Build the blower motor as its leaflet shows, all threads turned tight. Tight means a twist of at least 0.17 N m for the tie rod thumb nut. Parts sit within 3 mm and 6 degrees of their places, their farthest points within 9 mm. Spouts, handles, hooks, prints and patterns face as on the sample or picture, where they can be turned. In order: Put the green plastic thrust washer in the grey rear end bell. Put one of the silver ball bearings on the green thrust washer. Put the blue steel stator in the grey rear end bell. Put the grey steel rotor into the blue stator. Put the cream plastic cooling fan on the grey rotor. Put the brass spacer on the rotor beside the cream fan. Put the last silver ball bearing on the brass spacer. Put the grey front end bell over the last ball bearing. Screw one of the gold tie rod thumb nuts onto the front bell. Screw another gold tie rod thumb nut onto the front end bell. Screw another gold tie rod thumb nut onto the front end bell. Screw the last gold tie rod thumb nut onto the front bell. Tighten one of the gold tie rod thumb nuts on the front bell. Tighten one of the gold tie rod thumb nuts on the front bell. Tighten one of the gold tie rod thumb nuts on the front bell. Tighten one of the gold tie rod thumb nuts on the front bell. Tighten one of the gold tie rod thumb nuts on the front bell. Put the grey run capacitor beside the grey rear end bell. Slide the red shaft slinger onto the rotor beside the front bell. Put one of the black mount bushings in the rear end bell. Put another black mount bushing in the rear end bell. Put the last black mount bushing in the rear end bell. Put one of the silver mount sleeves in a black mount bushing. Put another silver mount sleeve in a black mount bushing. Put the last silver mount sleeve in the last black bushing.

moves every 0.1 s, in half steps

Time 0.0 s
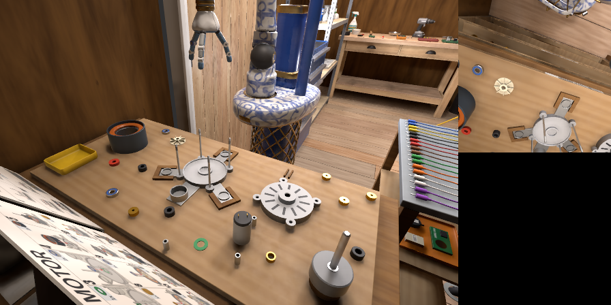C533 R483546474500600501576500435142t500418647i571541647m429541647e537469533

hold
B502503501
B508510504
B516519508
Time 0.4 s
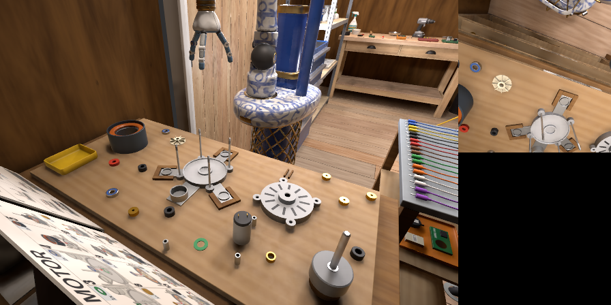C533 R484546470500600500576500435142t500418647i571541647m429541647e537469531

B523528512
B529535516
B534541518
B537546520
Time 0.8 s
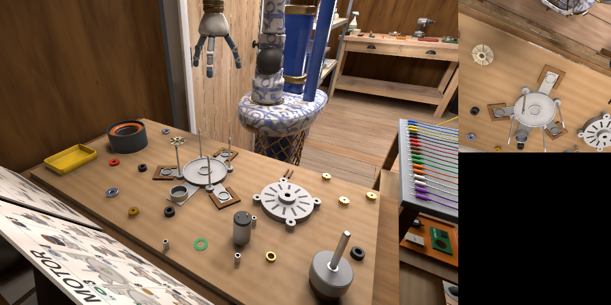C533 R491546445500600501579500439142t500418647i571541647m429541647e541469511

B539548521
B539549521
B538547520
B535544519
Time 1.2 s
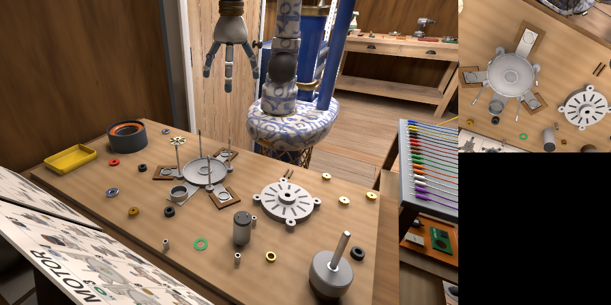C533 R503546415500600501583500444142t500418647i571541647m429541647e549469483

B531538517
B525531514
B519523510
B512514506
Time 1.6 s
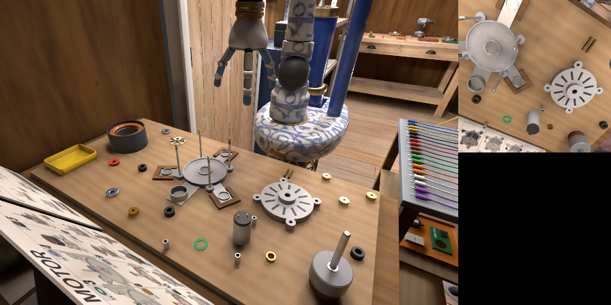C533 R512546397500600501585500448142t500418647i571541647m429541647e555469465

hold
hold
hold
hold
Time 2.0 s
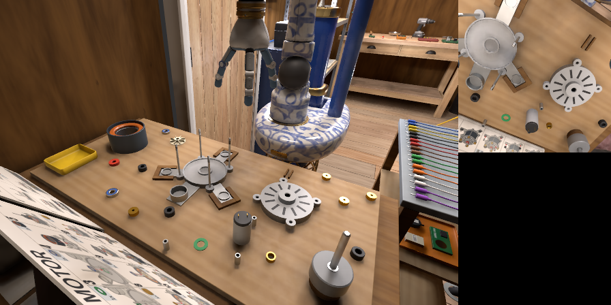C533 R512546397500600501585500448142t500418647i571541647m429541647e555469464

hold
hold
hold
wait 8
R497502495t500503500i497499500m503498500
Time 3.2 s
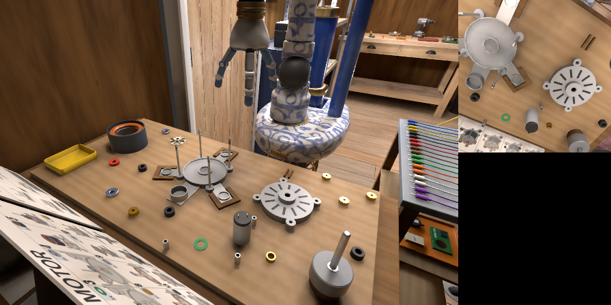C533 R512546396500600501585500448142t500418647i571541647m429541647e555469464

R494506490t500509500i493496500m507496500
R492510484t500512500i490494500m510494500
R491514477500498500500t500510500i491494500m509495500
R487518468t500507500i491495500m509495500
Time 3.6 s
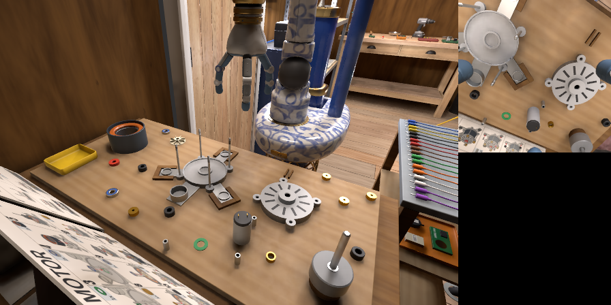C533 R510549392500600501586500449121t500432647i559534647m441534647e554470460

R484522463500498500500t500505500i491495500m509495500
R481524458t500505500i491495500m509495500
R480526454498496500500t500506500i491495500m509495500
R480526454t500507500i491495500m509495500
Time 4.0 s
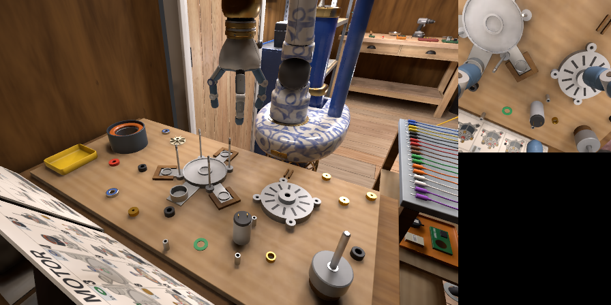C533 R506554382501600501587500450099t500439647i548528647m452528647e551472449

R478528454500496502500t500508500i491495500m509495500
R478528454500496502500t500508499i490494498m510494498
R479526452498496500500t500508499i490494494m510494494
R479526452498496500500t500508500i490494490m510494490
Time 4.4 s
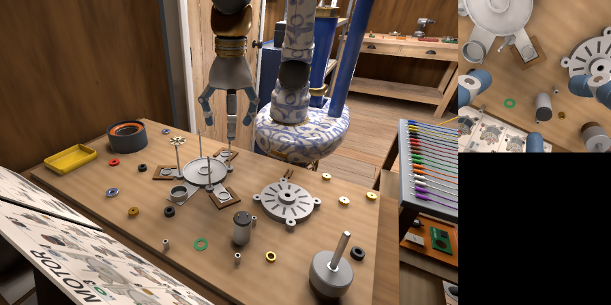C533 R501560372501600501588500453072t500449646i535520643m465520643e546475437

R480528454498496501500t500509500i489494488m511494488
R480528454498496501500t500511494i491495492m509495492
R480526454498496500500t500512490i497498496m503498496
R478526454500496500500t500512488i498499499m502499499
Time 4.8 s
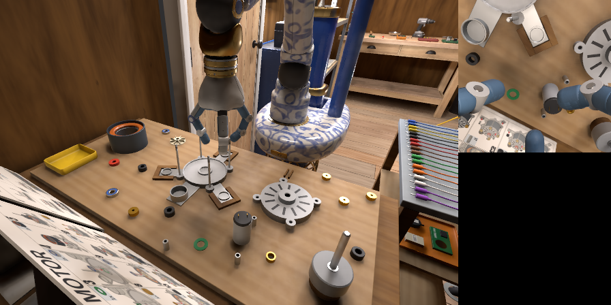C533 R496567361501600501590500456048t500464639i526515633m474515633e542481427

R478526454500496502500t500510494i498499499m502499499
R480528454498494501500t500509499i489493494m511493494
R480530454t500494504i499499499m501499499
R480530456498496500500t500496499i502501501m498501501
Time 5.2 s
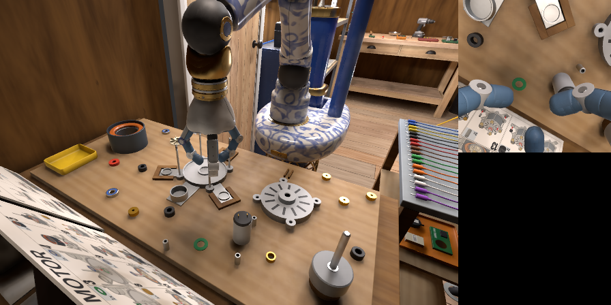C533 R492573351500600501591500459038t500468637i521512631m479512631e537488417

R479534458t500500496
R481538460500496502500t500504496i498499499m502499499
R484540463500496502500t500513494i484491490m516491490
R485544468t500500499i501501501m499501501
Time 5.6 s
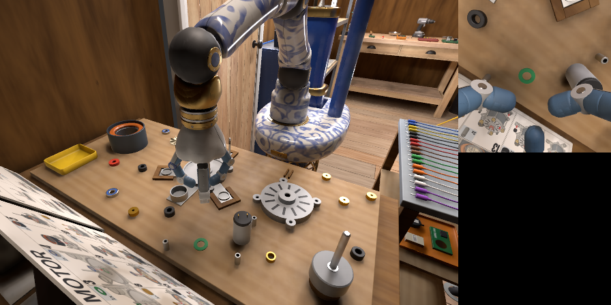C533 R488582342500600501592500462024t500476631i515509627m485509627e532498409

R486548472498498500500t500498500
R489550477498496500500t500496502
R492550482t500499501
R495548486
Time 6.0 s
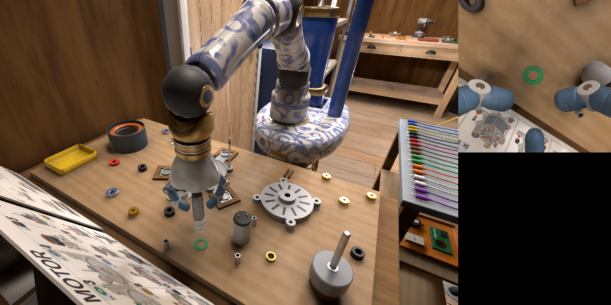C533 R486593338501600501593500464040t500471633i524514633m476514633e528506403

R498544491e502522484
R499538496
R500530500
R498520500
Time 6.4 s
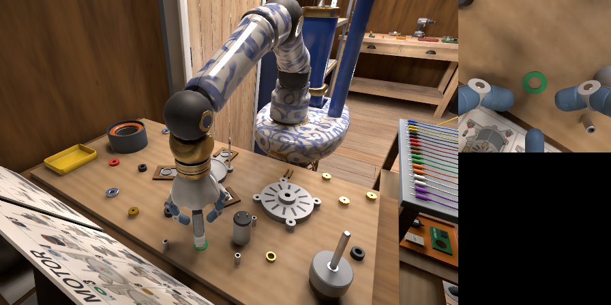C533 R486601337500600500593500463041t500471633i524514633m476514633e528510401

R500512500
hold
hold
hold
R500512500
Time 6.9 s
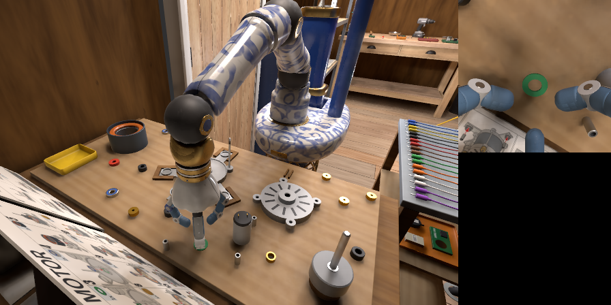C533 R486602337500600500593500463041t500471633i524514633m476514633e528511400

R500528500
R500542500
R500548500
R500540500
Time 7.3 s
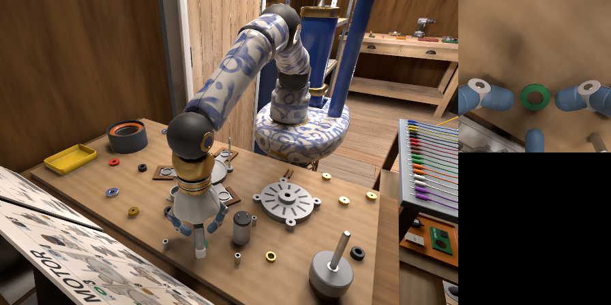C533 R486611337500600500593500463041t500471633i524514633m476514633e527514398

R500526500
R500512500
R500504500
hold
hold
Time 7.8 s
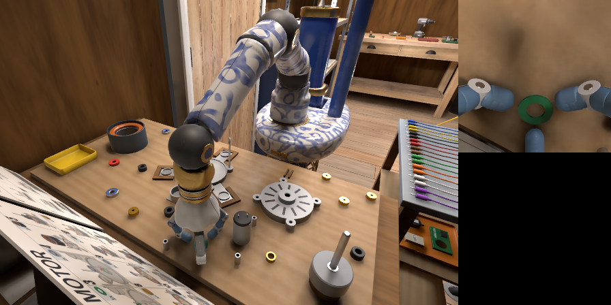C533 R486615337500600500593500463041t500471633i524514632m476514633e526516398

Ri501500500
R500502500
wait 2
Rt500506500i496498500m504497500
hold
Ri496498500m504497500
R500502500t500503500i496498500m504498500
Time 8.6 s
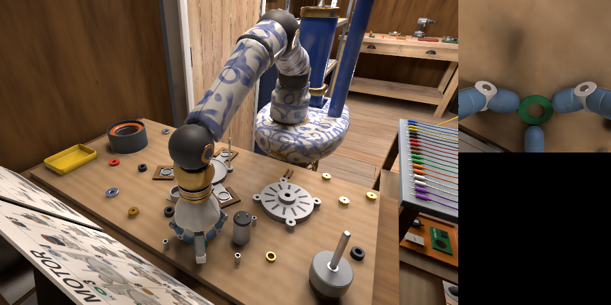C533 R486615337500600500593500463032t500477632i521512632m479512633e526516398

Ri496498500m504498500
Rt500503500i496498500m504498500
Rt500503500i496498500m504498500
Rt500504500i501500500m501500500
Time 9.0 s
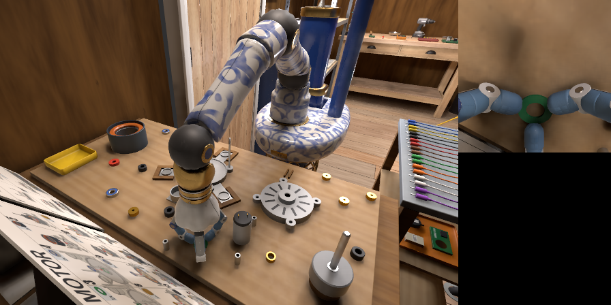C533 R486615337500600500593500463025t500480633i518510633m482510633e526516398

Rt500499500i499500500
Rt500501499i496498498m504498498
Rt500502498i494497497m506497497
hold
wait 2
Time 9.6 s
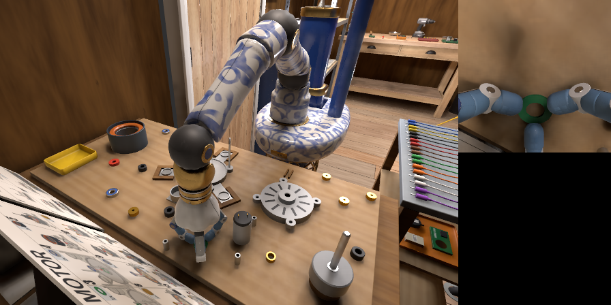C533 R486615337500600500593500463025t500480632i518510632m482510633e526516398

R500494502
R500488502
R500480500
R500472500
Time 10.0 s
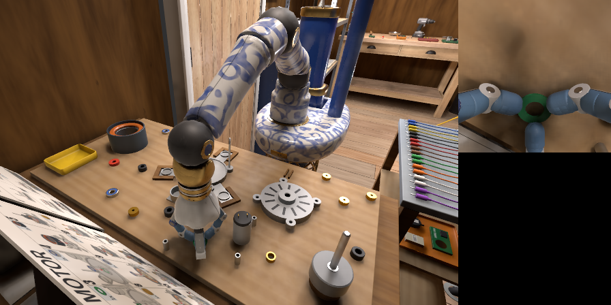C533 R486612337500600500593500463025t500479632i518510632m483510633e527515398

R501454502
R500434508
R499422520500502500500
R498420534500504500500m504497497
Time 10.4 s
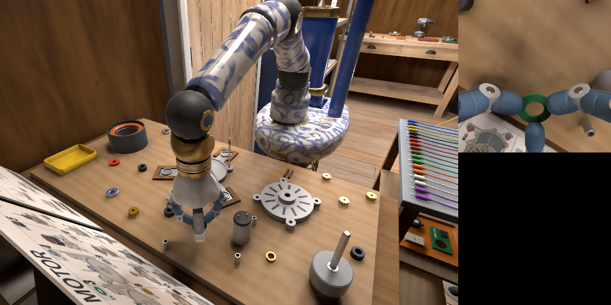C533 R485599339500600500593500463025t500479632i518510632m483510633e528507403

R499428553502508500500
R498440567502510500500
R497456582500510500500
R495470596500510500500e523442557
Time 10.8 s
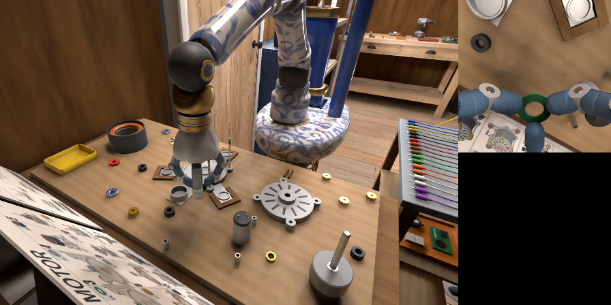C533 R485586353499600499590500457025t500479632i518510632m483510632e532493414

R496480602502512499500e521448557
R498486602502512499500e517454558
R495490604502512499500i496497498m503496498
R496494602502510499500
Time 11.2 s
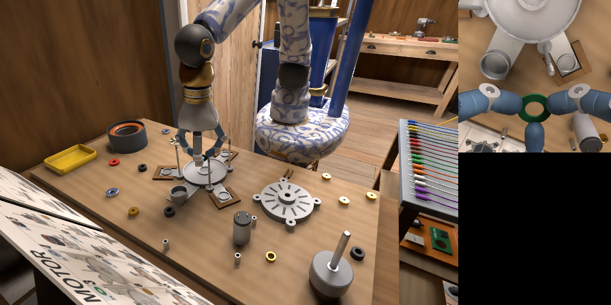C533 R484582376500600499586500449025t500479632i518510632m483510632e536482427

R496506594502508500500
R496524583502506500500
R498544567
R498560549
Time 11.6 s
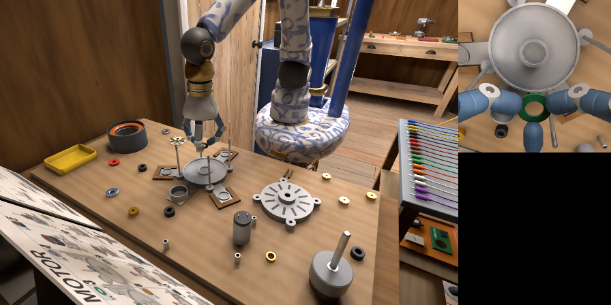C533 R484587394500600500584500445025t500479632i518510633m483509632e537478436

R497570530
R498574516
R501558506
R501538502
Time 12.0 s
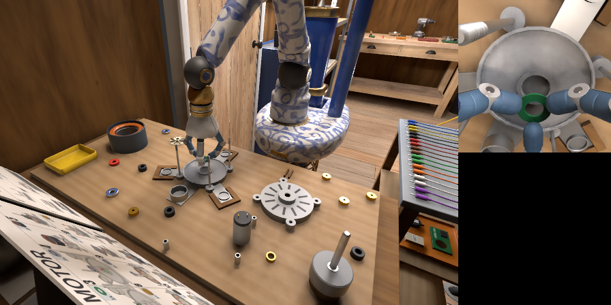C533 R483602399500600500584500445025t500479632i518510633m483509632e532482431

R500516500
hold
R500500500
hold
hold
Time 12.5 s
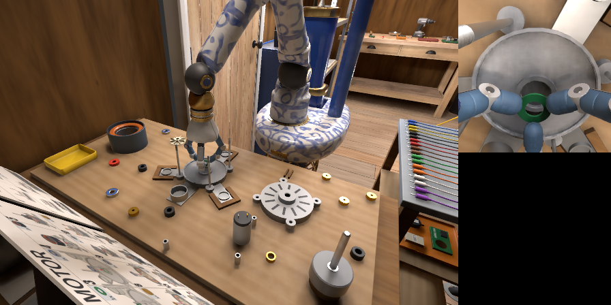C533 R483604399500600500584500445025t500479632i518510633m483509632e531483430

R500508498500500498500
R502516499
R502518499500500498500
R502516499501500496500
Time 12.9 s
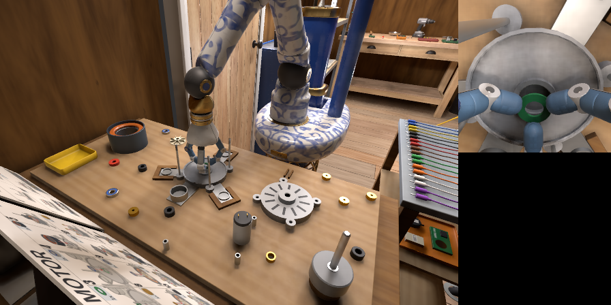C533 R484607399501600501584499445025t500479632i518510633m483509632e529484429

R500516500
R498514500
R500508500i496496497m503498498
hold
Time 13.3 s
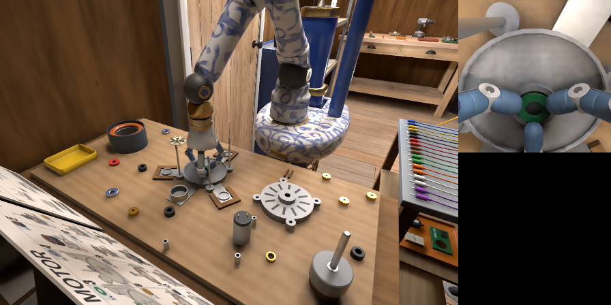C533 R484610399503600501584498445025t500479632i518510633m483509632e527486427

hold
Rt500502499i497497498m502499499
Rt500501500i499499500m501500500
Rt500499500i501500500m499500500
Rt500498500i501501500m499501500
Rt500497500i502502500m498501500
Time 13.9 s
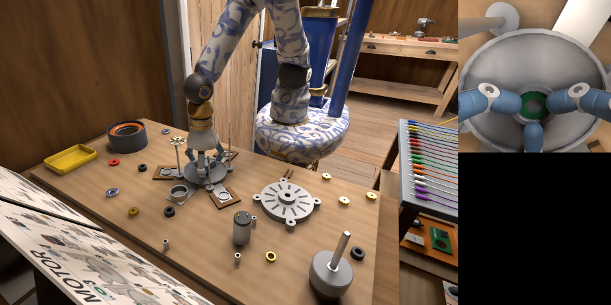C533 R484610399502600501584498445026t500478632i518510633m482509632e527485427

Rt500497500i503502500m497502500
Rt500494500i505503500m494504500
Rt500493500i505503500m494504500
Rt500496500
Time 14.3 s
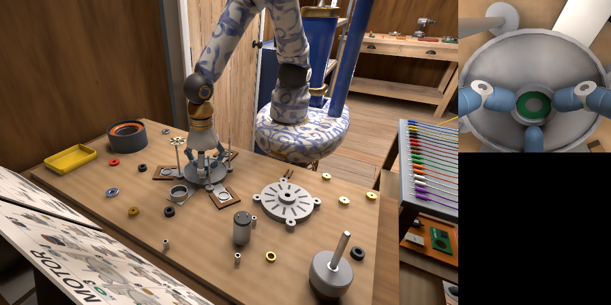C533 R484610399502600501584498445038t500472632i523513633m477512632e527485427

Rm498502500
R500498500t500501500
R500486500
R500468502
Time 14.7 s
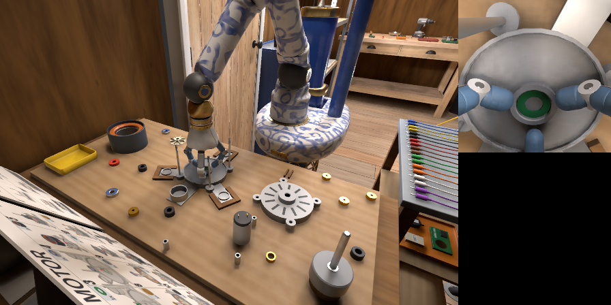C533 R484609399502600501584498445041t500471632i525514633m475514633e528485428

R500444502
R497424503e534472529
R493416511
R487420519
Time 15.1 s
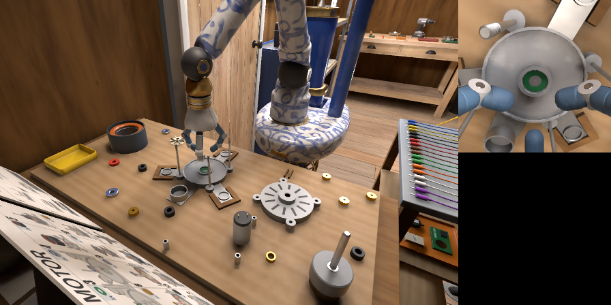C533 R483593400502600501584499445041t500472632i525514633m475514633e535479435

R477434534500502500500
R470450546
R461470560500504500500
R451488573502506500500
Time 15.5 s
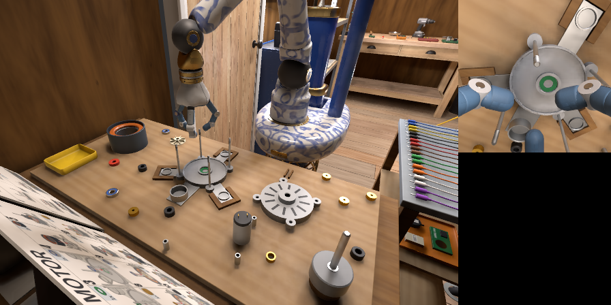C533 R476582410502600500582498443041t500472632i525514633m475514633e536476443

R448502578502510500500
R445512581502512500500
R445516583500512500500
R447516584500512502500
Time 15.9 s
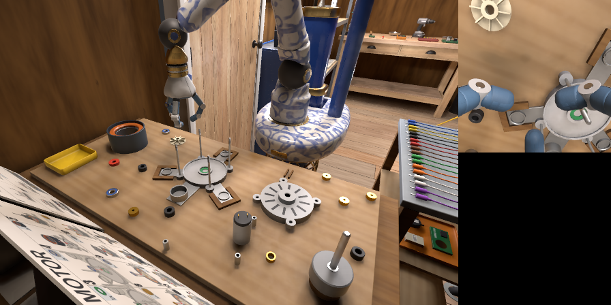C533 R464584428502600500578498437041t500472632i525514633m475514633e530477445

R447516584501512502500
R445514581501514502500
R445518583501514502500
R447520584501512502500e453524507
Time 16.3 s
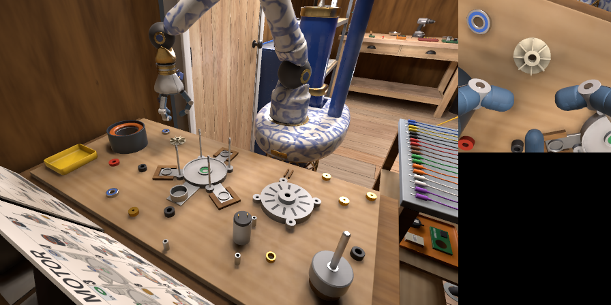C533 R452587446501600500571499429041t500472632i525514633m475514633e521481448

R447526582501510502500e449528508
R451534573500510502500e448530512
R461546560500508502500
R473554543
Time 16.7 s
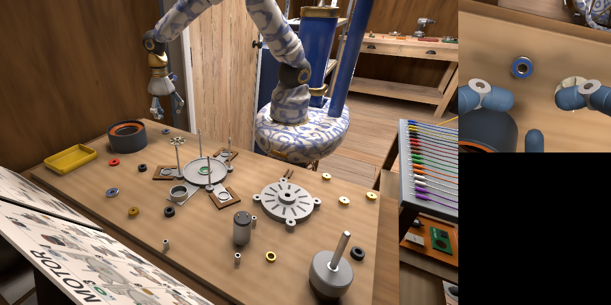C533 R442595462501600500566499424041t500472632i525514633m475514633e509488450

R487546521501502502500
R496530507
R500514500
R500504500
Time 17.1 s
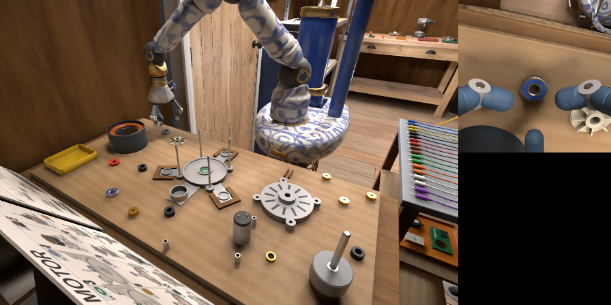C533 R440603465500600500565500424041t500472632i525514633m475514633e504491451

R500500500500500500500
hold
R500502500
R500512500
R498524500
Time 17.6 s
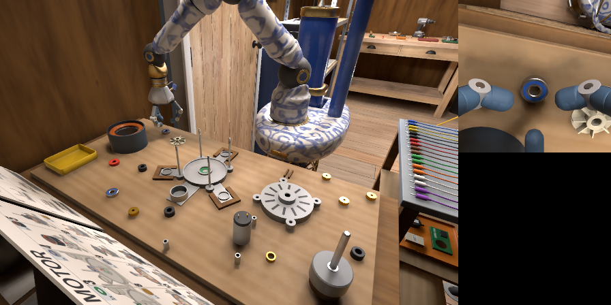C533 R440604465500600500565500424041t500472632i525514633m475514633e503492451

R499538498
R499544498
R500538500
R500524500
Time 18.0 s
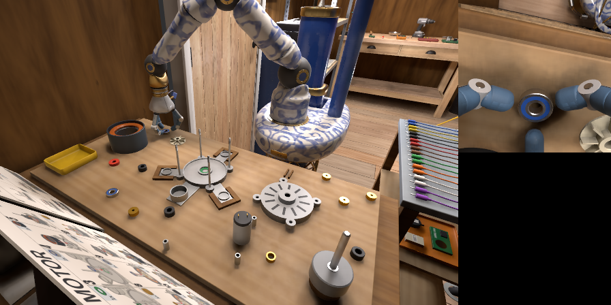C533 R440612465501600500565500424041t500472632i525514633m475514633e499496451

R502512500
hold
hold
hold
Rt500505500i496498500m504498500
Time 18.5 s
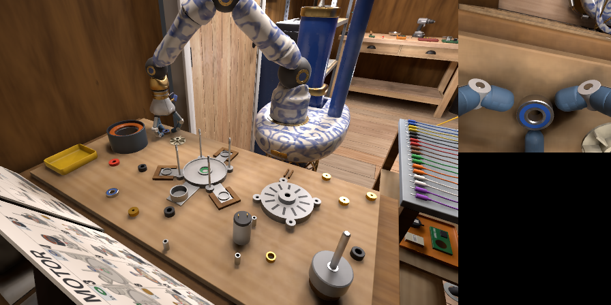C533 R440614465500600500565500424041t500472632i524514633m475514633e499496451

hold
Rt500504500i496498500m504498500
Rt500503500i496498500m504498500
Ri496498500m504498500
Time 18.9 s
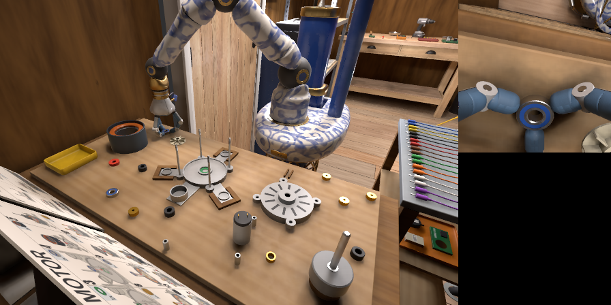C533 R440614465500600500565500424030t500477632i520511633m480512633e499496451

Rt500503500i499500500m502499500
Rt500500499i497499498m502499498
Rt500503498i493496496m507496496
Rt500506496i489494493m510494493
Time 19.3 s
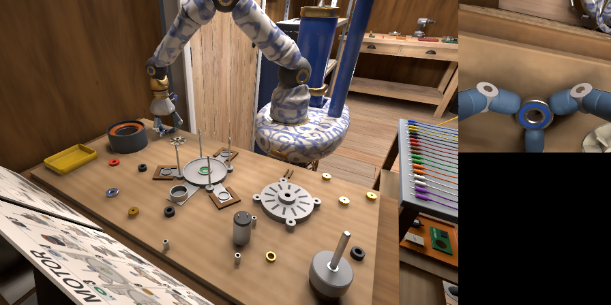C533 R440614465500600500565500424028t500478632i519510632m481511632e499496451

Ri490494494m510494494
R500494500
R500486500
R500470498
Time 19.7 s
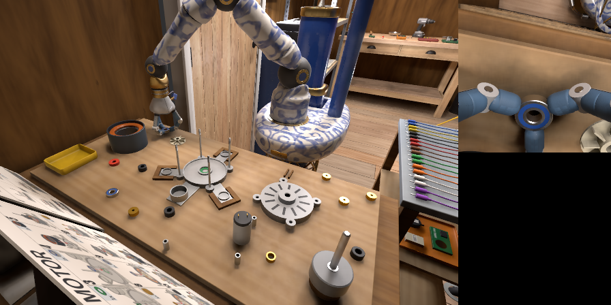C533 R440612465500600500565500424027t500478632i518510632m482510631e499496451

R503448495
R510430486500498500500
R518420476500496500500e548462487
R528424460500494498500
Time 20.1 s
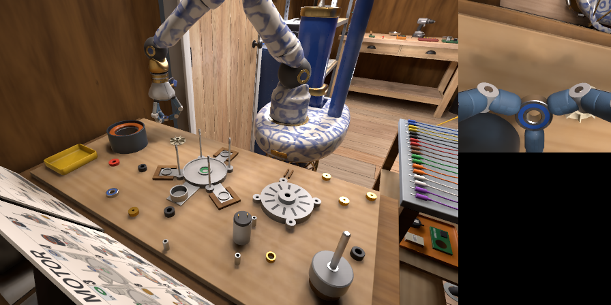C533 R443596461500600500567500425027t500478632i518510632m482510631e508488450

R537436441500492498500
R546452429500490500500
R555468419500488500500
R559478411500488498500
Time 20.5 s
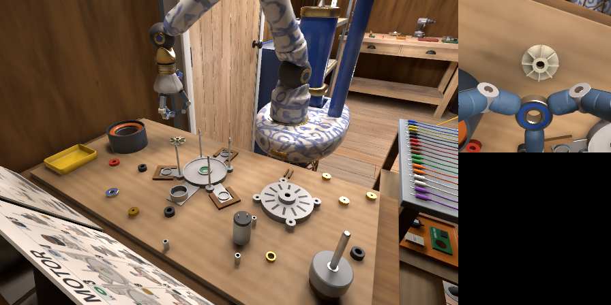C533 R454587444499600501572501431027t500478632i518510632m482510631e521480447

R557482409500486498500
R557482411499486498500
R558482413499488498500
R559484411498488500500
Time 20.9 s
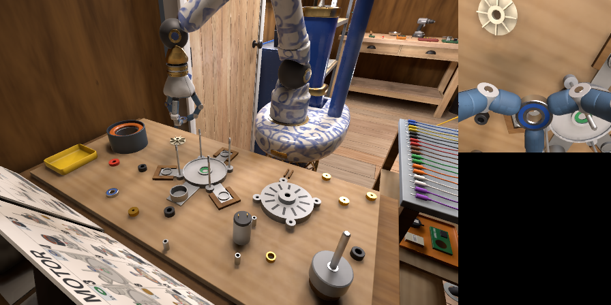C533 R466583425500600501579501438027t500478632i518510632m482510631e531477445

R559486409500488500500
R556494415500490498500
R552508422499492498500
R545526435498494500500
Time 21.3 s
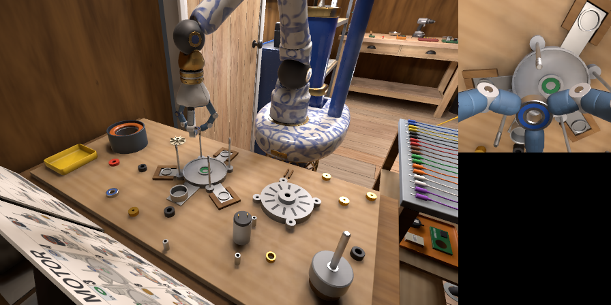C533 R479583406500600501583501444027t500478632i518510632m482510631e537476442

R536548447
R524566461e488520456
R513576479m508494495e480524454
R506568491
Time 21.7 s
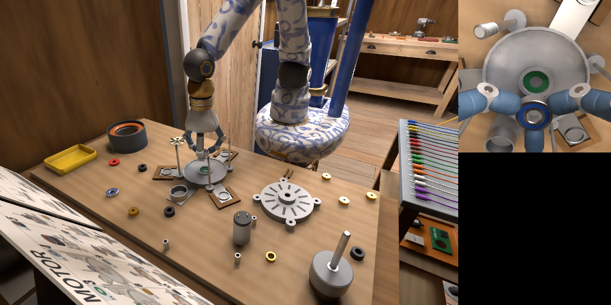C533 R484598399500600501583501445027t500478632i518510632m482510631e534480433

R502550499
R500528500
R500510500
hold
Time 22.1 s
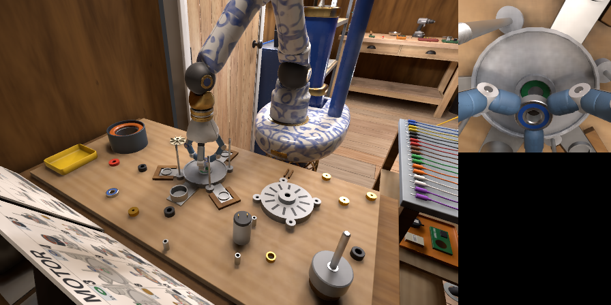C533 R483604399500600501583500445027t500478632i518510632m482510631e531482430

hold
R502508500
R502518500502500500500
R502522500503500503500
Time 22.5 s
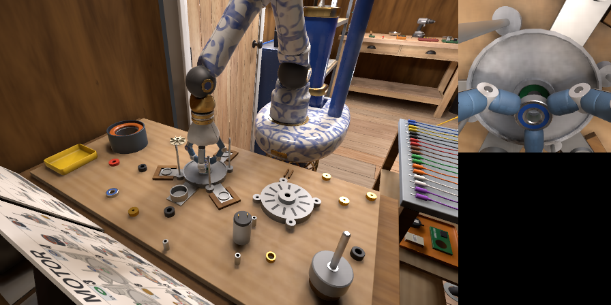C533 R484607399499600501583501445027t500478632i518510632m482510631e531483429

R500520500
R500518500
R500516500
hold
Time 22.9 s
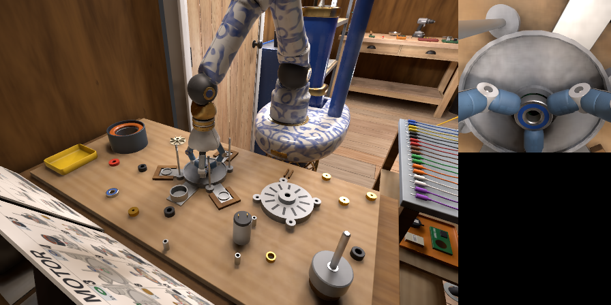C533 R484610399498600502583502445027t500478632i518510631m481510631e529485426

hold
R500502500
hold
Rt500505497i493496497m506496497
Rt500502499i498499499m502499499
R500500500t500499500i501500500m499500500
Rt500499500i501501500m499501500
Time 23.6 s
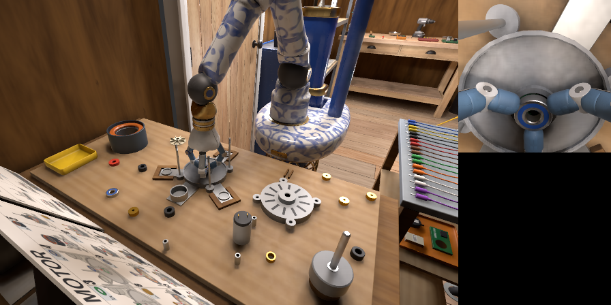C533 R484610399499600502583502445028t500477632i519510631m481510631e529485426

R500498500t500498500i501501500m499501500
R500490500t500498500i502501500m498501500
R498484501499500498500t500497500i503502500m497502500
R498484501
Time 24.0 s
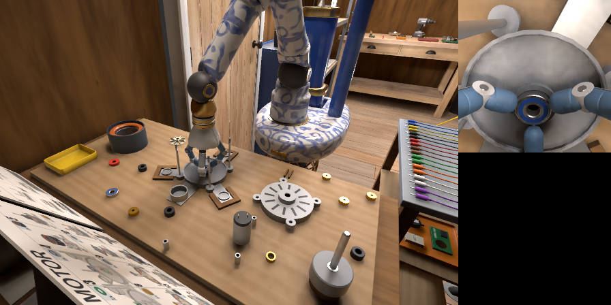C533 R484608399499600502583501445033t500474632i521511631m479511631e530484428

R498486500498500500500i502502501m498502501
R500492500498500500500i502502501
Rm499501501
R500500500
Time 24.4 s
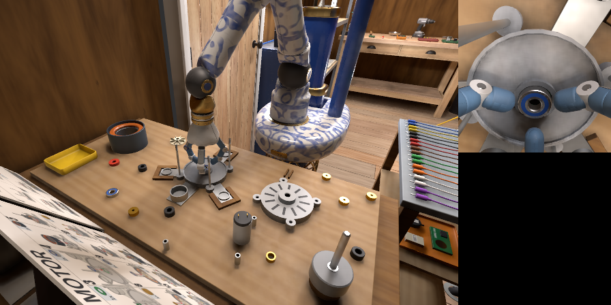C533 R484607399500600500583500445038t500473632i523513632m477513632e530483429

hold
Rt500503500i498499500m502499500
Rt500509500i493496500m507496500
Rt500512500i490494500m510494500
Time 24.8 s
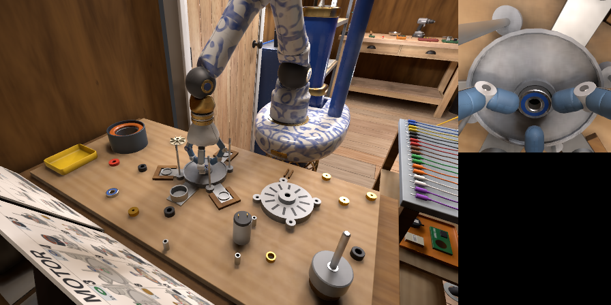C533 R484607399500600500583500445029t500479632i520511633m480511633e530483429

Rt500507501i493496500m507496500
Rt500499499i498499498m503499498
Rt500498500i499499500m502499500
Rt500502500i497498500m503499500
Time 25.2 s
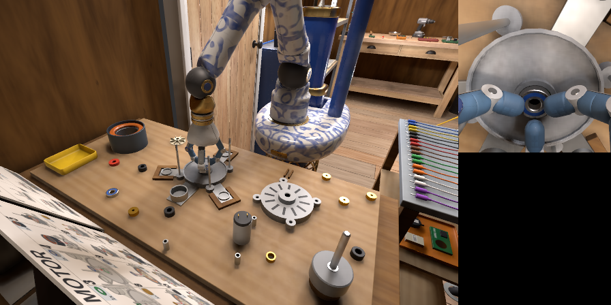C533 R484607399500600500583500445019t500481632i515509632m486508632e530483429

Ri497498501
Rt500500501i499500500m501500500
Rt500502499i497499498m503498498
Rt500502500i499500500m500499500
R500506500t500501499i498499499m501499499
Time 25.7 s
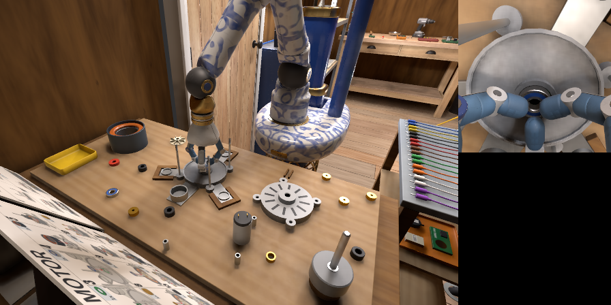C533 R484607399500600500583500445012t500485632i512507632m489506632e530483429

R500514500t500503498i496497498m504498498
R500518500t500501500i500499500m501500500
R500520500t500502499i498499499m502499499
R500522500t500499502i503502503m497502503
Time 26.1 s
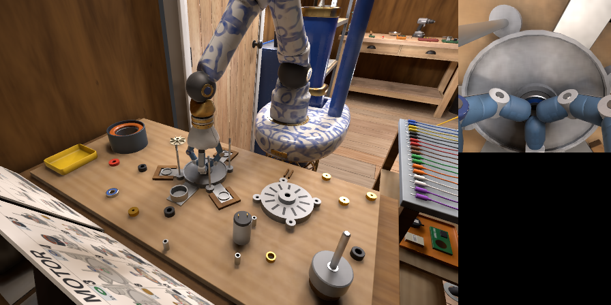C533 R483609399499600500583501445006t500488629i509505629m491505629e529485428

R502526500t500498504i504502504m496502504
Rt500497503i502501503m498501503
Rt500499502i499499501m501499501
R502512500t500501501i497498500m503497500
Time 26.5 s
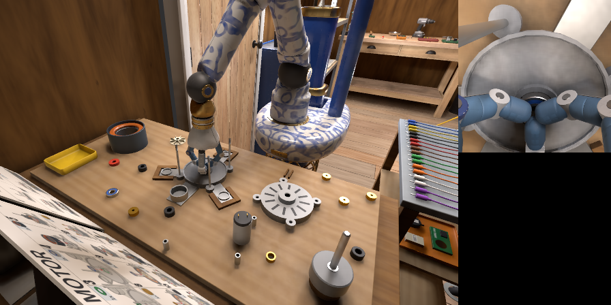C533 R483610399499600500583501445004t500488628i508505628m492505628e529485428

R502502500m503498500
R500500500
R500500500t500501501
Ri500501501m500500501
Rt500499502i501501501m499501501
Ri501502501
R500496500t500497502i503503502m497502502
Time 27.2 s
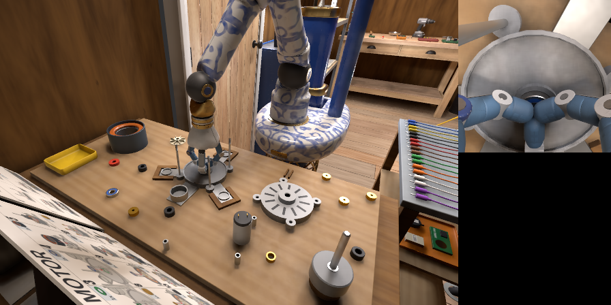C533 R484609399500600500583500445002t500490630i508504629m492504629e529485428

R500488500t500493503i507504503m493504503
R500476500t500491502i509505502m491505502
R500464500
R500442500i504502501
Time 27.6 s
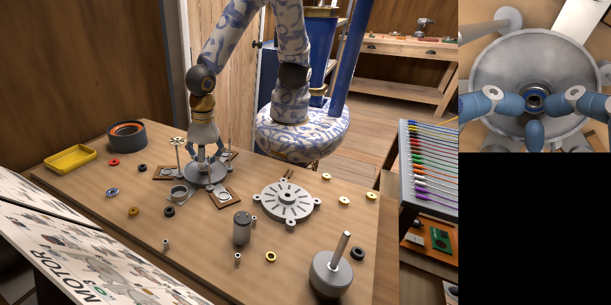C533 R484604399500600500583500445021t500481632i516509632m484509632e531482430

R500420500m498501501
R500414500
R500418500
R500438500
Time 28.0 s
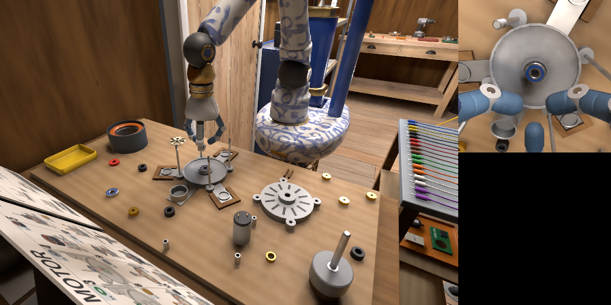C533 R484586399499600500583501445024t500480632i517510633m483510633e538476439

R500462500
R500484500
R498494500
hold
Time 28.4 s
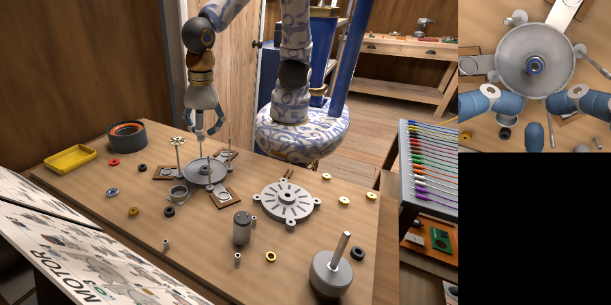C533 R484581399500600500583500445024t500480632i517510633m483510633e539475441

hold
hold
Rt500493506i506504506m494504506
Rt500475514i523514515m477513515
Rt500455515i538522515m462522515
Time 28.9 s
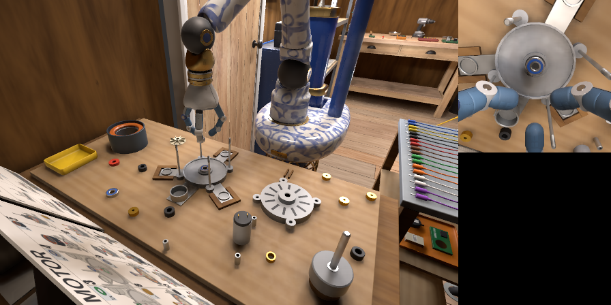C533 R483581399500600500583500445043t500470640i525515640m474515641e539475441

Rt500450507i544525507m456525507
Rt500464499i532519499m468519499
Ri517510497
hold
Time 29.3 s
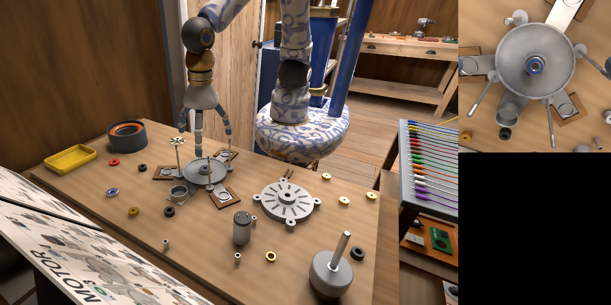C533 R483581399500600500583500445142t500419647i569540647m431540648e539475441

Rm498501499
hold
R500498502t500503501i498499500m502499500
R490488506
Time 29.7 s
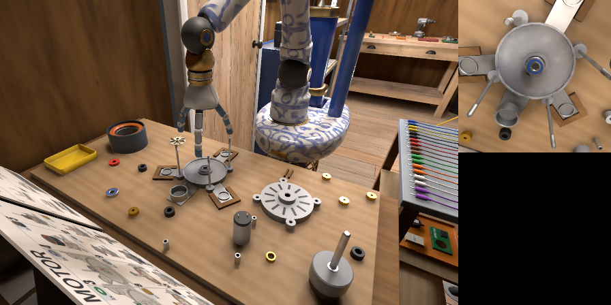C533 R483581399500600500583500445142t500419646i570541647m430541647e539475441

R476482515t500502500m502499500
R452488529e487506495
R430498543
R416504549
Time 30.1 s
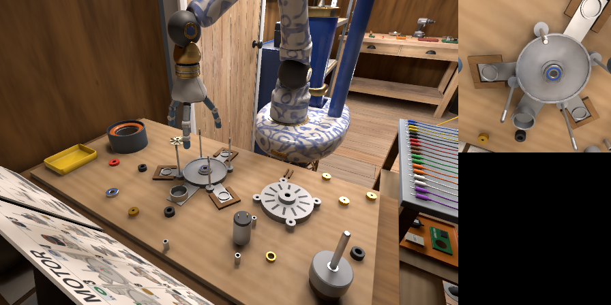C533 R473578405500600500583500445142t500421646i569540647m432540647e536477440

R411504554
R408504556
R408504556
R408504556
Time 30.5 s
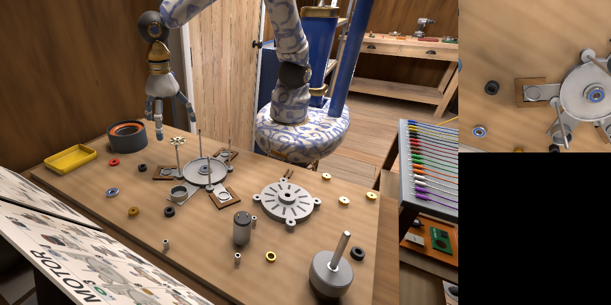C533 R453579417501600500583500445142t500421646i569540647m432540647e524482439

R408504556
R409504554
R409504554
R408504556
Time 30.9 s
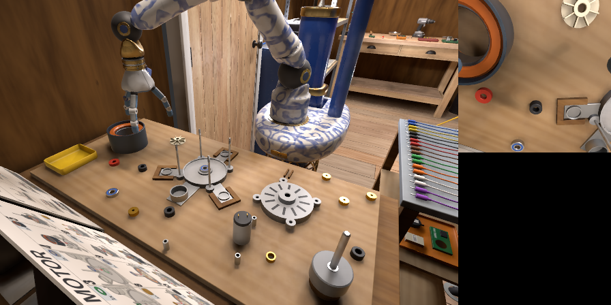C533 R433580429501600500583499445142t500421646i569540647m432540647e509491441

R411506554e433556512
R418508550
R430512543
R455518526
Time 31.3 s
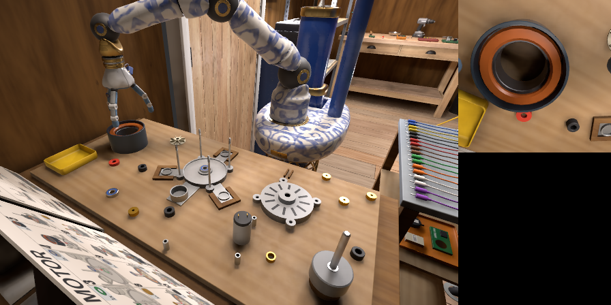C533 R415582440501600500584499445142t500421646i569540647m432540647e494504445

R479522511
R493514502
hold
hold
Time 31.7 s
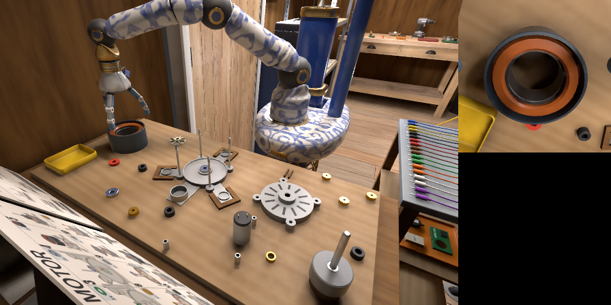C533 R412585442500600500583500445142t500421646i569540647m432540647e492507446

hold
hold
R500512500
R502528500
R502544500
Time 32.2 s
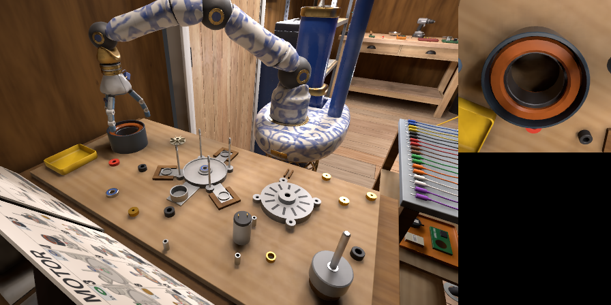C533 R412588442500600500583500445142t500421646i569540647m432540647e491507445

R500550498
R500542500
R500526500
R500512500
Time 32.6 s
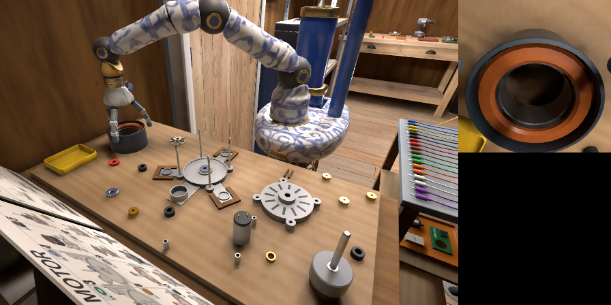C533 R412597442500600500584500445142t500421646i569540647m432540647e490510445

hold
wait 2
Rt500505500i496498500m504498500
hold
Rt500504500i497498499m503498499
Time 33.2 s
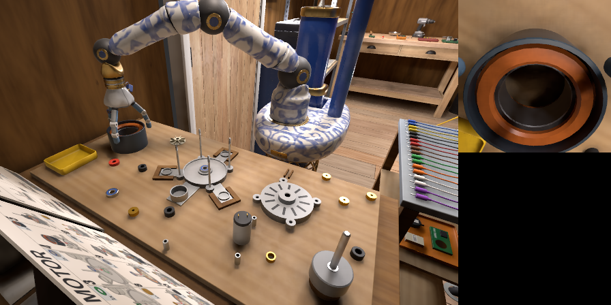C533 R412598442500600500583500445135t500425647i565538647m435538647e490510445

Rt500503500i497498499m503498499
Rt500503500i497498500m504498500
Ri496497500m505497500
Rt500503500i495497500m505497500
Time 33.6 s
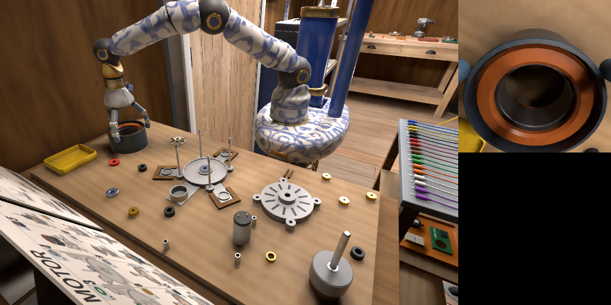C533 R412598442500600500583500445126t500429647i562536647m440535647e490510445

Rt500503500m504497500
Rt500503500i501500500m500500501
Rt500506502i489494502m511494502
Rt500524502i466480500m534480499
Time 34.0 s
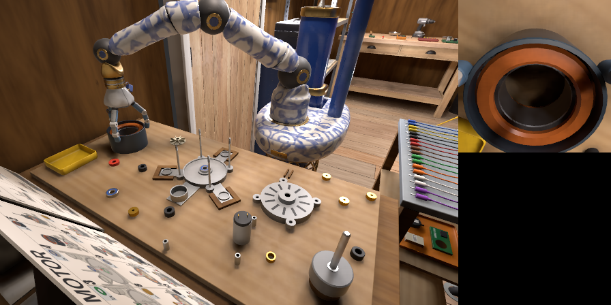C533 R412598442500600500583500445121t500432647i560534647m442534647e490510445

Rt500541498i446469489m554469488
R500496500t500546494i440466483m559466482
R502488500t500546494
R510474494
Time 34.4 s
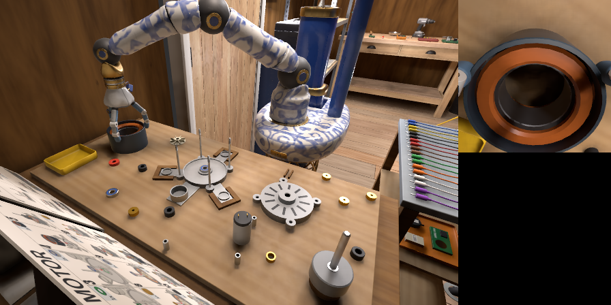C533 R412597442500600500583500445118t500433647i558533647m443533647e490510445

R524456487
R543438476
R562426464
R575428455500498500500e567434477
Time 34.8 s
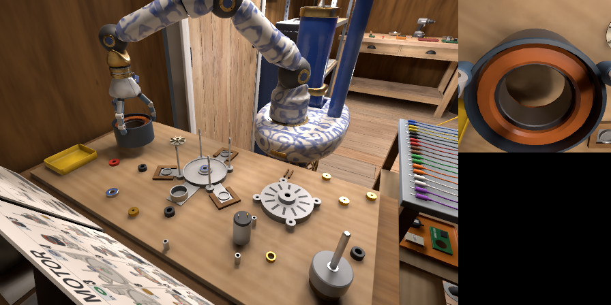C533 R423586435500600500583500445118t500433647i558534647m443533647e499499443

R580438452
R582446452500498498500
R582446452
R582446452
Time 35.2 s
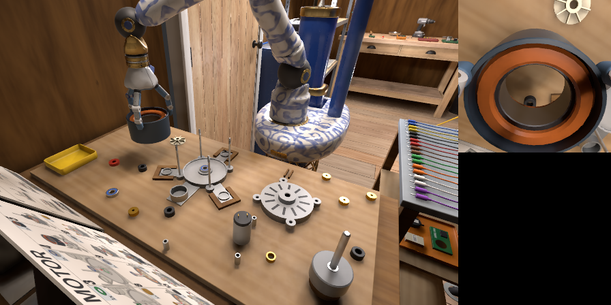C533 R441576425500600501584500446118t500433647i558534647m443533647e514487440

R582448450500498500500
R582448452
R582448452499498498500
R582448452
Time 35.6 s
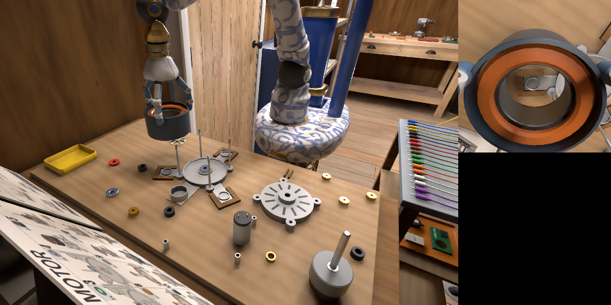C533 R458567414500600500585500447118t500433647i558534647m443533647e529478442

R582448450500498498500
R582456452
R577470455
R565492460498498500500
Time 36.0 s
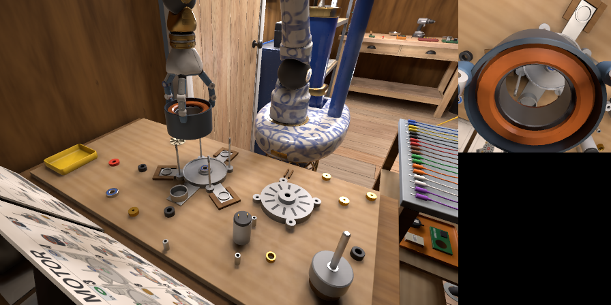C533 R476562404500600501585501447118t500433647i558534647m443533647e540474446

R553516468
R539542477
R526566486
R514576493
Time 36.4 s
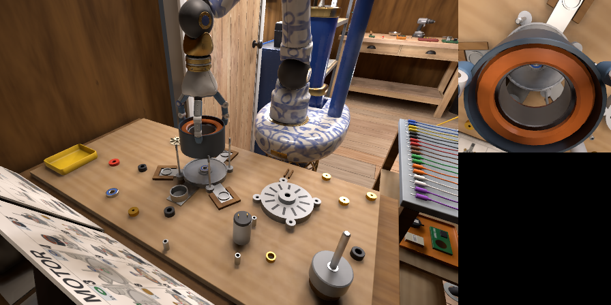C533 R483575399500600500585500448118t500433647i558534647m443533647e541474444

R505574497e482516463
R502560500
R501538502
R501514502
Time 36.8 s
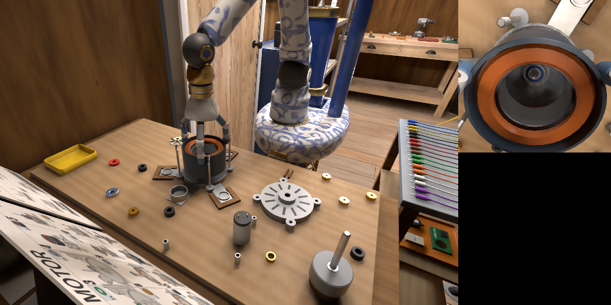C533 R484588399500600500585500448118t500433647i558534647m443533647e537477437

hold
hold
hold
R500498502
R500508502
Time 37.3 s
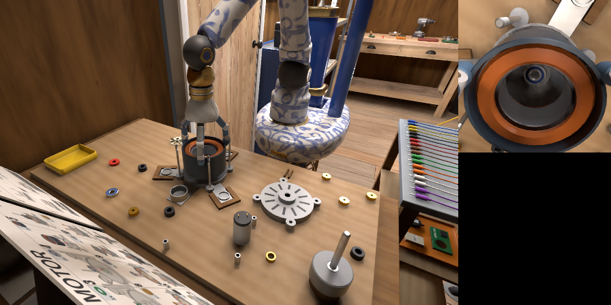C533 R484590399500600500585500448118t500433647i558534647m443533647e537478437

R500512502
R502508500
R501508502
R501512502
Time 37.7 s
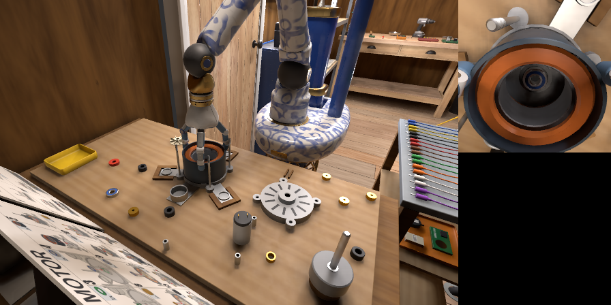C533 R483594399500600500585500448118t500433647i558534647m443533647e535479435

R502518500
R502520500
hold
hold
R500514502t500534499i454473493m546473492
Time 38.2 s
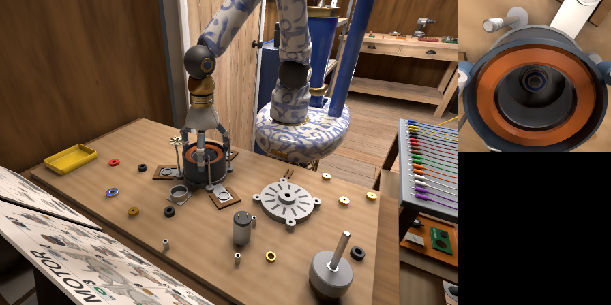C533 R484595399500600500585501448118t500433647i558534647m443533647e535479434

R500502502t500512501i484491501m516491501
R500500500t500499500i500500501m500500501
R502500500500500500500t500499500i501500500m499500500
Rt500498500i501500500m499500500
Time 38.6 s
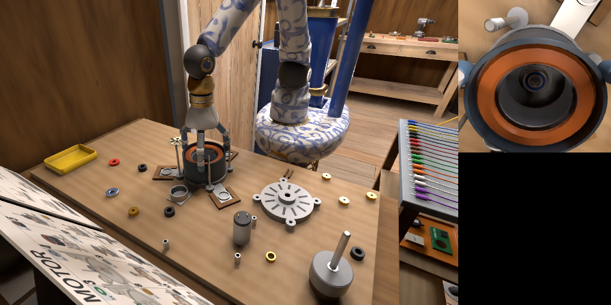C533 R484594399500600500585500448123t500431647i561535647m440535647e535479435

R500498500t500498500i501501500m499501500
R500488502t500494500i504503501m496502501
R500476502t500490499i509505500m491505500
R500472500t500493500i506503500m493504500
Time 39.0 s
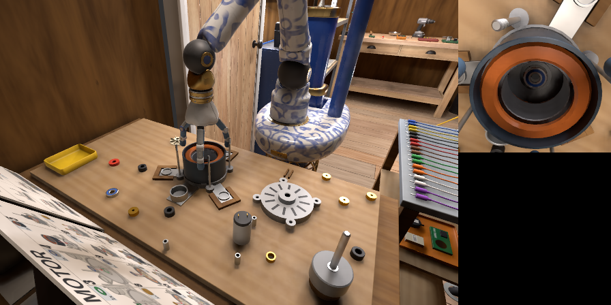C533 R484591399500600500585500448140t500422646i568539647m433539647e536478436

R500476500t500498500i502501500m497501500
R500486500i499499500
hold
Rm501500500
hold
R500498500t500503500i498499500m502500500
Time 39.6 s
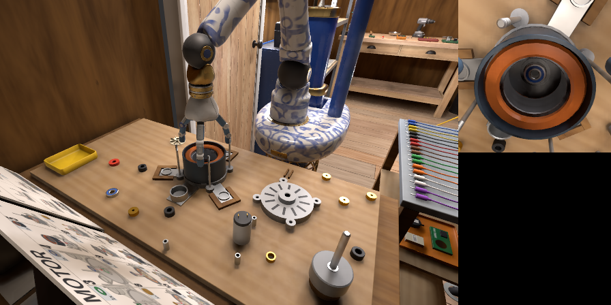C533 R484589399500600500585500448140t500422647i567539647m433539647e537477437

R500490500t500509500i493496500m506497500
R500478498t500512500i490494500m509495500
R505464495t500510500i491495500m509495500
R511454488t500506500i491495500m508495500
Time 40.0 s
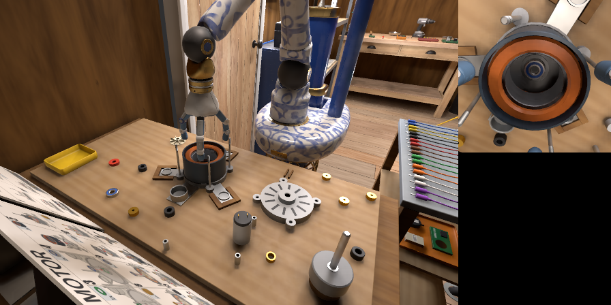C533 R484584398500600500585500448118t500434647i558533647m442534647e539476439

R518452476t500504500i490494500m509495500
R526456463t500504500i491494500m509495500
R537466451t500506500i491494500m509495500
R543476441t500508500i490494500m509495500
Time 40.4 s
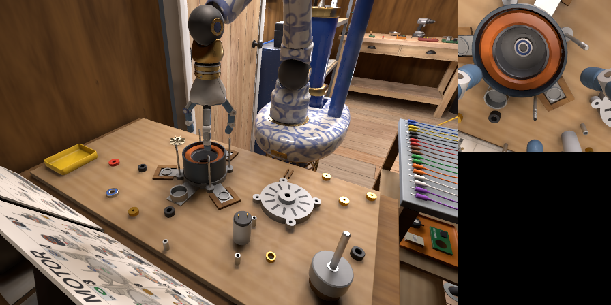C533 R490574391500600501585501448097t500440647i547526647m452528647e543475441

R547484435t500508500i490495500m509494500
R549490436t500508500i490495500m510494500
R549494436t500508500i489494500m510494500
R547496435t500508500i489494500m511494500
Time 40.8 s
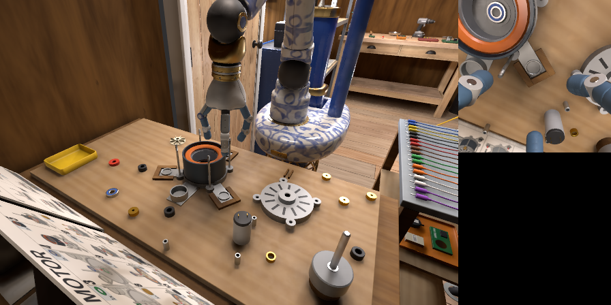C533 R500572376499600501585501448072t500450647i534520647m463521647e545476436

R547496435t500511500i489494500m511493500
R549496436t500512500i489493500m512493500
R549496436t500512500i490494500m512493500
R547496435t500513499i494497499m506497499e515516463
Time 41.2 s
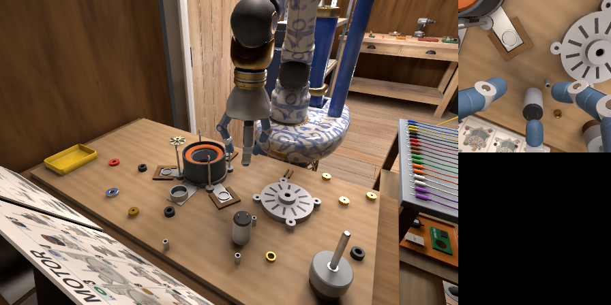C533 R511571362499600501585501448042t500465647i521512647m477513648e547479429

R547496435t500513500i496498499m506497499
R549496436i499499499m502499499
R549496436t500509496i485491493m516491493
R547496435t500502500i499499500m501499500
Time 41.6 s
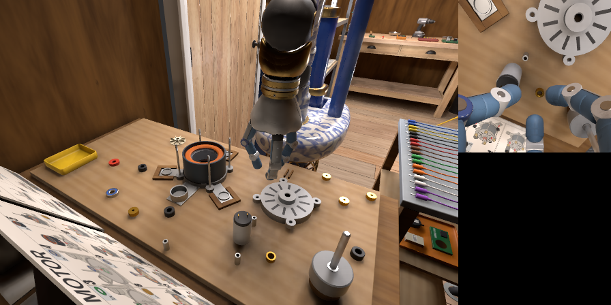C533 R522570347499600501585501448022t500478646i515509645m485509645e550484420

R547496435t500507498i494496497m507496497
R549496436t500520491i481489487m520489486
R549496436t500499501i503502502m497502502
R549496434t500492504i510506506m489506506
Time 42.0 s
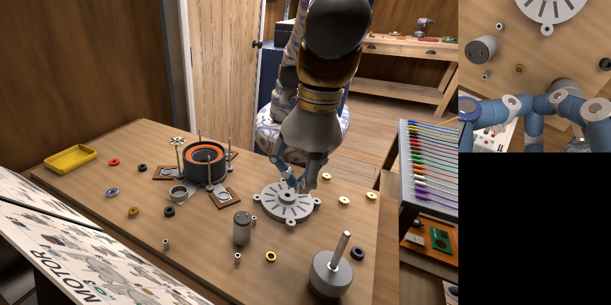C533 R531569334499600501585501448000t500490641i506502640m495502640e552491410

R547496435
R546496437i506504502
R538498445
R531498456i501501500
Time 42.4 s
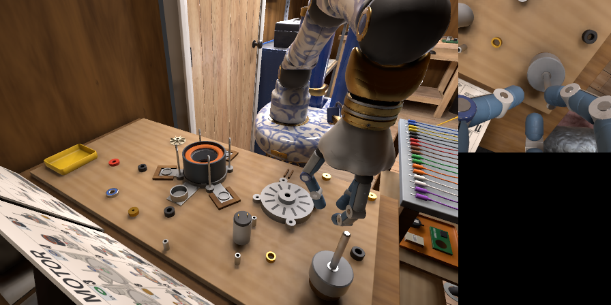C533 R543569319499600501585501448023t500480647i517510646m483509647e555502399

R522498470
R514498483
R506500491
hold
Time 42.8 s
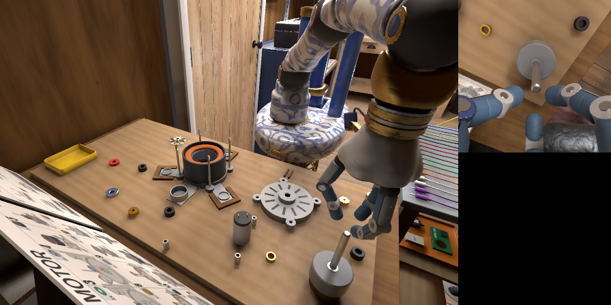C533 R546568314499600501585501448024t500480647i517510646m483510647e555508395

hold
hold
R500510500
R502524500
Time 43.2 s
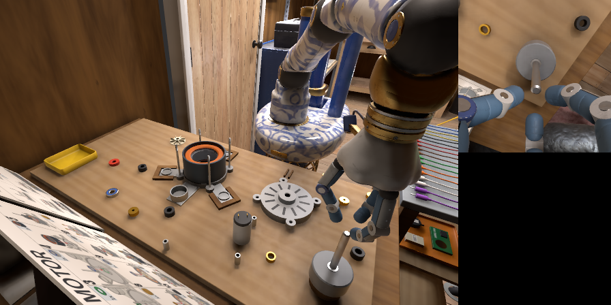C533 R546570314499600501585501448024t500480647i517510646m483510647e555508395

R502536500
R500540502
R500532502
R500522500
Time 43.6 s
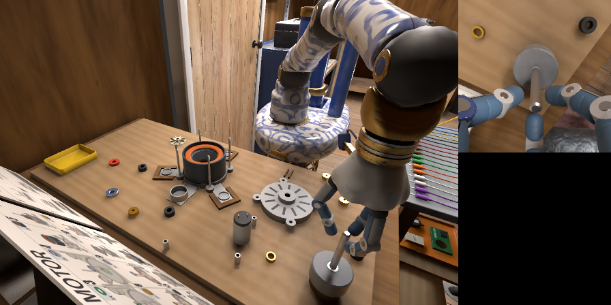C533 R546578314499600501585501448024t500480647i517510646m483510647e556508395

hold
R500502500
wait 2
Rt500505500i496498500m505497500
hold
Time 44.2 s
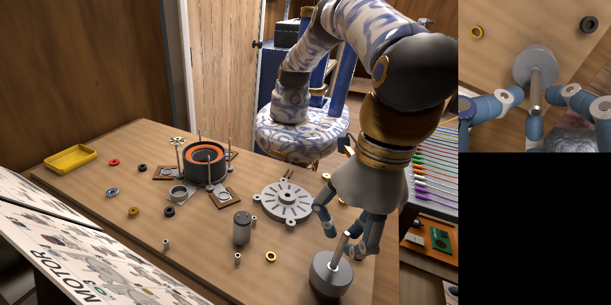C533 R546579314499600500585501448022t500481647i517510647m484509647e556508395

Rt500505500i496498500m505497500
Rt500505500i496497500m505497500
Rt500505500i496497500m505497500
Rt500505500i496497500m506497499
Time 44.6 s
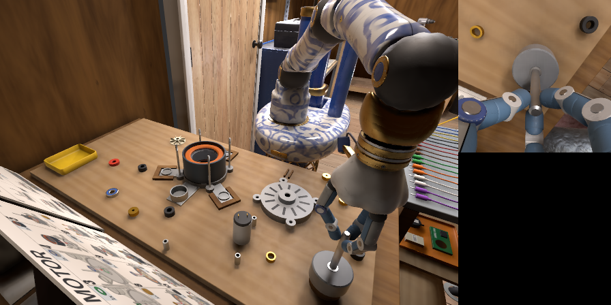C533 R546579314499600500585501448010t500488647i512507647m489506648e556508395

Rt500506497i492495496m510495495
Rt500520487i474485480m527485479
Rt500531476i462478462m539478460
Rt500534472i460477456m541476453
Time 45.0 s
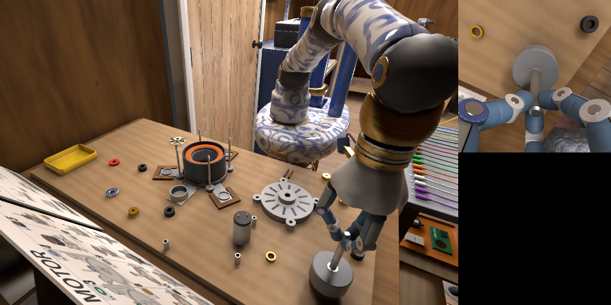C533 R546579314499600500585501448005t500490646i510506646m491505647e556508395

R501494502t500533473
R501486502t500532474m540478455
R499466504t500531475m541484458
R494448507t500526479i477478470m538488461
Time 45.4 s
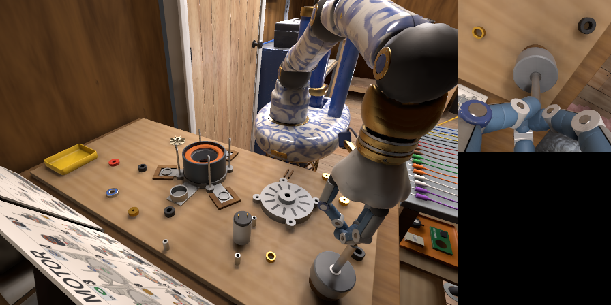C533 R546576315499600500585501448006t500503638i486505632m496485637e556507396

R485436519t500519485i488480483m535497470
R473432537t500486511i523497517m497519512
R460442556t500488511i523495517e492442548
R448456570t500489509i522495514m503517506e492434560
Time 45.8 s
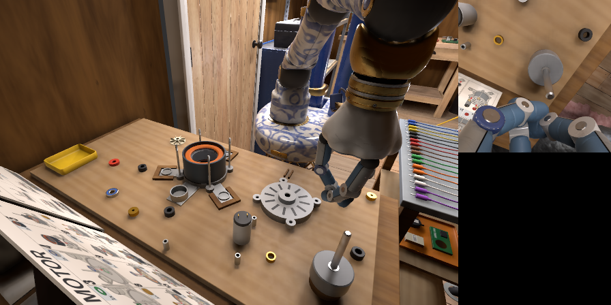C533 R541562322499600500585501448007t500503642i486506637m491487644e554498403

R460474552t500493505i519497510m505515503e491456543
R485490521e496486516
R498500501i517497508
hold
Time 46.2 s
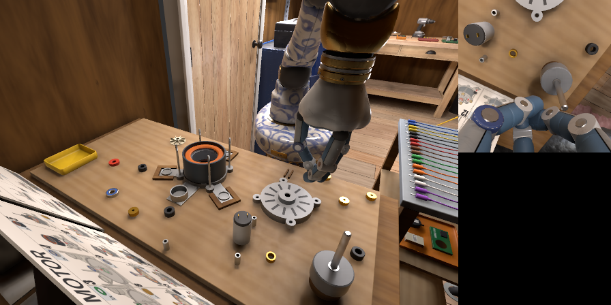C533 R536559329499600500585501448002t500500645i490507640m489491647e553492409

hold
Rt500497501i514496506m508510500
hold
Rm509509499
Ri513496505
hold
Ri512496505m509509499
Rt500498501m510509499
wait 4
Rt500497501
hold
hold
Rt500498501
Ri511496505
hold
hold
hold
Rt500497501
hold
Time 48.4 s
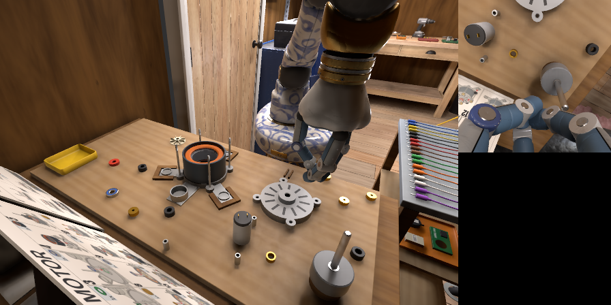C533 R535559329499600500585501448001t500500644i490506639m490491646e553492409

R502500499i511499505m508507499
R508506492t500491502i515502506m504509500
R515514479t500483503i521505507m497514501
R527522465t500479503i525508507m492516501
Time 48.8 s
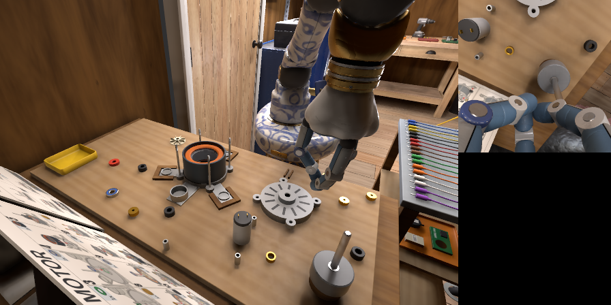C533 R538561326499600501585501448006t500489646i503509644m487499647e553494407

R534530455m493513500
R536532453t500494500i510501501m496508500
R535530457
R524520469499500498500
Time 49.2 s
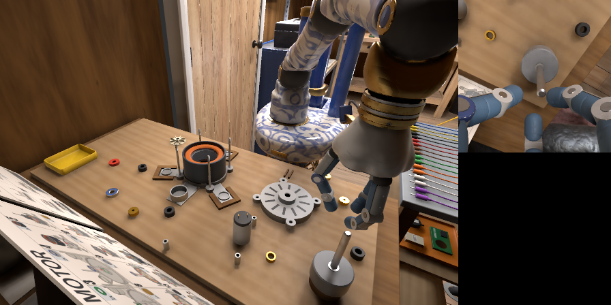C533 R546567316499600501585501448025t500479647i517512646m483509647e555504398

R515512481
Ri500499500
R500500498t500501500
hold
hold
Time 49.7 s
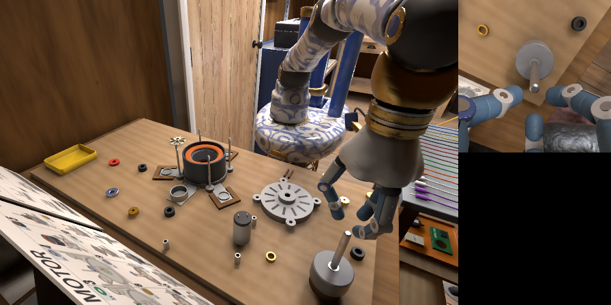C533 R547569314500600500585500448024t500480647i517511646m483509647e556508395

R500512500
R500526500
R498538500500500502500
R498544501
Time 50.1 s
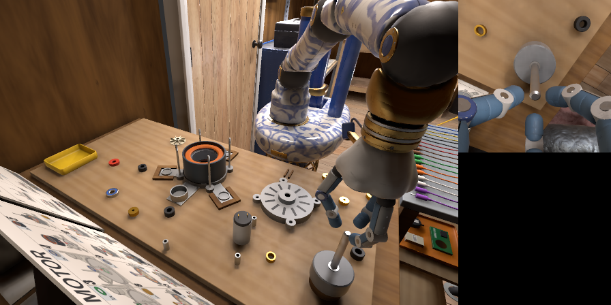C533 R547574314500600500585501448024t500480647i517511646m483509647e556508395

R500538502
R502524500
R500512500
hold
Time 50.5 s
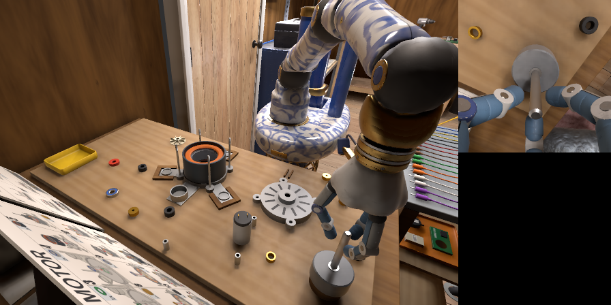C533 R547580314499600500585501448024t500480647i517511646m483509647e556508395

hold
hold
Rt500505500i497498501m505498500
hold
Rt500505500i496497500m505497500
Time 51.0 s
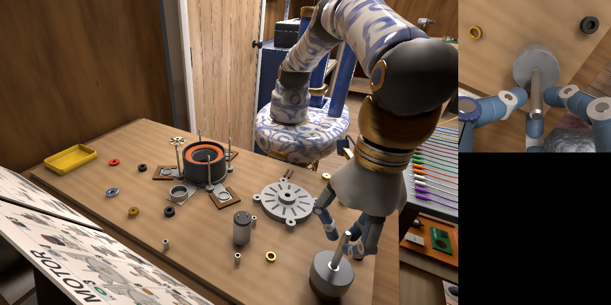C533 R547580314499600500585501448017t500484647i515509647m487508647e556508395

Rt500505500i495497500m505497500
Rt500505500i495497500m505497500
Rt500505500i495497500m505497500
Ri500499499m501500499
Rt500514492i481489487m519489487
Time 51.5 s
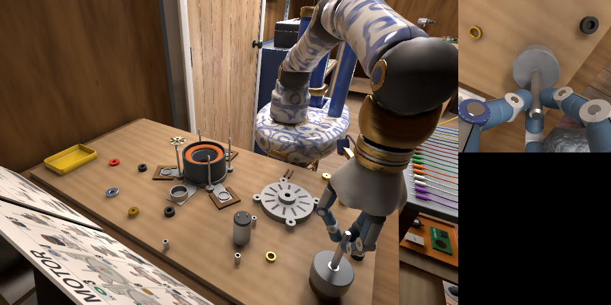C533 R547580314499600500585501448009t500489647i512507648m490506648e556508395

Rt500527481i466480470m534481469
Rt500535471i458475454m541476453
Rt500533472m540477454
Ri459477455m540477455
Rt500532473
R502496500
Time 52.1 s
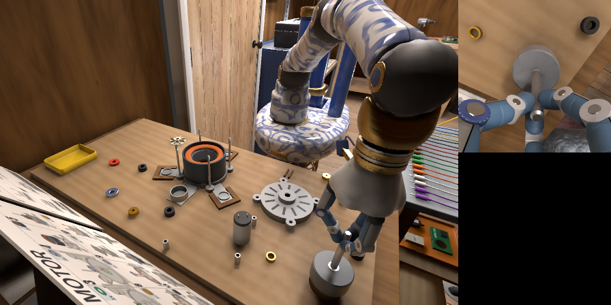C533 R547580314499600500585501448004t500492645i510506646m491505646e556508395

hold
hold
hold
R500494500
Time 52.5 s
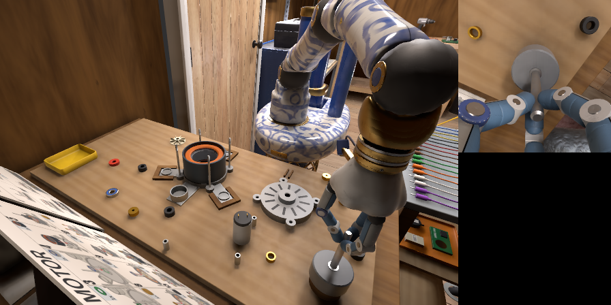C533 R547580314499600500585501448004t500492645i510506646m491505646e556508395

hold
hold
hold
R502488500
R502482500
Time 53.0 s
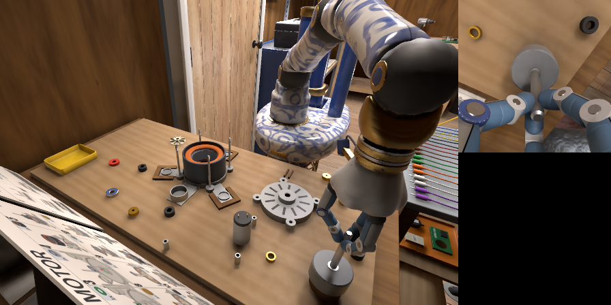C533 R547580314499600500585501448004t500492645i510506646m491505646e556508395

R500476502
R499474504
R500474502
hold
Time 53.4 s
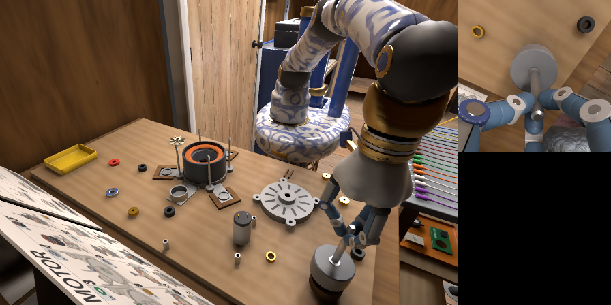C533 R547576314499600500585501448004t500492645i510506646m491504646e556508395

hold
Rt500531474i458477455m541479455
hold
hold
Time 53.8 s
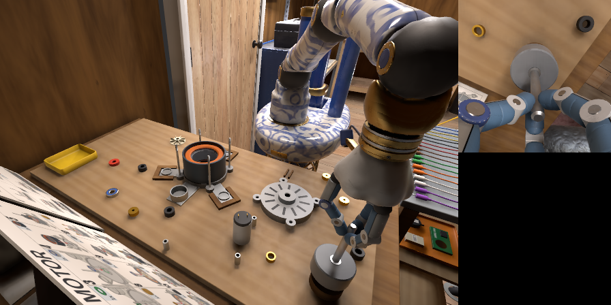C533 R547576314499600500585501448004t500492645i510507646m492505646e556508395

R500494502
R499494504
R499494504
hold
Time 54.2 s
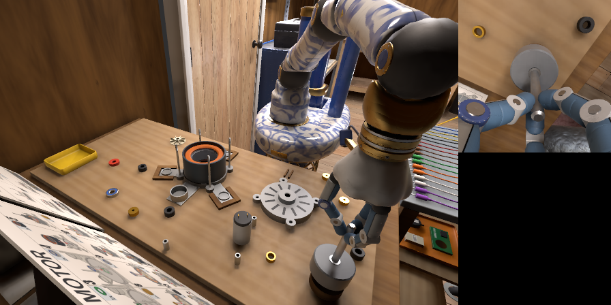C533 R547576315499600500585501448004t500492645i510507646m492505646e556507396

hold
R499486504
R496480509
R484472523
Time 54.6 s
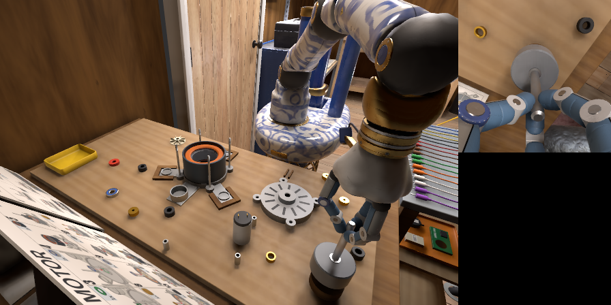C533 R546574315499600500585501448004t500492645i510507646m492505646e556506396

R470468540
R457466559
R447466574
R444468579
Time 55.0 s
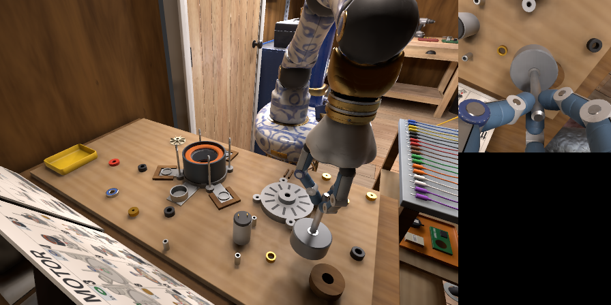C533 R537569327500600500585500448004t500492645i510507646m492505646e553494407

R441470580
R439472580
R441470580e493462556
R441470580e495466554
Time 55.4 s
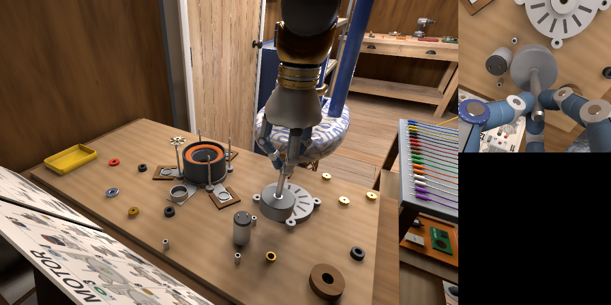C533 R524564344500600500585500448004t500492645i510507646m492505646e550483421

R442470578t500531475i458478454
R442472578
R441472580
R442470578
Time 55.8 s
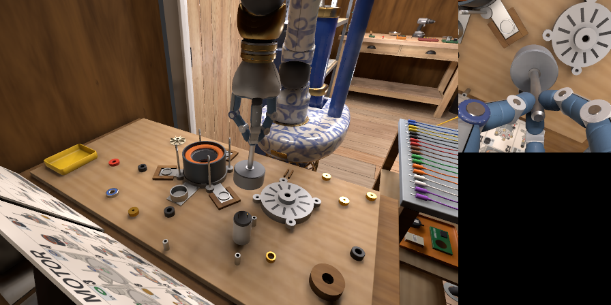C533 R511559362500600499585500448004t500492645i510507646m491505646e548477433

R442470578
R441472580
R442474578
R442476578
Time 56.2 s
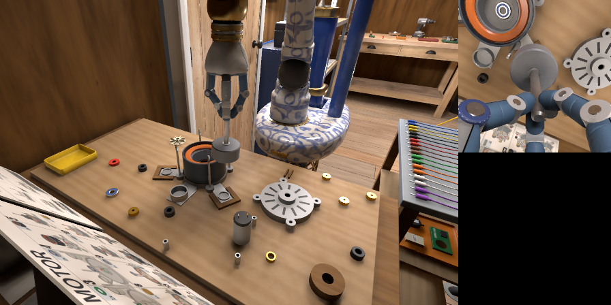C533 R498554379500600500585500448004t500492645i510507646m491505646e547473443

R442480578
R447496574
R454514563
R467534543t500530476m542479454
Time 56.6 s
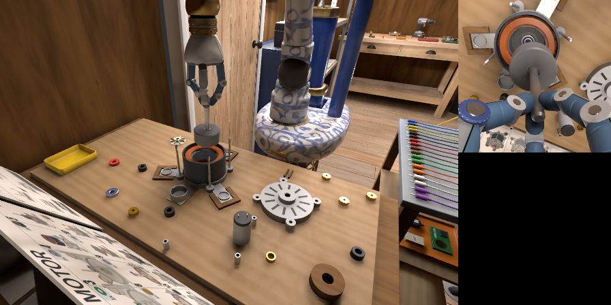C533 R486554395500600500585500448004t500492645i510507646m491505646e545472448

R479546526
R491540512
R499528506
R501510502
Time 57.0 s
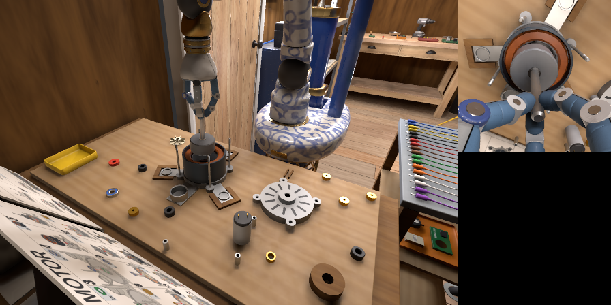C533 R483564399500600500585500448004t500492645i510507646m491505646e543473447

R500498500
hold
hold
hold
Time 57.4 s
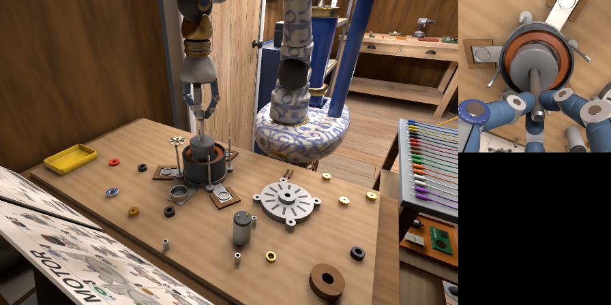C533 R483565399500600500585500448004t500492645i510507646m491505646e543473447

hold
R502492499
hold
hold
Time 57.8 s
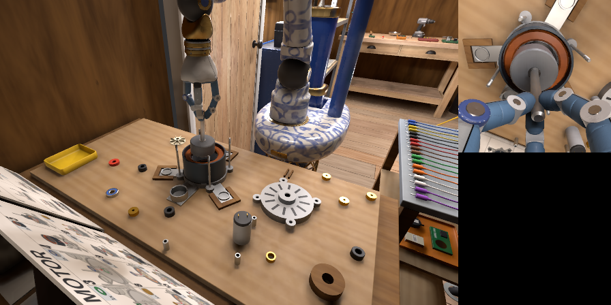C533 R483565399500600500585500448004t500492645i510507646m491505646e543473447

hold
R500504502499500498500t500530477i458477453
R500514502497500495500
R500516500497500495500
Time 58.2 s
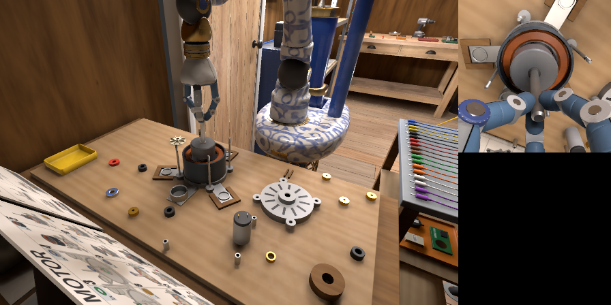C533 R483567399502600499585498448004t500492645i510507646m491505646e542474446

R500514500497500495500
R500512502
R500514500
R502518500
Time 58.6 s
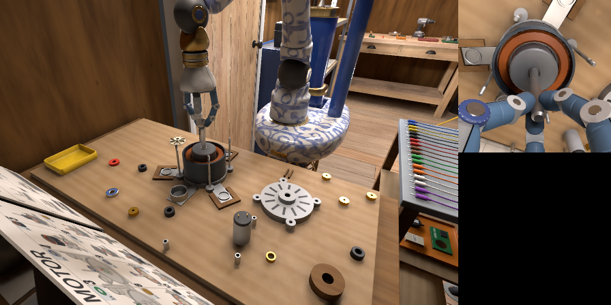C533 R483571399504600498585495448004t500492645i510507646m491505646e541474444

R500520500
R500516502
R500512502
R502508500
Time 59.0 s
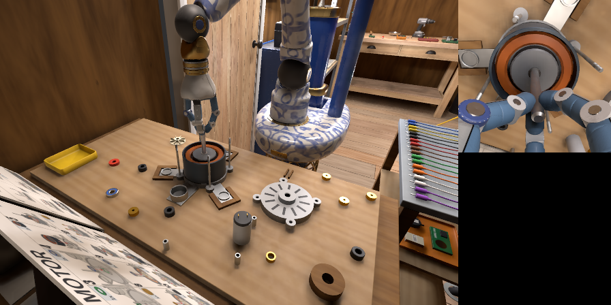C533 R483575399504600498585495448004t500492645i510507646m491505646e540475443

hold
hold
hold
R500512502
R500520502
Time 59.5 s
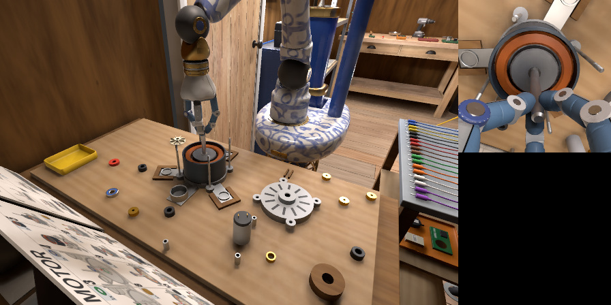C533 R483576399504600498585495448004t500492645i510507646m491505646e539475443

R502524500
R502526500
R502524500t500531474i460475457m540476456
hold
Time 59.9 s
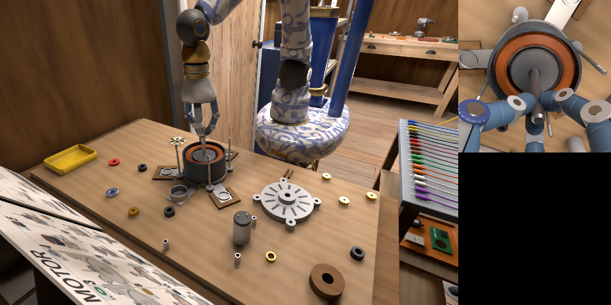C533 R483577399503600497585496448004t500493644i510507645m491505646e539475442

hold
R501508496t500525480i466478461m540485459
R501508496
Rt500494506i506501503m504505503
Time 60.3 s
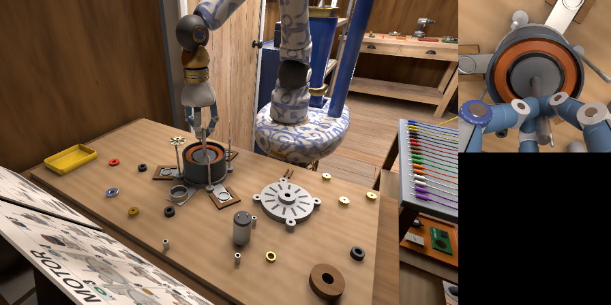C533 R483580400504600498585495448000t500498641i504505643m492497644e538476441

hold
R503502497t500497504m506504501
R502504499t500501502
R502508500t500513492i480488487m526493483
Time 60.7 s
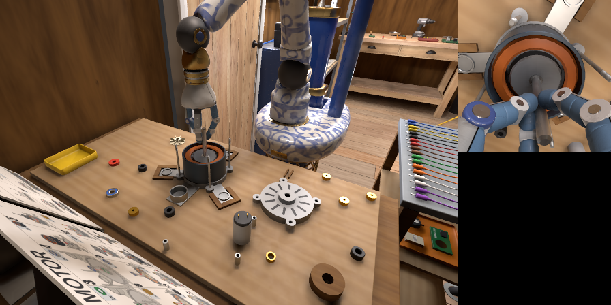C533 R483581399504600498585496448003t500495646i510506646m489499648e538476441

R502508500t500525480i466480469m541484463
Rt500533468i459476450m548480442
Ri460476450
R500500498m547481443
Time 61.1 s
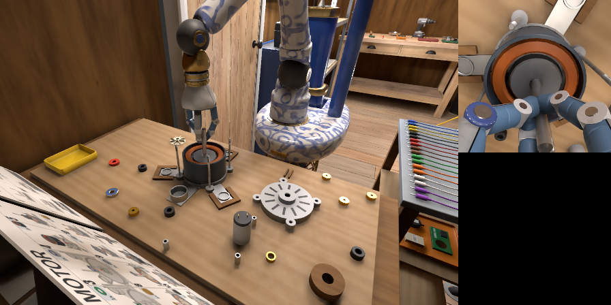C533 R483582400504600498585496448000t500499643i505506644m491497646e538476441

hold
Ri462475451
hold
hold
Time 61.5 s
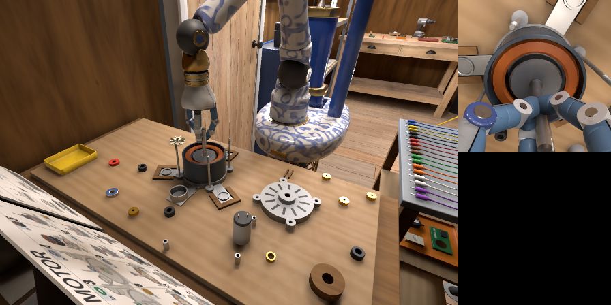C533 R483582400504600498585496448000t500499643i505506644m491497646e538476441

Rt500528475i464476458m543481450
Rt500511493i482487487m523492483
Rt500494503i505500502m498505500
Rt500488503i510504502m494508500
Rt500483502i513507501m491510500
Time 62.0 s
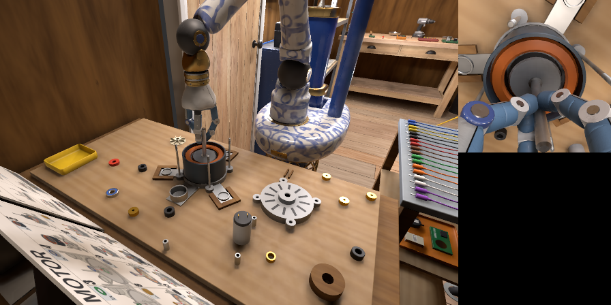C533 R483582399504600498585495448005t500493645i510506646m488498646e538476440

Ri510506501m491510501
Rt500492501i505502501m495511501
Ri501500500m499506500
Rm501502500
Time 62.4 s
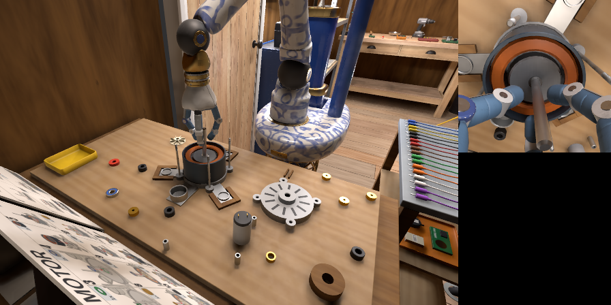C533 R483582399504600498585495448027t500479647i519511647m481511647e538476440

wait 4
R500500502
hold
R498500500
hold
R500500500
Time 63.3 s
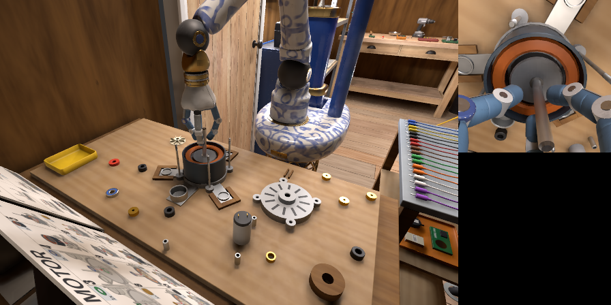C533 R483582399504600498585495448026t500479647i518511646m482511647e538476440

hold
R503492497501500502500
R506480491503500505500
R507472487503500505500
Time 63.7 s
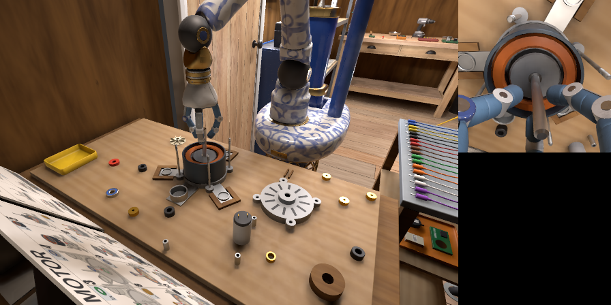C533 R484579398502600499585498448026t500479647i518511646m482511647e539476441

R507472487503500505500
R504482491
hold
R500498500
hold
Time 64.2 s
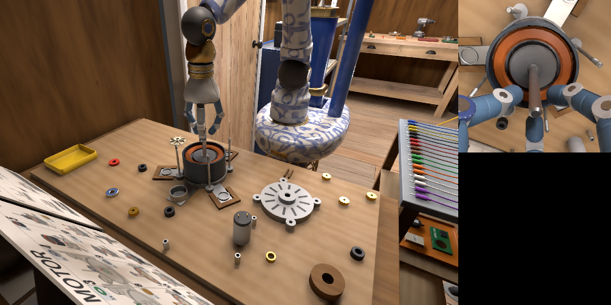C533 R484576397500600500585500448026t500479647i518511646m482511647e541475442

Rt500502500m501499500
Rt500506500i496498500m504497500
Rm505498500
Rt500506500i496498500m505498500
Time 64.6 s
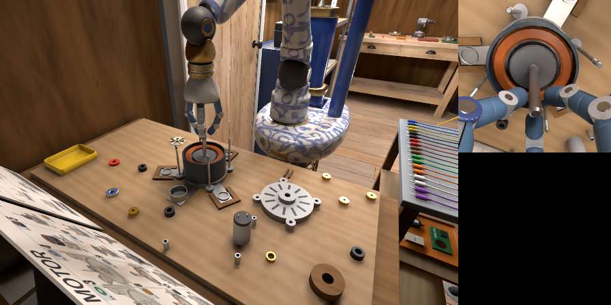C533 R484576397500600500585500448018t500484647i515509646m485509647e541475442

Ri496498500m505498500
Ri496498500m503498500
Rt500505498i495497498m505496497
Rt500512494i487492492m513492491
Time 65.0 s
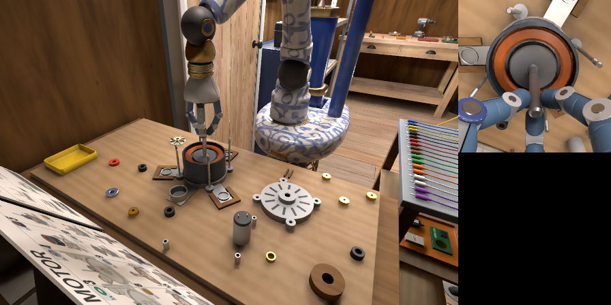C533 R484576397500600500585500448009t500488647i512507646m491505645e541475442

Rt500512493i487492491m513492491
R500500502t500508495i491494494m508496495
R499500506t500509495i489493493m509495495
R498500508t500513493i485490490m513493492
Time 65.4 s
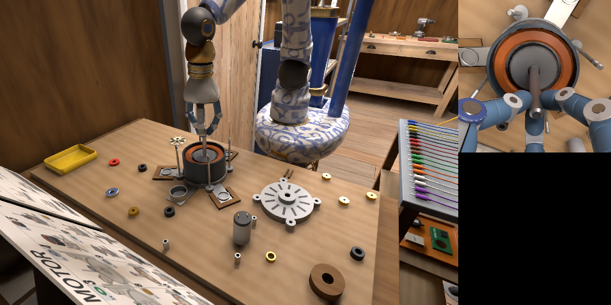C533 R484576397500600500585500448007t500489646i511507645m492505644e541475442

R496500509t500516491i481487486m517490488
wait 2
Rm516491489
hold
Rt500515492i483488488m515492490
Rt500507497i492494496m507496496
Rt500499500i500500501m500500501
Ri501500500m499500500
Rt500499499i501501499m499501499
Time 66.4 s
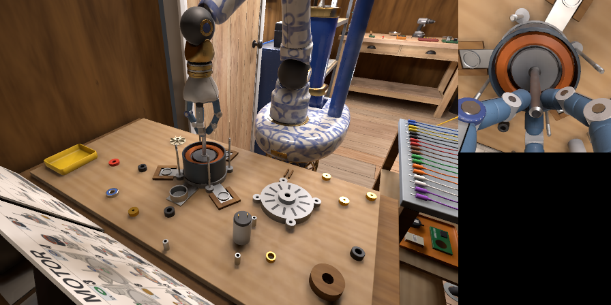C533 R484576398500600500585500448009t500487646i512508646m491505645e541475442

Rt500498499i501501499m498501499
hold
Rt500499500i501500500
Rt500499500i501500500m499501500
R500490500t500498501i501500501m497502502
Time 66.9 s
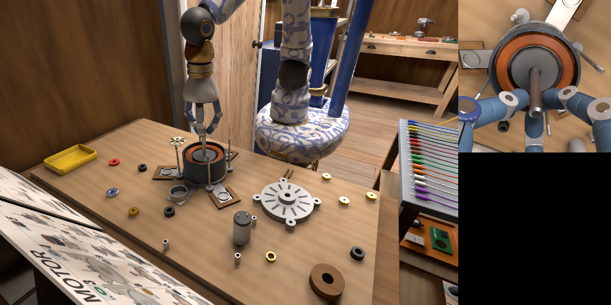C533 R484576398500600500585500448013t500485645i514509645m489506644e541475442

R500478502t500497501i501500501m496503502
R500472502i501500501
R500470500m498502501
R500476498i501500500m498501501
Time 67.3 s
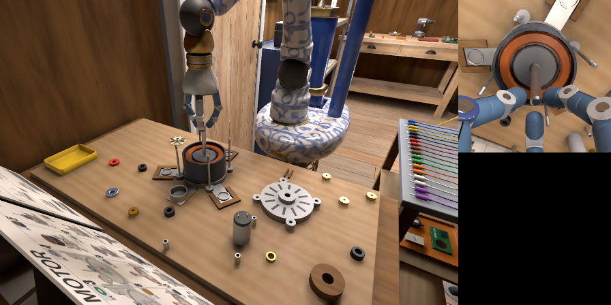C533 R484571398500600500585500448018t500483646i515509646m486508646e542474445

hold
hold
Rm500500501
Rt500504500i497498500m504498500
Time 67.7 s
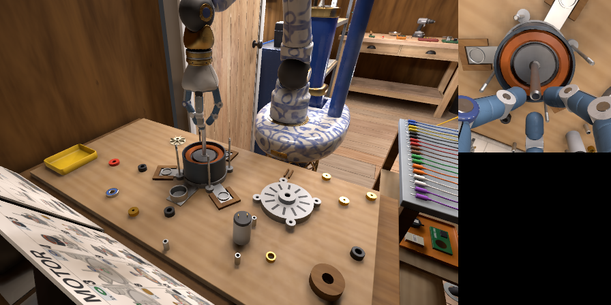C533 R484569398500600500585500448019t500483646i515509646m485509647e542474445

hold
Rt500504500i496498500m505497499
Rt500504500i496498500m504497500
Rt500504500i496498500m504498500
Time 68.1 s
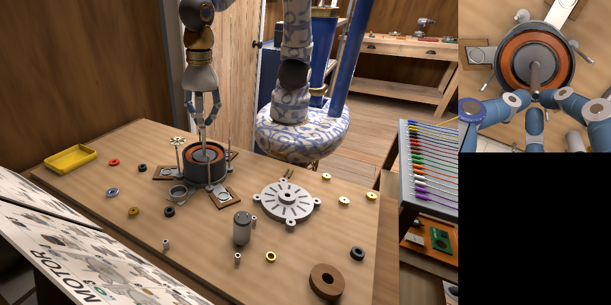C533 R484569398500600500585500448008t500488646i511506646m490506647e542474445

Rt500504500i496498500m504498500
Rt500504500i496498500m504498500
Rt500504500i496498500m504498500
Rt500504500i496497500m504498500
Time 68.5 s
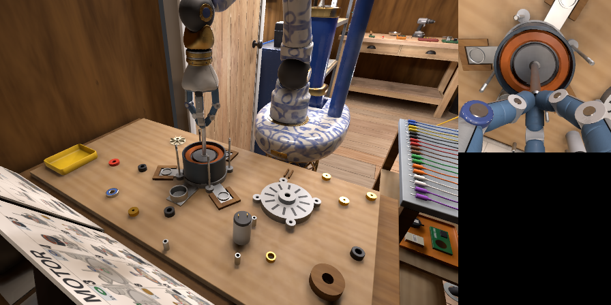C533 R484569398500600500585500448000t500492647i508505647m493504647e542474445

Rt500502500i498499499m503498499
Rt500505498i494496497m506496497
Rm507496496
R500506502
R501516502
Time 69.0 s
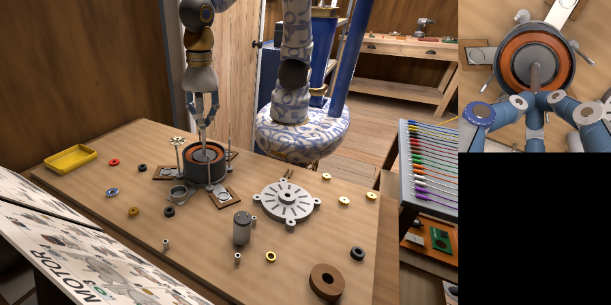C533 R484570398500600500585500448000t500493647i507504647m494504648e542474445

R502522500
R500524500t500507496i492495495m509494494
R500526500502500499500m509494495
hold
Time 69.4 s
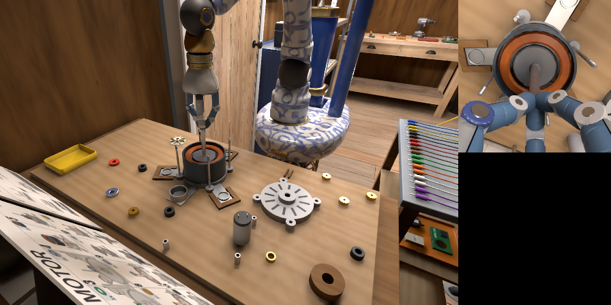C533 R484571399500600500585500448000t500493646i507504646m494504647e542474444

R500516500
R500504500
R500500500
hold
Rt500507497
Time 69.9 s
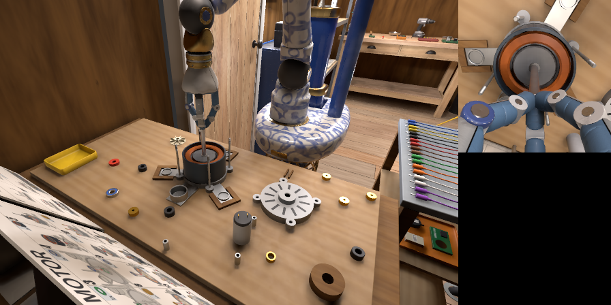C533 R484571398500600501585500448000t500493647i507504647m494504647e542474444

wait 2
R502500500t500503498i495497497m505497496
R502492500t500492500i506503500m494503499
R500486500t500482500i515509500m484509499
R500484500t500481500i517510500m483510500
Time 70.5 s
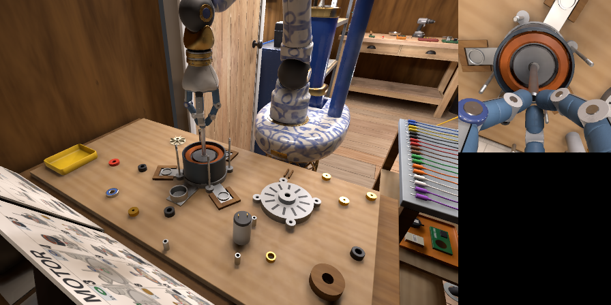C533 R484569398500600501585500448012t500485647i512506646m489506646e542474445

R500488500
R500494500
hold
hold
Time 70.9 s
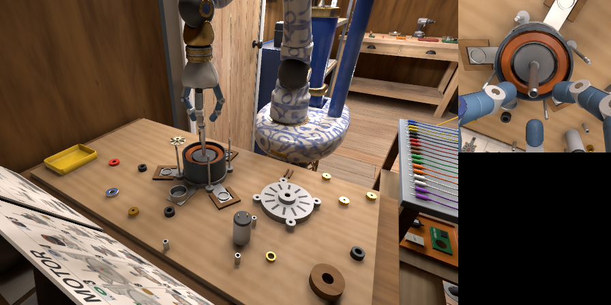C533 R484567399500600501585500448039t500472647i524514646m476514647e543474445

R493496511t500499500i501501500m498501500
R486494523t500493500i506503500m494503500
R473502545t500488500i510506500m489506500
R462514565t500488500i510506500m489506500
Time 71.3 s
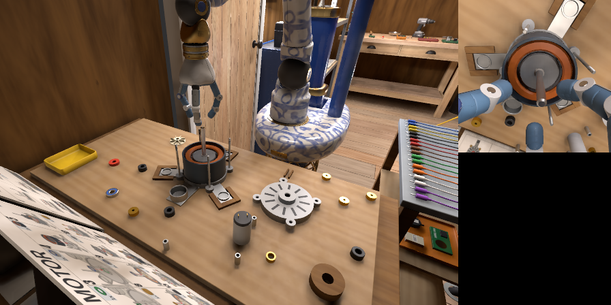C533 R480567404500600501585500448052t500465647i529517646m471517647e542473447

R454524579
R450528585
R449530584m499501500
R448532586
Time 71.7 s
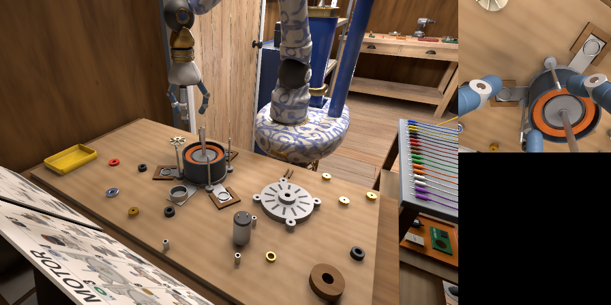C533 R470573422501600500585499448067t500458647i536521646m464521647e537474449

R450534585
R451538583
R455548575
R459560566
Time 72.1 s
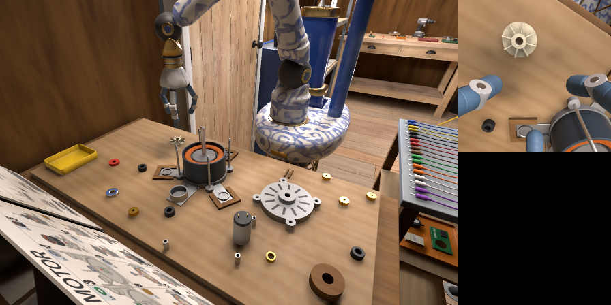C533 R459582440501600500585499448067t500458647i536521646m464521647e528477449

R472568549
R482572531
R492558515e468520486
R497536505
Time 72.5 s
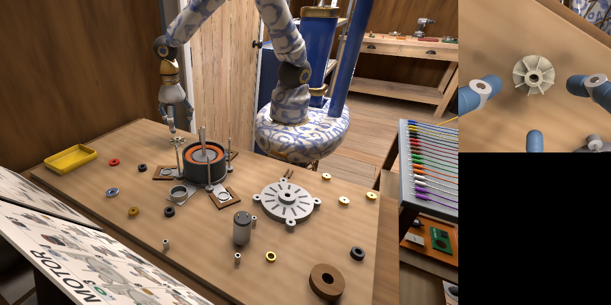C533 R454597448501600501585499448068t500458647i536521646m464521647e517483447

R500516500
hold
hold
hold
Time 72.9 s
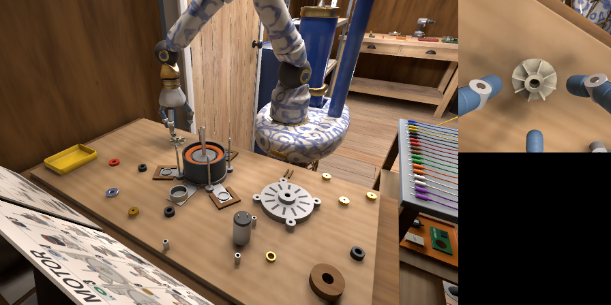C533 R454599448501600501585500448068t500458647i536521646m464521647e516483446

R500512500
R500526500
R500538500
R500544502500500502500
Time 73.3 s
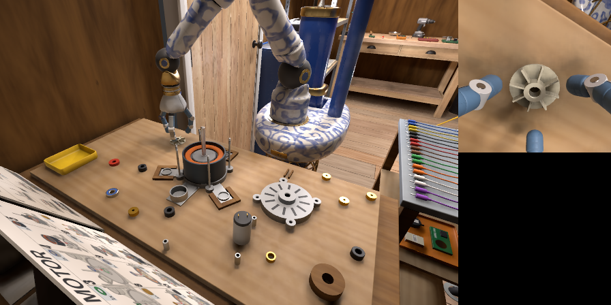C533 R454604448501600501585500448068t500458647i536521646m464521647e513486445

R500538502
R500524500
hold
R500502500
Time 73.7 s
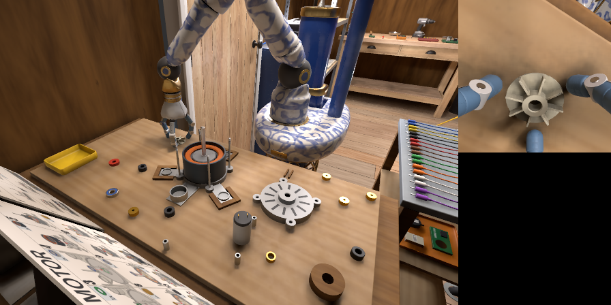C533 R454610448500600501585500448068t500458647i536521646m464521647e510488445

R500500500
hold
Rt500503500i498499500m502498500
Rt500505500i496498500m504497500
Rt500505500m504497500
Rt500505500i496498500m505498500
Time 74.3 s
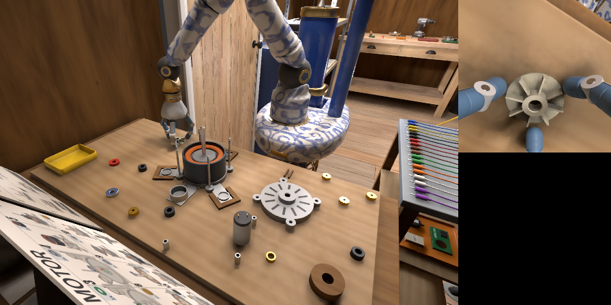C533 R454610448500600501585500448059t500463647i533519646m467519647e510488445

Rt500505500i496498500m505498500
Rt500505500i496498500m505498500
Rt500505500i496498500m505497500
Rt500505500i496497500m504497500
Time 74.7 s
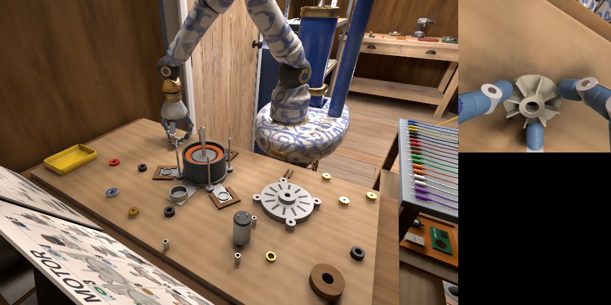C533 R454610448500600501585500448047t500469647i528517647m473516647e510488445

Rt500505500i496497500m505497500
Rt500505500i501500500m505497500
Rt500503499i496498499m505497498
Rt500508496i489494496m511493495
Rt500513494i483490493m517490492
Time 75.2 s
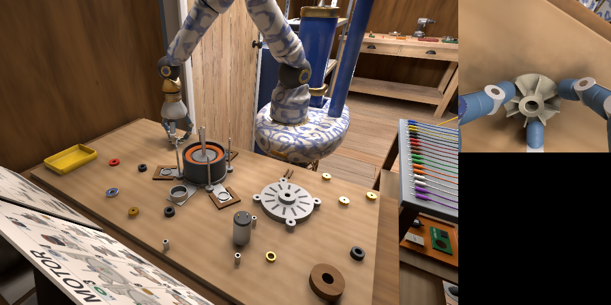C533 R454610448500600500585500448045t500471647i528515647m474516647e510488445

Rt500514495i482490493m518489492
R500498500
R500492500
R500482500i484491494
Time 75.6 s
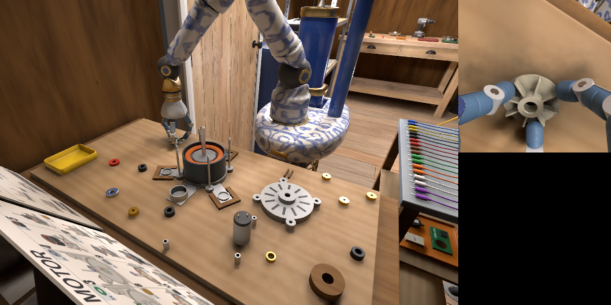C533 R454610448500600501585500448035t500475646i523513645m478512646e511487445

R503458497t500512496i486492495
R507436489t500503500i496500500m506496498
R514420475t500502501m502499501
R525414459t500502501i499500501m502499501
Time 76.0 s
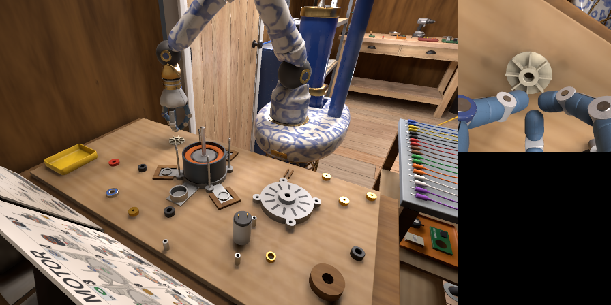C533 R456597445499600500585501448010t500485643i511506642m490506641e519482447

R525434457t500496504i505503505m494503506
R514472477t500498504i504502505m496503505
Rt500500502i502501503m498501503
Rt500504500i498499501m503499501
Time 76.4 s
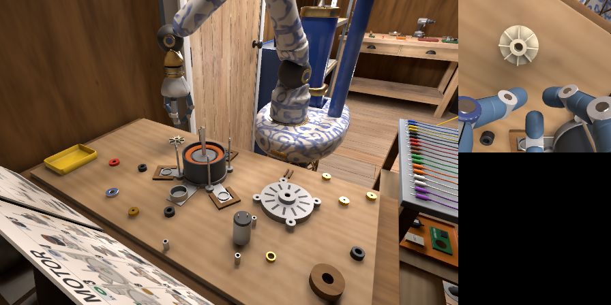C533 R459588440499600501585501448017t500483647i515509646m486508646e526478447

R500498500500500500500t500505500i496498500m504498500
Rt500505500i496498500m504498500
R500500500t500505500i496498500m504497500
Rt500505500i496498500m504498500
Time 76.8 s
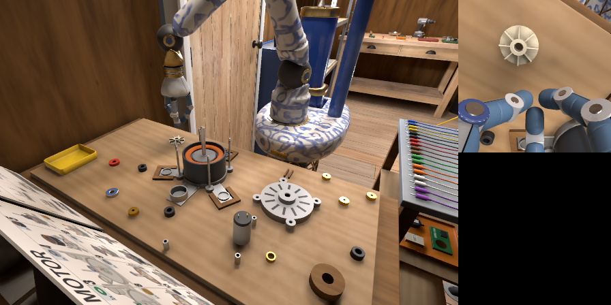C533 R459588440499600501585501448006t500490647i511506647m491505647e526478447

Rt500505500i496497500m504497500
Rt500501500i500499500m501500500
R496506507500502500500t500491500i505503500m493503500
R487516519500504500500t500486499i510506499m488506499
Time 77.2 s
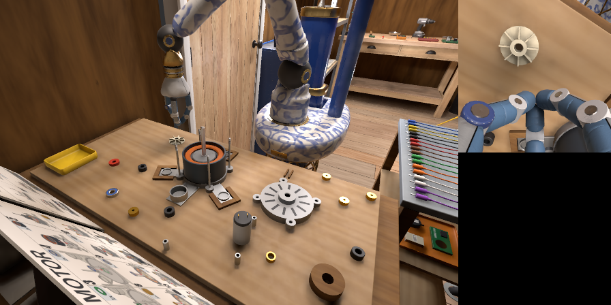C533 R459588440500600501585501447004t500491647i510505647m491505647e526478447

R478528532500510500500t500482500i514508500m485509500
R474540541500516500500t500482500i516509500m484510500
R479542536500514500500t500482500i516510500m484510500
R489534520500506500500t500485500i515508500m486508500
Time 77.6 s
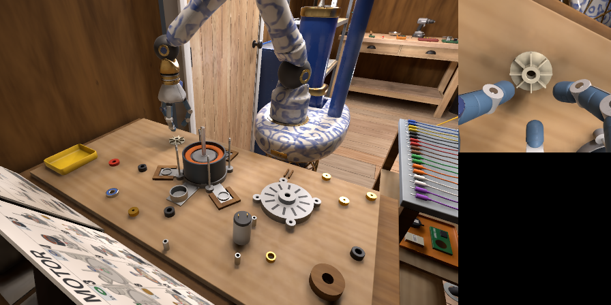C533 R454596448500600501580500440047t500467647i527515646m473516647e518482447

R496520507
R500508502500500500500i505503500
hold
hold
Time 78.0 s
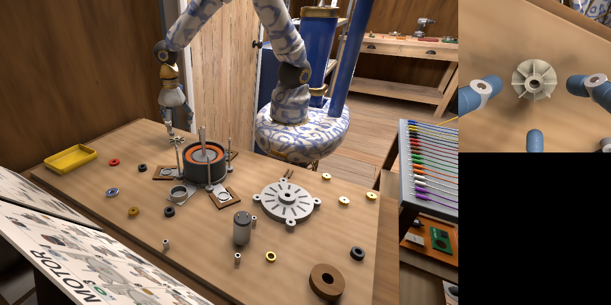C533 R454599449500600501580500439067t500458647i536521646m465521647e516484447

R496512499500508500500
R492526498500516500500m499500500
R492538498500516500500
R494544499500514500500
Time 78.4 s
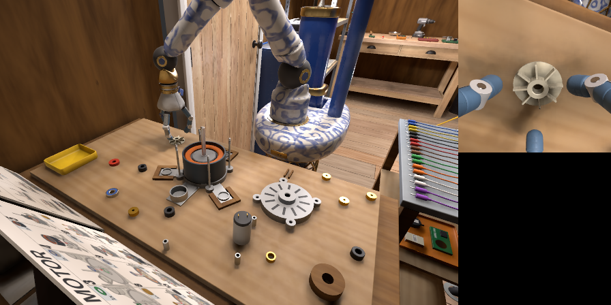C533 R452605449501600501574500433067t500458647i536521646m464521647e512486445

R496536499
R500524500
R502512500
hold
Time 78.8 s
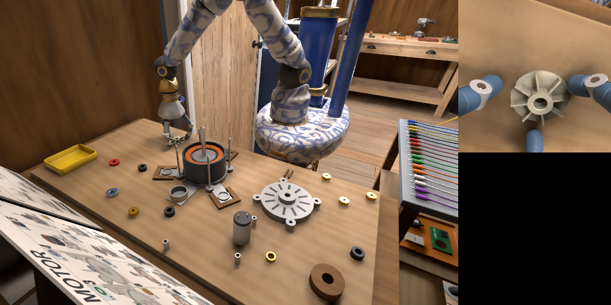C533 R452610449501600501572500430067t500458647i536521646m464521647e509489444

hold
Rt500503500i498499500m502499500
Rt500505500i496498500m504498500
Rt500505500m504498500
Rt500506500i496498500m504498500
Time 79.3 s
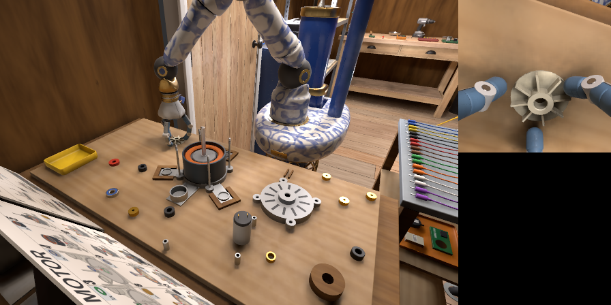C533 R452610449501600501572500430059t500463647i533519646m467519647e509489444

Rt500506500i496497500m504497500
Rt500506500i496497500m504497500
Rt500506500i496498500m504497500
Rt500506500i496498500m505498500
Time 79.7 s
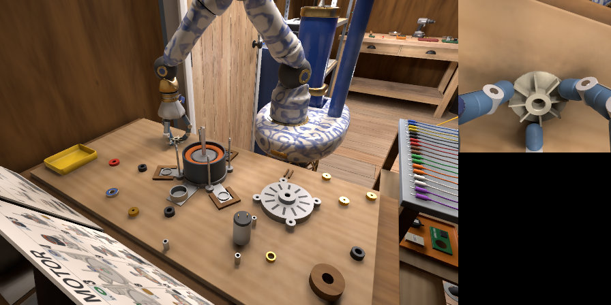C533 R452610449501600501572500430047t500471647i529517646m472516647e509489444

Rt500506500i496498500m505498500
Rt500506500i501500500m501500500
Rt500506500
Rt500504500
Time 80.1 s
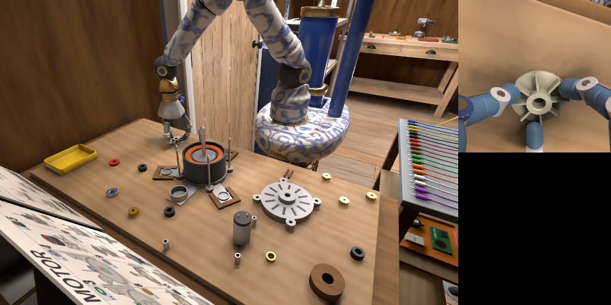C533 R452610449500600501572500430043t500477647i530517647m473515647e509489444

Rt500506497i491495497m508495497
Rt500511495i484491495m516491494
Rt500512494i481489493m517491493
Rt500510496i484490495m514493495
hold
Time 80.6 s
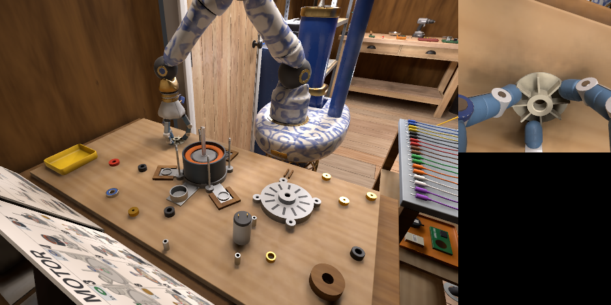C533 R452610449501600501572500430041t500477647i529517647m475513646e509489444

hold
R500494500t500513494i482489493m517491493
R500484498t500514493i480488491m519490491
R501466496t500510495i485490494m514493494
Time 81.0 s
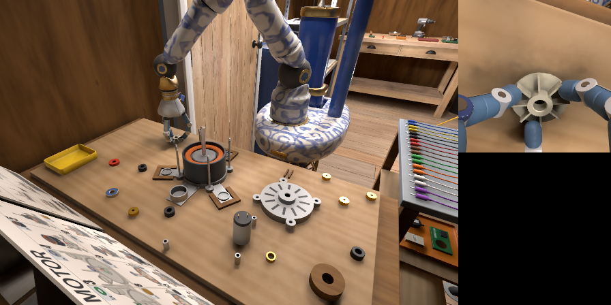C533 R452608448501600500572500430040t500478646i528518647m474513646e510488445

R504450493
R511432482500498500500t500510496
R519420472500496500500t500511496i484489494m516493494e556466499
R527422457500494500500t500513495i482488493m518492493
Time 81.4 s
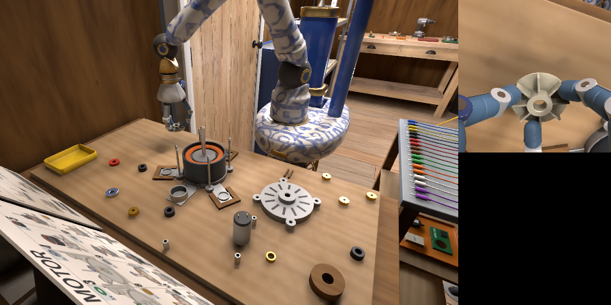C533 R455592443500600500573500432041t500477646i528517647m474513646e520482445

R534430445500492500500t500514494i480487492m519491492
R538440435500490498500t500515493i480487491m520491491
R542446430500490498500
R543452426500490500500
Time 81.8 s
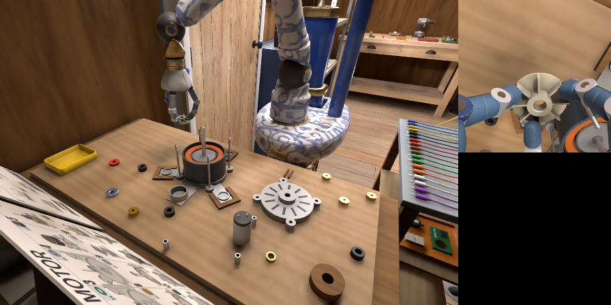C533 R464579429500600501578501437040t500477646i527518647m474513646e532476446

R545454427500488500500
R545454427499488498500
R545454427499490498500
R545458427500492498500
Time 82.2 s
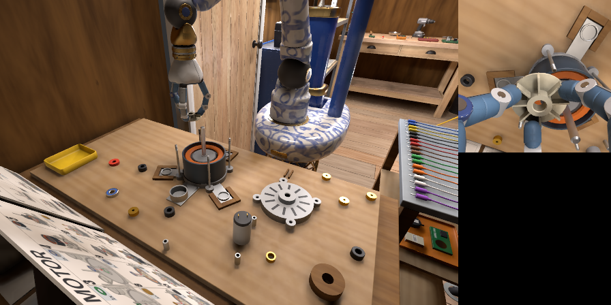C533 R474568412500600501583501444040t500477646i527518647m474513646e539474448

R545464427500494500500
R538478437498496500500
R531494450499496498500
R518510469
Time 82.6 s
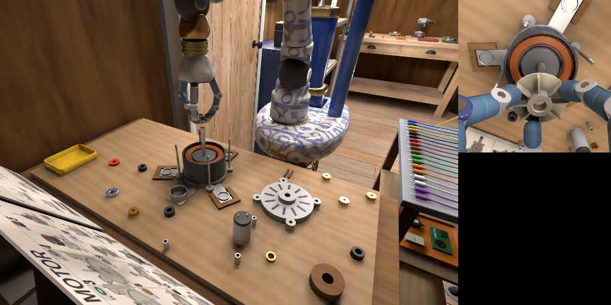C533 R482565399500600501585501447040t500477646i527518647m474513646e542473446

R508518485
R503512497
hold
hold
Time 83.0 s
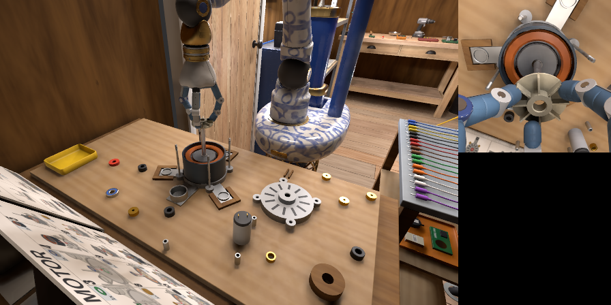C533 R482567398500600501585500447040t500477646i527518647m474513646e542474445

R500506502498500500500
R500514502496500499500
R500520502
R500522500
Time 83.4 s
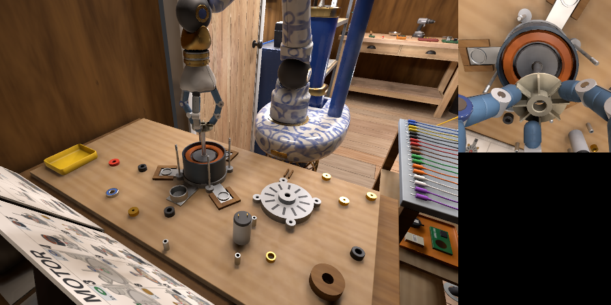C533 R482571399501600499585499447040t500478646i527518647m474513646e541474445

R500522500
R500526500
hold
hold
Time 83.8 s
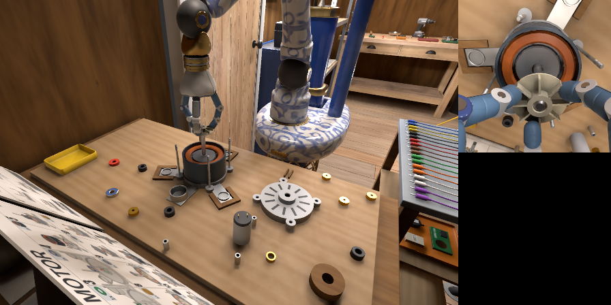C533 R482573399501600499585499447040t500478646i527518647m474513646e541474444

R500510500
hold
R500514500
R500526498
R500542498
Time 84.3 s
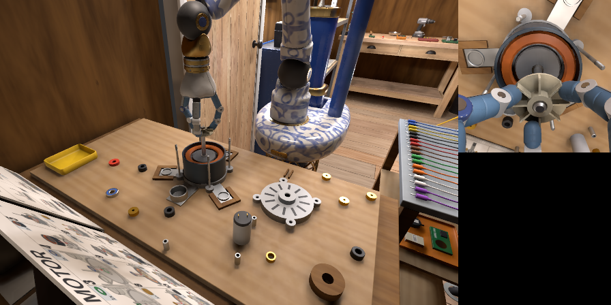C533 R482574399501600499585499447040t500478646i527518647m474513646e540475443

R500558498
R500566500
R500566500
R500564500
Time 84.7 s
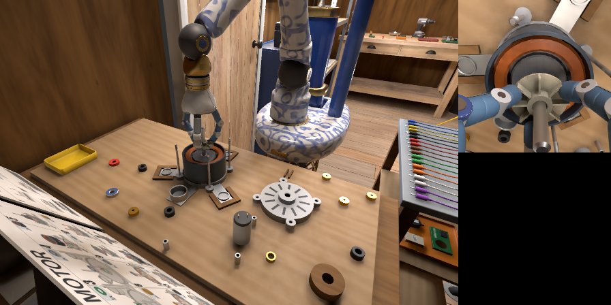C533 R482585399501600499585499447040t500478646i527518647m474513646e537477439

R500554498
R500544498
R500540500e491512477
R500536498
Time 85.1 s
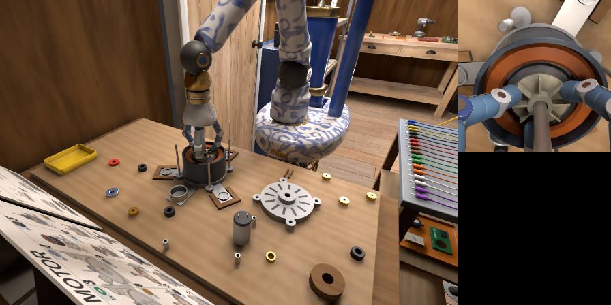C533 R482592399501600499585499447041t500478646i528519646m474513646e534479435

R500534498
hold
hold
R500516498t500514495
R500504500t500507497i486488496m515493495
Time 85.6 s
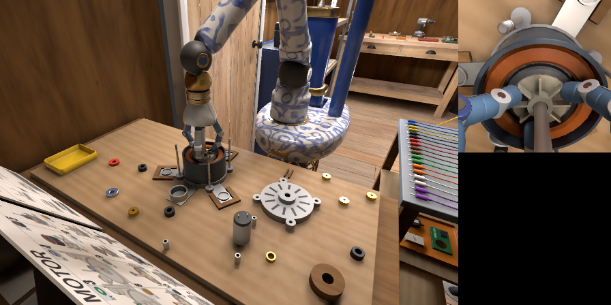C533 R482593399501600499585499447041t500478645i527519646m474513646e535479435

R500500500t500495500i496494499m504500499
R498498500t500487501i503499500m496505500
R498490501t500486501i504500500m495506500
R498476501t500491501m494507501
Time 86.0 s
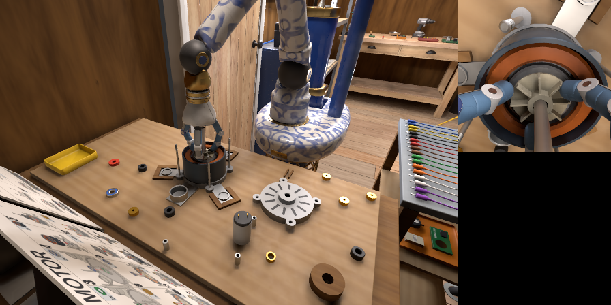C533 R482592399501600499585499447051t500467646i529518646m471516646e535479436

R500456500i503499501m497503501
R502442500i501500500m499500500
R502436500m500499500
R500440500i499500500
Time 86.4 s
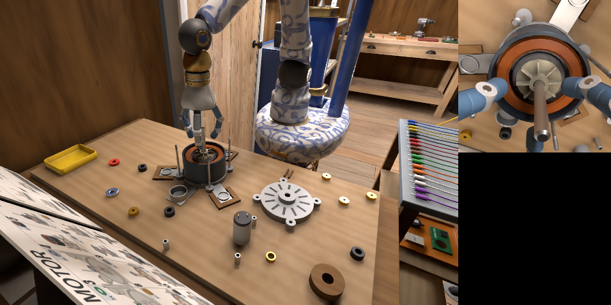C533 R482580399500600499585499447057t500464647i532518646m468518647e539475441

R500454500
R500472498
R498488500
R498496500
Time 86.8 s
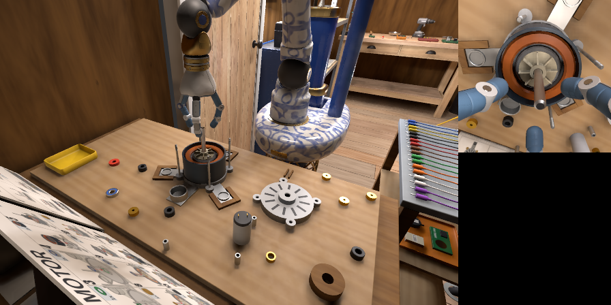C533 R482573399501600499585499447056t500464647i531518647m469518647e541474444

R500500500
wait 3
Rt500498501i502501501m498501501
Rt500487503i512507503m489507503
Rt500471503i526515503m475515503
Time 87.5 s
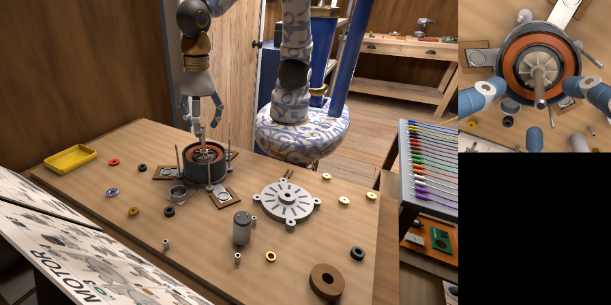C533 R482573399501600499585499447065t500460648i535520648m465520648e541474444

Rt500464500i533519499m467519499
Rt500470497i528516497m472516497
Rt500482496
Rt500492498
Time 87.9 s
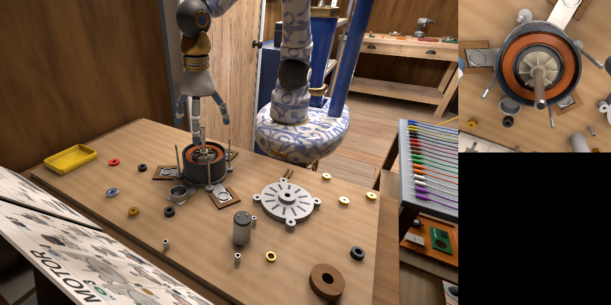C533 R482573399501600499585499447142t500421647i570540648m431540648e541474444

Rm498501499
hold
hold
R504500493500502500500t500509500i495497500m505497500
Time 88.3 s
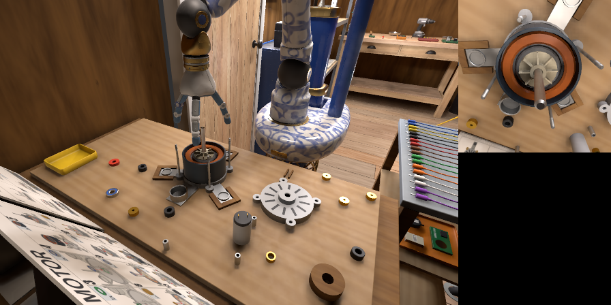C533 R482573399501600499585499447142t500418647i571541647m429541647e541474444

R511502482500504500500t500513500i490494500m510494500
R518504469500506500500t500511500i491495500m510494500
R522506460500508500500t500508499i492495499m509495499
R529506449500512500500t500506499i492495499m509495499
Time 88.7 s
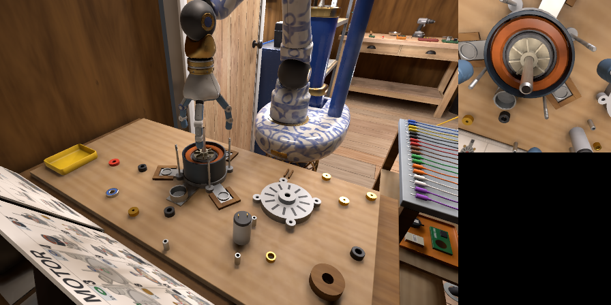C533 R485573393501600499582499443121t500432647i560534647m441534647e541475441

R534508438500514498500t500505500i491495500m510494500
R537508435500518498500t500505500i490495500m511494500
R537508435500520500500t500507500i490495500m511494500
R537508435500520500500t500508500i490495500m510494500
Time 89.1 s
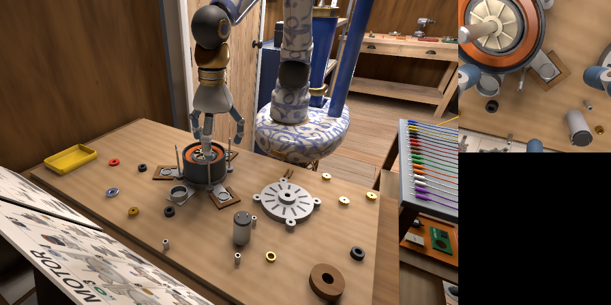C533 R493575379501600500574499432097t500439646i548528647m454527647e542477434

R537510435498522500500t500508500i490494500m510494497
R537508433498524500500t500508500i490494496m510494493
R538508435500524500500t500508500i490494492m510494489
R537508435500522500500t500508500i490494488m511494489e517522457
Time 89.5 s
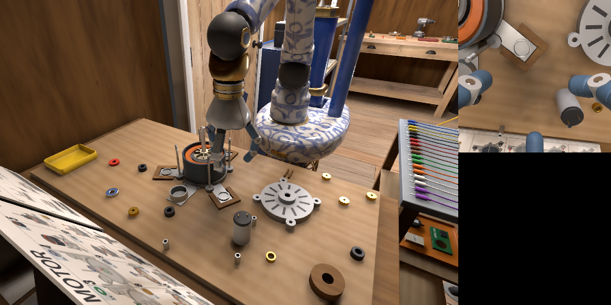C533 R502577364501600500560500420070t500450646i535520643m468519640e544481426

R537508435500522500500t500511495i490494490m510494493
R537508435500524500500t500512491i490494494m509495497
R537510435500524502500t500511488i491495497m505497499
R537512435498522500500t500512491i494497499m503498500
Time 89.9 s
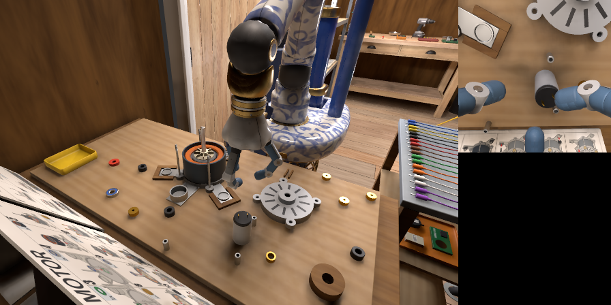C533 R509579351500600501547501412045t500463640i524514633m478513633e547487415

R537514435498520500500t500509495
R534520438500520500500t500507498i499499500m501499500
R532526444500518500500t500505500
R526534451498514500500t500495502i496497498m504497498
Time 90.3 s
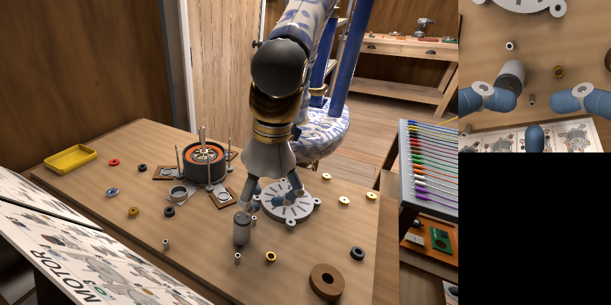C533 R518584335500600501531501405032t500475633i520512633m480512633e549496406

R523542458498512500500t500502500i499500500m501500500
R518552469498510500500i501501500
R512558478i502501501
R507552487498502501500m499501500
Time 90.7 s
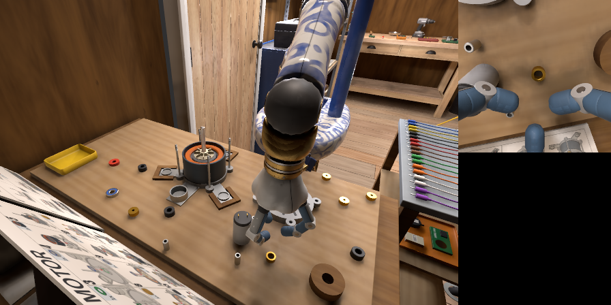C533 R522595328500600501524501403030t500476633i519511632m481511633e550504399

R503546495
R502534499500500500500
R500520500
R500508500
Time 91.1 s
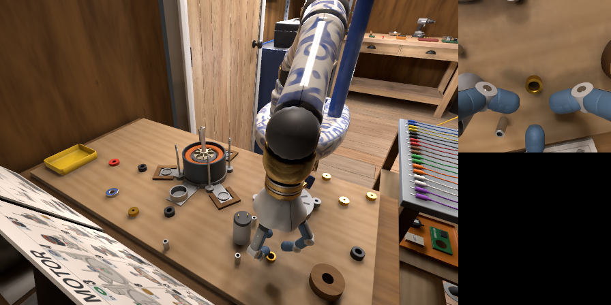C533 R522603327500600501524501403030t500477633i520511633m480512632e550507396

hold
hold
R500512502
R499526504
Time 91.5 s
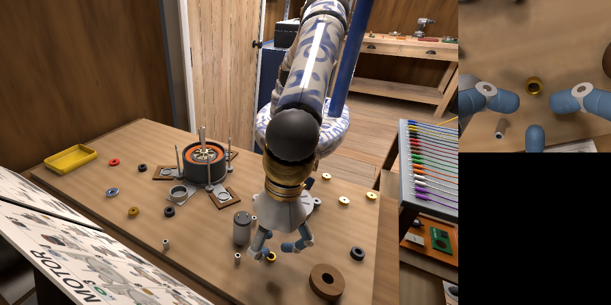C533 R522604327500600501524501403030t500477633i520511633m480512632e550507396

R499538504
R501544502
R502538500
R500524500
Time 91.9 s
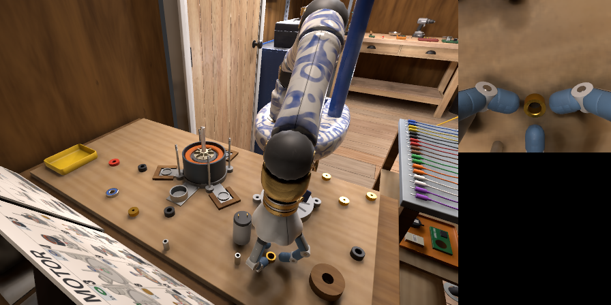C533 R522613328500600501524501403030t500477633i520511633m480512632e549511394

hold
R500502500
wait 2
Rt500503500i497499500m502498500
Rt500505500i496498500m504497500
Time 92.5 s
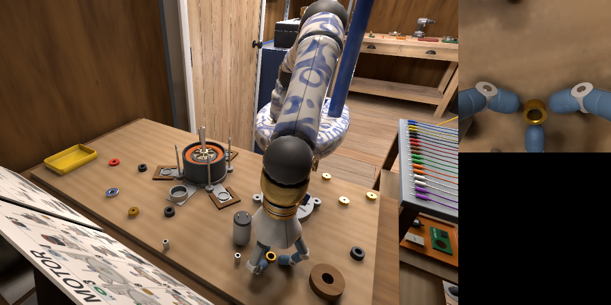C533 R522614328500600501524501403029t500477633i519511633m481511632e549511394

Rt500505500i496498500
Rt500504500i496497500m504498500
Rt500503500i496497500m504498500
Rt500504500i496497500m504498500
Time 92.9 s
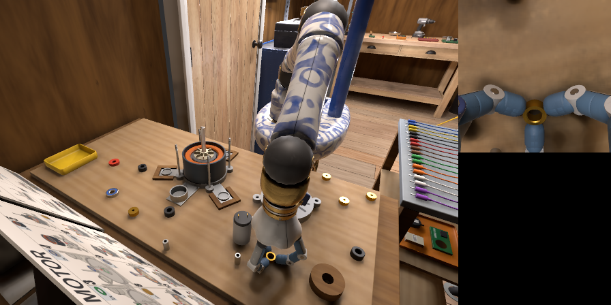C533 R522614328500600501524501403018t500483633i515508633m485509633e549511394

Rt500499500i499500500m502499500
Rt500502498i496498497m504498497
Rt500505496i492495494m508496494
Rt500508495i489494492m510494492
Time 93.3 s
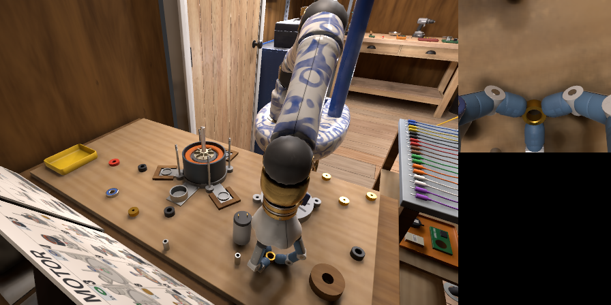C533 R522614328500600501524501403015t500484632i513507632m487508632e549511394

R500498502
R500490502m509495494e508496502
R500480500
R500462502
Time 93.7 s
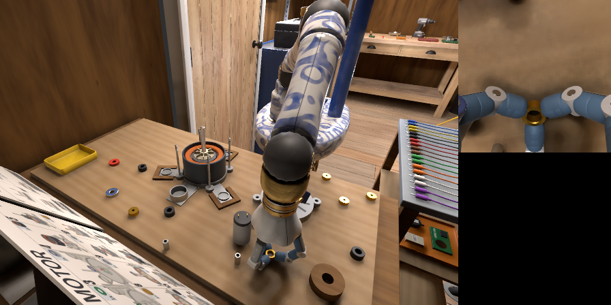C533 R522612328499600501524501403014t500484632i513507632m487508631e550510394

R496442507
R489422518500496500500
R484414531500490500500
R474420547500484500500
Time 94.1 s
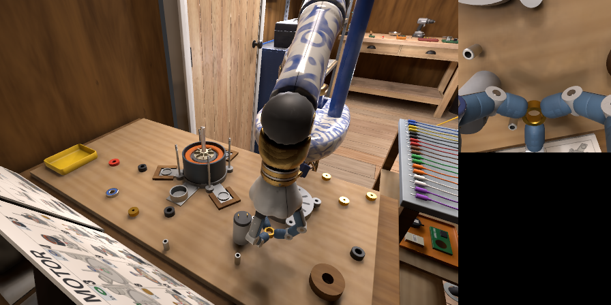C533 R520596332499600500527500404014t500484632i513507632m487508631e550501401

R466430562502478500500
R459442574502474500500
R455454582502474499500
R452462585502472499500
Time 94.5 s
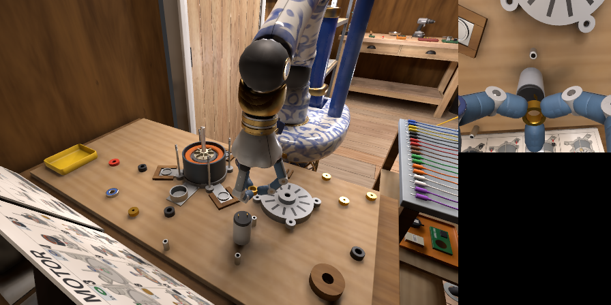C533 R512583347500600500544500410014t500484632i513507632m487508631e547488414

R452466587502470500500
R452466587502468500500
R452466587502468500500
R452466587502470500500
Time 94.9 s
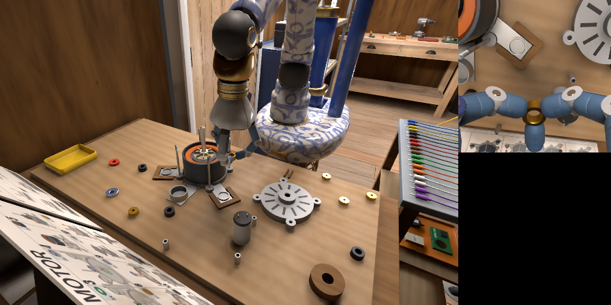C533 R501576367500600500564500423014t500484632i513507632m487508631e544480428

R452466587502470500500
R452466587502472500500
R452468587502476500500
R455470582502480500500
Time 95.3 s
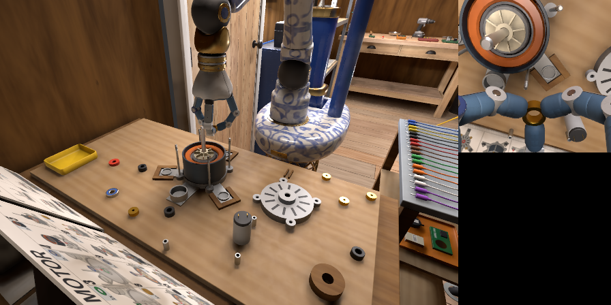C533 R490568386500600500579500439014t500484632i513507632m487508631e543475441

R460472571502484500500
R471480553502488500500
R482486533
R492494515500498500500t500506496m508494494
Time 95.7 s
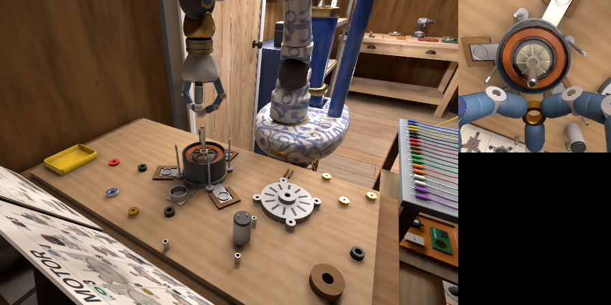C533 R484563398500600500584500446014t500484632i513507632m487508631e543473447

R497498503
hold
hold
R500510498
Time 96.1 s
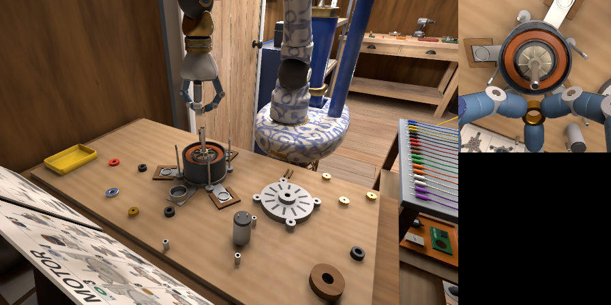C533 R483563399500600500584500446014t500484632i513507632m487507631e543473447

R500520500
R500532500
R502540500
R502534500
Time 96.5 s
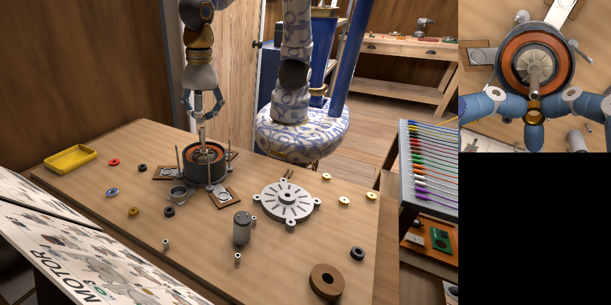C533 R484570398500600500584500446014t500484632i513507632m487507631e542474445

R500522500502500500500
R500516500e499504485
R500516500500500500500
R500514500
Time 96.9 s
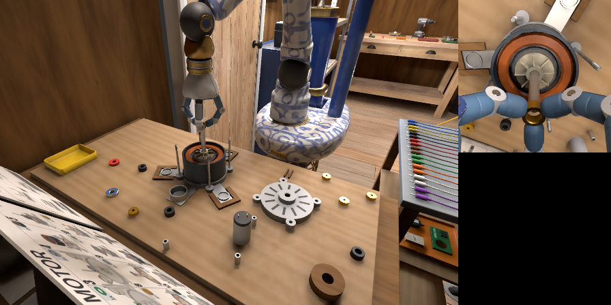C533 R484574398500600501585501447014t500484632i513507632m487507631e541475443

R500510502
R500506500
R500502500
hold
hold
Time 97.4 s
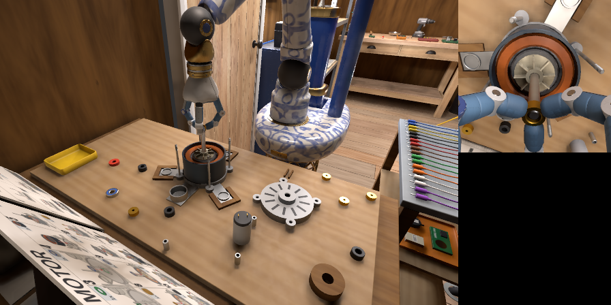C533 R484576399500600501584500446014t500484632i513507632m487507631e541475442

R500514500
R500532500
R500548500
R500556500
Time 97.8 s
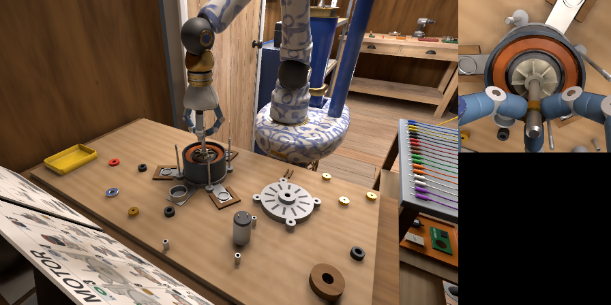C533 R484583399500600501584500446014t500484632i513507632m487507631e539476439

R500552500
R500544500
R502534500
R500522500
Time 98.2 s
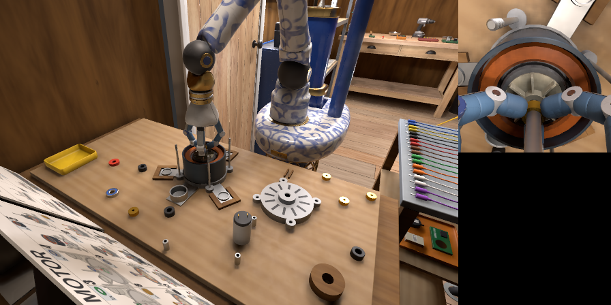C533 R484593399500600501584500446014t500484632i513507632m487507631e536479435

R500510500
hold
hold
Rt500503498i495497497m505497497
R500502500t500500501i499500500m501500500
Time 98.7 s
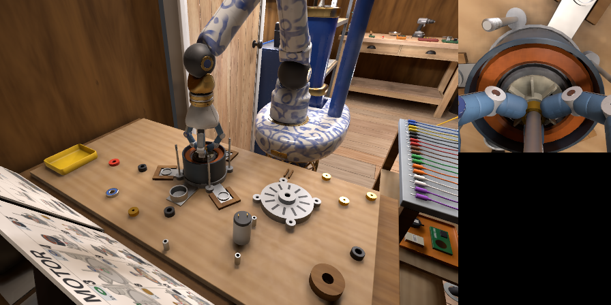C533 R484594399500600501584501446015t500484631i513507631m487507631e535479435

R500500500t500499500i501500500m499500500
R500498500t500498500i501501500m499501500
R500486500t500498500i502501500m498501500
R500468500t500497500i502501500m498501500
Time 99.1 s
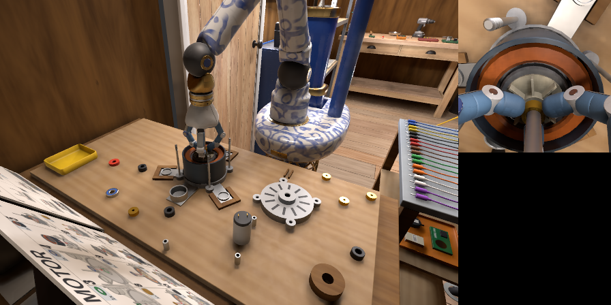C533 R484592399500600501584500446019t500482632i515508632m485508632e536479435

R500444502t500494500i506504500m495503500
R500426502t500496501i505503501m495503501
R502420500t500497501i504503501m496503501
R500424500
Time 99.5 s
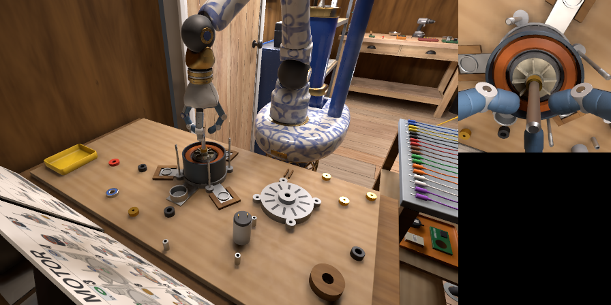C533 R484577399500600501584501446030t500477632i520511632m480511632e541475442

R500442500
R500464500
R500484498
hold
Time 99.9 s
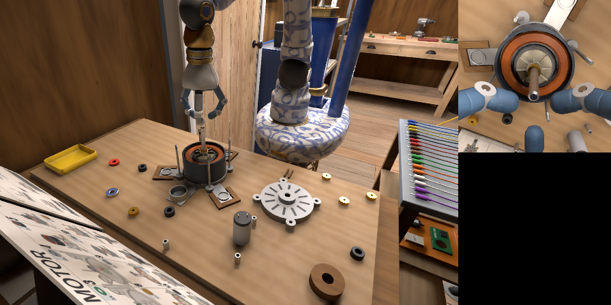C533 R484569399500600501584501446032t500476633i520512632m479512632e543474445

R500500500
hold
B500499500
B501491500
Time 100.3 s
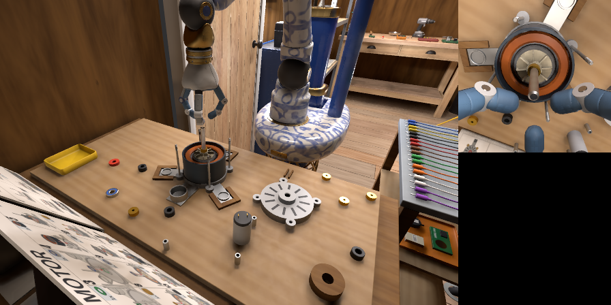C533 R483569399500600501584501446032t500476633i520512632m479512632e542474445

B503479500
B505469500
R496500501 B505467500
B504475500
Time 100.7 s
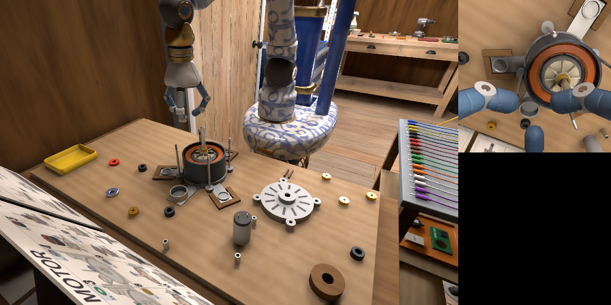C533 R471569404500600501584500446032t500476633i520512632m479512632e532474450

hold
hold
hold
hold
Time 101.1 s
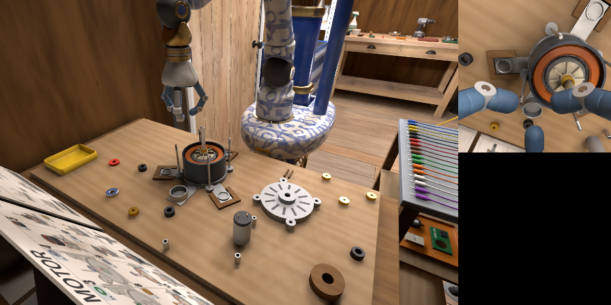C533 R470569404500600501584500446032t500476633i520512632m479512632e529474451

hold
hold
hold
hold
R489506493t500497500i503502500m497502500
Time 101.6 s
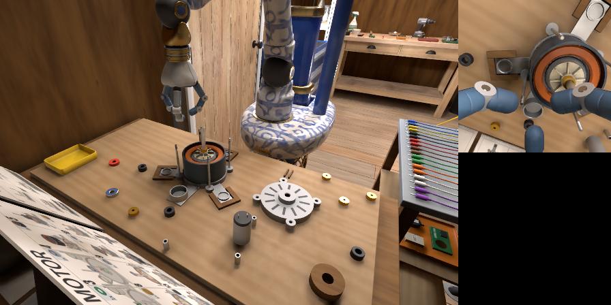C533 R470569404500600501584500446032t500476633i520512632m479512632e529474451

R477514486t500496500i504502500m496503500
R460526478
R446534470t500498500m498501500
R435540463
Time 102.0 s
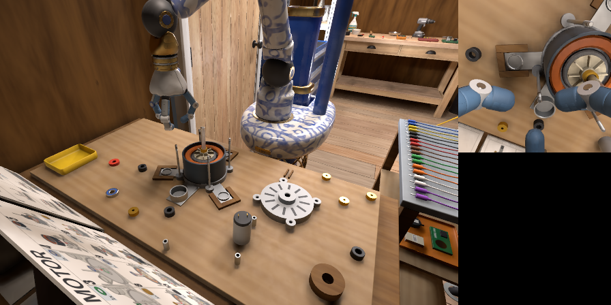C533 R462574399500600501584500446040t500472633i524514632m476514632e522478443

R429544460
R426546457
R426546457
R426546457
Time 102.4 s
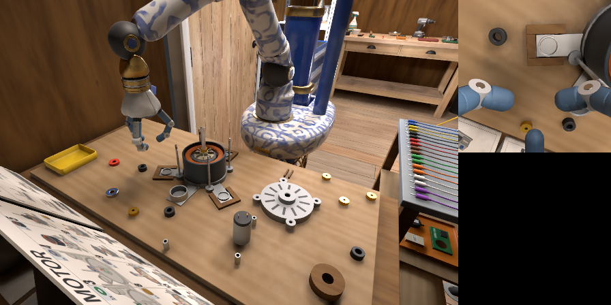C533 R446584390501600502584500446041t500472633i524514632m475514632e509490431

R426546457
R426548457
R428546458
R435546463
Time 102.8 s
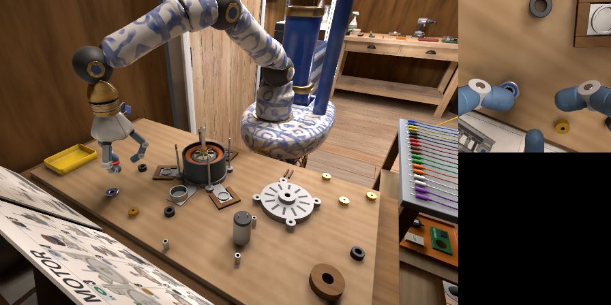C533 R430594381501600502585500447041t500472633i524514632m475514632e495507423

R446544470
R467534482
R486526490
R495512497
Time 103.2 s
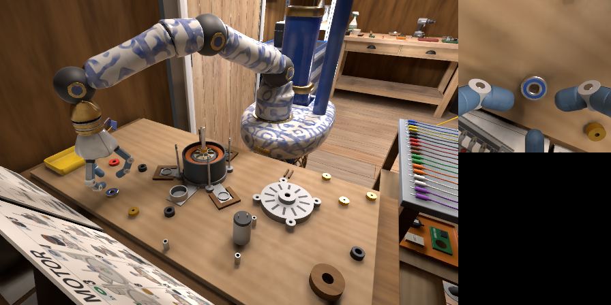C533 R422603376500600501585500447041t500472633i524514632m475514632e488520420

R498504500
hold
hold
hold
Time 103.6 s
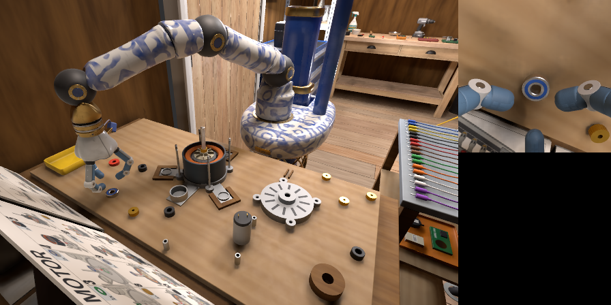C533 R422603376500600501585501447041t500472633i524514632m475514632e488520420

R500512500
R502526500
R502540500
R500544500
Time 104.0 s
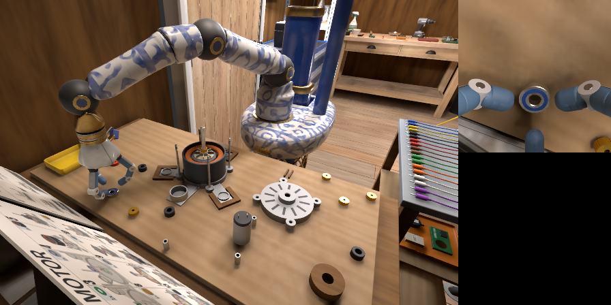C533 R422610376500600501585500447041t500472633i524514632m475514632e487522419

R500536500
R500524500
R500512500
hold
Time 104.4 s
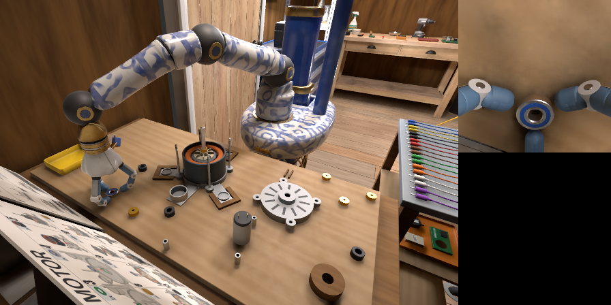C533 R422615376500600501585501447041t500472633i524514632m475514632e486525419

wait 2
Rt500506500i496498500m504498500
hold
Rt500505500i496498500m504498500
Rt500503500i496497500m504498500
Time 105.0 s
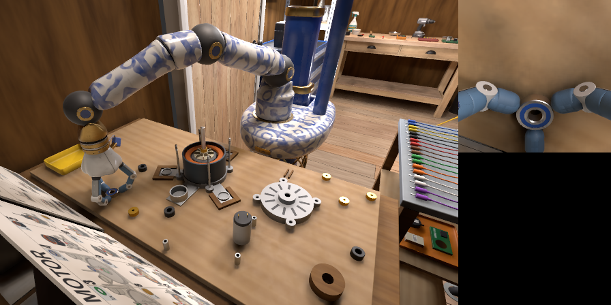C533 R422615376500600501585501447032t500477633i521512632m479512632e486525419

Ri496497500m504498500
Rt500498500i501500500m504497500
Rt500501499i496498498m503498498
Rt500504497i492496495m506496495
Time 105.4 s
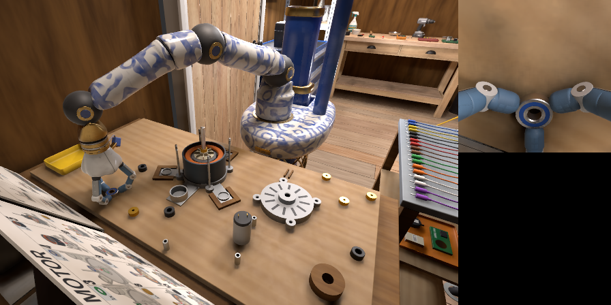C533 R422614376500600501585501447029t500477633i520511633m482511633e486525419

Rt500506497
Rt500506497i492496496m507496497
R500496500m506497497
R500488500
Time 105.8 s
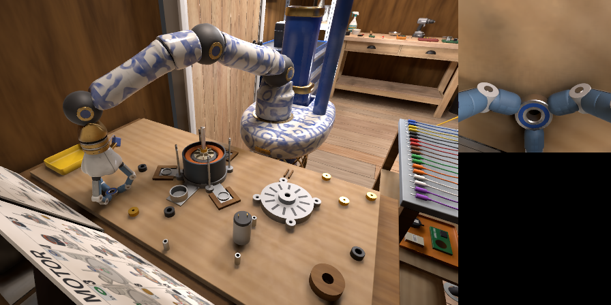C533 R422614376500600501585501447027t500478632i518510632m482510632e486525419

R504474501
R508456502
R519440507e526452504
R538428513e541430508
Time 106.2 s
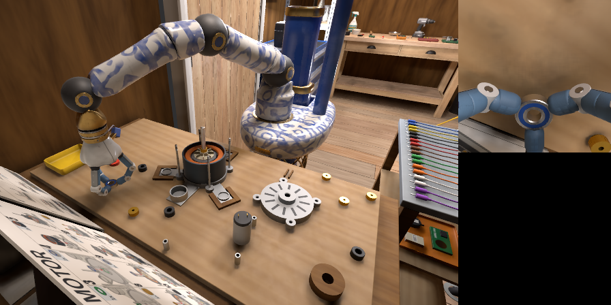C533 R424605377500600501584501447027t500478632i518510632m482510632e489518420

R557426520e552416517
R568432527t500506497i492494495m508495496e558412523
R573440528t500507496i491494494m509495495
R580446528500500498500t500508496i490493494m510494494
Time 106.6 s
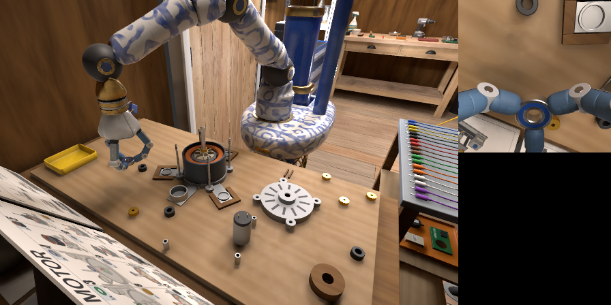C533 R438591382499600500584501446026t500478632i518510632m482510632e502499425

R584448529
R583450531m509494495
R581452530
R581450530
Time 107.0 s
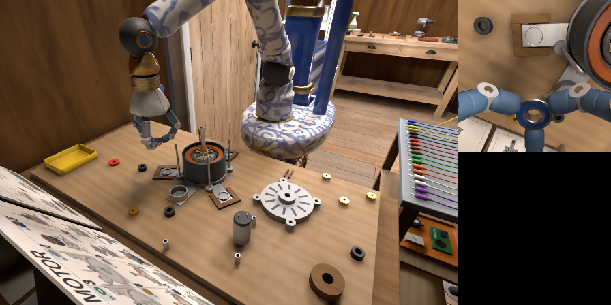C533 R456580389499600500584500446026t500478632i518510632m483510632e516484434

R583450531
R583450531
R578452527
R570458525
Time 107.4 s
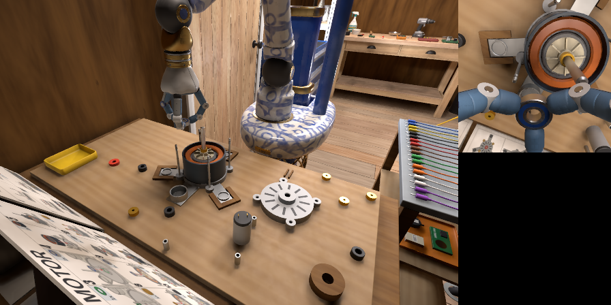C533 R474569395499600500584500446026t500478632i518510632m483510632e529475447

R557466520
R538476513
R521488507
Rt500505498i493496496m505495497
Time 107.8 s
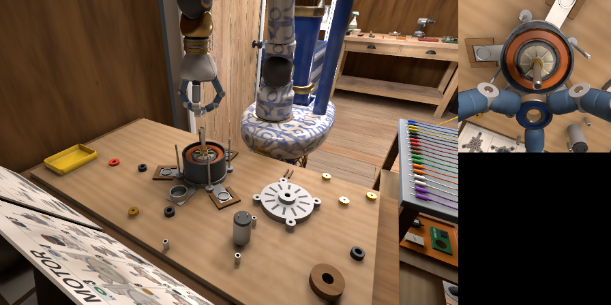C533 R483563398500600500584500446026t500478632i518510632m483510632e535472455

R502498500
hold
Rt500506497i493495496
R500504500
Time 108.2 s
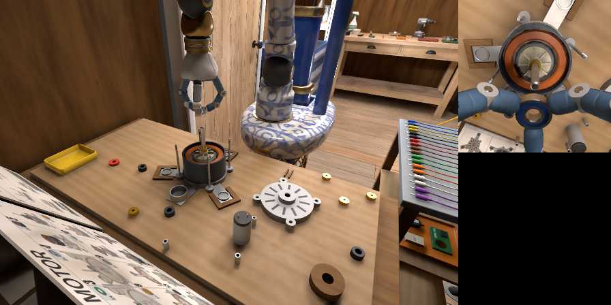C533 R483563399500600501584500446026t500478633i518510632m482509632e535472455

R500514500
R500524500501500502500
R502536500
R502536499501500502500
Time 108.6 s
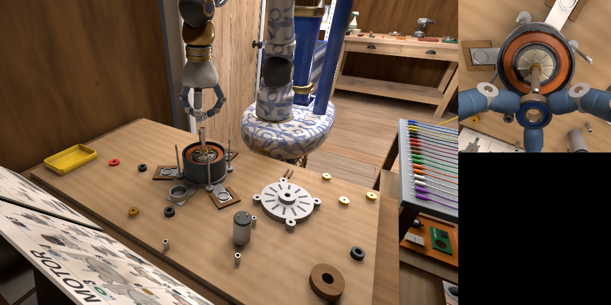C533 R483568399499600501584501446026t500478633i518510632m482509632e534472453

R500526500
R500518500
R502516500i494495496
R500514500
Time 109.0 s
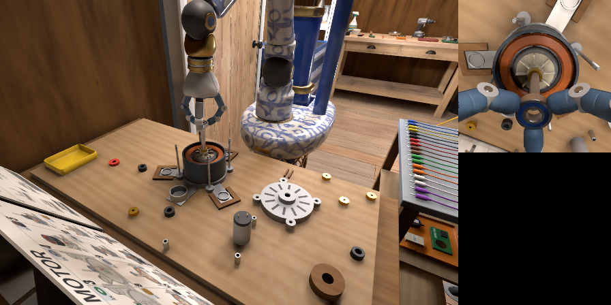C533 R484574399498600502584502446026t500478633i518510632m482509632e533473451

R500512500
R500510500
hold
hold
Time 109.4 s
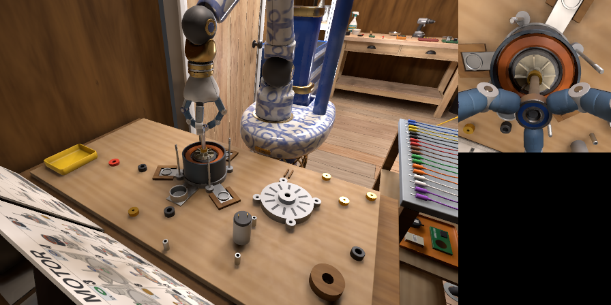C533 R484576399498600502584502446026t500478633i519509632m482509632e533473451

hold
R500516502
R500534500
R500546500
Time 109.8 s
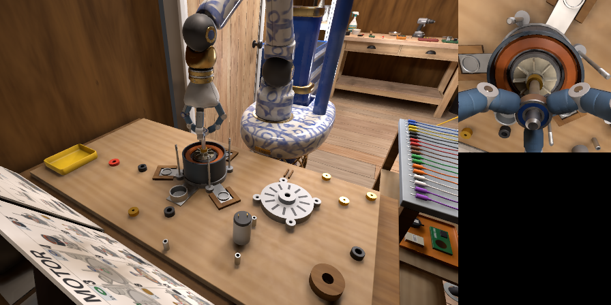C533 R484580399498600502584502446026t500478632i518509632m482509632e532474449

R500550500
R500540500
R500528500
R500514500
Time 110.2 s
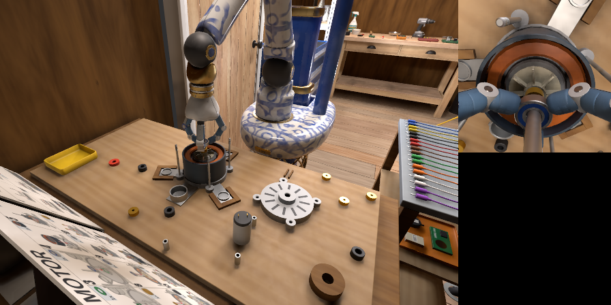C533 R484588399498600502584502446026t500478632i518509631m482509632e529475445

hold
Rt500507497i493495497m507495496
Rt500508496i492494496m508495495
Rt500506497i494495497m506496496
Rt500502499i498498499m502498499
R500502500t500499500i501500500m500500501
R500500500t500499500i501501500m499501500
R500498500t500498500i501501500m498501500
R500490502t500498500i502501500m498501500
R500484502499500498500t500496500i503502500m497502500
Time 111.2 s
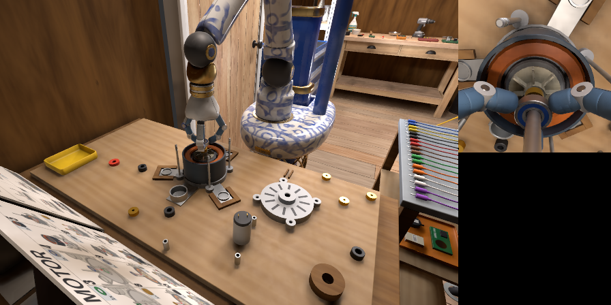C533 R484587399498600502584502446031t500475632i520511632m479510632e530475445

R500484500t500498500
R498486500499500498500m498502500
Ri501501500
Ri501501501
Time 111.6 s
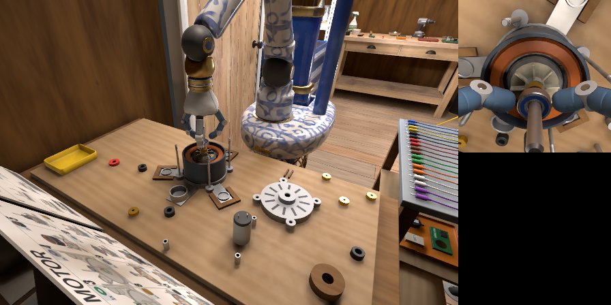C533 R483584399500600501584500446037t500473632i523512632m477512632e530475447

R500498500i501501501m499501501
Ri501501501
Rt500499500
R500498500m500501500
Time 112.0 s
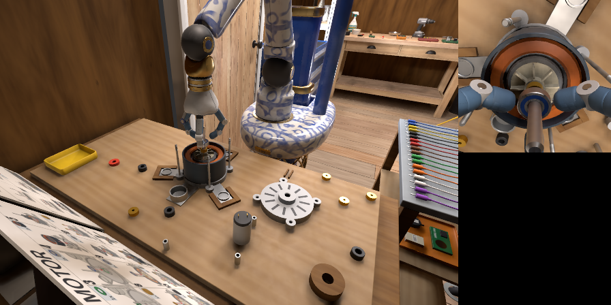C533 R483584399500600501584500446039t500473632i524513633m476513633e530475447

hold
R500498500
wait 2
Rt500503501i497499500m503498500
Rt500509501i492496500m507495500
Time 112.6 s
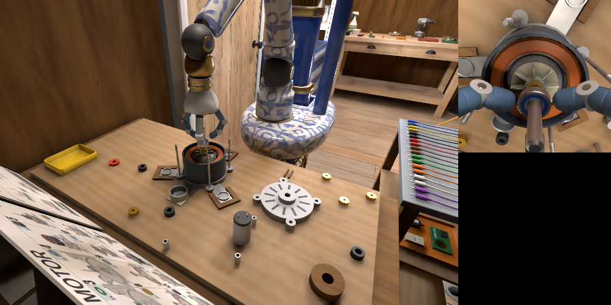C533 R483584399500600501584500446036t500474633i522513633m478513633e530475447

Rt500506500i494497500m505497500
Rt500502498i497498498m503498498
Rt500499500i498499500m502499500
Rt500502500i496498500m504498500
Rt500503501
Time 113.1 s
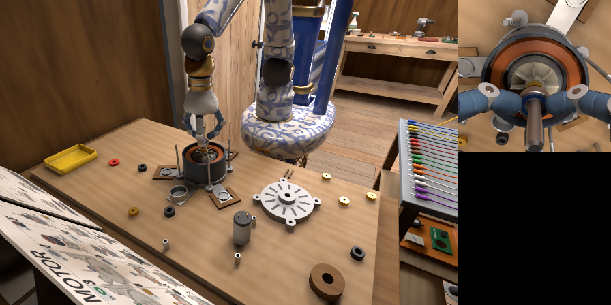C533 R483584399500600501584500446022t500479632i516509633m484509633e530475447

Rt500505500i497498500m503498500
Rt500504500m502499500
Rt500501499i497498499m503498499
R500502500t500501500i499500500m501500500
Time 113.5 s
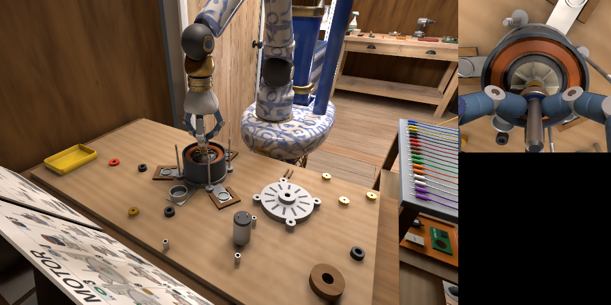C533 R483584399500600501584500446015t500483632i513507632m487507632e530475447

R500512500t500501499i498499499m502499499
R500522500t500501501i501501501m499500501
R500526500
R502534500t500499501i501501501m499500501
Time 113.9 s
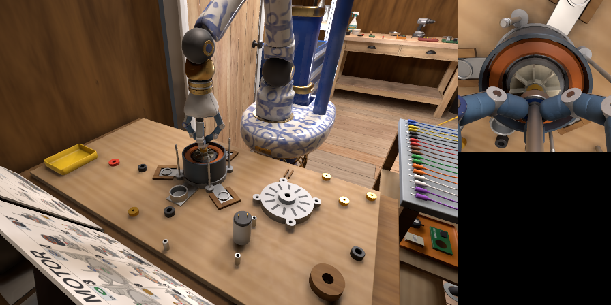C533 R483587399500600500584500446012t500485631i512507630m488507631e529475446

R500540500t500500501i499499500m502499500
R500536500t500502500i496497499m504498499
R502528500t500502500i496497499m505498499
R502522500
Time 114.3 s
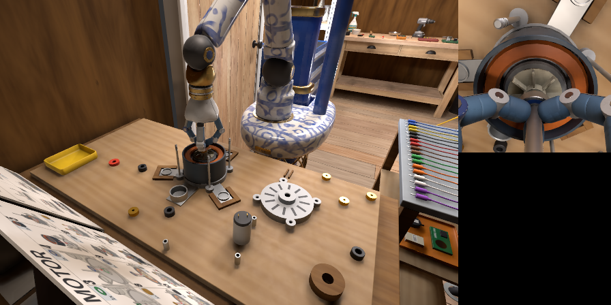C533 R483589399500600500584500446008t500487628i511506628m490505628e528476444

R500510502
R500500502m504499500
R500498502
hold
Rt500500501i498499499m502500499
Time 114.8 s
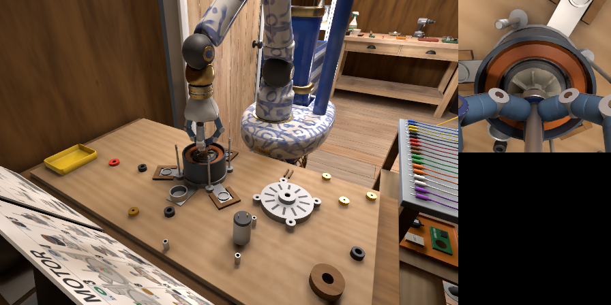C533 R483589399500600501584500446008t500487630i510506630m490505630e528476445

R500502500t500499500i499500500m501500500
R500500500
R500496500i499500500m501500500
R500488500i500500499m500500499
R500476500t500499500i501500500m499500500
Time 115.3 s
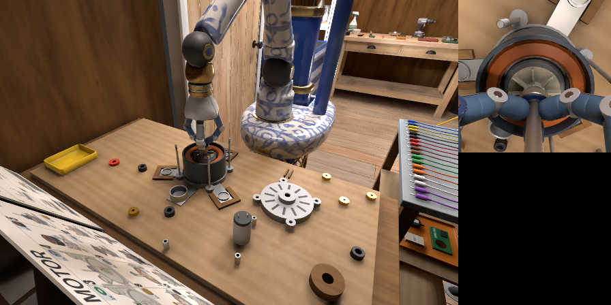C533 R483587399500600501584500446010t500486630i511506630m489506630e529475445

R500466500t500498500i502501500m498501500
R500450500t500498500i502501500m498501500
R500438500t500498500i503502500m498502500
R500448500t500497501i503502501m497503501
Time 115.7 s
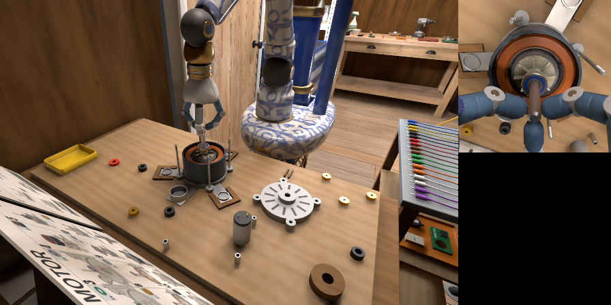C533 R483575399500600500584500446016t500483630i514508630m487507630e532473450

R500468500i503502502m497503502
R500484500t500498502i503502502m497502502
R500494500t500498501
Rt500499501
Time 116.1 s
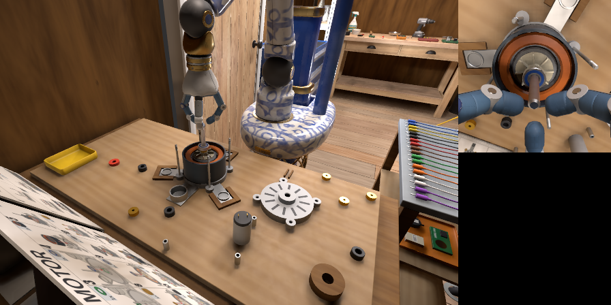C533 R483572399500600501584500446023t500480632i517509632m484509632e533473452

hold
Rt500499501
Rt500493506i507504506m493504506
Rt500475514i523514515m477514515
Rt500453514i538522515m461522515
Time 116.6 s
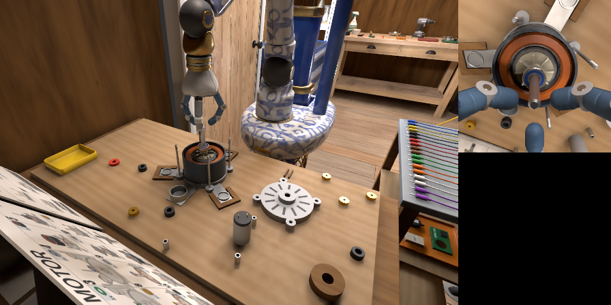C533 R483572399500600501584500446033t500475637i521512636m479512637e533473452

Rt500453507i544525507m456525507
Rt500465499i532519499m468519499
Ri517510497m483510497
hold
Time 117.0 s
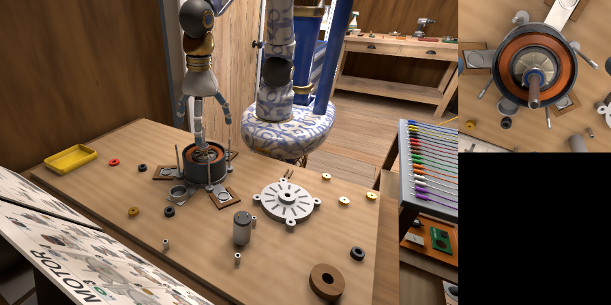C533 R483572399500600501584500446142t500420647i569540647m431540647e533473452

Rt500498500
Rt500499500
R500498500t500505500i498498500m502499500
R500488500t500513500i493496500m507496500
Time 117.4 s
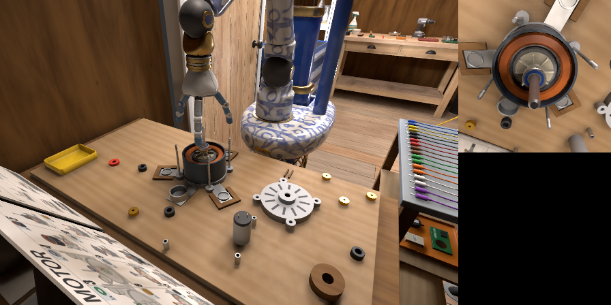C533 R483572399500600501584500446142t500420647i570540647m430541647e533473452

R505476497t500512500i490494500m510494500
R519468488t500509500i490495500m509495500
R536468478t500506500i490495500m509495500
R555480468t500504500i490495500m509495500
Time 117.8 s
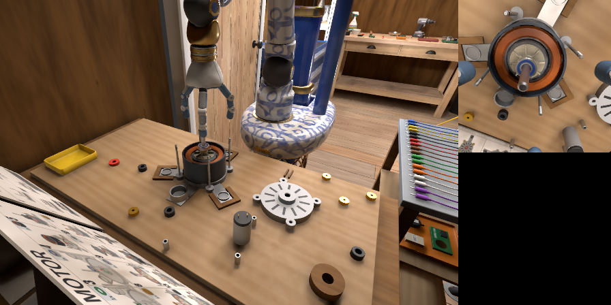C533 R488566396500600501584500446118t500434647i557533647m442534647e535472455

R570496459t500504500i490494500m509495500
R577508455t500506500i491494500m509495500
R577516453t500507500i490494500m509495500
R577518455t500508500i490494500m509494500
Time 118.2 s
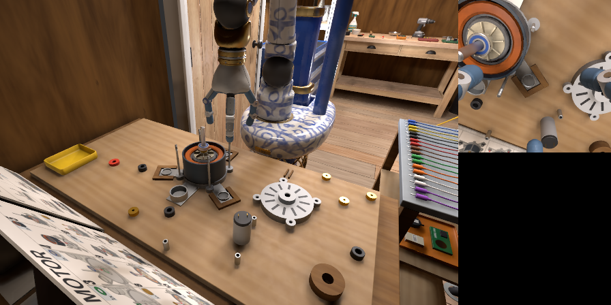C533 R504567386500600501584501446095t500441647i546526647m453527647e538472453

R577520455t500508500i490494500m510494500
R577520455t500508500i490494500m510494500
R577522455t500508500i491495500m510494500e518508469
R574528456t500509500i495497500m505497500
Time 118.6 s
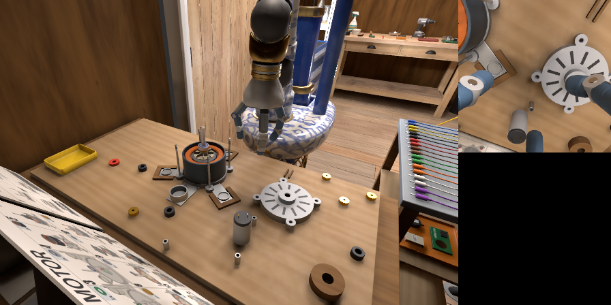C533 R521572376500600501584501446070t500451647i534519647m464520647e541473447

R573534456t500512500i497498500m505497500
R563546462t500505499i498499499m502499499
R553556470t500511497i484491494m517490494
R536558480t500503500i499500500m502499500
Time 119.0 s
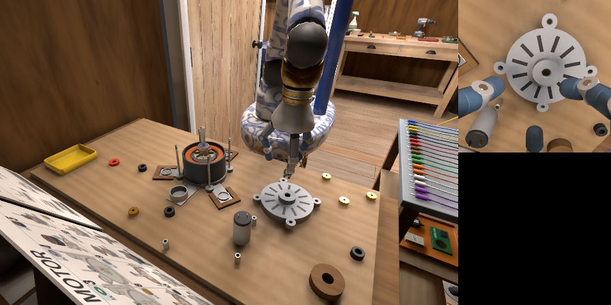C533 R535582368499600501584501446052t500462646i527516645m472516646e543477437

R521558489t500507499i493496498m508496498
R507546496t500500501i507504502m493504502
R502530499
R500512500
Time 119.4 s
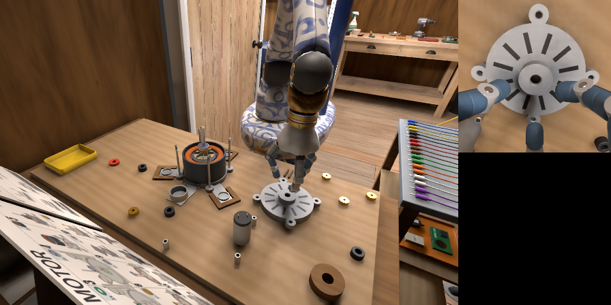C533 R538592366500600501584501446050t500466646i528516646m472516646e544480431

hold
hold
R500514502
R500528502
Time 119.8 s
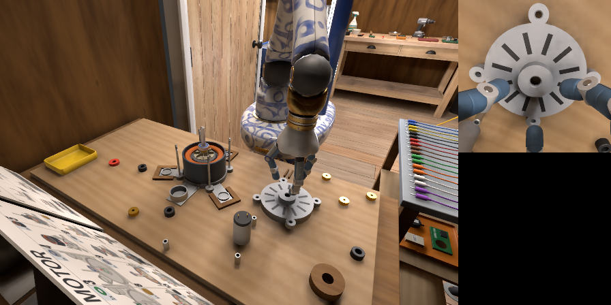C533 R538594367500600501584501446054t500465646i530517646m470517646e544480430

R500542502
R501550502
R501542502
R500526502
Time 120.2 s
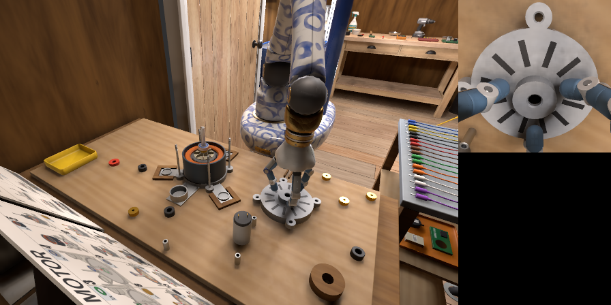C533 R539604367500600501584501446054t500465646i530517646m470518646e543484425

R500512500
R500504500
hold
hold
Rt500504500i497498500m504498500
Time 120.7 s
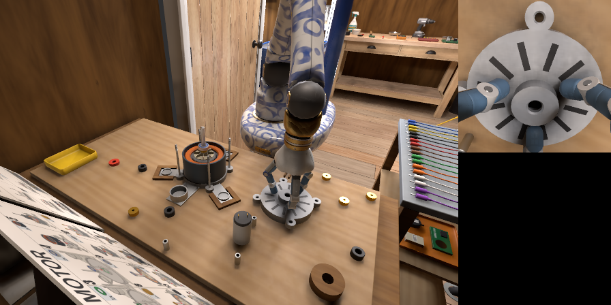C533 R538605367500600501584501446054t500465646i530517646m470518646e543484424

hold
Rt500504500i497498500m504498500
Rt500504500i497498500m504498500
Rt500504500i497498500m504498500
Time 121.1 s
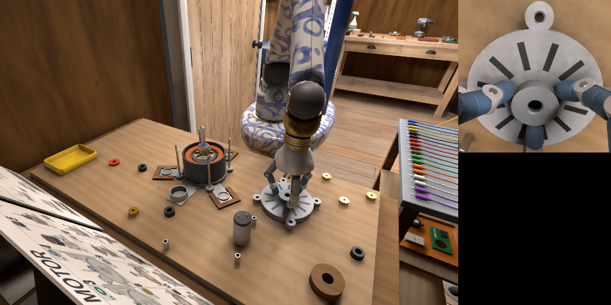C533 R538605367500600501584501446044t500470646i526515646m474515646e543484424

Rt500504500i497498500m504498500
Rt500499500i497498500m504497500
Rt500506498i492496497m508495497
Rt500522490i474485486m526485485
Rt500535481i461478471m540477469
Rt500537477i458476465m542475463
Rm542475464
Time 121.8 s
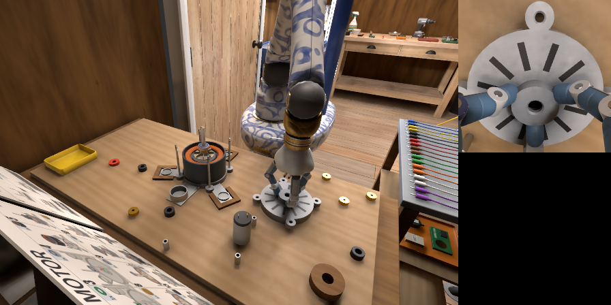C533 R538605367500600501584501446035t500475645i522514645m478513645e543484424

R500494500
R500486500t500535478i459475465
R498470501
R495450503
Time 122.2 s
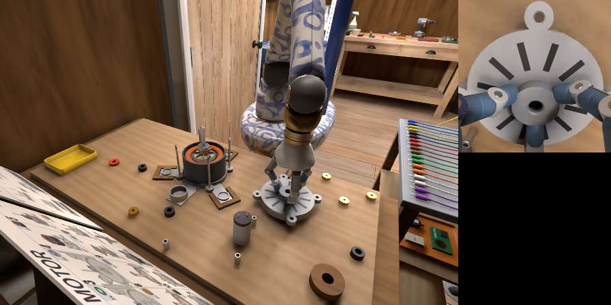C533 R538601367500600501584501446035t500475645i523514645m478513646e543483426

R485428509500498500500
R471414518500494500500
R457412524500490500500
R442418533500486500500
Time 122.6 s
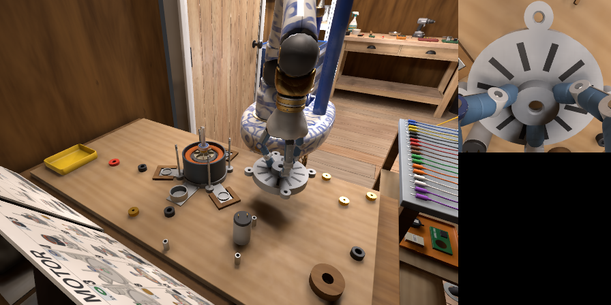C533 R531583371500600500587500451035t500475645i523513645m478513646e542477438

R433428539500484500500
R426436542500484500500
R424444543502484500500
R423446545502482500500
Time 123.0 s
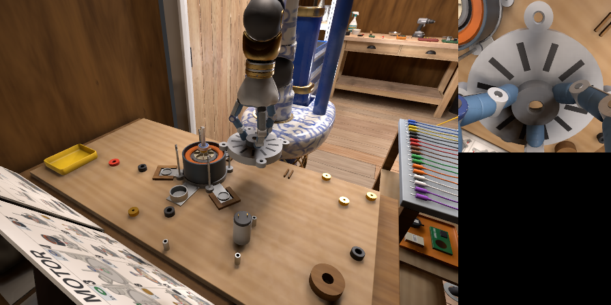C533 R514569381501600500593500463035t500475645i523513645m478513646e539473450

R421446545502482500500
R421446546501484502500
R421450545500486502500
R423456545500488500500
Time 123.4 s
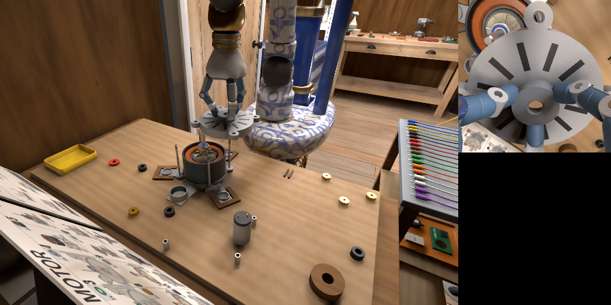C533 R497558391500600500597499474035t500475645i523513645m478513646e538471457

R428474542
R438500536502498500500
R453526525
R471550516
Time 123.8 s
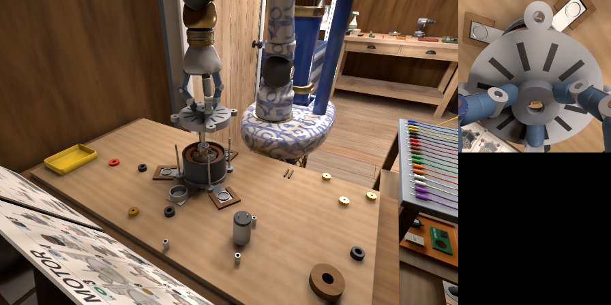C533 R485561398501600500597499476035t500475645i523513645m478513646e535471457

R485556509
R495544505500500502500
R500524502
R502508500
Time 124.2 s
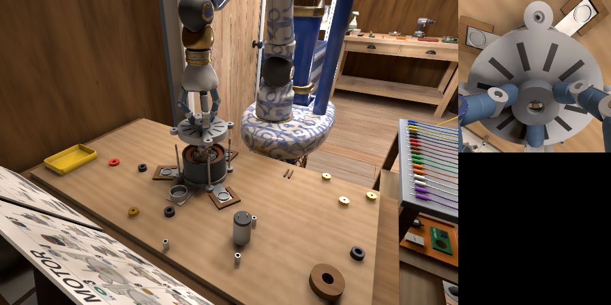C533 R483570399500600500597500476035t500475645i523513645m478513646e533472454

hold
hold
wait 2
R498500500498502500500
R498504501499502498500
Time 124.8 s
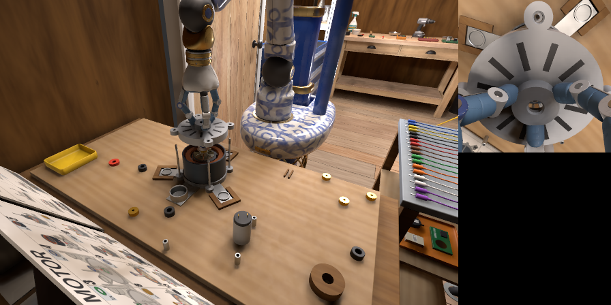C533 R483570399500600500597500476035t500475645i523513645m478513646e533472454

R498512501
R500520500500502500500
R502526500
R502528500
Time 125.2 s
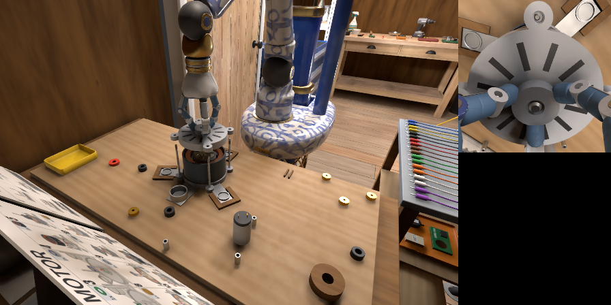C533 R483574399501600500597499475035t500475645i523513645m478513646e532473452

R500526500
R500520500
R502512500
hold
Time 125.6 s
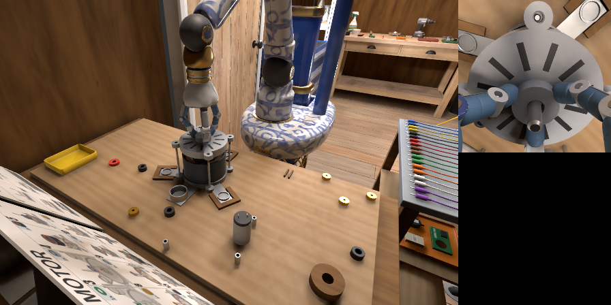C533 R483580399501600500597499475035t500475645i523513645m478513646e530474450

hold
hold
R500508500
R500520500
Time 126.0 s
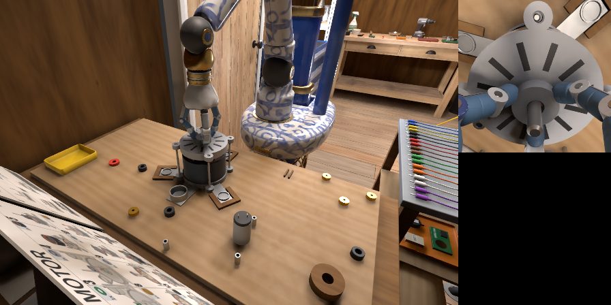C533 R484581399501600500597499475035t500475645i523513645m478514645e530474449

R500524500e498506483
R500524502
R500524500
R500528500
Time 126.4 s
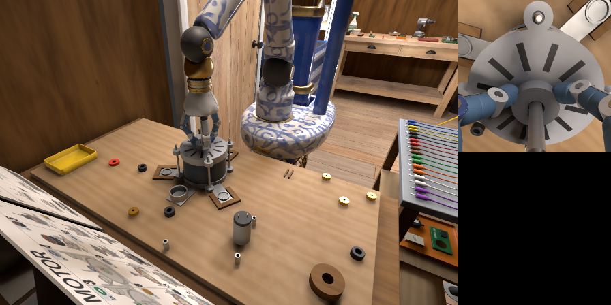C533 R483586399501600499597499475035t500475645i523513645m478514645e529475446

R502528500
R502528500
R502528500
hold
hold
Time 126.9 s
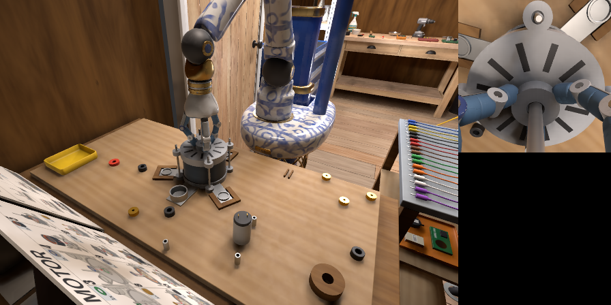C533 R483586399500600499597499474035t500475645i523513644m479514645e529475446

R500516500t500519492i476486488m524485487
R500502500t500501500i499500500m501500500
R500502500t500499500i500500501m500500501
Rt500499500i500500499m499500500
R500502500t500499500i500500499m499500500
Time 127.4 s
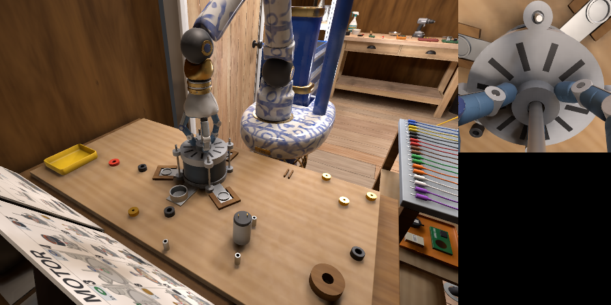C533 R483586399501600500597499475040t500473645i525514645m476515646e529475446

R500500500t500498499i501500499m499500499
R500486500t500497499i502501500m498501499
R498470500
R497446497t500499500m499501500
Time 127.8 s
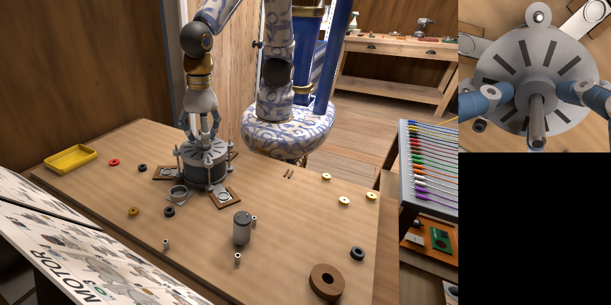C533 R483581398501600500597499475045t500470644i527515645m475516645e530474448

R490432489t500498501i502501501m497501501
R480436481t500497502m497501501
R468448470t500497502i502501501m497501501
R455470456500496500500t500498501i502501501m498500501
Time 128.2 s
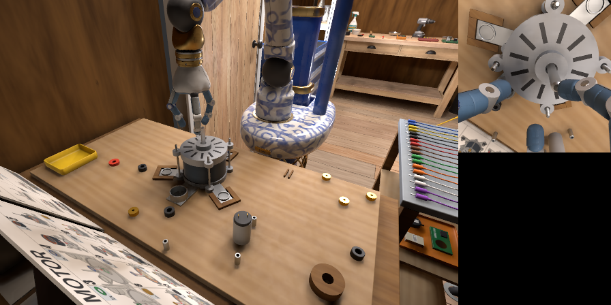C533 R478568393501600500597499475050t500467646i529516646m472517646e530474449

R445492445500494500500
R437512439500492500500t500499500m499500500
R434526434500488500500
R432534434500486502500
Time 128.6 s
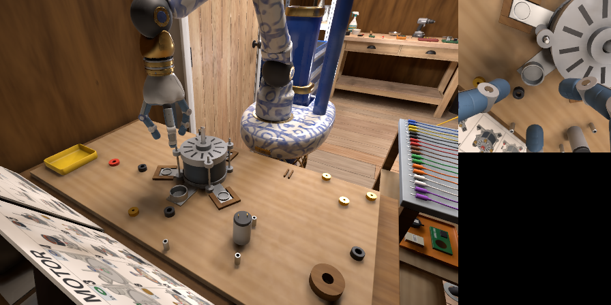C533 R464572379501600501598499483052t500466646i530517647m471517646e520482435

R432536434500484502500
R434538434498484501500
R435546437498486501500
R442556443498488501500
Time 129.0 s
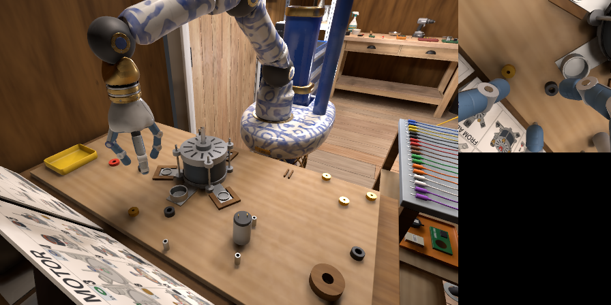C533 R449581365501600501600499494053t500466646i530517647m471517646e507498422

R450566451497490503500
R463572464499492504500e472566464
R477570478500496502500e482554473
R488554489
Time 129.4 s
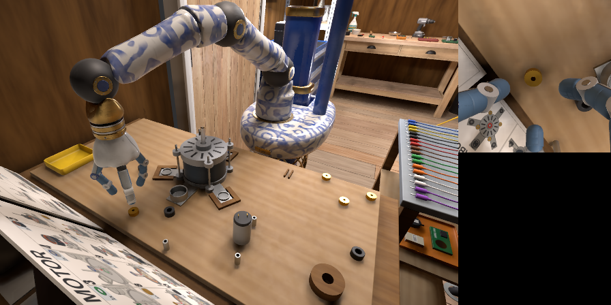C533 R442596358501600502600499499053t500466646i530517647m471517646e499513414

R497536497
R500516500
hold
R500500500
hold
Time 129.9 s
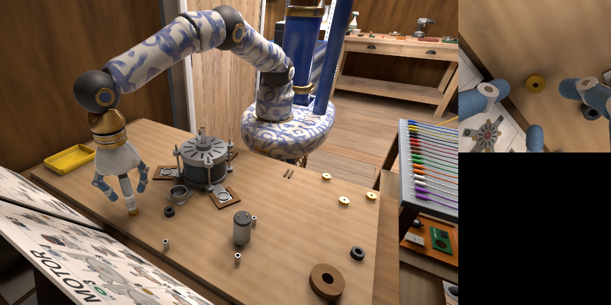C533 R442599358500600501600500499053t500466646i530517647m471517646e498515413

R500502500t500502500i497499500m502499500
R500512500t500505500i496498500m504498500
R502524500i496498500
R502538500t500504500i496497500m504498500
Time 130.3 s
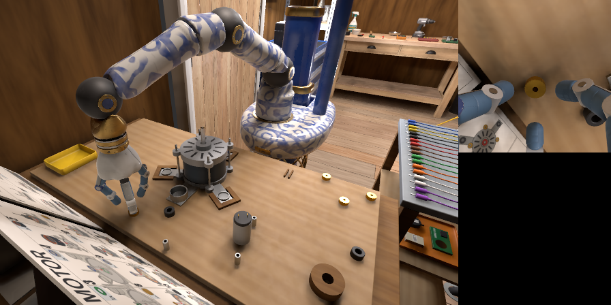C533 R443603358500600501600500499044t500470646i526515647m474515646e498516413

R502546500t500504500i496497500m503498500
R500538500t500504500i496498500m503498500
R500524500t500504499i494497498m505497499
R500510500t500517493i478487488m522487489
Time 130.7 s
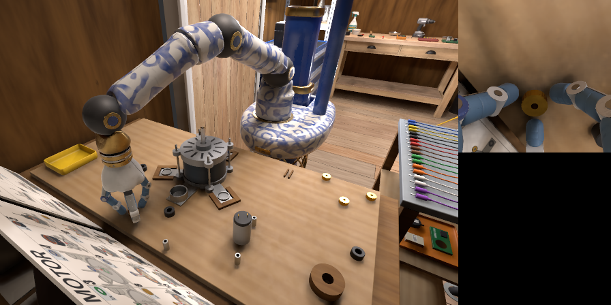C533 R443611358500600501600500499031t500476646i519511645m479512645e497519412

Rt500502499i497498499m502498499
Rt500496502i507504503m495503503
Rt500494503i510506504m492505504
Rt500498502i502502502m498502502
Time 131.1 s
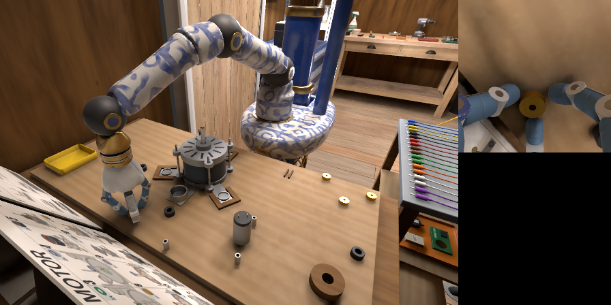C533 R443611358500600501600500499034t500475646i522512646m478512647e497519412

Rt500504501i497499501m503498501
Rt500505500i496498500
Rt500506500i495497500m505497500
Rt500506500i495497500m506497500
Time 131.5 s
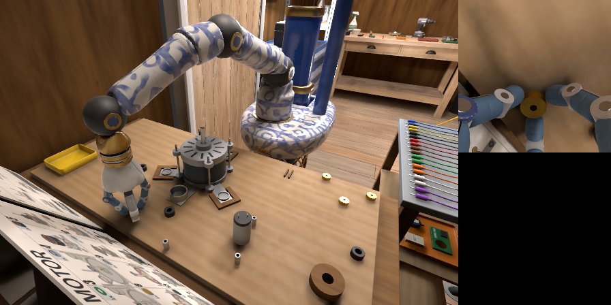C533 R443611358500600501600500499023t500481647i517510647m483510647e497519412

Rt500506500m505497500
Rt500501499i495497499m501499499
Rt500507497i492495496m509495495
Rt500513493i485491491m516490490
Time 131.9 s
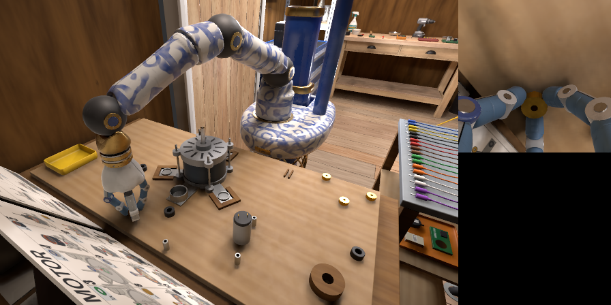C533 R443611358500600501600500499019t500483647i514509647m484509647e497519412

Rt500516492i483490489m519489489
Rt500512494i486492492m516491492
R500490500
R500478502
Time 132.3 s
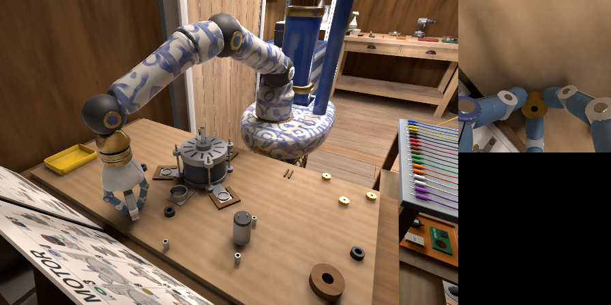C533 R443609358500600501600500499018t500484646i514509646m485509647e497519412

R503458505
R507438512500498500500
R518424527500494500500
R528420546500488500500
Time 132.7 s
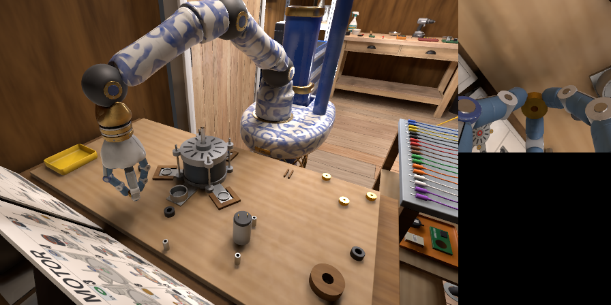C533 R445595362500600500600500502018t500484646i514509646m485509647e500509416

R539428561500484498500t500512494i486491492m517490491
R546438573500480498500t500514493i484490490m519489489e548416555
R552450583502478500500t500516492i482489488m520488487
R555458586502480500500i481489488m521488487
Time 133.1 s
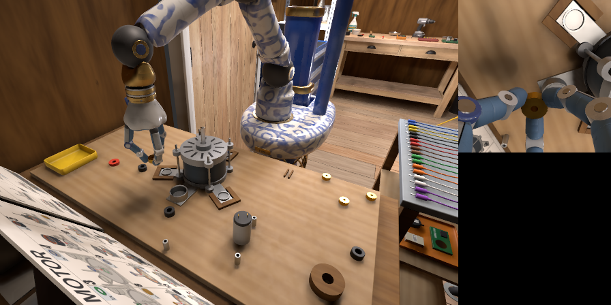C533 R456582379499600500599501517017t500484646i514508646m485509647e510490428

R550462580502482499500
R546468573502486499500
R534478554502490499500
R522486534
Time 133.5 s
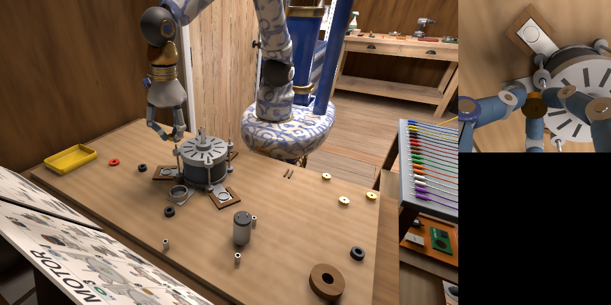C533 R464576393499600500597501526017t500484646i514508646m485509647e520479442

R511494515
R503498505500498498500t500512495i487492493m515491492
hold
hold
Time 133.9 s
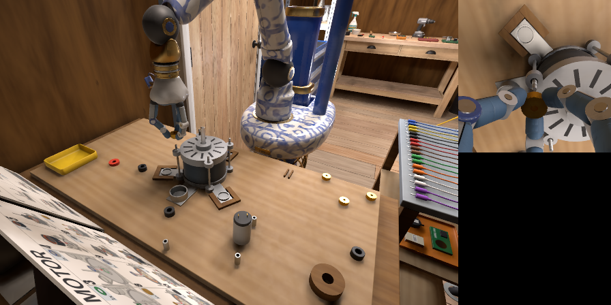C533 R465576394500600500596500527018t500483647i514508646m485509647e521478443

R500508500t500512494
R500518500
R498520500
R500520502
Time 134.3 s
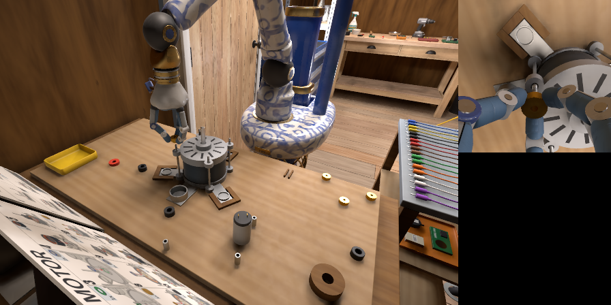C533 R465579394500600500596499527018t500483647i514508646m485509647e520479442

R500520502498500500500
R500518500
R500510500
hold
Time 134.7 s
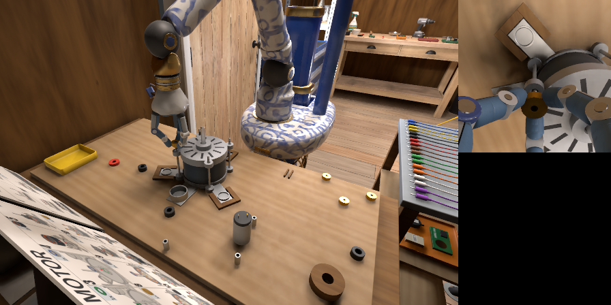C533 R465582394501600500596499527018t500483647i514508646m485509647e519480442

hold
R500508500t500514493i484491491m517489490
R500514500t500516492i482490489m520488488
R500512500i481489489
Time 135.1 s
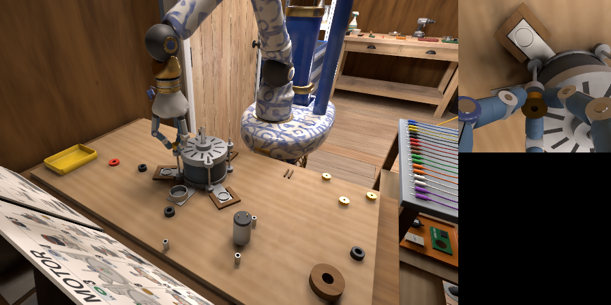C533 R465584394501600500596499527018t500484647i514508646m485509647e518480441

R500508502500508500500
R500504500500550500500
R500502500500592500500
R500502500500610498500t500518490i479488486m523486485
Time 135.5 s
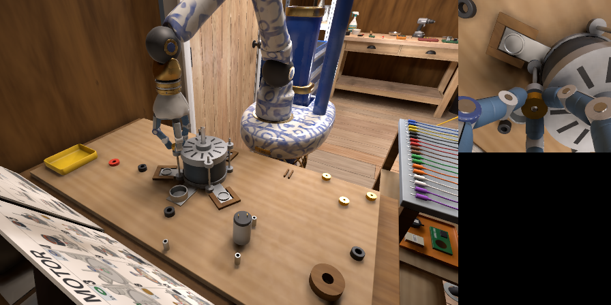C533 R465585394500600499598500480017t500484646i514508646m485509647e519480440

R500502500502614499500t500520489i476486484m525485483e516504477
R500502498502616499500t500522487i474485481m527483480
R500500498500614500500
R500500500500614500500t500522488
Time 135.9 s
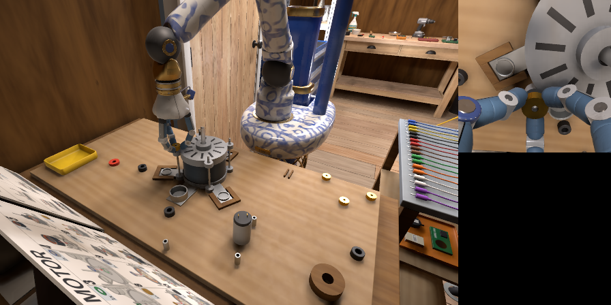C533 R465585394500600500547500412017t500484646i514508646m486509646e522481436

R500500498502614500500
R500500498502614500500e519508474
R500500500500614500500
R500500500500614500500
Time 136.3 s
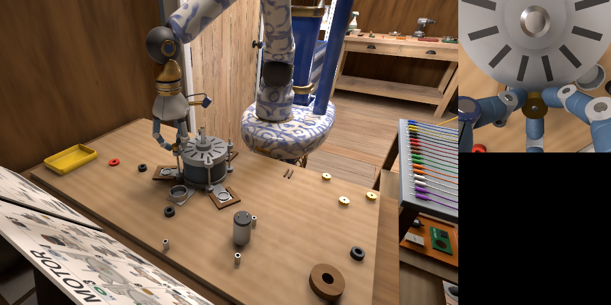C533 R465585394500600501462501407017t500484646i514508646m486509646e526482431

R500500500500614500500
R500500500500614500500e521512474
R500500500500614500500
R500500500500612500500
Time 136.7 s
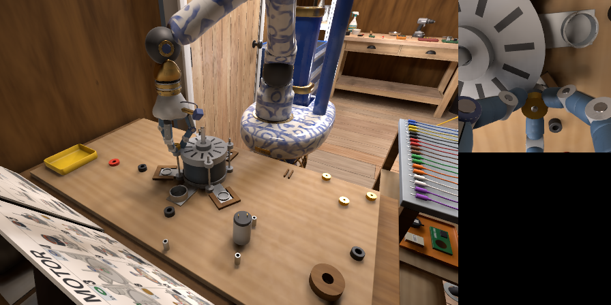C533 R465585394500600501405500469017t500484646i514508646m486509646e530485426

R500500500500612500500
R500500500500614500500e522518468
R500500500500614502500
R500500500500614502500
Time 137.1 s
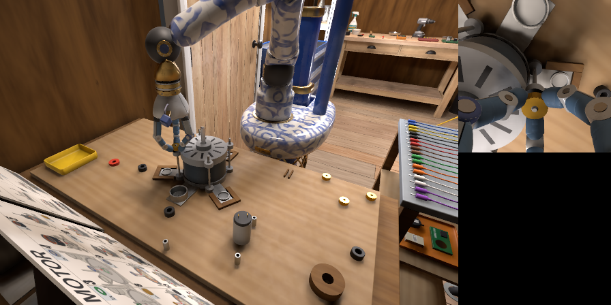C533 R465585394500600501415499553017t500484646i514508646m486509646e535488419

R500500500500614500500
R500500500500614500500e521528464
R500500500500614500500
R502500500500614500500
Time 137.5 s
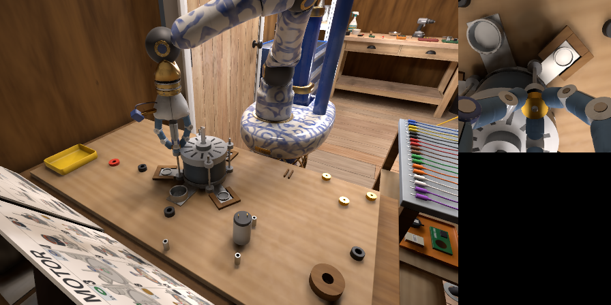C533 R465585394500600500487500599017t500484646i514508646m486509646e539494412

R502500500500614500500
R502500500500612500500i473486481m526483481e519538465
R500500500500612500500
R500500500500614500500
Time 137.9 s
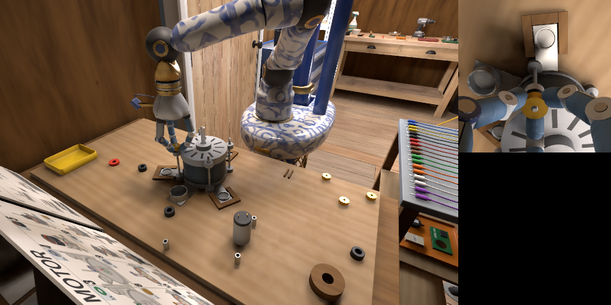C533 R465585394499600500567500574017t500484646i514508646m486509646e543501405

R502500500500606500500
R502500499500564500500
R500500498500522498500
hold
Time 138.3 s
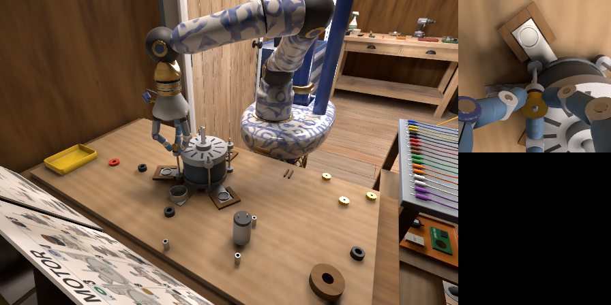C533 R465585394500600500591500541017t500484646i514508646m486509646e544506402

hold
R502500500500494500500t500517491i479489487m520487487
R502500500500482500500t500506498i492496497m507495497
R500500498500444500500t500499500i501500500m500501500e498486510
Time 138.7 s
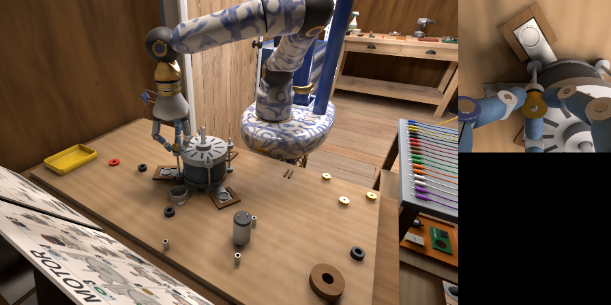C533 R465585394500600501589500546018t500483647i514508646m485508646e544505402

R500500498500406500500i501500500m499501500
R500500500500388500500t500499499i501500499m499501499
R500500500500384500500t500498499i501500499m498501499
R500500502500384500500t500496500i503501500m496503500e485468529
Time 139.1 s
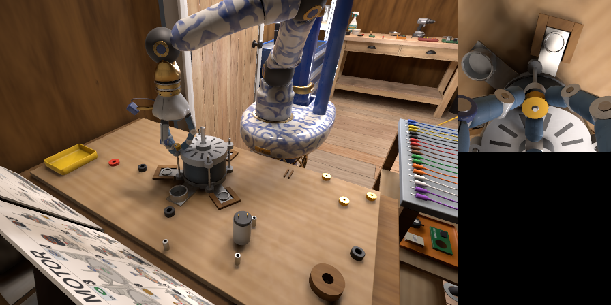C533 R465585394500600501519499598024t500480646i517510646m483510646e542498408

R500498500500386500500t500496500i504502500
R500498500500386500500
R500500502500386500500
R500500502500386500500
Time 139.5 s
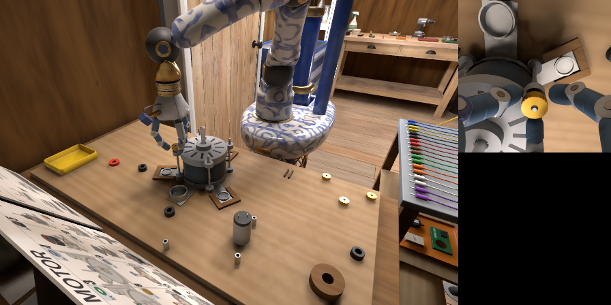C533 R465585394500600501437499577031t500477646i520512646m480512646e537491415

R500498500500388500500
R500498500500388500500e481482528
R500500500500386500500
R498500500500386500500
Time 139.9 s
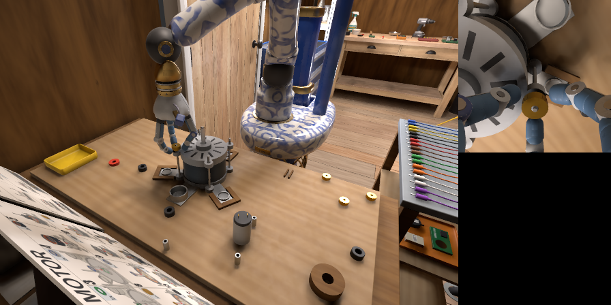C533 R465585394499600501400499501031t500477646i521512646m480512646e533487422

R500498500500386498500
R500498500500386498500
R500500500500388500500e485490521
R500500500500386500500
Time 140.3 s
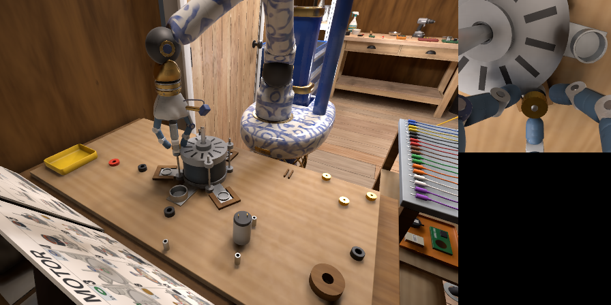C533 R465585394500600501435501424031t500477646i521512646m480512646e528484428

R500500500500388500500
R500500502500386498500
R500500500500386498500
R500498500500388500500
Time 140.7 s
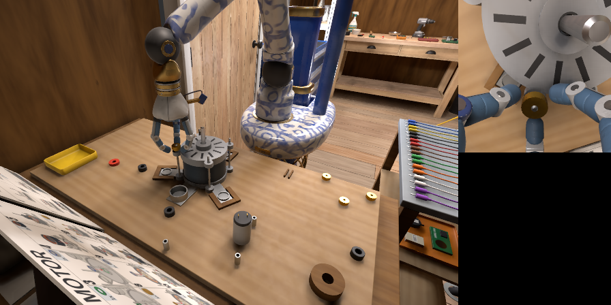C533 R465585394500600501517501401031t500477646i521512646m480512646e524482433

R500498500500386500500e488494514
R500500500500386500500
R500500500500388500500
R500500502500386500500
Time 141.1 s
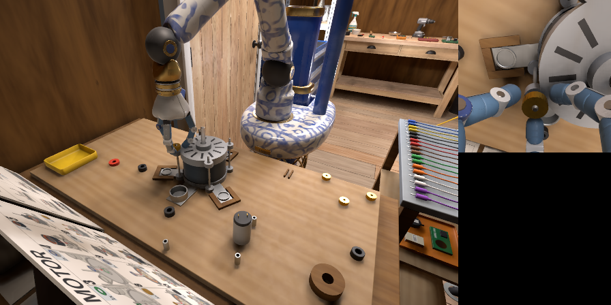C533 R465585394500600501586501449031t500477646i521512646m480512646e521481436

R500500500500386500500
R500500500500386500500
R500498500500394500500
R500498500500436500500
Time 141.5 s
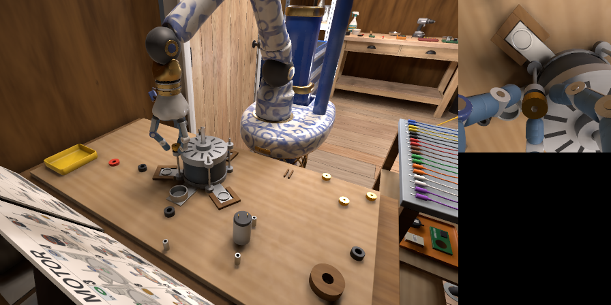C533 R465585394500600501596500527031t500477646i521512646m480512646e518480440

R500500500500478500500
hold
hold
R500500500500506500500t500502500i498499500m502499500
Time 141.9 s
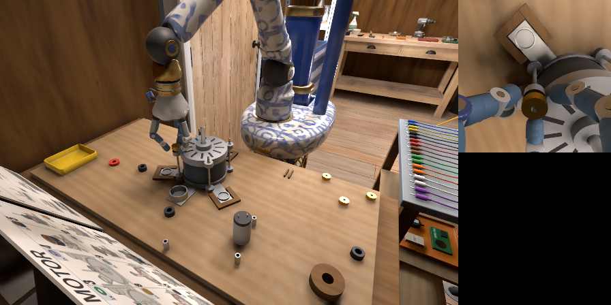C533 R465585394500600501595500530031t500477646i521512646m480512646e517480441

R500500500500512500500t500504500i496497500m504497500
R500500500500514500500t500504500
R500498500500520500500t500504500i496497500m504497500
R500498500500556500500t500504500i496498500m504498500e511502488
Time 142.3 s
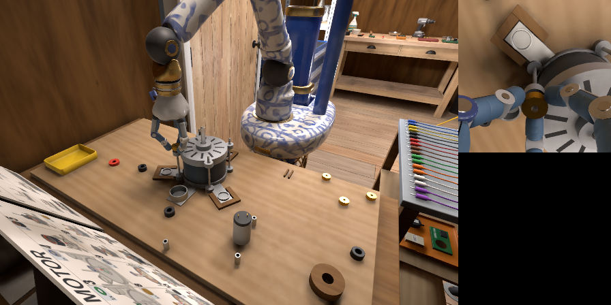C533 R465585394500600501599500514022t500482646i517509647m483510647e518480440

R500500500498594500500t500503499i496498498m505498498
R500500500500610500500t500508496i488494494m512492493
R500500500500612500500t500515492i480490488m519487488
R500500500500612500500t500519489i475487483m524484482
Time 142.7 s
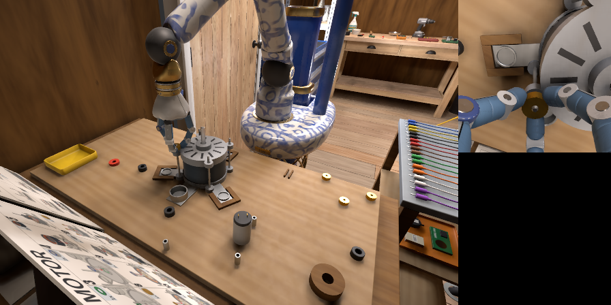C533 R465585394500600501577500436018t500483646i515508646m486509646e521481437

R500498500500614500500t500520489i474487482m524484482e517504480
R500498500500614500500t500519489
R500498500500612500500
R500498500500612500500i475487483
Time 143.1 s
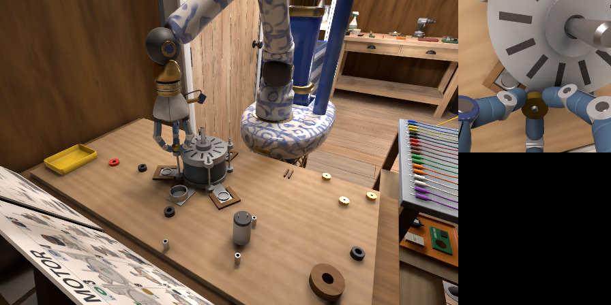C533 R465586394500600501501501400017t500484645i515508645m486508646e524482433

R500498500500612500500
R500498500500612500500e520510476
R500498500500614500500
R500498500500612500500
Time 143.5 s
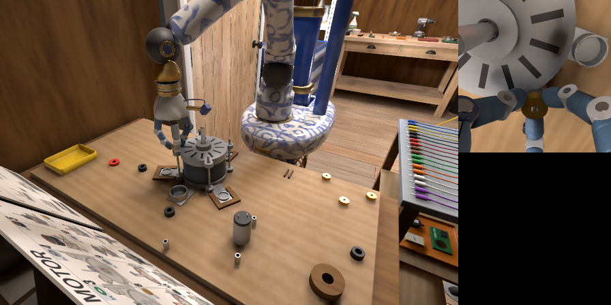C533 R465585394500600501424501435017t500484645i514508645m486508646e528484428

R500498500500612500500
R500498500500612500500e521512472
R500498500500612500500
R500498500500612500500
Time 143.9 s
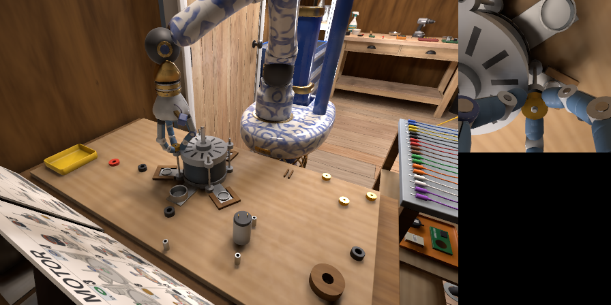C533 R465585394500600501401500515017t500484645i514508645m485508646e532486422

R500498500500612502500
R500498500500612500500e524522469
R500496500500612500500
R500496500502612500500
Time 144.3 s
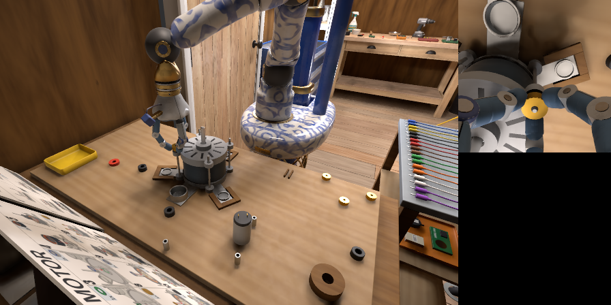C533 R465585394500600501447499585017t500484645i514508645m485508646e537491416

R500498500500612500500
R500498500500614500500e523530466
R500496500500612500500
R500496500502612500500
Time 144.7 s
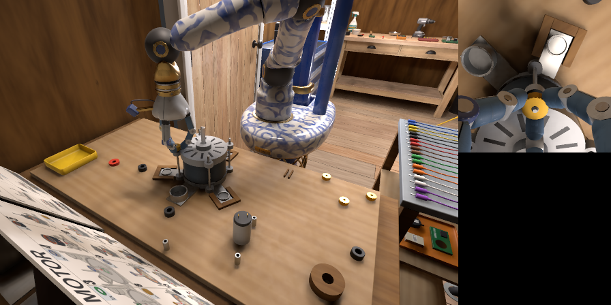C533 R465585394500600501530499595017t500484645i514508645m485508646e541498409

R500496500500612500500
R500496500500612500500e517538471
R500496500500604500500
R500496500500564500500
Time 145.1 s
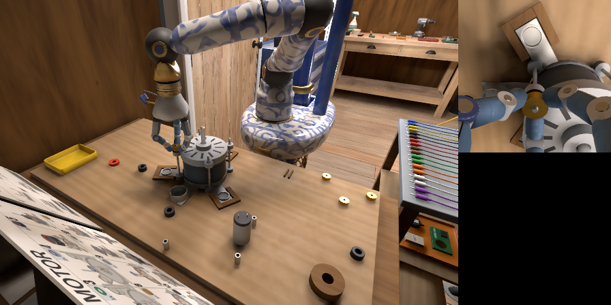C533 R465585394500600501589500546017t500484645i514508645m486508646e544506402

R500496500500522500500
hold
hold
R500496500500494500500t500514493i481489488m519488488
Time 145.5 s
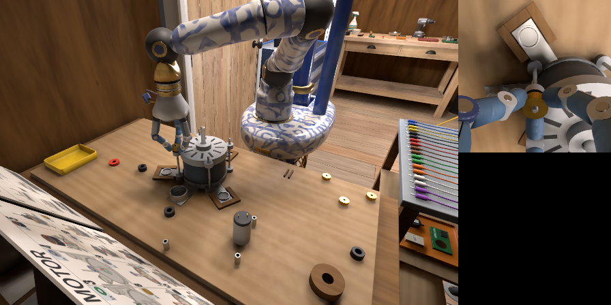C533 R465585394500600501591500541017t500484645i514508645m486508646e544506402

R500496500500482500500t500505498i493496497m507496497
R500496500500444500500t500499500i501500500m500501500
R500498500500406500500t500499500i501500500m499501500
R502498500500388500500t500498499i501500499m499501499e489466526
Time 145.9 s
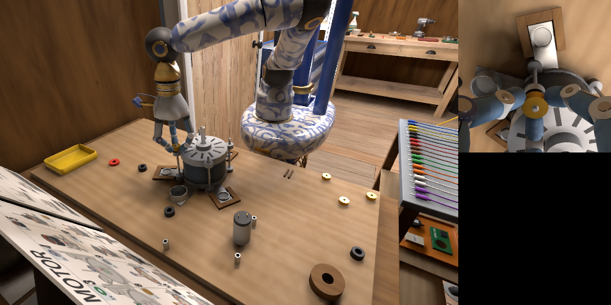C533 R465585394500600501559500581022t500482646i516510646m483509646e543502405

R502498500500386500500t500498499i502500499m499501499
R500500500500388500500t500497500i502501500m498502500
R500500502500386500500t500498500i502501500
R500500502500386500500m498501500e484470531
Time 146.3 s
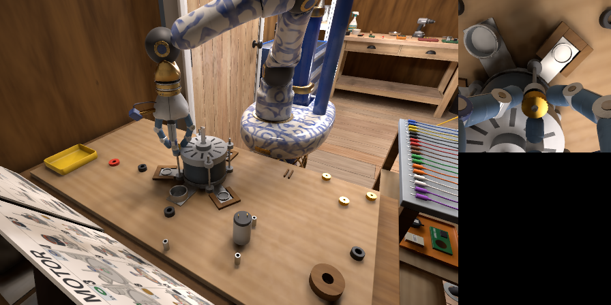C533 R465585394500600501476499597027t500479645i519511646m482511646e539495412

R500500500500386500500t500498500i502501500m498501500
R500498500500386500500t500498501
R500498500500386500500i502501501m498501501
R500500500500388500500t500498501e481480528
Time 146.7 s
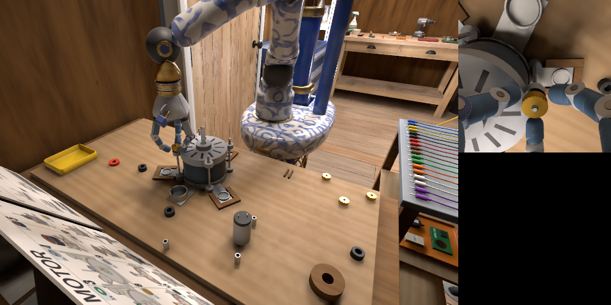C533 R465585394500600501410499543031t500477646i520512646m480512646e535489419

R500500500500388500500
R500498502500386500500
R500498502500386498500
R500500500500388498500
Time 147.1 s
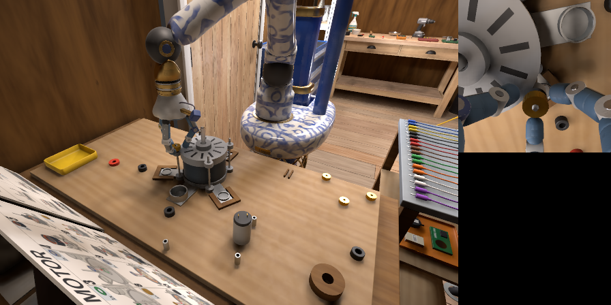C533 R465585394500600501409501458032t500476646i521512647m479512647e530485425

R500500498500388500500e485492521
R500500500500386500500
R500500500500386500500
R500500502500386500500
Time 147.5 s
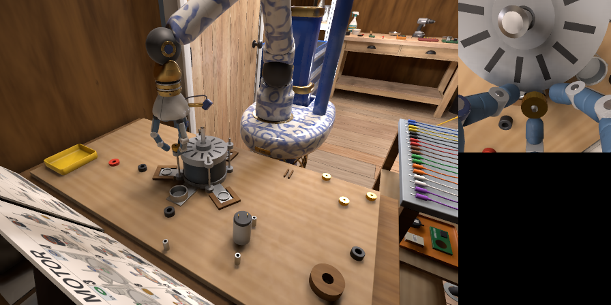C533 R465586394500600501473501404032t500476646i521512647m479512647e526483431

R500498500500386498500
R500498500500386498500
R500500500500388500500e488496514
R500500500500388500500
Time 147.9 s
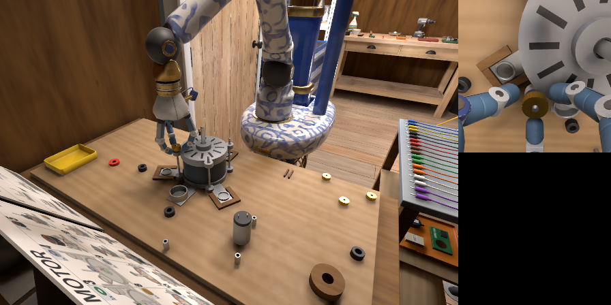C533 R465585394500600501556501417032t500476646i521512647m479512647e523482435

R500500500500386500500
R500500502500386500500
R502500500500386500500
R500500500500388500500
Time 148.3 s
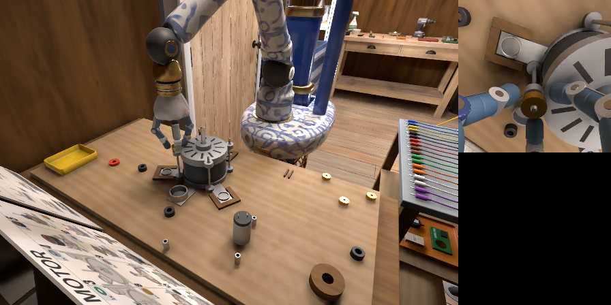C533 R465586394500600501598500480032t500476646i521512647m479512647e519481438

R498500500500394500500
R500498500500434500500
hold
hold
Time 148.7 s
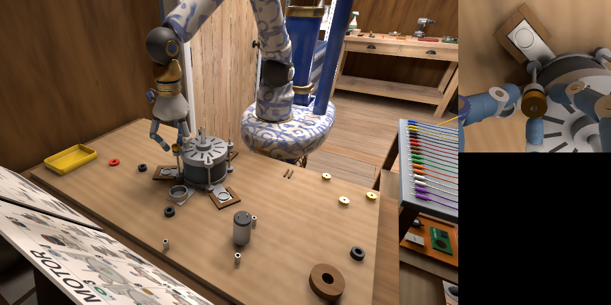C533 R465586394500600501595500530032t500476646i521512647m479512647e517481441

hold
R500500500500506500500t500502500i497499500m503498500
R500500500500510500500t500504500i495497500m505497500
R500500500500512500500t500504500
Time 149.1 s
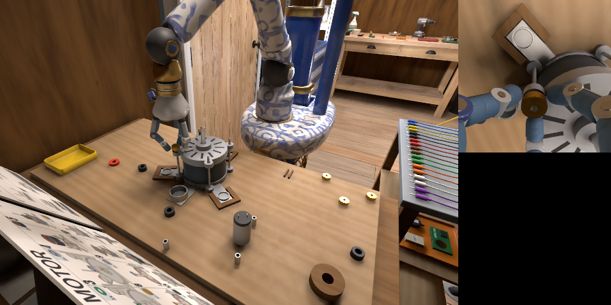C533 R465586394500600501597500525026t500479646i518510647m482510647e517481440

R500500500500520500500t500504501i495497500m505497500
R500500500500556500500t500504501i496498500m504498500e511500488
R500500500500594500500t500505500i499500500m501499500
R500500500500610500500t500508496i489494494m511493494
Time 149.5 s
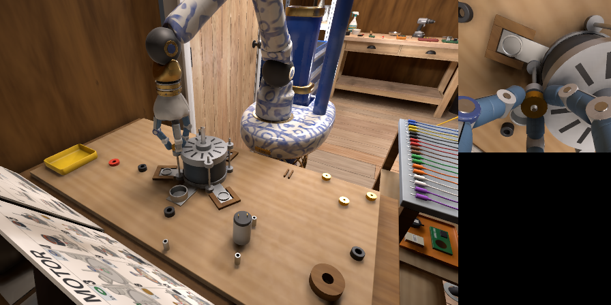C533 R465586394500600501597500474021t500482648i516509647m485510647e519481438

R500500500500612500500t500515491i479489487m520487487
R500500500500612500500t500520488i474486481m526484481
R500498500500614500500i473486481m526484481e517504480
R500498500500614500500t500520489
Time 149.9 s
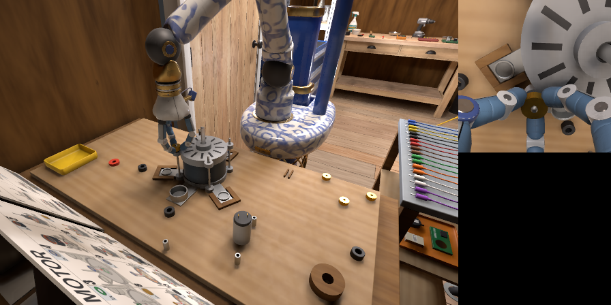C533 R465586394500600501552501415017t500483646i514508646m486509646e522482435

R500498500500612500500
R500498500500612500500m526484481
R500498500500612500500
R500498500500612500500e520508476
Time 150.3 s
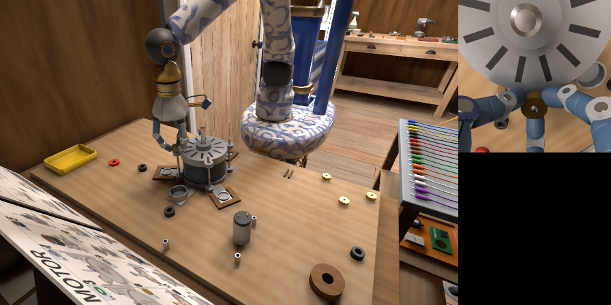C533 R465586394500600501459501409017t500483646i514508646m486509646e526483431

R500498500500612500500
R500498500500614500500
R500496500500612500500
R500498500500612500500
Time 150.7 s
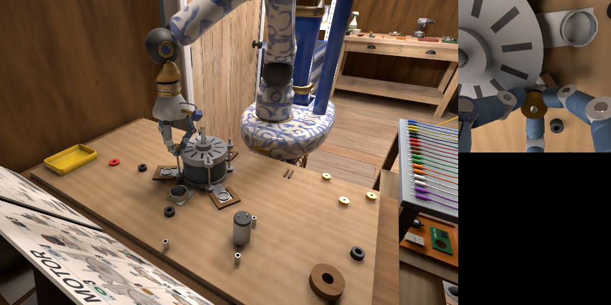C533 R465586394500600501404500472017t500483646i514508646m486509646e530485426

R500498500500614500500e524516471
R500496500500612500500
R500496500500612500500
R500498500500612500500
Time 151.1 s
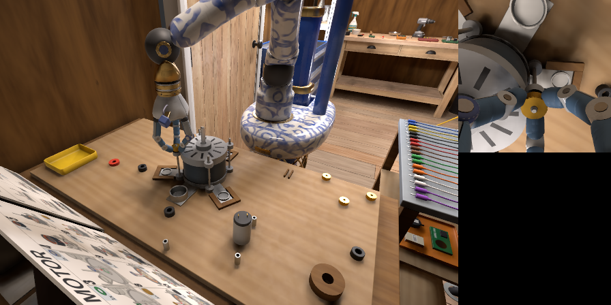C533 R465586394500600500417500555017t500483646i514508646m486509646e534488419

R500498500502612500500e525524467
R502496500502612500500
R500496500500612500500
R500498500500612502500e523532466
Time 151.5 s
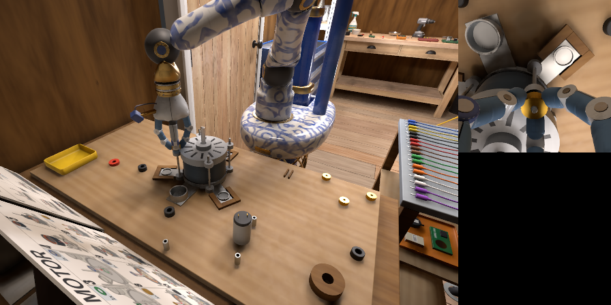C533 R465585394500600501488499599017t500483646i514508646m486509646e539494412

R500496500500612502500
R500496498500612500500
R500496500500612500500
R500496500500614500500e516538469
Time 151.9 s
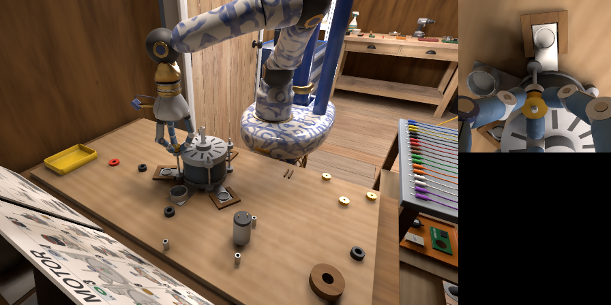C533 R465585394500600501568500574017t500483646i514508646m486509646e543501406

R500496500500606500500
R500496498500564500500
hold
R500496500500502500500
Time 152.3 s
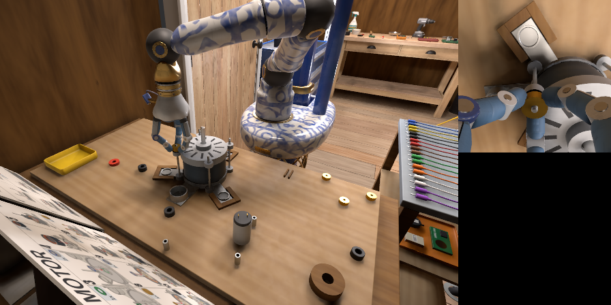C533 R465585394500600500591500542017t500483646i515508646m487509646e545506402

Ri473487482m525483481
Rt500515492i479490487m520486487
R500496500500494500500t500505498i492496497m507495497
R500496500500484500500t500499500i501500500m500501500
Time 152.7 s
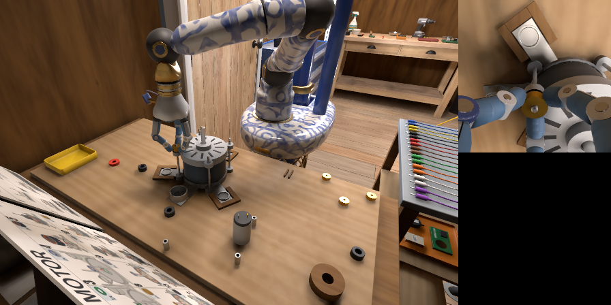C533 R465585394499600500590500544019t500482646i515509647m486509647e545506402

R500498500500444500500t500499500i501500500m499501500
R500498500500404500500t500499499i501500499m499501499
R500498502500388500500t500498499i501500499m499501499e488468526
R500500500502386500500t500497500i502500499m498502499
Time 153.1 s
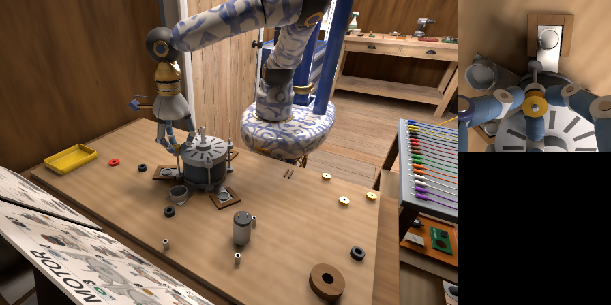C533 R465585394500600501539500592023t500480645i517510646m484510646e543500406

R500500500502386500500
R500500502500388500500t500499500
R500500502500388500500t500499500i501501500m498501500
R500500500500386500500m498500501
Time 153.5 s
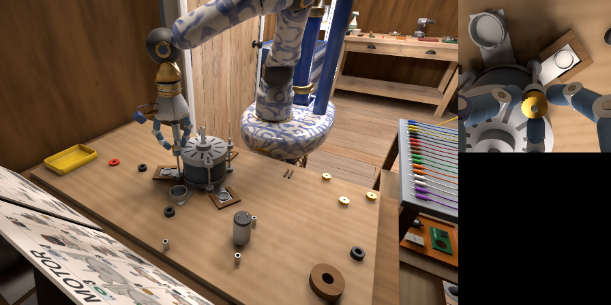C533 R465585394499600501455499589028t500478646i519510646m482512646e539493413

R500498500500386500500t500499501i501501501m498500501e480476530
R500498500500386498500t500499501
R500500500500386498500i501501500
R500500500500386500500
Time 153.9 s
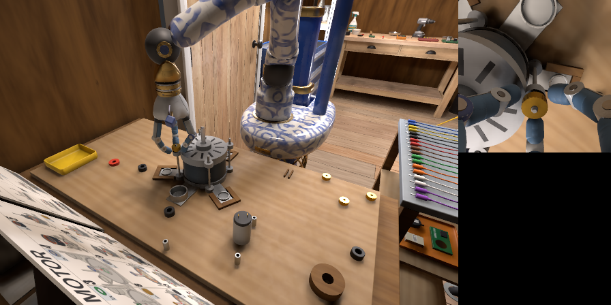C533 R465586394500600501403500523030t500477647i520511646m480512647e534488420

R500500500500386500500
R500498500500388500500e482486524
R500498502500388500500
R500500502500388498500
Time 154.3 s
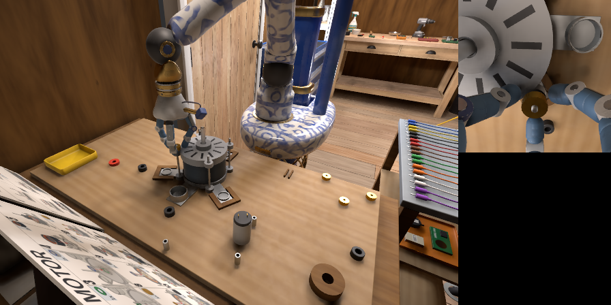C533 R465585394500600501420500440031t500477647i520512646m480512647e530484426

R500500500500388498500
R500500500500388500500
R500500500500388500500e486494517
R500500500500386500500
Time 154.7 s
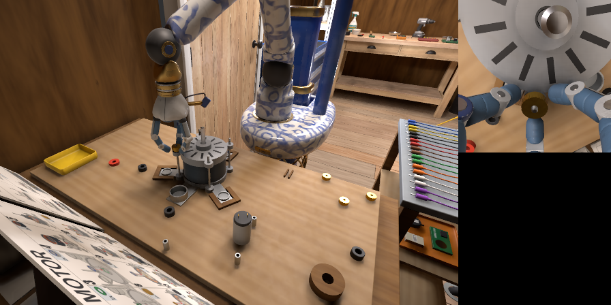C533 R465586394500600501494501400031t500477647i520512646m480512647e525482431

R500498500500386500500
R500498502500386498500
R500500500500386498500
R500500500500388500500
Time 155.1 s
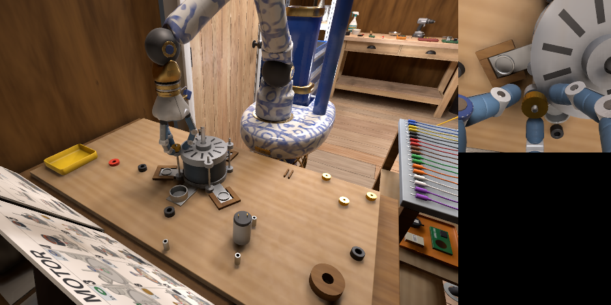C533 R465586394500600501573500432031t500477647i520512646m480512647e521481436

R500500500500388500500
R500500500500386500500e489498512
R500500500498386500500
R500500500500394500500
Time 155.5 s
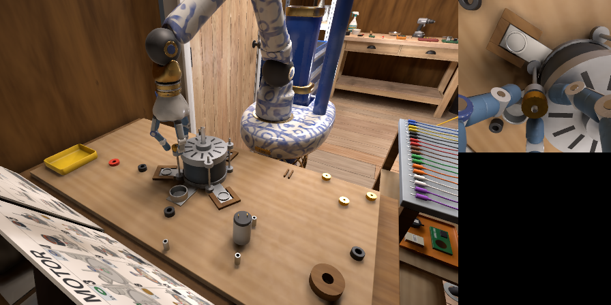C533 R465586394500600501599500512031t500477647i520512646m480512647e518481439

R500500500500434500500
R500500500
hold
R500498500500500500500
Rt500503500i498499500m502498500
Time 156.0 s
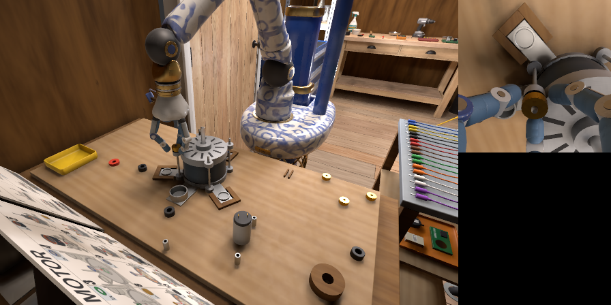C533 R465586394500600501595499530031t500477647i520512646m480512647e517481440

R500500500500506500500t500505500i496498500m504497500
R500500500500510500500t500506500m504497500
R500500500500512500500t500505500i496498500m505497500
R500500500500522500500t500501500i496498501
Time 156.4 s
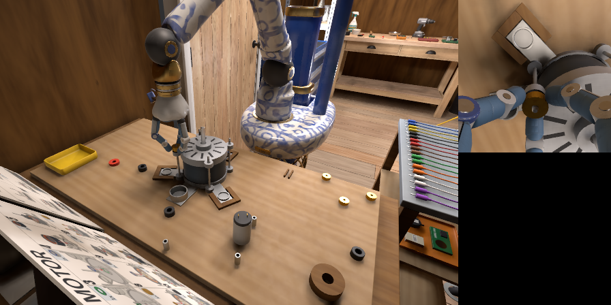C533 R465586394500600501597499524022t500482647i517510646m484509647e517481440

R500500500500558500500t500505498i496498498m505497497
R500500500500592500500t500513494i486492492m515491491
R500500500500608500500t500521489i477487484m524485484e519502482
R502498500500612500500t500523487i474486481m526484481
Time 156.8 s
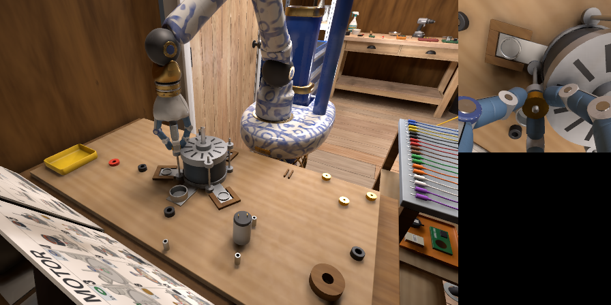C533 R465586394500600501593500464018t500484646i516508646m486509646e520481437

R502498500500612500500i474486482
R502498500500612500500m524484482
R502498500500612500500
R502498500500614500500i474487483m524483482
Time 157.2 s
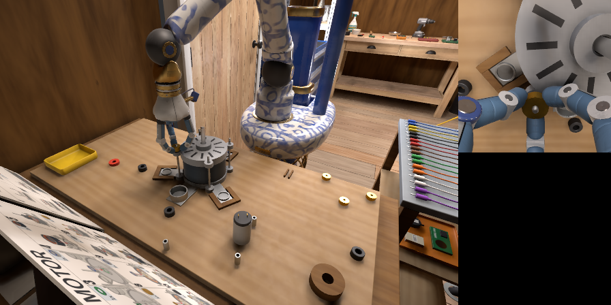C533 R465586394500600501533501406017t500484646i515508645m486509646e523482434

R500498500500614500500e520506478
R500498498500612500500
R500498498500612500500
R500498500500612500500
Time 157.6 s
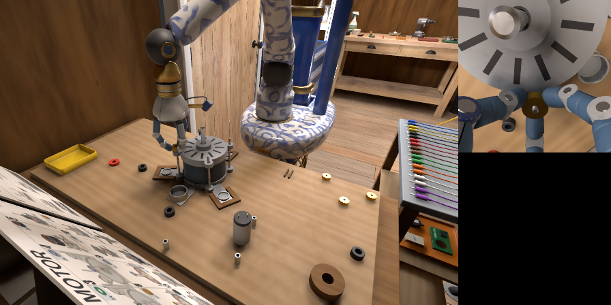C533 R465586394500600501449501414017t500484646i515508645m486508646e527483429

R500498498500612500500e520510476
R500496498500612500500
R500498500500612500500
R500498500500612502500e523514473
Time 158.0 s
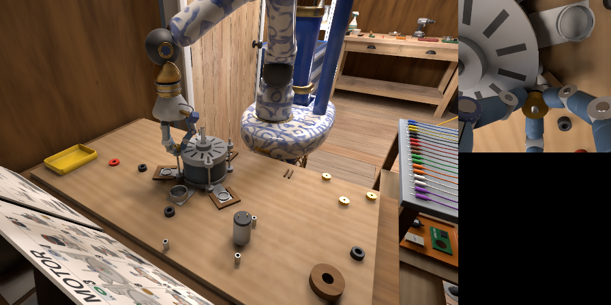C533 R465586394500600501401501483017t500484646i515508645m486508646e531486424

R500496500500612502500
R500496500500612500500
R500498500500612500500
R500498500500612502500e525524467
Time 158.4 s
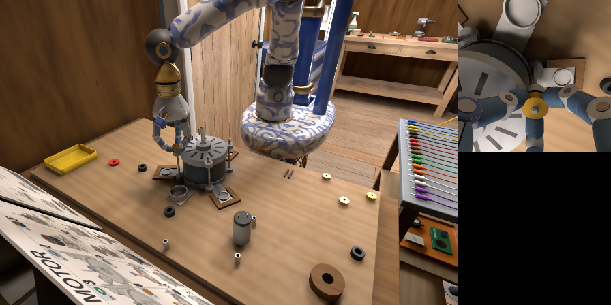C533 R465586394500600501423500564017t500484646i515508646m486508646e535490418

R500496500500614502500
R500496500500614500500
R500496500500612500500
R500496500500612500500e521534466
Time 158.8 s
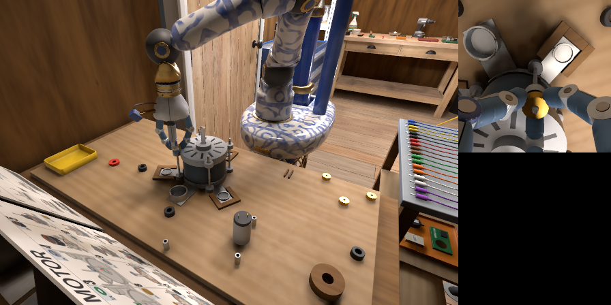C533 R465586394500600501499499600017t500484646i515509646m486508646e540496411

R500496500500612500500
R500496500502612500500
R500496502502612500500
R500496502500604500500
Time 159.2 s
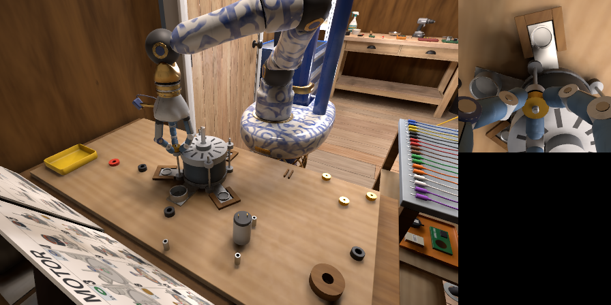C533 R465586394500600501575500566017t500484646i515508646m486508646e544504404

R500496500500564500500e508524483
R502496500500522500500
hold
R500496502500500500500m523483482
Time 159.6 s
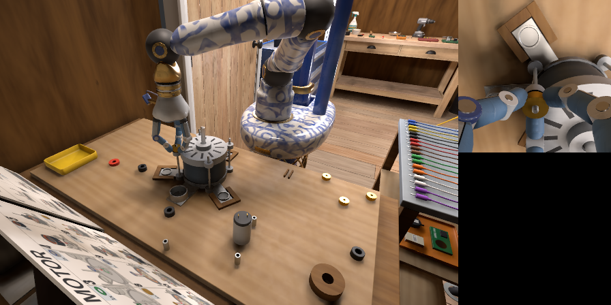C533 R465586394500600500591500542017t500484646i515508646m486508646e545507401

Rt500517491i480490488m518486488
R500494500500496500500t500506498i493496497m507495497
R502494500500494500500t500499500i501500500m500501500
R502494500500494500500t500499500i501500500m499501500
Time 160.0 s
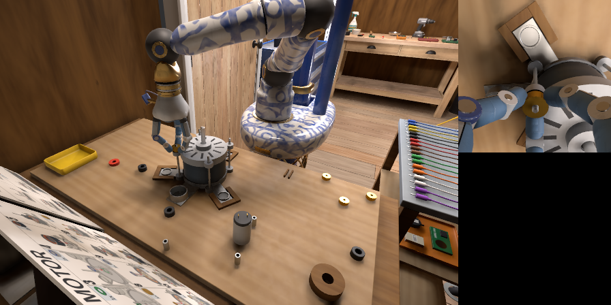C533 R465585394500600500590500544020t500483647i516509646m485509647e545506402

R500492500t500499499i501500499m499501499
R500480500t500499499i501501499m499501499
R502466500t500494499i505503499m495503499
R508446502t500494500i505503500m495503500
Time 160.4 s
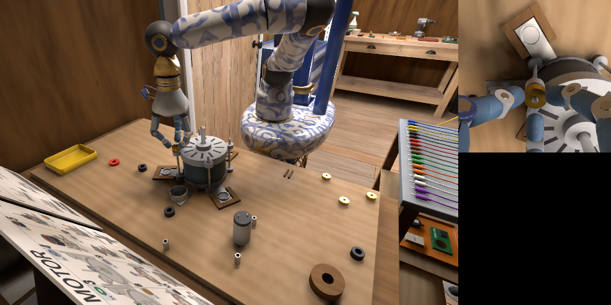C533 R465581394500600500589500545025t500480646i518510646m483510646e545504403

R516432502i503502501
R533434500m498501501
R552446498500496500500
R570466499502478499500e563478528
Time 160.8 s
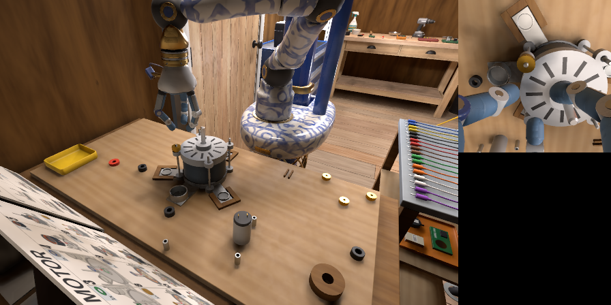C533 R472567394499600500589501546034t500475646i522512646m479513647e553498409

R582486500502458499500e570478536
R591506498500438498500e575472547
R599518498500426498500
R601522500500416500500
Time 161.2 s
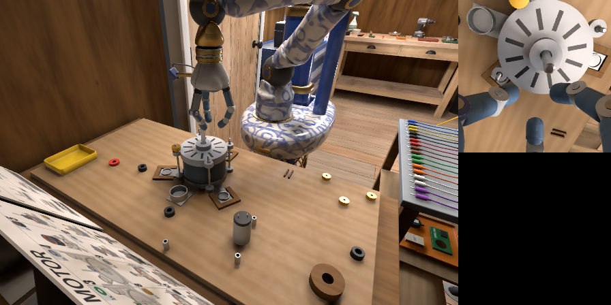C533 R492567393499600500561500580034t500475646i521512646m479513647e569492419

R599522500500408500500
R597522499502404499500
R595522499502402499500
R593520498500402498500
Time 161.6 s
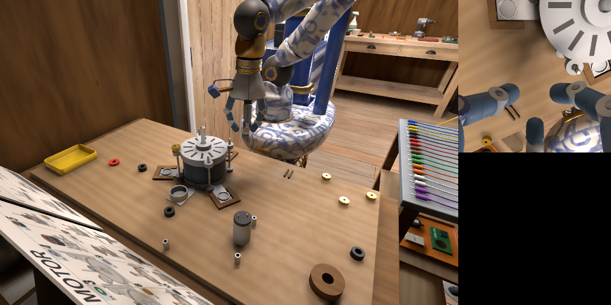C533 R514572393499600500492500600034t500475646i521512646m479513647e579485436

R591520500500400498500
R589520497500400498500
R591520498500402498500
R593522498500402500500
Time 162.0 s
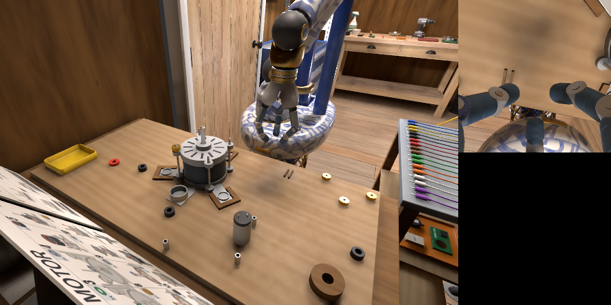C533 R535577393499600500425499566034t500475646i521512646m479513647e579479451

R595522499500402500500
R597522499500406498500
R599524500500410498500
R597532499500418498500
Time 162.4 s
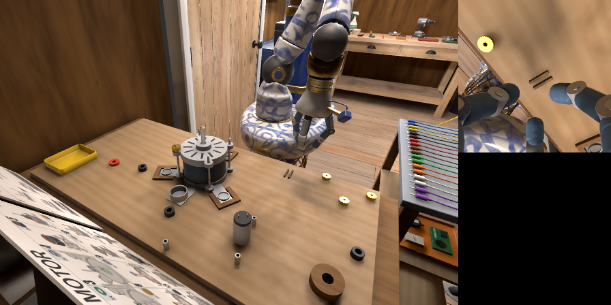C533 R556582393498600500400498498034t500475646i521512646m479513647e576476459

R589542497500430498500
R573552497499448498500
R552556498499466498500
R527548500500484498500
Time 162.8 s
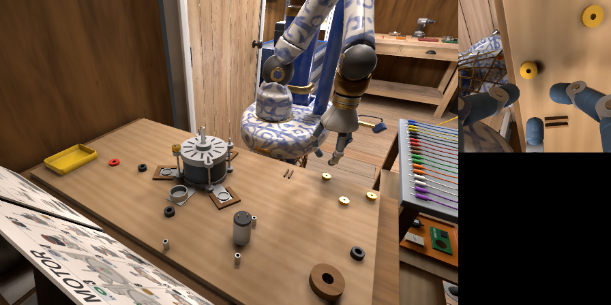C533 R573594392498600500410498457034t500475646i521512646m479513647e581479455

R508536500500496498500
R499518498
hold
hold
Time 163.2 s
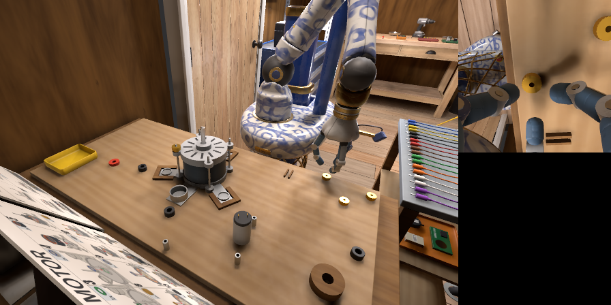C533 R574599392499600500411499455034t500475646i521512646m479513647e583481452

hold
R501512502
R501526504
R501538504
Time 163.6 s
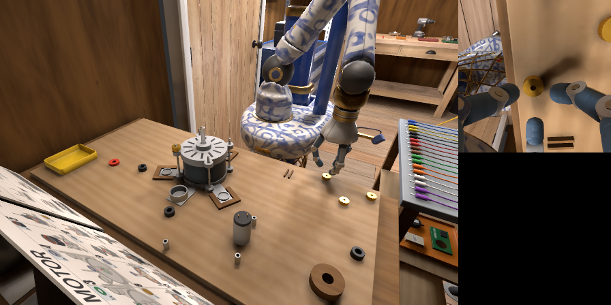C533 R574601393499600500411499455034t500475646i521512646m479513647e584482450

R501544504
R500536502
R500524500
R500510500
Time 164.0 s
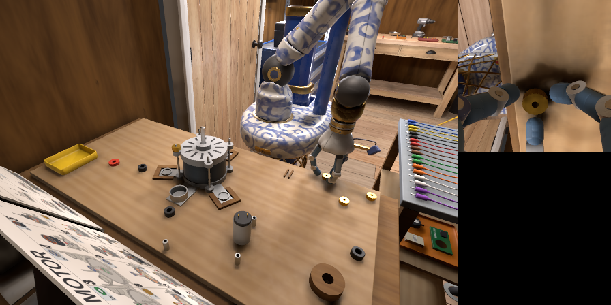C533 R574609393499600500411499455034t500475646i521512646m479513647e586485445

hold
hold
R500500500t500505500i496498500m504497500
hold
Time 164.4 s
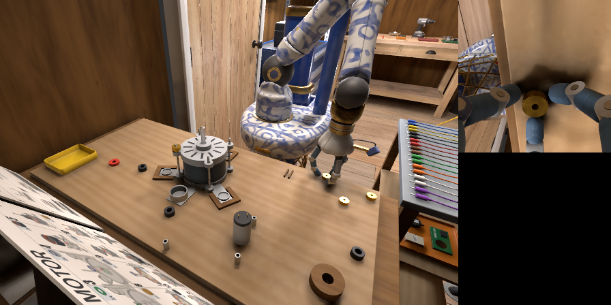C533 R574610393499600500411499455029t500478646i520511647m480511647e586485445

Rt500505500i496498500m505497500
Rt500505500i496497500m505497500
Rt500505500i496498500m505497500
Rt500501500i499500500m501499500
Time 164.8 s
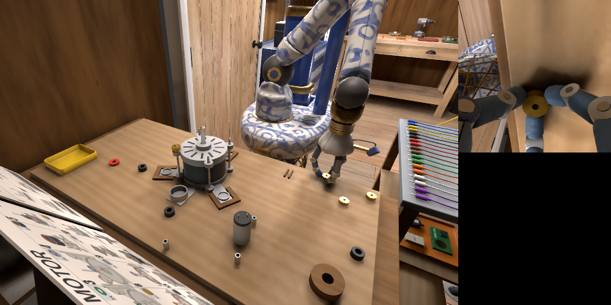C533 R574610393499600500411499455021t500482647i517510647m484509648e586485445

Rt500505497i492495496m508495495
Rt500511494i484491491m516491490
Rt500516492i480488488m521489487
Rm520490488
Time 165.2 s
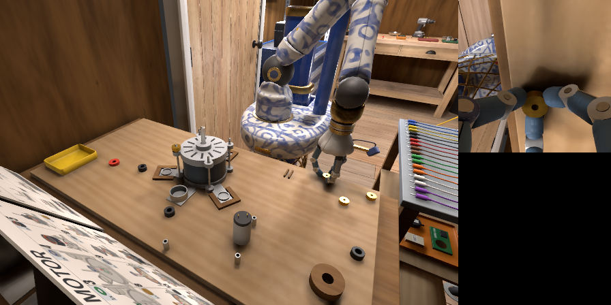C533 R574610393499600500411499455018t500483646i515509646m486508646e586485445

R498496501
R498488501
R487478501500490500500
R470470503500472500500
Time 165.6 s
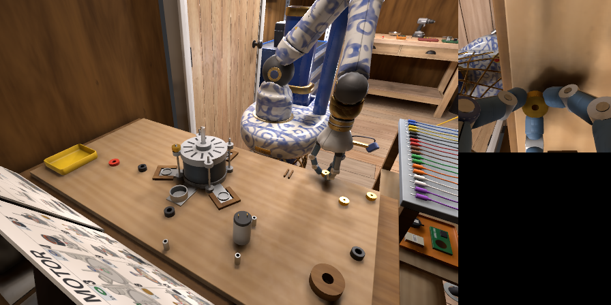C533 R572606393499600500414499450018t500484646i515509646m486508646e584483446

R447464506500450500500
R428462509500426500500e429466512
R419464511500412500500e425468512
R421466512502404500500e424474514
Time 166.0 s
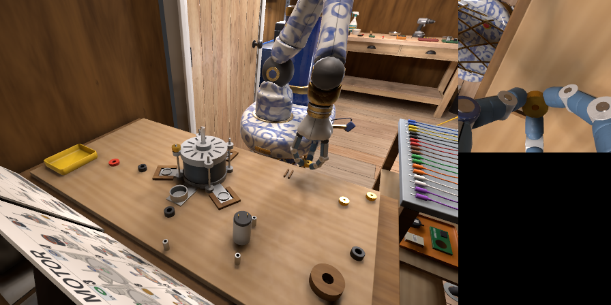C533 R556598395500600500455500411018t500484646i515509646m486508646e569476449

R427470511501402502500e430480518
R430470508500402502500e438484520
R434472509500402502500
R436474509501402502500
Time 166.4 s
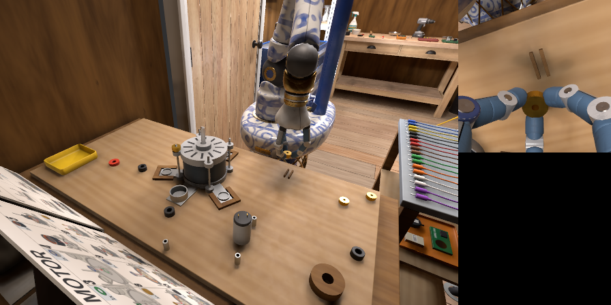C533 R541592398500600500529500404018t500484646i515509646m486508646e554472454

R436472509501404502500
R434472509501402502500
R434472509500402500500
R432472508500402500500
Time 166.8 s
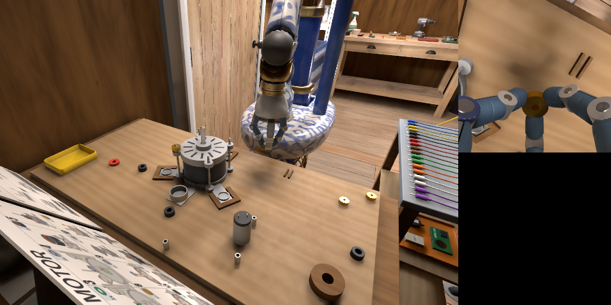C533 R527586400501600500586499450018t500484646i515509646m486508646e546470459

R430470510500402502500
R426468509500402502500
R423466510501408502500
R423468510501420502500
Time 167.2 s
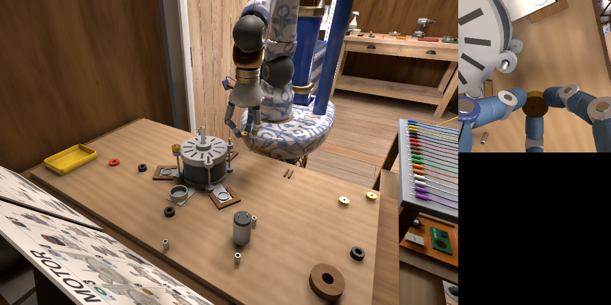C533 R510579402500600501598500518018t500484646i515509646m486508646e542470461

R436472509500440502500
R455482506500464502500
R475490502500480502500
R492496500
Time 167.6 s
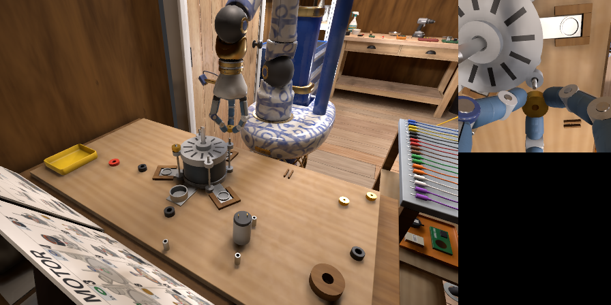C533 R502575403500600500591500542018t500484646i515509646m486508646e542470461

hold
hold
hold
R500508500
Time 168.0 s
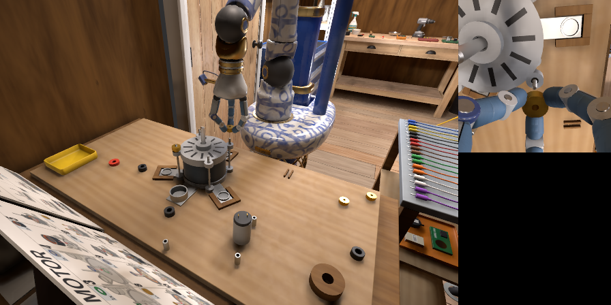C533 R502575403500600500591500542018t500484646i515509646m486508646e542470461

R498518500
R498522500
R500520500
R500518500e512504476
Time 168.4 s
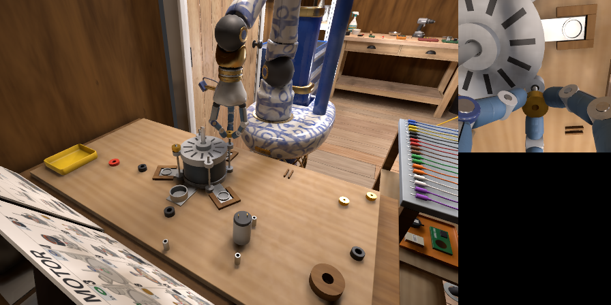C533 R502580403500600500591500542018t500484646i515509646m486508646e543471457

R500518500i482488488m519490489e512504476
R502512500e505502487
Re499502498
hold
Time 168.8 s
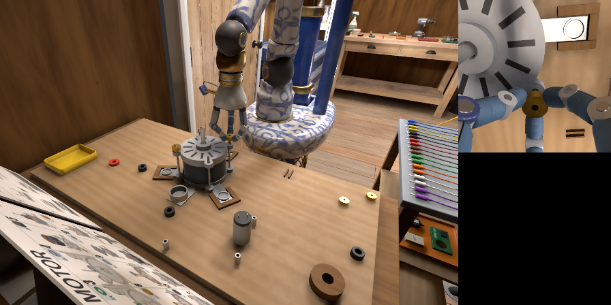C533 R502582403500600500591500542018t500483646i515509646m486508646e544471454

Rt500512494i485490491m516492491
Rt500510495i488492493m513493493
hold
R500504500t500514493i484489490m517491490
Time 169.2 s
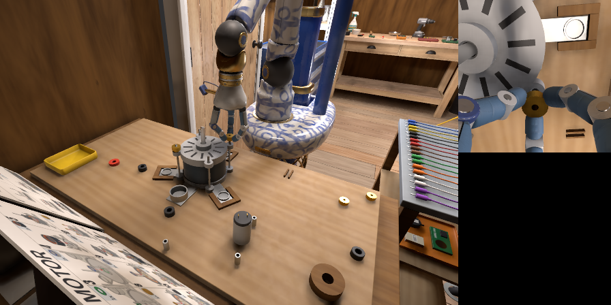C533 R502582403500600500591500542018t500483646i515509646m485508646e544471454

R500510500i482489489m518490489
R500512500t500515492
R500510500
R500506500500524500500
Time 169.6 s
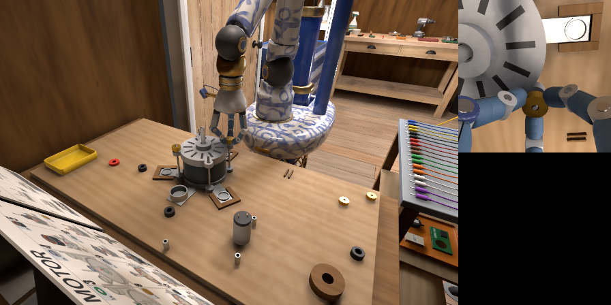C533 R502585403499600500592500540018t500484646i515509646m486508646e545472451

R500502500500568500500
R500500502500598500500t500515492i481488488m519489489
R500502502500606498500t500518491i478487486m522488487e518506484
R500500500500608498500t500520489i476485484m525486484
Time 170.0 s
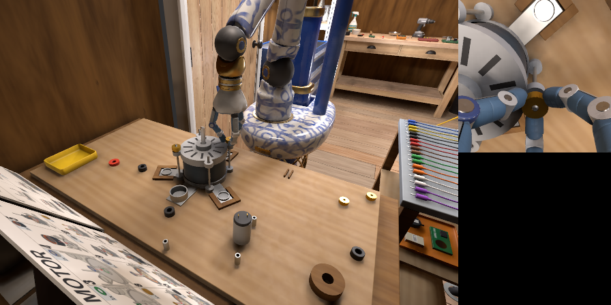C533 R502585403500600500595500469017t500484646i515508645m486508646e547472449

R500500500500608500500i475485482m526486482e528508478
R502500500500608500500m525486483
R502500500500606500500e536512470
R500500500500606500500
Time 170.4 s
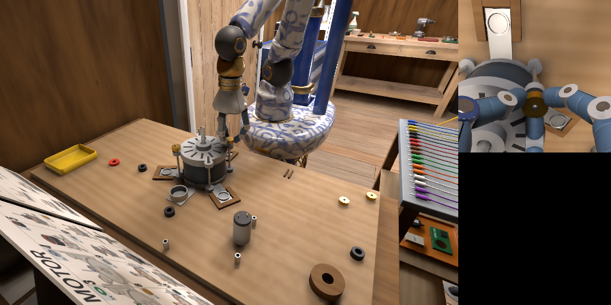C533 R502585403499600500541500409017t500484646i515508645m486508646e554474444

R502500500502608500500e545524460
R500500500500608500500
R500500500500608500500e549532452
R502500500500606500500
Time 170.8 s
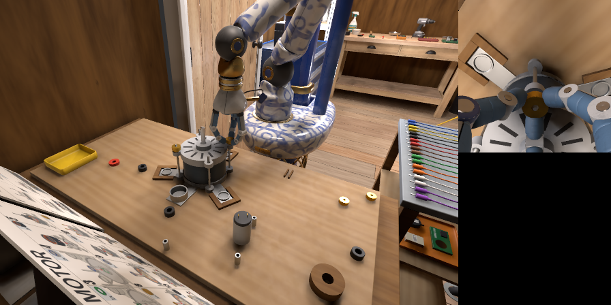C533 R502584403499600501460500408017t500484646i515508645m486508646e564480435

R502500500500606500500e545542451
R500500500498606500500
R500500500500606500500e538548454
R500500500500606500500
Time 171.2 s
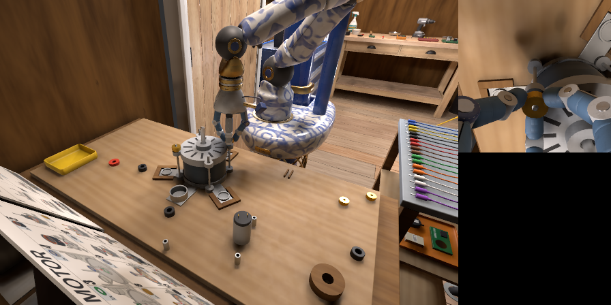C533 R502584403499600501410499457017t500484646i515508645m486508646e574490424

R500500500500608500500e532552454
R500500500498608500500
R500500500500608500500
R500500500500606500500e520556462
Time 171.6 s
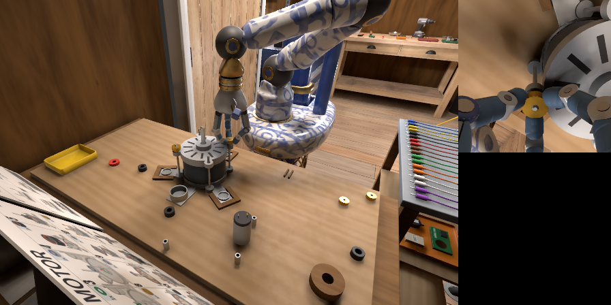C533 R502584403499600501411499546017t500484646i515508645m486508646e580501415

R500500500500606500500
R500500500500608500500t500521488i476486483
R500500500500608500500e510552469
R500500500500608500500
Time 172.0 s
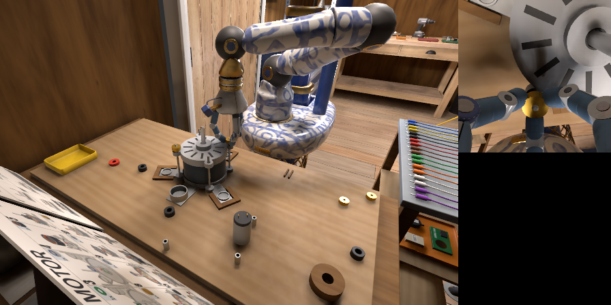C533 R502585403499600501474499597017t500484645i515508645m486508646e583513408

R500498500500608500500e504550474
R500498500500608500500
R500500500500606500500e499550477
R500500500500606500500
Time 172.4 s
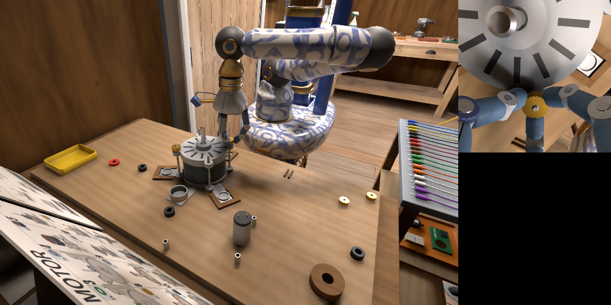C533 R502585403499600500553500585017t500484645i515508645m486508646e583524402

R500498500500608500500
R500498502500584500500e498536485
R500500502500540500500
hold
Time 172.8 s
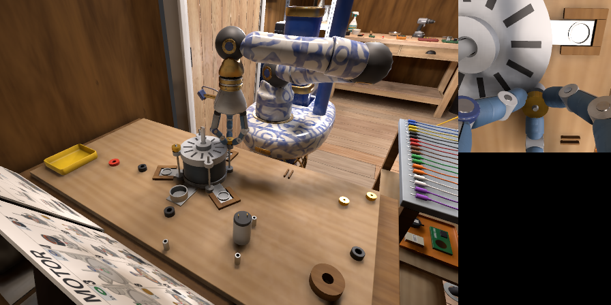C533 R502585403499600500587501550017t500484645i515508645m486508646e583531399

hold
R502498500500494500500t500516492i481489489m519488488
R502498500500484500500t500505498i493496497m507496497
R500500500500446500500t500499500i501500500m500501500
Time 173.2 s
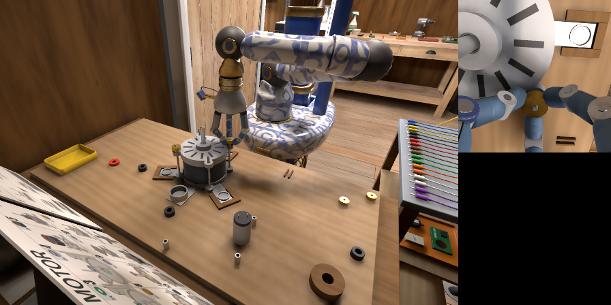C533 R502585403499600500581501559019t500483646i515509646m485508646e583531400

R500500500500406500500i501500500m500501500e502460515
R500500502500390500500t500499500i501500500m499502500
R500500502500386500500t500498499i502500499m499502499e501450523
R500498502500386500500t500497499i503501499m498502499
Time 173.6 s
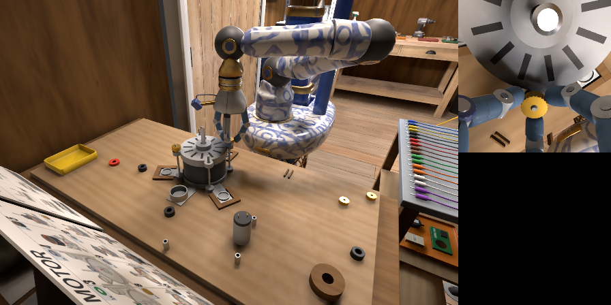C533 R502585403500600500510500600023t500480646i517510645m483510646e583520404

R500498500500386502500e500452527
R500498500500386502500t500498500m497502500
R500500500500386500500t500498501i501501501m497501501
R498500500500386500500m498501501e489448530
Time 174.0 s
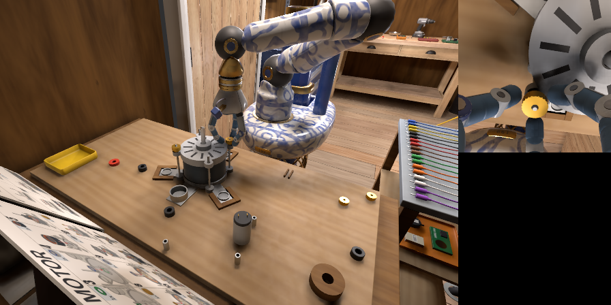C533 R502585403500600500430500571030t500477646i520511646m480511646e582508410

R498500500500386500500i501501501
R500498500500388500500
R500498502500386500500t500499500e482448541
R500500502500386502500
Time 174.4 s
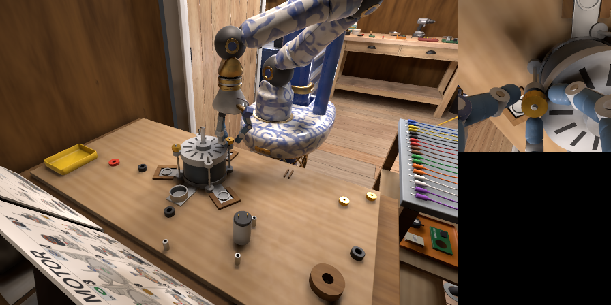C533 R502585403500600500400500492031t500476646i520512646m480512647e578497418

R500500500500386500500
R500498500500388500500e466450545
R500498500500386500500
R502500500500386500500
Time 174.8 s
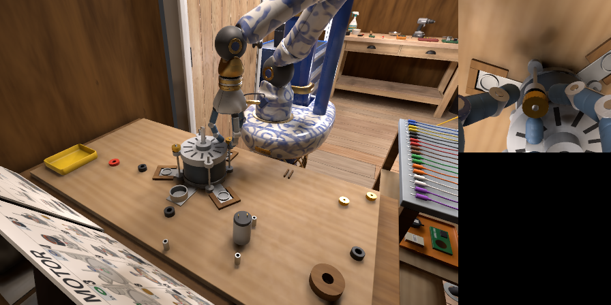C533 R502585403500600500443500418031t500476646i520512646m480512647e570485429

R500500500500388500500e456460547
R500500500500388500500
R500500500500388500500
R498498501500388500500e455476542
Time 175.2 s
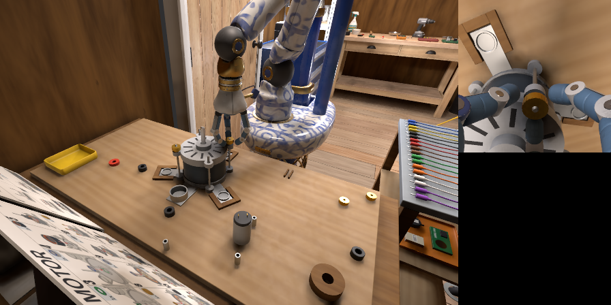C533 R502585403500600500515500401031t500476646i520512646m480512647e558477440

R500498500500386500500
R500500498500386500500
R498500500500388502500e467488525
R500500500500388502500
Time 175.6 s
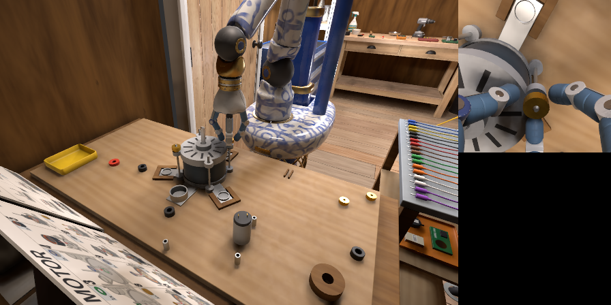C533 R502585403499600501590501457031t500476646i520512646m480512647e550473447

R502500500500388500500
R500498502500388500500
R500498500500396500500
R500500500500434500500
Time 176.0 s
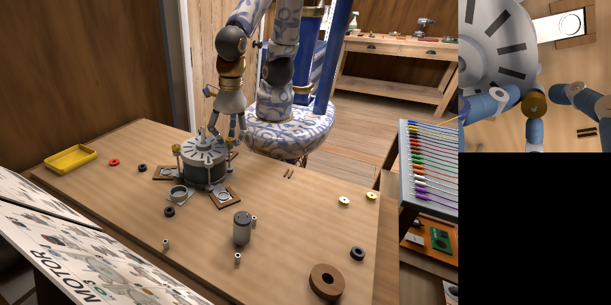C533 R502585403500600501594500535031t500476646i520512646m480512647e545472451

R500500500500478500500
R500500500
hold
R500500500500502500500t500502500i498499500m502499500
R500500500500506500500t500507500i496498500m504498500
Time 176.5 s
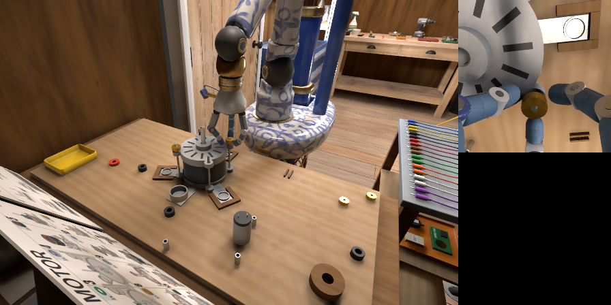C533 R502585403500600501592500539031t500476646i520512646m480511647e544472451

R500500500500510500500t500504500m504498500e508502494
R500500500500512500500t500504500i496498500m504497500
R500500500500522500500t500504500i496498500m504497500
R500500502500558500500t500502501
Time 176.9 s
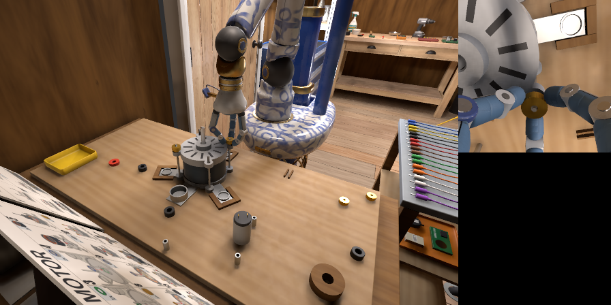C533 R502585403500600501596500528021t500482647i516509646m484509647e545472451

R500500500500594500500t500506497i492496496m509495495
R500500500500608500500t500513493i484491490m518489488e521506482
R500500500500614500500t500520488i476486483m526484481
R500498500500614500500t500520488i475486482m526483481e531508475
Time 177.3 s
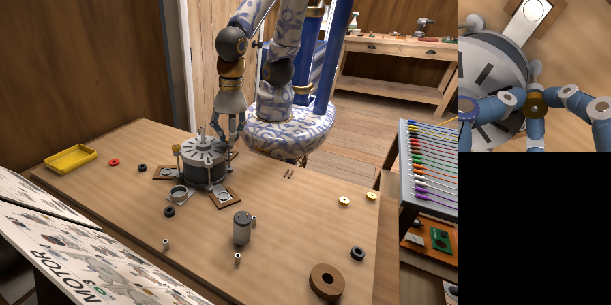C533 R502585403499600501588501452017t500483646i515508646m486509646e549473448

R500498500500612500500i475487483m525484482
R500498500500612500500t500519489e541516467
R500498500500614500500
R500498500500612500500e548528456
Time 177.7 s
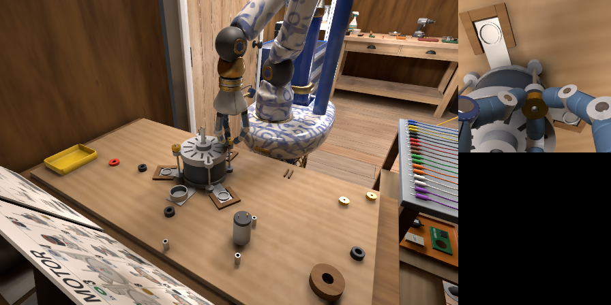C533 R502585403499600501519501402017t500484645i514508645m486509646e558476440

R500498500500612500500
R498498500500612500500e549538450
R498496500500614500500
R500496500500612500500
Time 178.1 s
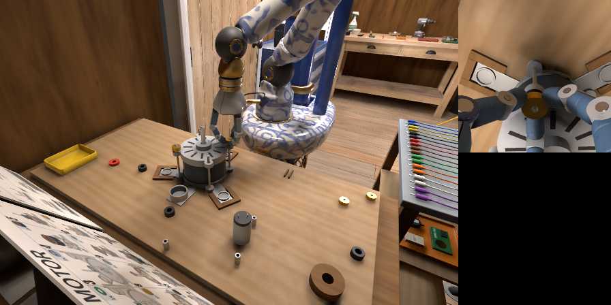C533 R502585403499600501437500422017t500484645i514508645m486509646e569485430

R500498502500612500500e541550450
R500496502500612500500
R500496500500614500500
R500496502500614500500e527556455
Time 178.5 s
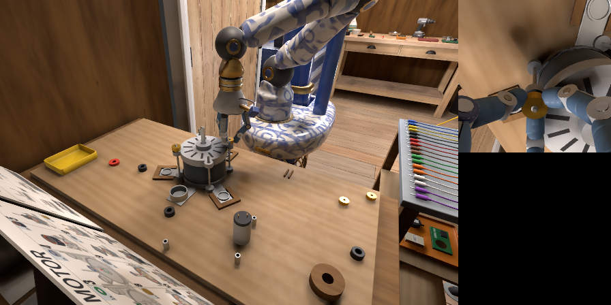C533 R502585403499600500400499497017t500484645i514508645m486509646e577496419

R500496502500614500500
R500496500500612500500
R500496502500612500500m524483482e515556465
R500496500500614500500
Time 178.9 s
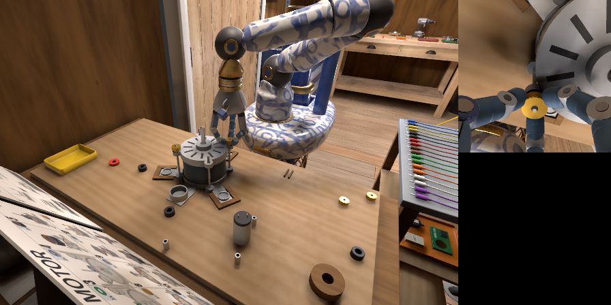C533 R502585403499600501433499574017t500483645i514508645m486509646e582508410

R500496500500614500500
R500496502500612500500e507554471
R500496500500614500500
R500496500500614500500
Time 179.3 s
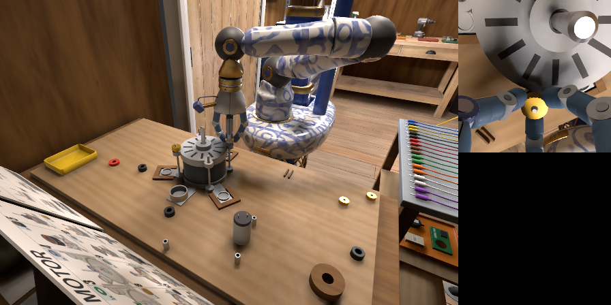C533 R502585403499600501514500599017t500484645i514508645m486508646e583520404

R500496500500612500500e499548477
R500496500500614500500
R500496500500606500500e496544483
R500496500500566500500
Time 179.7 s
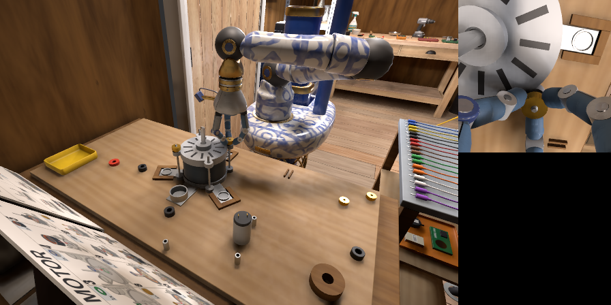C533 R502585403499600500583500555017t500484645i514508645m485508646e583531399

hold
hold
R500496500500500500500t500517491i478489486m522485485
Rt500513494i483491490m517488489
Rt500511495i486493492m514490492
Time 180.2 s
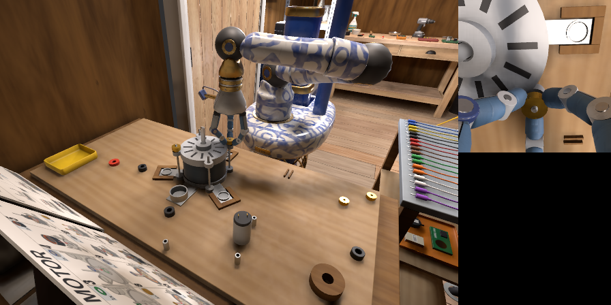C533 R502585403499600501589500546017t500483646i514508645m485508646e583532399

R500496500500496500500t500504498i495497497m505497497
R500496500500484500500t500500499i501500500m500501500
R500496500500448500500t500499500i501500500m499501500
R500498500500412500500t500499500i501500500e505466514
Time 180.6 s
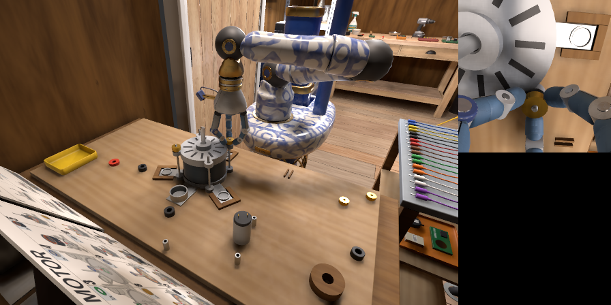C533 R502585403499600500578500562021t500482646i516510646m484509647e583529400

R500498502500396500500t500498500i501500500m499501500
R500500500500394500500t500497499i502501499m498501499
R500500500500394500500e501456521
R500500500500392500500t500499500
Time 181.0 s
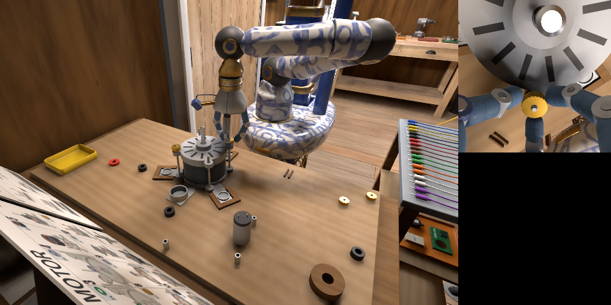C533 R502585403499600500509500600026t500479645i518510645m482510646e583519404

R500500502500394500500t500499501i502501501m498501501
R500498502500394500500t500499501i502501501m498501501e495452528
R500498500500394500500t500498501i502501501
R500500500500392500500m499501500e490452531
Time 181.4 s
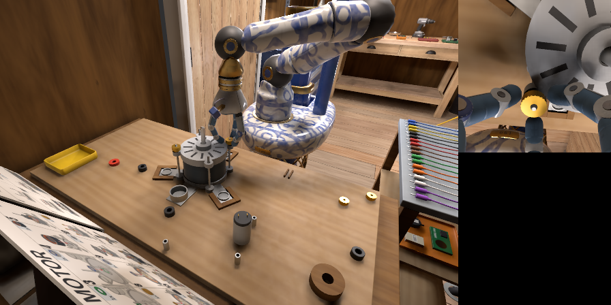C533 R502585403500600501434499575030t500477646i519511646m480511647e582508411

R500500500500392500500
R500498500500394500500
R500498500500394500500e481450536
R500500500500394500500
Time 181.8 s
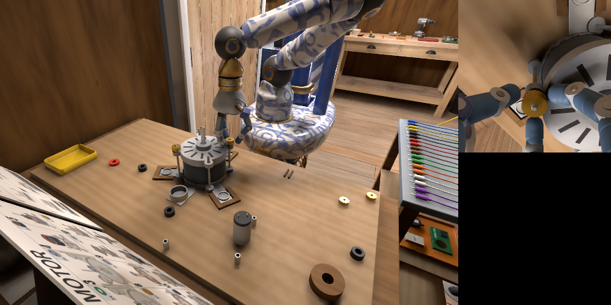C533 R502585403500600501400500502031t500476647i520512646m479512647e578497418

R500500500500394500500i501500500
R500498502500394500500e469454542
R500498500500394500500
R500500498500394500500
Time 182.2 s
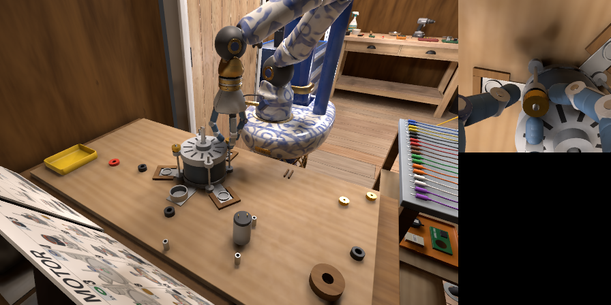C533 R502585403500600501431500428032t500476647i521512646m479512647e570486428

R498500500500394500500e458460545
R500500502500394500500
R500500500500394500500e456470545
R500498500500394500500
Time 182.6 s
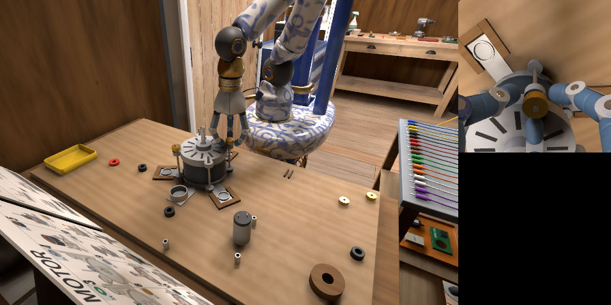C533 R502585403499600500506501400032t500476647i521512646m479512647e560478438

R500498500500394500500e458478539
R500500500500394500500
R500500500500394500500
R500500502500394500500e470490523
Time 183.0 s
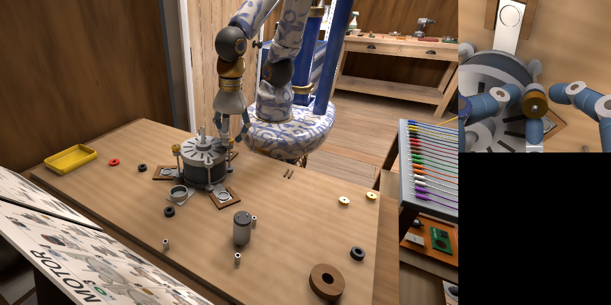C533 R502585403500600501577501436032t500476647i521512646m479512647e551473447

R500500500500394500500
R500500500500396500500
R500500500500394500500
R500500500500402500500
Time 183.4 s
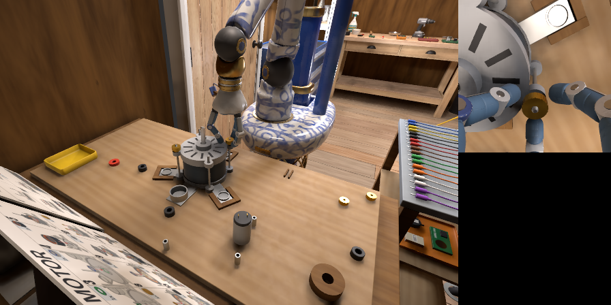C533 R502585403500600501599500513032t500476647i521512646m479512647e545472450

R500500500500440500500
R500500500500480500500
hold
hold
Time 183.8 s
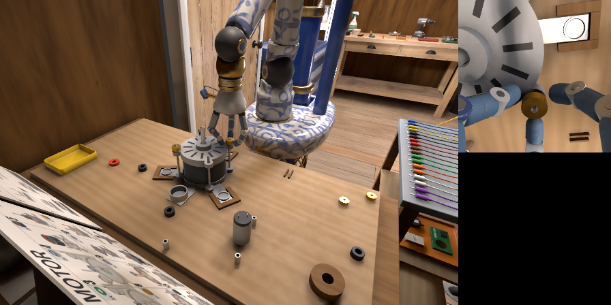C533 R502585403500600501592500539032t500476647i521512646m479512647e544472451

R500500500500506500500t500503500i498499500m502499500
R500500500500510500500t500505500i496498500m504498500
R500498500500514500500t500505500m504498500e507500496
R500498502500522500500t500505500i496498500m504498500
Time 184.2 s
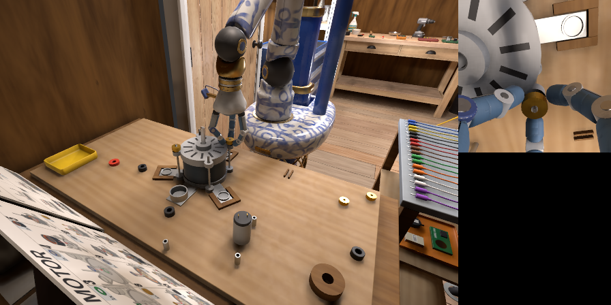C533 R502585403500600501595500533024t500481647i518510646m482510647e545472450

R500500500500556500500t500504500i496498500m504497500
R500500500500594500500t500500499i496498500m500499500
R500500500500610500500t500508496i491495495m510494494e522506485
R500500500500612500500t500517491i481489488m520488487
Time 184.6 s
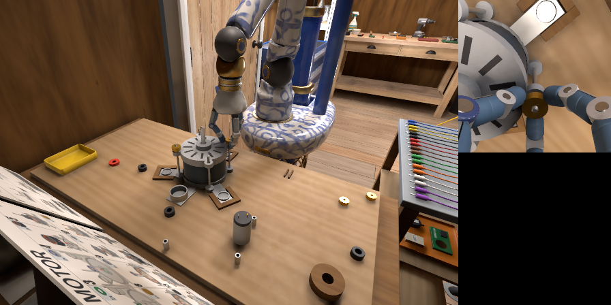C533 R502585403500600500596500472020t500482646i515508647m484510647e548473448

R500500500500612500500t500522488i474486481m527484481e530508477
R500498500500614500500
R502498500500614500500m525484482e541516467
R500498500500612500500i475487483
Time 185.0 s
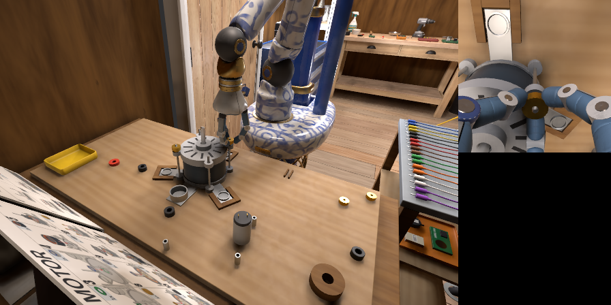C533 R502585403500600500540500408017t500484646i515508646m486509646e556475442

R500498500500614500500e550528455
R500498500500612500500
R500498500500612500500
R500498500500612500500e547544450
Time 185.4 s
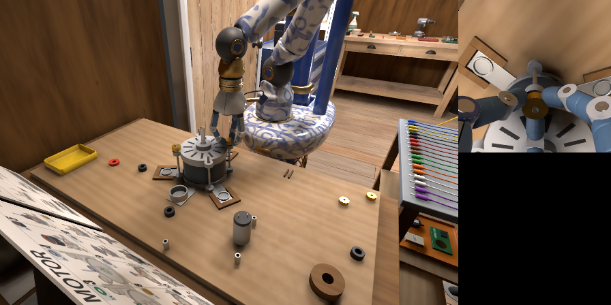C533 R502585403499600500456500410017t500484646i515508646m486509646e566482433

R500498500500614500500
R500498500500612500500
R500498502500612500500e537552451
R500496500500612500500i474488483m524483483
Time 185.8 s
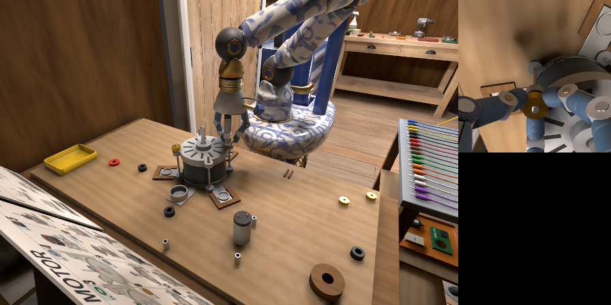C533 R502585403499600500403500476017t500484646i515508646m486509646e576493421

R500496500500612500500e527556457
R500498502500614500500
R500496502500614500500
R500496502500614500500e515556465
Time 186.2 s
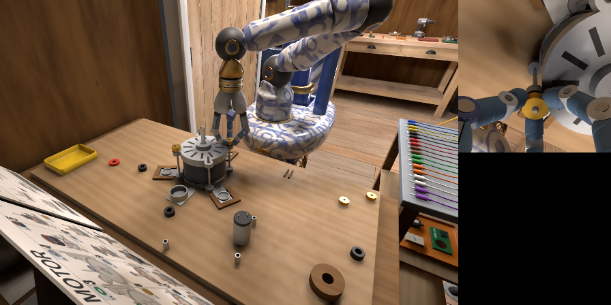C533 R502585403500600500419499559017t500484646i514509646m485508646e581505413

R500498502500614500500
R501496502500612500500m526485482
R501496502500614500500e507554471
R501496502500614500500
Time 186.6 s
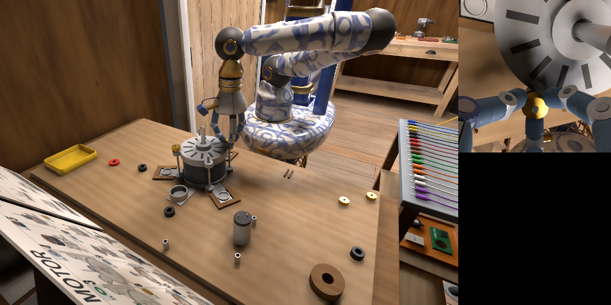C533 R502585403499600500492500600017t500484646i514509646m485509646e583517405

R501496502500614500500
R501496502500614500500e499552477
R501496502500614500500
R502496500500604500500
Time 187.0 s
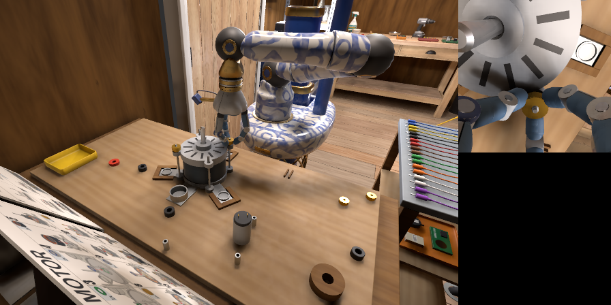C533 R502585403499600500572501570017t500484646i514508646m485509646e583529400

R502496500500564498500
hold
R502496500500504500500
R502496500500500500500
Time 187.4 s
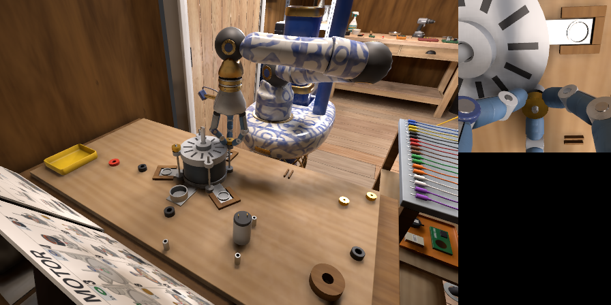C533 R502585403499600500589501546017t500484646i514508646m485509646e583531399

Rt500515492i480489487m520488487
R502496500500494500500t500505498i493496497m507496497e500502500
R502496500500482500500t500499500i500501500m499500500e502500500
R502496500500446500500t500499500i501501500m499501500
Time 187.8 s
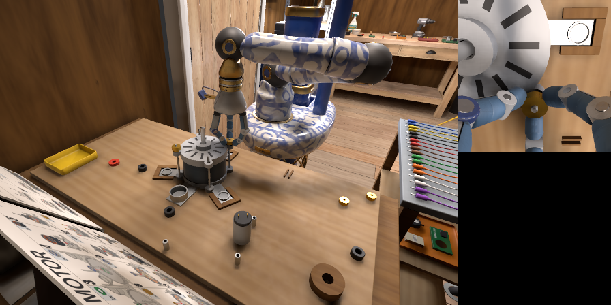C533 R502585403499600500586501551020t500482646i516509646m484508646e583532399

R500498500500412500500t500499499i501501499m499501499
R500500502500396500500t500499499i502500499m499502499e502456519
R500500500500392500500t500498500i503501500m497502500
R500498500500392500500t500498500i502501500m498502500
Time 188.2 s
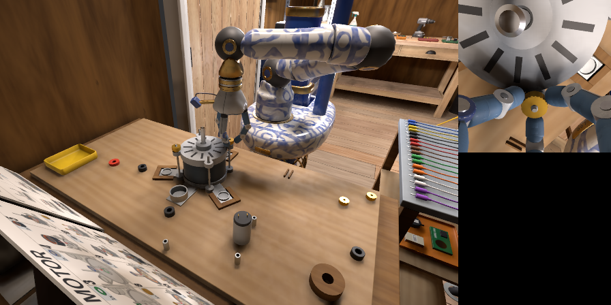C533 R502585403500600500529500596025t500480646i518510646m482510646e583522403

R500498502500392500500t500498500e499454522
R500500502500394500500t500498500i501501500m499501500
R500500500500394500500i501501501m499500501
R500500500500394502500t500499501i501501501m499500501e495454528
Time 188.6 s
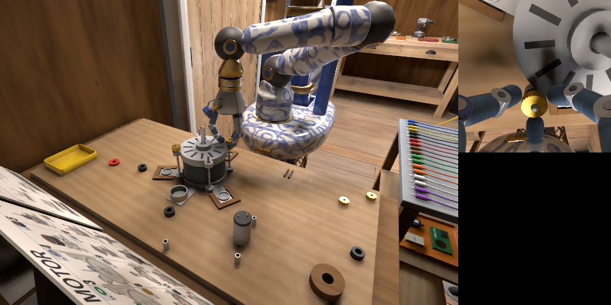C533 R502585403500600500450500586029t500478646i519511646m481512646e582511409

R500498500500394502500
R500498500500394500500t500499500
R500500500500394500500e481450535
R500500500500394500500
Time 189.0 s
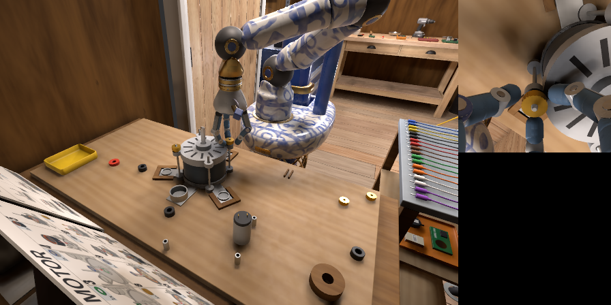C533 R502585403500600500402500522031t500477646i520512647m480512647e579500416

R500500500502394500500
R498498501500392500500e474452541
R500498500500394500500
R500500500500396500500
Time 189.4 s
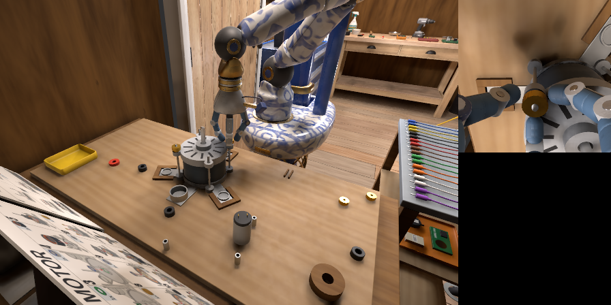C533 R502585403500600501417500444031t500476646i520512647m480512647e573489425

R500500500500394500500e460456544
R500498500500394500500
R500498500500394500500e456464545
R500500502500394500500
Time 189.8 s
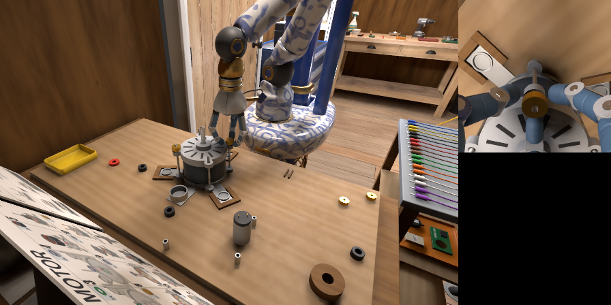C533 R502585403500600500485500401031t500476646i520512647m480512647e563480436

R500500500500394500500e455472542
R500500500500392500500
R500500500500394500500e459482533
R500500500500396500500
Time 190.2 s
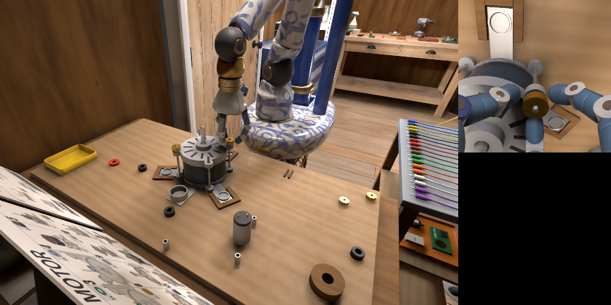C533 R502585403500600500562500421031t500476646i520512647m480512647e553474444

R500500500500394500500
R500498500500394500500e476494521
R500498500500394500500
R500500500500392500500
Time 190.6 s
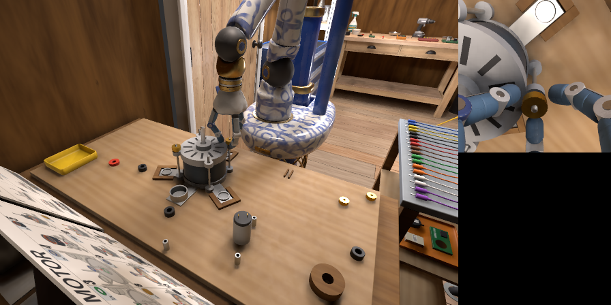C533 R502585403500600501600500492031t500476646i520512647m480512647e547473449

R500500502500400500500
R500500500500440500500
R500500500500480500500
hold
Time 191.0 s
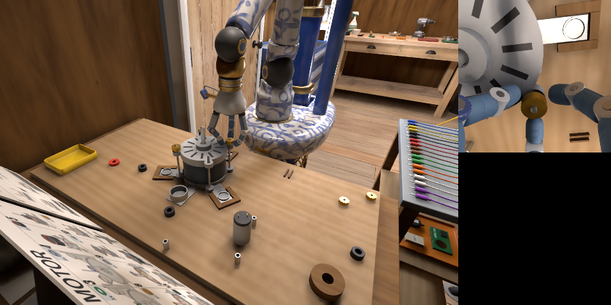C533 R502585403500600501592500539031t500476646i520512647m480512647e545472451

hold
R500500500500506500500t500502500i497498500m503498500
R500500500500510500500t500504500i496497500m504497500
R500500500500514500500t500504500i495497500m505497500
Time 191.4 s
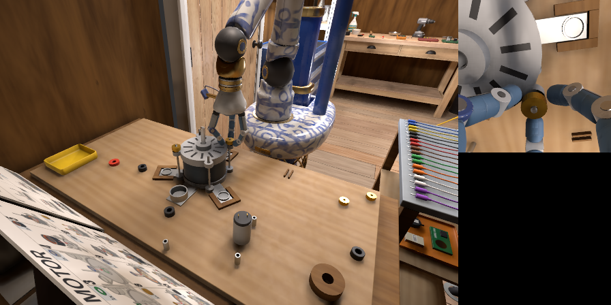C533 R502585403500600501594500535026t500478646i518510647m482510647e545472451

R500500500500522500500t500504500i495497500m505497500
R500500500500556500500t500504501m501500500e513502491
R500500500500594500500t500501500i498499499m502498499
R500500500500610500500t500507496i488494493m513491493e522504485
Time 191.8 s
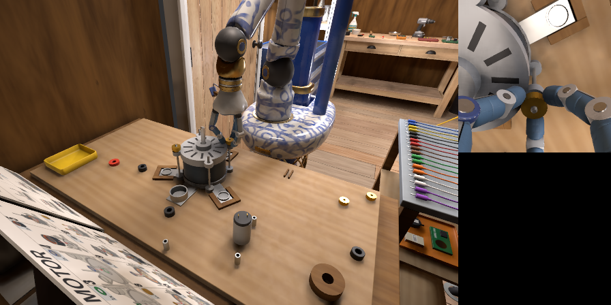C533 R502585403500600501600500493021t500481647i516508647m484510647e547473449

R500500500500612500500t500516491i478488486m522486486
R500498500500612500500t500521488i472485480m528483479e530508477
R498498500500612500500i472486481
R500498500502614500500t500519489m527483481e542516465
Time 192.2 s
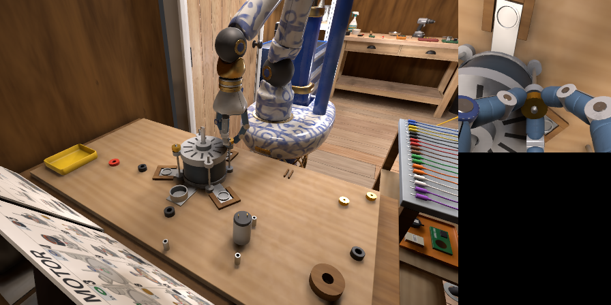C533 R502585403500600500559500419017t500483646i515507646m486509646e553474444

R500498500500614500500i472487481m526483481e547522460
R500498500500612500500
R500498502500612500500e550532455
R498498501500614500500
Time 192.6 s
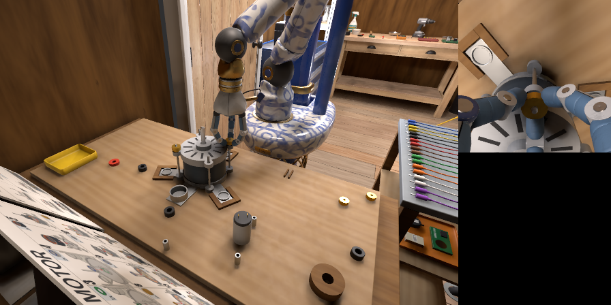C533 R502585403500600500476500403017t500483645i514507646m486509646e564480434

R500496502500614500500
R500496502500612500500e547548450
R500498502500612500500
R500498502500612500500
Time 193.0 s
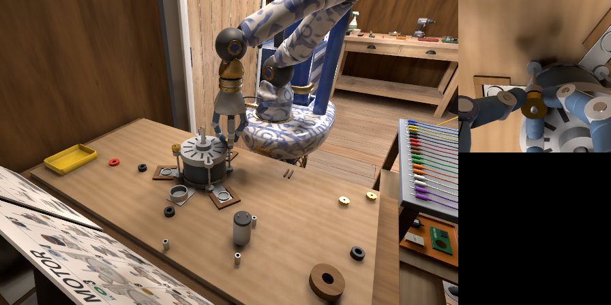C533 R502585403499600500411499455017t500483645i514507646m486509646e574490424

R500496502500614500500e532556454
R500496500500614500500
R500496502500612500500
R500496502500612498500e518556461
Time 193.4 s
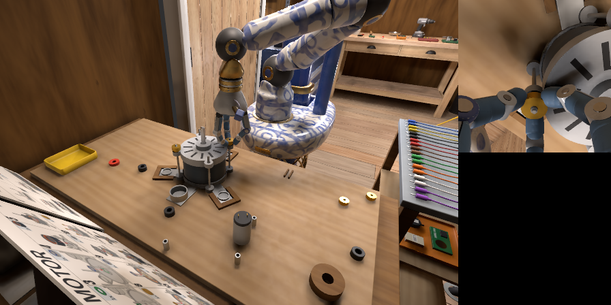C533 R502585403499600500408499540017t500483645i514507646m486509646e580502414

R502496500500614498500
R502496500500614500500i472488481
R500496500500612500500e510554469
R500496500500612500500
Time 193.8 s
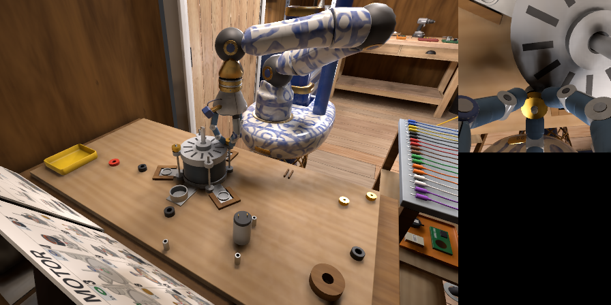C533 R502585403499600500471499596017t500483645i514508646m486509646e583515407

R502496500500614500500
R502496500500614500500e502550476
R500496500500612500500
R502496500500614500500e497546481
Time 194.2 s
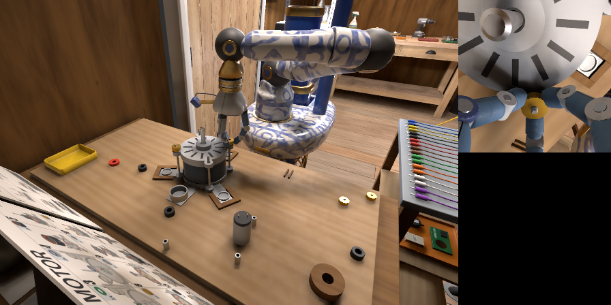C533 R502585403499600501555500584017t500484645i514508646m485509646e583526401

R502496500500606500500
R500496500500564500500
R500496500498522500500
hold
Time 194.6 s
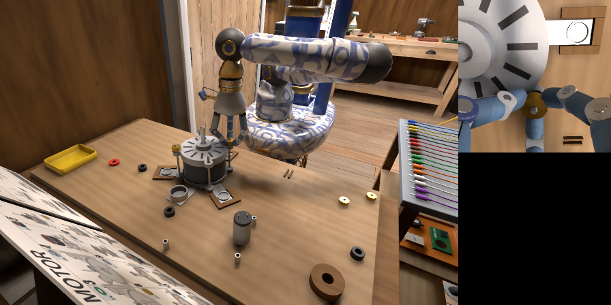C533 R502585403499600500589500546017t500483645i514508646m485508646e583532399

hold
R500496498500494500500t500510495i485493492m514491492
R500496498500484500500t500499500i499500500m501500500
R500496500500446500500i501500500m499500500e504482507
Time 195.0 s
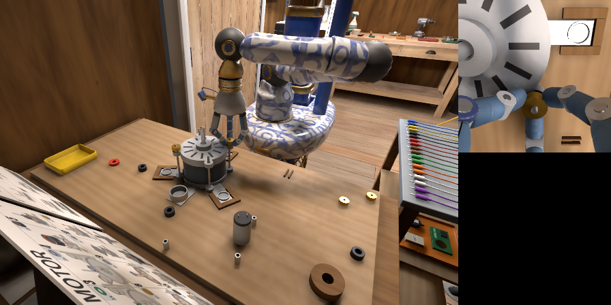C533 R502585403500600500586500551019t500483646i514509647m485508647e583531399

R500498500500408500500t500499500i501500500m499501500
R500498500500392500500t500498499i501500499m499501499
R500498500500390500500t500498500i501500499m499502499e503456519
R500500500500392502500t500497500i502501499m498502500
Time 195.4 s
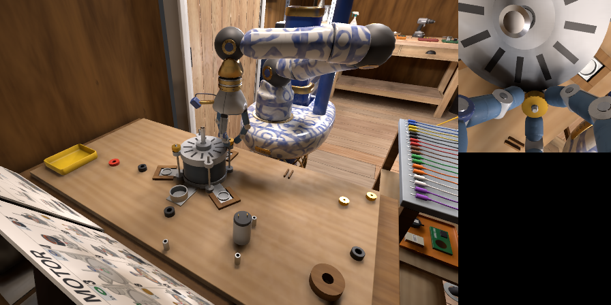C533 R502585403500600500527500596023t500480645i516510647m483510646e583522403

R500500500500392502500t500499500
R500498502500390500500i501500500e496452526
R500500502500390500500i502501500m498501500
R500500500500392500500t500499501
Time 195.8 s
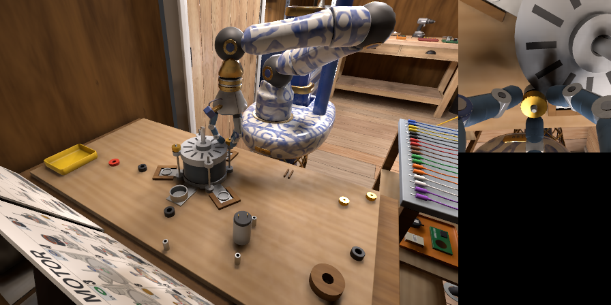C533 R502585403500600500447500585027t500479645i518511646m481511647e582511409

R500498500500390500500t500498501i502501500e490450531
R500498500500392500500
R500500500500392500500
R500500500500390502500e480450538
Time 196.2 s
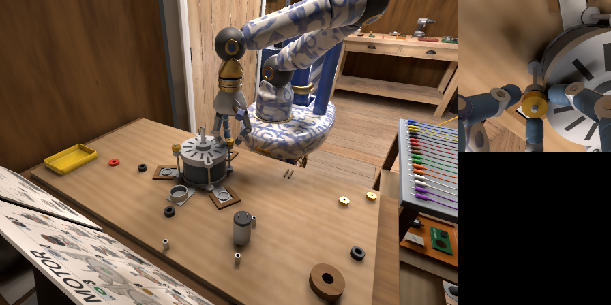C533 R502585403500600500401500517030t500477646i520512646m480512647e578499417

R500498500500392500500
R500500500500392500500
R498500501500390500500e467452543
R500498502500390500500
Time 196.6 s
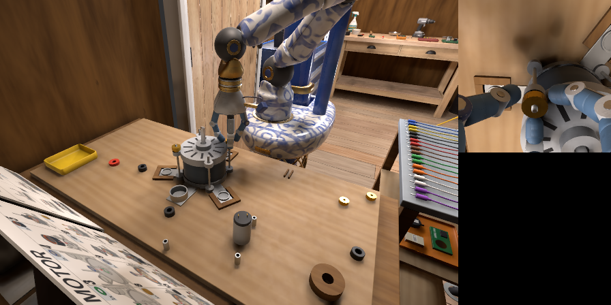C533 R502585403500600500422500438031t500477646i520512646m480512647e572488426

R500498500500392500500
R500500500500392500500e458462545
R500500500500392500500
R500500500500392500500e457470543
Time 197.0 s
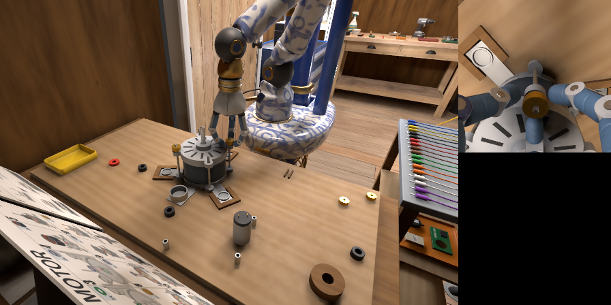C533 R502585403500600501494501400031t500477646i520512646m480512647e562479436

R500498500500392500500
R500498500500392500500
R500500500500392500500e461484532
R500500500500392500500
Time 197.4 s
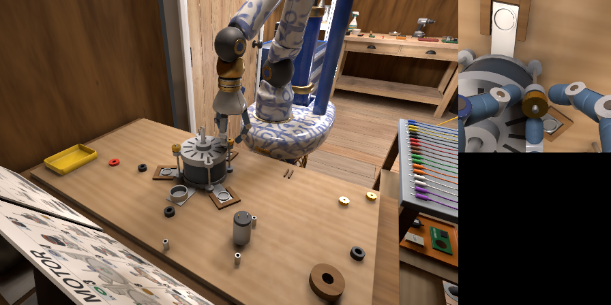C533 R502585403500600501570501429031t500477646i520512646m480512647e552474445

R500500500500400500500
R498498500500438500500
R500500500500478500500
hold
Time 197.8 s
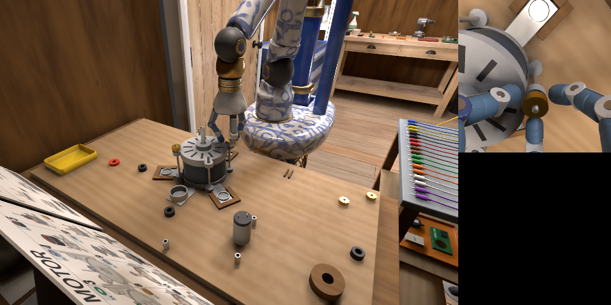C533 R502585403500600501596500471031t500477646i520512646m480512647e548473448

hold
R500498500500506500500t500502500i499499500m502499500
R500498500500512500500t500504500i497498500m504498500e507500496
R500500500500514500500m504498500
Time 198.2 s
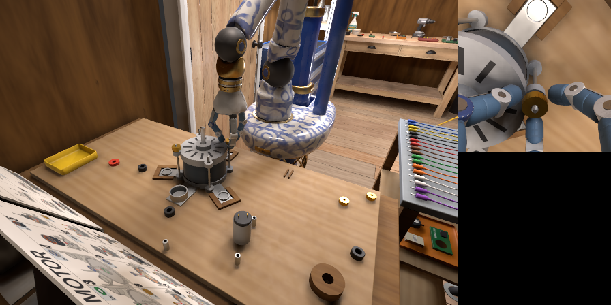C533 R502585403500600501594500466027t500479646i519511646m481511647e548473448

R500500500500520500500t500504500i497498500m504498500
R500500500500554500500t500504500i496498500m504497500
R500500500500590500500t500504500m501499500e528510480
R500500500500606500500t500501500i499500500m502498499
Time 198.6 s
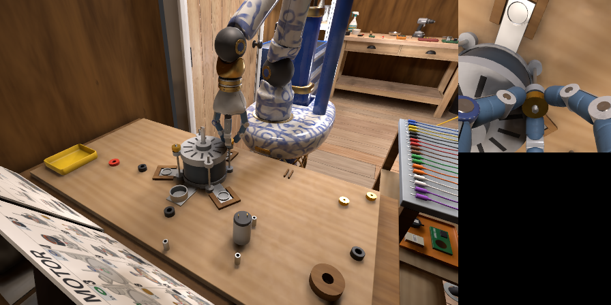C533 R502585403500600501573501432021t500482647i516509647m484510647e552474445

R500500498500608500500t500508496i489494494m512492493e543518465
R500500500500608500500t500517491i479488487m522487486
R500500500500608500500t500522487i474485481m527484480e548526456
R500500500500608500500i474486483m526484482
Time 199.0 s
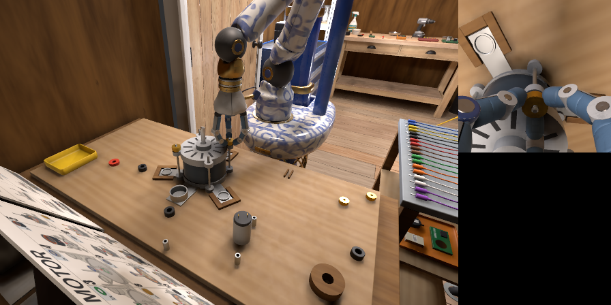C533 R502585403500600500498500400017t500484646i515508646m486509646e561479437

R500498500500608500500t500520488
R500498500500608500500e546540454
R500498500500608500500
R500498498500608500500
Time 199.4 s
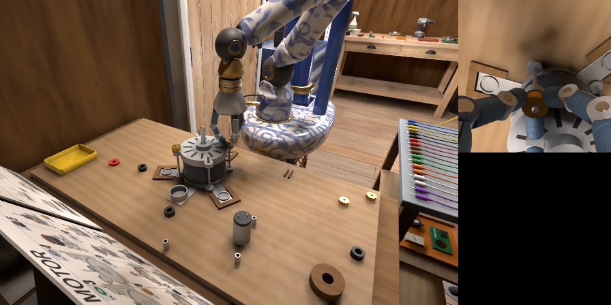C533 R502585403499600500425500434017t500484646i515508646m486509646e571487427

R500498500500600500500e536548455
R500498500500560500500
R500498500500520500500
Rt500518490i478488485m523485484
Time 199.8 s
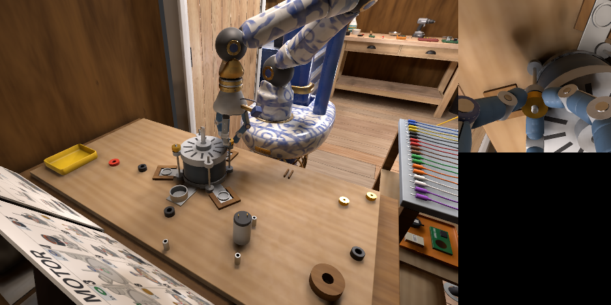C533 R502585403499600500403499477017t500484646i515508646m486509646e576494420

Rt500517491i479489487m521486486
Rt500518490i477488485m523485484
Rt500520489i475486483m525484482
hold
R500496500
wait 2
R500496500500546500500
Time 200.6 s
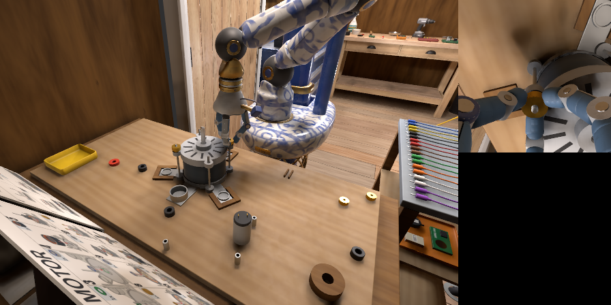C533 R502585403499600500403499476017t500484646i515508646m486508646e576494421

R500496500500582500500
R500496500500558500500
R500496500500520500500
hold
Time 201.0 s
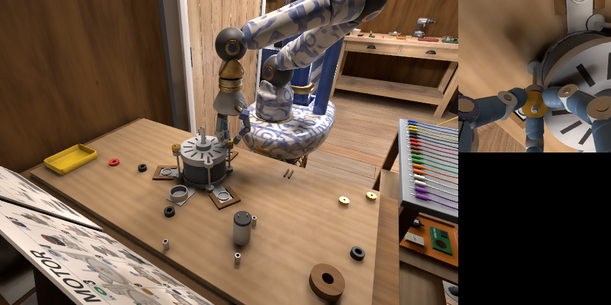C533 R502585403499600501401499516017t500484646i515508646m486508646e579499417

hold
R500496500500544500500e511526482
R500496500500582500500
R500498500500558500500
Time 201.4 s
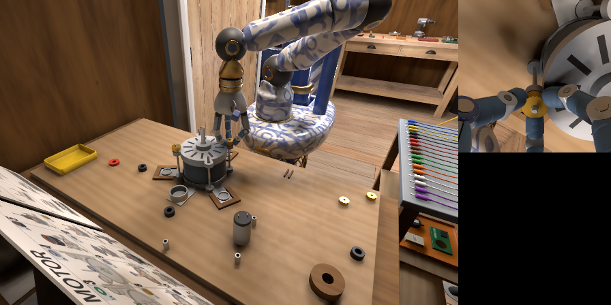C533 R502585403499600501411499546017t500484646i515508646m486509646e581504413

R500496500498520500500
R500496500
hold
R500496500500506500500
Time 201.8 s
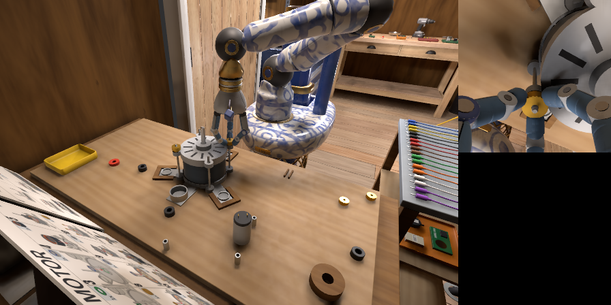C533 R502585403499600500416499554017t500484646i515508646m486509646e581505413

R500496500500532500500
R500496500500556500500e509532482
R500496500500542500500
R500496500500516500500t500518490i476490485m521484485
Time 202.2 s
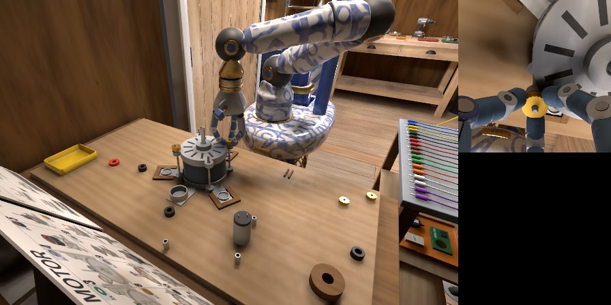C533 R502585403499600500434499575017t500484646i515507646m486509646e582509410

Rt500519489i475489483m523483483
Rt500521488i474488482m524482482
R500496500500506500500
R500496500500544500500
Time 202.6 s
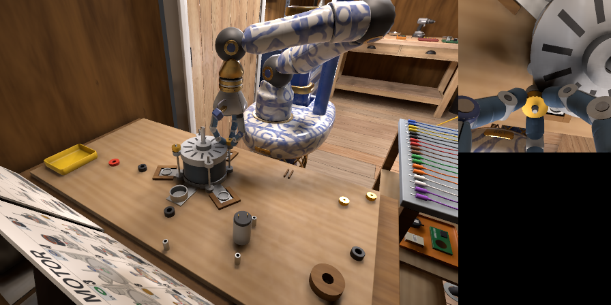C533 R502585403499600500436499577017t500484646i515508646m486509646e582510410

R500496500500578500500
R500496500500558500500
Rt500520489i472492483m522478482
R500498502500504500500t500518490i473495485m520479484
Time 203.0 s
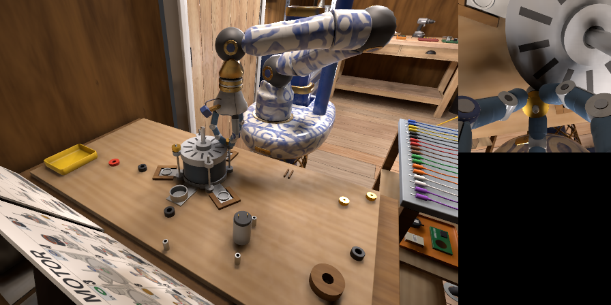C533 R502585403500600500469499595017t500484645i517504645m487511646e583514407

Rt500520489i471495483m522478482
Ri470495483
R500496502500506500500
R500496502500532500500i470495483e505520489
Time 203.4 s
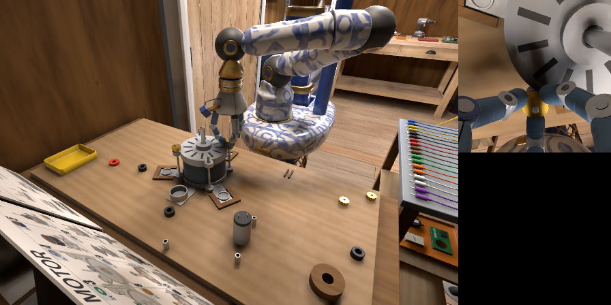C533 R502585403500600501471499596017t500484645i516505645m486509646e583514407

R500498500500556500500
R500498500500542500500
R500498502500516500500
Rm521478482
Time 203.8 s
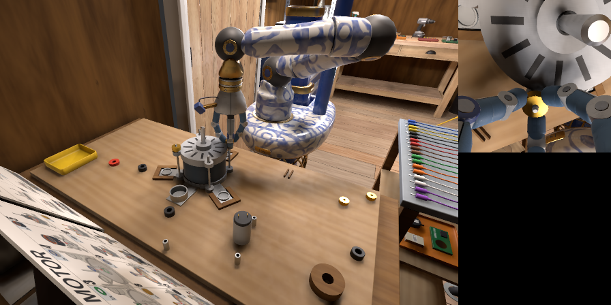C533 R502585403500600501498499600017t500484646i515507646m487510646e583519405

hold
R500498500500506500500
R500498500500534500500i471494482m521477481
R500498502500556500500
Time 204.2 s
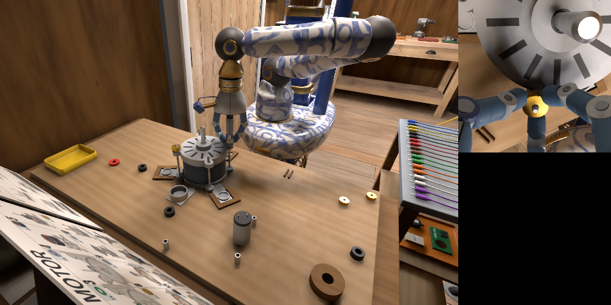C533 R502585403500600501509499600017t500484646i516507646m487510646e583520404

R500498502500542500500
R500498500500516500500
Ri470495482m520476482e503510497
hold
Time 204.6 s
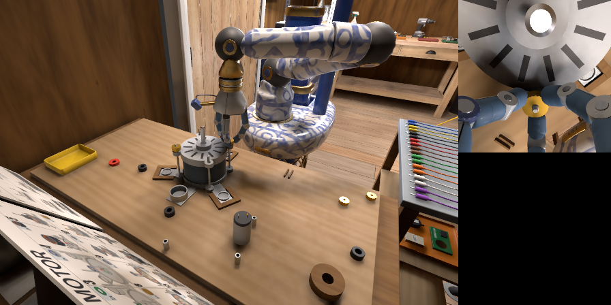C533 R502585403499600501526500596017t500484646i516506645m487510646e583522403

hold
R501498502500524500500
R501498502500544500500i470496482m520475481
R502498500500534500500
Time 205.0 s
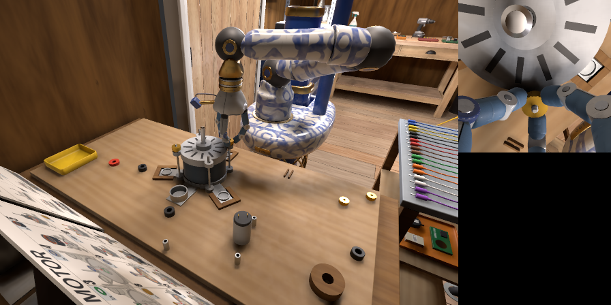C533 R502585403499600501541500591017t500484646i515506645m487511646e583524402

R502498500
Rt501521488i471498483m519472481
Rt501521488i476491485m518472481
Rt501517491i489489492m517480486
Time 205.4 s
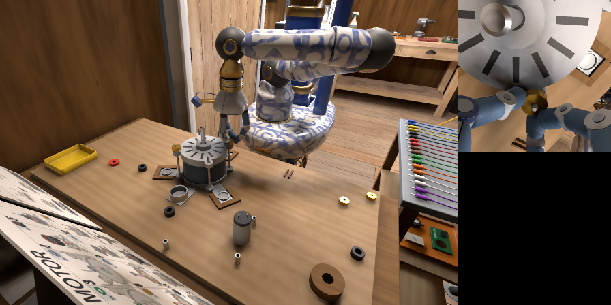C533 R502585403499600500546500589014t500483646i493511635m485501645e584525402

R497498503500498500500t500505498i509499506m506500498
R501496506500494500500t500496501i518508511m494516507
R501496506500494500500t500491502i522510511m489519507
R501496506t500490501i525511510m486521507
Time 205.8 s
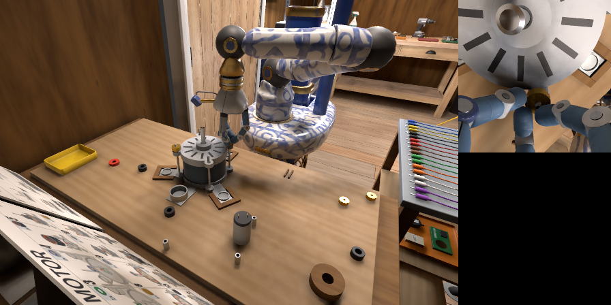C533 R502584402499600500543500590013t500481646i501511639m486498643e584524402

R503488503i526510508m487518504
R512478495502496500500t500497500i527509508m495509501
R535478482500482500500i516500504m500502500e534498521
R563484470500464500500i501495500m503498500e555500536
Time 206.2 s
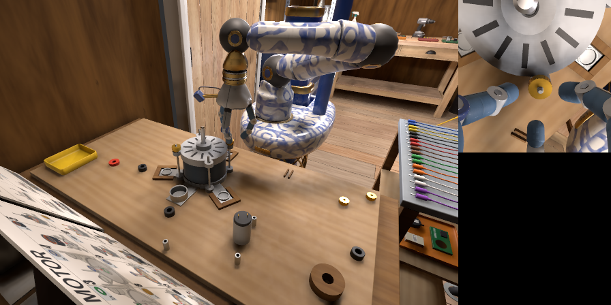C533 R506580401499600500538500593043t500474647i528518648m476515647e587523405

R581498462500440500500i494494499e568498552
R591510456500418500500t500501500e571494563
R589514456500406498500i496498499e561490562
R586514459500400498500e549484561
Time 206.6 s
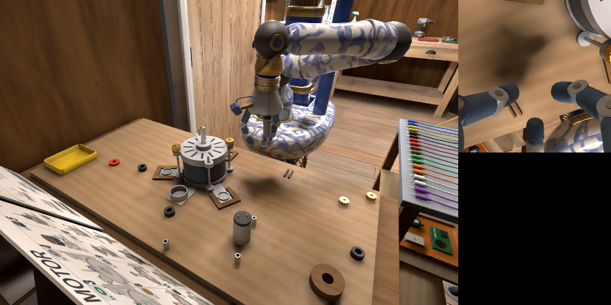C533 R525581392499600501481499598035t500475647i523513647m478513647e602522418

R582514460499398498500e540482557
R579514462499398498500e530480553
R577514461500398500500e523480549
R579512462500396500500e516480543
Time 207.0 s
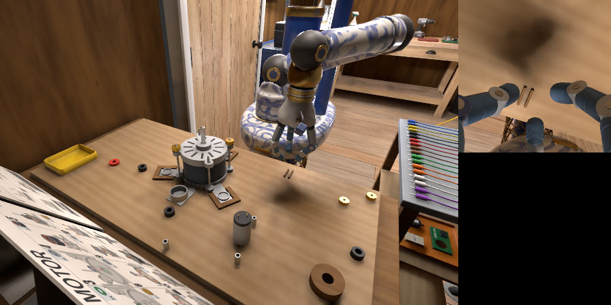C533 R543585383498600501417498555034t500475647i522513647m478513647e610519430

R581512462499396498500e511480538
R582514460499398498500e508484533
R587516457500400498500e508488527
R589518456500406500500e506492518
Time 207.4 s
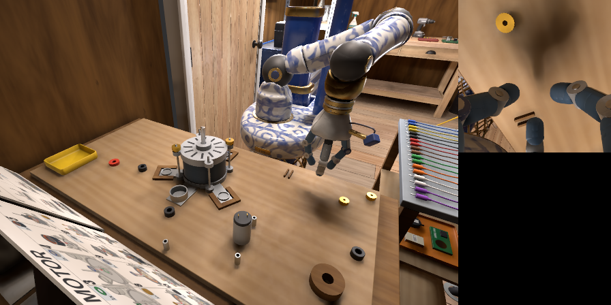C533 R562588374499600501402499479034t500475647i522513647m479513647e612516437

R582528460499422498500e506500510
R566538467499440498500e506510501
R538540480499466498500e505516495
R514532493
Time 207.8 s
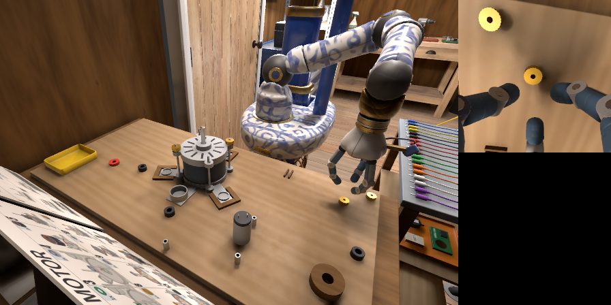C533 R576596367499600500422499438034t500475647i522513647m479513647e614518438

R502518499
hold
hold
hold
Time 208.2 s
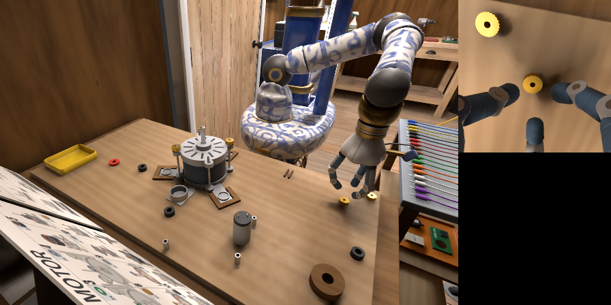C533 R577598367500600500422500438034t500475647i522513647m479513647e614519437

hold
R500512502
R501526504
R501538502
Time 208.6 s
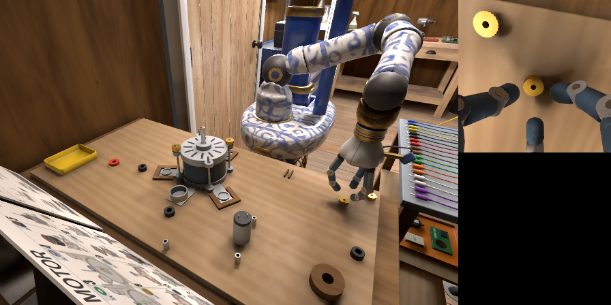C533 R577601367500600500422500438034t500475647i522513647m479513647e614519437

R500544502
R500538502
R500524500
R500512500
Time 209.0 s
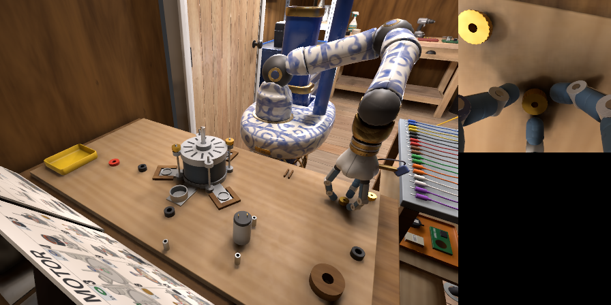C533 R577609367500600500422500438034t500475647i522513647m479513647e615523435

Re506510501
hold
hold
Rt500503500i498499500m503498500
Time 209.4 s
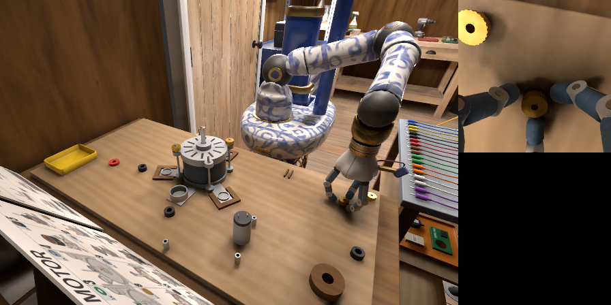C533 R577610367500600500422500438034t500475647i522512647m479513647e616524435

Rt500505500i496498500m505497500
Rt500505500i496498500m505497500
Rt500505500i496498500m505497500
Rt500505500i496497500m505497500
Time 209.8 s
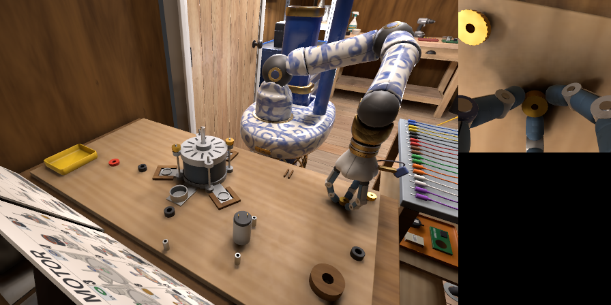C533 R577610367500600500422500438022t500482647i517510647m484510647e616524435

Rt500505500i496497500m505497499
Rt500499500i498499500m501499499
Rt500506497i492496496m509494495
Rt500513493i485492491m516490490
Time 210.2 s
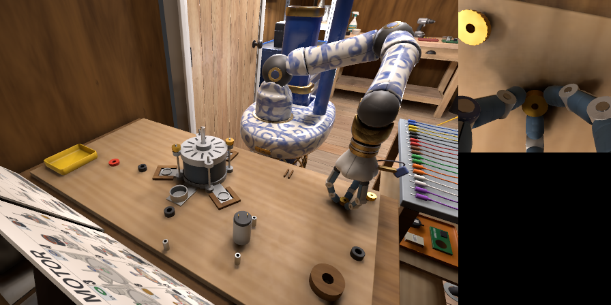C533 R577610367500600500422500438019t500483647i516509647m486509647e616524435

Rt500518491i480489488m521487487
R500498502t500514493i484491491m518489490
R498492501t500511495i487492493m515491492
R494484501500498500500
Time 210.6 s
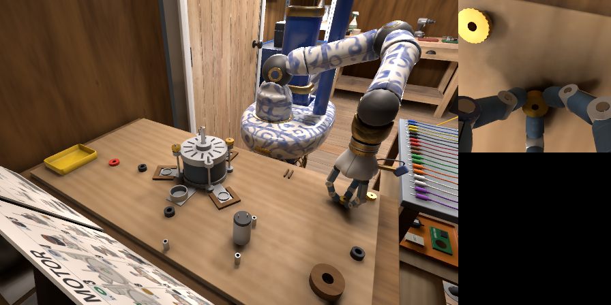C533 R577608368500600500422500438018t500483646i515509646m486509647e616523436

R479476503500490500500
R462468505500478500500
R436466509500460500500
R415466512500446502500t500512494i486492492m516490491e464460477
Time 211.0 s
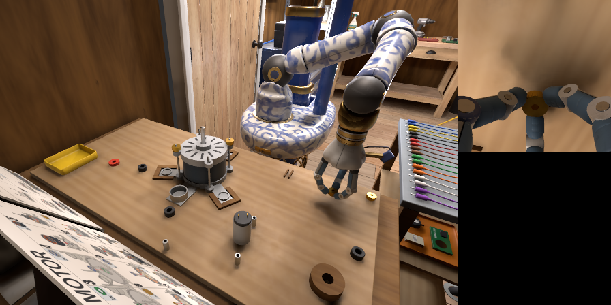C533 R566602369500600500438500421018t500483646i515509646m486509647e611517434

R408466513500434502500t500514494i484491491m517489490e457458473
R408468513502426500500t500515492i482490489m519488488e449454473
R406468514502420500500t500516492i481489489m520487488e441450473
R406466512500414502500e435446478
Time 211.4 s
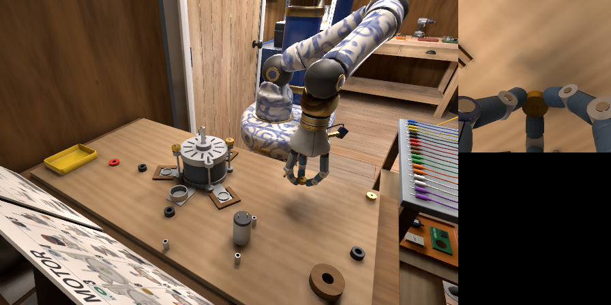C533 R545594372500600500492500400017t500484646i515509646m486508647e600506428

R406466512500410502500m520488487e431446481
R406468512501410502500e426450484
R408468513501410502500e422454489
R406466514500408500500e419456495
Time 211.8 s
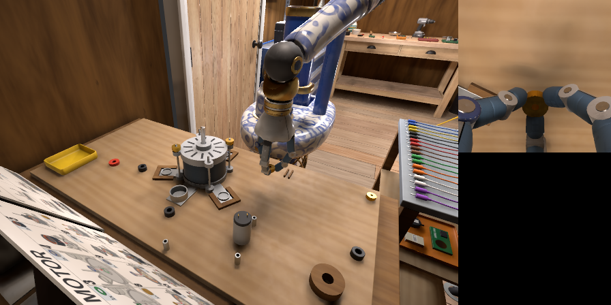C533 R524587375500600500558500418017t500484646i515508646m486508646e583495425

R406466512500412500500e418462497
R408468513500418502500e422466497
R408466513500422502500e426472498
R408466513500430502500e430480499
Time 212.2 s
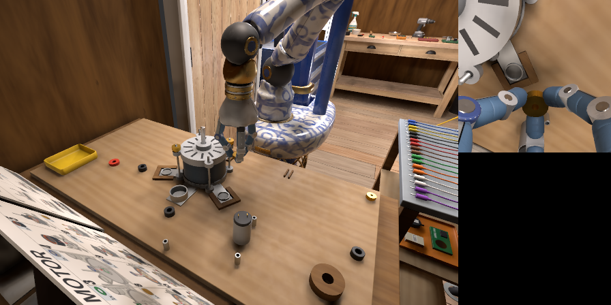C533 R506581377500600500592500461017t500484646i515508646m486509646e565487424

R415470512501442502500e439488497
R427474511501454502500e448494495
R447482508500470500500e464498497
R468488505500484500500
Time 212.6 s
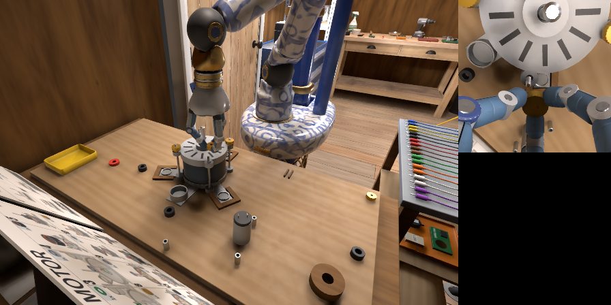C533 R489575380500600501600500497017t500484646i515508646m486509646e553485423

R485494502500494502500t500514493i484491491m516489490
Rt500511495i487493493m513490492
hold
Rm514491492
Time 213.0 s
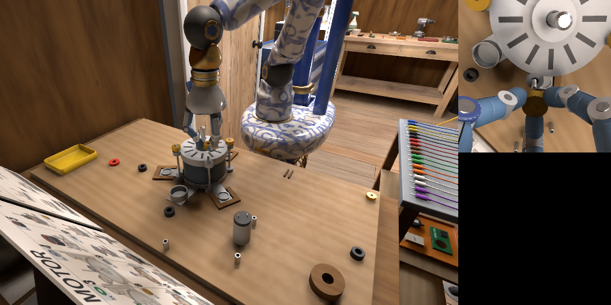C533 R488575380499600501600501498018t500483646i515509646m486508647e552485423

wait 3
R500500500
hold
hold
R500510500
R500518500498500500500
R498520500
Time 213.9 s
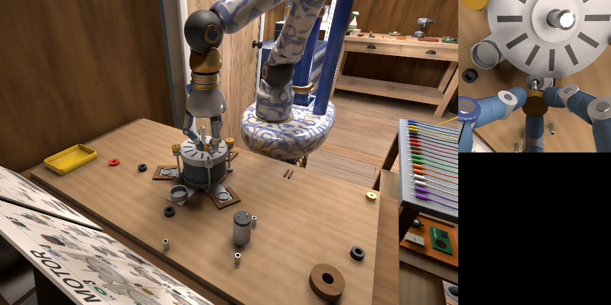C533 R488577380499600500600501498018t500483646i515509646m486508647e552486422

R498520501
R500520502
R502518500
R500510500
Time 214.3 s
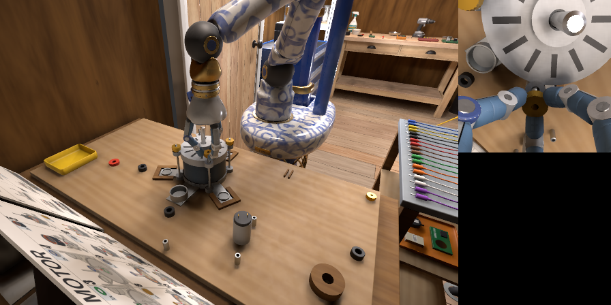C533 R488582380499600500600501498018t500483646i515509646m486508647e551487421

hold
hold
R500506500t500514493i485490491m517490490
R500514500t500516492i483489490m519489489
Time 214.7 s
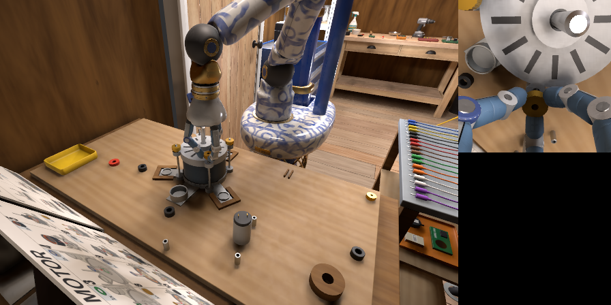C533 R488583380499600500600501498018t500483646i515509646m486508647e551487421

R500512500i482489489m519488488
R500508500498508500500
R500504500498546500500e516514483
R500502500500586500500
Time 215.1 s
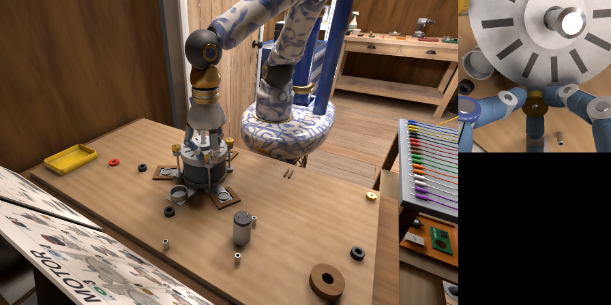C533 R488585380500600499599500483017t500484646i515508646m486509646e552488419

R500502500502606499500t500518490i479488487m521486486e530530470
R500502500500610498500t500520489i476487485m524485484
R502502500500610500500t500522487i474486482m526483481e528534470
R502500500500608500500
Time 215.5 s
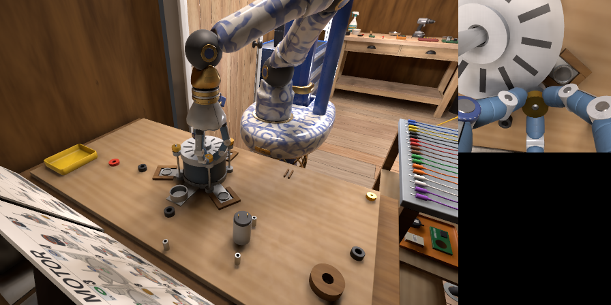C533 R488585380499600500563500423017t500484646i515508646m487509646e558495412

R502500500500610498500e526540469
R500500500500610498500i475486483
R500500498500608500500e521540472
R502500499500608500500
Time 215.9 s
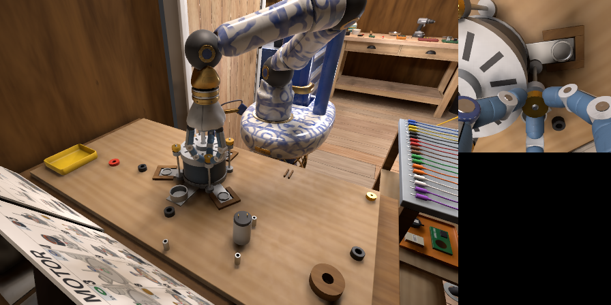C533 R488584380499600500475500403017t500484646i515508646m486508646e563504406

R500500498500608500500e516540475
R500500500500608500500
R500500500500608500500e511538480
R500500498498608500500
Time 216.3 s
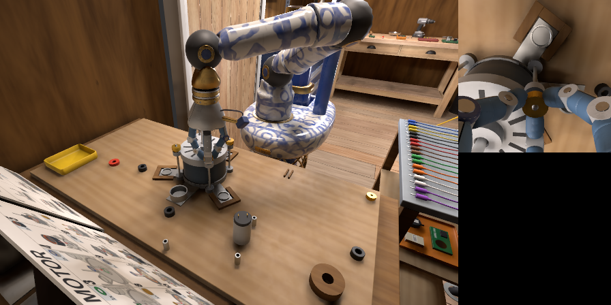C533 R488585380499600501412500453017t500484646i515508646m486508646e566512401

R500500498498608500500e509538482
R500500500500608500500
R500500498500610500500e506536485
R500500500498608500500
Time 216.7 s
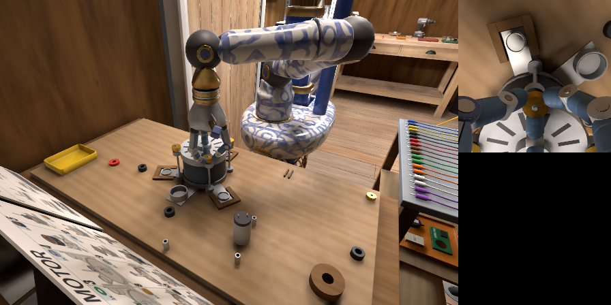C533 R488585380499600501406499534017t500484646i515508646m486508646e568520397

R500500500500608500500e503534486
R500500500500608500500
R500500500500608500500e501532488
R500500500500608500500
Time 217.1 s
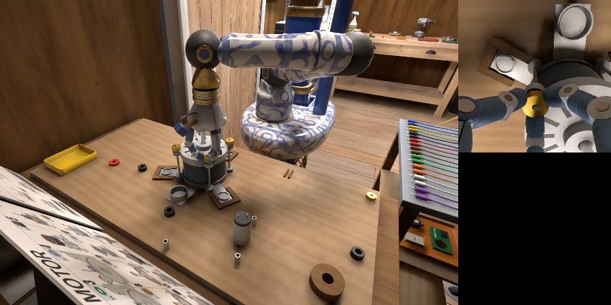C533 R488585380499600501462499592017t500484646i515508646m487509646e568527395

R500500500500610500500e500530490
R500500500500608502500
R500500500500608500500e498528491
R500500500498608500500
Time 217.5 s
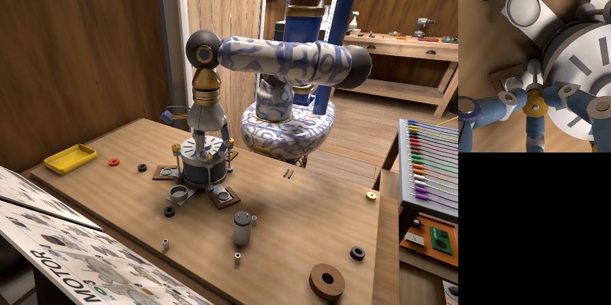C533 R488585380499600501543500590017t500484646i515508646m487508646e568533393

R500500500500608500500e498526493
R500500502500602500500
R500500500500562500500
R500500502500522500500
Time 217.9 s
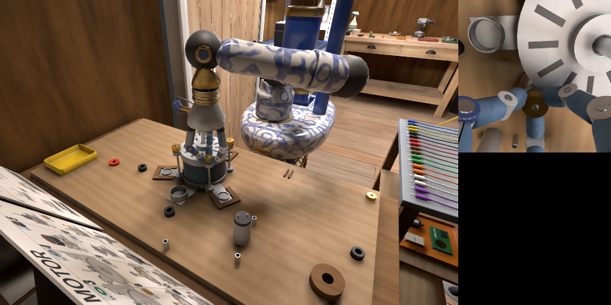C533 R488585380499600500590501543017t500484646i515508646m487508646e567537392

Rt500519489i476488485m522484484
Rt500515492i481491489m518486488
Rt500513494i484492492m515489491
R500500500500496500500t500505498i495497498m506497498
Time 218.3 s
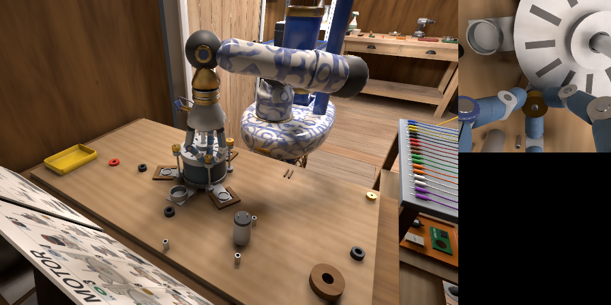C533 R488585380499600500591501542017t500483646i515508646m486508646e567537392

R500500500500484500500t500500499i501500500m500501500e498502500
R500500500500446500500t500499500i501500500
R500502500502410500500t500499499i502500499m499501499e507458512
R500500500500394500500t500498500i502500500m499501500
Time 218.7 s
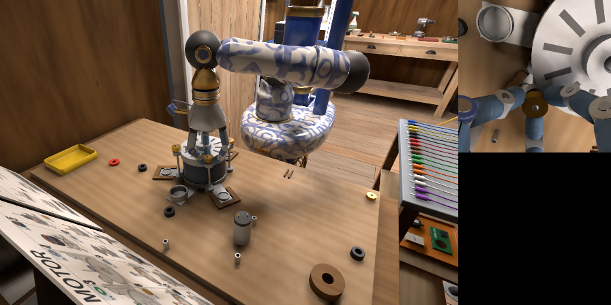C533 R488585380499600501568500573022t500481646i517510646m484509647e568533393

R500498500500390500500t500497500i503501500m498502500
R500498500500390500500m498502500e503470511
R500500500500390500500i501501500
R500500500500390500500t500499500m498501500e501470513
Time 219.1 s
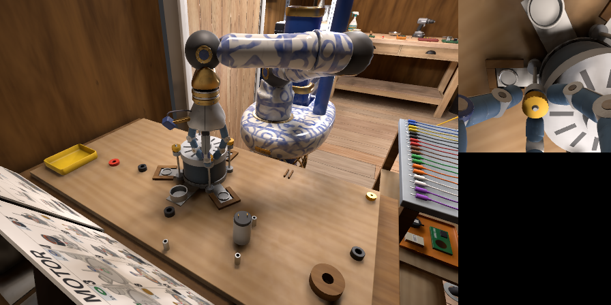C533 R488585380499600501491499600027t500478646i520510646m482511647e568524396

R500498502500390500500t500499500i500501500
R500498500500390500500e499466514
R500500500500390500500t500499501
R500500500500390500500m499500500e496468516
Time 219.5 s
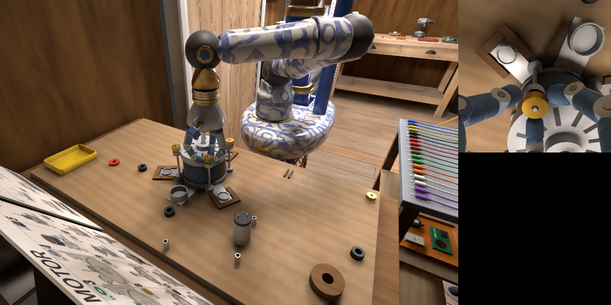C533 R488585380499600501419499559029t500477646i519511646m480511647e567517399

R500498500500390500500t500499500i501501500
R500498500500390500500e491464518
R500500500500392500500
R500500500500392500500e487462521
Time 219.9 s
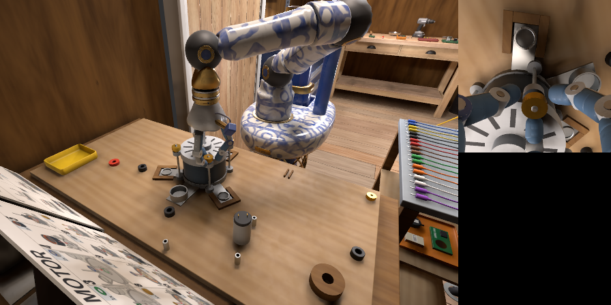C533 R488585380499600501402499479031t500476646i520512646m480511647e565509403

R500498502500390500500
R500498502500390500500e484464523
R500498500500390500500
R499500498502390500500
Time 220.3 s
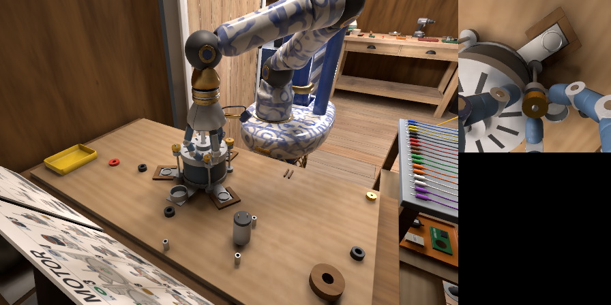C533 R488585380500600500451500413031t500476646i520512646m480511647e561500408

R498500500500392500500e480466524
R500498500500390500500
R502498500500390500500e477468527
R500498500500390500500
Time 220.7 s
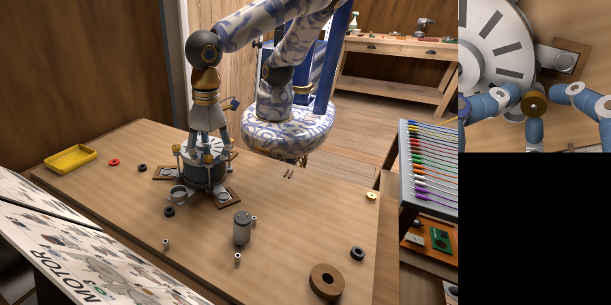C533 R488585380500600501533501405031t500476646i520512646m480511647e556493414

R500500500500390500500e472474528
R500500500500390500500
R500500500500390500500e473478526
R500498500500392500500
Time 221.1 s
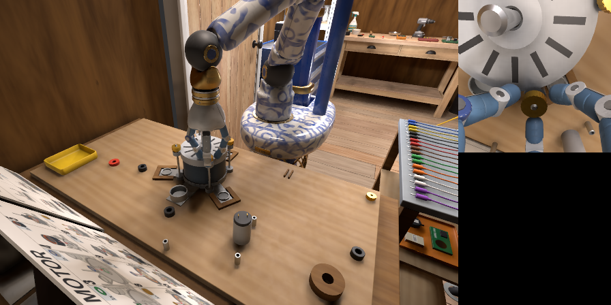C533 R488585380500600501593500462031t500476646i520512646m480511647e549487420

R500498500500398500500
R500498502500436502500e487490511
R500500502
R502500499500498500500
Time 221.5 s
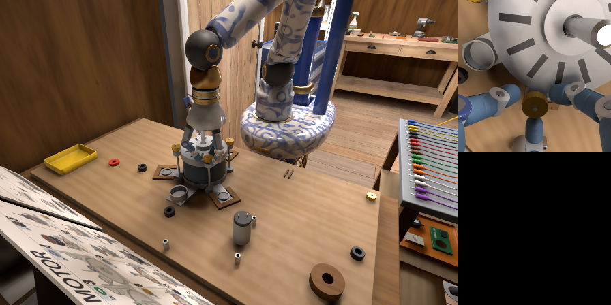C533 R488585380499600501599501510031t500476646i520512646m480511647e546484423

R500500500
Rt500502500i498499500m503498499
R500500500500506500500t500505500i496498500m505497499
R500500500500510500500m505498500
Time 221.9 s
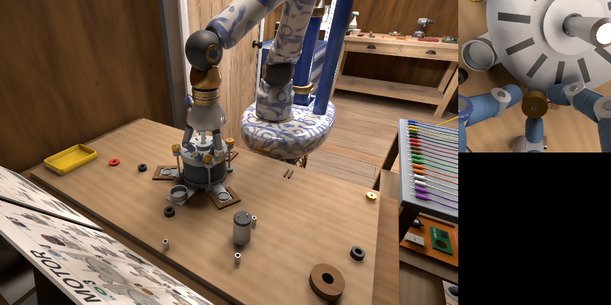C533 R488585380499600501600501509027t500479646i519511646m482510646e546485423

R500500500500512500500t500505500i496498500m504498500
R500500500500520500500t500505500i496497500m504498500
R500500500500556500500t500499500m500500499
R500500500500590500500t500507496i490494495m510494494e524516479
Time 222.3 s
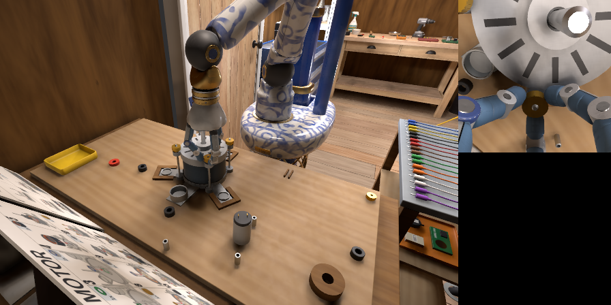C533 R488585380499600501599501485021t500482647i516509647m485510647e548485422

R500500500500604500500t500516491i480490487m520487487
R500500500500608500500t500522487i474487481m526483481e529524472
R500498502500608500500t500522488m525484482
R500498500500608500500t500521489i475487483e529530472
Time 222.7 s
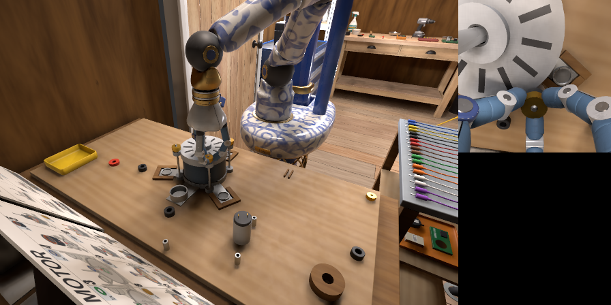C533 R488585380499600501557501418017t500483645i514508645m486508646e554490416

R500498500500608500500
R500496500500608500500e528532472
R500498500500608500500
R500498500500608500500e523536475
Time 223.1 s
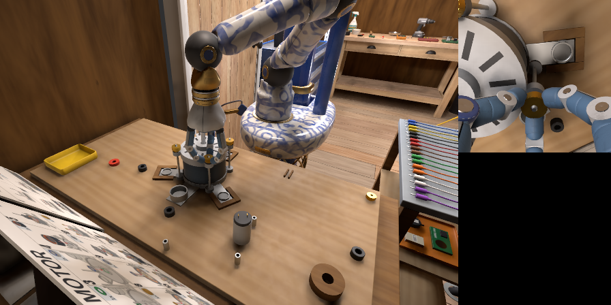C533 R488585380499600501477501403017t500483646i514508645m486508646e560498410

R500498502498608500500
R500498500500606502500e520536476
R500498500500606500500e521540474
R500498500500608500500
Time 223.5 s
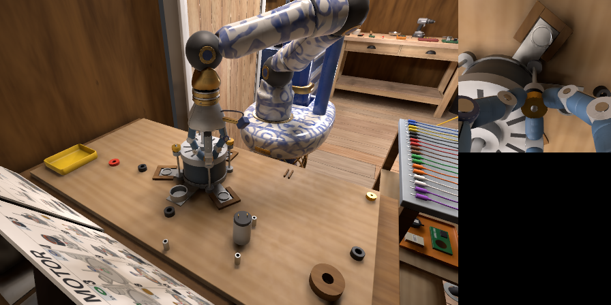C533 R488585380499600501413500451017t500483646i514508645m486508646e564506405

R500496500500610500500e513538479
R500496500498608500500
R500498500498608501500e511536482
R500498500500608500500
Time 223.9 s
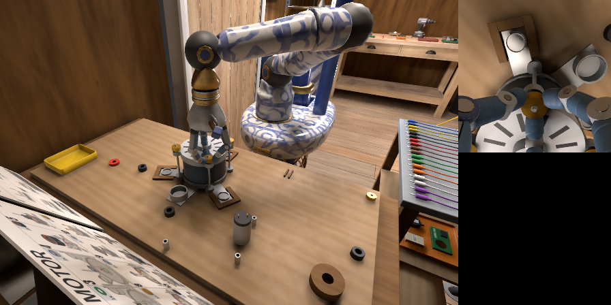C533 R488585380499600500405499531017t500484646i514509645m486508646e567514400

R500498500500608500500e506536483
R500496500500608500500
R502496500500608500500e505532487
R500498500500608500500
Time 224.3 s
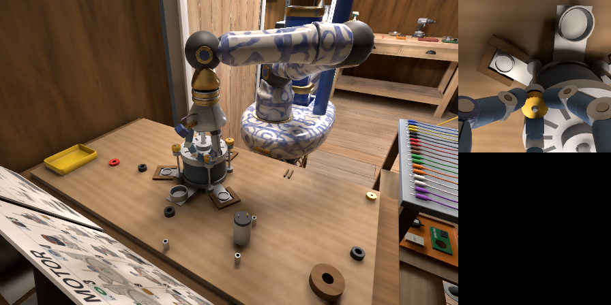C533 R488585380500600501459499591017t500484646i514509646m486509646e568522397

R500498500500608502500e503532488
R500498500500608502500e503534488
R502498500500608500500
R502496500498608500500e498526491
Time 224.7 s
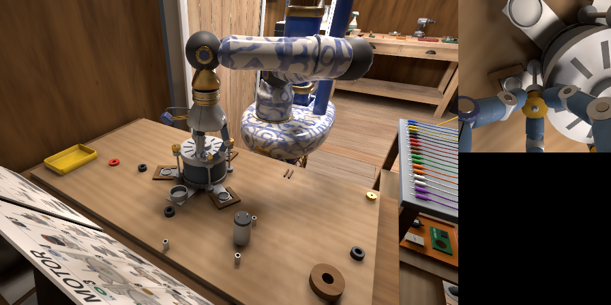C533 R488585380499600501540500592017t500484646i514509646m486509646e568529394

R500498500500608500500
R500498500500600500500e498528491
R500496500500562500500
hold
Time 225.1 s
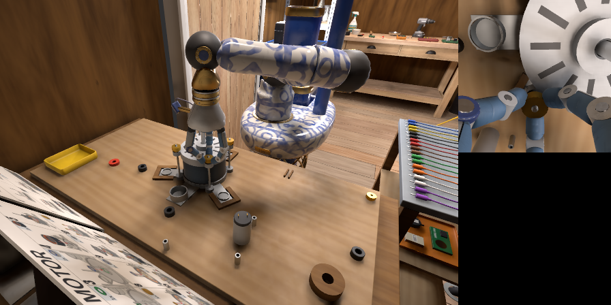C533 R488585380499600501589500546017t500484646i514509646m486509646e568534392

hold
Rt500518490i478489485m522484485
Rt500511495i485493492m514489492
R502498500500496500500t500504499i495497498m505496498
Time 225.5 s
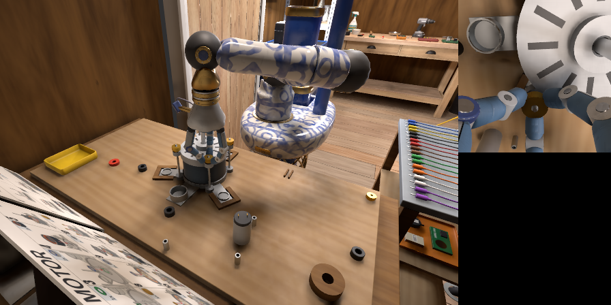C533 R488585380499600501589500545018t500484646i514509646m485508646e568534392

R502498500500484500500t500499500i500499500m500501500
R500498500500446500500i501500500m500501500
R500498500500408500500t500499499i501501499m499502499e501480506
R500500500500394500500t500499499i502501499m499502499
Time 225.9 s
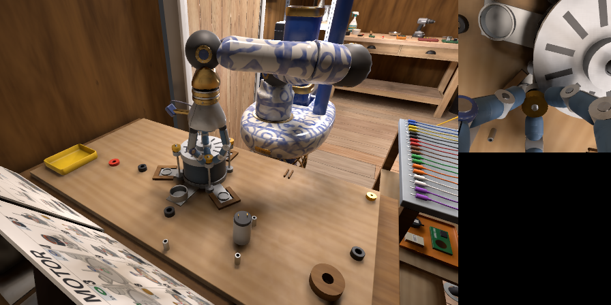C533 R488585380499600501565500576022t500481646i516510646m483509646e568531393

R500500500500390500500t500497499i503501499m498502499e502472509
R500498500500388500500t500498500
R500500502500390500500i502500500e500472510
R500500502500390500500t500499501i501500501m498501501
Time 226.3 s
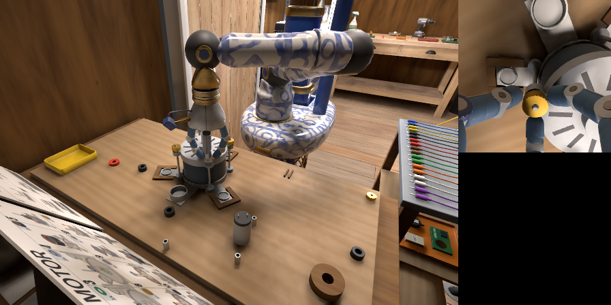C533 R488585380499600500496500600027t500479646i519511645m482511645e568525396

R500500500500388500500t500498501i501500501e499468514
R500498500500390500500
R498498500500390500500e497468514
R498500500500390500500m499500500
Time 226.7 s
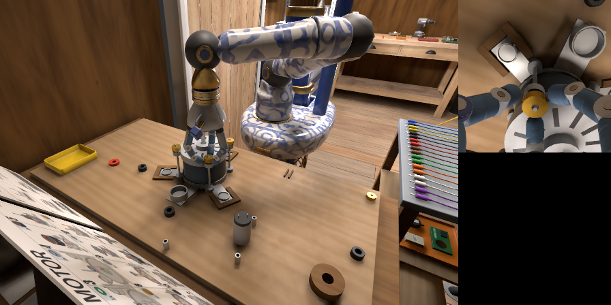C533 R488585380500600501416499554030t500477647i520511646m481512646e567517399

R500500500500390500500i501500500
R500498502500390500500e493464519
R500498502500390500500
R500500500500390500500e489464520
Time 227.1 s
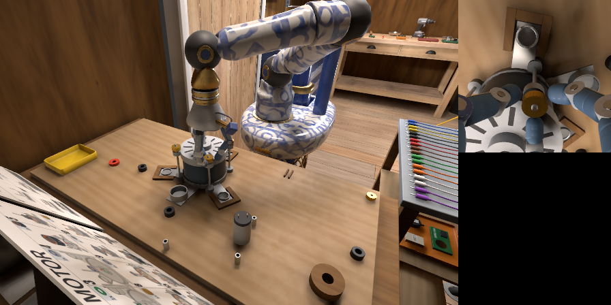C533 R488585380500600501404500473031t500477647i521511646m480512646e565509403

R500500500500390500500
R500500500500390500500e486464523
R500498500500388500500
R500498500500390500500e481464526
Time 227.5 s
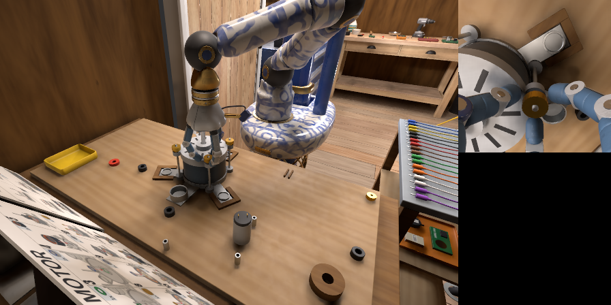C533 R488585380500600501457500410031t500477647i521511646m480512646e561500408

R500498500500390502500
R500500500500390502500e477466527
R500500500502390500500
R500500500502390500500e473472526
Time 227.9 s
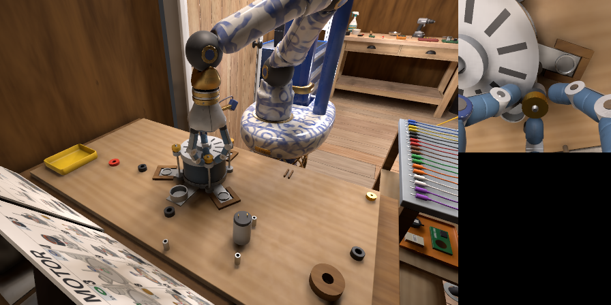C533 R488585380499600501539501408031t500477647i521511646m480512646e556493414

R500498500500388500500
R500498500500390500500e471474526
R500498500500390500500
R500500500500390500500e471480524
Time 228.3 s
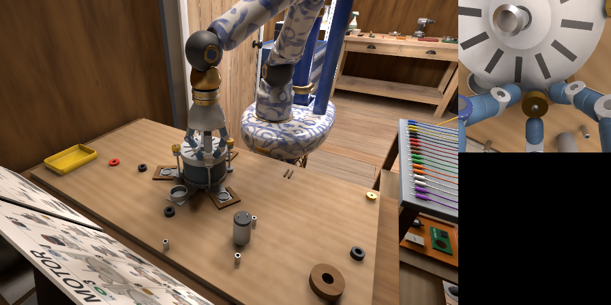C533 R488585380499600501595501469031t500477647i521511646m480512646e549486421

R500500500500398500500
R500500500500436500500
hold
R500498500500498500500
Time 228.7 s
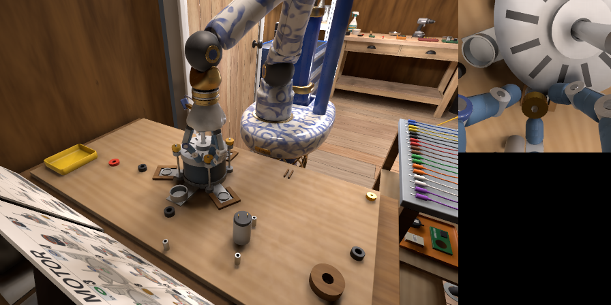C533 R488585380500600501598500518031t500477647i521511646m480512646e545484424

hold
Rt500503500i498499500m502499500
R500500500500506500500t500505500i496498500m504498500
R500500500500510500500t500505500
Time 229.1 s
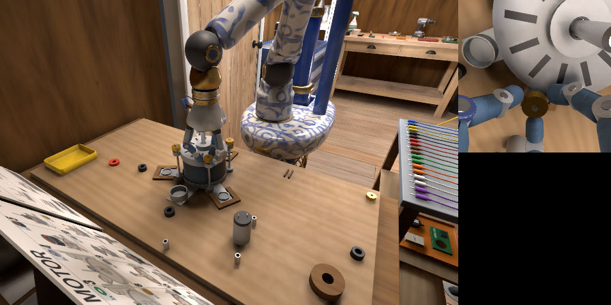C533 R488585380499600501599500516025t500480647i518510646m482510646e546484424

R500500500500512500500t500505500i496498500m504498500
R500500500500520500500t500504500i496498500m504498500
R500500500500556500500t500501500i499500500m501499500e518512486
R502500500500592500500t500509495i489494494m510493494
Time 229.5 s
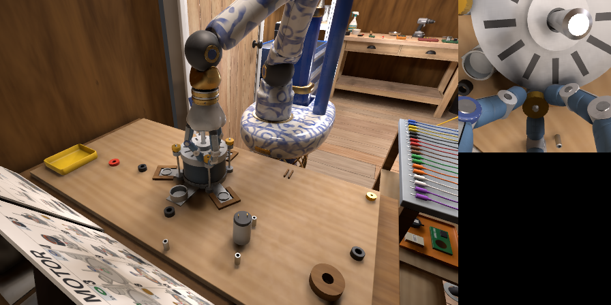C533 R488585380499600501599501483021t500482647i517509647m484510647e547485422

R502500500500606500500t500517491i479489487m520487487e531522475
R500500502500608500500t500523487i473486482m525485482
R500498500500610500500i475486483e530526470
R500498500500610500500t500521488m524485483
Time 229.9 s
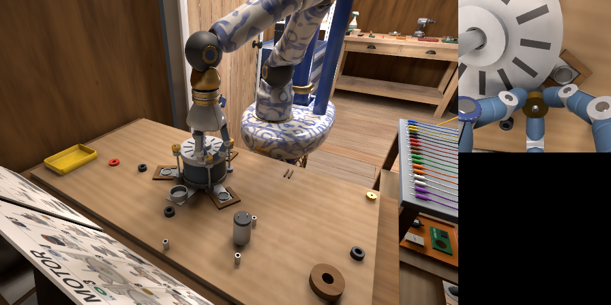C533 R488585380499600501553501415017t500484646i515508646m486509645e554491416

R500498500500610500500e528532472
R500498500500608500500i475487483
R500498498500608500500e525534473
R500498500500610500500
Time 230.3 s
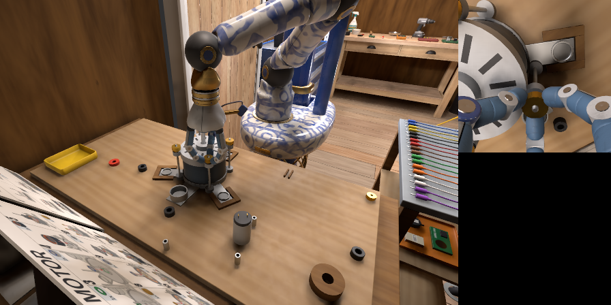C533 R488585380499600501473501404017t500484646i515508646m486509645e560498410

R500498500500610500500e523538473
R500498500498610501500
R500498500500608502500e518538476
R500498500500610500500
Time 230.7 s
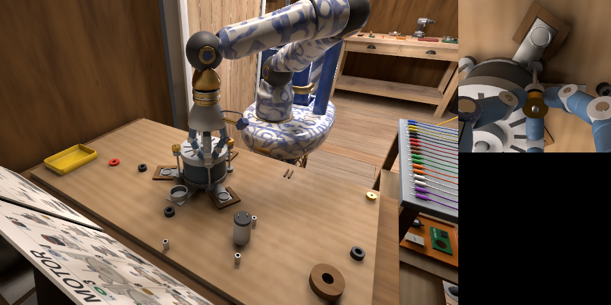C533 R488585380499600501410500456017t500484646i515508645m486509645e565506404

R498498500500610500500e512538478
R498498500498608500500
R500498500500610500500e511538482
R500498500500610500500
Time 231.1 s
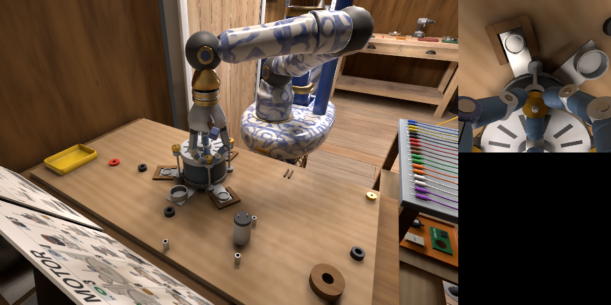C533 R488585380499600501408499538017t500484646i515508645m486509645e567515400

R500498500500610502500e508538483
R500498502500610502500
R500498502500610500500e504536484
R500498502498608500500
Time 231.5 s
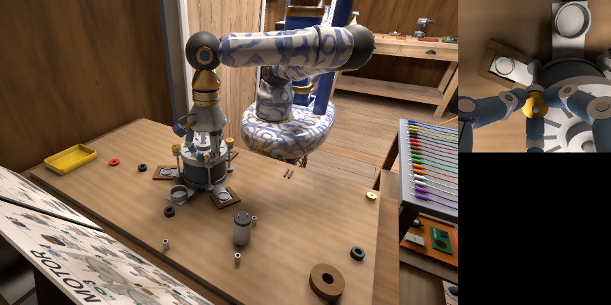C533 R488585380499600501467499594017t500484646i515508646m486509645e568523396

R500498500500610500500e501532488
R500496502500610500500
R500498502500610500500e500530490
R500498502500610500500m523484483
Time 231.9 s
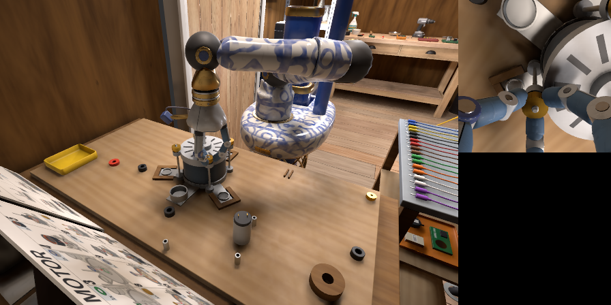C533 R488585380499600501549500587017t500484646i515508645m486509645e568530394

R502498500500610500500e498528491
R502496500500602500500
R502498500500562500500
R502498500500522500500
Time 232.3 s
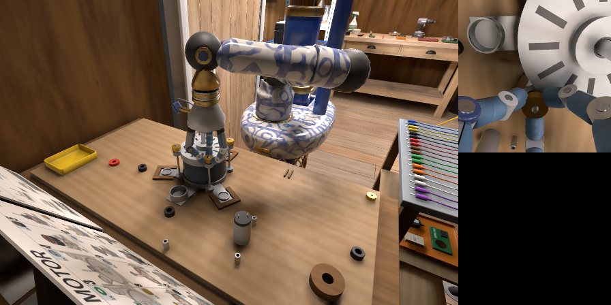C533 R488585380499600501589501545017t500484646i515508645m486508645e568534393

hold
hold
R502496500500494500500t500516491i481489488m518488488
R502496500500482500500t500506498i493496497m507496497e500500500
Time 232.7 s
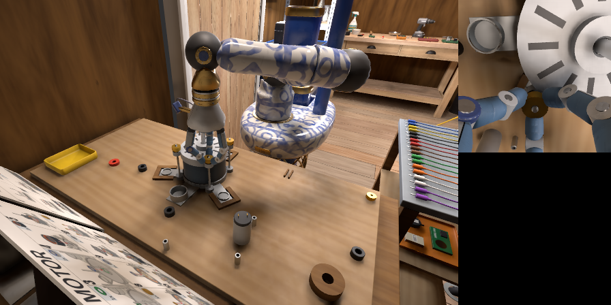C533 R488585380499600501588500547017t500484646i515508646m485508645e568534393

R500498500500444500500t500499500i501500500m500501500
R500498500500408500500i501501500m499501500e501478506
R500498500500392500500t500499499i501501499
R500500500500390500500t500498499i502500499m499501499e502474509
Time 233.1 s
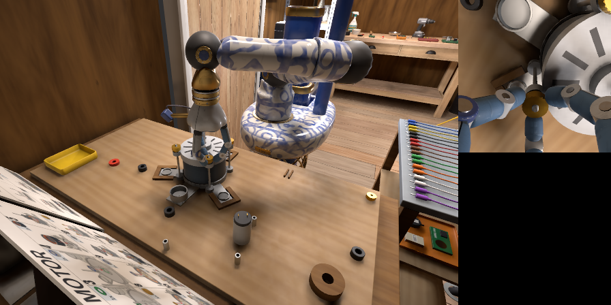C533 R488585380499600500538500593023t500481646i517510646m483509646e568530394

R500500500500390500500t500497500i503500500m498502500
R500500500500390500500m498502500e500470510
R500498502502388500500t500498500i501501500m499501500
R500498500502388500500t500498500i501501500m499501500e499470512
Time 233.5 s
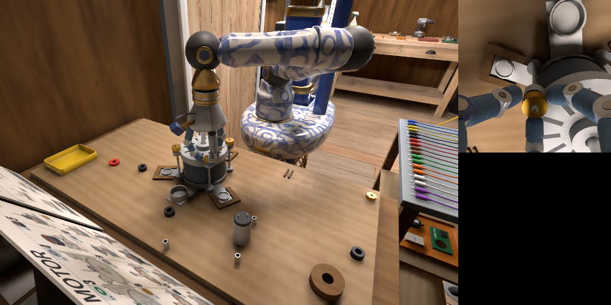C533 R488585380499600501455499589027t500478646i519510646m481511646e568523396

R500498500500390500500
R500500500500392500500i501501501m499501501e496466516
R500500500500390500500m499501501
R500498500500388500500e492464517
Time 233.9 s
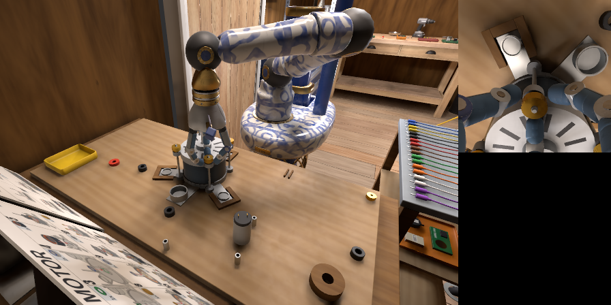C533 R488585380499600501403499526030t500477646i520512647m480512647e567515400

R500498502500388500500
R500500500500390500500e489464518
R500500500500390500500
R500500500502390500500e485464521
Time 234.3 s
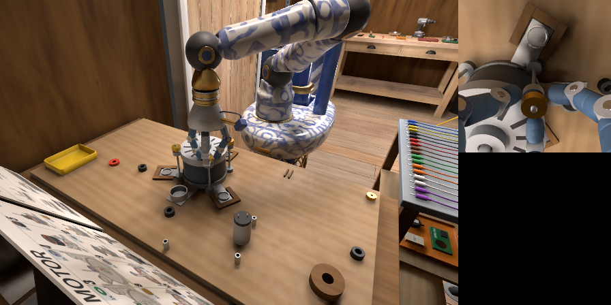C533 R488585380499600500417499444030t500477646i520512647m480512647e565507404

R500498500502390500500
R500498500500388500500e482464524
R500498500500388500500
R500500500500390500500e477466525
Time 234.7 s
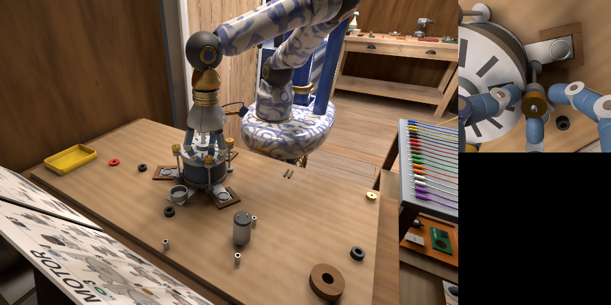C533 R488585380499600500488500401030t500477646i520512647m480512647e560499410

R498500500500392500500
R500500500502390500500e475468527
R500498500502388500500
R500498500500390500500e473472526
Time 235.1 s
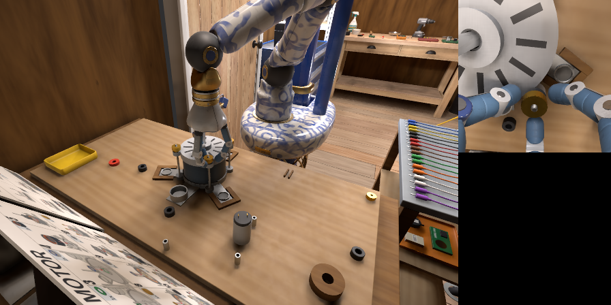C533 R488585380499600501566501425030t500477646i520512647m480512647e554491416

R500500502500390500500
R500500500500390500500e473478524
R500498500500390500500
R500500500500398500500
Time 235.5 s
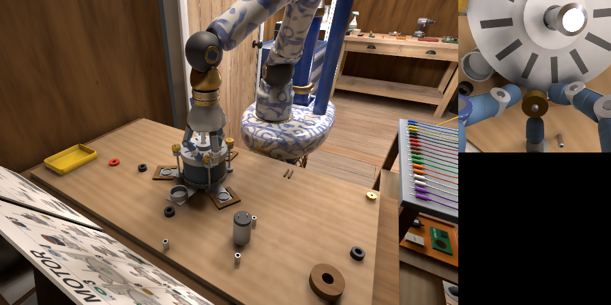C533 R488585380499600501600501500030t500477646i520512647m480512647e548486421

R500500502500438500500e487492511
R500500500500478500500
hold
hold
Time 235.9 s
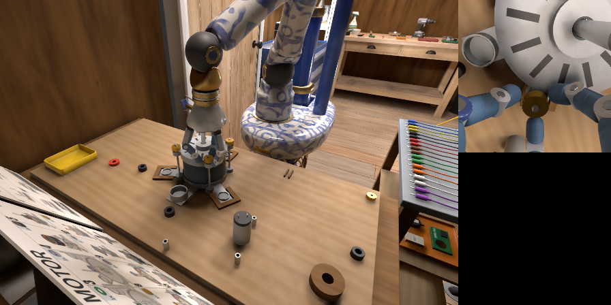C533 R488585380499600501598500519030t500477646i520512647m480512647e546485423

R500498502500506500500t500502500i498499500m502498500
R500500500500510500500t500504500i496498500m504497500
R500500500500514500500t500504500i496497500m504497500
R500500500500522500500t500504500i495497500m505497500
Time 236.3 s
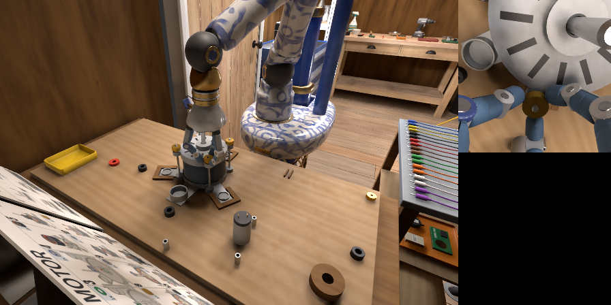C533 R488585380499600501600501510023t500481646i517510647m483509647e547485423

R500500500500554500500t500504500i498499500
R500500500500590500500t500504499i493497497m506496497e524516479
R500500500500606500500t500512494i483491490m516490490
R500500500500610500500t500519489i474486482m525485482e531526473
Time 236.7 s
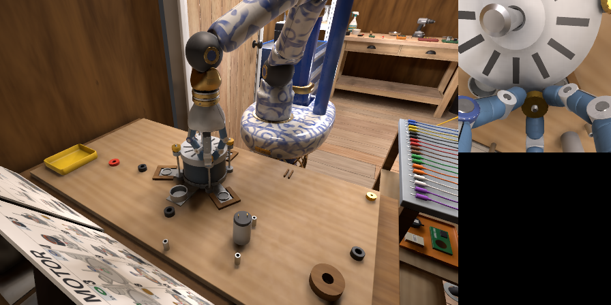C533 R488586380499600501583501445018t500483646i516508646m486509646e551488419

R500498500500610500500t500520488i473486481m525485481
R502498500500608500500e529528472
R500498500500610500500i474487483m524485483
R500496500500610500500e528534472
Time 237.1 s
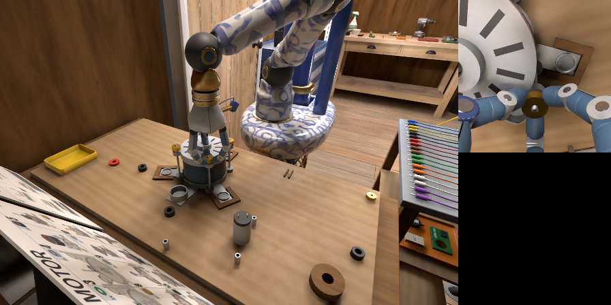C533 R488586380499600501514501401017t500483646i515508646m486508646e557495413

R502496500498608500500
R502496500500610500500e525536475
R500496500500610500500
R500496500500608500500e521538474
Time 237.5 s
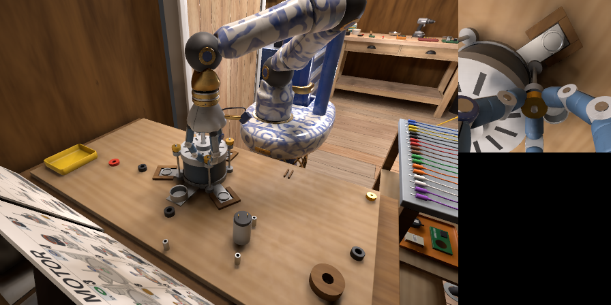C533 R488585380499600501435500424017t500483645i515508646m486508646e562503407

R500496500500608500500
R500498498500610500500e515536479
R502496500498610501500
R500496500500610502500e513538481
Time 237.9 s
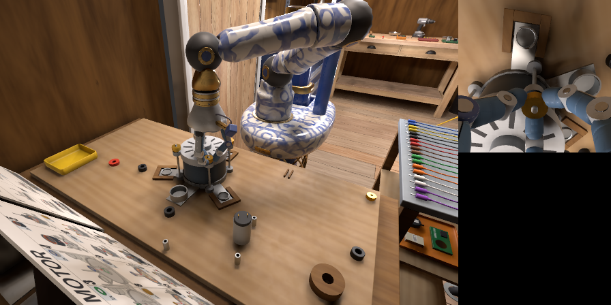C533 R488585380499600501400499497017t500484645i514508646m486508646e566511402

R500496500500610500500
R500496500498610500500e506536483
R500496500498610500500
R500496498500608500500e504536484
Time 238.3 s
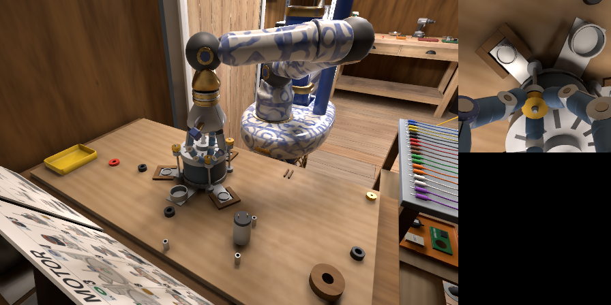C533 R488585380499600501431499573017t500484645i515508646m486508646e568519398

R500496500500608500500m525484482
R500496500500610500500e503532488
R500496500500610500500
R500496500500610500500e500528490
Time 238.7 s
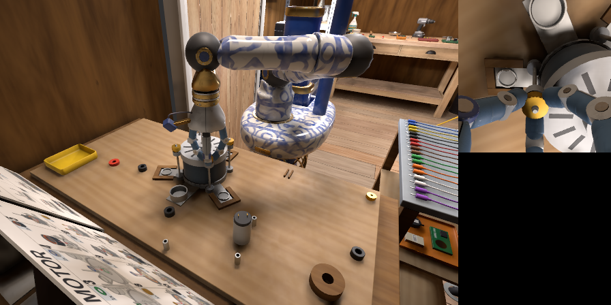C533 R488585380499600501508499600017t500484645i515508646m486508646e568527395

R500496500498610501500
R500496500500610502500e500528492
R500496500500608500500
R500496500500602500500e496524493
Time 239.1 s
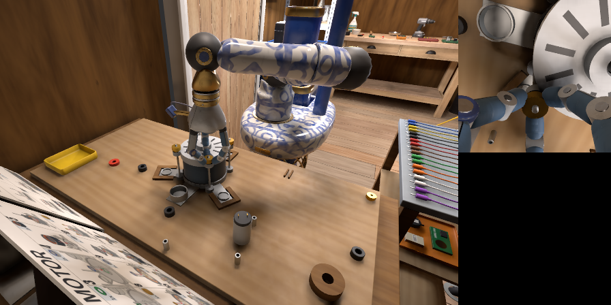C533 R488586380499600501579500561017t500484645i515508646m486508646e568533393

R500496500498564500500
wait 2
R500496500500500500500
hold
Rt500515493i480489488m519488488
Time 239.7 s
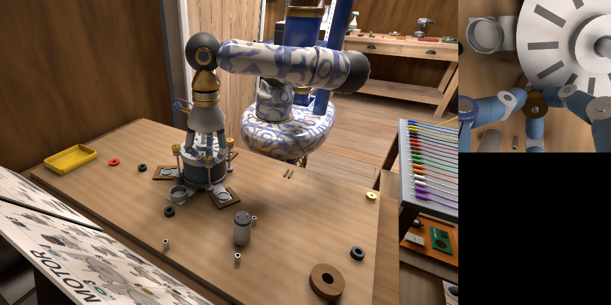C533 R488586380499600500589500545017t500484645i515508646m486508646e568535392

R500496500500496500500t500505498i493496497m507496497
R500496500500484500500t500499500i501500500m499500500
R500498500500446500500i501501500m499501500e501490502
R500498500500408500500t500499499i501500499m499501499
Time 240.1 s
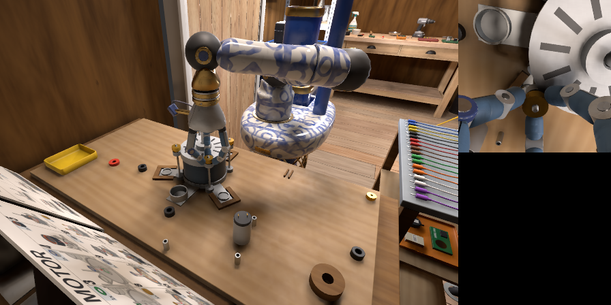C533 R488585380499600501572500569022t500481646i517510647m484509647e568534393

R500498500500392500500t500498499i501500499m499501499e502476507
R502500500500390500500t500497499i502501499m498502499
R500500502502390500500t500498500i502501500e502470511
R500500502500388500500m499501500e502472511
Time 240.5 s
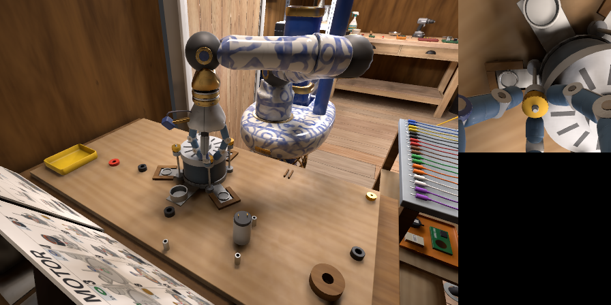C533 R488585380499600501496499600027t500479645i519511646m482511646e568527395

R500498500500390500500t500499501m498501501
R500500500500390500500t500498501i501501500m498501501e499468512
R500500500500388500500t500498501
R500498500500390500500i501501500e497468514
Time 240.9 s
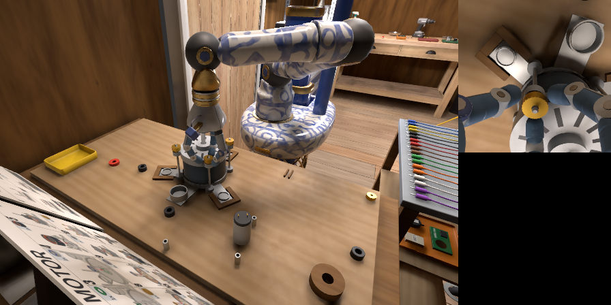C533 R488585380499600501422499563030t500477646i520511646m480512646e568520397

R500498500500390500500
R500500502500388500500e494464517
R500500502500390500500m499500500
R498500500500390500500e489464518
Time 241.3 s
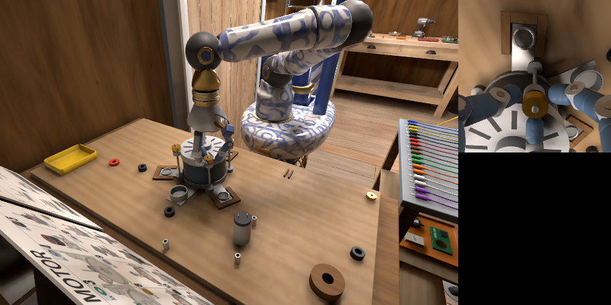C533 R488585380499600500401499483031t500477646i520512646m480512647e566512401

R498498500500390500500
R500498500502388500500e487464521
R500498500502390500500
R500500500500390500500e484464523
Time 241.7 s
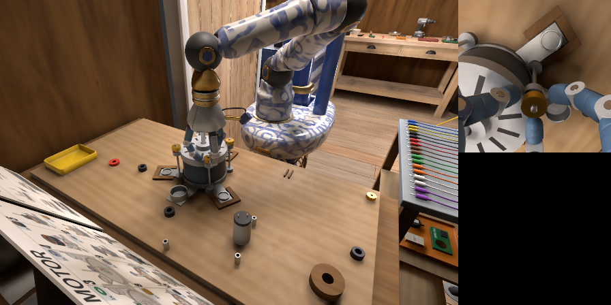C533 R488585380499600501448500415031t500477646i520512646m479512647e563504406

R500500502500390500500
R500500500500390500500e479464526
R500498500500390500500
R500498500500390500500e477468527
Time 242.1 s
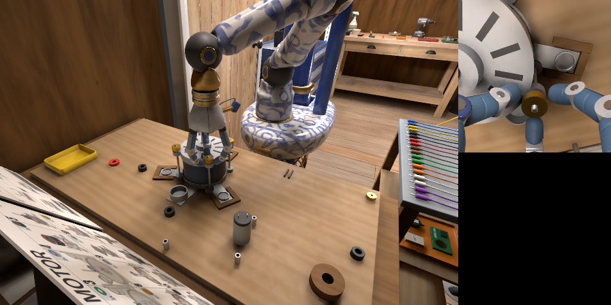C533 R488585380499600500529501404031t500477646i520512646m479512647e558495412

R500498500500388500500
R500500500500388500500e473472526
R500500500500390500500
R500500500502392500500
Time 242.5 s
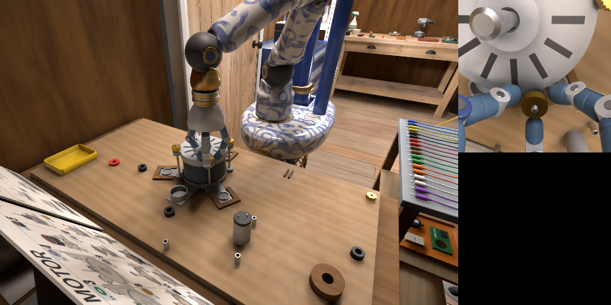C533 R488586380500600501591501459031t500477646i520512646m479512647e552489418

R500498500500390500500e473478524
R500498502500396500500
R500500502500436500500
hold
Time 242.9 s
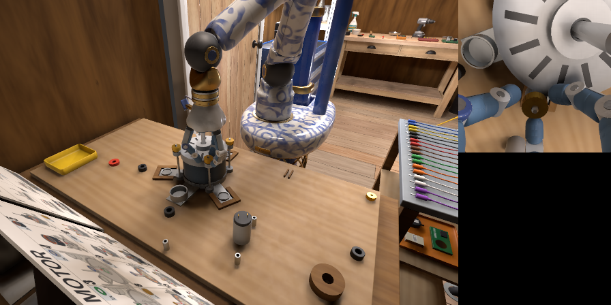C533 R488586380500600501598500518031t500477646i520512646m479512647e546485423

hold
hold
R500500500500506500500t500504500i497498500m504498500
R500500500500510500500
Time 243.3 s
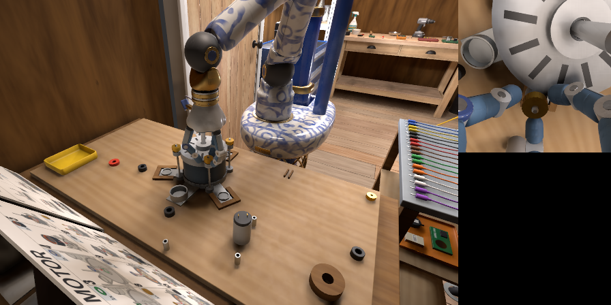C533 R488586380500600501599500515027t500479646i519511646m481511647e546485423

R500500500500512500500t500504500i497498500m504498500
R500498500500520500500t500504500i496498500m504498500
R500498500500552500500t500504500m504498500e520512486
R500500500500586500500t500499500i499499500
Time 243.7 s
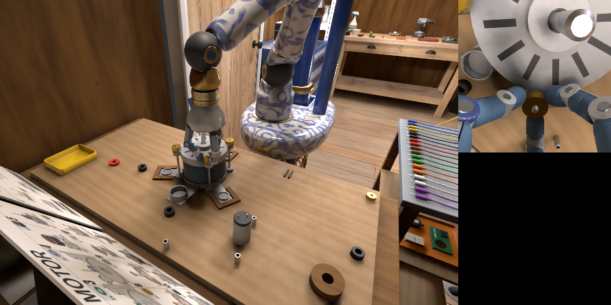C533 R488585380500600501599500485021t500482647i517509647m484510647e548486421

R500500500500600502500t500507496i491495495m510493494
R500500500500602500500t500516492i480490488m519487487e529522476
R500500500500602500500t500522488i473486482m526483481
R500498500500602500500m525484482e529528472
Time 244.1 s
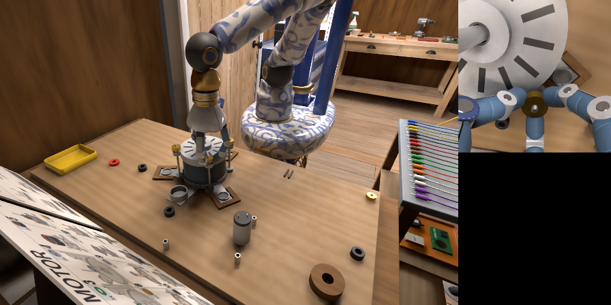C533 R488586380499600501559501419017t500483646i515508645m486508646e554491416

R500498502500600500500
R500498500500602500500i475487483e525532473
R500498500500602500500
R500498500500602500500e523534475
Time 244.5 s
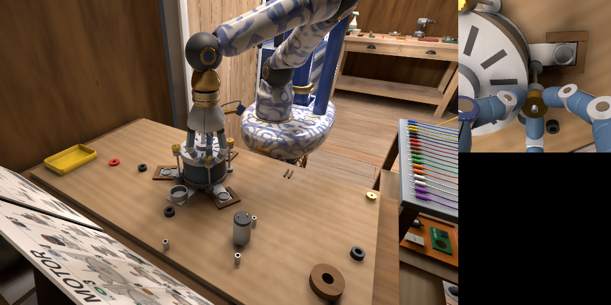C533 R488586380499600501485501401017t500484646i515508645m486508646e560498410

R500498500498602500500
R500498500500602500500e520534478
R500498500500602500500
R500498500500602500500e515536479
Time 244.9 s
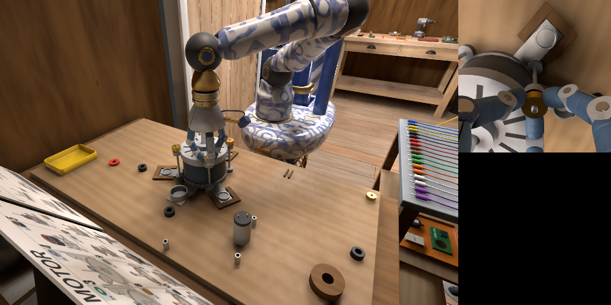C533 R488586380499600501419500441017t500484646i515508645m486508646e564506405

R500498500498602500500
R500498500500602500500e513536481
R500498500500602500500
R500498500500594502500t500518490i478489486m521485485e510532484
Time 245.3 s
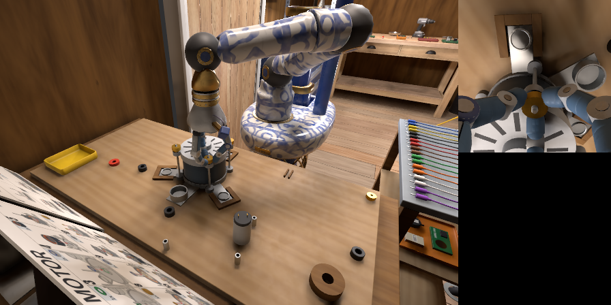C533 R488585380499600501401499514017t500484646i515507645m487509646e566514400

R500496500500560502500t500515492i481491489m518486488
Rt500514493i482492490m516486489
Rt500516492i479491488m519485487
Rt500519490i476490485m521483484
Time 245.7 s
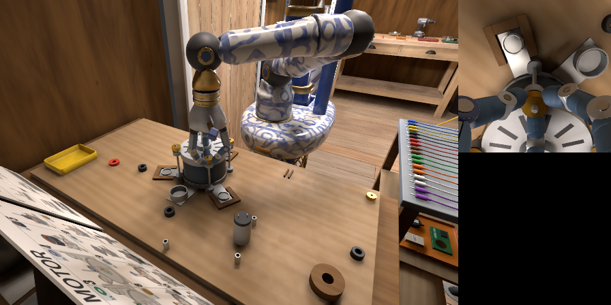C533 R488585380499600501405499531018t500483646i515507646m486509646e567516399

R500498500500506500500t500521489i474488483m523482482
R500498500500534500500
R500498500498556500500e502518492
R500498500498542500500m523481482
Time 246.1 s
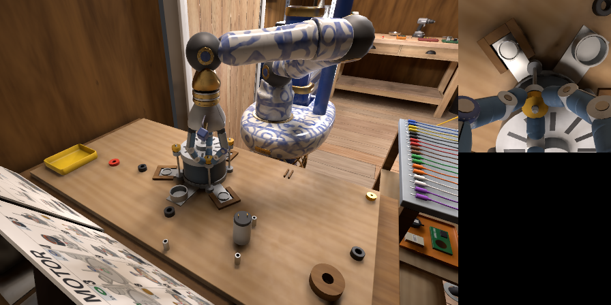C533 R488586380499600500416499555017t500484646i515507646m487509646e568518398

hold
hold
Ri473489483
R500498500500506500500
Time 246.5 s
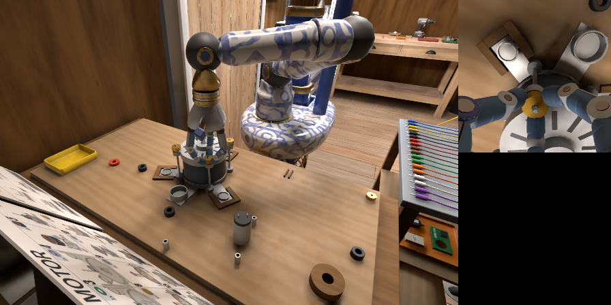C533 R488585380499600500418499557017t500484646i516507646m487509646e568519398

R500498500500534500500
R500498500500558500500e502518492
R500498500500542500500t500520488i473490483m522480482
R500498500500516500500
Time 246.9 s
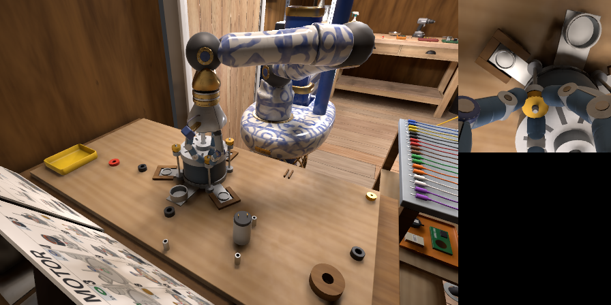C533 R488586380499600500438499578017t500484646i516507646m487509646e568521397

hold
hold
Ri472491483m521479482
hold
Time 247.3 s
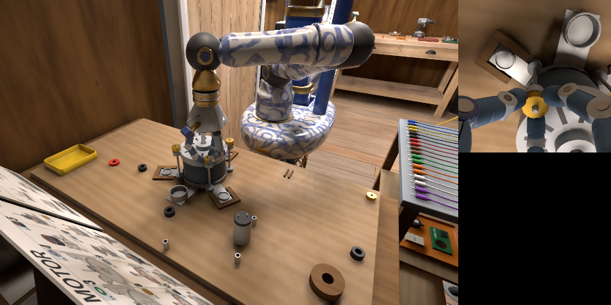C533 R488586380499600500438499579017t500484645i516507646m487509646e568521397

R500496500
hold
hold
R500496500500534500500
R500496500500562500500t501520489m521478482e500520492
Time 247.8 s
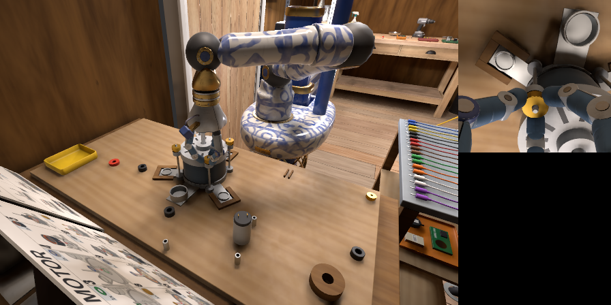C533 R488585380499600501446499584017t500484645i515508646m487509646e568522397

R498496500500544500500
R500496500500516500500
hold
hold
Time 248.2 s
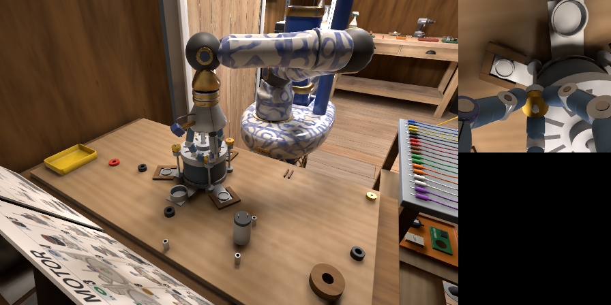C533 R488585380499600501464499593017t500484646i516507646m486509646e568524396

R500496500500534500500t501520489i471492483m521477482
R500496500500562500500e499518494
R500496502500546500500
Ri469492481m524496487
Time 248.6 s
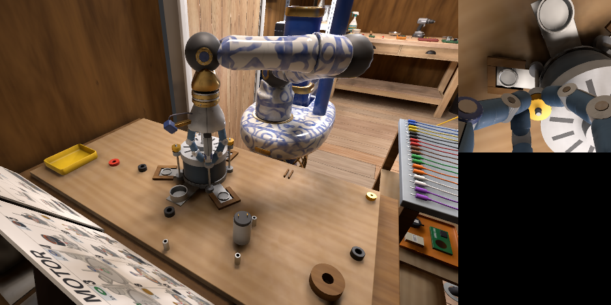C533 R488585379499600501489499599013t500488644i515507646m489491640e568527395

Rt501514492i471491481m518505492
R504498509
Rt501511494i478493487m513500493
Rt500504498i492498496m505501498
Rt500499500i501500500m500501500
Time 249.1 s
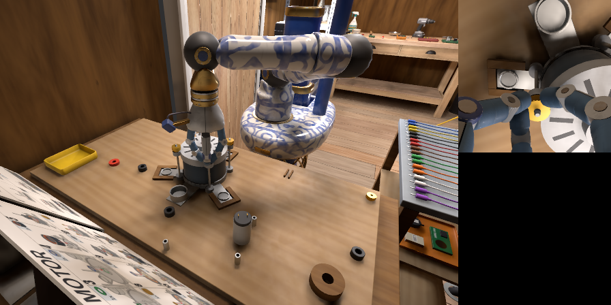C533 R488585379499600500493500600013t500487644i514506645m490489639e568527395

Ri501501500m500501500
Rt500500499i500502500m499502500
Rt500500499i500503500
Rt500496499i503504499m494507502
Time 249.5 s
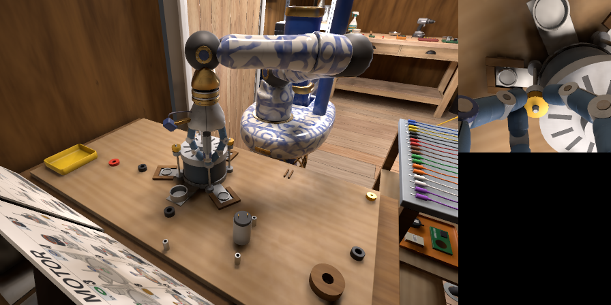C533 R488585380499600501493499600019t500483645i517508646m488489638e568527395

R501500502500500500500t500494500i504505500m489513506
Rt500492501i503503500m488521508
Rt500496502m489521508
Ri500500501m497514504
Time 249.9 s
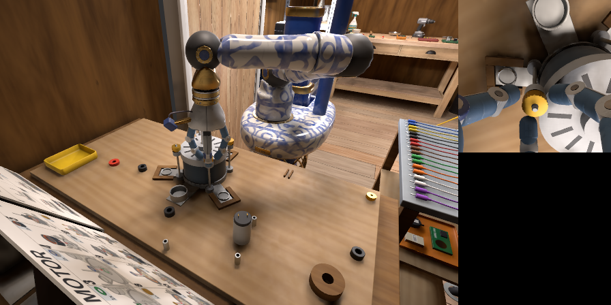C533 R488585380499600501493499600033t500476646i521512646m477509646e568527395

R500500500500496500500m502504501
R500500500500484500500m504499499
R500500500500450500500
R500500502500416500500e500478508
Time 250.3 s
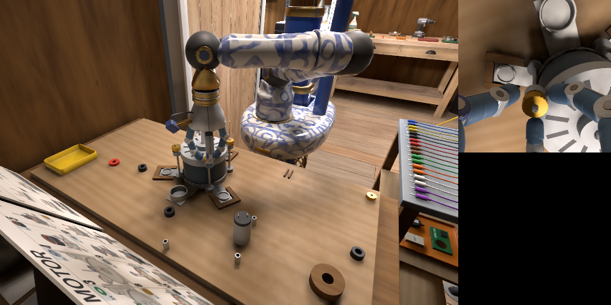C533 R488585380499600500475499597032t500476647i520512647m479513647e568525396

R500498502500400500500
R500500500500398500500e497470512
R500500500502398500500
R500500500502404500500e497472512
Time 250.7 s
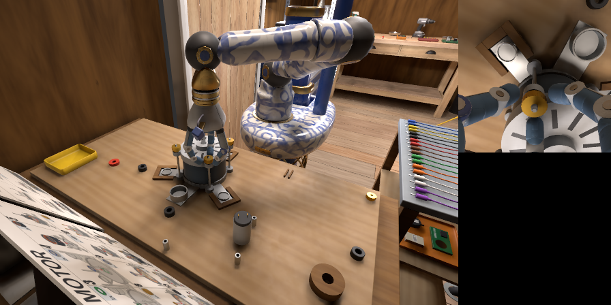C533 R488585380499600501414499552032t500476647i520512647m479512646e567518398

R500498500500442500500
R500498500500480500500
hold
hold
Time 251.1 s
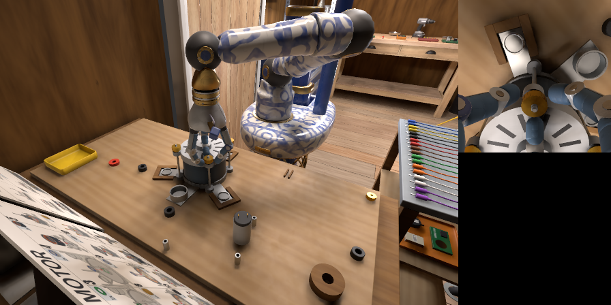C533 R488585380499600501404499527032t500476647i520512647m479512646e567516399

R500500500500506500500t500503500i497498500m502499500
R500500500500510500500t500505500i495497500m504497500
R500500500500514500500t500505500i495497500
R500500500500516500500t500505500i495497500m504497500
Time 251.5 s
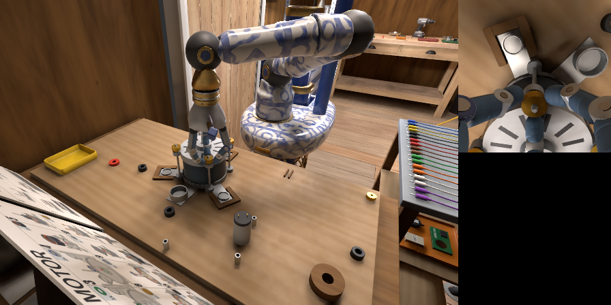C533 R488585380499600501406499534024t500480647i517509647m482510647e567516399

R500500500500522500500t500505500m504498500
R500500502500526500500t500503498i495497497m504498498
R500500502500518500500t500510495i485492492m513493493e501510496
Rt500516491i477488485m520488487
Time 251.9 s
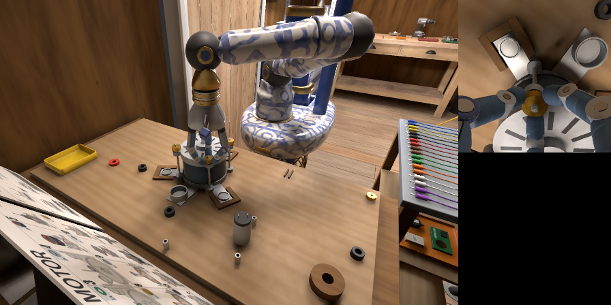C533 R488585380499600501412499548019t500483646i516507647m485509646e567518398

R500498500t500518490i474488483m521486486
Rt500514493i479491488m516489490
R500498500498502500500t500516492i477489486m519487488
R500498500498514500500t500518490i474488483m521486485
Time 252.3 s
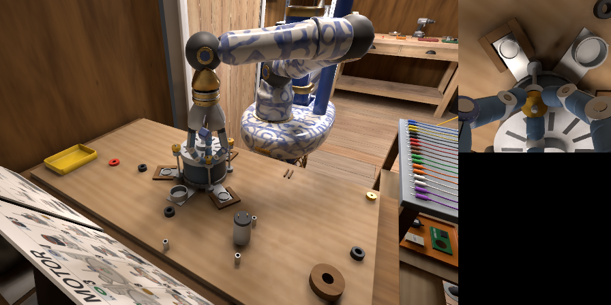C533 R488585380499600500414499550017t500483646i515507646m486509646e567518398

R500498500500524500500t500520489i472487481m524484483
R500498500500518500500m523483483
hold
Ri471489481m521482484
hold
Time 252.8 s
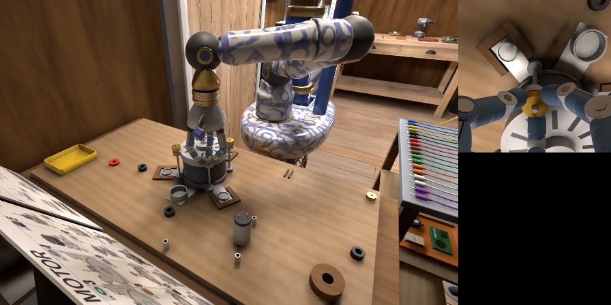C533 R488585380499600500419499559017t500484646i516506646m487510645e568519398

R500498500500504500500
R500498500500514500500
R500498500500524500500i470490481m521481484e501512494
R500498500500518500500
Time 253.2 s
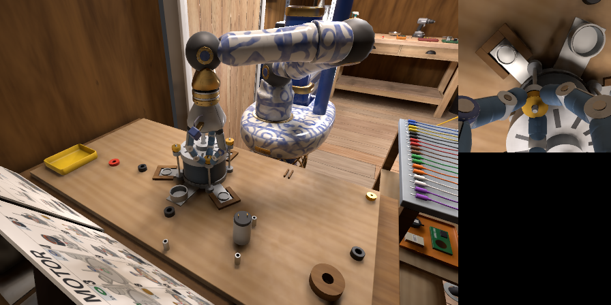C533 R488585380499600500426499567017t500484646i515505646m487511645e568520397

Ri469492481m520479484
Rm520478483
hold
Rt500515492i479492487m518486488
R501496502500498500500t500505498i492498497m506494497
R501496502500494500500t500499500i500501500m499500500
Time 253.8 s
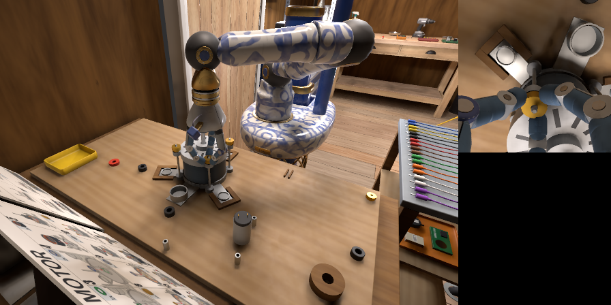C533 R488585380499600500426499567019t500483646i516505647m486512646e568520397

R501494502t500499500i500501500m499500500
R502492500500498500500t500499499i501501499m498500499
R504484501t500498499m498501499
R511474498500498500500t500495500i504504499m495502500
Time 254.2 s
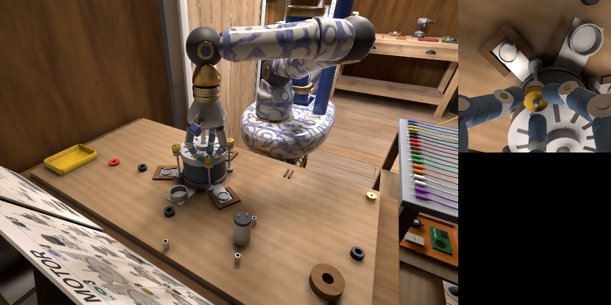C533 R489582380499600500424499566023t500480645i518506646m484513645e568519398

R535476498500494500500i505506500m495501501
R561484496502486500500i504505501m496500501e552494523
R582498493502476500500t500498501m497499501e569500531
R593510492500466500500e577500539
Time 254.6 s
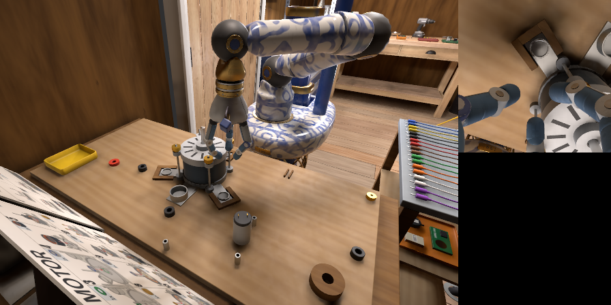C533 R503580379498600500416498554033t500476646i522512647m479513647e579517403

R598516493500458498500i500501500e577498546
R598518493500454498500e573500549
R598520493500448498500e569498554
R598518493500446498500e559498554
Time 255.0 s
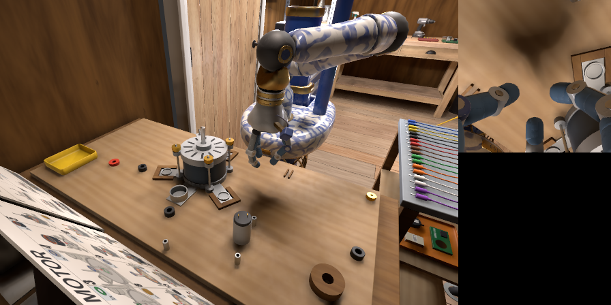C533 R525584377499600500402499519034t500475647i522512647m479512647e596517414

R599518491500444498500e556498557
R598518493500442500500e551498560
R598518493500440500500e545496560
R596518493500440498500e538498555
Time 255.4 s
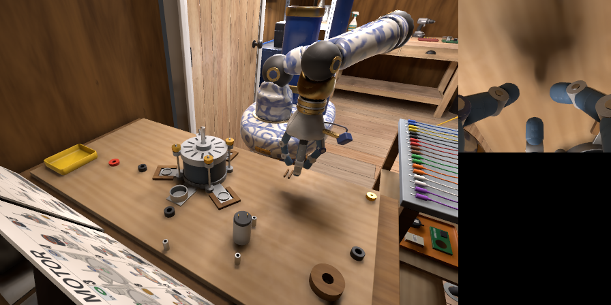C533 R548589376498600500403498474034t500475647i522512647m479512647e608517428

R599518491500440498500
R599518491500442498500
R598518493500444500500e525502547
R596518493500448500500e524508543
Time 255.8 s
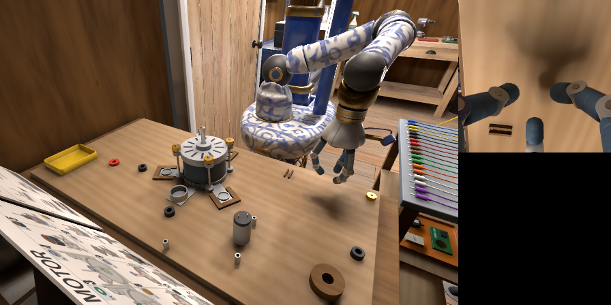C533 R570593374498600500424498435034t500475647i522512647m479512647e615517439

R599518491500450498500e520508538
R596518493500456498500e515508530
R588516495500464498500e510500527
R578514494500472498500e498482518
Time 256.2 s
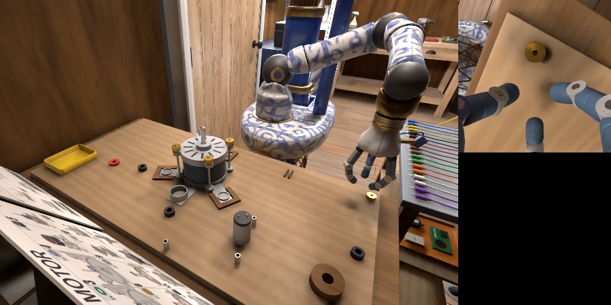C533 R590597372498600500448499415034t500475647i522512647m479512647e618519447

R557510495499480498500e489472510
R536506496498488500500e486472505
R517502498
hold
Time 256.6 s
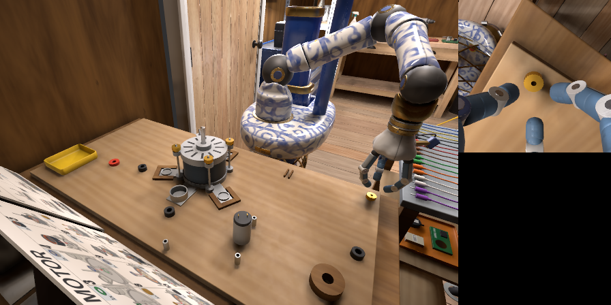C533 R597598372498600499455499411034t500475647i522512647m479512647e616514448

hold
hold
hold
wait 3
R500514502
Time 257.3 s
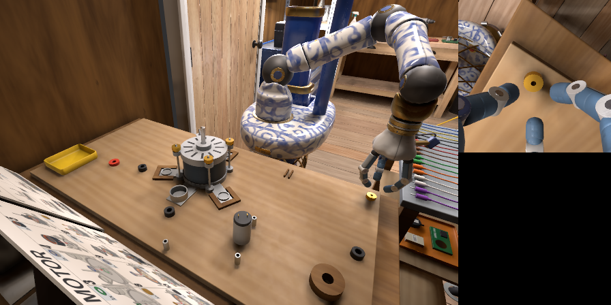C533 R597599372499600499455499411034t500475647i522512647m479512647e616514448

R500528502
R500538500
R500544502
R500536502
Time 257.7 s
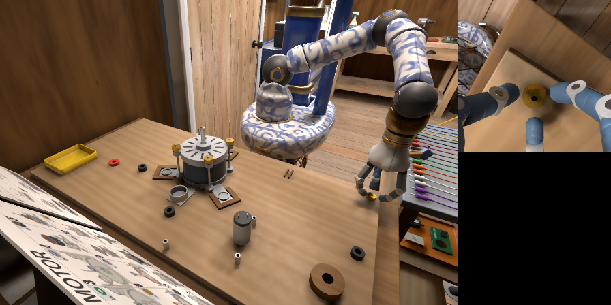C533 R597607372499600500455499411034t500475647i522512647m479512647e617517447

R500524500
R500512500
hold
hold
hold
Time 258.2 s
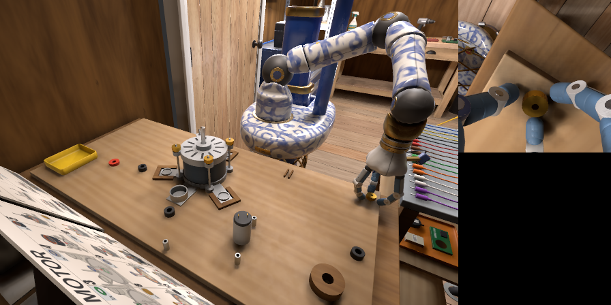C533 R597610372499600499455499411034t500475647i522512647m479512647e618518446

Rt500506500i495498500m505497500
hold
Rt500506500i495497500m505497500
Rt500506500i495497500m505497500
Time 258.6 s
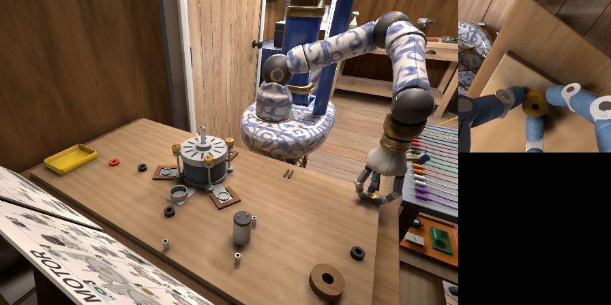C533 R597610372499600499455499411023t500481647i517510647m484510647e618518446

Rt500506500i495497500m505497500
Rt500503498i496498498m504498498
Rt500509495i489493493m512493493
Rt500514492i482489488m519489488
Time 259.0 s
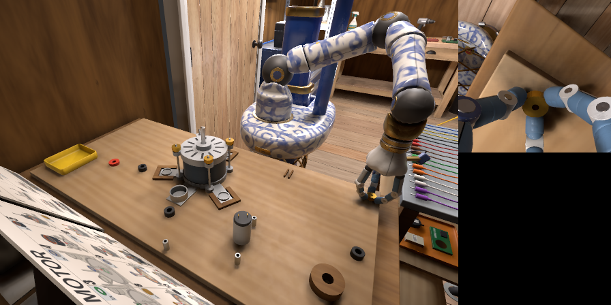C533 R597610372499600499455499411019t500483647i515509646m485508647e618518446

R498496500t500516492i480488488m520488487
R498488500t500516492e500500500
R489478503500498498500m520489488e497490503
R472468512500492500500i482488489m520490488e490476508
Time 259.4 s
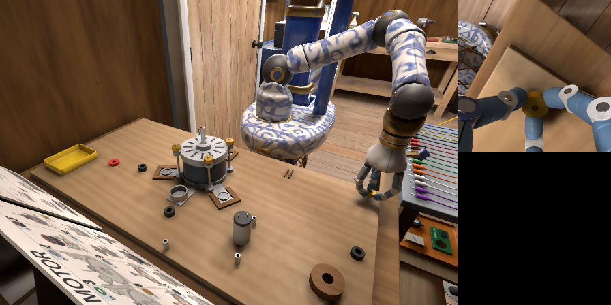C533 R595606372499600499456499410018t500484646i515509646m485508646e617517446

R450460521500486500500e484464508
R427460528502476500500e476456506
R414464532502470500500e468450503
R409470535500464500500e465450502
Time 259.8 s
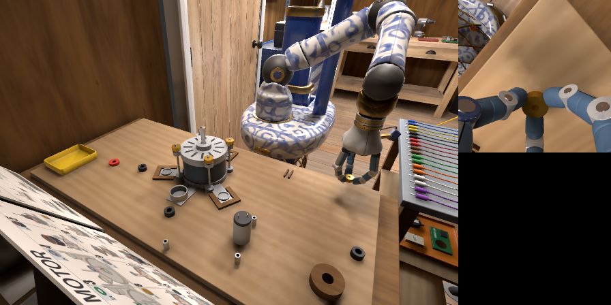C533 R579598379500600499474499403018t500484646i515509646m486508646e612508448

R407474535500460502500
R405474534501458502500
R405474534501454502500e450450494
R405474536501452502500e448452495
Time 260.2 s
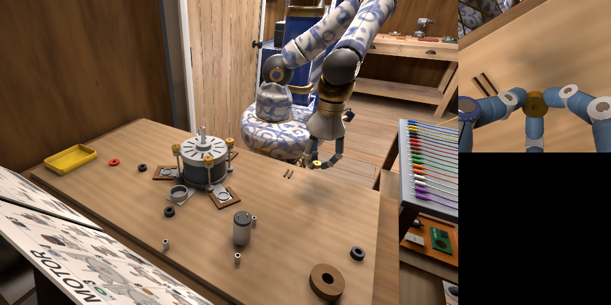C533 R558592386500600499507499400018t500484646i515509646m486508646e601496447

R405474536501450502500e441452496
R405474536501448502500e435452496
R405474536501448502500e430452499
R407474535501448502500e427456503
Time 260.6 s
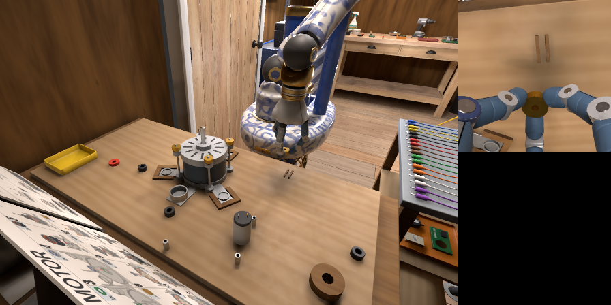C533 R538587395500600500545500411018t500484646i515509646m486508646e586484447

R405474534501448502500e426460507
R405474534500448502500e423464510
R407476535500450502500e424468514
R405474536501450502500e423474518
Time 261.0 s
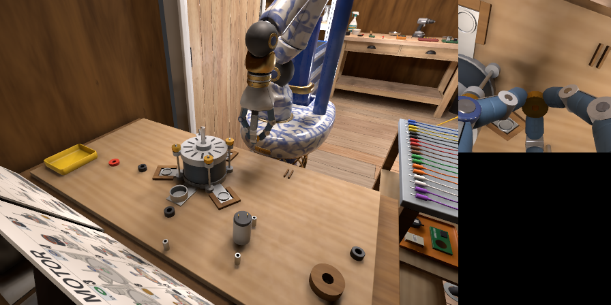C533 R517581402500600500576500435018t500484646i515509646m486508646e569476450

R405474534501452502500e423478520
R403474534501456502500
R403474536501460502500
R405474534500462502500
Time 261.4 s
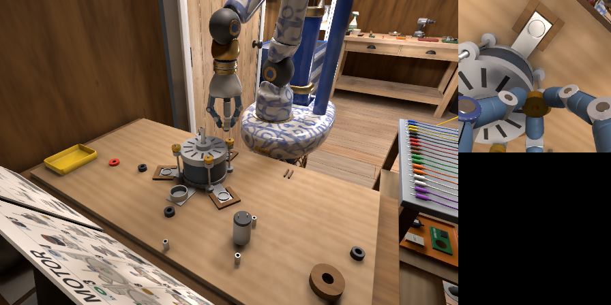C533 R496576411501600500593500463018t500484646i515509646m486508646e551471455

R408478533500468502500
R416486531501476502500
R435496521501482502500
R460506513
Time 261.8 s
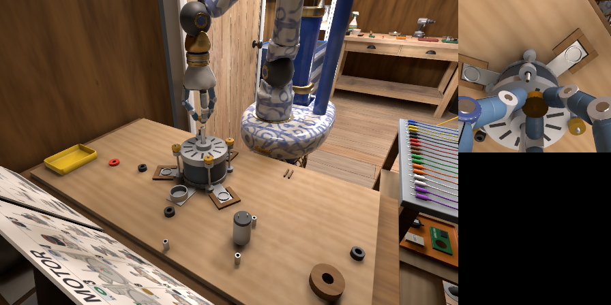C533 R480574416501600501598500479018t500484646i515509646m486508646e544472451

R480508507500498502500
R493504502
hold
hold
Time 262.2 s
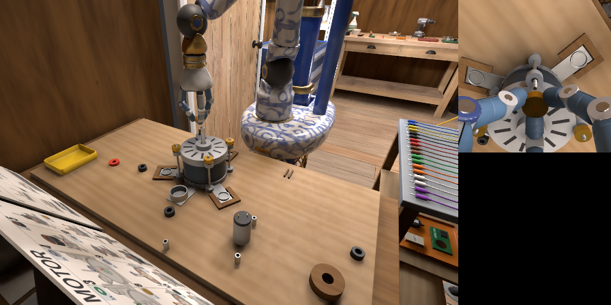C533 R479575417500600501598500479018t500484646i515509646m486508646e543473448

R500510500
R498520500
R498520500498500501500
R500518500
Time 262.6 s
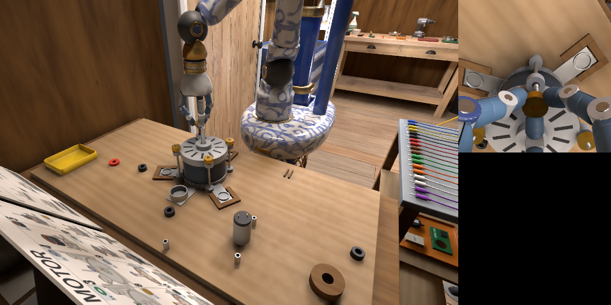C533 R478579417499600500598501480018t500484646i515509646m486508646e542473446

R500518502
R500520500
R500512500
hold
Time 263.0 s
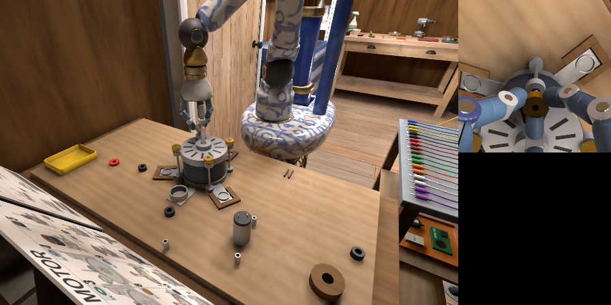C533 R479582417499600500598501480018t500484646i515509646m486508646e542474444

R500500500
hold
Rt500518490i479487487m523487485
R500506500t500521488i476485484m526485482
R500514500i475484483
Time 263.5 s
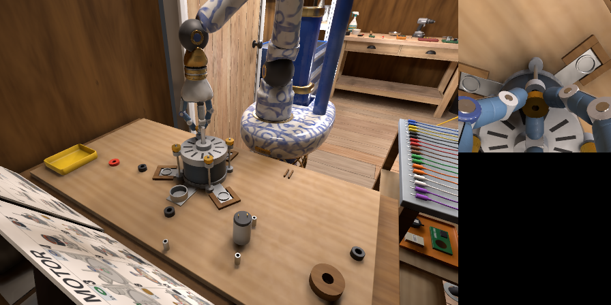C533 R479583417499600500598501480017t500484646i515509646m486508646e542474443

R500512500t500521488m526485481e500506482
R500508500500506500500e502506482
R500504500500544500500e510510478
R500502500500586498500
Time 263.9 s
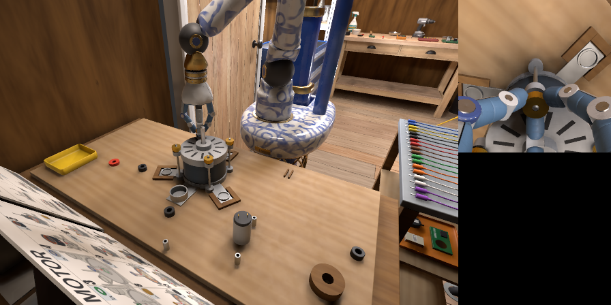C533 R479585417499600500590501457017t500484646i515508646m486509646e543476439

R500500500500604498500e523520458
R500500500500608500500
R500500500500608500500e529530447
R500500500500608500500
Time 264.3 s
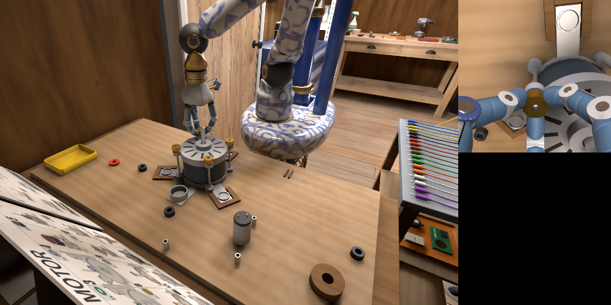C533 R479585417499600500530500405017t500484646i516508646m487509646e548481429

R500500498500606500500e526538443
R500500498500606500500i473486482m525484482
R500500498500606500500e522546446
R500500498500608500500
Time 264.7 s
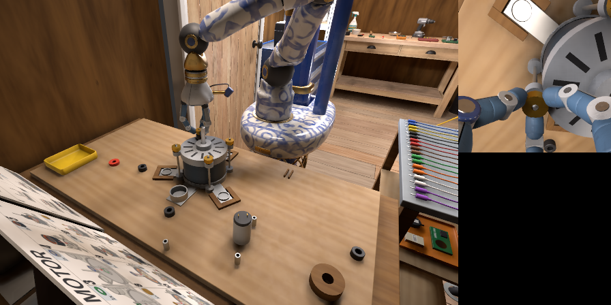C533 R479584417499600501451500413017t500484646i515508646m486508646e554490417

R500500498500608500500e514548452
R500500498498606500500
R499500498498606500500i475485483e509550457
R498500500500606500500
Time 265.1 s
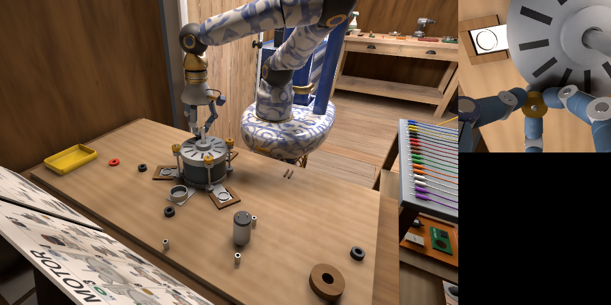C533 R479584417499600501403499477017t500484646i514509646m485507646e557501407

R498500500500606500500e505552462
R498500500500606500500
R499500498500606500500e501550469
R499500498500606500500
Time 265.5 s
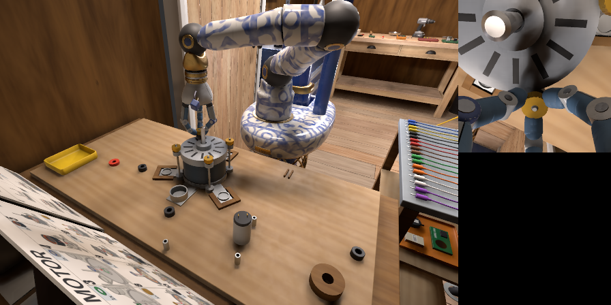C533 R479584417499600501416499555017t500484646i514509646m485507646e558512399

R498500500498606500500e498546475
R498500500498606501500
R500500500500606500500e495546478
R498500500500608500500
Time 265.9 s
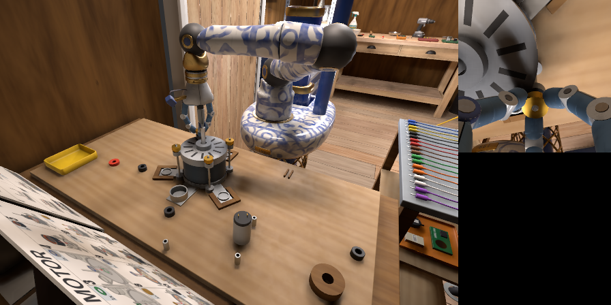C533 R479585417499600501483499599017t500484646i514509646m485508646e557522394

R498500500500608500500e492542484
R500500500500606500500
R498500500500606500500e491538487
R500500500500606500500e489542487
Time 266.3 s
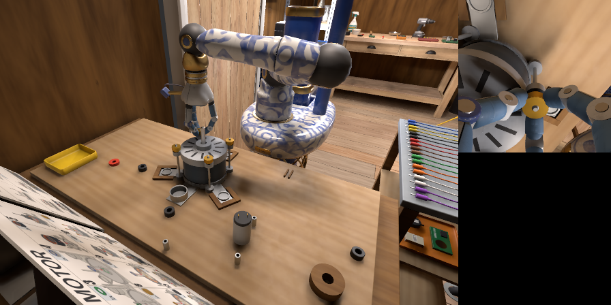C533 R479585417499600501552500585017t500484646i514509646m485508646e556531391

R500500500500608500500i476484483m527486481e493520494
R500500500498608500500e496504499
R500500500498606500500
R500500500500600500500
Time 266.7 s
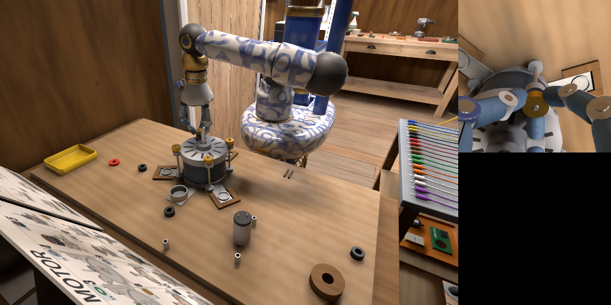C533 R479585417499600500599501510017t500484646i516508646m487509646e555535390

R500500500500562500500
R500500500500520500500i474486482m525484482
hold
hold
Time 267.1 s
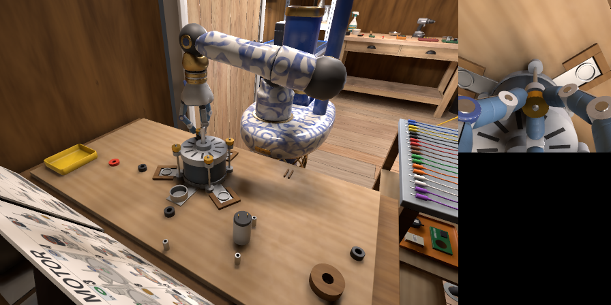C533 R479585417499600501600501492017t500484646i515508646m487509646e554537389

R500500500500496500500t500511495i486492493m513492493
R500500500500484500500t500501500i500499500m501500500
R500500500500448500500t500499500i501500500m500501500e503488503
R500500500500412500500t500499500i501500500m499501500
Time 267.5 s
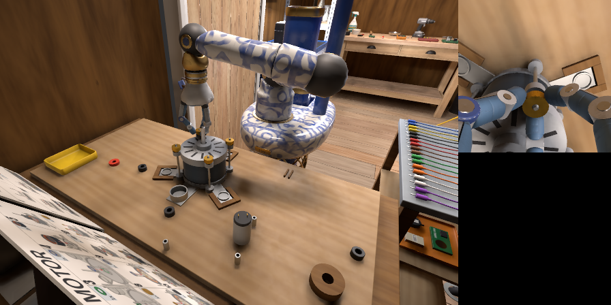C533 R479585417499600501598501521021t500482647i517510647m485509647e555536390

R500500500500396500500t500498499i501500499m499501499e508464510
R500500500500394500500t500498499i502500499m499502499
R500500500502394500500t500497499i503501499m498502499e509462513
R500498500502392500500
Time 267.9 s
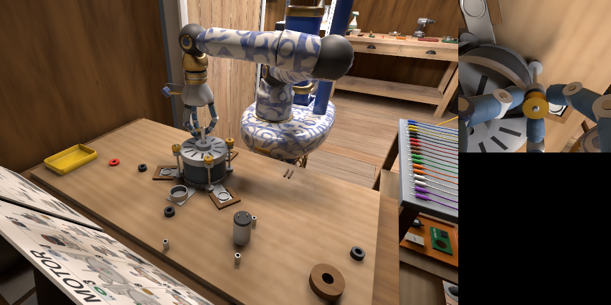C533 R479585417499600501552500585026t500479646i519510646m483511645e556527392

R500498500500392500500t500498500e506460516
R501500502500394500500t500499501i500501501m498500501
R500500500500394500500t500499501m498500501e505458520
R500498500500394500500t500499501
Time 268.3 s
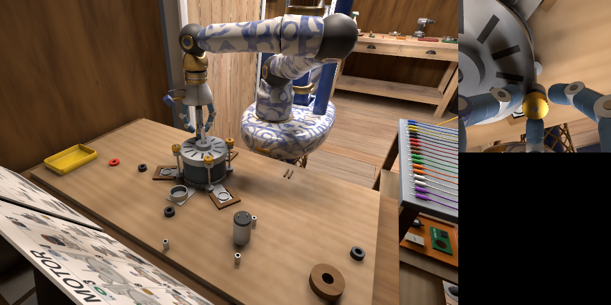C533 R479585417499600501473499596030t500478646i520511647m481511646e558518396

R500498502500394500500e502454525
R500500500500394500500
R500500500500392500500e499454529
R500498500500392500500
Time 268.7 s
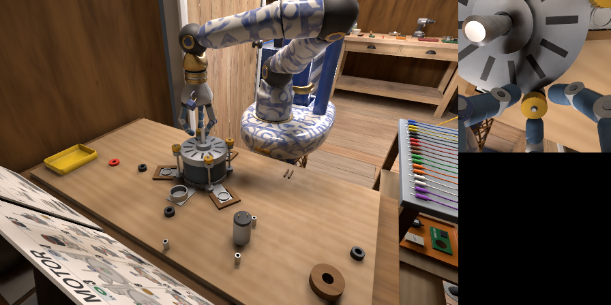C533 R479585417499600500411499546030t500477647i520511647m480511646e558507402

R500498500500394500500
R500500500500394500500e493454535
R500500500500394500500
R500500500502394500500
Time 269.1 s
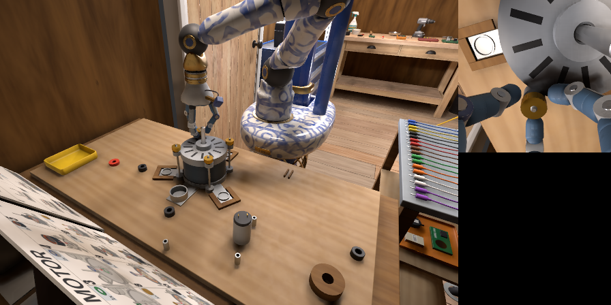C533 R479585417500600500403500476030t500477647i520511647m480511646e556496411

R500498500500394500500e487456544
R500498500500392500500
R500500500500394500500e480458549
R500500502500394500500
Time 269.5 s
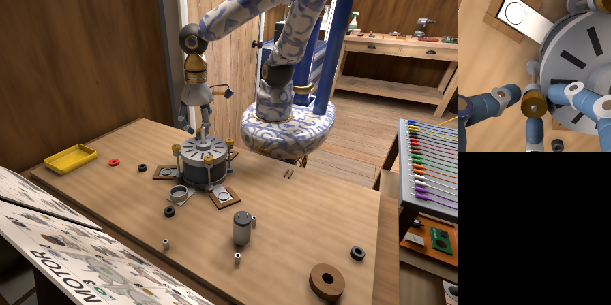C533 R479585417500600500461500408030t500477647i520511647m480511646e552486421

R500500500500394500500e476464550
R500498500500394500500
R500498500500394500500
R500500500500394500500e475478543
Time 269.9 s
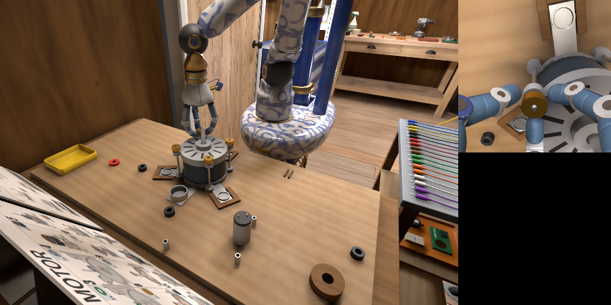C533 R479585417500600500541500409030t500477647i520511647m480511646e546478434

R500500500500394500500
R500500500500396500500
R498498501500394502500e480488532
R500498500500400502500
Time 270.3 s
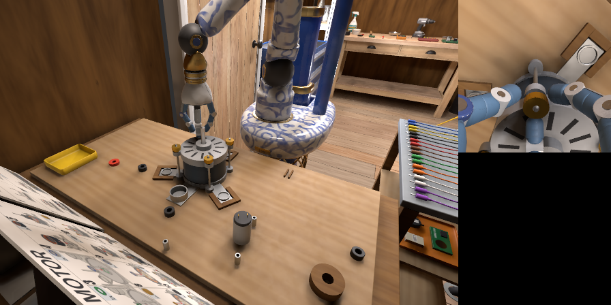C533 R479585417500600500594501467030t500477647i520511647m480511646e541475442

R502500499500440500500
R500500500500480500500
hold
hold
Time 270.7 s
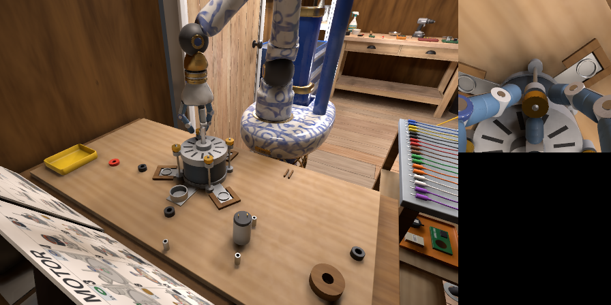C533 R479585417500600501599501484030t500477647i520511647m480511646e539474444

R500500500500506500500t500503500i497499500m502499500
R500500500500510500500t500505500i496497500m504498500
R500500500500514500500t500506500i495497500
R500500500500522500500t500505500i495497500m504498500
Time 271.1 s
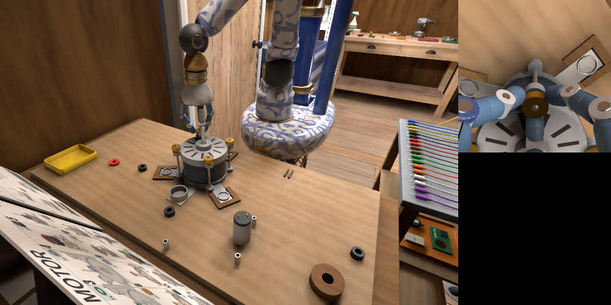C533 R479585417499600501597501475022t500482647i517510647m484510646e539474444

R500500500500556500500t500501499i499499499m502499500
R500500500500592500500t500507496i491495495m507495496e520512470
R500500500500610500500t500513493i483491490m515491491
R500500498500612500500t500518490i476488485m522486485e527518455
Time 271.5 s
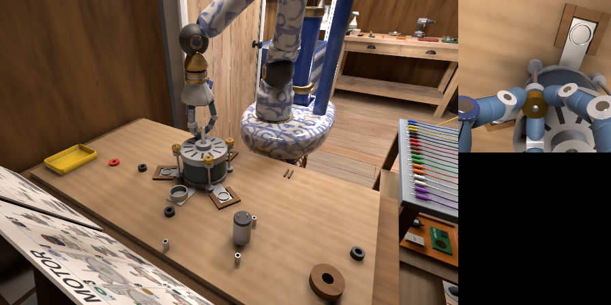C533 R479585417499600501558501419018t500483646i516508646m486509646e543476438

R500498500500612500500t500520489i473487483m523485484
R500498500500614500500t500521489i473487482m524485483e530528446
R500498500500612500500
R500498498500610500500e528538445
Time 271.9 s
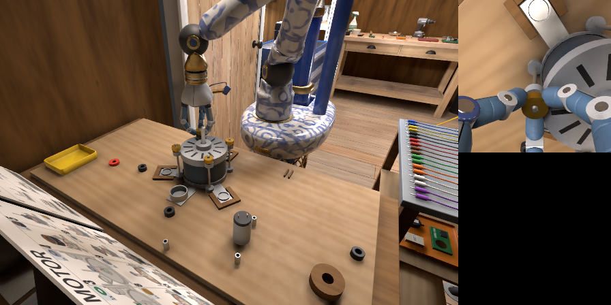C533 R479585417500600501476501403017t500484646i515508646m486508645e549482427

R500498500500612500500
R500498500500612500500e524546446
R498498500498612500500
R498496500500612502500e519550449
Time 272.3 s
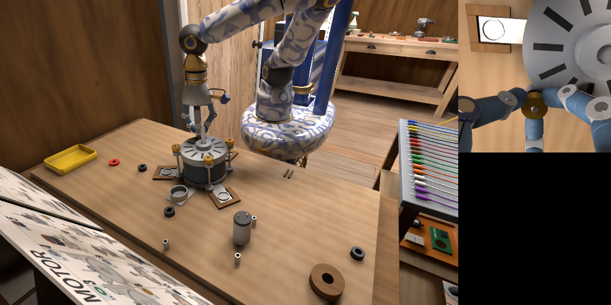C533 R479585417500600501411500455017t500484646i514508646m486508645e554492415

R498496500500612502500
R500498500500612500500e511552455
R500498500498614500500
R500496500500612500500e507552463
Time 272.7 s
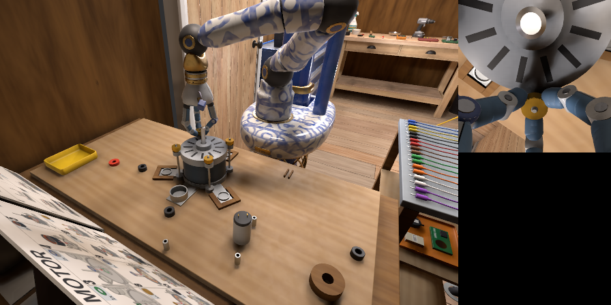C533 R479585417499600500408499539017t500484646i514508646m485508646e558504405

R500496500500612500500
R500498500500612500500e502552467
R500496500500612500500
R500496500500612500500e498548475
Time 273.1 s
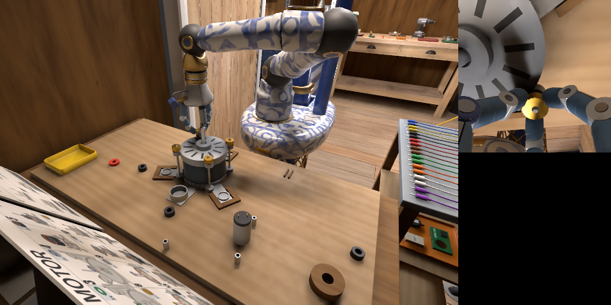C533 R479585417500600501470499595017t500484646i514509646m485509646e558515397

R500496500500612502500
R500496500500612500500e497546479
R500498500500612500500
R500496500500614500500e492544484
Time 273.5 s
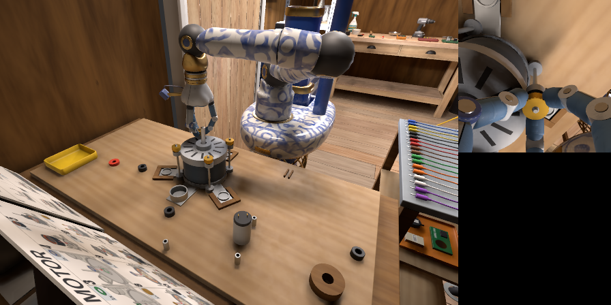C533 R479585417499600501553500585017t500485646i514509646m485509646e557526393

R502496500500612500500
R500498500500612500500e491540487
R502496500498614500500
R502496499498606500500e490538489
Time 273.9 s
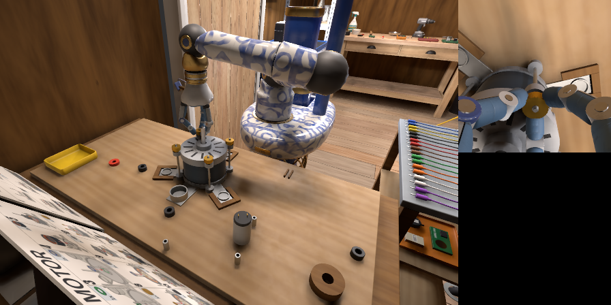C533 R479585417499600500599501515017t500484646i515508646m486509646e555535390

R500496498500564500500
R500496498
R500496500500502500500
hold
Rt500515492i479489488m519488488
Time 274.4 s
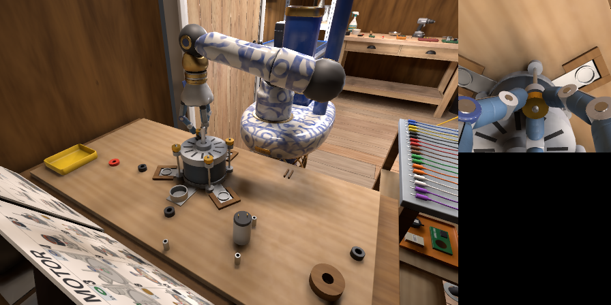C533 R479585417499600501600501496017t500484646i515508646m486509646e554539389

R500496498500496500500t500505498i493496497m507496497
R500496498500484500500t500499500i501500500m499500500
R500498500500448500500t500499500m499501500
R500498500500412500500t500499499i501500499m499501499e508468508
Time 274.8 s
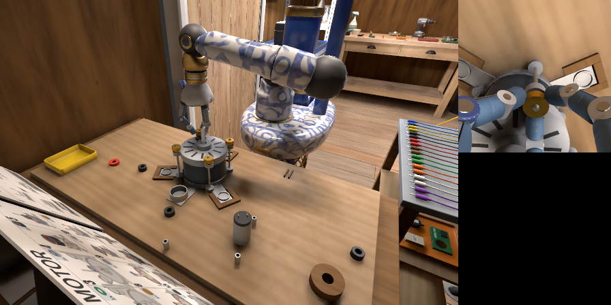C533 R479585417499600501599501515021t500482647i517510647m484509646e555536389

R502498500500396500500t500498499i501500499m498501499
R500500500500392500500t500496500i502501500m497502500e507462512
R500500500500392500500t500497500i503501499
R500500500502394500500m499501500e509460515
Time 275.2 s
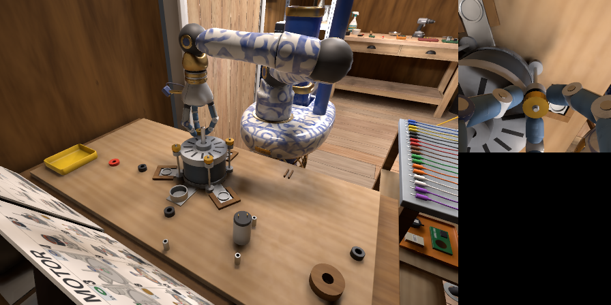C533 R479585417499600500557500582027t500479646i519510646m481511646e556527392

R500498502500394500500t500499500i501501500m499501500
R501500502500394500500t500499501m499500501e506458518
R500500500500392500500t500498501
R500498498500392500500e505458522
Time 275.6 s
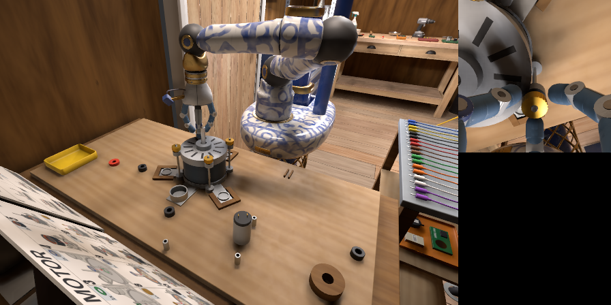C533 R479585417499600501478499598030t500477647i520511646m480511647e558517396

R500498500500394500500
R500500502502394500500
R500500502500394500500e499452529
R500498500500394500500
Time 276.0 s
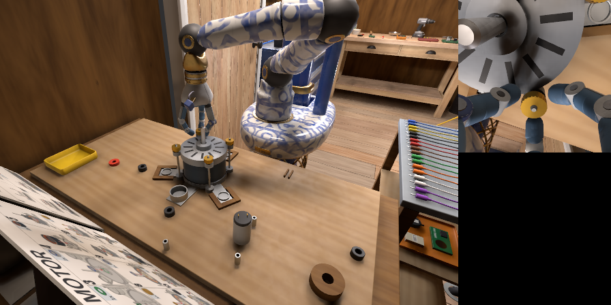C533 R479585417500600501414499551031t500477647i520511646m480511647e558507402

R500498500500394500500e496454532
R500498500500394500500
R500500500500394500500
R500500500500394500500e490454543
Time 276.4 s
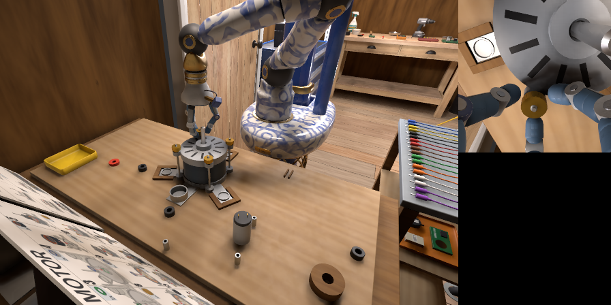C533 R479585417500600500404500472031t500477647i520511646m480511647e556496411

R500500500500394500500
R500500500502394500500e485458546
R500498500500396500500
R500498500500394500500e477460550
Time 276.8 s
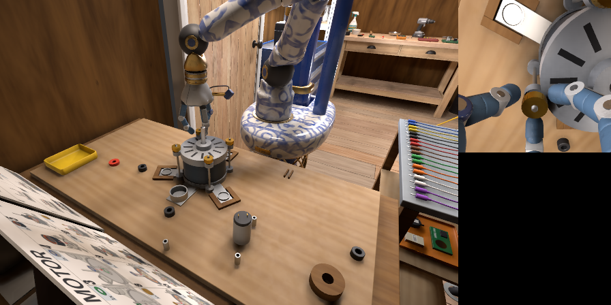C533 R479585417500600501455500411030t500476647i520511646m480511647e552486422

R498500501500392500500
R500500500500394500500e476468550
R500498500500394500500
R502500500500394500500e476476546
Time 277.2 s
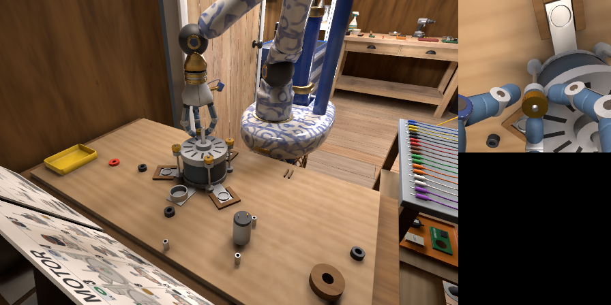C533 R479585417500600501535501406030t500476647i520511646m480511647e546479433

R500500500500394500500
R500500500500394500500
R500498500500394500500e479488534
R500498500500402500500
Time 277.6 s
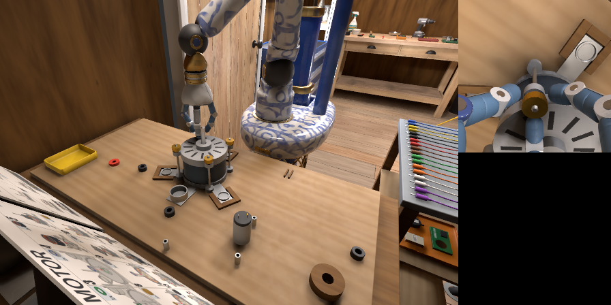C533 R479585417500600501592500462030t500476647i520511646m480511647e540475442

R500500498500440502500
R500500500500480502500
hold
hold
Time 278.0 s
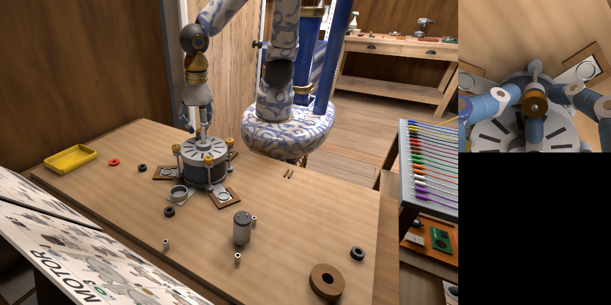C533 R479585417499600501599501488030t500476647i520511646m480511647e539474444

R498500500500506498500t500503500i498499500m503499500
R500500500500510498500t500506500i496498500m505497500
R500500500500512500500
R500500502500522500500t500506500i496498500m505497500
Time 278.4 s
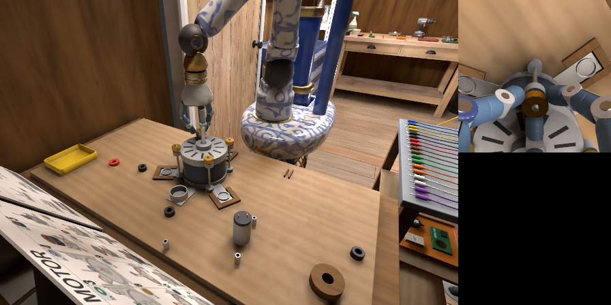C533 R479585417500600501598500482023t500481647i518510647m484509647e539475443

R500500500500558500500t500501500i499500500m501499500e513506482
R500500500500594500500t500509496i490494495m512493494
R502500500500608500500t500516491i480488488m521487486e526514463
R500500500500612500500t500522487i473485482m527484480
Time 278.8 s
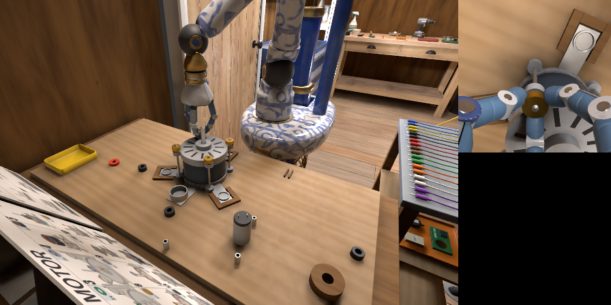C533 R479585417500600501569501428018t500483646i516509646m486509646e543477438

R500498500500614500500e528522451
R500498500500614500500i475487483m525485482
R500498500500612500500e530532444
R500496500500612500500m525484482
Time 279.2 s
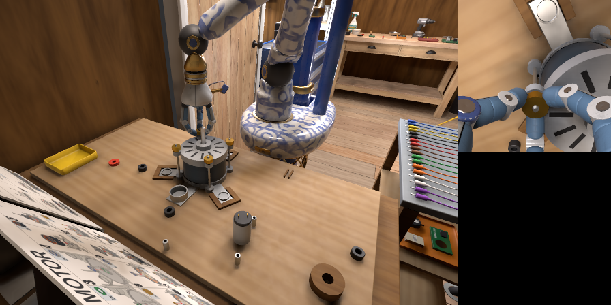C533 R479585417500600501490501401017t500484646i515508646m487509646e549483426

R500498498500612500500e528542443
R500498498500612500500
R500496498500614500500e521548448
R500496500500614500500
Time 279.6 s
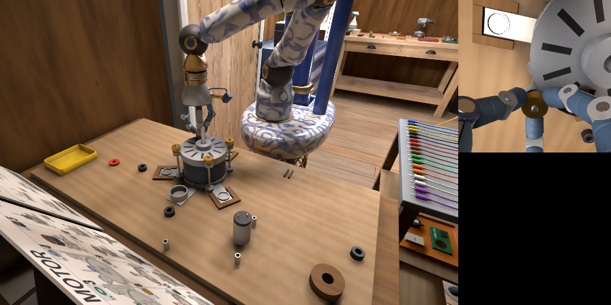C533 R479585417500600501417500444017t500484646i515508645m486508646e555493414

R500498498500612500500e516552452
R499496498500612500500
R498496500500612500500e510552459
R498498500500612502500
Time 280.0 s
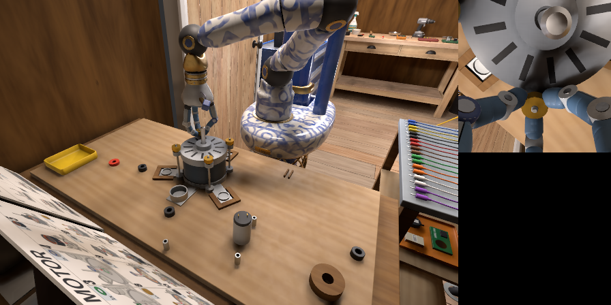C533 R479585417500600501404499527017t500484646i514509645m486508646e557504404

R498496500500612502500e504552466
R498496500498612500500
R498496500498614500500e496550472
R498496500500614500500
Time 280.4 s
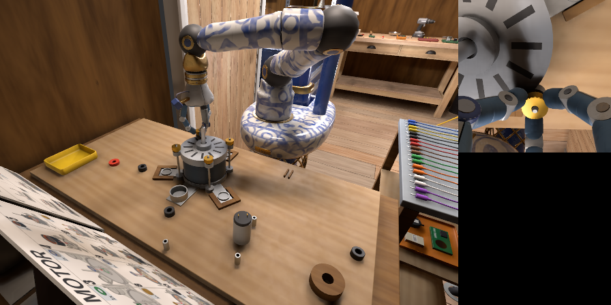C533 R479585417499600500458499591017t500484646i514509645m485508646e558516397

R498496500500614500500
R500496500500614500500e495544480
R500496500500614500500
R500496500500614500500i477485483m527484480e492548482
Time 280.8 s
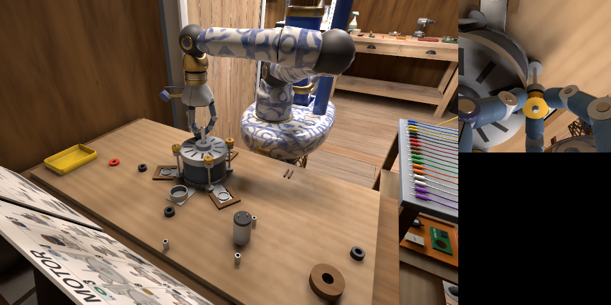C533 R479585417499600501543499590017t500484646i514509646m486508646e557526393

R500496500500612500500
R500496500500614500500
R500496502500614500500e488538489
R500496502500604500500i474486483m525483481
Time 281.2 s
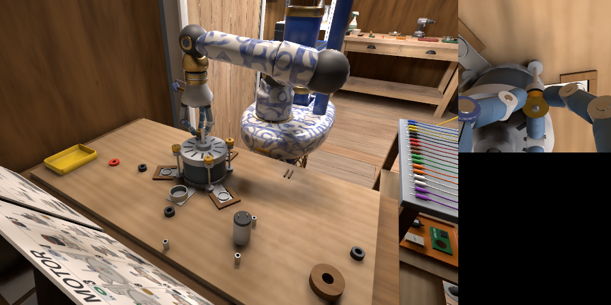C533 R479585416499600501597500526017t500484646i516508646m487509646e555536390

R500496500500566500500
hold
Rt500518490i477488485m522485484
R500496500500500500500t500514493i481491489m517487488
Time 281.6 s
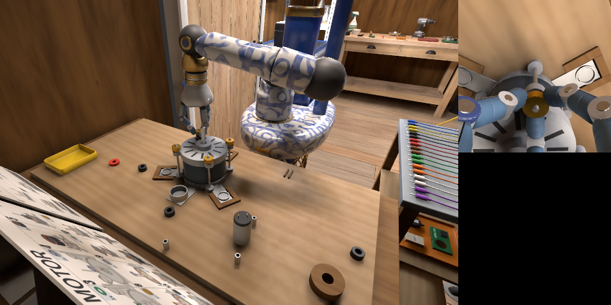C533 R479585417499600501600501497017t500484646i516508646m487509646e554538389

hold
Rt500511495i486493493m513490492
R500496500500496500500t500504498i495497498m505497498
R500496500500484500500t500500499i501500500m500501500e500498500
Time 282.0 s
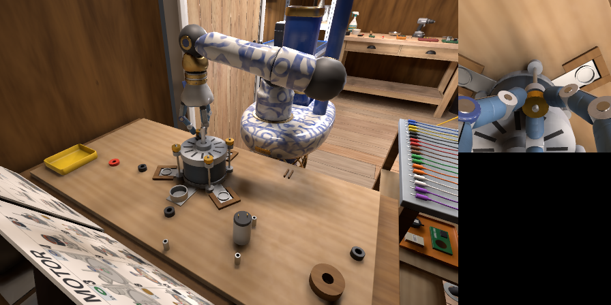C533 R479585417499600501600501498019t500483646i516509646m486508646e554538389

R500498500500448500500t500499500m500501500
R500498500500412500500t500499499i501500499m499501499e506470508
R501498502500396500500t500498499i502500499m499501499
R500500502500392500500t500497499i503501499m498502499e507462512
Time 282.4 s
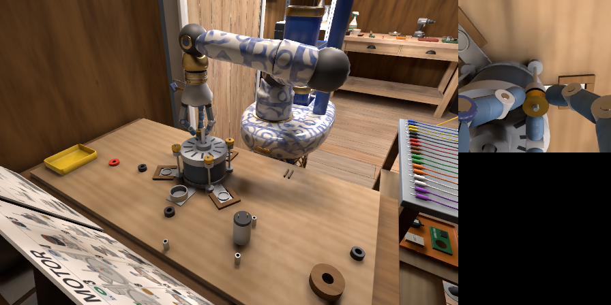C533 R479585417499600501585500553023t500481646i518510646m484510646e556532391

R500500500500394500500t500497500i502501500m498502500
R500500500500394500500i500500501e509460515
R500498500500394500500t500499501i500500501m498501501
R500498500500394500500t500499501e506460516
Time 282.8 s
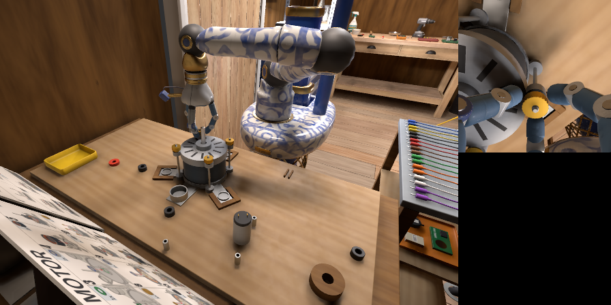C533 R479585417500600500530500595028t500478646i520511646m482511646e557523394

R500500500500392500500t500499501i500501500m498500500
R502500500502394500500e505458522
R500498500500394500500t500499500i501501500
R500500500500392500500e502454525
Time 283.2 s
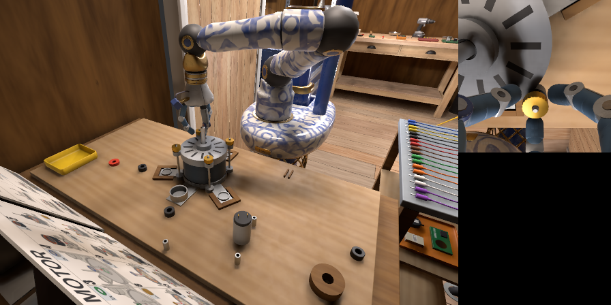C533 R479585417500600501442499581030t500477647i520511646m480511646e558513399

R500500502500392500500
R500498500500394500500e499454531
R500498500500394500500
R500500500500394500500e495454536
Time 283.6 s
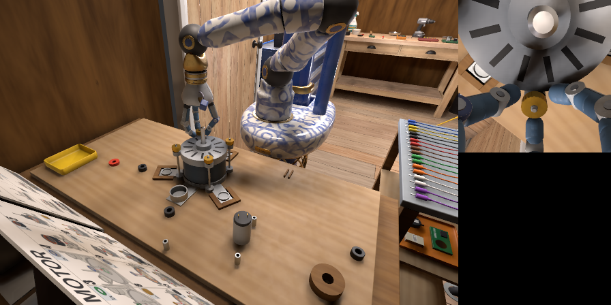C533 R479585417500600501401499513031t500476646i520512647m480512646e557502406

R500500500500394500500
R500500500500394500500e490454541
R500498502500394500500
R500498500500394500500
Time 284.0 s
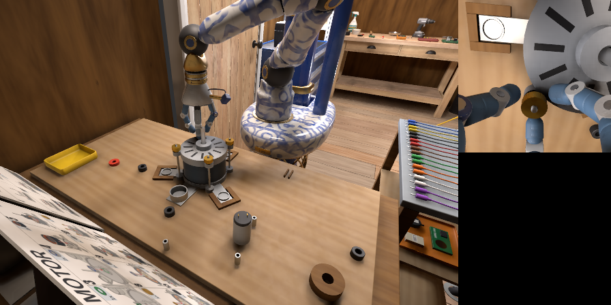C533 R479585417500600500423500436031t500476646i521512647m480512646e554492415

R500500500500394500500e482458547
R500500500502394500500
R500500500502394500500
R500498500500394500500e475466552
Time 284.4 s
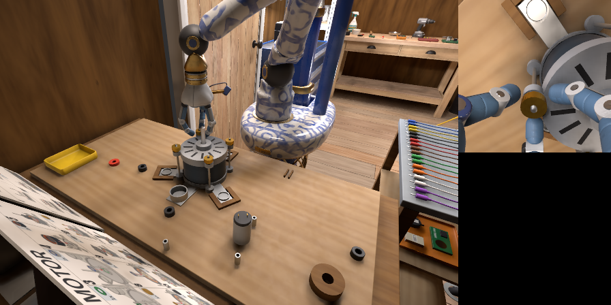C533 R479585417500600501495501400031t500476646i521512647m480512646e549482427

R500498500500394500500
R500500500500394500500e475476545
R500500502500394500500
R500500500500394500500
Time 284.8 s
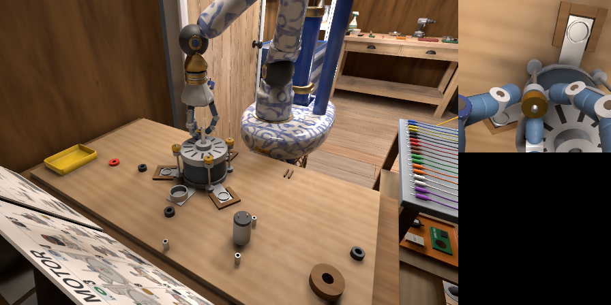C533 R479585417500600501569501428031t500476646i521512647m480511646e543477437

R500500500500394500500e477486534
R500500500500402500500
R500500500500440500500
R500498500500480500500
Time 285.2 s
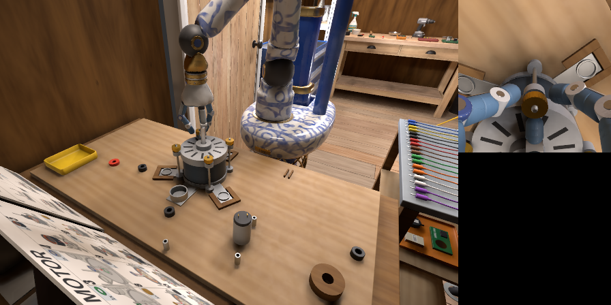C533 R479585417500600501599500486031t500476646i521512647m480511646e539474443

hold
R500500500
Rt500503500i498499500m502499500
R500500500500506500500t500505500i496498500m504498500
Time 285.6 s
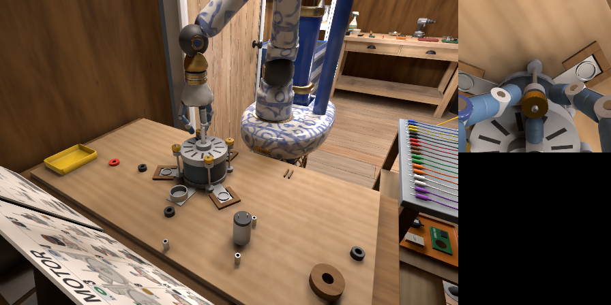C533 R479585417500600501599500487029t500478646i520511647m481511646e539474443

R500500500500510500500i496498500
R500500500500512500500t500505500i496497500m504498500
R500500500500522500500t500504500i496497500m504498500
R500500500500556500500t500504499i495497498m505497498e515508481
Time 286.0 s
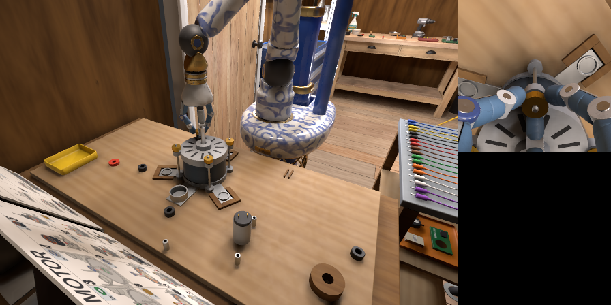C533 R479585417500600501596500471021t500482647i517509647m484510647e539475443

R500500500500594500500t500512494i484492491m515491491
R500500500500610500500t500519489i475487483m523485483e526514461
R500498500500614500500t500521488i473487482m524484482
R500498500500614500500e531524450
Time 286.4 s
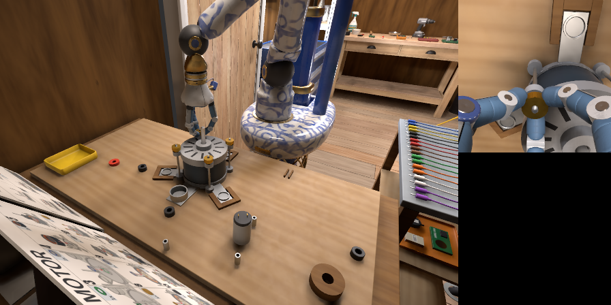C533 R479585417500600501542501409017t500484646i515508646m486509645e545478435

R500498500500614500500
R500496498500612500500e530534446
R500496498500612500500m523484483
R500498498500612500500e526542445
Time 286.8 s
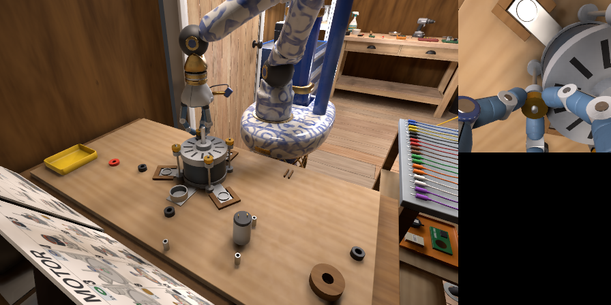C533 R479585417500600501458501409017t500484646i515508646m486509645e551485423

R500496500500612500500
R500496500500612500500e521548449
R498498500500614502500
R500496500500614502500e516552452
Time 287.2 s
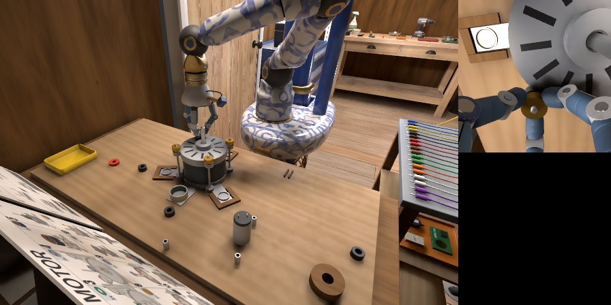C533 R479585417499600501403499474017t500484646i514508646m486508645e556496411

R500496500498612500500
R500496500498612500500e508552461
R500496500500614500500
R500496498500612500500
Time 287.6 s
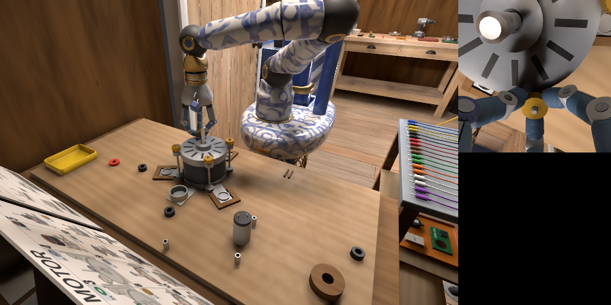C533 R479585417499600501417499556017t500484646i514508646m485509646e558508402

R500496500500614500500e501550469
R500496500500614500500
R500496500500612500500e498550475
R500496500500614500500
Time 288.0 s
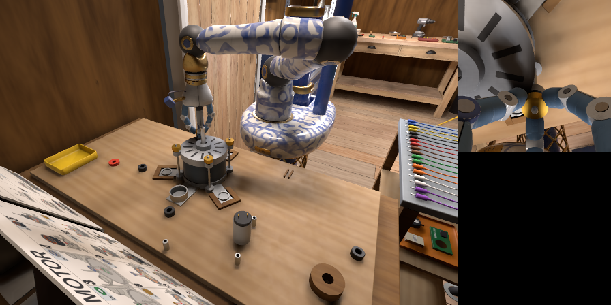C533 R479585417500600501490499599017t500484646i514508646m486509646e558519396

R500496500500614500500e495546480
R500496500500614502500
R500496500500612500500e494542484
R500496500498612500500
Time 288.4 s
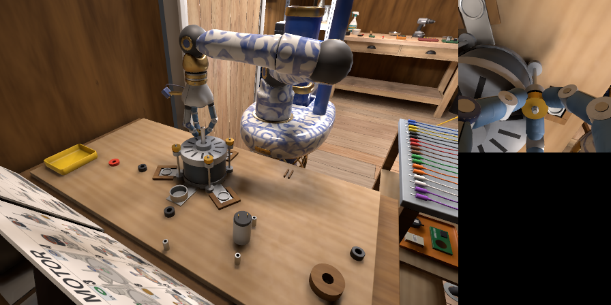C533 R479585417499600501561500579017t500484646i514508646m486509646e556529391

R500496498500614500500e491540487
R500496498500614500500i475487483m523483483
R500496498500606500500e490536491
R500496500500564500500
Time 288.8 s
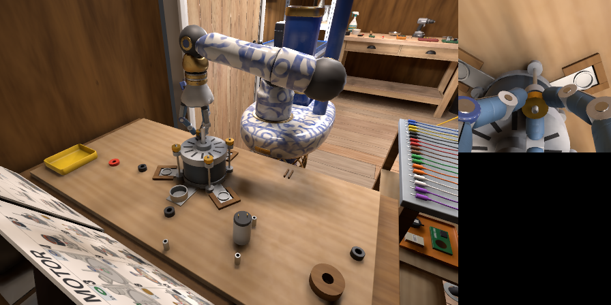C533 R479586417499600501600501501017t500484646i515508646m486509646e554538389

R500496498500522500500
hold
hold
R500496500500494500500t500515492i480491488m518487488
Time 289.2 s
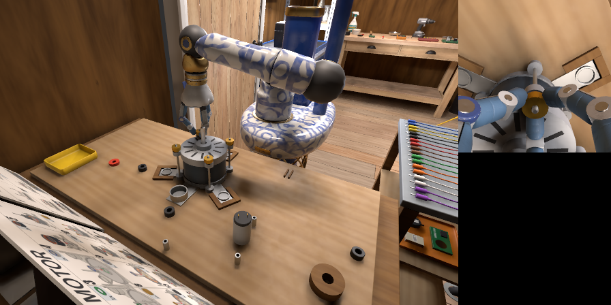C533 R479585417499600501600501497017t500484646i515508646m486509646e554539389

R500496500500484500500t500505498i493497497m506495497
R500496498500446500500t500499500i501500500m500501500
R500496500500408500500t500499500i501500500m499501500e508466508
R500498500500392500500t500499499i501500499
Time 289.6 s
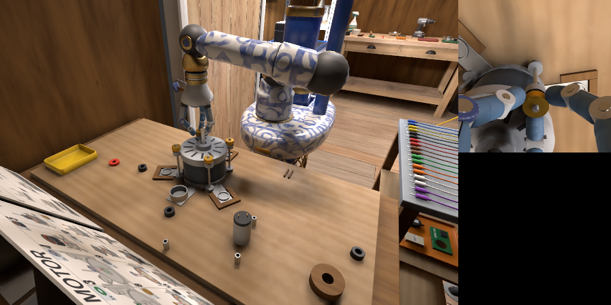C533 R479585417499600501590500544022t500482646i517510647m484510646e555535390

R500498500500388500500t500498499i501500499m499501499e507460512
R500498500500388500500t500497500i502501500m498502500
R500500500500388500500i502501500m498502500e504458516
R500500502500388500500
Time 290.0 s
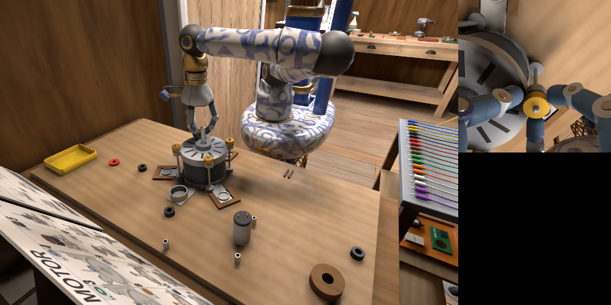C533 R479585417499600500525500597027t500479646i519511646m482511646e557526393

R500500502502390500500t500498500m499500500e506458518
R500498500500390500500m498500500
R502498500500390500500i501500500e504454524
R500500500500388500500
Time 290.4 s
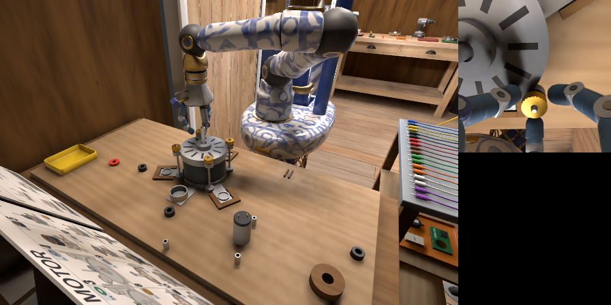C533 R479585417499600500444499583029t500477646i520511646m480511646e558515397

R500500500500388500500t500499501e500454527
R500500500500390500500
R500498500502390500500e498452533
R500498500502390500500
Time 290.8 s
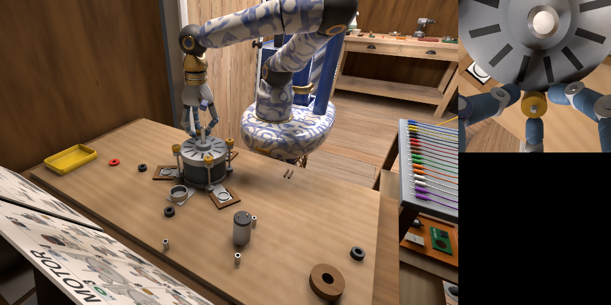C533 R479585417499600501401499512031t500476647i520511646m480511646e557504404

R500500500500390500500e493450537
R500500500500390500500
R500500500500390500500e487452544
R500498500500390500500
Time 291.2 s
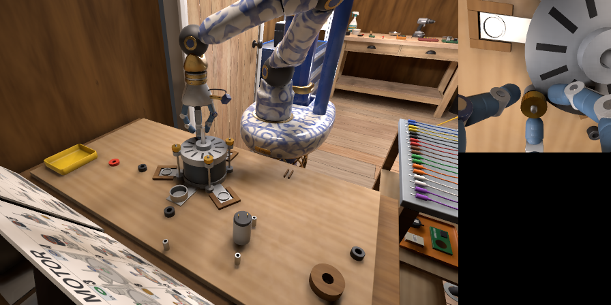C533 R479585417499600501425500433031t500476647i520511646m480511646e555493414

R500498500500390500500e482456549
R500500502500390500500
R500500500500390500500e475460552
R500500500502390500500
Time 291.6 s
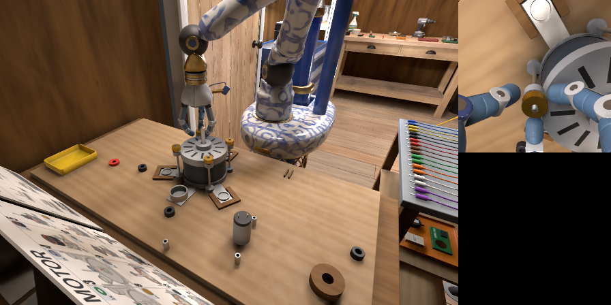C533 R479585417500600500502500400031t500476647i520511646m480511646e550483425

R500500500502390500500e473470551
R500498500500390500500
R500498500500398500500e475478543
R500500500500438500500
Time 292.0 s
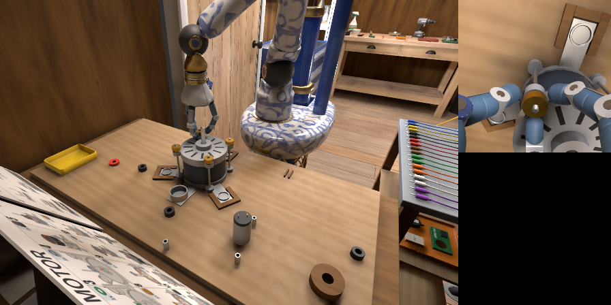C533 R479585417500600501571501430031t500476647i520511646m480511646e544477436

R500500500500478500500
hold
hold
R500500500500506500500t500504500i498499501m501499501
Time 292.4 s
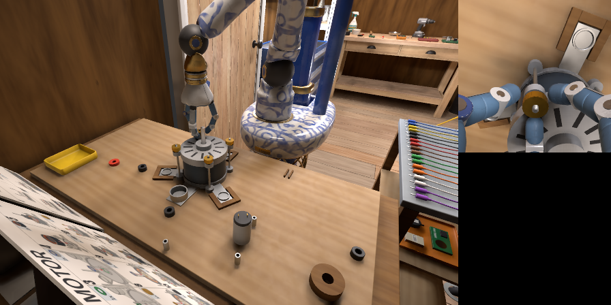C533 R479585417500600501574501432030t500477647i520511646m480511646e543477437

R500500500500512500500t500506500i496498501m503498501
R500500500500514500500t500506500i496498500m504498500
R500500500500520500500t500505500i495497500m505497500
R500500500500556500500t500502499i498499499m502499499e515514473
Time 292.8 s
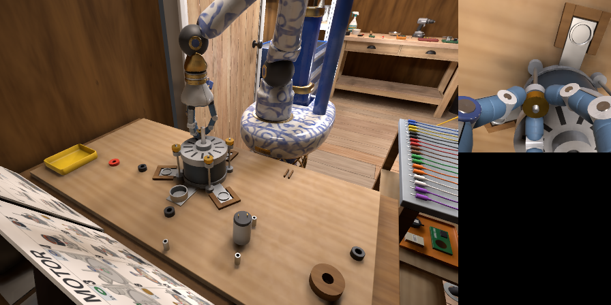C533 R479585417500600501561501421021t500483647i517509647m484509647e544477436

R500500500500594500500t500507496i490494495m509495495
R500500498500608500500t500513493i482491490m516490491e529530447
R500498500500612500500t500519489i475488484m522487485
R500498498500610500500t500521489i473487483m523485484e528538445
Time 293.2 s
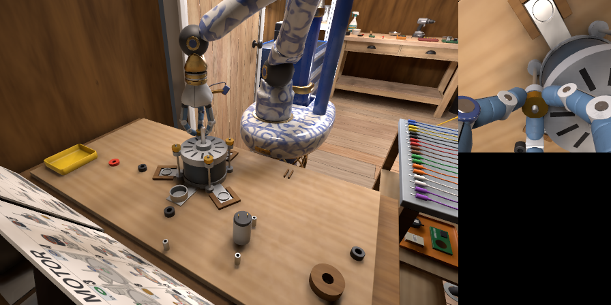C533 R479585417499600501483501401017t500484646i515507646m486509646e550483426

R498498500500610500500t500521488i473487482m524485483
R498498500500612500500e524546446
R498498500500612500500
R498496500500612500500e518550451
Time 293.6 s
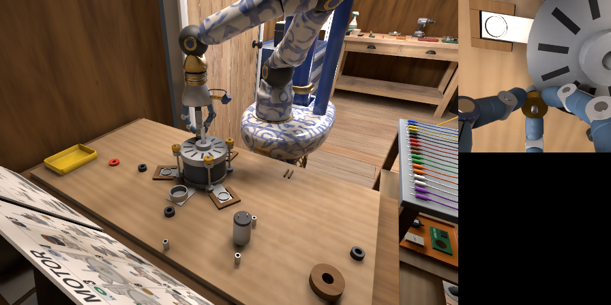C533 R479585417500600501414500448017t500484646i515507646m486508645e555493414

R498496500500610502500
R498496500500612502500e513552456
R498496500498606500500
R498498500500564500500
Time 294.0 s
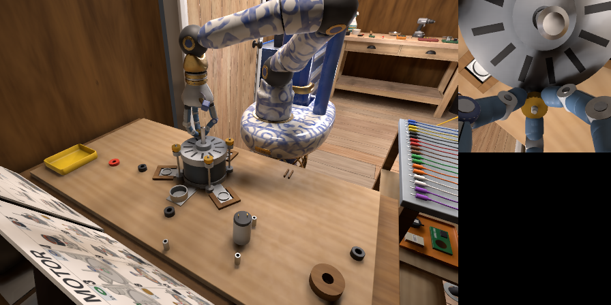C533 R479585417500600501403499524017t500484646i515507646m486508646e557504404

R498496500500522500500
R498496500
hold
R498496500500506500500
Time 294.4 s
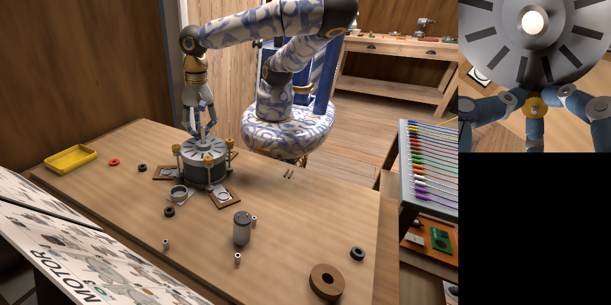C533 R479585417500600501404499529017t500484646i515507646m486509646e557505403

R498498500500542500500i474488482m523484483e501522486
R500498500500576500500
R500498500500556500500
R500498500500520500500
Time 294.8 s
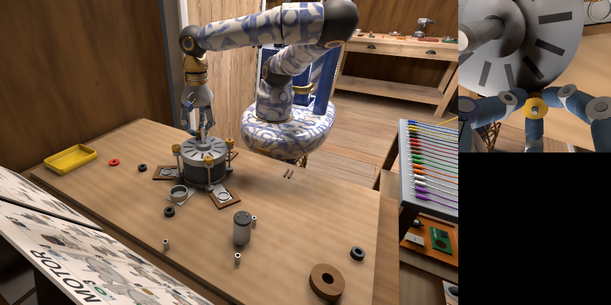C533 R479586417500600501422499563017t500484646i515508646m485508646e558511400

hold
hold
R500498500500544500500e499524485
R500498500500582500500
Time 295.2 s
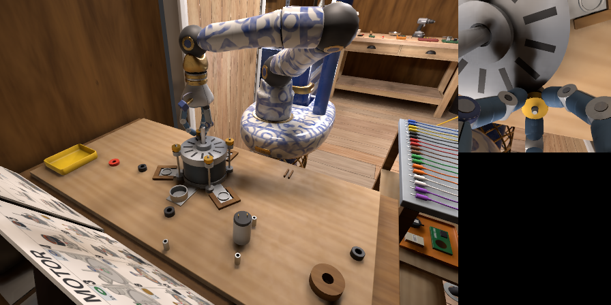C533 R479586417499600501439499579017t500484646i515508646m485508646e558513399

R500498500500558500500t500518490i476489485m521485486
R500498500500520500500t500514493i481492489m516488490
Rt500516492i478491487m518486488
Rt500519490i476489484m521485485
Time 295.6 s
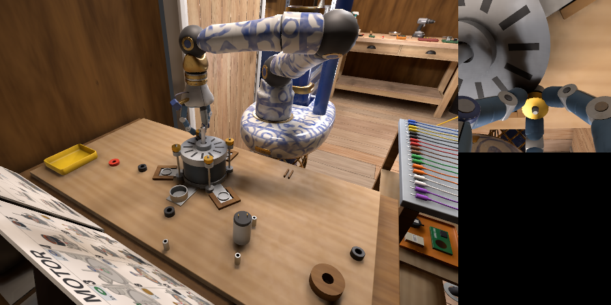C533 R479586417499600501453499588017t500484646i515508646m485508646e558516397

R500498500500506500500t500521489i473487482m524483483
R500498500500534500500
R500498500500556500500e497526487
R500498500500542500500i473488482m523483483
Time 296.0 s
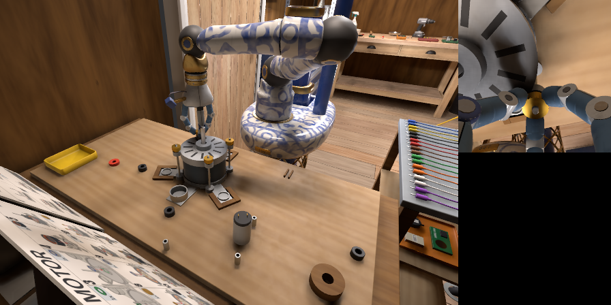C533 R479586417500600501478499598017t500484646i515507646m486509646e558519396

hold
hold
hold
Ri472489482m522481483
R500496502
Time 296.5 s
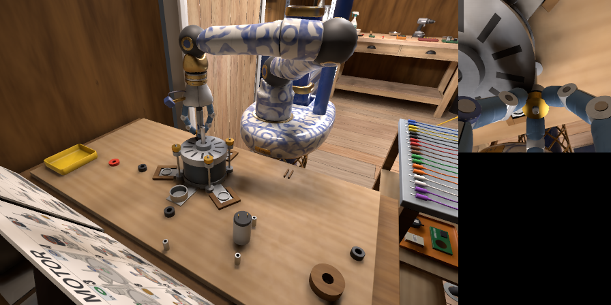C533 R479586417500600501480499598017t500484646i515507646m486509646e558520395

hold
hold
R500496500500534502500
R500496500500562502500e498528489
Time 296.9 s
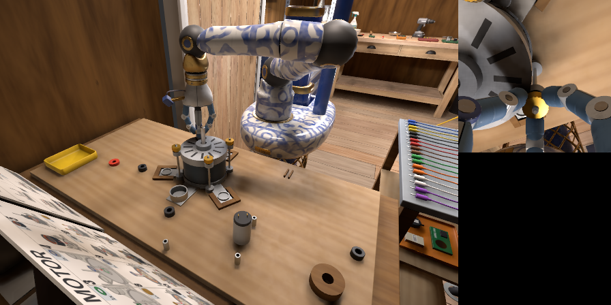C533 R479585417499600501497499600017t500484646i515507646m486509646e558521395

R500496500500544500500
R500496500500516500500
hold
hold
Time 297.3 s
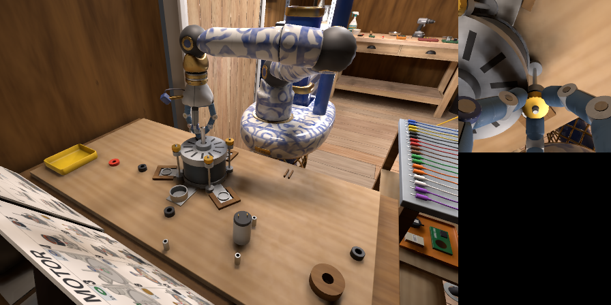C533 R479585417499600501510499599017t500484646i515507646m486509646e558524394

Ri471490481m522481482
hold
hold
hold
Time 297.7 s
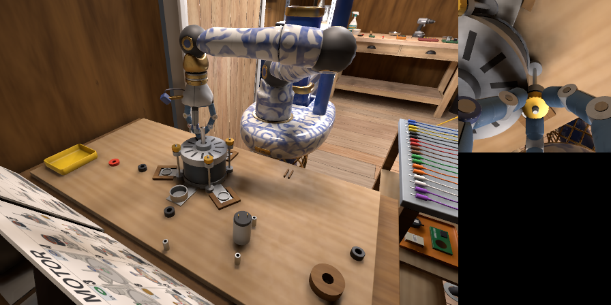C533 R479585417499600501510499599017t500484646i515508646m485509646e557524394

R502494500
hold
hold
R502494500500534500500
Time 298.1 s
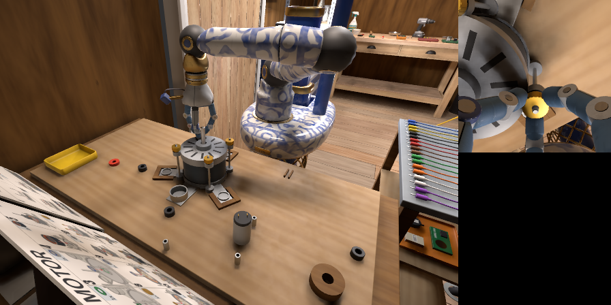C533 R479585417499600501514499599017t500484646i515508646m486509646e558523394

R500494500500562500500
R500496500500544500500m521480483e494518492
R501496502500516500500
Rt500519489i469491481m523487485
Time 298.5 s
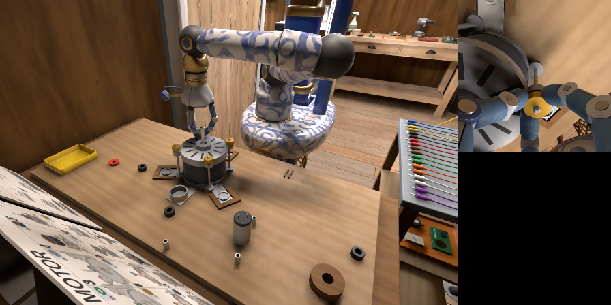C533 R479585416499600501539500592017t500485646i516507646m484503645e557527392

hold
Rt500515492i476493487m518492490
R501494502500498500500t500505498i491497496m506497497
R501494502500494500500t500499500i500500499m499500500
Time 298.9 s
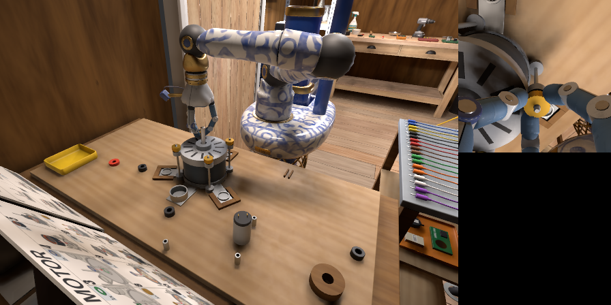C533 R479585416499600501538500593019t500484646i518507647m484504645e557527392

R501494504500494500500t500499500i500500499
R500490502t500499499i501501499m498500499
R500480500t500499499i501501500m498501500
R499468498t500495499i504503500m495504500
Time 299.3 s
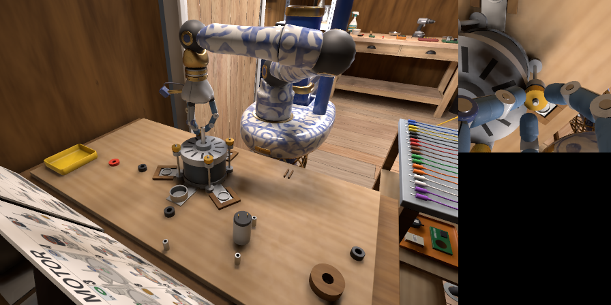C533 R479582417499600501536500593023t500481646i519508646m481504645e557525393

R492452490t500494500i503503500m497506501
R488446481500494500500i502503500m498506501e490482508
R485458478500468500500i501502500m499505501e494478509
R487476478500438498500t500499500e495468513
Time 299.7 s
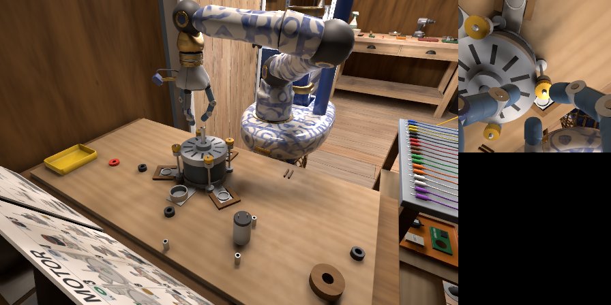C533 R477572412499600501519499598032t500476646i522512646m479511646e556520395

R488486481500416500500t500499501e498460518
R490494483500404500500i500501500e501456523
R491496485500400500500e498456524
R491496485500398500500e498458526
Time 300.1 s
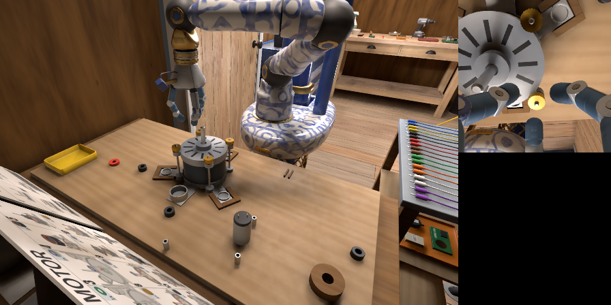C533 R474571409499600501448499585034t500475647i522512646m478512646e555511399

R491498487500398500500e495458528
R493500488500400500500e493458527
R493500488500398500500e493458529
R493500488500398500500e490460531
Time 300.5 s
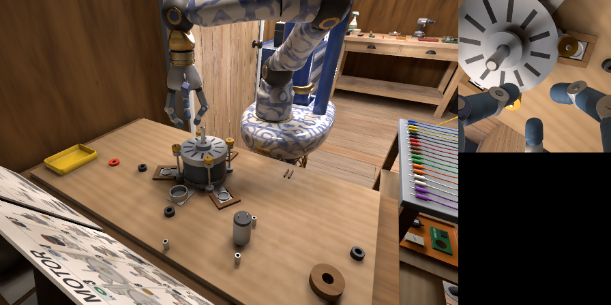C533 R473571406500600501403499524034t500475647i522513646m478512646e554502406

R493500488500400500500e488462532
R493500488498398500500e486462534
R494500490498398500500e483462535
R492500490500400500500e481464535
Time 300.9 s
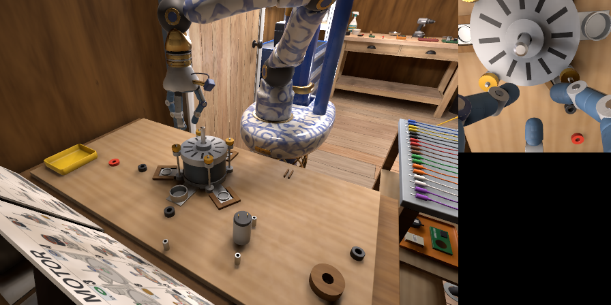C533 R471571403500600501414500449034t500475647i522513646m478512646e551493413

R493500488500398500500e479468534
R495502488500398500500e479472534
R494502490500400500500e478474532
R493502488500400500500e476476529
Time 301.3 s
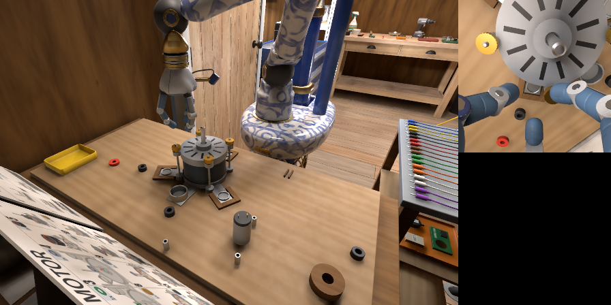C533 R469572401500600501475501403034t500475647i522513646m478512646e546487420

R493502488500398500500e474480529
R493504488500398500500e475484527
R493504488500398502500e476486523
R493504488500400500500e477490519
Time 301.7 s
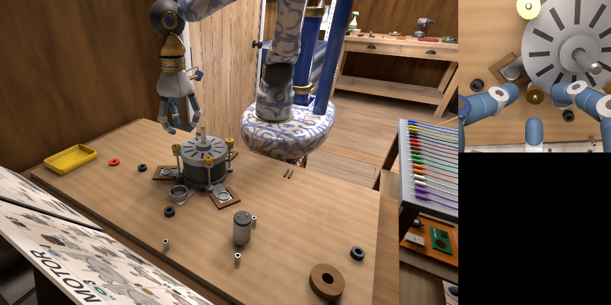C533 R468573398500600501551501414034t500475647i522513646m478512646e540483426

R491506487500400500500e476492515
R491510487500400500500e476496513
R493514486500402500500e475498508
R491518485500412500500e477502503
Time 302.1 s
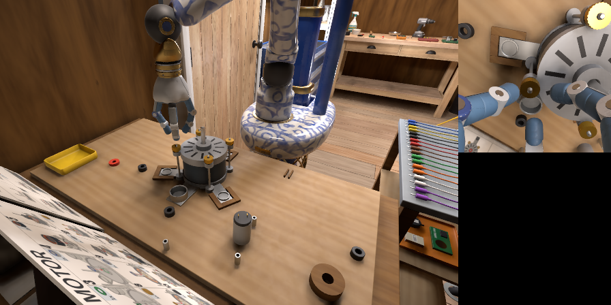C533 R466575395500600501596501473034t500475647i522513646m478512646e534482428

R492522490498446500500e484506496
R497526495e492508492
R500516498
hold
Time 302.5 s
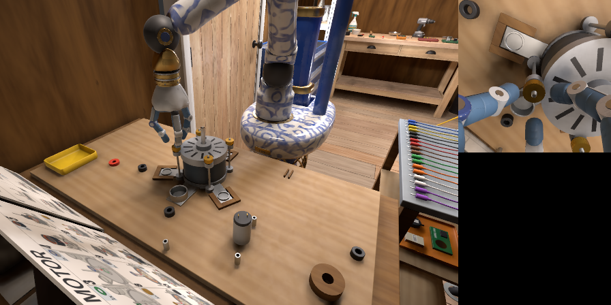C533 R465580394500600501599500488034t500475647i522513646m478512646e532484427

hold
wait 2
R500502500
hold
R498502500
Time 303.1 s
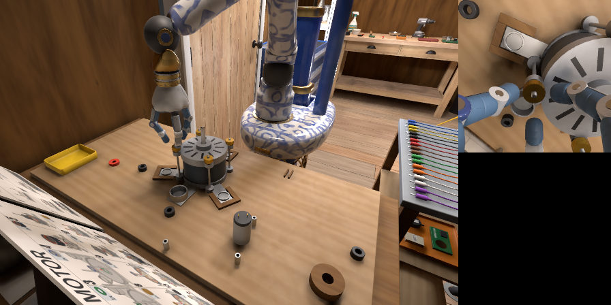C533 R465580394500600501599500487034t500475647i522513646m478512646e532484427

hold
hold
hold
R500510500
R500522500
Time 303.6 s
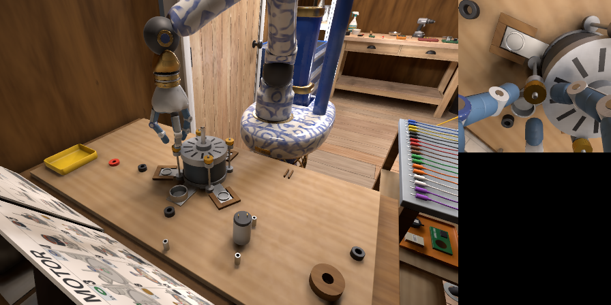C533 R465581394500600500599500487034t500475647i522513646m478512646e531484426

R500526500
R500522502
R500512502
hold
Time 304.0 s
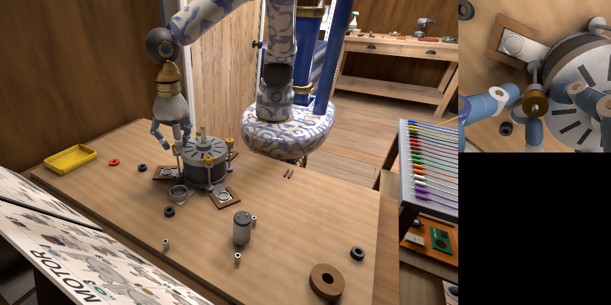C533 R465586394500600501599500487034t500475647i522513646m478512646e530485425

hold
R500498498500504500500t500504499i498499500m502500500
R500498498500510500500t500506499i493496500m506497500
R500500500500512500500t500505500i492495500m508496500
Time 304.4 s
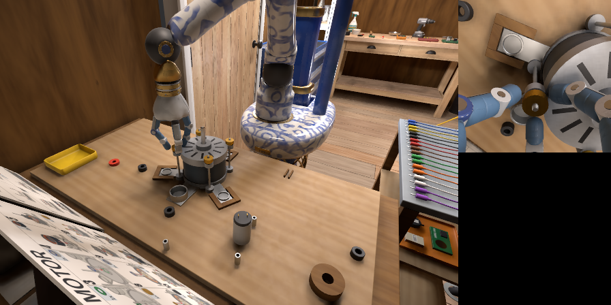C533 R465585394500600501599500484029t500478646i520511647m480511646e531485425

R500500502500520500500t500504500i496498500m503498500
R500500500500552500500t500504500i500500499m504498500
R500500500500584500500t500504498i494497497m505497498e518514476
R500500500500596500500t500511495i482490491m515491492
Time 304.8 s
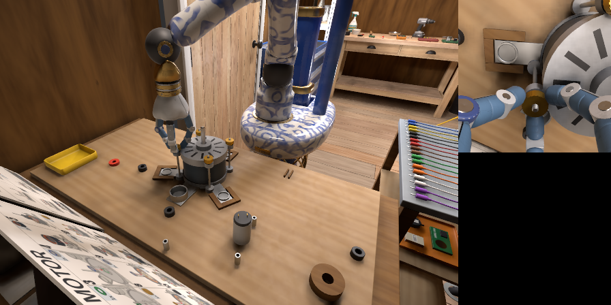C533 R465586394500600500585500448021t500482647i517509646m485509647e533487422

R500500500500598500500t500519490i474486484m523486484
R500498500500600500500t500521488i473486482m525485482e520520470
R500498500500600500500
R500498500500600500500
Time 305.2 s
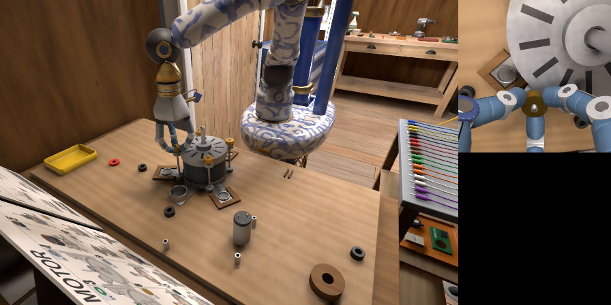C533 R465586394500600501525501403017t500483646i515508646m487508646e537491416

R500498500500600500500m524485483e520526470
R500498500500600500500
R500498500500600500500e517528471
R500498500500600500500
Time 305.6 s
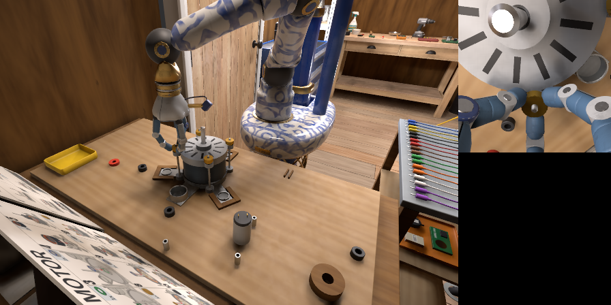C533 R465586394500600501450500413017t500483646i515508646m487509646e541497409

R500498498500600500500e515532473
R500498498500600500500
R500498498500592500500e512530476
R500498498500556500500
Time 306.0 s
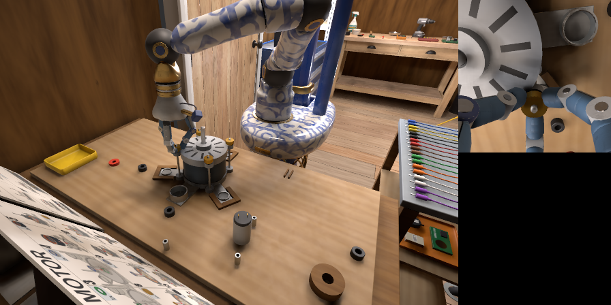C533 R465585394500600501405500470017t500483646i514508646m486508646e544504404

hold
R500498500498502500500
hold
R500498498500506500500
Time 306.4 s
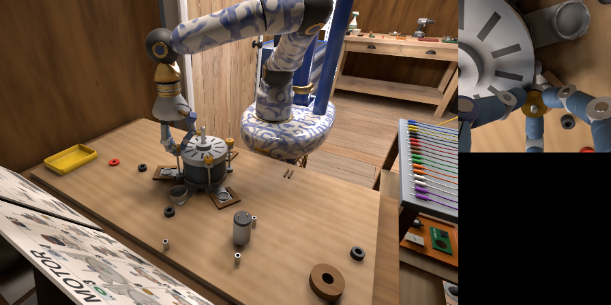C533 R465585394500600500402500479017t500483646i514508646m486508646e544504403

R500498498500544500500i475487483m524484482
R502498500500576500500e509526482
R500498500500556500500
R500498500500520500500
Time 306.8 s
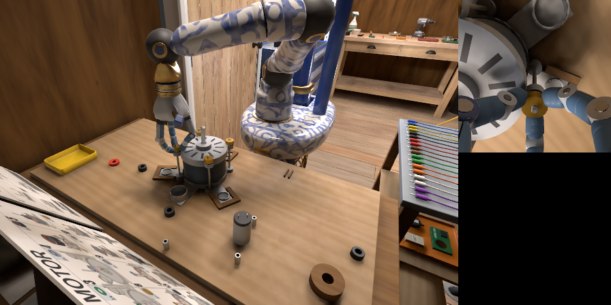C533 R465585394500600501401499517017t500483646i514508646m486508646e545508400

Rt500517491i477488486m522485484
Rt500520489i474487483m525484482
R500498500500506500500
R500498500500544500500
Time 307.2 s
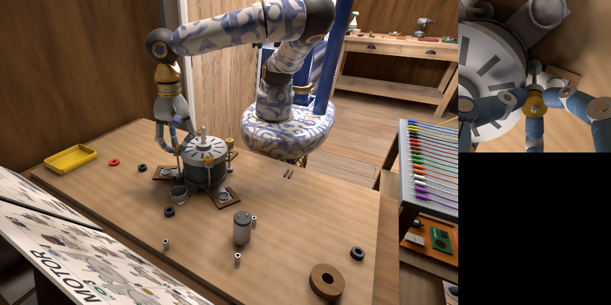C533 R465585394499600501402499520017t500483646i514508646m486508646e545508400

R500498500500576500500e506526483
R500498498500556500500t500517491i477489486m522485485
R500498498500520500500t500513493i481492490m517487488
Rt500515492i479490488m519486486
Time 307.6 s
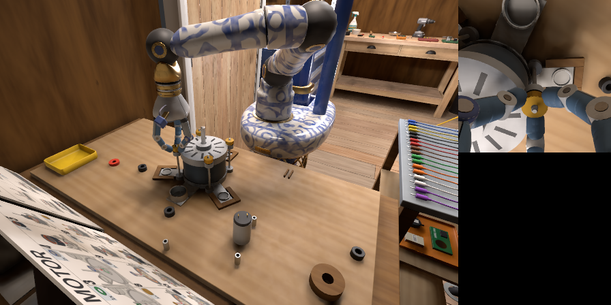C533 R465585394499600501417499555017t500483646i515508646m486509646e546512398

R500498500500500500500t500518490i476489485m522484484
R500498500500504500500t500520489i474487483m524483481
R500498498500520500500
R500498498500536500500
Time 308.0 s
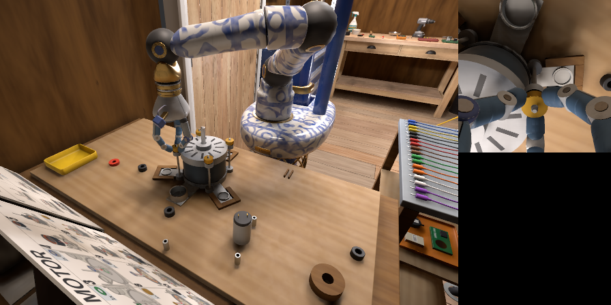C533 R465585394499600501421499561017t500483646i515507646m487509646e546513398

R500498498500528500500i473488483
hold
hold
R500498500500520500500
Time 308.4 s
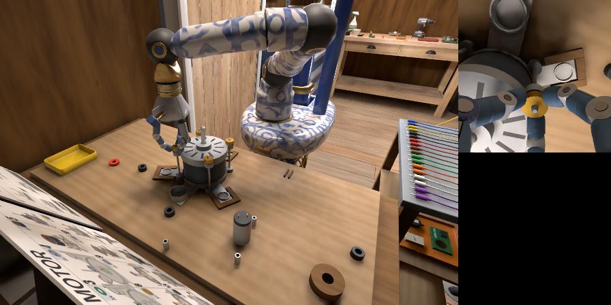C533 R465585394499600501429499570017t500483646i515507646m487509645e546514397

R500498500500538500500i473489483m523481482e502516492
R500498498500528500500
R500498498500510500500
hold
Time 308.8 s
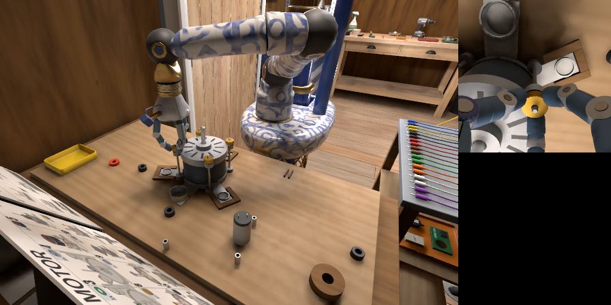C533 R465585394499600501443499582017t500483646i515507646m487509645e546516396

hold
R500498500500522500500
R500498500500540500500i472490483m522480482
R500498500500528500500
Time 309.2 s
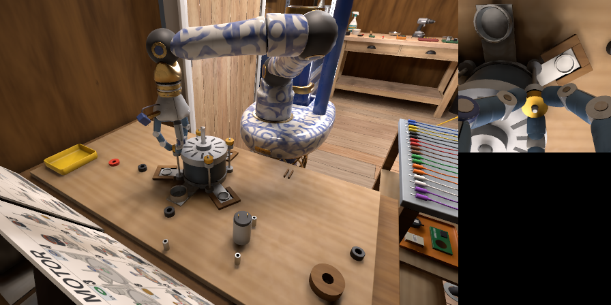C533 R465585394499600501456499590017t500483646i515507646m487509645e547517396

hold
hold
R500498498500522500500
R500498500500540500500e500518492
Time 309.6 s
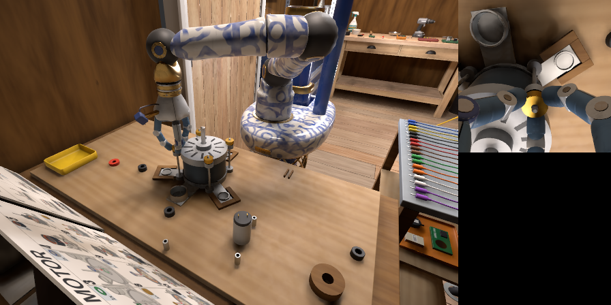C533 R465585394499600501465499594017t500483646i515507646m487509645e547517395

R500498500500530500500
Ri471491483m521479482
hold
hold
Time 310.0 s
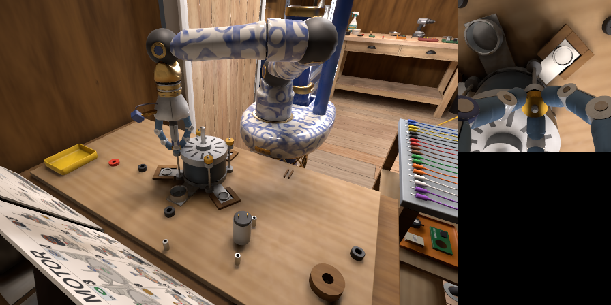C533 R465585394499600501478499597017t500483646i515507646m487509645e547519394

R500498500500522500500
R500498500498540500500
R500498500500530500500i470492482
R498498500500512500500i469494482m520477481
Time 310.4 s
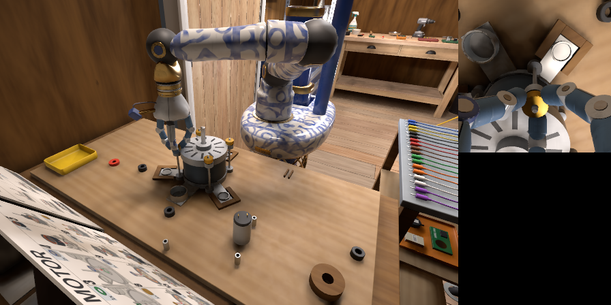C533 R465585394499600501496499600017t500483646i516506646m488511645e547520394

R500498500
hold
Rt500515492i479493488m519483486
R502498499500498500500t500505498i492499497m506493497
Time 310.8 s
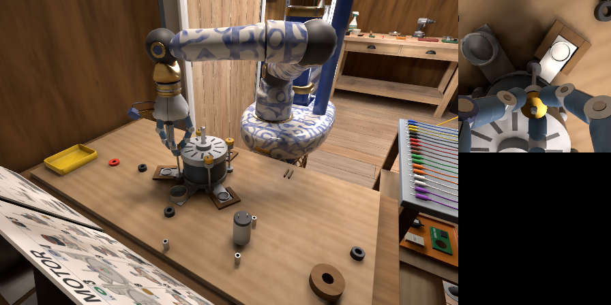C533 R465585394499600501497499600017t500483646i515505646m487511646e546520394

R502496500500494500500t500499500i500501500m499500500
R502496500500494500500t500499500i501501500m499500500
R502494500t500499499i501501499m499500499
R502480500t500498499i501501499m498500499
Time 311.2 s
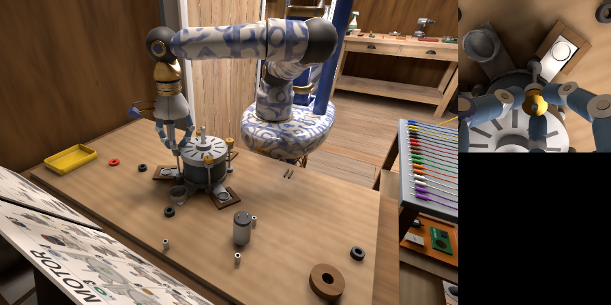C533 R465584394499600501494499600022t500481646i518507646m485512646e547520394

R501466502t500495500i504504500m495502500e501490504
R507452512i504505501m495501501e506484508
R513446522500494500500m496500501
R515456524500466500500t500498501m497499501
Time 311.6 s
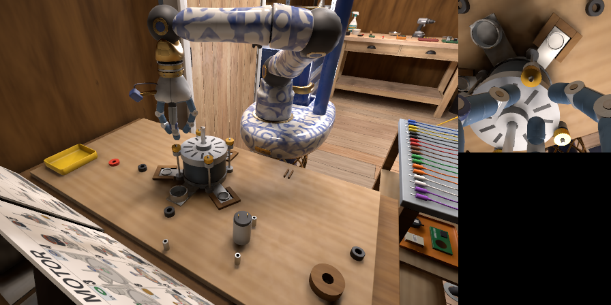C533 R467574397499600500488500599032t500476646i521511647m480513646e549515396

R513476524500436498500
R511488521502414499500e508462525
R510492519502402500500i500501500e510460527
R511496515500400500500e509456531
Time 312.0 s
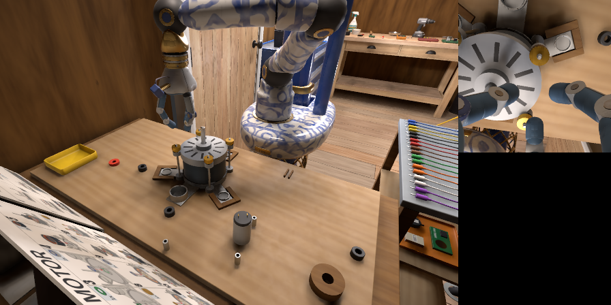C533 R470571401499600501429499570033t500475647i521512647m479512647e551506402

R509498515500398500500e504454534
R507498514500396500500e501454537
R509500515502398500500e500454541
R509500513502398500500e497456545
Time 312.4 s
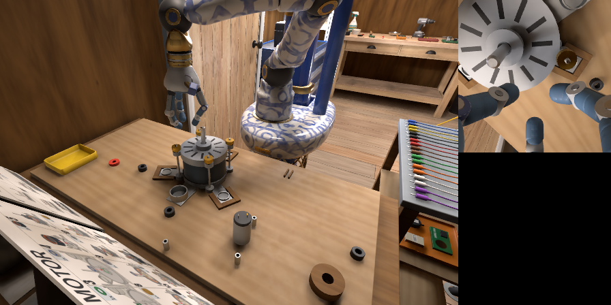C533 R471571405499600501400499499033t500475647i521512647m479512647e552496411

R507500512500398498500e493456546
R507500512500400500500e491458547
R507500512500398500500e490458551
R507500512502398500500e487460554
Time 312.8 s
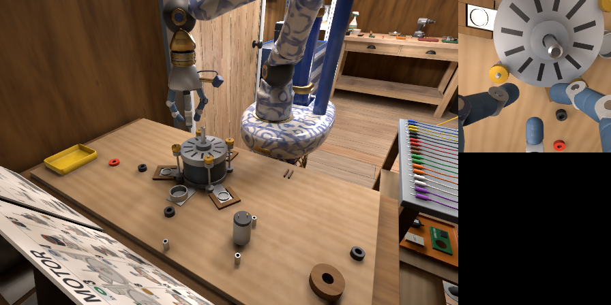C533 R473571407499600500430500428033t500475647i521512647m479512647e550486422

R505502514502398500500e484464556
R507502512500398500500e482466555
R507502512500400500500e481470553
R507502512500400500500e481474553
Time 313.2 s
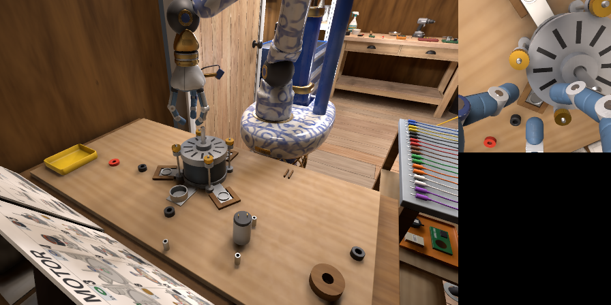C533 R475572410499600500501500400033t500475647i521512647m479512647e546478434

R507504512500398500500e479478552
R509504515502398500500e480482549
R509504515502400500500e483484543
R509506515500400500500e485488537
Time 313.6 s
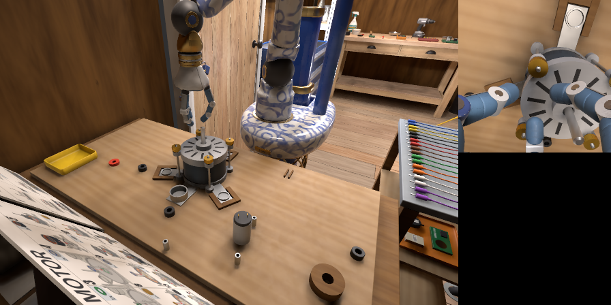C533 R477573413499600501572501430033t500475647i521512647m479512647e542474445

R509510515500398500500
R509514515500400500500
R509518515500410500500
R506524510500446500500
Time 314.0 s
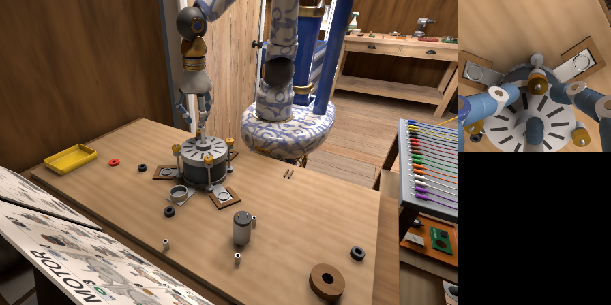C533 R478577416500600500600500493033t500475647i521512647m479512647e539472452

R505526505
R503516503
hold
R500500502500500500500
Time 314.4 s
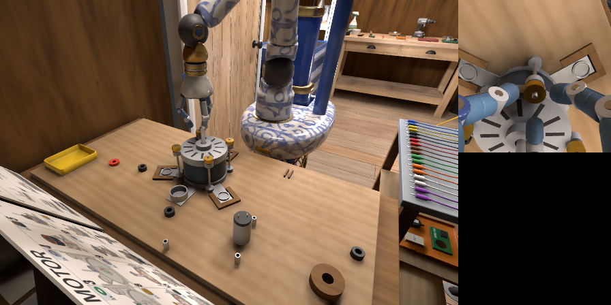C533 R479580417500600501600500496033t500475647i521512647m479512647e538472451

hold
hold
R500512500
R500524498
R500526498
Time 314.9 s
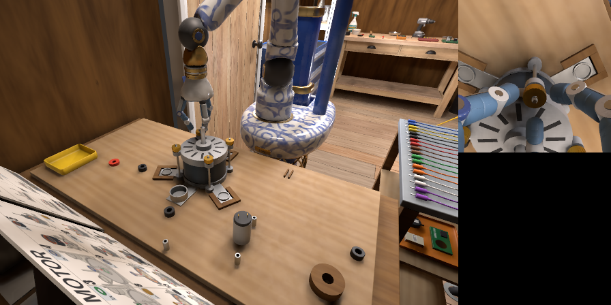C533 R479583417500600501600500496033t500475647i521512647m479512647e538473448

R500522500
R500512502
hold
R500500500
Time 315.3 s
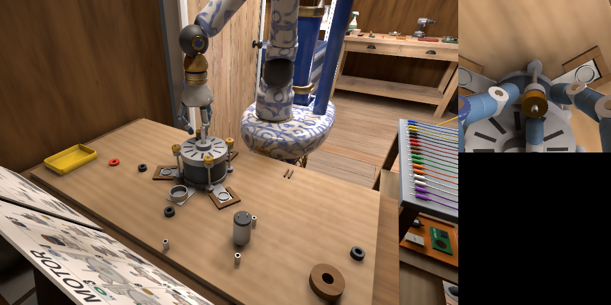C533 R479586417500600501600500496033t500475647i521512647m479512647e537474446

hold
Rt500503500i497498500m503498500
R500500500500506500500t500505500i495497500m504497500
R500500500500510500500t500505500m505497500
R500500500500512500500t500505500i495497500m505497500
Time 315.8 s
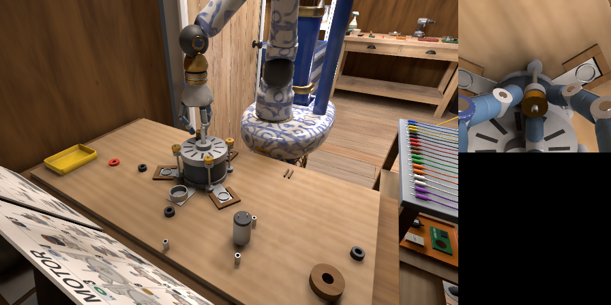C533 R479586417500600500600500492025t500479647i517510647m482510647e537474446

R500500500500516500500t500505500i496497500m505497500
R500500500500526500500t500504498i495497497m505497497e507504487
R500500500500534500500t500510494i486492491m513492492
R500500500502524500500t500518490i477488484m521487485
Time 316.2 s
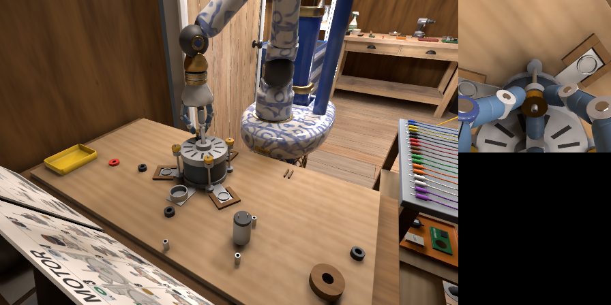C533 R479586417500600500596500473019t500482646i516508646m486509646e539474444

R500498500t500517491i477490486m519487487
Rt500518490i475489484m521485485
Rt500520489i473488482m523484483
hold
Ri472489482m522483483
R500496500
hold
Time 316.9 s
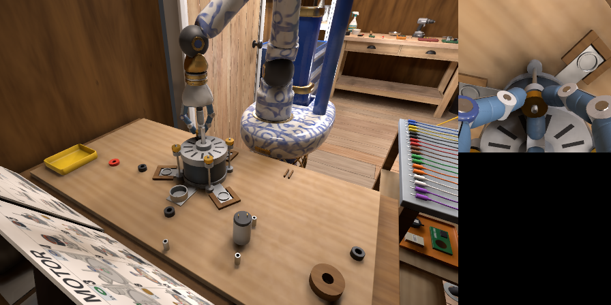C533 R479586417500600501595501470017t500483646i516507646m487509645e539474443

hold
R500496500498514500500
R500496500498526500500
R500496500500518500500
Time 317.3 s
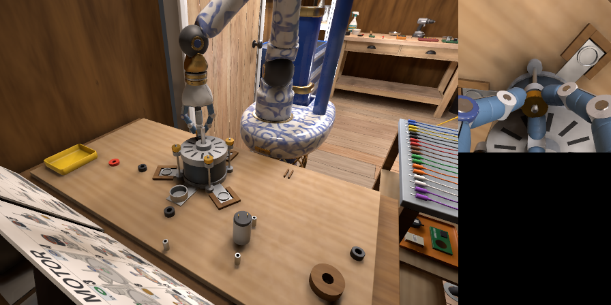C533 R479586417500600500592500460017t500483646i516506646m488510645e539475443

Ri471491482m521481483
R502496500500502500500
hold
hold
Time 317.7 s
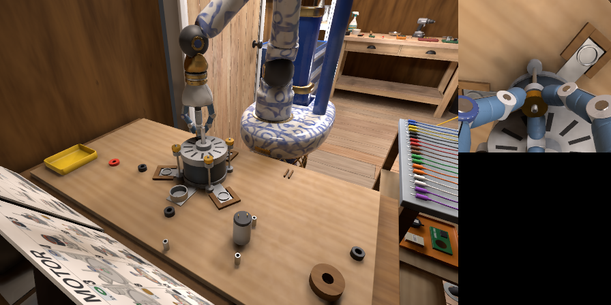C533 R479586417500600501591500459017t500483646i516506646m488509645e539475443

R500496500500516500500i471492482m520481484
R500496500500526500500
R502496500500518500500
R502496500500508500500
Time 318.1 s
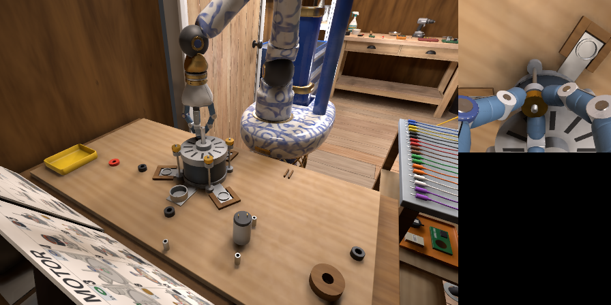C533 R479586417500600501586501448017t500483646i516507646m487509645e540475443

hold
Rt501520489i470493482m520480483
R500496500500504500500
R500496500500520500500
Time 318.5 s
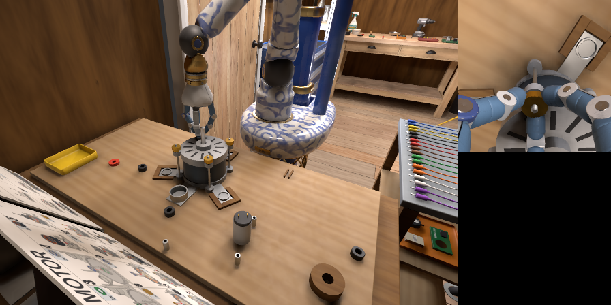C533 R479586417500600501584501445017t500483646i516507646m487509645e540475442

R502496500500534500500
R502496500500526500500t501520489m519479484
hold
hold
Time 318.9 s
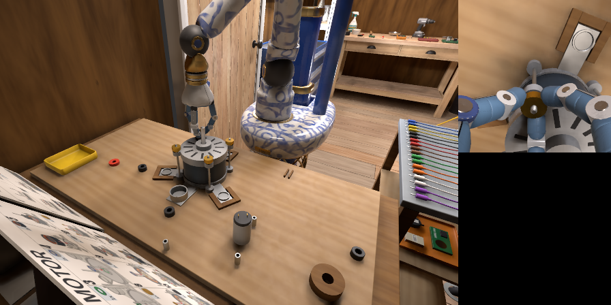C533 R479586417500600501575501434017t500483646i515506645m487510646e540475442

Rt501521489i471494483m520477482
R499496498500504500500e506502493
R499496498500520500500e509504488
R500496498500534500500
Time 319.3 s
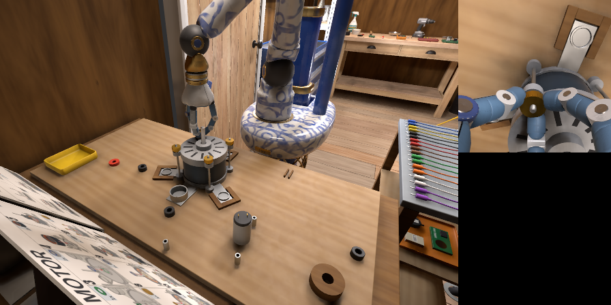C533 R479585417500600501568501427017t500482646i511511645m487510646e541475440

R498496500500526500500t501521488i475490484m519476482
Rt501522488i482486487
Rt501523486i497483495m519482483
Rt500525486i508487503m521494488
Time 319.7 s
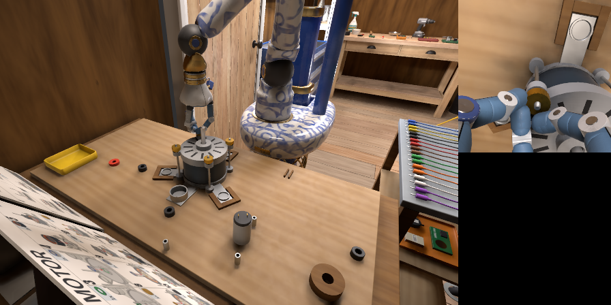C533 R478585417499600501562501422012t500484645i491511636m492490638e542476439

Rt500521489i498485495m518502492
R508500502t500514493i503489499m512505497
Rt500501498i515496505m498512503
Rt500493500i526502509m488518507
Rt500492501i530504511m485520509
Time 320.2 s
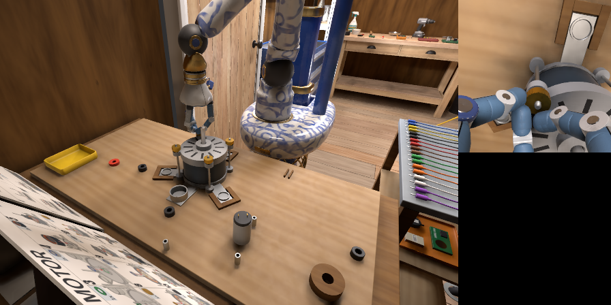C533 R478585416499600501562501421014t500482645i495512638m489494639e542476440

Rt500492501i532503510m485521508
Rt500496501i531503509m493512504
Rt500499500i511499502m499504500
Rt500501500i498498499m502499499
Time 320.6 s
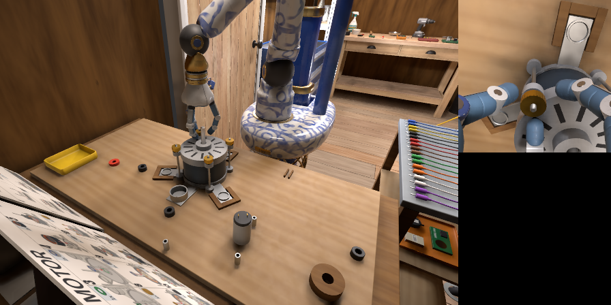C533 R479585417499600501562501422040t500474647i527515648m477514647e542476440

R500500500500496500500i493497499m502498499
R500500500500488500500t500501500
R500498500500470500500
R500498500500456500500
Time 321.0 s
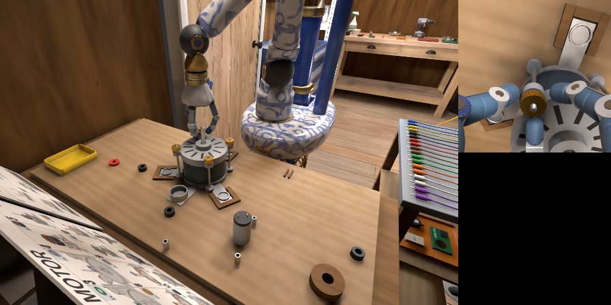C533 R479585417499600501571501430033t500476647i521512647m479512646e541475441

R500500500500468500500
R500500500
hold
hold
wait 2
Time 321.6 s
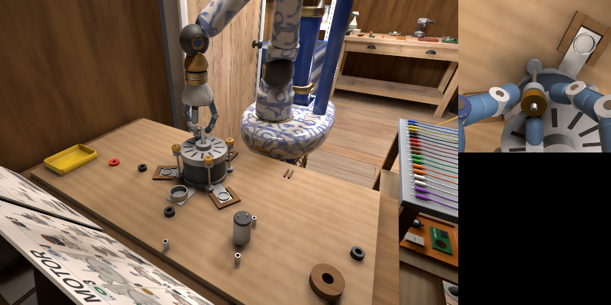C533 R479585417499600501580501440033t500476647i521512647m479512646e540475442

R500502500
hold
hold
hold
R500500502500504500500t500505500i495497500m504497500
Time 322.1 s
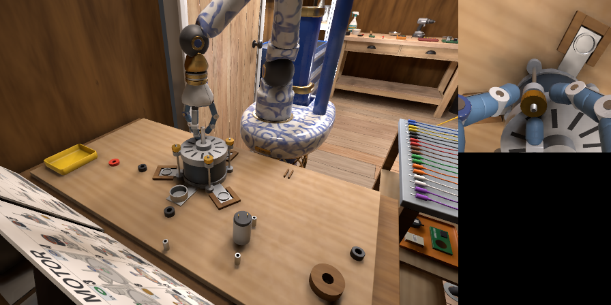C533 R479586417500600501580501440033t500476647i521512647m479512646e540475442

R500500502500510500500m508495500
R498500500500512500500t500505500i495497499m504498500
R498500500500514500500t500505500i495497500m505498500
R500500500500522500500t500504498i494497497m505497497e507504487
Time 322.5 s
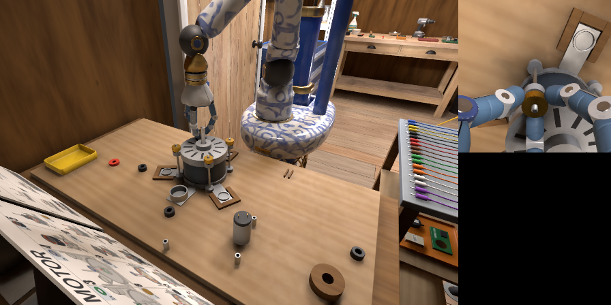C533 R479586417499600501574501433022t500481647i517509647m484510647e540475441

R500500500500528500500t500511494i484491491m514491492
R500500500500518500500t500518490i475486483m523486484
R500498500500506500500t500520489i474486482m524485483
Rm523485484
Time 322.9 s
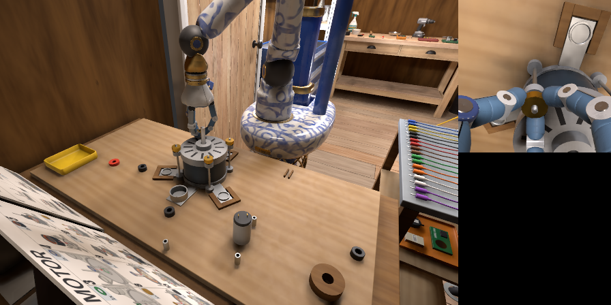C533 R479586417500600501565501424017t500483646i515508646m486509645e541476440

Rt500516492i477489486m520487487
Rt500513494i481491490m515489491
hold
Ri481491489
R500496500
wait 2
R500496500500512500500t500516491i477490486m519487487
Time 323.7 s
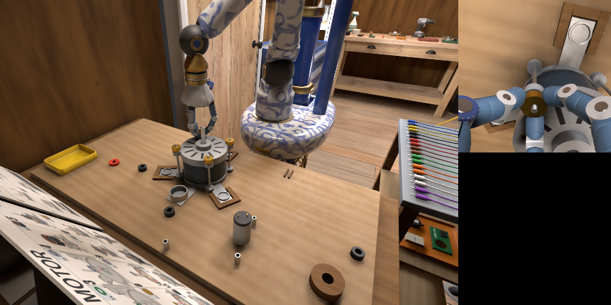C533 R479586417500600501564501423018t500483646i515508646m486508646e542476440

R500496500500522500500t500518490i475488484m522485485
R500496500500516500500t500519490i474488483m522484484
hold
hold
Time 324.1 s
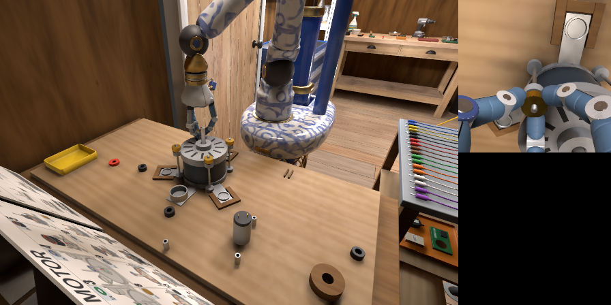C533 R479586417500600501557501418017t500483646i515507646m487509646e542476439

R500496502500512500500
R500496502500522500500i473490482
R500496500500516500500
Ri472491482m520481484
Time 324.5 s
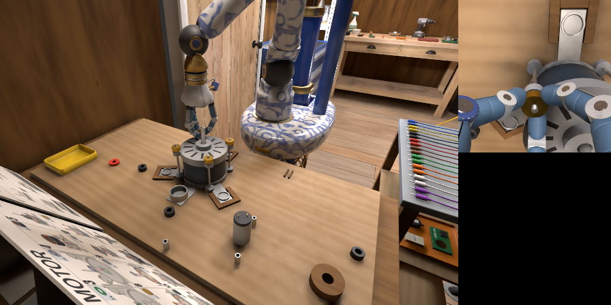C533 R479586417500600501548501412017t500483646i516506646m488510645e542476438

hold
hold
R500496500500510500500
R500496500500520500500i471492482m519480484e508504492
hold
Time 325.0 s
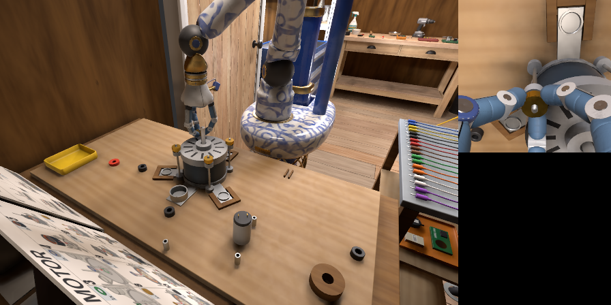C533 R479586417500600501542501409017t500483646i516506646m488510645e543477437

hold
Ri470494482m518479484
hold
R500498500500504500500i470495482m518478484
R500498500500514500500
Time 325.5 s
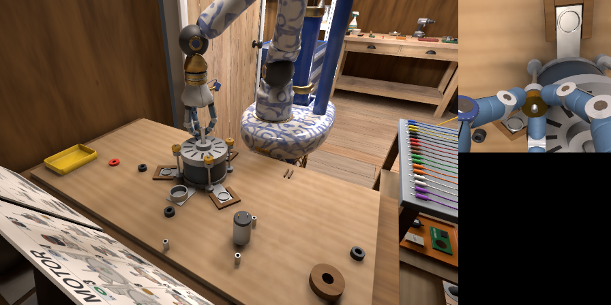C533 R479586417500600501540501408017t500483646i516506646m488510645e543477437

R500496500500522500500
R500496500498518500500t501519490i469496482m517477484
hold
R498498500500502500500t501519489i470497483m517475483
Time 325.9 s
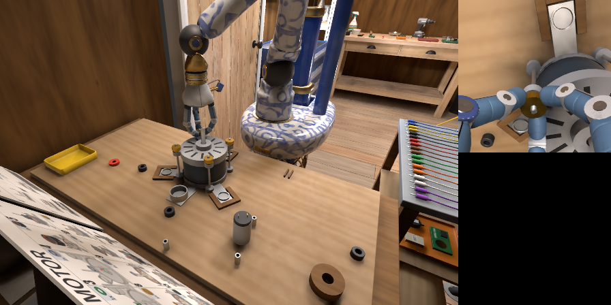C533 R479585417500600500530500405017t500483646i514505646m487511646e544477436

hold
R498498500500502500500
R498498500500510500500
R496498499500518500500t501519490i471498484m517474483
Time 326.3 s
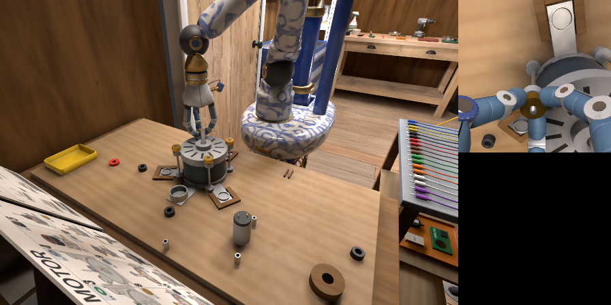C533 R479586417500600501527501404017t500483645i514505645m486511646e544477436

R496498499500514502500
Rt501519490i471499484m517473482
Rt501520489i483488487
Rt501522487i504487500m518476482
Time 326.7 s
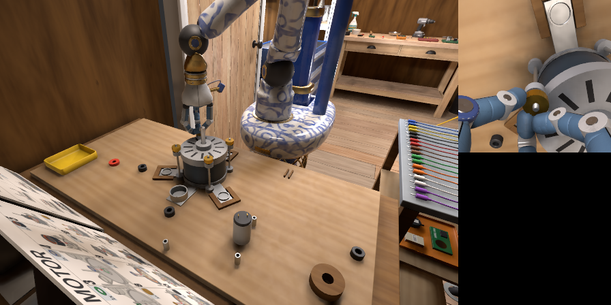C533 R478585418499600501521501402012t500485645i489508633m489491639e544478435

Rt500514493i500494500m511498495
Rt500503499i504502503m500506503
Rt500497501i504506503m494510506
Rt500497500i505507503m493510505
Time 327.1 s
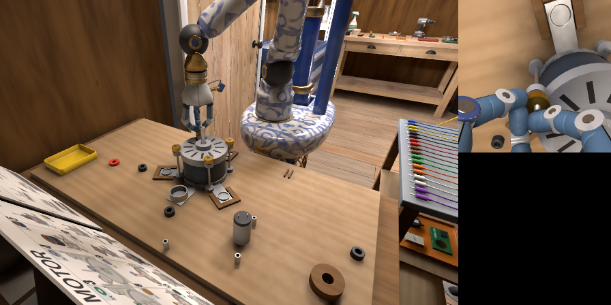C533 R479585417499600500521501402012t500484646i492507635m489490639e544477436

Rt500498499
Rt500498499i504504502m495506503
Rt500496499i511506504m494507502
Rt500493501i520508509m495511503
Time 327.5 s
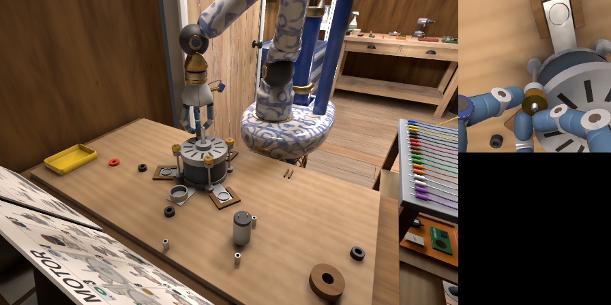C533 R479585417499600500521501402018t500480645i495511635m481499644e545478435

R502500500i528506512m498512503
Rt500499501i531507512
Ri533508512m500505501
R504506501502494499500i534509511m500502500
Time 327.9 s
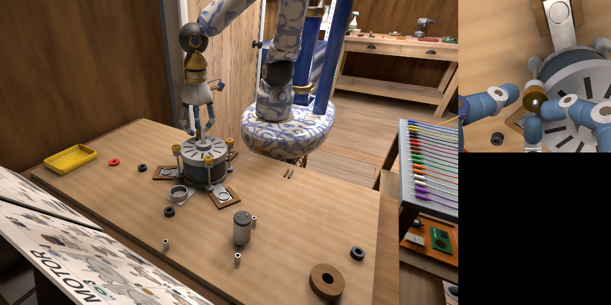C533 R478584417499600500521500402025t500476646i507512639m479510646e545477436

R504508501502488499500i535509511e500504492
R506510501500474498500i536508511m500501500e496500499
R507512504502464499500i537508510
R501508502502476500500i512500503
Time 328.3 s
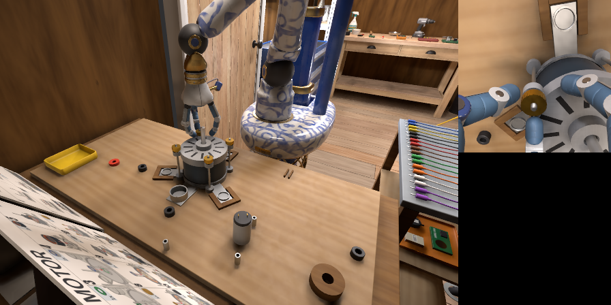C533 R479585417500600501538501407044t500476646i538518650m479512646e544477436

R500500500500492502500i488495498
R500498500i480494496
Ri485496497
Ri492498498
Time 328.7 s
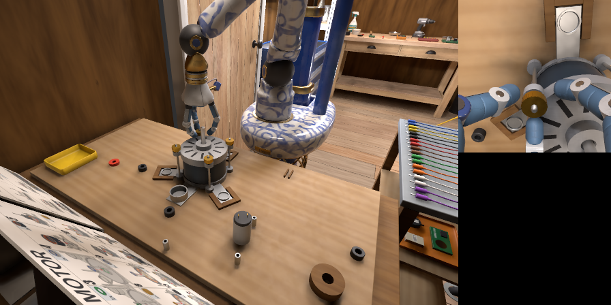C533 R479585417499600501541501409035t500476646i525513647m479512646e543477437

hold
R500500500
R498502500
hold
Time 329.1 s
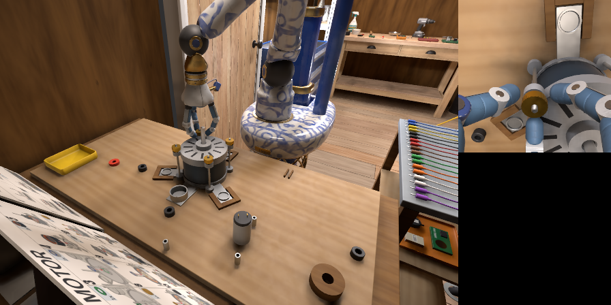C533 R479586417499600501541501409032t500476646i521512647m479512646e543477437

R500500500
hold
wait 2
R500500500500504500500t500504500i496497500m504498500
R500500500500510500500
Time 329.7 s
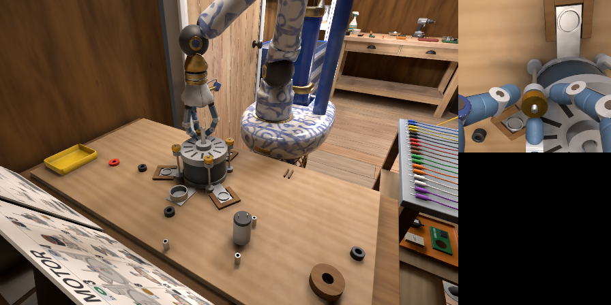C533 R479586417499600501540501408031t500477646i520512647m480512646e543477437

R500500500500512500500t500504500i496497500m504498500
R500500500500516500500t500504500i496498500m504498500
R500500502500526500500t500504500i496498500m504498500
R500500500500534500500t500503499i495497498m504497498
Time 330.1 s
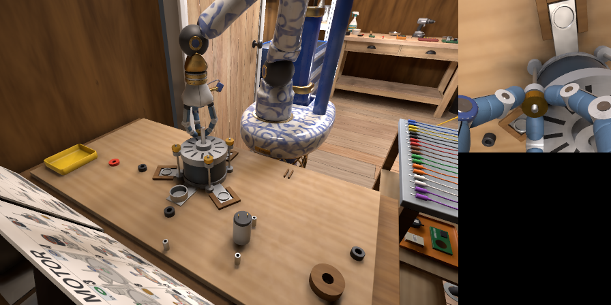C533 R479585417499600501527501404022t500481647i517509647m484510647e544477435

R500500500500524500500t500510495i485492492m514491492
Rt500518490i476488484m523486484
Rt500519489i475487483m524485483
hold
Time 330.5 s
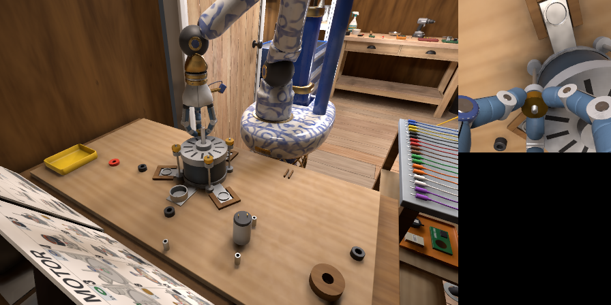C533 R479586417499600501516501401017t500483645i515508646m486509646e545478434

R500498500500502500500m523486484
R500498500500510500500
R498498500500516500500e507506487
R500498500500512500500
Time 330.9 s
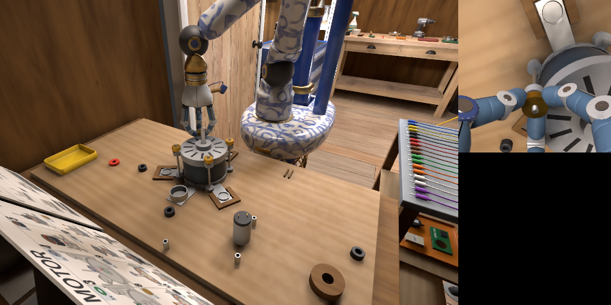C533 R479586417499600501508501400017t500483645i516507646m487509645e545479433

Rm521484484
Ri475489483
hold
hold
Ri474490484
R500496500
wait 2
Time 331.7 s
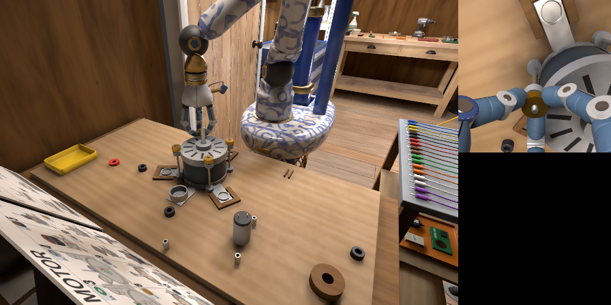C533 R479586417500600501508501400017t500483645i515507646m487509645e546479433

R500496500500508500500
R500496500500514500500i474490484m520483484
R500496500500510500500
hold
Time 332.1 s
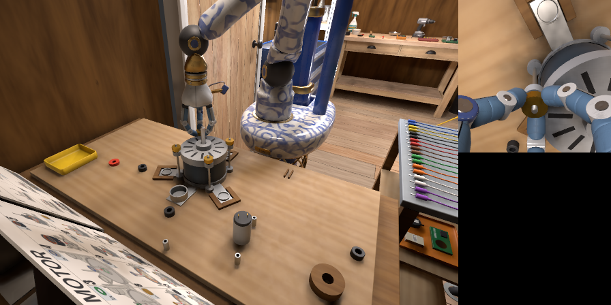C533 R479586417500600501502501400017t500483645i515507646m487509645e546479432

R500496500500502500500
hold
R500496500500502500500i473492484m520482484
R500496500500508500500
R500496500500514500500
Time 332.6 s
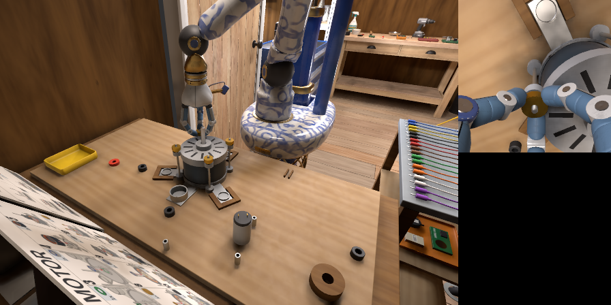C533 R479586417500600501498501400017t500483645i515506646m487510645e546479432

R500496500500512500500m519481484
hold
hold
Ri472494484m518480484
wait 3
Rm518479484
hold
hold
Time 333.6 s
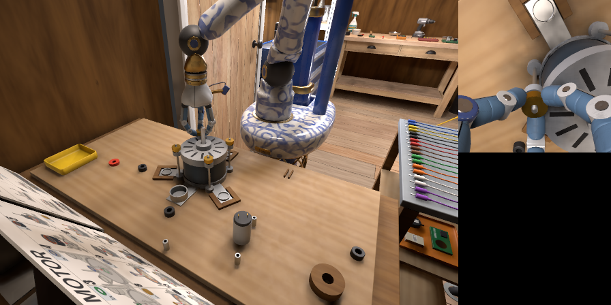C533 R479586417500600501495501400017t500483645i515506646m487509645e547480431

R500496500500510500500
R500496500500516500500i472495483m518479484
R500496500500512500500
hold
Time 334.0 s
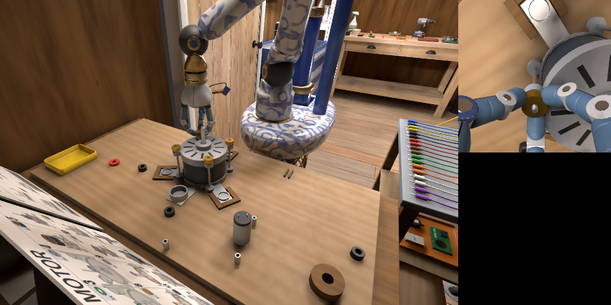C533 R479585417500600501488501401017t500483645i516506646m487509645e547480430

hold
R500496500500510500500
R500496500500516500500t501518490i471496483m517478484
R500496500500512500500
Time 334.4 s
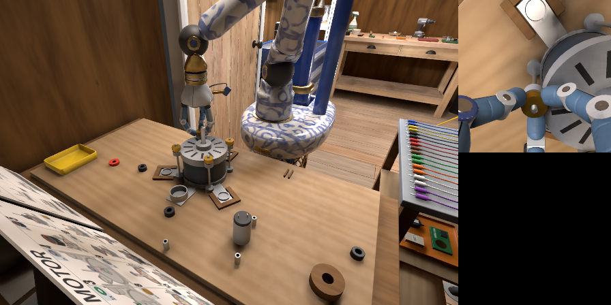C533 R479585417500600501482501402018t500483645i515506645m487509645e547480430

hold
hold
R498496501500510500500t501519490i472497484m518476483e506506493
R498496501500516500500e509508490
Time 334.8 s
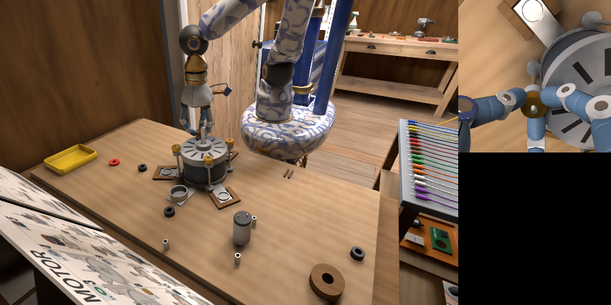C533 R479585417500600501477501403017t500483645i515506645m486510646e548481429

R498496501500512500500
hold
Rt501519489i484488489m517476483
Rt501522488i503487501m520482484
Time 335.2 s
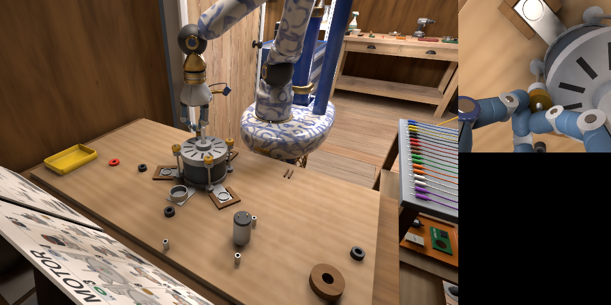C533 R478585418500600501473501404008t500486644i492505634m491491638e548482428

Rt500514493i499495499m509499496
Rt500502500i509502506m499507504
Rt500496501i512506506m493510505
Rt500490501i522510510m487514507
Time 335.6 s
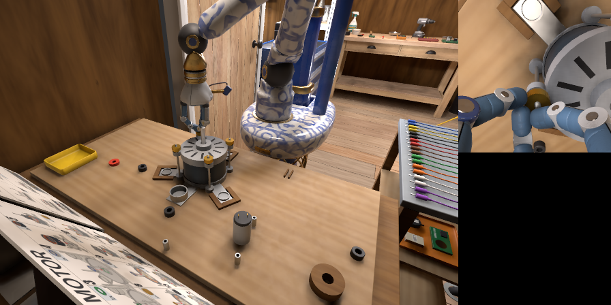C533 R478585417500600501473501404011t500482646i497508637m488493640e548482428

Rt500490500i527511510m486522507
Rt500492500i529511510m487521505
Rt500498500i531511510m496510502
Ri532510510m501501500
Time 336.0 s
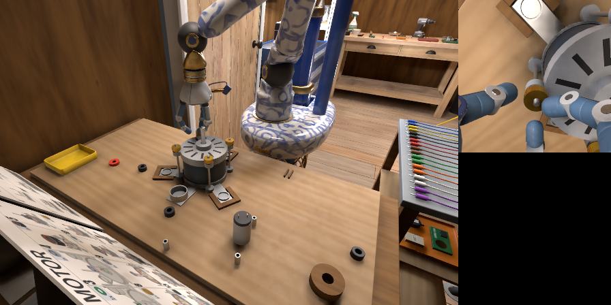C533 R478584417499600501473500404031t500474646i510511640m476514647e548481428

Ri532510510
Ri533509510
Ri534508509
R502500500500498500500i500498500
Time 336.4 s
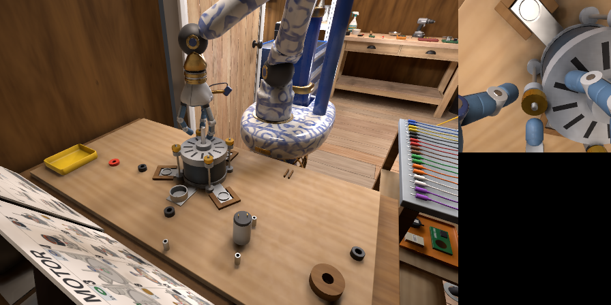C533 R479585417500600501473501404048t500474646i541518650m478513646e548482428

R502494500500496500500i488495498
R500484500i483495497
R502468499i488497498
R512452493
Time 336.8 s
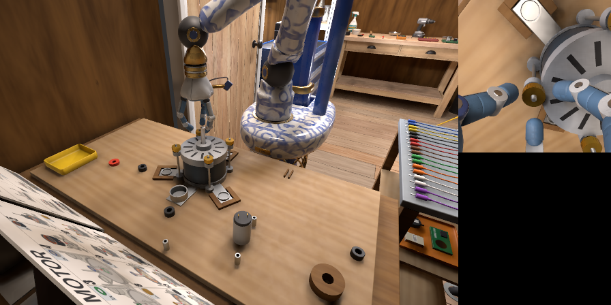C533 R479579417500600501475500403036t500474646i524513647m478513646e550480431

R524442487500492500500e537486527
R531454481500462500500
R536474478500430500500
R534488479500412500500
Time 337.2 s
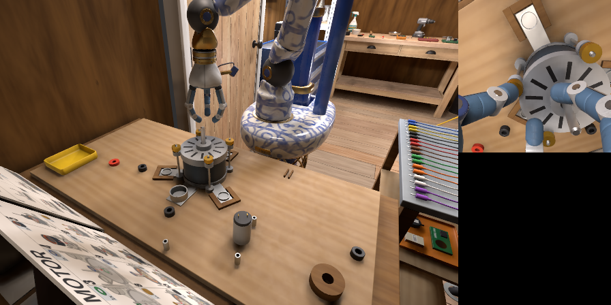C533 R486571412499600500511500401035t500474646i522513647m478513646e555476441

R531496483500404500500e484478558
R529500484502402499500e475482553
R527502484502402500500e466484555
R524502485500404500500e462488553
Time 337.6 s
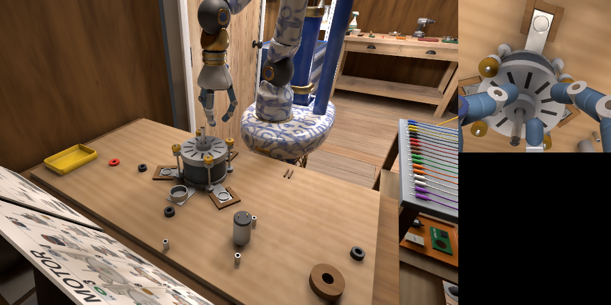C533 R492571409499600501570501429035t500474646i522513647m478513646e549471453

R524504485500404498500e465492541
R525506483500402500500e472496528
R527510484498404500500e486498513
R529518484499406498500
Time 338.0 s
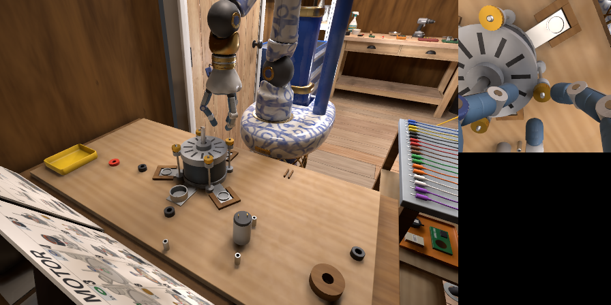C533 R498573405499600501600500505035t500474646i522513647m478513646e544470460

R527526484500414500500
R519530488500448500500
R510528494
R502516499
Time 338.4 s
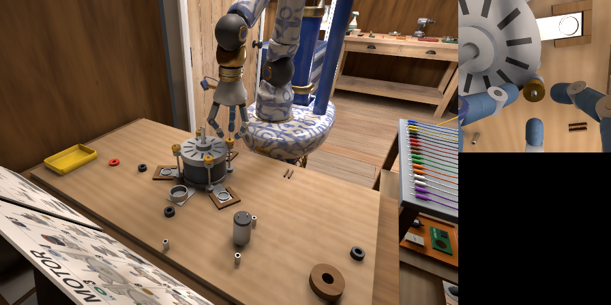C533 R502579403500600501593500536035t500474646i522513647m478513646e547471454

hold
hold
hold
hold
R500502500
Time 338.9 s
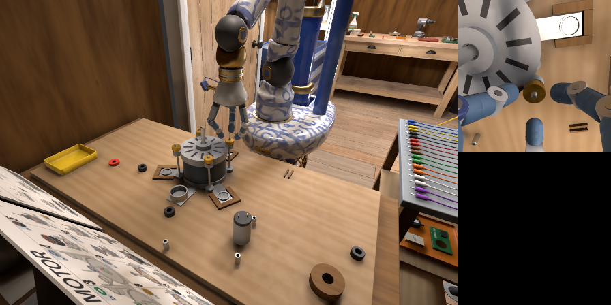C533 R502579403500600501593500536035t500474646i522513647m478513646e547471454

hold
hold
R500500500
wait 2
R500512500
R500524500
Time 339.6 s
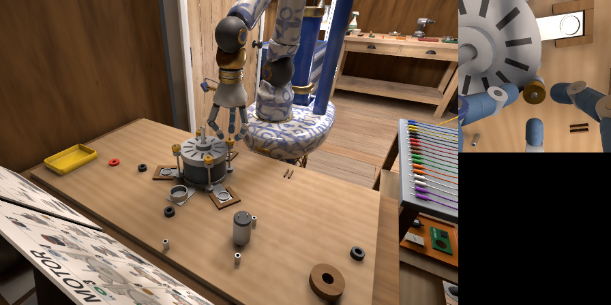C533 R502581403500600501593500536035t500474646i522513647m478513646e548472452

R500526500
R500522500
R498512500
hold
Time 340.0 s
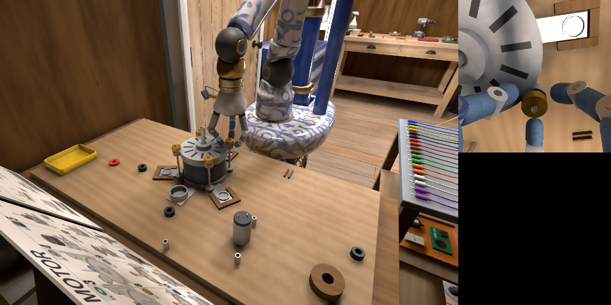C533 R502586403500600501593500536035t500474646i522513647m478513646e549473447

R500500502
hold
Rt500502500i497498499m502499500
R500498500500504500500t500507500i495497499m507496500
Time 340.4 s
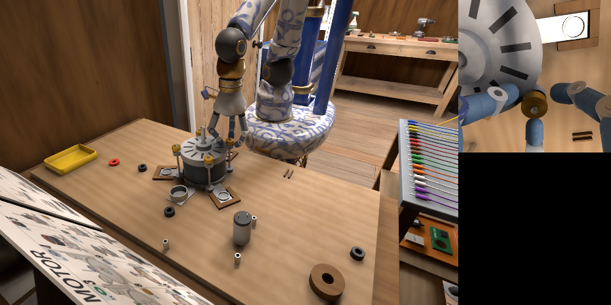C533 R502586403500600501593500536034t500475646i521513647m478512646e549473447

R500498500500510500500t500510500i496497500m509495500
R500500500500512500500t500504500i496498500m504498500
R500500500500516500500t500502500i496498500m504498500
R500500502500532500500t500499500i496498500m500500499e513504491
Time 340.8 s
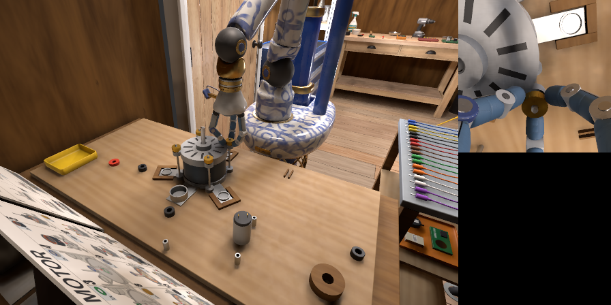C533 R502585403500600501596500527022t500481647i517510647m484510647e549473447

R500500502500544500500t500508497i491495496m510493495
R500500500500530500500t500516493i483490490m520487488
R500500500t500517492i482490489m520486488
R500498500500502500500i483491489
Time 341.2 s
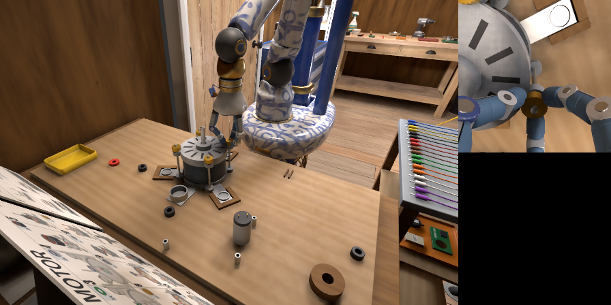C533 R502586403500600500600500506018t500483646i515508646m486509646e551474446

Rt500515492
hold
R500498500500502500500
R500498500500510500500
R500498500500516500500
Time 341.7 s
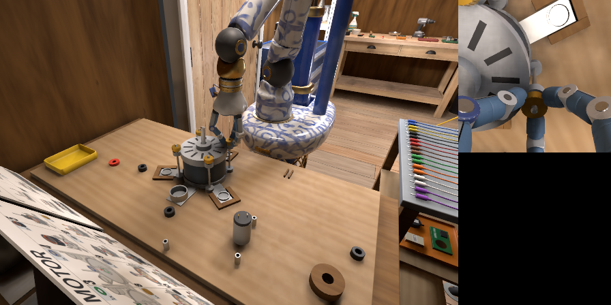C533 R502586403500600500600500502018t500483646i515508646m486510646e551474445

R500498500500512500500
Ri482493489m517485488
hold
Rt500517491i479492488m519483486
Rt500519490i476491486m521482484
Rt500521488i474489483m523480481
R500498502
Ri474490483
R500496502
hold
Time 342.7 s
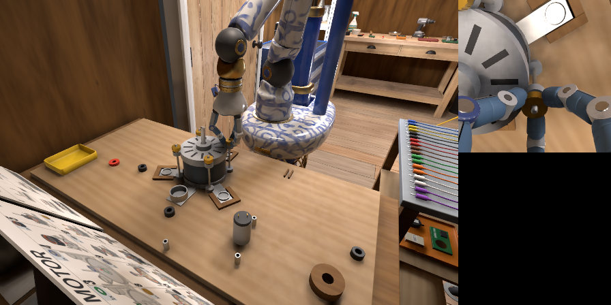C533 R502586403500600500600500497017t500484646i515508645m486509646e552474445

hold
R500498502500510500500
R500498502500518500500
R500496502500514500500m523479481
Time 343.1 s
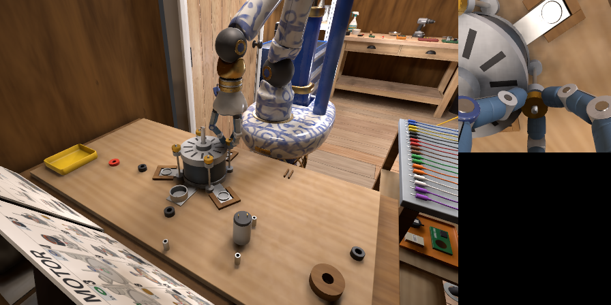C533 R502586403499600500599501490017t500484646i515507645m487510646e552474445

hold
hold
R500498502500508500500i474491484m522477481
R500498502500516500500e512504493
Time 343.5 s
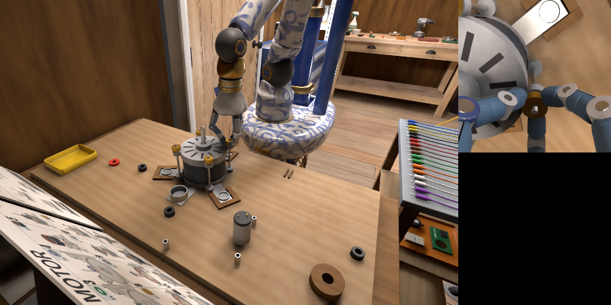C533 R502586403499600500599501485017t500484646i515507645m487510646e552474445

hold
Ri473493483
hold
hold
R500496502502510500500i473493484m521476481
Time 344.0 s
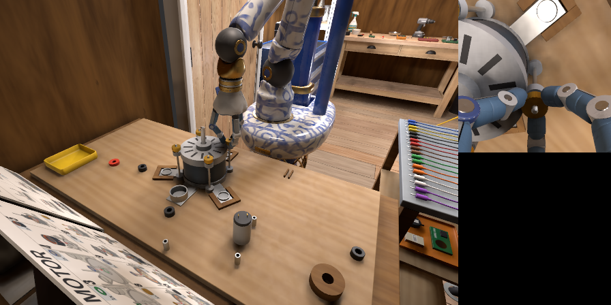C533 R502586403499600500598501483017t500484646i515507645m487510646e554475444

R500496502502518500500
hold
Ri472495484m521475481
hold
hold
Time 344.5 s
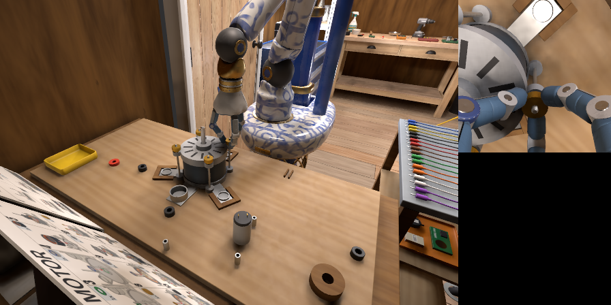C533 R502585403499600501597501476017t500484646i515507645m487510646e555475443

R501496502500500500500t500511495i486496493m513489492
R501496502500496500500t500501500i500499500m501500500
R500494502t500499500i501500500m499500500
R500492502500498500500t500499500i501501500m499500500
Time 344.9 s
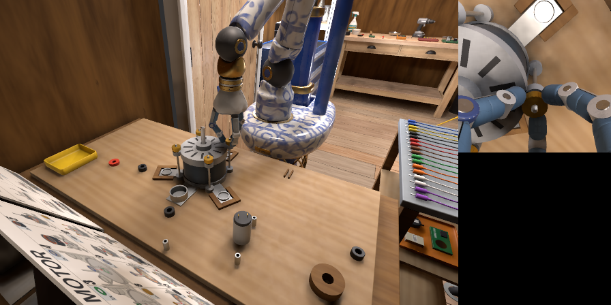C533 R502585403499600501598501478022t500482647i517507646m485512647e554475444

R500484500t500498499i501501499m499499499
R499470498t500498499i502502500m499500499
R494452490t500495500i504503501m495501500
R488444481i504504501e500496510
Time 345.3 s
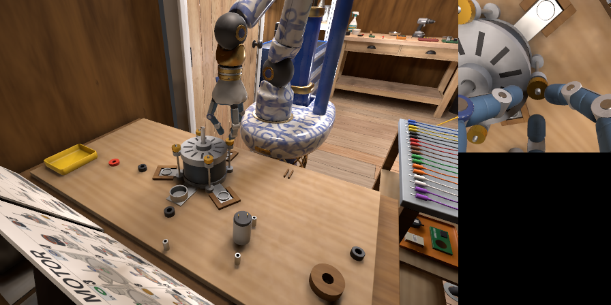C533 R501577402499600500598501479028t500478646i519509646m482512647e553473449

R478458462500492498500t500496501m496501500e503508472
R468480445500482500500m498500500e498520440
R464500438500472500500i501501500e490526430
R465512442500468500500i500501500m499500500e484528432
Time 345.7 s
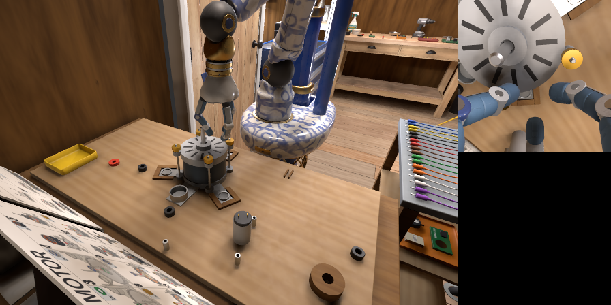C533 R494573390499600501600501494033t500475647i522512646m479513647e553477438

R466520444498470500500e481530436
R470526447498472500500
R478526464498482501500
R488522483498492501500
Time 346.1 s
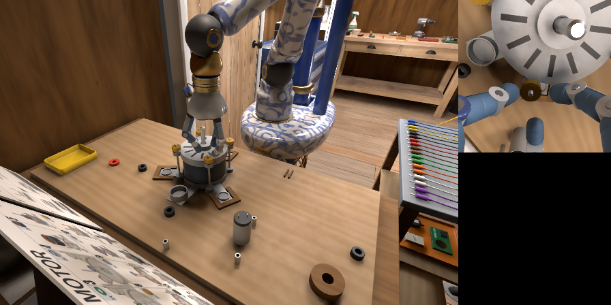C533 R488579381500600501599500511034t500475647i521512646m479513647e549483426

R497512495
hold
R500500500
hold
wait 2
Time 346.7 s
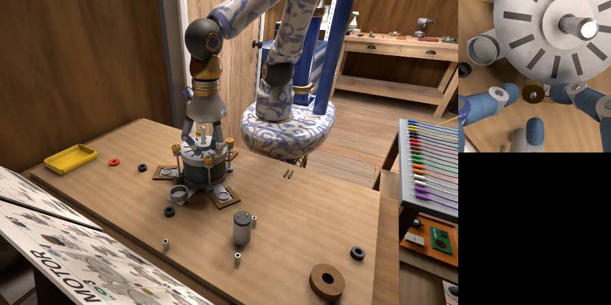C533 R488580380500600501599500512034t500475647i521512646m479513647e548484425

R498512500
R498524500
R500526500
R502522500
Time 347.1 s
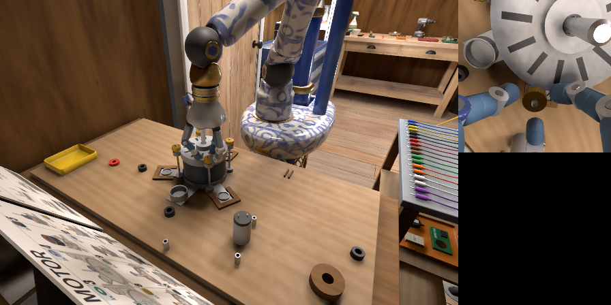C533 R488584380500600501599500512034t500475647i521512646m479513647e547485423

R500512500
hold
hold
R500498500500504500500t500503500i498499500m502498500
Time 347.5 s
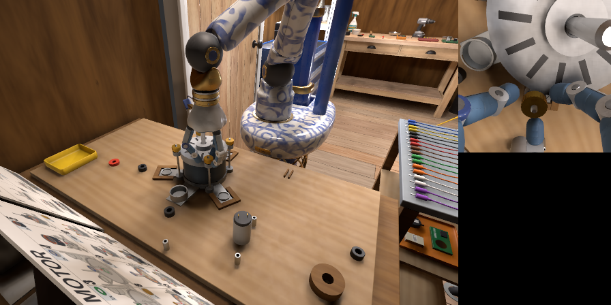C533 R488586380499600500599500512034t500475647i521512646m479513647e547485422

R500500500500510500500t500505500i493496500m504497500
R500500500500514500500t500505500i496498500m504497500
R498498500500518500500t500505500i496498500m504497500
R498498500500536500500t500505500i496498500m505497500e513510489
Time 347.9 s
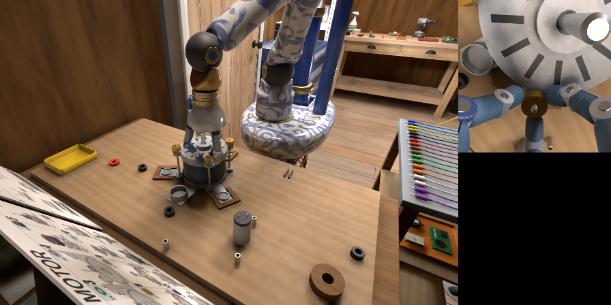C533 R488586380499600501600501501023t500481647i517510646m483510647e548486422

R500500500500550500500t500501500i499500500m501500500
R500500500500534500500t500507496i491495495m509495495
R500500500500512500500t500514493i482491490m516490490
Rt500516492i480490488m518489489
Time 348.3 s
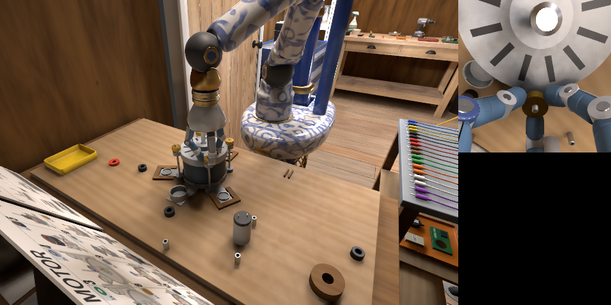C533 R488586380499600501597501477019t500483646i516509646m485509646e550487420

hold
R500498500500502500500t500514493
R500498500500510500500i482489489
R500498500500518500500
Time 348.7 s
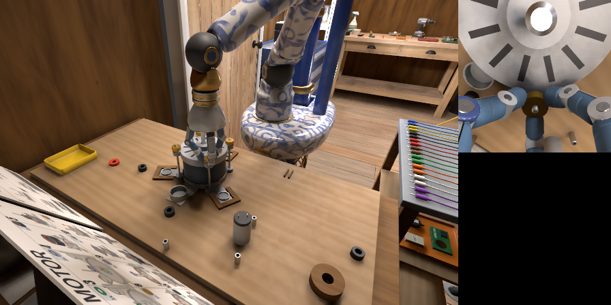C533 R488586380499600501596501473018t500483646i515509646m485509646e550488420

R500498500500514500500
R500498502500506500500
Ri481491489m515488490
hold
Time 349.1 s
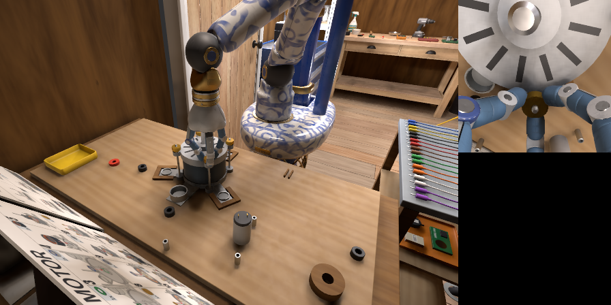C533 R488586380499600501594501467018t500483646i516508646m486509646e551488419

R500498500500502500500
R500498500500510500500
R500498502500516500500e508506494
R500498502500512500500t500515492i479492488m516487489
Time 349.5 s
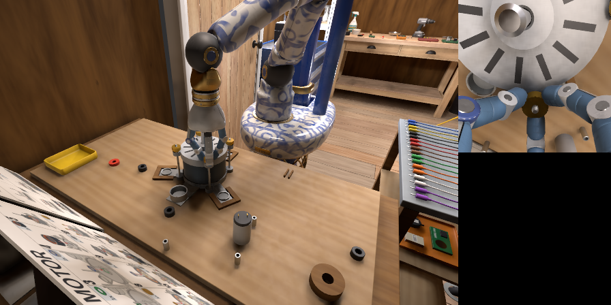C533 R488586380499600501592501460018t500484646i516507646m486510646e551489418

Rt500517491i476491486m519485487
Rt500519489i474490483m521483484
Rt500520489i473489482m522482483
R500498500500502500500
R500498500500514500500
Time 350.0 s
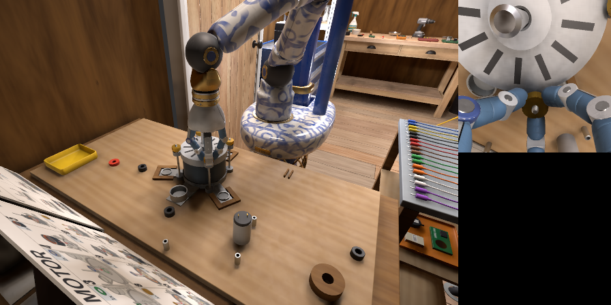C533 R488586380499600501590501457017t500484646i515507645m486510646e552489418

R500496500500524500500
R500496500500518500500
Ri472491483m520480483
hold
hold
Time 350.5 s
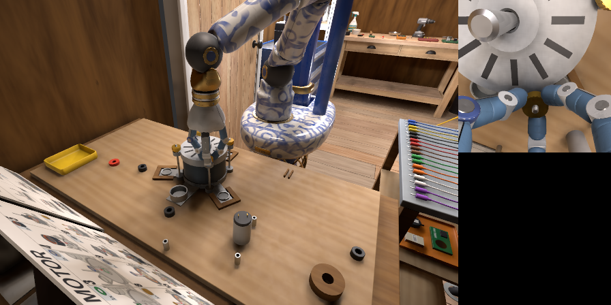C533 R488586380499600501586501449017t500484646i516506645m487510645e552489418

R500498500500514500500
R500498500500526500500i471492483m519479484
R502496500500520500500
Rt501520489i470493483m519478484
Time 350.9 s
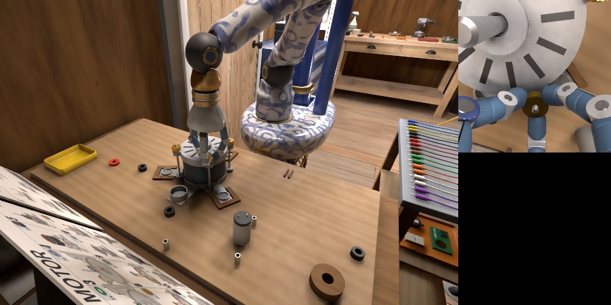C533 R488586380499600501579501439017t500484646i516506645m487510645e553490417

hold
R500498500
R500498500500502500500
R500498500500514500500e508506494
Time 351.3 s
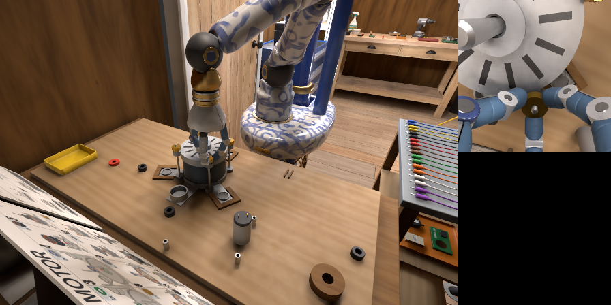C533 R488586380499600501579501438017t500484646i514508646m485508646e553490417

R500498500500524500500
R500498500500518500500
hold
Rt501520489i474490483m522481483
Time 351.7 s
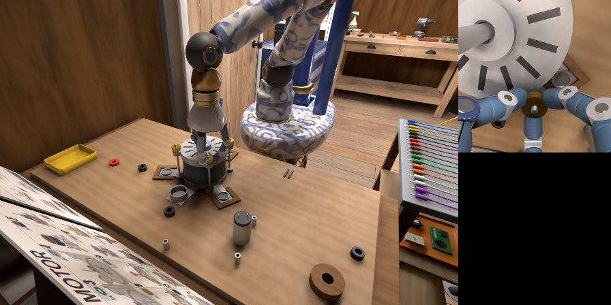C533 R488586380499600501571501430017t500484646i513509646m485507646e554491416

R498498500500502500500
R498498500500504500500
R500498500500510500500
R500498500500518500500
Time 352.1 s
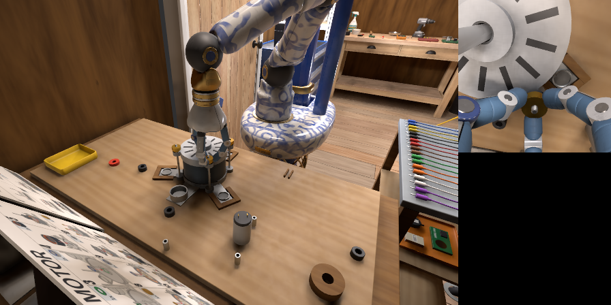C533 R488586380499600501569501427017t500484646i513509645m485507646e554491416

R500498500500514500500
hold
Ri474489483m523482483
hold
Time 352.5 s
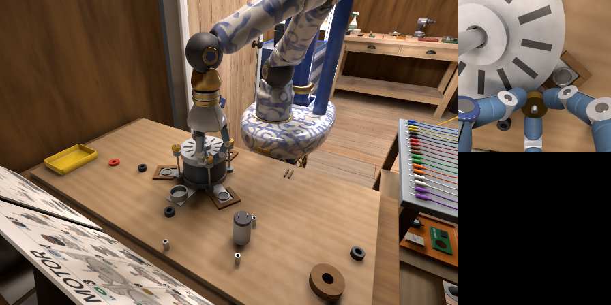C533 R488586380499600501564501423017t500484646i513509645m485507646e555492415

R498498500498502500500
R498498500498510500500
R500498500500518500500
R500498500502514500500e508508492
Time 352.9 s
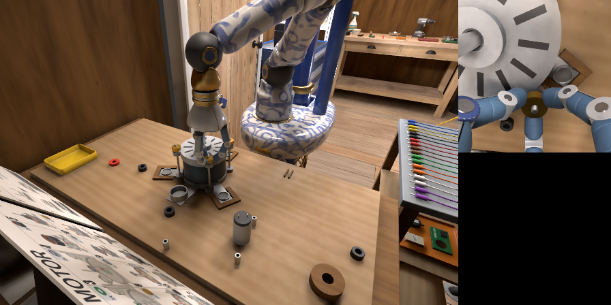C533 R488586380499600500559501419017t500484646i514508646m485508646e555492415

hold
R500498500500502500500
hold
R500498500500502500500
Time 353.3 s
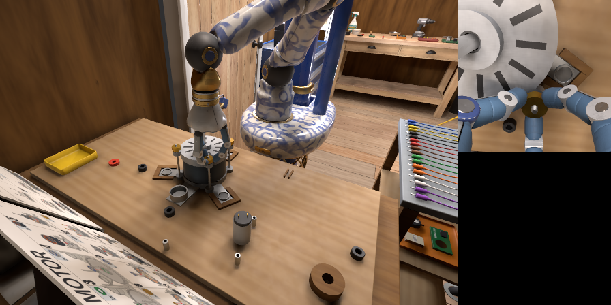C533 R488586380499600501557501418017t500484646i514508646m485508646e556493414

R500498500500510500500
R500498500500518500500
R500498500500514500500
hold
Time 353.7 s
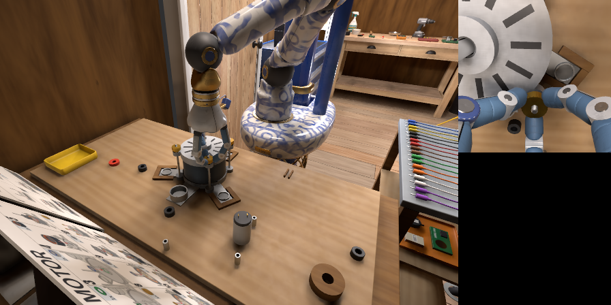C533 R488586380499600501551501414017t500484646i514508646m485508646e556493414

hold
R500498500500512500500
R500498500500520500500
R500498500500514500500
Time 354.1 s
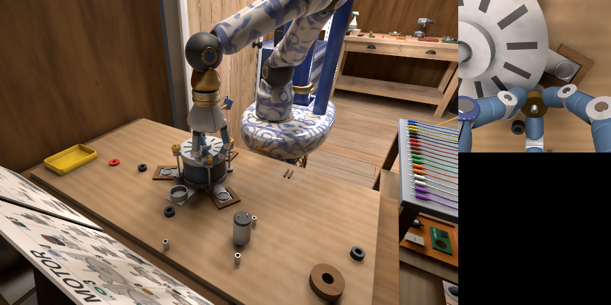C533 R488586380499600501544501410017t500484646i514508646m486508646e556494413

hold
hold
R500498502500512500500
R500498502500520500500e508508494
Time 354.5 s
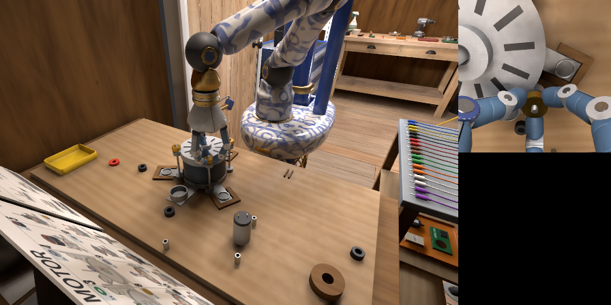C533 R488586380499600501540501408017t500484646i514508646m486509646e557494413

R500498500500514500500
hold
Rm521480483
hold
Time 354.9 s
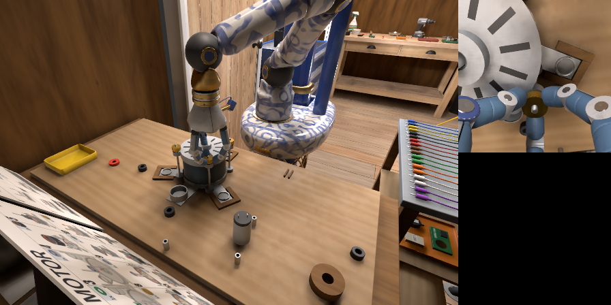C533 R488586380499600501535501406017t500484646i515507646m486509646e557495412

R500498500500504500500
R500498500500512500500
R500498500500518500500
R500498500500514500500i473492483m520479483
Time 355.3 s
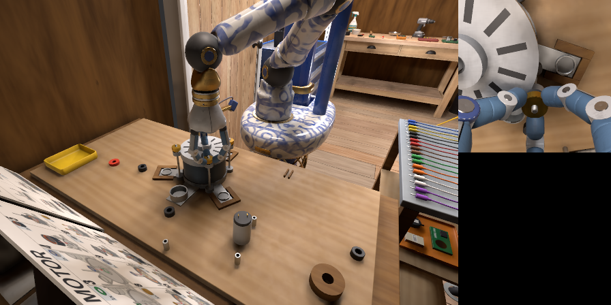C533 R488586380499600501528501404017t500484646i515507646m486509646e558495412

hold
hold
R500498500500510500500
R500498502500520500500
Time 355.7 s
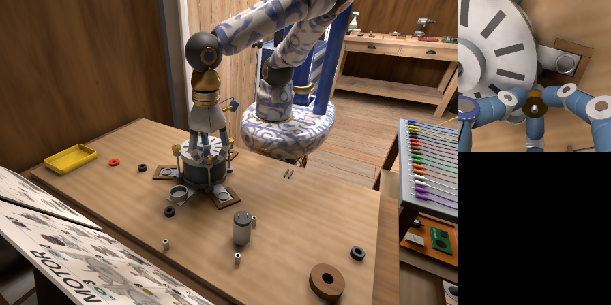C533 R488586380499600501523501403017t500484646i515507646m486509646e558496412

hold
R500498500500506500500i471493482m520478482
hold
hold
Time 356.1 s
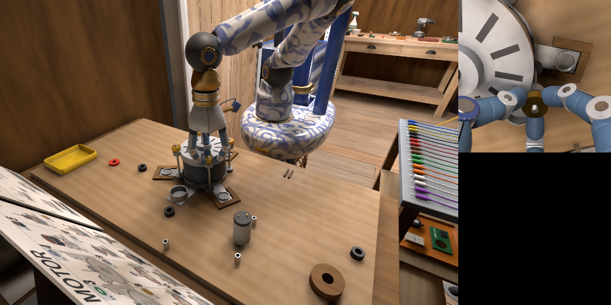C533 R488586380499600501518501402017t500484646i515507646m486509646e558496411

R500498500500512500500
R500498500500520500500e508510494
R500498500500514500500
Rm519477482
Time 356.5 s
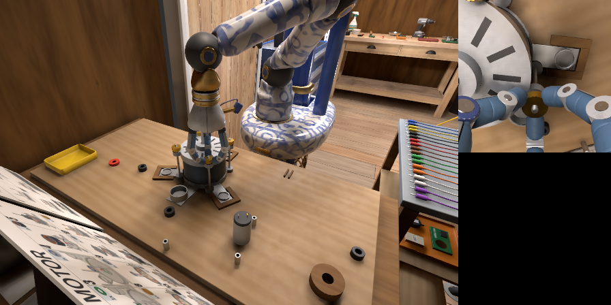C533 R488585380499600501509501400017t500484646i515507646m486509646e559497411

hold
hold
hold
R500498502500512500500
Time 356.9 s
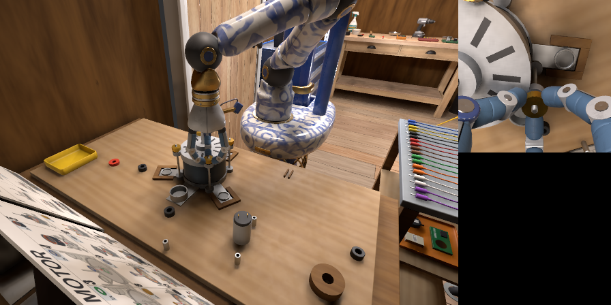C533 R488586380499600501509501400017t500484646i515507646m485508646e559497411

R500498502500520500500
R500498500500514500500
R500498500498506500500t501519489i470493482m521484484
Rt501518489i470490480m515505496
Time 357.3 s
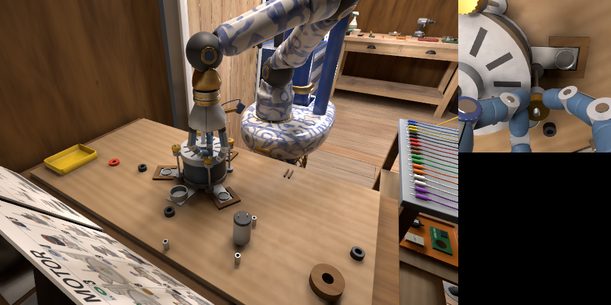C533 R489585381500600501501501400013t500487644i512510645m490489637e560498411

Rt501516491i475489483m518506494
Rt501512494i481491488m513501495
Rt500504498i493497496m505501498
Rt500499500i500501500m499500500
R493500494t500499500i500501500
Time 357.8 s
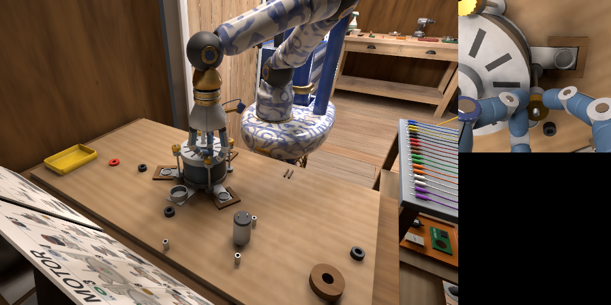C533 R489585381500600501500501400015t500485645i514509646m490489637e560497411

Rt500499499i500502499m498502500
Rt500499499i500502499m498502500
Rt500496500i503503500m494507503
Rt500494501i505502501m490513507
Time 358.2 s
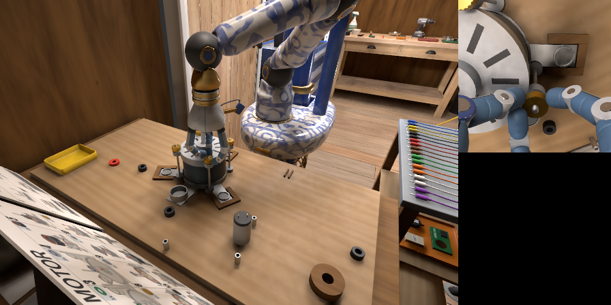C533 R488585380500600500500500400021t500481645i516512646m487490637e559498410

Rt500494501i505501501m489521509
Rm489520508
Rm497512503
Ri501500500m502503500
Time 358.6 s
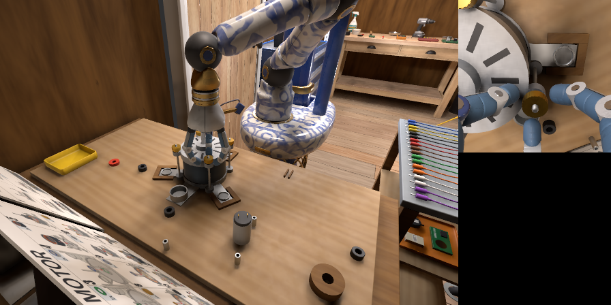C533 R488585380500600500500500400035t500475646i521513646m475513647e559498410

hold
Rm502499500
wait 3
R500500500
R500502500
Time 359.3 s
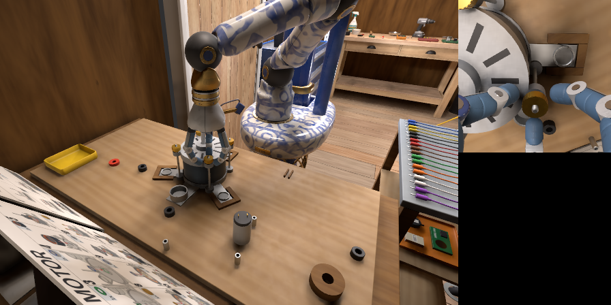C533 R488585380500600500500500400034t500475646i521513646m478512647e560498410

hold
hold
hold
R500498500500506500500t500504500i496497500m504498500
R498498500500510500500t500510500i492495500
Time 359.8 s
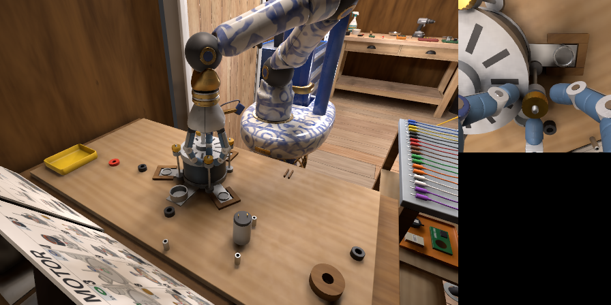C533 R488586380500600500498500400032t500476646i521512646m479512647e560498410

R498500500500512500500t500506500i496497500m505498500
R500500500500516500500t500504500i496497500m505498500
R500500500500528500500t500499500i500500499m504497500e511514488
R500500500500538500500t500504498i494497497m505497497
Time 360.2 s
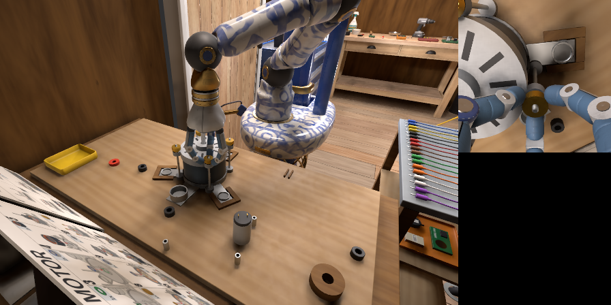C533 R488585380500600500484500401022t500481647i517509647m484509647e561500409

R500500500500526500500t500513494i483491491m514491491
Rt500517492i479489488m518489488
Ri481489489m517490490
hold
R498498500500502500500m516489490
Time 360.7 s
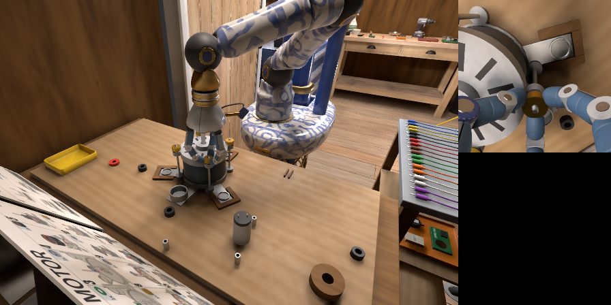C533 R488586380500600500472500404018t500483646i515508646m486509645e561501408

R498498500500510500500
R500498500500518500500
Rt500517491i478489487m518488488
R500498500500504500500t500516492i479490488m516488489
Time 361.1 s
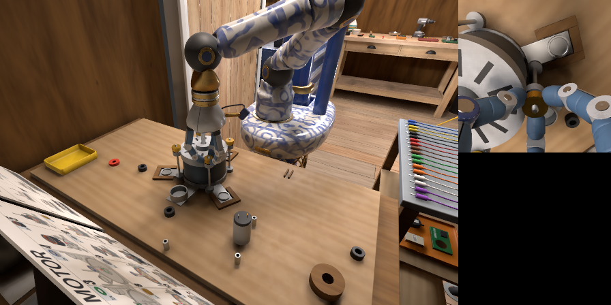C533 R488586380500600501464500407018t500483646i516507646m487509645e561501407

Rt500518490i476489486m519486487
Rt500520489i474488483m521484485
Rt500521488i473487482m522484484
hold
hold
R500496500
hold
Ri473488482m521483484
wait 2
R500496500500510502500
R500496500500518502500
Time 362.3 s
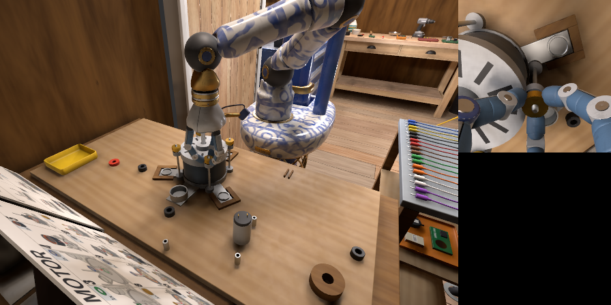C533 R488586380499600501461500408017t500484646i516507646m487509645e562502407

R500496498500514500500
Ri472489482m520482484
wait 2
Rt500511495i485495493m510490494
Rt500501500i500499500m501500500
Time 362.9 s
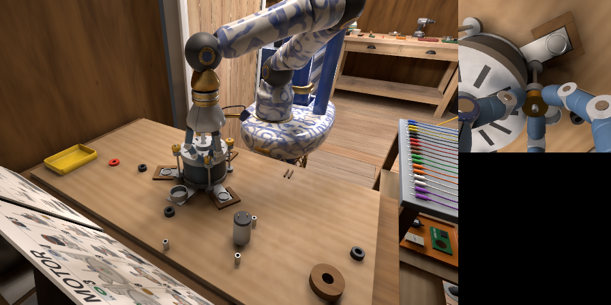C533 R488586380499600501456500410018t500483646i516507646m487510645e562502407

Rt500499500i501500500m499500500
R500498500t500499499i501501499m499501499
Rt500499499i501502499m498501499
Rt500498500i502502500
Rt500496500i503503501m495502501
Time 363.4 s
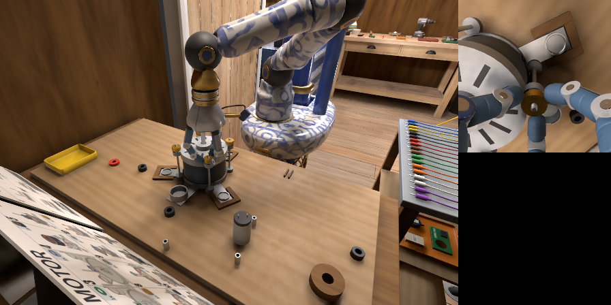C533 R488585380499600501456500410025t500479646i519508646m485511645e562502407

Rt500496500i502503501m495501501
Ri502503500
Ri501502500
Rm498500500
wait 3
R500500500
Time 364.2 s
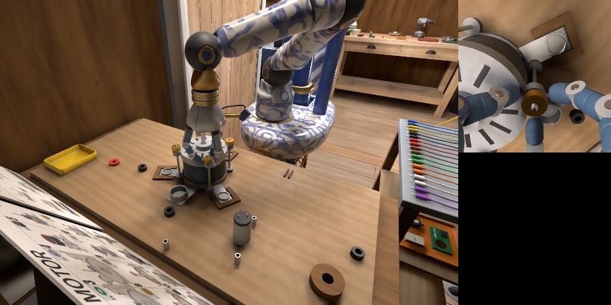C533 R488585380499600501456500410033t500476646i521512646m479512646e562502407

hold
hold
R500500500500506500500t500505500i496498500m504498500
R500502500500510500500t500509500m508495500
R500500500500512500500t500504500i496498500m503498500e505510495
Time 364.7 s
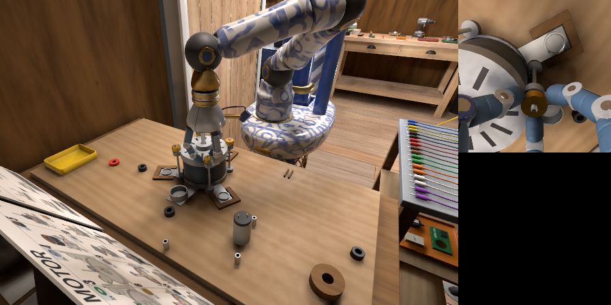C533 R488585380499600501451500413023t500481647i518510646m483509646e562502407

R500500502500518500500t500499500i496498500m504498500
R500500500500534500500i496498500m503498500
R500500500500546500500t500501500i499500500m501500500
R500500500500532500500t500510496i489494494m510494494
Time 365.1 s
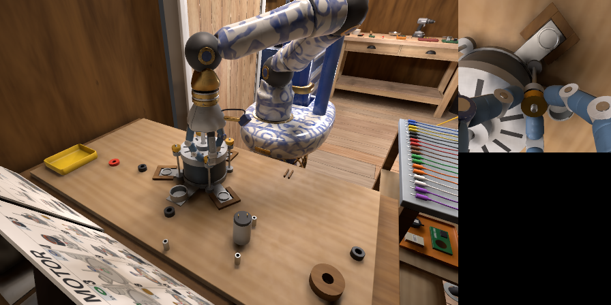C533 R488586380499600501431500428021t500481646i516509647m485509647e563505405

R500500500500512500500t500518492i480489487m520488487
Rt500522488i474485481m525485481
Ri475486483m524485483
Rt500520489
R500498500500508500500e503506495
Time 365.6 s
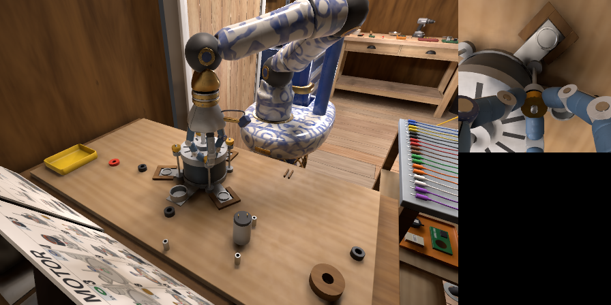C533 R488586380499600501428500430017t500483646i514508645m486508645e564506405

R500498500500518500500m524486483e506510493
hold
R500498500498504500500
hold
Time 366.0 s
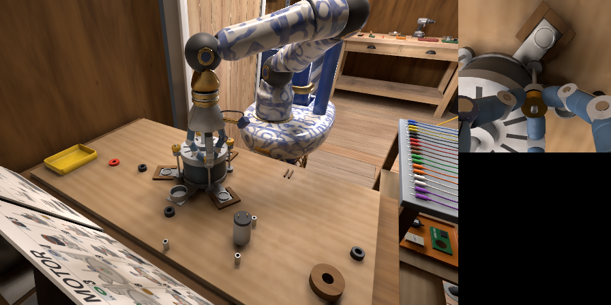C533 R488586380500600500423500436017t500483646i515507645m487509645e564507404

hold
R500498500i474488484m522484484
R500498500500502500500
R500498500500510500500
R500498500500516500500
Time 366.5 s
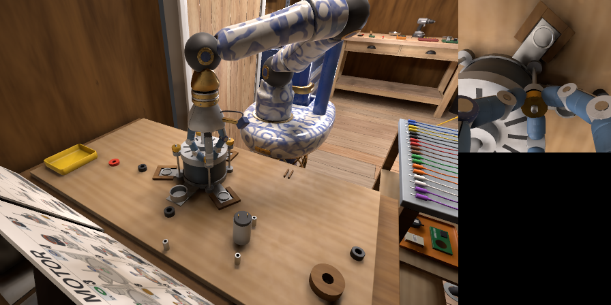C533 R488586380500600500420500440017t500483646i515507646m488509645e564507404

R500498500500512500500i474489483
hold
hold
R500498500500512500500i473490483m520482484
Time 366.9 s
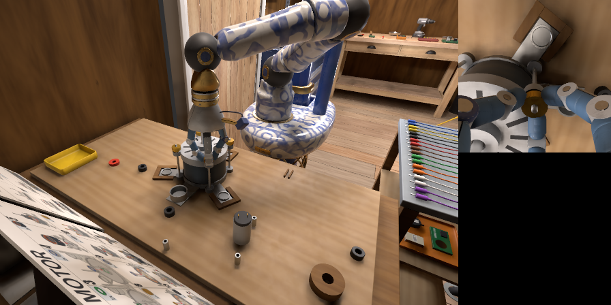C533 R488586380500600500418500443017t500483646i516506646m488510645e564507404

R500498500500520500500
Ri472491483
hold
R500498500500502500500
Ri471493482m519480484
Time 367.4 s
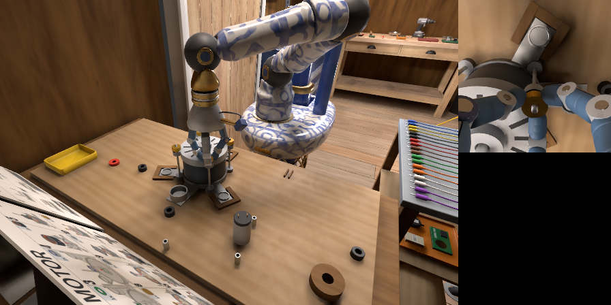C533 R488586380500600500414500450017t500483646i516506646m488510645e564508403

Rt500516492i478494488m515485489
R500496500500498502500t500505498i492498497m505495497
R500496500500496502500t500499500i501500500m500501500
R500496500500496500500t500499500m499500500
R500492500t500499500i501501500m499500500
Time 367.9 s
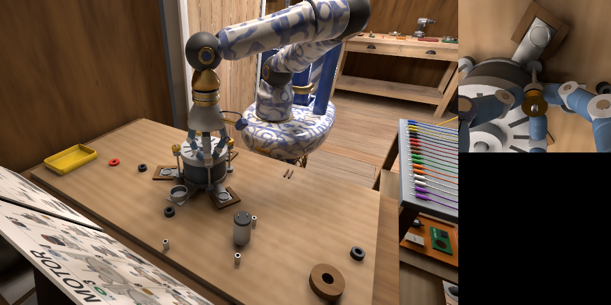C533 R488585380499600500415499447021t500481646i518507646m487512646e565507404

R500480500t500498499i501501499m498500499e502500500
R498466501500500500500t500496499i503502499m497502499
R485450509t500497500i503503500m496502500
R473440518500492500500t500497501i503504501m495501501
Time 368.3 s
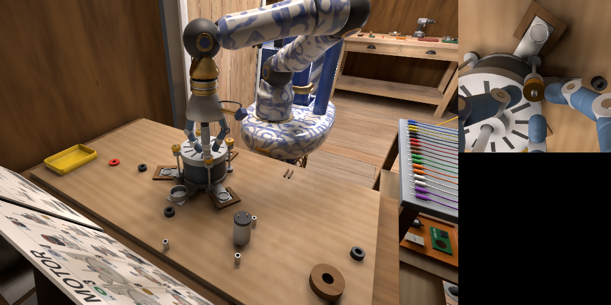C533 R487578381499600500415499447027t500477645i520509645m484513645e564505405

R466454521500456500500m495500501e469468517
R464476520502416500500i501502501e462464522
R467490519502398500500t500499500m498500501e460460527
R473496518500396500500i500501500e462462530
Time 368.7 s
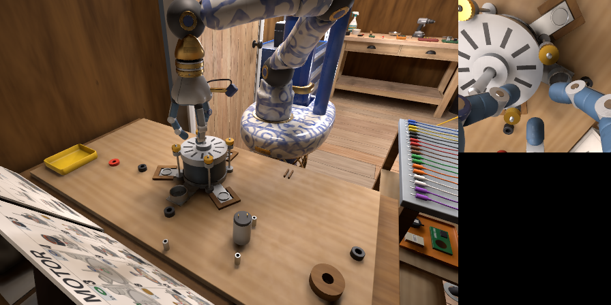C533 R479571385499600501454500411033t500476646i522512647m479513646e556497410

R475500517500396500500e464466530
R476502515500394500500e464468528
R476502515500396500500e464472528
R476504515500396500500e464474530
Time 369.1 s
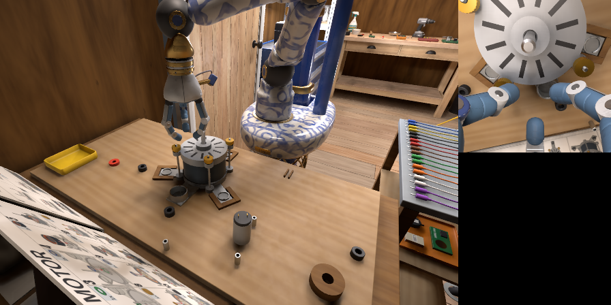C533 R474572389500600500532500405033t500475646i521512646m479513647e547490417

R476506515500396502500e464478528
R475510517500396502500e465480526
R473518518502396500500e462486522
R473524516500404500500e461492515
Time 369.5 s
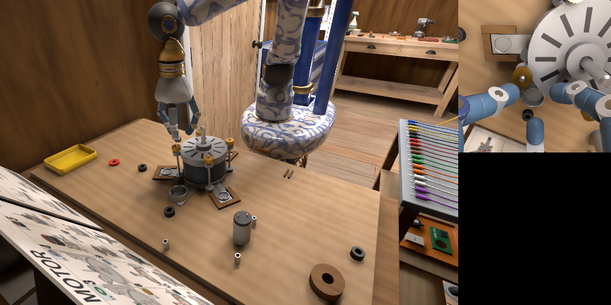C533 R468575392500600501591501458033t500475646i521512646m479513647e539486422

R481528512500440500500
R490528506500478502500
R498518501
hold
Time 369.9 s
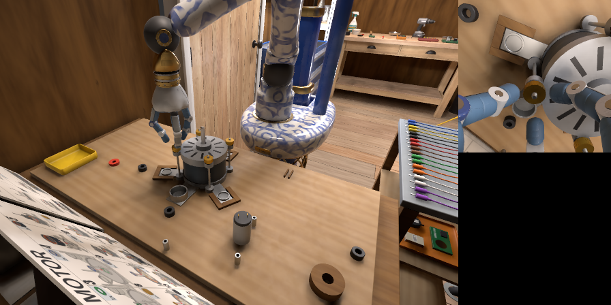C533 R465580394500600501599500484033t500475646i521512646m479513647e535486422

hold
hold
R500512500
R500524500
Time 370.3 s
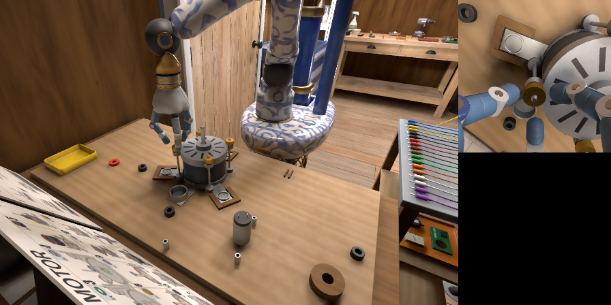C533 R465582394499600501599501484033t500475646i521512646m479513647e535486422

R500526500
R500520502
R500510502
R500504500
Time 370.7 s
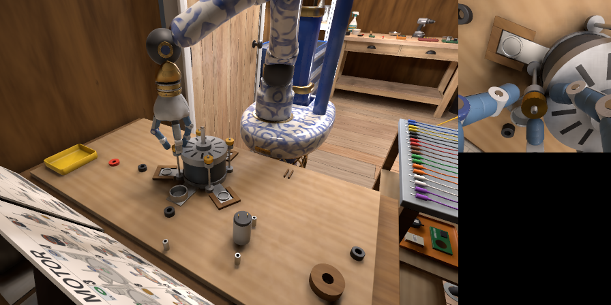C533 R465586394500600501599501484033t500475646i521512646m479513647e534487421

hold
hold
R500500500500506500500t500502500i498499500m502498500
R500498500500510500500t500507500i493496500m504497500
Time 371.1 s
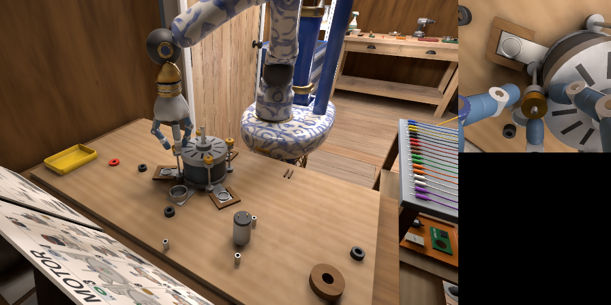C533 R465586394500600501598501481031t500477646i520512646m480512647e534488421

R500498500500512500500t500509500i496498500m504497500
R500500500500518500500t500504500i496498500m504497500
R500500500500534500500t500499500i496498500m504497500e510510486
R500500500500546500500t500503499i496498498m504498498
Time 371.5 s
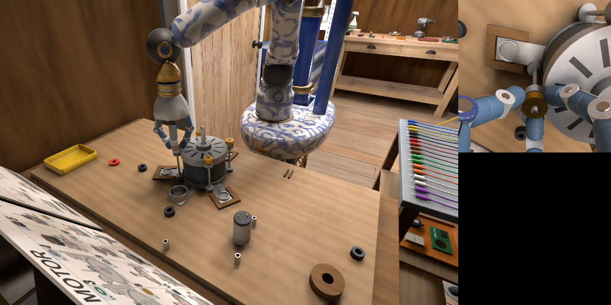C533 R465586394500600501592501461022t500481647i516509647m484510647e535489419

R500500500500534500500t500513494i486492492m514492491
Rt500518492i481490488m519488488
Rt500516492i481491489m517488489
Ri482492490m516487490
R500498500500502500500i482493490m516486489
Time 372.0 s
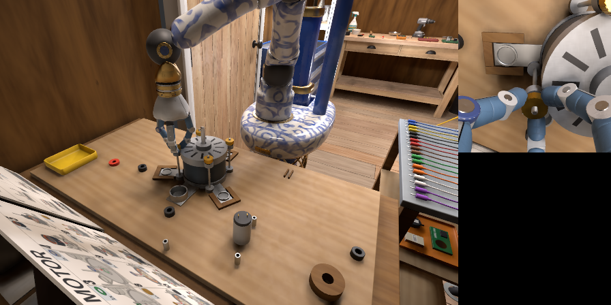C533 R465586394500600501588501452018t500484646i515507645m485511646e536489418

R500498500500510500500
R500498500500516500500
R500498500500512500500
Rt500517491i478492488m519484487
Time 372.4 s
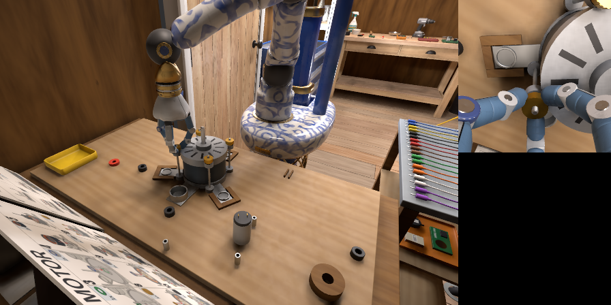C533 R465586394499600501584501445018t500484646i516506645m485510646e536490417

Rt500519490i476491485m521483485
Rt500521488i473490483m523482482
R500498498500502500500
R500498498500510500500t500520489m524483483
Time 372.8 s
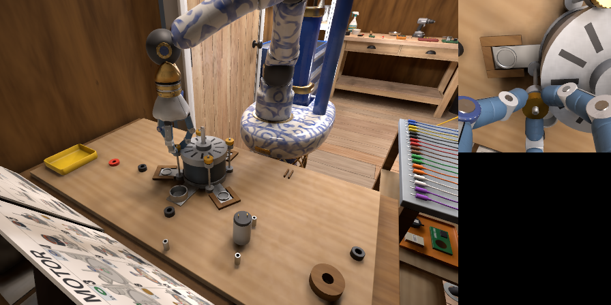C533 R465586394499600501583501444017t500485645i516506645m485509645e536490417

R500498498500516500500i473491483
R500498500500512500500
hold
hold
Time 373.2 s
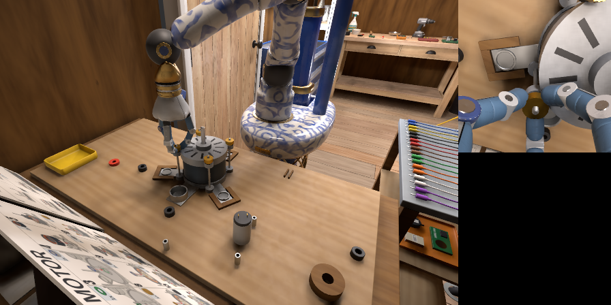C533 R465586394499600501579501438017t500485646i516506645m485509645e536490417

R502498500500512500500i472492483m523482483
R502498500500520500500e506506491
hold
R500498500500504500500
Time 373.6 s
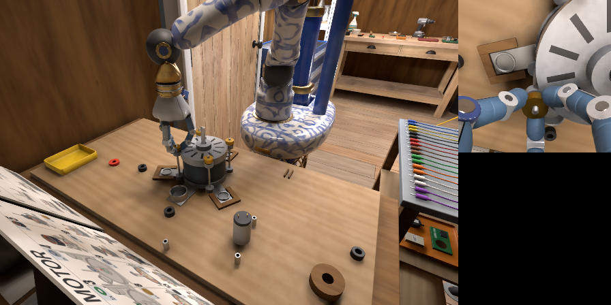C533 R465586394499600501573501432017t500484646i515507645m486510645e537491416

hold
hold
R500496500500498500500t500511495i485495493m512490493
R500496500500496500500t500501500i499500500m501500500
R500496500500496500500t500499500i501500500m499500500
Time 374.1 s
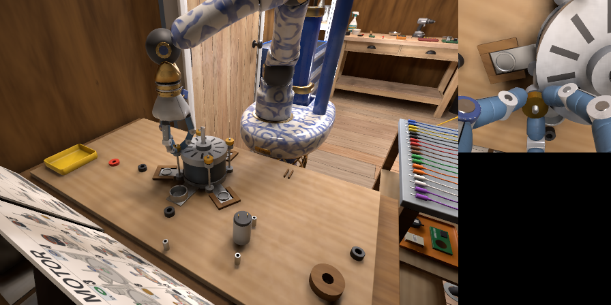C533 R465586394500600501574501433018t500484646i516507646m486510646e537491416

R502494500500496500500t500499499i501501499m499500499
R502482499t500498499i501501499m499500499
R503470497i501501500m498501500
R514462483t500491500i507505500m492504500
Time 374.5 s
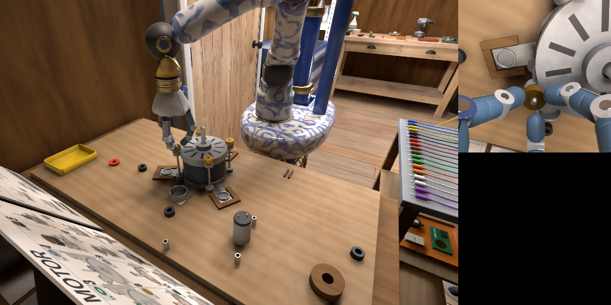C533 R465582394499600501576501434023t500481646i518508645m484511645e538489417

R527462467t500486501i511508501m488506501e526496504
R541476448500504500500e532504494
R554494433e534510486
R559506426500506500500e533516481
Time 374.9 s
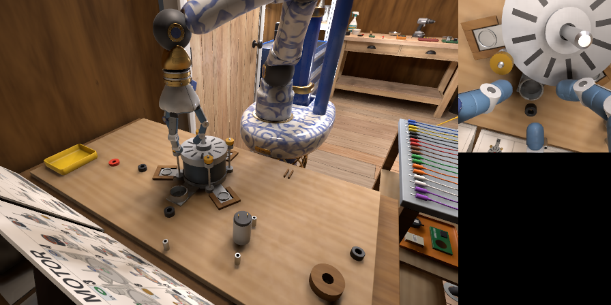C533 R474577383499600501574501433048t500468647i528516646m473516646e545490417

R561512426498508500500t500499500e532518479
R561512426499506498500m499500500e532522479
R561512426500506498500e528524478
R560512424500508500500e528526478
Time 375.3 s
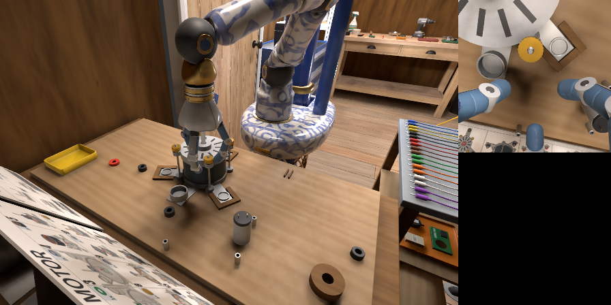C533 R488579366499600501571502429050t500467647i528516646m472517646e552495412

R560512424498508500500e526528478
R559512426498506500500e524530477
R559512426498506500500e520532476
R555516435e516532477
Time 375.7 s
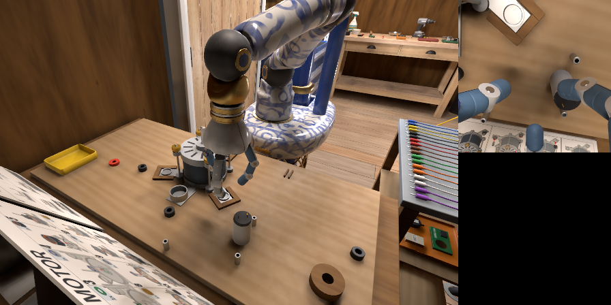C533 R501582349499600501566502425050t500467647i528516646m471517646e557502406

R546520445498504500500
R529520464
R513520482
hold
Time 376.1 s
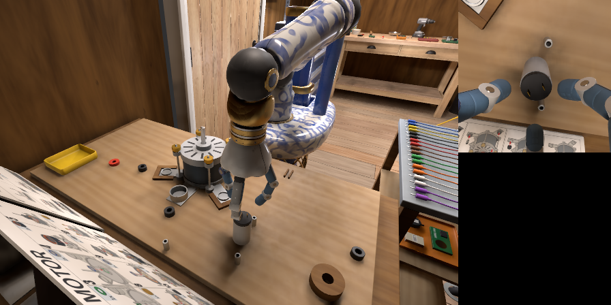C533 R508587341499600501565501424050t500467647i528516646m471517646e559507403

R500502500
hold
R500500500
R500502500
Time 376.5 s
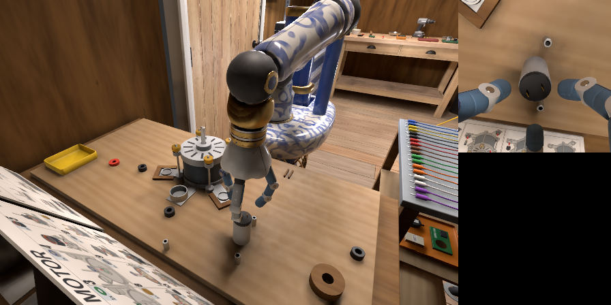C533 R508587341499600500565501424050t500467647i528516646m471517646e559507403

R500514500500506500500
R500528500500512500500
R499542498500514500500
R498548500500512500500
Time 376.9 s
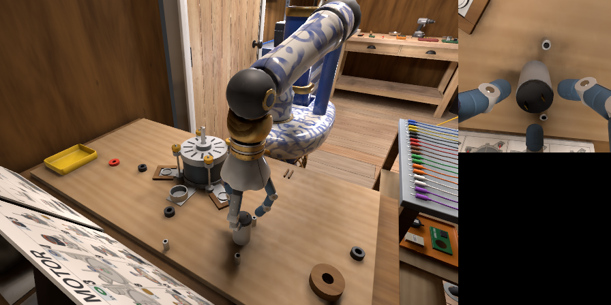C533 R508593341499600501560501420050t500467647i528516646m471517646e559510401

R500540500500508500500
R502526500e504516491
R500512500
hold
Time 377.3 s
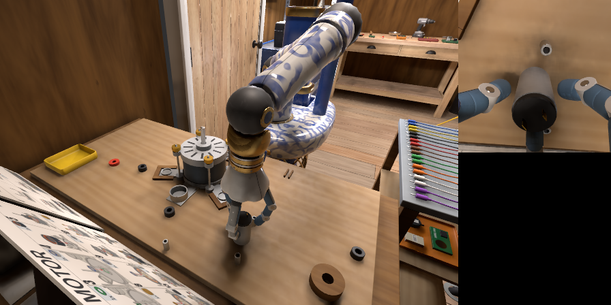C533 R508600341499600501557501418050t500467647i528516646m471517646e560513399

hold
Rt500503500i498499500m502499500
Rt500505500i496498500m504498500
Rt500505500i496498500
Rt500505500i496498500m504498500
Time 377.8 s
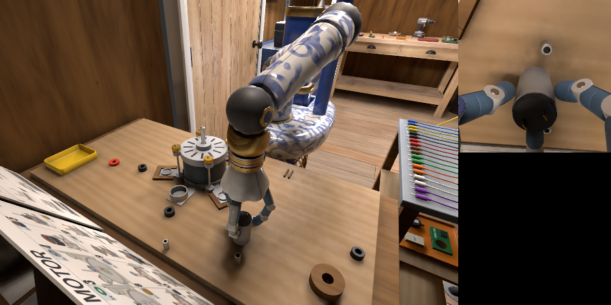C533 R508600341499600501557501418043t500471647i525515646m474515646e560513399

Rt500505500i496498500m504498500
Rt500505500i496498500m504498500
Rt500499500i501500500m504497500
Rt500506498i492495497m508495497
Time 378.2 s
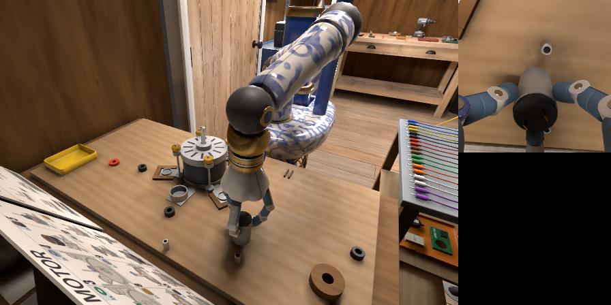C533 R508599341499600501557501418037t500474647i524514647m478513647e560513399

Rt500519491i477486487m522487488
Rt500524488i471484483m526485484
Rt500523489i473484484
R498492501i473484483m526485484
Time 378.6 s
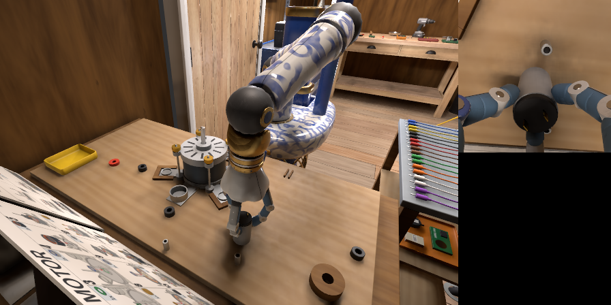C533 R508599341499600501557501418033t500476646i522513646m479513646e560513399

R493482504500506500500t500523489i472483483m527484484
R477476519500526500500i471482482m527484483
R458474535500552500500t500524488m528483482
R445478546500578500500t500527486i468480478m531481479e493494502
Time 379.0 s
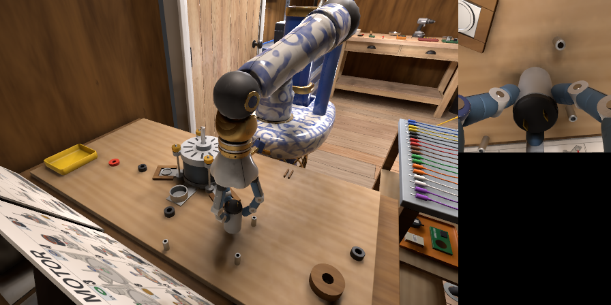C533 R501594346499600500531501405033t500476646i522513646m479513646e558510401

R439482549500596500500t500529483i465479474m534480475e493504496
R441486547500602500500t500530483e489506493
R443486546500604500500i464478474e487508493
R446488544500604500500e486512490
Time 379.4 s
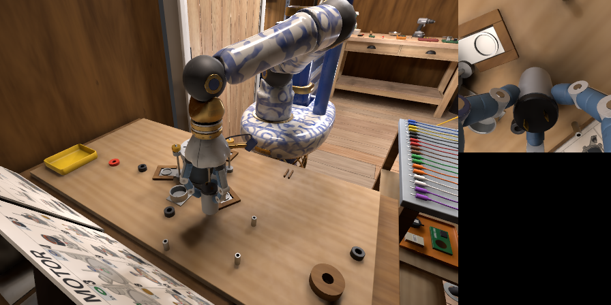C533 R489591356499600500454500411033t500477646i522513646m479513646e556511400

R446488544500604500500e484514490
R443486546500604500500e480514489
R441486547500602500500e474514489
R439490549500592500500e467514490
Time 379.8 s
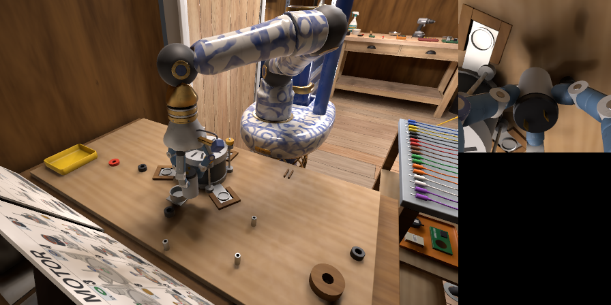C533 R476588367500600500405500469033t500477646i522513646m479513646e552514397

R441494547502578500500e465514491
R459506533502548500500e475512494
R479516518500520502500e487510495
R494512507e497508495
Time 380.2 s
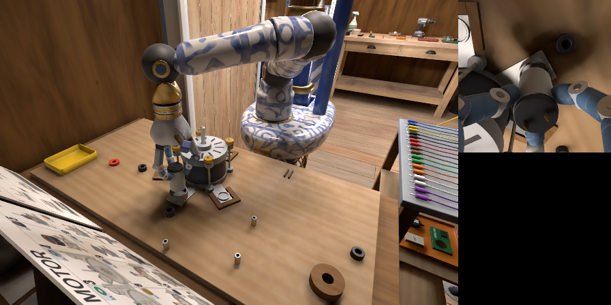C533 R468590373499600501400499501033t500477646i522513646m479513646e546517396

R500504502500502500500
R500500500500500500500
hold
hold
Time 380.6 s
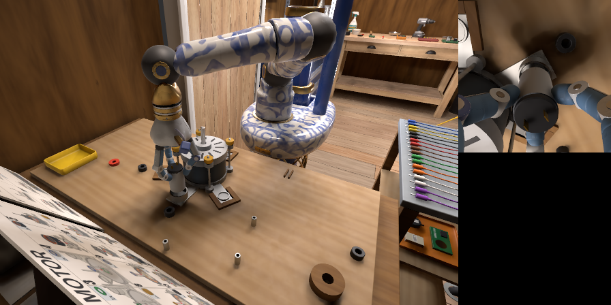C533 R468591373499600501400499501033t500477646i522513646m479513646e546517395

R500506500500502500500
R501514502
R501518502
R500518500498500500500t500529484i465477474
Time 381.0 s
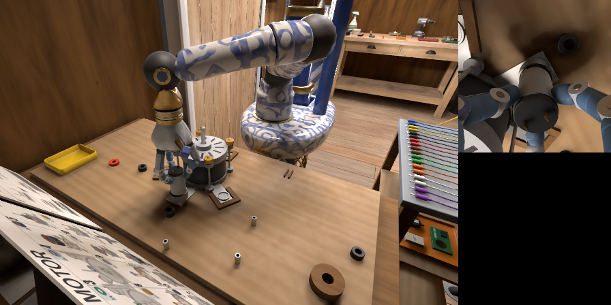C533 R468594373499600500400499502033t500477646i522513646m479513646e546518395

R500518500
R500516500
R500512500
hold
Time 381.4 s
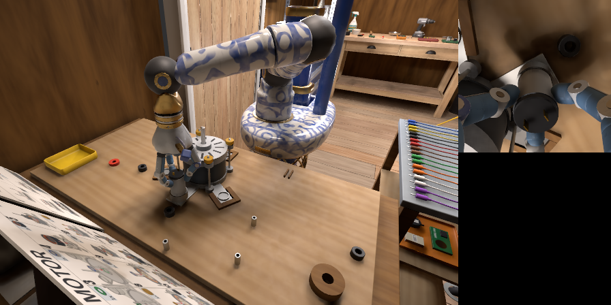C533 R468596373499600500400499502033t500477646i522513646m480513645e546519395

hold
R500514500
R500522500
R500526500
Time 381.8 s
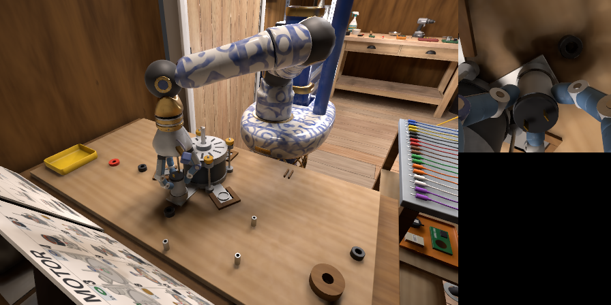C533 R468598373499600500400499502033t500477646i522513646m480513645e545519394

R500526500
R500526500
R500530500i464479474
hold
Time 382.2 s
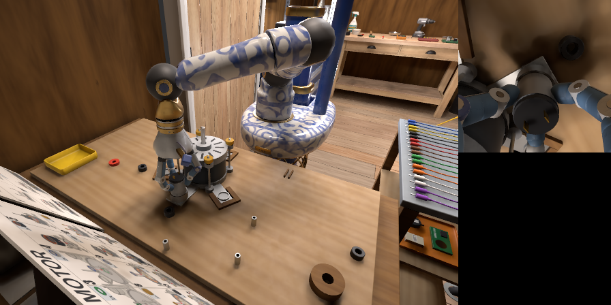C533 R468599373499600499400499502032t500476645i522513645m481513644e545520394

hold
hold
R500514500t500516493i480488490m518489491e501514494
R500502500t500501500i499500500m501500500
R500502500t500499500i500500501m500500501
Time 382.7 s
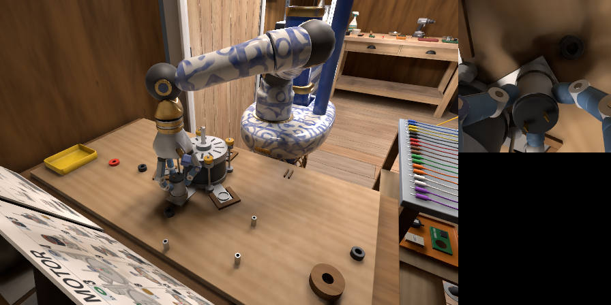C533 R468599373499600500400499502034t500475646i523513646m480513644e546521394

R500502502t500499500i501500500m499500500
Rt500499500i501500500m499500500
R500498500t500498499i501501499m499501499
R500488500t500495500i503502500m495503501
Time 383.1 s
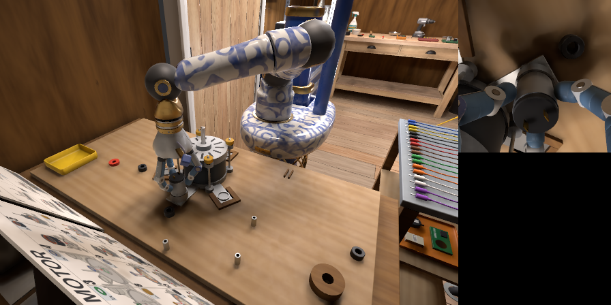C533 R468599373499600500400499502040t500472646i525515646m478514645e545520394

R500474500t500494500i504503500m494503501
R500456500t500496501i503502501
R500446500m497501501
R500454500
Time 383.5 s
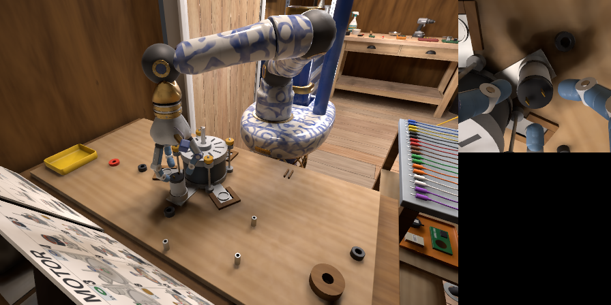C533 R468589373499600500400499502050t500467647i529517647m472517646e546516396

R500470500
R500486500e500500500
hold
hold
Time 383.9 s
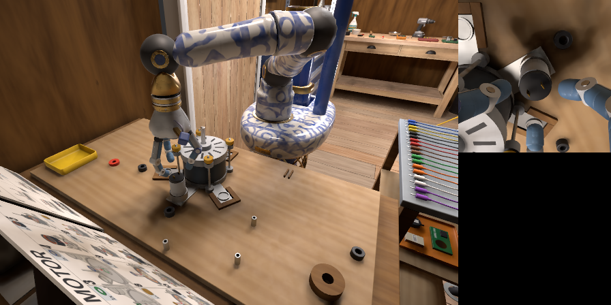C533 R468586373499600500400499502050t500467647i529517647m472517646e546515397

hold
Rm499500500
Rt500493502i506503502m494503502
Rt500477504i519511504m480511504
Rt500462502i533519502m467519502
Rt500464499i534520498m465520498
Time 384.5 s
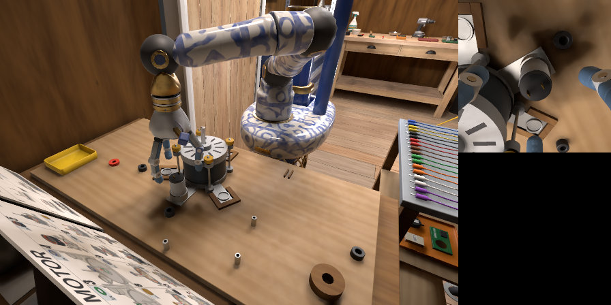C533 R468586373499600500400499502109t500436651i554531651m446531651e546515397

Rt500475496i524514496
Rt500487496
Rt500494498i504502498
Rt500498499
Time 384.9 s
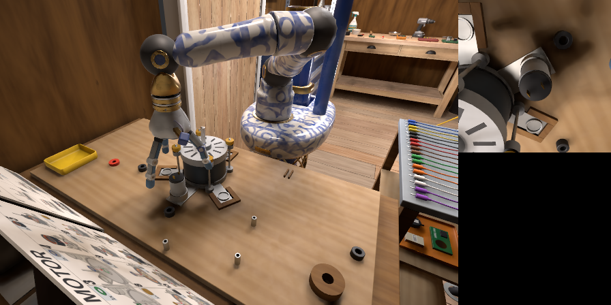C533 R468586373499600500400499502142t500418647i571541647m430541647e546515397

hold
R500498500t500506500i498499499m502499499
R500488502t500512500i493496500m507496499
R497478503t500513500i490494500m509494500
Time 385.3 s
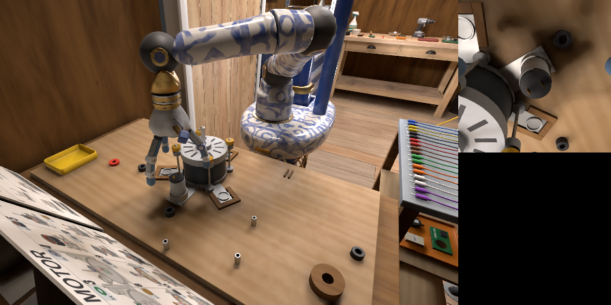C533 R468584373499600500400499502133t500427647i565538647m435538647e546514397

R488470507t500510500i490494500m510494500
R473468516t500506500i490494500m510494500
R458474529t500504500i490494500m510495500
R443484538t500504500i490494500m510495500e454500503
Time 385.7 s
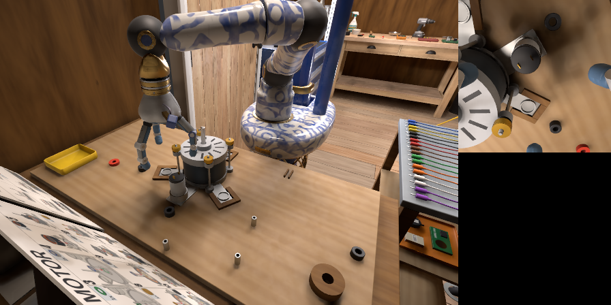C533 R461578378500600500400500502108t500436647i552530647m447530647e541511399

R436494542t500505500i490494500m510494500e446506501
R434504543t500507500i490494500m510494500e441506504
R433508545t500508500i490494500m510494500e438508508
R434510543t500509500i490494495m510494496e442512509
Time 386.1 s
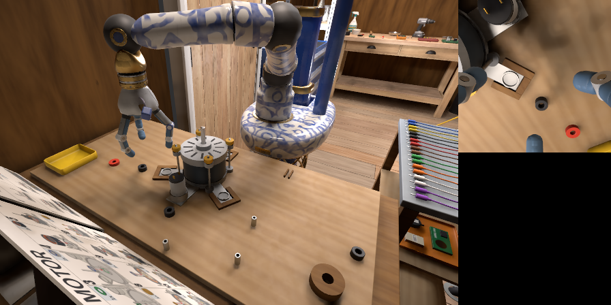C533 R446579388500600500400500502083t500445647i540523647m459523647e528513400

R432512543t500509500i490494491m510494491
R431512545t500508500i489494487m510494488
R433512545t500510497i490495491m510494490
R433512545t500511492i496498495m504498494
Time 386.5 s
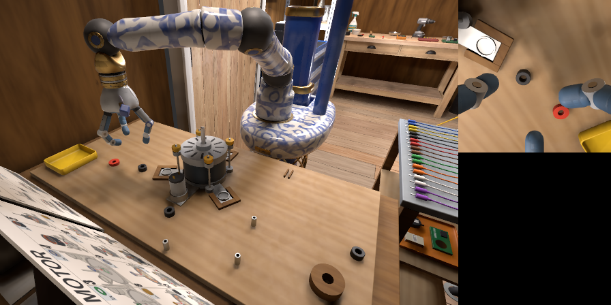C533 R431582398500600500400500502054t500457645i527516634m473516634e514516403

R434514543t500512488i497498498m503498497e438524520
R434518543502500500500t500511489m502499499
R438526543t500509497i495497498m505497498
R443532540500500502500t500510500i483490491m517490491
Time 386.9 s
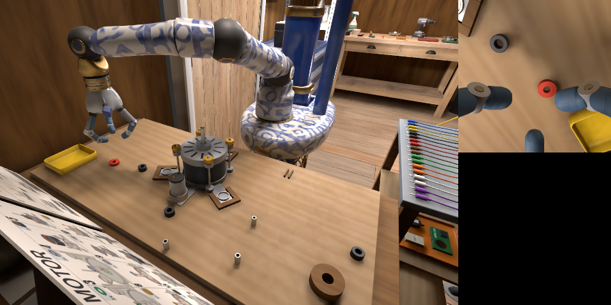C533 R417587407501600501400501502038t500471635i523513632m477513631e499521409

R451542531t500496503i501500501m500500501
R463550524t500498498i505503503m495503503
R475552517t500501496i506504503m494503503
R487548509t500503497i503502501m497502501e488530497
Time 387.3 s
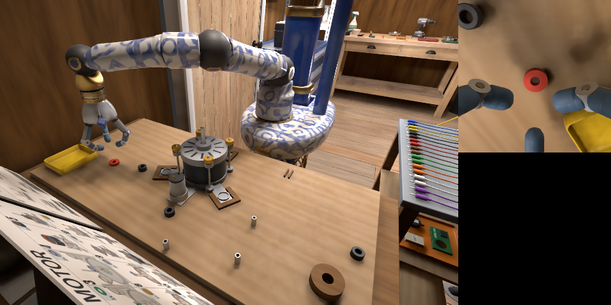C533 R409598412500600501400500502037t500472633i523513632m477513632e491527413

R495536503t500500499i502501500m498501501
R500522500t500499500
R500512500
hold
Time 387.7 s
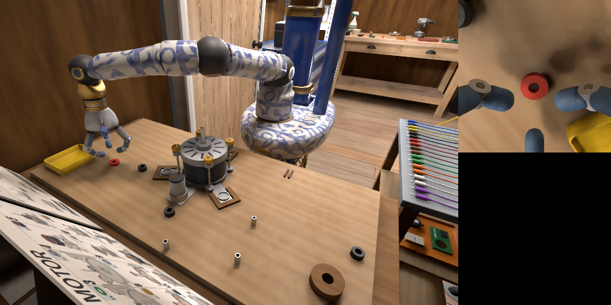C533 R409603412500600501400500502040t500472632i524514632m476514633e490531412

hold
hold
R502510500
R502524500
R500538498
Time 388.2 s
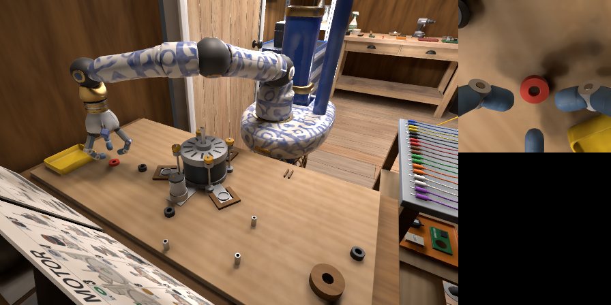C533 R409606412500600501400500502040t500472632i524514632m476514633e490532412

R500546500
R502538500
R500524500
R500512500
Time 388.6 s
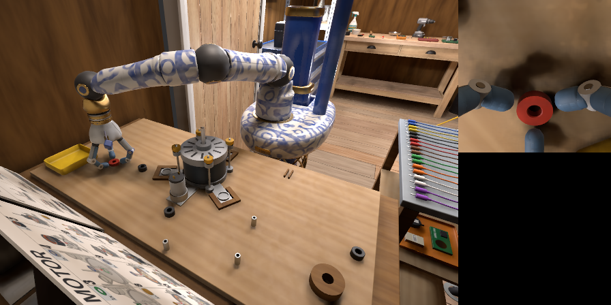C533 R409614412500600501400500502040t500472632i524514632m476514633e489535411

hold
hold
Rt500504500i498499500m503499500
Rt500506500i496498500m505498500
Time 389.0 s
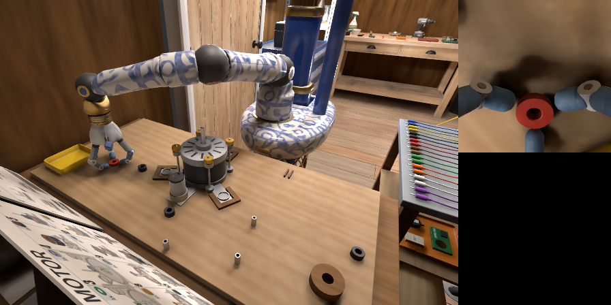C533 R409614412500600501400500502037t500474633i524514632m477513633e489536411

Rm505497500
Rt500503500i496498500m504497500
Rt500503500i496498500m504497500
Ri496498500m502499500
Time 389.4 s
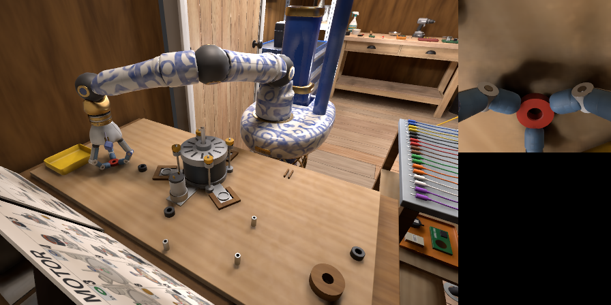C533 R409614412500600501400500502028t500478633i520512633m481511633e489536411

Rt500500499i498499499m503499498
Rt500503497i494496496m507496495
Rt500506495i490494493m511494492
Rt500506496
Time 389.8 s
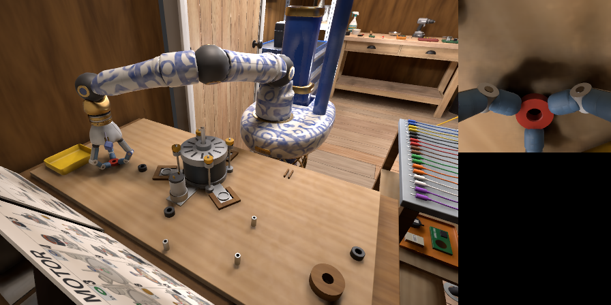C533 R409614412500600501400500502026t500478631i519511632m482510632e489536411

R500498500m510495494
R500490500
R502480500
R511462498
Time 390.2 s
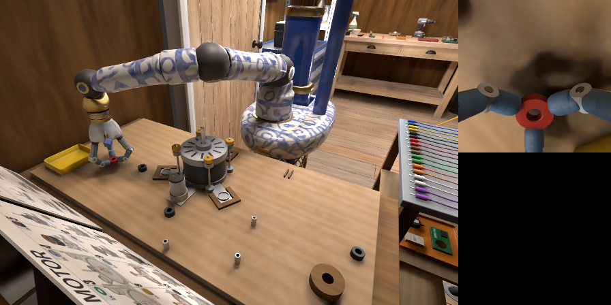C533 R410611412500600501400500502026t500478631i519510631m482510631e490534411

R524446496e526470488
R547436491e549458475
R571434487e570448468
R586440486
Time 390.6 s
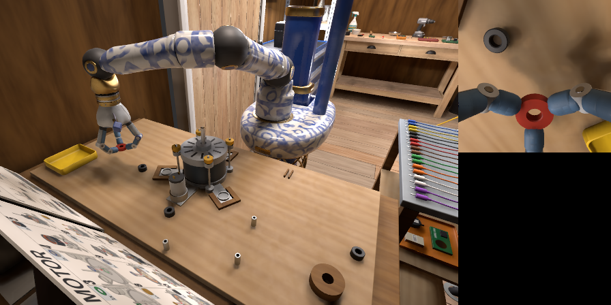C533 R422597410499600500400499502026t500478631i519510631m482510631e500525406

R590446485
R593448484
R593450482e590458485
R593450484e591462491
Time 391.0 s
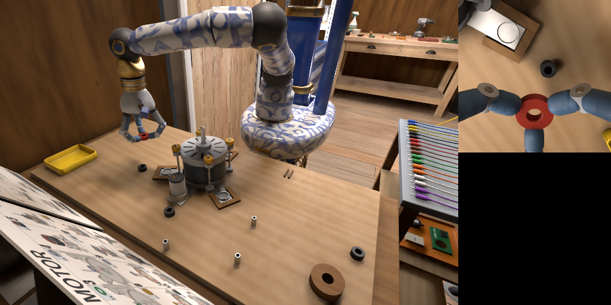C533 R439587407499600500400499502026t500478631i519510631m482510631e521513402

R593450484e591462500
R593448484e592464504
R593448484e590468510
R593448484e591472516
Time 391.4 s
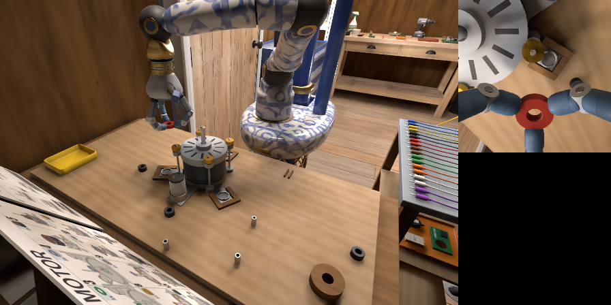C533 R462574402499600500400499502026t500478631i519510631m482510631e542505403

R593450484e588478519
R586454484
R576458486
R556468489m509495495
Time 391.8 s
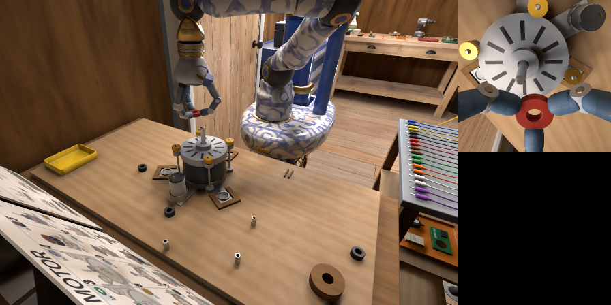C533 R480564399498600500400498502026t500478631i519510631m482510631e560500408

R534480494
R516490496
R504498499
hold
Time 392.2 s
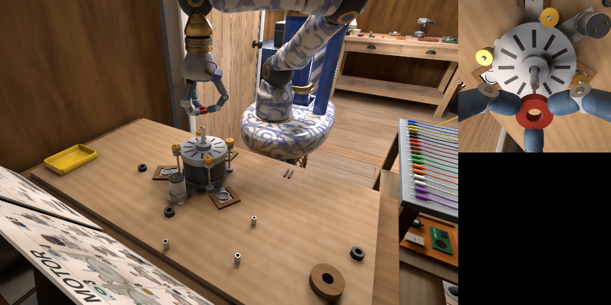C533 R484562399499600500400499502026t500478631i519510631m482509631e564499410

hold
R500508500t500507497i489493493m511494494
R500520500t500509496i487492491m514492492
R500532502498500500500t500509495m514492491e498512489
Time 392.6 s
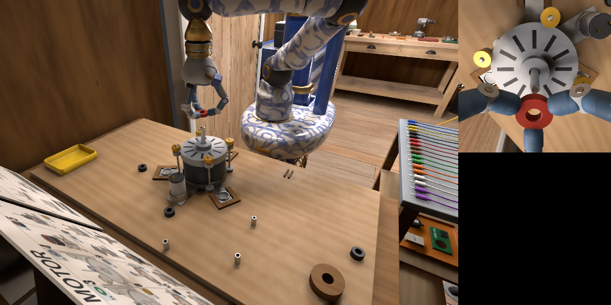C533 R484566399499600500400499502026t500478632i518510631m482509632e564500409

R500538502i487492491
R498532500
R500524500
R500522500
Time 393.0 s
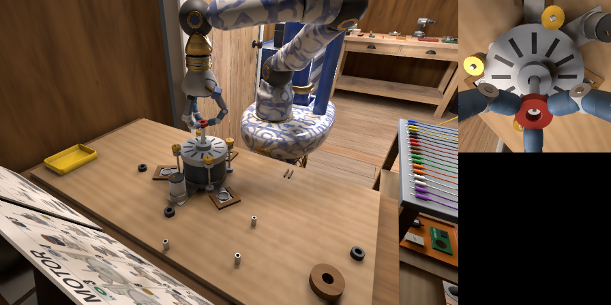C533 R483573399500600500400500502026t500478632i518510631m482509632e564502407

R500522500
R500520500
R500520500
R500518500500500498500
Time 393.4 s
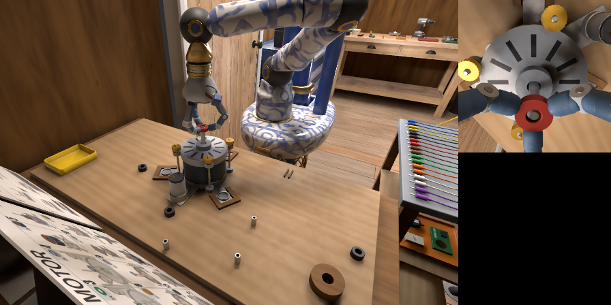C533 R483576399500600500400500502025t500478631i518510631m483508630e564503407

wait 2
Rt500510495i487491491m514494493
Rt500507496i490493494m510496495
R500502500t500503499i496497499m504498499
R500500500t500499500i500500501m500499500
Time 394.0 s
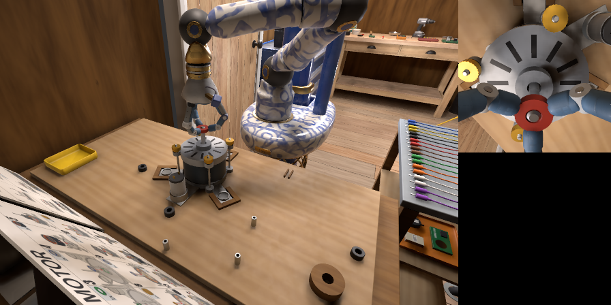C533 R483576399500600500400500502026t500478631i518510631m482509631e563503406

Rt500499500i501501500m499500500
R500500502t500498500i501501500m499501500
R500494500t500498500i502501500m499501500
R502488500t500497500i503502500m498502500
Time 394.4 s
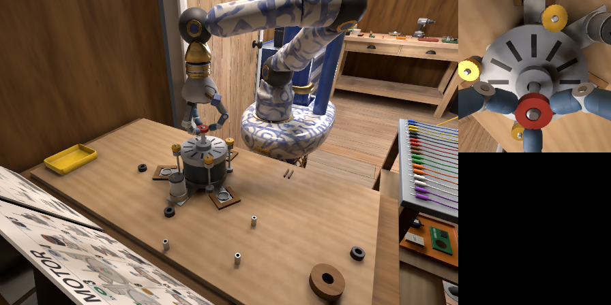C533 R483575399500600500400500502031t500475631i521512632m480510631e563503407

R502484500501500502500
R500484500m497502500e507504498
Rt500499501m497502501
Ri501501501m498502501
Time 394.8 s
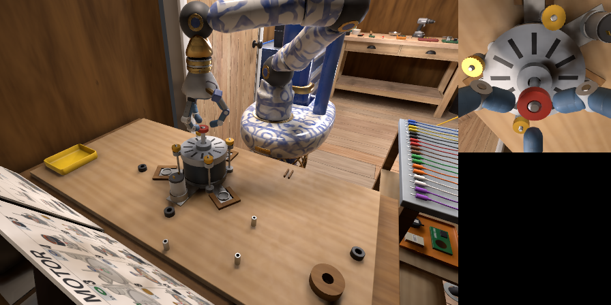C533 R483573399499600500400499502037t500473632i523513632m477512632e564503407

Rm499502501
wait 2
R500498500
R500496500
hold
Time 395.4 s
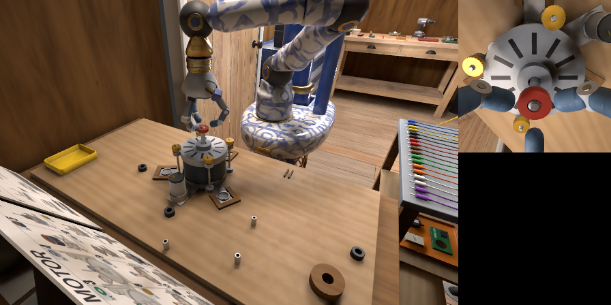C533 R483573399499600500400499502038t500473632i523514632m477513632e564503407

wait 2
Rt500506500i495497500m505498500
Rt500512500i491494500m509495500
Rt500501500i499499500m501500500
Rt500501499i497498498m503498498
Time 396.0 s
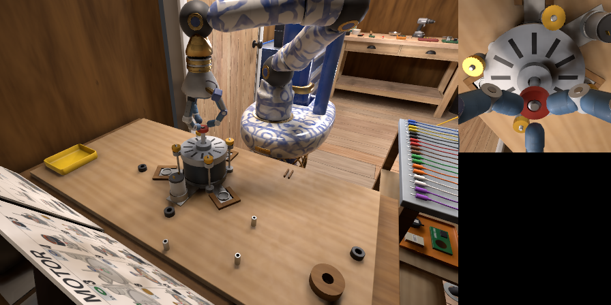C533 R483573399499600500400499502025t500480633i518510633m482510633e564503407

Rt500501500i496498500m503498500
Ri496498501
Rt500504501i497498501m503498501
Rt500504500i498499500m503498500
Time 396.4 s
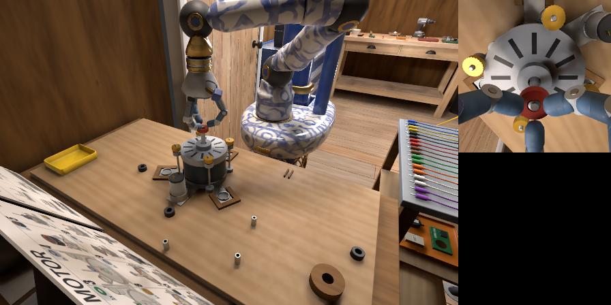C533 R483573399499600500400499502019t500482633i515508633m485509633e564503407

Rt500501499i498499499m502499499
Rt500502498i494497497m505497497
R500506500t500500499i499500500m501500500
R500520500t500502500i498499499m502499499
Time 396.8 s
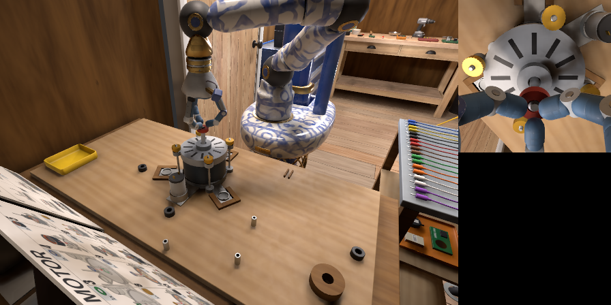C533 R483573399499600500400499502012t500484631i511506631m489507631e564503407

R500528500t500501501i502501501m498501501
R500530500t500499501i500500501m500500501
R500528500t500501500i497498500m502499500
Rm503498499
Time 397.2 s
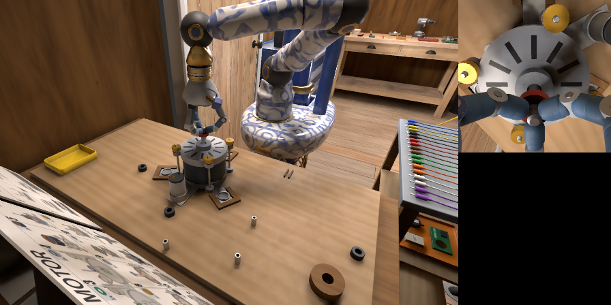C533 R483578399499600500400499502010t500486630i511506630m489506630e564504406

Ri496498499m504498499
Rt500502500i495497499
Ri495497498m504498499
R502514500t500501500i496498499m503498499
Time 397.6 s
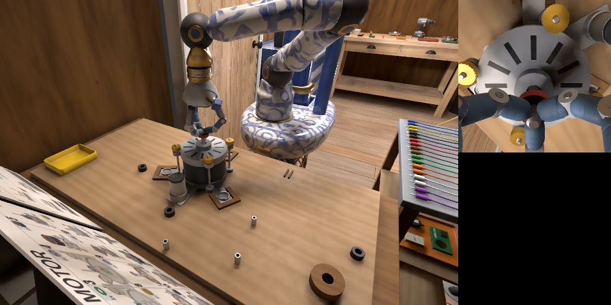C533 R483578399499600500400499502008t500487630i510506630m490506630e564504406

R502526500t500500501i497499500m502499500
R502534500t500498501i499499500m501500500
R502538500t500498502m500500501
R502536500i500500501e499518487
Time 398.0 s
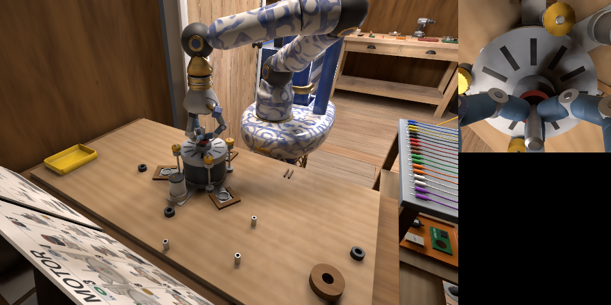C533 R483584399499600500400499502008t500487629i510506630m490506630e563505405

R502532500t500500501i497498500m502499500
R502526500t500501501i496497499m504498499
Rt500502501i495497499
R502516500
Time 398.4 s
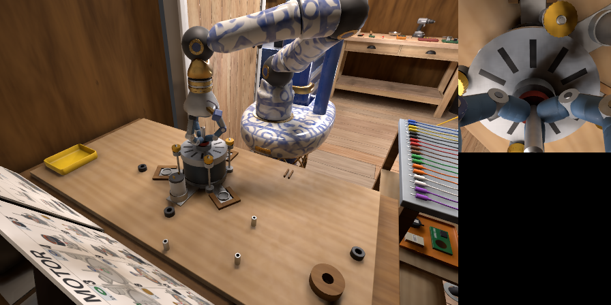C533 R483585399499600500400499502008t500487629i510506629m490506629e563507404

R502506500
R502500500
R502500500
Rt500501500i497498499m503498499
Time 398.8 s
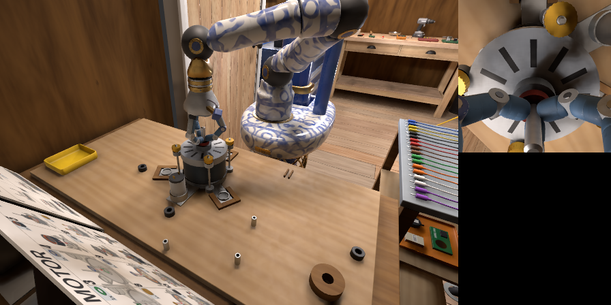C533 R483584399499600500400499502008t500486630i510506631m490506630e563506404

Rt500499500i498499499m501499499
Ri499499500m500499500
R502500500
R502494500t500501500i499500500m501500500
R502486500t500501500i501500500m500501500
R500478500t500499500i501501499m499501499
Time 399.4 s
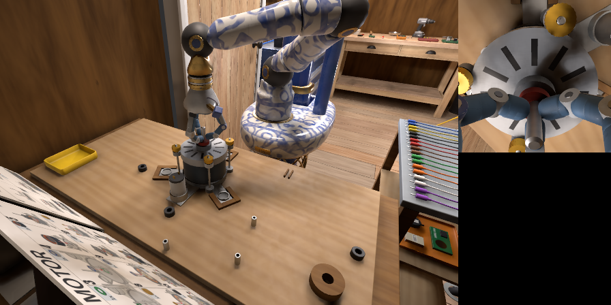C533 R484582399499600500400499502010t500486631i511507632m489507631e564506405

R500470502t500497500i502501499m498501499
R500462502t500496500i502501499m498501499
R500462500i503501500m497501500e502494507
R500470500i503502500m497502500
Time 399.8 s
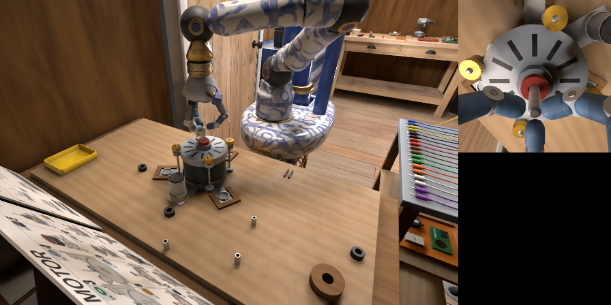C533 R484574399499600500400499502017t500482631i513508631m487508630e564503407

R500482500t500498501i503502501m497502501
Ri503502502m497502502
hold
Rt500499501
hold
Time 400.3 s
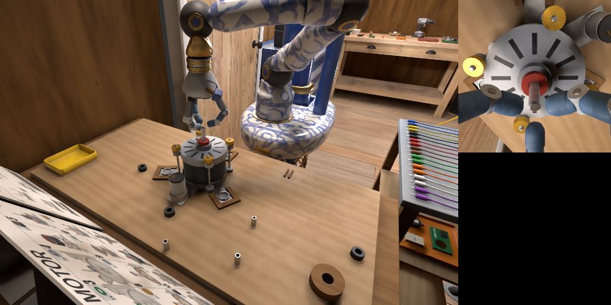C533 R484573399499600500400499502023t500480632i517510632m483510632e564503407

Rt500497503i503501503m497501503
Rt500485511i514508511m486508511
Rt500466516i533519516m467519516
Rt500451511i545526511m454526511
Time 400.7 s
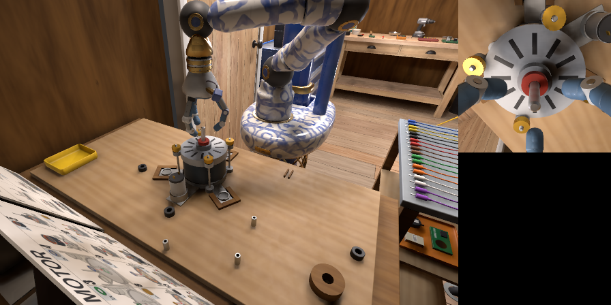C533 R484573399499600500400499502075t500455647i540523648m461523647e564503407

Rt500459503i539523502m461523502
Rt500472497m477513497
Rt500487498
Rt500495499
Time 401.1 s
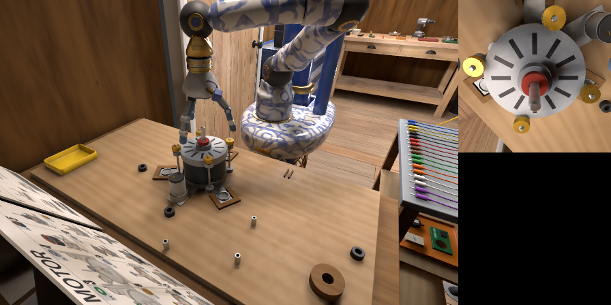C533 R484573399499600500400499502142t500418647i570541647m430541647e564503407

hold
R500496500t500510500i495497500m505497500
R500488500t500513500i490494500m510494500
R496480501t500511500i490494500m510494500
R487472501500502500500t500507500i491495500m510494500
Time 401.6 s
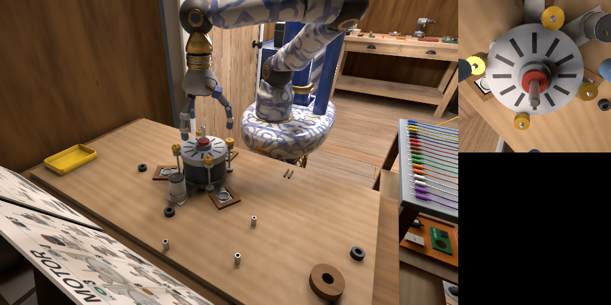C533 R483570399499600500400499502125t500430647i561535647m439535647e564502408

R475472502500504500500t500505500i491494500m510494500
R460478505500508500500t500505500i491494500m510494500
R447486506500514500500t500506500i491495500m510494500
R438494508500518500500t500507500i491495500m510494500e441512481
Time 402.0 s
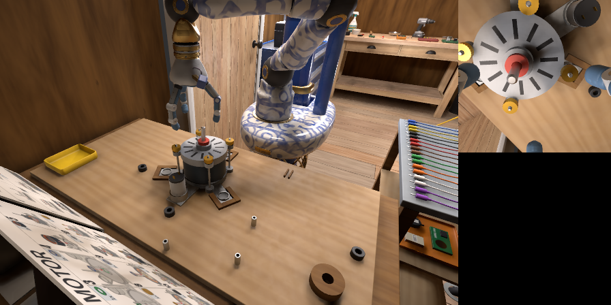C533 R475565399499600501400499508102t500437647i550529647m451528647e556501407

R435502507500520500500t500508500i490495500m510494500
R435508505500522500500t500508500i490494500m510494500
R439510506500524502500t500508500i490494500m510494500
R442512509500524502500t500508500i490494500m511494500
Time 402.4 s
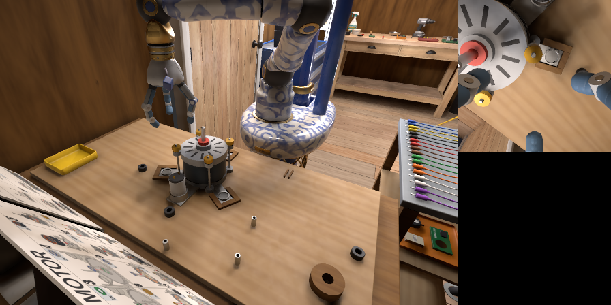C533 R461567401500600501403500525077t500448647i539522647m463521647e542504403

R443514507498524501500t500508500i489494500m511494500
R443516507498524501500t500511500i489494500m511494500e447524491
R445520507500524502500t500512500i490494500m505497500e447530489
R447528506500522500500t500513500i495497500m505497500
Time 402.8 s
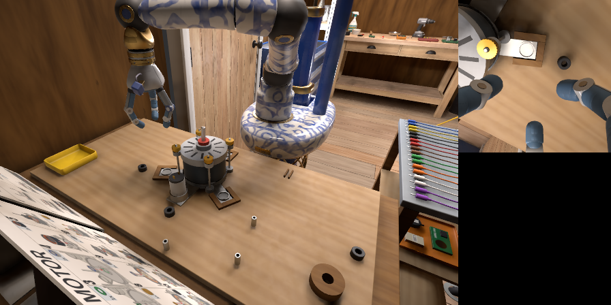C533 R448571402500600501410500543050t500460647i526515647m475514647e529510401

R452534505500522500500t500513499i497498499
R455540506500522502500t500506498i492495497m509495497
R462546503500518502500t500518493i476486487m524486487
R468552503500514502500t500502500i499500500m501500500
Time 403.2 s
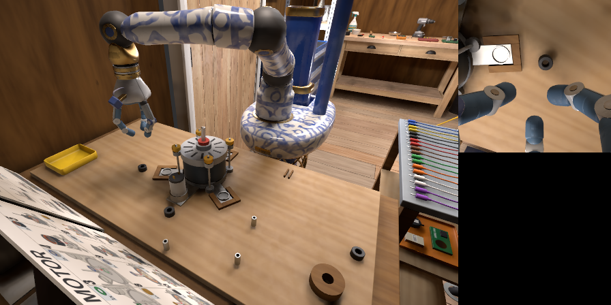C533 R438580403500600501417500556022t500475644i514508643m486508643e519516401

R476556504500510502500t500511497i490494495m509495495e480534491
R485558502t500494503i513507506m487508506e486534490
R492554500i510506504e492528492
R498544500
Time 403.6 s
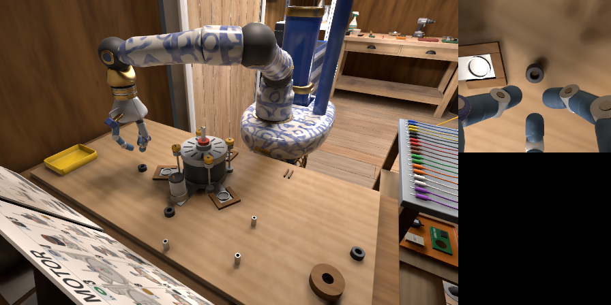C533 R434593404500600501420499560027t500476645i518510645m482510645e515523399

R500532502t500498501
R500522500
R500512500
hold
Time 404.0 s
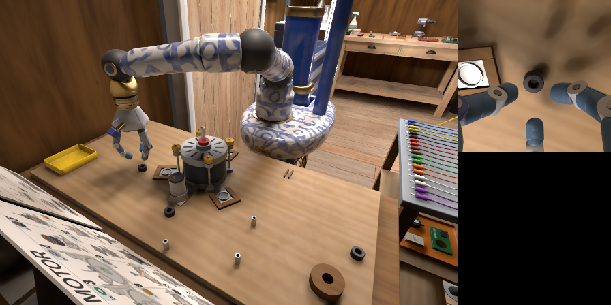C533 R434598404500600501420499560035t500474646i522513646m478513647e515525398

hold
hold
R500512500
R502526500
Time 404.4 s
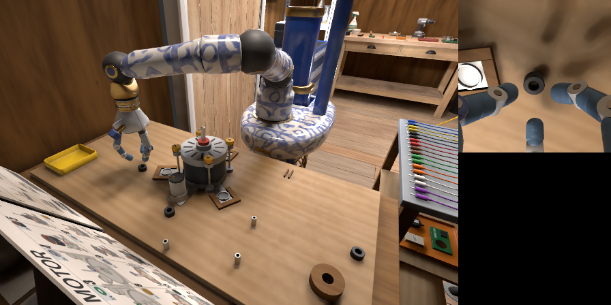C533 R434600404500600501420499560035t500474646i522513646m478513647e515526398

R502538500
R500544500e494526492
R500538502
R500526502
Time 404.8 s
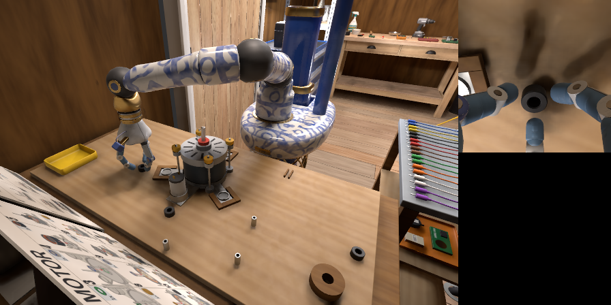C533 R435609404500600501420499560035t500474646i522513646m478513647e514530397

hold
R500502500
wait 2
Rt500502500i498499500m502498500
Rt500505500i496498500m504497500
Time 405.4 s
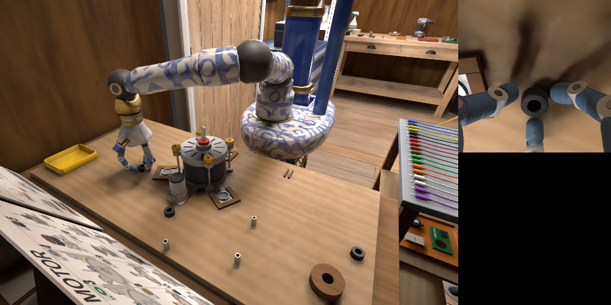C533 R435609404500600501420499560033t500475646i521512646m479512647e514531397

Rm505497500
Rt500505500i496498500m505497500
Rt500505500i496498500m505497500
Rt500505500i496497500m505497500
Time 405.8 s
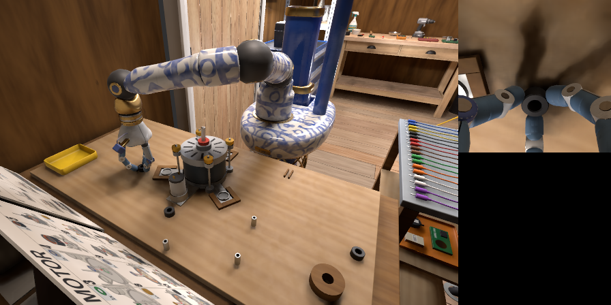C533 R435609404500600501420499560023t500481647i517511647m484509647e514531397

Rt500502499i497498499m504498498
Rt500508496i490493494m512494493
Rt500514492i482489489m518490488
Rt500516492i480489488m520489488
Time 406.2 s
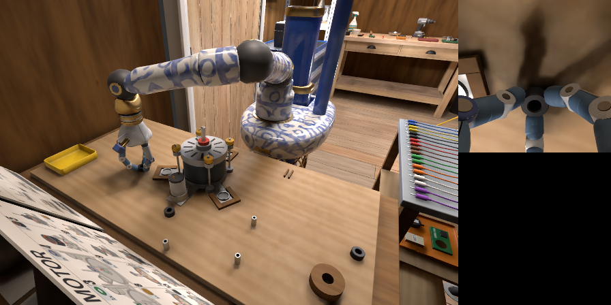C533 R435609404500600501420499560020t500482646i516509646m486508646e514531397

R500498500
R500490500m519489489
R504482499500504500500i481489489
R526474494500520500500
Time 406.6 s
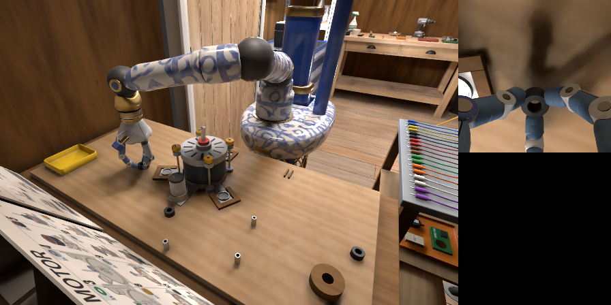C533 R435607404499600501422499563020t500482646i516509646m485508646e515529397

R548470489500540500500
R568478484500562500500e569496480
R577490482500574500500e578504478
R563496485500558498500e561502486
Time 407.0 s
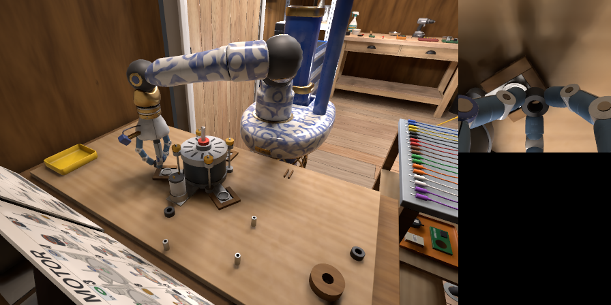C533 R450603400499600501458499591020t500482646i516509646m485508646e529527393

R541498492500534498500
R517502496500514498500
R505500497
R500500500
hold
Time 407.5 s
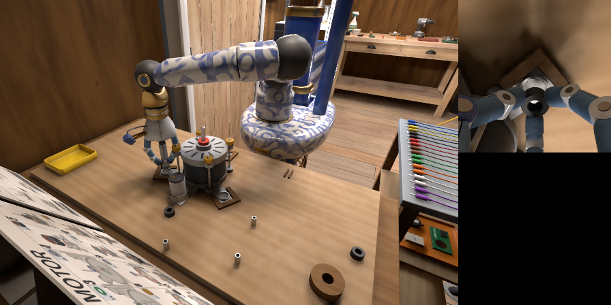C533 R454603399500600501468499595020t500482646i516509646m485508646e534527392

R500500500500500500500
R500504500498508501500
R502510500497516503500
R502512500500524502500
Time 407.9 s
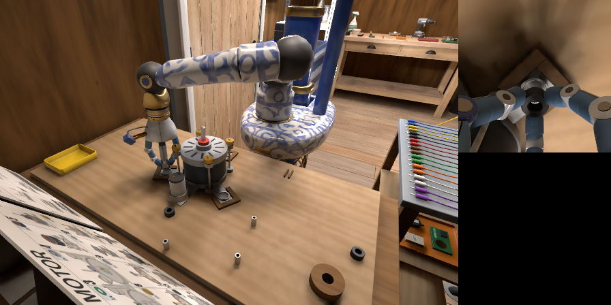C533 R454604399498600500476500597020t500482646i516509646m485508646e535528392

R500514500500526502500
R500514500500518502500
R500510500
R500506500500488500500e499508498
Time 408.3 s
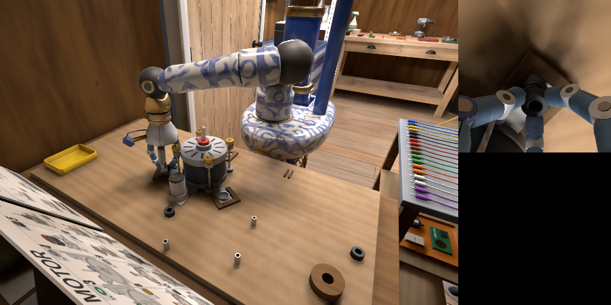C533 R454607399497600500485500599020t500482646i516509646m485508646e535530391

R500506500500472500500
R500506500500466500500
R500504502500464500500
R500504502500464500500
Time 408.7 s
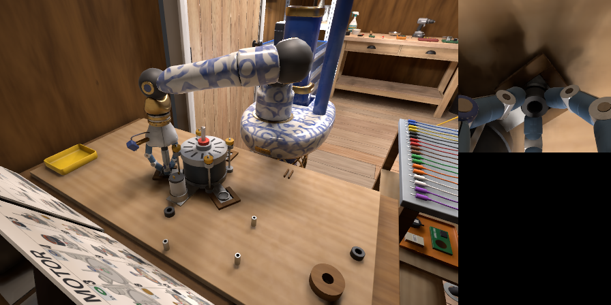C533 R454608399498600499460500592019t500482646i515510646m485507646e535529391

R501506502500466500500e496500501
R501506502500478498500
Ri484487490m520492489
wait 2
R500502500t500508496i492493495m511496495
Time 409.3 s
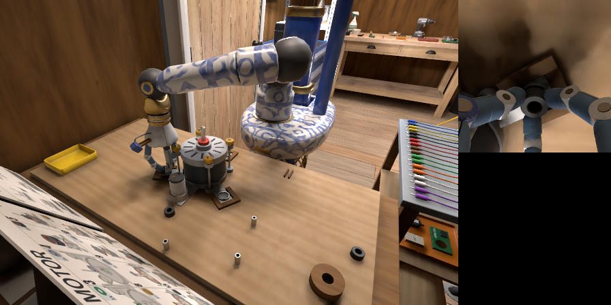C533 R454608399499600499449500586019t500482646i515510646m484507646e534529392

R500498500t500501500i499500500m500500501
Rt500499500i501500500m499500500
Rt500498500i501501500
R500500502i502501500m499501499
R500498502500502500500t500498500i502501500m498501500
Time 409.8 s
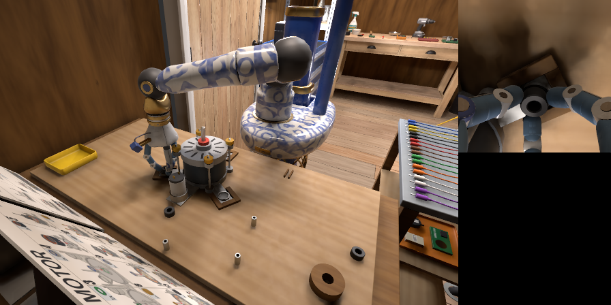C533 R454607399499600499449500586025t500479646i517512646m482508646e534528392

R500492500500512500500t500497500i502501500m497502500
R500484500502522499500m498501500
R500482500502526499500i502500500m498502500
R498482500502524499500i502500500m499502500
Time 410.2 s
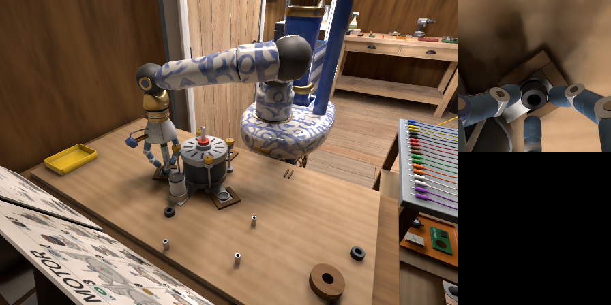C533 R454604399499600500463499593030t500476646i519513646m479510646e534528392

R500490500500514498500t500499500m499503500
R500498500500506500500i502500500
hold
hold
Rt500502500i499499500m502499500
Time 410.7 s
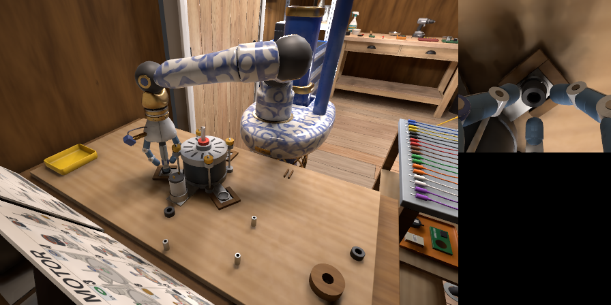C533 R454603399499600501468499595033t500476646i521513646m479512646e534528392

Rt500508500i494496500m507496500
Rt500511500i491494500m510494500
Rt500511500i491494500m510494500
Rt500502499i498499499m503498498
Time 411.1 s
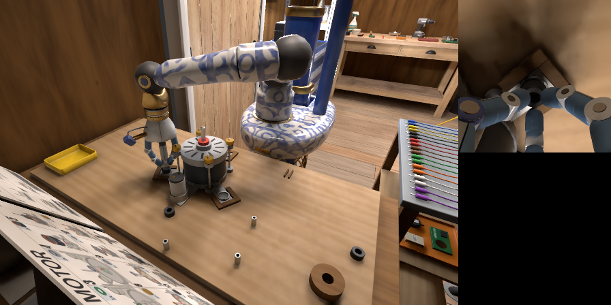C533 R454603399499600501468499595011t500487646i513507646m488506647e534528392

Rt500505498i493496497m507496496
Rt500502500i497498500m502499500
Rt500501500i498499500m502499500
Rt500503499i496498498m505497498
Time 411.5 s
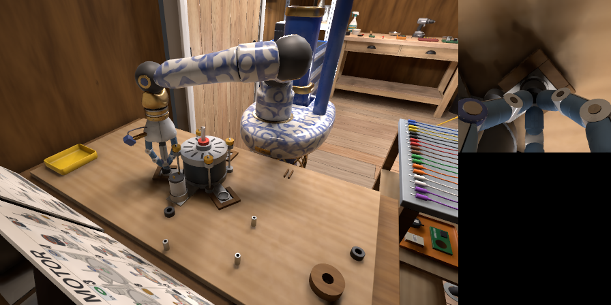C533 R454603399499600501468499595005t500489646i509505645m491505645e534528392

Rt500499501i501501501m499501501
Rt500502499i498499499m502499499
Rt500499501i502501502m498501502
Rt500501500i499500500m501500500
R500506500t500503499i496498498m504498498
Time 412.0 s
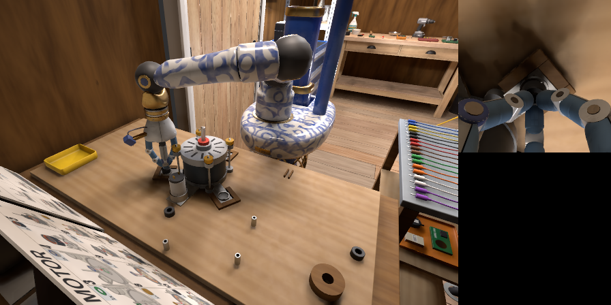C533 R454604399499600501468499595003t500490646i509505646m492504645e534528392

R500514500t500499500i499500500m500500501
R500520500t500502499i497498499m503498499e497516495
R500524502t500499501i501500500m499500500
R500530500t500502500i497498499m503498498
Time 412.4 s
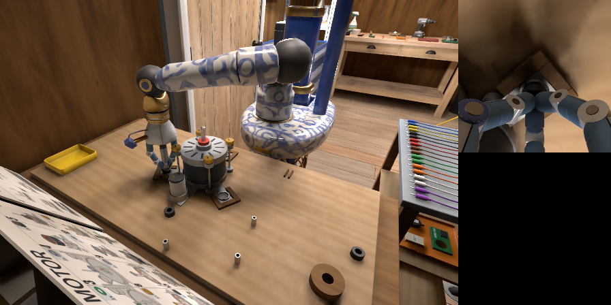C533 R454606399499600500468499595000t500492644i507504645m494504645e534529392

R500530500t500504498i493496496m506496496
Rt500505498i492495496m508495496
hold
R499514504
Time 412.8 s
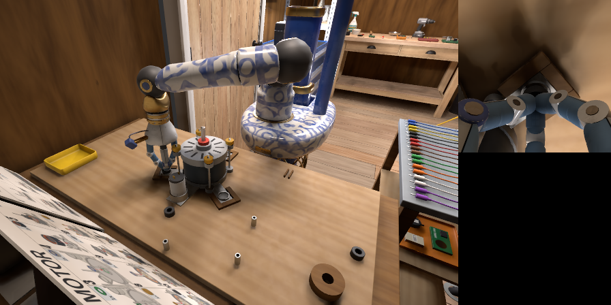C533 R454606399499600500468500595000t500493643i506504644m495504644e534529392

R500502502
R500500502
hold
hold
R498496501i493496496m507496496
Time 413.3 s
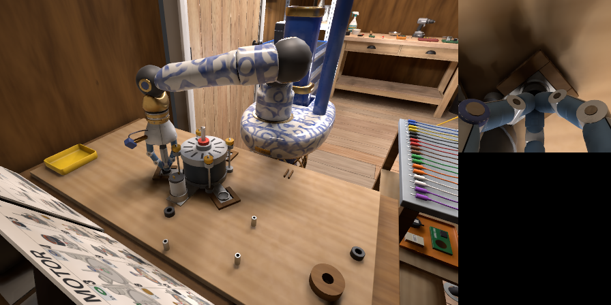C533 R454606399500600501468499595000t500493644i507504645m494504645e534529392

R500488502t500499500i498499498m501499498
R500476500t500489502i508505501m491505501
R500466500t500483502i515509502m485509502e503490503
R500444498t500485501i515509502m485509502e505482505
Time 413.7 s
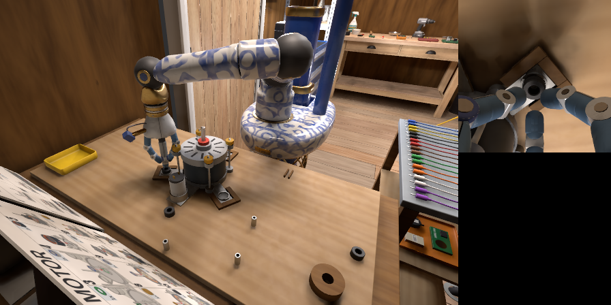C533 R454599399499600501468499595022t500479646i516509646m484509646e535527392

R501426496e505468512
R503418486t500497500e505464514
R506422475e507470512
R510438459500502498500e509482506
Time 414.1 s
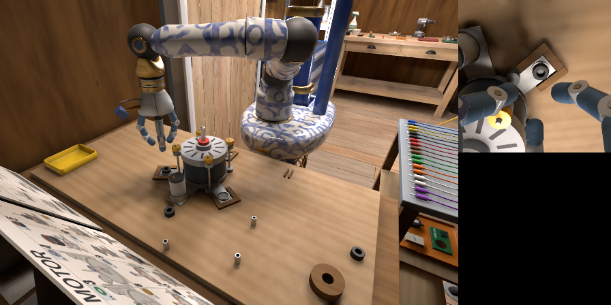C533 R455582395499600501468499595036t500474646i523513646m477513646e537520395

R514456444500506498500e510494502
R518476428500514500500e511506497
R520494416500524500500e510516492
R522512411498530500500e507526487
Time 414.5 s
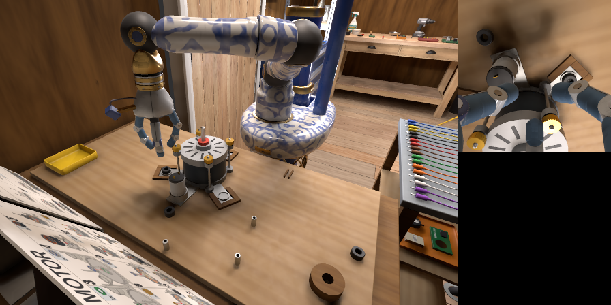C533 R459578378499600502481498598037t500474646i523513646m477513646e539521394

R522526411498532500500e503532486
R520540418498530500500e501538486
R517552430498526500500
R512564449498518500500
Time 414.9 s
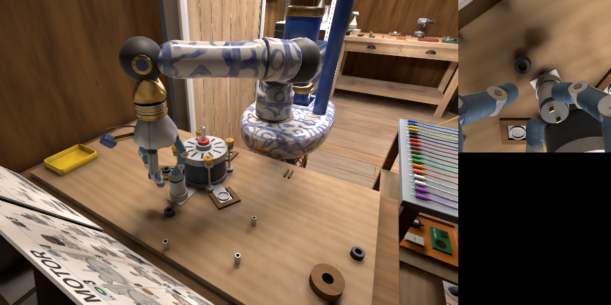C533 R464588361500600502502498600037t500474646i523513646m477513646e539529391

R508568469498510501500
R503552486
R501534496
R500518500
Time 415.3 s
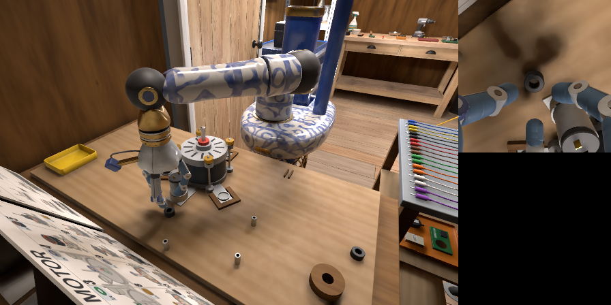C533 R464598358499600501505499600037t500474646i523513646m477513646e540534390

hold
hold
hold
R500510500e499510498
R500524500e501518496
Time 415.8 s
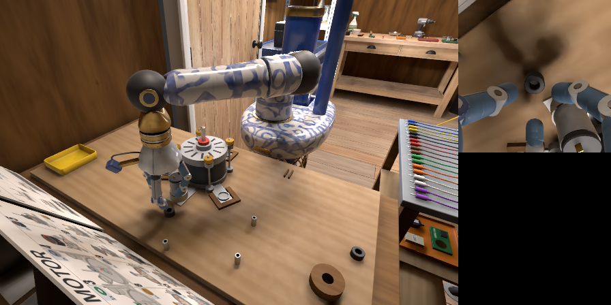C533 R464599358499600501505499600037t500474646i523513646m477513646e540535389

R500538500e501524494
R502546500
R502540500
R500524500
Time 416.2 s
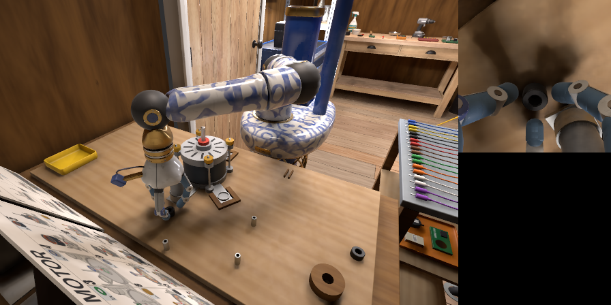C533 R465608358499600501505499600037t500474646i523513646m477513646e540540388

R500510502
hold
R500500500
hold
Rt500502500i498499500m502499500
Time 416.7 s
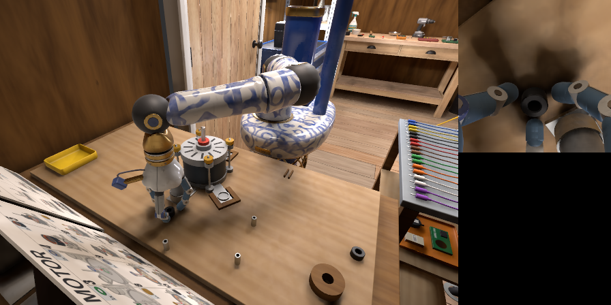C533 R465609358499600501505499600037t500474646i523513646m477513646e540540388

Rt500505500i496498500m504498500
Rm504498500
Rt500505500i496498500m504498500
Rt500505500i496498500m504497500
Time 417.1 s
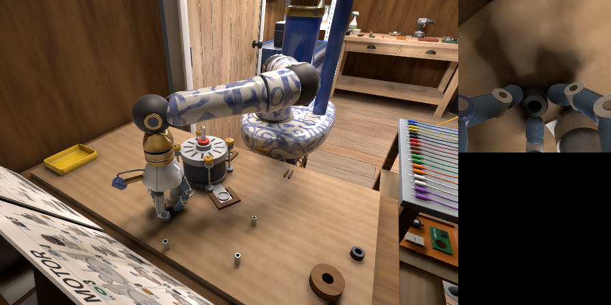C533 R465609358499600501505499600027t500479646i519511646m481511646e540540388

Rt500505500i496498500m504497500
Rt500505500i496497500m504497500
Rt500503498i496497498m504498498
Rt500509495i489493493m512493493
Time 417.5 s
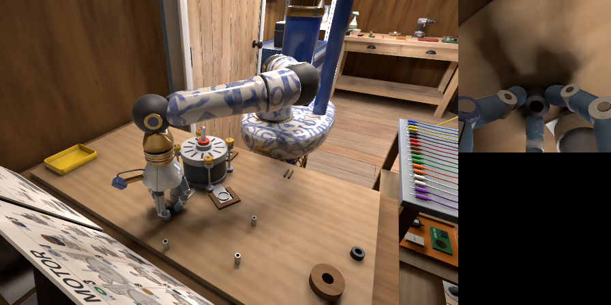C533 R465609358499600501505499600022t500482647i517510647m483510647e540540388

Rt500514492i482489489m519489488
R500498500t500516492i481489488m520488488
R500492500i481490489
R500482500m519489489
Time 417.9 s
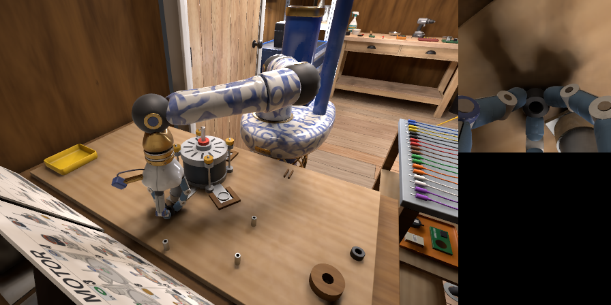C533 R465609358499600501505499600019t500483646i516509646m484509646e540540388

R502462500
R505444503
R515426508500490500500e515464508
R528416513500480498500e526460511
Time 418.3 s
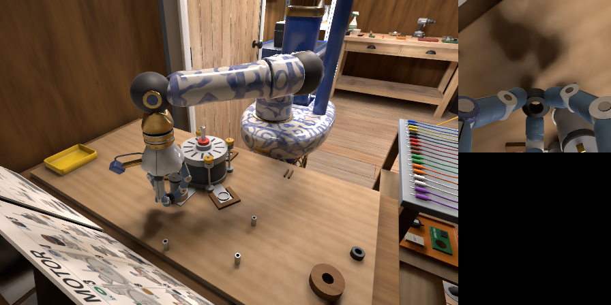C533 R466599359499600500504500600019t500484646i516509646m484509646e542534390

R545424519500468498500e542456512
R560438525500458500500
R572454532502450500500
R582470536502446499500
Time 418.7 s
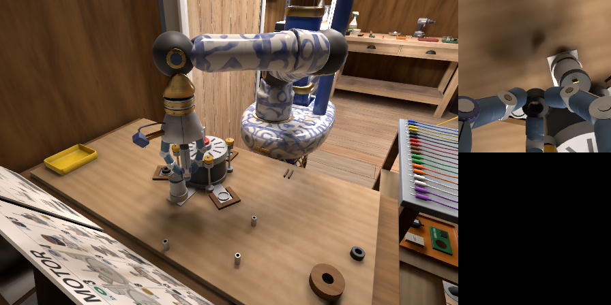C533 R479583364499600500472500596019t500484646i516509646m484509646e555523393

R580492534502452499500e581478524
R570514532502458500500e569494519
R556540524502466500500
R541558518502474499500
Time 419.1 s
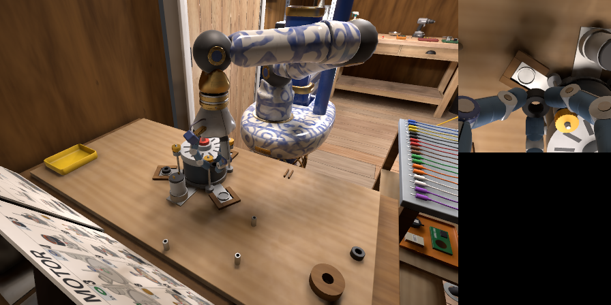C533 R494585371499600500443500582019t500484646i516509646m484509646e571521398

R526572512502484499500
R513574505e513534491
R506558501
R502538500
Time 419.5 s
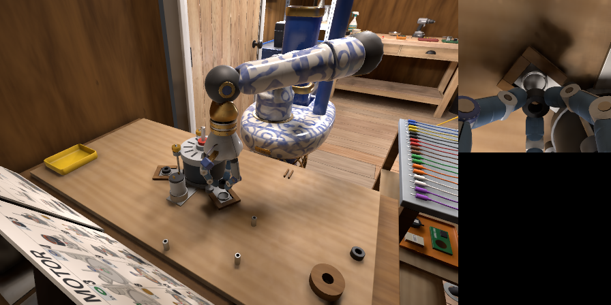C533 R498600373499600501437499578019t500484646i516509646m484509646e575526397

R500518502
hold
hold
hold
R500504498498508500500
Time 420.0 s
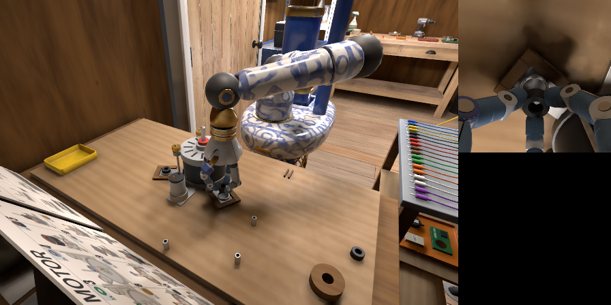C533 R498603373499600501437499578019t500484646i516509646m484509646e575527397

R501508496498516500500
R500512498498524500500
R500514498498528500500
R500512500500520500500e503514497
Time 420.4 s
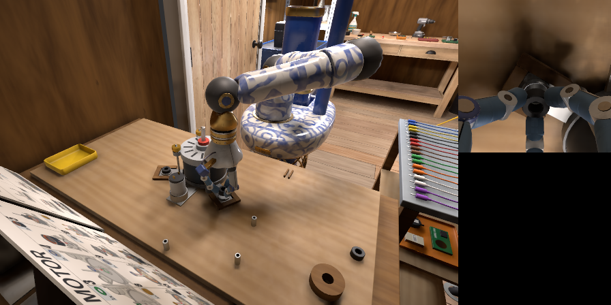C533 R498605372500600499451501587019t500484646i516509646m484509646e575529396

R500510500500506500500e503514497
R500508500500486500500
R500506502500472500500
R500504500500466500500
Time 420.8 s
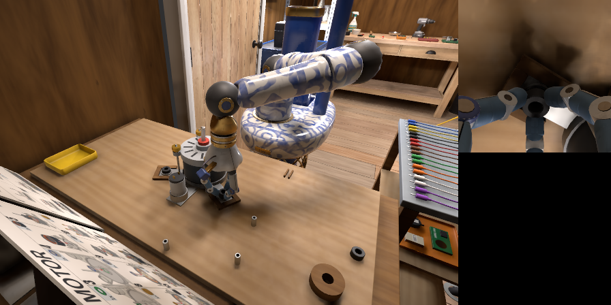C533 R498607372500600499445500583019t500484646i516509646m484509646e574530396

R500504500500464500500
R500504500500464500500i483488490e500498500
R500504500500466500500
R500504500500478500500
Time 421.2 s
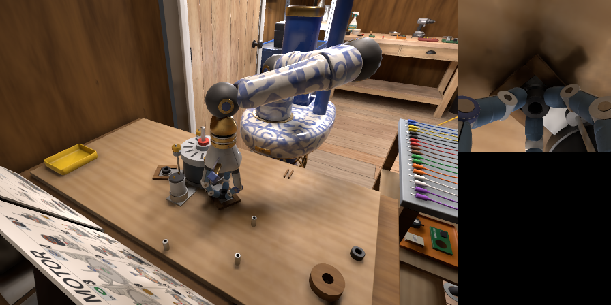C533 R498607372500600499425500566019t500484646i516510645m484509646e574528396

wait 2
R500500500t500511495i487491493m515492492
R500498500t500504498i495497498m505497498
Rt500499500i501500500m499500500
Rt500499500i501500500m499501500
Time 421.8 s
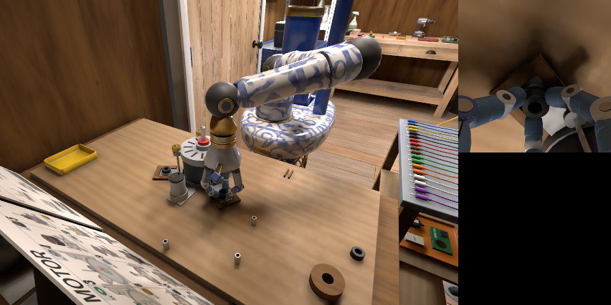C533 R498607372500600499422500563023t500482646i517511646m482509646e574528396

Rt500498500i501501500m499501500
R500498500500502500500t500498500i502501500m499501500
R500492502500512500500t500497500i503501500m498501500
R500484502500522500500
R500482502502526500500t500497500i501500500m498501500
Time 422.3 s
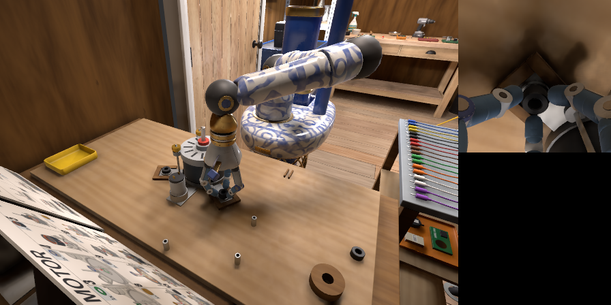C533 R498606372500600499428500570028t500479646i519512646m480510646e574527397

R500482500502524500500i501500500m499501500e504504501
R500490500500516500500t500498500m499501500e504508499
Ri501500500e502506499
hold
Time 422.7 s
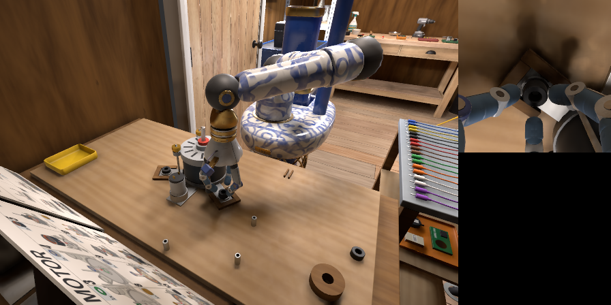C533 R498603373500600500437500578032t500476646i520512646m479511647e575528397

Rm500501500
R500498500t500502500i499499500m503499500
Rt500508500i494496500m507496500
Rt500511500i491495500m510494500
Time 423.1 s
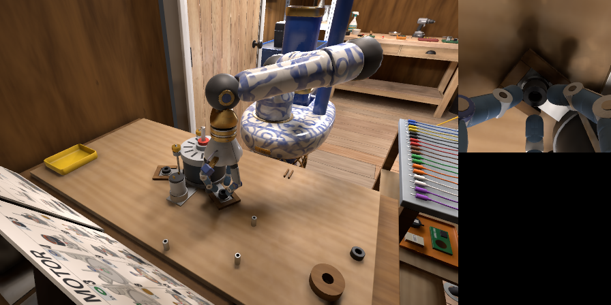C533 R498603373500600500437500578027t500479646i519511646m482511647e575528397

Rt500511500i490495500m509495500
Rt500502499i497498499m504498498
Rt500505498i493496497m508495496
Rt500502500i498498500m502499500
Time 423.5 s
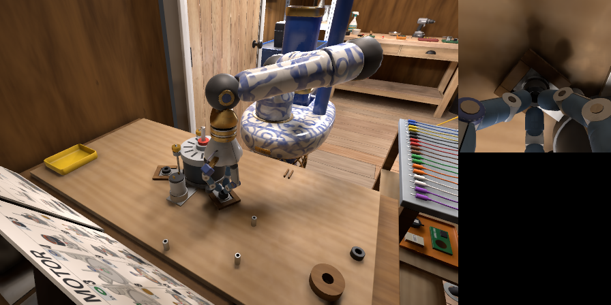C533 R498603373500600500437500578005t500489645i509505645m492505645e575528397

Rt500502500i498499500m502499500
Rt500504499i495497498m505497498
Rt500499501i501501501m499501501
Rt500502499i498499499m502499499
R500508500t500499501i501501502m498501502
R500516500t500499501
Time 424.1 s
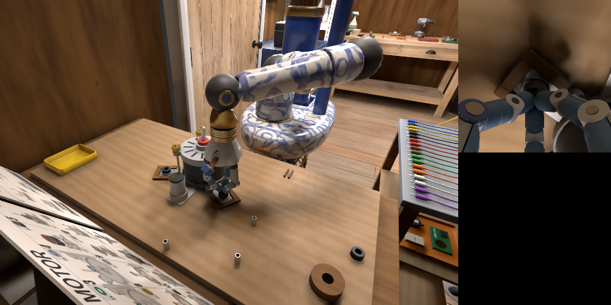C533 R498604373500600500437500578002t500491646i508505646m493504645e575528396

R500518500
R500524500
R500528500t500498501i502501501m498501501
R500530500i503501501m498502501
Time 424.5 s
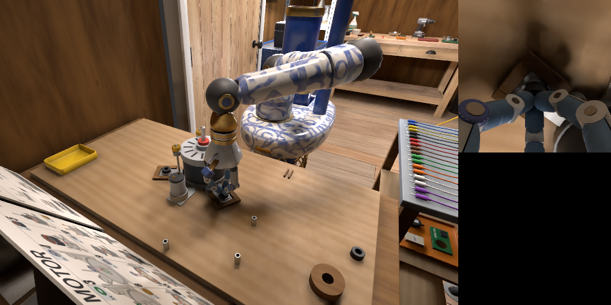C533 R498605373499600499437500578002t500491646i507504646m493504646e574529396

Rm497502502
R500528500t500497502i503502502
R500516500t500499501i500499500m501500500
R500504500t500503499i495497498m505497498
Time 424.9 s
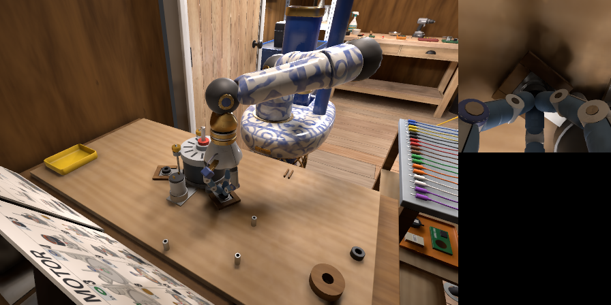C533 R498605373500600500437500578002t500491645i507505645m493505645e574529396

R500502500502500500500t500506497i491495495m509495495
hold
Rt500497502i503502502m497502502
Rt500497502
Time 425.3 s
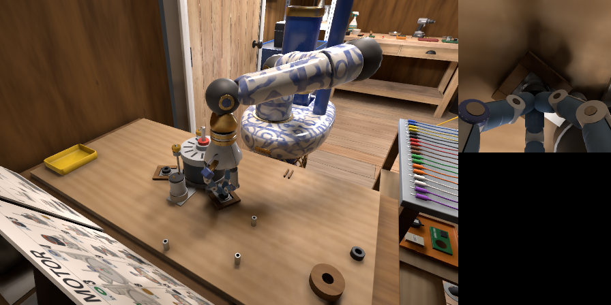C533 R498605373499600500437500578001t500492645i507504645m493504645e574529396

R500500500t500494502i506503502m494503502
R500496500t500494501
R500490500t500494501i505503501m495503501
R500480500t500498500i502501500m498501500
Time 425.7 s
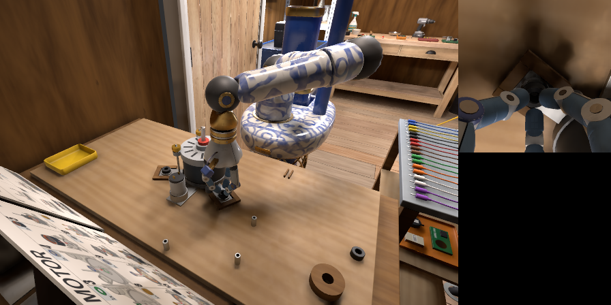C533 R498604373499600500437499578013t500485647i512507647m488507647e574528397

R500468500e503490505
R500448500t500501500e502480509
R500432500e501470513
R500426502e499468512
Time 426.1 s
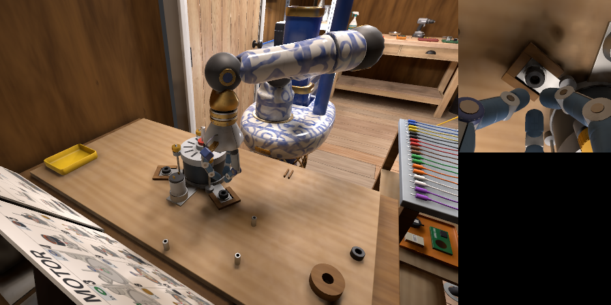C533 R498591373499600500437500578013t500486647i512507647m488507647e575523399

R500430500e497470512
R500448500e496478509
R500468502
R500484500
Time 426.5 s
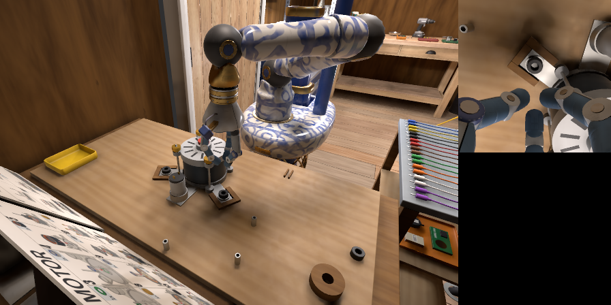C533 R498581373499600500437499578013t500486647i512507647m488507647e574518401

hold
hold
hold
B500503500
B502511500
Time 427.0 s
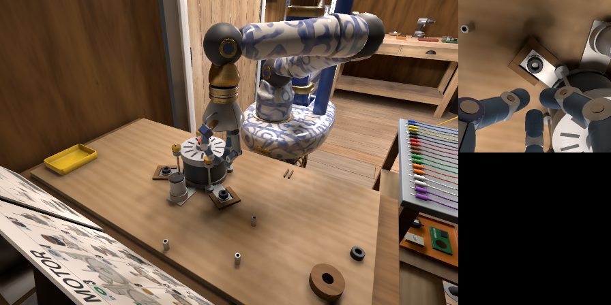C533 R498581372499600500437499578013t500486647i512507647m488507647e575518401

B503522500
B505533500
B506540500
B506544500
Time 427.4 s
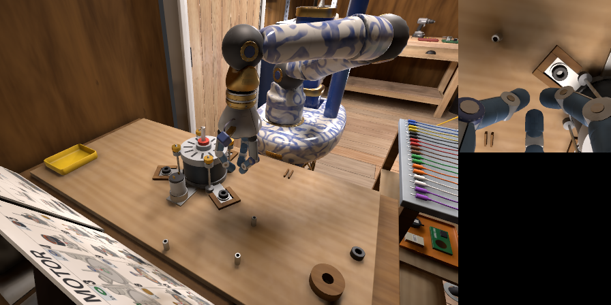C533 R509581364499600500437500578013t500486647i512507647m488507647e585518392

B506545500
B506543500
B505537500
B504528500
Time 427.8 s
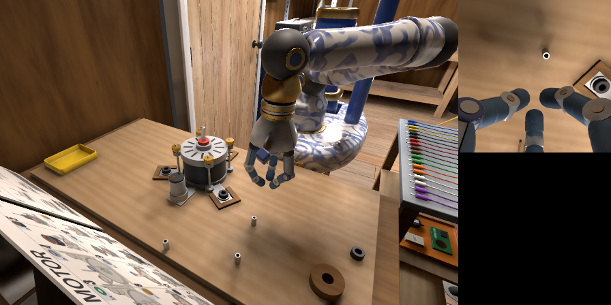C533 R523581352499600500437499578013t500486647i512507647m488507647e600518380

B503517500
B501507500
hold
hold
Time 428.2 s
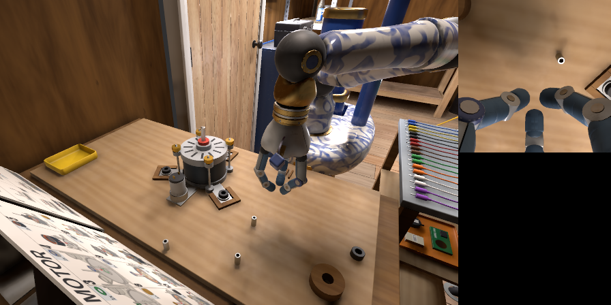C533 R527581349499600500437499578013t500486647i512507647m488507647e603518377

hold
R502500499t500499500
R514504495500494500500t500494500i505503500m495503500
R528512486500488500500t500488500i510506500m490506500
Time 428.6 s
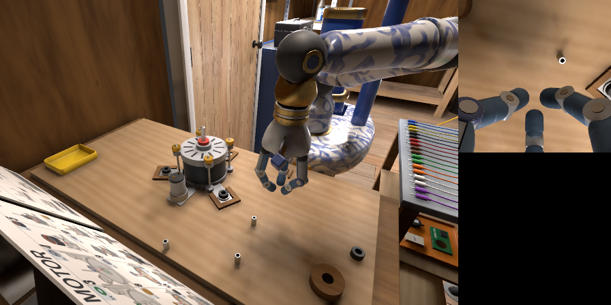C533 R528581348499600500436499577015t500484647i513508646m487508646e604518378

R549520475500474500500
R568526467500460500500e543510517
R579530462500446500500e549510520
R586534459500436500500e548508524
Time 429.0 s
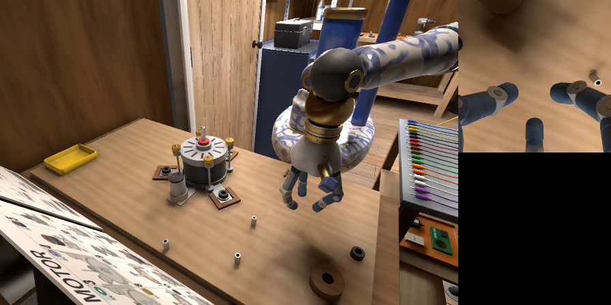C533 R542587341499600500416499555035t500474647i522513647m478513647e613520381

R586534459500434500500e542506523
R587534457500434500500e538508522
R582532460499444498500e531508518
R572528466499456498500e525510514
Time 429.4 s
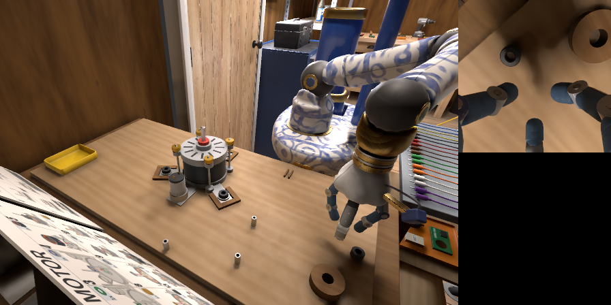C533 R561595332499600500400499510036t500474647i522513647m478513647e621522386

R552520474500472500500
R531512483500486500500
R514506493
hold
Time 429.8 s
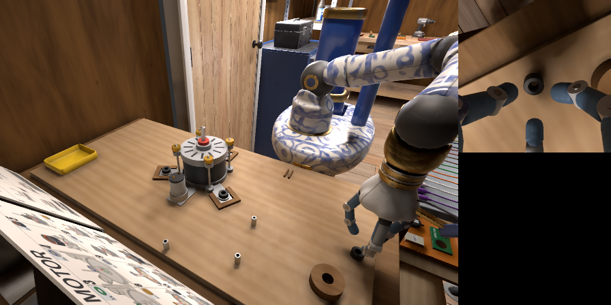C533 R569598328499600501400499495036t500474647i522513647m478513647e624523387

hold
hold
R500512502
R497526505
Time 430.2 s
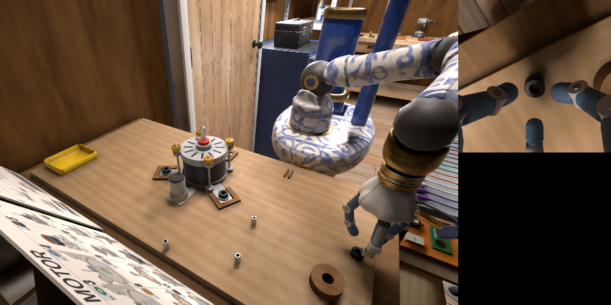C533 R569600329499600500400499495036t500474647i522513647m478513647e624523387

R497538505
R497544503
R500536502e505520495
R500524502e503518495
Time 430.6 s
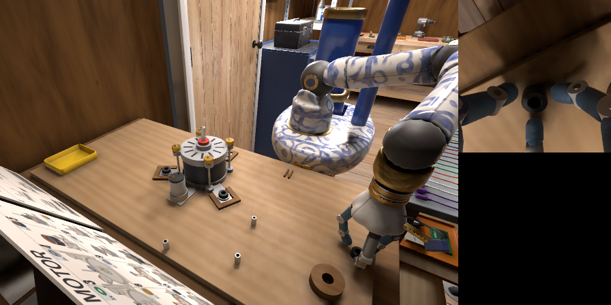C533 R568608329499600501400499496036t500474647i522513647m478513647e625527386

R500512502
hold
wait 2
Rt500505500i496498500m504498500
hold
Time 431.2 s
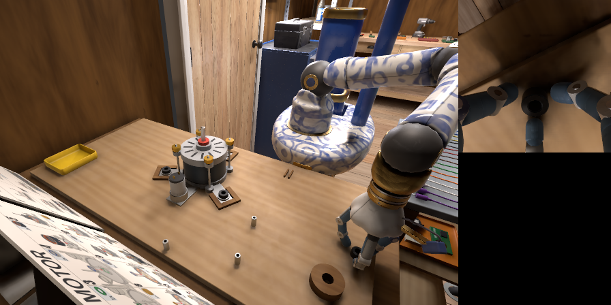C533 R568609329499600500400499496034t500475647i522513647m478512647e625528385

Rt500505500i496497500m504498500
Rt500505500i496497500m504497500
Rt500505500i496497500m504497500
Rt500505500i495498500m504497500
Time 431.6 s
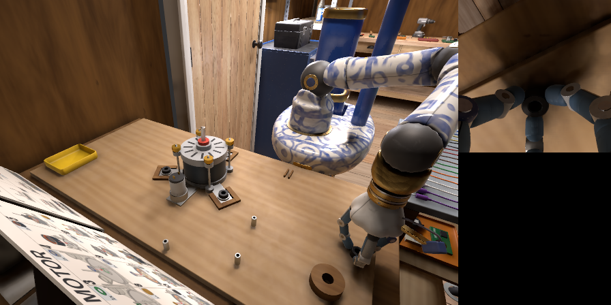C533 R568609329499600500400499496024t500481647i518510647m482510647e625528385

Rt500503499i495498498m504498498
Rt500509495i488493493m512493493
Rt500515492i481489488m519489488
Rt500516492i480488488m520489488
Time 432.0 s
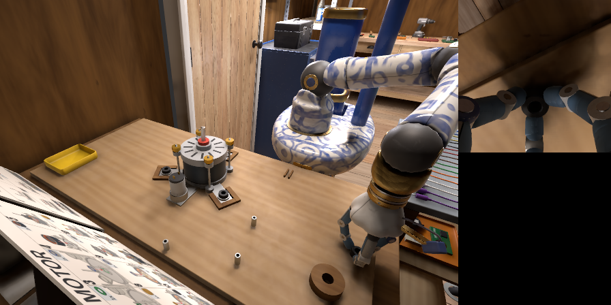C533 R568609329499600500400499496020t500483646i516509646m484509646e625528385

R500494500
R500486500
R498472501
R497452505
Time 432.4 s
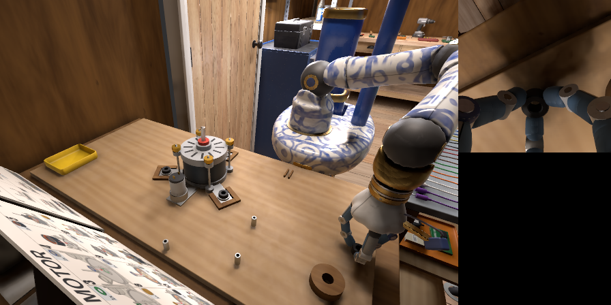C533 R568606330499600500400499496019t500483646i516509646m484509646e625526386

R487438518500496500500e497466514
R475432533500490500500e496460517
R463440551500486500500e493458519
R450452568500484500500e489456520
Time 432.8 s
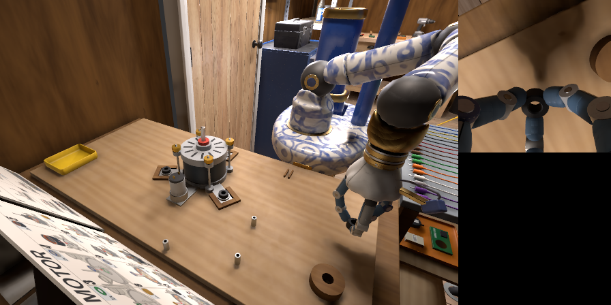C533 R563592337499600500401499489019t500483646i516509646m484509646e624517390

R442466576502480500500e486458517
R439478582502478500500e480460514
R438486586502476500500e477462511
R438490586502472500500e473462510
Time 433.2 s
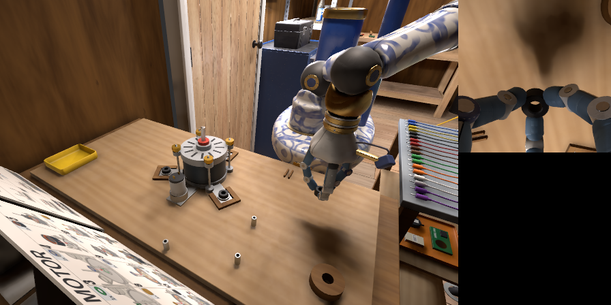C533 R550586354500600499404500473019t500483646i516509646m484509646e620508394

R436490585501472502500e467460508
R436488585501472502500e461460509
R435488587502470500500e454458509
R436488585502470500500e450460510
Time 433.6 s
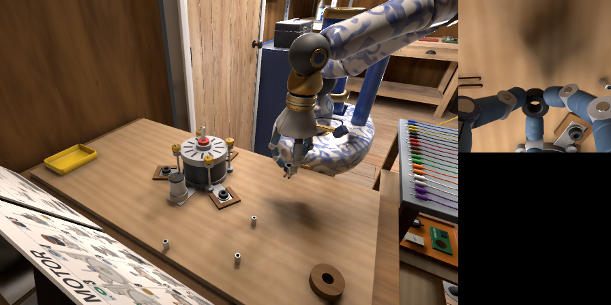C533 R536584373500600499412500452019t500483646i516509646m484509646e611498396

R436488585501470502500e446460511
R436488585501470502500e443460515
R436488585502470500500e436460517
R436488585502472500500
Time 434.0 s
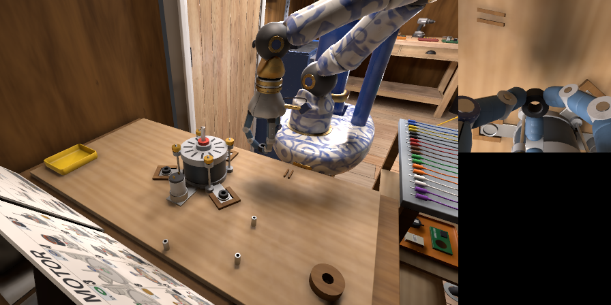C533 R522581392500600499425500434019t500483646i516509646m484509646e597488400

R435490587503474503500
R436490585503476503500
R439498582501478502500
R443514574501480502500e424480523
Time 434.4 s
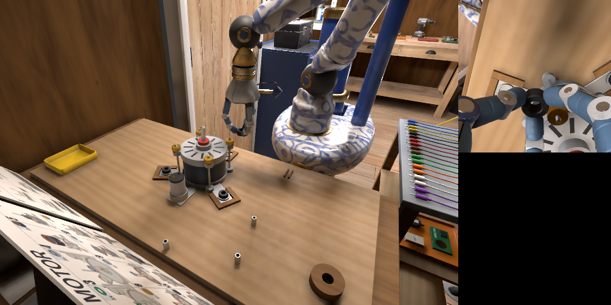C533 R510580409500600500437500422019t500483646i516509646m484509646e581480407

R451532564501484502500e425490512
R461552550501486502500e424500506
R471568536501490502500
R483576520
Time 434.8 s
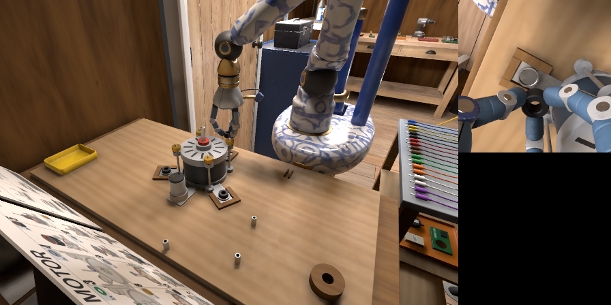C533 R500591422500600500448500415019t500483646i516509646m484509646e564480409

R491568510
R497550505
R500528500
R500510500500500500500
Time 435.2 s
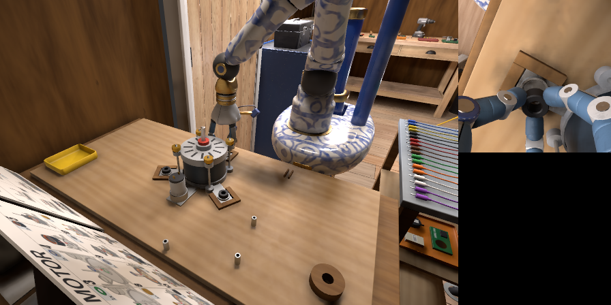C533 R499603424500600501448500415019t500483646i516509646m484509646e555483406

hold
hold
hold
R498504500502508499500
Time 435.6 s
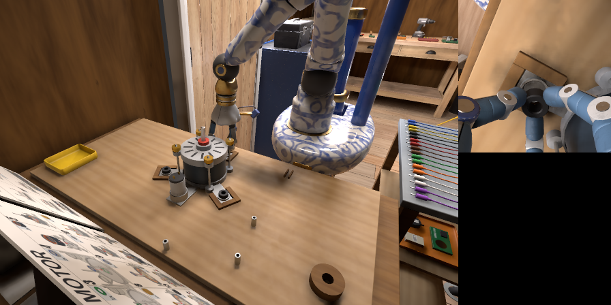C533 R499603424500600501447501415019t500483646i516509646m484509646e555483406

R498510501503516497500
R498512501502524499500e492520475
R498514501500528500500e494518476
R500512500500520500500e493512486
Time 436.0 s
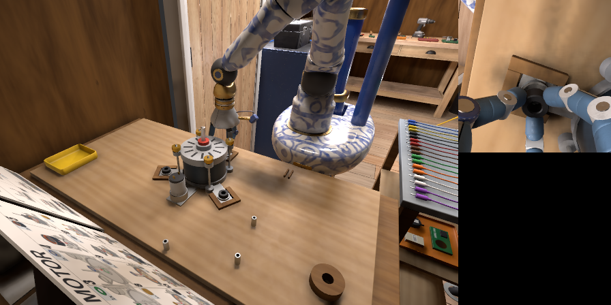C533 R499606424502600502433502426019t500483646i516509646m484509646e553487401

R500510500500506500500
R500508500500486500500
R500506500500470500500
R500504500500466500500t500515492m518489489
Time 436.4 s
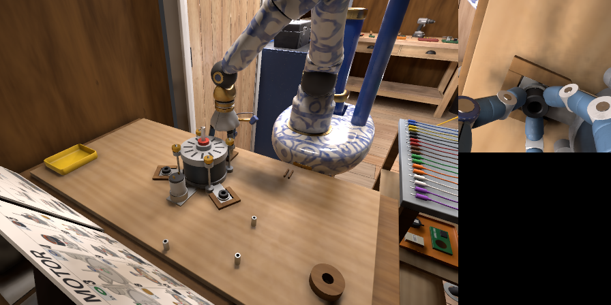C533 R499607424502600502443503418019t500483646i516509646m484509646e552487401

R500504500500464500500
R500504500500464500500
R500504502500466500500
R500504500500478500500i482487489e498500501
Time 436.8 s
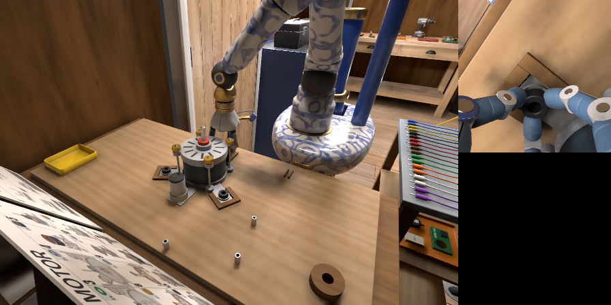C533 R499608424501600502466502406019t500483646i514510646m483507646e550485405

hold
Ri484486489m520492490
hold
hold
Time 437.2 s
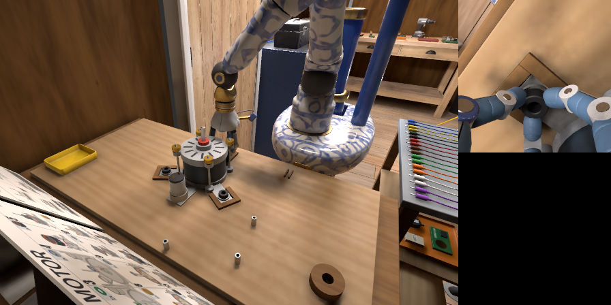C533 R499608424501600502467502406019t500483646i515509646m483507646e551485405

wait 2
Rm521493490
Rt500508496i492493495m511496495
R500500500t500499500i499500500m500499500
R500498500i501500500m499500500
Rt500499500i501501500m499500500
Rt500499500i501501500m499501500
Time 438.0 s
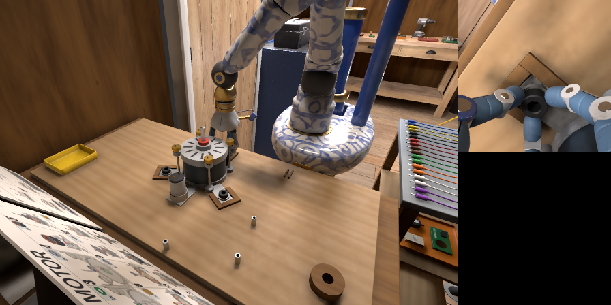C533 R499608424501600502467503406024t500480647i517511646m481508646e551485405

Rt500498500i502501500m498501500
R500496500500506500500t500497500i503501500m497502500
R500488500498518501500t500497500m498501500
R498482500498526501500i502501500m499502500
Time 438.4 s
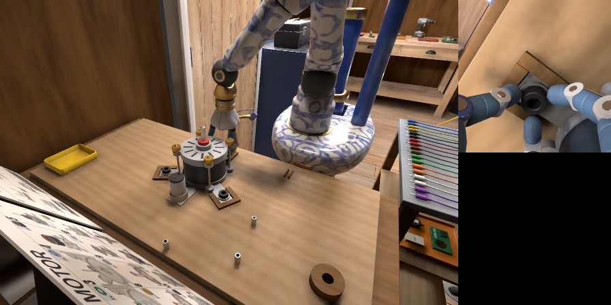C533 R499606424501600501458501409030t500477647i519512646m479510646e552485405

R500480500498526501500t500498500i502501500m500502500
R500486500500520502500t500499500
hold
hold
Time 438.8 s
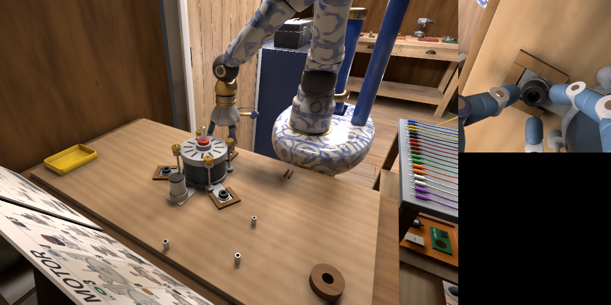C533 R499603424500600501448501414032t500476647i521512646m479512646e554484405

hold
Rt500506500i496497500m505498500
Rt500511500i491494500m510495500
Rt500512500i490494500m510494500
Rt500502499i498499499m502499499
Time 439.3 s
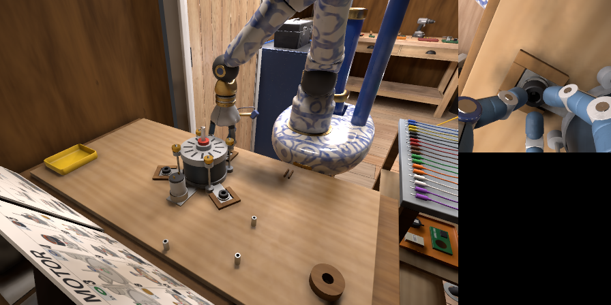C533 R499603424500600501448501414015t500486647i514508647m487508647e554484405

Rt500505498i494496497m506496497
Rt500503500i497498500m503498500
Rt500502499i498499499m503499499
Rt500504498i495497497m505497497
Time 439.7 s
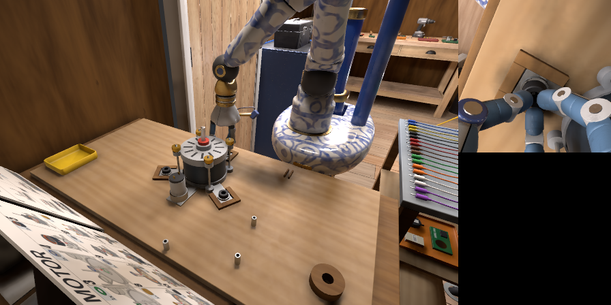C533 R499603424500600501448501414006t500489645i510505645m491505645e554484405

Rt500499501i501501501m499501501
Rt500501500i499499500m501499500
Rt500504499i495497498m505497498
Rt500500501i501501502m499500502
Rt500499501i501501501m499501501
Rt500501500i499500500m501499500
R500504500t500499501i500500501m499501501
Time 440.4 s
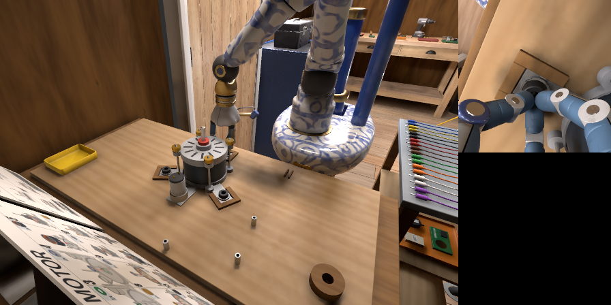C533 R499604424500600501448501414002t500491646i508505645m492504646e554484405

R500510500
R500516500
R500520500t500499500
R500524500
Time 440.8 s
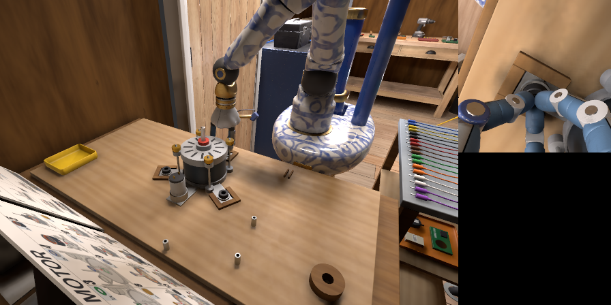C533 R499605424500600501448501414002t500491645i508505646m492505646e553485405

R500530500i502501501
R499532498t500497502
Rt500499501i500499500m500499500
R499524498t500502499i495497498m504497498
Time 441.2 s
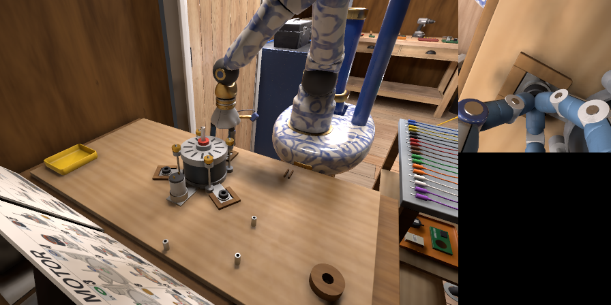C533 R499606424500600501448501415000t500492644i507504644m493505644e552485404

R496502499t500505498i491495496m508494496
Ri492495496
hold
hold
hold
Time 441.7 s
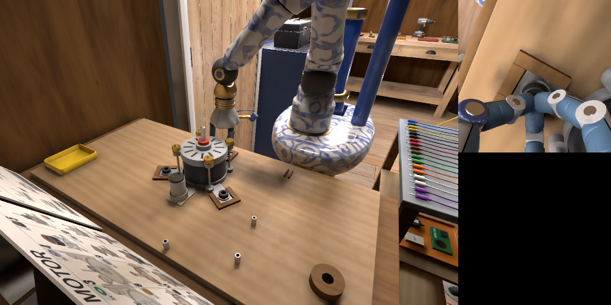C533 R498606424500600501448501414000t500493644i506503645m494503644e552485405

R500492500
R500484500t500502499i495497497m505497497
R500482500t500496501i502502500m498502500
R500484500t500490502i509506502m491506502
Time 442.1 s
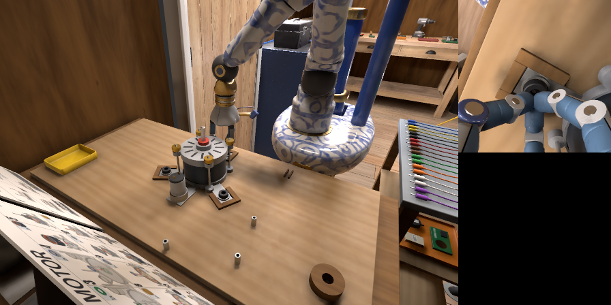C533 R498603424500600501448501414000t500491645i507503645m493504645e554483406

R500490500t500490502i510506502m490506502
R500496500t500493501
hold
hold
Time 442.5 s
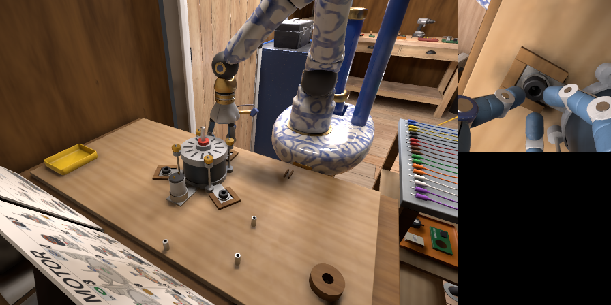C533 R498602424500600501448501414022t500481647i516509647m484509647e555483407

R500486500
R500466500
R500442500e538482513
R500424500e549480520
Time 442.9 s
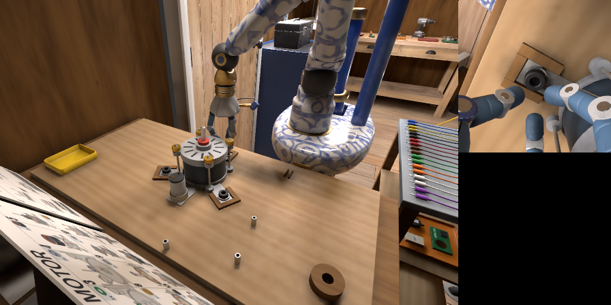C533 R498594424499600501448500414023t500481647i517509647m483510647e560480409

R501412496500504500500e552480525
R498406493500508498500e551486519
R494412482500512498500e539496501
R489426469500516500500
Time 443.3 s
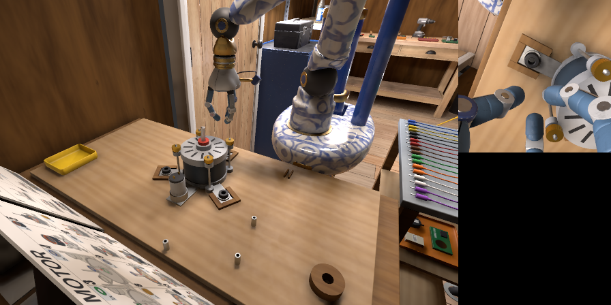C533 R498574422500600501444500417023t500481647i517509647m483510647e571477413

R483444451500520500500
R478460437500522498500
R471480423500526498500
R468496412500530500500e482538440
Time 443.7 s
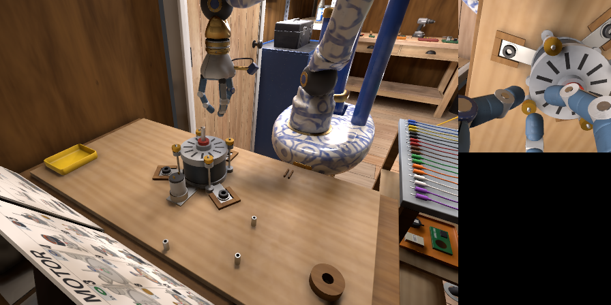C533 R493565409500600501430501428023t500481647i517509647m483510647e572481405

R469506408500532502500e479544435
R468512406498534501500e475546440
R467514408498536500500e472548446
R469516410498536500500e473550450
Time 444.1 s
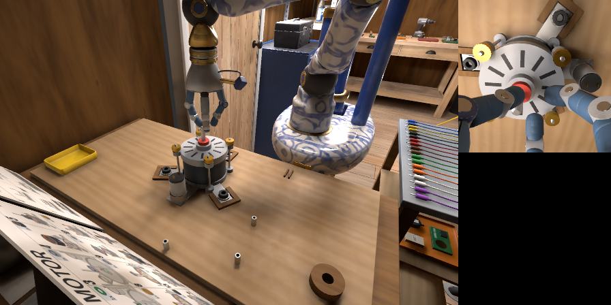C533 R486567388500600502414501449023t500481647i517509647m483510647e566492391

R470516410498534501500e474548456
R468514412498534501500e470548462
R467514409498536501500e465552465
R467514408498536501500e462552470
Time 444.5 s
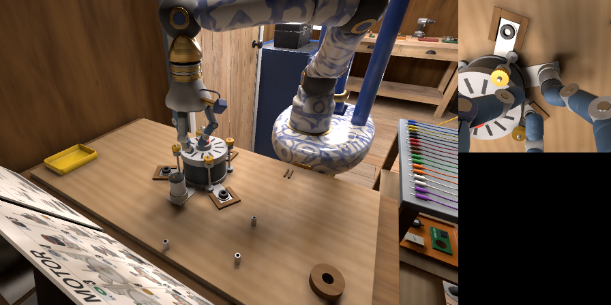C533 R479570368500600502404501473023t500481647i517509647m483510647e559503382

R468516406498534501500e455554475
R466518405496532501500e448554479
R467526408496530501500e444556484
R470536414498528501500e441560490
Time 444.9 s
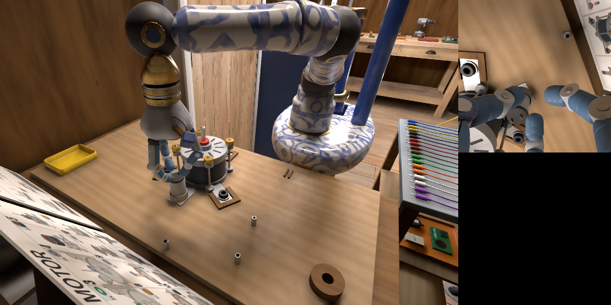C533 R472574348500600502400500498023t500481647i517509647m483510647e548516377

R474550428498522501500
R479564441498518501500
R485570461496512501500
R491572477
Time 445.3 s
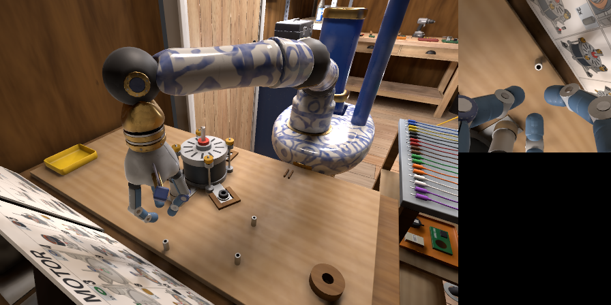C533 R468588335500600502401500512023t500481647i517509647m483510647e538528376

R497556489
R499536498
R498518500500500500500
hold
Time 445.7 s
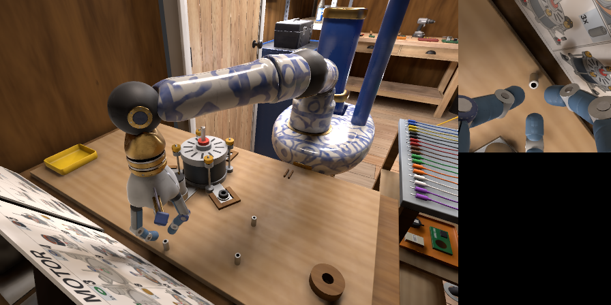C533 R468597334500600501401500512023t500481647i517509647m483510647e537532375

hold
hold
R502510500
R502524500
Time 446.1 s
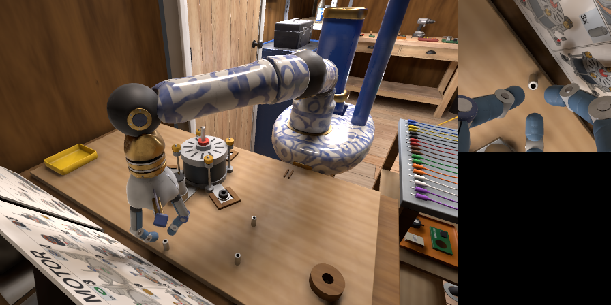C533 R468598334500600501401500512023t500481647i517509647m483510647e537532375

R502534500
R501540502e508520492
R502532500e510520492
R500522500500500502500
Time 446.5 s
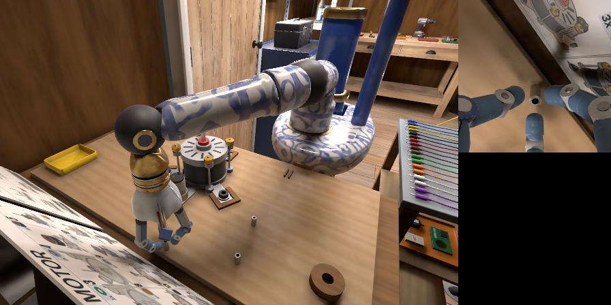C533 R468606334500600501401500512023t500481647i517509647m483510647e539536373

hold
R500502500
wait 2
Rt500503500i497499500m503498500
Rt500505500i495497500m505497500
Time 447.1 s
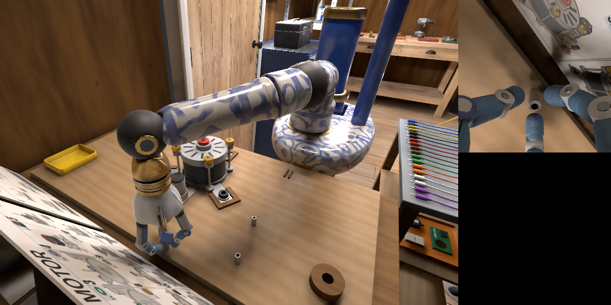C533 R468607334499600501401499512021t500481647i516509647m484509647e539537373

Rt500505500i495497500
Rt500505500i495497500m505497500
Rt500505500i495497500m505497500
Rt500505500i495497500m505497500
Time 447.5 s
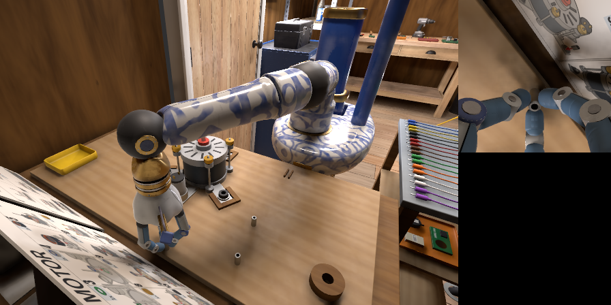C533 R468607334499600501401499512010t500487647i511506647m489506647e539537373

Rt500503498i495498497m504498497
Rt500507496i489494493m510494493
Rt500512493i484491489m516491489
Rt500512493i484491489m517490489
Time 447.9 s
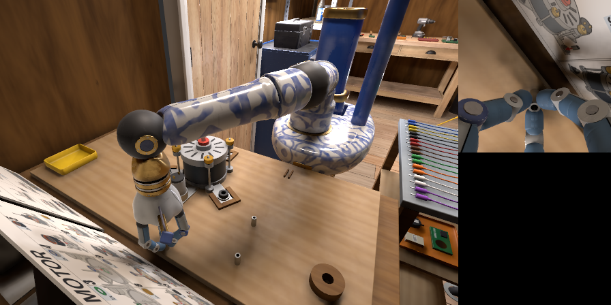C533 R468607334499600501401499512006t500489646i509505647m490506647e539537373

hold
R500492500
R499480504
R497462514500506500500i485493491
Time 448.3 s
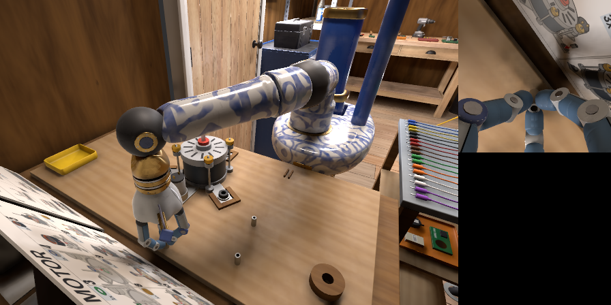C533 R468605334499600501401499512006t500489646i509504646m490506646e539536373

R495446528500512500500
R488446557500522500500
R484452583500534500500
R481462596500544498500
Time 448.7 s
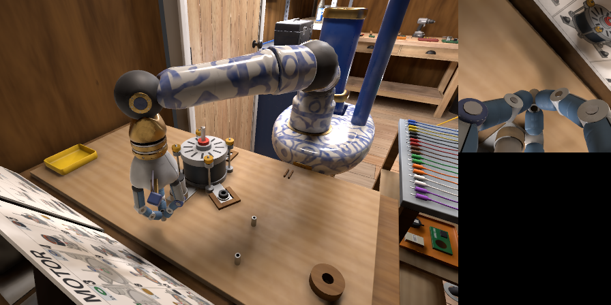C533 R465594346499600500404499529006t500489646i509504646m490506646e542526375

R479468602500550498500e504474509
R479470604502554500500
R480470600502556500500
R479470602500556498500
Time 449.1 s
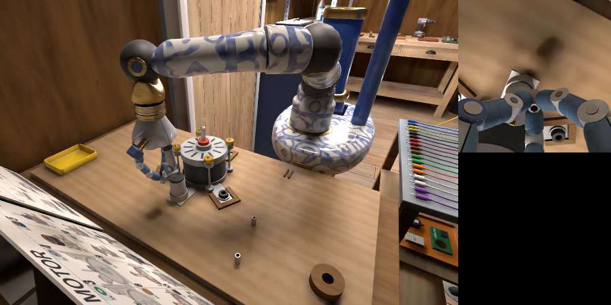C533 R461587368499600500424499564006t500489646i509504646m490506646e542520377

R477472601500554498500
R477474601502550500500e480492516
R481482596502546500500
R485508579502536500500
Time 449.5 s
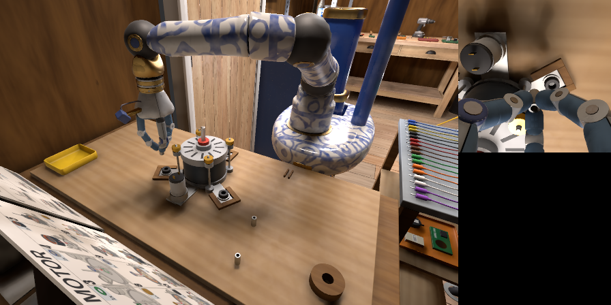C533 R457582388500600500450500587006t500489646i509504646m490506646e537517382

R488536559502526500500i484494491
R492562533502516500500
R497574514500508500500e486538488
R500562502500504500500
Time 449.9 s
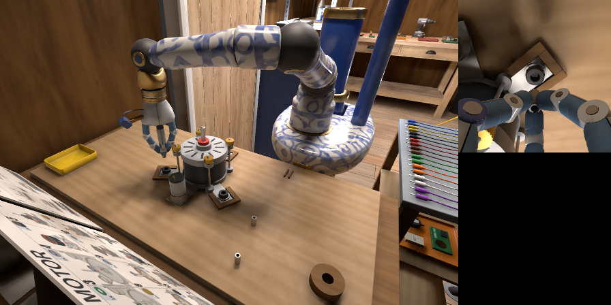C533 R454594399500600500467500594006t500489646i509505646m490506647e533522381

R500540500
R502518500
R500504500
hold
R500500500
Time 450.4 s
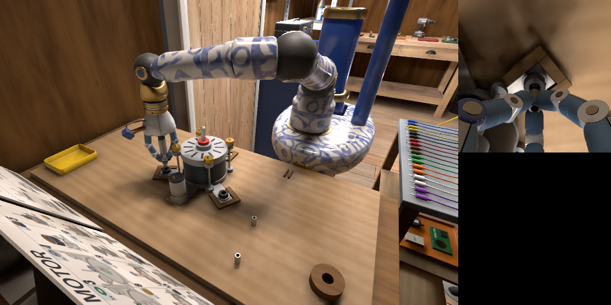C533 R454599399500600500468499595006t500489646i509505646m490506647e533525380

hold
R500506498505500497500
R499512498507500496500
R498520500505500497500
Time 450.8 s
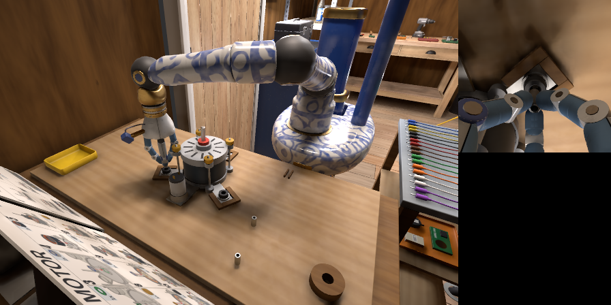C533 R454600399501600503468497595006t500489646i509505646m490506647e532526380

R498522500
R500522500
R500522500
R500518500
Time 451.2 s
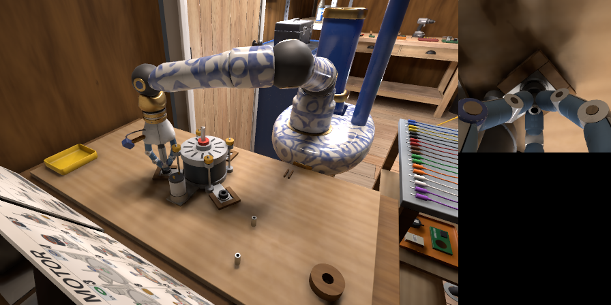C533 R454605399502600504468497595005t500490645i508505646m489506647e531528380

hold
hold
Rt499510495i485494492m518490488
Rt499507497i489496494m514492492
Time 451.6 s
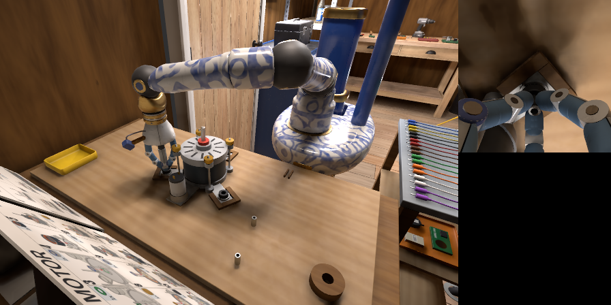C533 R454605399502600504468497595006t500490645i508505646m489506646e531529380

R500502500t500503499i496498498m505497498
R500500500t500499500i501500500m499500500
R500500500i501501500m499501500
Rt500498500i501501500m499501500
R502492500498500501500i502501500m499501500
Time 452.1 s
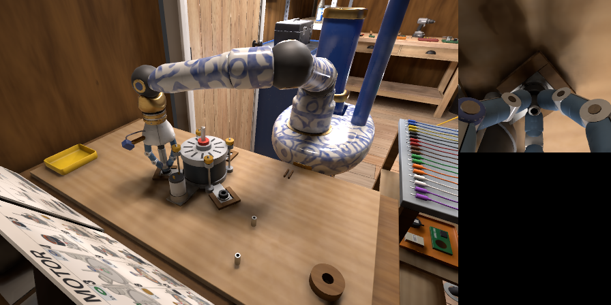C533 R454605399502600504468497595011t500487646i510506646m487507647e531528380

R503484503t500496500i503502500m497502500
R503482503495500503500t500498499m498501499
R502484500
Rt500499500i502501500m499501500
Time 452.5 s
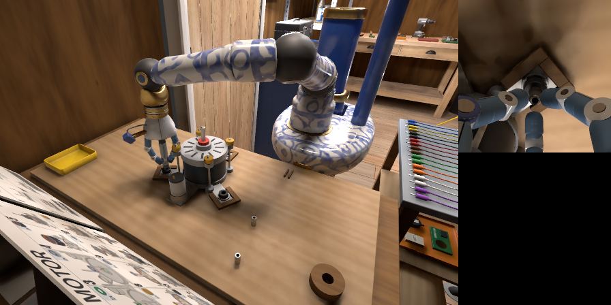C533 R454601399500600501468499595016t500485645i513508646m485508646e532525380

Rt500498501i502501500
Rt500498501i502501500
Rt500498501
hold
R500496500
R500494500e500504498
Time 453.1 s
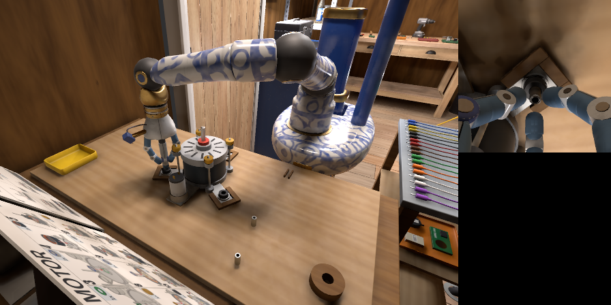C533 R454601399500600501468499595019t500482646i515509646m484509647e532525380

hold
hold
Rt500502500i499499500m503499500
Rt500505500i497498500m505498500
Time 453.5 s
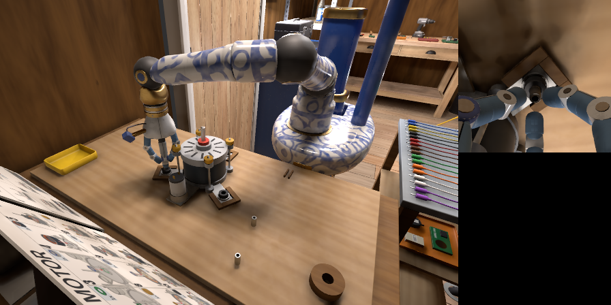C533 R454601399500600501468499595017t500484646i515508646m486508647e533526380

Rm505497499
Rt500505500i496498500m505497499
Rt500505500i496498500m504497500
Rt500505500i496498500m504498500
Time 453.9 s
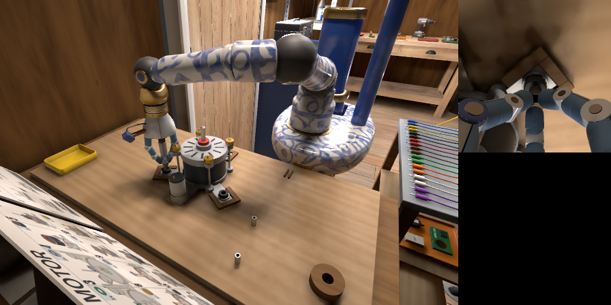C533 R454601399500600501468499595005t500490646i510506646m491505647e532526380

Rt500505500i496498500m504498500
Rt500505500i496498500m504498500
Ri496498500m504497500
R500506502i495497500
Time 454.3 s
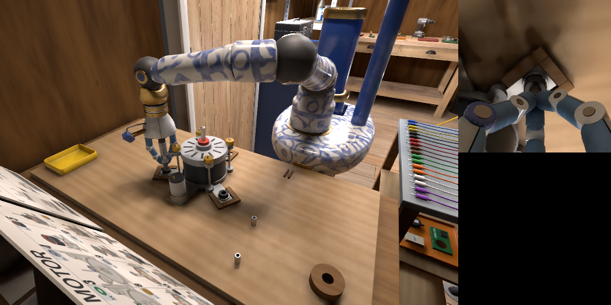C533 R454601399500600501468499595000t500493648i508505648m493505648e532526380

R500514502t500505497i495496497m506496496
R500518500t500506497i494496496m507495496
R500524500t500509496i491495494m510494494
R500526500t500509496i490494494m511493493
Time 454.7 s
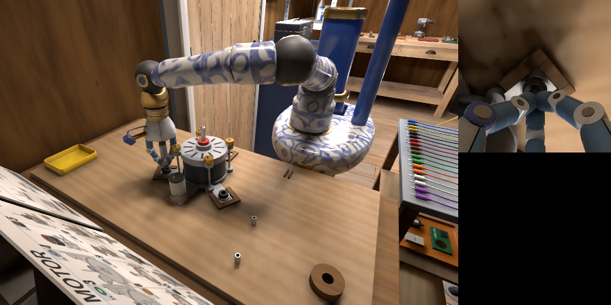C533 R454603399500600501468499595000t500495647i507505647m494505647e532527380

R500528500t500510496i489493494m512492493
R500528500t500510495i488492493m513491492
R500526500
R500516500
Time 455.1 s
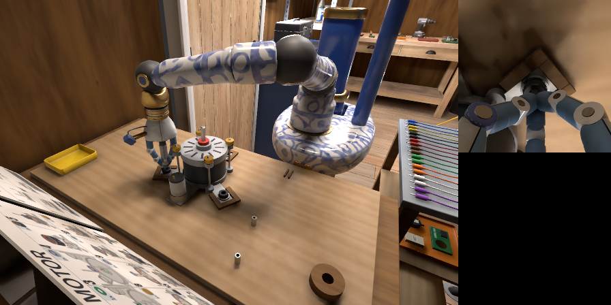C533 R454603399499600501468499595000t500495646i507505647m494505647e532526380

R500506500
R500502500500500500500
hold
hold
R500498500
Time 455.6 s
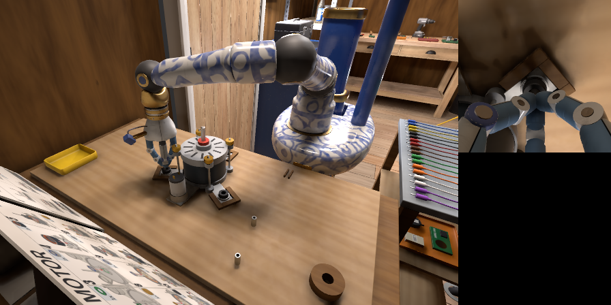C533 R454603399500600501468499595000t500495647i506504647m494504647e532526380

R500490500t500504497i493495495m507495495
R500476500t500494499i503501498m497501498e502494500
R500464500t500487500i510505500m490505499e501490502
R500442498t500488500m490506500e504476507
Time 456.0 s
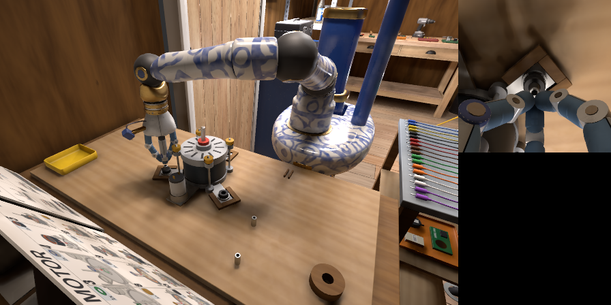C533 R454598399500600501468499595006t500488646i509505646m491505646e533524380

R503422497e510466511
R511418488e515466508
R518426476
R526444461i501501500m499500500
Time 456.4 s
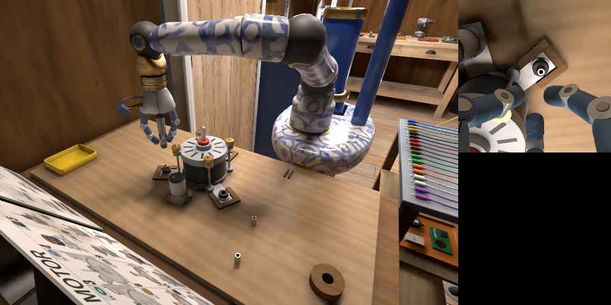C533 R456581396499600501468499595022t500481647i516509647m484510647e537517382

R535464451500498498500
R544486437500496498500
R549504426500496500500e554506474
R554518421500496500500e557514471
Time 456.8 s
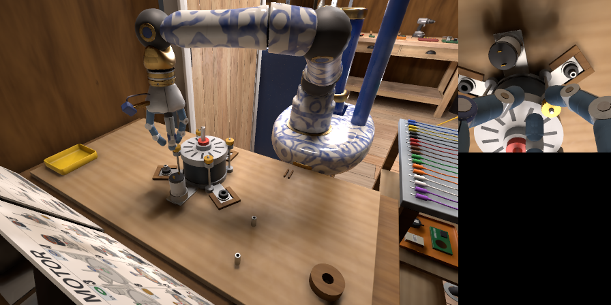C533 R466577382499600501466499594023t500481647i517510647m483510647e547515378

R557526419498494500500e556512475
R557528419498492500500e553514478
R557528419500492500500e550518479
R557528419500494498500e547518483
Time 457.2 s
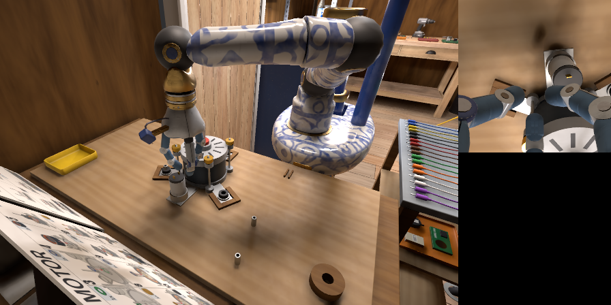C533 R478583364499600501461499592023t500481647i517510647m483510647e560518373

R557528419500494498500e543518484
R555528419498492500500e542516488
R557528417498492500500e540520489
R557526417498492500500e536524488
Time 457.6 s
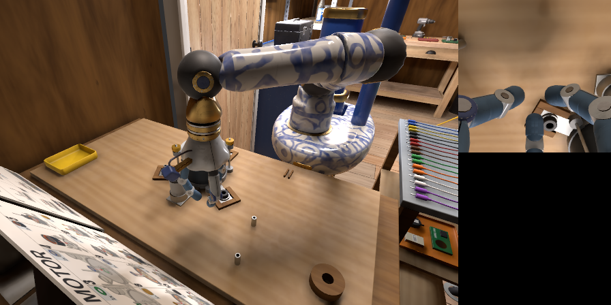C533 R489588348499600501456499590023t500481647i517510647m483510647e569523369

R555526419500494500500
R551526426500496500500
R544522437498496500500
R534516453
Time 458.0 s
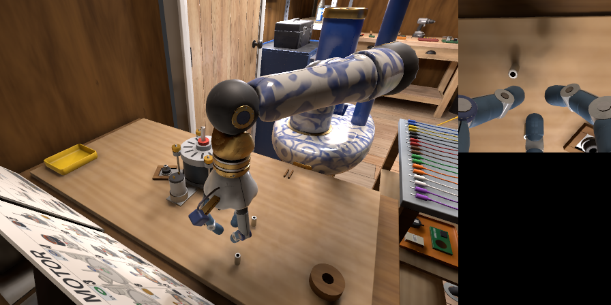C533 R503595330499600501452499588023t500481647i517510647m483510647e574527368

R522510470498498500500
R510504486
hold
hold
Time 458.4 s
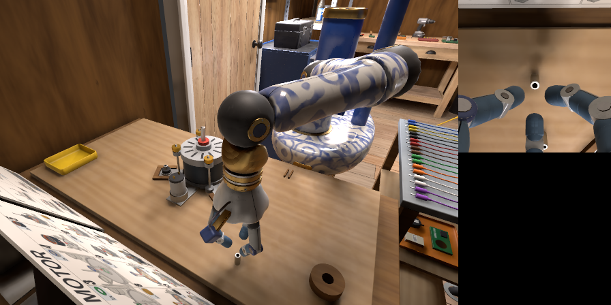C533 R506596325499600501451499587023t500481647i517510647m483510647e575528367

R500512500e501512496
R500524500
R500536500
R500542502
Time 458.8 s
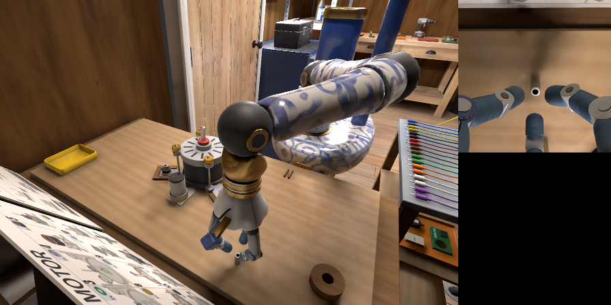C533 R506601325500600500451499587023t500481647i517510647m483510647e576531366

R498536501
R500522500
R500510500
hold
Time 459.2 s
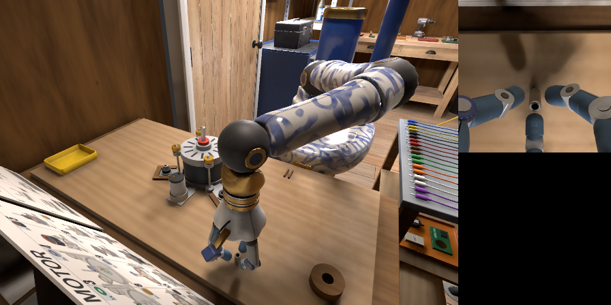C533 R506607325500600500452499587023t500481647i517510647m483510647e575533366

hold
hold
Rt500505500i495497500m505497500
hold
Rt500505500i495497500m505497500
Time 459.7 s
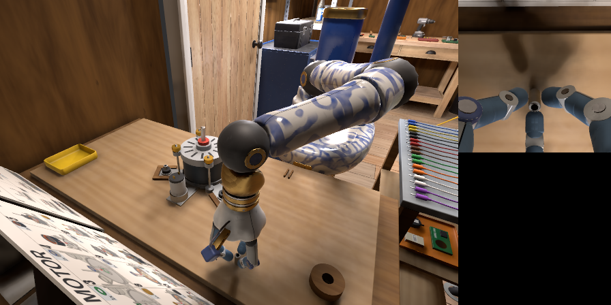C533 R505607325499600500451499587014t500485647i513508647m487508647e575533366

Rt500505500i495497500m505497500
Rt500505500i495497500m505497500
Rt500505500i494497499m505497499
Rt500504498i493496496m507496496
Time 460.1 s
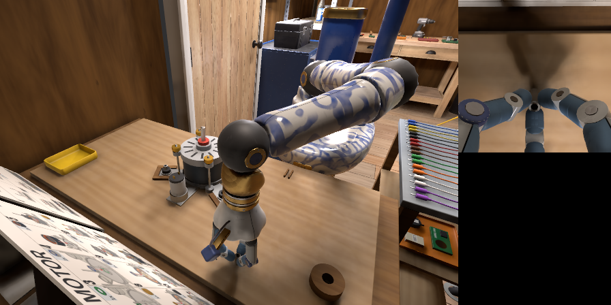C533 R505607325499600500451499587008t500488648i510506648m489506648e575533366

Rt500509494i487493491m513493491
Rt500513492i483490488m517490488
hold
R500496500i485491490
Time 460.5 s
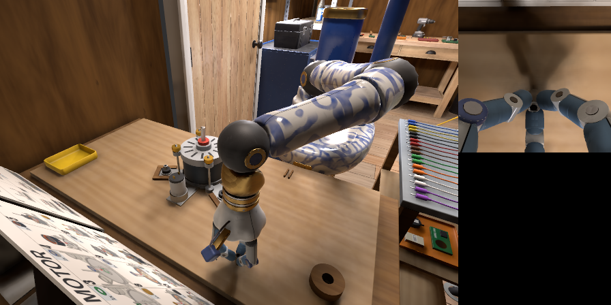C533 R505607325500600500451499587006t500489646i509505646m491505646e575533366

R500488502m515491490
R499482514
R496476534500498500500e513484505
R492476558500494500500e517480506
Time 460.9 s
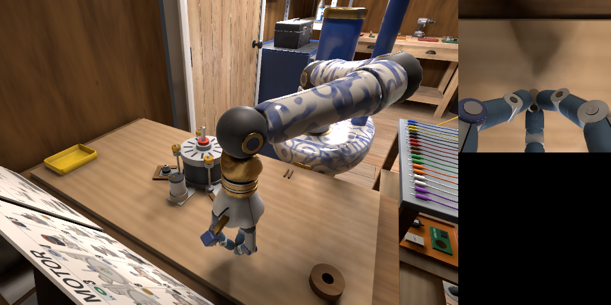C533 R505603331499600500450500587006t500489646i509505646m491505646e577531367

R487480579502492500500
R483484593502490500500
R484484597500488500500
R486482598502488500500e503470511
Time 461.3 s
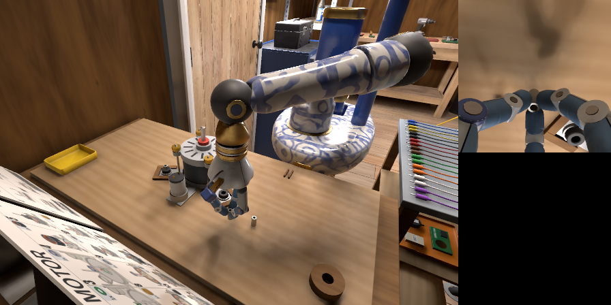C533 R501599351499600499443500582006t500489646i509505646m491505646e580523369

R484484597502488499500e498476510
R484488591502490499500e491476510
R486492581502492500500e489478510
R492502560502494500500e491490504
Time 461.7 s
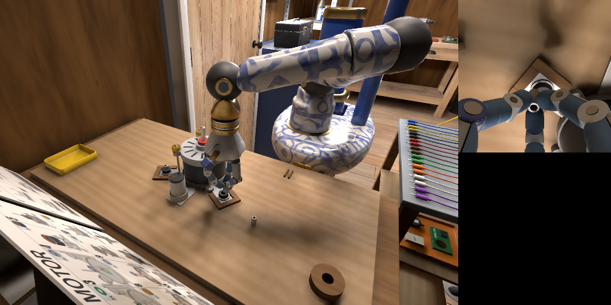C533 R498596370499600500438500578006t500489646i509505646m491505646e579518372

R494514534
R497514514
R499506504
hold
Ri486490490m514490490
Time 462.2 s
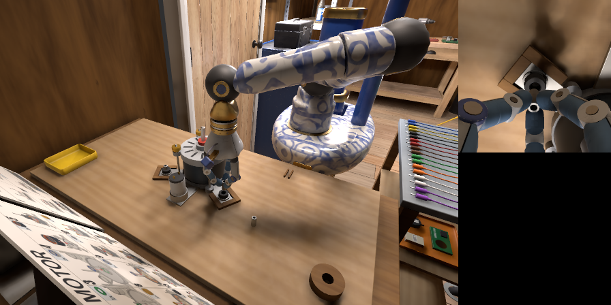C533 R498599373500600500437499578006t500489646i509505646m491505646e577518371

hold
R498504500
R498510500
R498516500
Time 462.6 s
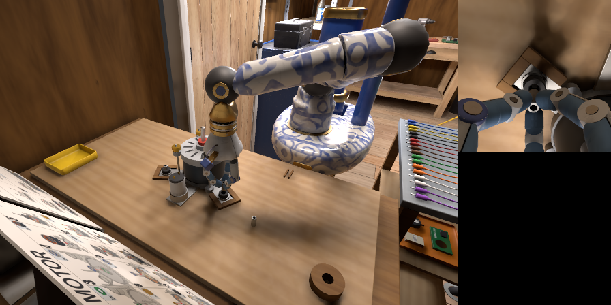C533 R498600373500600501437499578006t500488646i509505646m490505646e577519371

R498520501
R498522500
R500522500
R500520500i486492492
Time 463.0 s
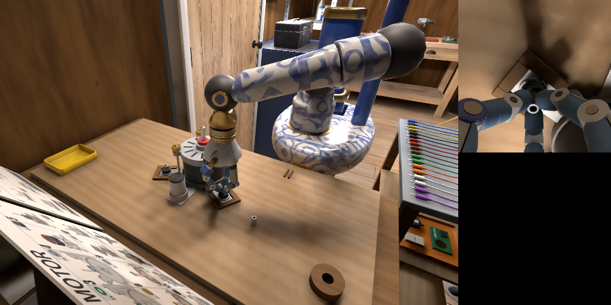C533 R497604373500600500437499578006t500488646i509504646m490505646e576520370

hold
hold
hold
R500502500500500498500t500507497i493496496m508495496
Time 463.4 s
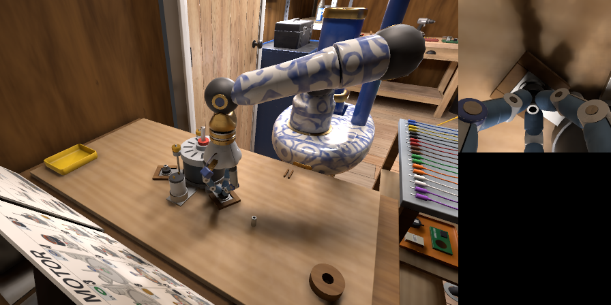C533 R497605373500600500437499578006t500488646i508505646m490505646e576520370

R500500500t500501500i500499500m501500500
R500500500t500499500i501500500m499500500
R500498500t500499500i501501500m499501500
R500492500t500498499i501501499m499501499
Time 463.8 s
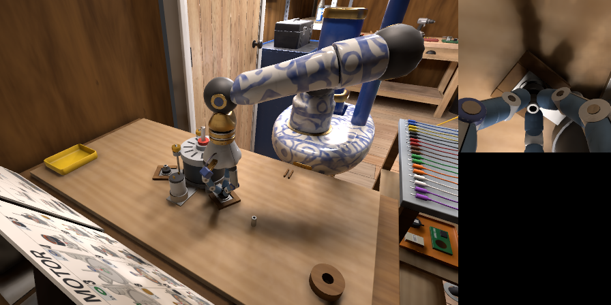C533 R497605373500600501437500578010t500486647i510506646m488506647e575520370

R502486500500500502500t500497499i502501499m498501499
R502482500t500496500i503502500m497502500
R502484499t500498500i504502500m497501500
Rt500499500m498501500
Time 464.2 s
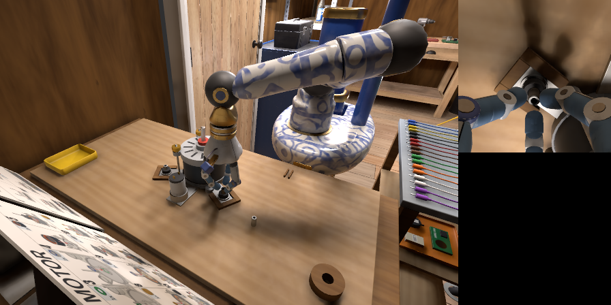C533 R498601373499600500437499578016t500483647i513507646m486508646e577518371

R500498500i502501501
Rm499501501
Ri501501501
hold
R500498500
R500496500
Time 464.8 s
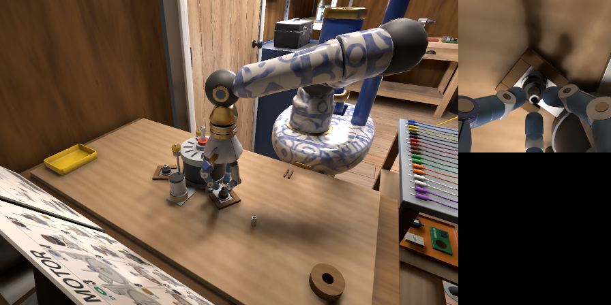C533 R498601373500600500437499578020t500483646i515509647m484509647e577518371

R500496500
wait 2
Rt500502500i497498500m503499500
Rt500504500i495497500m505498500
Rt500504500m505497500
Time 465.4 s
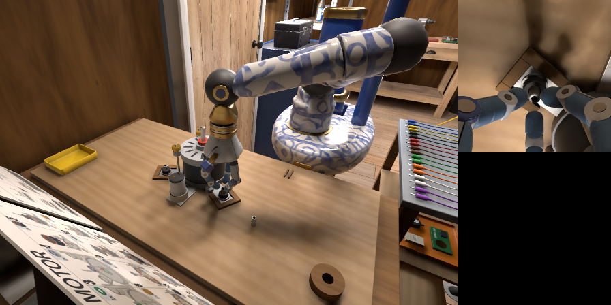C533 R498601373500600500437499578015t500484646i513507647m486508647e577518371

Rt500504501i495497500m505497500
Rt500504501i495497500m505497500
Rt500505500i495497500m505497500
Rt500506499i495497499m505497499
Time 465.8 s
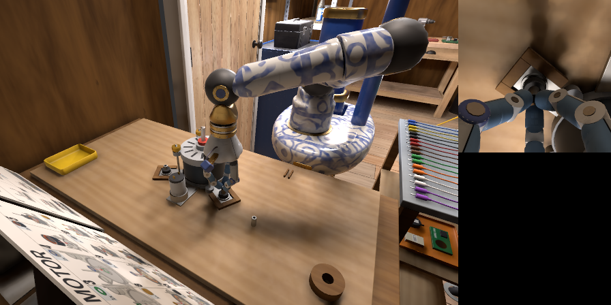C533 R498601373500600500437499578003t500490647i507504647m492504647e577518371

Ri498499499m503498499
Rt500505498i494497497m506497497
R500506500e501510496
R500514500
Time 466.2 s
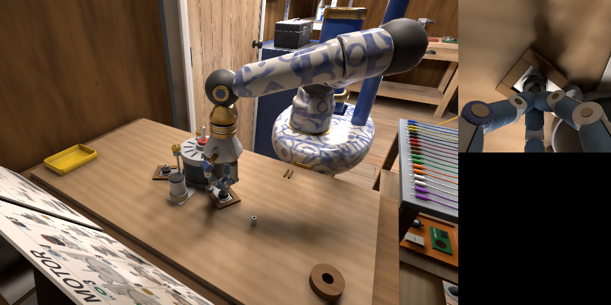C533 R498601373500600500437499578000t500492647i506504647m493504647e577519371

R500518500
R500522500t500505497i493496496m507496496
R500524500t500508495i489494493m511494493
R502526499t500510495i488493493m513493493
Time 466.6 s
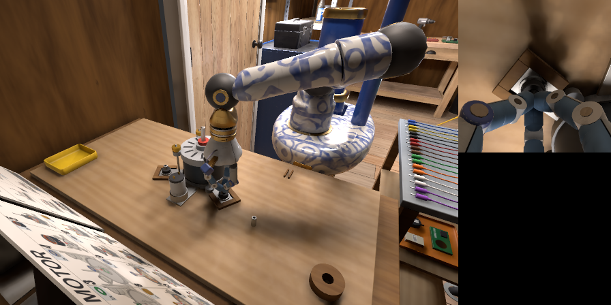C533 R497603373499600500437499578000t500492646i506503646m493503646e576520371

R502528499m513494493
R502524499t500509496
R502514499
R502504499
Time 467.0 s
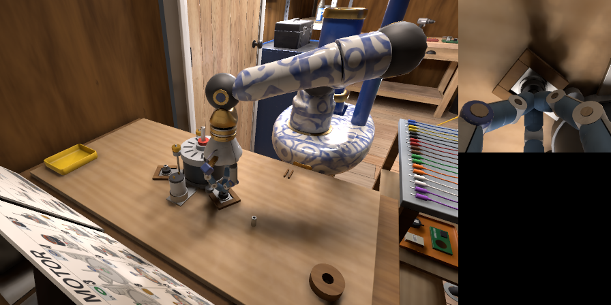C533 R497603373499600500437499578000t500493646i506503646m494503646e576519371

R502502499
hold
hold
R500498498t500507496i489494494m510494494
R502490499t500499498i498499497m502499497
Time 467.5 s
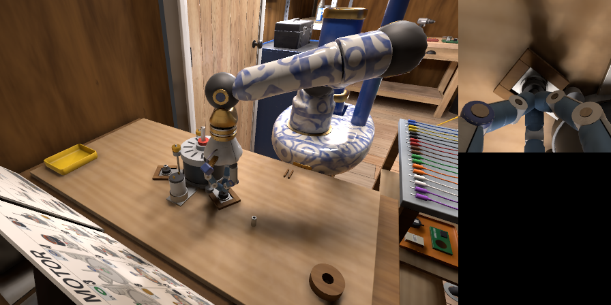C533 R498602373500600501437499578000t500493646i506503647m494503647e577519371

R506484493500496500500t500491500i507504499m493504499
R512482484500490500500t500489500i511507500m490507500e516496502
R525486465500468500500t500491501m491506501e524494504
R537488449500444500500e533488508
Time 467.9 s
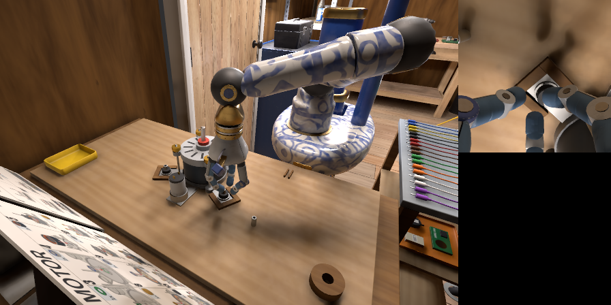C533 R501599368499600500428499570018t500482646i515508646m486508646e580518372

R545490443500426500500e534482512
R546490439500416500500e532480514
R543492443500422500500e526484512
R540492446500434500500e520486511
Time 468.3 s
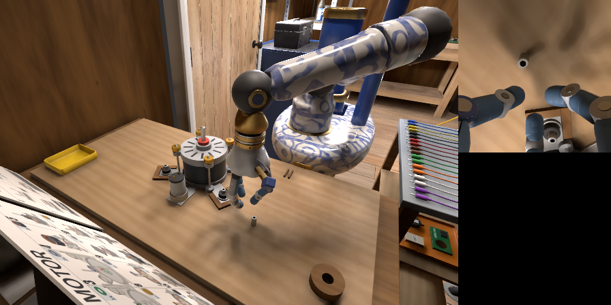C533 R512597354499600501401499512023t500481647i517510647m483510647e587514375

R530494460500456500500e515490508
R518496476500476500500e507496504
R509498488499490498500e503498503
hold
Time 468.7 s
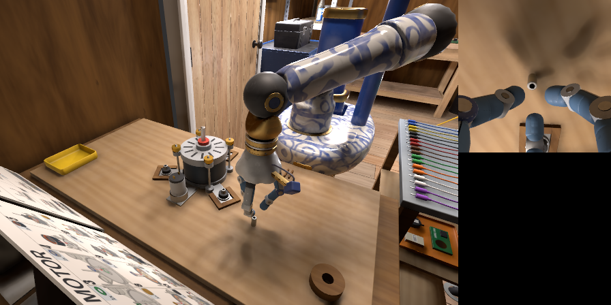C533 R515596349499600500400499495023t500481647i517510647m483510647e590513376

hold
hold
R501510502
R501524502
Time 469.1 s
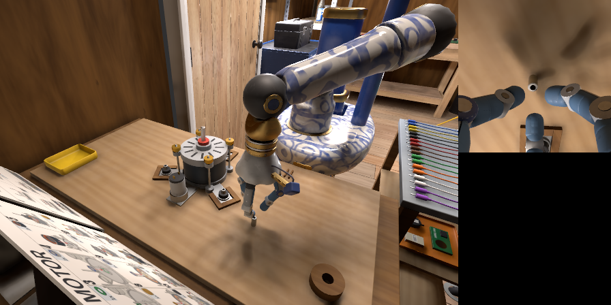C533 R516598349500600500400500495023t500481647i517510647m483510647e590513376

R501536502
R501542502
R501536502
R500522502
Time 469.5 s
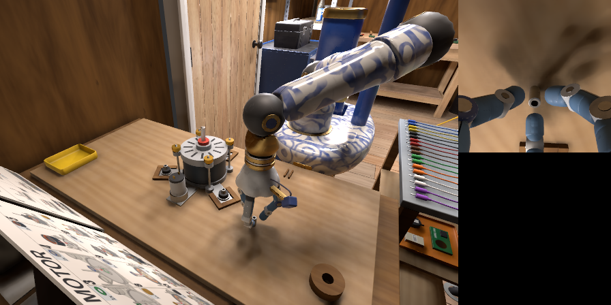C533 R516606350500600500400500495023t500481647i517510647m483510647e589516374

R500510500
hold
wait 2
Rt500505500i496497500m504497500
hold
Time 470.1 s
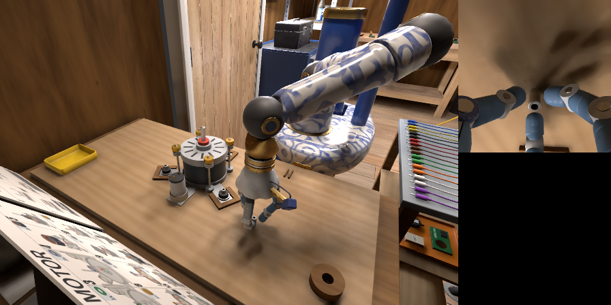C533 R516607350500600500400500495018t500483647i515509647m485509647e589516374

Rt500505500i496497500m504497500
Rt500505500i495498500m505498500
Rt500505500i495498500m505498500
Rt500505500i495498500m505498500
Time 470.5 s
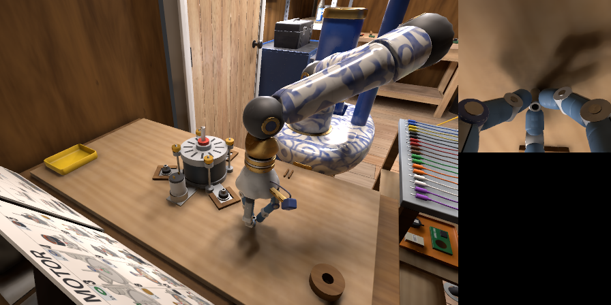C533 R516607350500600500400500495009t500489647i511507647m489507647e589516374

Rt500503498i496497497m504497497
Rt500507495i490494493m510494493
Rt500512492i484491489m516490489
Rt500513493i484491490
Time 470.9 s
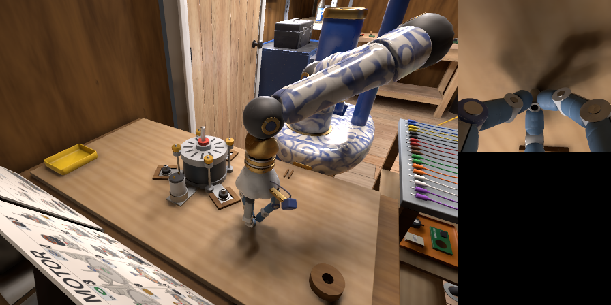C533 R516607350500600500400500495006t500489646i510506646m490506646e589516374

R500496500i485491491
R500488500
R500472502e507494504
R499452504
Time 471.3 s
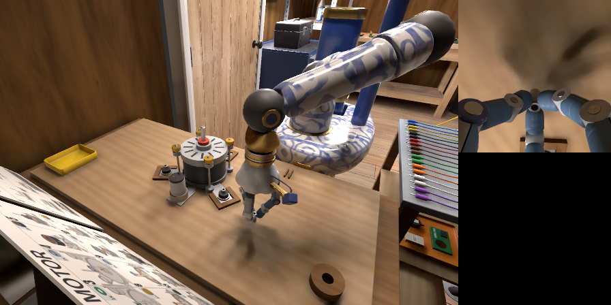C533 R516602350500600500400500495006t500489646i509506646m491506646e589515374

R497434512500496500500
R495422528500490500500
R491424545502484500500e503454532
R485434560502478500500e499456531
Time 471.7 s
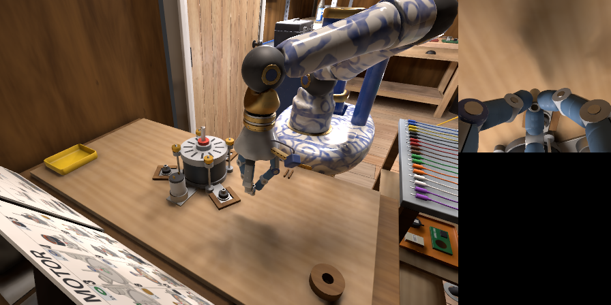C533 R514586357499600500401499486006t500489646i509506646m491506646e590506380

R482448574500472500500e493452535
R481462588500468500500i486490491e487452538
R480474592502466500500
R478480589502464500500
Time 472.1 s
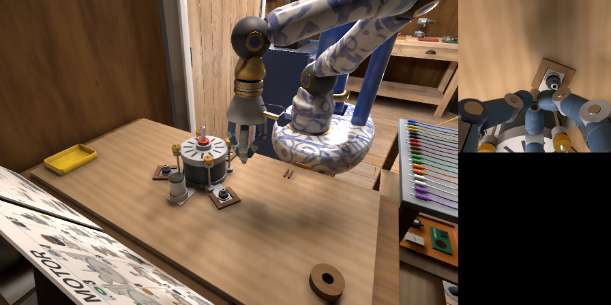C533 R510578376499600499408499462006t500489646i510506646m491506646e588495389

R479482587502464500500
R479484587504464501500
R479484587504464501500e476466539
R478484589502464500500e475466543
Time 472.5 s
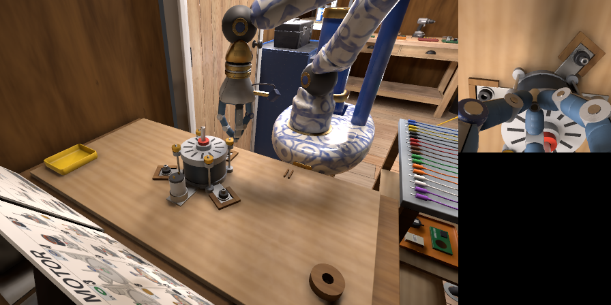C533 R505574396499600500422499438006t500489646i510506646m491506646e583485399

R480488592502464500500e472466549
R479492594502466500500e469468550
R479506585502470500500
R481524576502474500500
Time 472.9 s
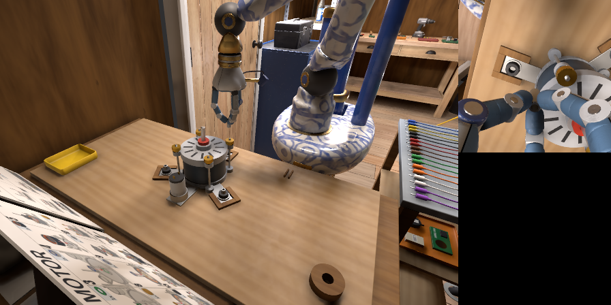C533 R501574415500600499439499421006t500489646i510506646m491506646e576478410

R486544558502480500500
R490564543502484500500
R491576527502488500500e447510489
R495582513e449522471
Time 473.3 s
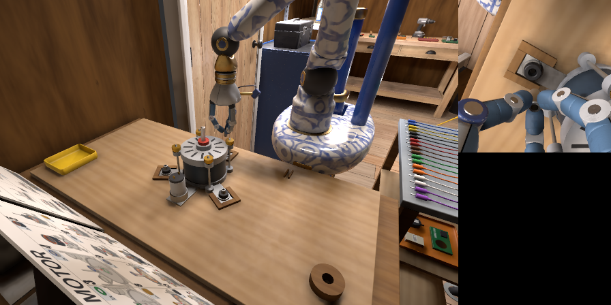C533 R499589424500600500448500414006t500489646i510506646m491505646e564477413

R499572504i487489491m514490491e455522473
R500548502
R501526502
hold
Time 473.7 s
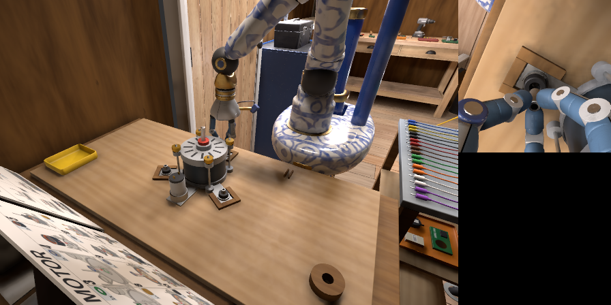C533 R499599424500600501448501414006t500489646i511505646m491505646e557481409

hold
hold
R498500500
Ri485491491m513491491
hold
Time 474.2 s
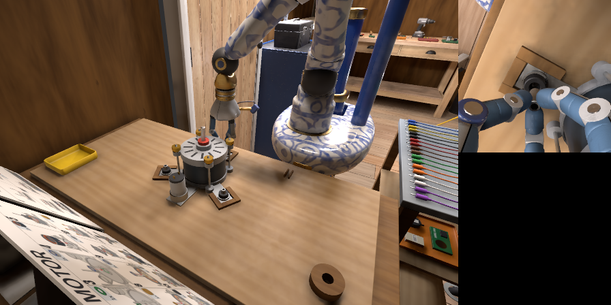C533 R499599424500600500448500415006t500489646i511504646m491505646e557481409

R500502500502500500500
R500510498504500499500
R499516498505500497500
R498520500
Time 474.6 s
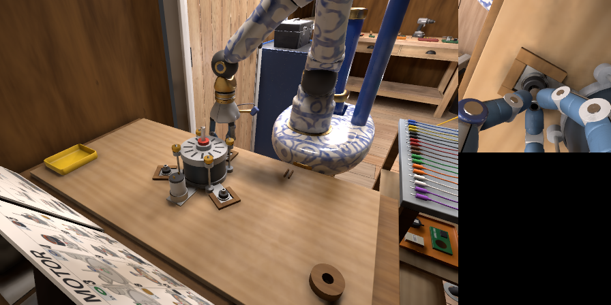C533 R499601424501600503448503415006t500489646i511505646m491505646e555483406

R500522502
R500522500
R500520498
Ri485492491m511491493
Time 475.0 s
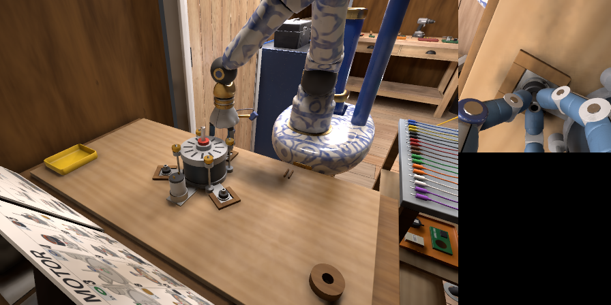C533 R498605424501600503448503415006t500489646i511505646m492504645e552484405

R502506500
hold
hold
R500502500t500507497i492495496m506496497
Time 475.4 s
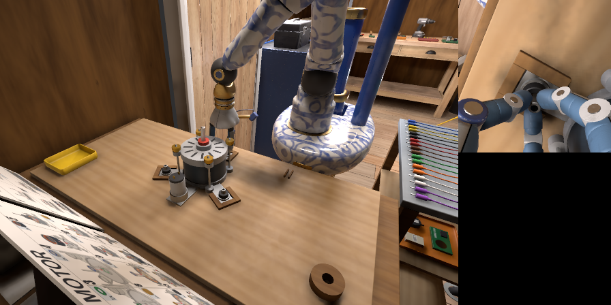C533 R499605424501600503448503415006t500489646i510505646m490503645e552484405

R500500500t500499500i500499500m501501500
Ri501500500m500502500
R500498500t500498500i501500500m500502500
R500492500498500500500t500498500i502501500m499502500
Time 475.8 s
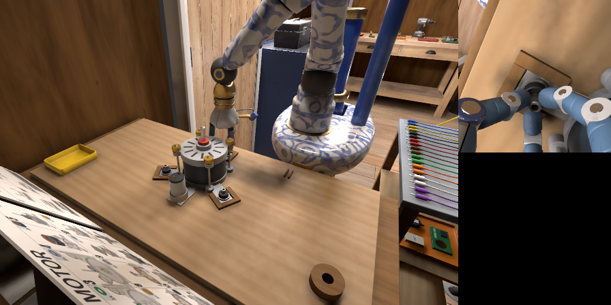C533 R498605424501600503448503415010t500486647i512506646m489505646e552484405

R500486500498500501500t500497500i502501500m498502500
R502484500497500503500t500497499i503502499m497502499
R502484500t500497500i502501500
R500490500498500500500i502501500m498502500
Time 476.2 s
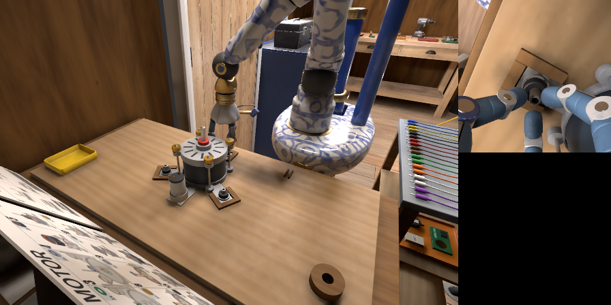C533 R499601424500600501448501415017t500483646i515507646m486507645e555482408

Rm498502501
Ri501501500
hold
Ri500501501m499501501
R500498500
R500496500
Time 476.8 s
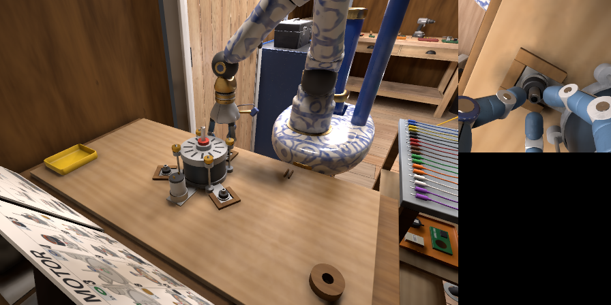C533 R499601424500600501448501415020t500482647i516509647m484509647e555482409

hold
hold
hold
Rt500505500i495497500m505498500
hold
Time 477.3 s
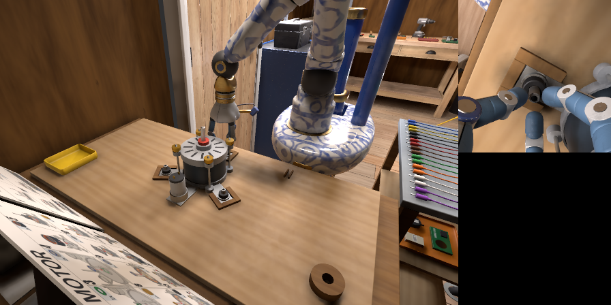C533 R499601424500600500448501415015t500485647i514508647m486508647e555481409

Rt500505500i495497500m505497500
Rt500505500i494497500m505497500
Rt500505500i494497500m505497500
Rt500505500i494497499m505497499
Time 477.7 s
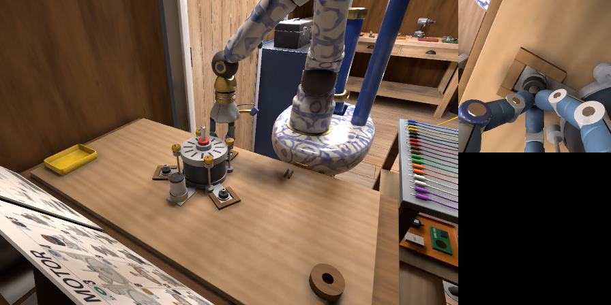C533 R499601424500600501448501415002t500491647i507504648m492505647e555481409

Rt500505500i495497499m505497499
Rt500503498i495497497m505497497
R500502500t500505497i493496496m507496496
R500510500
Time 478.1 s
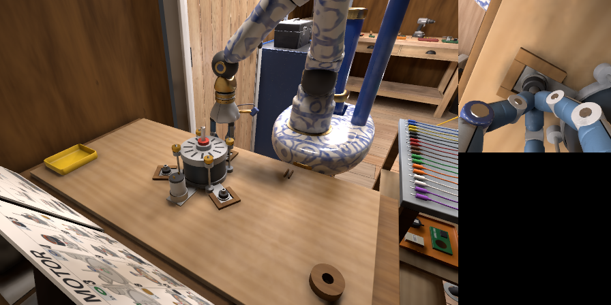C533 R499601424500600501448501415000t500492647i506504647m493504647e555482409

R500516500t500505498i493496497m506497497
R500518502t500506497i492495496m508496496
R500522502t500508496i489493494m511494494
R500526502t500509495i488493493m512494493e487512486
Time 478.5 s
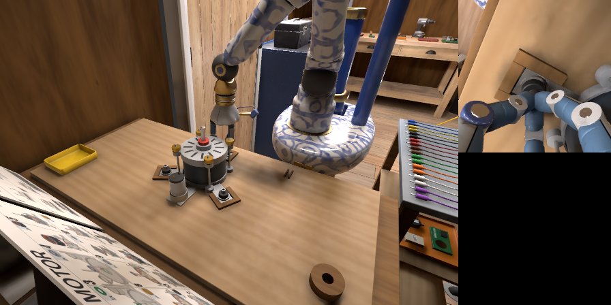C533 R499603424500600500448500415000t500493646i506503647m494503646e553482408

R501528502t500510496i487492493m513493493e485514484
Rt500509496
R500520500t500509496
R500508500
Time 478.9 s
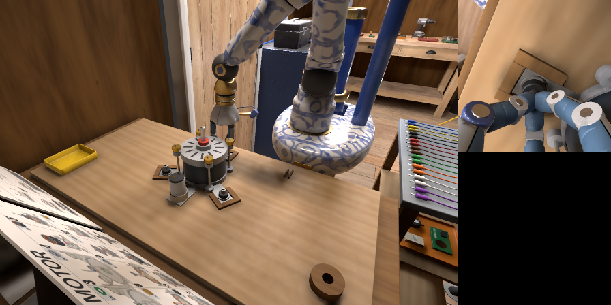C533 R499603424500600500448500415000t500493646i506503647m494503647e553483407

R500504502502500500500
R501504502i487492492
hold
hold
R500498502t500506497i490494494m509495494
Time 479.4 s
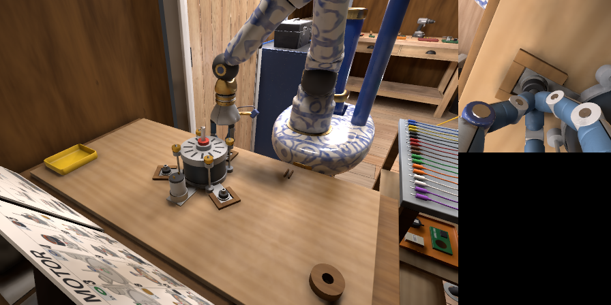C533 R499603424500600501448500415000t500493647i506504647m494504647e554482408

R500490502t500491499i505502498m495503498
R500480500t500475500i521512500m479512500
R500466500t500472500i527515500m474515500
R500446500t500479500
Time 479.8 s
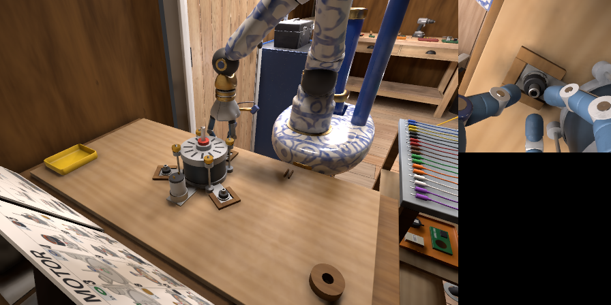C533 R499599424500600501448501415025t500477647i516509647m483510646e557480410

R500426500e547478528
R502412500i504503500m496503500e554478532
R500406500e552480531
R500404500e548488522
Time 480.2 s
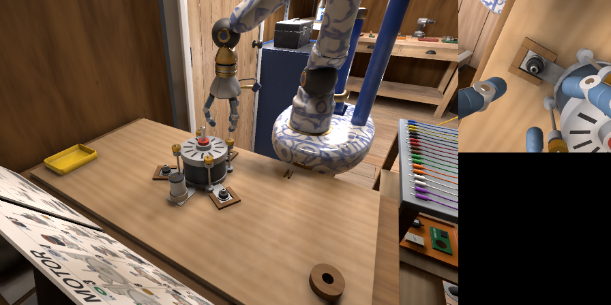C533 R499579424499600501448500415059t500462646i532519647m468519646e569475417

R500404500e545496509
R500410500e535500498
R500422500e526502494
R500444500
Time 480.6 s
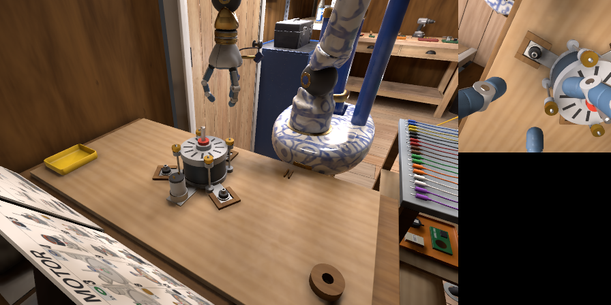C533 R499559424499600501448500415059t500462646i532519647m468519646e577475418

R500464500
R500482500
hold
hold
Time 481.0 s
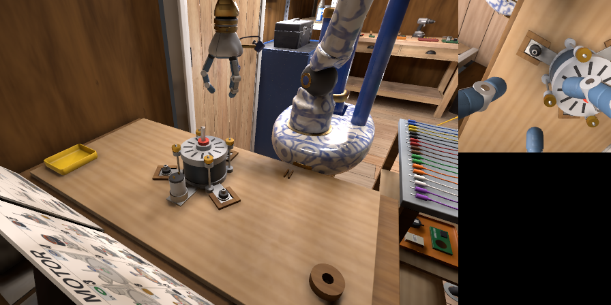C533 R499555424499600501448500415059t500462646i532519647m468519646e578475417

hold
hold
hold
hold
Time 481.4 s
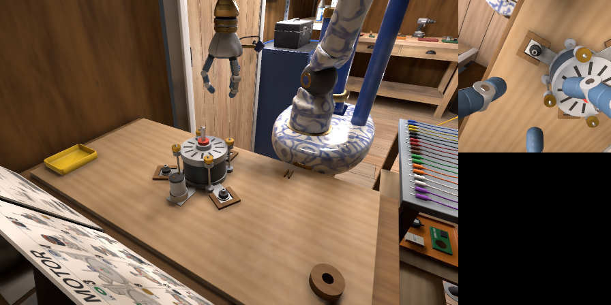C533 R499555424499600501448500415059t500462646i532519647m468519646e578475417

hold
hold
hold
hold
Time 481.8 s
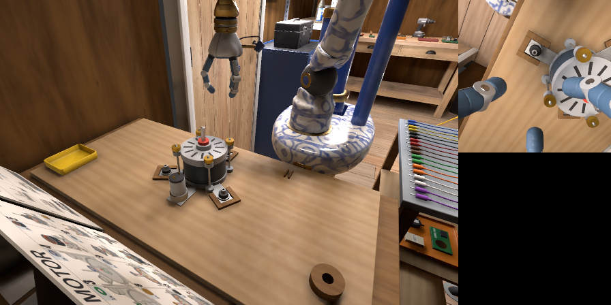C533 R499555424499600501448500415059t500462646i532519647m468519646e578475417

done
